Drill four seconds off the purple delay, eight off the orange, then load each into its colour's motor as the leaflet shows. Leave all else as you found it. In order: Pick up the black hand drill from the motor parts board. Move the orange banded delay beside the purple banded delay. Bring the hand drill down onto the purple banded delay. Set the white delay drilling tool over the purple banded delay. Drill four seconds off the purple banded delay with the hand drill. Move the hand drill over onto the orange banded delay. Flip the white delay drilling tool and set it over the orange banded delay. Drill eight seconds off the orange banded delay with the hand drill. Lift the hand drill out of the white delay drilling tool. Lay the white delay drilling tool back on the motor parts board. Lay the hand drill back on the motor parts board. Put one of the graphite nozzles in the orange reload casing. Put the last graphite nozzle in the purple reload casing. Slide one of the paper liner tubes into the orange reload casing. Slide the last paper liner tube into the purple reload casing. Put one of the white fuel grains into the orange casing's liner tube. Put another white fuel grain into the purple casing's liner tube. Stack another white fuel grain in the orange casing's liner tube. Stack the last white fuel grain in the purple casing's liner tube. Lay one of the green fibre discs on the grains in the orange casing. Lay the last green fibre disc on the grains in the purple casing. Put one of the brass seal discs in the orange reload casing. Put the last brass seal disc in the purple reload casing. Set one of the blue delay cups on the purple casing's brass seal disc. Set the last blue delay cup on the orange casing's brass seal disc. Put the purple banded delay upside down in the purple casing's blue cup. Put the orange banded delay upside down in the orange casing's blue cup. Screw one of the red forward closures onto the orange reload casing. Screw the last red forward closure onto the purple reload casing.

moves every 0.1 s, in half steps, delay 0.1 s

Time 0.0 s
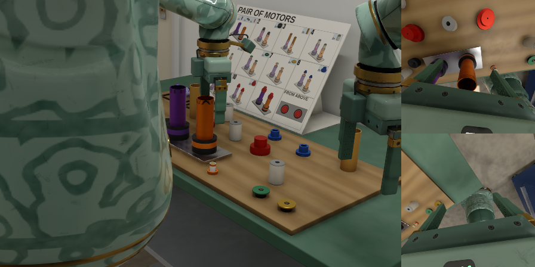C521 R566579423501600500525500403110e557494357 L511590518500600500524500403110e443509522

hold
R500482500 L498482500
R498454500 L498454500
R499426498 L499428498
R499406498 L499408498
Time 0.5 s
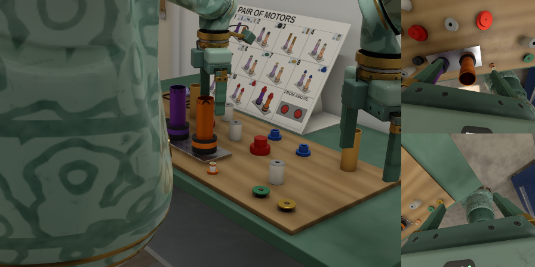C521 R566572423500600500525500403110e558491357 L511584519500600500524500403110e442506523

R500406498 L500396498
R498422500 L499394498
R498452500 L498406500
R499480498 L498422500
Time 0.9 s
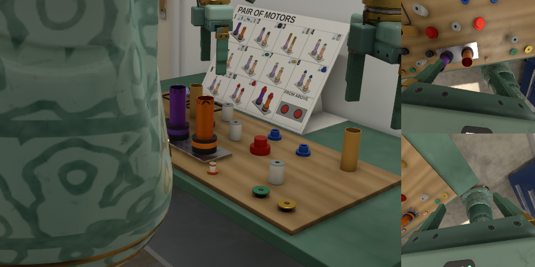C521 R566554423501600501525500403110e558478354 L511561518500600500524500403110e441489525

L500450498
R500500500 L500480500
hold
hold
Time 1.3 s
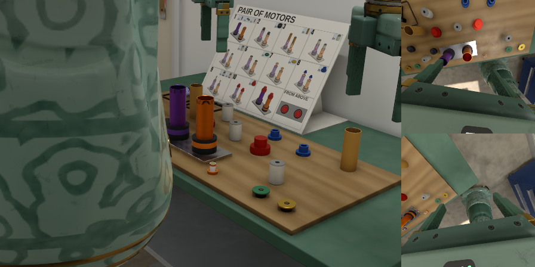C521 R566553423500600500525500403110e558477354 L511553518500600500524500403110e440481525

hold
R500506498 L500504500
R500520500e503514503 L500518500e504506501
R500534500e505526503 L500536500e508508500
R500546500e507534504 L500548498e512512501
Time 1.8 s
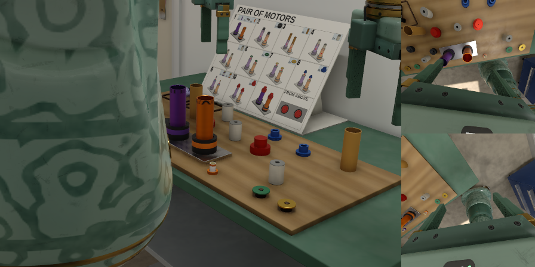C521 R566555423500600500525500403110e558478354 L511555519500600500524500403110e440482525

R502542500500500500500e507532504 L500540498500500500500e510510500
R499538498e507532504 L500536498e513508499
R499532498e508530500 L498532500e513502497
R500532500e508530500 L500534500e513500497
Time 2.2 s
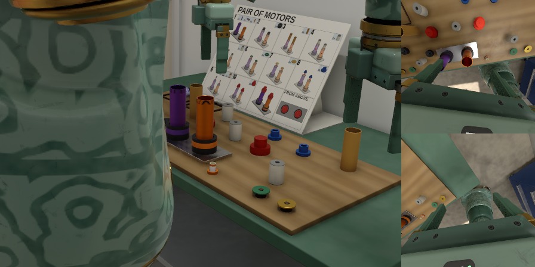C521 R566565423500600500525500403110e560486355 L511564518499600500524500403110e443485525

R500534500e508530502 L500534500e515500495
R498532500e508528502 L500532500e516498493
R498526500e510526500 L499526498e516492492
R500514498e507516497 L499514498e513484489
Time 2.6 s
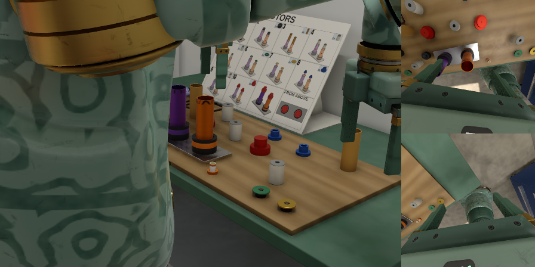C521 R566572423500600500525500403110e562492355 L511572519500600499524500403110e446485524

R499502498 Le508484492
L498498500
hold
hold
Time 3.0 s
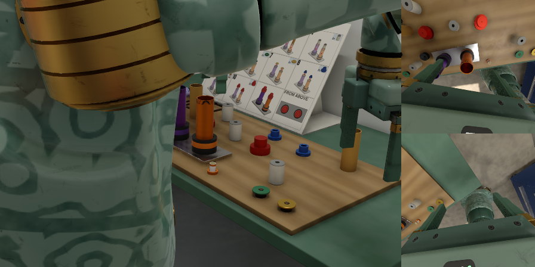C521 R566574423500600500525500403110e563494354 L511574518500600499524500403110e448482522

hold
B500502501
B500506504
B500512508
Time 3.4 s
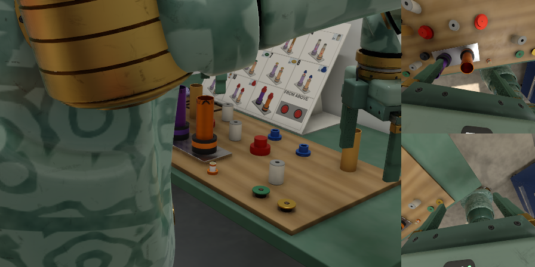C521 R566574423500600500525500403110e563494355 L511574519500600499524500403110e448482523

B500518512
B499524515
B499529518
B499534521
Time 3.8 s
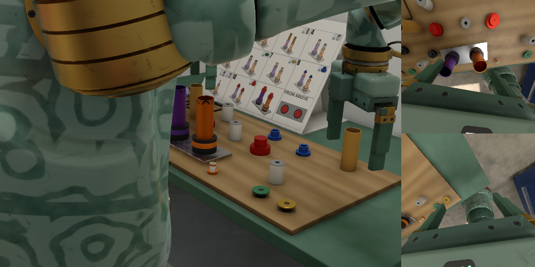C521 R563574434500600500529500404110e562494366 L504574528500600499528500404110e441482530

B499538525
B499541527
B498544529
B498547530
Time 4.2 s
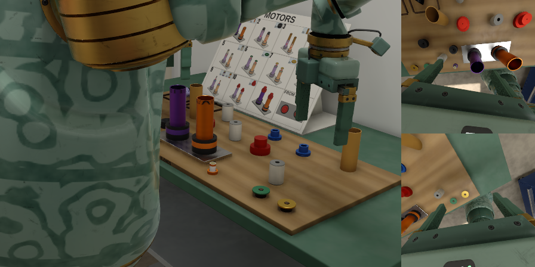C521 R554574458500600500536500407110e558494389 L488574547500600499535500406110e426482544

B498549531
B498550532
B498550532
B498549531
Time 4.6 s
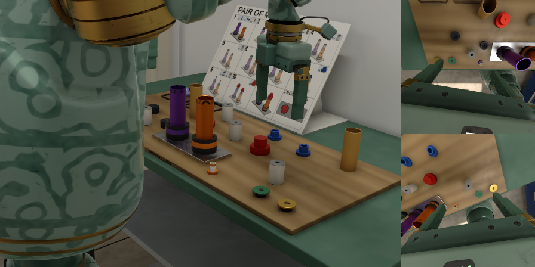C521 R540574487500600500545500410110e551494420 L466574569500600499544499410110e404482561

B498547531
B498546530
B499543528
B499540525
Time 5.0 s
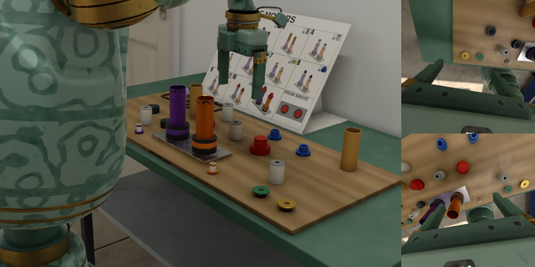C521 R524574515500600500553500415110e541494449 L442574590500600499552499415110e381482575

B499536523
B499531520
R500498498 B499526517
B500521513
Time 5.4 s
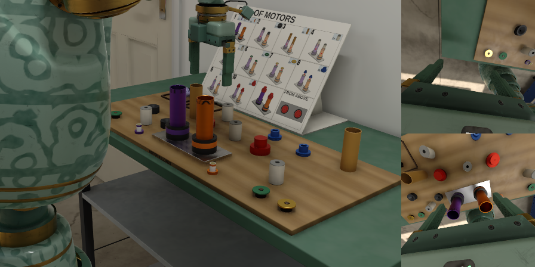C521 R509574535500600500559500419110e531494470 L423574604500600499558499419110e363482584

B500515509
B500509506
hold
hold
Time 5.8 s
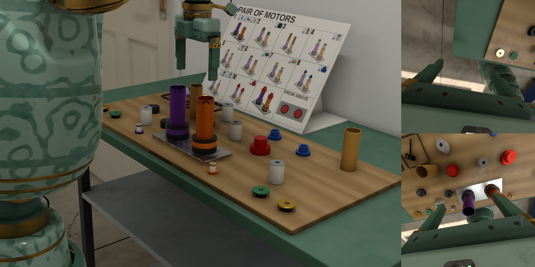C521 R503574544500600500561500421110e527494479 L414574609500600499561499420110e355482588

hold
hold
hold
R503498478500504500492 L498476500
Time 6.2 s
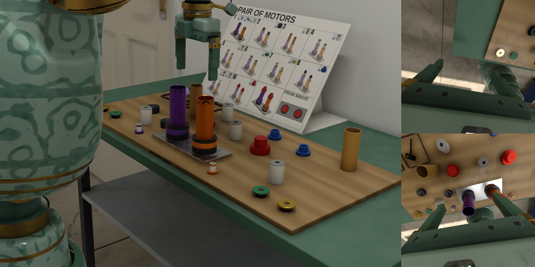C521 R503574543500600500561500421110e527494479 L414574609500600499561499420110e355482588

R509496453500506500475 L500448498
R515496427500510500500 L501418496
R519496410500512500482 L499398498
R520494398500514500500 L498396500497496495500
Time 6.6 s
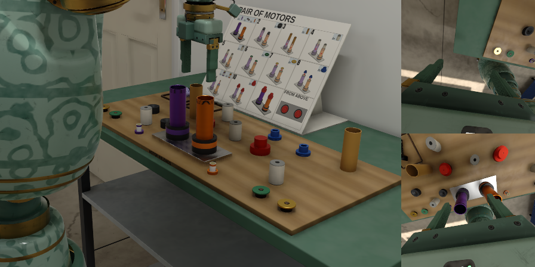C521 R505574534500600500558500418085e532492472 L414563609500600499560500420110e354475584

R522494390498516500481 L499410504491492488491
R520498388498516500500 L499458514483486477500
R519506392498514500487 L503512521474482469492
R518530406498514500500 L519560517467482468500
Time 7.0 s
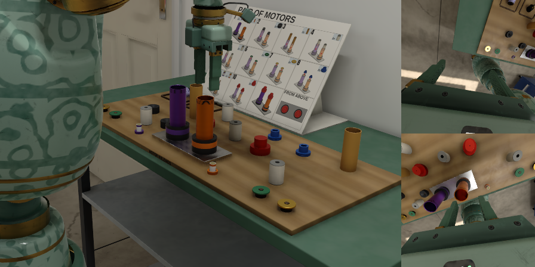C521 R509573511500600501548501412048e540489452 L414546611510599493565488425101e350469577

R516560422498512500500 L539588507466486469493
R512582449498508501500 L559596495468494472500
R505586477 L572590484471500477493
R501572494 L582584474474504481500
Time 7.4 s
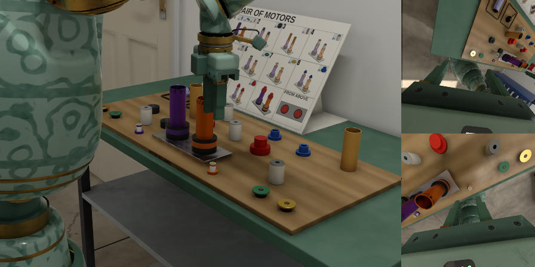C521 R512585494500600500540500409035e544495438 L422563612534589470565455439086e348490587

R498550500500500500497 L587576469477508484494e540676524
R499524498500500500497 L591564462482512490500e562658515
L599554455487518493494e582624511
L601546454493520496500e593598507
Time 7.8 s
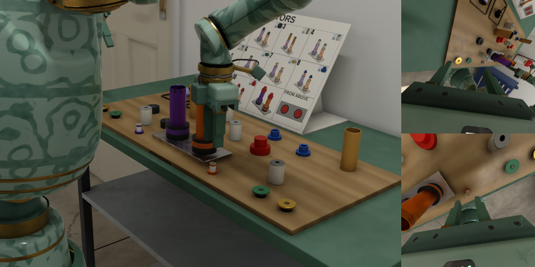C521 R512596493500600500540500408032e545503441 L441580605541577452555437445073e358526593

L602540452497522497493
L600534451500526500500
L600526451506528501491
R500500500 L603518456516532504500
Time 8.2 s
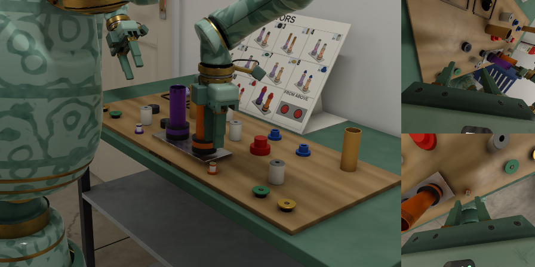C521 R512596493500600500540500408032e545503441 L463589594532574442543434439060e381544594

L605508465525536508491
L605492481537538509500
L604474502547538509492
L593454522554532506500
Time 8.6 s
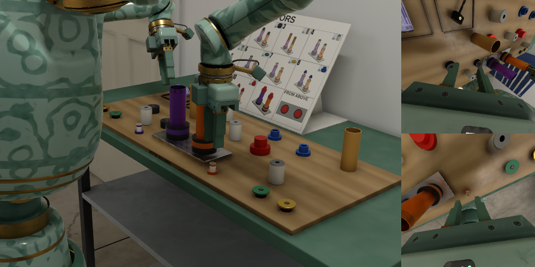C521 R513597493500600500540500408032e545503441 L487591586513585450527448419042e410545592

L580444537556526505495
L566462544552522504500
L552494543545516502500
L532542530529510501500
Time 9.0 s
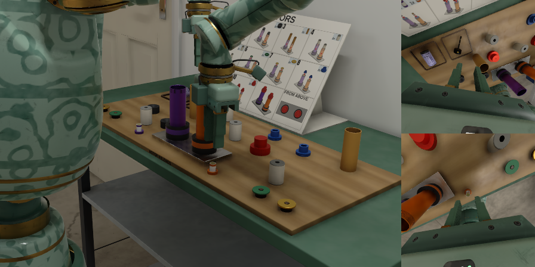C521 R512596493500600500540500408032e545503441 L505582593501599486508486401029e434534587

L515578516515504499500
L504578509
L499558504
L496532501
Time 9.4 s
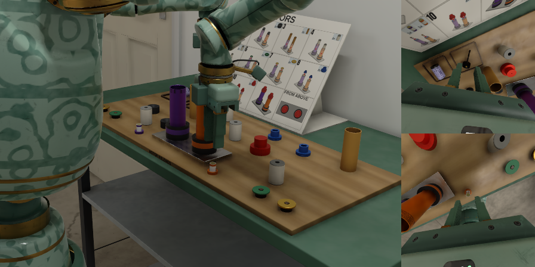C521 R512597493500600500540500408032e545503441 L511594597499600500503500400029e440537582

hold
hold
hold
hold
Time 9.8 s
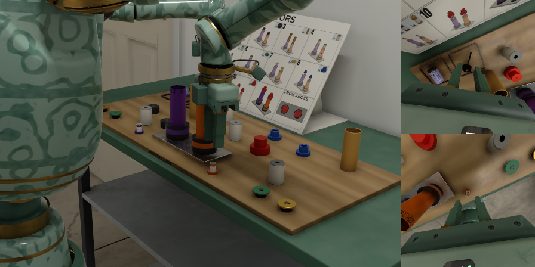C521 R512596493500600500540500408032e545503441 L510598597500600500503500400029e440539581

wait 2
R498516500 L497518497
R498536500 L497538495500498500500
R498544500 L499544498
R498540500502500499500 L498538500
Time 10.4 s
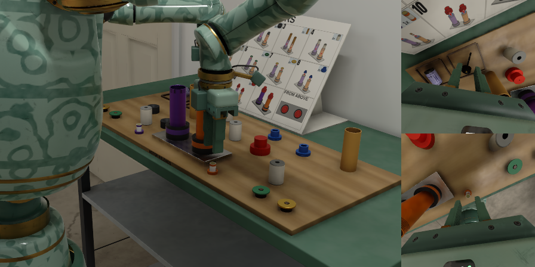C521 R512601493500600499540500408032e545506442 L510602597500600500504500400029e440541580

R498534500 L498534500
R498526500 L499530498
R500514500 L500516500
hold
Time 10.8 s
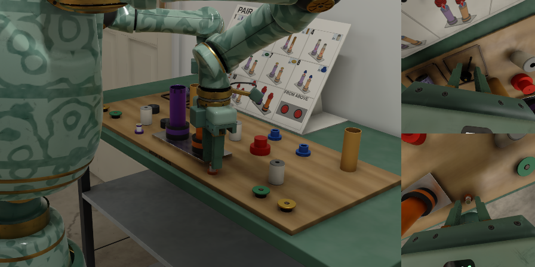C521 R512608493500600500540500408032e545511443 L510611597500600500504500400029e441543577

L500498500
R498498500500500500477 L498498500502500500471
hold
hold
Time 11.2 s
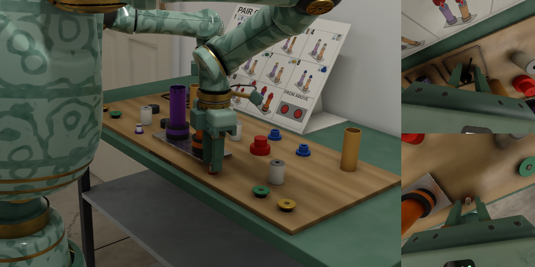C521 R512609493500600500540500408024e545512444 L510611597500600500504500400017e441543577

hold
hold
hold
R500474500 L500480500
R500446500 L500456498498498500500
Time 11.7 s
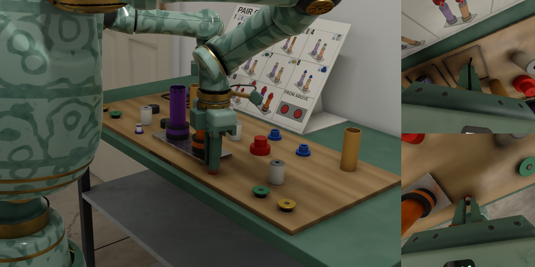C521 R512608493500600500540500408012e545512444 L510611597500600500504500400003e441544577

R499418498 L497434493497492497500
R499400498 L495420486495482497500
R495392503 L489416475489466495500
R487396511 L488422464481448492500
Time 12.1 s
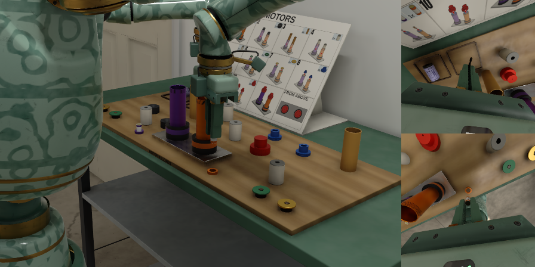C521 R512589493500600501540501408012e545500439 L509595595502600498515497401003e437541582

R470426530498500500500 L485434458476434490500
R451462550 L483448451471428493500
R439502568 L483462449466424496500
R433534575 L483470449464424498500
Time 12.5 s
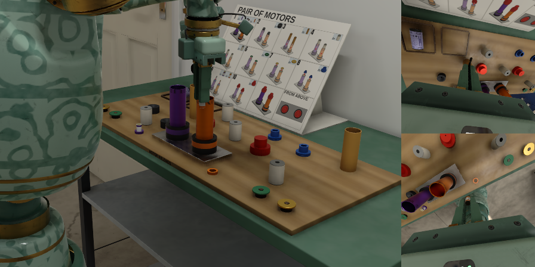C521 R504576502501600500540500408012e542491445 L506582585514598484559479422003e428539589

R431550576 L482474446461426501500
R428556578 L482476446460426505500
R428558580 L483476449457428508500
R430558578 L483476449455430510500
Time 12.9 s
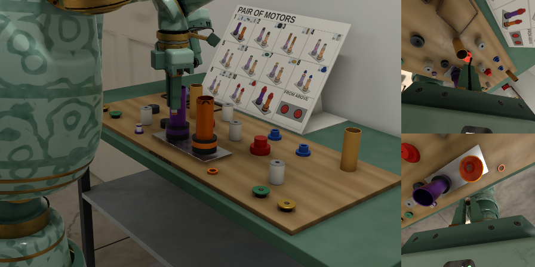C521 R489587519500600499540499408012e535499469 L502577574526591468591466475003e418540593

R436562571 L481476448452430511500
R445566561 L481476448449434515500
R464564541502500500500 L485476451451440517500
R483558519 L488478456455448518500e465512500
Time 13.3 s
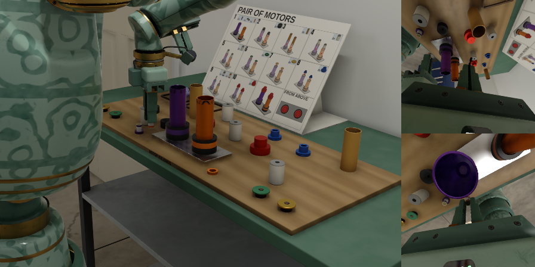C521 R476601534500600499540499408012e522511486 L498571563538580453591477534003e408541595

R497538505 L488484462461460516500
R500520500 L490486473471470512500
R500510500 L495492486484484507500
R500504500500500500516 L499498496
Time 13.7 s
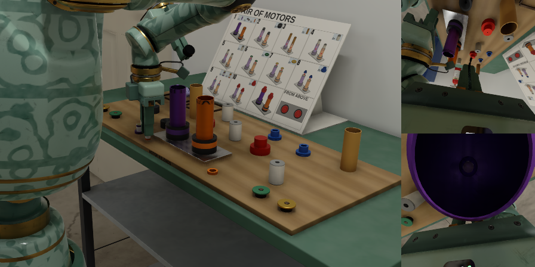C521 R475608535500600500540500408012e518518489 L496568557544571445578499562003e401542595

hold
R500500498
hold
hold
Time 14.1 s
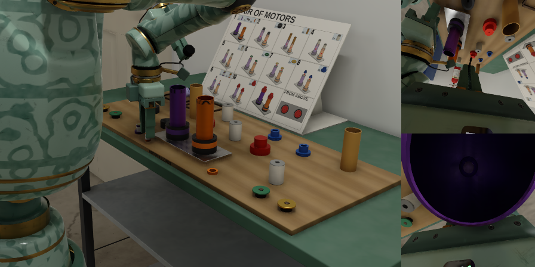C521 R475609535500600500540500408028e518518489 L496568556544571445578500562003e401543595

R500500500
hold
hold
hold
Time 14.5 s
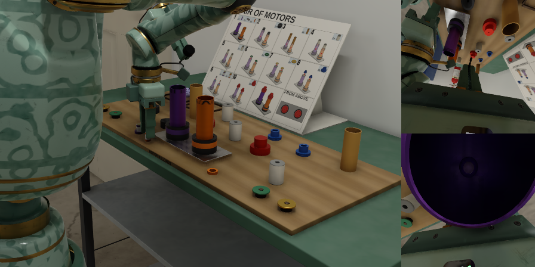C521 R475609535500600500540500408028e518519489 L496568556544571445578500562003e401543595

hold
R500496498
R499476498
R499450498
R500422498
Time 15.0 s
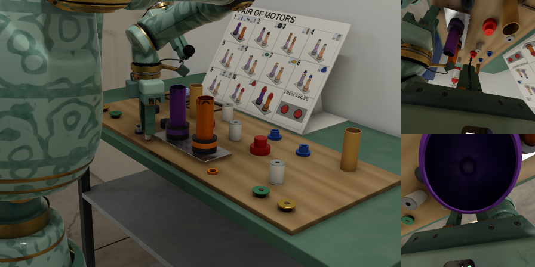C521 R475605535500600500540500408028e519517489 L496568556544571445578500562003e401543595

R502400500502500500503
R509390506507498506500
R522388513514494511506
R541396526528488521500
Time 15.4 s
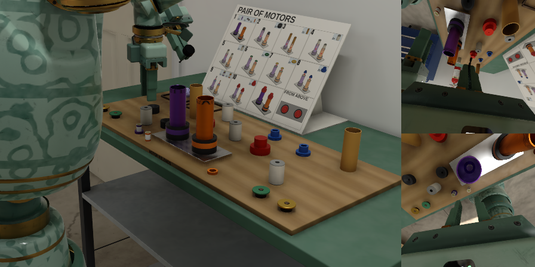C521 R476583536497600504541505409037e523503485 L496568556544571445578500562003e401543595

R555408538540482530507
R566426544550480534500
R571442547553480535505
R564456542549484528500
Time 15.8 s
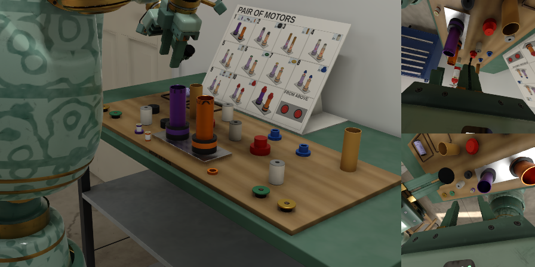C521 R489564544474591533547542422049e537501466 L496568556544571445578500562003e401543595

R556466534542488522503 L498498500
R541474526531492516500
R531482517522494511500
R516490510513498505500
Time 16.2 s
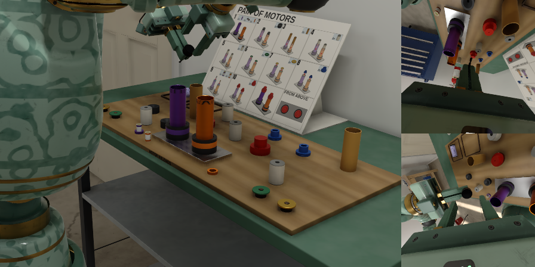C521 R500557551458573553545568442052e543512452 L496568556544571445578500562003e401543595

hold
hold
hold
hold
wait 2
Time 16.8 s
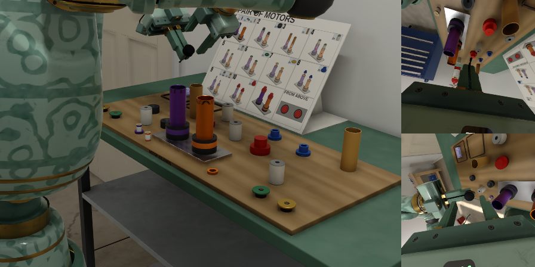C521 R502557552457571556544571445052e543515451 L496568556544571445578500562003e401543595

R492516508
R484532517
R481532518
R486522517500500500500
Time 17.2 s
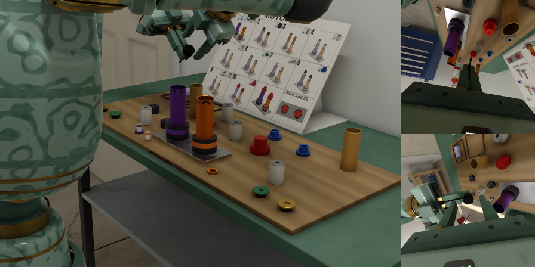C521 R499561554456571555544571445052e542517453 L496568556544571445578500562003e401543595

R492512508
R498502501
hold
R498498500500500500464
hold
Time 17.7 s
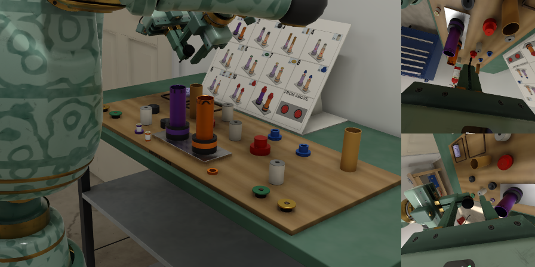C521 R498564556456571555544571445052e541519456 L496568556544571445578500562003e401543595

hold
hold
hold
hold
L500502498500500500527
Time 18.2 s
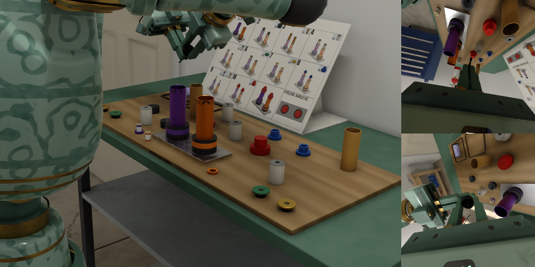C521 R498564556456571555544571445025e541518456 L496568556544571445578500562003e401543595

R499498498500498498500 L498502500
R493498486496494491500 L489486510
R484496474489490479500 L482472523502502499500
R476496462481482467500 L483484539514512495500
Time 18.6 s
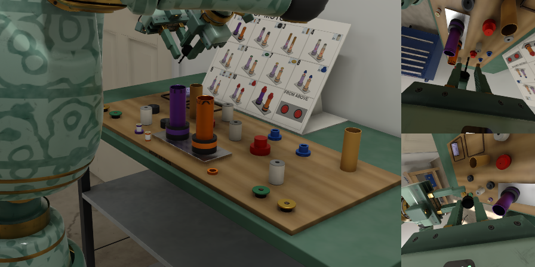C521 R497564554458574552549567444025e541517456 L495566558544571445578500562030e400542596

R471494450477476460500 L488506553525524491500
R468492437470470454500 L493530566537538490500
R463488430464464451500 L494546577547548491505
R465486432463464456500 L494554587551558491500
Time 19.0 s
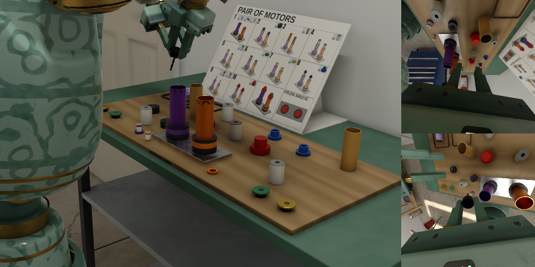C521 R490562542477593529577536447025e539501462 L492570571537580453590483541032e400539597

R471488442465470463500 L495558593553564494500
R478490454471476473500 L497558594550568495500
R483492465477482482500 L497556594549570499503
R490494481488490491500 L495556593546570505500
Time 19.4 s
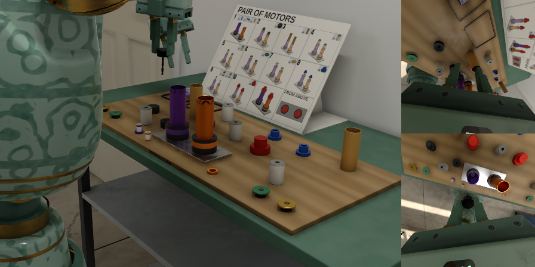C521 R484559531498600504592504461025e529485473 L492582591522593471595472484038e407539596

R495498495497496497500 L495554591541570508500
L495548581535564510500
L496540571528556511503
L497532557522546511500
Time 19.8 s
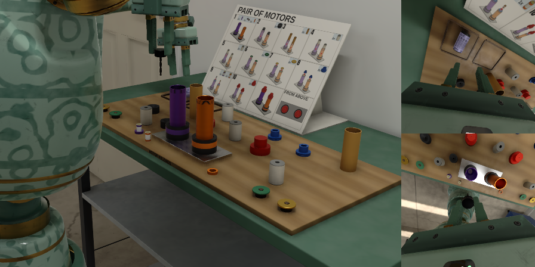C521 R483559530500600500593500464025e526482475 L491594610507599490574489434041e417540593

R499498498 L498524543518534510500
L499512522511518505500
L501502506
hold
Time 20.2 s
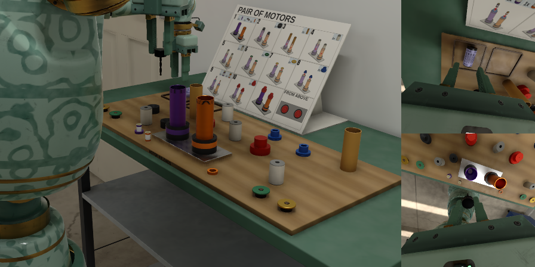C521 R483559530500600501593500464025e526482475 L490598618500600499559499419041e423540591

hold
hold
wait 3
L511516507500502500500
L520534511
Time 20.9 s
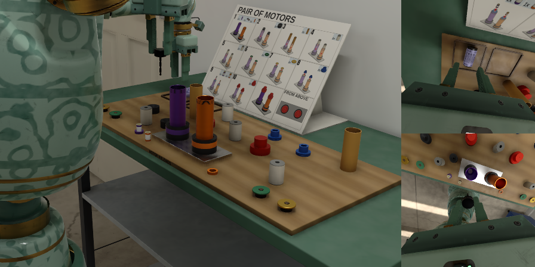C521 R483559530500600501593500464025e526482475 L490598618500600500559500419041e423540591

L517540506
L508540502
R498498500 L500538500
L500532500
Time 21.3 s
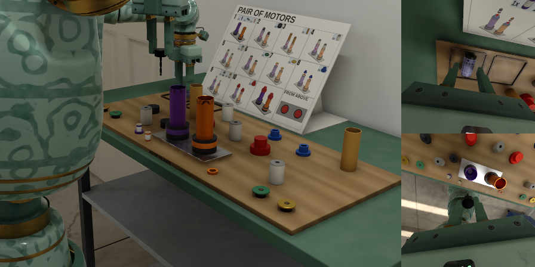C521 R483559530500600501593500464025e526482475 L493607619500600499558500419041e430541587

L500518500
hold
hold
L498498500500500500478
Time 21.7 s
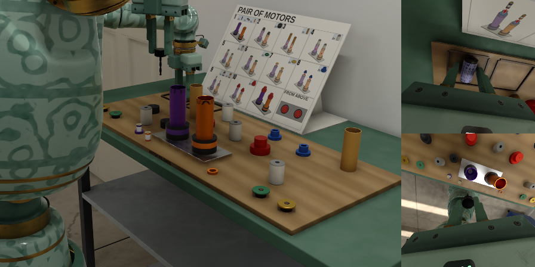C521 R483559530500600501593500464025e526482475 L493611619500600500558500418041e431542585

hold
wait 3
L500498498500500500492
hold
hold
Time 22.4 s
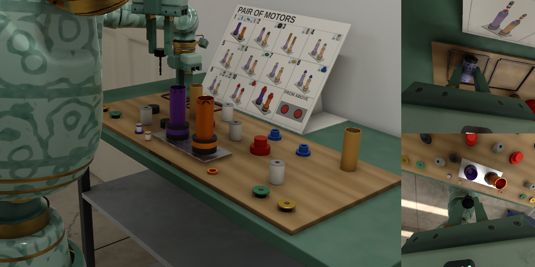C521 R483559530500600501593500464025e526482475 L493611619500600500558500419027e431542585

hold
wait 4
L499478498
L499458498502502499500
L496450489503516495500
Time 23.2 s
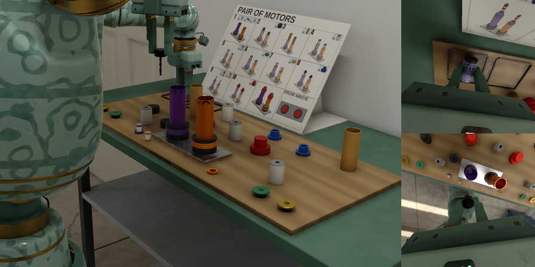C521 R483559530500600501593500464025e526482475 L493608619500600500558500418027e430542586

L493452478505532489500
L490468465512550484500
L488484454517566479500
L487492450522572478500
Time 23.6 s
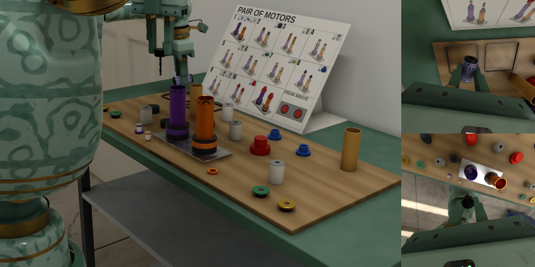C521 R483559530500600501593500464025e526482475 L492600614511599506531502405027e418543591

L488494448525574479500
L488494446531574483500
L488494446535572483500
L488494448539572484500
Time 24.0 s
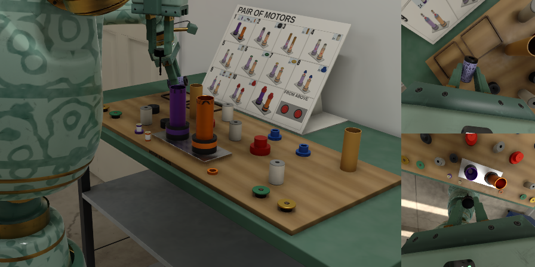C521 R483559530500600501593500464025e526482475 L489598602532594515477523405027e401548593

L488492448542570485500
L488492448546566488500
L488492448550564489500
L486492447553562492500
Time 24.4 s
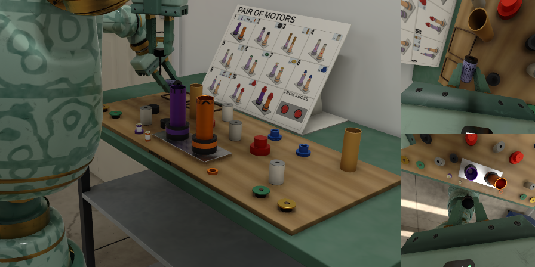C521 R483559530500600501593500464025e526482475 L486597591552582523440554442027e388549592

L486490447557558493500
L486490447559554493500
L486490447563552494500
L485490449567548495500
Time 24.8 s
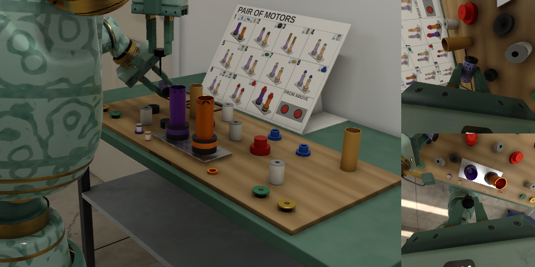C521 R483559530500600501593500464025e526482475 L483594579568567530430571501027e379549591

L488490448568544498500
L488490448570542498500
L486488447572538498500
L484488447574534499500
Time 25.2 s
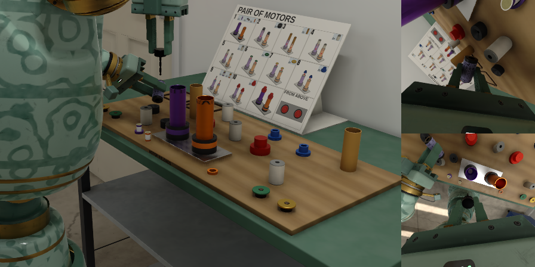C521 R483559530500600501593500464025e526482475 L480592567581548535441556559027e376552588

L484488447578530500500
L486486447578524500500e510524484
L484488447580520500500e514524483
L484492447580516502500e517528479
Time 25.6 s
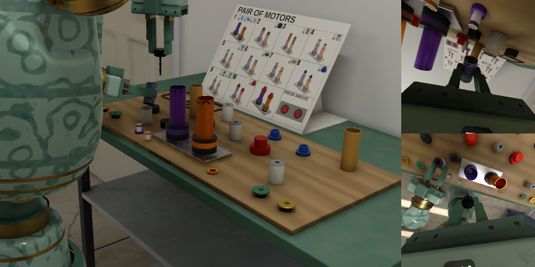C521 R483559530500600501593500464025e526482475 L476589555589525539458509590027e376557584

L483498449577512504500
L486510456567508501500
L490524465551504500500
L493534478533502501500
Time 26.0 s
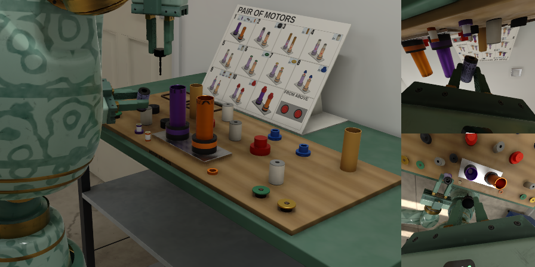C521 R483559530500600501593500464025e526482475 L472591545592504540465459584027e380564578

L496536491516500502500
L499524498
hold
hold
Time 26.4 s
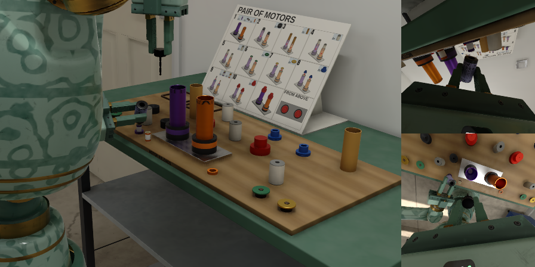C521 R483559530500600501593500464025e526482475 L472597542592499540465450579027e381568574

hold
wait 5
L498502500
L500506500
L500508500
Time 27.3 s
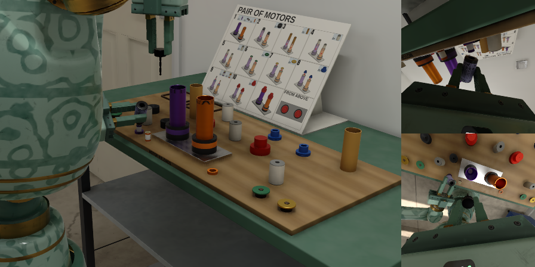C521 R483559530500600501593500464025e526482475 L471597543592500540465450579027e381568574

L500508500
L500508498
L500508498
L498506501
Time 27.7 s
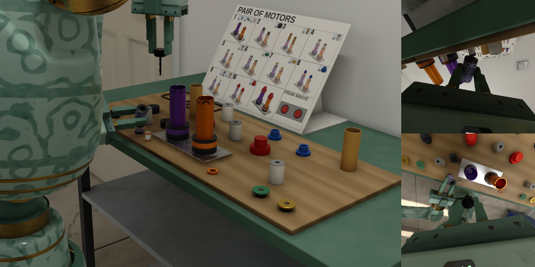C521 R483559530500600501593500464025e526482475 L472599542592500540465450579027e382569574

L497502503
L497500505
hold
L499498504493500496500
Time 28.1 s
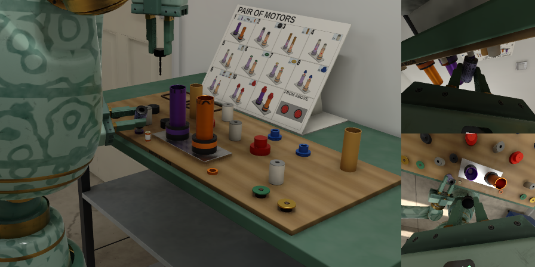C521 R483559530500600501593500464025e526482475 L471600543592500540465450579027e381568574

L497496505481500492500
L496496507474500488500
L496496507468500486500
L496496507468500486500e495494505
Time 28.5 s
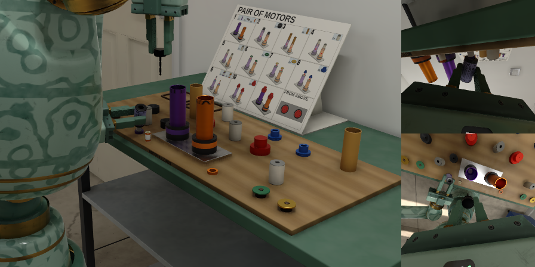C521 R483559530500600501593500464025e526482475 L471600545592500540462465586027e380568574

L494498507469500484500e495496505
L496500507469500484500
L496500507470500487500
L496500507476500490500
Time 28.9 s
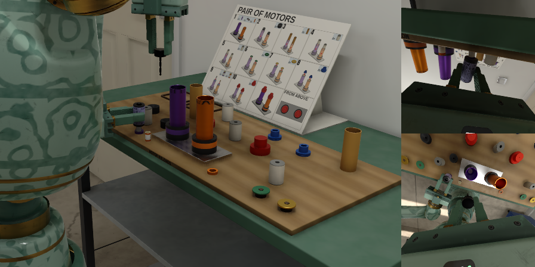C521 R483559530500600501593500464025e526482475 L470599546592500540460492591027e378567575

L497500503483500492500
hold
L500502500
L500504498504500501500
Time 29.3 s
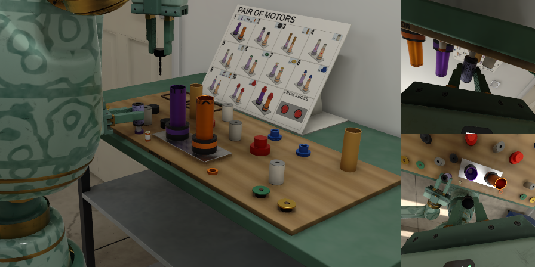C521 R483559530500600501593500464025e526482475 L469600547592500540460503592027e377567575

L501504494505500503500
L501506496
L500506498502500500500
L500506498
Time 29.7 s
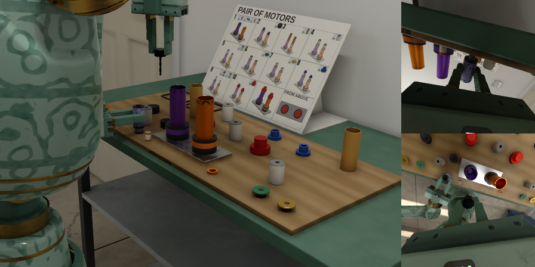C521 R483559530500600501593500464025e526482475 L470601547592500540460500592027e377567574

L500506498
L500506500
hold
hold
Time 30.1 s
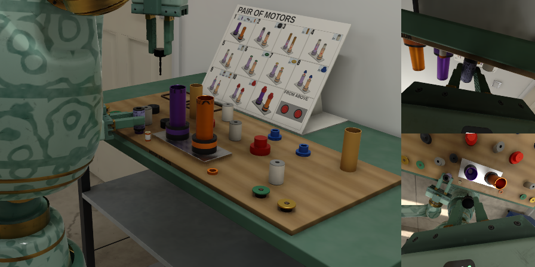C521 R483559530500600501593500464025e526482475 L470602547592499540460500592027e378568574

hold
L498498500500500500517
hold
hold
hold
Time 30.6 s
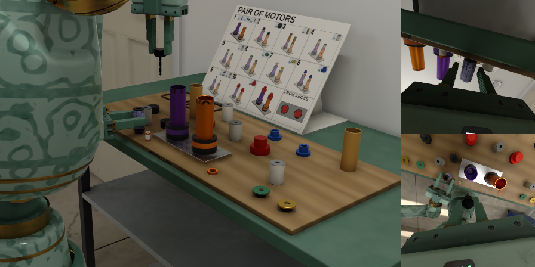C521 R483559530500600501593500464025e526482475 L470602547592500540460500592044e377568574

R494508507
R486524517
R474540531
R463556543
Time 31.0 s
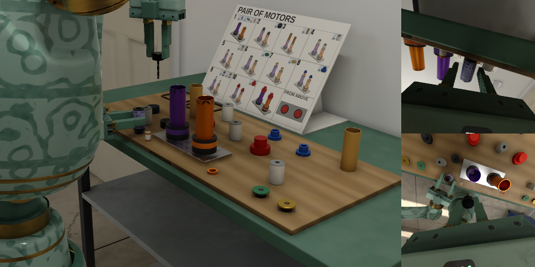C521 R481563532500600500593500464025e525484478 L470602547592500540460500592044e377568574

R460566550
R457568552
R461560544
R469546536
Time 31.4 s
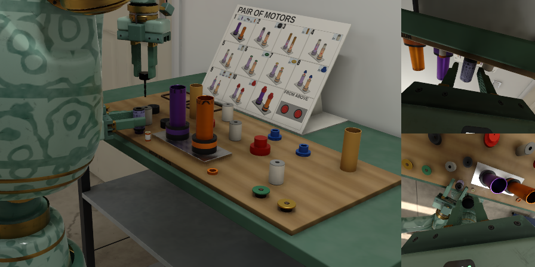C521 R472577543500600500593500464025e516494490 L470602547592500540460500592044e377568574

R482530523
R492512508
R498502501
hold
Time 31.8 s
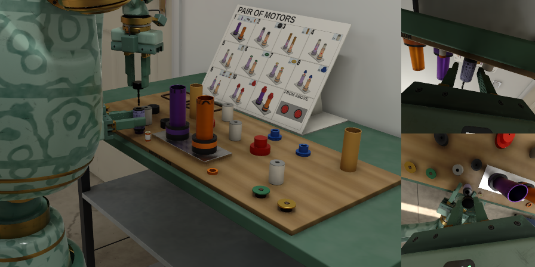C521 R469583547500600501593500464025e511500495 L470602547592500540460500592044e377568574

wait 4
R500500500
R500504502
R498508501
R498510501
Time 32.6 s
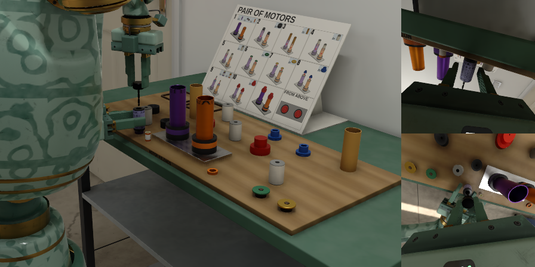C521 R469583548500600501593500464025e511500495 L470602547592500540460500592044e377568574

R500510500
R500510500
R498510500
R498508500
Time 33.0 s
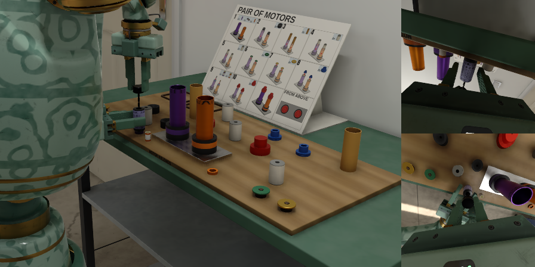C521 R469586548500600501593500463025e510502495 L470602547592500540460500592044e377568574

R500508500
R500510500
R500510500
R500510498
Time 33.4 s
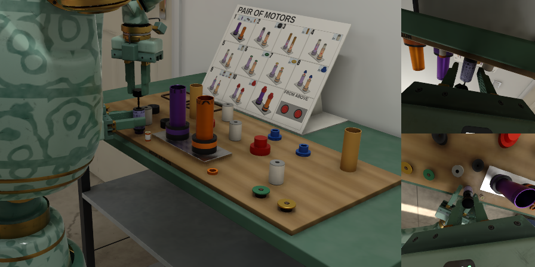C521 R468588548500600501593500464025e510503496 L470602547592500540460500592044e377568574

R499510498
R498508500
R500508500
R500510500
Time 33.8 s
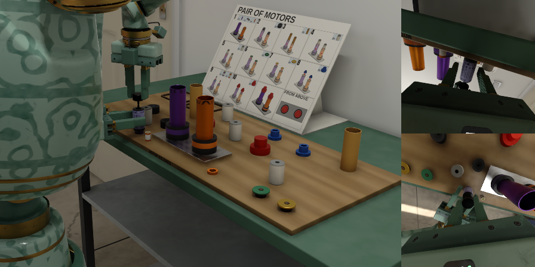C521 R468590548500600501593500464025e509505496 L470602547592500540460500592044e377568574

R500510500
R500508500
R500508498
R499510498
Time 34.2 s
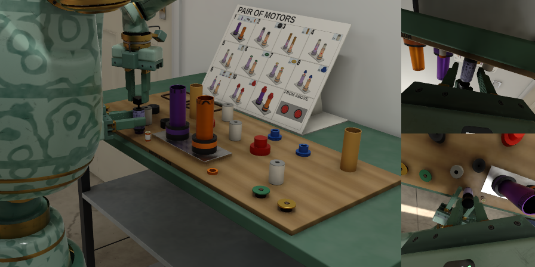C521 R469593548500600501593500464025e509506496 L470602547592500540460500592044e377568574

R498510500
R500510500
R500510500
R500500500
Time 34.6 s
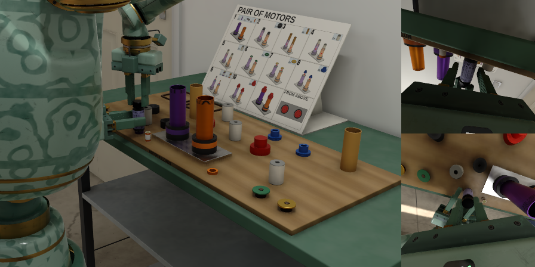C521 R468595548500600501593500464025e509508496 L470602547592500540460500592044e377568574

hold
hold
hold
hold
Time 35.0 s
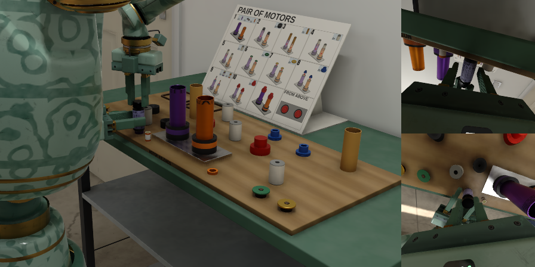C521 R468595548500600501593500464025e509508496 L470602547592500540460500592044e377568574

hold
R500500498500500500512
R500498498
hold
hold
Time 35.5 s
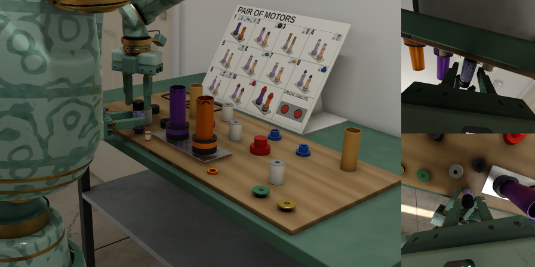C521 R468595548500600501593500464037e509508496 L470602547592500540460500592044e377568574

hold
R500498500
R500498500498500501500
R500498500
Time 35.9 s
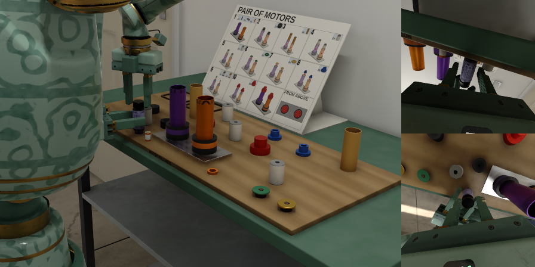C521 R469594548500600500593500464037e509508496 L470602547592500540460500592044e377568574

hold
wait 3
R500498500500500500462
hold
hold
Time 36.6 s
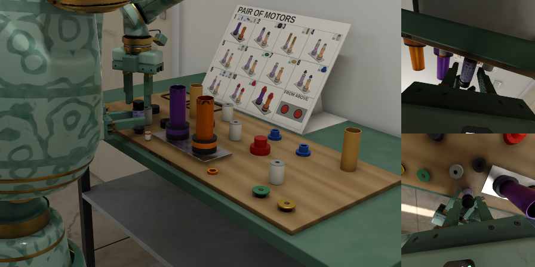C521 R469594548500600499593500464033e509508496 L470602547592500540460500592044e377568574

R500502498
R500506498
R500510500
R500512500
hold
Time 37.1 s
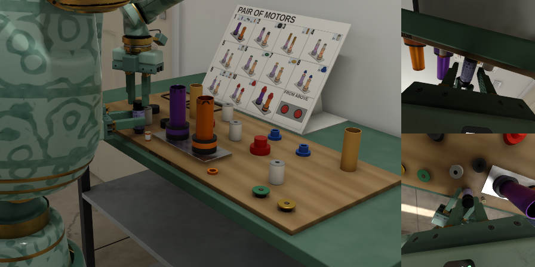C521 R469594548500600500593500464025e509508496 L470602547592499540460500592044e377568574

R500512498500516500500
R500512498500558500500
R500512498500594498500
R500512498500606498500
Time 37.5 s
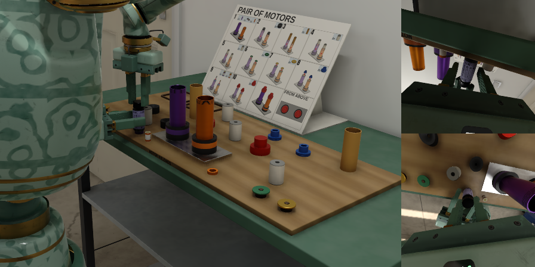C521 R469594548500600500584500446025e509508496 L470602547592500540460500592044e377568574

R500512500500608500500
R500512500500608500500
R500512498500610500500
R500512498500610500500
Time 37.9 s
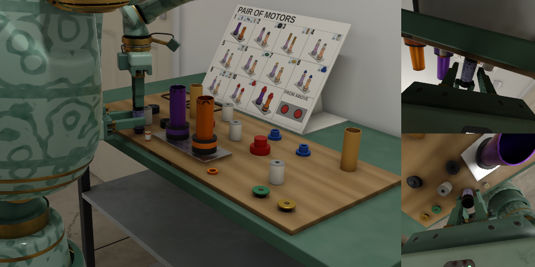C521 R468594548500600500519500402025e510511496 L470602546592500540460500592044e377568574

R500512500498608500500
R502512499498608500500
R500512498500608498500
R500512498499608498500
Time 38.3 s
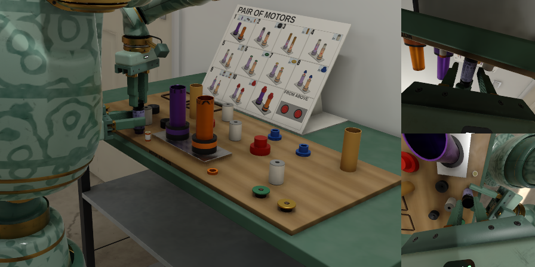C521 R468594548499600500441500420025e511514495 L470602547592500540460500592044e377568574

R502512499498610500500
R502512499500610500500
R500512498500608500500
R500512498498608500500
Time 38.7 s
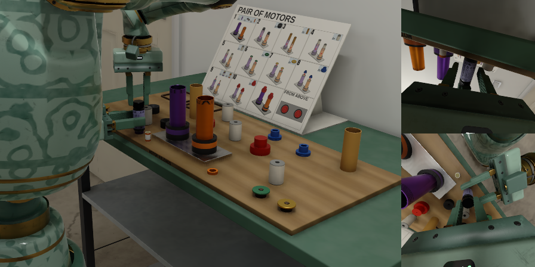C521 R468595548500600500401500489025e512518494 L470602547592500540460500592044e377568574

R500512498498608500500
R500512498498608500500
R500512498498610500500
R500512498498610500500
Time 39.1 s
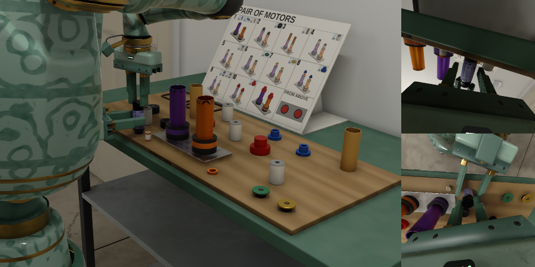C521 R468595548500600500424500565025e512523493 L470602547592500540460500592044e377568574

R500512498500608500500
R500512498500608500500
R500512500498608500500
R500512500498608500500
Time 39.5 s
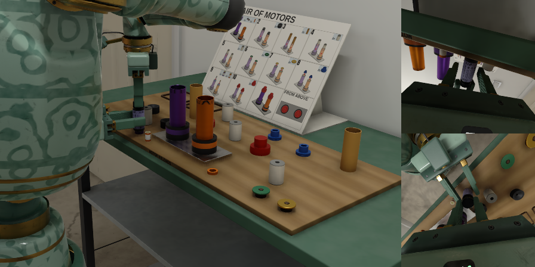C521 R469595548500600500496500600025e512528491 L470602547592500540460500592044e377568574

R500512500500592500500
R500512500500550500500
R500512498500516500500
hold
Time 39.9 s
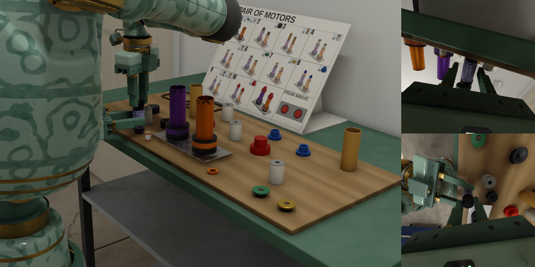C521 R468595548500600500555500584025e511533490 L470602546592500540460500592044e377568574

hold
R500500500500500500512
R500502500500492502500
R500502500500450502500
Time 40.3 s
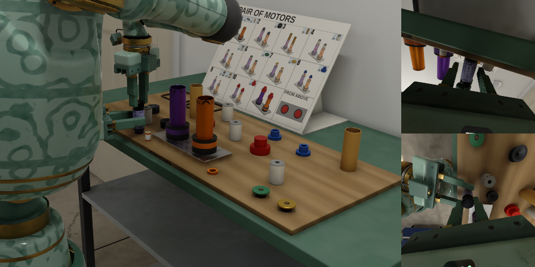C521 R469595548500600500556500583036e511533490 L470602547592500540460500592044e377568574

R500498498500406500500
R500498498502388500500
R498500500501384502500
R500500500500384500500
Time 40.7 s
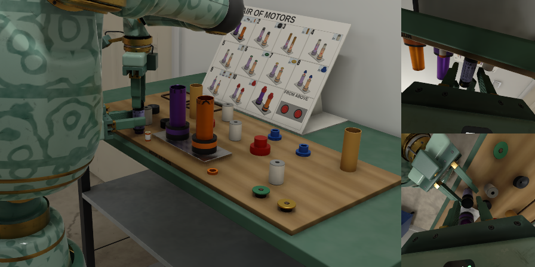C521 R469595548500600500500500600037e512528491 L470602547592500540460500592044e377568574

R500498498500384500500
R499498498500382500500
R500500498502382500500
R500500500501384502500
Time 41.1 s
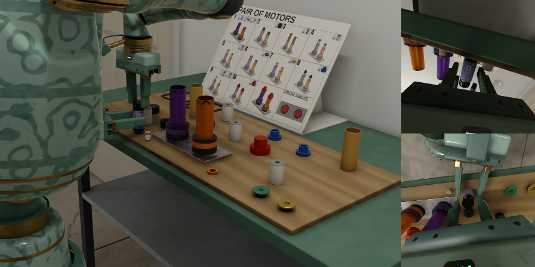C521 R469595548500600500421500562037e512521493 L470602547592500540460500592044e377568574

R500500500500384500500
R500500498500384500500e497484505
R499500498500384500500
R500498500502384500500
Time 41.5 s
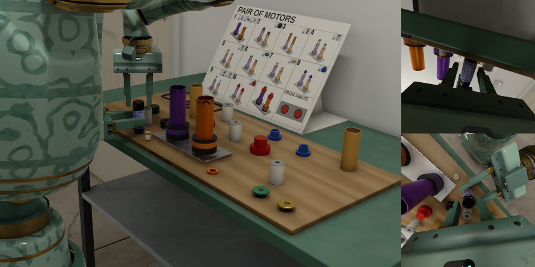C521 R469595548500600500403500477037e512516494 L470602547592500540460500592044e377568574

R500498500500384502500
R500500498500384502500
R500500498502384500500
R498500500502382500500
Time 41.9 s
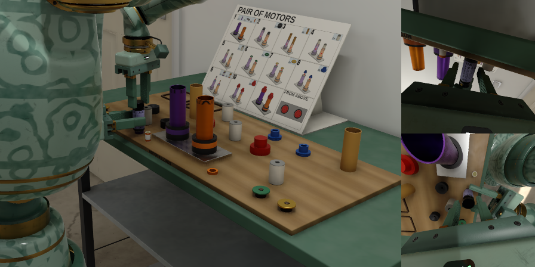C521 R469595548499600500457499410037e511512495 L470602547592500540460500592044e377568574

R498500500500384500500
R500498500500384500500
R500500498500384502500
R500500498500384502500
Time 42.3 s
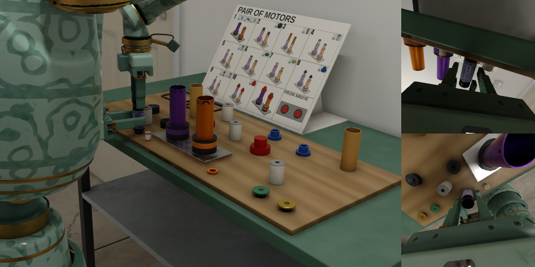C521 R468595548500600500544500410037e509508496 L470602547592500540460500592044e377568574

R500498500500392500500
R500500500500432500500
hold
hold
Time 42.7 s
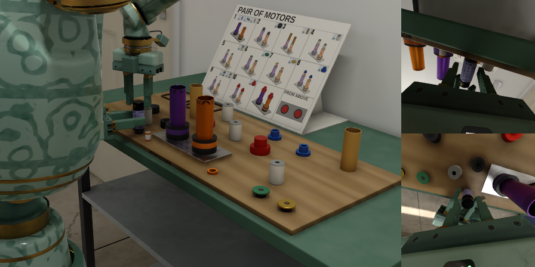C521 R469595548500600500593500462037e508506497 L470602547592500540460500592044e377568574

hold
R498498500500500500463
hold
hold
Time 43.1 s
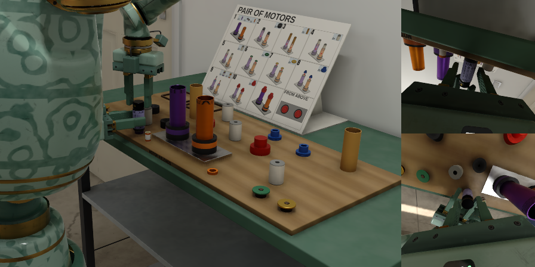C521 R469595548499600500593501464026e508506497 L470602547592500540460500592044e377568574

R500502498
R500506498
R500510498
R500512500
hold
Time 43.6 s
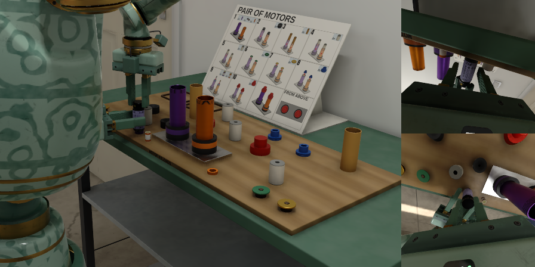C521 R469595548499600500593501464025e508506497 L470602547592499540460500592044e377568574

R500512498500524500500
R500512498500568500500
R500512498498598500500
R500512498499608498500
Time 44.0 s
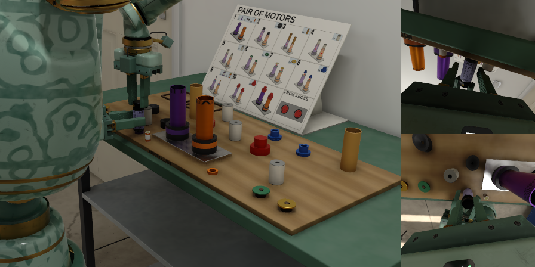C521 R468595548499600500576501435025e508507497 L470602546592500540460500592044e377568574

R500512498499608498500
R500512498500608500500
R502512499500610500500
R502512499498610500500
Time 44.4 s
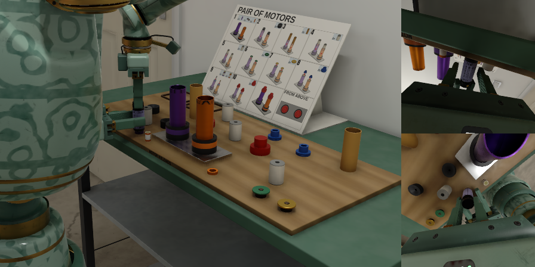C521 R468595548499600500504500400025e509509496 L470602547592500540460500592044e377568574

R502512499498608500500
R502512499499608498500
R502512499499608498500
R502512499499608498500
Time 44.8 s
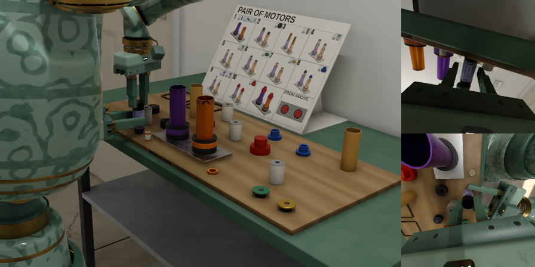C521 R468595548499600500430500429025e510512496 L470602547592500540460500592044e377568574

R500512498498610500500
R500512498498610500500
R503512497498608500500
R503512497498608500500
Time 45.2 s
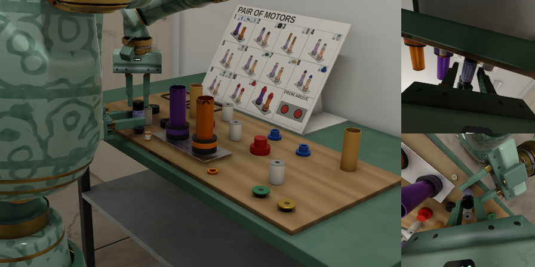C521 R468595548499600500400499503025e511515495 L470602547592500540460500592044e377568574

R500512498498610500500
R500512498499610498500
R500512498499608498500
R500512498498608500500
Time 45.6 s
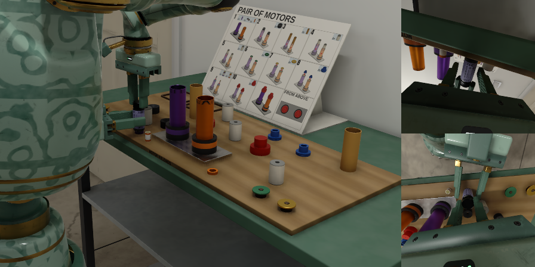C521 R468595548500600501434499575025e512519494 L470602547592500540460500592044e377568574

R500512498498608501500
R500512498498610500500
R500512498498610500500
R500512498500608500500
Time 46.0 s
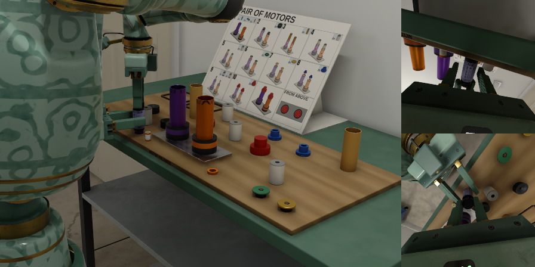C521 R469595548500600500511500599025e512524493 L470602547592500540460500592044e377568574

R500512498500584500500
R500512500500542502500
R500512500
R500512500500502500500
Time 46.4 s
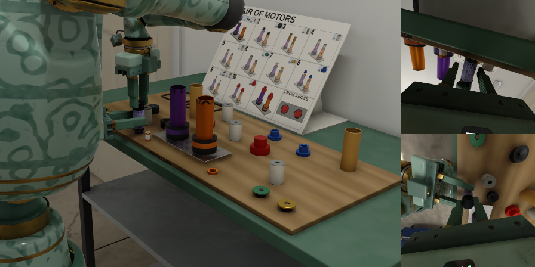C521 R469596548499600500556501583025e512528491 L470602546592500540460500592044e377568574

hold
R500500500500500500512
R500502500
R500502498502474500500
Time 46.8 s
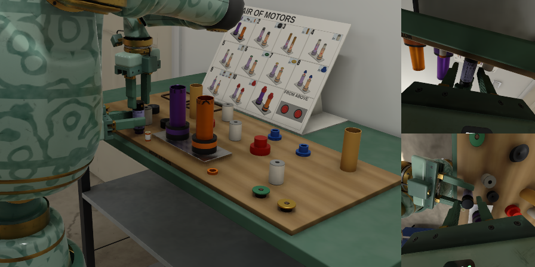C521 R469596548499600499556501583037e512528491 L470602547592500540460500592044e377568574

R499498498502426499500
R499496498500394498500
R498498500500384500500
R500498500500384500500
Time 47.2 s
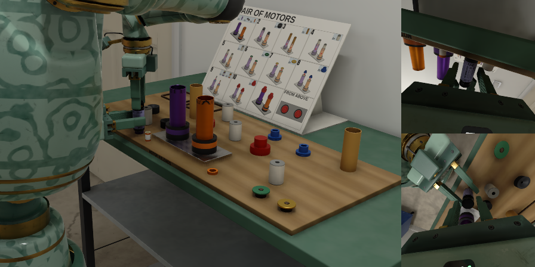C521 R468595548500600500500500600037e512524492 L470602547592500540460500592044e377568574

R500500498500384500500
R500500498500382500500
R500500500500384500500
R500498500500384500500
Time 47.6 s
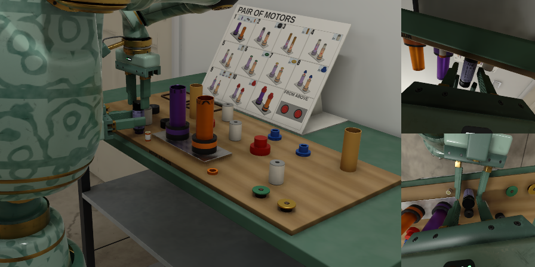C521 R469595548500600500421500562037e512518494 L470602547592500540460500592044e377568574

R500500500500384500500
R499500498500384500500
R500498498500384500500
R500500498498382500500
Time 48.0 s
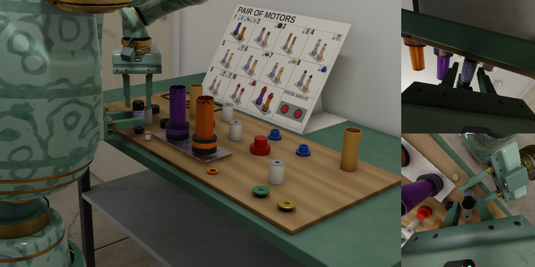C521 R468595548501600501403501478037e510513495 L470602547592500540460500592044e377568574

R500500500500382502500
R498500500500384502500
R500498500500384500500
R500500500500384500500
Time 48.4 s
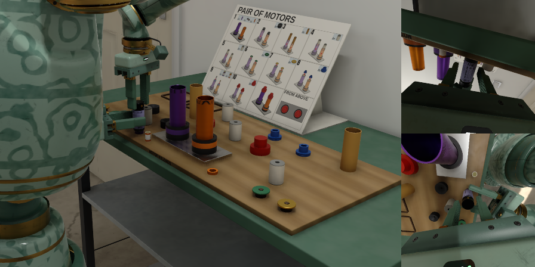C521 R468595548500600500457500410037e509509496 L470602547592500540460500592044e377568574

R500500500500384500500
R500500498500384500500
R499500498498384500500
R498498500498384500500
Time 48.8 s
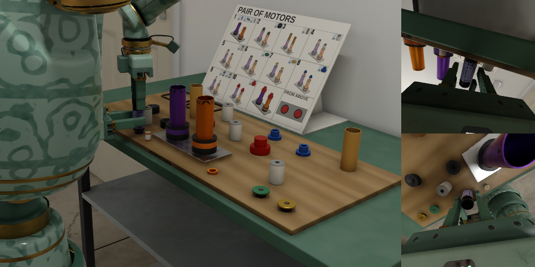C521 R469596548500600501544500410037e508506497 L470602547592500540460500592044e377568574

R500498500500384502500e505504497
R500500500500410502500e509520496
R500500498500458500500
R500500500500490500500
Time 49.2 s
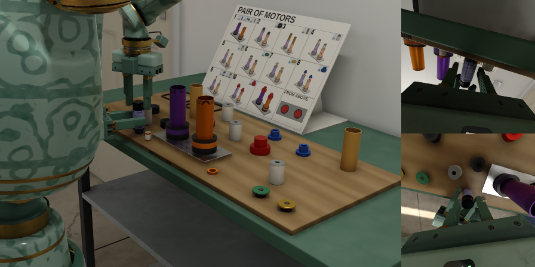C521 R468595548500600500593500462037e508507497 L470602547592500540460500592044e377568574

hold
hold
R500498498500500500462
hold
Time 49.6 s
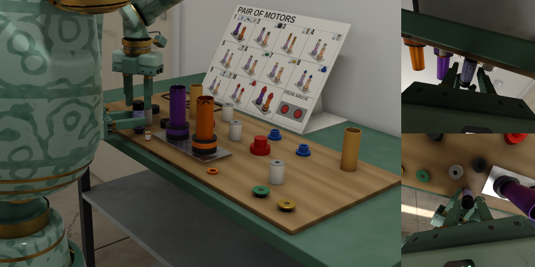C521 R469596548500600500593500464035e508507497 L470602547592500540460500592044e377568574

hold
R498502500
R498508500
R500510500
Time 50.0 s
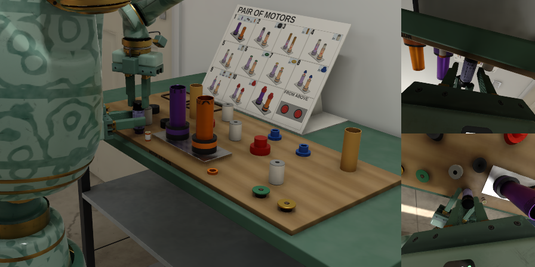C521 R468596548500600500593500464026e508507497 L470602547592500540460500592044e377568574

R500512500
hold
R500512498500524500500
R500512498500568498500
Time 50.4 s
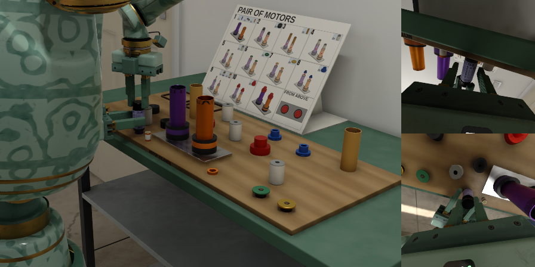C521 R468596548500600500592500461025e508507497 L470602547592500540460500592044e377568574

R500512498500598498500
R500512500500606500500
R502510500500608500500
R502512499500610500500
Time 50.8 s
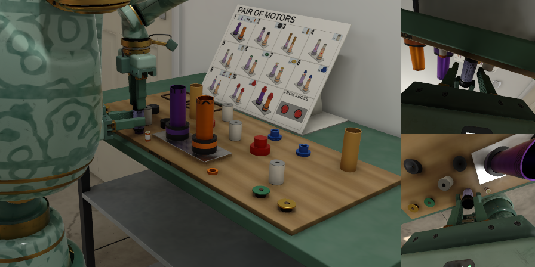C521 R468596548500600500544500410025e509509497 L470602546592500540460500592044e377568574

R502512499500610500500
R502510499500608500500
R502512499500608498500
R502512499500608498500
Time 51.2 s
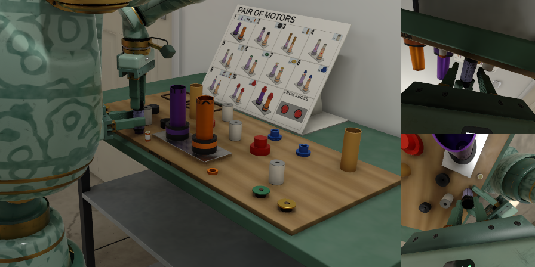C521 R468596548500600501464500407025e510512496 L470602547592500540460500592044e377568574

R502510499500608500500
R502510499498610500500
R502512499498610500500
R502512499498608500500
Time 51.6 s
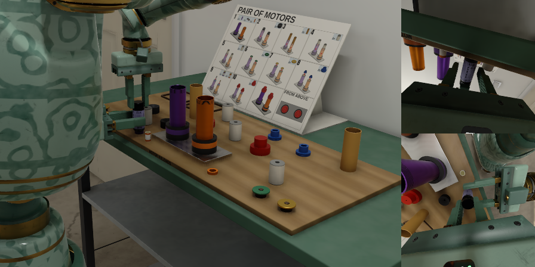C521 R468596548500600500407500463025e511515495 L470602547592500540460500592044e377568574

R502512499500608500500
R500512498500610498500
R501512496498610500500
R500512498498608500500
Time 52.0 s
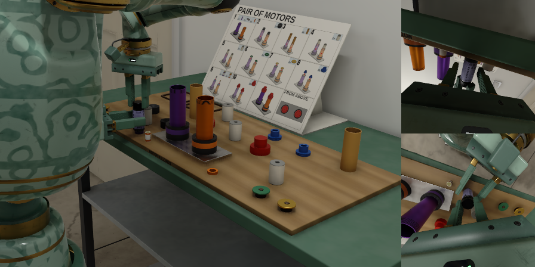C521 R468596548500600501410500543025e512519494 L470602547592500540460500592044e377568574

R500510498500608500500
R500512498500610500500
R500512498500610502500
R500512498500608502500
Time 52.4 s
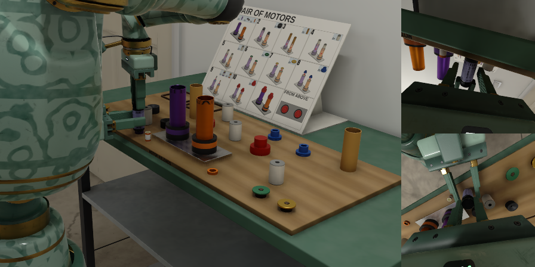C521 R468596548501600501470500595025e512524492 L470602547592500540460500592044e377568574

R500512498500608500500
R500512500500610500500
R500512500500584502500
R500512500500540502500
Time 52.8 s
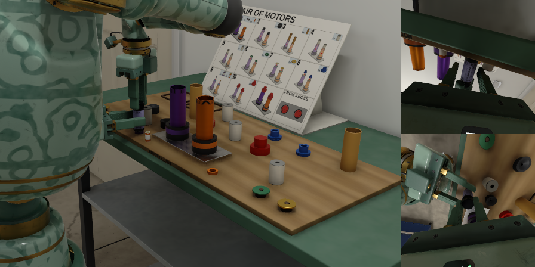C521 R468596548501600500547499588025e512530491 L470602546592500540460500592044e377568574

hold
hold
R500500500500500500512
R500500500500492500500
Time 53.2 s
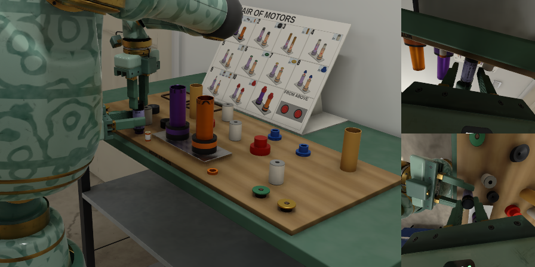C521 R469596548501600500556500583025e511531491 L470602547592500540460500592044e377568574

R500498500501452502500
R500492500501406502500
R500494498500386500500
R500496500500384500500
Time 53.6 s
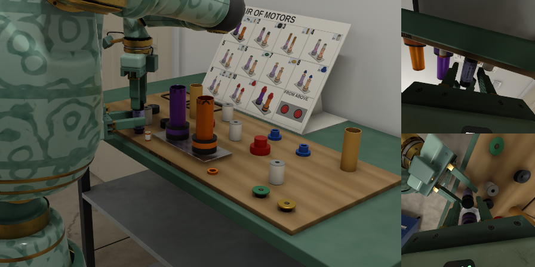C521 R469595548500600500510500599037e512528491 L470602547592500540460500592044e377568574

R498498500500384500500
R499500498500384500500
R500500498500384500500
R500500500500384500500
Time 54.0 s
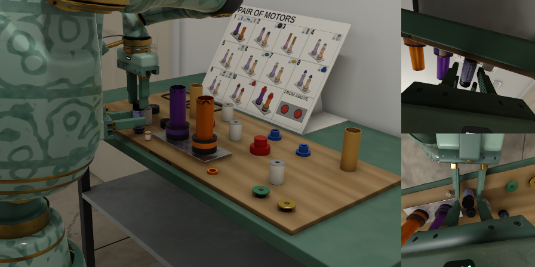C521 R468595548500600500429500570037e512521493 L470602547592500540460500592044e377568574

R500500500500384500500
R500500498500384500500
R500500498500384502500
R500498500500384502500
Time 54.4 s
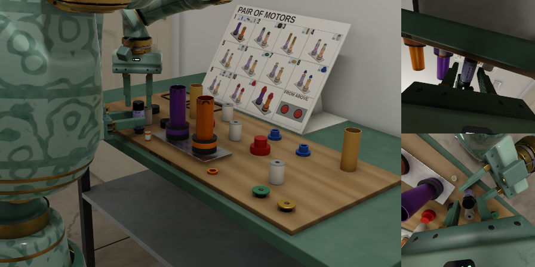C521 R469595548500600500401500489037e511516495 L470602547592500540460500592044e377568574

R500498500502382500500
R499500498502382500500e497488503
R499500498500384500500
R500500500500384500500
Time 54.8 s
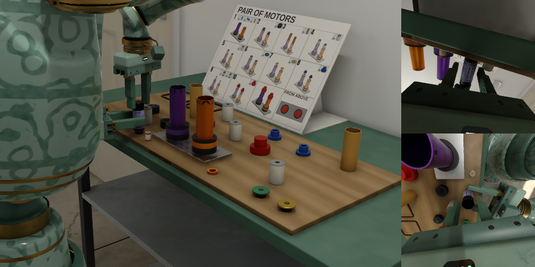C521 R469595548500600501447500415037e510512495 L470602547592500540460500592044e377568574

R500500500500384500500
R500498500500384502500
R500500498500384502500
R500500498500384500500
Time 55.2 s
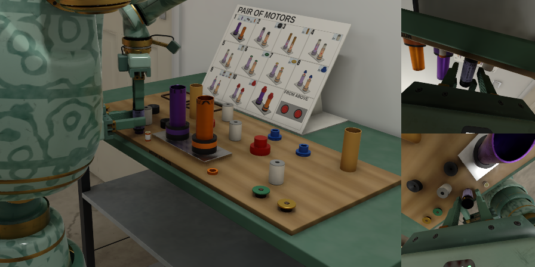C521 R469595548499600500533500406037e509508496 L470602547592500540460500592044e377568574

R500498500500384500500
R498500500500392500500
R500500500500432500500
hold
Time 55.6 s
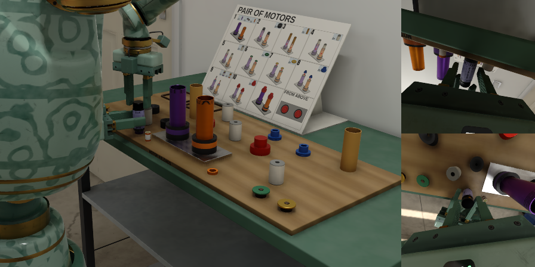C521 R468595548500600500592500460037e508506497 L470602547592500540460500592044e377568574

hold
R498500500500500500500
hold
R500498498500500500462
hold
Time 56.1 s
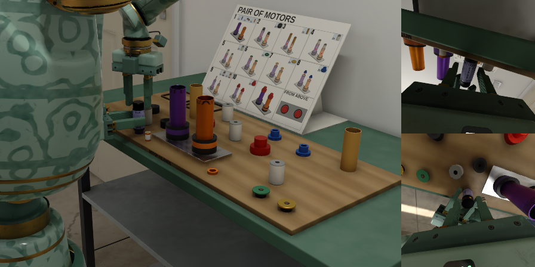C521 R468595548500600500593500464037e507506497 L470602547592500540460500592044e377568574

R500500500
R500502500
R500506500
R500510500
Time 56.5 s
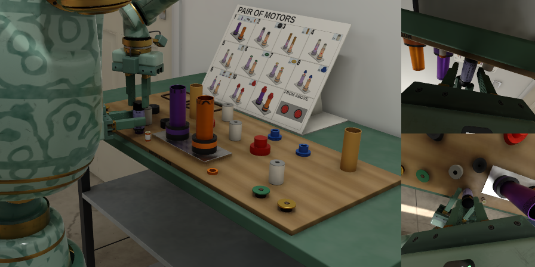C521 R469595548500600500593500464026e508505497 L470602547592500540460500592044e377568574

R500512500
hold
R500512498500508500500
R500512498500546500500
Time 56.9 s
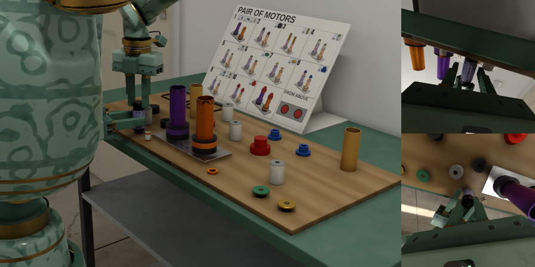C521 R468595548500600500593500464025e507506497 L470602546592499540460500592044e377568574

R500510498500586500500
R500512498500604500500
R500512500498608500500
R500510500498608500500
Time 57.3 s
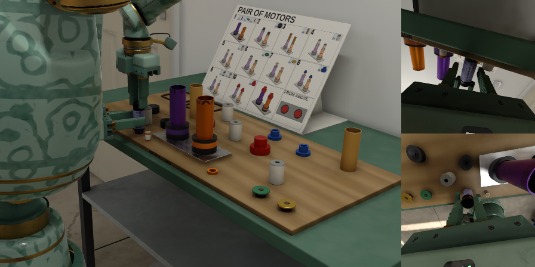C521 R468595548499600501561501421025e508507497 L470602547592500540460500592044e377568574

R500512498500608498500
R502512499500608498500
R502510499498610500500
R502510499498610500500
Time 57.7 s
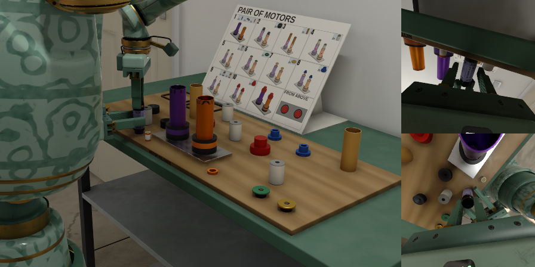C521 R468595548500600501484501401025e509509496 L470602547592499540460500592044e377568574

R502512499500608498500
R502512499499608498500
R502512499498608500500
R502512499498608500500
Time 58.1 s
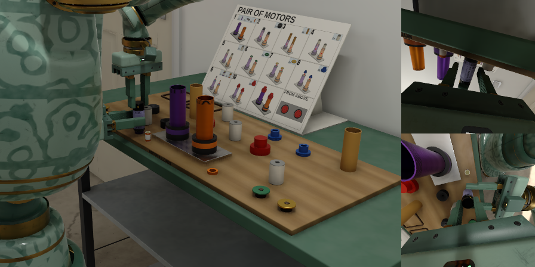C521 R468595548500600500417500445025e510512496 L470602547592499540460500592044e377568574

R501512496499610498500
R501512496499610498500
R500512498500608500500
R500510498498608500500
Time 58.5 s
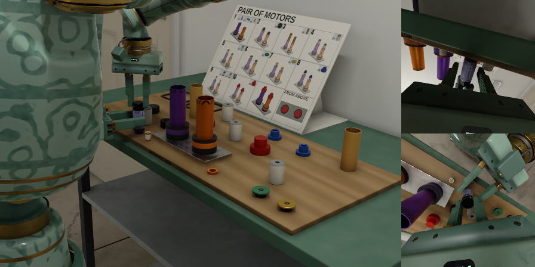C521 R468596548500600501403500524025e511515495 L470602547592499540460500592044e377568574

R500512498498608500500
R500512498500608500500
R500510498500610500500
R500512498498610500500
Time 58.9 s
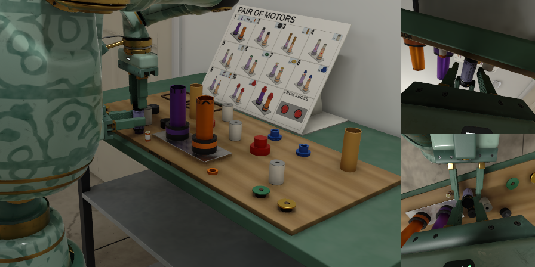C521 R469596548500600501451499587025e512519494 L470602547592499540460500592044e377568574

R500512498498608501500
R500510498500608500500
R500510500500600500500
R498510500500564500500
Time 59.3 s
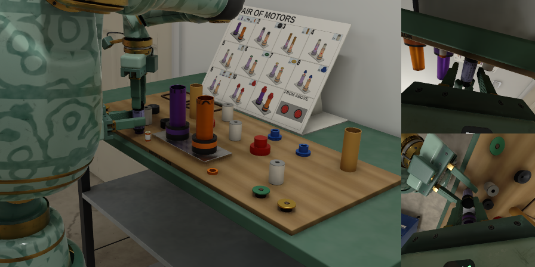C521 R469596548500600500530500595025e512524492 L470602547592500540460500592044e377568574

hold
hold
R500510500
R500500500500500500512
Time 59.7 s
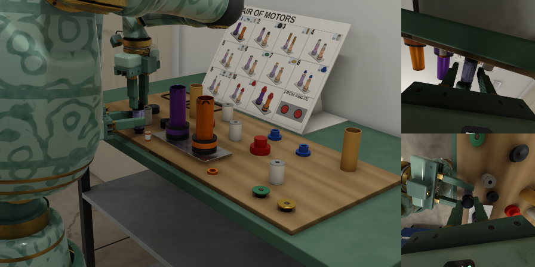C521 R469596548500600500556500583025e512526492 L470602547592499540460500592044e377568574

R500502500
R498502500500492502500
R499498498500450502500
R500494498500406502500
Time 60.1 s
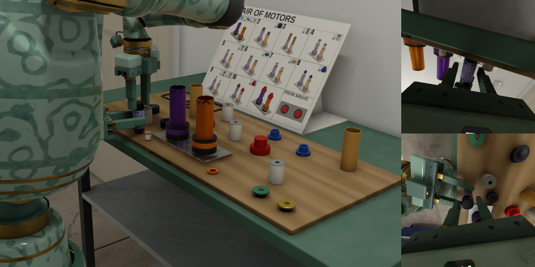C521 R468596548500600500554500584037e512526492 L470602547592500540460500592044e377568574

R499496498500388500500
R498500500502384500500
R500500500501384502500
R500498498500384502500
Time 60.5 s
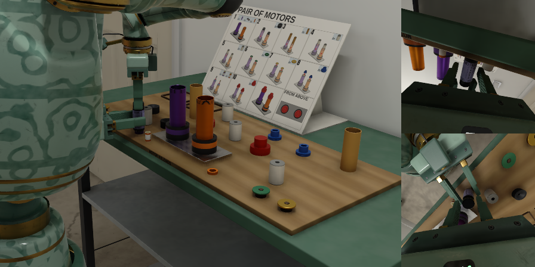C521 R468596548500600500477500597037e512521493 L470602547592500540460500592044e377568574

R500500498500384500500
R500500500502384500500
R500498500502384500500
R500500498500382500500
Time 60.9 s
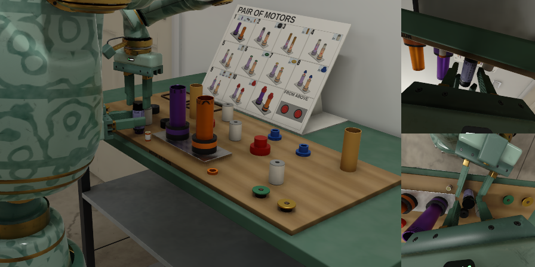C521 R469596548499600500410500543037e511515495 L470602547592500540460500592044e377568574

R498500500500382502500
R498500500500384502500
R500498500501384502500
R500500498501384502500
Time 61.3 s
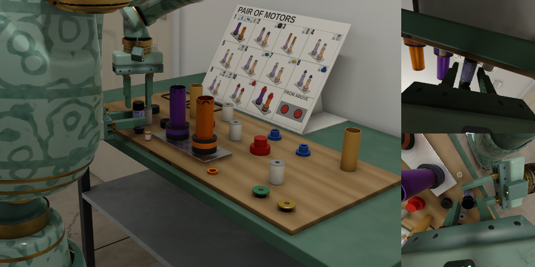C521 R468596548500600499410499456037e510511496 L470602547592500540460500592044e377568574

R500500498502384500500
R500500498502384500500
R500498500500384500500
R500498500500384500500
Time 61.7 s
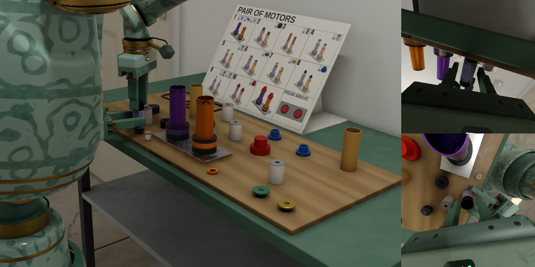C521 R469596548499600500478500402037e509508496 L470602547592500540460500592044e377568574

R499500498500384502500
R498500500500384502500
R500500500502382500500
R500500500502390500500
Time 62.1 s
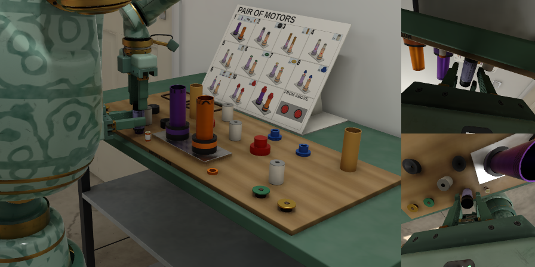C521 R468595548499600500562500422037e507506497 L470602547592500540460500592044e377568574

R500498498500434500500
R500498500500478500500
hold
hold
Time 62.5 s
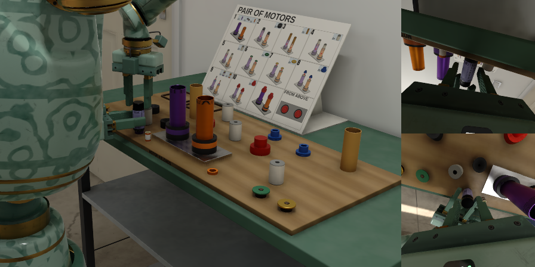C521 R468595548500600500593500464037e507504498 L470602547592500540460500592044e377568574

R500500498500502500462
hold
hold
R500502500
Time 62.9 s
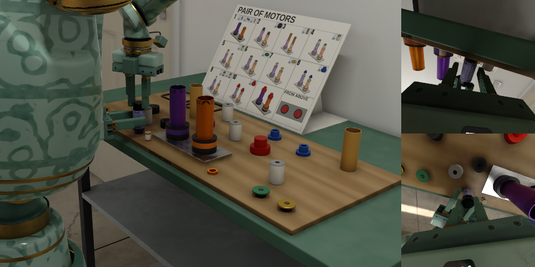C521 R469595548499600500593501463026e507504497 L470602547592500540460500592044e377568574

R500506500
R500508500
R500510500
hold
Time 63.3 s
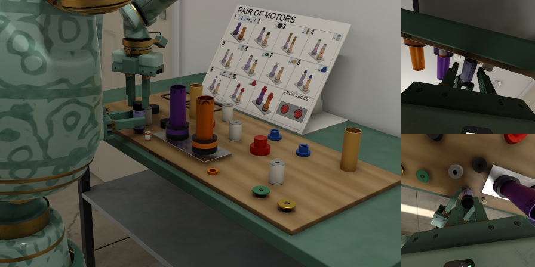C521 R469596548499600500593501463025e507505498 L470602547592499540460500592044e377568574

R500512498500506500500
R500512498498544500500
R500512500498586500500
R500512500498604500500
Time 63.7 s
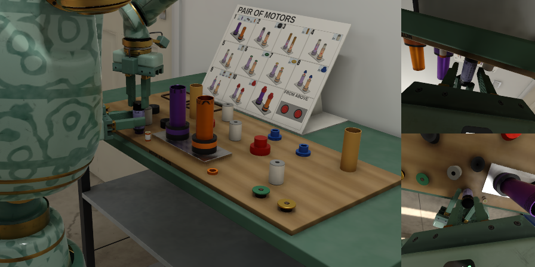C521 R469596548499600500587501451025e507505498 L470602546592499540460500592044e377568574

R500510498500608500500
R500512498500610498500
R500512498499610498500
R500510498498608500500
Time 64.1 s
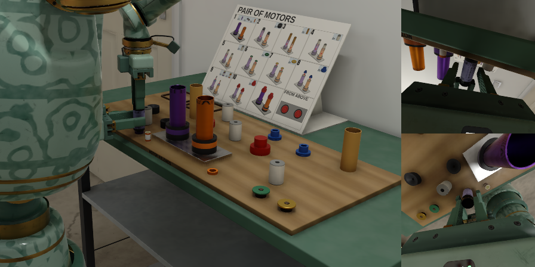C521 R468596548499600500524501403025e508506497 L470602547592500540460500592044e377568574

R502512499498608500500
R502512499498608500500
R501512496499608498500
R501512496499608498500
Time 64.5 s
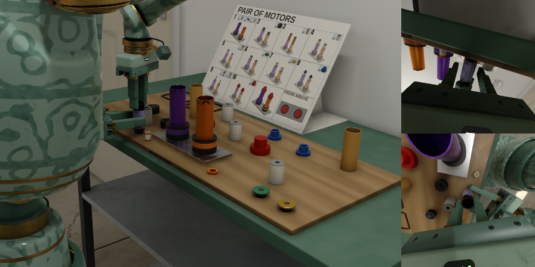C521 R468596548499600500446499416025e509509497 L470602547592499540460500592044e377568574

R501510496498610500500
R501512496496610499500
R501512496496608499500
R501512496498608500500
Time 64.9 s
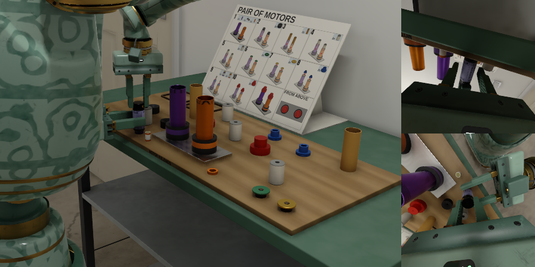C521 R468596548499600501401499483025e510511496 L470602547592500540460500592044e377568574

R501512496498608500500
R501512496496610499500
R499512498496610499500
R499512496498608500500
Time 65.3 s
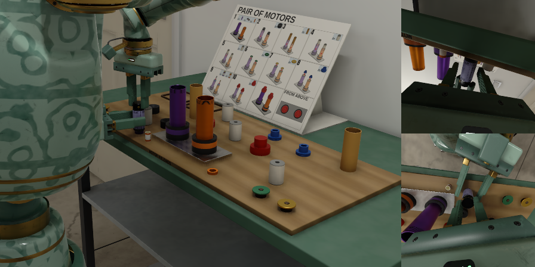C521 R469596548499600501420499561025e511514495 L470602547592500540460500592044e377568574

R499512496498608500500
R499512498498608501500
R499512498498608501500
R499512498498608500500
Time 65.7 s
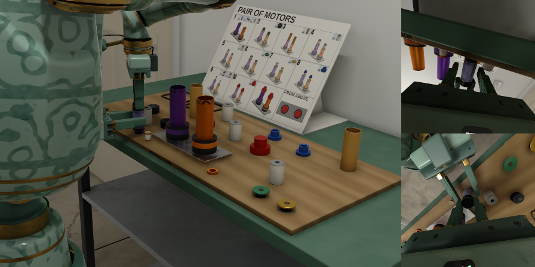C521 R469596548500600500490500599025e512518494 L470602547592500540460500592044e377568574

R499512498498602500500
R499512498500564502500
R499512498500522502500
hold
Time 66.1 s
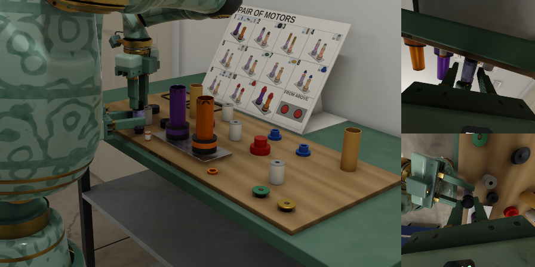C521 R469596548500600500554500584025e512522493 L470602547592500540460500592044e377568574

hold
R500502500500500500512
R499502498500492500500
R499502498500452502500
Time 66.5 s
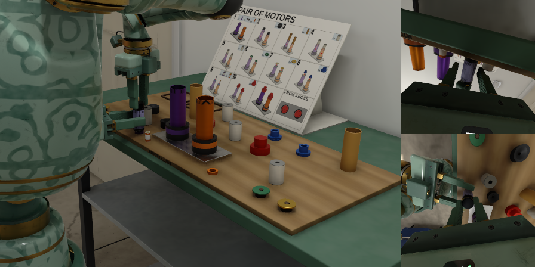C521 R469596548500600500556500583027e512522493 L470602547592500540460500592044e377568574

R499496498500406502500
R498494500500386500500
R498498500500384500500
R500500500500384502500
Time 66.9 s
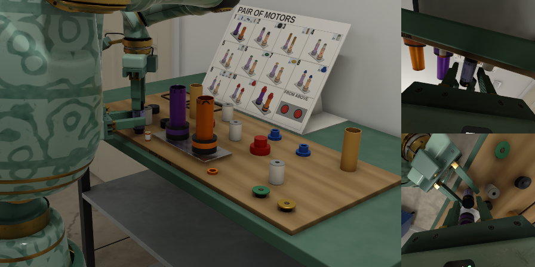C521 R468596548500600499499501600037e512518494 L470602547592500540460500592044e377568574

R500500498500384502500
R500500498502384500500
R498500500502384500500
R498500500500384502500
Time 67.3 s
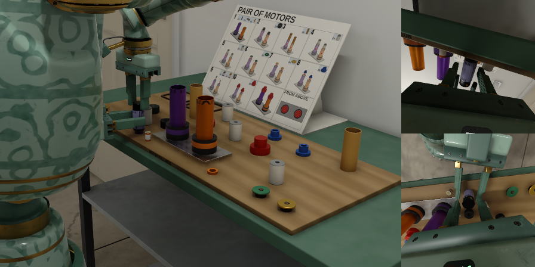C521 R468596548500600500422500562037e511514495 L470602547592500540460500592044e377568574

R500498500500384502500
R500498498501382502500
R500500500501382502500
R500500500500384500500
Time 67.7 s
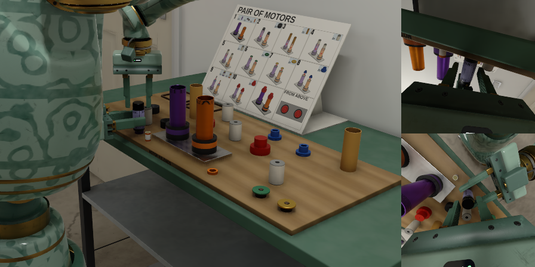C521 R468596548499600500403499477037e509510496 L470602547592500540460500592044e377568574

R500500500500384500500
R500500498500384502500
R500500498500384502500
R500500500501384502500
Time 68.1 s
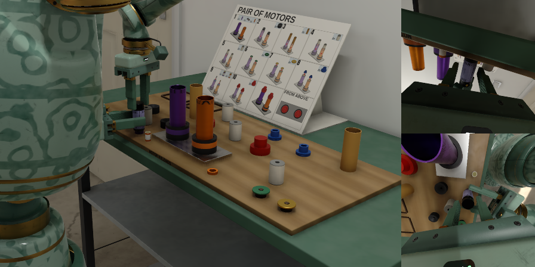C521 R468596548500600499457499410037e508507497 L470602547592500540460500592044e377568574

R498498500501384502500
R500498498500382500500e505508497
R500500500500382500500
R500500500500384502500
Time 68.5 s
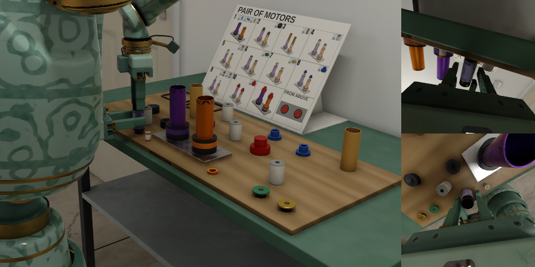C521 R468596548500600500544500410037e508507497 L470602547592500540460500592044e377568574

R498500500500392502500
R500498500500434500500
R500498498500478500500
R500500498
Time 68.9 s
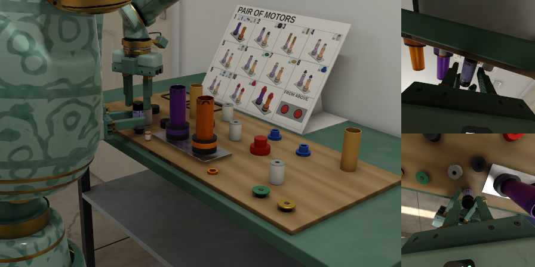C521 R468596548500600500593500462037e507506498 L470602547592500540460500592044e377568574

hold
R500500500500500500462
hold
hold
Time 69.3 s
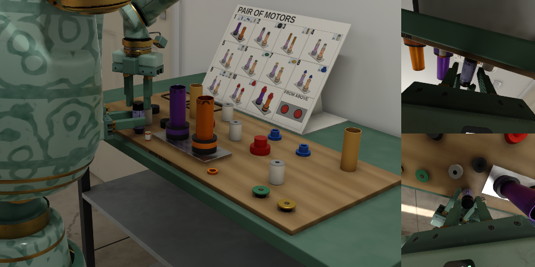C521 R469596548500600499593500464026e507506497 L470602547592500540460500592044e377568574

R498502500
R498506500
R499510498
R500512498
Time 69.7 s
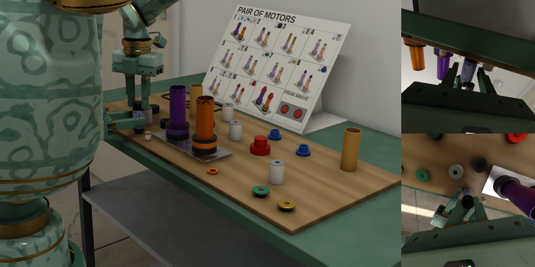C521 R468596548500600499593500464025e507506498 L470602547592500540460500592044e377568574

hold
R500512498500508500500
R500510498500546500500
R500510498498586500500
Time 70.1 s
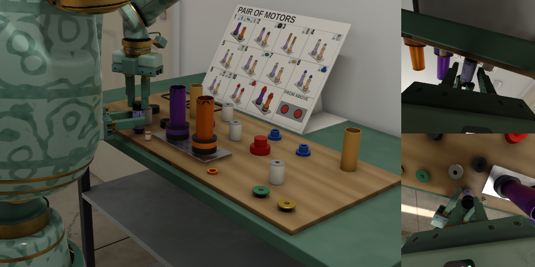C521 R468596548500600500592500462025e507506497 L470602547592500540460500592044e377568574

R500512498498604500500
R500512498499608498500
R500512498499608498500
R502510499499610498500
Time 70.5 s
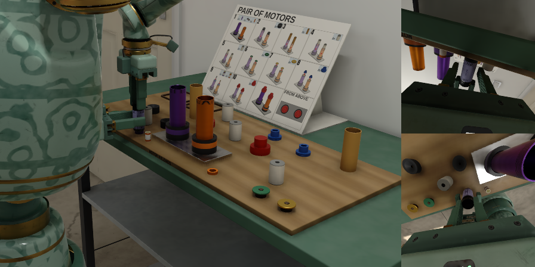C521 R468596548499600500544500410025e508507497 L470602547592499540460500592044e377568574

R502512499498610500500
R502512499500608498500
R500512498499608498500
R500510498498610500500
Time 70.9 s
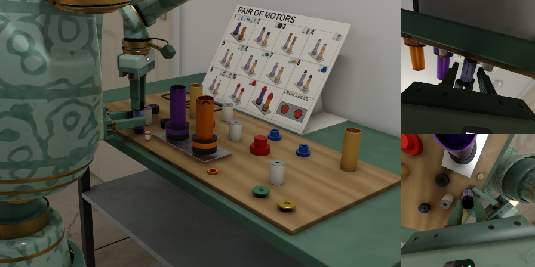C521 R468596548500600500464500407025e509509497 L470602547592500540460500592044e377568574

R500512498498610500500
R501512496498608500500
R501512496498608500500
R500512498498608500500
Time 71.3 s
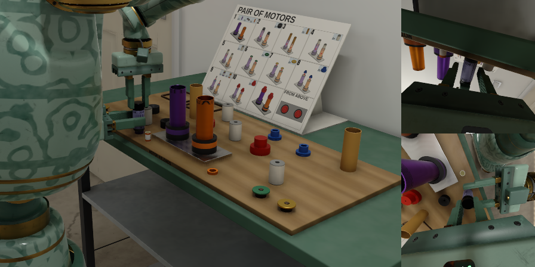C521 R468596548499600500407499463025e510512496 L470602547592500540460500592044e377568574

R500512498499610498500
R500510498499610498500
R500512498498608500500
R500512498500608500500
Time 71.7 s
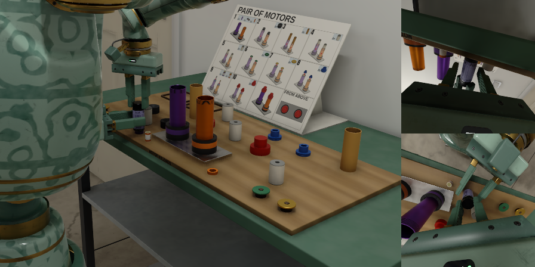C521 R468596548500600500410500543025e511515495 L470602547592499540460500592044e377568574

R500510498500608500500
R500512498498610500500
R500512498498610500500
R500512500500608500500
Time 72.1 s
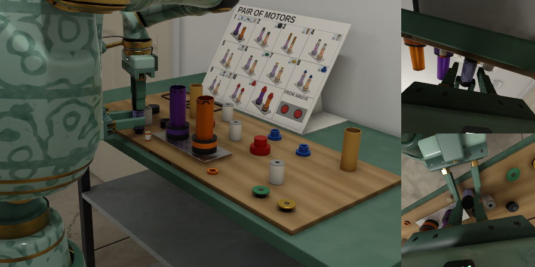C521 R468596548500600500470500595025e512520494 L470602547592500540460500592044e377568574

R500510500500608500500
R500510500498602500500
R500510500498564500500
R500510498500522500500
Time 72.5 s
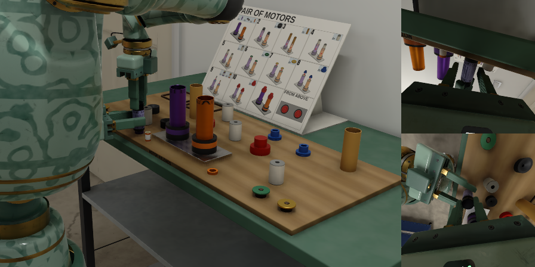C521 R468596548500600500547500588025e512525493 L470602547592500540460500592044e377568574

hold
hold
R500502500500500500513
R500502500500492500500
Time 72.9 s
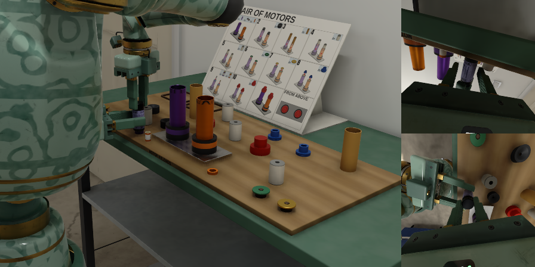C521 R468596548500600500555500583025e512525492 L470602547592500540460500592044e377568574

R500498498500452500500
R500492498500408500500
R500494498500388500500
R500498500500384500500
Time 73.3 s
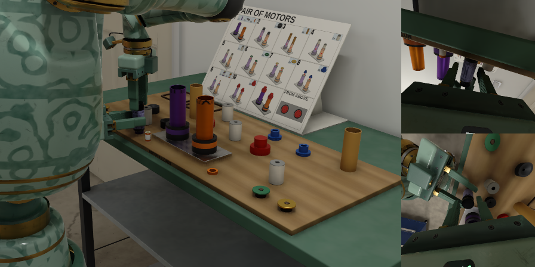C521 R468596548500600500522500598038e512522493 L470602547592500540460500592044e377568574

R500500500500382502500
R500500498500382502500
R500500498502384500500
R500500500502384500500
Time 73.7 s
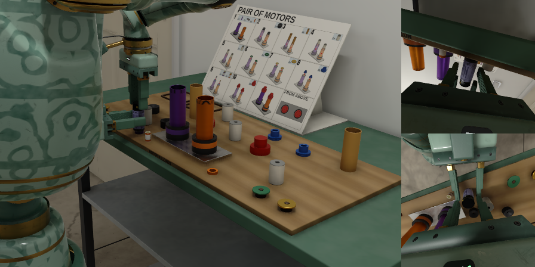C521 R469596548500600499437500578038e511517494 L470602547592500540460500592044e377568574

R500500500500384502500
R500498500500384502500
R499500498500384500500
R499500498500384500500
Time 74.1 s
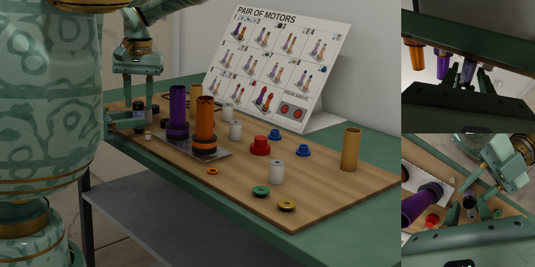C521 R469596548500600500400500500038e510512495 L470602547592500540460500592044e377568574

R500500500500382502500
R500498500500382502500
R500500498501384502500
R500500498501384502500
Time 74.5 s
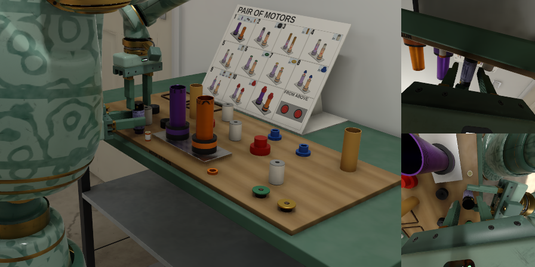C521 R469596548500600499438499421038e509509497 L470602547592500540460500592044e377568574

R500498500500384500500
R498500500500384500500
R498500500500384502500
R500498498500384502500
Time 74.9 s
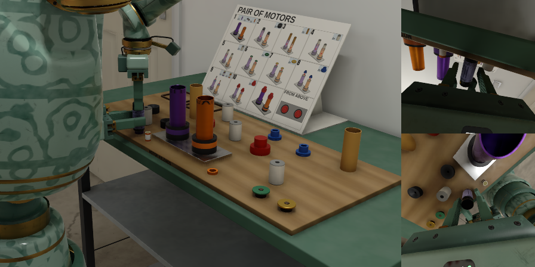C521 R469596548500600500522500403038e508506497 L470602547592500540460500592044e377568574

R502498500502384500500e504510499
R500500500502392500500
R500500498500432500500
hold
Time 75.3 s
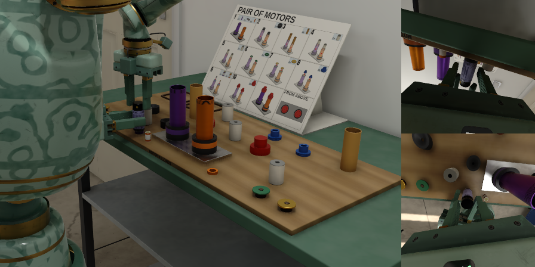C521 R469596548500600500589500454038e508507497 L470602547592500540460500592044e377568574

hold
hold
R500500500500500500478 L500500500500500500475
hold
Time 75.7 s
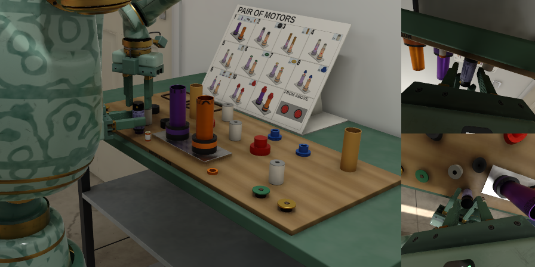C521 R469596548500600500593500463038e508506497 L470602547592500540460500592044e377568574

hold
hold
hold
hold
R500484498
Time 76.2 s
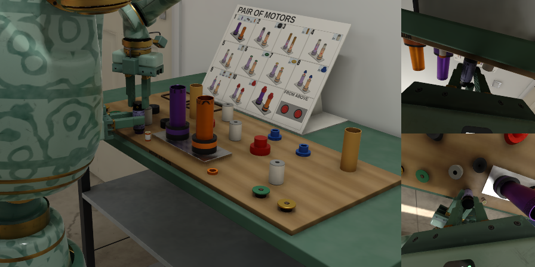C521 R469596548500600500593500464025e508506497 L470602547592500540460500592027e377568574

R500468498
R500458498
R500456498
R500454498
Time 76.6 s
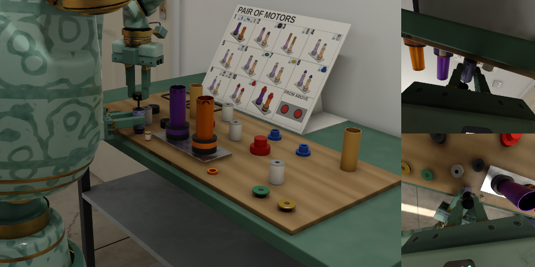C521 R469589548500600500593500463025e509502496 L470602547592499540460500592027e377568574

R501454496 L499496498
R513458478 L499480498
R528458457 L500466498496500499500
R544450434 L504466493476504490500
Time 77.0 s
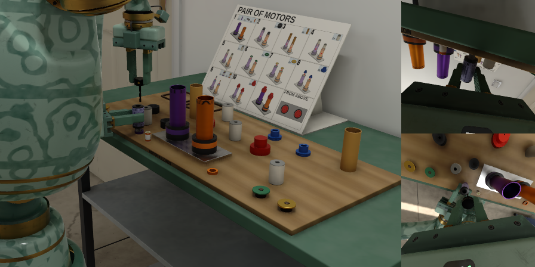C521 R471579545500600500593500463025e511495494 L470599547592500540460501592027e377567574

R554440420 L505474487454508479500
R557436415e562452418 L506482483438508473500
R557436415 L507488481429510471500
R547446429 L508488481426510472500e498498501
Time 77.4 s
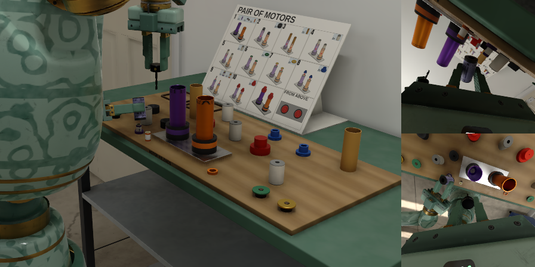C521 R482566527500600501593501463025e524484478 L471594544594500535468541585027e375566575

R535460447 L506490483428510475500e497498503
R519478470 L506490483425510476500e496498501
L507488481425510478500
L507488481425510478500
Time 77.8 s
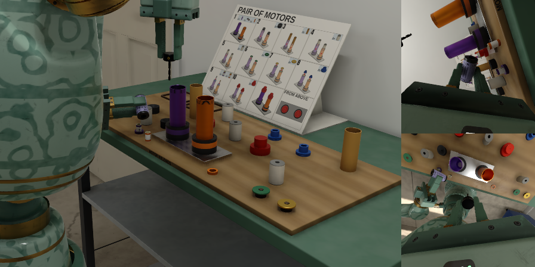C521 R489559518500600500593500463025e531478464 L472592540596500527486586549027e374566575

L506490483425512480500
L507488481424512482500
L507488481422510484500e500498502
L507490481421510486500
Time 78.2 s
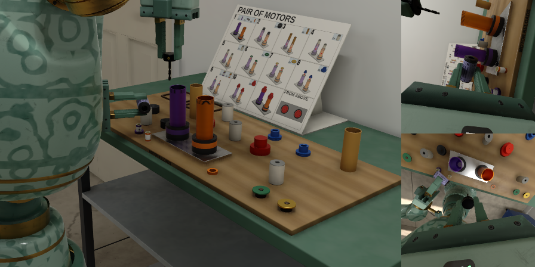C521 R489559518500600500593500463025e531478465 L474590536598500519501600494027e372565575

L506490483423510486500
L506490483423510488500
L507496481424510490500
L506512483432508492500e503504497
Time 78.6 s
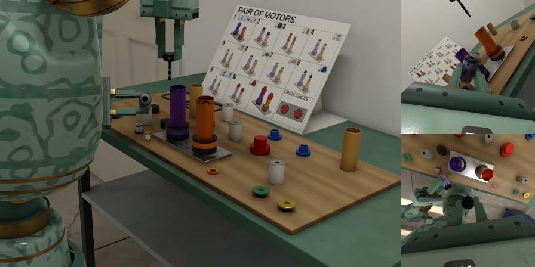C521 R489559518500600500593500463025e531478465 L476588532599500511507578438027e371565574

L505528487446508495500e507508496
L502534492466506498500e506510493
L500536498484502498500e506508493
L500522500494500499500
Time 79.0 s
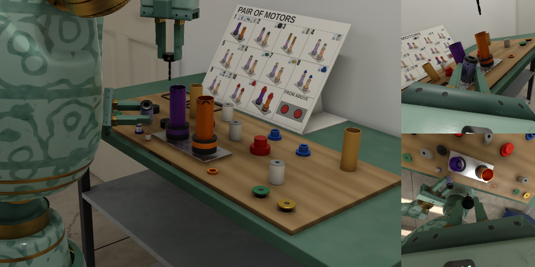C521 R489559518500600500593500463025e531478465 L476594530600500506505551414027e372567573

L500506498
L499500498500500502500
hold
hold
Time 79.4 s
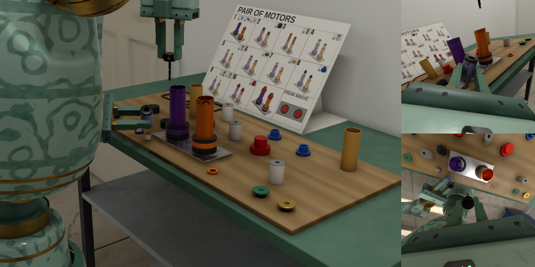C521 R489559518500600500593500463025e531478465 L476596529600501506505550414027e373568572

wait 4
L500502500
L500506500
L500510500
L500510500
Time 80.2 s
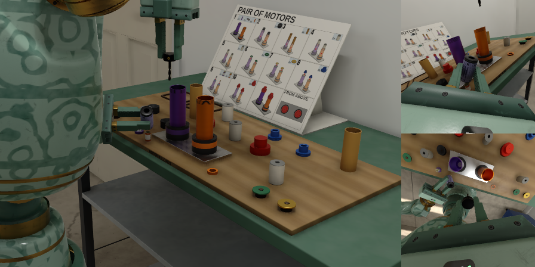C521 R489559518500600500593500463025e531478465 L476597529600501506505550414027e373568572

L500510500
L500510500
L500510498
L500510498
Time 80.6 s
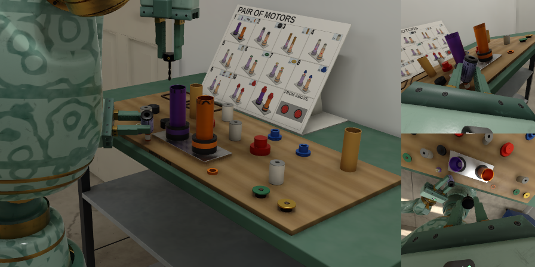C521 R489559518500600500593500463025e531478465 L477600530600500506505550414027e373568571

L500508500
L499502504
L499500504
L501498504
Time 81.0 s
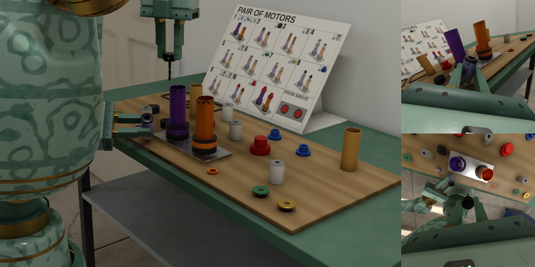C521 R489559518500600500593500463025e531478465 L477601530600501506505550414027e374569571

L501498506496500499500
L499498506484500498500
L499498506472500498500
L498496508466500496500
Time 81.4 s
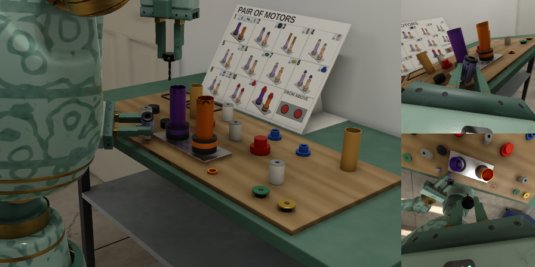C521 R489559518500600500593500463025e531478465 L477601531600500506505542410027e373568572

L498496508466500496500
L498498508466500498500
L500498508466500498500
L501500506466500496500
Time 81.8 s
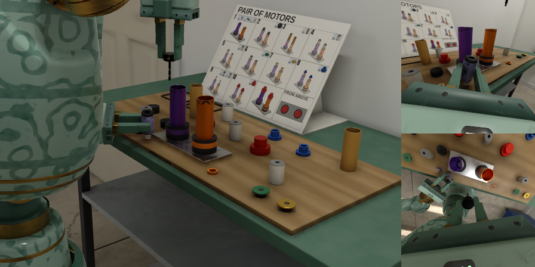C521 R489559518500600500593500463025e531478465 L476600533600500506506517402027e372568572

L499500506470500497500
L499500504480500499500
L500502502488500499500
L500502500496500499500
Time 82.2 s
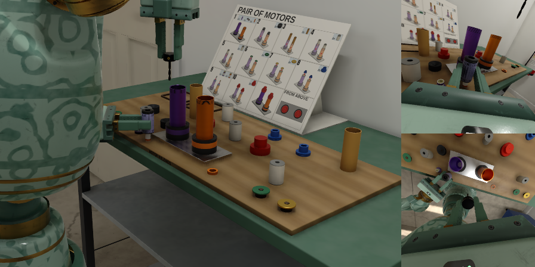C521 R489559518500600500593500463025e531478465 L477601534600500506506497400027e371567572

L499502498504500501500
L499504496506500501500
L499506496506500499500e508504500
L501506496
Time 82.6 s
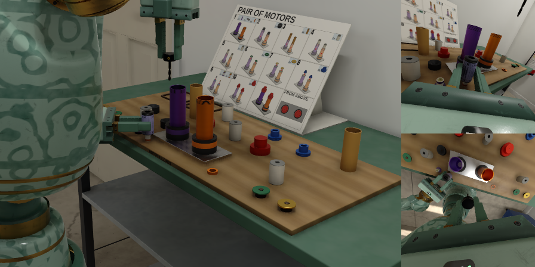C521 R489559518500600500593500463025e531478465 L476602534600500506506499400027e371568572

L500506498
L500506500
L498506500
L500506500
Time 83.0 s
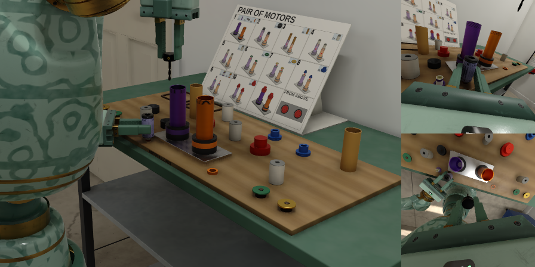C521 R489559518500600500593500463025e531478464 L477603534600500506506500400027e373568572

L500506500
hold
hold
L500500500500500500517
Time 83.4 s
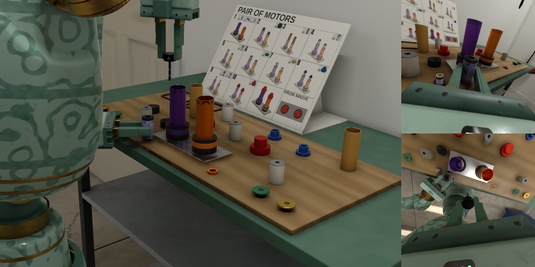C521 R489559518500600500593500463025e531478464 L477604534600500506506500400027e373569571

hold
L500498500
R494510509
R483528519
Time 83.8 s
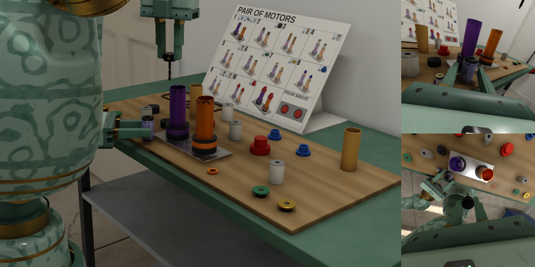C521 R489559518500600500593500463025e531478464 L477604534600500506506500400044e373569571

R474546533
R465562545
R460570550
R460570550
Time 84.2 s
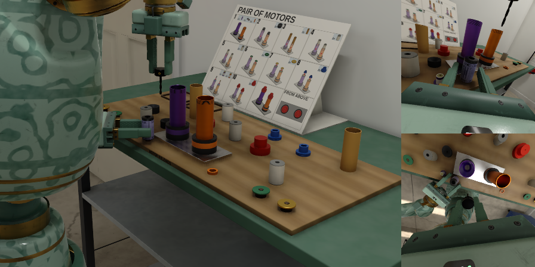C521 R482571526500600499593500463025e527485475 L477604534600500506506500400044e373569571

R465560543
R471546534
R483526519
R494508507
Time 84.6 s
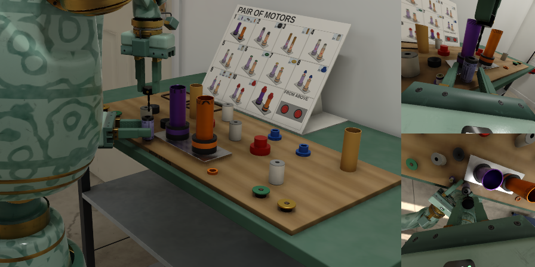C521 R475583535500600499593500464025e520495487 L477604534600500506506500400044e373569571

hold
hold
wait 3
R498500500
R498504501
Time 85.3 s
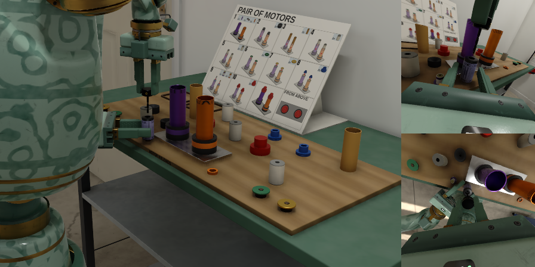C521 R475583535500600500593500464025e519496487 L477604534600500506506500400044e373569571

R498506501
R498508500
R500510500
R500510500
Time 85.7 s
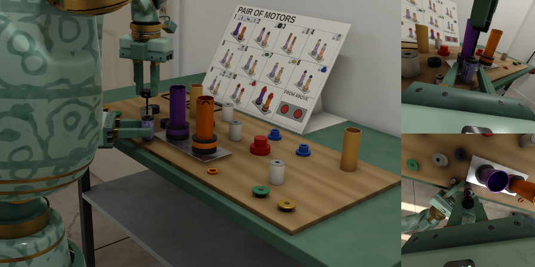C521 R475585536500600500593500464025e519497488 L477604534600500506506500400044e373569571

R500510500
R500510500
R500510498
R500510498
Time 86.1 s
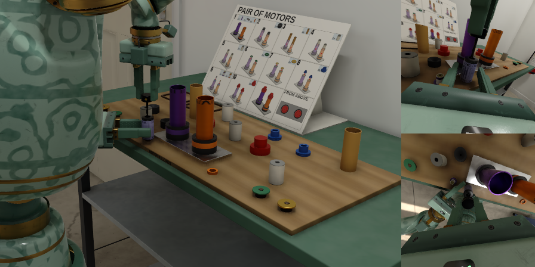C521 R475587536500600500593500464025e519498489 L477604534600500506506500400044e373569571

R500510500
R498510500
R498510500
R500510500
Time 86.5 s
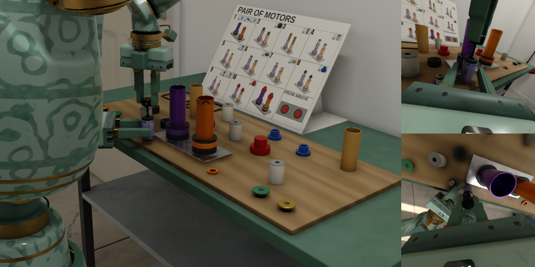C521 R475590536500600500593500464025e518500489 L477604534600500506506500400044e373569571

R500510498
R500510498
R498508500
R498508500
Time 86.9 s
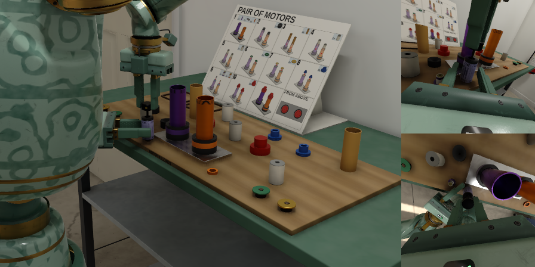C521 R475592535500600500593500464025e518502489 L477604534600500506506500400044e373569571

R500510500
R500510500
R500510500
R500510500
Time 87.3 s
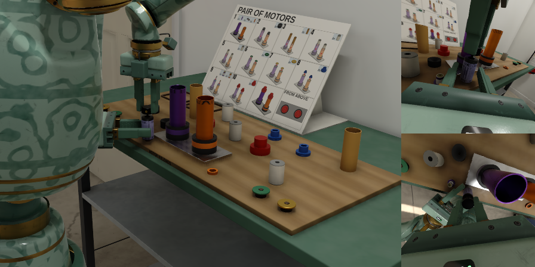C521 R475595536500600500593500464025e518503490 L477604534600500506506500400044e373569571

R500500500
hold
hold
hold
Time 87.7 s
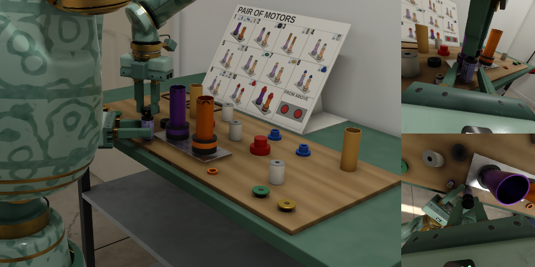C521 R475595536500600500593500464025e518503490 L477604534600500506506500400044e373569571

hold
hold
R500500500500500500512
hold
R499498498
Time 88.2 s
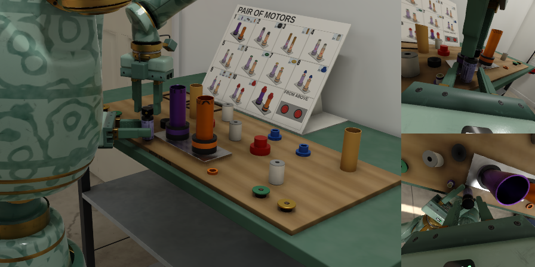C521 R475595536500600500593500464037e518504490 L477604534600500506506500400044e373569571

R499496498
R498494500
hold
hold
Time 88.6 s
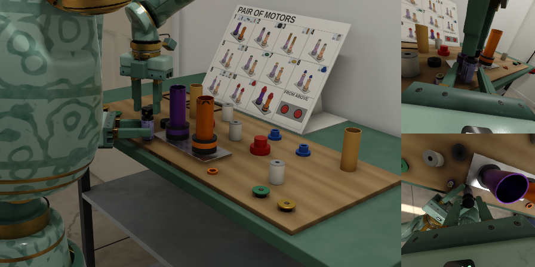C521 R475594536500600500593500464037e518503490 L477604534600500506506500400044e373569571

hold
R500498498
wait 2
R498500500500502500462
hold
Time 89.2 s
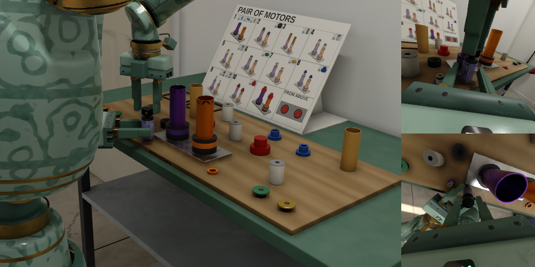C521 R475594535500600500593500464037e518503490 L477604534600500506506500400044e373569571

R500500500500500500500
hold
R500504500
R500508500
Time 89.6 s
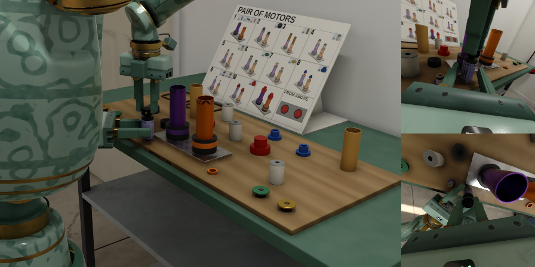C521 R475594536500600500593500463025e518503490 L477604534600500506506500400044e373569571

R500512500
hold
R500512498
R500512498500528500500
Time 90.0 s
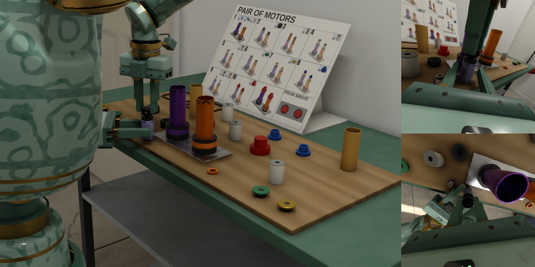C521 R475594536500600500593500463025e518503490 L476604533600500506506500400044e373569571

R500512498500572500500
R500510498500600500500
R500510498500608500500
R500510498500608500500
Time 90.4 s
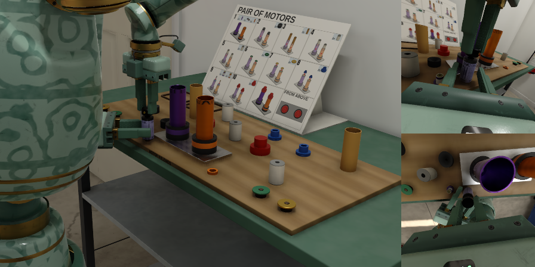C521 R475594536500600500567500426025e519505489 L476604534600500506506500400044e373569571

R500512498500608500500
R500512498498608500500
R500510498498608500500
R500512498500610500500
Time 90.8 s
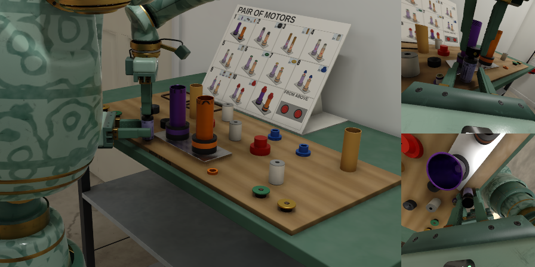C521 R475595536500600500492500400025e520509488 L476604534600500506506500400044e373569571

R500512498500608498500
R500510498498608500500
R500510498500610500500
R500512498500610500500
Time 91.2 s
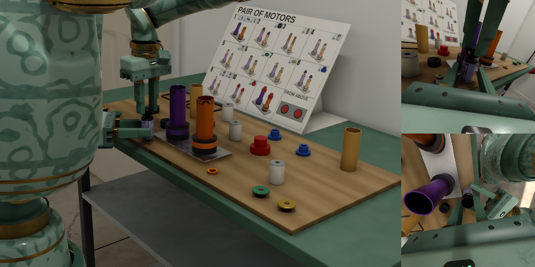C521 R475595536500600500421500438025e521514487 L476604534600500506506500400044e373569571

R500512498500608500500
R500512498498608500500
R500512498498608500500
R500512498500608500500
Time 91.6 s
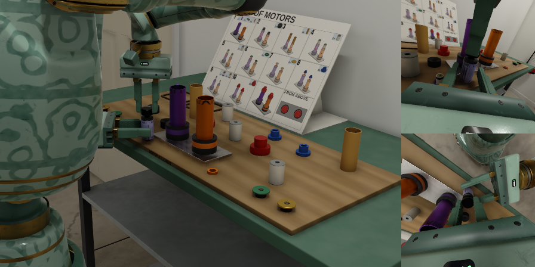C521 R475595536500600500401500516025e522520485 L476604534600500506506500400044e373569571

R499512498500610500500
R498512500500610500500
R500512500500608500500
R500510500500608502500
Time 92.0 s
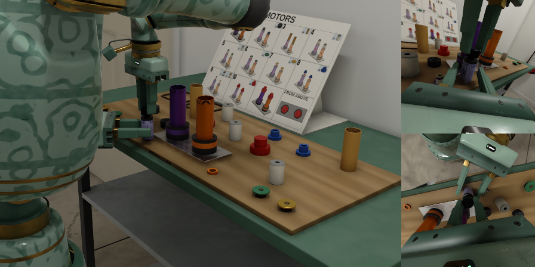C521 R475595536501600500445500583025e522526483 L477604534600500506506500400044e373569571

R500510500500610502500
R500512500500610500500
R500512500500608500500
R500512500500580500500
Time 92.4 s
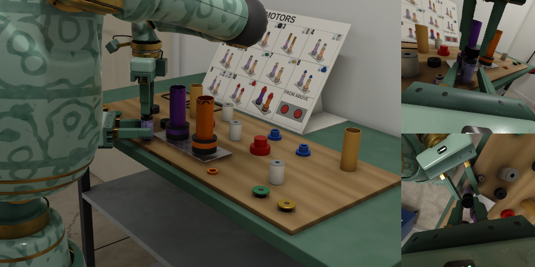C521 R475595536500600499523501597025e522534481 L477604534600500506506500400044e373569571

R500512500500536500500
hold
hold
R500502500500500500513
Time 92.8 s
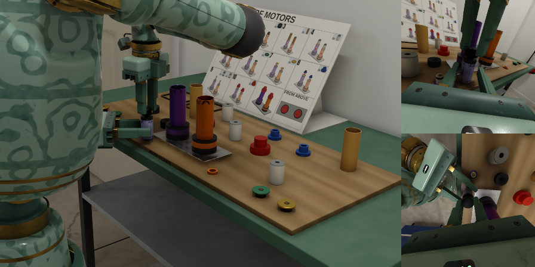C521 R475595536500600499556501583025e521537480 L476604534600500506506500400044e373569571

R500502498500492500500e505486503
R502500499502450499500e511466507
R503496497502406499500
R501496496500388500500
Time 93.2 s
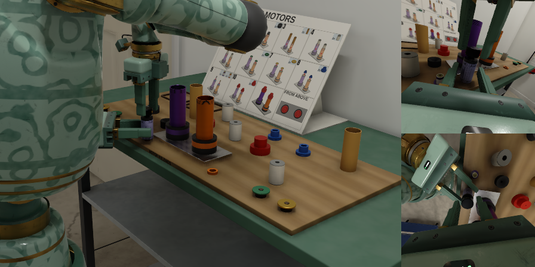C521 R475595536500600500541500591038e522534481 L477604534600500506506500400044e373569571

R500498498500384500500
R500500500500384500500
R500500500500384500500
R500500500500384500500
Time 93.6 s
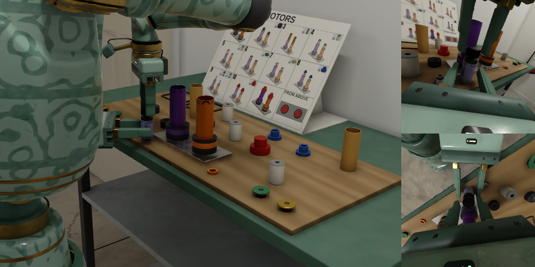C521 R475595535500600500456500590038e523525483 L477604534600500506506500400044e373569571

R500498498500384500500
R500498498500384500500
R498500500500384500500
R498500500498384500500
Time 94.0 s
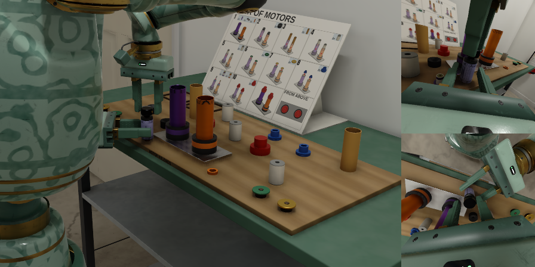C521 R475595535500600501403500522038e523517485 L477604534600500506506500400044e373569571

R500500500498384500500e494482507
R500500500500384500500
R500500498500384500500
R500498498500384500500
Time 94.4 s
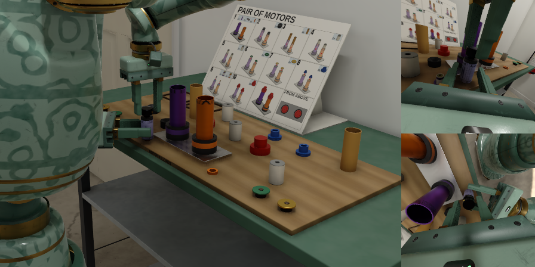C521 R475595535501600500422501438038e521512487 L477604534600500506506500400044e373569571

R500498500500384502500
R498500500498384501500
R500500498498382500500
R500500500500382500500
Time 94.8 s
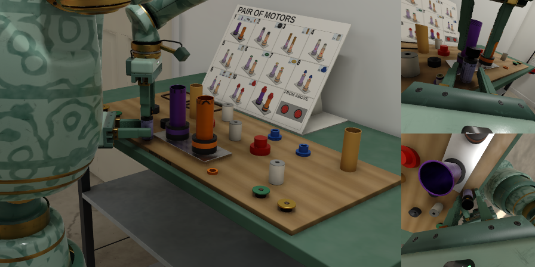C521 R475595535500600500499500400038e519506489 L477604534600500506506500400044e373569571

R500500500500384500500
R500498498500384500500
R499500498500392500500
R498500500500434500500
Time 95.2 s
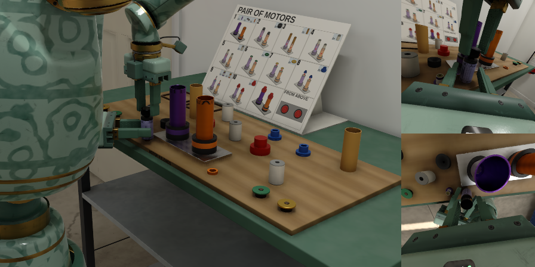C521 R475595535501600501578500437038e517502490 L477604534600500506506500400044e373569571

R500500500498478500500
hold
R500498500500500500500
hold
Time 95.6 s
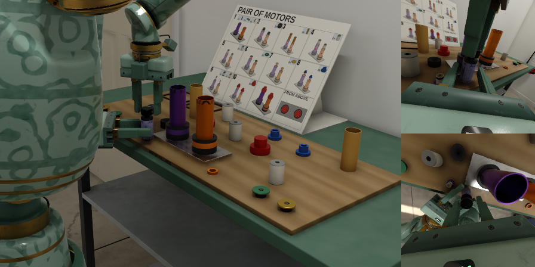C521 R475595535501600500593499463038e517501491 L477604534600500506506500400044e373569571

R498498500
R496498501
R496498501
hold
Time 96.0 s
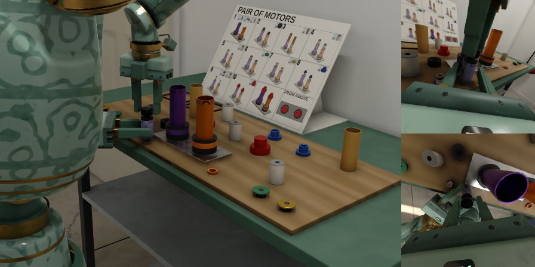C521 R475595535501600500593500463038e516500491 L477604534600500506506500400044e373569571

hold
R500500500500500500462
hold
hold
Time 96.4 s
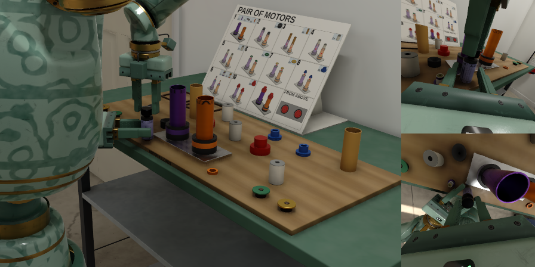C521 R475595536501600500593500463026e516500491 L477604534600500506506500400044e373569571

R498502500
R498506500
R498508500
R500510498
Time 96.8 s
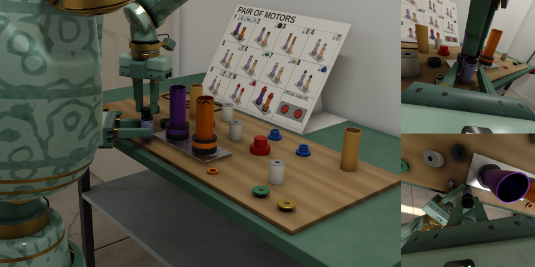C521 R475595536501600500593499463025e516500491 L477604534600500506506500400044e373569571

R500510498
R500512498500508502500
R500512498500546500500
R500510498500586500500
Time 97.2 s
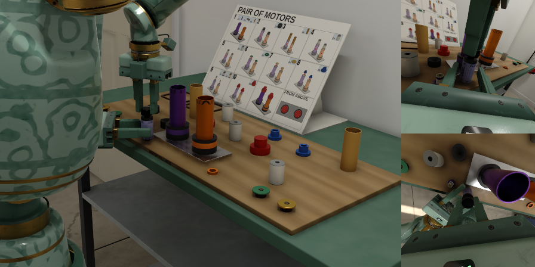C521 R475595536500600500592500461025e516501491 L476604534600500506506500400044e373569571

R500510500500604500500
R500512500500608500500
R500512498500610500500
R502510499500608500500
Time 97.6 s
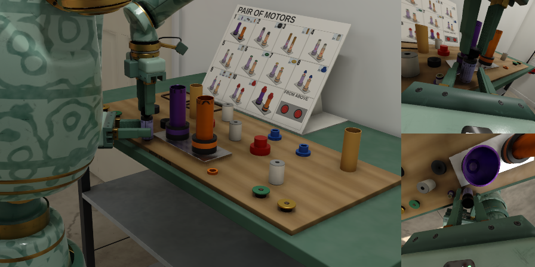C521 R474595536501600500543500410025e517503490 L476604534600500506506500400044e373569571

R502510499500608500500
R502510499500610500500
R500512498500610500500
R500512498500608498500
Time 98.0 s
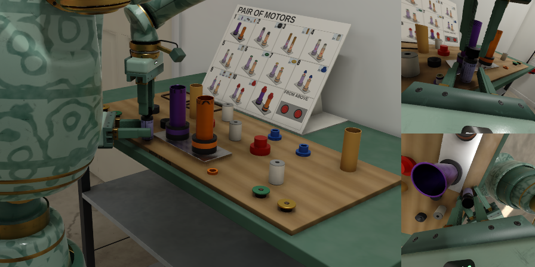C521 R474595536500600500463500407025e519507489 L476604534600500506506500400044e373569571

R502510499500608498500
R502510499500608500500
R502512499500610500500
R500512498500610500500
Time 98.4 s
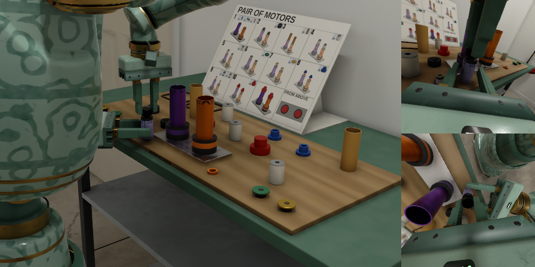C521 R474595536500600501407501463025e521512487 L476604534600500506506500400044e373569571

R500510498500608500500
R500510498500608500500
R500512498500610500500
R500512498500610500500
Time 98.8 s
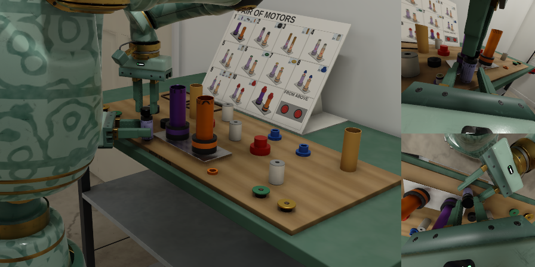C521 R474595536501600501410500543025e522518486 L477604534600500506506500400044e373569571

R500512498500608502500
R500512498500608502500
R500512498500608502500
R500512498500608500500
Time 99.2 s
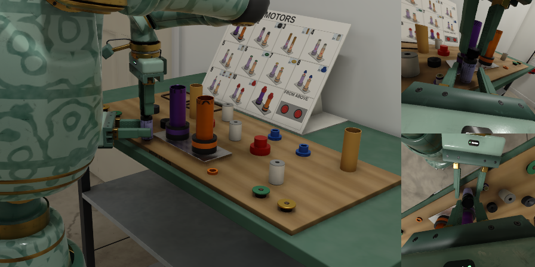C521 R475595536501600501470500595025e522524484 L477604534600500506506500400044e373569571

R500510500500610500500
R500510500500602502500
R500512500501564502500
hold
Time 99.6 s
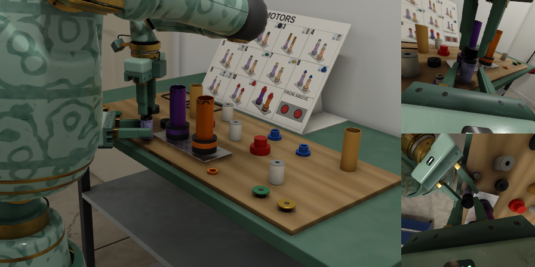C521 R474595536501600500548500588025e522531482 L477604534600500506506500400044e373569571

R500510498500504500500
hold
R500500500500500500512
hold
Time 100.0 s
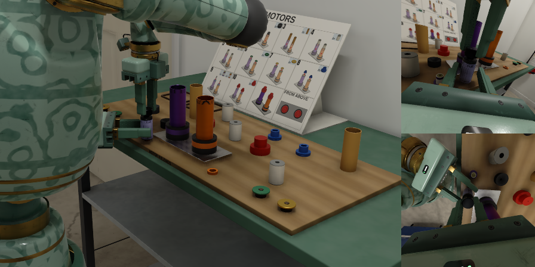C521 R474595536500600500556499583025e522533481 L476604534600500506506500400044e373569571

R500502500500492500500
R500500498500452500500
R500496500500408500500
R500496500498388500500
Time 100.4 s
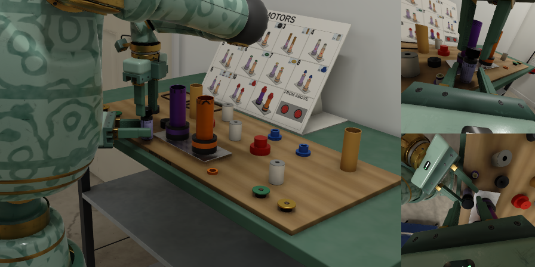C521 R475596536500600500542500591037e522531482 L477604534600500506506500400044e373569571

R500498500498384500500
R500500498500382502500
R500500498500382502500
R500500500500384500500
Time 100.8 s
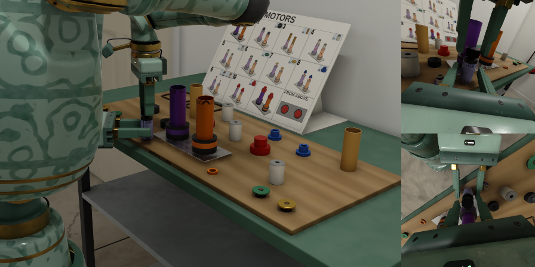C521 R475595536500600500457500590037e522523484 L477604534600500506506500400044e373569571

R500500500500384500500
R500498498500384502500
R499498498500384502500
R498500500500384500500
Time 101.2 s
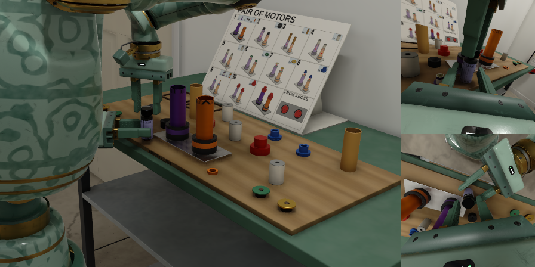C521 R475595536500600500403500522037e522515486 L477604534600500506506500400044e373569571

R500500500500384500500
R500500500500384502500
R499500498500384502500
R500500498500384502500
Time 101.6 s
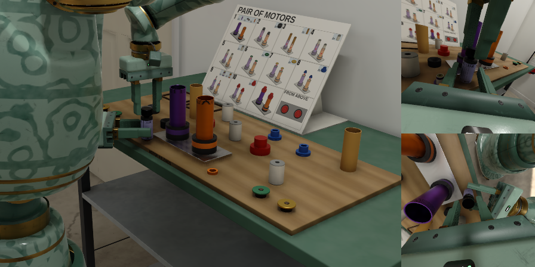C521 R475595536500600500422500438037e520509488 L477604534600500506506500400044e373569571

R500498500500384502500
R500498500500382500500
R500500498500382500500
R499500498500384502500
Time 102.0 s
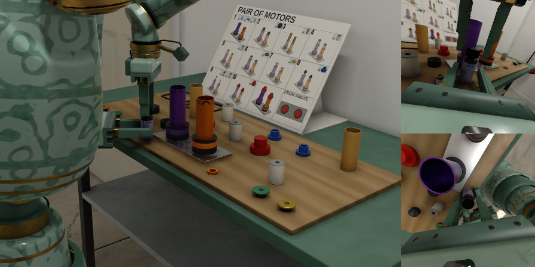C521 R475595536500600500500500400037e518504490 L477604534600500506506500400044e373569571

R500500500500384502500
R500500500500384502500
R500498500500392500500
R500498500500434500500
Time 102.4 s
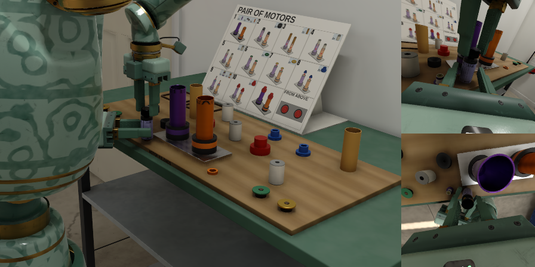C521 R475595536500600500578500438037e516501491 L477604534600500506506500400044e373569571

R499500498500478500500
hold
R500500500500500500500
hold
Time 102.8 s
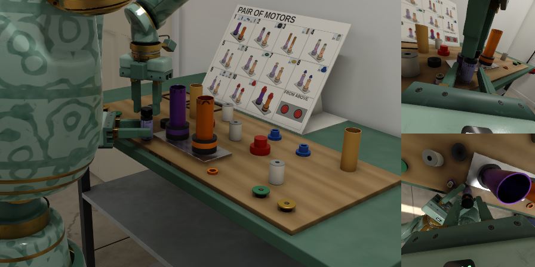C521 R475595536500600500593500463037e516500491 L477604534600500506506500400044e373569571

hold
R500498500500500500462
hold
hold
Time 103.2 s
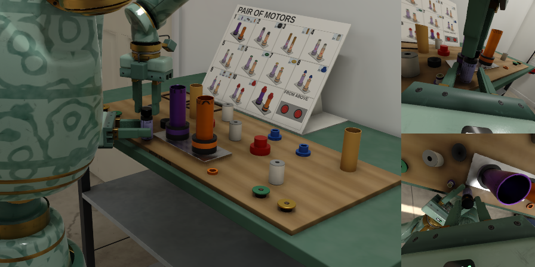C521 R475595536500600500593500464026e516500491 L477604534600500506506500400044e373569571

R499504498
R499510498
R500512498
R500514498
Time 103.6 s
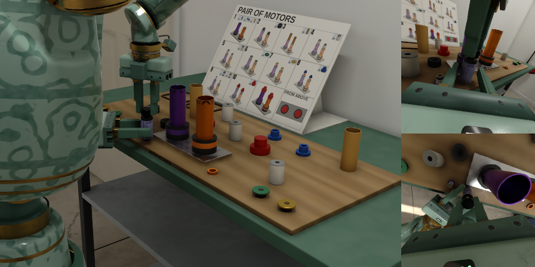C521 R475595536500600500593500463026e516500491 L476604534600500506506500400044e373569571

R500512498
R500512498498508500500
R500512498498546500500
R500510498500586500500
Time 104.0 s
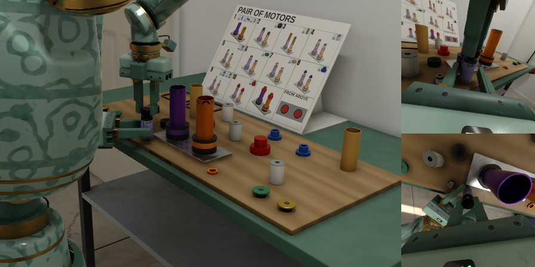C521 R475595536500600500592500461025e516500491 L476604534600500506506500400044e373569571

R502510499500604500500
R502512499500608500500
R500512498500610498500
R500512498499610498500
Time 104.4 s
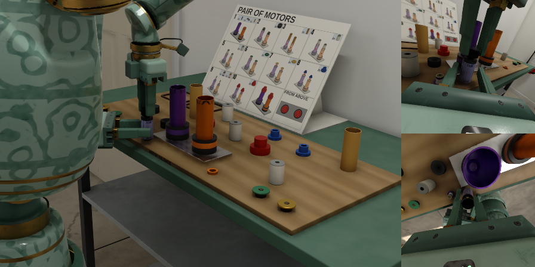C521 R475595536499600500544500410025e517503490 L476604534600500506506500400044e373569571

R502510499498608500500
R502510499500608500500
R502512499500608498500
R502512499499608498500
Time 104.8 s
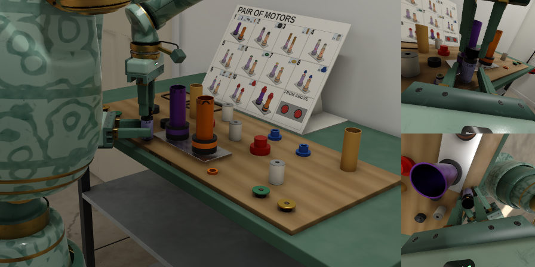C521 R474595536499600500463500407025e519506489 L476604534600500506506500400044e373569571

R502512499498610500500
R502512499500610498500
R502512499500608498500
R502512499498608500500
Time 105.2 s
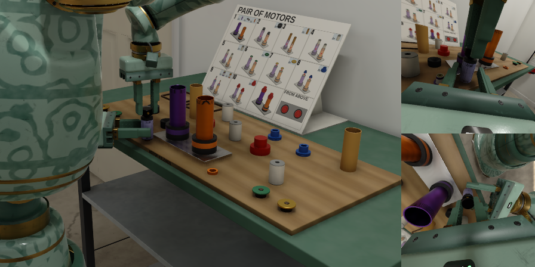C521 R474596536500600500407500464025e520511488 L476604534600500506506500400044e373569571

R500510498498608500500
R501512496499608498500
R500512498500610498500
R500512498500610500500
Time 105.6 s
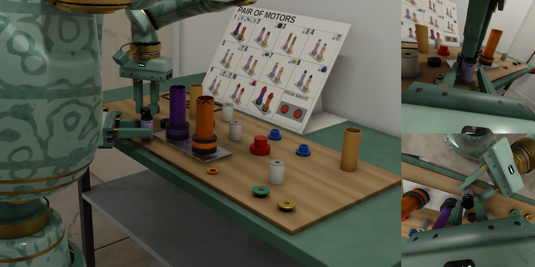C521 R475596536500600500410500543025e521516486 L477604534600500506506500400044e373569571

R500512498500608500500
R502510499498608500500
R500512498498608500500
R500512498500608500500
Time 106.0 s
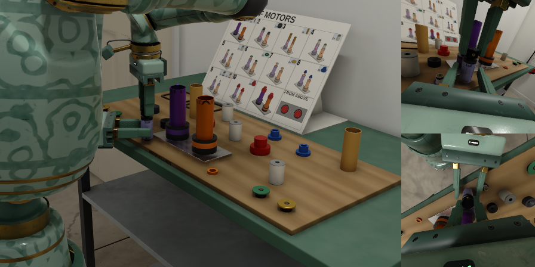C521 R475596536500600500470500595025e522522485 L476604534600500506506500400044e373569571

R500512498500608500500
R500512498500602500500
R500512498500564500500
hold
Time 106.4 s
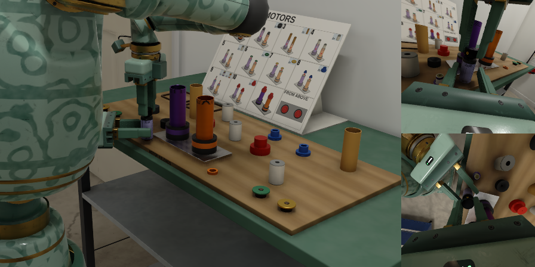C521 R475596536500600500548500588025e522529483 L477604534600500506506500400044e373569571

hold
R502512500500502500500
hold
hold
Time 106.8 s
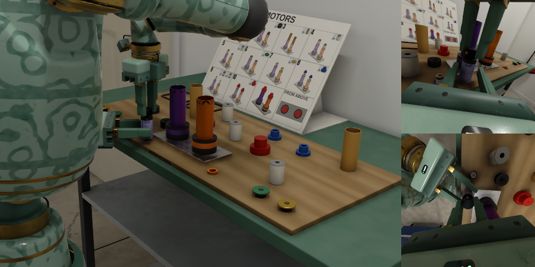C521 R475596536500600500556500583025e522530482 L476604534600500506506500400044e373569571

R500502500500500500512
R500502498500492500500
R500498498500450500500
R500492498500406502500
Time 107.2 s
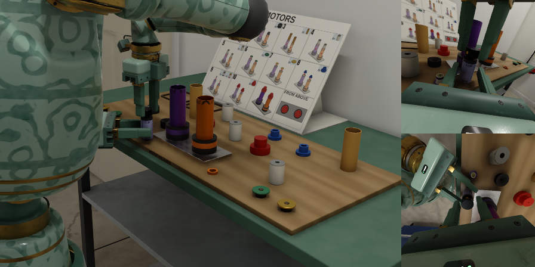C521 R475596536500600500554500584037e522530482 L477604534600500506506500400044e373569571

R498494500500388502500
R498498500500384500500
R500500498500384500500
R500500498500384500500
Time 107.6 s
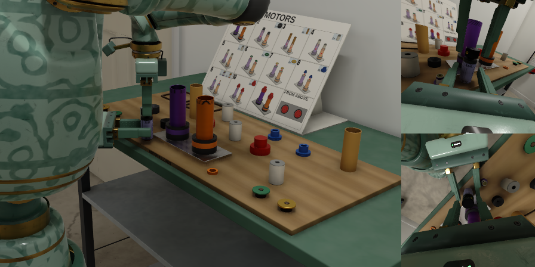C521 R475595536500600499478500597037e522522484 L477604534600500506506500400044e373569571

R498500500501384502500
R498498500501384502500
R500498498500384500500
R500500498500382500500
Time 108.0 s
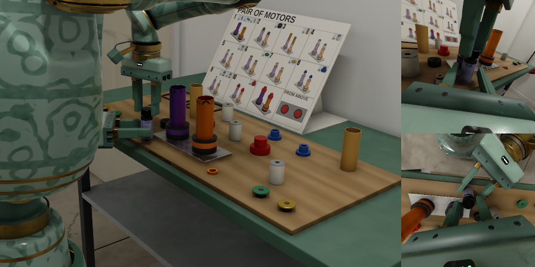C521 R475595536499600500410500544037e522515486 L477604534600500506506500400044e373569571

R500500500500382502500
R500500500500384502500
R500500500500384500500
R500500498502384500500
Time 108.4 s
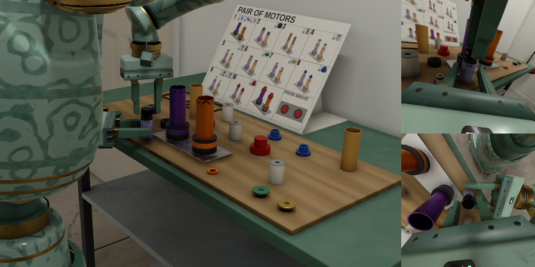C521 R475595536500600499410499457037e520509488 L477604534600500506506500400044e373569571

R500500498500384502500
R498498500500384502500
R500498500500384502500
R499500498500384502500
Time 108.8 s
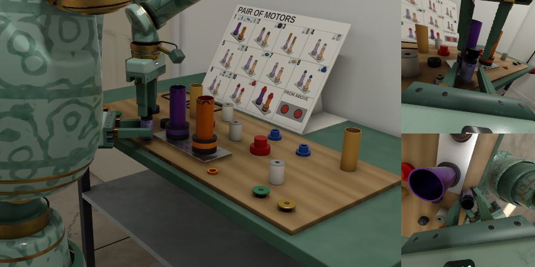C521 R475595536500600500477500403037e518504490 L477604534600500506506500400044e373569571

R500500500501384502500
R500500500501382502500
R500500498500384500500
R500500498500392500500
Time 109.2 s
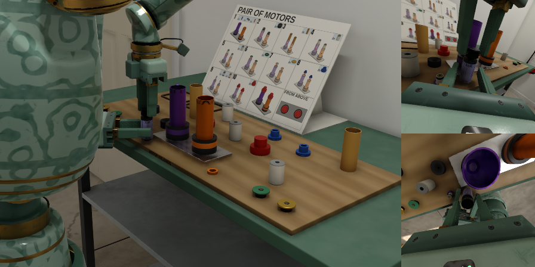C521 R475595536499600500562500422037e517501491 L477604534600500506506500400044e373569571

R498498500500434500500
R498498500500478500500
hold
R500500500500500500500
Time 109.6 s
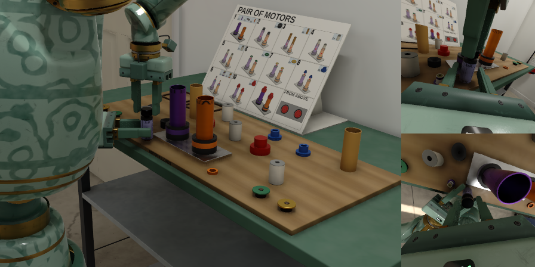C521 R475595536500600500593500463037e515499491 L477604534600500506506500400044e373569571

hold
R500500500500500500462
hold
hold
R500500498
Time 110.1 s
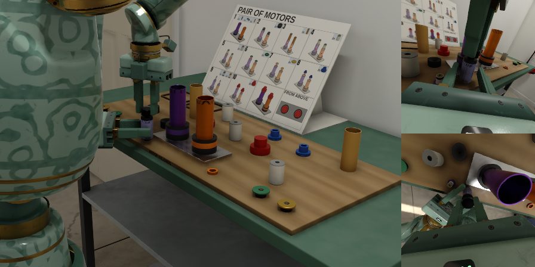C521 R475595536500600500593500463026e515500491 L477604534600500506506500400044e373569571

R500506498
R500510500
R500512500
R500512498
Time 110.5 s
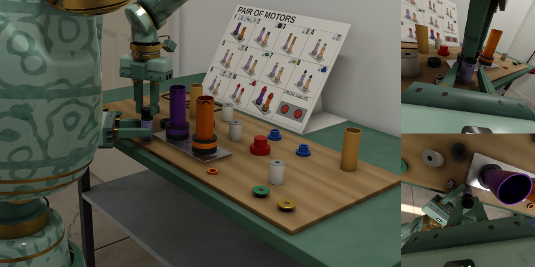C521 R475595536500600500593500463026e515500491 L476604534600500506506500400044e373569571

R500512498500508500500
R500512498500546500500
R500512498498586500500
R502510499498604500500
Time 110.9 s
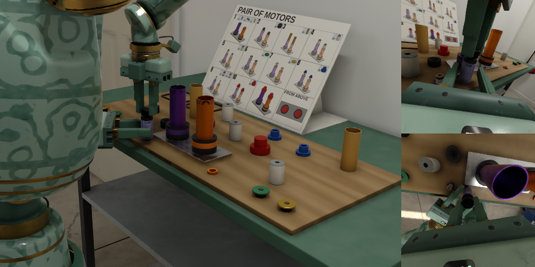C521 R474595536500600500582500442025e516500491 L476604534600500506506500400044e373569571

R502510499499608498500
R500512498500608498500
R500512498500610498500
R502510499498610500500
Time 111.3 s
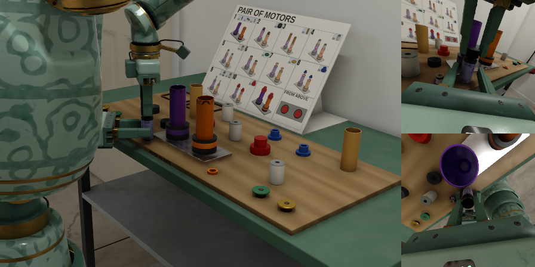C521 R474596536500600500514500401025e517503490 L476604534600500506506500400044e373569571

R502510499498608500500
R502512499499608498500
R501512496499608498500
R501512496498610500500
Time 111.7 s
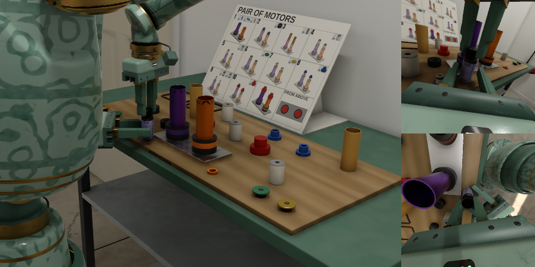C521 R474596536500600500437500422025e519506489 L476604534600500506506500400044e373569571

R501512496498610500500
R501512496498608500500
R501512496498608500500
R501512496498608500500
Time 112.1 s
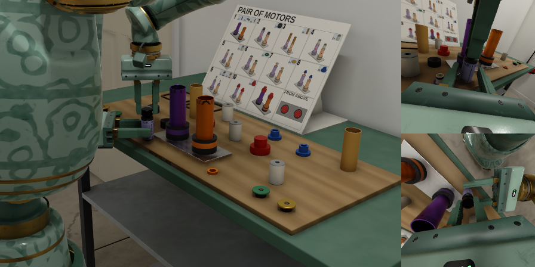C521 R475596536500600501400500493025e520510488 L476604534600500506506500400044e373569571

R501512496498610500500
R499512496498610500500
R499512498498608500500
R499512498498608501500
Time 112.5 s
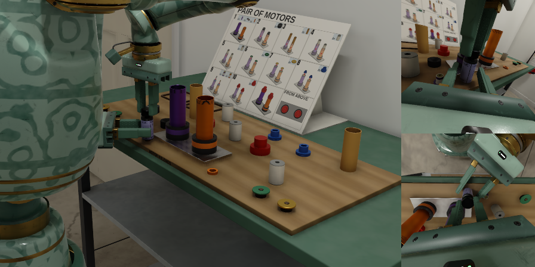C521 R475596536500600501427500569025e522516486 L477604534600500506506500400044e373569571

R499512498498608501500
R499512498498608501500
R499512498500610500500
R498512500500610500500
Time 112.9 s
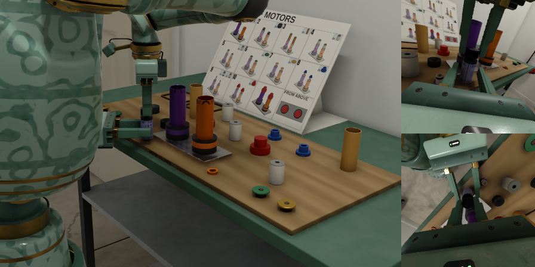C521 R475596536500600500501500600025e522522485 L477604534600500506506500400044e373569571

R498512500500600502500
R500512500500562502500
R500512500500524500500
hold
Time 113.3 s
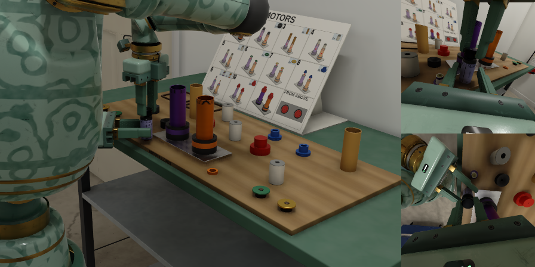C521 R475596536500600500555501583025e522528483 L477604534600500506506500400044e373569571

hold
R500500500500500500512
R500502500500492500500
R500500500502450500500
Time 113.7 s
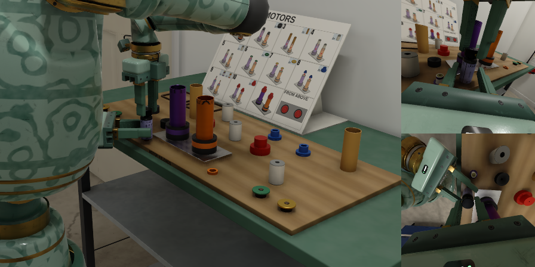C521 R475596536500600499556500583038e522528483 L477604534600500506506500400044e373569571

R500494498502406500500
R500494498500388500500
R500498498500384500500
R498500500500384502500
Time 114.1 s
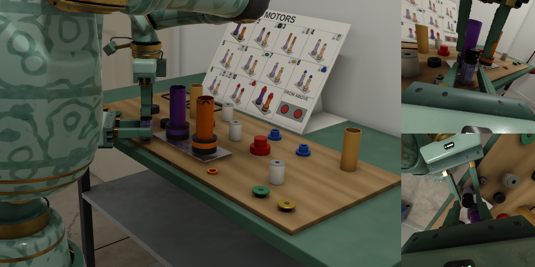C521 R475595536500600500489500599037e523522484 L477604534600500506506500400044e373569571

R498500500500384502500
R500500498500384500500
R500500498500384500500
R498498500500382500500
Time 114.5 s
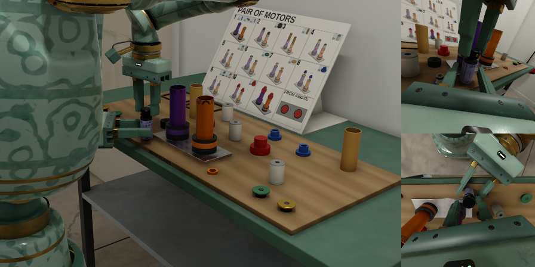C521 R475596536500600500416500553037e522515486 L477604534600500506506500400044e373569571

R500498500502384500500
R500500498501384502500
R500500498500384502500
R500500500500384500500
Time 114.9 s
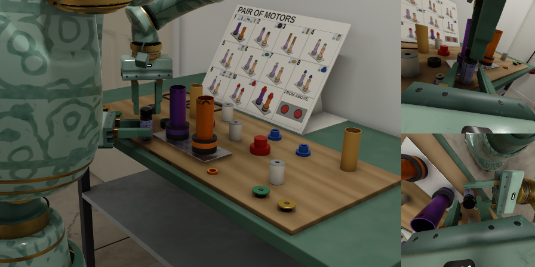C521 R475595536499600500406500467037e520509488 L477604534600500506506500400044e373569571

R498500500500382500500
R499500498500384500500
R500500498500384500500
R500498500500384502500
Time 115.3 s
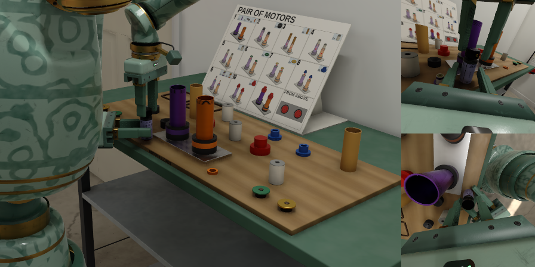C521 R475596536500600500467500406037e518505490 L477604534600500506506500400044e373569571

R500498500500384502500
R500500500500384500500
R500500498500384500500
R500500498500382502500
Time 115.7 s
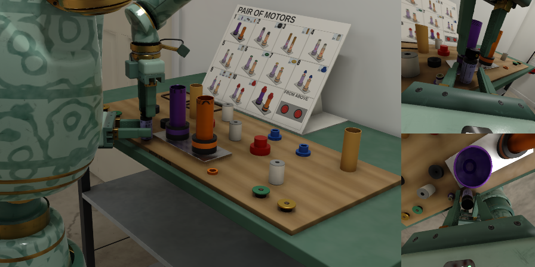C521 R475595536500600500553500415037e516501491 L477604534600500506506500400044e373569571

R498500500500390502500
R500498500500434500500
R500498500500478500500
hold
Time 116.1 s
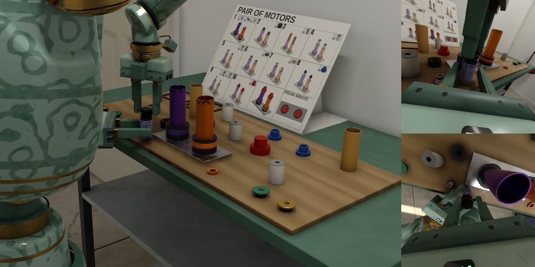C521 R475595536500600500593500463037e515499492 L477604534600500506506500400044e373569571

hold
R500500498500502500462
hold
hold
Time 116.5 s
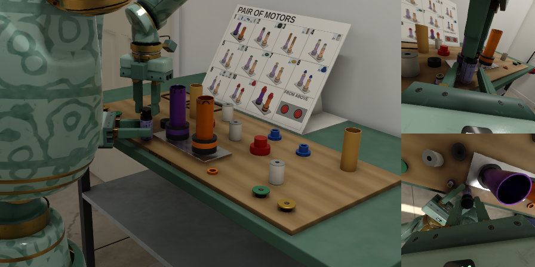C521 R475595536499600500593500463026e515499492 L477604534600500506506500400044e373569571

R500502500
R500506500
R500508500
R500510500
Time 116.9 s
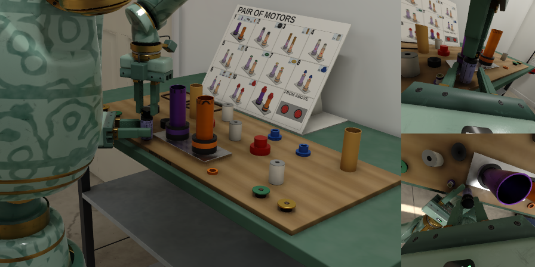C521 R475595536499600500593501463026e515499491 L476604534600500506506500400044e373569571

hold
R500512498500506498500
R502510499500544498500
R502510499500586500500
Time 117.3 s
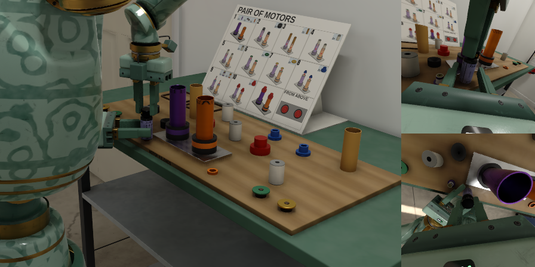C521 R474595536500600500590500457025e515499492 L476604534600500506506500400044e373569571

R502512499500606500500
R502512499499610498500
R502510500499608498500
R502512499499608498500
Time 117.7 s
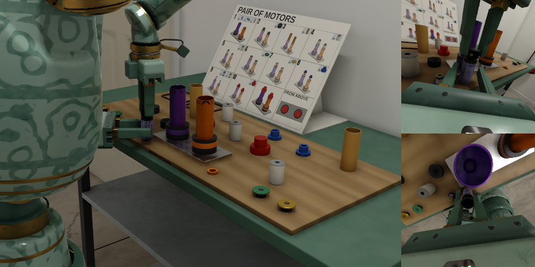C521 R474596536499600500534500406025e516501491 L476604534600500506506500400044e373569571

R502512499500608500500
R502510499500610500500
R502510499499610498500
R502512499499608498500
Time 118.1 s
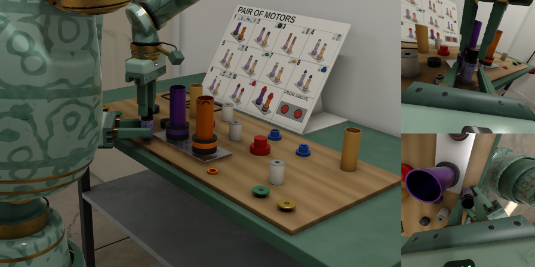C521 R475596536499600501454500411025e518505490 L476604534600500506506500400044e373569571

R500512498498608500500
R500512498498608500500
R500510498498608500500
R502512499499610498500
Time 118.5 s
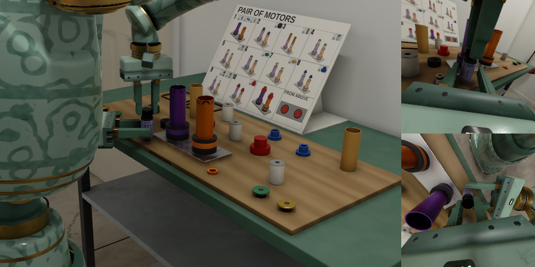C521 R474596536499600500404499473025e520508489 L476604534600500506506500400044e373569571

R500512498499610498500
R501512496500608500500
R501512496500608500500
R500512498498610500500
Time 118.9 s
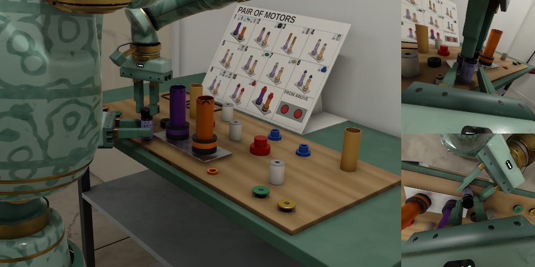C521 R475596536500600501415499552025e521513487 L476604534600500506506500400044e373569571

R500512498498610500500
R500512498498608501500
R500512498498608501500
R500510498498608500500
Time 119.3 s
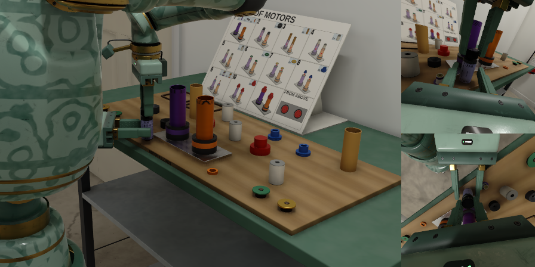C521 R475596536500600500480500598025e522519485 L476604534600500506506500400044e373569571

R500512498498610500500
R500512498500602500500
R500512498500564500500
hold
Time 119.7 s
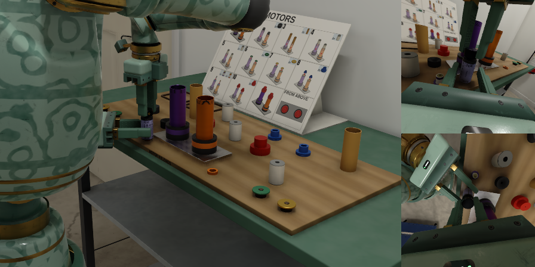C521 R475596536500600501552499585025e523526483 L476604534600500506506500400044e373569571

hold
hold
R500500500500500500512
R500502498500492500500
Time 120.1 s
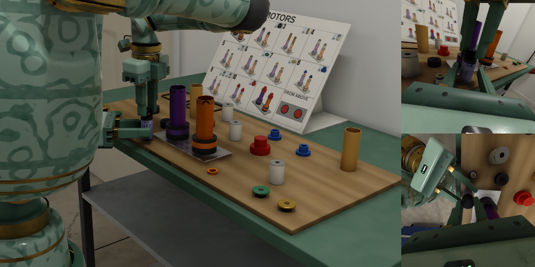C521 R475596536500600500556500583028e522527483 L476604534600500506506500400044e373569571

R499500498500452500500
R497494497498408500500
R499494498498388500500
R500498500500384502500
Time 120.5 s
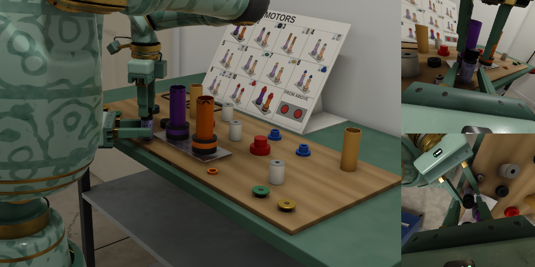C521 R475596535500600500512500599037e522523484 L477604534600500506506500400044e373569571

R500500500500382502500
R500500498500382500500
R499498498500384500500
R498498500500384502500
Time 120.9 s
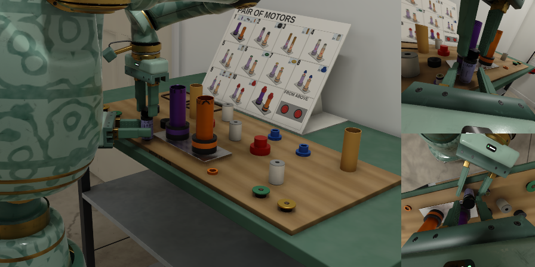C521 R475596535500600499429501571037e522516486 L477604534600500506506500400044e373569571

R500500500500384502500
R500500500501384502500
R498500500501384502500
R500500498500384502500
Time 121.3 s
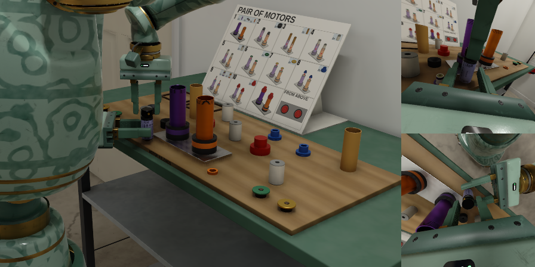C521 R475596536500600500401500489037e520510488 L477604534600500506506500400044e373569571

R500500498500384500500
R500498500500384500500
R498498500500384502500
R500500500500384502500
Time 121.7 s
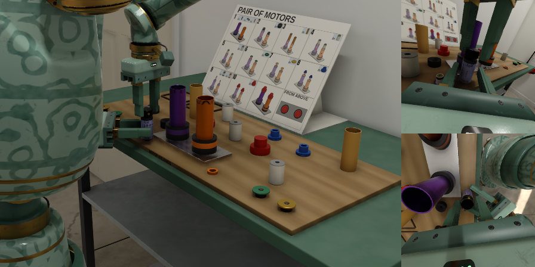C521 R474595536500600499446500416037e518505490 L477604534600500506506500400044e373569571

R500500498500382502500
R500500498500382502500
R498500500500384502500
R500500500501384502500
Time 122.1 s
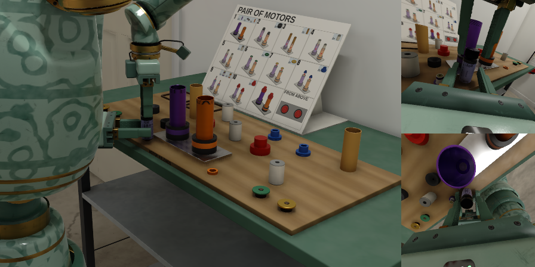C521 R475596535500600499533499406037e516502491 L477604534600500506506500400044e373569571

R500498500501384502500
R500498498500392500500
R500500498500432500500
hold
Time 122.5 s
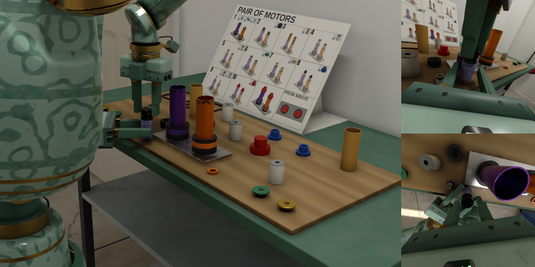C521 R475595535500600500591500459037e515499492 L477604534600500506506500400044e373569571

hold
hold
R498498500500500500462
hold
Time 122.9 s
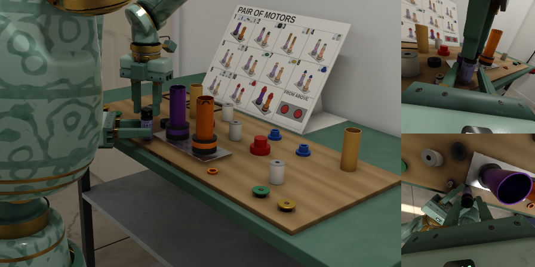C521 R475596535500600500593500463037e515499492 L477604534600500506506500400044e373569571

R500500500
R500502500
R500506500
R500510500
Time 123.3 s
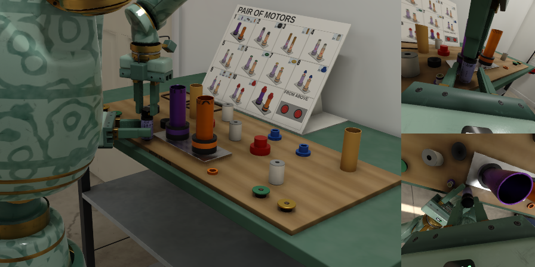C521 R474596536500600500593500463025e515499492 L477604534600500506506500400044e373569571

R500512500
hold
R500512498500524500500
R500510498500568498500
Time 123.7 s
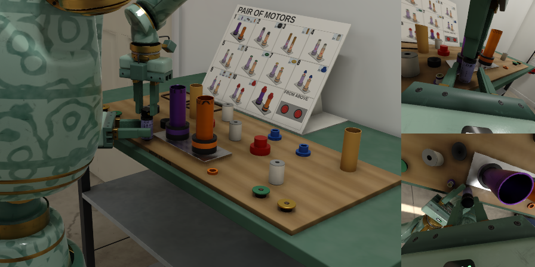C521 R474596536500600500592500461025e515499492 L476604534600500506506500400044e373569571

R500510498499598498500
R502512499498608500500
R502512499500610500500
R502510499500608498500
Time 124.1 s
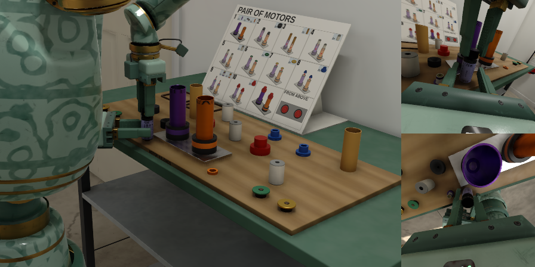C521 R474596536499600500543500410025e516501491 L476604534600500506506500400044e373569571

R502512499499608498500
R502512499498610500500
R503512497498610500500
R503510497499608498500
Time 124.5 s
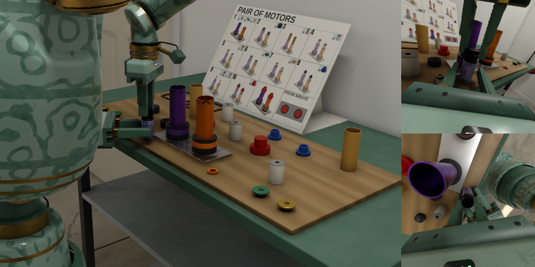C521 R474596536499600500463500407025e517504490 L476604534600500506506500400044e373569571

R501512496499608498500
R499512496498610500500
R501512496498610500500
R501510496498608500500
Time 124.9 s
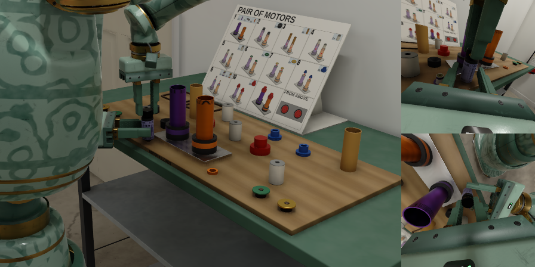C521 R474596536500600500407500464025e519507489 L476604534600500506506500400044e373569571

R499512496498608500500
R499512498500608500500
R499512498500610500500
R499510498500610502500
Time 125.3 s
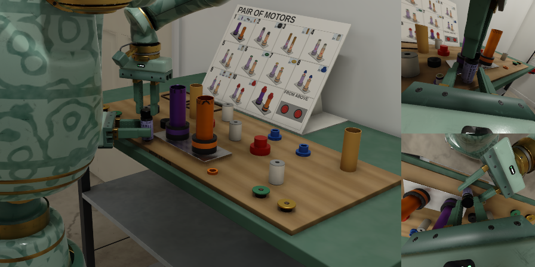C521 R475596536501600500410501543025e520512488 L477604534600500506506500400044e373569571

R499510498500608502500
R500512498500608500500
R500512500500608500500
R500512500500610500500
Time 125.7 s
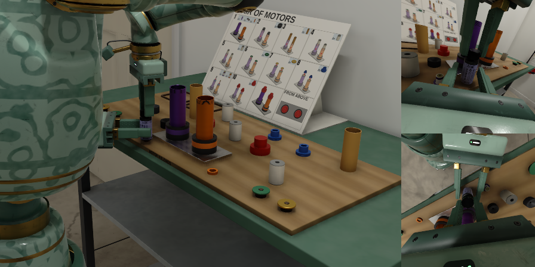C521 R475596535500600500470500595025e522518486 L477604533600500506506500400044e373569571

R500510500500610500500
R500512500500608500500
R500512500500584500500
R502512500500542500500
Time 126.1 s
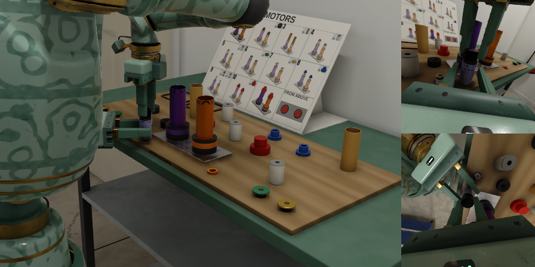C521 R474596535500600499547501588025e522524484 L476604534600500506506500400044e373569571

hold
hold
R502500500500500500512
R502502500500492498500
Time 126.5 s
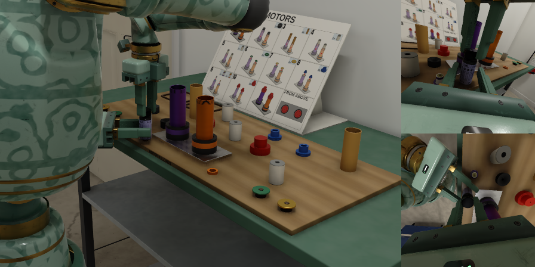C521 R474596535499600499556501583025e522526483 L476604534600500506506500400044e373569571

R501500502502452499500
R500496502502408499500
R500496500500388498500
R500498500500382500500
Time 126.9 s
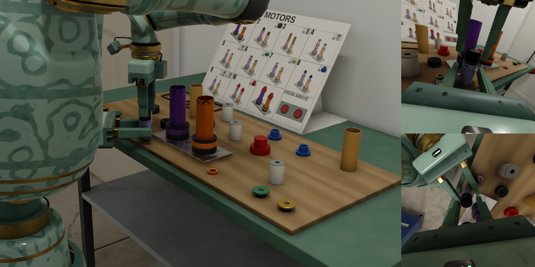C521 R475596536501600500512500599037e522523484 L477604534600500506506500400044e373569571

R500500500500382502500
R500500500500384500500
R500498498500384500500
R499498498500384500500
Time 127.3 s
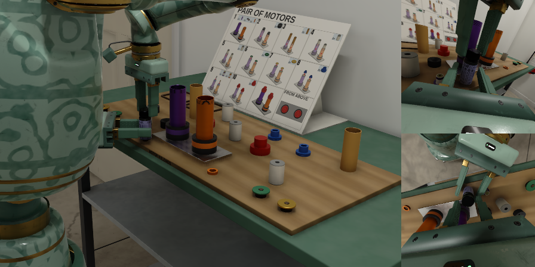C521 R475596536501600500429500571037e521515487 L477604534600500506506500400044e373569571

R498500500500384500500
R500500500498384500500
R500500498498384500500
R500500498500384502500
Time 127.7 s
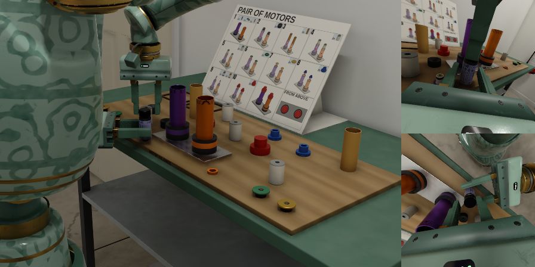C521 R475596536501600500401501489037e520509489 L477604534600500506506500400044e373569571

R500500498500384502500
R500498500500384500500
R498498500500382500500
R498500500498382500500
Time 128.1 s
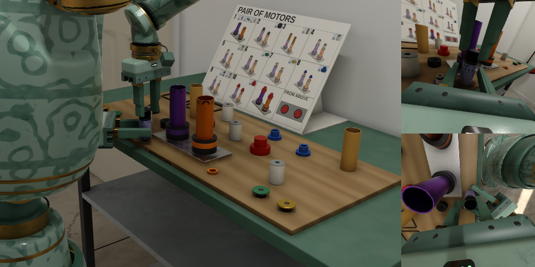C521 R475596536501600500446501416037e518505490 L477604534600500506506500400044e373569571

R500500498498384500500
R500500500500384502500
R500500500500384502500
R500500500500384500500
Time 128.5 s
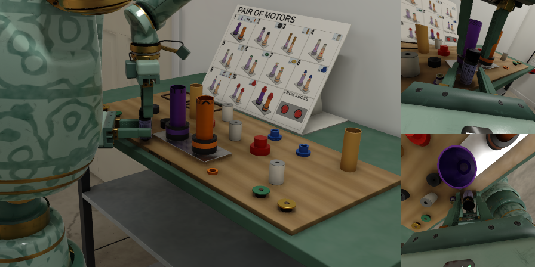C521 R475596536500600500533500406037e516501491 L477604534600500506506500400044e373569571

R499500498500384500500
R500498498498392500500
R500498500498432500500
hold
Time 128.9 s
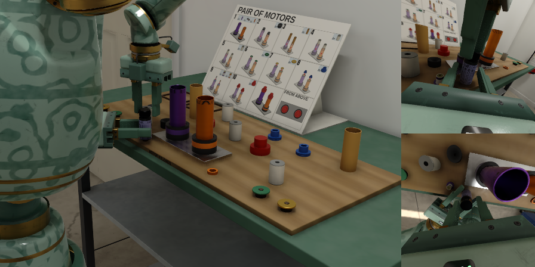C521 R475596536501600500591499459037e514498492 L477604534600500506506500400044e373569571

hold
R500500498500500500500
hold
R498500500
R496500501
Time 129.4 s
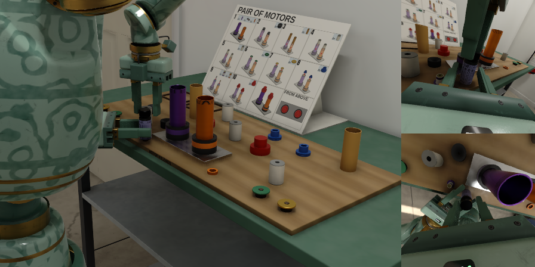C521 R475596536501600500593499463037e514498492 L477604534600500506506500400044e373569571

R494500501
hold
hold
hold
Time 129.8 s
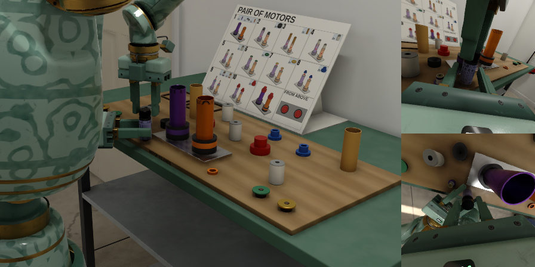C521 R474596536501600500593499463037e513498493 L477604534600500506506500400044e373569571

R500500500500500500462
hold
hold
R498502500
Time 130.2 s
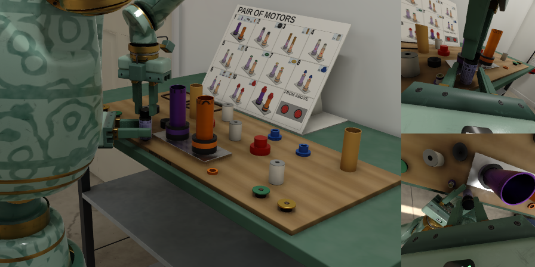C521 R474596536501600500593499463025e513498493 L477604534600500506506500400044e373569571

R498506500
R500508500
R500510500
hold
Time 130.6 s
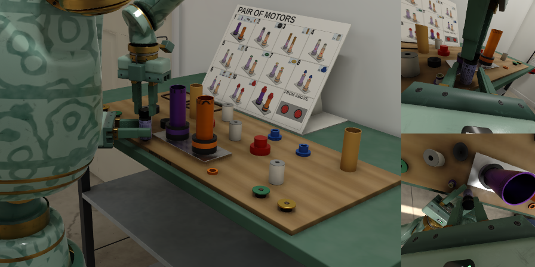C521 R474596536501600500593499463025e513499493 L476604534600500506506500400044e373569571

hold
hold
R500512498500524500500
R500510498500568500500
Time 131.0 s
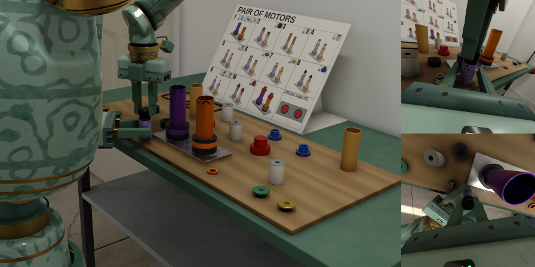C521 R474596536501600500592499461025e513499493 L476604534600500506506500400044e373569571

R502510499502598500500
R502512499502608500500
R500510500500608500500
R500510500500608500500
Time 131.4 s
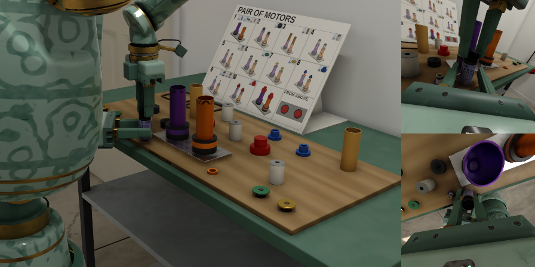C521 R474596536500600500543500410025e515500492 L476604533600500506506500400044e373569571

R500512500500608498500
R500512500502608499500
R502510500502608500500
R501510502502610500500
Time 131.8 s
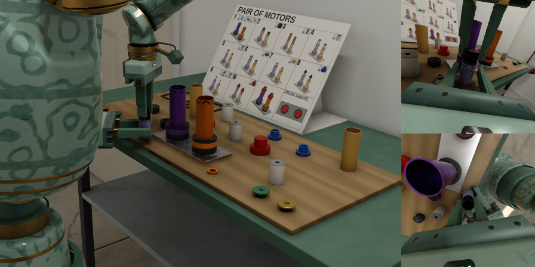C521 R474596536501600500464500407025e516503491 L476604533600500506506500400044e373569571

R501512502500610498500
R502512500500608498500
R502510500502608499500
R502510500502608499500
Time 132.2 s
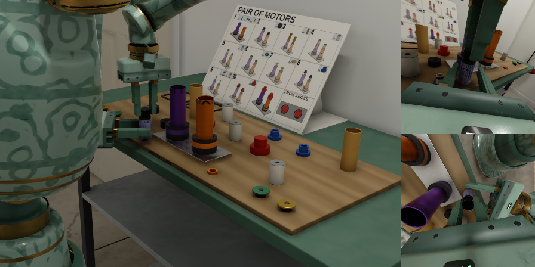C521 R473596536500600500407500463025e518507490 L476604534600500506506500400044e373569571

R502512500500608500500
R502512499500610500500
R504512499500610498500
R504512499500608498500
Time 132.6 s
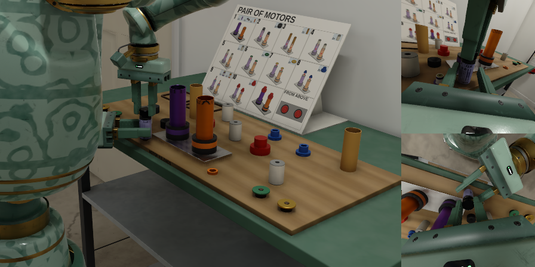C521 R473596536500600501410500544025e520512488 L476604534600500506506500400044e373569571

R504512501500608498500
R502512499498608500500
R502512499498610500500
R502510499500610500500
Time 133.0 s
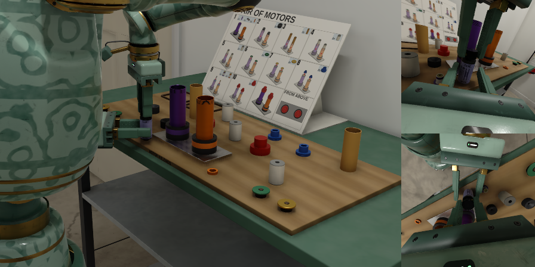C521 R473597536500600500470500595025e521517487 L476604534600500506506500400044e373569571

R502512499500608500500
R502512499498608500500
R503510497498584500500
R503510497498540500500
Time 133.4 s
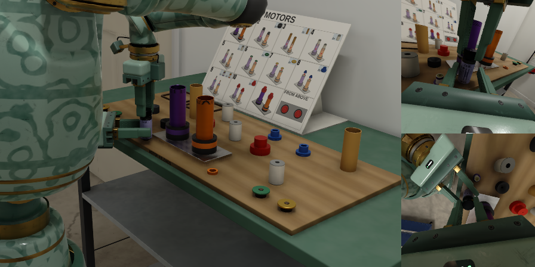C521 R474597536500600501547499588025e522524485 L476604534600500506506500400044e373569571

R503510497498512500500
hold
hold
R500502498500500500512
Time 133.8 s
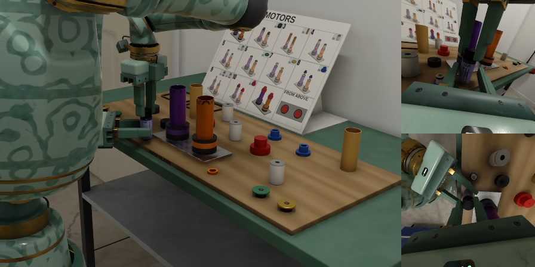C521 R474597536500600501556500583025e522526484 L476604534600500506506500400044e373569571

R501502496498492500500
R501500496499450498500
R501496496499406498500
R499496498498388500500
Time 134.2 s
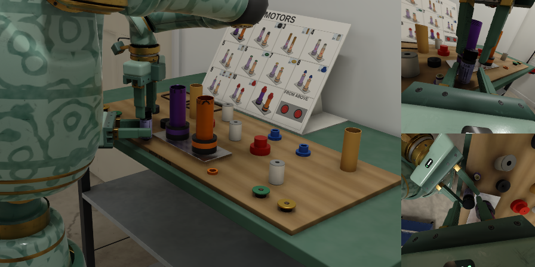C521 R474597536501600500533500595037e522524484 L477604534600500506506500400044e373569571

R500498498498384501500
R500500498498382501500
R500500500500384502500
R500498500500384502500
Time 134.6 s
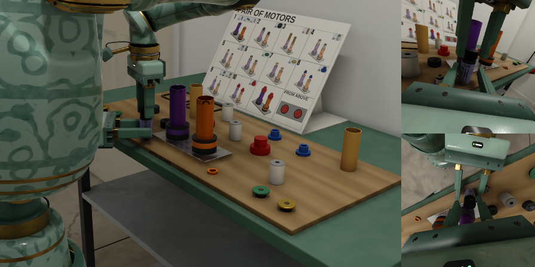C521 R474597536501600499447501585037e521517487 L477604534600500506506500400044e373569571

R500498498500384500500
R500500500500384500500
R498500500500382502500
R499500498500384502500
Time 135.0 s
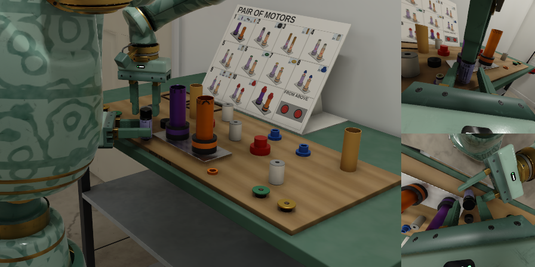C521 R474597536501600499401501511037e519511489 L477604534600500506506500400044e373569571

R500500498500384502500
R500500500498384501500
R500500500498384501500
R500498500500384502500
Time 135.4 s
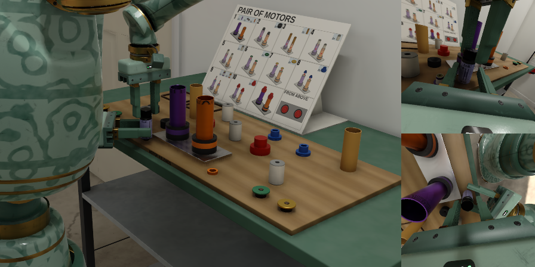C521 R474597536501600499429500430037e517506490 L477604534600500506506500400044e373569571

R500498498500384502500
R500500498500382502500
R498500500500382502500
R500500500500384502500
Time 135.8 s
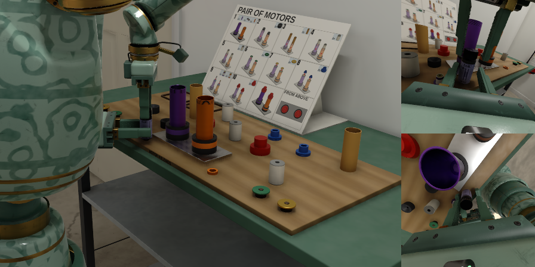C521 R474597536501600499511499401037e516502491 L477604534600500506506500400044e373569571

R500498500500384502500
R500500498500384502500
R499500498500392500500
R500498500500434500500
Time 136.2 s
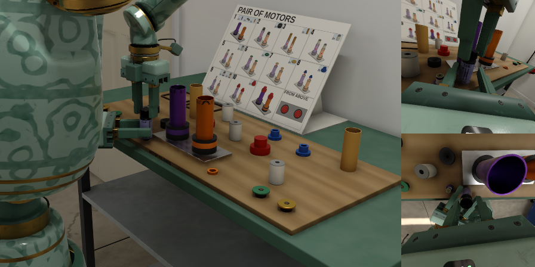C521 R474597536500600500584499446037e514500492 L477604534600500506506500400044e373569571

R500498500500478500500
hold
R498500500500500500500
R498500500
hold
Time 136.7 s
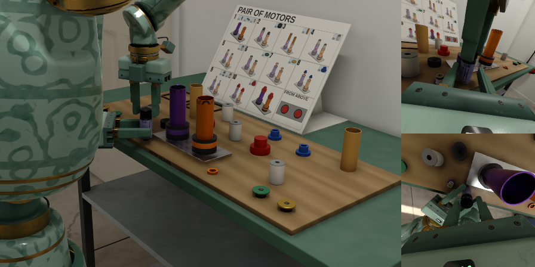C521 R474596536501600500593499463037e513499493 L477604534600500506506500400044e373569571

R500498500 L500500502
R500496502 L499500506
hold
L500498502
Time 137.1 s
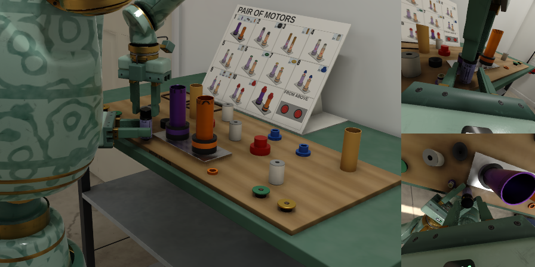C521 R474596536501600500593499463037e513499493 L476604534600500506506500400044e373568572

R498498500
hold
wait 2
R500500500500500500462
hold
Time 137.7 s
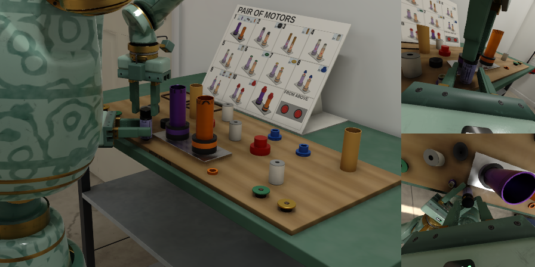C521 R474596536501600500593499463037e513498493 L476604535600500506506500400044e373568572

hold
R500504498
R500508498
R500510498
hold
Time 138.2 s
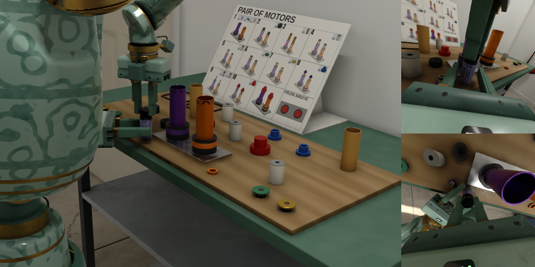C521 R474596536501600500593499463025e513498493 L476604534600500506506500400044e373568572

R500512500
R500512500498524500500
R500510498500568500500
R500510498500598500500
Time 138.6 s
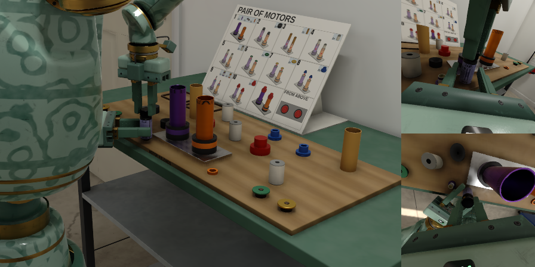C521 R473596536501600500587499450025e513499493 L476604534600500506506500400044e373568572

R500512498500608500500
R502510499500608498500
R502510499499608498500
R503512497499608498500
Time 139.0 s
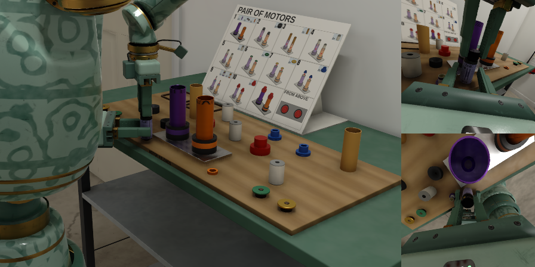C521 R473596536500600500524500403025e515501492 L476604535600500506506500400044e373568572

R503512497500608498500
R503512497500608498500
R501512496498610500500
R501510496498610500500
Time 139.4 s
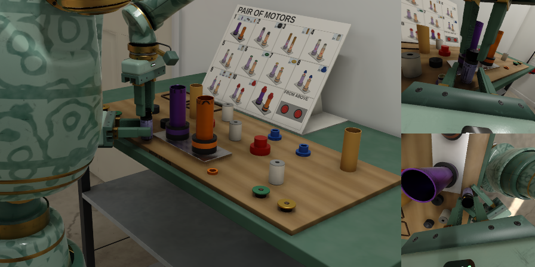C521 R473596537501600501445501416025e516504491 L476604535600500506506500400044e373568572

R501512496498608500500
R501512496500608500500
R501512496500608500500
R499510496498610500500
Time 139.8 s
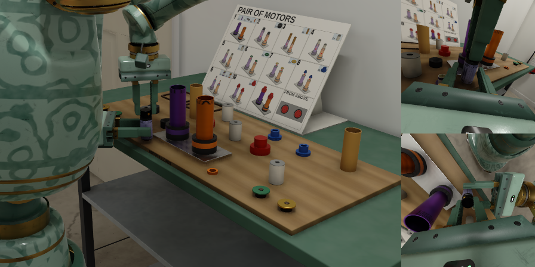C521 R474596537501600501401501483025e518507490 L476604535600500506506500400044e373568572

R499512496498610500500
R499512498500608500500
R499512498500608500500
R499512498500608500500
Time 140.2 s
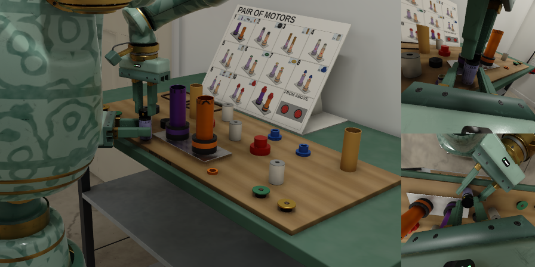C521 R474596536501600500421501561025e519512489 L476604534600500506506500400044e373568572

R498510500500608500500
R498510500500608500500
R500512500502610500500
R502512500502610499500
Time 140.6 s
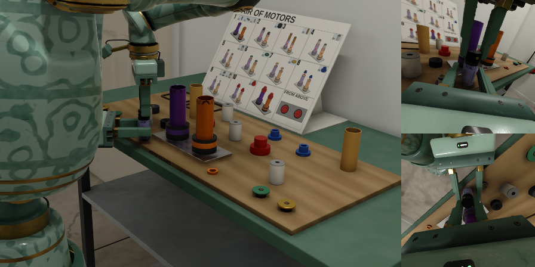C521 R473596536501600499490501600025e520518487 L476604534600500506506500400044e373568572

R502512500500608498500
R502512500500584500500
R502510500500540500500
hold
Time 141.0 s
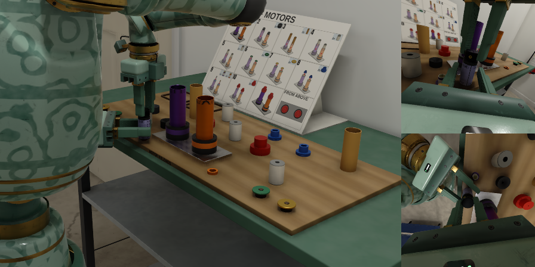C521 R473596536500600499555501584025e521524485 L476604534600500506506500400044e373568572

hold
R500502500500500500512
R502502500502492499500
R502500500502452499500
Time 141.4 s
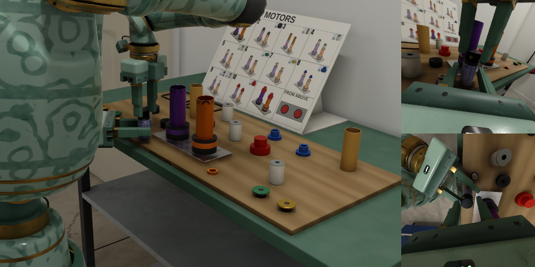C521 R474597536500600499555501583037e521524485 L476604535600500506506500400044e373568572

R502496499502408500500
R502496500502388500500
R502498500500384500500
R498500500500382500500
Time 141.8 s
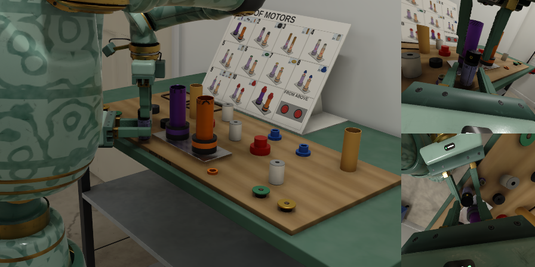C521 R474596536500600501489499599037e522519486 L476604535600500506506500400044e373568572

R499500498500382500500
R500498498500384500500
R500498500500384500500
R500500500498384500500
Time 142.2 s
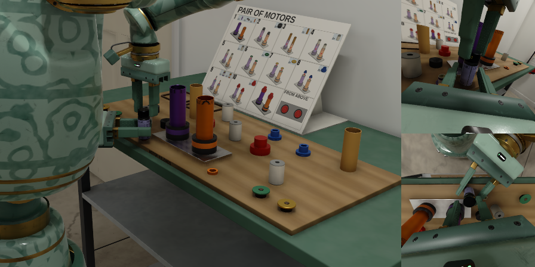C521 R474596536500600501415500553037e520513488 L476604535600500506506500400044e373568572

R499500498498384500500
R500500498500384500500
R500500498500384500500
R500498500500384500500
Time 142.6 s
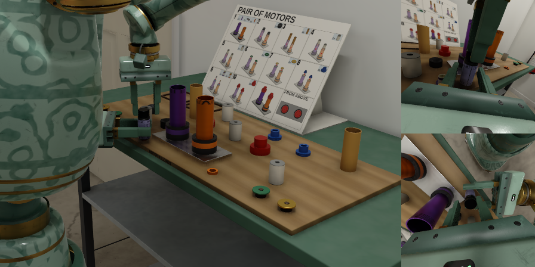C521 R474596536501600500406501467037e518507490 L476604535600500506506500400044e373568572

R498500500500384500500
R498500500500384500500
R500500498498384500500
R500498500498382501500
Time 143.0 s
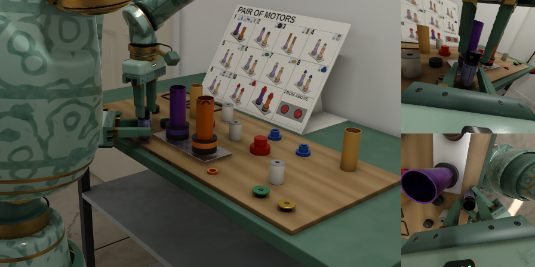C521 R474596536501600501466501406037e516503491 L476604535600500506506500400044e373568572

R500500500500382502500
R500500500500384500500
R500500498500384500500
R500500498500384500500
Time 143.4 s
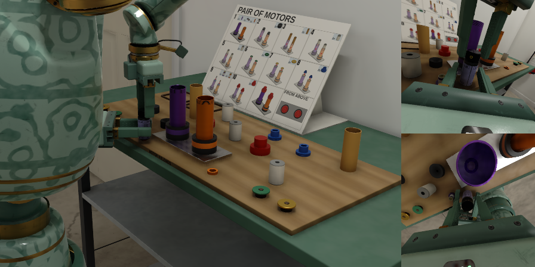C521 R474596536500600501553500415037e515500492 L476604535600500506506500400044e373568572

R500498500498392500500
R498498500498434500500
R498500500500478500500
R500500500500496500500
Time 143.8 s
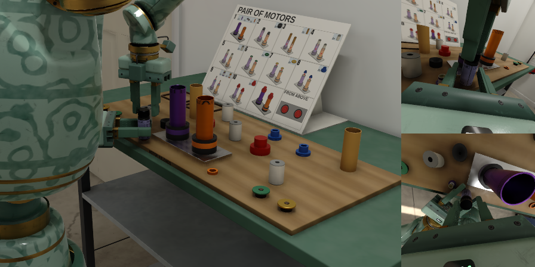C521 R474596536500600500593500463037e513498493 L476604535600500506506500400044e373568572

hold
hold
R496498499
R492498500
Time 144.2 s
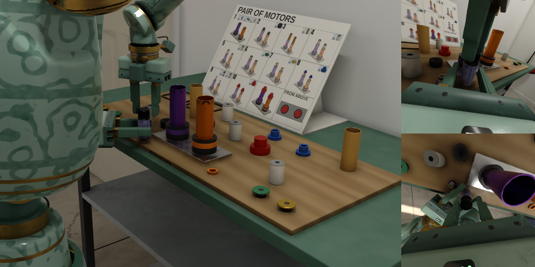C521 R474596536500600500593500463037e513498493 L476604535600500506506500400044e373568572

hold
R498498500
hold
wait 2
R500500500500500500462
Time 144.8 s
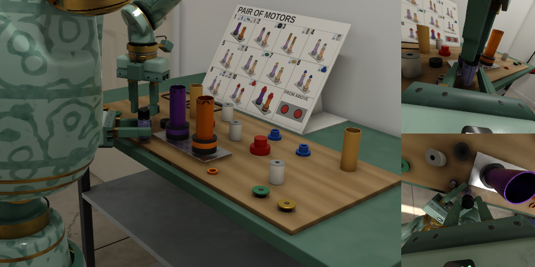C521 R473596536500600500593500463037e513498493 L476604535600500506506500400044e373568572

hold
hold
R498504500
R498508500
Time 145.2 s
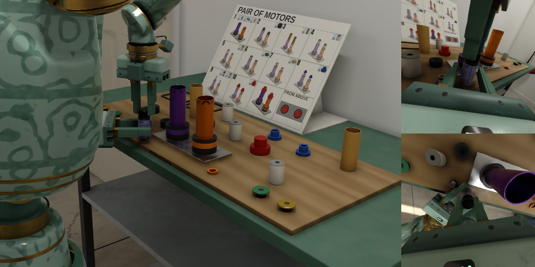C521 R473596537500600500593500463026e513498493 L476604535600500506506500400044e373568572

R500510498
R500510498
hold
R500512498500524500500
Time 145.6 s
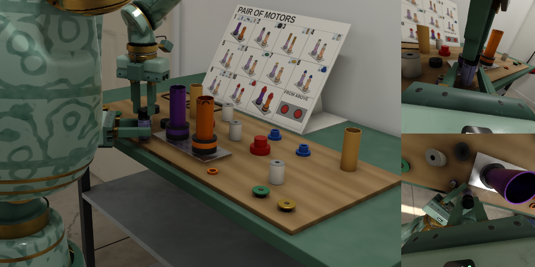C521 R473596537500600501593500463025e513498493 L476604535600500506506500400044e373568572

R500512498500568500500
R500510498500598500500
R500510500500608500500
R500510500500608500500
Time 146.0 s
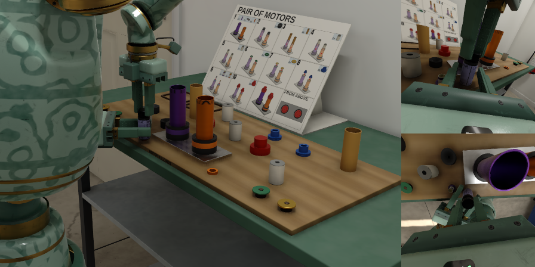C521 R473596536500600501569500427025e513499493 L476604534600500506506500400044e373568572

R502512499500608500500
R502512500502610500500
R502510500502610499500
R502510499500608498500
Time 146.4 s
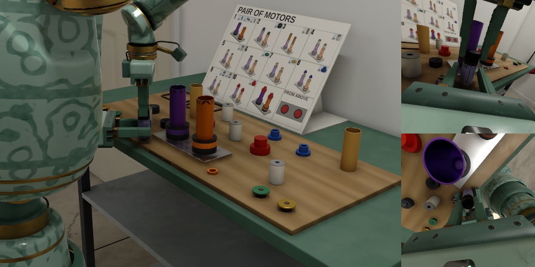C521 R473596537500600501493501400025e515502492 L476604534600500506506500400044e373568572

R502512499500608500500
R502512500500608500500
R502512499500608500500
R502512499500608498500
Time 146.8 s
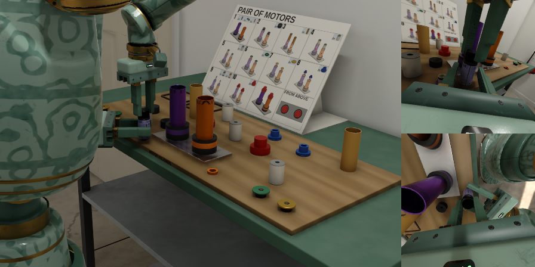C521 R473596537500600501422500437025e517505491 L476604534600500506506500400044e373568572

R502512499500610498500
R502512500500610500500
R502510500500608500500
R502512499500608500500
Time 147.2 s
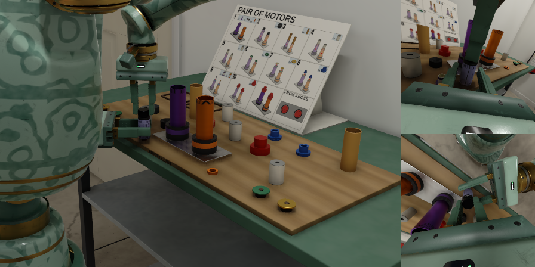C521 R473596537500600501401500514025e518509490 L476604534600500506506500400044e373568572

R500512498500610500500
R500512498500608500500
R502512500500608500500
R502512500500610500500
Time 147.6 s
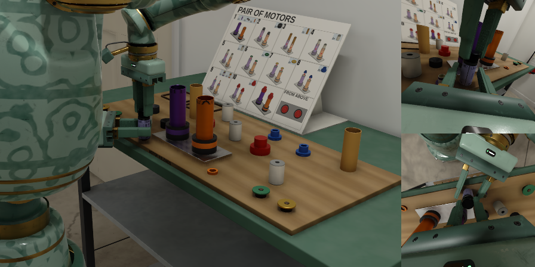C521 R473596537500600501443499582025e520515488 L476604534600500506506500400044e373568572

R500512498500610500500
R502512500500608500500
R502512500500608500500
R500512500500584500500
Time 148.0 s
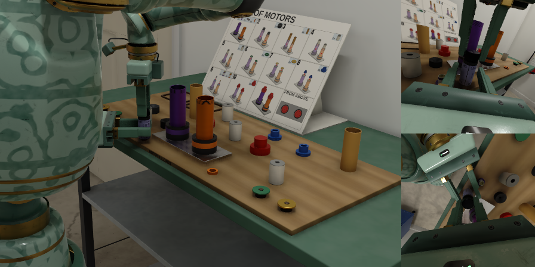C521 R473596537500600501521499598025e521521486 L476604534600500506506500400044e373568572

R500512498500540500500
hold
hold
R500500500500500500512
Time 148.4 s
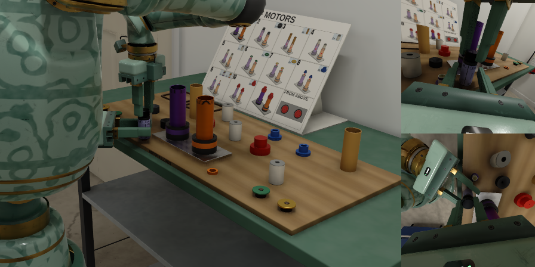C521 R473596536501600500556499583025e521524485 L476604535600500506506500400044e373568572

R502502500500492500500
R500500500500452500500
R500496498500408502500
R500494498500386502500
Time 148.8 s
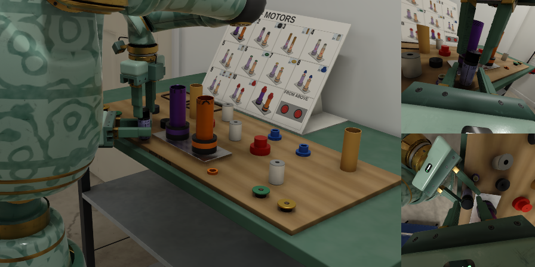C521 R473597537500600500542500591037e521523486 L477604535600500506506500400044e373568572

R500498500500384500500
R498500500500384500500
R499500498500384500500
R500500498500384500500
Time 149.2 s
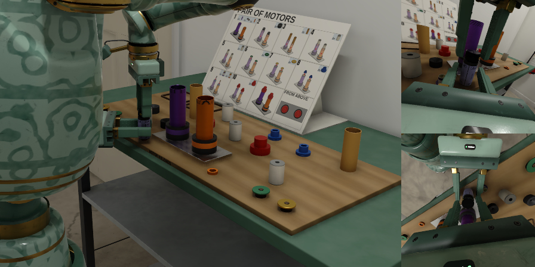C521 R473596537500600500457500590037e520516488 L476604535600500506506500400044e373568572

R500498500500384500500
R500498500500384500500
R500500498500384500500
R500500498500384502500
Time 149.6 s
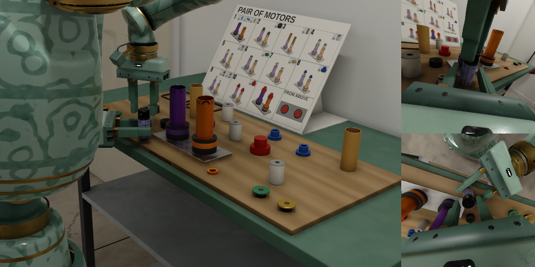C521 R473596537500600500403500523037e519510489 L476604535600500506506500400044e373568572

R499500498500382502500
R500500500500384500500
R500500500500384500500
R500498500500384502500
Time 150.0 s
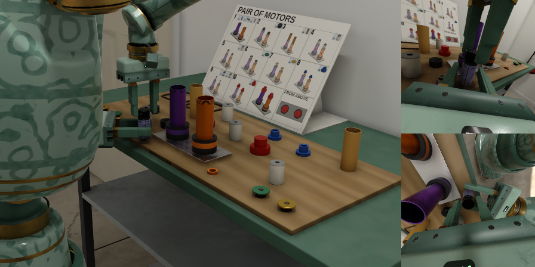C521 R473596536500600500422500438037e517505491 L476604535600500506506500400044e373568572

R500500498500384502500
R500500500500384500500
R498500500500382500500
R498498500500382500500
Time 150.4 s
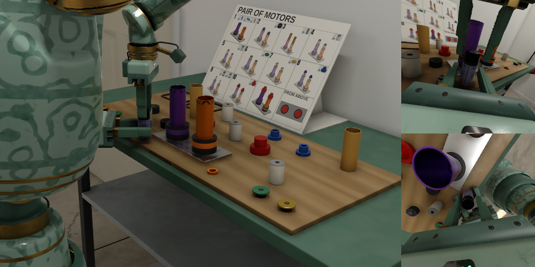C521 R473596537500600500499500400037e515502492 L476604535600500506506500400044e373568572

R500498498500384502500
R500500498500384502500
R500500500500392500500
R500500500500434500500
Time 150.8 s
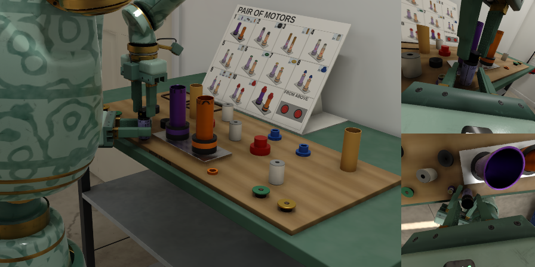C521 R473596536500600500578500437037e513499493 L476604535600500506506500400044e373568572

R500500500500478500500
hold
hold
R499498498500500500462
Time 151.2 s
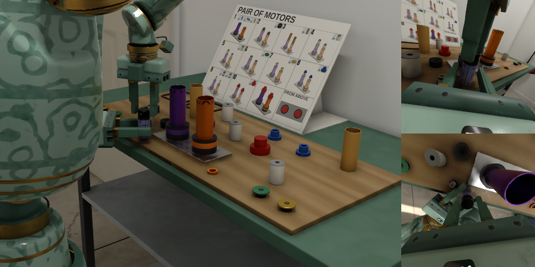C521 R473596537500600500593500463037e513499493 L476604535600500506506500400044e373568572

hold
R500500500
R500502500
R500506500
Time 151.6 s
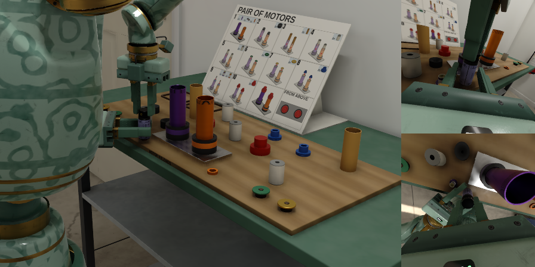C521 R473596536500600500593500463026e513498493 L476604535600500506506500400044e373568572

R500510500
R500512500
hold
R500510498500524500500
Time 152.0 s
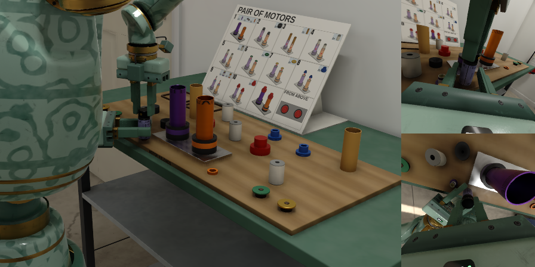C521 R473596537500600500593500463025e513499493 L476604534600500506506500400044e373568572

R500510498500568500500
R500512498500598500500
R502512500500608500500
R502510500498608500500
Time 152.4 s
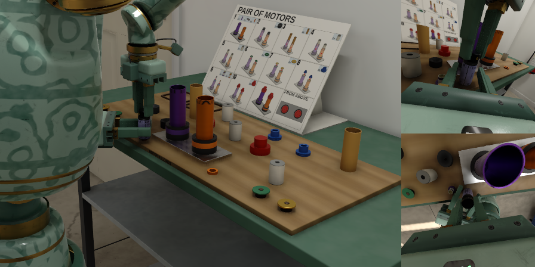C521 R473596537500600501561501421025e514500493 L476604534600500506506500400044e373568572

R502510499498608500500
R502512499500610498500
R502512499500610498500
R502512499500608498500
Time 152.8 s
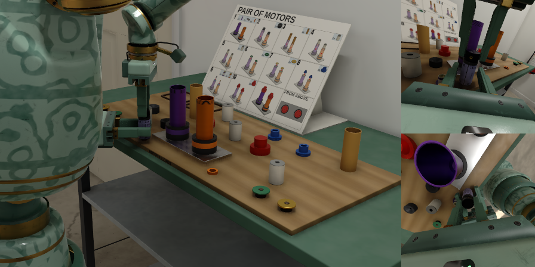C521 R473596537499600500483500401025e515502492 L476604534600500506506500400044e373568572

R502512499499608498500
R502512499498610500500
R502512499498610500500
R503512497500608498500
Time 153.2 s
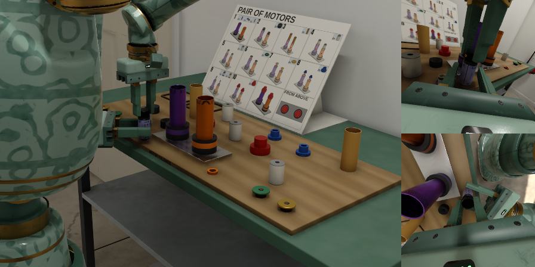C521 R473596537499600500416500446025e517506491 L476604535600500506506500400044e373568572

R503510497500608498500
R503512497498608500500
R500512498498608500500
R500512498498610500500
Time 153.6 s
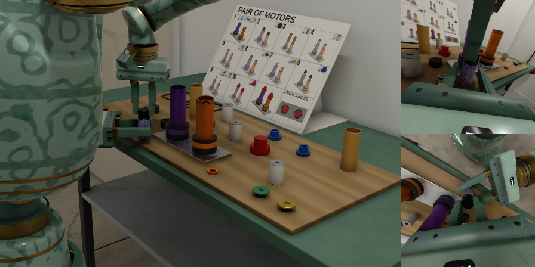C521 R473596537500600501403500524025e519510489 L476604535600500506506500400044e373568572

R500510498498610500500
R500512498498608500500
R500512498500608500500
R500512498500608500500
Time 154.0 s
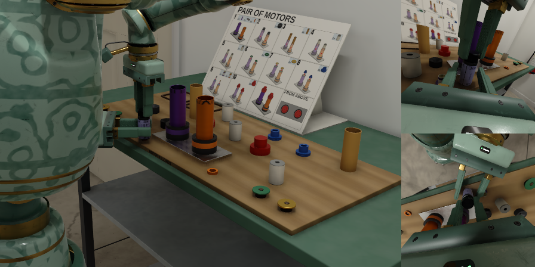C521 R473597537500600500451500587025e520515488 L476604535600500506506500400044e373568572

R500512498500608500500
R500510498500610500500
R500512498500610502500
R500512500500584502500
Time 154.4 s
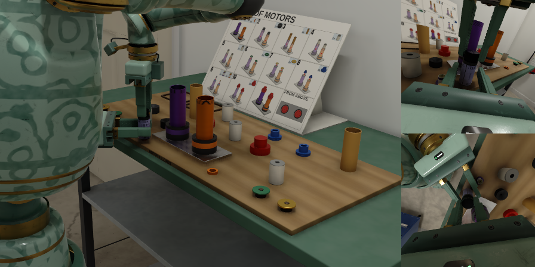C521 R473597537500600500532499595025e521521486 L476604535600500506506500400044e373568572

R500512500500540500500
hold
hold
R500500500500500500512
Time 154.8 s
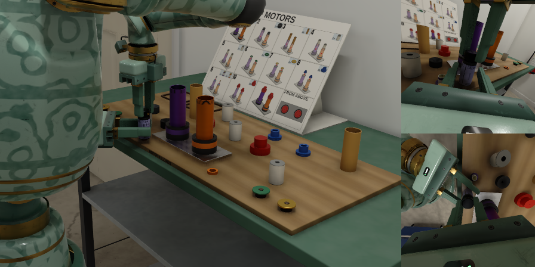C521 R473597537500600500556500583025e521524485 L476604534600500506506500400044e373568572

R500502500500492500500
R498500500500450502500
R497496497500406502500
R498494500502388500500
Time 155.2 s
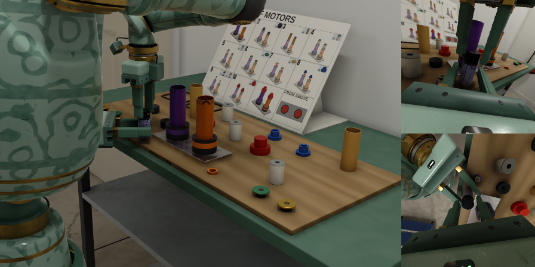C521 R473597537500600500532500595037e521523486 L476604535600500506506500400044e373568572

R498498500502384500500
R500500498500384500500
R500500498500384500500
R500498500500384500500
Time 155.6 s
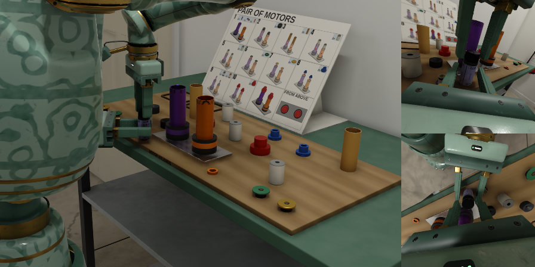C521 R473596536500600500447500585037e520516488 L476604535600500506506500400044e373568572

R498498500500384500500
R500500498500384502500
R500500498500384502500
R500500500500382500500
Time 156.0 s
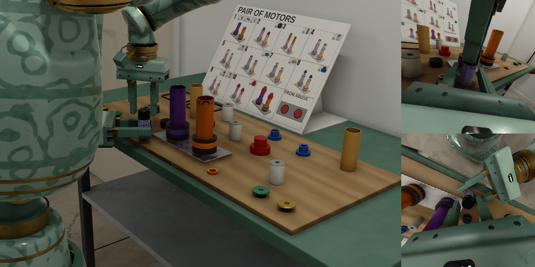C521 R473596536499600500401499512037e519510489 L476604535600500506506500400044e373568572

R498500500500384500500
R500498500500384502500
R500500498500384502500
R500500498502384500500
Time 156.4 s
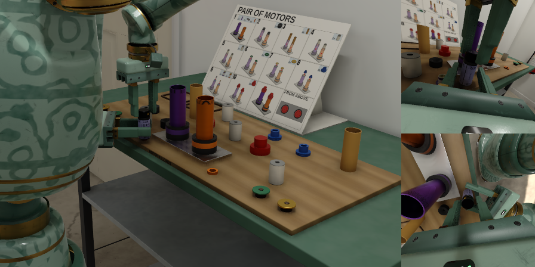C521 R473596537500600499429499430037e517506491 L476604535600500506506500400044e373568572

R498500500502384500500
R500498500500384502500
R500500498500384502500
R500500500500382500500
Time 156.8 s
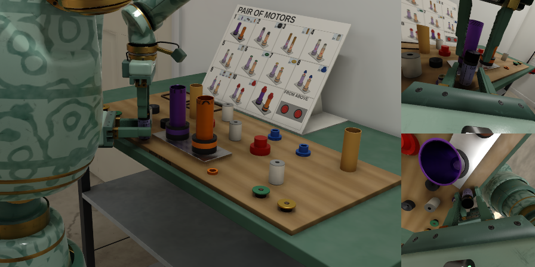C521 R473596537499600500510500401037e515502492 L476604535600500506506500400044e373568572

R500498500500382500500
R498500500500384502500
R500500498500392502500
R500500498500434500500
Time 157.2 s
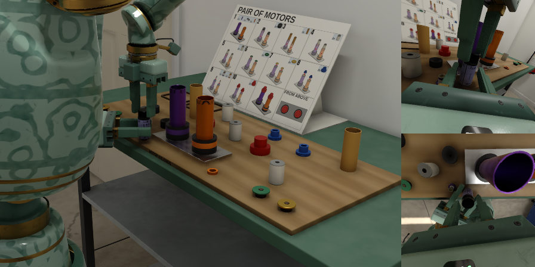C521 R473596537499600500584500446037e513500493 L476604535600500506506500400044e373568572

R500500500500478500500
hold
hold
R498498500500500500462
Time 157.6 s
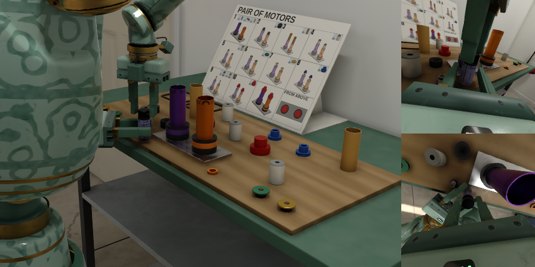C521 R473596537500600500593500463037e513499493 L476604535600500506506500400044e373568572

hold
hold
R500500498
R500504498
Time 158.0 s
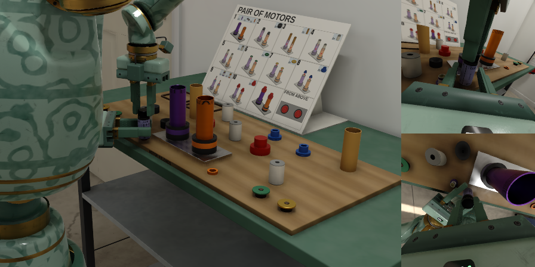C521 R473596537500600500593500463025e513499493 L476604535600500506506500400044e373568572

R500508500
R500512500
hold
R500512498500508500500
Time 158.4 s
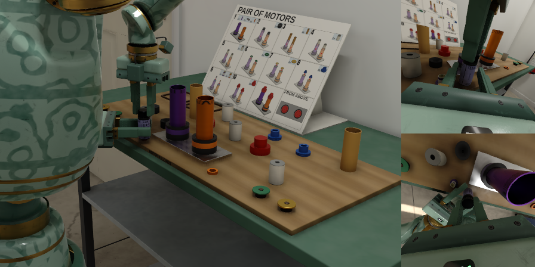C521 R473596537500600500593500463025e513499493 L476604534600500506506500400044e373568572

R500512498500546500500
R500510498500586500500
R500510498500604500500
R500510498498608500500
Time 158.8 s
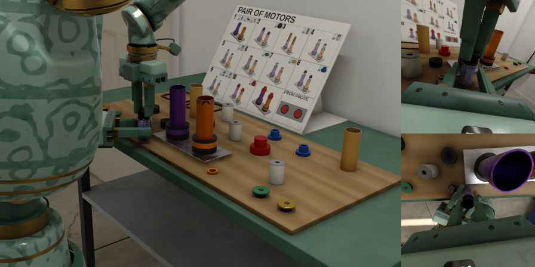C521 R473597537499600500569501427025e513500493 L476604534600500506506500400044e373568572

R500510498498608500500
R500512498499610498500
R500512498499610498500
R500512498500608500500
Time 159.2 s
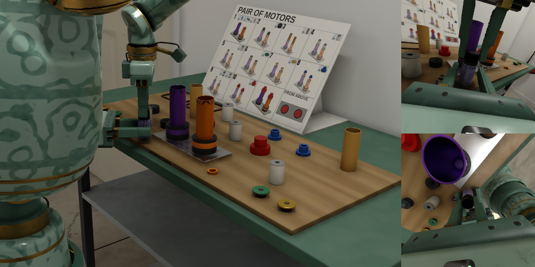C521 R472597537500600500493500400025e515502492 L476604535600500506506500400044e373568572

R500510498500608500500
R501510496498608500500
R500512498498610500500
R500512498498610500500
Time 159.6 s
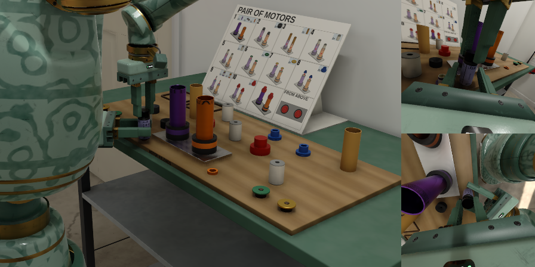C521 R473597537500600500422500437025e516505491 L476604535600500506506500400044e373568572

R501512496498608500500
R501512496500608500500
R500512498498608500500
R499512498498608500500
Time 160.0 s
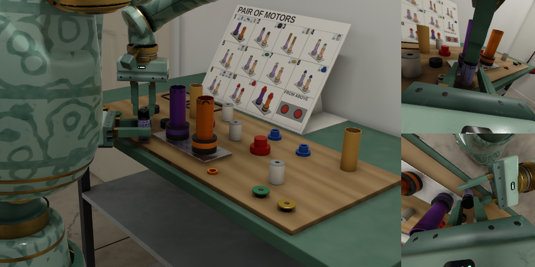C521 R473597537500600501401500514025e518509490 L476604535600500506506500400044e373568572

R499512498498610500500
R499510498500610500500
R499512498500608502500
R499512498500608502500
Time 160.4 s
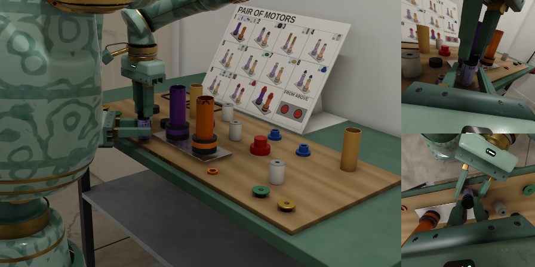C521 R473597537500600500443500582025e519514489 L476604535600500506506500400044e373568572

R499512498500608502500
R500510500500610502500
R500510500498610500500
R500512500498602500500
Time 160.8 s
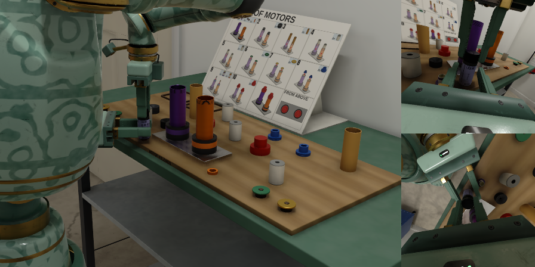C521 R473597537499600500521500598025e521520486 L476604534600500506506500400044e373568572

R500512500500562500500 L500500500
R500512498500522500500
hold
hold
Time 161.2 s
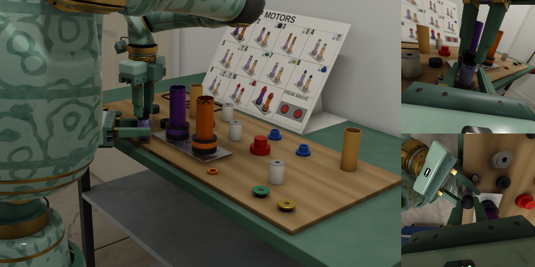C521 R473597537500600500556500583025e521524485 L476604534600500506506500400044e373568572

R500500500500500500513
R500500498500492500500
R500498498500452500500
R502494499502406500500
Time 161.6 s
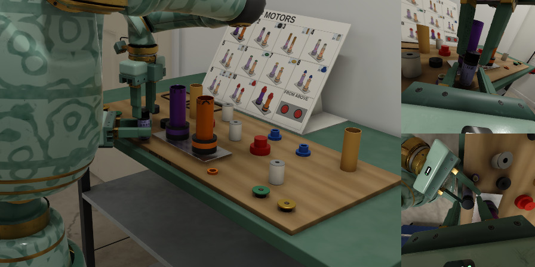C521 R473597536500600500550501587038e521524485 L477604535600500506506500400044e373568572

R500494498500386500500
R500498498500384500500
R500500500500384500500
R500500498500384500500
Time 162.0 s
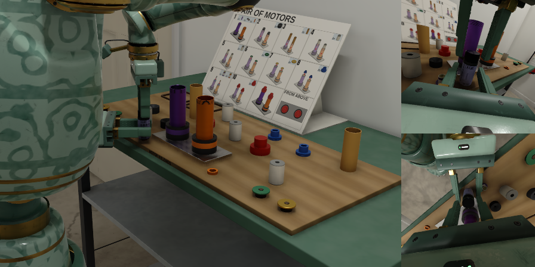C521 R473596536500600500467500594038e521517487 L476604535600500506506500400044e373568572

R500500498500384500500
R498500500500384500500
R498498500500384502500
R500500498500384502500
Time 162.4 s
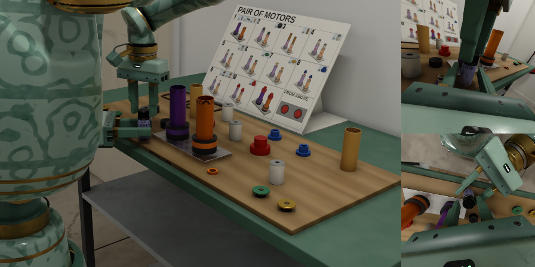C521 R473596536500600500406500533038e519511489 L476604535600500506506500400044e373568572

R500500500500384500500
R500500500500382500500
R500498500500384502500
R500500498500384502500
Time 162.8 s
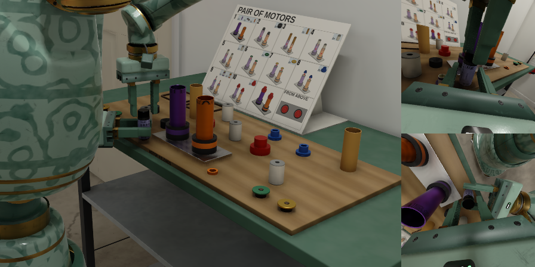C521 R473596537500600500415500447038e517506491 L476604535600500506506500400044e373568572

R500500498500384500500
R499500498500384500500
R500498500500384502500
R500500500500384502500
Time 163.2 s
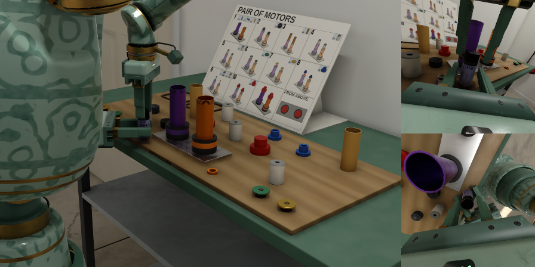C521 R473596536500600500488500401038e515502492 L476604535600500506506500400044e373568572

R500500500500382502500
R498498500500382500500
R498498500500384500500
R500500498500392500500
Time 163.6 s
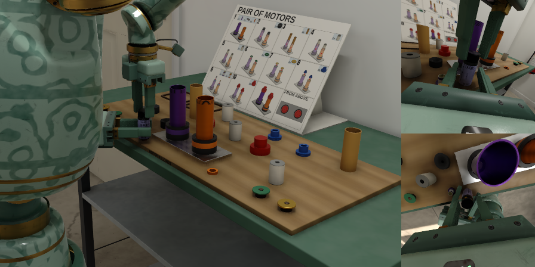C521 R473596536500600500571500429038e513500493 L476604535600500506506500400044e373568572

R500500498500434502500
R500500500500478502500
hold
hold
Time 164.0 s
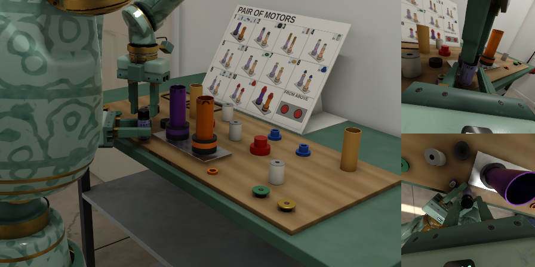C521 R473596536500600500593500463038e513499493 L476604535600500506506500400044e373568572

R500498498500500498462
hold
hold
R498502500
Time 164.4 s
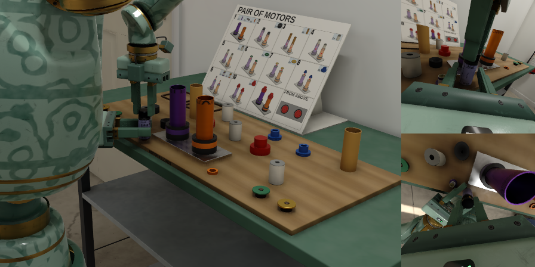C521 R473596536500600500593500463025e513498493 L476604535600500506506500400044e373568572

R498506500
R500512500
hold
R500512498
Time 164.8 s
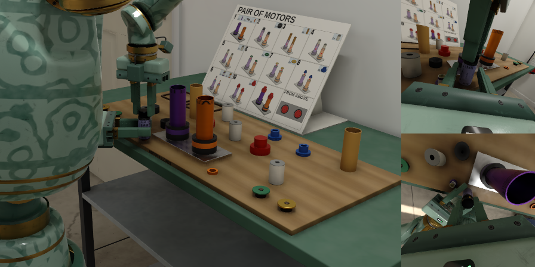C521 R473596537500600500593500463025e512499493 L476604534600500506506500400044e373568572

R500512498500508502500
R500510498500546500500
R500510498500586500500
R500512500500604500500
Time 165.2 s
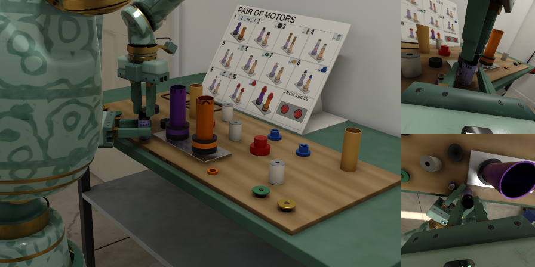C521 R473596536500600500582500442025e513499493 L476604534600500506506500400044e373568572

R500512500500608500500
R500510498500610500500
R502510499500610500500
R502510499498608500500
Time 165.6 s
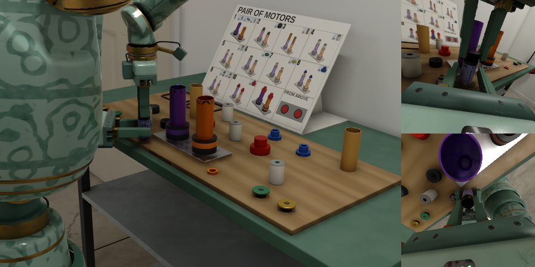C521 R473596537500600501513501401025e514501492 L476604534600500506506500400044e373568572

R502512499498608500500
R502512499500608498500
R502512499500608498500
R502510499498610500500
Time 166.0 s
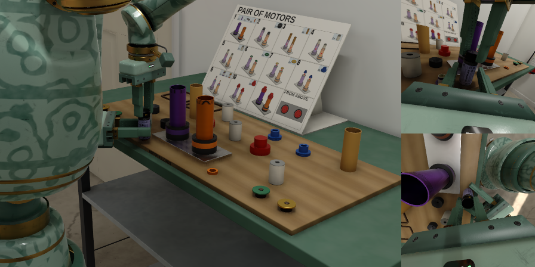C521 R473597537500600501437500422025e516504491 L476604534600500506506500400044e373568572

R502512499498610500500
R501512496499608498500
R501512496500608498500
R501510496500610500500
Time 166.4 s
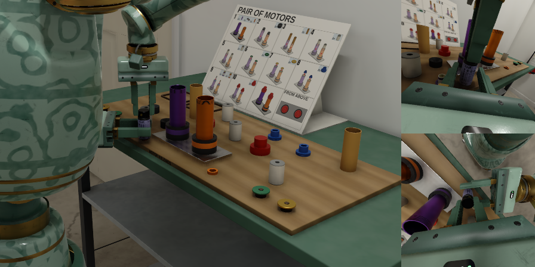C521 R473597537500600501400500493025e518508490 L476604534600500506506500400044e373568572

R500510498498610501500
R500512498498608500500
R500512498498608500500
R500512498500608500500
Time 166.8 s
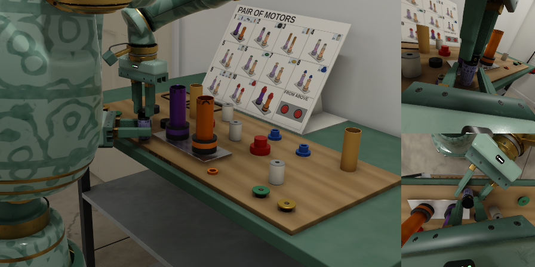C521 R473597537500600501427500569025e519513489 L476604534600500506506500400044e373568572

R500510498500608500500
R500510498500610502500
R500512498500610502500
R500512500500608502500
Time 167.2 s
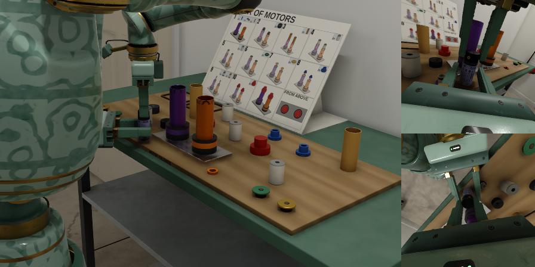C521 R473597536500600501501499600025e521519487 L476604534600500506506500400044e373568572

R500512500498600500500
R500512500498564500500
hold
hold
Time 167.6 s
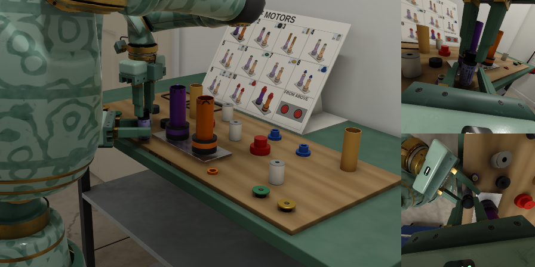C521 R473597537500600500556500583025e521524485 L476604534600500506506500400044e373568572

hold
R500500500500500500512
R500500498500492500500
R500500498502452500500
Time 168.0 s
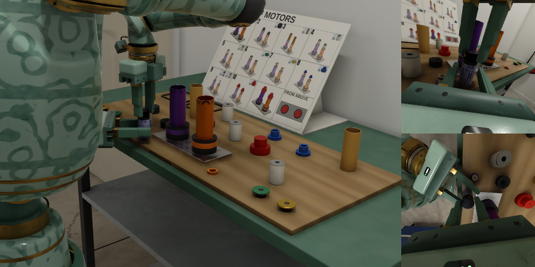C521 R473597537500600500555500583038e521524485 L476604535600500506506500400044e373568572

R499496498501408502500
R498496500500386500500
R500498500500382500500
R500498498500384500500
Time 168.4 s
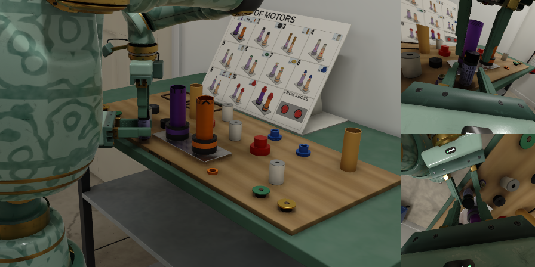C521 R473596536500600500489500599037e521519486 L476604535600500506506500400044e373568572

R500500498500384500500
R500500498500384500500
R500500500500384500500
R498500500500384502500
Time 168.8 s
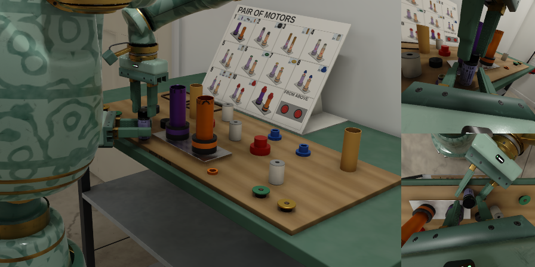C521 R473596536500600500415500553037e520513488 L476604535600500506506500400044e373568572

R499500498500384502500
R500498498502384500500
R500500500502384500500
R500500500500382500500
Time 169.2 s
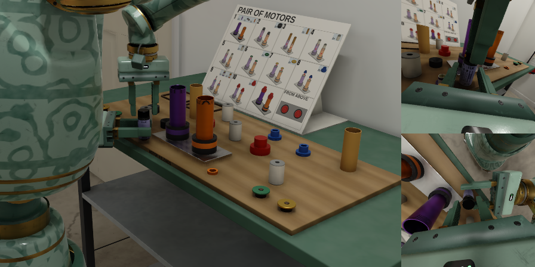C521 R473596536500600501405500468037e518508490 L476604535600500506506500400044e373568572

R500500498500382500500
R500498500500384500500
R498500500500384500500
R498498500500384500500
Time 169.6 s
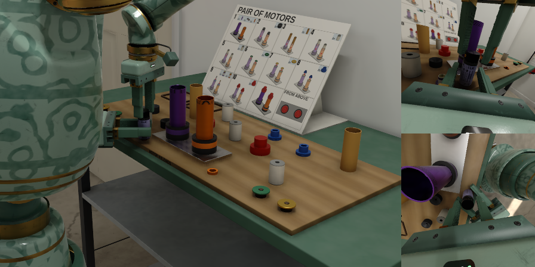C521 R473596536500600500467500406037e516503491 L476604535600500506506500400044e373568572

R500500498500384502500
R500500498500384502500
R500500500500384500500
R500500500500384500500
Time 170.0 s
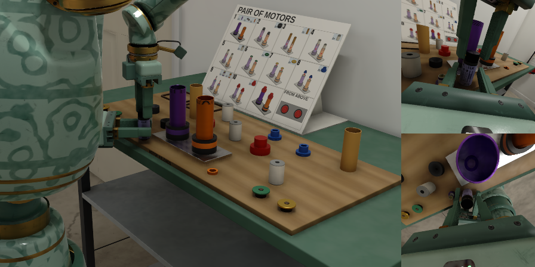C521 R473596536499600500553501415037e514500492 L477604535600500506506500400044e373568572

R500498500500390500500
R500498500500432500500
hold
R500500500500498500500
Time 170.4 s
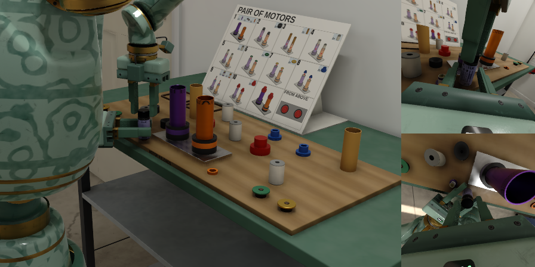C521 R473596536500600500593500463037e513498493 L476604535600500506506500400044e373568572

hold
R499500498500500500478 L500500500500500500475
hold
hold
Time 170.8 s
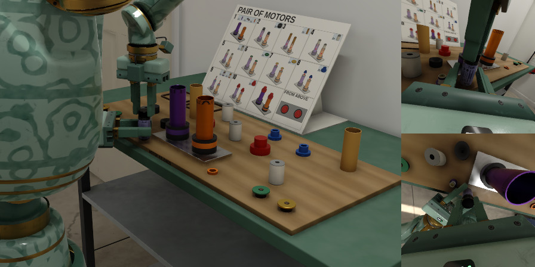C521 R473596536500600500593500463026e513499493 L476604535600500506506500400027e373568572

R500500500
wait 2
R500484500
R500468500
R500458500
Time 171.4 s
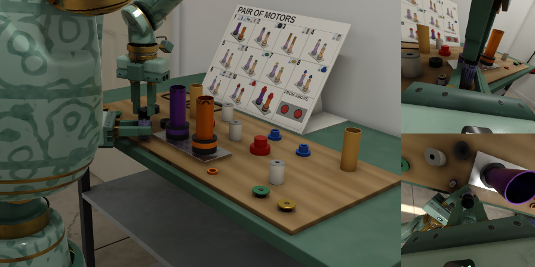C521 R473595536500600500593500463025e513498493 L477604535600500506506500400027e373568572

R500456498
R500454500
R500456500501502502500
R510466509508508508500
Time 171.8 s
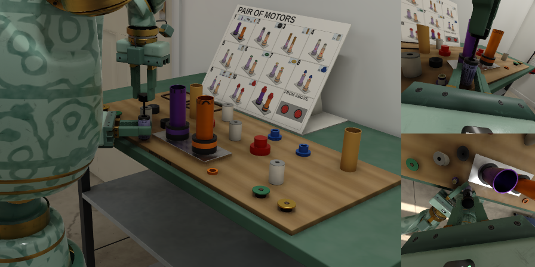C521 R473586536500600500593500463025e514491491 L477604535600500506506500400027e373568572

R524476520515514514500 L500496498
R536474529524522522500 L500478498
R547466538532528532500 L500458500
R553458545536532541500 L502438509499500506500
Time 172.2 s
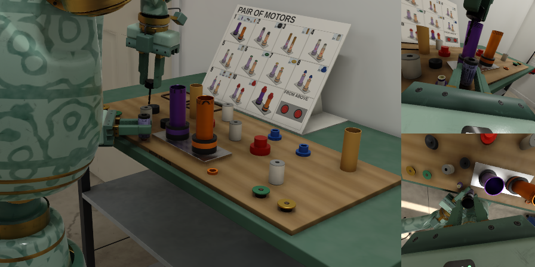C521 R478579541490599512588514454025e522490483 L477602535600500506506500400027e372568572

R560452551536536547500 L507428524495500513500
R558454549532534547500 L513450557487498528500e492446552
R552460541527526541500 L517484584482496543500e504432563
R542466532521520534500 L518508597478496550500e516424565
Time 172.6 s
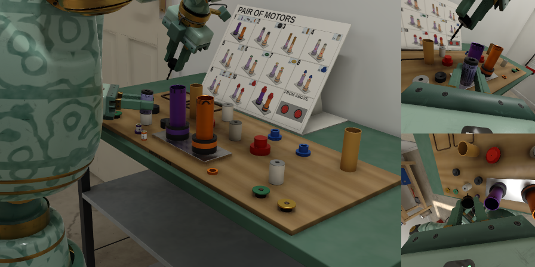C521 R491569551466584542563553443025e538501464 L478590541599512506507496400027e369559580

R530474521514514526500 L517520601477492554500e529422562
R516486512509508514500 L517524601477490554500e540424557
R505496503503502505500 L514526598479488555500
L512524599479486555500
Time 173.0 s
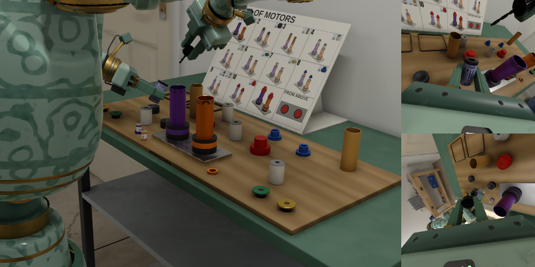C521 R498564556457571556544571445025e541510457 L483593563586550505515484402027e375542593

L511522601480484557500
L513520604480484557500
L514518606482482559500
L512516606486480560500
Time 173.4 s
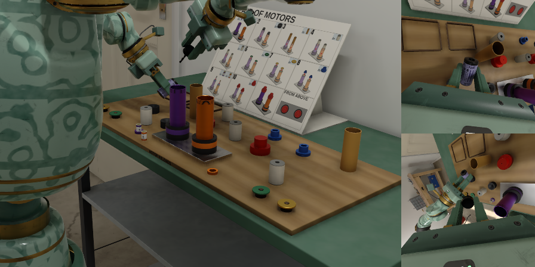C521 R498564556456571556544571445025e541510457 L486599586557582504533481408027e388529601

L511516601488480559500
L511516593490480553500
L509522574494484544500
L505532550497488530500
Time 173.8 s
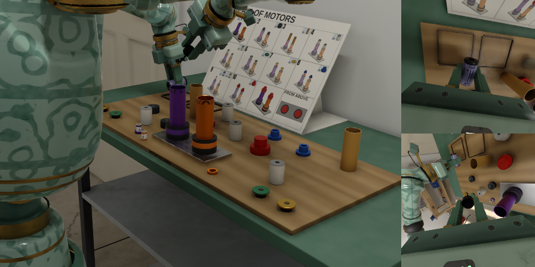C521 R498564556456571556544571444025e541510457 L489603610516599501553492415027e412524600

R498498500 L502540527500494516500
L500538510502498509500
L498522501501498504500
hold
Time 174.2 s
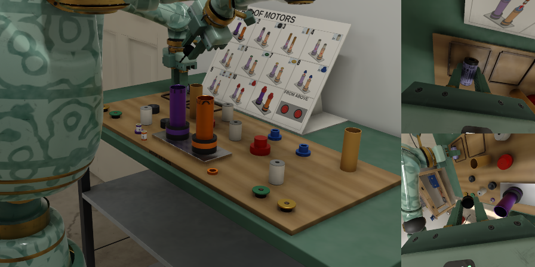C521 R498564556456571555544571444025e541510457 L490611617501600500558500418027e426529594

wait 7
R499498498
hold
hold
hold
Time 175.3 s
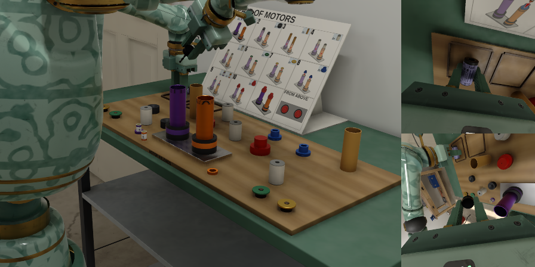C521 R498564556456571556544571445025e541510457 L490612617500600500558500419027e427529593

L498502500
L498508500
L498508500
L500506500
L500498500
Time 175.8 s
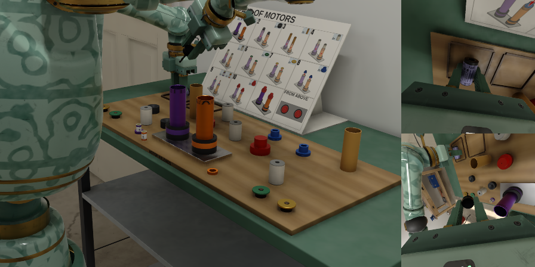C521 R498564556456571556544571445025e541510457 L490613617500600500558500419027e427530593

hold
hold
hold
hold
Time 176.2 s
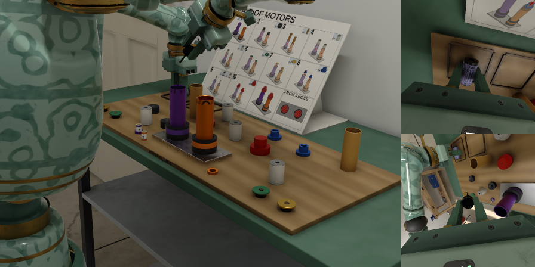C521 R498564556456571555544571444025e541510457 L490613618500600500558500419027e427530593

hold
L500496500500500500514
L500490502
L498478500
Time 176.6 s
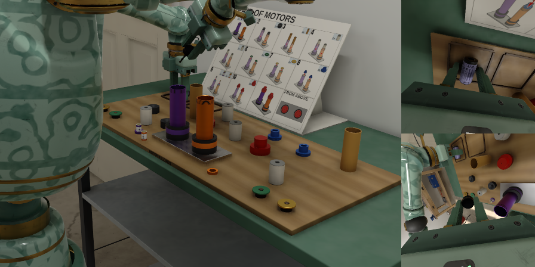C521 R498564556456571556544571445025e541510457 L490612618500600500558500419041e427530593

L497466493499498498500
L500458473493482494500
L501454453484462490497
L503448435476448488500
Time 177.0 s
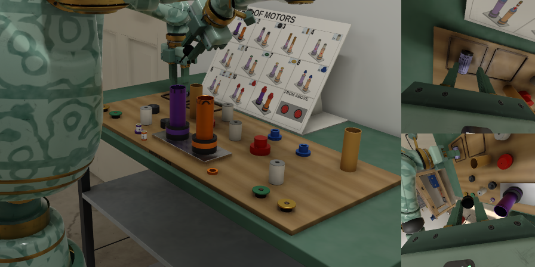C521 R498564556456571556544571445025e541510457 L490605614503600497566495425041e423526596

L504440423470438489500
L504434413463432491500
L505428407459428492496
L504426404454428495500e454470514
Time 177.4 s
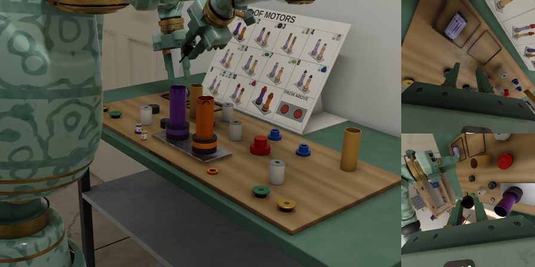C521 R498564556456571556544571445025e541510457 L491591597517596479592476467034e412520601

L503426406451430499500e456470510
L505426407448434504500
L504428411447438508497
L502434420449446509500
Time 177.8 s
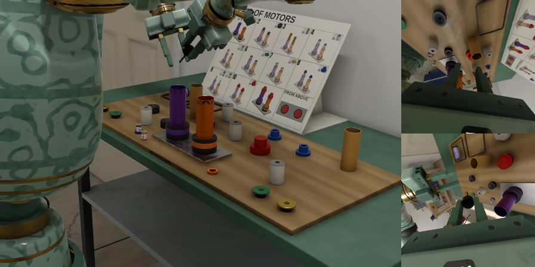C521 R498564556456571556544571445025e541510457 L492575576533585459593477527031e403514603

L502442431455454508500
L503454445463466508500
L502466457471476508500
L501480478483486504500
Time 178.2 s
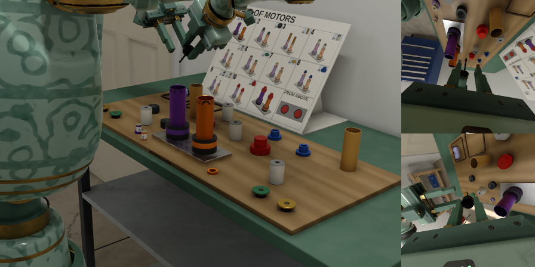C521 R498564556456571556544571445025e541510457 L492564563543573447581496559031e398512604

hold
hold
L500500498
hold
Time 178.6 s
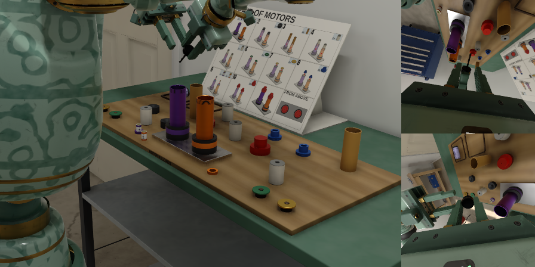C521 R498564556456571555544571445025e541510457 L492562561544571445578500562031e397512604

hold
hold
L507512489
L516526477
L518528475
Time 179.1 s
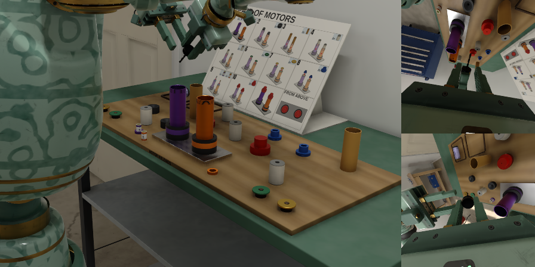C521 R498564556456571556544571445025e541510457 L493563560544571445578500562031e398512604

L515522481
L507512489
hold
hold
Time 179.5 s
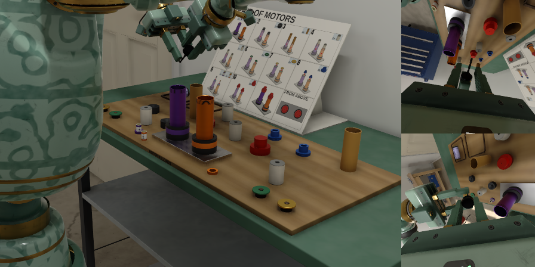C521 R498564556456571556544571445025e541510457 L496568556544571445578500562031e402514603

L500498500500500500469
hold
hold
hold
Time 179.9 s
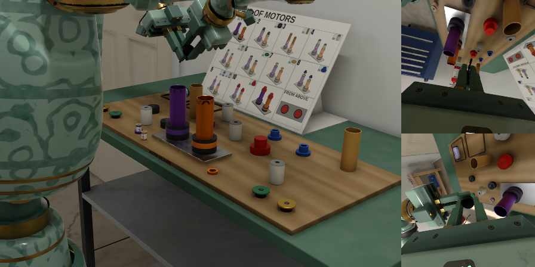C521 R498564556456571555544571445025e541510457 L496568556544571445578500562004e402514603

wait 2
R500500500500500500524
R503498497 L500500500502502499500
R509488488 L502504509512512494500
R516476477500500498500 L505508522525524489500
R525476456496494491500 L507520541538538486500
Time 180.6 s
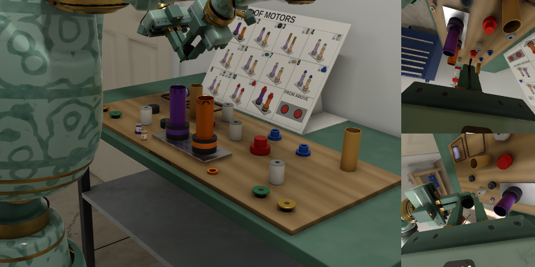C521 R499563555456570556544571445026e542510456 L497568555544571445581496559004e403514603

R532482434490488479500 L507528557549546485500
R534502418487478468500 L515520551549556483500
R536518406482472461500 L517518549551564485500
R543526395477468458500 L517520549548566487500
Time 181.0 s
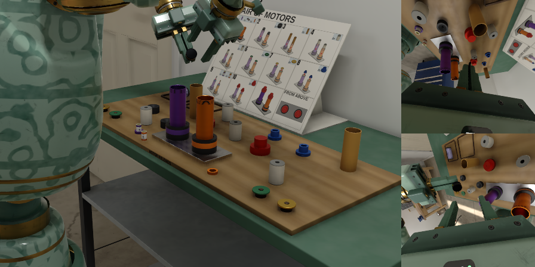C521 R505561543463579548558561446049e544502447 L499572565535582455593472522003e409515602

R544526389475462457500 L517518549546568488500e544494490
R545526387473460459500e492442471 L515518549543570492500
R544524389470462460500e490448479 L515516551542572495500
R539518402473464467500e492460480 L515518551540574497500
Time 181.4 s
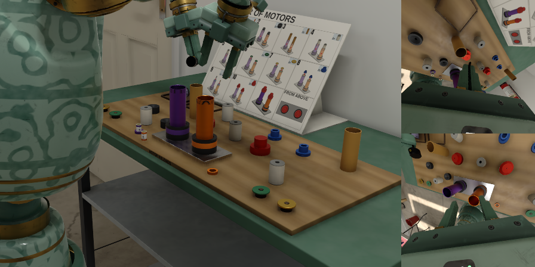C521 R514567519480595525586529457049e544491439 L503577576523592470586466462003e419514600

R534516418475470476500e490466489 L515522549535576500500
R526512434478476480500e490470498 L517528549532576503500
R520510451483482486500 L517538551529574507500
R511502472490490491500 L514550546527568508500
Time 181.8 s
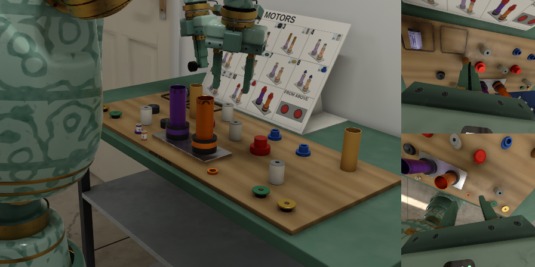C521 R521571501496600504597505475049e542484435 L507582587510598486548483414003e429517595

R503500488 L512570538522560509500
L508584527515542508500
L505588514507520504500
L501572504504508499500
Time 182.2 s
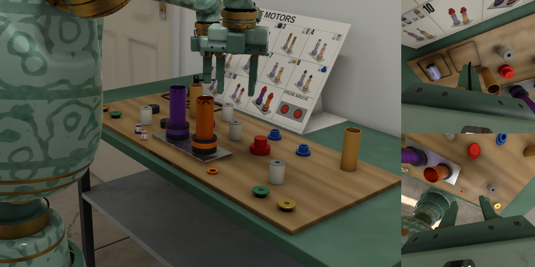C521 R523571497500600500598500480049e541483435 L510597596500600499506499400003e439525587

L500552500
L500528500
hold
hold
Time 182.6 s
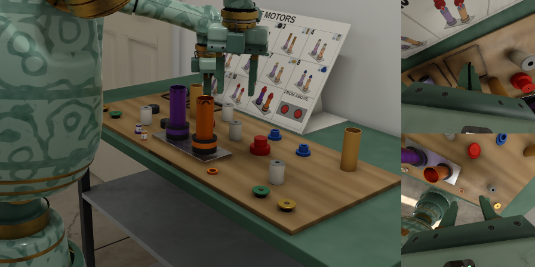C521 R523571497500600500598500480049e541483436 L510609597500600500502500400003e442532583

L498498500
hold
hold
hold
L498502500
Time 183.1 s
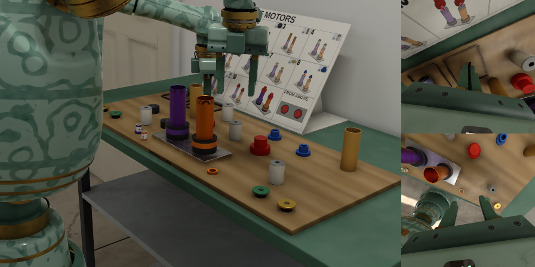C521 R523571497500600500598500480049e541483436 L510609597500600500503500400003e441532583

L500506500
L500508498500500502500
L500506498
L498506500
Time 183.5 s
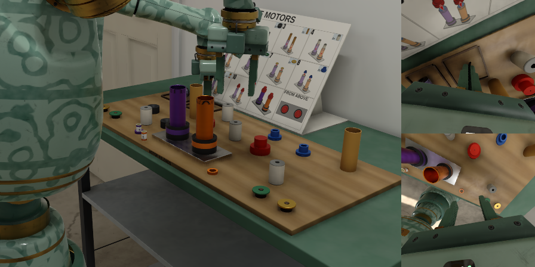C521 R523571497500600500598500480049e541483436 L510611597500600500503500400003e442532582

L498506500
L500504500
L500498500
hold
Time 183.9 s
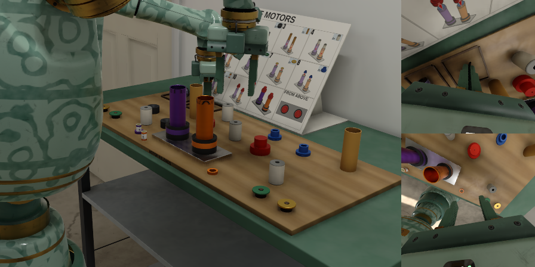C521 R523571497500600500598500480049e541483436 L510611597499600500503500400003e443533581

hold
hold
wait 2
L499500498500500500525
hold
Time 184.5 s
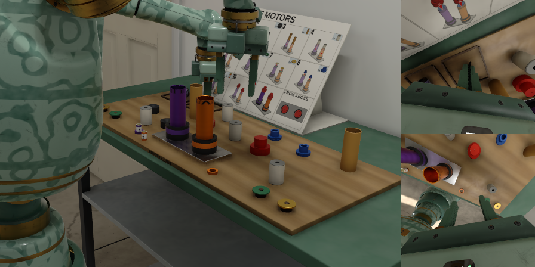C521 R523571497500600500598500480049e541483436 L510611597500600500503500400003e443533582

R498498501500502500500 L498494500499498498500
R489500514500512500500 L500476500
R478500532500526500500 L494458501500500500500
R471500547500538500500 L459446507500502502500
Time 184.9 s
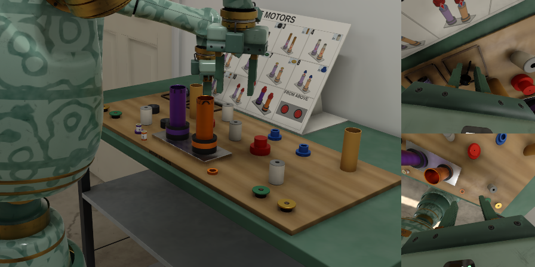C521 R522571499500600500597500476049e541483437 L510609596501600500504500400028e441532583

R464500559500548498500 L423438513500504502500
R452500573500560498500 L402436516
R445500584500570500497 L396434515498502500500
R444502592500576500500 L396432515498504500500
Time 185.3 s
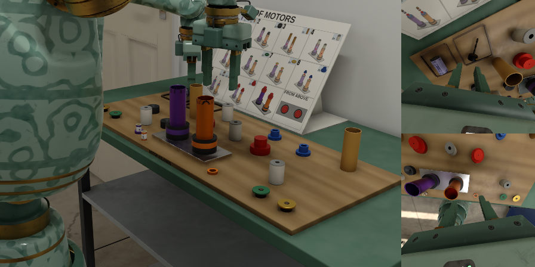C521 R514571512500600500582500442049e539485452 L496596599500600500502500400028e425524596

R441502595502578499500 L396430515
R438500596502580499500 L396432515498502501500
R438502596502580500500 L400434514500502502500
R438506596502580500500 L415444511500504502500
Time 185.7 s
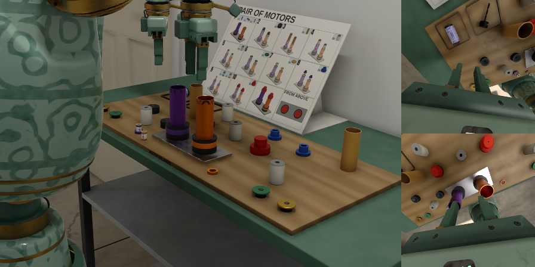C521 R501572533500600499535499406046e530489473 L474581603501600500500500400028e400516603

R441516593502578499500 L436458510
R450538581502566499500 L464476506
R462562565502552500500
R478582540502532500500
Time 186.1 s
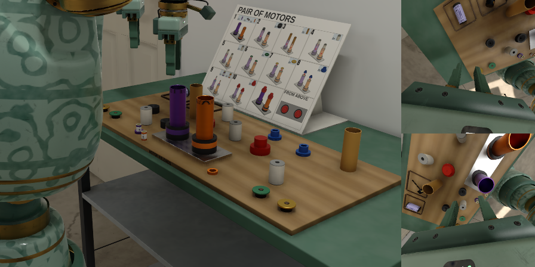C521 R488576553500600499479499402046e516497491 L460572605501600500498500400028e386511603

R492588519502516499500
R499572506
R500552500
R502528499
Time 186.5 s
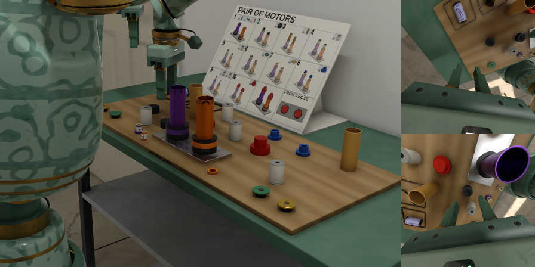C521 R485594559500600499463499407046e509511497 L460572605501600500498500400028e386511603

hold
R502500500500500500500
hold
hold
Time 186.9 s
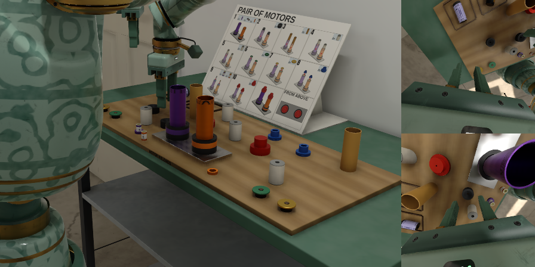C521 R485598559500600500463500407046e509513497 L460572605501600500498500400028e386511603

hold
hold
R500516500
R500536500
R498544500
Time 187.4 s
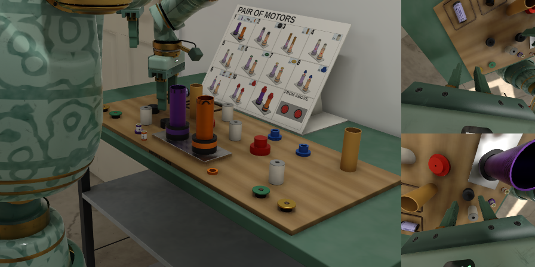C521 R485600559500600500463500407046e508514497 L460572605501600500498500400028e386511603

R500542500
R500534500
R499526498
R498514500
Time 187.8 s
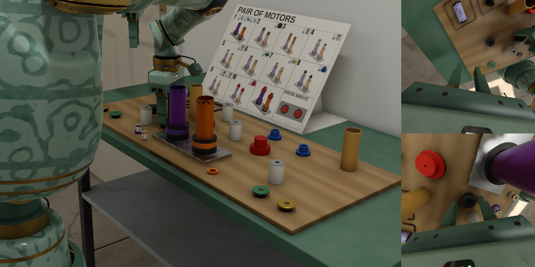C521 R485609559500600500463500407046e506521497 L460572605501600500498500400028e386511603

hold
hold
R500498498502500500483
hold
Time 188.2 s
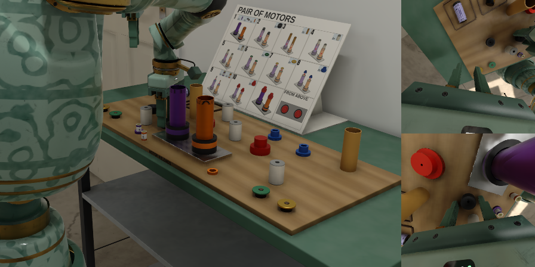C521 R485610559500600500463500407046e505522498 L460572605501600500498500400028e386511603

R500498500500500500500
hold
hold
hold
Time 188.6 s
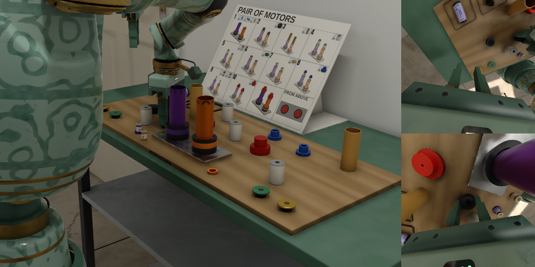C521 R485610559500600500463500407032e505522497 L460572605501600500498500400028e386511603

R500478498
R500454498
R500430498
R501410496
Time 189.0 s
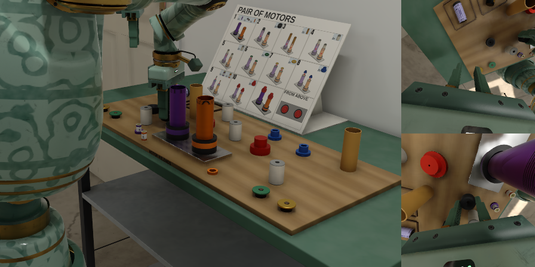C521 R485603559500600500463500407032e507519497 L460572605501600500498500400028e386511603

R504396491e526434487
R511396478
R525408456
R537422437
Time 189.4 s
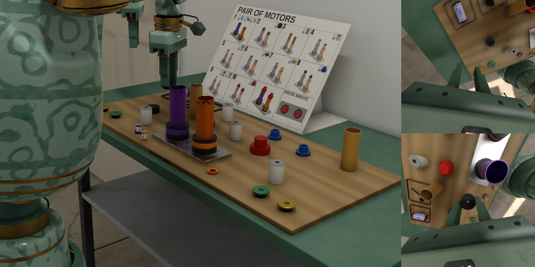C521 R487581556500600501463501407032e513504494 L460572605501600500498500400028e386511603

R548446419498500500500
R554468408
R557482405
R555488404
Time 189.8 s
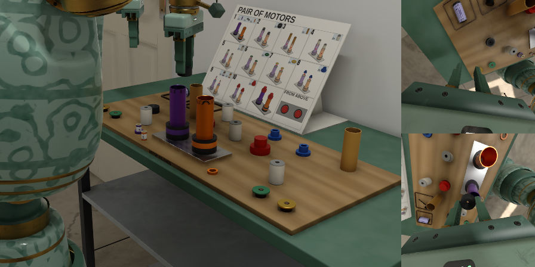C521 R498571538500600501463501407032e527492479 L460572605501600500498500400028e386511603

R552496408
R548508419
R531526448
R514536477
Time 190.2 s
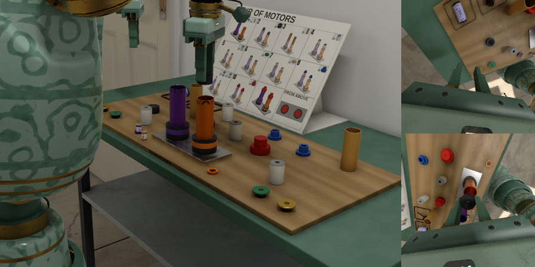C521 R508571519500600501463501407032e537489460 L460572605501600500498500400028e386511603

R504524493
R501508496
hold
hold
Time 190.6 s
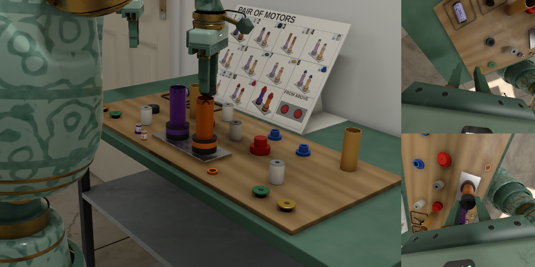C521 R509576518500600500463500407032e539491458 L460572605501600500498500400028e386511603

R500500500
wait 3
R498500501
R495504503
R493506504
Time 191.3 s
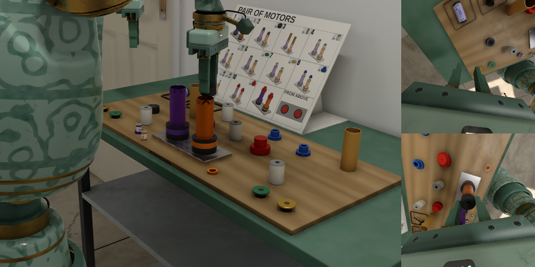C521 R509576518500600500463500407032e539492458 L460572605501600500498500400028e386511603

R493504504
R493504503
R496504501
hold
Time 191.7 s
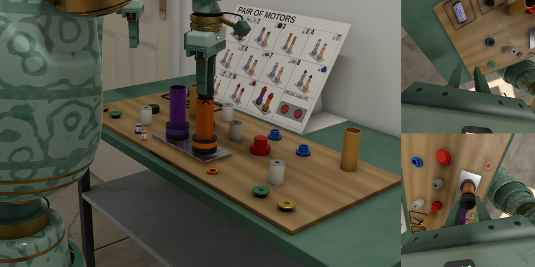C521 R508577519500600500463500407032e538493460 L460572605501600500498500400028e386511603

R500502500
R500504500
R500504498
R500506498
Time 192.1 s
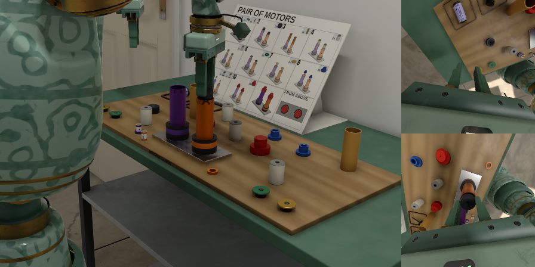C521 R508578519500600500463500407032e538493460 L460572605501600500498500400028e386511603

R498508500
R498506500500500500513
hold
hold
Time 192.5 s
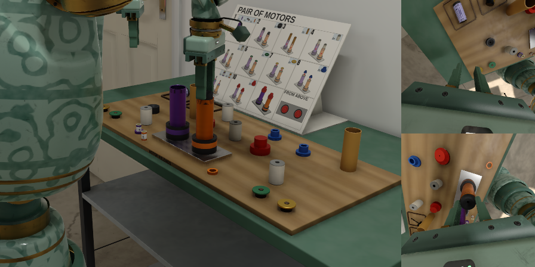C521 R508580519500600500463500407045e538494461 L460572605501600500498500400028e386511603

hold
hold
hold
R505482497 L508516485500502500504
R515468495500502500500 L519536470500504500513
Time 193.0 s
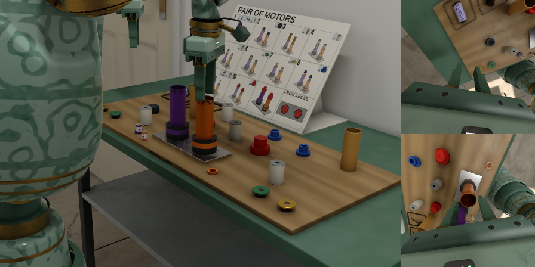C521 R508580519500600500463500407045e538494461 L460572605501600500498500400028e386511603

R541474491500508500500 L529554453500506500500
R569486485500514500503 L536568443500506500508e545522500
R591498478500518500500 L541574440500506500500e556530497
R604506477500520500500 L540572442500508500504
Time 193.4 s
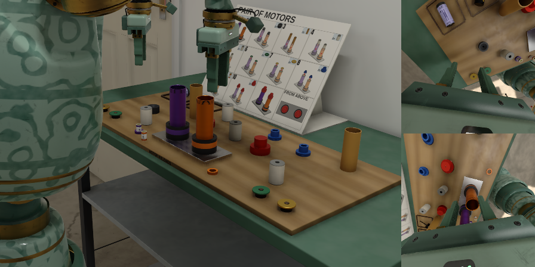C521 R517574517500600500458500409047e540491454 L465584596500600500494500400049e394516604

R608510476500522500500 L530560450500506500500
R606510476500522500500 L521542464500504500500
R606508478500522500500 L511522480
R608508478500522498504
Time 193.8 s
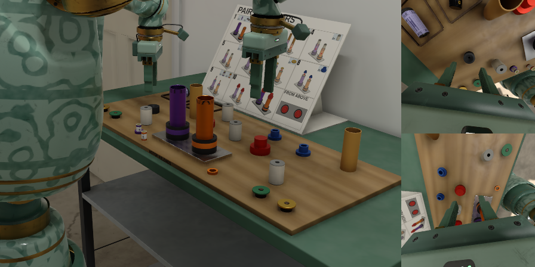C521 R541576511499600500444499417048e543494444 L473597585499600500489499401053e404523602

R608508478500520498500
R608510478500520498500
R604508477500520498500
R595508479500520500500
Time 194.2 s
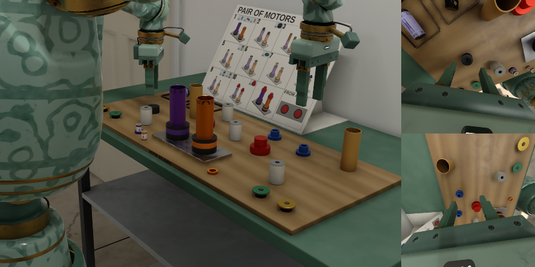C521 R565578506499600500431500428052e545498441 L473598584500600499489499401053e405523602

R580506484500516498500
R560504487500512498500
R532502495
R508500500
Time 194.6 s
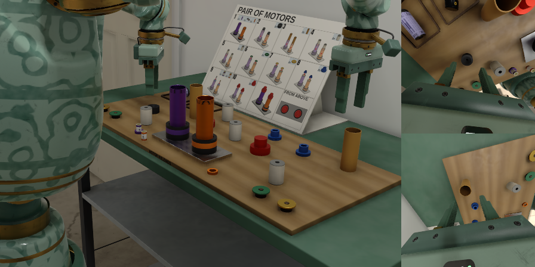C521 R583580501499600500422500437052e545503444 L473598584500600499489499401053e405523602

hold
hold
hold
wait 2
L502518500
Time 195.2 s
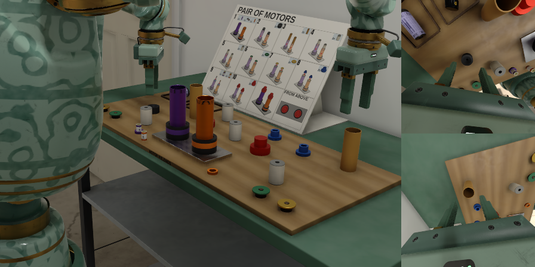C521 R584580501500600500422500437052e545503444 L473598584500600499489499401053e405523602

L501536502
L501544502
L501542502
L500534500
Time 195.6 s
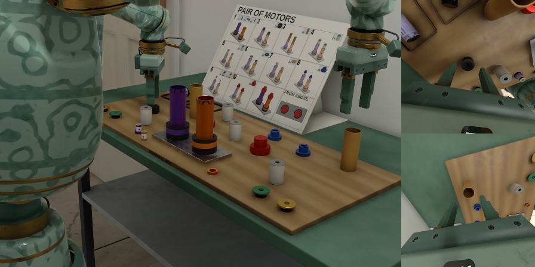C521 R584580501500600500422500437052e545503444 L474606585500600499489499401053e406527601

L498526500
L500514500
hold
hold
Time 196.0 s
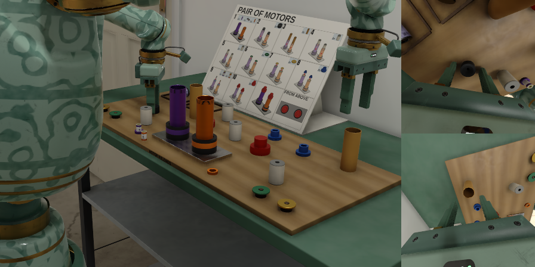C521 R584580501500600500422500437052e545503444 L474611585500600499489499401053e407530600

L498498500500500498476
hold
hold
L500498500
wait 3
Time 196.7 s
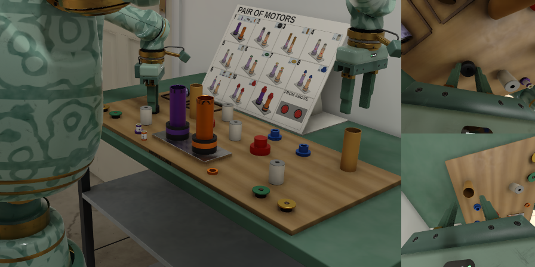C521 R584580501500600500422500437052e545503444 L474610585501600499489500401033e406530600

L501476496
L502450490
L508430473
L517418453
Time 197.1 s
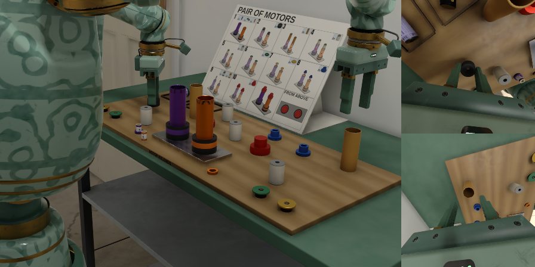C521 R584580501500600500422500437052e545503444 L474603583501600500489500401033e406528601

L529424431
L535436414
L536440408
L536442406
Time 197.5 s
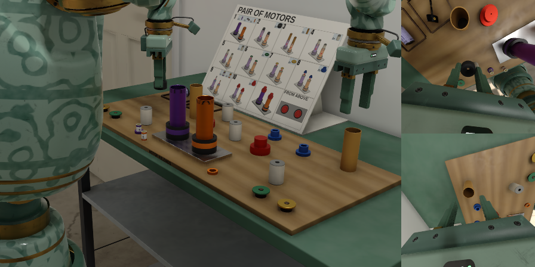C521 R584580501500600500422500437052e545503444 L481587567501600500489500401033e414520600

L538444406500502500500
L538444406
L536450410
L532464417
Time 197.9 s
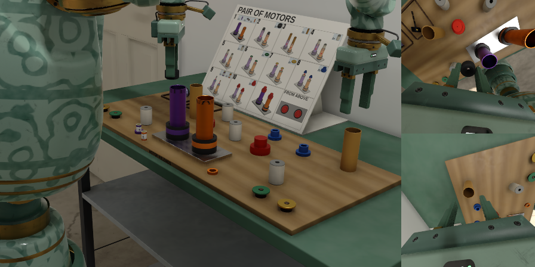C521 R584580501500600500422500437052e545503445 L489575546501600500489501401033e431512594

L521498443
L510526474
L504524493
hold
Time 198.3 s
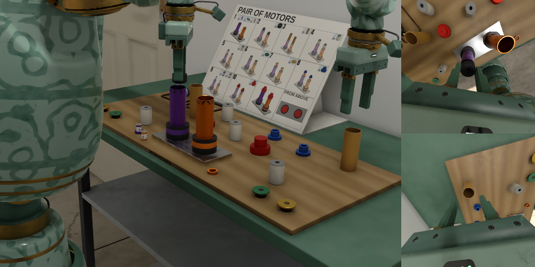C521 R584580501500600500422500437052e545503444 L493576536500600500489500401033e442510588

hold
hold
hold
hold
hold
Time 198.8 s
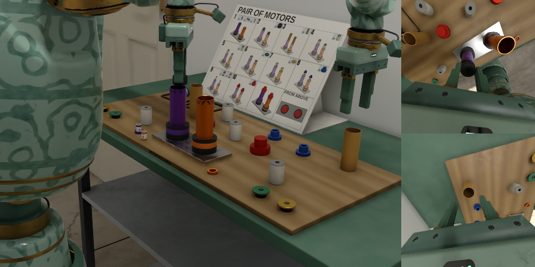C521 R584580501500600500422500437052e545503444 L493576536501600500488500401033e442510587

L496500499
L494504499
L494506501
L493504503
L496504501
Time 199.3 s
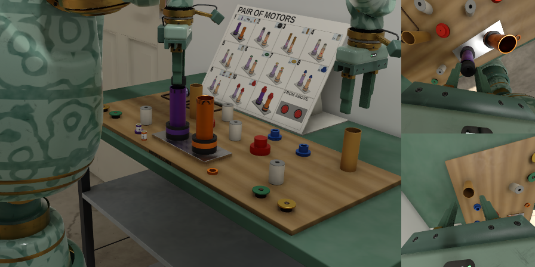C521 R584580501500600500422500437052e545503444 L492577536501600500489500401033e441511588

L498504500
L498504500
hold
L498502500
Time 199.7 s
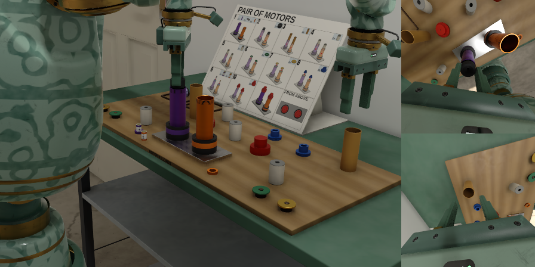C521 R584580501500600500422500437052e545503444 L492578536501600500488500401033e441512588

L500504500
L500506500
L498508500
L498508500500500500513
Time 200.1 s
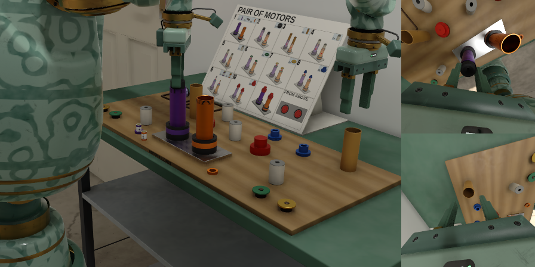C521 R584580501500600500422500437052e545503444 L492579536501600500488500401033e441512588

hold
hold
hold
hold
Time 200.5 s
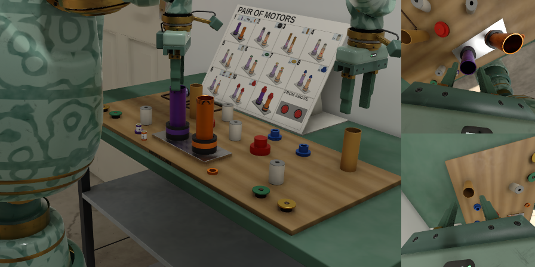C521 R584580501500600500422500437052e545503444 L492580536500600500488500401046e441513588

hold
hold
R501522496 L501480504
R502544492 L505466515500500500503
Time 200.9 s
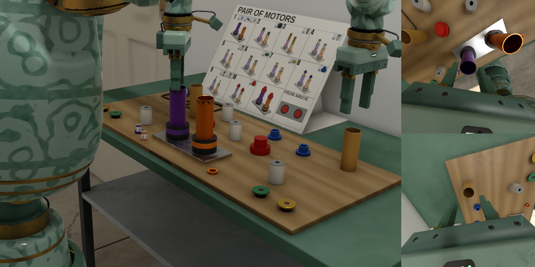C521 R584580501500600500422500437052e545503444 L492580536500600500488500401046e441513588

R499550494 L512476546
R499544498 L519494576500500500504
R500536500 L521506595
R500530500 L523512602
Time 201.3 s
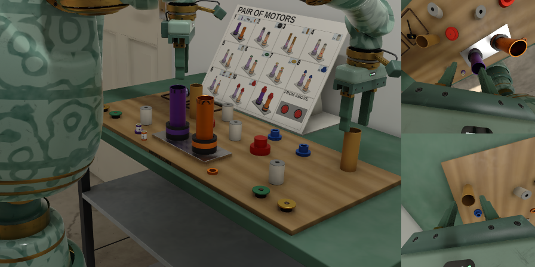C521 R584590500500600500422500437052e545509445 L494576546500600500489500401051e437511591

R498518500 L524514600
L523514594502500500503
L519512578
L513508557
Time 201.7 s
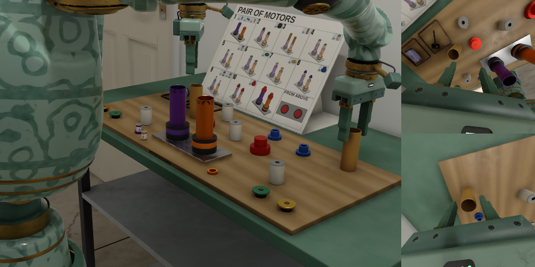C521 R584595500500600500422500437052e544512446 L500579568500600500488500401054e432514594

L505504530
hold
hold
R500498500500502500478
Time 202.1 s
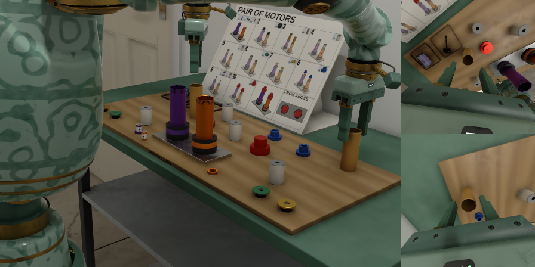C521 R584595500500600500422500437052e544512446 L502580576500600500489500401054e432516594

hold
hold
hold
L500498498
hold
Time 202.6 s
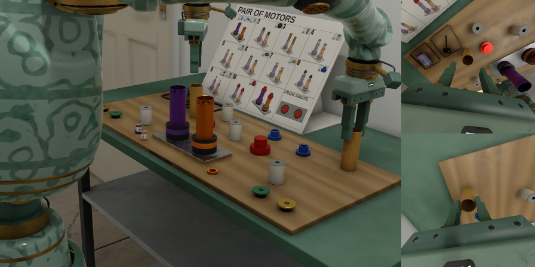C521 R585595500500600500422500438033e544512446 L502580576500600500489500401054e432516594

hold
hold
R470482503
R440466511
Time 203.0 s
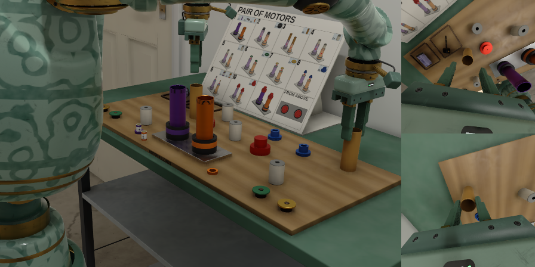C521 R584594500500600500422500438033e544512446 L502580576500600500489500401054e432516594

R418452516
R403446518
R399444517
R399442519
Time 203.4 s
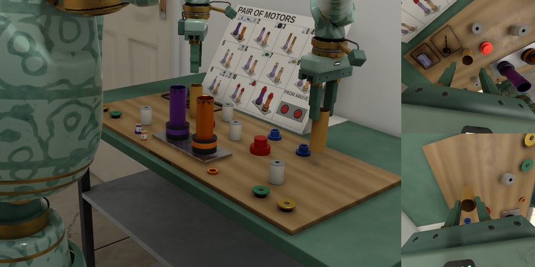C521 R565584505500600501422501438033e545502441 L502580576500600500489500401054e432516594

R399442519
R397442519
R397442519498498500500
R398442521
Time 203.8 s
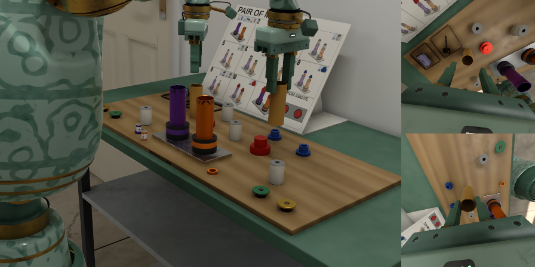C521 R543571510500600501422501438033e544493440 L502580576500600500489500401054e432516594

R398442521e482458533
R397444519
R399450519
R410464518
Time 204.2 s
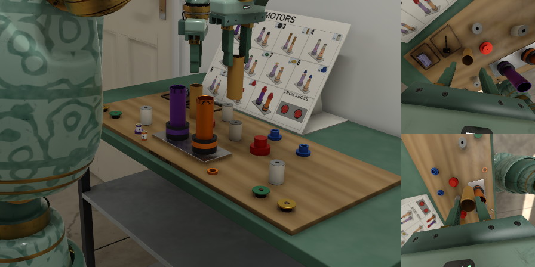C521 R521559515501600500422501437033e540484446 L502580576500600500489500401054e432516594

R438496512
R468524507
R487522501
R496508499
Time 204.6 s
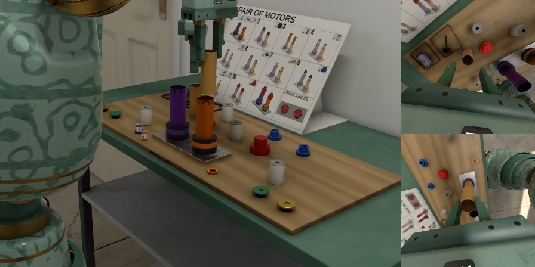C521 R509559517500600500422500437033e538483454 L502580576500600500489500401054e432516594

hold
hold
hold
hold
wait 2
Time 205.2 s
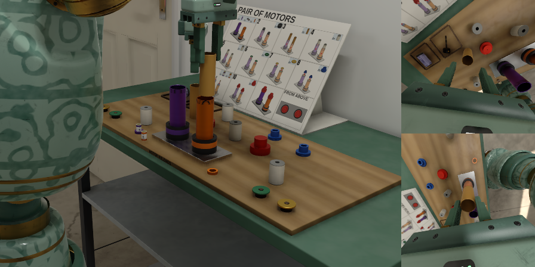C521 R509560517500600500422500437033e538483454 L502580576500600500489500401054e432516594

R499502504
R498506508
R496506507
R497506505
R497504503
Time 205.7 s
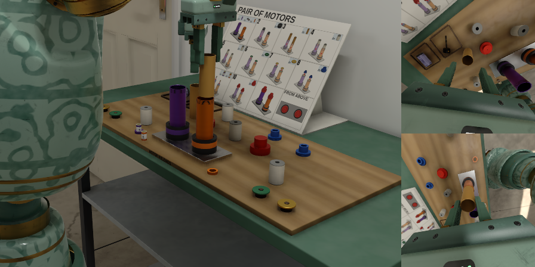C521 R509561519500600500422500437033e538484455 L502580576500600500489500401054e432516594

R498502501
R498502500
R500504500
R500504498
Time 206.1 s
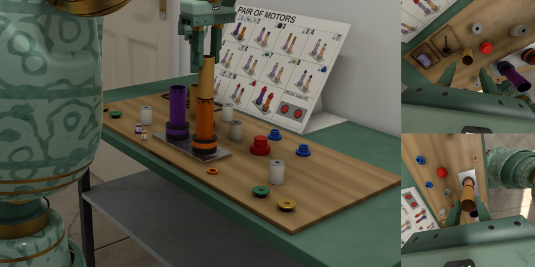C521 R508562519500600500422500437033e538485456 L502580576500600500489500401054e432516594

R499504498
R498506500
R500508500
hold
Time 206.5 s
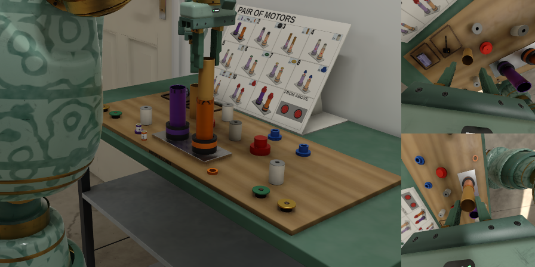C521 R508563519500600500422500437033e538486457 L502580576500600500489500401054e432516594

hold
hold
R498520500
R498542500
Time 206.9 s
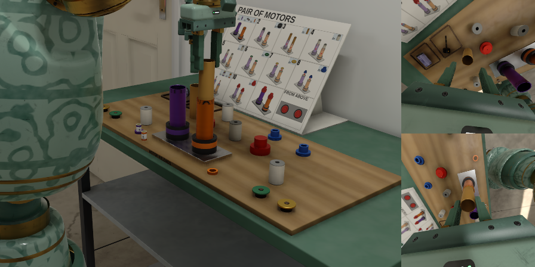C521 R508564519500600500422500437033e538486457 L502580576500600500489500401054e432516594

R500550500 L500500500
R498550500
R498544500
R498536500500500500513
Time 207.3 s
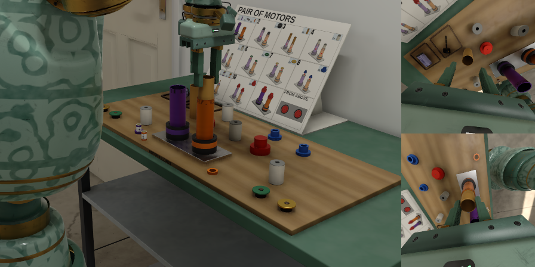C521 R508574519500600500422500437033e539492459 L502580576500600500489500401054e432516594

R498520500
hold
hold
hold
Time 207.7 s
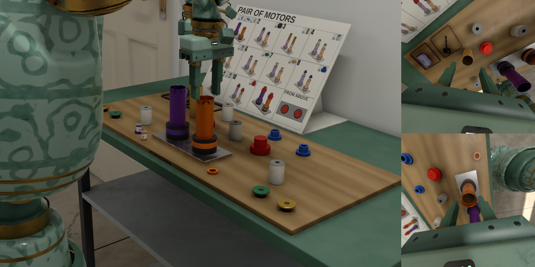C521 R508580519500600500422500437046e539495460 L502580576500600500489500401054e432516594

hold
hold
R503482503500504500500 L500522500
R510466511500510500500 L500544502
R524472528500522500500 L500550502
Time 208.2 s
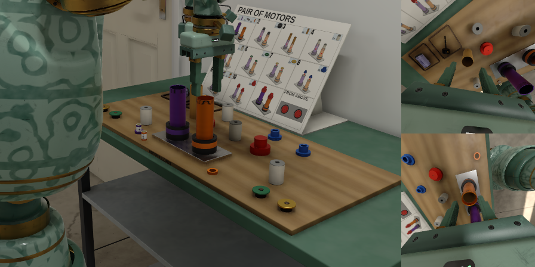C521 R509577520500600500421500439046e539494460 L502584576500600500489500401054e432517593

R540488548500534500503 L500546502
R553506564500544500500 L500538500
R561520574500550498500 L500530500
R553542564500544498500 L500516500
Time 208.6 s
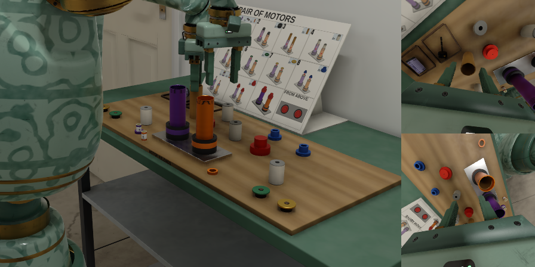C521 R519576531500600500407499464049e537495464 L502593576500600500489500401054e432523592

R538560548502534500500
R522564528502520499500
R510556511500508498500 L499500498500500500476
R503532503 L498500500
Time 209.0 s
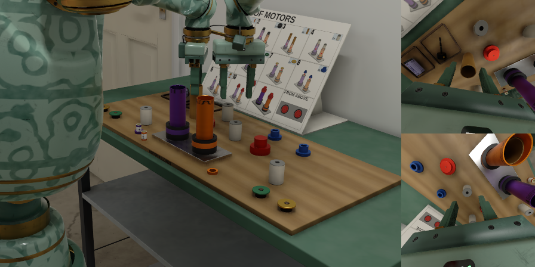C521 R526588540500600499401500485049e533505473 L502595576500600500489500401054e432524592

R500510502
hold
hold
hold
L499470496
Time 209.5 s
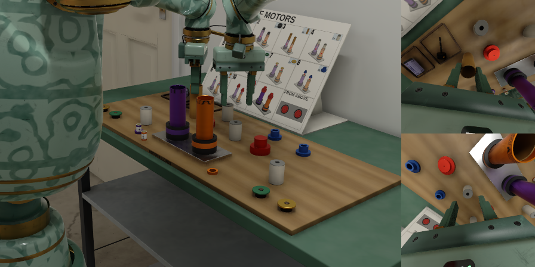C521 R527591540500600500401500485049e533508474 L502595576500600500489500401033e432524592

L498438491
L495414476
L492400457
L486404435
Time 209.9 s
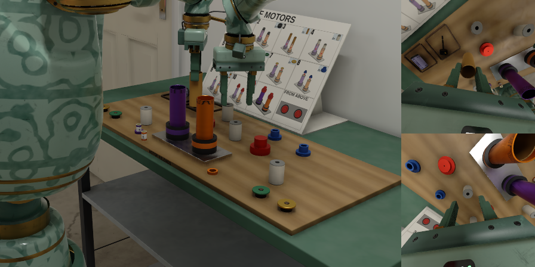C521 R527591541500600500401500485049e533508474 L502583574500600500489500401033e432518593

L480414417
L479426405
L479438396
L478448394
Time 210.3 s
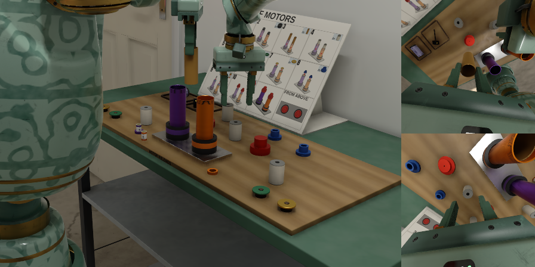C521 R527591541500600500401500485049e533508474 L498564557500600501489501401033e434504592

L478460400
L485494431
L492524463
L497524487
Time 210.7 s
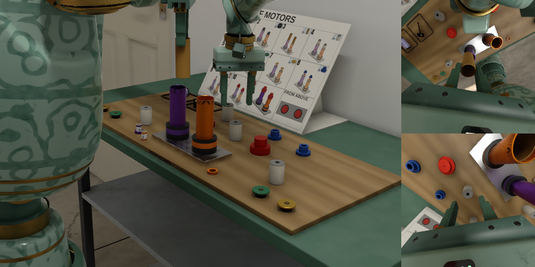C521 R527591540500600500401500485049e533508474 L494557538500600501489501401033e440496587

L499508496
hold
hold
hold
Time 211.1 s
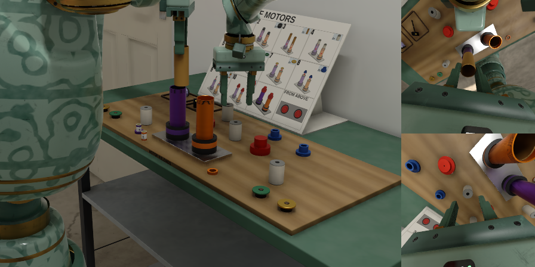C521 R527591541500600500401500485049e533508474 L493560536500600500489500401033e441498587

hold
hold
L498500500
L496502501
L494504501
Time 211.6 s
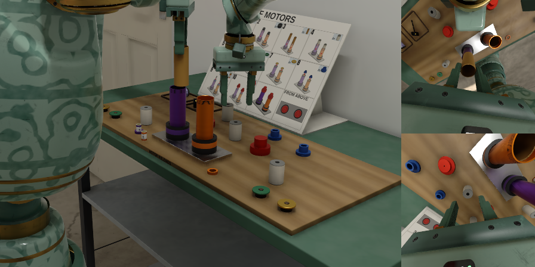C521 R527591540500600500401500485049e533508474 L493560536500600500489500401033e441498587

L491506502
L489506502
L494504501
L498502500
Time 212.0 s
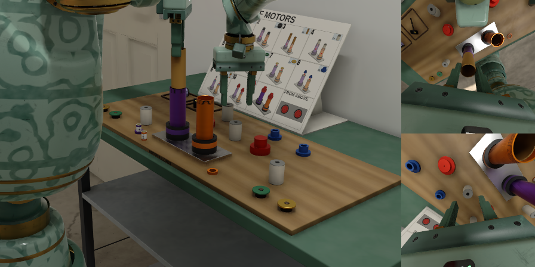C521 R527591540500600500401500485049e533508474 L492561537500600500489500401033e440499588

L500502500
L500504500
L498504500
L499504498
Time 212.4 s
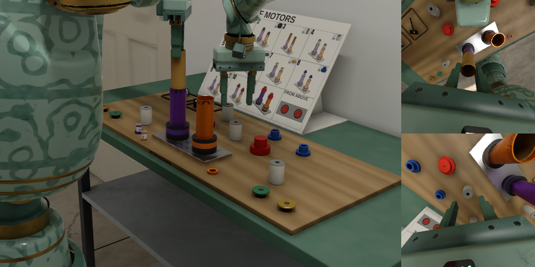C521 R527591540500600500401500485049e533508474 L492562537500600500489500401033e440499588

L500506498
L500508500
L498506500
hold
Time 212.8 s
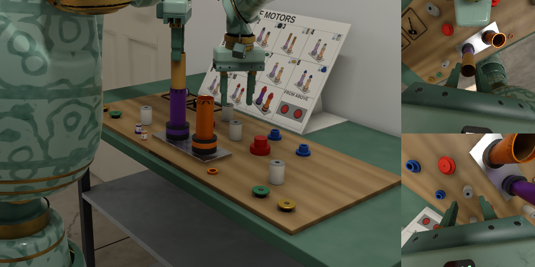C521 R527591540500600500401500485049e533508474 L492564537500600500489500401033e440500588

hold
hold
L500520500
L500542500
L500550500
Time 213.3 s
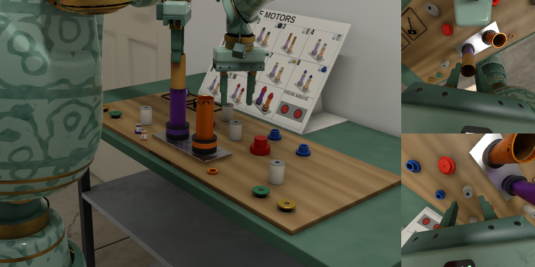C521 R527591540500600500401500485049e533508474 L492566537500600500489500401033e441502588

L500550500
L498544500e502540499
L499536498500500500513
L500520500
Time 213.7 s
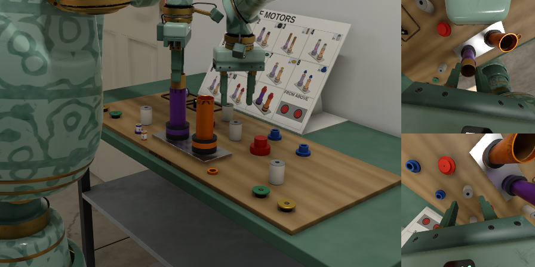C521 R527591540500600500401500485049e533508474 L492577537500600500489500401033e441510588

hold
hold
hold
hold
R499518498 L493482503
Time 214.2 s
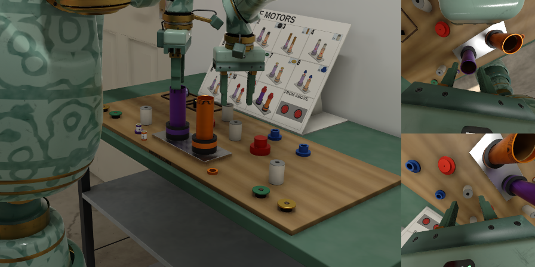C521 R527591540500600500401500485049e533508474 L492579537500600500489500401046e441512588

R499538496 L487470513
R501544496 L469484538
R500542498 L449506560500498500503
R498536500 L436522573
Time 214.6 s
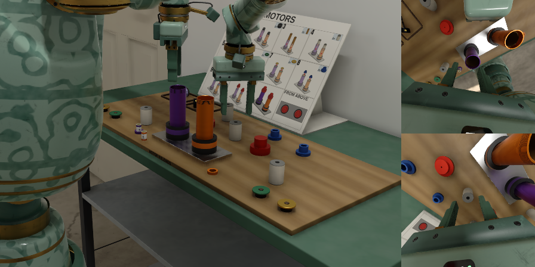C521 R527598540500600500401500485049e532513474 L488576541500600500489500401046e436509591

R498528500 L433530577500500500500
R498514500 L441538568
R500504500 L449546558
L469548538
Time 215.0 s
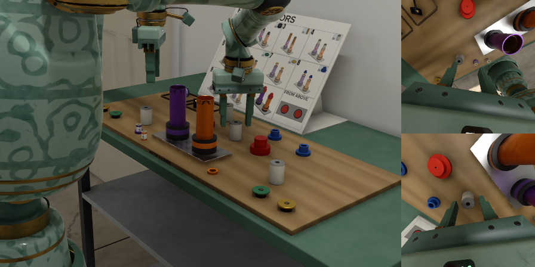C521 R527604540500600500401500485049e531517475 L475583557500600500489500401049e417514600

L486542515
L495524503
hold
hold
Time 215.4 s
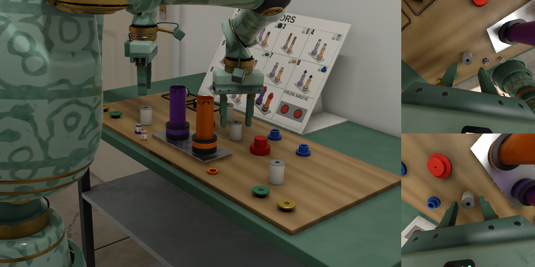C521 R527604540500600500401500485049e531517475 L470591562500600500489500401049e411519601

R498498500502500500476 L500498500
hold
hold
hold
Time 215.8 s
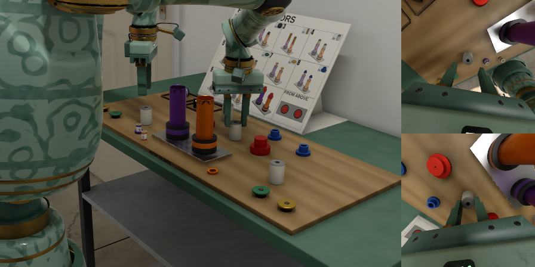C521 R527604540500600500401500485028e532517475 L470591562500600500489500401049e411519601

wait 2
R500480498
R500456498
R497428495
R492408490
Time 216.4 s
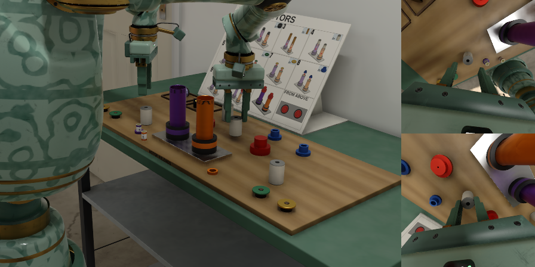C521 R527600540500600501401500485028e533514474 L470591562500600500489500401049e411519601

R481398477498500500500
R470398462
R457410447
R448426434
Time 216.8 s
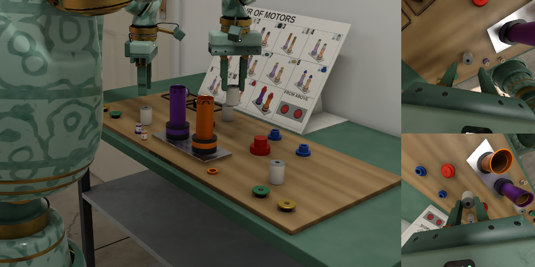C521 R523578535500600501401501485028e536499468 L470591562500600500489500401049e411519601

R441446427
R443468429
R460500452
R479526477
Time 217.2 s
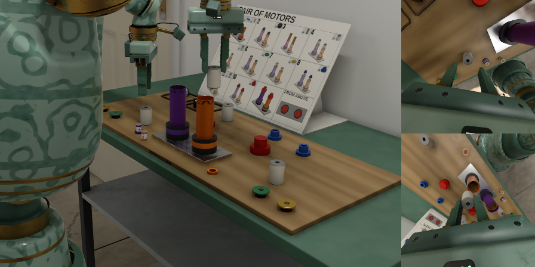C521 R511566521500600501401500485028e539489457 L470591562500600500489500401049e411519601

R492524492
R497508497500500500500
R499500498
hold
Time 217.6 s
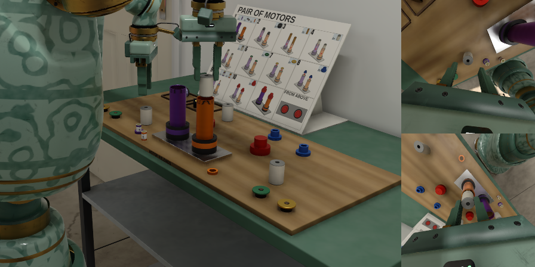C521 R508570518500600500401500485028e539492457 L471591562500600500489500401049e411519601

hold
hold
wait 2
R500502502
R501504506
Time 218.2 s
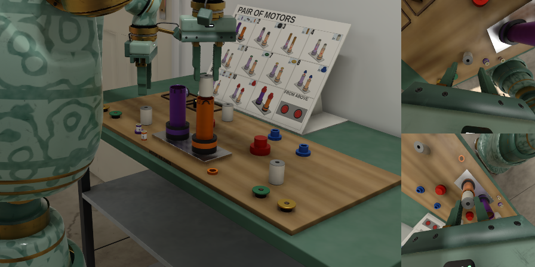C521 R508570518500600500401500485028e539492456 L470591562500600500489500401049e411519601

R499504504
R498502501
R498502500
R500504500
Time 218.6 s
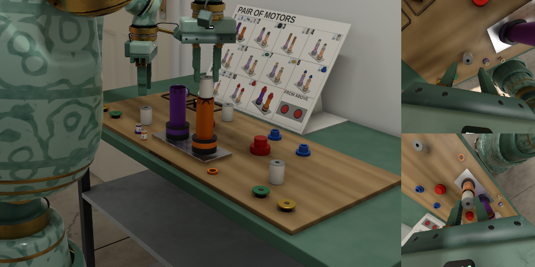C521 R508571519500600500401500485028e539492457 L470591562500600500489500401049e411519601

R500504500
R500504500
R500506498
R499506498e500498500
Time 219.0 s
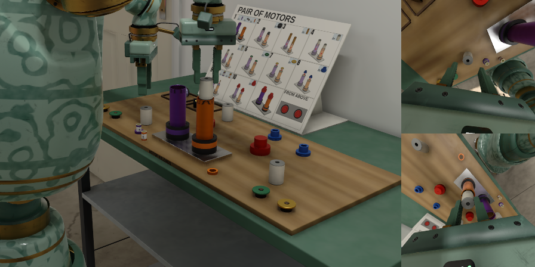C521 R508572519500600500401500485028e539493458 L470591562500600500489500401049e411519601

R498506500e500496500
R500506500
R500504500
R498504500
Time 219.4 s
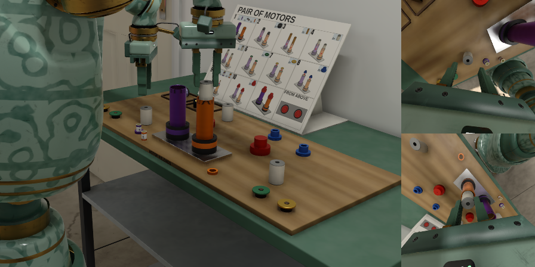C521 R508574519500600500401500485028e539493458 L470591562500600500489500401049e411519601

R498504500
R500504500
R500506498
R500508498
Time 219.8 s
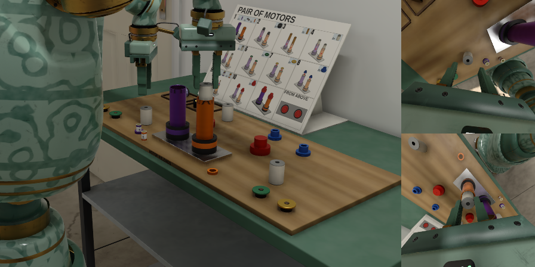C521 R508575519500600500401500485028e539494458 L470591562500600500489500401049e411519601

R500508500
R500508500
R498508500
R498510500
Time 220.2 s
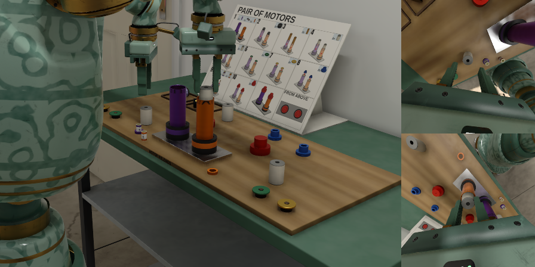C521 R508577519500600500401500485028e539495459 L470591562500600500489500401049e411519601

R500510500
R500508500500500500513
R498504500
hold
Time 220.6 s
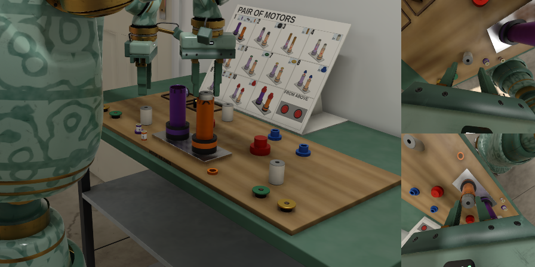C521 R508579519500600500401500485041e539496459 L470591562500600500489500401049e411519601

hold
hold
hold
R503482495 L500518500
R511470486 L500538500
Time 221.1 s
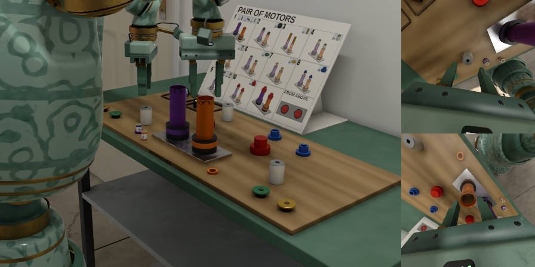C521 R508579519500600500401500485041e539497459 L471592562500600500489500401049e411519601

R532486467 L500544500
R554508447500500500503 L500542498
R565524435 L502536499
R569532432500500500504 L500526498
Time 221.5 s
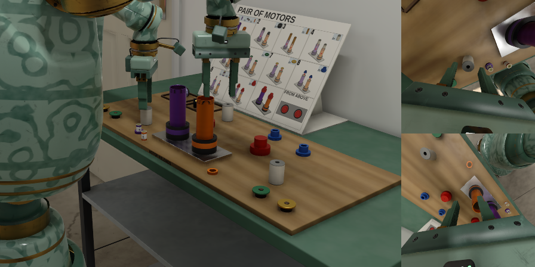C521 R517578510500600501401500485044e542494450 L471601562500600500489500401049e412525600

R570534430 L498514500
R567534432
R567534434
R564532437
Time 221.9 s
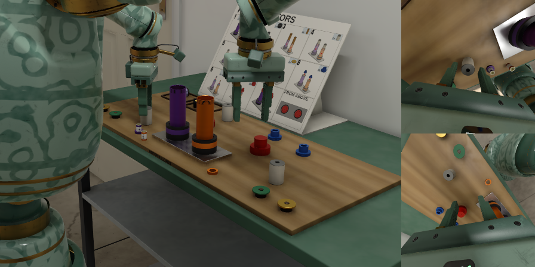C521 R533586495500600501401500485046e545498432 L471604562500600500489500401049e412527600

R554526447
R540518460500500500503
R522508478
R506502493
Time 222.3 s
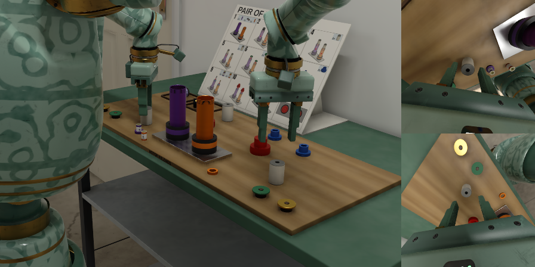C521 R543591484500600501401500485049e545501420 L471604562500600500489500401049e412527600

hold
L500500500500500500476
hold
hold
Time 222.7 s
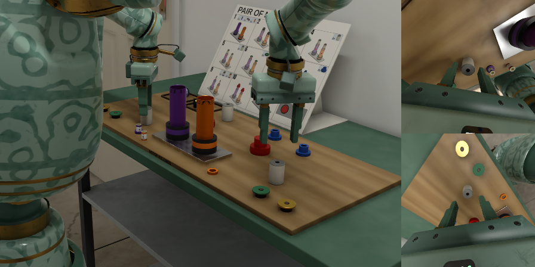C521 R544591483500600500401500485049e545501419 L471604562500600500489500401032e412527600

hold
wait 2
L500478498
L503452495
L509430486
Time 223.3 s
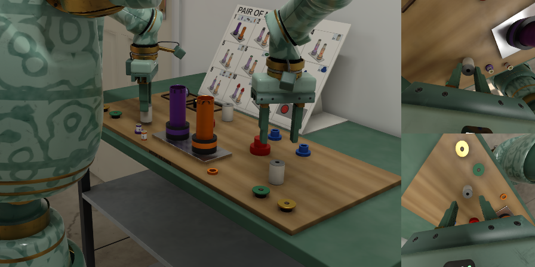C521 R544591483500600500401500485049e545501419 L471601562500600500489500401028e412526600

L518416475
L531412462
L540414452
L545418447
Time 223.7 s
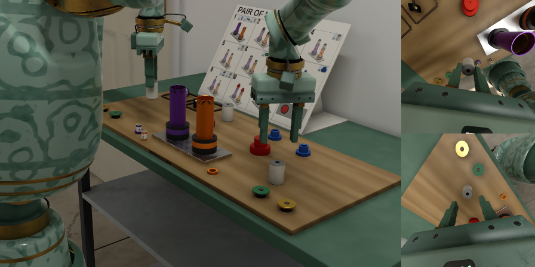C521 R544591483500600500401500485049e545501419 L476583556500600500489500401028e417516600

L548420443
L546424443
L544434445
L540468452
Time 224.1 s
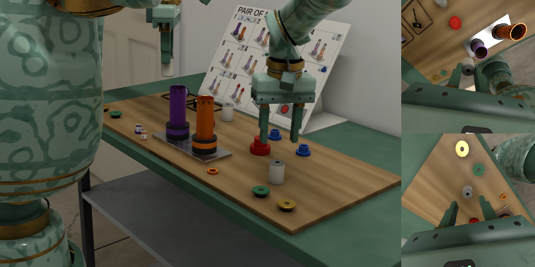C521 R544591483500600500401500485049e545501419 L487566543500600500489500401028e432503594

L533504463
L520530478
L506542491e512538494
L500528498
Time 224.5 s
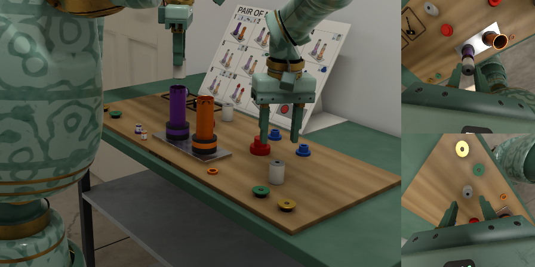C521 R544591483500600500401500485049e545501419 L493568536499600500489500401028e441502588

L498508500
hold
hold
hold
hold
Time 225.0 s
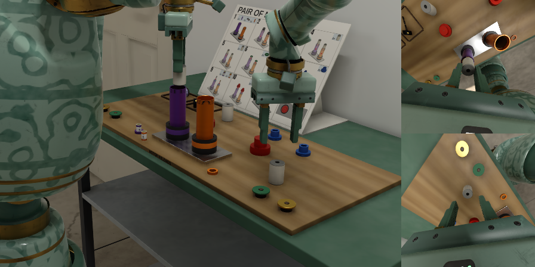C521 R544591483500600500401500485049e545501419 L492570536500600500489500401028e441505588

hold
L498500500
L494504501
L494506501
L496504501
L498502500
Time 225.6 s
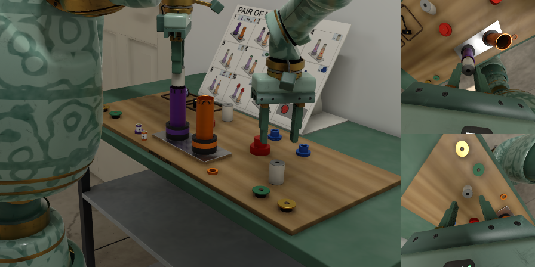C521 R544591483500600500401500485049e545501419 L492571536500600500489500401028e441506588

L500502500
L500504500
L498504500
L498504500
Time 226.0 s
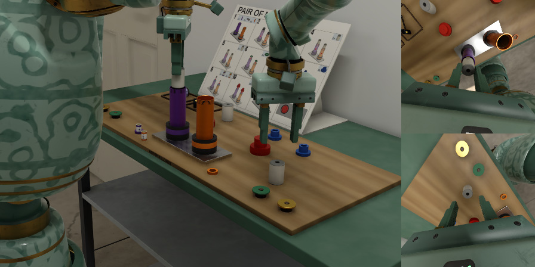C521 R544591483500600500401500485049e545501419 L492572536500600500489500401028e441507588

L500506500
L500506500
L498506500
L498506500
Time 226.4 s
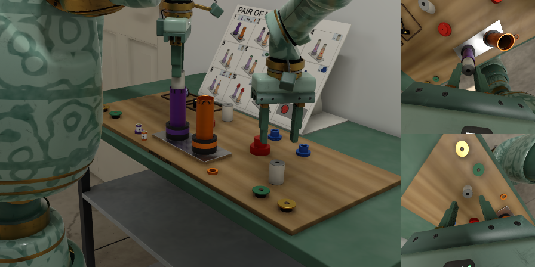C521 R544591483500600500401500485049e545501419 L492573536500600500489500401028e441507588

L500504500
L500504500
L498504500
L498504500
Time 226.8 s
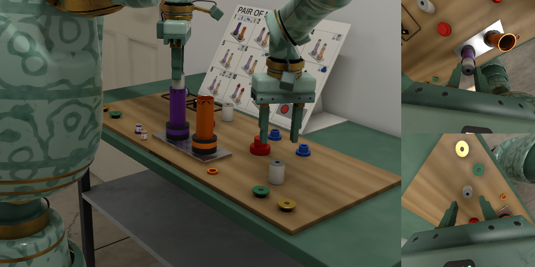C521 R544591483500600500401500485049e545501419 L492575536500600500489500401028e441508588

L500506500
L500508500
L498510500
L499510498
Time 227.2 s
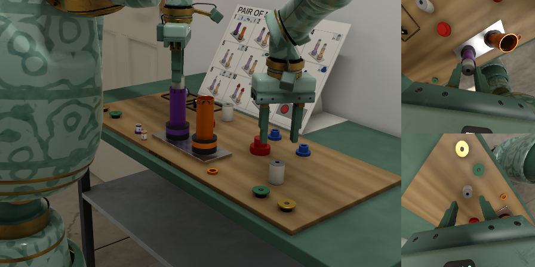C521 R544591483500600500401500485049e545501419 L492576537500600500489500401028e441509588

L499510498
L500508500
L500508500
L500508500500500500513
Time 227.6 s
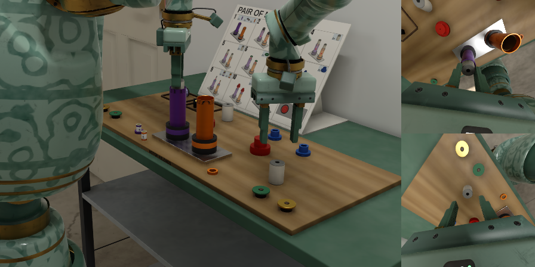C521 R544591483500600500401500485049e545501419 L492579536500600500489500401028e441511588

hold
hold
hold
L498498500
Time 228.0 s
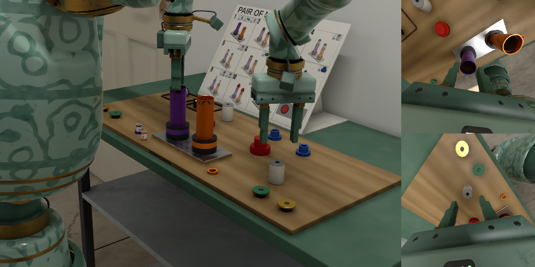C521 R544591483500600500401500485049e545501419 L492580536500600500489500401041e441512588

hold
hold
R500518500 L501478502
R500538500 L506458508
R500544500 L523462526
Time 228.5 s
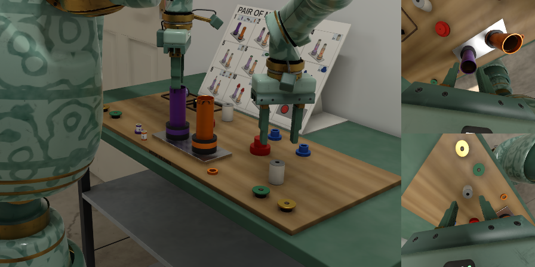C521 R544593483500600500401500485049e545502420 L492578537500600500489500401041e441511588

R500542500 L542478549500500500503
R500536500 L555508564
R500528500 L562536570500500498505
R500514500 L565548575
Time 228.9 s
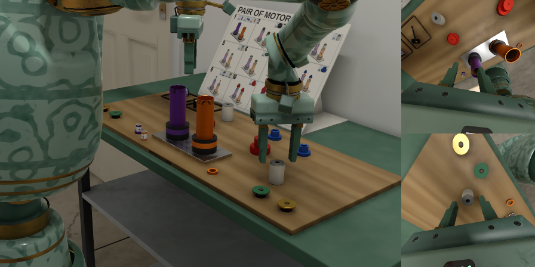C521 R544602483500600500401500485049e546508422 L500574546500600500489500401044e441509588

L565548575
L563548572
L560546568500502498503
L550538557
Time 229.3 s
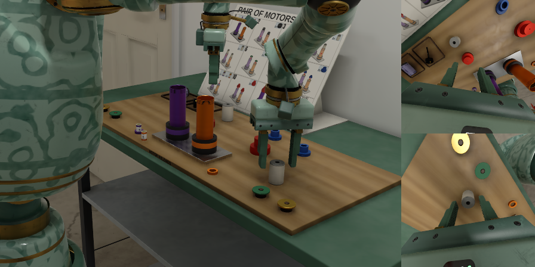C521 R544604483500600500401500485049e546509423 L515585562500600499489499401046e446518583

L536528541502500499500
L518514521
L507504506
hold
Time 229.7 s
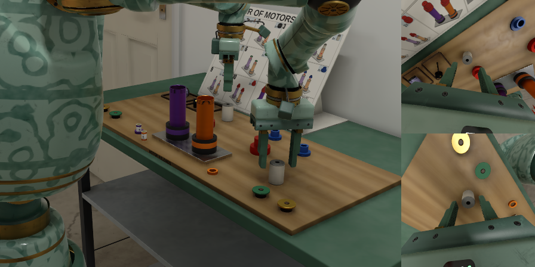C521 R544604483500600500401500485049e546509423 L523591572500600500489499401049e451523577

R499500498500500500475
hold
hold
hold
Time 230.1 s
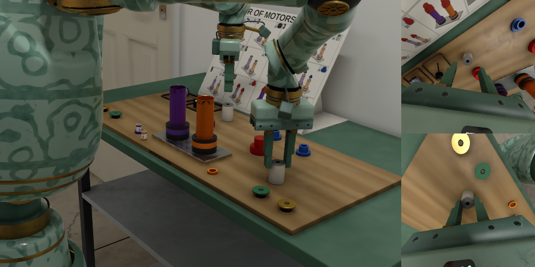C521 R544604483500600500401500485028e546509423 L523591572500600500489500401049e451523577

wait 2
R497480503
R492458508
R474444523
R456438539
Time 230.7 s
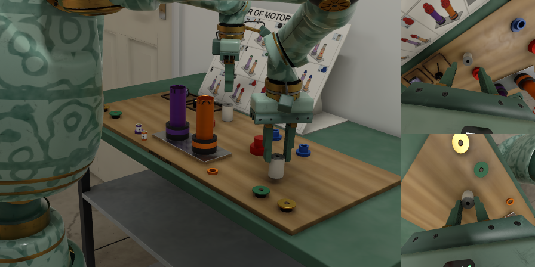C521 R543600484500600500401500485028e546506422 L523591572500600500489500401049e451523577

R443434552
R437436557498500500500
R435436559
R434436561
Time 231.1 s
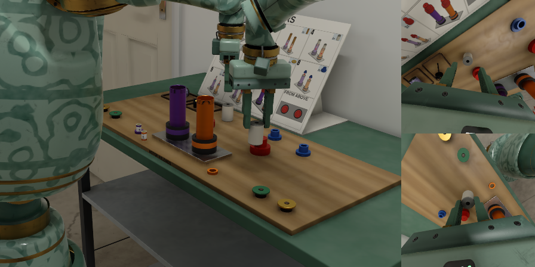C521 R532586495500600500401500485028e546500431 L523591572500600500489500401049e451523577

R434436561 L498498500
R434438561
R435446559
R443458552
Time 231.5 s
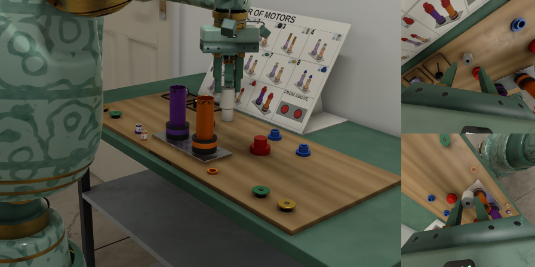C521 R517572509500600500401500485028e543493446 L523591572500600500489500401049e451523577

R463492536
R481522518
R493522504
R498508500
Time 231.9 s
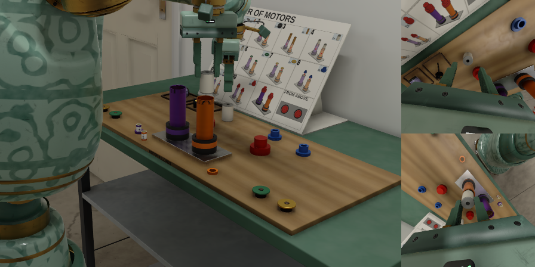C521 R508569518500600500401500485028e540492456 L523591572500600500489500401049e451523577

hold
hold
hold
hold
hold
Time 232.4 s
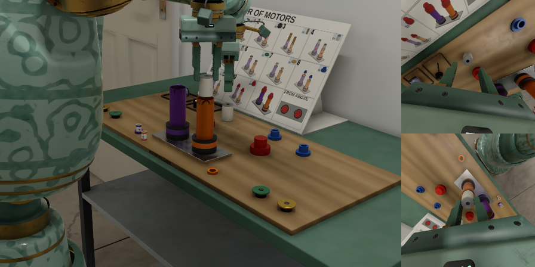C521 R508570518500600500401500485028e540493456 L523591572500600500489500401049e451523577

R500500500
R501502504
R499504506
R499504504
R500504500
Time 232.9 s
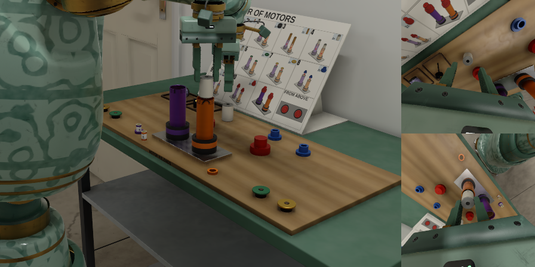C521 R508571519500600500401500485028e540493457 L523591572500600500489500401049e451523577

hold
R498502500
R498504500
R500504500
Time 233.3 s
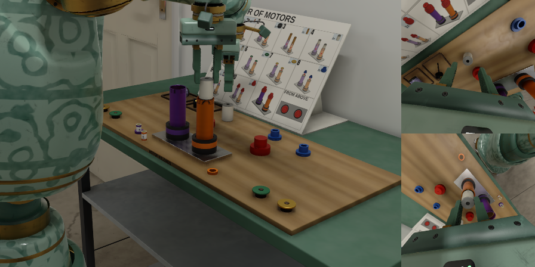C521 R508572519500600500401500485028e540494457 L523591572500600500489500401049e451523577

R500504500
R498506500
R498506500
R499506498
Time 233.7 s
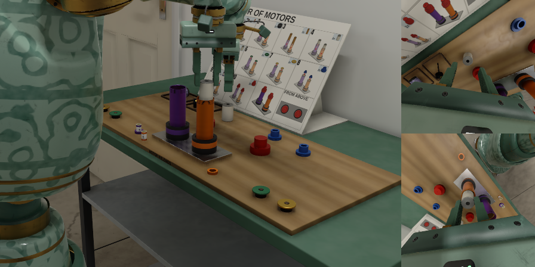C521 R508574519500600500401500485028e540495458 L523591572500600500489500401049e451523577

R499504498
R500504500
R500504500
R498504500
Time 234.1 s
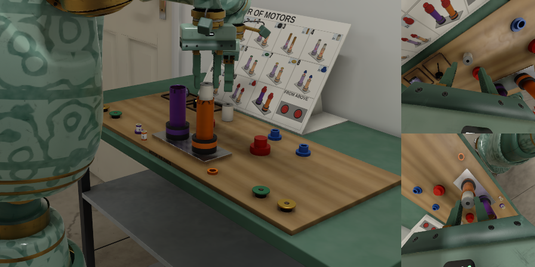C521 R508575519500600500401500485028e540495458 L523591572500600500489500401049e451523577

R498506500
R500508500
R500510500
R499510498
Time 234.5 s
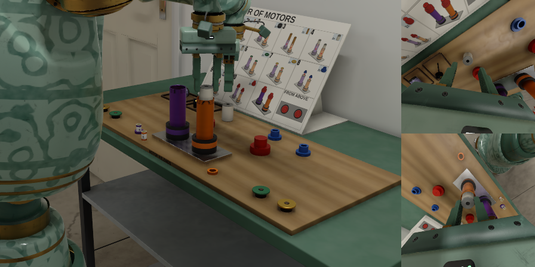C521 R508577519500600500401500485028e540496458 L523591572500600500489500401049e451523577

R499508498
R500508500
R500510500
R498508500500500500513
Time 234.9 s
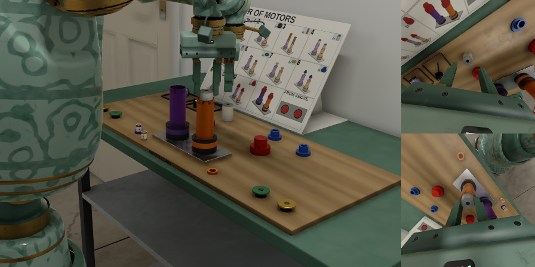C521 R508579519500600500401500485028e540498459 L523591572500600500489500401049e451523577

hold
hold
hold
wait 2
R504482491 L498518500
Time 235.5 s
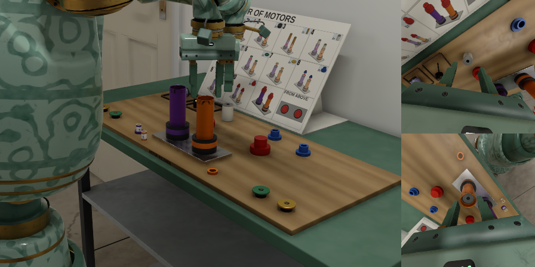C521 R508580519500600500401500485041e540498459 L523591572500600500489500401049e451523577

R512470476500500500503 L498538501
R526492449e514482450 L498544500
R541524423500500500504e521500427 L498542500
R548540411 L498536500
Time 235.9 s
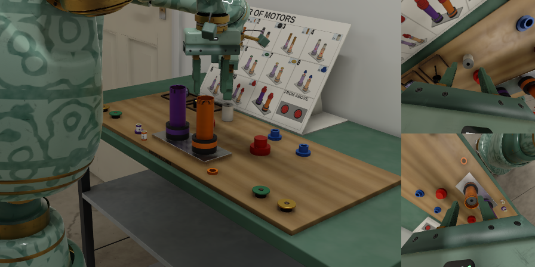C521 R512577513500600500401500485044e542495452 L523598572500600500489500401049e452527575

R549546407 L500528500
R549546405 L500514500
R549546405500500500505
R550546409
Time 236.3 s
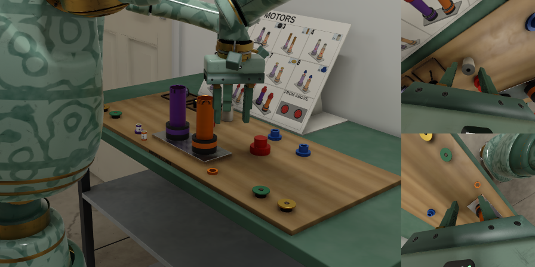C521 R523587492500600500401500485047e546500431 L523604572500600500489500401049e452530573

R547544412e490536403
R540538425e485542414
R532530442e484530435 L499498498500500500476
R518514467
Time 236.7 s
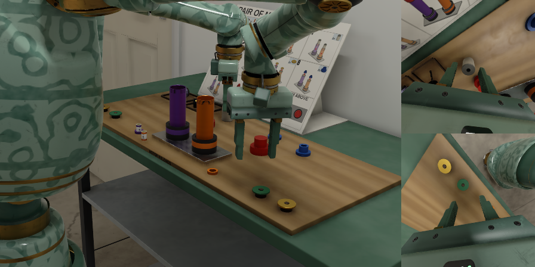C521 R533597473500600500401500485052e543507410 L523604572500600500489500401049e452530573

hold
L500500502
hold
R500500500
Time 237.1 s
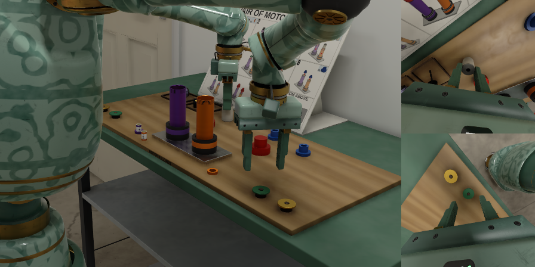C521 R535599469500600500401500485052e542509405 L523604572500600500489500401028e452530573

hold
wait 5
L500502500
hold
hold
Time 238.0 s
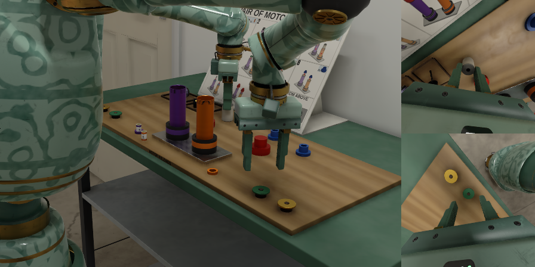C521 R535599469500600500401500485052e542509406 L523604572500600500489500401028e452530573

L497480497
L493454494
R498498500 L486432482500504500500
L473422467500508500500
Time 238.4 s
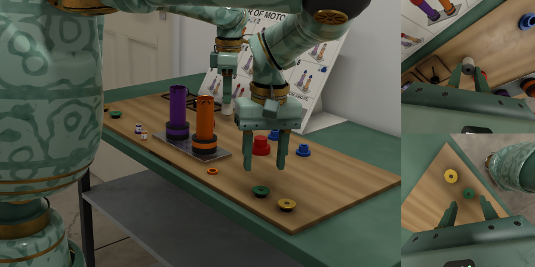C521 R535599469500600500401500485052e542509406 L522597571500600500488500401028e451528576

L458422449500510502500
L445430436500512502500
L439438428500514502500
L437440426498516501500
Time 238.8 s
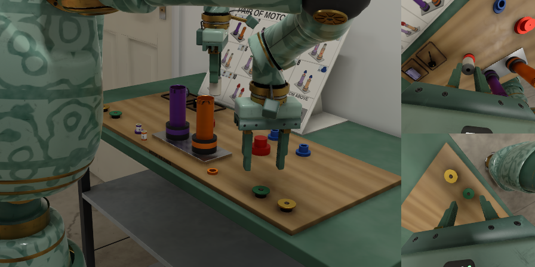C521 R535599469500600500401500485052e542509406 L512581559501600501480501402028e445519584

L437440426498516501500
L439442426500516502500
L445454430500514502500
L451470439500512502500
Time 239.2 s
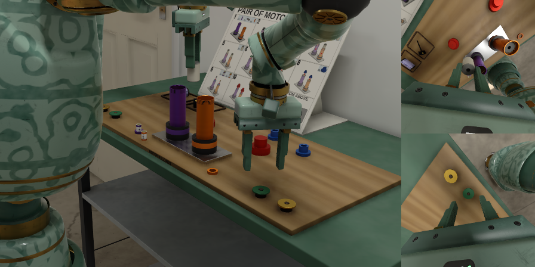C521 R535599469500600500401500485052e542509406 L499569543502600501468501405028e441509588

L466500461500508502500
L484524480
L494522492498502501500
hold
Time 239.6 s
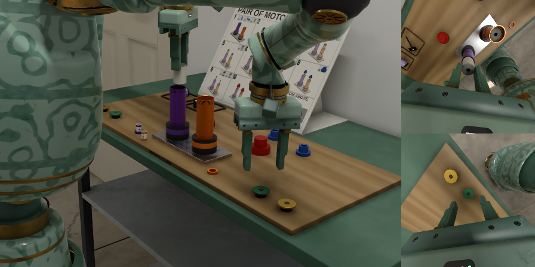C521 R535599469500600500401500485052e542509406 L493570536500600500464500407028e441507588

L499500498500500500500
L500498498
hold
hold
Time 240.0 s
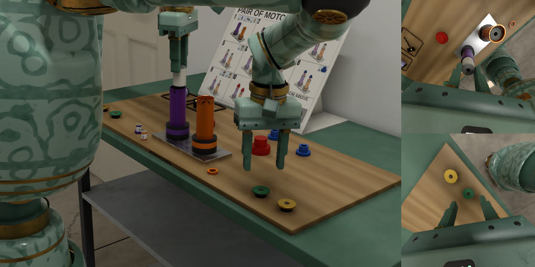C521 R535599469500600500401500485052e542509406 L493570536500600500464500407028e441508588

hold
L498500500
L496502501
L495504503
L495504503
L498504501
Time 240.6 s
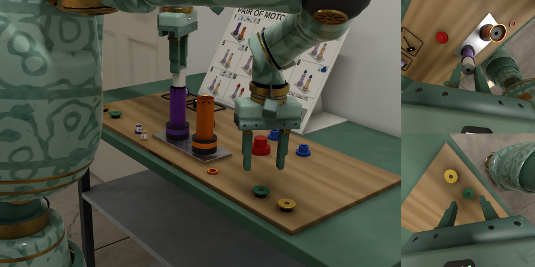C521 R535599469500600500401500485052e542509406 L492571536500600500463500407028e441508588

hold
L500504500
hold
L498504500
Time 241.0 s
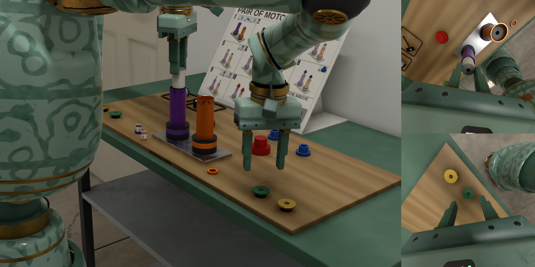C521 R535599469500600500401500485052e542509406 L492572536500600500463500407028e441509588

L498506500
L500506500
L500506500
L498506500
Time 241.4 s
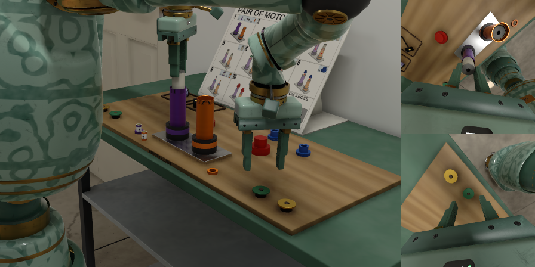C521 R535599469500600500401500485052e542509406 L492573537500600500463500407028e441510588

L498504500
L500504500
L500504500
L500504500
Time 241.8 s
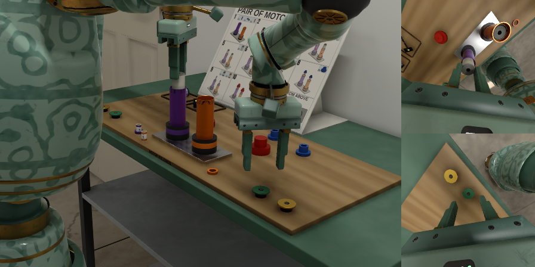C521 R535599469500600500401500485052e542509406 L492575537500600500463500407028e441511588

L500506500
L498508500
L499508498
L500508500
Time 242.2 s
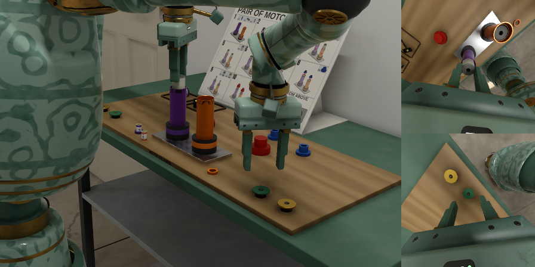C521 R535599469500600500401500485052e542509406 L492576537500600500463500407028e441512588

L500510500
L498510500
L498508500
L500508500500500500513
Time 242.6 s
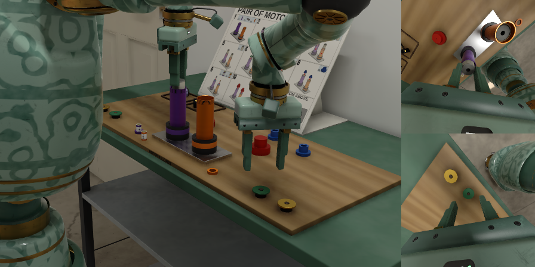C521 R535599469500600500401500485052e542509406 L492578537500600500463500407028e441514588

L500506500
hold
hold
hold
hold
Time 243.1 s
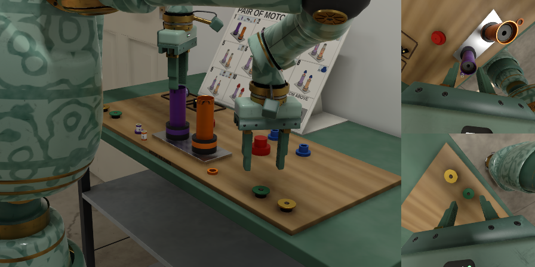C521 R535599469500600500401500485052e542509406 L492580537500600500463500407041e441515588

R498516500 L492482506
R498534500 L480470516500500500503
R498540500 L457492535
R498540500 L434524554
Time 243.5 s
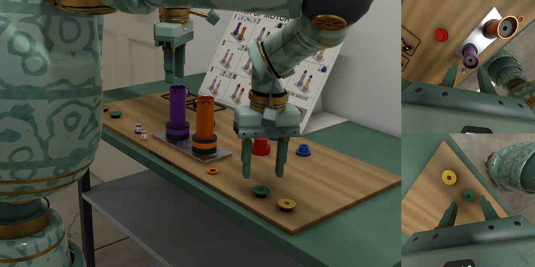C521 R535604469500600500401500485052e543511407 L489576539500600500463500407044e438512590

R498534500 L421542566
R500524500 L418546569500500500505
L418548569
R498502500 L418548569
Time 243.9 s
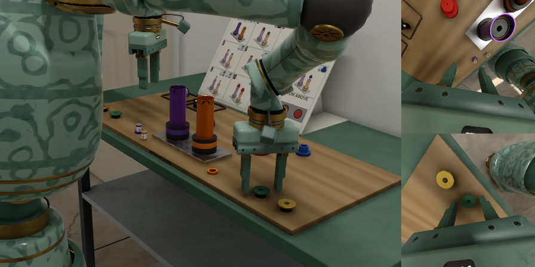C521 R535611469500600500401500485052e543515409 L472585554501600500463500407049e419517599

L419548567
L423546566502500500504
L433538556
R500500500500500500477 L449528542
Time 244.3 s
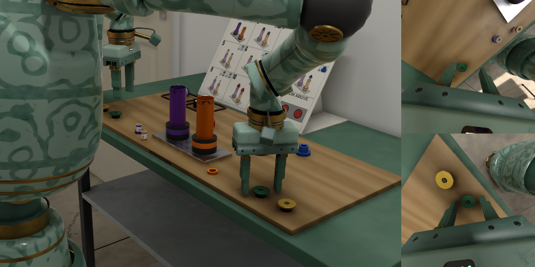C521 R535611469500600500401500485052e543515409 L455596569501600500463500407053e395522603

L472514522
hold
L500500502
hold
hold
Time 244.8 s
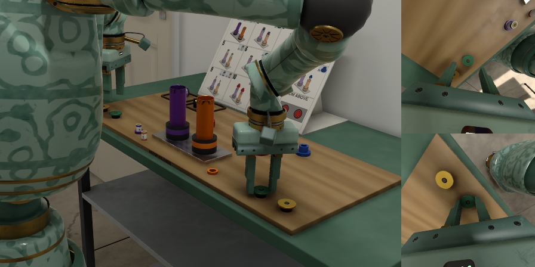C521 R535611469500600500401500485032e543515409 L450599574501600500463500407053e386522602

hold
R500480500
R497460505
R480450534 L500498498
R463444563
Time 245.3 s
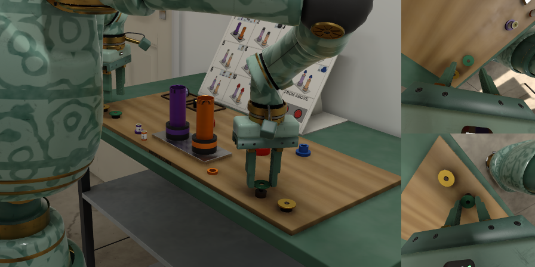C521 R534606469500600500401500485032e543513408 L450599574500600500463500407053e386522602

R455440580
R454440584e511474587
R452438583500500500500e506470590
R452438583e499472590
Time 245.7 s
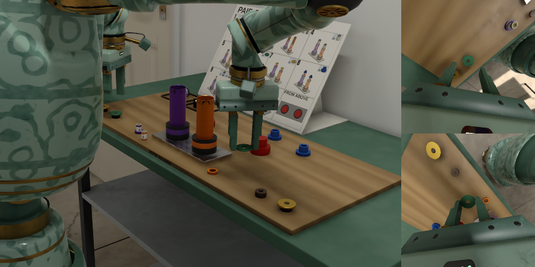C521 R526593486500600500401500485032e546508423 L450599574500600500463500407053e386522602

R451440585500500500500
R453440586
R454444582
R458458574
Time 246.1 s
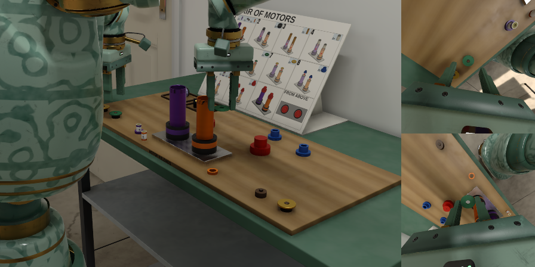C521 R515580505500600500401500485032e545501444 L450599574500600500463500407053e386523602

R471494553
R485524527
R496522509
R500508500
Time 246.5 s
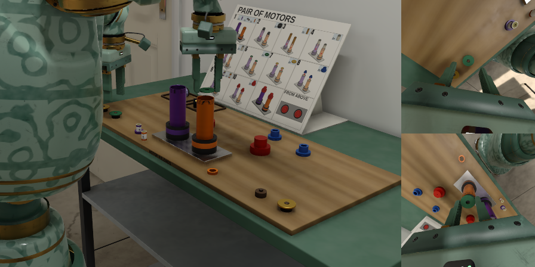C521 R508577518500600500401500485032e541501456 L450599574500600500463500407053e386523602

hold
hold
hold
hold
hold
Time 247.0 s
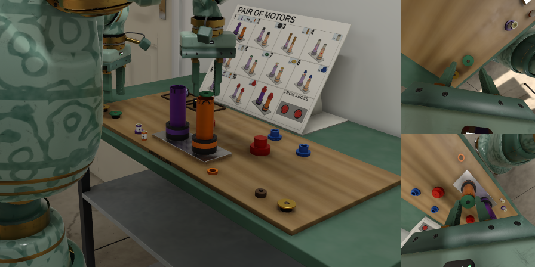C521 R508579518500600500401500485032e541502457 L450599574501600500463500407053e386523602

R498500501
R497504503
R499508504
R500506502
R500502502500500500513
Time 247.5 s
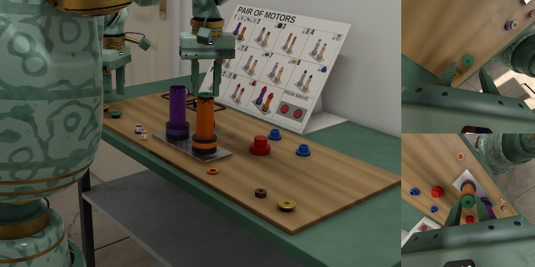C521 R508580518500600500401500485032e541503457 L450599574501600500463500407053e386523602

hold
hold
R499500498
hold
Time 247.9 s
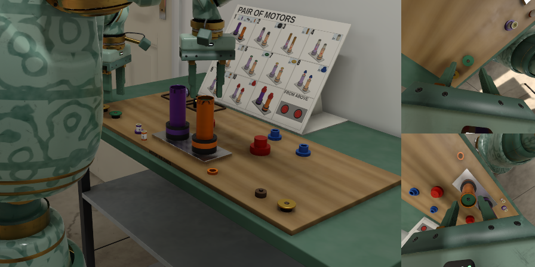C521 R508580519500600500401500485045e541503458 L450599574501600500463500407053e386523602

hold
R500494500 L500502500
R501476496 L500516500
R505460489500502500500 L500532500
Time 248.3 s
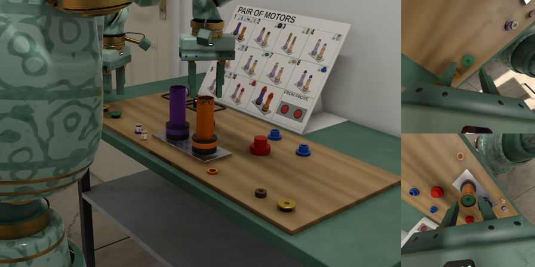C521 R508580519500600500401500485045e541503458 L450599574501600500463500407053e386523602

R518462467500508500500 L499540498500500502500
R534476442500514500503 L500538498
R546504425500518500500 L500532498
R551530415500520500500 L500524498
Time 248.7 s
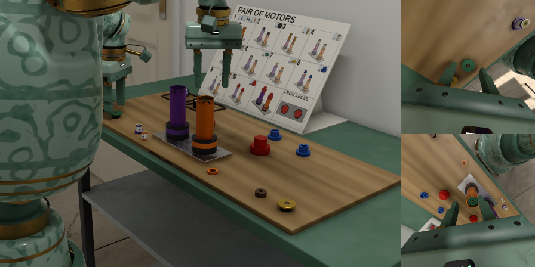C521 R512572512500600500400500491048e543498448 L450607574500600500463500407053e388527602

R552542411500522500500 L498512500
R552544409500522500500 L498502500
R552544409500522500500
R552544411498522500503
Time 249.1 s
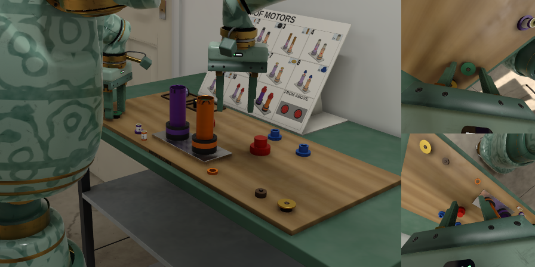C521 R524581492500600501400500507048e546503426 L450611573500600500463500407053e388528601

R551544413498522500500
R551544413500522500500e477514413
R551542415500520500500
R547538421500518500500
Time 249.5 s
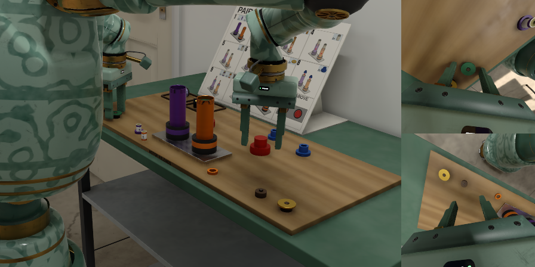C521 R536591472500600501403500524051e542508405 L450611573500600500463500407053e388528601

R540532435499516498500 L500500500
R530524452499512498503 L500500500500500500476
R517512473500506500500
R504502493500502500500
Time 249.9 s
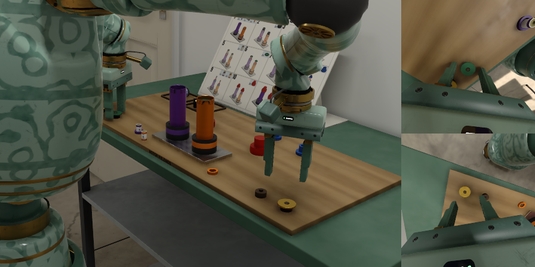C521 R544598457500600500407500536054e537511392 L450611573500600500463500407039e388528601

hold
hold
hold
L500478500
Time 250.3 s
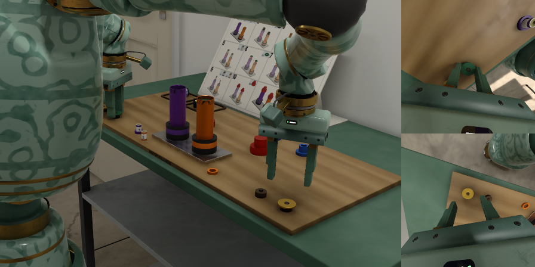C521 R545599456500600500407500537054e536511392 L450611573500600500463500407032e388528601

L503454497
L521436480
L542426463
L562430447
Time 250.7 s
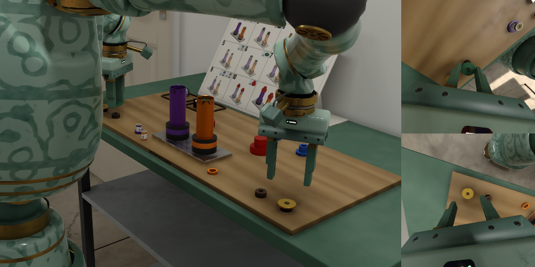C521 R545599456500600500407500537054e536511392 L452602572500600500463500407032e389525602

L577440436
L582446431
L582446429
L582444429
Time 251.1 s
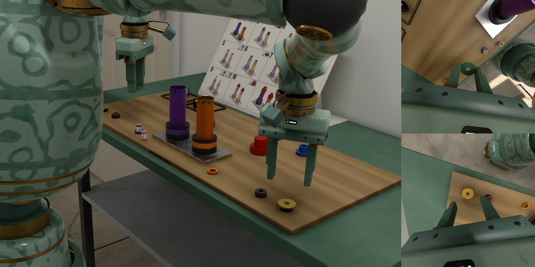C521 R545599456500600500407500537054e536511392 L468588558500600500463500407032e410520601

L580446428
L580452430
L575462435
L551494457
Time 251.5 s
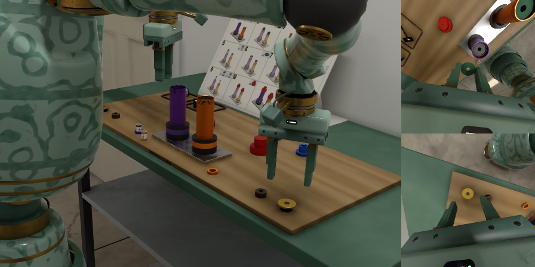C521 R545599456500600500407500537054e536511392 L486576542499600500464500407032e434512593

L525526479
L508526494
hold
hold
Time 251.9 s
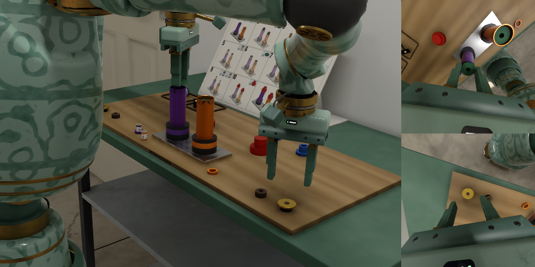C521 R545599456500600500407500537054e536511392 L493578536499600500463500407032e442513587

hold
hold
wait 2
L498500500
L496502501
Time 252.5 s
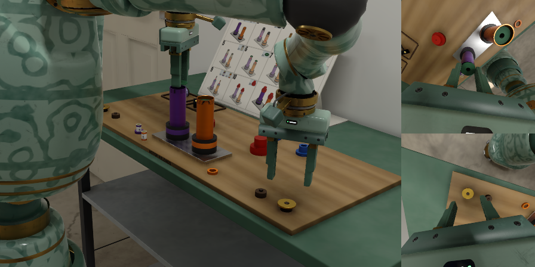C521 R545599456500600500407500537054e536511392 L493578536500600500463500407032e442514587

L493506503
L493506503
L493504503
L496504501
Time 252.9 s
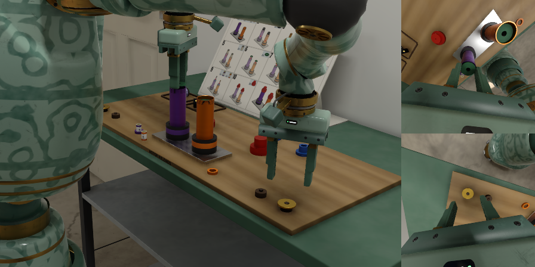C521 R545599456500600500407500537054e536511392 L492580536500600500463500407032e441514588

L498502500500500500513
hold
hold
hold
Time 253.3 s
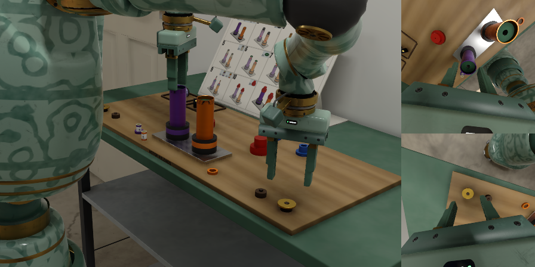C521 R545599456500600500407500537054e536511392 L492580536500600500463500407045e441515588

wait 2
R498516500 L492482506
R499534498 L480468516
R499540498 L456488539
R498540500 L434516561500500500503
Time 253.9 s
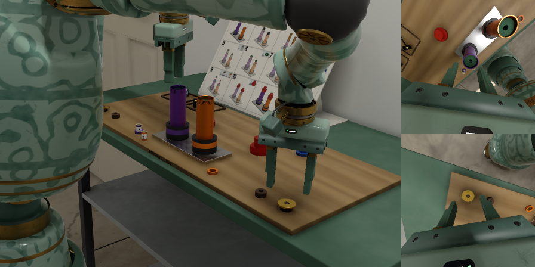C521 R545604456500600500407500536054e537512393 L489576539500600500463500407045e439512590

R500534502 L421532574
R500524500 L418538577
L417540575
R498502500 L417538575502500500503
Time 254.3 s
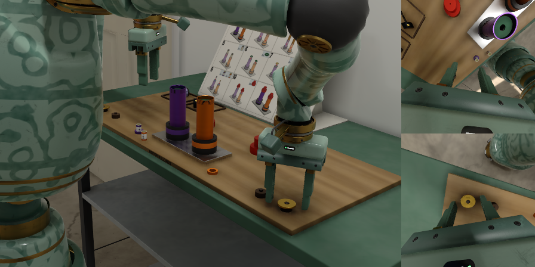C521 R545611456500600500407500536054e538515396 L472584556500600500463500407048e418516600

L416538577
L418538577
L419538575
L421536574
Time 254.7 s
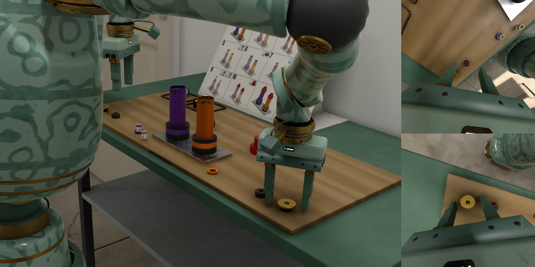C521 R545611456500600500407500536054e538515396 L453592573500600500463500407051e392520603

L432530564
R500500500500500500475 L447524549500500500503
L471514528
hold
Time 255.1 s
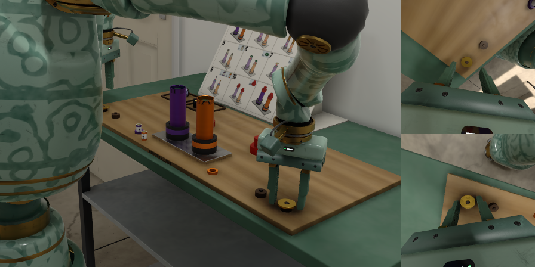C521 R545611456500600500407500536032e538515396 L440599586500600500463500407054e373519600

R500498498
hold
hold
hold
R498480501
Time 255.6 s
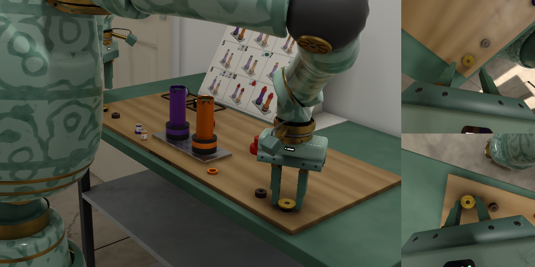C521 R545611456500600500407500536032e538515395 L440599587500600500463500407054e372519600

R494462509
R477454538e511480521 L498498500
R457452568
R447450584
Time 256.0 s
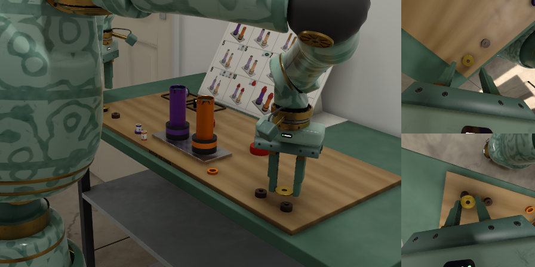C521 R543604459500600501407500537032e539513397 L440599586500600500463500407054e372519600

R445448588
R445448588
R444448590
R444448590
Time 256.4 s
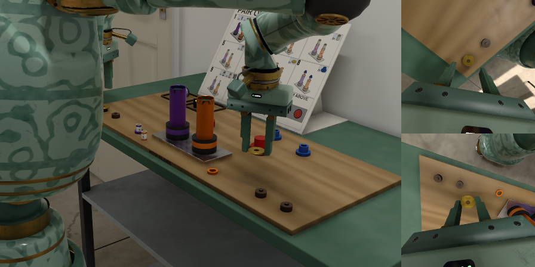C521 R531593479501600500407500537032e544509414 L440599587500600500463500407054e372519600

R444448590500500500500e505474600
R444448590
R445450588
R447456586
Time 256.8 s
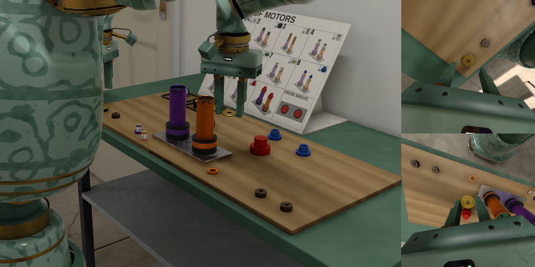C521 R519581500501600500407501537032e546504436 L440599587500600500463500407054e372519600

R451468579
R467498554
R483526527
R494526509
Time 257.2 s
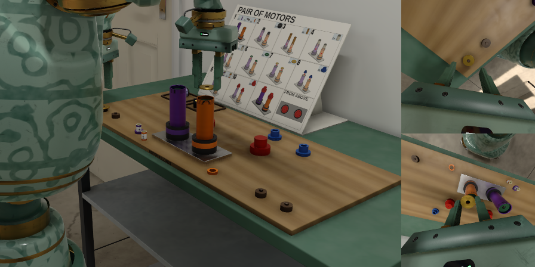C521 R508575517500600500407500537032e542502455 L440599587500600500463500407054e372519600

hold
hold
hold
hold
hold
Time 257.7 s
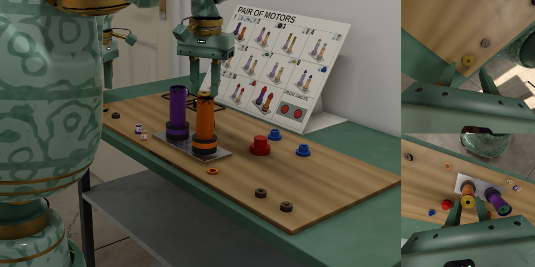C521 R508578518500600500407500537032e542505456 L440599587500600500463500407054e372519600

hold
R500500500
R501502502
R503504503
R503504503
R501504502
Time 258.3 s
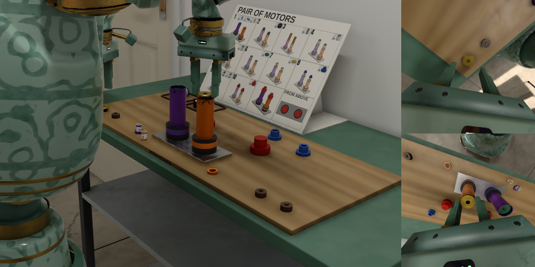C521 R508579518500600500407500537032e541505456 L440599587500600500463500407054e372519600

R500504502
R500502500500500500513
hold
hold
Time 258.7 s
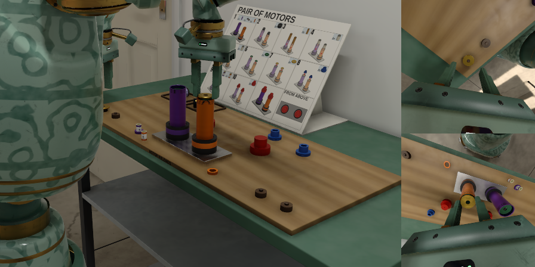C521 R508580519500600500407500537043e541506457 L440599587500600500463500407054e372519600

hold
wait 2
R502478499 L500516498
R511460498 L500534498
R533462501 L500542500
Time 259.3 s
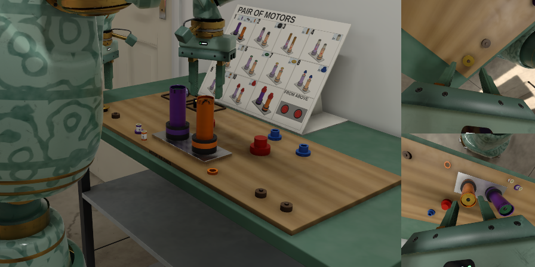C521 R509578519500600500407500537045e541505456 L440600586500600500463500407054e373520600

R557478501 L498540500
R578508502 L500532500
R590534503500500500497 L500524498
R594546503 L500512500
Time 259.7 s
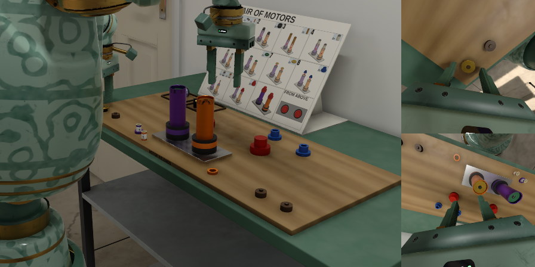C521 R521574519500600500407500537045e543502452 L440609586500600500463500407054e375523600

R592550503500500500500
R592550503
R594548503
R592548503
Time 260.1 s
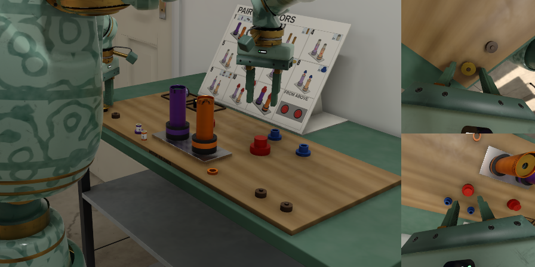C521 R541585519499600500407500537042e544508450 L440611586500600500463500407054e375524600

R588546502 L498500500
R573538503
R555528503
R528516502
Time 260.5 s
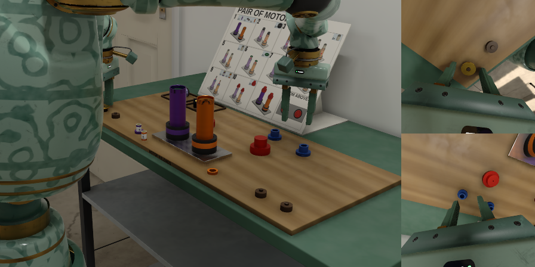C521 R560595519499600499407500537042e542515454 L440611586500600500463500407054e375524600

hold
hold
R500498500 L500498498500500500475
hold
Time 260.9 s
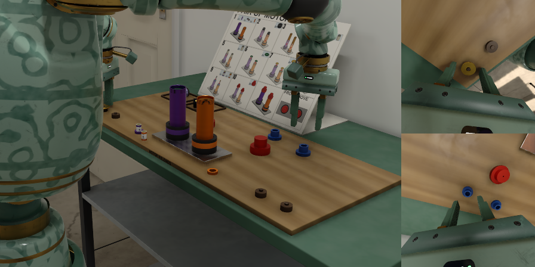C521 R564597519500600500407500537042e542517455 L440611586500600500463500407054e375524600

L500500500
hold
hold
hold
L500480498
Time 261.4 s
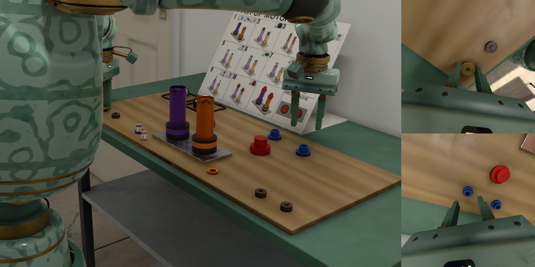C521 R564597519500600500407500537042e542517455 L440611586500600500463500407032e375524600

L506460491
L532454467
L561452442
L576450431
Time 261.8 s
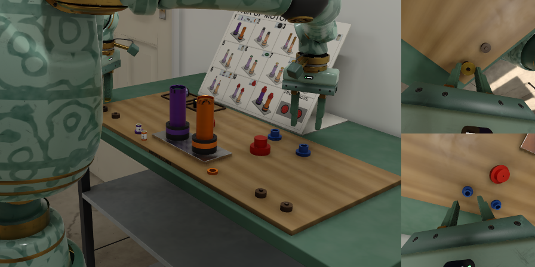C521 R564597520500600500407500537042e542517455 L443604583500600500463500407032e377523601

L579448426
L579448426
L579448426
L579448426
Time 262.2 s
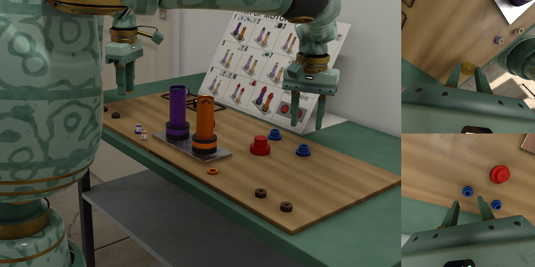C521 R564597520500600500407500537042e542517455 L460593567500600500463501407033e398522603

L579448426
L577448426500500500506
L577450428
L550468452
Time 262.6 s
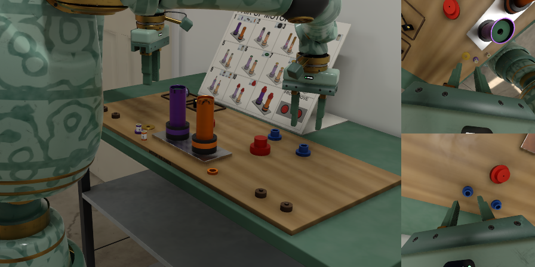C521 R564597520500600500407500537042e542517455 L477581551500600501464501407029e423516598

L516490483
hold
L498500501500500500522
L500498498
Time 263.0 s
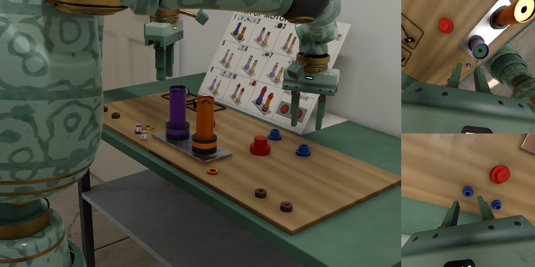C521 R564597520500600500407500537042e542517455 L484577545500600501464500407029e431513594

L500498498
hold
hold
hold
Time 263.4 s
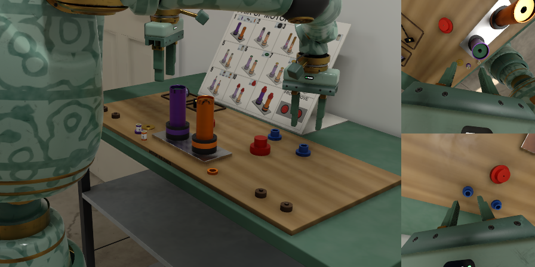C521 R564597519500600500407500537042e542517455 L484577544499600501464501407051e432513594

hold
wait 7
L493510504500514500500
L487524511500530500500
L482536516500546500500
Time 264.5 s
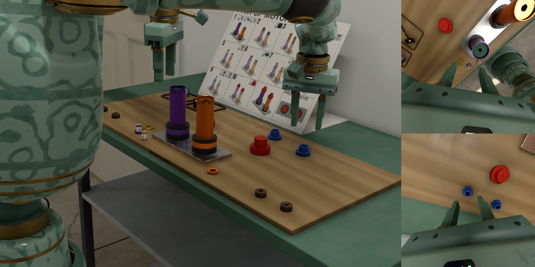C521 R564597519500600500407500537042e542517455 L483578545499600501460501409051e431514594

L477546521498558500500
L472556524498570500500
L471560528500576500500
L471556526500572500500
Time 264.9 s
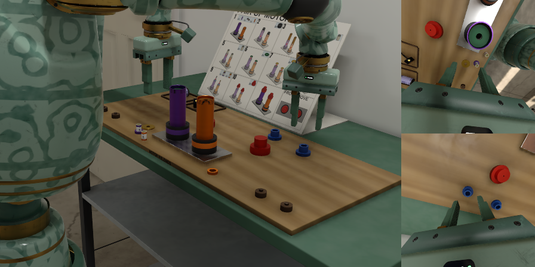C521 R564597520500600500407500537042e542517455 L479588550500600500425500434051e423524596

L476550523500562500500
L481538518500550498500
L485528513500538498500
L490514506500520500500
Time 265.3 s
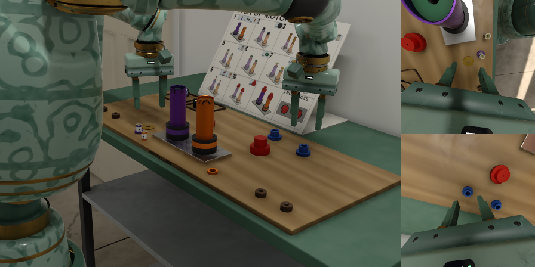C521 R564597520500600500407500537042e542517455 L474599555500600500403500476051e415532597

L498504501
hold
hold
hold
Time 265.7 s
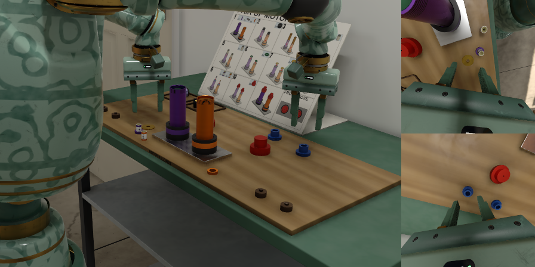C521 R564597520500600500407500537042e542517455 L473602556500600500401500485051e414534597

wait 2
L500500498
L498506500
L498510500
L500510500
L500510498
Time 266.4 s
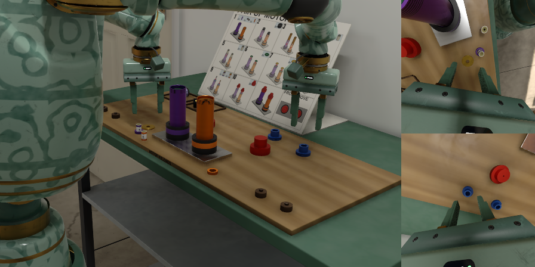C521 R564597520500600500407500537042e542517455 L472603556500600500401500485051e413534597

L499510498
L498510500
L500512500
L500512500
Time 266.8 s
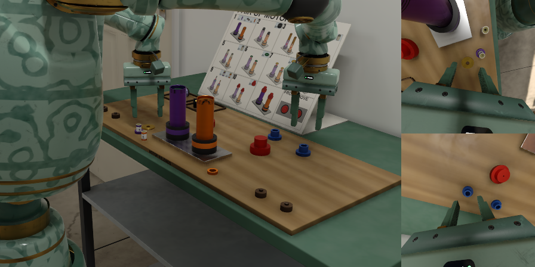C521 R564597520500600500407500537042e542517455 L472605556500600500401500485051e413536596

L500510500
L500510498
L499510498
L498510500
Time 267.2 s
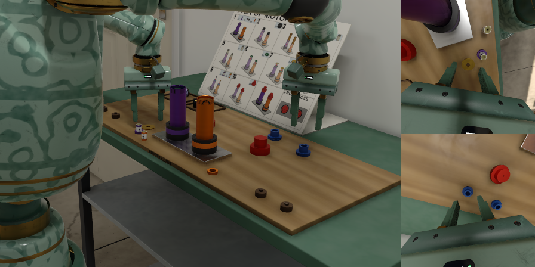C521 R564597520500600500407500537042e542517455 L473608555500600500401500485051e414537596

L500510500
L500510500
L500510500
L498508500
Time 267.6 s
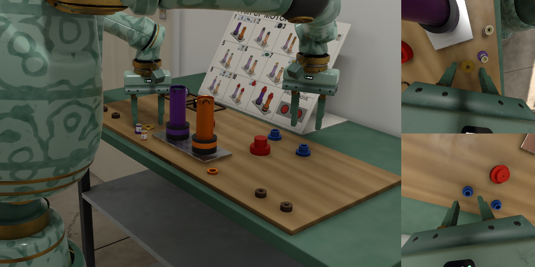C521 R564597520500600500407500537042e542517455 L473610555500600500401500485051e414539595

L498506500
L500504500
L500504498
L500506500
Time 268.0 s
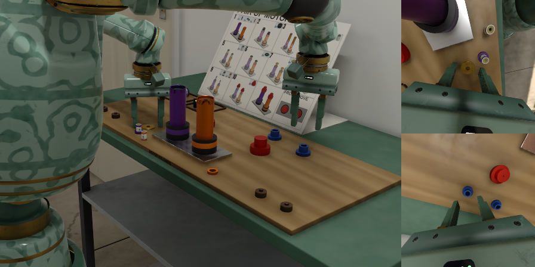C521 R564597520500600500407500537042e542517455 L473612555500600500401500485051e413540595

L500506500
L498498500500500500503
L498498500500500500503
L500500500
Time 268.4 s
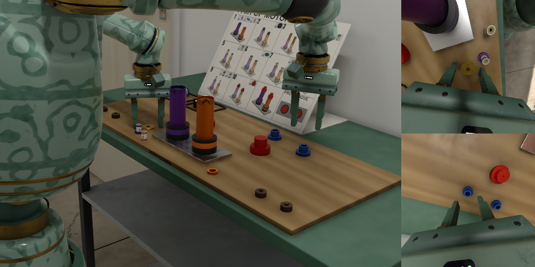C521 R564597519500600500407500537042e542517455 L473612555500600500401500485052e413540595

hold
hold
hold
L500498500502500500475
hold
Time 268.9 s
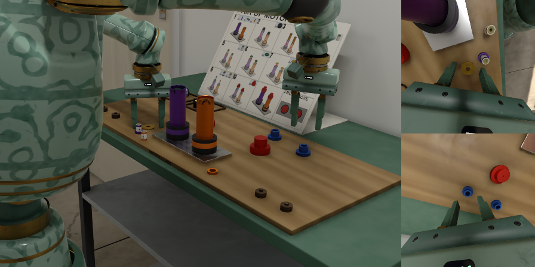C521 R564597520500600500407500537042e542517455 L473612555500600500401500485054e413540595

hold
hold
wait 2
L498478500
L499452498
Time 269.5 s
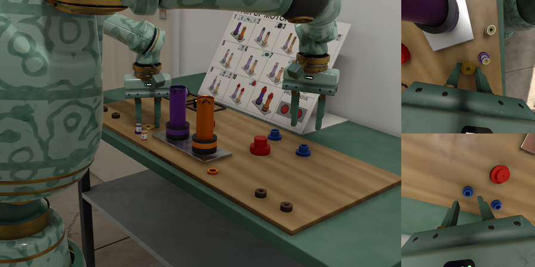C521 R564597520500600500407500537042e542517455 L473612555500600501401500485032e414540595

L500426498
L503404495
L512394484
L525394471
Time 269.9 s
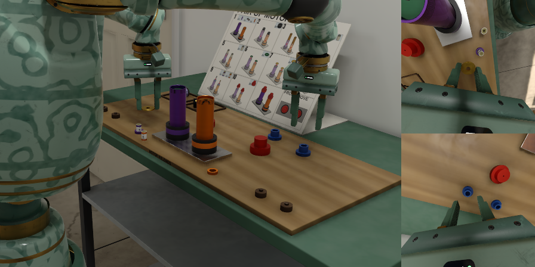C521 R564597520500600500407500537042e542517455 L473597555501600501401501485032e415531598

L544406453
L558422438
L563448431
L561474432
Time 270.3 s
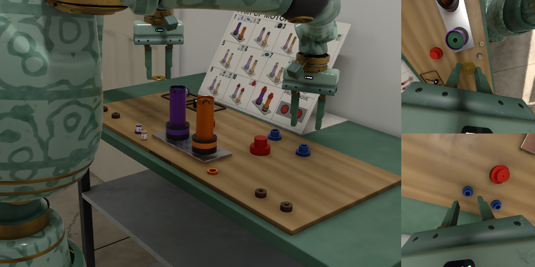C521 R564597520500600500407500537042e542517455 L482576546500600501401500485032e429517595

L542506454
L522530478
L506526493
hold
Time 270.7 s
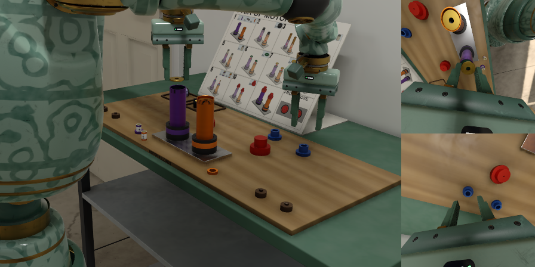C521 R564597519500600500407500537042e542517455 L491577535499600501401499485032e441517587

hold
hold
L500500500
hold
hold
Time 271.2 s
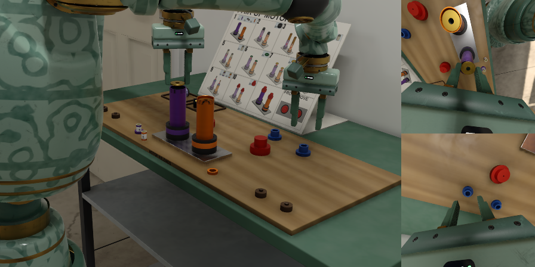C521 R564597520500600500407500537042e542517455 L492578535500600501401500485032e441518587

hold
L500500500
L499504504
L499506506
L500506508
L501504506
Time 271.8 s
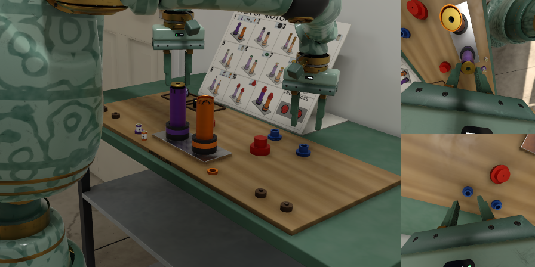C521 R564597520500600500407500537042e542517455 L492579536500600501401500485032e441518588

L500504502
L498502500500502500513
hold
hold
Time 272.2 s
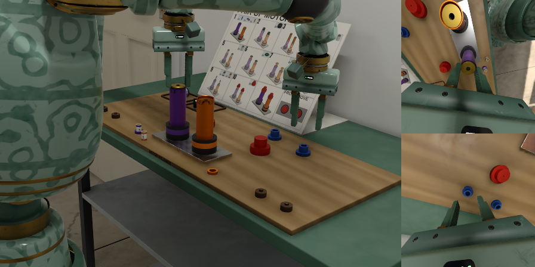C521 R564597520500600500407500537042e542517455 L492580537500600501401500486032e440519588

hold
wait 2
R499518498 L495482503500498500500
R499538498 L490466508500496500500
R499546498 L476468525500488500500
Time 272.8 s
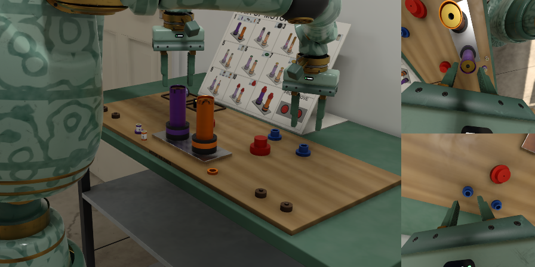C521 R564598519500600500407500537042e541518455 L491578537500600501401500485045e440518588

R498544500 L459476544500482500500
R498536500 L442484562500476500500e426490542
R500526500 L432490570500472500500
R500514500 L435494569500472500500
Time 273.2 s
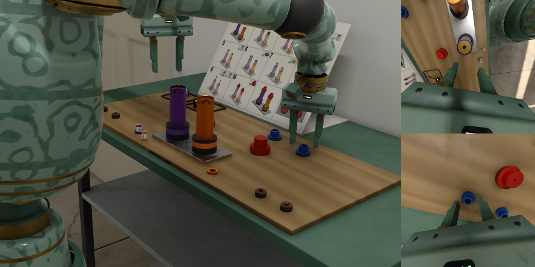C521 R564608519500600500407500537042e540524457 L483573546500600501404500473045e429514595

L443494561500474502500
L454496547500480502500
L468496533500488500500
L484498517500494500500
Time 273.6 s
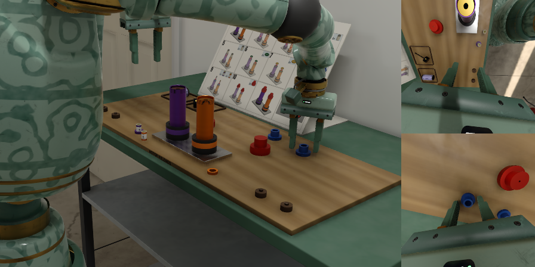C521 R564610519500600500407500537042e539525458 L471571560500600500411500455045e411512602

hold
L500500500
R498500500500500500475
hold
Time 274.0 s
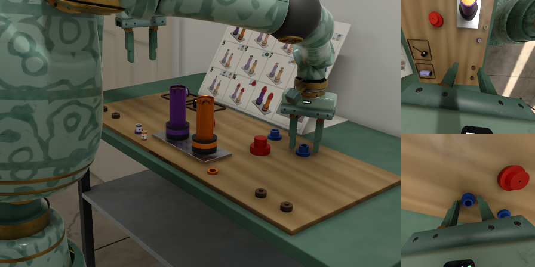C521 R564610519500600500407500537042e539525458 L469571562500600500412500452045e408512603

hold
hold
hold
hold
R494478499
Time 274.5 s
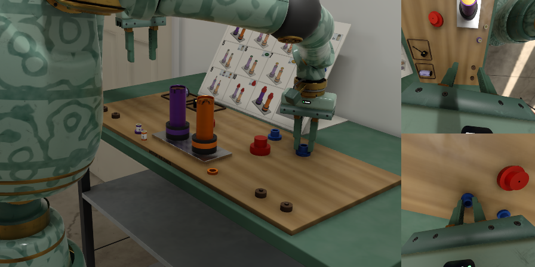C521 R564610519500600500407500537020e539525458 L469571562500600500412500452045e408512602

R483456502
R455444510
R422442517
R403442520
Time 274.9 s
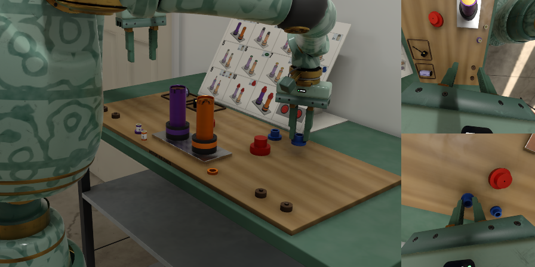C521 R559602520501600500407501537020e541520455 L469571562500600500412500453045e408512602

R396446523
R394448524
R392446524
R392446524
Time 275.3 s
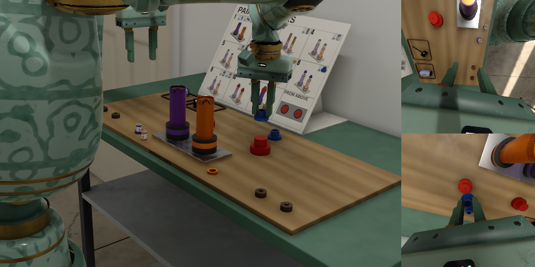C521 R537590526501600500407501537020e541512457 L469571562500600500412500453045e408512602

R392448524
R394448524
R396448525
R396454523
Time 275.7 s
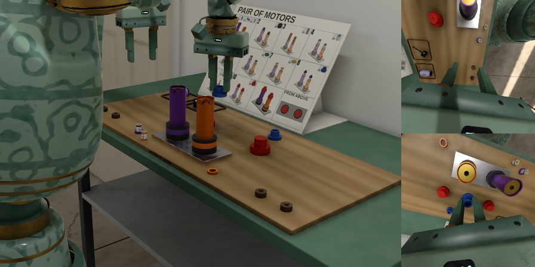C521 R513579532500600500407500537020e538505466 L469571562500600500412500453045e408512602

R405466521
R433498515
R465526508500500500500
R489524504
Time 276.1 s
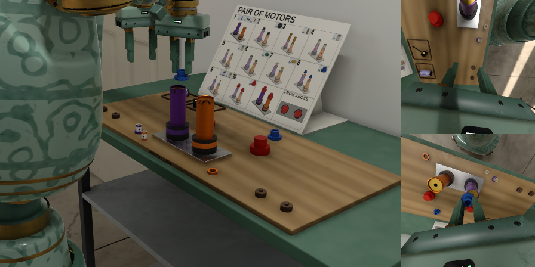C521 R494572537500600500407500537020e531503476 L469571562500600500412500453045e408512602

R498508500
hold
hold
hold
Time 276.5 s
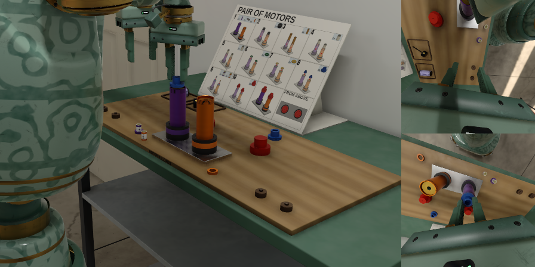C521 R492576537500600500407500537020e530505477 L469571562500600500412500453045e408512602

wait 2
R500500500
R501502502
R501504504
R499506504
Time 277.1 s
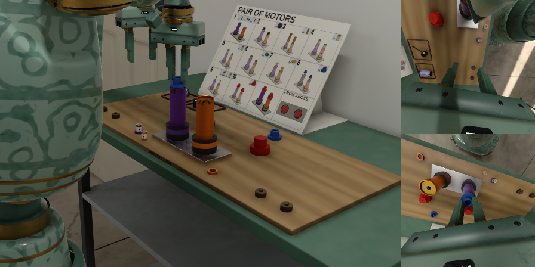C521 R493576538500600500407500537020e530505477 L469571562500600500412500453045e408512602

R499504504
R500502502
R500504500
R500504498
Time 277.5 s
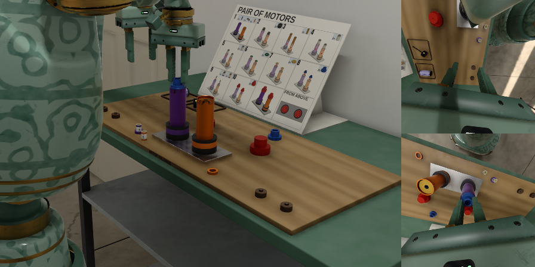C521 R492577538500600500407500537020e530506478 L469571562500600500412500453045e408512602

R500504498
hold
R498504500
R498504500
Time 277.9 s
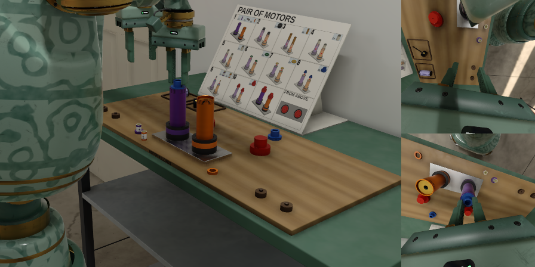C521 R493578538500600500407500537020e530506478 L469571562500600500412500453045e408512602

R500500500500500500513
hold
hold
R499498498
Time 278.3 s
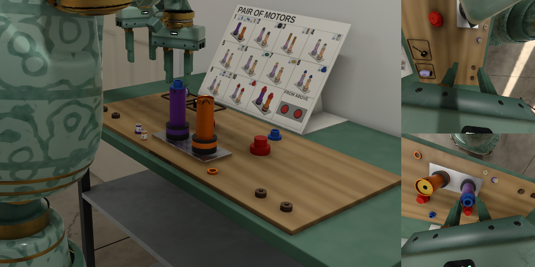C521 R493578538500600500407500537033e530506478 L469571562500600500412500453045e408512602

hold
hold
R500498500
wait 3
R502476499
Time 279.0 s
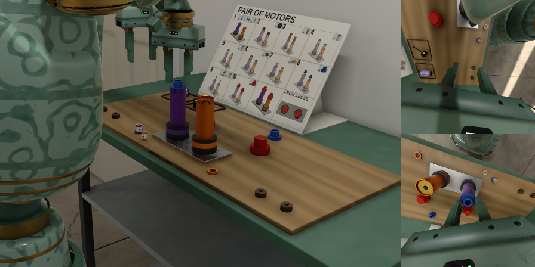C521 R493578538500600500407500537033e530506478 L469571562500600500412500453045e408512602

R510458500 L498500501
R536464502
R565480505500500500503
R583510507
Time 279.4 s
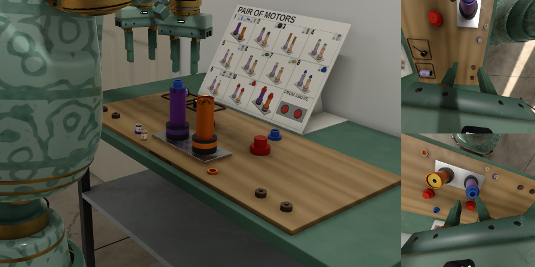C521 R498571539500600500407500537034e531502476 L469571563500600500412500453045e408512603

R593538507
R597550508 L500498500
R597552508500500500500
R597552508
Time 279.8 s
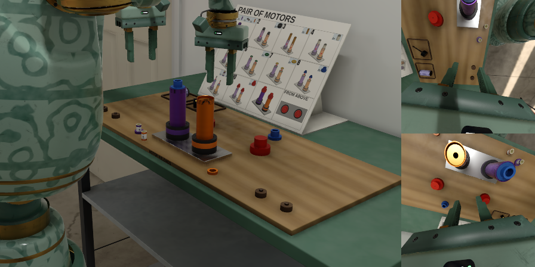C521 R519580540500600500407500537036e534506472 L469571563500600500412500452045e408512603

R596550510502500500504
R594550510
R588548508
R576542508
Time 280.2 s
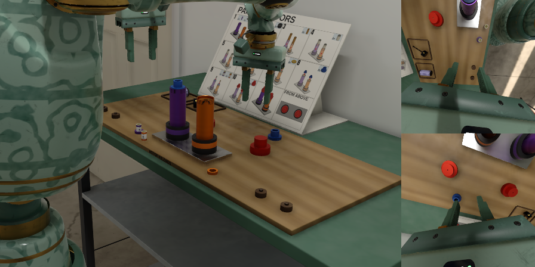C521 R541591542499600500407499537040e534514472 L469571563500600500412500453045e408512603

R558532505
R530516503
R508504502
hold
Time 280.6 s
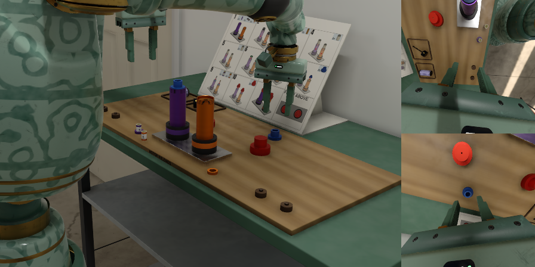C521 R551597542499600500407499537040e530520476 L469571563500600500412500453045e408512603

hold
hold
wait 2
R498518500
R498538500
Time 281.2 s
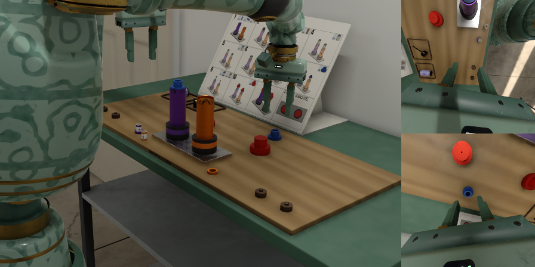C521 R551597542500600500407500537040e530520476 L469571563500600500412500453045e408512603

R498546500
R498544500
R498536500
R498528500
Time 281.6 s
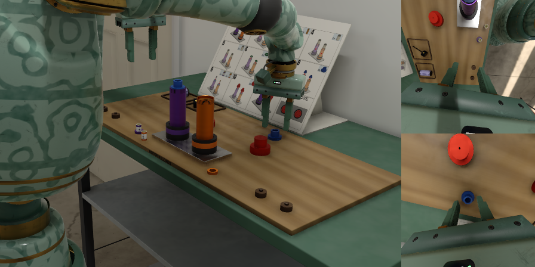C521 R551607542500600500407500536040e527526478 L469571563500600500412500453045e408512603

R500514500
hold
hold
R500500500500500498477
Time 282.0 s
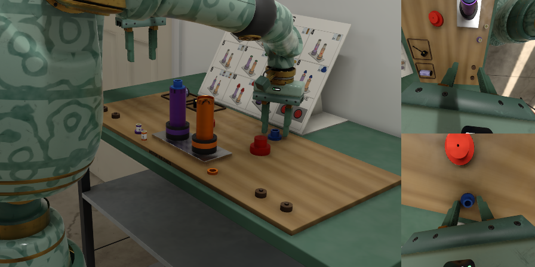C521 R551610542500600500407500537040e525529480 L469571563500600500412500453045e408512603

hold
R499498498500500500500
hold
hold
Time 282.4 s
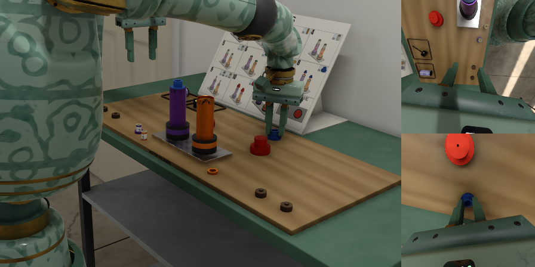C521 R551610542500600500407500536020e525529479 L469571563500600500412500453045e408512603

R500500500
hold
hold
R497472497
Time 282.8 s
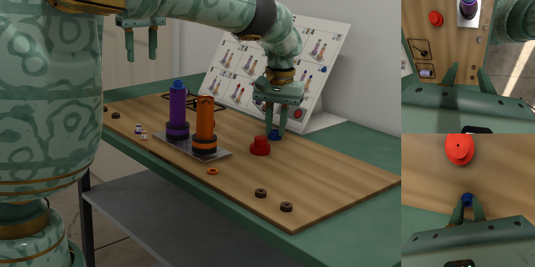C521 R551610542500600500407500537020e525529479 L469571563500600500412500453045e408512603

R493444496
R484422488
R468408478
R448410467
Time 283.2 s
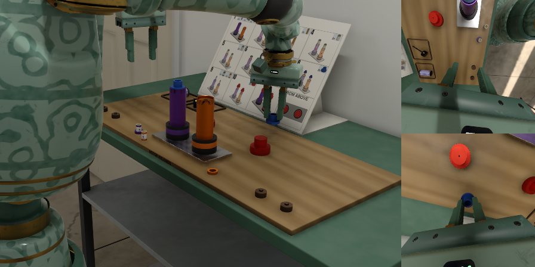C521 R548597541501600501407501537020e531521475 L469571563500600500412500453045e408512603

R432420457
R419434450498500501500
R412446446
R410452446
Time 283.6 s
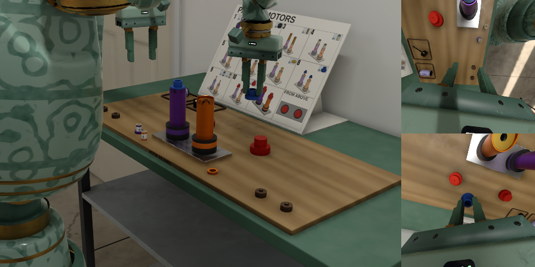C521 R533581532501600501407500537020e539507463 L469571563500600500412500453045e408512603

R410454444
R412462446
R419476452
R446504469
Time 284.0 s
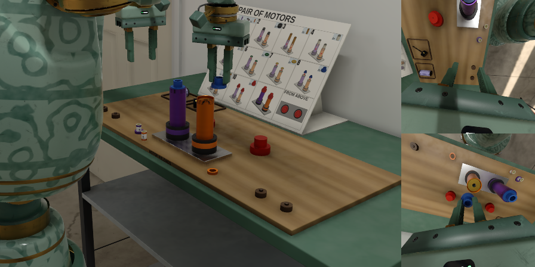C521 R513572521500600501407500537020e541500456 L469571563500600500412500453045e408512603

R473528483
R491524494
R496508499
hold
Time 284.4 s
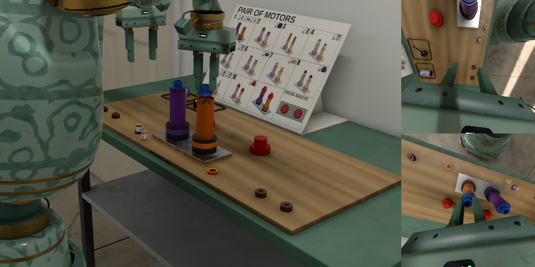C521 R508576518500600500407500537020e541502456 L469571563500600500412500453045e408512603

hold
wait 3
R500500500
R501502502
R503506505
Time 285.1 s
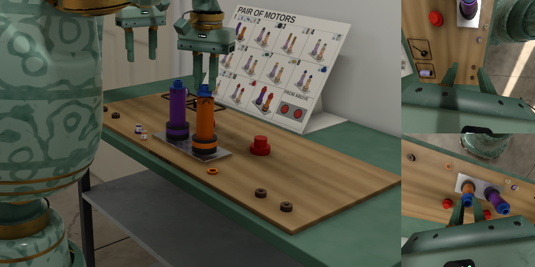C521 R508576518500600500407500537020e541502456 L469571563500600500412500453045e408512603

R503506505500500498500
R501504504
R500502502
R500504498
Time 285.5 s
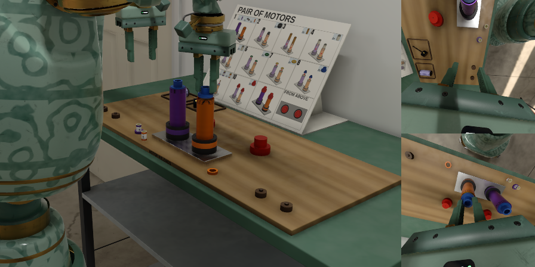C521 R508577519500600500407500537020e541503457 L469571563500600500412500453045e408512603

R500504498
R500504500
hold
R498504500
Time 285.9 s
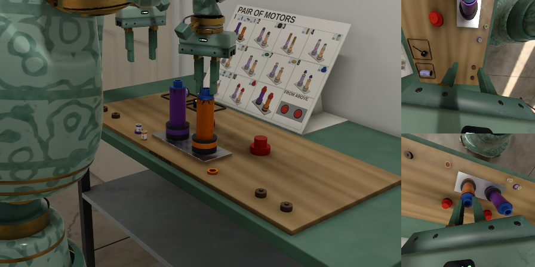C521 R508578519500600500407500537020e541504457 L469571563500600500412500453045e408512603

R499504498
R500502498500500500513
hold
R498500500
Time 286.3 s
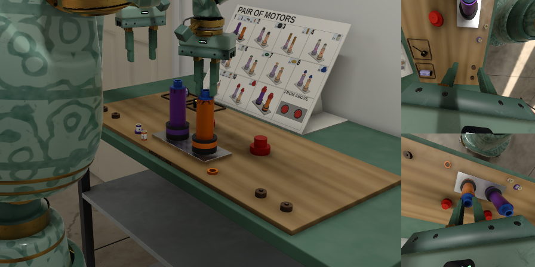C521 R508579519500600500407500537020e541504457 L469571563500600500412500453045e408512603

R498500500
hold
hold
R501484496500506500500 L499516487500502500497
R504468491500514500500 L497536477
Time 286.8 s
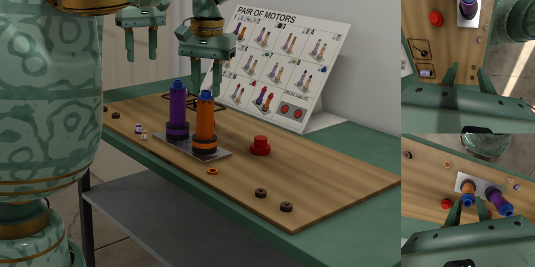C521 R508579519500600500407500537033e541504457 L469571563500600500412500453045e408512603

R513468480500532500500 L498554467500504500497
R519476472500552500500 L497566458500508500493
R526486461500570500500 L496572454500508500500
R531494456500582500500 L498570454500506500500
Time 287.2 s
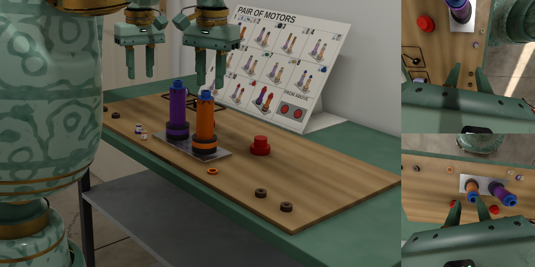C521 R511573515500600500419500558033e543502452 L468583556500600500410500456035e412519601

R531496454500588500500 L497558462500506500500
R531496454500586500500 L498542473500504498500
R527496455500580500500 L497522487
R526498461498574500500 L499506496500500500497
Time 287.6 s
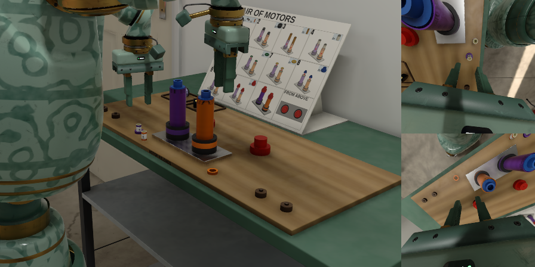C521 R518572505500600501471499596033e546505439 L468596547500600500408500460035e417528598

R521498470498560500500 L500498500
R516498477500544500500
R507498487500522500500
hold
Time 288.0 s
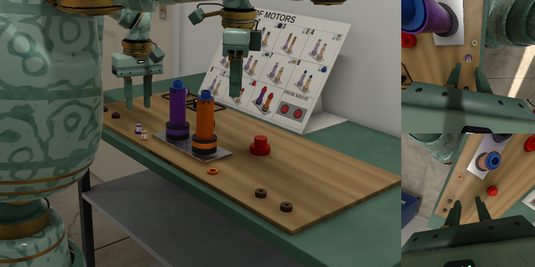C521 R523571498500600500517500599033e546507429 L468597547500600500408500460032e417529598

R498500500500500500500
hold
hold
R500498500
hold
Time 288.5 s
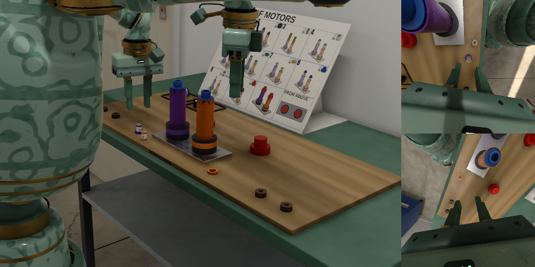C521 R523571497500600500520500598033e546507429 L468596547500600500408500460032e417529598

hold
hold
L499518498
L499536496
L499544496
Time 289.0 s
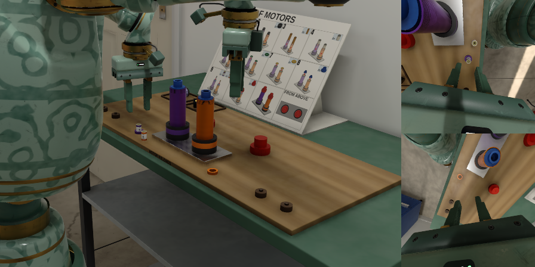C521 R523571497500600500520500598033e546507429 L468599547500600500409500460032e417530597

L500542498
L499536498
L498526500
L500512500
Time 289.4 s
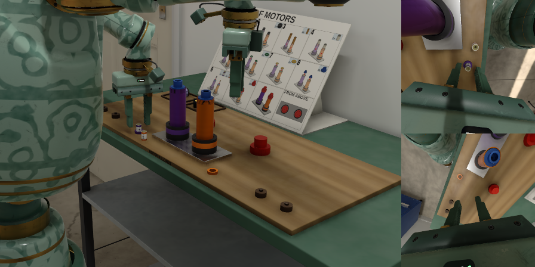C521 R523571497500600500519500598033e546507429 L468608546500600500408500460032e417536596

hold
L498500500
L498500500500500500477
hold
hold
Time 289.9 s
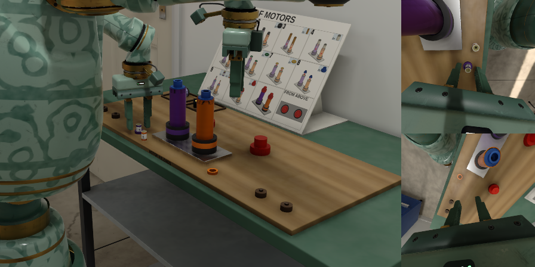C521 R523571497500600500519500598033e546507429 L468609546500600500408500460025e416537595

hold
hold
hold
R495496511510518511500 L500478500
R490492526522536522500 L500454500
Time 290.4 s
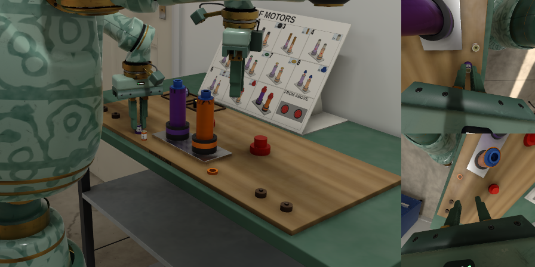C521 R523571497500600500519500598033e546507429 L468609546500600500408500460012e416537595

R485488536529550534500 L500428498
R482484543531558544500 L503410497497498497500
R481482545529560552500 L514400495488486491500
R483480547526560557503 L525402491475474484500
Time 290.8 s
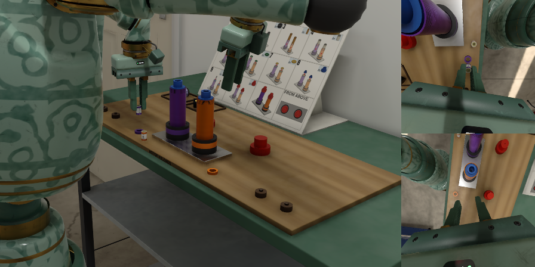C521 R520569505480595523554491584033e545516421 L468594546501600499409501459012e417528598

R483478547522558563500 L536416488462464479500
R483478545519554566500 L544432488452456476500
R483476545516548572500 L550444487446452477500
R485474546513542577500 L552454488441452480500
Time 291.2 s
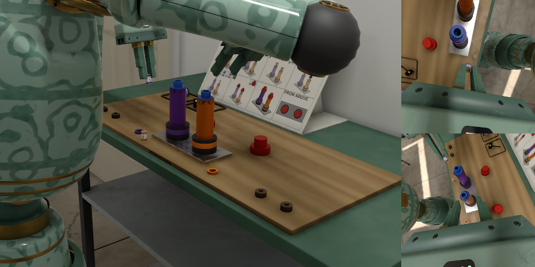C521 R517565515457574552585512552036e542529414 L476576544519595475423499437012e407522602

R486472544510538580500 L554462490436454483500
R486472542508532582500 L554466490431458486500
R488472540506524581500 L551468491429462489500
R491472539506518581500 L549466491426466493500
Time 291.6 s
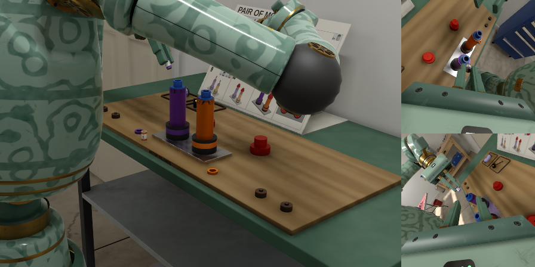C521 R514559525442538572575559530036e537542414 L487567541542572445446471421012e397529601

R492476533504510573500 L549466493423470496500
R492480525503504558500 L548466495422476498500
R495488513503502531500 L544468496426482501500
L540470497432488502500
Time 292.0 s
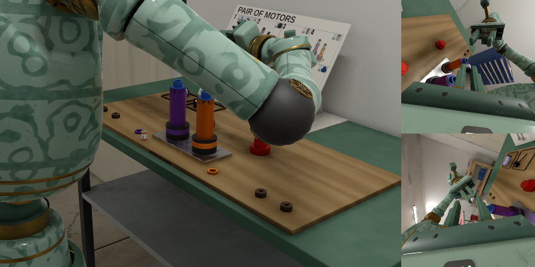C521 R512554532437503578537589526036e531554419 L498559539558534426462430439012e395541597

L531476497446492502500e516572457
R500500500500500500500 L523482497461496501500e512566456
L511492498478498499500
R498498500
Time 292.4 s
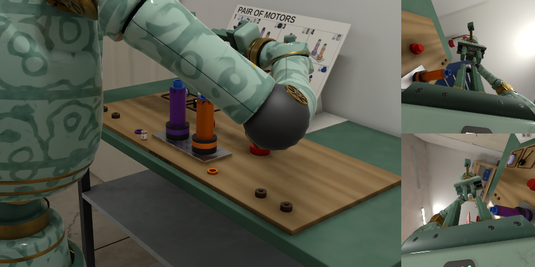C521 R512554533438500578533591526036e530555419 L505554539562503422467410471012e398555589

hold
hold
hold
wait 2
R486504515
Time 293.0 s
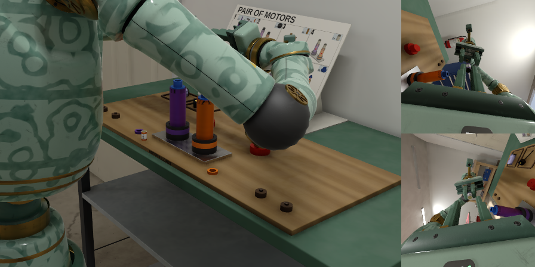C521 R512554533438500578533591526036e530555419 L505554539562500422467410473012e398557587

R474508531 L500498500
R474506533
R478502526
R487500513
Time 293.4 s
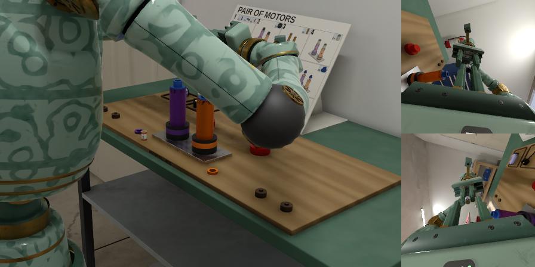C521 R508555539437500578533591526036e530557424 L505554539562500422467410473012e398557588

hold
hold
R499498498500500500473
hold
hold
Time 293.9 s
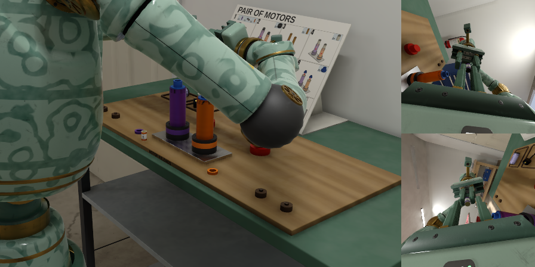C521 R506555540438500578533591526035e529557425 L505554539562500422467410473012e398557588

R500500500
hold
hold
L497504497500500500518
R502500499 L494508501e496512491
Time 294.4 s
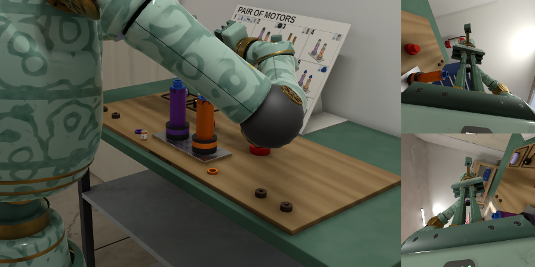C521 R506555540437500578533591526012e529557425 L505554539562500422467410473014e398557588

R511498486 L487502511502500500500e489510493
R521498472500500498500 L481496520508500502500e484492507
R523502462502500484500 L472502524521502505500
R519506463504502466500 L465512527537502509500
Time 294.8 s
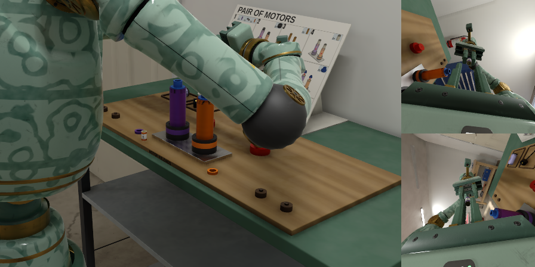C521 R510555535438501578535590526012e530556422 L502555542562505422468411469030e396557587

R501508480507500444500 L459522525553506512500
R484510498509496428500 L454528522566510516500
R475512509506492423500 L451530524572514519500
R475512511506488421500 L450530527571518521500
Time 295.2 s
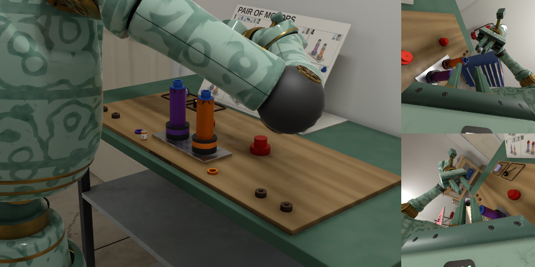C521 R509557532443525578571564531012e534548417 L493560548556543429473429435030e390543596

R475512509504482423500 L450528527571520523500
R476512507501478424500 L450528527568524524500
R476510507499472426500 L448526529567528528500
R475510509495468427500 L448522529565530532500
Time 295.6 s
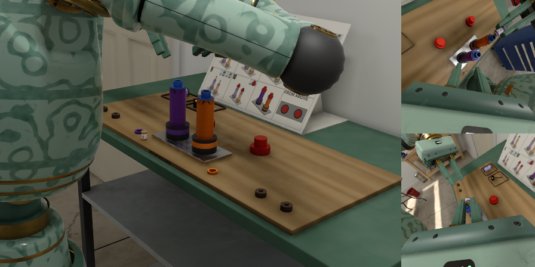C521 R504560535455554571588514545012e541536423 L482566554535583456468466411030e393530601

R478510507492464428500 L450518527558530534500
R478508505491460432500 L455516524550528532500
R476506505488456436500 L462512520539524528500
R476506505484454439500 L472508514528520523500
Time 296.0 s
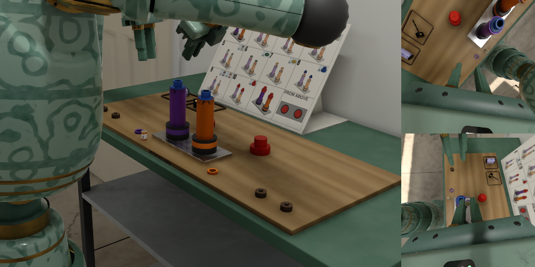C521 R498562536472578556567475570012e544523438 L472570561509599491454496412030e403521602

R478506505479450442500 L484504507515512514500
R478508505478448446500
R481516504478454456500
R483526502479462466500
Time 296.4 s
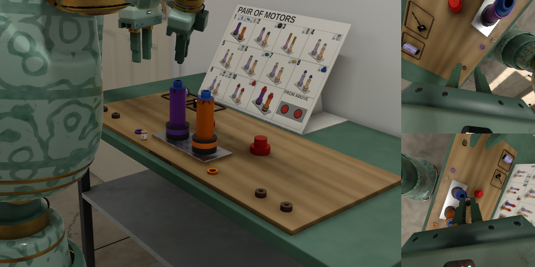C521 R494564538492593535522467592012e541506458 L469571562500600500448500415030e408518602

R490532500487476478500
R496532499494488490500
R498520500
R498506500
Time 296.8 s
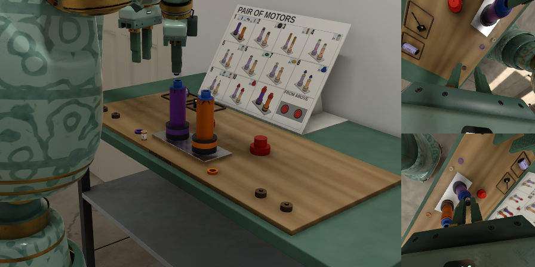C521 R492571538500597526502474597012e536502468 L469571562500600500448500415030e408518602

R498498500500500500500
R498498500
hold
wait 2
R500500498500500498500
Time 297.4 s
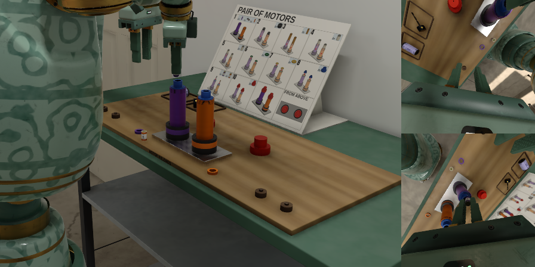C521 R492571538500597526502474597012e536503469 L469571562500600500448500415030e408518602

R502504499
R505506497500502498500
R505506497e500494500
R503504497e500492498
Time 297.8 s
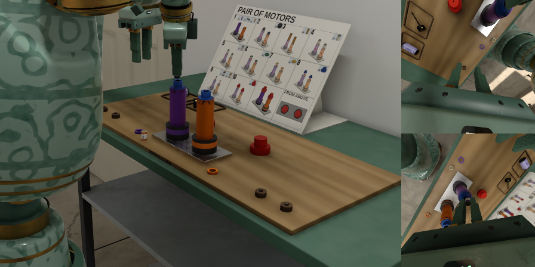C521 R492572538502597526503474597012e536503468 L469571562500600500448500415030e408518602

R500504498
hold
R499502498
R500502498
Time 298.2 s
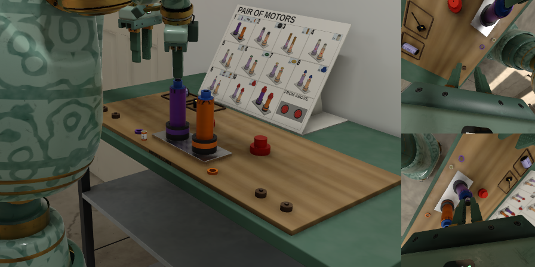C521 R493573538502597526503474597012e536502468 L469571562500600500448500415030e408518602

R501502496
R499500496494500499500
R498500500484500500500
R499500504475500500500
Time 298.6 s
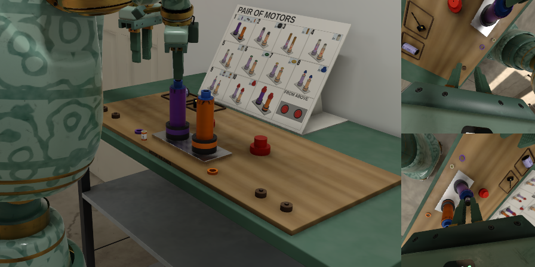C521 R493573537502597524503476597012e535502469 L469571562500600500448500415030e408518602

R499502504471500499500
R500502502475500500500
R500502502482500500500
R500502500490500500500
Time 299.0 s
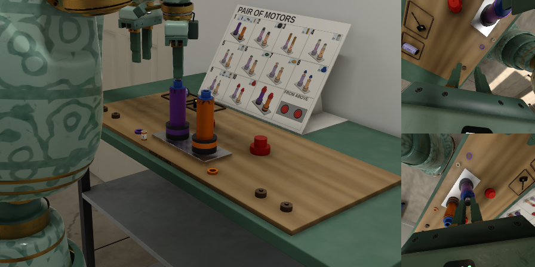C521 R493574538502600505503495600012e530500476 L469571562500600500448500415030e408518602

R498504500
R500506500
R500508500500500500500
R500506500500500500512
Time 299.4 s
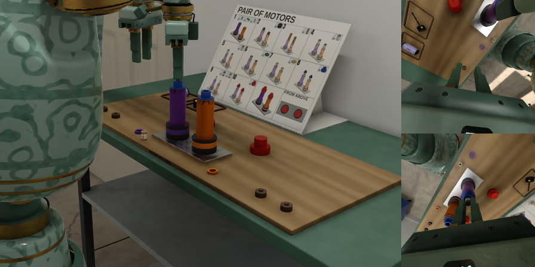C521 R493575538502600500503500600012e529500478 L469571562500600500448500415030e408518602

hold
hold
hold
R498500500
hold
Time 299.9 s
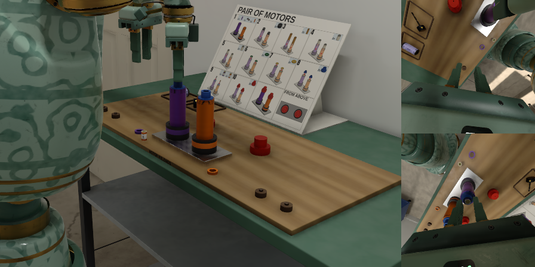C521 R493576538502600500503500600024e529501479 L469571562500600500448500415030e408518602

hold
hold
R503482495
R509468486 L499500498500498500500
R525470465500504500500 L501510486500490500500
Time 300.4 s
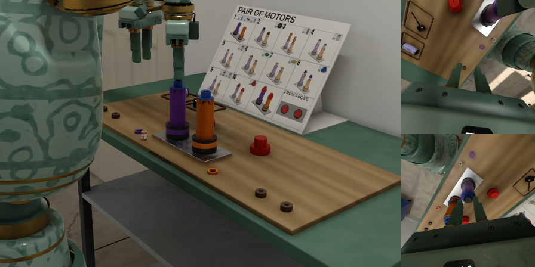C521 R493573537502600500503500600024e529500478 L469571562500600500448500415030e408518602

R540482442500508502500 L502524472500480500500
R555492424500508502500 L506536458500470500500
R560500418500510500500 L506546448500462500503
R563502414500510500500 L506558438500454500500
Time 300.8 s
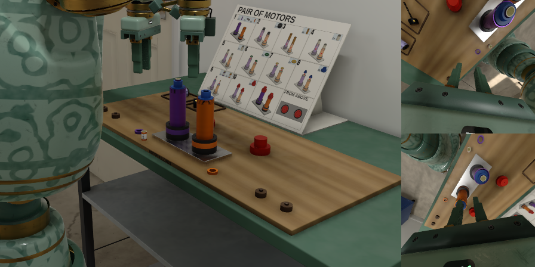C521 R503570524501600501508499600024e537497465 L470578555500600500464500407030e412520601

R563502414498510501500 L508564432500450500500
R561504416498510501500 L509560436500452500500
R557504423500510500500 L507550444500458500500
R545502439500508500500 L504538456500466500500
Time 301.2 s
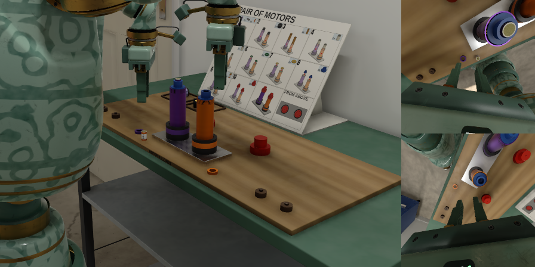C521 R517571505500600501516499599024e544497443 L472591541500600500500500400033e422528596

R531500454498506500500 L501528467500476500500
R516500475 L502516484500488498500
hold
R500500500
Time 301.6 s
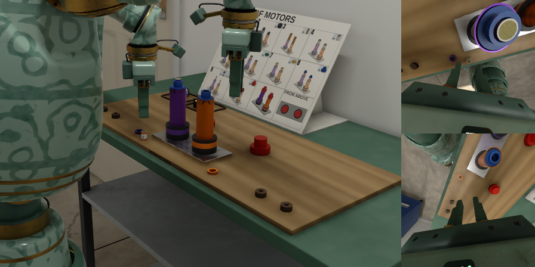C521 R523571497500600500520500598024e545497431 L472597535500600500515500401033e428532592

hold
hold
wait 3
L499518498
L499536496e494532492
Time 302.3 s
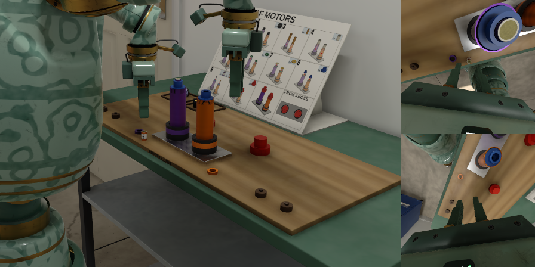C521 R523571497500600500520500598024e545497431 L472597535500600500515500401033e428532592

L501542496e492536490
L500540498
L499534498
L498526500
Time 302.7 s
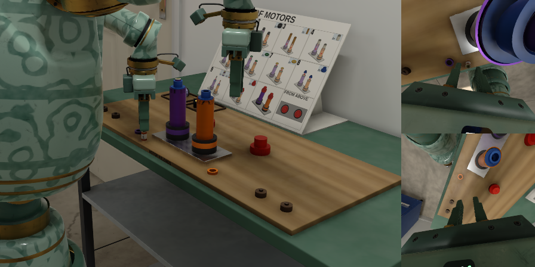C521 R523571497500600500520500598024e545497431 L472605534500600500515500401033e426539590

L500514500
hold
hold
L500498500500500500476
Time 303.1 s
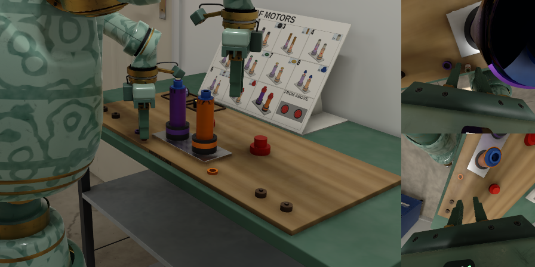C521 R523571497500600500520500598024e545497431 L472609534500600500515500401033e426541589

hold
hold
hold
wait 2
R496496509509476506500 L498480500
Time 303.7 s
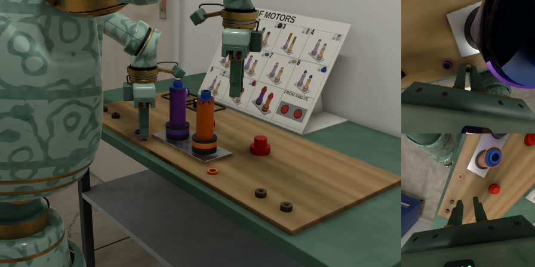C521 R523571497500600500520500598024e545497431 L472609534500600500515500401012e426541589

R491494521520452513503 L500458500498498500500
R490492524527440515500 L502436499497496497500
R489490528534432514500 L509420498491492494500
R489488530538430511500e500516467 L516408500480480487500
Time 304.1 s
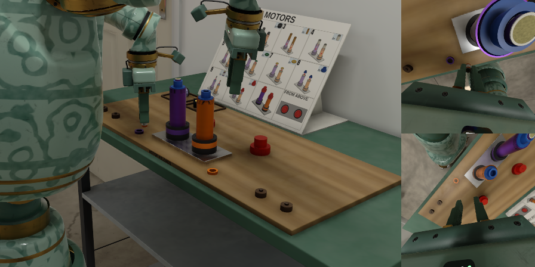C521 R521570502489598514484484597027e545499427 L473598534502600498517498401012e426536591

R489488530542430506500 L527404500470470481500
R489488530545432502500 L537410500458462478500
R487488528548434499503 L543414502446454475500
R489486528550436495500 L547422503440452478500
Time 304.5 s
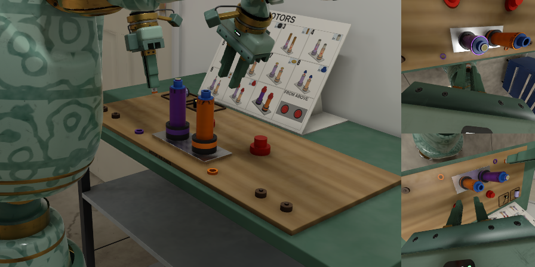C521 R519568509473590535439456566028e545504420 L480578534520595474538469413012e418528598

R489486528553438492500 L547430503435456481500
R489486528556442488500 L547434503432458484500e439536498
R489484528557444485500 L548436505429460487500
R489484528559446483500 L548436507424466490500
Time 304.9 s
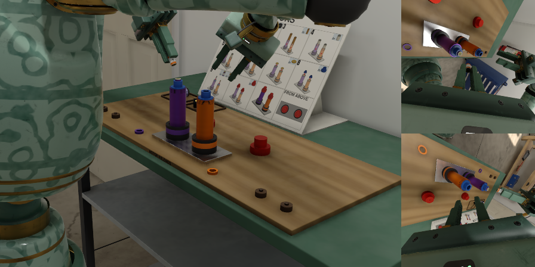C521 R517565515459575552417446511030e545511415 L490562535544570443555429455012e403532600

R491484529562450482503 L545436509422470492500
R492484527567456479500 L545444510421476496500
R492482525569460475500 L540454512422482498500
R492482525570464473500 L537480511431488498500
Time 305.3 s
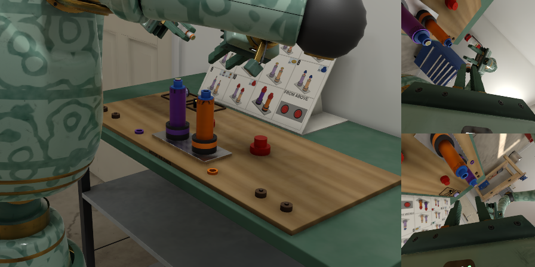C521 R515562521447554566415468458033e543521413 L499549537559529424556418513012e397541597

R490482526570468471503 L529508509443494499500
R492482527571472469500 L519530507463496500500
R492482525573476468500 L508540502482498500500
R492480525573482468500 L502526500
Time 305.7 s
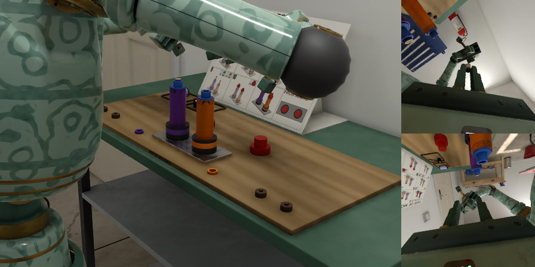C521 R514558527440529575426517435036e540534414 L505551539562501422555429543012e398555588

R493482523571488467500 L500510500
R495484519567492470500
R496486516557496474503
R498492510532500485500
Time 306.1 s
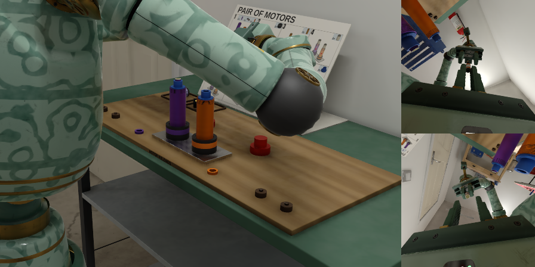C521 R512554532437504578442564450036e534549417 L505554539562500422555429544012e398558586

R497496503512500494500
hold
hold
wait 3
R487504513
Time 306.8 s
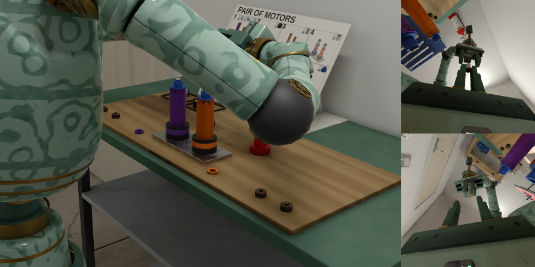C521 R512554533437500578445571456039e531553419 L505554539562500422555429544012e398558586

R473508527e501504523
R472506530
R478502524
R489500512
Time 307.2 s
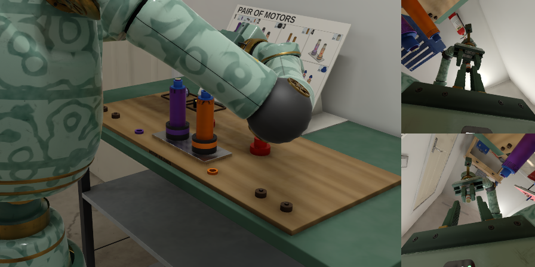C521 R508555538437500578445571456039e531554423 L505554539562500422555429544012e398558586

R495500503
hold
R500498500500500500471
hold
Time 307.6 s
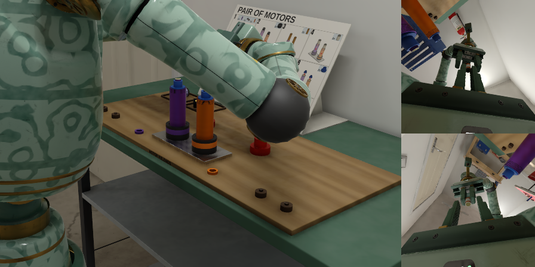C521 R506555539437500578445571456039e531555425 L505554539562500422555429544012e398558586

hold
hold
hold
R498500500500500500497
R498500500500500500507
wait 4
L499502498500500500518
R501498496 L499506498500500500519
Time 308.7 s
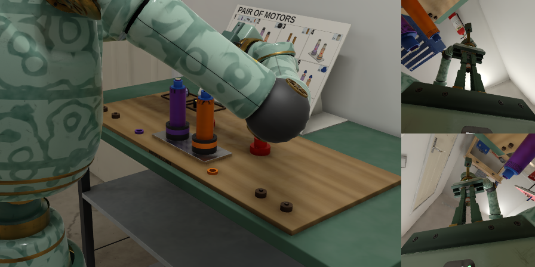C521 R507555539437500578445571456012e531555425 L505554539562500422555429544012e398558586

R512498482 L491506510504500501500
R524502469497500495500 L486502525512500501504
R516512467485502476500 L487514530528502502500
R505524470472502452500 L494534527546504505505
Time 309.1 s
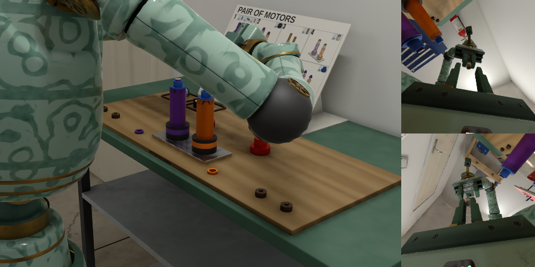C521 R509556536437501578446571455012e532553421 L503555541562503422555428541035e396557588

R497534470463498438500 L503550523560508506500
R495538468457496430500 L511558521572512509506
R498538467453492427500 L513560524575516511500
R500536465451488427500 L511560525577522514506
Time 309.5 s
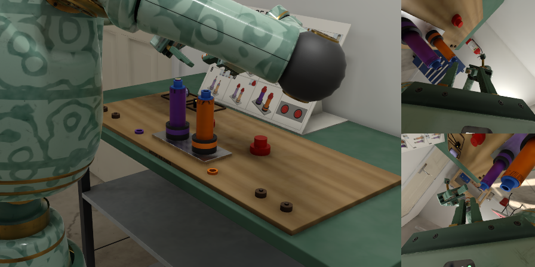C521 R509562529447546571478574436012e541534418 L504565547557539428560420503046e400547594

R502532466449486430500 L511560525574528515500
R503526468450484435500 L510556527572532519506
R504520472457484447500 L508554529569536522500
R503512478465488463500 L508552529566538526504
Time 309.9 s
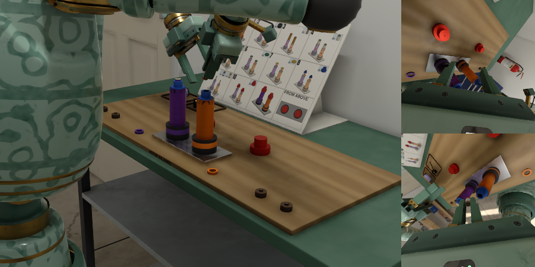C521 R509569522477588541519545413012e546514431 L506579552537580452562440449058e415537596

R499506487480494481500 L507548524559538528500
L505542522551536528503
R499498498 L504532517540530524500
L503522513528522519500
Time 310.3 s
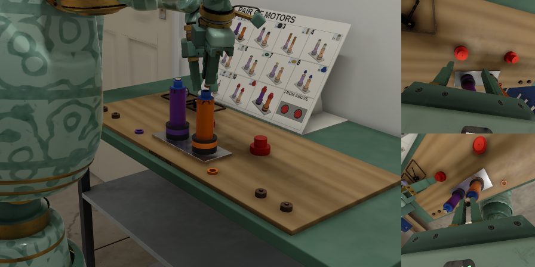C521 R509571519492597524530526408012e545506441 L508590558510599487549484414065e434530589

L501512506516512512500
hold
hold
hold
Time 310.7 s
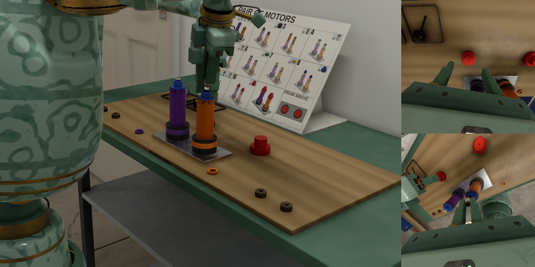C521 R509571519491597524530526408012e545506441 L509593560500600500540500408065e441529585

hold
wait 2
R498500500
R497504497
R497506497498498500500
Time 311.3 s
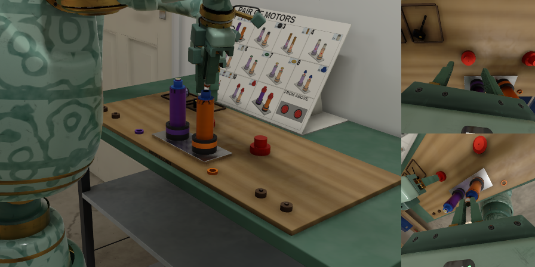C521 R509571519491597524530526408012e545506441 L509593560500600500540500408065e441529585

R497506497
R497504497500500500500
R497504497
hold
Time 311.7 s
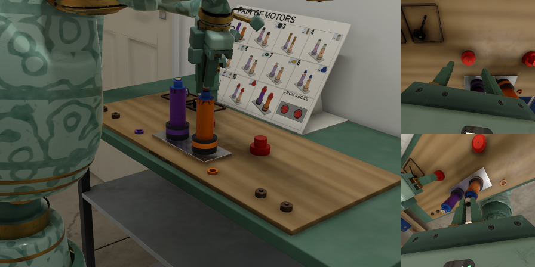C521 R509572518491597524531525408012e545507441 L509593560500600500540500408065e441529585

R500502498
R500502498
R501502496
R499500496494500499500
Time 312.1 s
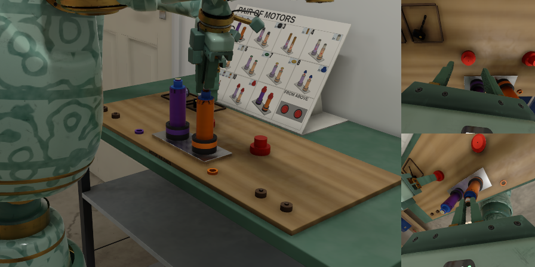C521 R509573518491597524531525408012e545507441 L509593560500600500540500408065e441529585

R498500500483500494500
R499500504476500490500
R497502503476500490500
R498502501477500493500
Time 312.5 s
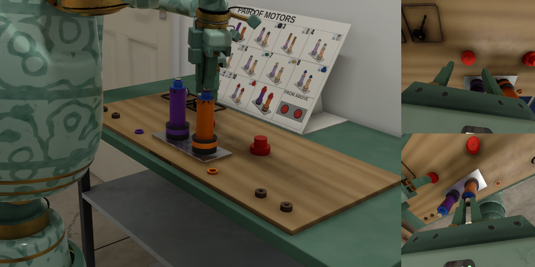C521 R509573518496599511532512406012e544504447 L509593560500600500540500408065e441529585

R500502502483500494500
R500502502489500495500
R498504500
R498506500
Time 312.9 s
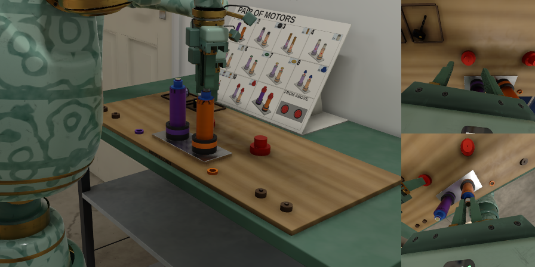C521 R509574518500600499532499405012e541501456 L509593560500600500540500408065e441529585

R498508500
R498508500500500500512
hold
R500500500
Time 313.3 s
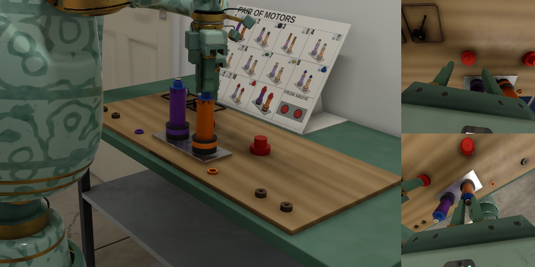C521 R508576518500600499532499405024e541502457 L509593560500600500540500408065e441529585

hold
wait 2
R499484498502504500500 L499522498
R500470498503514503503 L499542498
R502472499504534507500 L499548498
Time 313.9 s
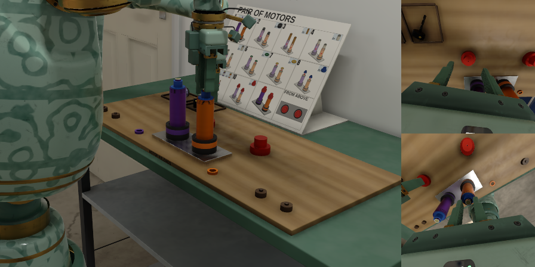C521 R508575518499600500531500405024e541502456 L509595560500600500540500408065e441530585

R503482497506556512503 L500544498
R503494495507570516500 L500540498
R503502495506576520503 L498536500
R503504495505578522500 L498534500
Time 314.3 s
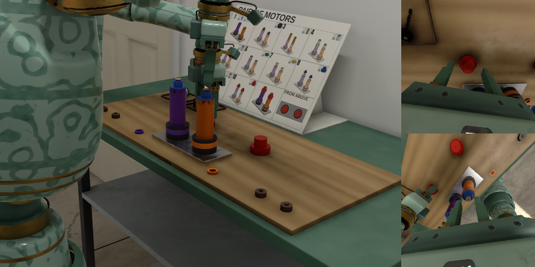C521 R509571518492600506492505400029e543504450 L509605560500600500540500408065e441536582

R503504495503578523500 L500530500500500500474
R503504495500578527500 L500516500
R503504495498578528505
R505504495493576529500
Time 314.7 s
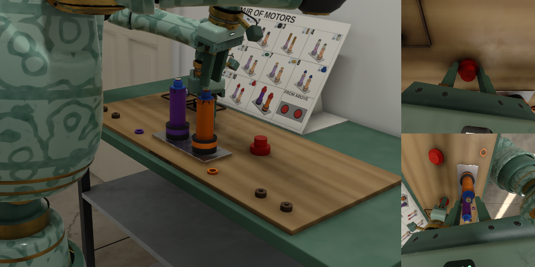C521 R510572517480597516436500423032e545513440 L509611560500600500540500408044e441539581

R505504497493574531503
R505504497490574533500
R503502495488572534503
R503502495487572536500
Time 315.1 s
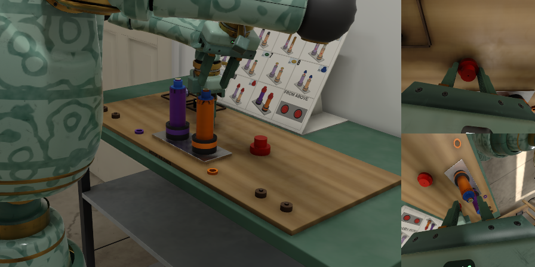C521 R511573516469592525407477471040e545521431 L509611560500600500540500408044e441539581

R503502495485570540500
R505502495482568541500
R505502495480568541505
R503502495478566542500
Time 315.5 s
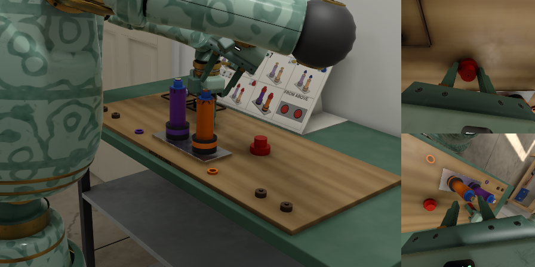C521 R513574515459585534417450525043e544528424 L509611560500600500540500408044e441539581

R503502495477562546503
R505502495476562548500
R505502495474560549503
R505502495472556551500
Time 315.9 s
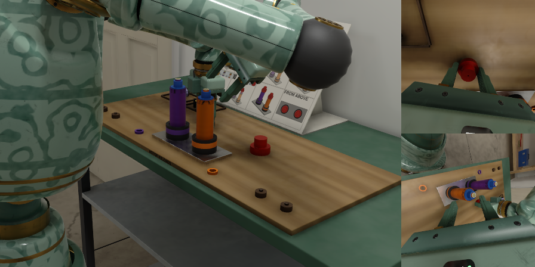C521 R514574513450575543462436567051e541533417 L509611560500600500540500408044e441539581

R505502495470554550503e492510480
R503502495467552552500
R503504495467550554500
R500510498464548555500
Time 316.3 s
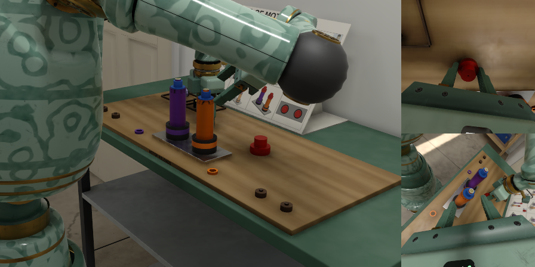C521 R515575512442564550519451585057e539537413 L509611560500600500540500408044e441539581

R497520503465544553504
R489534510471536547500
R485544513477526536500
R482546514487514522500
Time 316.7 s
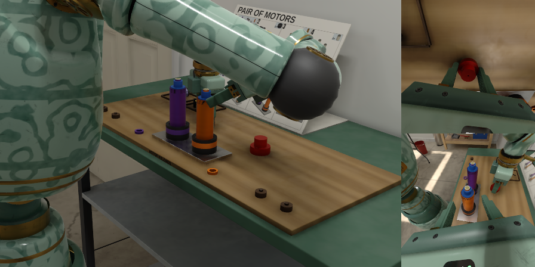C521 R514580513436553556560488579061e536542411 L508611560500600500540500408044e441539581

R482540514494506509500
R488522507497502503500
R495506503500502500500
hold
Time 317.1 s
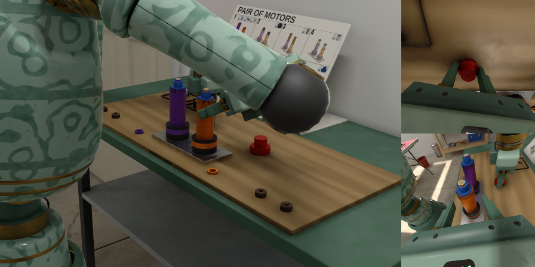C521 R511588516435550557566501575061e534547414 L508611560500600500540500408044e441539581

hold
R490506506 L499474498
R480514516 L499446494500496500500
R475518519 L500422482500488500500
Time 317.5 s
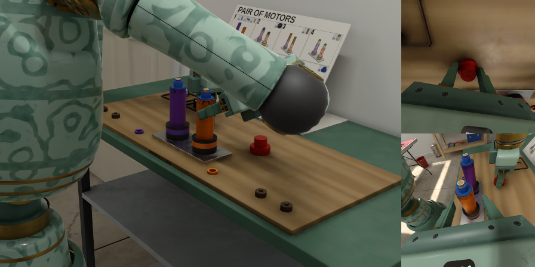C521 R510589516435550557566500575061e534548415 L508609560500600500540500408044e441538581

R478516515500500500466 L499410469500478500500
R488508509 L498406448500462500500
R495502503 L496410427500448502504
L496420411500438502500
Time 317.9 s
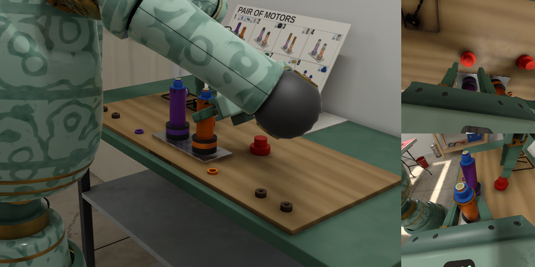C521 R506592520435550557566500575037e533550418 L508591553501600500556500417039e443527584

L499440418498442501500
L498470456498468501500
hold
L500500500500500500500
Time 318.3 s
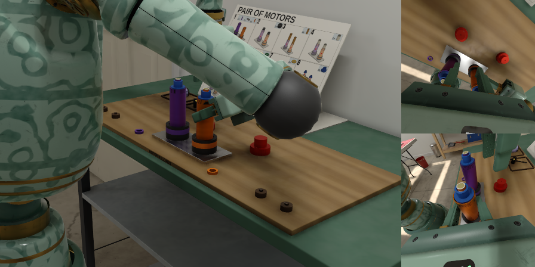C521 R506592520435550557566500575037e533550418 L508578538500600500582500443039e449516581

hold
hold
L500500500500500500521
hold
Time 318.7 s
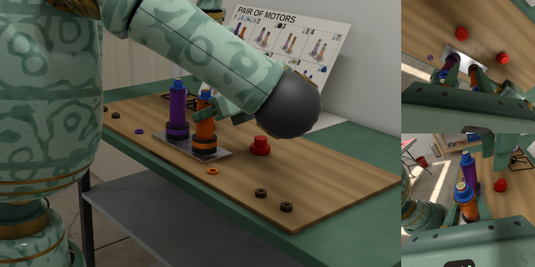C521 R506592520435550557566500575037e533550418 L508578537500600500582500443039e449516581

hold
hold
L498498500
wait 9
L499510512500496500500
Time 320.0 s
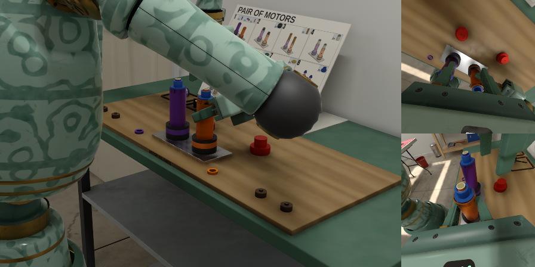C521 R506592520435550557566500575037e533550418 L508578537500600500582500443060e449516581

L500522525500490500503
L500532537500486500500
L499540547500482500500
L500544551500480500500
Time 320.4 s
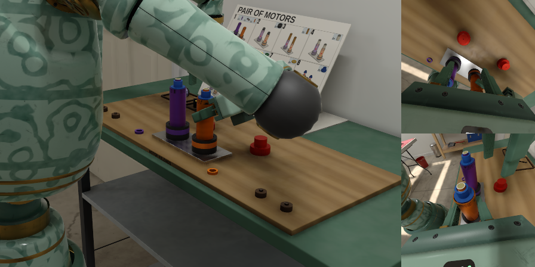C521 R506592520435550557566500575037e533550418 L508582542500600500586500449063e447518582

L501544549500482498500
L501534541500486498500
L499524529500490500503
L500512516500494500500
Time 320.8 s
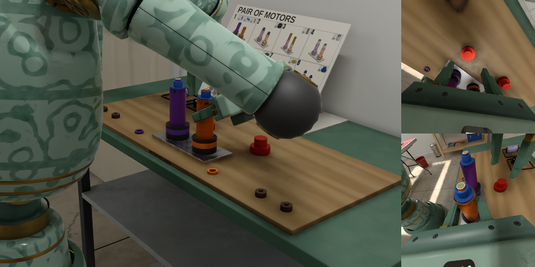C521 R506592520435550557566500575037e533550418 L508592553500600500592500461063e443524584

hold
hold
hold
hold
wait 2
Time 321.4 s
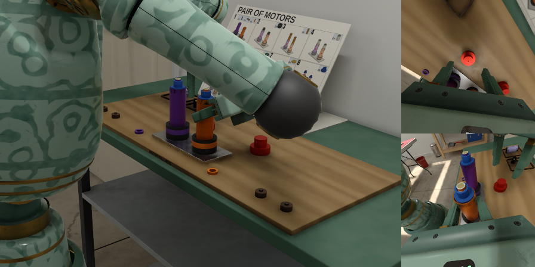C521 R506592520435550557566500575037e533550418 L508593555500600500593500463066e443525585

L500522498
L501544496
L500548498
L500544500
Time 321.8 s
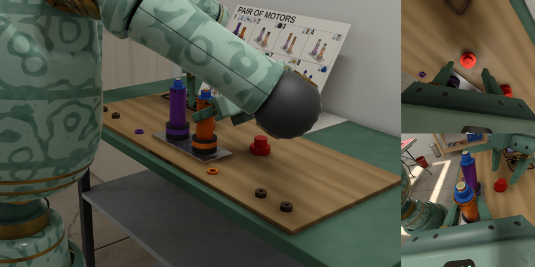C521 R506592520435550557566500575037e533550418 L509599555500600500593500463066e443527583

L498542500
L498536500
L500534500
L500530500
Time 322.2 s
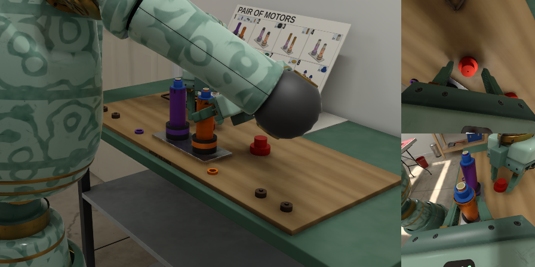C521 R506592520435550557566500575037e533550418 L509608555500600500593500463066e443533581

L500516500
L500504500
hold
L498498500502500500473
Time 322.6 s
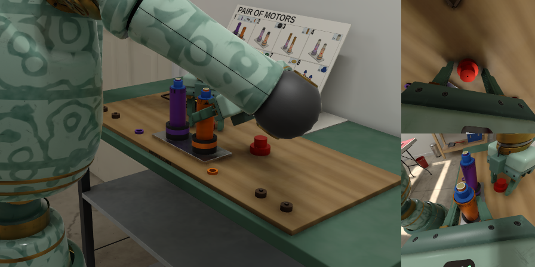C521 R506592520435550557566500575037e533550418 L509612555500600500593500463066e443535580

hold
hold
hold
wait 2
L500480500
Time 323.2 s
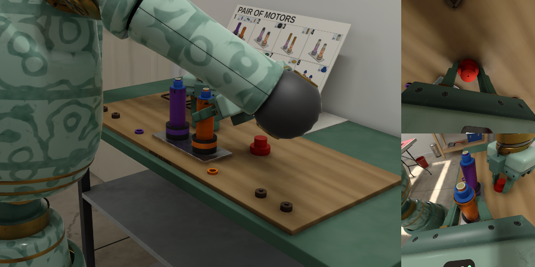C521 R506592520435550557566500575037e533550418 L509612555500600500593500463044e444535580

L500458500
L499432496
L498412489500498500500
L498400475500494500500
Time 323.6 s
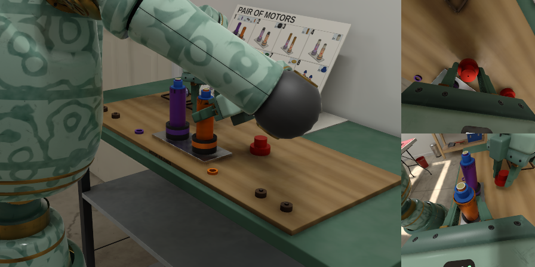C521 R506592520435550557566500575037e533550418 L509600554500600501593500463044e443530582

L498400456500490502500
L498410438500486502500
L498424419500484502500
L497436409500482500500
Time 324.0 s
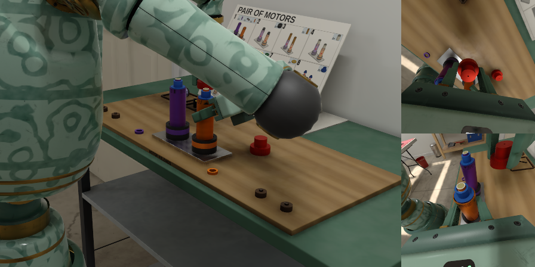C521 R506592520435550557566500575037e533550418 L508580543500600501596500472044e446517583

L496448403498480500500
L497462409498482500500
L497480423500484500500
L499508452500490500500
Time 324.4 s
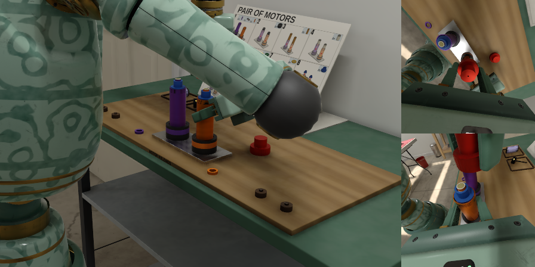C521 R506592520435550557566500575037e533550418 L507570523500600501599500485044e455506575

L499528477
L500522492498498500500
hold
L500500500500500500500
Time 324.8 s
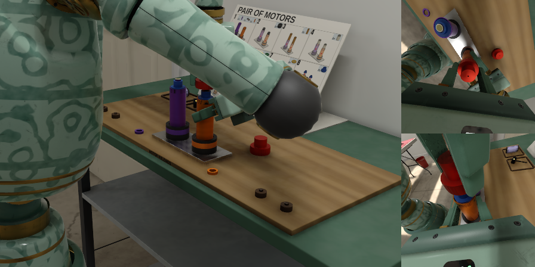C521 R506592520435550557566500575037e533550418 L507574518500600500599500489044e458507571

hold
hold
L498498500
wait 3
L500500500
L500502498
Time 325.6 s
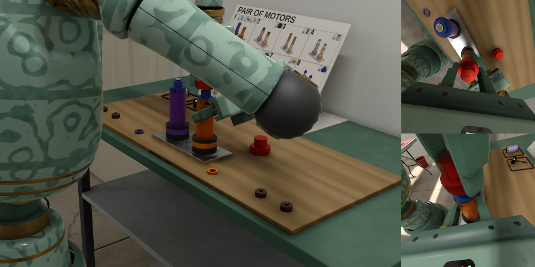C521 R506592520435550557566500575037e533550418 L507574518500600500599500489044e458507571

L499504494
L497504493e503510497
L499504496
L499506498
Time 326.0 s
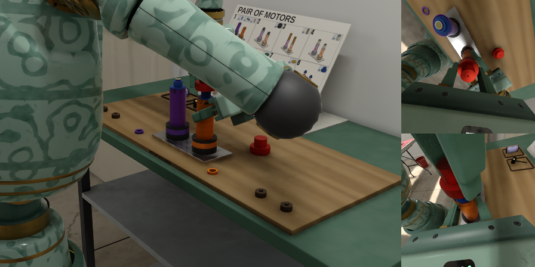C521 R506592520435550557566500575037e533550418 L507575517500600500599500489044e458508570

L500508498
L500510500
L500508500
L498508500
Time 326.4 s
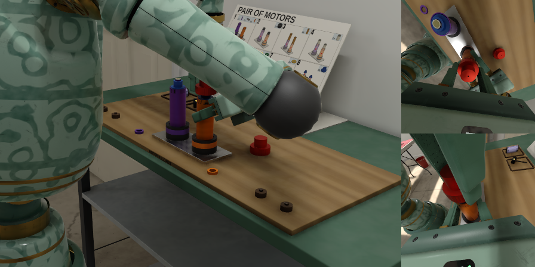C521 R506592520435550557566500575037e533550418 L507577517500600500599500489044e458510570

L498508500
L498506500
L500504500
L500502500
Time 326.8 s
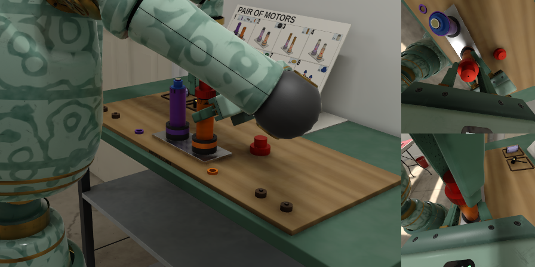C521 R506592520435550557566500575037e533550418 L507578517500600500599500489044e458511570

L500504500
L500498500
hold
hold
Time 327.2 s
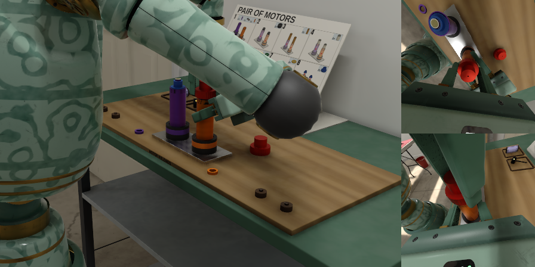C521 R506592520435550557566500575037e533550418 L507578517500600500599500489044e459511570

L498500500
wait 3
L498500500
L498502500
L498504501
L500506502
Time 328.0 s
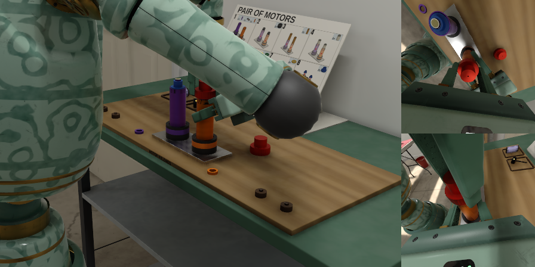C521 R506592520435550557566500575037e533550418 L507578517500600500599500489044e458511570

L500504502
L501504502
hold
L502504500
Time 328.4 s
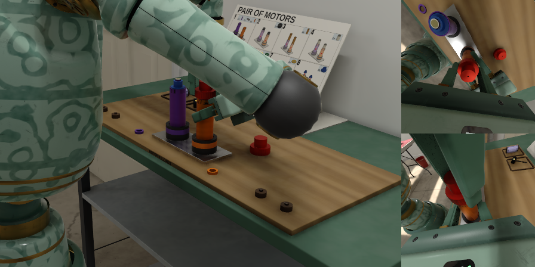C521 R506592520435550557566500575037e533550418 L507578517500600500599500489044e458511570

L500504498
hold
L499504498
hold
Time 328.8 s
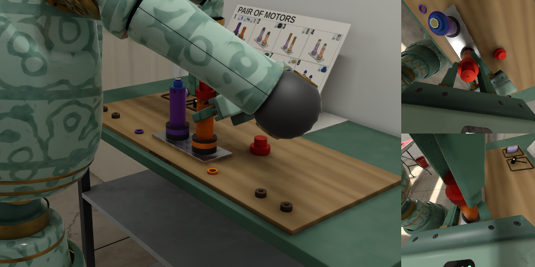C521 R506592520435550557566500575037e533550418 L507578517500600501599500489044e459511569

L496502499
L496504501
L497504503
L499504504
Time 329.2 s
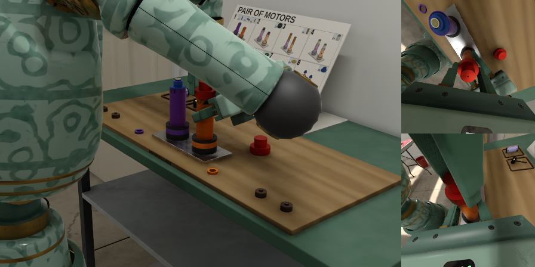C521 R506592520435550557566500575037e533550418 L507578517501600500599499489044e458511570

L501504502
L501504502
L502504500
hold
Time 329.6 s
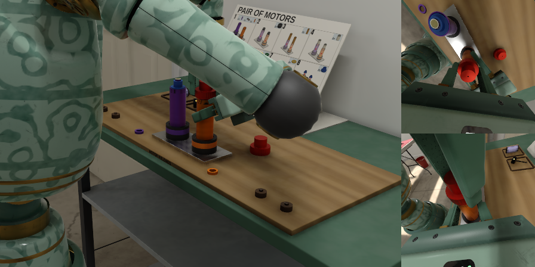C521 R506592520435550557566500575037e533550418 L507578517500600500599500489044e458511570

hold
L499500498
hold
L498498500
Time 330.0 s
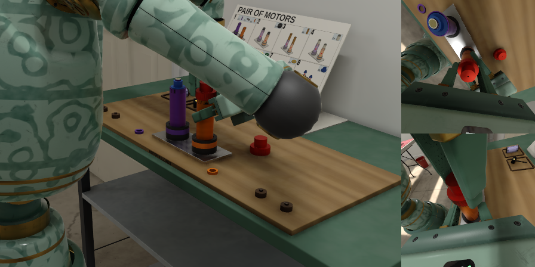C521 R506592520435550557566500575037e533550418 L507579517500600500599500489044e459511570

hold
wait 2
L500502500
L500506500
L498506500
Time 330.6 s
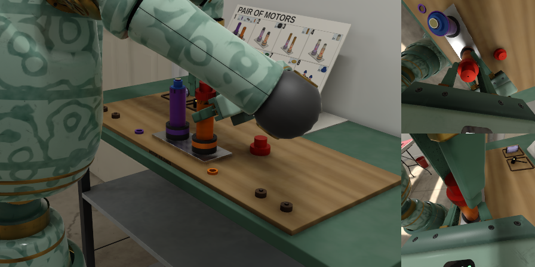C521 R506592520435550557566500575037e533550418 L507579517500600500599500489044e459511570

L498504500
L498506500
L500506500
L500504500
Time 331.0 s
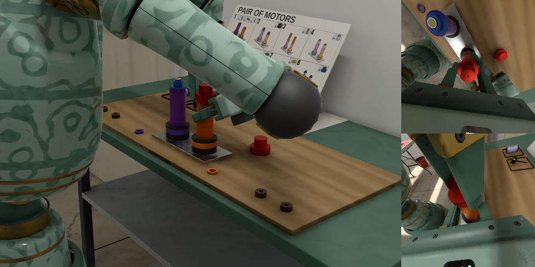C521 R506592520435550557566500575037e533550418 L507581517500600500599500489045e458512570

L500506500
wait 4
L500504498
L498504500
L498506501
L500504502
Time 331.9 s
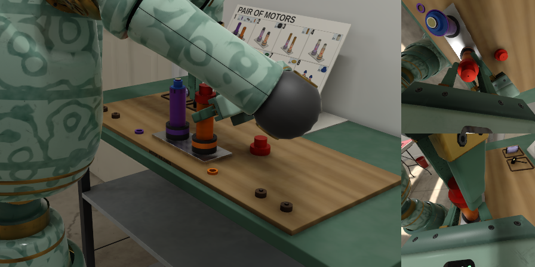C521 R506592520435550557566500575037e533550418 L507581517500600500599500489044e459512569

L501506502
hold
hold
L504504501
hold
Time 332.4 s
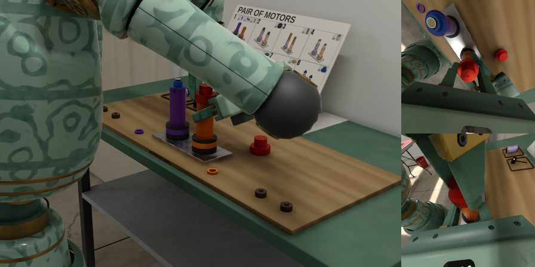C521 R506592520435550557566500575037e533550418 L507581517500600500599500489044e459512569

L502506499
L500506498
L500504498
L501504496
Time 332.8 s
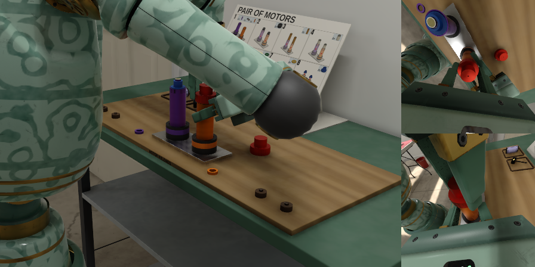C521 R506592520435550558566500575037e533550418 L507581517500600501599500489044e459512569

L499504498
L497504497
hold
L496506499
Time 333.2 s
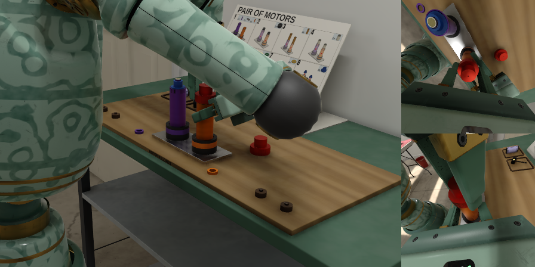C521 R506592520435550558566499575037e533550418 L507581517501600501599500489044e459512569

L494506499
L494506501
L496506501
L497506503
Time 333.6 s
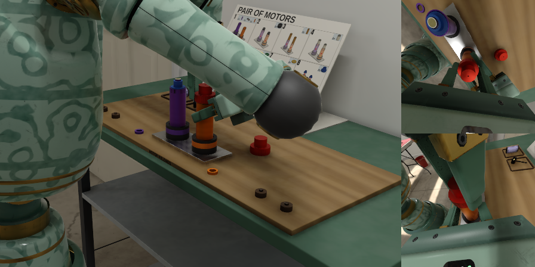C521 R506592520436551557566499575037e533550418 L507581517501600500599499489044e458512570

hold
L497506505
L499506506
L501506506
hold
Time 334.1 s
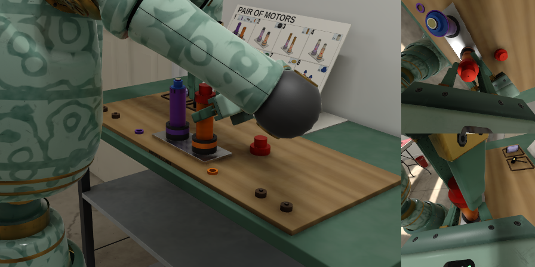C521 R506592520435551557566500575037e533550418 L507581517501600500599499489044e458512570

L503506507
L505506505
L505506505
L505506505
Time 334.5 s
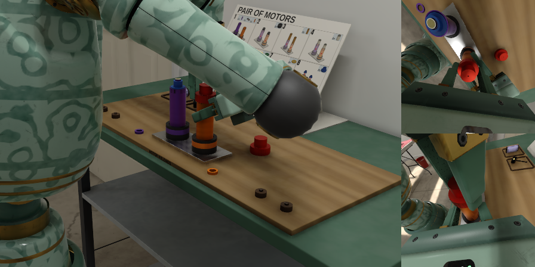C521 R506592520435550557566501575037e533550418 L507581517500600500599500489044e458512570

L507506504
L506504501
R498500500 L506504499
hold
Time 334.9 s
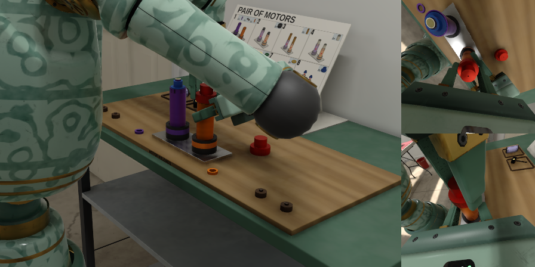C521 R506592520435549557566501575037e533550418 L508581517499600500599501489044e459512569

L504506499
L503504497
L503504495
L501504494
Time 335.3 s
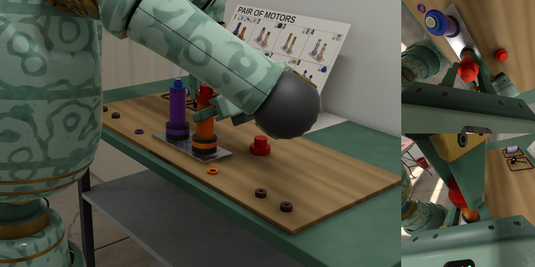C521 R506592520435549558566500575037e533550418 L508581517499600501599501489044e459512569

L499504496
L497504493
L497504493
L495506495
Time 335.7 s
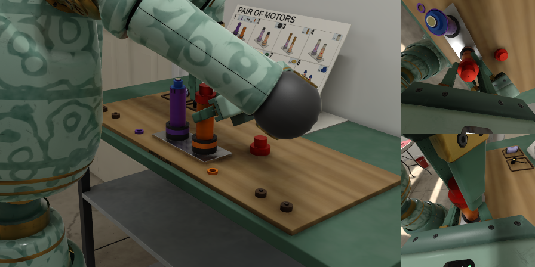C521 R506592519435550558566499575037e533550417 L507581516500600501599500489044e459512569

L493504494
hold
L493506496
L491506496
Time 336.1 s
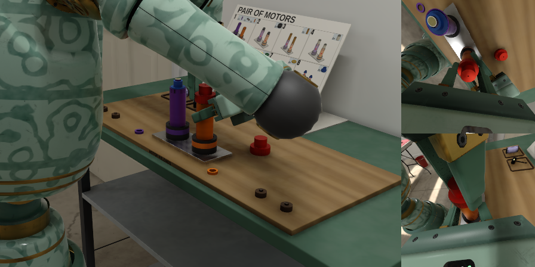C521 R506592519435550557566499575037e533550417 L507581516501600501599499489044e459512569

L490506498
L490506500
L494506501
L496506501
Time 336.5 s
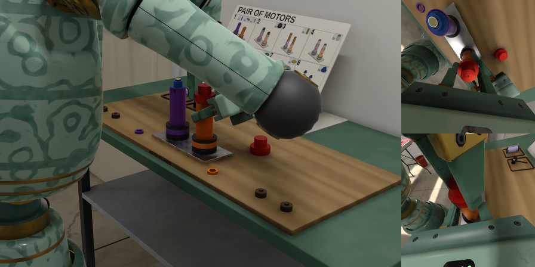C521 R506592520435551557566499575037e533550418 L507581516502600501599498489044e458512570

L498506501
L500506502
L502506500
L502506500
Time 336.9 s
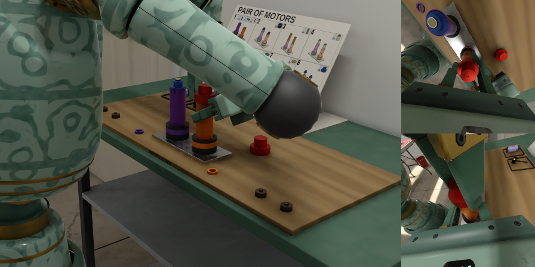C521 R506592520435550557566500575037e533550418 L507581517501600500599499489044e458512570

L502506500
hold
L501506502
L501506504
L503504505
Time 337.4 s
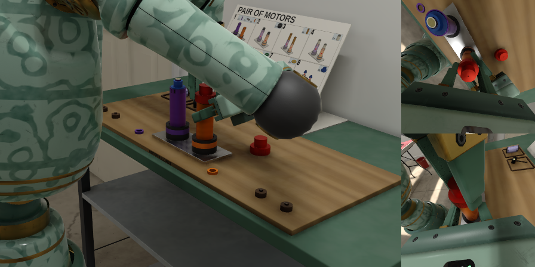C521 R506592520435550557566501575037e533550418 L507581517500600500599500489044e459512569

hold
L505506505
L507506506
L506506508
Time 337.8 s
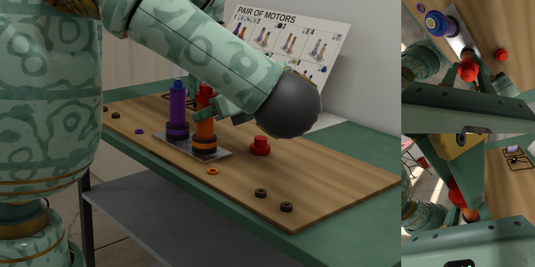C521 R506592520435550557566501575037e533550418 L507581517500600500599500489044e459512569

L506504508
R500500500500500500500 L500500500500500500500
hold
hold
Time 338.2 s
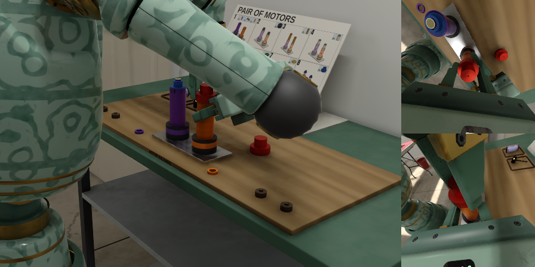C521 R506592520435550557566502575037e533550418 L508581517499600500599501489044e459512569

hold
hold
L500502500500516500490
L500502500500536500500
L500504500500566500500
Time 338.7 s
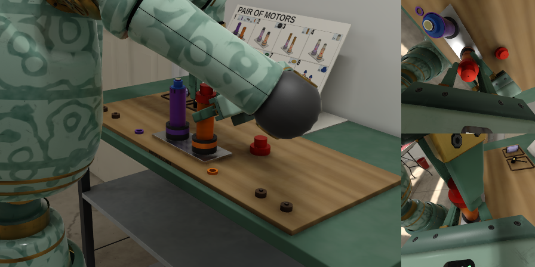C521 R506592520435549557566501575037e533550418 L508581517499600500598501480044e459512569

L500504500498592500500
L500504500498604500500
L500504500500608500500e496538499
L500504500500608500500
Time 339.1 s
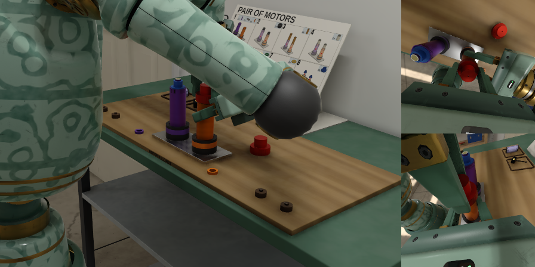C521 R506592520435549557566501575037e533550418 L508581517499600500563500422044e458517570

L500504500500608500500
L500504500500608500500
L500504500500608500500
L500504500500608500500e496536493
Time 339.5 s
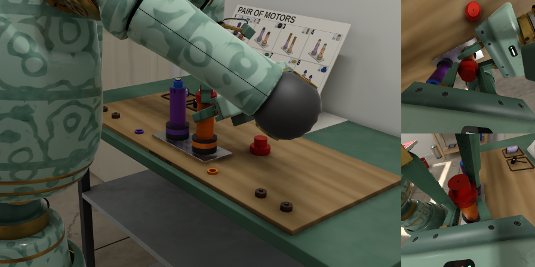C521 R506592520435549558566501575037e533551418 L508581517499600499486499401044e457524570

L500504500500608500500
L500504500500608500500
L500504500500608500500
L500504500500608500500e495534486
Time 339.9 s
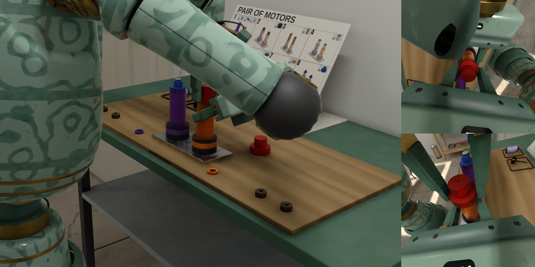C521 R506592520435549558566501575037e533551418 L508581517499600499418499442044e456530568

L500504498500608500500
L500504498500608498500
L500504498498608500500
L500504498498608500500e493534486
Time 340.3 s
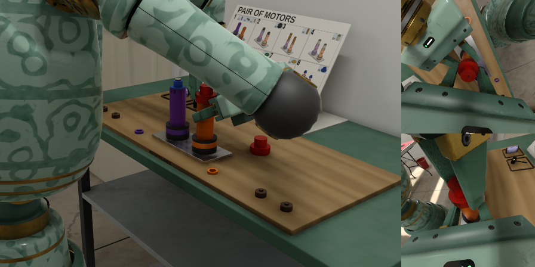C521 R506592520435549558566501575037e533550418 L508581517499600500402499520044e455536566

L499504498498608500500
L499504498498608500500e494534482
L498504500500608500500
L498504500500608500500e496518491
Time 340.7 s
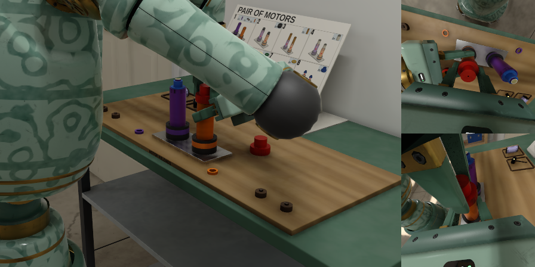C521 R506592520435549557566501575037e533550418 L508581517499600500448500585044e454542563

L498504500500608502500
L498504500500608502500e499504498
L498502500500608500500e500496502
L498502500500608500500
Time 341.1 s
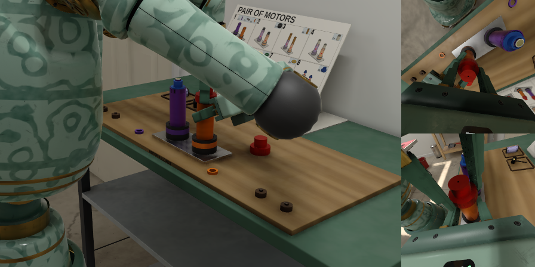C521 R506592520435550557566501575037e533550418 L508581517500600499526501596044e454545561

L498502500500608500500e500500500
L500502500500608500500
L500502502500600500500
L500502502500560500500
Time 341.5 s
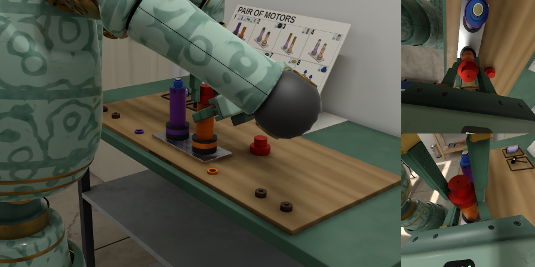C521 R506592520435550557566501575037e533550418 L508581517499600499589501546044e453545561

L500502502502520500500
L500502500502504500500
hold
L500500500
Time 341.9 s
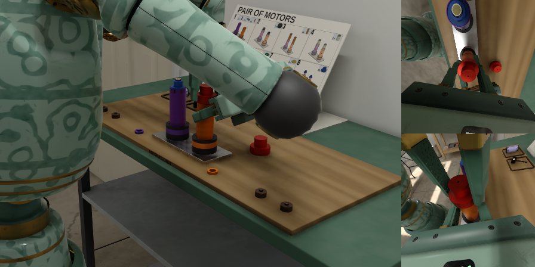C521 R506592520435549557566501575037e533550418 L508581517499600500596501530044e453546560

hold
hold
hold
L500498500500500500500
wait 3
L500500500500500500511
hold
hold
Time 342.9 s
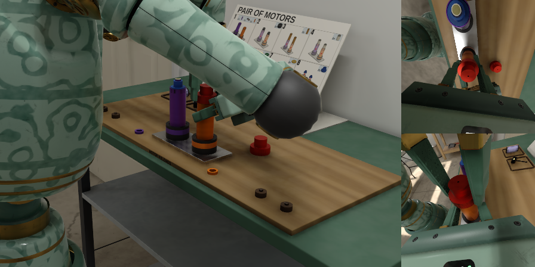C521 R506592520435549557566501575037e533550418 L508581517499600499596501530056e453546560

L498500500500472498500
L498502500502430499500
L498502501502406500500
L500500502500398500500e503478515
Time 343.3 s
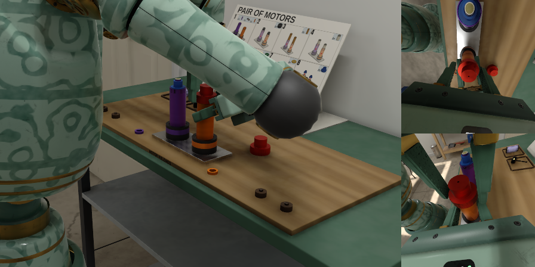C521 R506592520435550557566501575037e533550418 L508581517500600500585500553055e454545561

L500498500500398500500
L500498500500400500500
L500500500500398500500
L500500500500398500500e504480511
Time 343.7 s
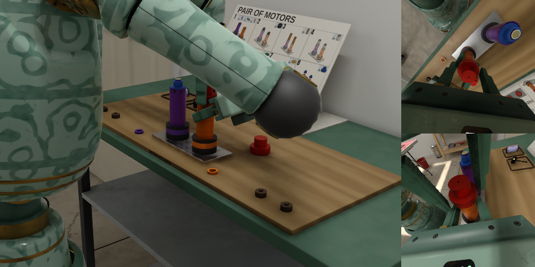C521 R506592520435550557566501575037e533550418 L508581517499600500524500597055e455539565

L500498500502398500500
L498498500502398500500
L498498500500400500500
L500498500500400500500e503480507
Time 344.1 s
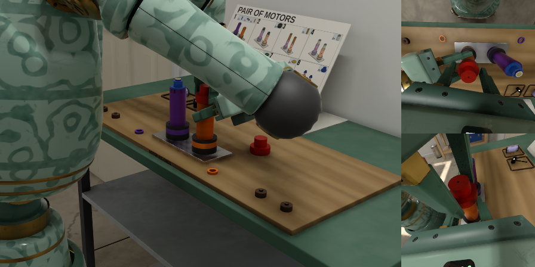C521 R506592520435549557566501575037e533550418 L508581517499600500448500585055e456533567

L500500500502398500500
L500500500502398500500
L500498500500398500500
L500498500500398500500
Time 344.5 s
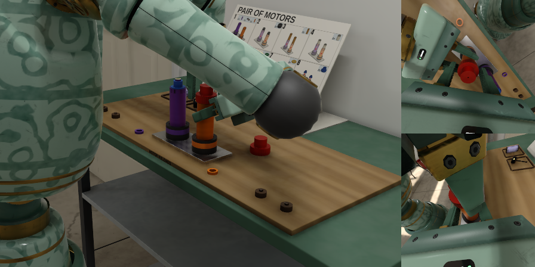C521 R506592520435549557566501575037e533550418 L508581517499600500403499524055e457527569

L498498500502400500500e503478503
L498498500502400500500
L500500500500398500500
L500500500500398500500
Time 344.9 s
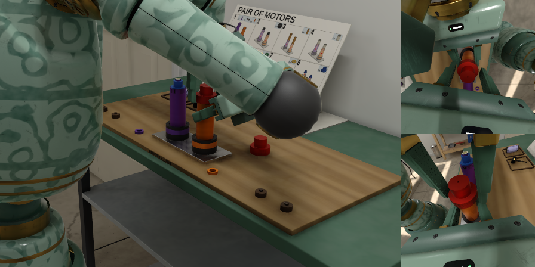C521 R506592520435550557566501575037e533550418 L508581517499600500414499449055e458521569

L500498500500398500500
L500498500500400500500
L500498500500400500500
L499498498502398500500e503476497
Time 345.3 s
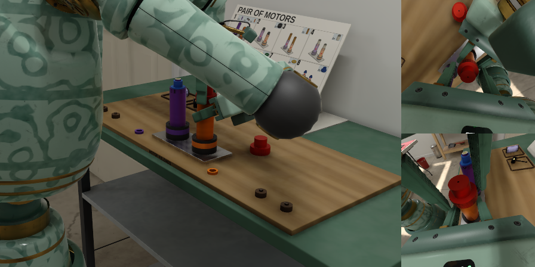C521 R506592520435549557566501575037e533550418 L508581517499600500475499403055e458515570

L498498500502398500500
L500500500500400500500
L500500500500400500500
L500498500500398500500
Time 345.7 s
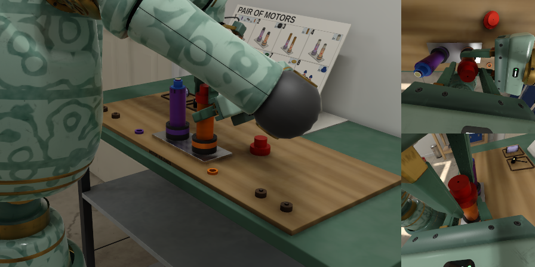C521 R506592520435550557566501575037e533550418 L508581517499600500551500414055e459509569

L500498500500398500500
L500498500500400500500
L500498500500426500500
L500500500500466500500
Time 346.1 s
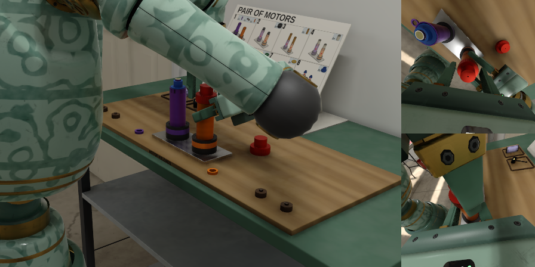C521 R506592520435549557566501575037e533550418 L508581517499600499597501474055e460501567

hold
L498498500500500500479
L498498500
hold
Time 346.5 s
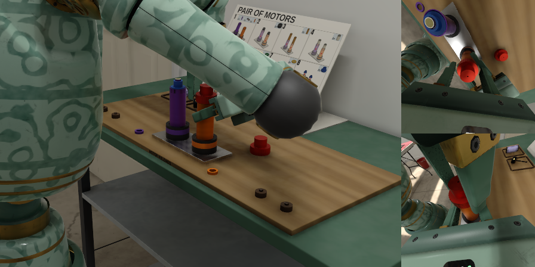C521 R506592520435550557566501575037e533550418 L508581517499600499599501489047e460500566

hold
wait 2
L500500500500516500500
L500502500500538500500
L500502500500566500500
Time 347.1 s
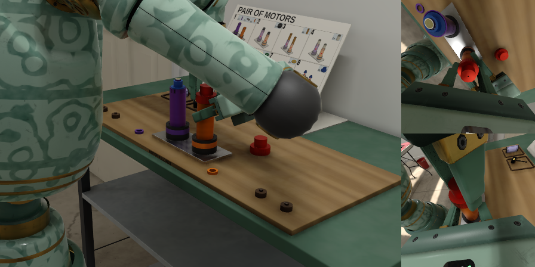C521 R506592520435549557566501575037e533550418 L508581517499600499599501484044e460500566

L500502500500592500500
L500502500500606500500
L500502500500608500500
L500502500500606500500
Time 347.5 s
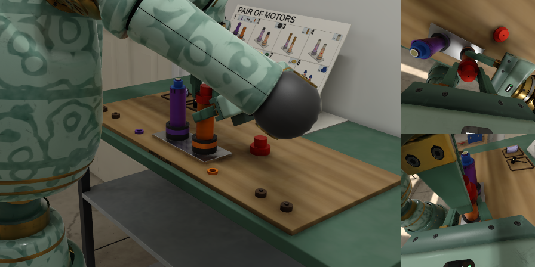C521 R506592520435549558567501575037e533550418 L508581517499600500570500429044e460506568

L500502500500608500500
L500502500500608500500
L500502500500608500500
L500502500500608500500e496540501
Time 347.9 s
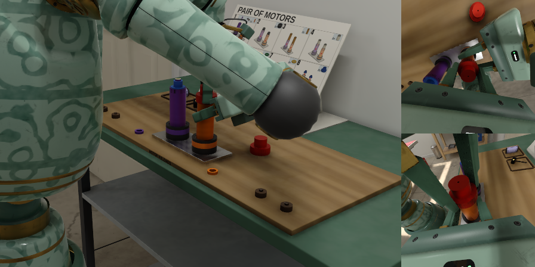C521 R506592520435549558566501575037e533550418 L508581517499600499496499400044e459513569

L500502500500608500500
L500502500500608498500
L500502500500608498500
L500502500500606498500
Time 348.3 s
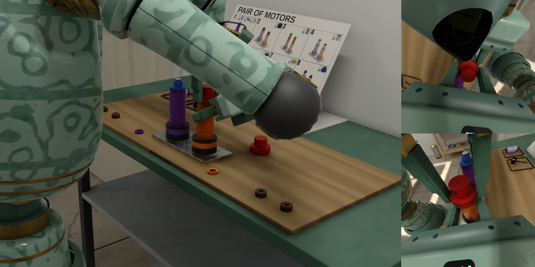C521 R506592520435549558566501575037e533550418 L508581517499600499424499435044e458520570

L500502500500606500500
L500502498500608500500
L500502498499608498500
L500502500498608500500e494536492
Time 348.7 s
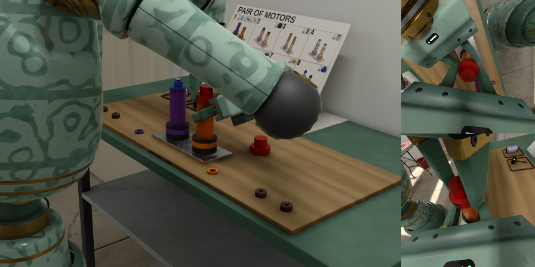C521 R506592520435549557566501575037e533550418 L508581517499600500401499511044e457526569

L500502500498606500500
L499502498498606500500
L499502498498608500500
L498502500500608500500
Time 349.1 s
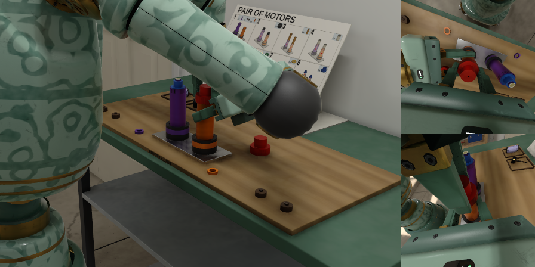C521 R506592520435550557566501575037e533550418 L508581517499600500440500580044e456532567

L498502500500606500500
L498502500500606500500e493534486
L498502500500608500500
L498502500500608500500
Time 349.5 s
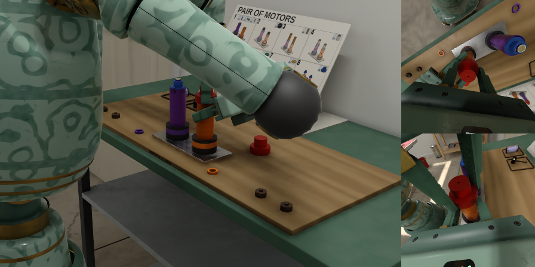C521 R506592520435549557566501575037e533550418 L508581517499600500517500599044e455538565

L500502500500606500500
L500502500500606500500e494530480
L500502500500600500500
L500502502500562500500
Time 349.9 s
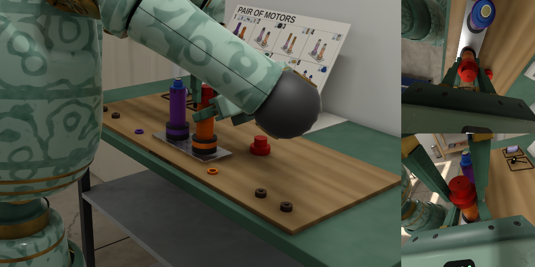C521 R506592520435549557566501575037e533550418 L508581517499600500584501555044e454544562

hold
hold
hold
L500502500502500500511
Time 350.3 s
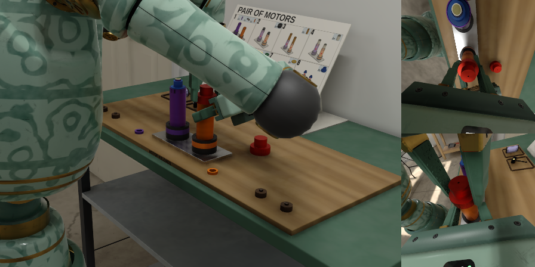C521 R506592520435550557566501575037e533550418 L508581517499600499595501530044e453546560

hold
L498502500
L498500500
L500500500500476500500
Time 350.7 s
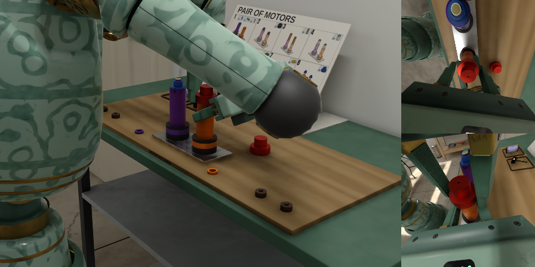C521 R506592520435550557566501575037e533550418 L508582517499600500595501530055e453546560

L500498500500436500500
L500498500500408498500e503482515
L500498500500398498500
L498500500500398500500
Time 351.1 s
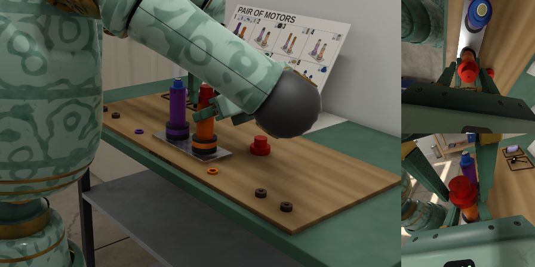C521 R506592520435550557566501575037e533550418 L508582517499600500575501566055e454543562

L500498500502398500500
L500498500502398500500e506478510
L500498502500400500500
L498500500500400500500
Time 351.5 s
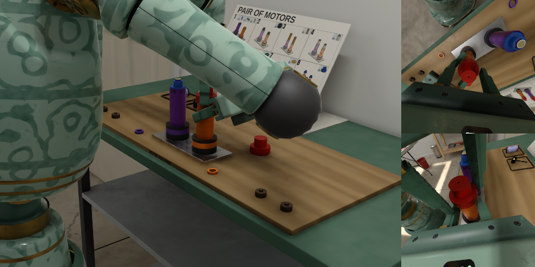C521 R506592520435550557566501575037e533550418 L508581517499600500506500600055e455538565

L502500500500398500500
L500498500500398500500
L500500500502398500500e503478505
L500500500502398500500
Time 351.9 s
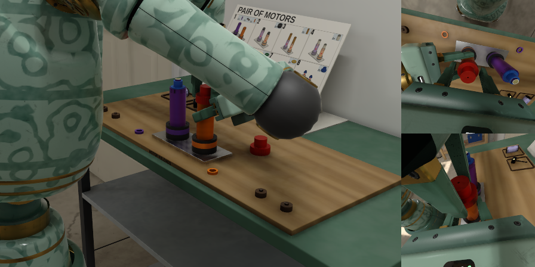C521 R506592520435549557566501575037e533550418 L508581517499600499434500575055e456531568

L500498500502398500500
L500498500500398500500
L500498500500400500500
L498498500500400500500e503478503
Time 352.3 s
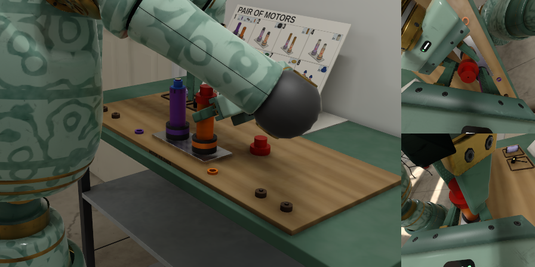C521 R506592520435550557566501575037e533550418 L508582517499600500400499506055e457526569

L500500500502398500500
L500500500502398500500
L500498500500398500500
L498498500500398500500
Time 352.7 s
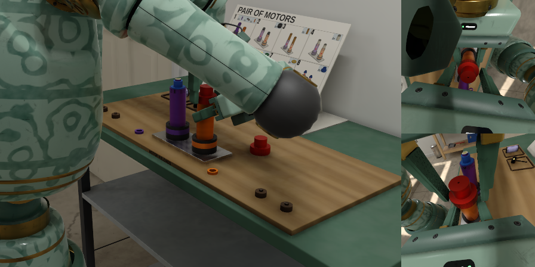C521 R506592520435550557566501575037e533550418 L508582517499600500425499434055e458520569

L498498500500398500500
L500498498500400500500e504478499
L500498500502400500500
L500500500502398500500
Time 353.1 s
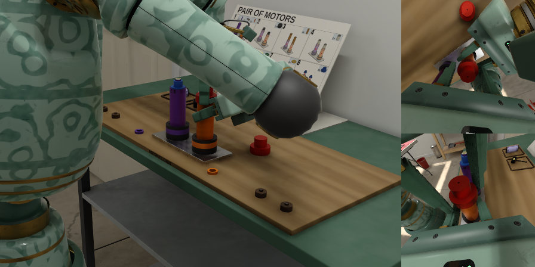C521 R506592520435550557566501575037e533550418 L508582517499600499493499400055e459514569

L500500500500398500500
L500498500500398500500
L500498500500398500500
L500498500500400500500
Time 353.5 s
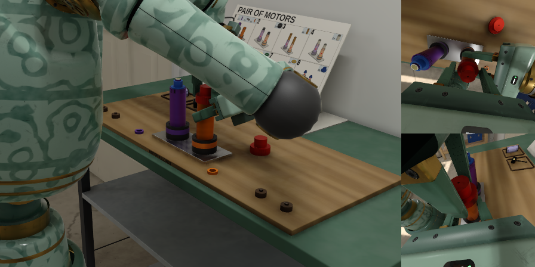C521 R506592520435550557566501575037e533550418 L508582517499600500565500424055e460507568

L498498500500400500500e501476494
L500498500502422500500
L500500500502462500500
hold
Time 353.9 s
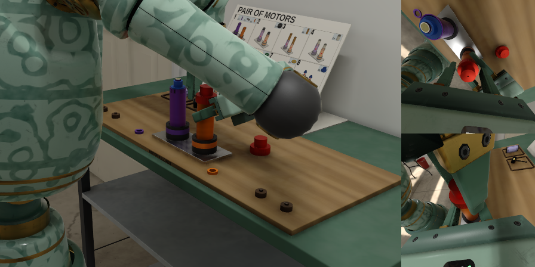C521 R506592520435550557566501575037e533550418 L508581517499600500599501485055e460501566

hold
L498498500500502500479
hold
hold
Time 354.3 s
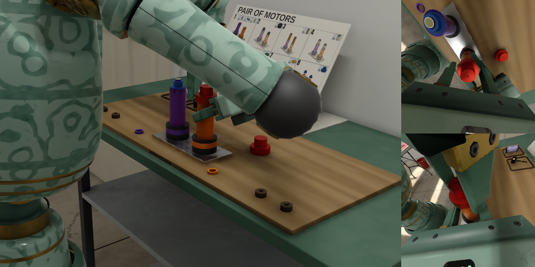C521 R506592520435550557566501575037e533550418 L508582517499600500599501489044e460501566

hold
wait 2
L500500500498516500500
L500502500498536500500
L500502500500566498500
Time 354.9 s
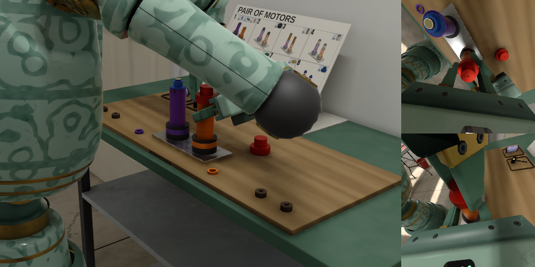C521 R506592520435550557566501575037e533550418 L508582517499600500599501484044e460501566

L500502500500592500500
L500502500498604500500
L500502500498608500500
L500502500498608500500
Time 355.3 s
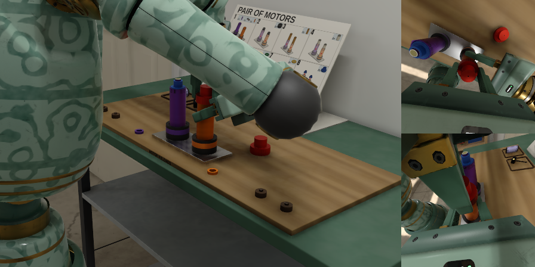C521 R506592520435549557566501575037e533550418 L508582517499600500570501429044e460506568

L500502500500606500500
L500502500500606500500
L500502500500608500500
L500502500500608500500
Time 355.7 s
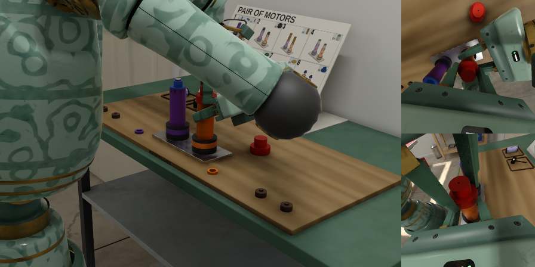C521 R506592520435549558566501575037e533550418 L508581517499600500496500400044e459513569

L500502500500606500500
L500502500500606500500
L500502500500608500500e495536497
L500502500500608500500
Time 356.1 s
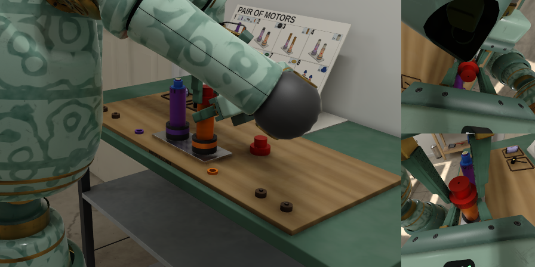C521 R506592520435549558566501575037e533550418 L508581517499600499424499435044e458520570

L500502500500606498500
L500502498500606498500
L500502498500606500500
L500502498498608500500
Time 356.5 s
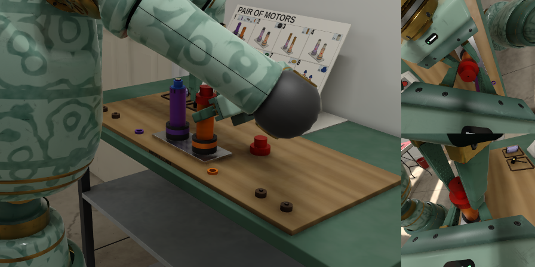C521 R506592520435549557566501575037e533550418 L508581517499600500401499511044e457526569

L498502500498608500500e493536494
L498502500498606500500
L499502498500606500500
L499502498500606500500
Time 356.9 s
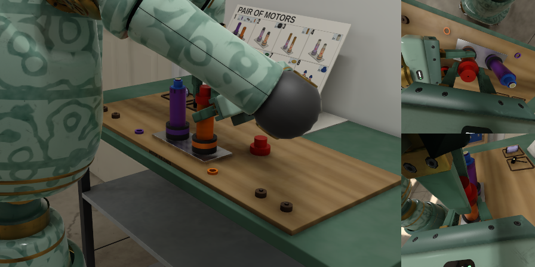C521 R506592520435550557566501575037e533550418 L508581517499600500440500580044e456533567

L498502500500608500500
L498502500500608500500e493532486
L498502500500606500500
L498502500500606500500
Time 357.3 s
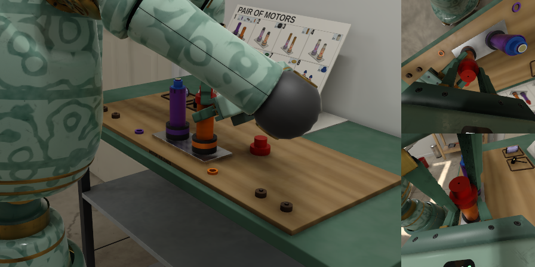C521 R506592520435549557566501575037e533550418 L508581517500600500518501598044e454539565

L498502500500606500500
L500502500500606500500e496530481
L500502502500600500500
L500502502500562500500
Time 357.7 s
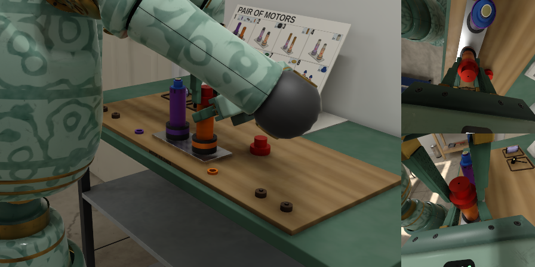C521 R506592520435549557566501575037e533550418 L508581517499600499584501555044e453544562

hold
hold
hold
L500502500502500500511
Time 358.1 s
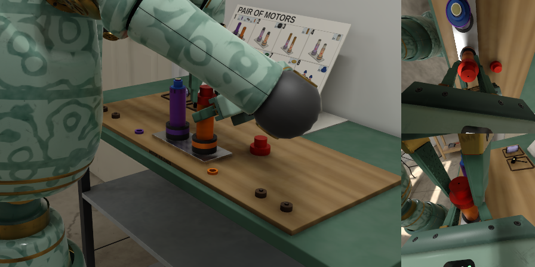C521 R506592520435550557566501575037e533550418 L508581517499600499595501530044e453546561

hold
hold
L498500500
L498500500500476498500
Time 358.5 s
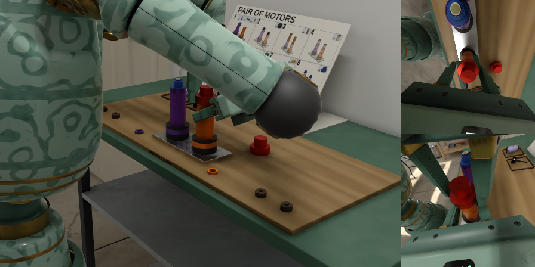C521 R506592520435549557566501575037e533550418 L508582517499600500596501530055e453546560

L500500500500432498500
L500498500502404500500e505478514
L500498502502396500500
L500498500500396500500
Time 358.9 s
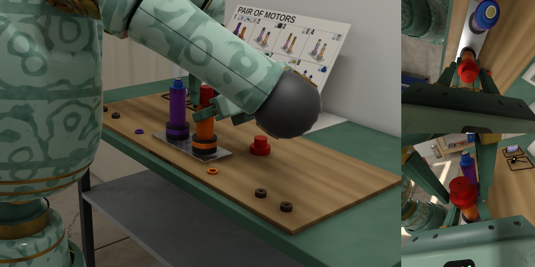C521 R506592520435550557566501575037e533550418 L508582517499600500567501574055e454543562

L500498500500396500500
L498498500500396500500e504478511
L500498500500396500500
L501500502502396499500
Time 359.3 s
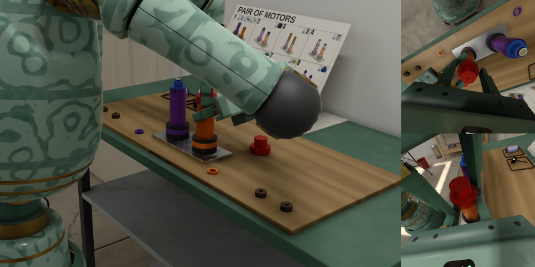C521 R506592520434549557566501575037e533550418 L507582516499600499493501600055e455537566

L503502503502394500500
L500500500500394500500e504478507
L502500500502396500500
L500500498502396500500
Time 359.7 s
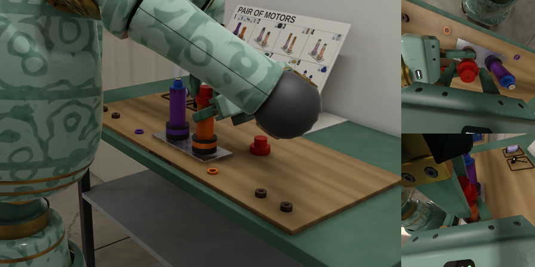C521 R506592520435550557566501575037e533550418 L508582517499600499423500564055e456532568

L500498498500396498500
L501498504502396499500e503476505
L504498511502394500500
L500500502502394500500
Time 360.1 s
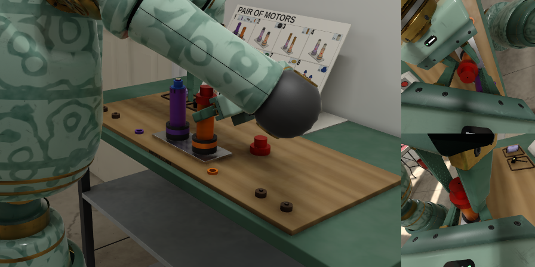C521 R506592520434550557566502575037e533550418 L508582517500600500400500490055e457526569

L500500500502394500500
L499498498500396500500
L498498500500396500500
L500498500500396500500e504478499
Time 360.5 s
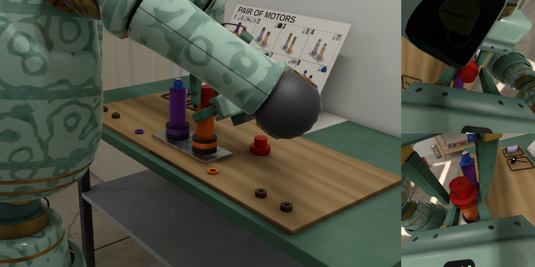C521 R506592520435550557566501575037e533550418 L508582517500600500438500421055e458519570

L500498498500396500500
L498498500500396500500
L500498500500396500500
L504500501502396500500
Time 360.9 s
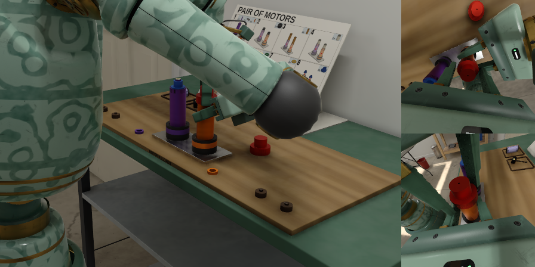C521 R506592520434549557566501575037e533550418 L507582517500600500514500401055e459513569

L500500500500396500500
L502500500500394498500
L500500500500394500500
L498498500500420500500
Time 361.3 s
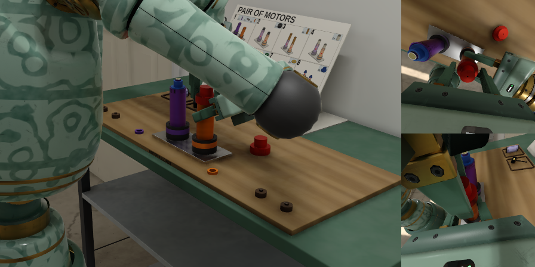C521 R506592520435550557566501575037e533550418 L508582517500600500581500441055e460506568

L500498500500464500500
hold
hold
L498500500500500500479
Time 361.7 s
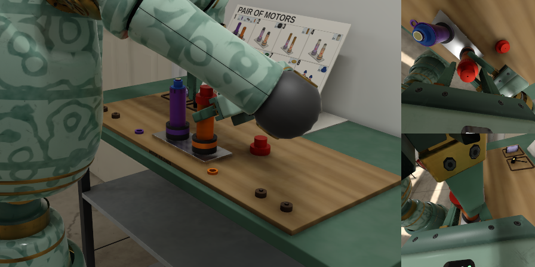C521 R506592520435550557566501575037e533550418 L508582517500600500593500464055e460502567

hold
hold
hold
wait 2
L500500500500516500500
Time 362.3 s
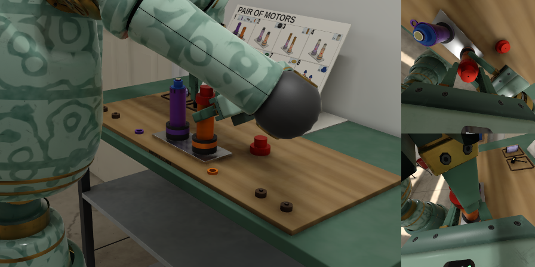C521 R506592520435550557566501575037e533550418 L508582517499600500593500464044e460502567

L500502500500536500500
L500502500500564500500e496528507
L500502500500590500500
L500502500500602500500
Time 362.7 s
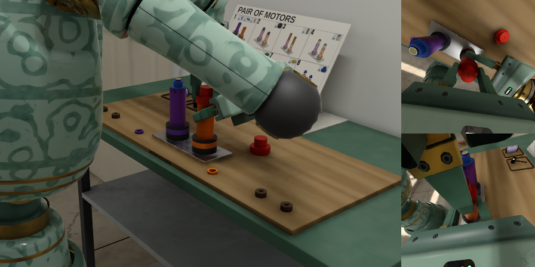C521 R506592520435549558567501575037e533550418 L508582517499600500574500433044e460505568

L500502500500604500500
L500502500500604500500
L500502500500604500500
L500502500500604500500
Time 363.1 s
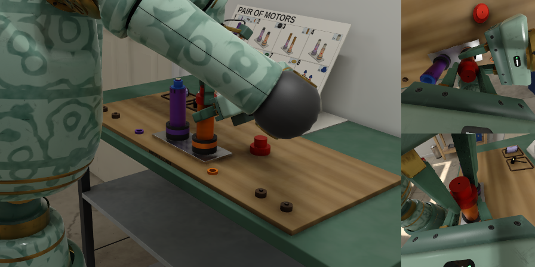C521 R506592520435549558567501575037e533550418 L508582517499600499506499400044e459512569

L500502500500604500500
L500502500500604498500
L500502500500600498500
L500502500500576498500
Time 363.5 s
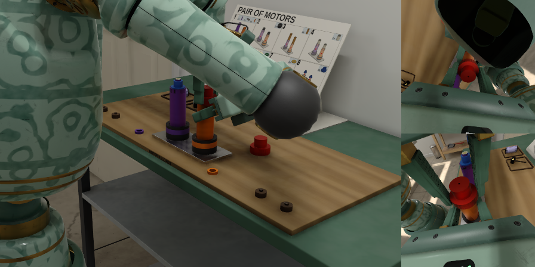C521 R506592520435549558567501574037e533550418 L508582517499600499434498425044e458518570

R500500500500500500500 L500500500500468500500
hold
hold
hold
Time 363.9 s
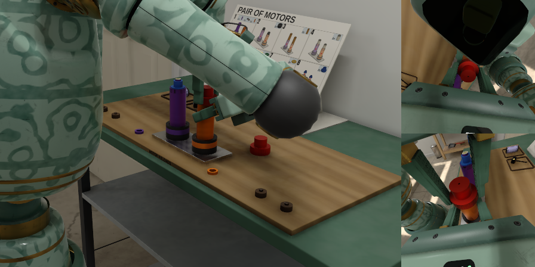C521 R506592520435549557566501575037e533550418 L508582517499600499437498422044e458518570

hold
R500500500500502500525 L500498500500498500516
hold
hold
L498500500
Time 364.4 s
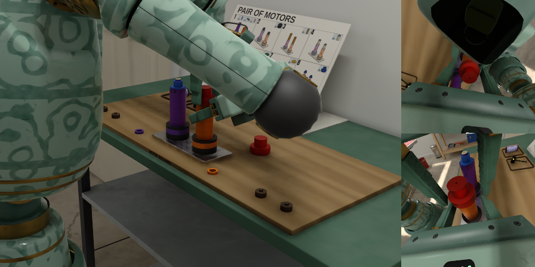C521 R506592520435550558567501574062e533550418 L508582517499600499438498422060e458518570

hold
hold
R511482488 L498480500
R527464473 L498460500
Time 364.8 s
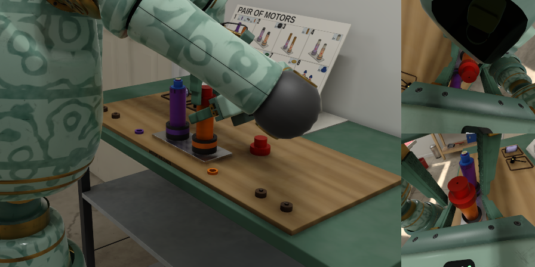C521 R507592520435549558567501574062e533550418 L508582517499600499438498421060e458518570

R545444459 L498436501499500498500
R557432452499498496500 L493422504496498493500
R563442457493496484500 L479430518488496481500
R566462472485492470500 L466450531481496467500e420512586
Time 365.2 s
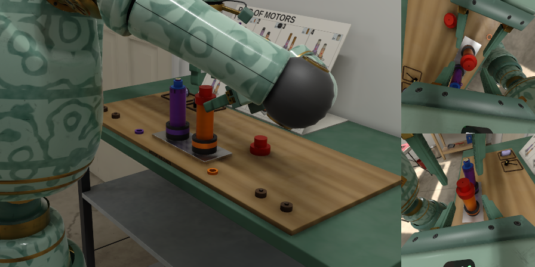C521 R516581511436551558567500574062e536542410 L507569518502600497439499421060e456510573

R562496500475488451500 L455486545472494454500
R556528523466484436503 L446518553465492447500
R549550538461480431500 L440536556464492444500
R541556545458478433500 L440542554464492444500
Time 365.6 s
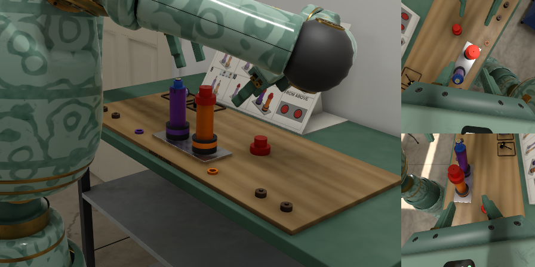C521 R530579510453578541559493581064e542531416 L498565527534591478443502418060e431521593

R534552541461478439500 L447548549465494449500
R529542535467480449500 L457552541470496454500
R523532526474486463500 L478560526476496463500
R514522518481490475500 L495564511484498474500
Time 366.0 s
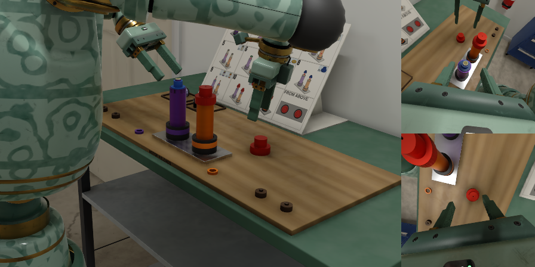C521 R538590519489599510542496591065e544524441 L487574538566563460447501415060e388539597

R508512510489494485500 L508558500491498486500
L514548495495498495500
L510528494
L503508497500500500500
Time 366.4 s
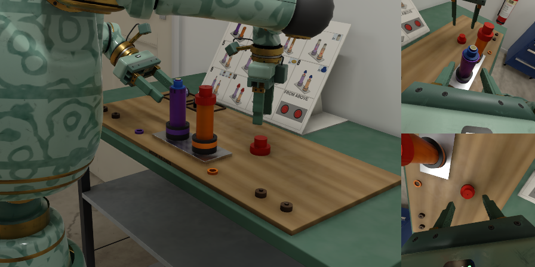C521 R540593521500600500537500593065e542522450 L488587539574550456449500414060e382546593

hold
hold
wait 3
R500522498
R501544496
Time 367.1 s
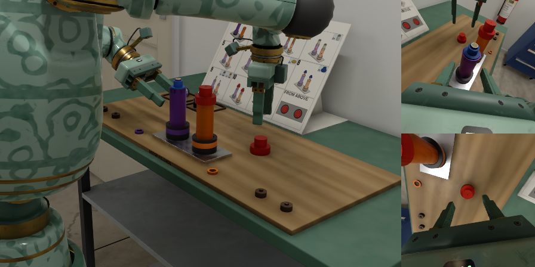C521 R540593521500600500537500593065e542522450 L488588538574550456449500414060e382547593

R501548496
R500544500
R498540500
R500536500
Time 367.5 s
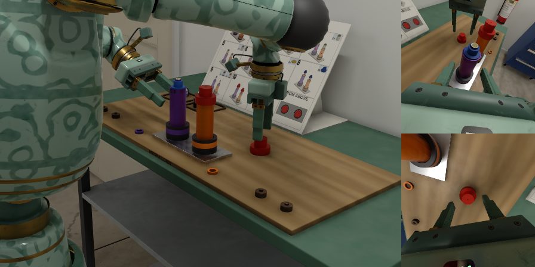C521 R540603521500600500537500593065e541528451 L488588538574550456449500414060e382547593

R500532500
R498530500
R500516500
R500504500
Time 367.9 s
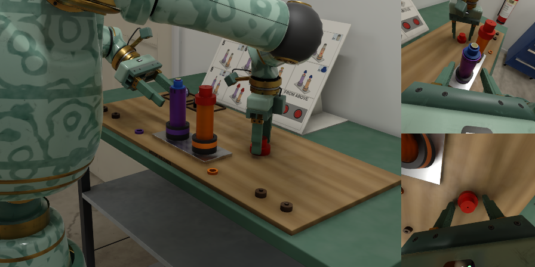C521 R540611521500600500537500593065e539532452 L488588538574550456449500414060e382547593

hold
R498500500500500502474
hold
hold
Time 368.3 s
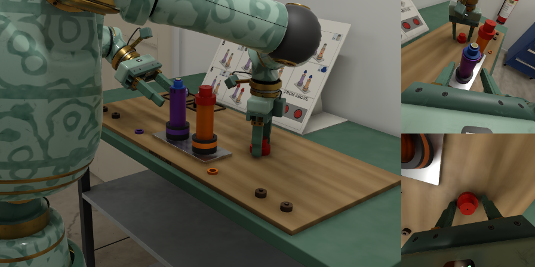C521 R540612521500600500537500593046e539533452 L488588538574550456449500414060e382546593

R500498498
hold
hold
hold
R498480501500496498500 L512506494
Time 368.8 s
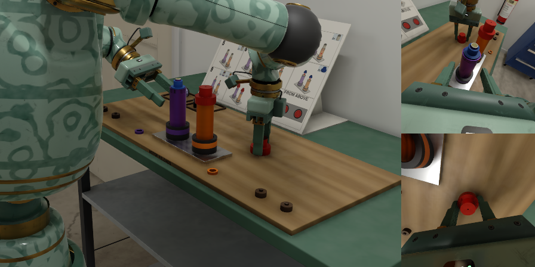C521 R540612520500600500537500593044e539533452 L488588538574550456449500414060e382547593

R495464505502488499500 L521512489
R487458511502472500500 L526516486
R479454520501452502500 L524514485500500500468
R470454530504430501500 L512508491
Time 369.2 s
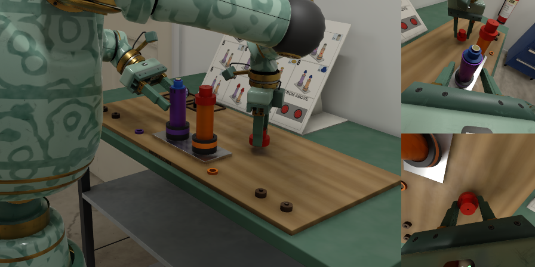C521 R539606522500600501526499597044e540529452 L492591536574550455449500414060e386550592

R461456536506412499500 L503502497
R456454537506400499500
R453452536506392499500
R451452532507390497500
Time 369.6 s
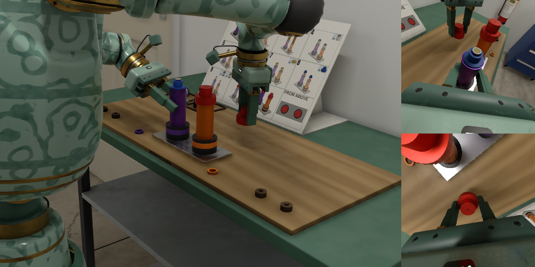C521 R531595530498600504463496593044e540521458 L494591535574550455449500414037e388552591

R452454528507390496500
R451456524505390495500
R452458520505390495500
R453460516503388495500
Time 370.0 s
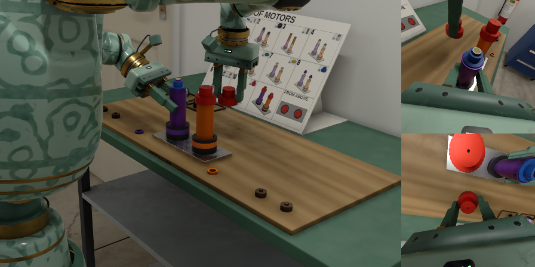C521 R520585537497600507406495533044e538512464 L494591535574550455449500414037e388552591

R454460514504388493500
R455462510504388493500
R454466506501388494500
R454466502499388494500
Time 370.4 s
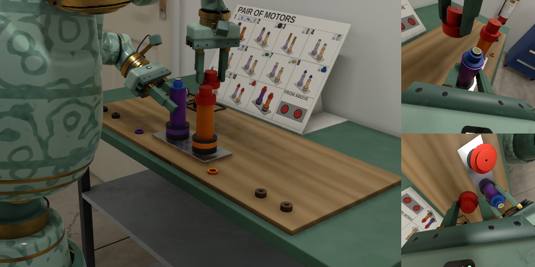C521 R510577540497600506414500450044e535504470 L494591535574550455449500414037e388552591

R455468498499388494500
R460472495499390494500
R463478493497394493500
R467490492495408495500
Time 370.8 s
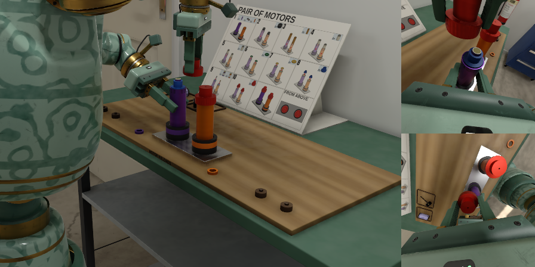C521 R500570540498600504482503402044e531495475 L494591535574550455449500414037e388552591

R475504494497428497500
R485522494498456500500
R495532497498478500500
R498522500
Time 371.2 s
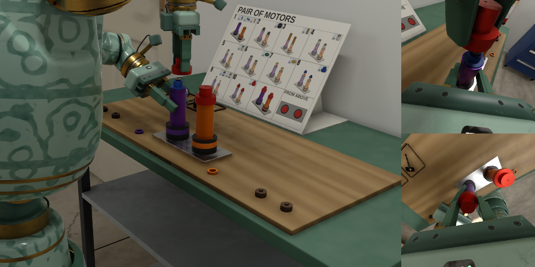C521 R494571539500600501536500407044e528493478 L494591535574550455449500414037e388552591

hold
hold
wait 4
R499500498
R497502497
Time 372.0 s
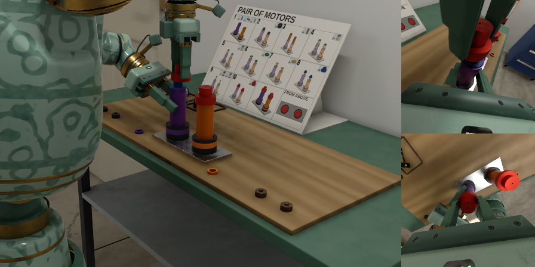C521 R494574539500600500539500408044e527495479 L494591535574550455449500414037e388552591

R495504497
R493504496
R495504497
R499506498
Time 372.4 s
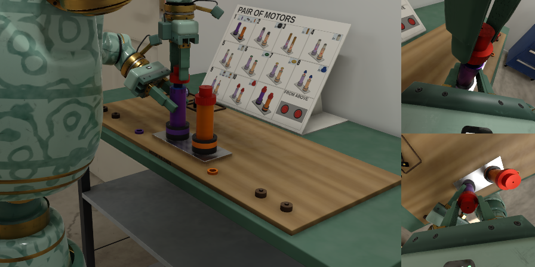C521 R493575538500600500539500408044e527495479 L494591535574550455449500414037e388552591

R500508498
R500508498
R498508500
R498510500
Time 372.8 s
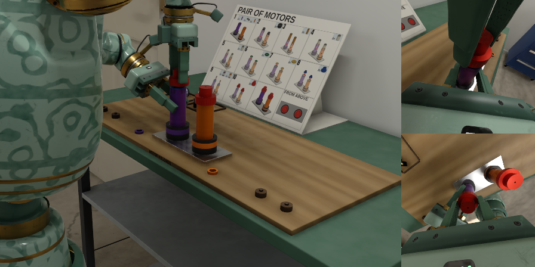C521 R493576538500600500539500408044e527496479 L494591535574550455449500414037e388552591

R500508500
R500498498 L500500500
hold
hold
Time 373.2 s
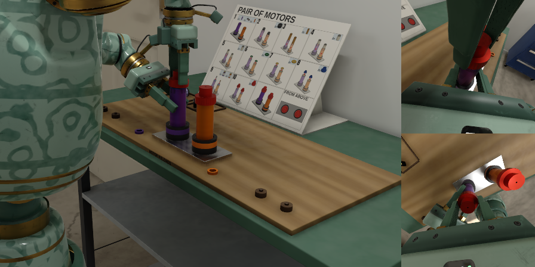C521 R493577538500600500539500408044e527497480 L494591535574550455449500414037e388552591

hold
hold
hold
R500492500
R500484500500498498500
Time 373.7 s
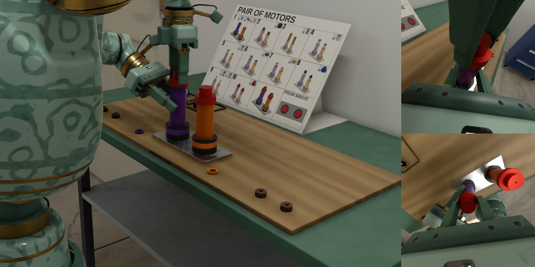C521 R493577538500600500539500408044e527497479 L494591535574550455449500414037e388552591

R504484501
R507488504
R507492504
hold
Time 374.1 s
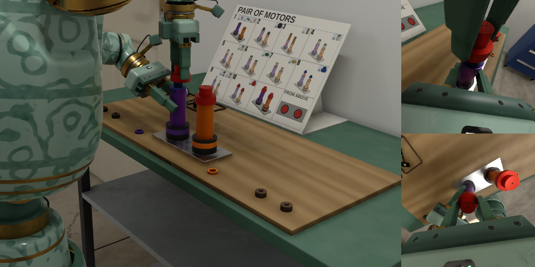C521 R494574539501600500540500408044e527495479 L494591535574550455449500414037e388551591

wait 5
R499500498
R495502497
R495504497
R493504496
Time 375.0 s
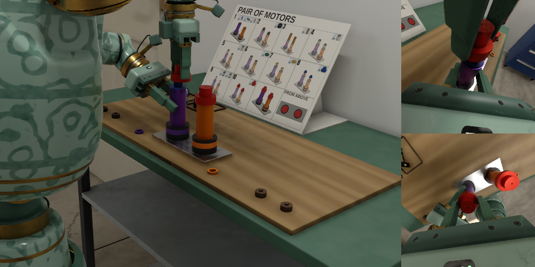C521 R494574539501600500540500408044e527495479 L494591535574550455449500414037e388551591

R494504499
R498506500
R500508500
R500508500
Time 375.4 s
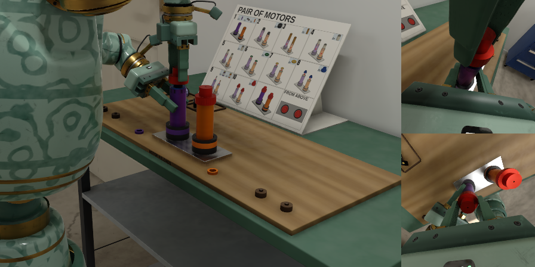C521 R493575538501600500540500408044e527495479 L494591535574550455449500414037e388551591

R498508500
R499508498
R500506498
R500498500
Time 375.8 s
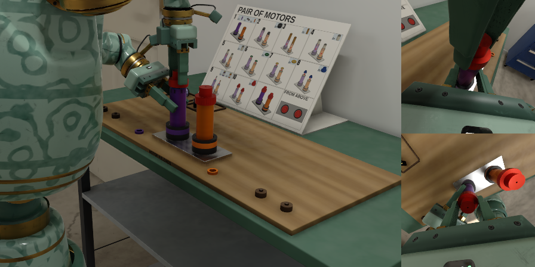C521 R493577538501600500540500408044e527496480 L494591535574550455449500414037e388551591

hold
hold
hold
hold
hold
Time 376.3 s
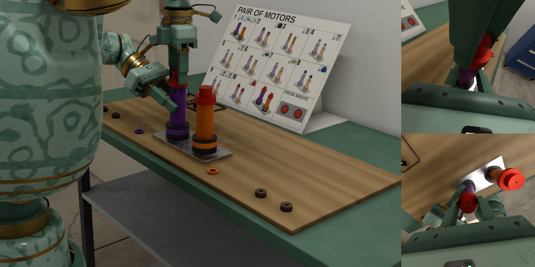C521 R493577538501600500540500408044e527496480 L494591535574550455449500414037e388551591

R500492498501500502500
R500484498
R506482501
R507486504
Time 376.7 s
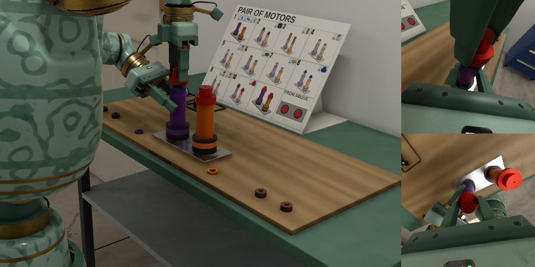C521 R493575538500600501540501408044e528496479 L494591535574550455449500414037e388551591

R505492503
hold
hold
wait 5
R497502497
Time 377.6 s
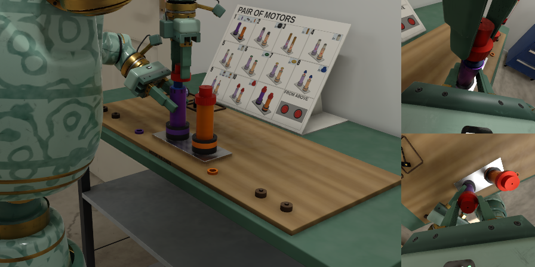C521 R494573539500600501540501408044e528495478 L494591535574550455449500414037e388551591

R495504497
R493502496
R495504497
R499506498
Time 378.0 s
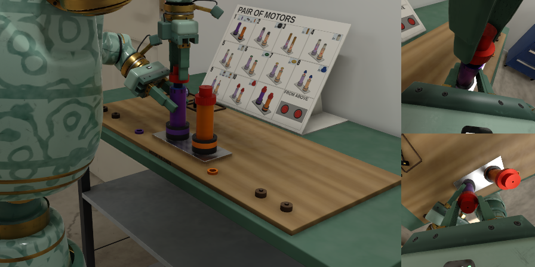C521 R493574538500600501540501408044e527495479 L494591535574550455449500414037e388551591

R500508500
R500508500
R498508500
R498508500
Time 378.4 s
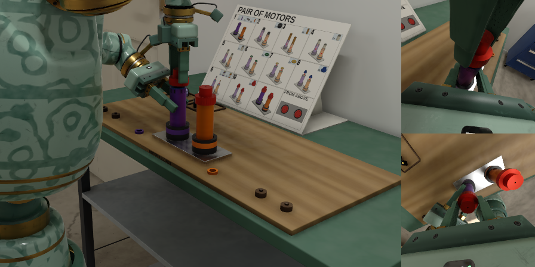C521 R493576538500600501540501408044e527496479 L494591535574550455449500414037e388551591

R500508500
R500506500
R500498500
R500498500
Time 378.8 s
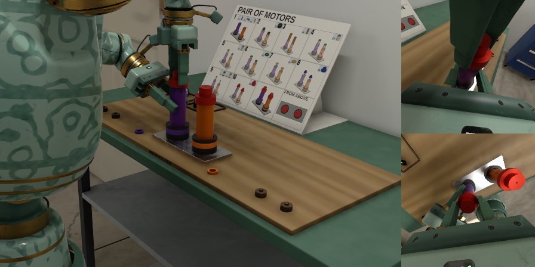C521 R493577538500600501540500408044e527497479 L494591535574550455449500414037e388551591

hold
hold
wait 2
R500490498
R500482498498500500500
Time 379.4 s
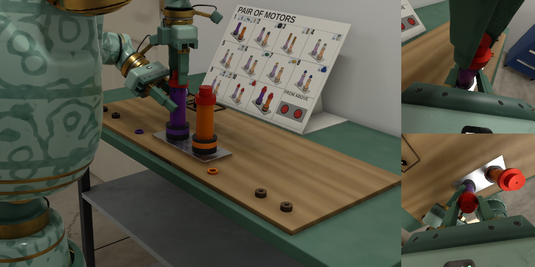C521 R493577538500600501540501408044e527497479 L494591535574550455449500414037e388551591

R504482501
R509484504
hold
R502496500
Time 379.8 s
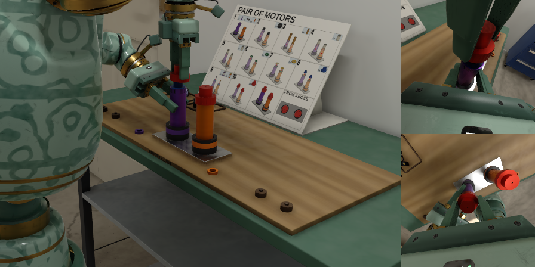C521 R494573539500600500540500408044e527494479 L494591535574550455449500414037e388552591

hold
hold
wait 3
R498500500503500497500
R496502499506500491500
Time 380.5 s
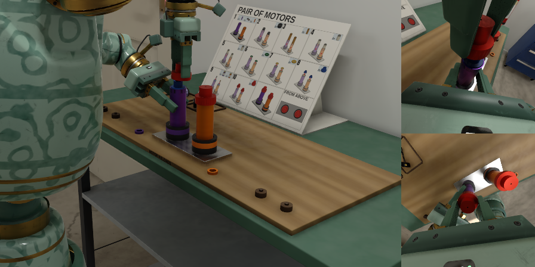C521 R494573539500600500540500408044e527494479 L494591535574550455449500414037e388551591

R495504497506500491500
R493504496
R493504496
R497506497
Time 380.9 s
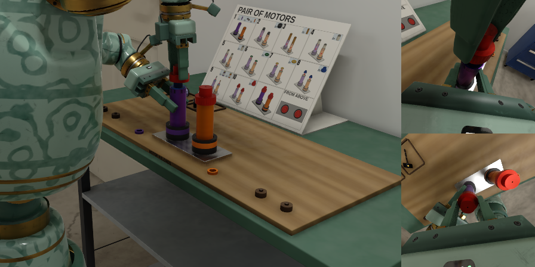C521 R493574538505600503540501408044e527493479 L494591535574550455449500414037e388551591

R498508500
R500508500
R500508500
R500508500
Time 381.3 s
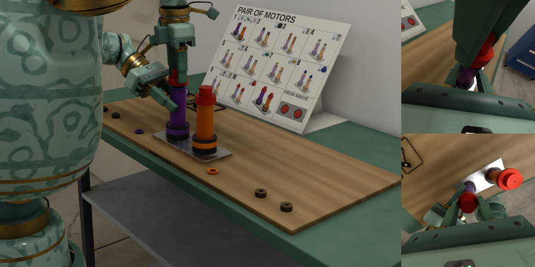C521 R493576538505600503540501408044e527494480 L494591535574550455449500414037e388551591

R500508500
R500506500
R500498500
hold
hold
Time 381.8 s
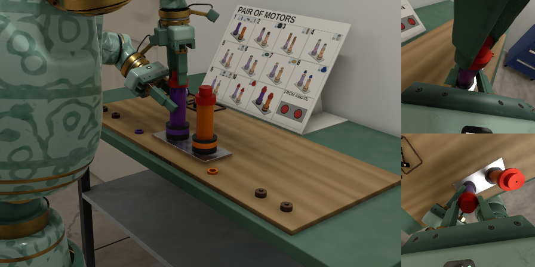C521 R493577538505600503540501408044e527495480 L494591535574550455449500414037e388551591

R500500498
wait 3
R498500500
R498502500
R500502500
R502504500
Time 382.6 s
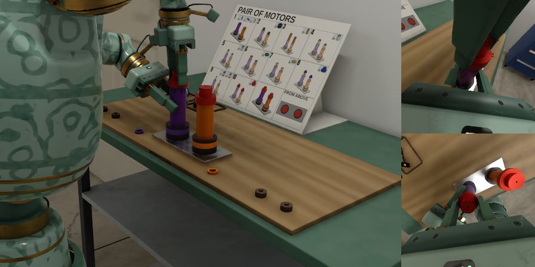C521 R493577538505600503540501408044e527495480 L494591535574550455449500414037e388551591

hold
hold
R500502498
R501504496
hold
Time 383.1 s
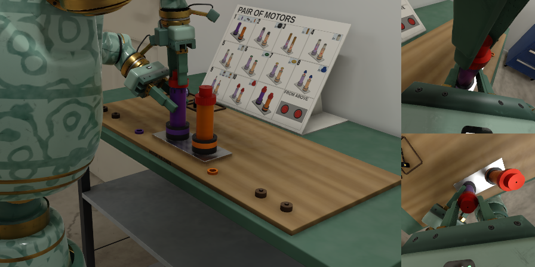C521 R493577538505600503540501408044e527495480 L494591535574550455449500414037e388551591

R499504498
R497502497
R496504499
R498504501
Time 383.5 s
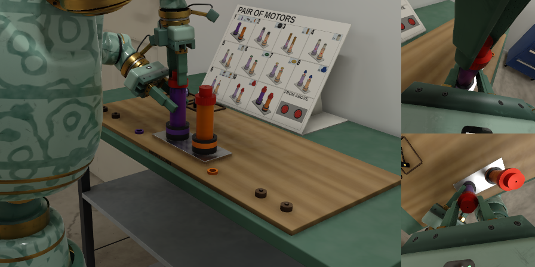C521 R492577538505600503540501408044e527495480 L494591535574550455449500414037e388552591

R501500504
hold
R502500500
R504502499
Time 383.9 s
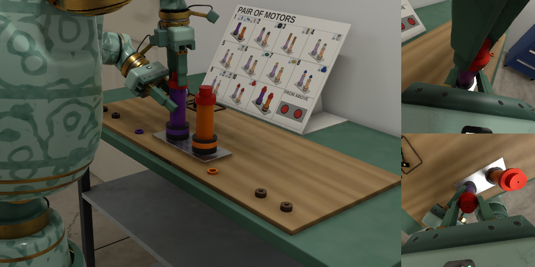C521 R492578539505600503540501408044e526496480 L494591535574550455449500414037e388551591

R505504497
R501504496
R499504496
R499504498
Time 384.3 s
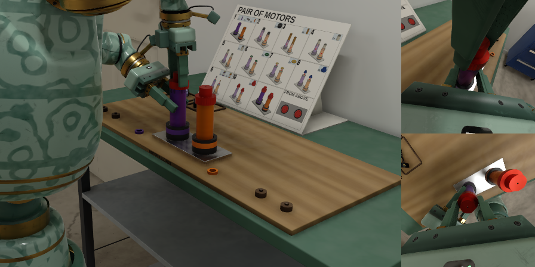C521 R493578538505600504540501408044e527496480 L494591535574550455449500414037e388552591

R498504500
R498504500500500500500
hold
hold
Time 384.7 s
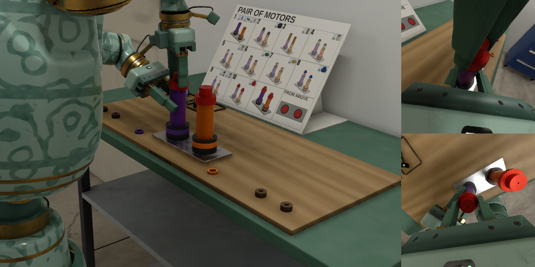C521 R493578538505600504540501408044e527496480 L494591535574550455449500414037e388551591

hold
hold
R500502500
R500504500
R500504500
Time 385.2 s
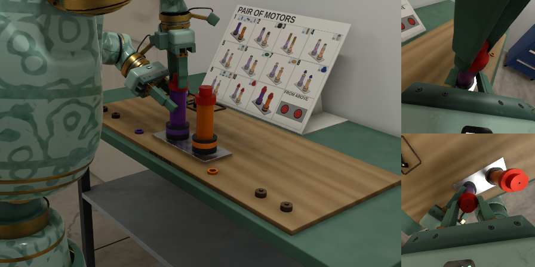C521 R493579538505600504540501408044e527497480 L494591535574550455449500414037e388551591

R500506500
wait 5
R502504499
R500504500
hold
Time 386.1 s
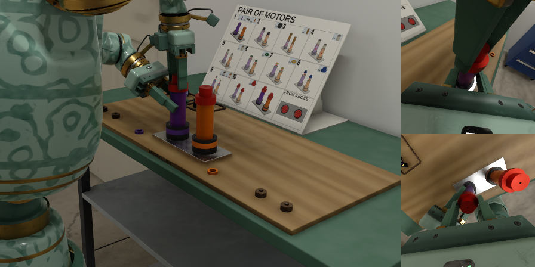C521 R493579538505600504540501408044e527497480 L494591535574550455449500414037e388552591

R500504502
R501504502
hold
R503504503
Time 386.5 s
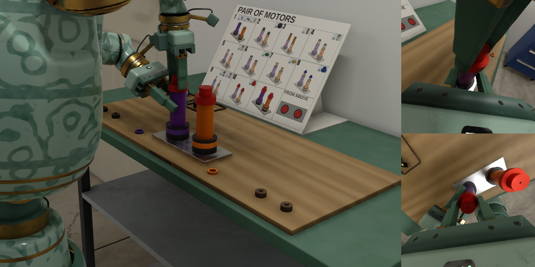C521 R493579538505600503540501408044e527497480 L494591535574550455449500414037e388551591

R504504501
hold
R504506499
R505504497
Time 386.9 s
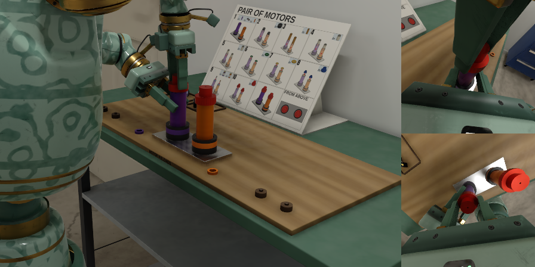C521 R493579538505600504540501408044e527497480 L494591535574550455449500414037e389551591

R503504497
R500506498
hold
R501504496
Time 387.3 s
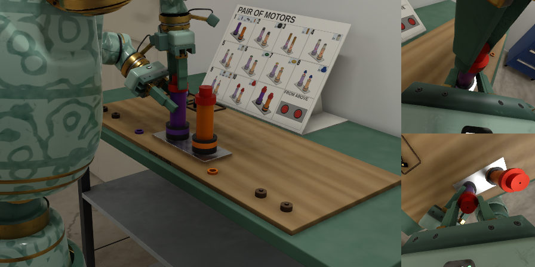C521 R493579538505600504540502408044e527497480 L494591535574550456449500414037e388552591

R499504496
R498506500
R496506499
hold
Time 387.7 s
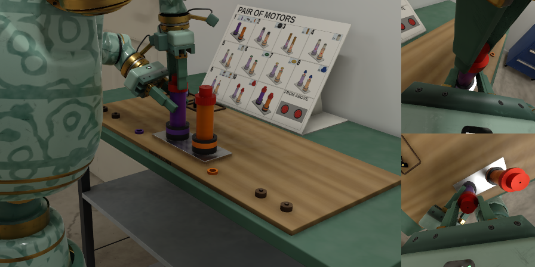C521 R492579538505600504540501408044e527497480 L494591535574550455449500414037e388552591

R498504501
R497504503
hold
R497506503
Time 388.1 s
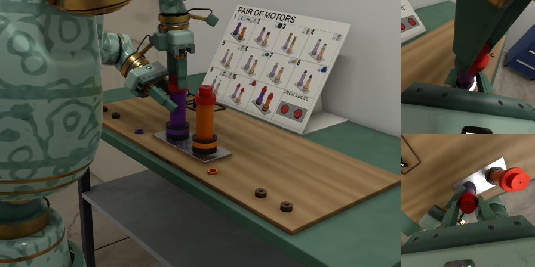C521 R492579538505600503540501408044e526497480 L494591535574549455449500414037e388551591

R499504506
R501504506
R501504504
R503504505
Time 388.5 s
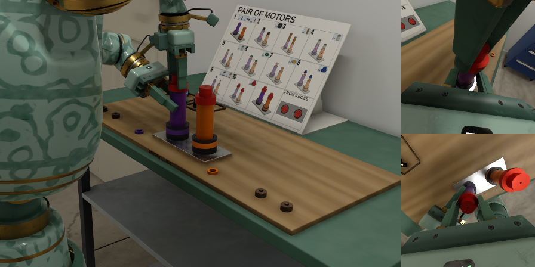C521 R492579538505600503540500408044e526497481 L494591535574550455449499414037e388551591

hold
R505504503
R506504501
R506504501
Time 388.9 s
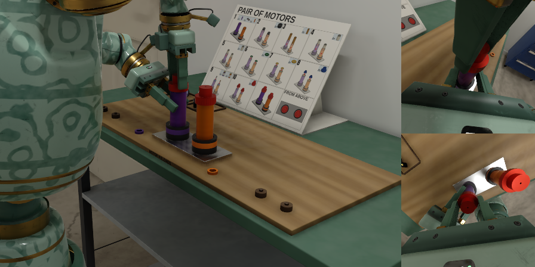C521 R493579538504600503540501408044e526497480 L494591535574550455449499414037e388551591

R506504499
R507504497
hold
R507504496
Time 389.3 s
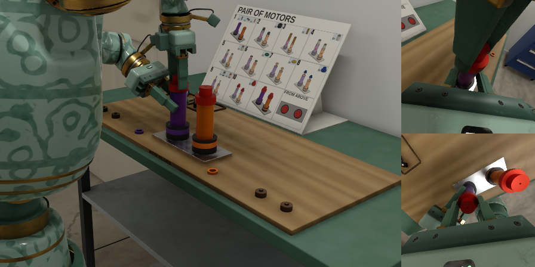C521 R493579538504600504540502408044e527497480 L494591535574551456449500414037e389552591

R506504493
R506506493
R504506493
R502506492
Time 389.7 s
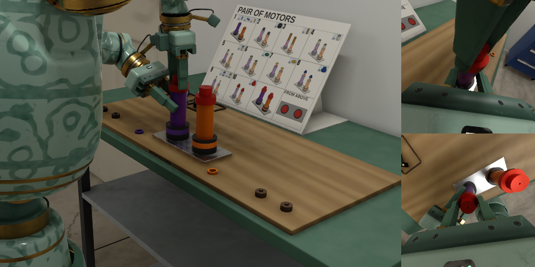C521 R493579538504600505540503408044e527497479 L494591535574551456449500414037e389552591

hold
R500506492
R497506493
R496506493
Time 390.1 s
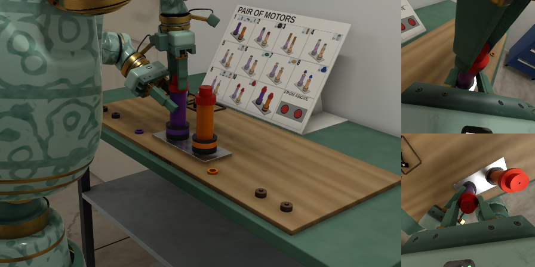C521 R493579538505600505540503408044e528497479 L494591535574550456449501414037e389552591

R496508493
R493506494
R493506496
R492506498
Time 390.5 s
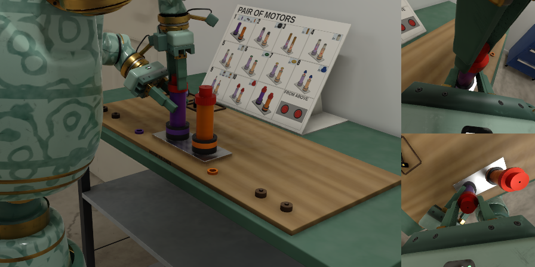C521 R492579538506600505540502408044e527496480 L494591535575549456448501414037e388552590

R492506498
R492506500
R491506502
hold
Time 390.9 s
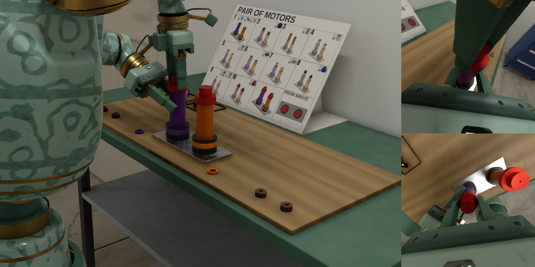C521 R492579538506600504540501408044e526496480 L494591535575549455448500414037e388552591

R493506504
R495504505
R497504505
R499504506
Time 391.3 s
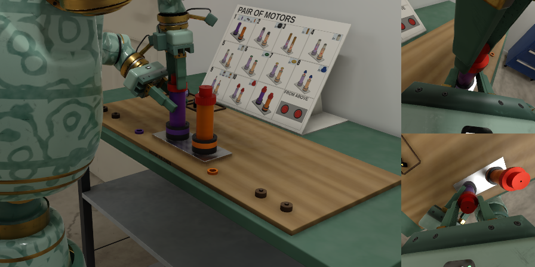C521 R492579538506600503540500408044e526497481 L494591535574549455449500414037e388551591

R498504508
R501504506
R503504507
R503504505
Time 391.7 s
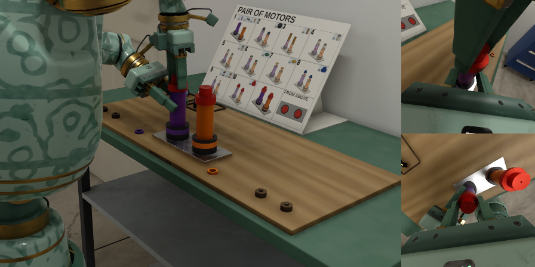C521 R492579539505600502540500408044e526497481 L494591535574550455449499414037e388551591

R503504503
R504504501
R502504499
R501504496
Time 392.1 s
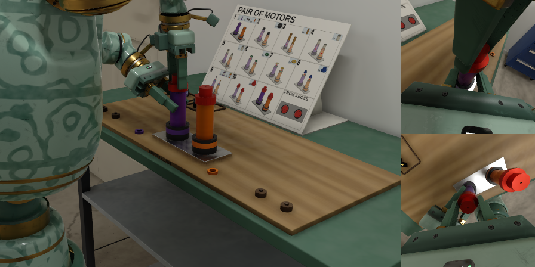C521 R492579538505600503540501408044e526497480 L494591535574551456449499414037e388551591

hold
R504504501
R506504499
hold
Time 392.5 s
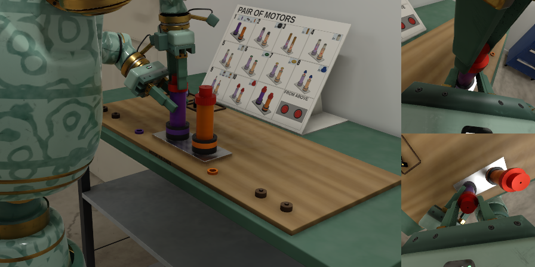C521 R492579538505600504540501408044e527497480 L494592535574551456449500414037e388552591

R507506497
R507506496
hold
R508504494
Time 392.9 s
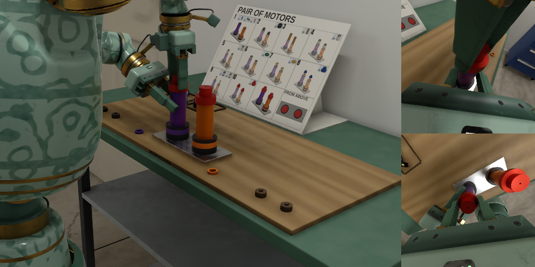C521 R493579538504600504540502408044e527497479 L494591535574551456449500414037e389552591

R506506493
R504506491
hold
R502506490
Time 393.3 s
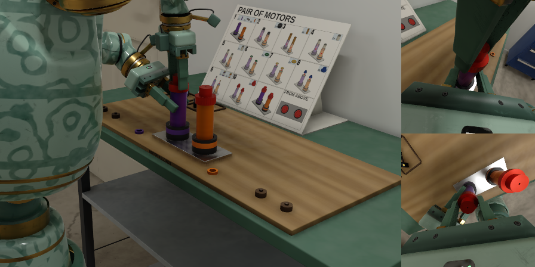C521 R493579538504600505540503409044e528497479 L494591535574550456449501414037e389552591

R501506488
R500500500500500500500 L500500500500500500500
hold
hold
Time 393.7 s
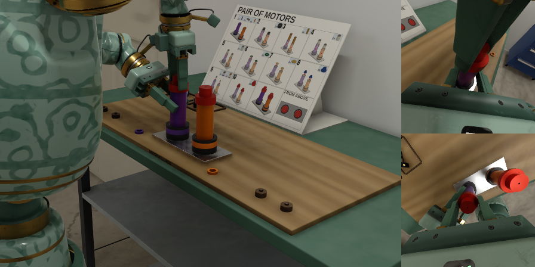C521 R493579538504600506540503408044e528497479 L494591535574550456449501414037e389552590

hold
R500500498
hold
hold
R500504500
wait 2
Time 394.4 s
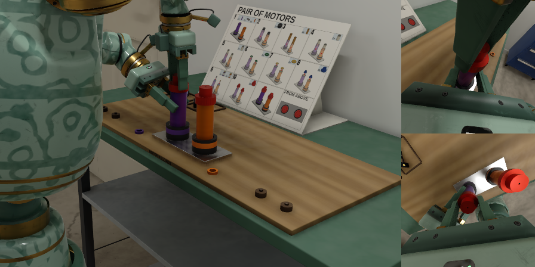C521 R493579538504600506540503408044e528497479 L494591535574550456449501414037e389552591

hold
R500506498
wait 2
R500504500
R498504500
R500506502
hold
R501504502
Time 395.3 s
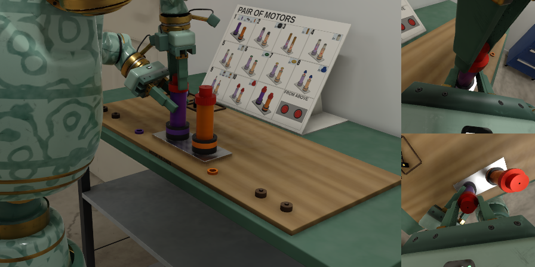C521 R493579538505600505540503408044e527497479 L494591535574550456449501414037e388552591

R502504500
R504504499 L500500498
R502504499
R502506499
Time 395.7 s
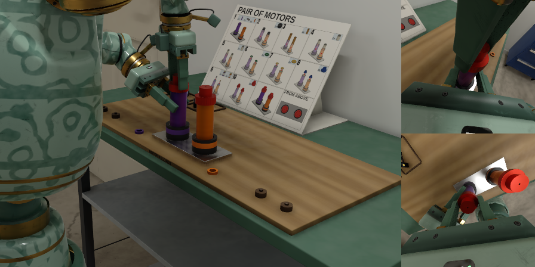C521 R493579538504600505540503409044e528497479 L494591535574551456449500414037e389552591

R501506496
hold
R501504496
hold
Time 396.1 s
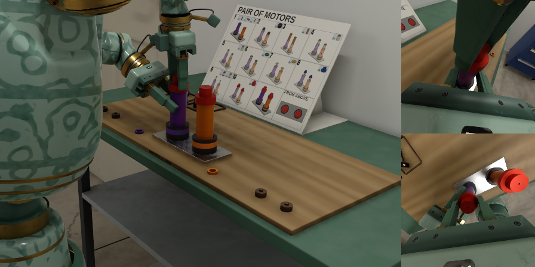C521 R493579538504600506540504409044e528497479 L494591535574551456449501414037e389552590

R499506496
R497506497
hold
R496506499
R496506501
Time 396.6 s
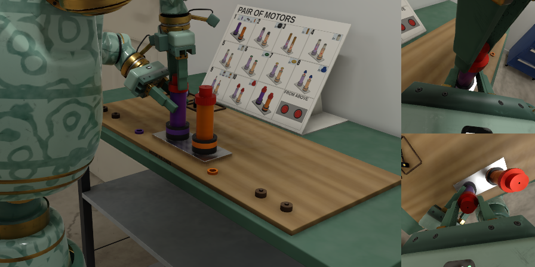C521 R493579538505600506540503408044e528497479 L494591535574550456449501414037e388552590

hold
R496504501
R497504503
R499504504
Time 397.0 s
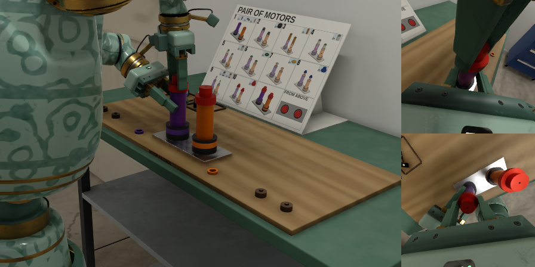C521 R493579538505600505540503408044e527497479 L494591535575550456449501414037e388552590

R499504504
R501504504
hold
R503504505
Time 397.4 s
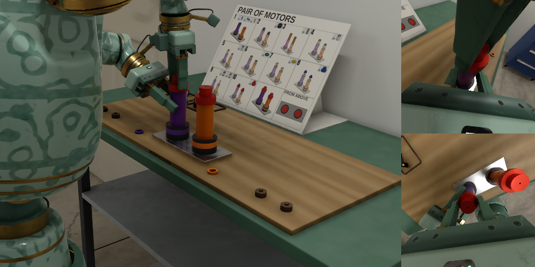C521 R493579538505600505540502408044e527497480 L494591535574550456449500414037e388552591

R505504503
R506504501
hold
R506504499
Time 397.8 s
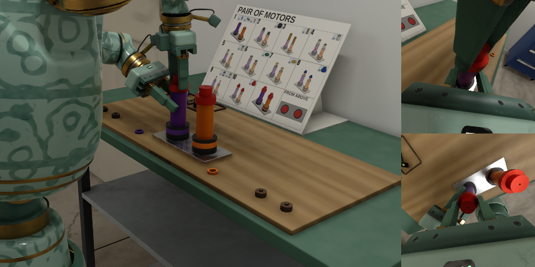C521 R493579538504600505540503409044e528497479 L494591535574551456449500414037e389552591

hold
R507504497
R507504496
R507506496
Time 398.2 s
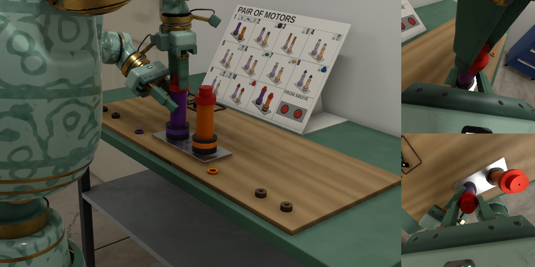C521 R493579538504600506540504409044e528497479 L494591535574551456449500414037e389552591

R506506493
R504506493
R504506493
R502506492
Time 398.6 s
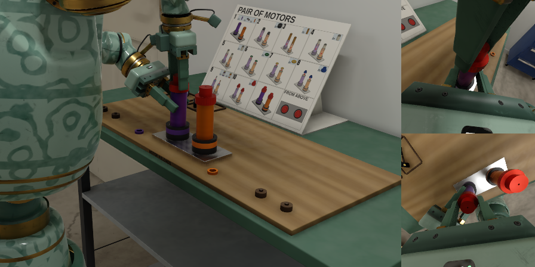C521 R493579537504600507540505409044e528497478 L494591535574551456449501414037e389552590

R500506492
hold
R498506491
R496508493
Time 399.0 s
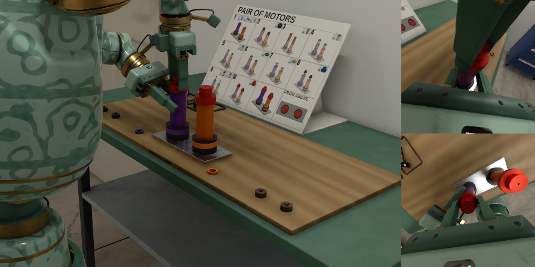C521 R493579537504600507540505409044e528497478 L494591535574551456448502414037e389552590

R494508492
R493506494
R493506496
R491506496
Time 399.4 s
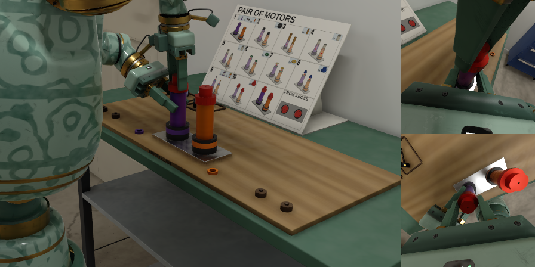C521 R493579537505600507540504408044e528496479 L494591535575550456448502414037e388552590

R490506498
R490506500
R492506500
R493506503
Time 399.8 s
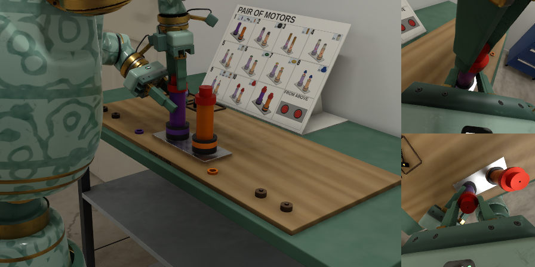C521 R492579538506600506540503408044e527496479 L494591535575550456448502414037e388552590

R495504503
R497504503
R497504505
R497504503
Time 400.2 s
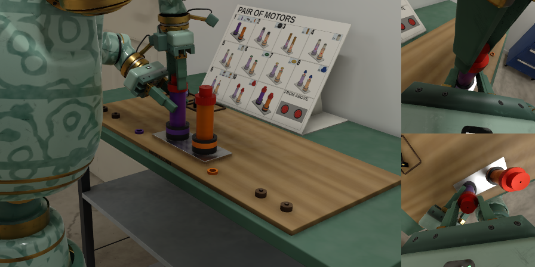C521 R492580538505600505540502408044e527497480 L494591535574550456449500414037e388552591

R498504501
R500504500
hold
R500504500502498500500
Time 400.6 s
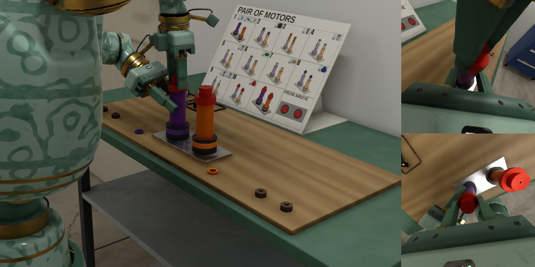C521 R492580538505600505540503408044e527497480 L494591535574551456449500414037e388552591

hold
R500504502
R503504505
R505504505
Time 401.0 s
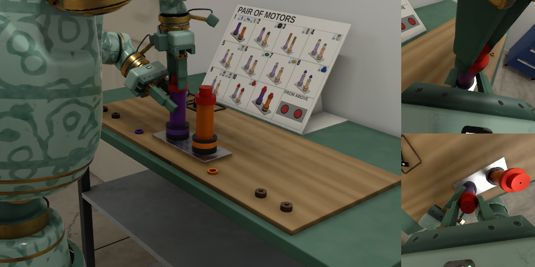C521 R492580538505600505541502409044e527497480 L494591535574551456449500414037e388552591

R507504506
hold
R509504504
hold
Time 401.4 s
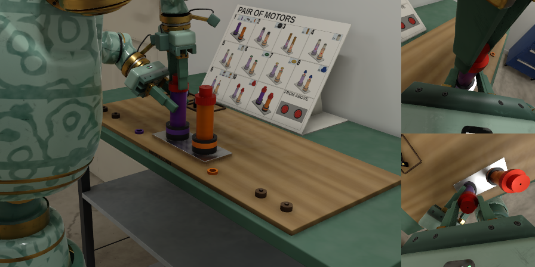C521 R493580538504600505541502409044e527497480 L494591535574551456449500414037e389552591

R511504505
R512504503
R508504502502500499500
R504504499
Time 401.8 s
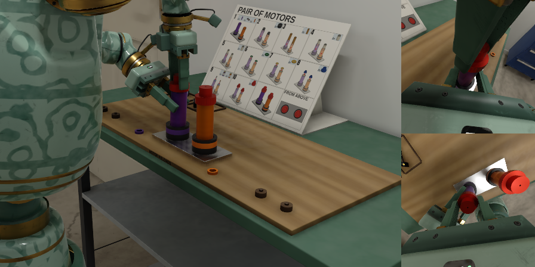C521 R493579538504600505541503409044e528497479 L494591535574551456449500414037e389552591

R502504499
R500504498
R499506498
R496506499
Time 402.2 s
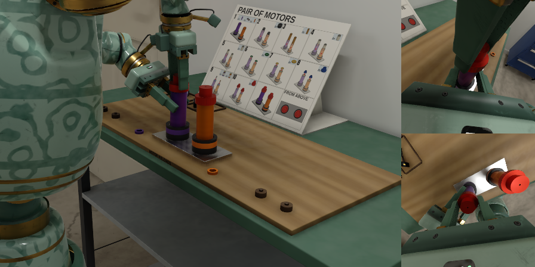C521 R493579538504600506541504409044e528497479 L494591535574551456449501414037e389552591

hold
R498504500500502500500
R500504498
R501504496
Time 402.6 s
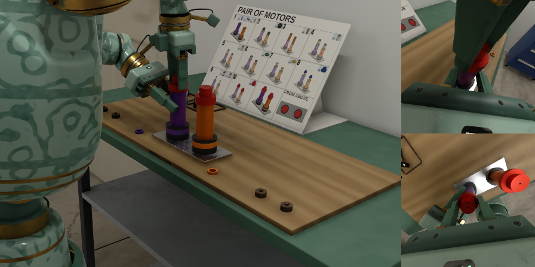C521 R493580538505600506540503409044e527497479 L494591535575550456449501414037e388552590

R501506494
hold
R501506494
R500506492
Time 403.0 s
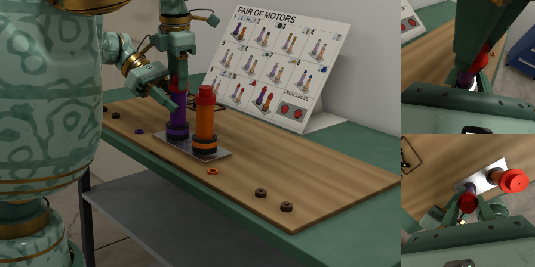C521 R493579538505600506540504409044e528497479 L494591535574551456449502414037e389552590

R500506490
R500506490
R499506487
hold
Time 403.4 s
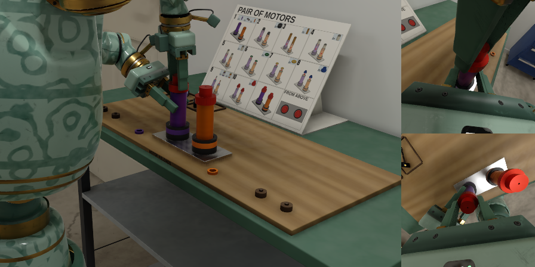C521 R493579537505600507540505409044e528497478 L494591535574551456448502414037e389552590

R498508489496500501500
R498508491
R499506496
R498506500496502501500
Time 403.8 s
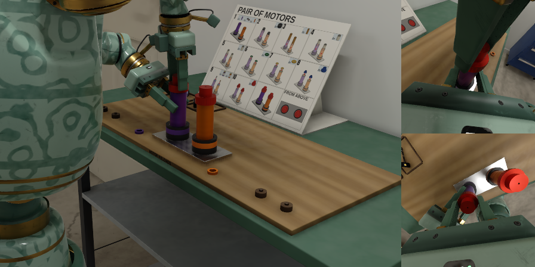C521 R493579537505600507540505409044e528496478 L494591535574551456448502414037e389552590

R500506502
R500506502
hold
hold
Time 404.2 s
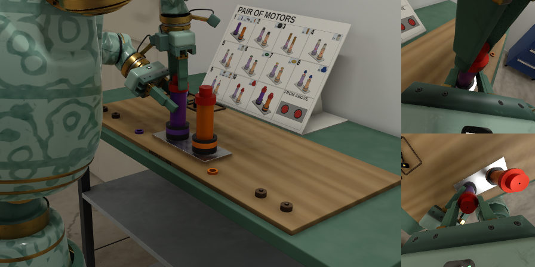C521 R493579538504600506540503408044e528497479 L494591535574550456449501414037e389552591

R500504500500498500500
hold
R496506499
hold
R497504497
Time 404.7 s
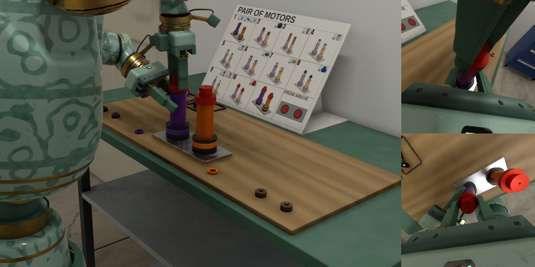C521 R493580538505600506540503408044e528497479 L494591535575550456449501414037e388552590

R494504499
R492506498
hold
R490506498
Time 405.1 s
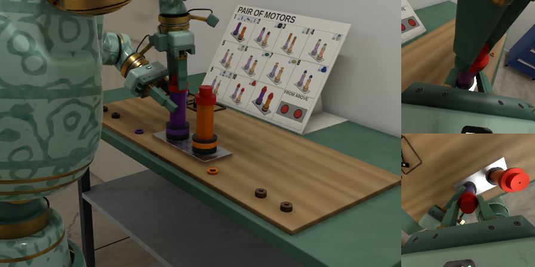C521 R492580538505600506540503408044e527496479 L494591535575550456449501414037e388552590

R490504500
R488504499
hold
R490506500
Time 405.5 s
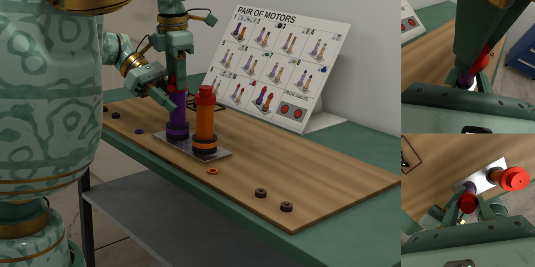C521 R492580538506600505540503408044e527496480 L494591535574550456448501414037e388552591

R492506500
R496504499
R498504500
R502504499
R502504499
R502504499
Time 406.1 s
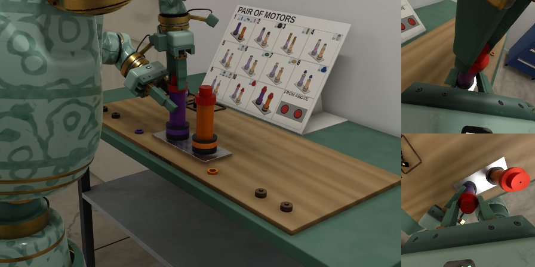C521 R492580538505600505540503409044e527497479 L494592535574551456448501414037e388552591

R502504500
R502506500
hold
R500504500
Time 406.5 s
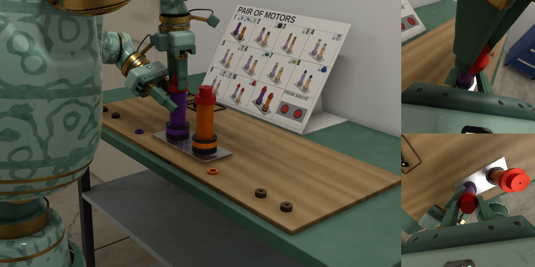C521 R493580538504600505540503409044e527497479 L494592535574551456449500414037e389552591

R500504502
R499504504
R497504503
R499504506
R499504506
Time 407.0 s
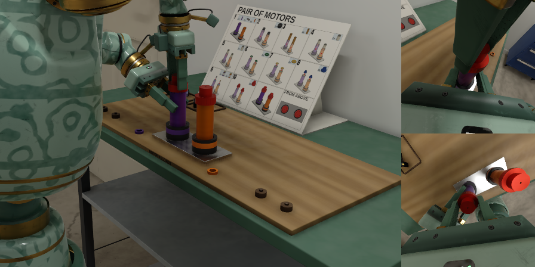C521 R492580538505600505540502409044e527497480 L494592535574550456449500414037e389552591

R498504508
R498504510
R499504512
R500502510
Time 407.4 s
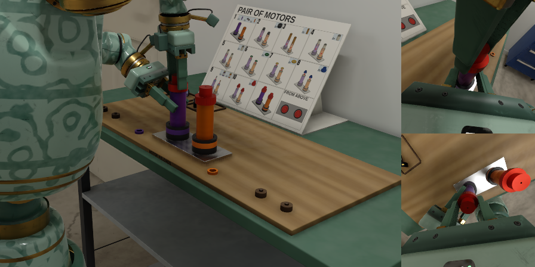C521 R492580538505600504540501408044e526497480 L494592535574550456449500414037e388551591

R501502506504498501500
R501504502
R502504500504498501500
R502504499
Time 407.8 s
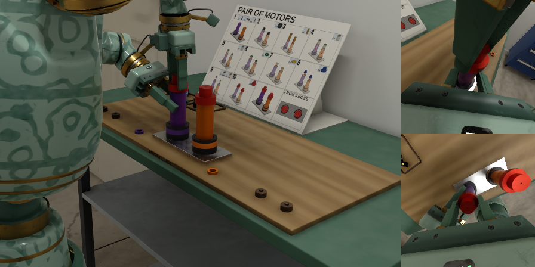C521 R493580538505600504541502409044e527497480 L494592535574551456449500414037e388552591

R501504496
hold
R501504496
hold
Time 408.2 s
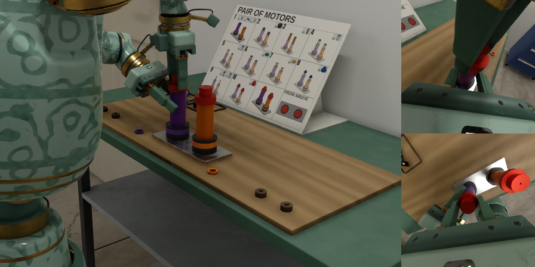C521 R493580538505600505541503409044e527497479 L494592535574551456449501414037e389552591

R500504498500502500500
R502506500
R504504501
R506504501
hold
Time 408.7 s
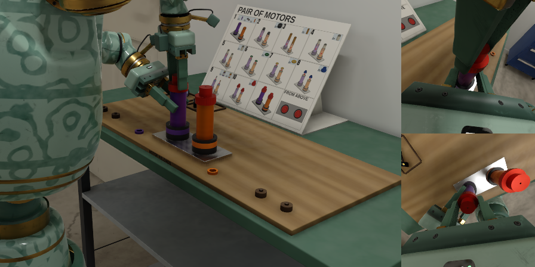C521 R493580538504600505541503409044e527497479 L494592535574551456449501414037e389552591

R508504502
R510504502
R512504503
R514504503
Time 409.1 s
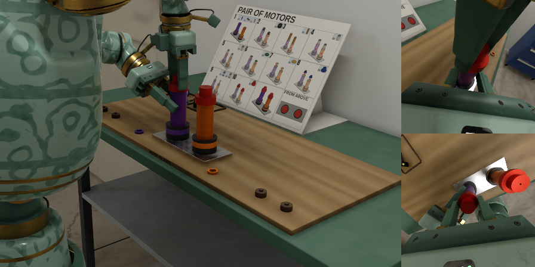C521 R493580538504600505541503409044e527497479 L494592535574551456449500414037e389552591

hold
R510504502
R506504499
R502506499
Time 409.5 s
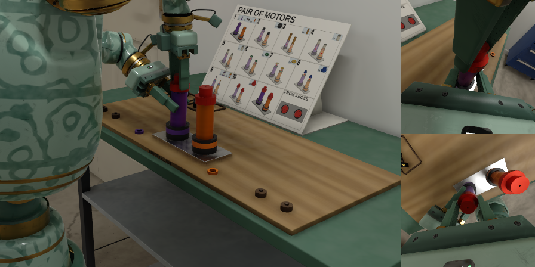C521 R493580538503600505541503409044e528497479 L494591535574551456449499414037e389552591

R500504498500500498500
R498504500
R496506499
hold
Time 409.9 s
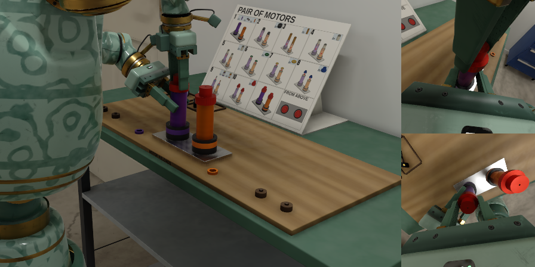C521 R493580538504600505541503409044e528497479 L494591535574551456449501414037e389552590

R497504497
R499504498
R500504498
hold
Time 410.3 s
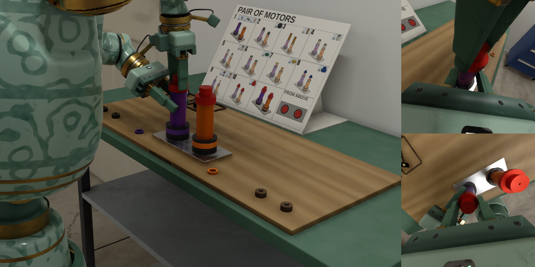C521 R493580538505600506541503409044e528496479 L494591535575550456449501414037e388552590

R502506499
R503506497
R503506495
hold
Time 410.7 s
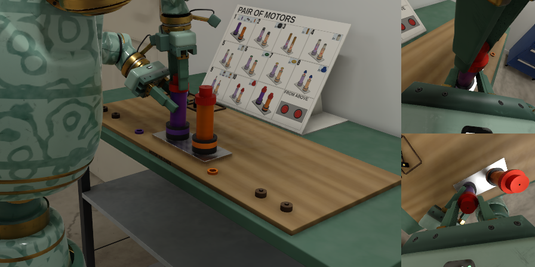C521 R493580538504600506541504409044e528497479 L494591535574551456449501414037e389552590

hold
R503506495500514500490
R503508495500534502500
R503508495501564502500
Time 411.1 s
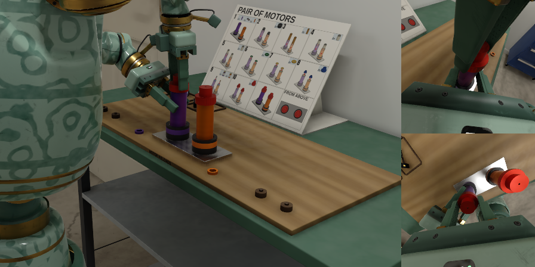C521 R493580538504600506537504407044e528497478 L494591535574551456448501414037e389552590

R503508497503590505500
R503508497505602505500
R503508497505604505500
R503506497505602505500
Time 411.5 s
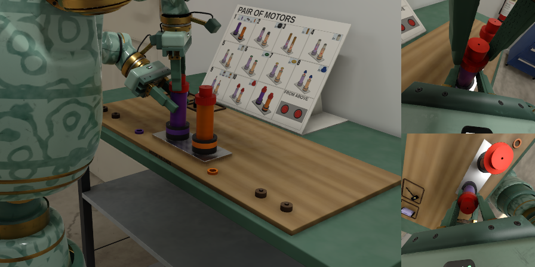C521 R493580537504600505477506403044e529500478 L494591535574551456448502414037e389552590

R503506497505602505500
R502506499505604503500
R502506499505604503500
R502506499505602503500
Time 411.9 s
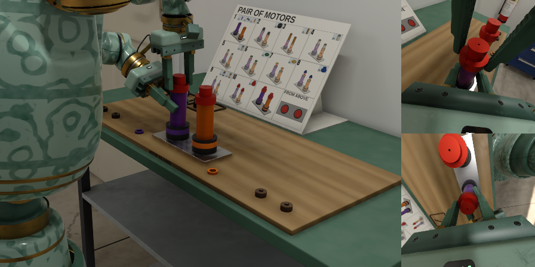C521 R493580537503600505415505447044e530504477 L494591535574550456448502414037e389552590

R505504497503602503500e506532493
R503504497503604503500
R502504499503604503500
R502504499503602505500
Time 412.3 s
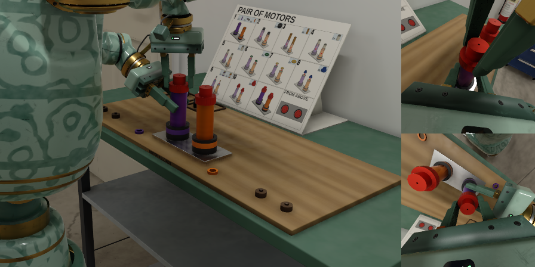C521 R493580537504600506402503522044e531511476 L494591535574550456448501414037e389552590

R502504499505602505500
R502504499505604505500
R500502498504604507500
R502502499506602508500
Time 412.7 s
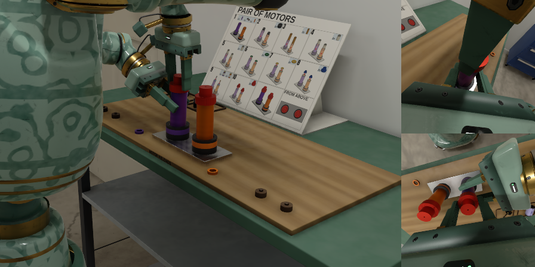C521 R493580537505600505446498584044e531516475 L494591535574551456448501414037e389552590

R502502499507602506500
R502500500507604506500
R502500500507604506500
R502500500507604506500
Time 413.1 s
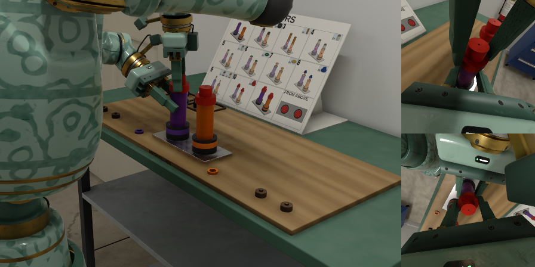C521 R493581537504600504520495598044e531523474 L494591535574550456448502414037e389552590

R502500500507602504500e497524493
R502500500507602504500
R504500501508594502500
R504500501504558499500
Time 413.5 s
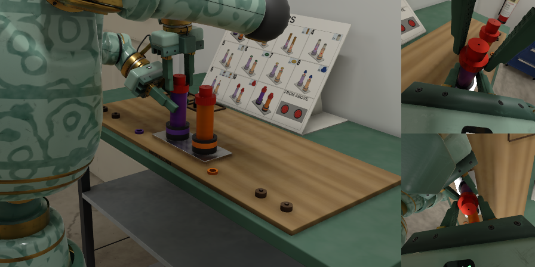C521 R493581537503600504584495555044e530529473 L494591535575550456448502414037e389552590

R504500501502520499500
hold
hold
R502500500501500496511
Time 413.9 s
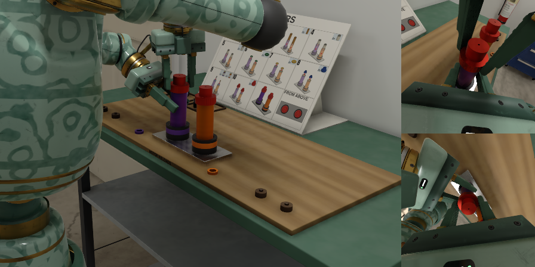C521 R493581537502600505595496531044e529532473 L494591535574550456448501414037e389552590

hold
hold
hold
R500498498500492498500
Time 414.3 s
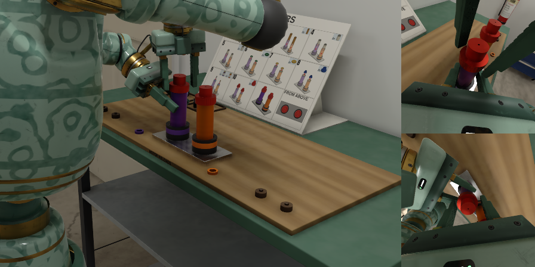C521 R494581537504600505595495531055e529532473 L494591535574550456449501414037e389552590

R500500498499456496500
R500500500497418495500
R498498500495402495500
R498498500495398495500
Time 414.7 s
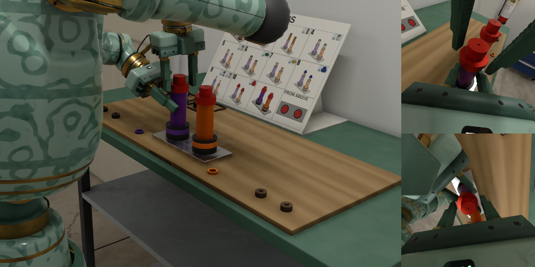C521 R494581537504600505580493560055e530528473 L494591535575550456449501414037e388552590

R498500500497398495500
R500500500497400495500
R500498498495400495500
R499498498496398493500
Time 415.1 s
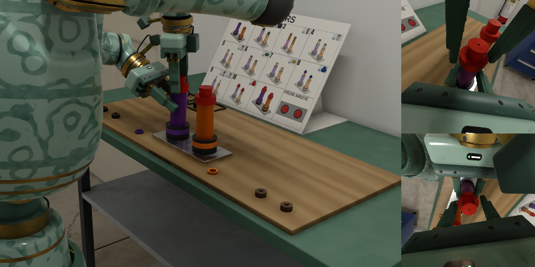C521 R493581537504600506514494599055e531521474 L494591535575550456449501414037e388552590

R498500500496398493500
R500500500495400495500
R500498500495400495500
R500498500497400495500
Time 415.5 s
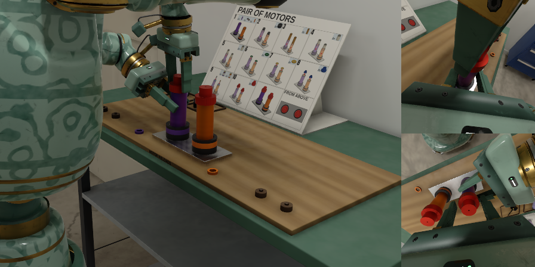C521 R493581537505600505440499580055e531514475 L494591535575550456449501414037e388552590

R499500498497400495500
R500500498495398495500
R500498500495398495500
R498498500495398495500
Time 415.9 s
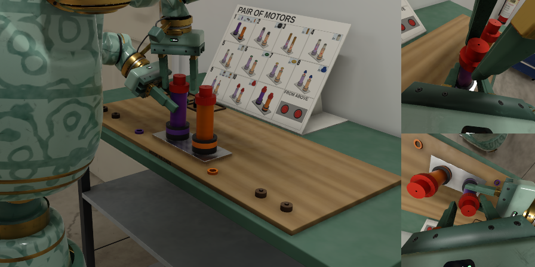C521 R494581537505600506401504515055e531508476 L494591535575550456449501414037e388552590

R500500498495400495500
R500500498495400495500
R498498500497398495500
R498498500495398495500
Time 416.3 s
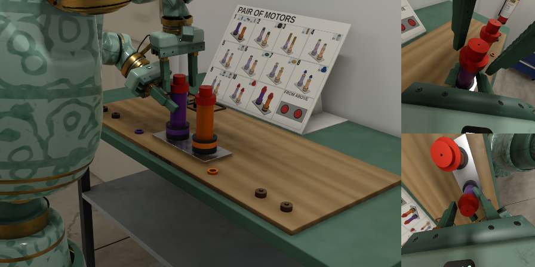C521 R494581537505600505419507441055e530502477 L494591535575550456449501414037e388552590

R500500500495400495500
R500500500495400495500
R500500498495398495500
R500498498495398495500
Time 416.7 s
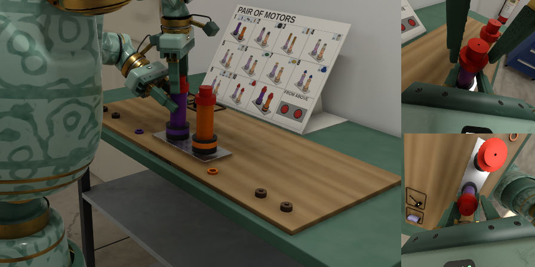C521 R493581537505600505484506401055e528498478 L494591535575550456449501414037e388552590

R498500500495400495500
R498500500495400497500
R500498500495398497500
R500498500497398495500
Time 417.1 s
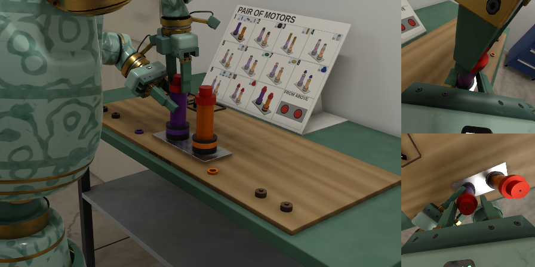C521 R493581537504600505558502419055e527494479 L494591535575550456449501414037e388552590

R500500500497400495500
R500500498495406495500
R500500498497442497500
R498498500
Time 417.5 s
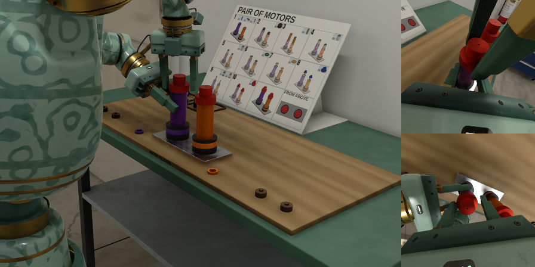C521 R494581537504600505598497481055e525491480 L494591535575550456449501414037e388552590

R500498500500498500500
R500498500500500498479
hold
hold
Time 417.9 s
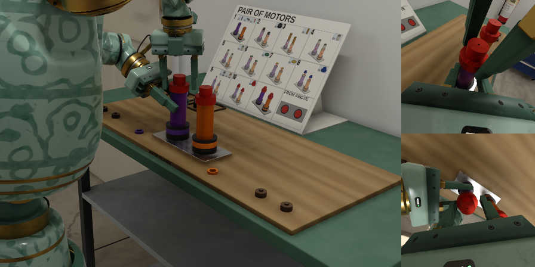C521 R494581537504600505599496490050e525491480 L494591535574550456449501414037e388552590

hold
hold
hold
R500500498500516500500
R500502498501536502500
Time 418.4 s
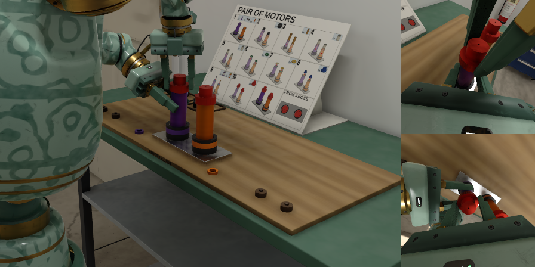C521 R493581537504600505599496488044e525491480 L494591535574550456449501414037e389552590

R500502500503564503500
R502502500505590505500e510516494
R502502499505602505500
R502502499505604505500
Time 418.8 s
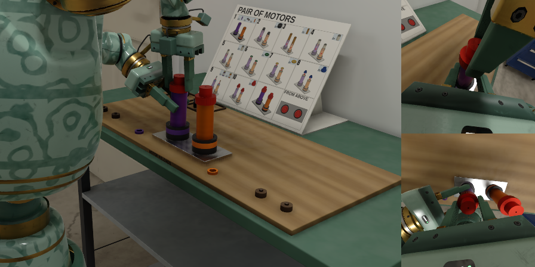C521 R493581537504600505579500439044e526493480 L494591535574550456449501414037e389552590

R502500499505604505500
R504500499505604505500
R504500499507604506500
R504500499507606506500
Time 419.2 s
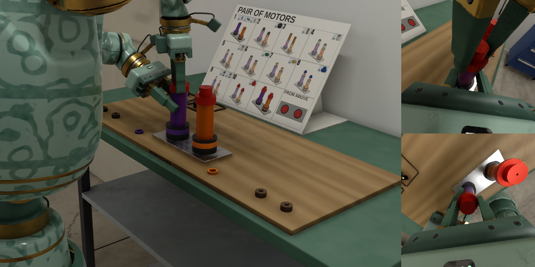C521 R493581537504600504513504401044e527496480 L494591535574551456448501414037e389552590

R505500497507606504500e513524489
R505500497507604504500
R505500497507604504500
R505500497505604503500
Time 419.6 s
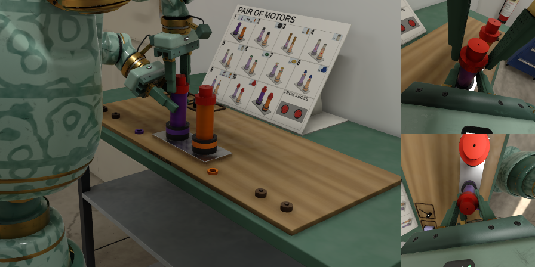C521 R493581537503600505439506421044e529501478 L494591535575550456448502414037e389552590

R505500497504604501500
R503500497504604501500
R503498497506606501500
R503498495506604501500
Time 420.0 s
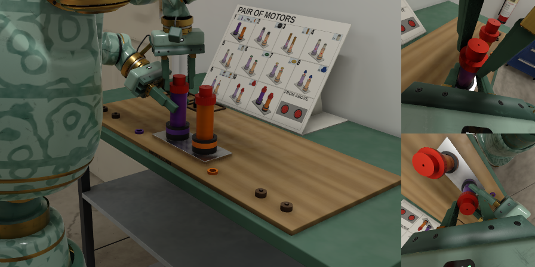C521 R493581538503600505401503488044e530506477 L494591535575550456448502414037e389552590

R503498495503604503500
R501498496503604505500
R501498496503604505500
R499498496504604507500
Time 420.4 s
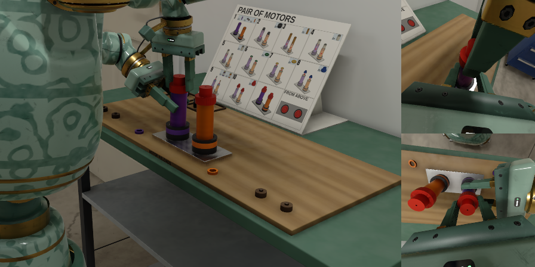C521 R494581537505600506421500562044e531511476 L494591535574550456448502415037e389552590

R499498498504604507500
R499498498504604507500
R499498498506604508500
R498498500507604506500e503540488
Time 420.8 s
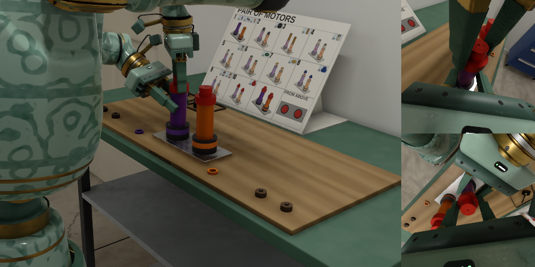C521 R494581537505600504489496599044e531516475 L494591535574550456448502415037e389552590

R500498500507602506500
R500498502509602506500
R500498502509602504500
R500498502508596502500
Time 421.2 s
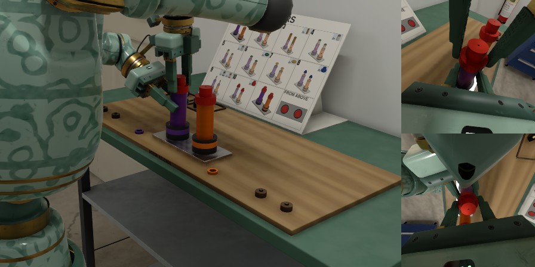C521 R493581537503600504563495578044e531524474 L494591535575550456448502414037e388552590

R501498502506560499500
hold
hold
R501498502503500497500
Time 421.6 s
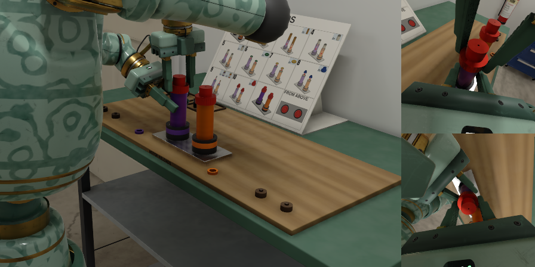C521 R493581537503600504586495550044e530529473 L494591535575550456448501414037e388552590

R501498502503500497511
hold
hold
hold
R498500500500492498500
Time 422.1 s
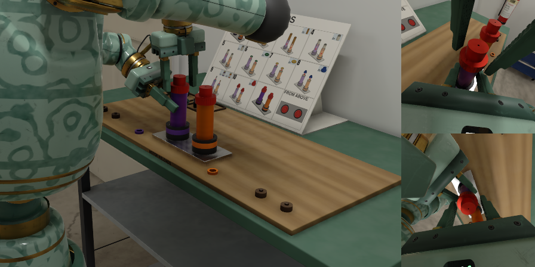C521 R494581537504600505586494550055e530529473 L494591535575550456449501414037e389552590

R500500500499454498500
R500500498497414495500
R500500498495398495500
R498498500495396495500
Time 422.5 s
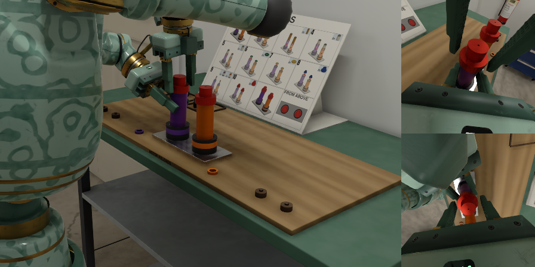C521 R494581537504600506564493576055e531525473 L494591535575550456449501414037e388552590

R498498500496396493500
R499500498496396493500
R499500498495396495500
R500498500495396495500
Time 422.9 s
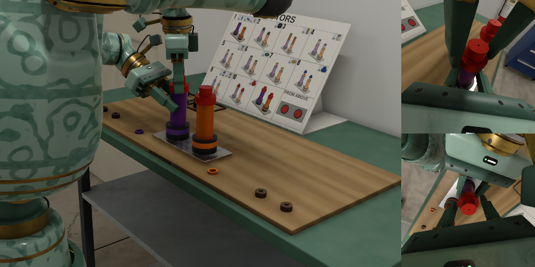C521 R493581537505600505489495599055e531518475 L494591535575550456449501414037e388552590

R500498500495396495500
R500498500495396495500
R500500500497396495500
R499500498497396495500
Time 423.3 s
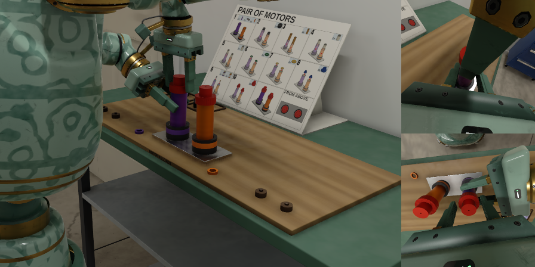C521 R494581537505600505421500562055e531511476 L494591535575550456449501414037e388552590

R499498498495396495500
R500498500495396495500
R500500500495394495500
R500500498495396495500
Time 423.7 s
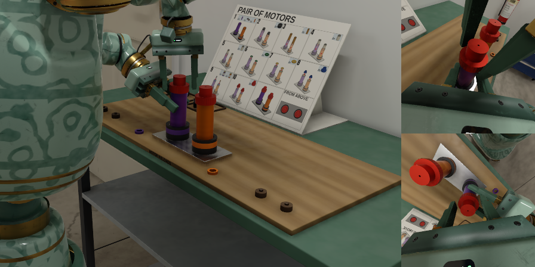C521 R493581537504600506401505486055e530505477 L494591535575550456449501414037e388552590

R500498500495396495500
R498498500497396495500
R498500500497396495500
R500500498495396495500
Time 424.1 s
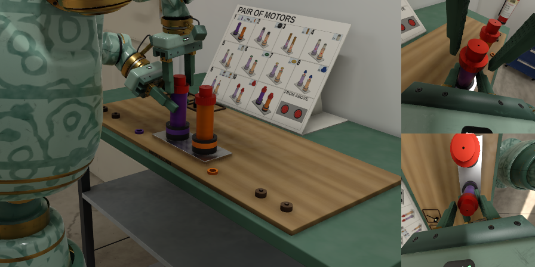C521 R493581537504600506442507419055e529500478 L494591535575550456449501414037e388552590

R500500498495394495500
R500498500495394495500
R498498500495396495500
R498498500495396495500
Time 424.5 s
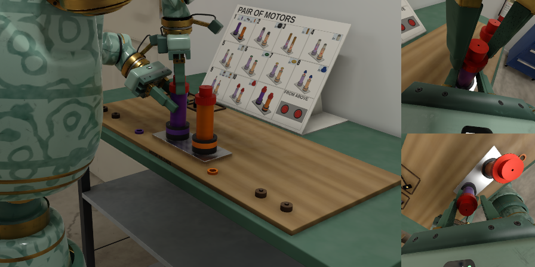C521 R494581537504600506519505402055e528496479 L494591535575550456449501414037e388552590

R500500498495396495500
R500500498495396495500
R500500500497396495500
R500500500497402495500
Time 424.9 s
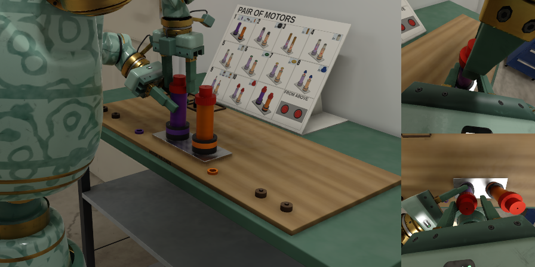C521 R494581537504600505584499446055e526492480 L494591535575550456449501414037e388552590

R498498500497440497500
R498498500499480498500
hold
R500500498500500500479
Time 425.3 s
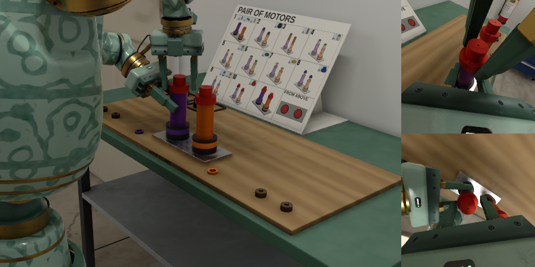C521 R493581537504600506599496490055e525491480 L494591535575550456449501414037e389552590

hold
hold
hold
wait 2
R502500500500518500500
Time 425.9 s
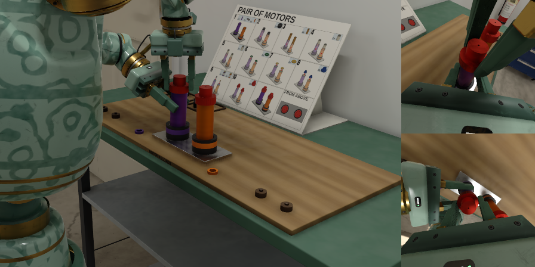C521 R493581537504600506599496490044e525491480 L494591535574550456449501414037e389552590

R502502500502538500500
R502502500503564503500
R502502500505590505500e510516494
R502500500505602505500
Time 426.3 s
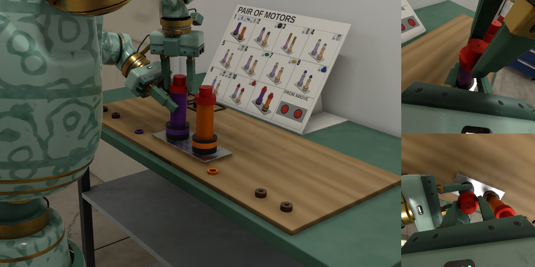C521 R493581537504600505593498463044e525492480 L494591535574550456449501414037e389552590

R502500499505604505500
R504500499505604505500
R504500499505604505500
R504500499505604505500
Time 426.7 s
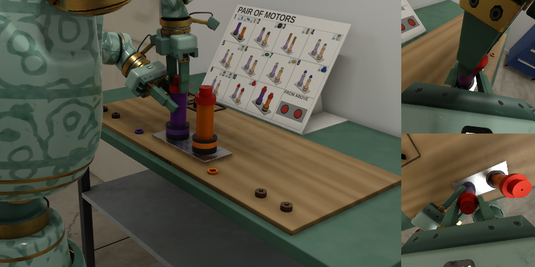C521 R493581537504600505541503409044e527495480 L494591535574551456449501414037e389552590

R504498499507604504500e513520489
R505498497507604504500
R505498497507606504500
R505498497507606504500
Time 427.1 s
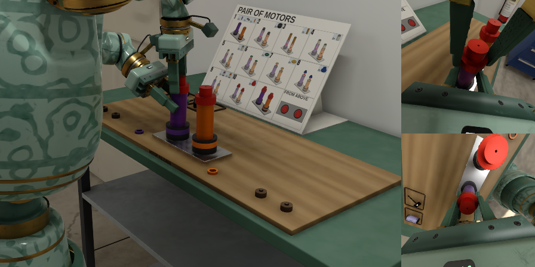C521 R493581537504600505465505407044e528500479 L494591535574550456448502414037e389552590

R505498497506604501500
R505498495506604501500
R505498495506604501500
R503498495504604501500
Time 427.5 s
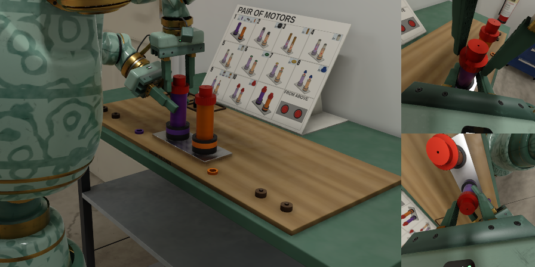C521 R493581538503600505409505460044e530504477 L494591535575550456448502414037e389552590

R503498495503604503500
R501498494503604503500
R501498494503604503500
R501498496503604505500
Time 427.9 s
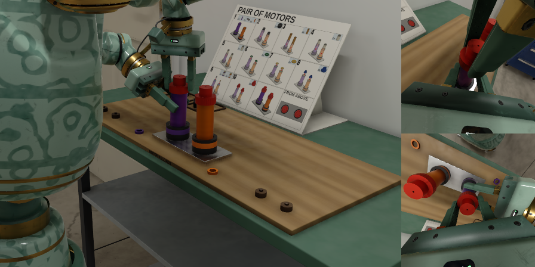C521 R493581538504600506407501536044e531509476 L494591535574550456448502415037e389552590

R499498496503604507500
R499498496504604507500
R499498498504604507500e502538490
R499498498506604508500
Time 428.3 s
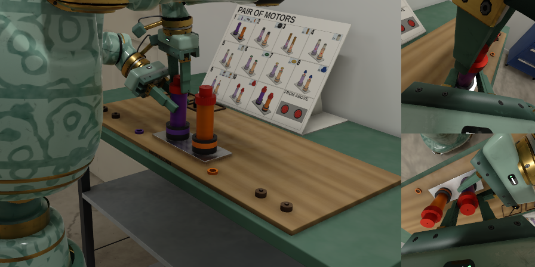C521 R494582537505600505460497592044e531514475 L494591535574550456448502415037e389552590

R498498500507604506500
R498498500507604506500
R500498502509602506500
R500498502509602504500
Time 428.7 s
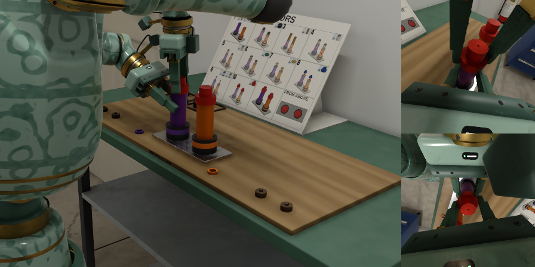C521 R494582537505600503538495593044e531522474 L494591535575550456448502414037e388552590

R500498502509596504500
R501498502508560502500
R501498502
hold
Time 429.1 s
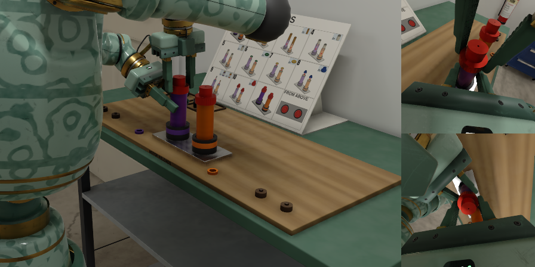C521 R493582537503600504586496551044e530529473 L494591535575550456448501414037e388552590

hold
R501498502503500497511
hold
hold
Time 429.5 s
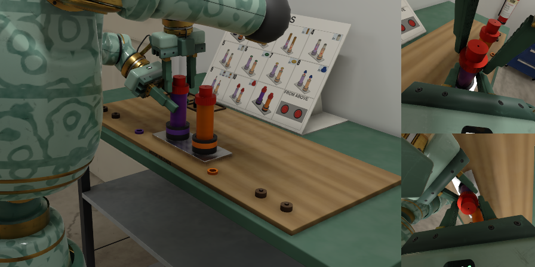C521 R494581537503600505587495550055e530529473 L494591535575550456449501414037e388552590

hold
R498498500499476498500
R498500500497432495500
R500500500497404493500
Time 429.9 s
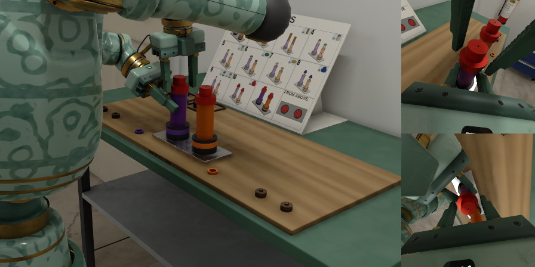C521 R494581537504600505583494556055e530528473 L494591535575550456449501414037e389552590

R500498498496396493500
R499500498495396495500
R498500500495396495500
R500498500495396495500
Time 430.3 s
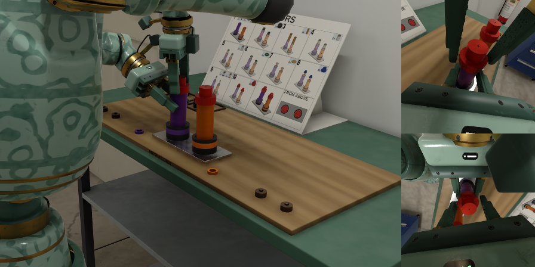C521 R493581537504600506520494598055e531520474 L494591535575550456449501414037e388552590

R500498498495396495500
R500500498495396495500
R498500500497396495500
R498498500497396495500
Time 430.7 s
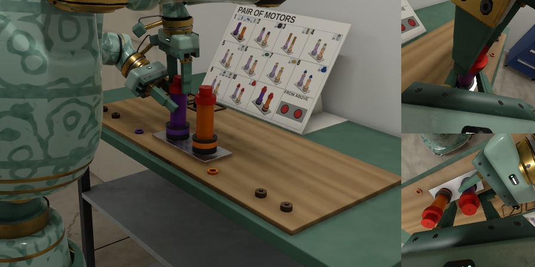C521 R494581537504600505443498582055e531513475 L494591535575550456449501414037e388552590

R498498500496394493500
R500500500496396493500
R500500500495396495500
R500498498495396495500
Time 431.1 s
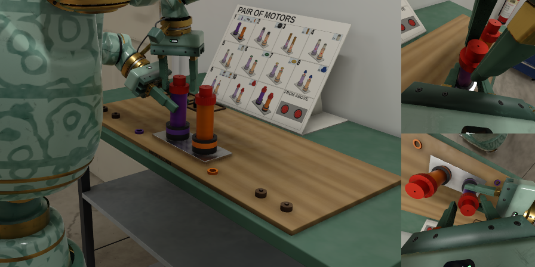C521 R493581537505600506401504516055e531507477 L494591535575550456449501414037e389552590

R500498498495396495500
R498498500495396495500
R498500500495396495500
R500500500495396495500
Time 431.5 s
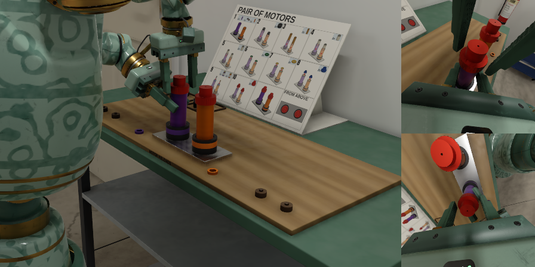C521 R493581537505600506421507440055e529501478 L494591535575550456449501414037e388552590

R500500498495396495500
R500498498495394495500
R498498500495394495500e498490501
R498500500495396495500
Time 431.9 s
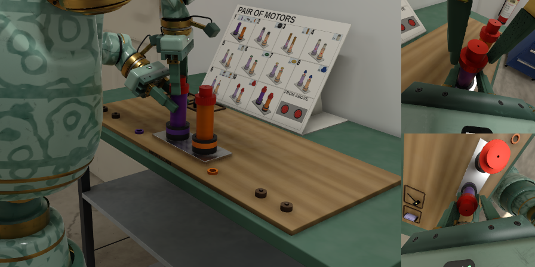C521 R494581537505600506489506401055e528497479 L494591535575550456449501414037e388552590

R500500500495396495500
R500498500495396495500
R499500498495396495500
R500500498495396495500
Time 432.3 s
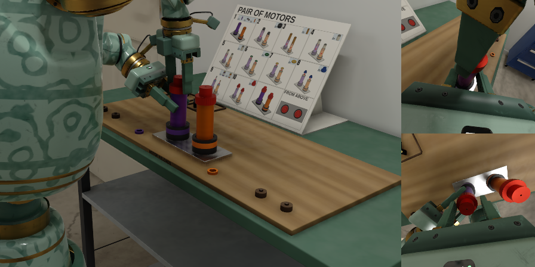C521 R494581537505600506564501423055e527494479 L494591535575550456449501414037e389552590

R500498500495396495500
R498498500495420497500
R498500500498462500500
R500500500
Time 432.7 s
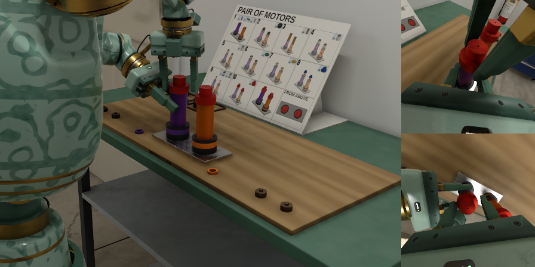C521 R493581537504600505599497485055e525492480 L494591535575550456449501414037e389552590

hold
R500498500500500498479
hold
hold
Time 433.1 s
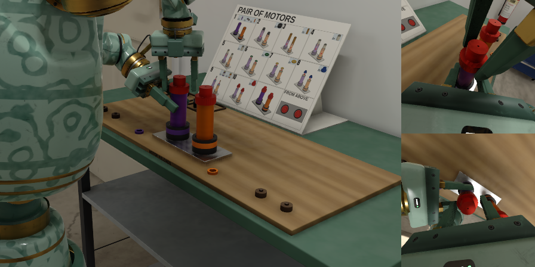C521 R494581537504600506599496490047e525492480 L494591535575550456449501414037e389552590

hold
hold
hold
R500500498500516500500
R500502498501536502500
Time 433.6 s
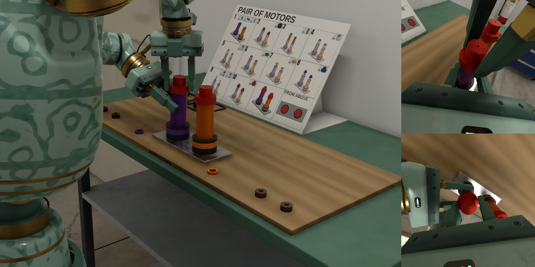C521 R493581537504600506599496489044e525492480 L494591535574550456449501414037e389552591

R502502499503566503500
R502502499503590505500
R502502499505602505500
R502500499505604505500
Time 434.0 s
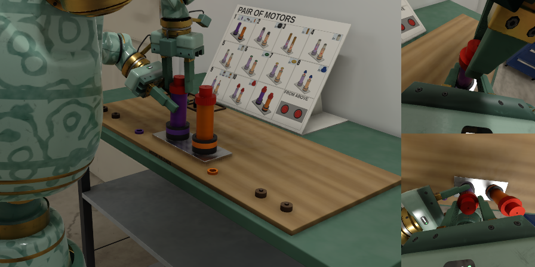C521 R493582537504600505579500439044e526493480 L494591535574550456449501414037e389552590

R502500499505604505500
R504500499505604505500
R504500499505604505500
R505500497507606506500
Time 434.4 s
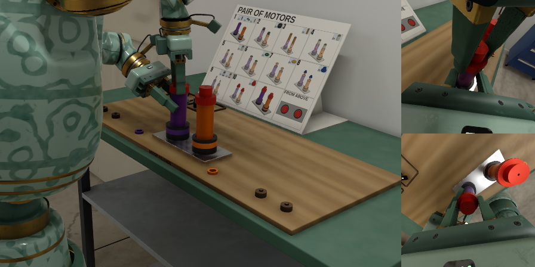C521 R493582537504600505513504401044e527496480 L494591535574551456448501414037e389552590

R505498497507604504500
R505498497507604504500
R505498497505606503500
R505498497506606501500
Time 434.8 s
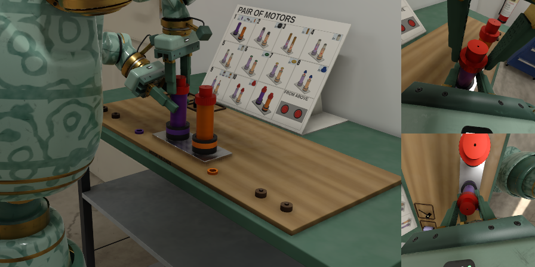C521 R493582537503600505439505421044e529500478 L494591535574550456448502414037e389553590

R505498497506604501500e508524492
R503498497506604501500
R503498497506606501500
R503498497504606501500
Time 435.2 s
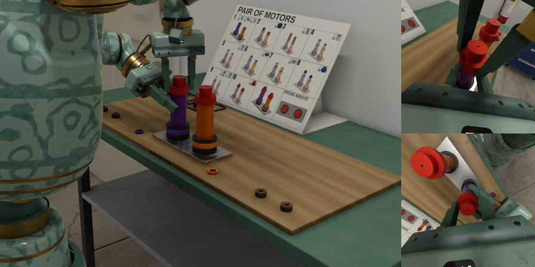C521 R493582538503600506401503488044e530505477 L494591535575550456448502415037e389552590

R503498497503604503500
R501498496503600503500
R500498498500496500500 L500498498500500500500
hold
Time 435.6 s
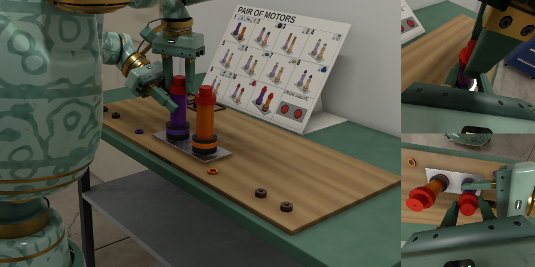C521 R493582537504600506414500550045e531510476 L494591535574550455447501415037e389551591

hold
L499498498
hold
R500498498500500500500
hold
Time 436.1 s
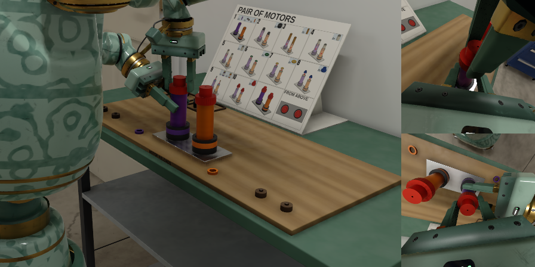C521 R493582538503600506406500535044e531509476 L494591535575550456449501414037e389552590

hold
hold
hold
R500500500500498500516 L501498496502500499525
L503496497
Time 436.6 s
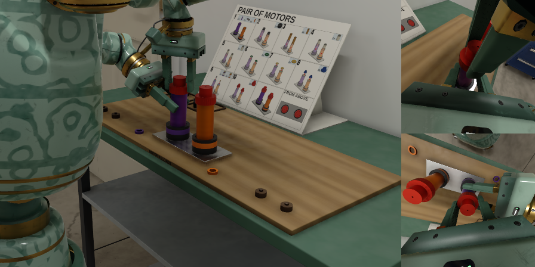C521 R493582538503600507407500535044e531509476 L494591535574550456448502415037e389552591

hold
R498498500 L502498499502500499500
hold
hold
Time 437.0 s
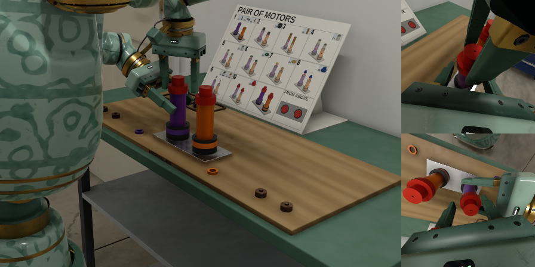C521 R494582538502600507406500535060e531509475 L495591534575550457448503415062e389552590

hold
hold
R499478498499498498500 L484490508
R497456495 L467478517
R495442495 L455470524
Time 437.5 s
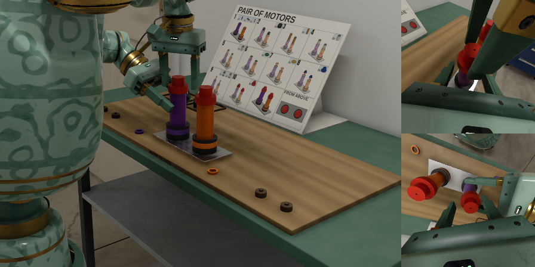C521 R494579537503600506406501534060e531508476 L492589536575550457448503415062e387551591

R495436495 L450466527
R497438495 L455468524
R499450496 L463474518
R499472498 L479486510
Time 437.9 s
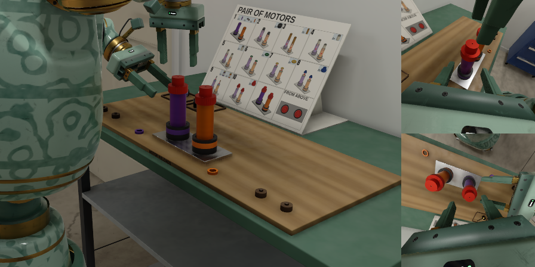C521 R493565537503600506406501534060e532499474 L482583541575550457448504415062e377541595

L493496503
hold
R500500498
hold
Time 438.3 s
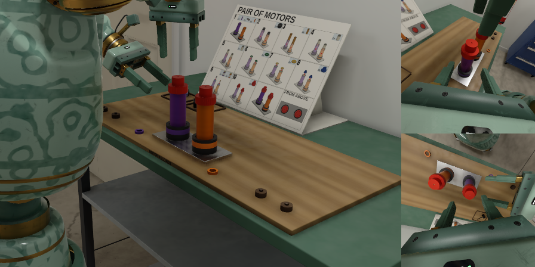C521 R493563536503600506406501534060e531497474 L481582542575550457448503415062e375538595

hold
hold
hold
hold
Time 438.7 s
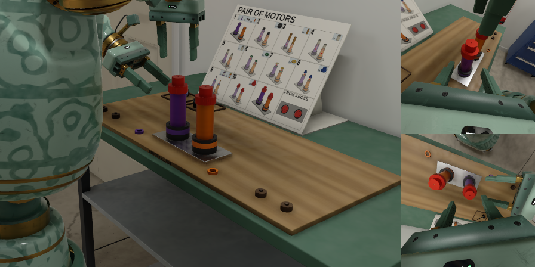C521 R493563536503600506406501534060e532497474 L481582542575550457448503415062e375538595

hold
hold
hold
hold
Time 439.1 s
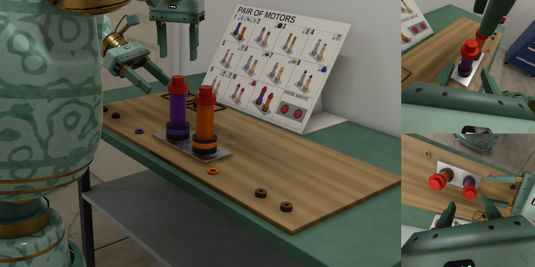C521 R493563536503600506406501534060e532497474 L481582542575550457448503415062e375538595

hold
hold
hold
hold
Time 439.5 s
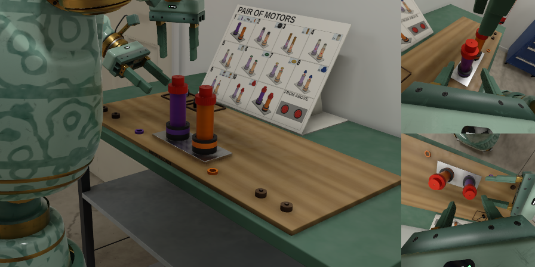C521 R493563536503600506406501534060e532497474 L481582542575550457448503415062e375538595

done
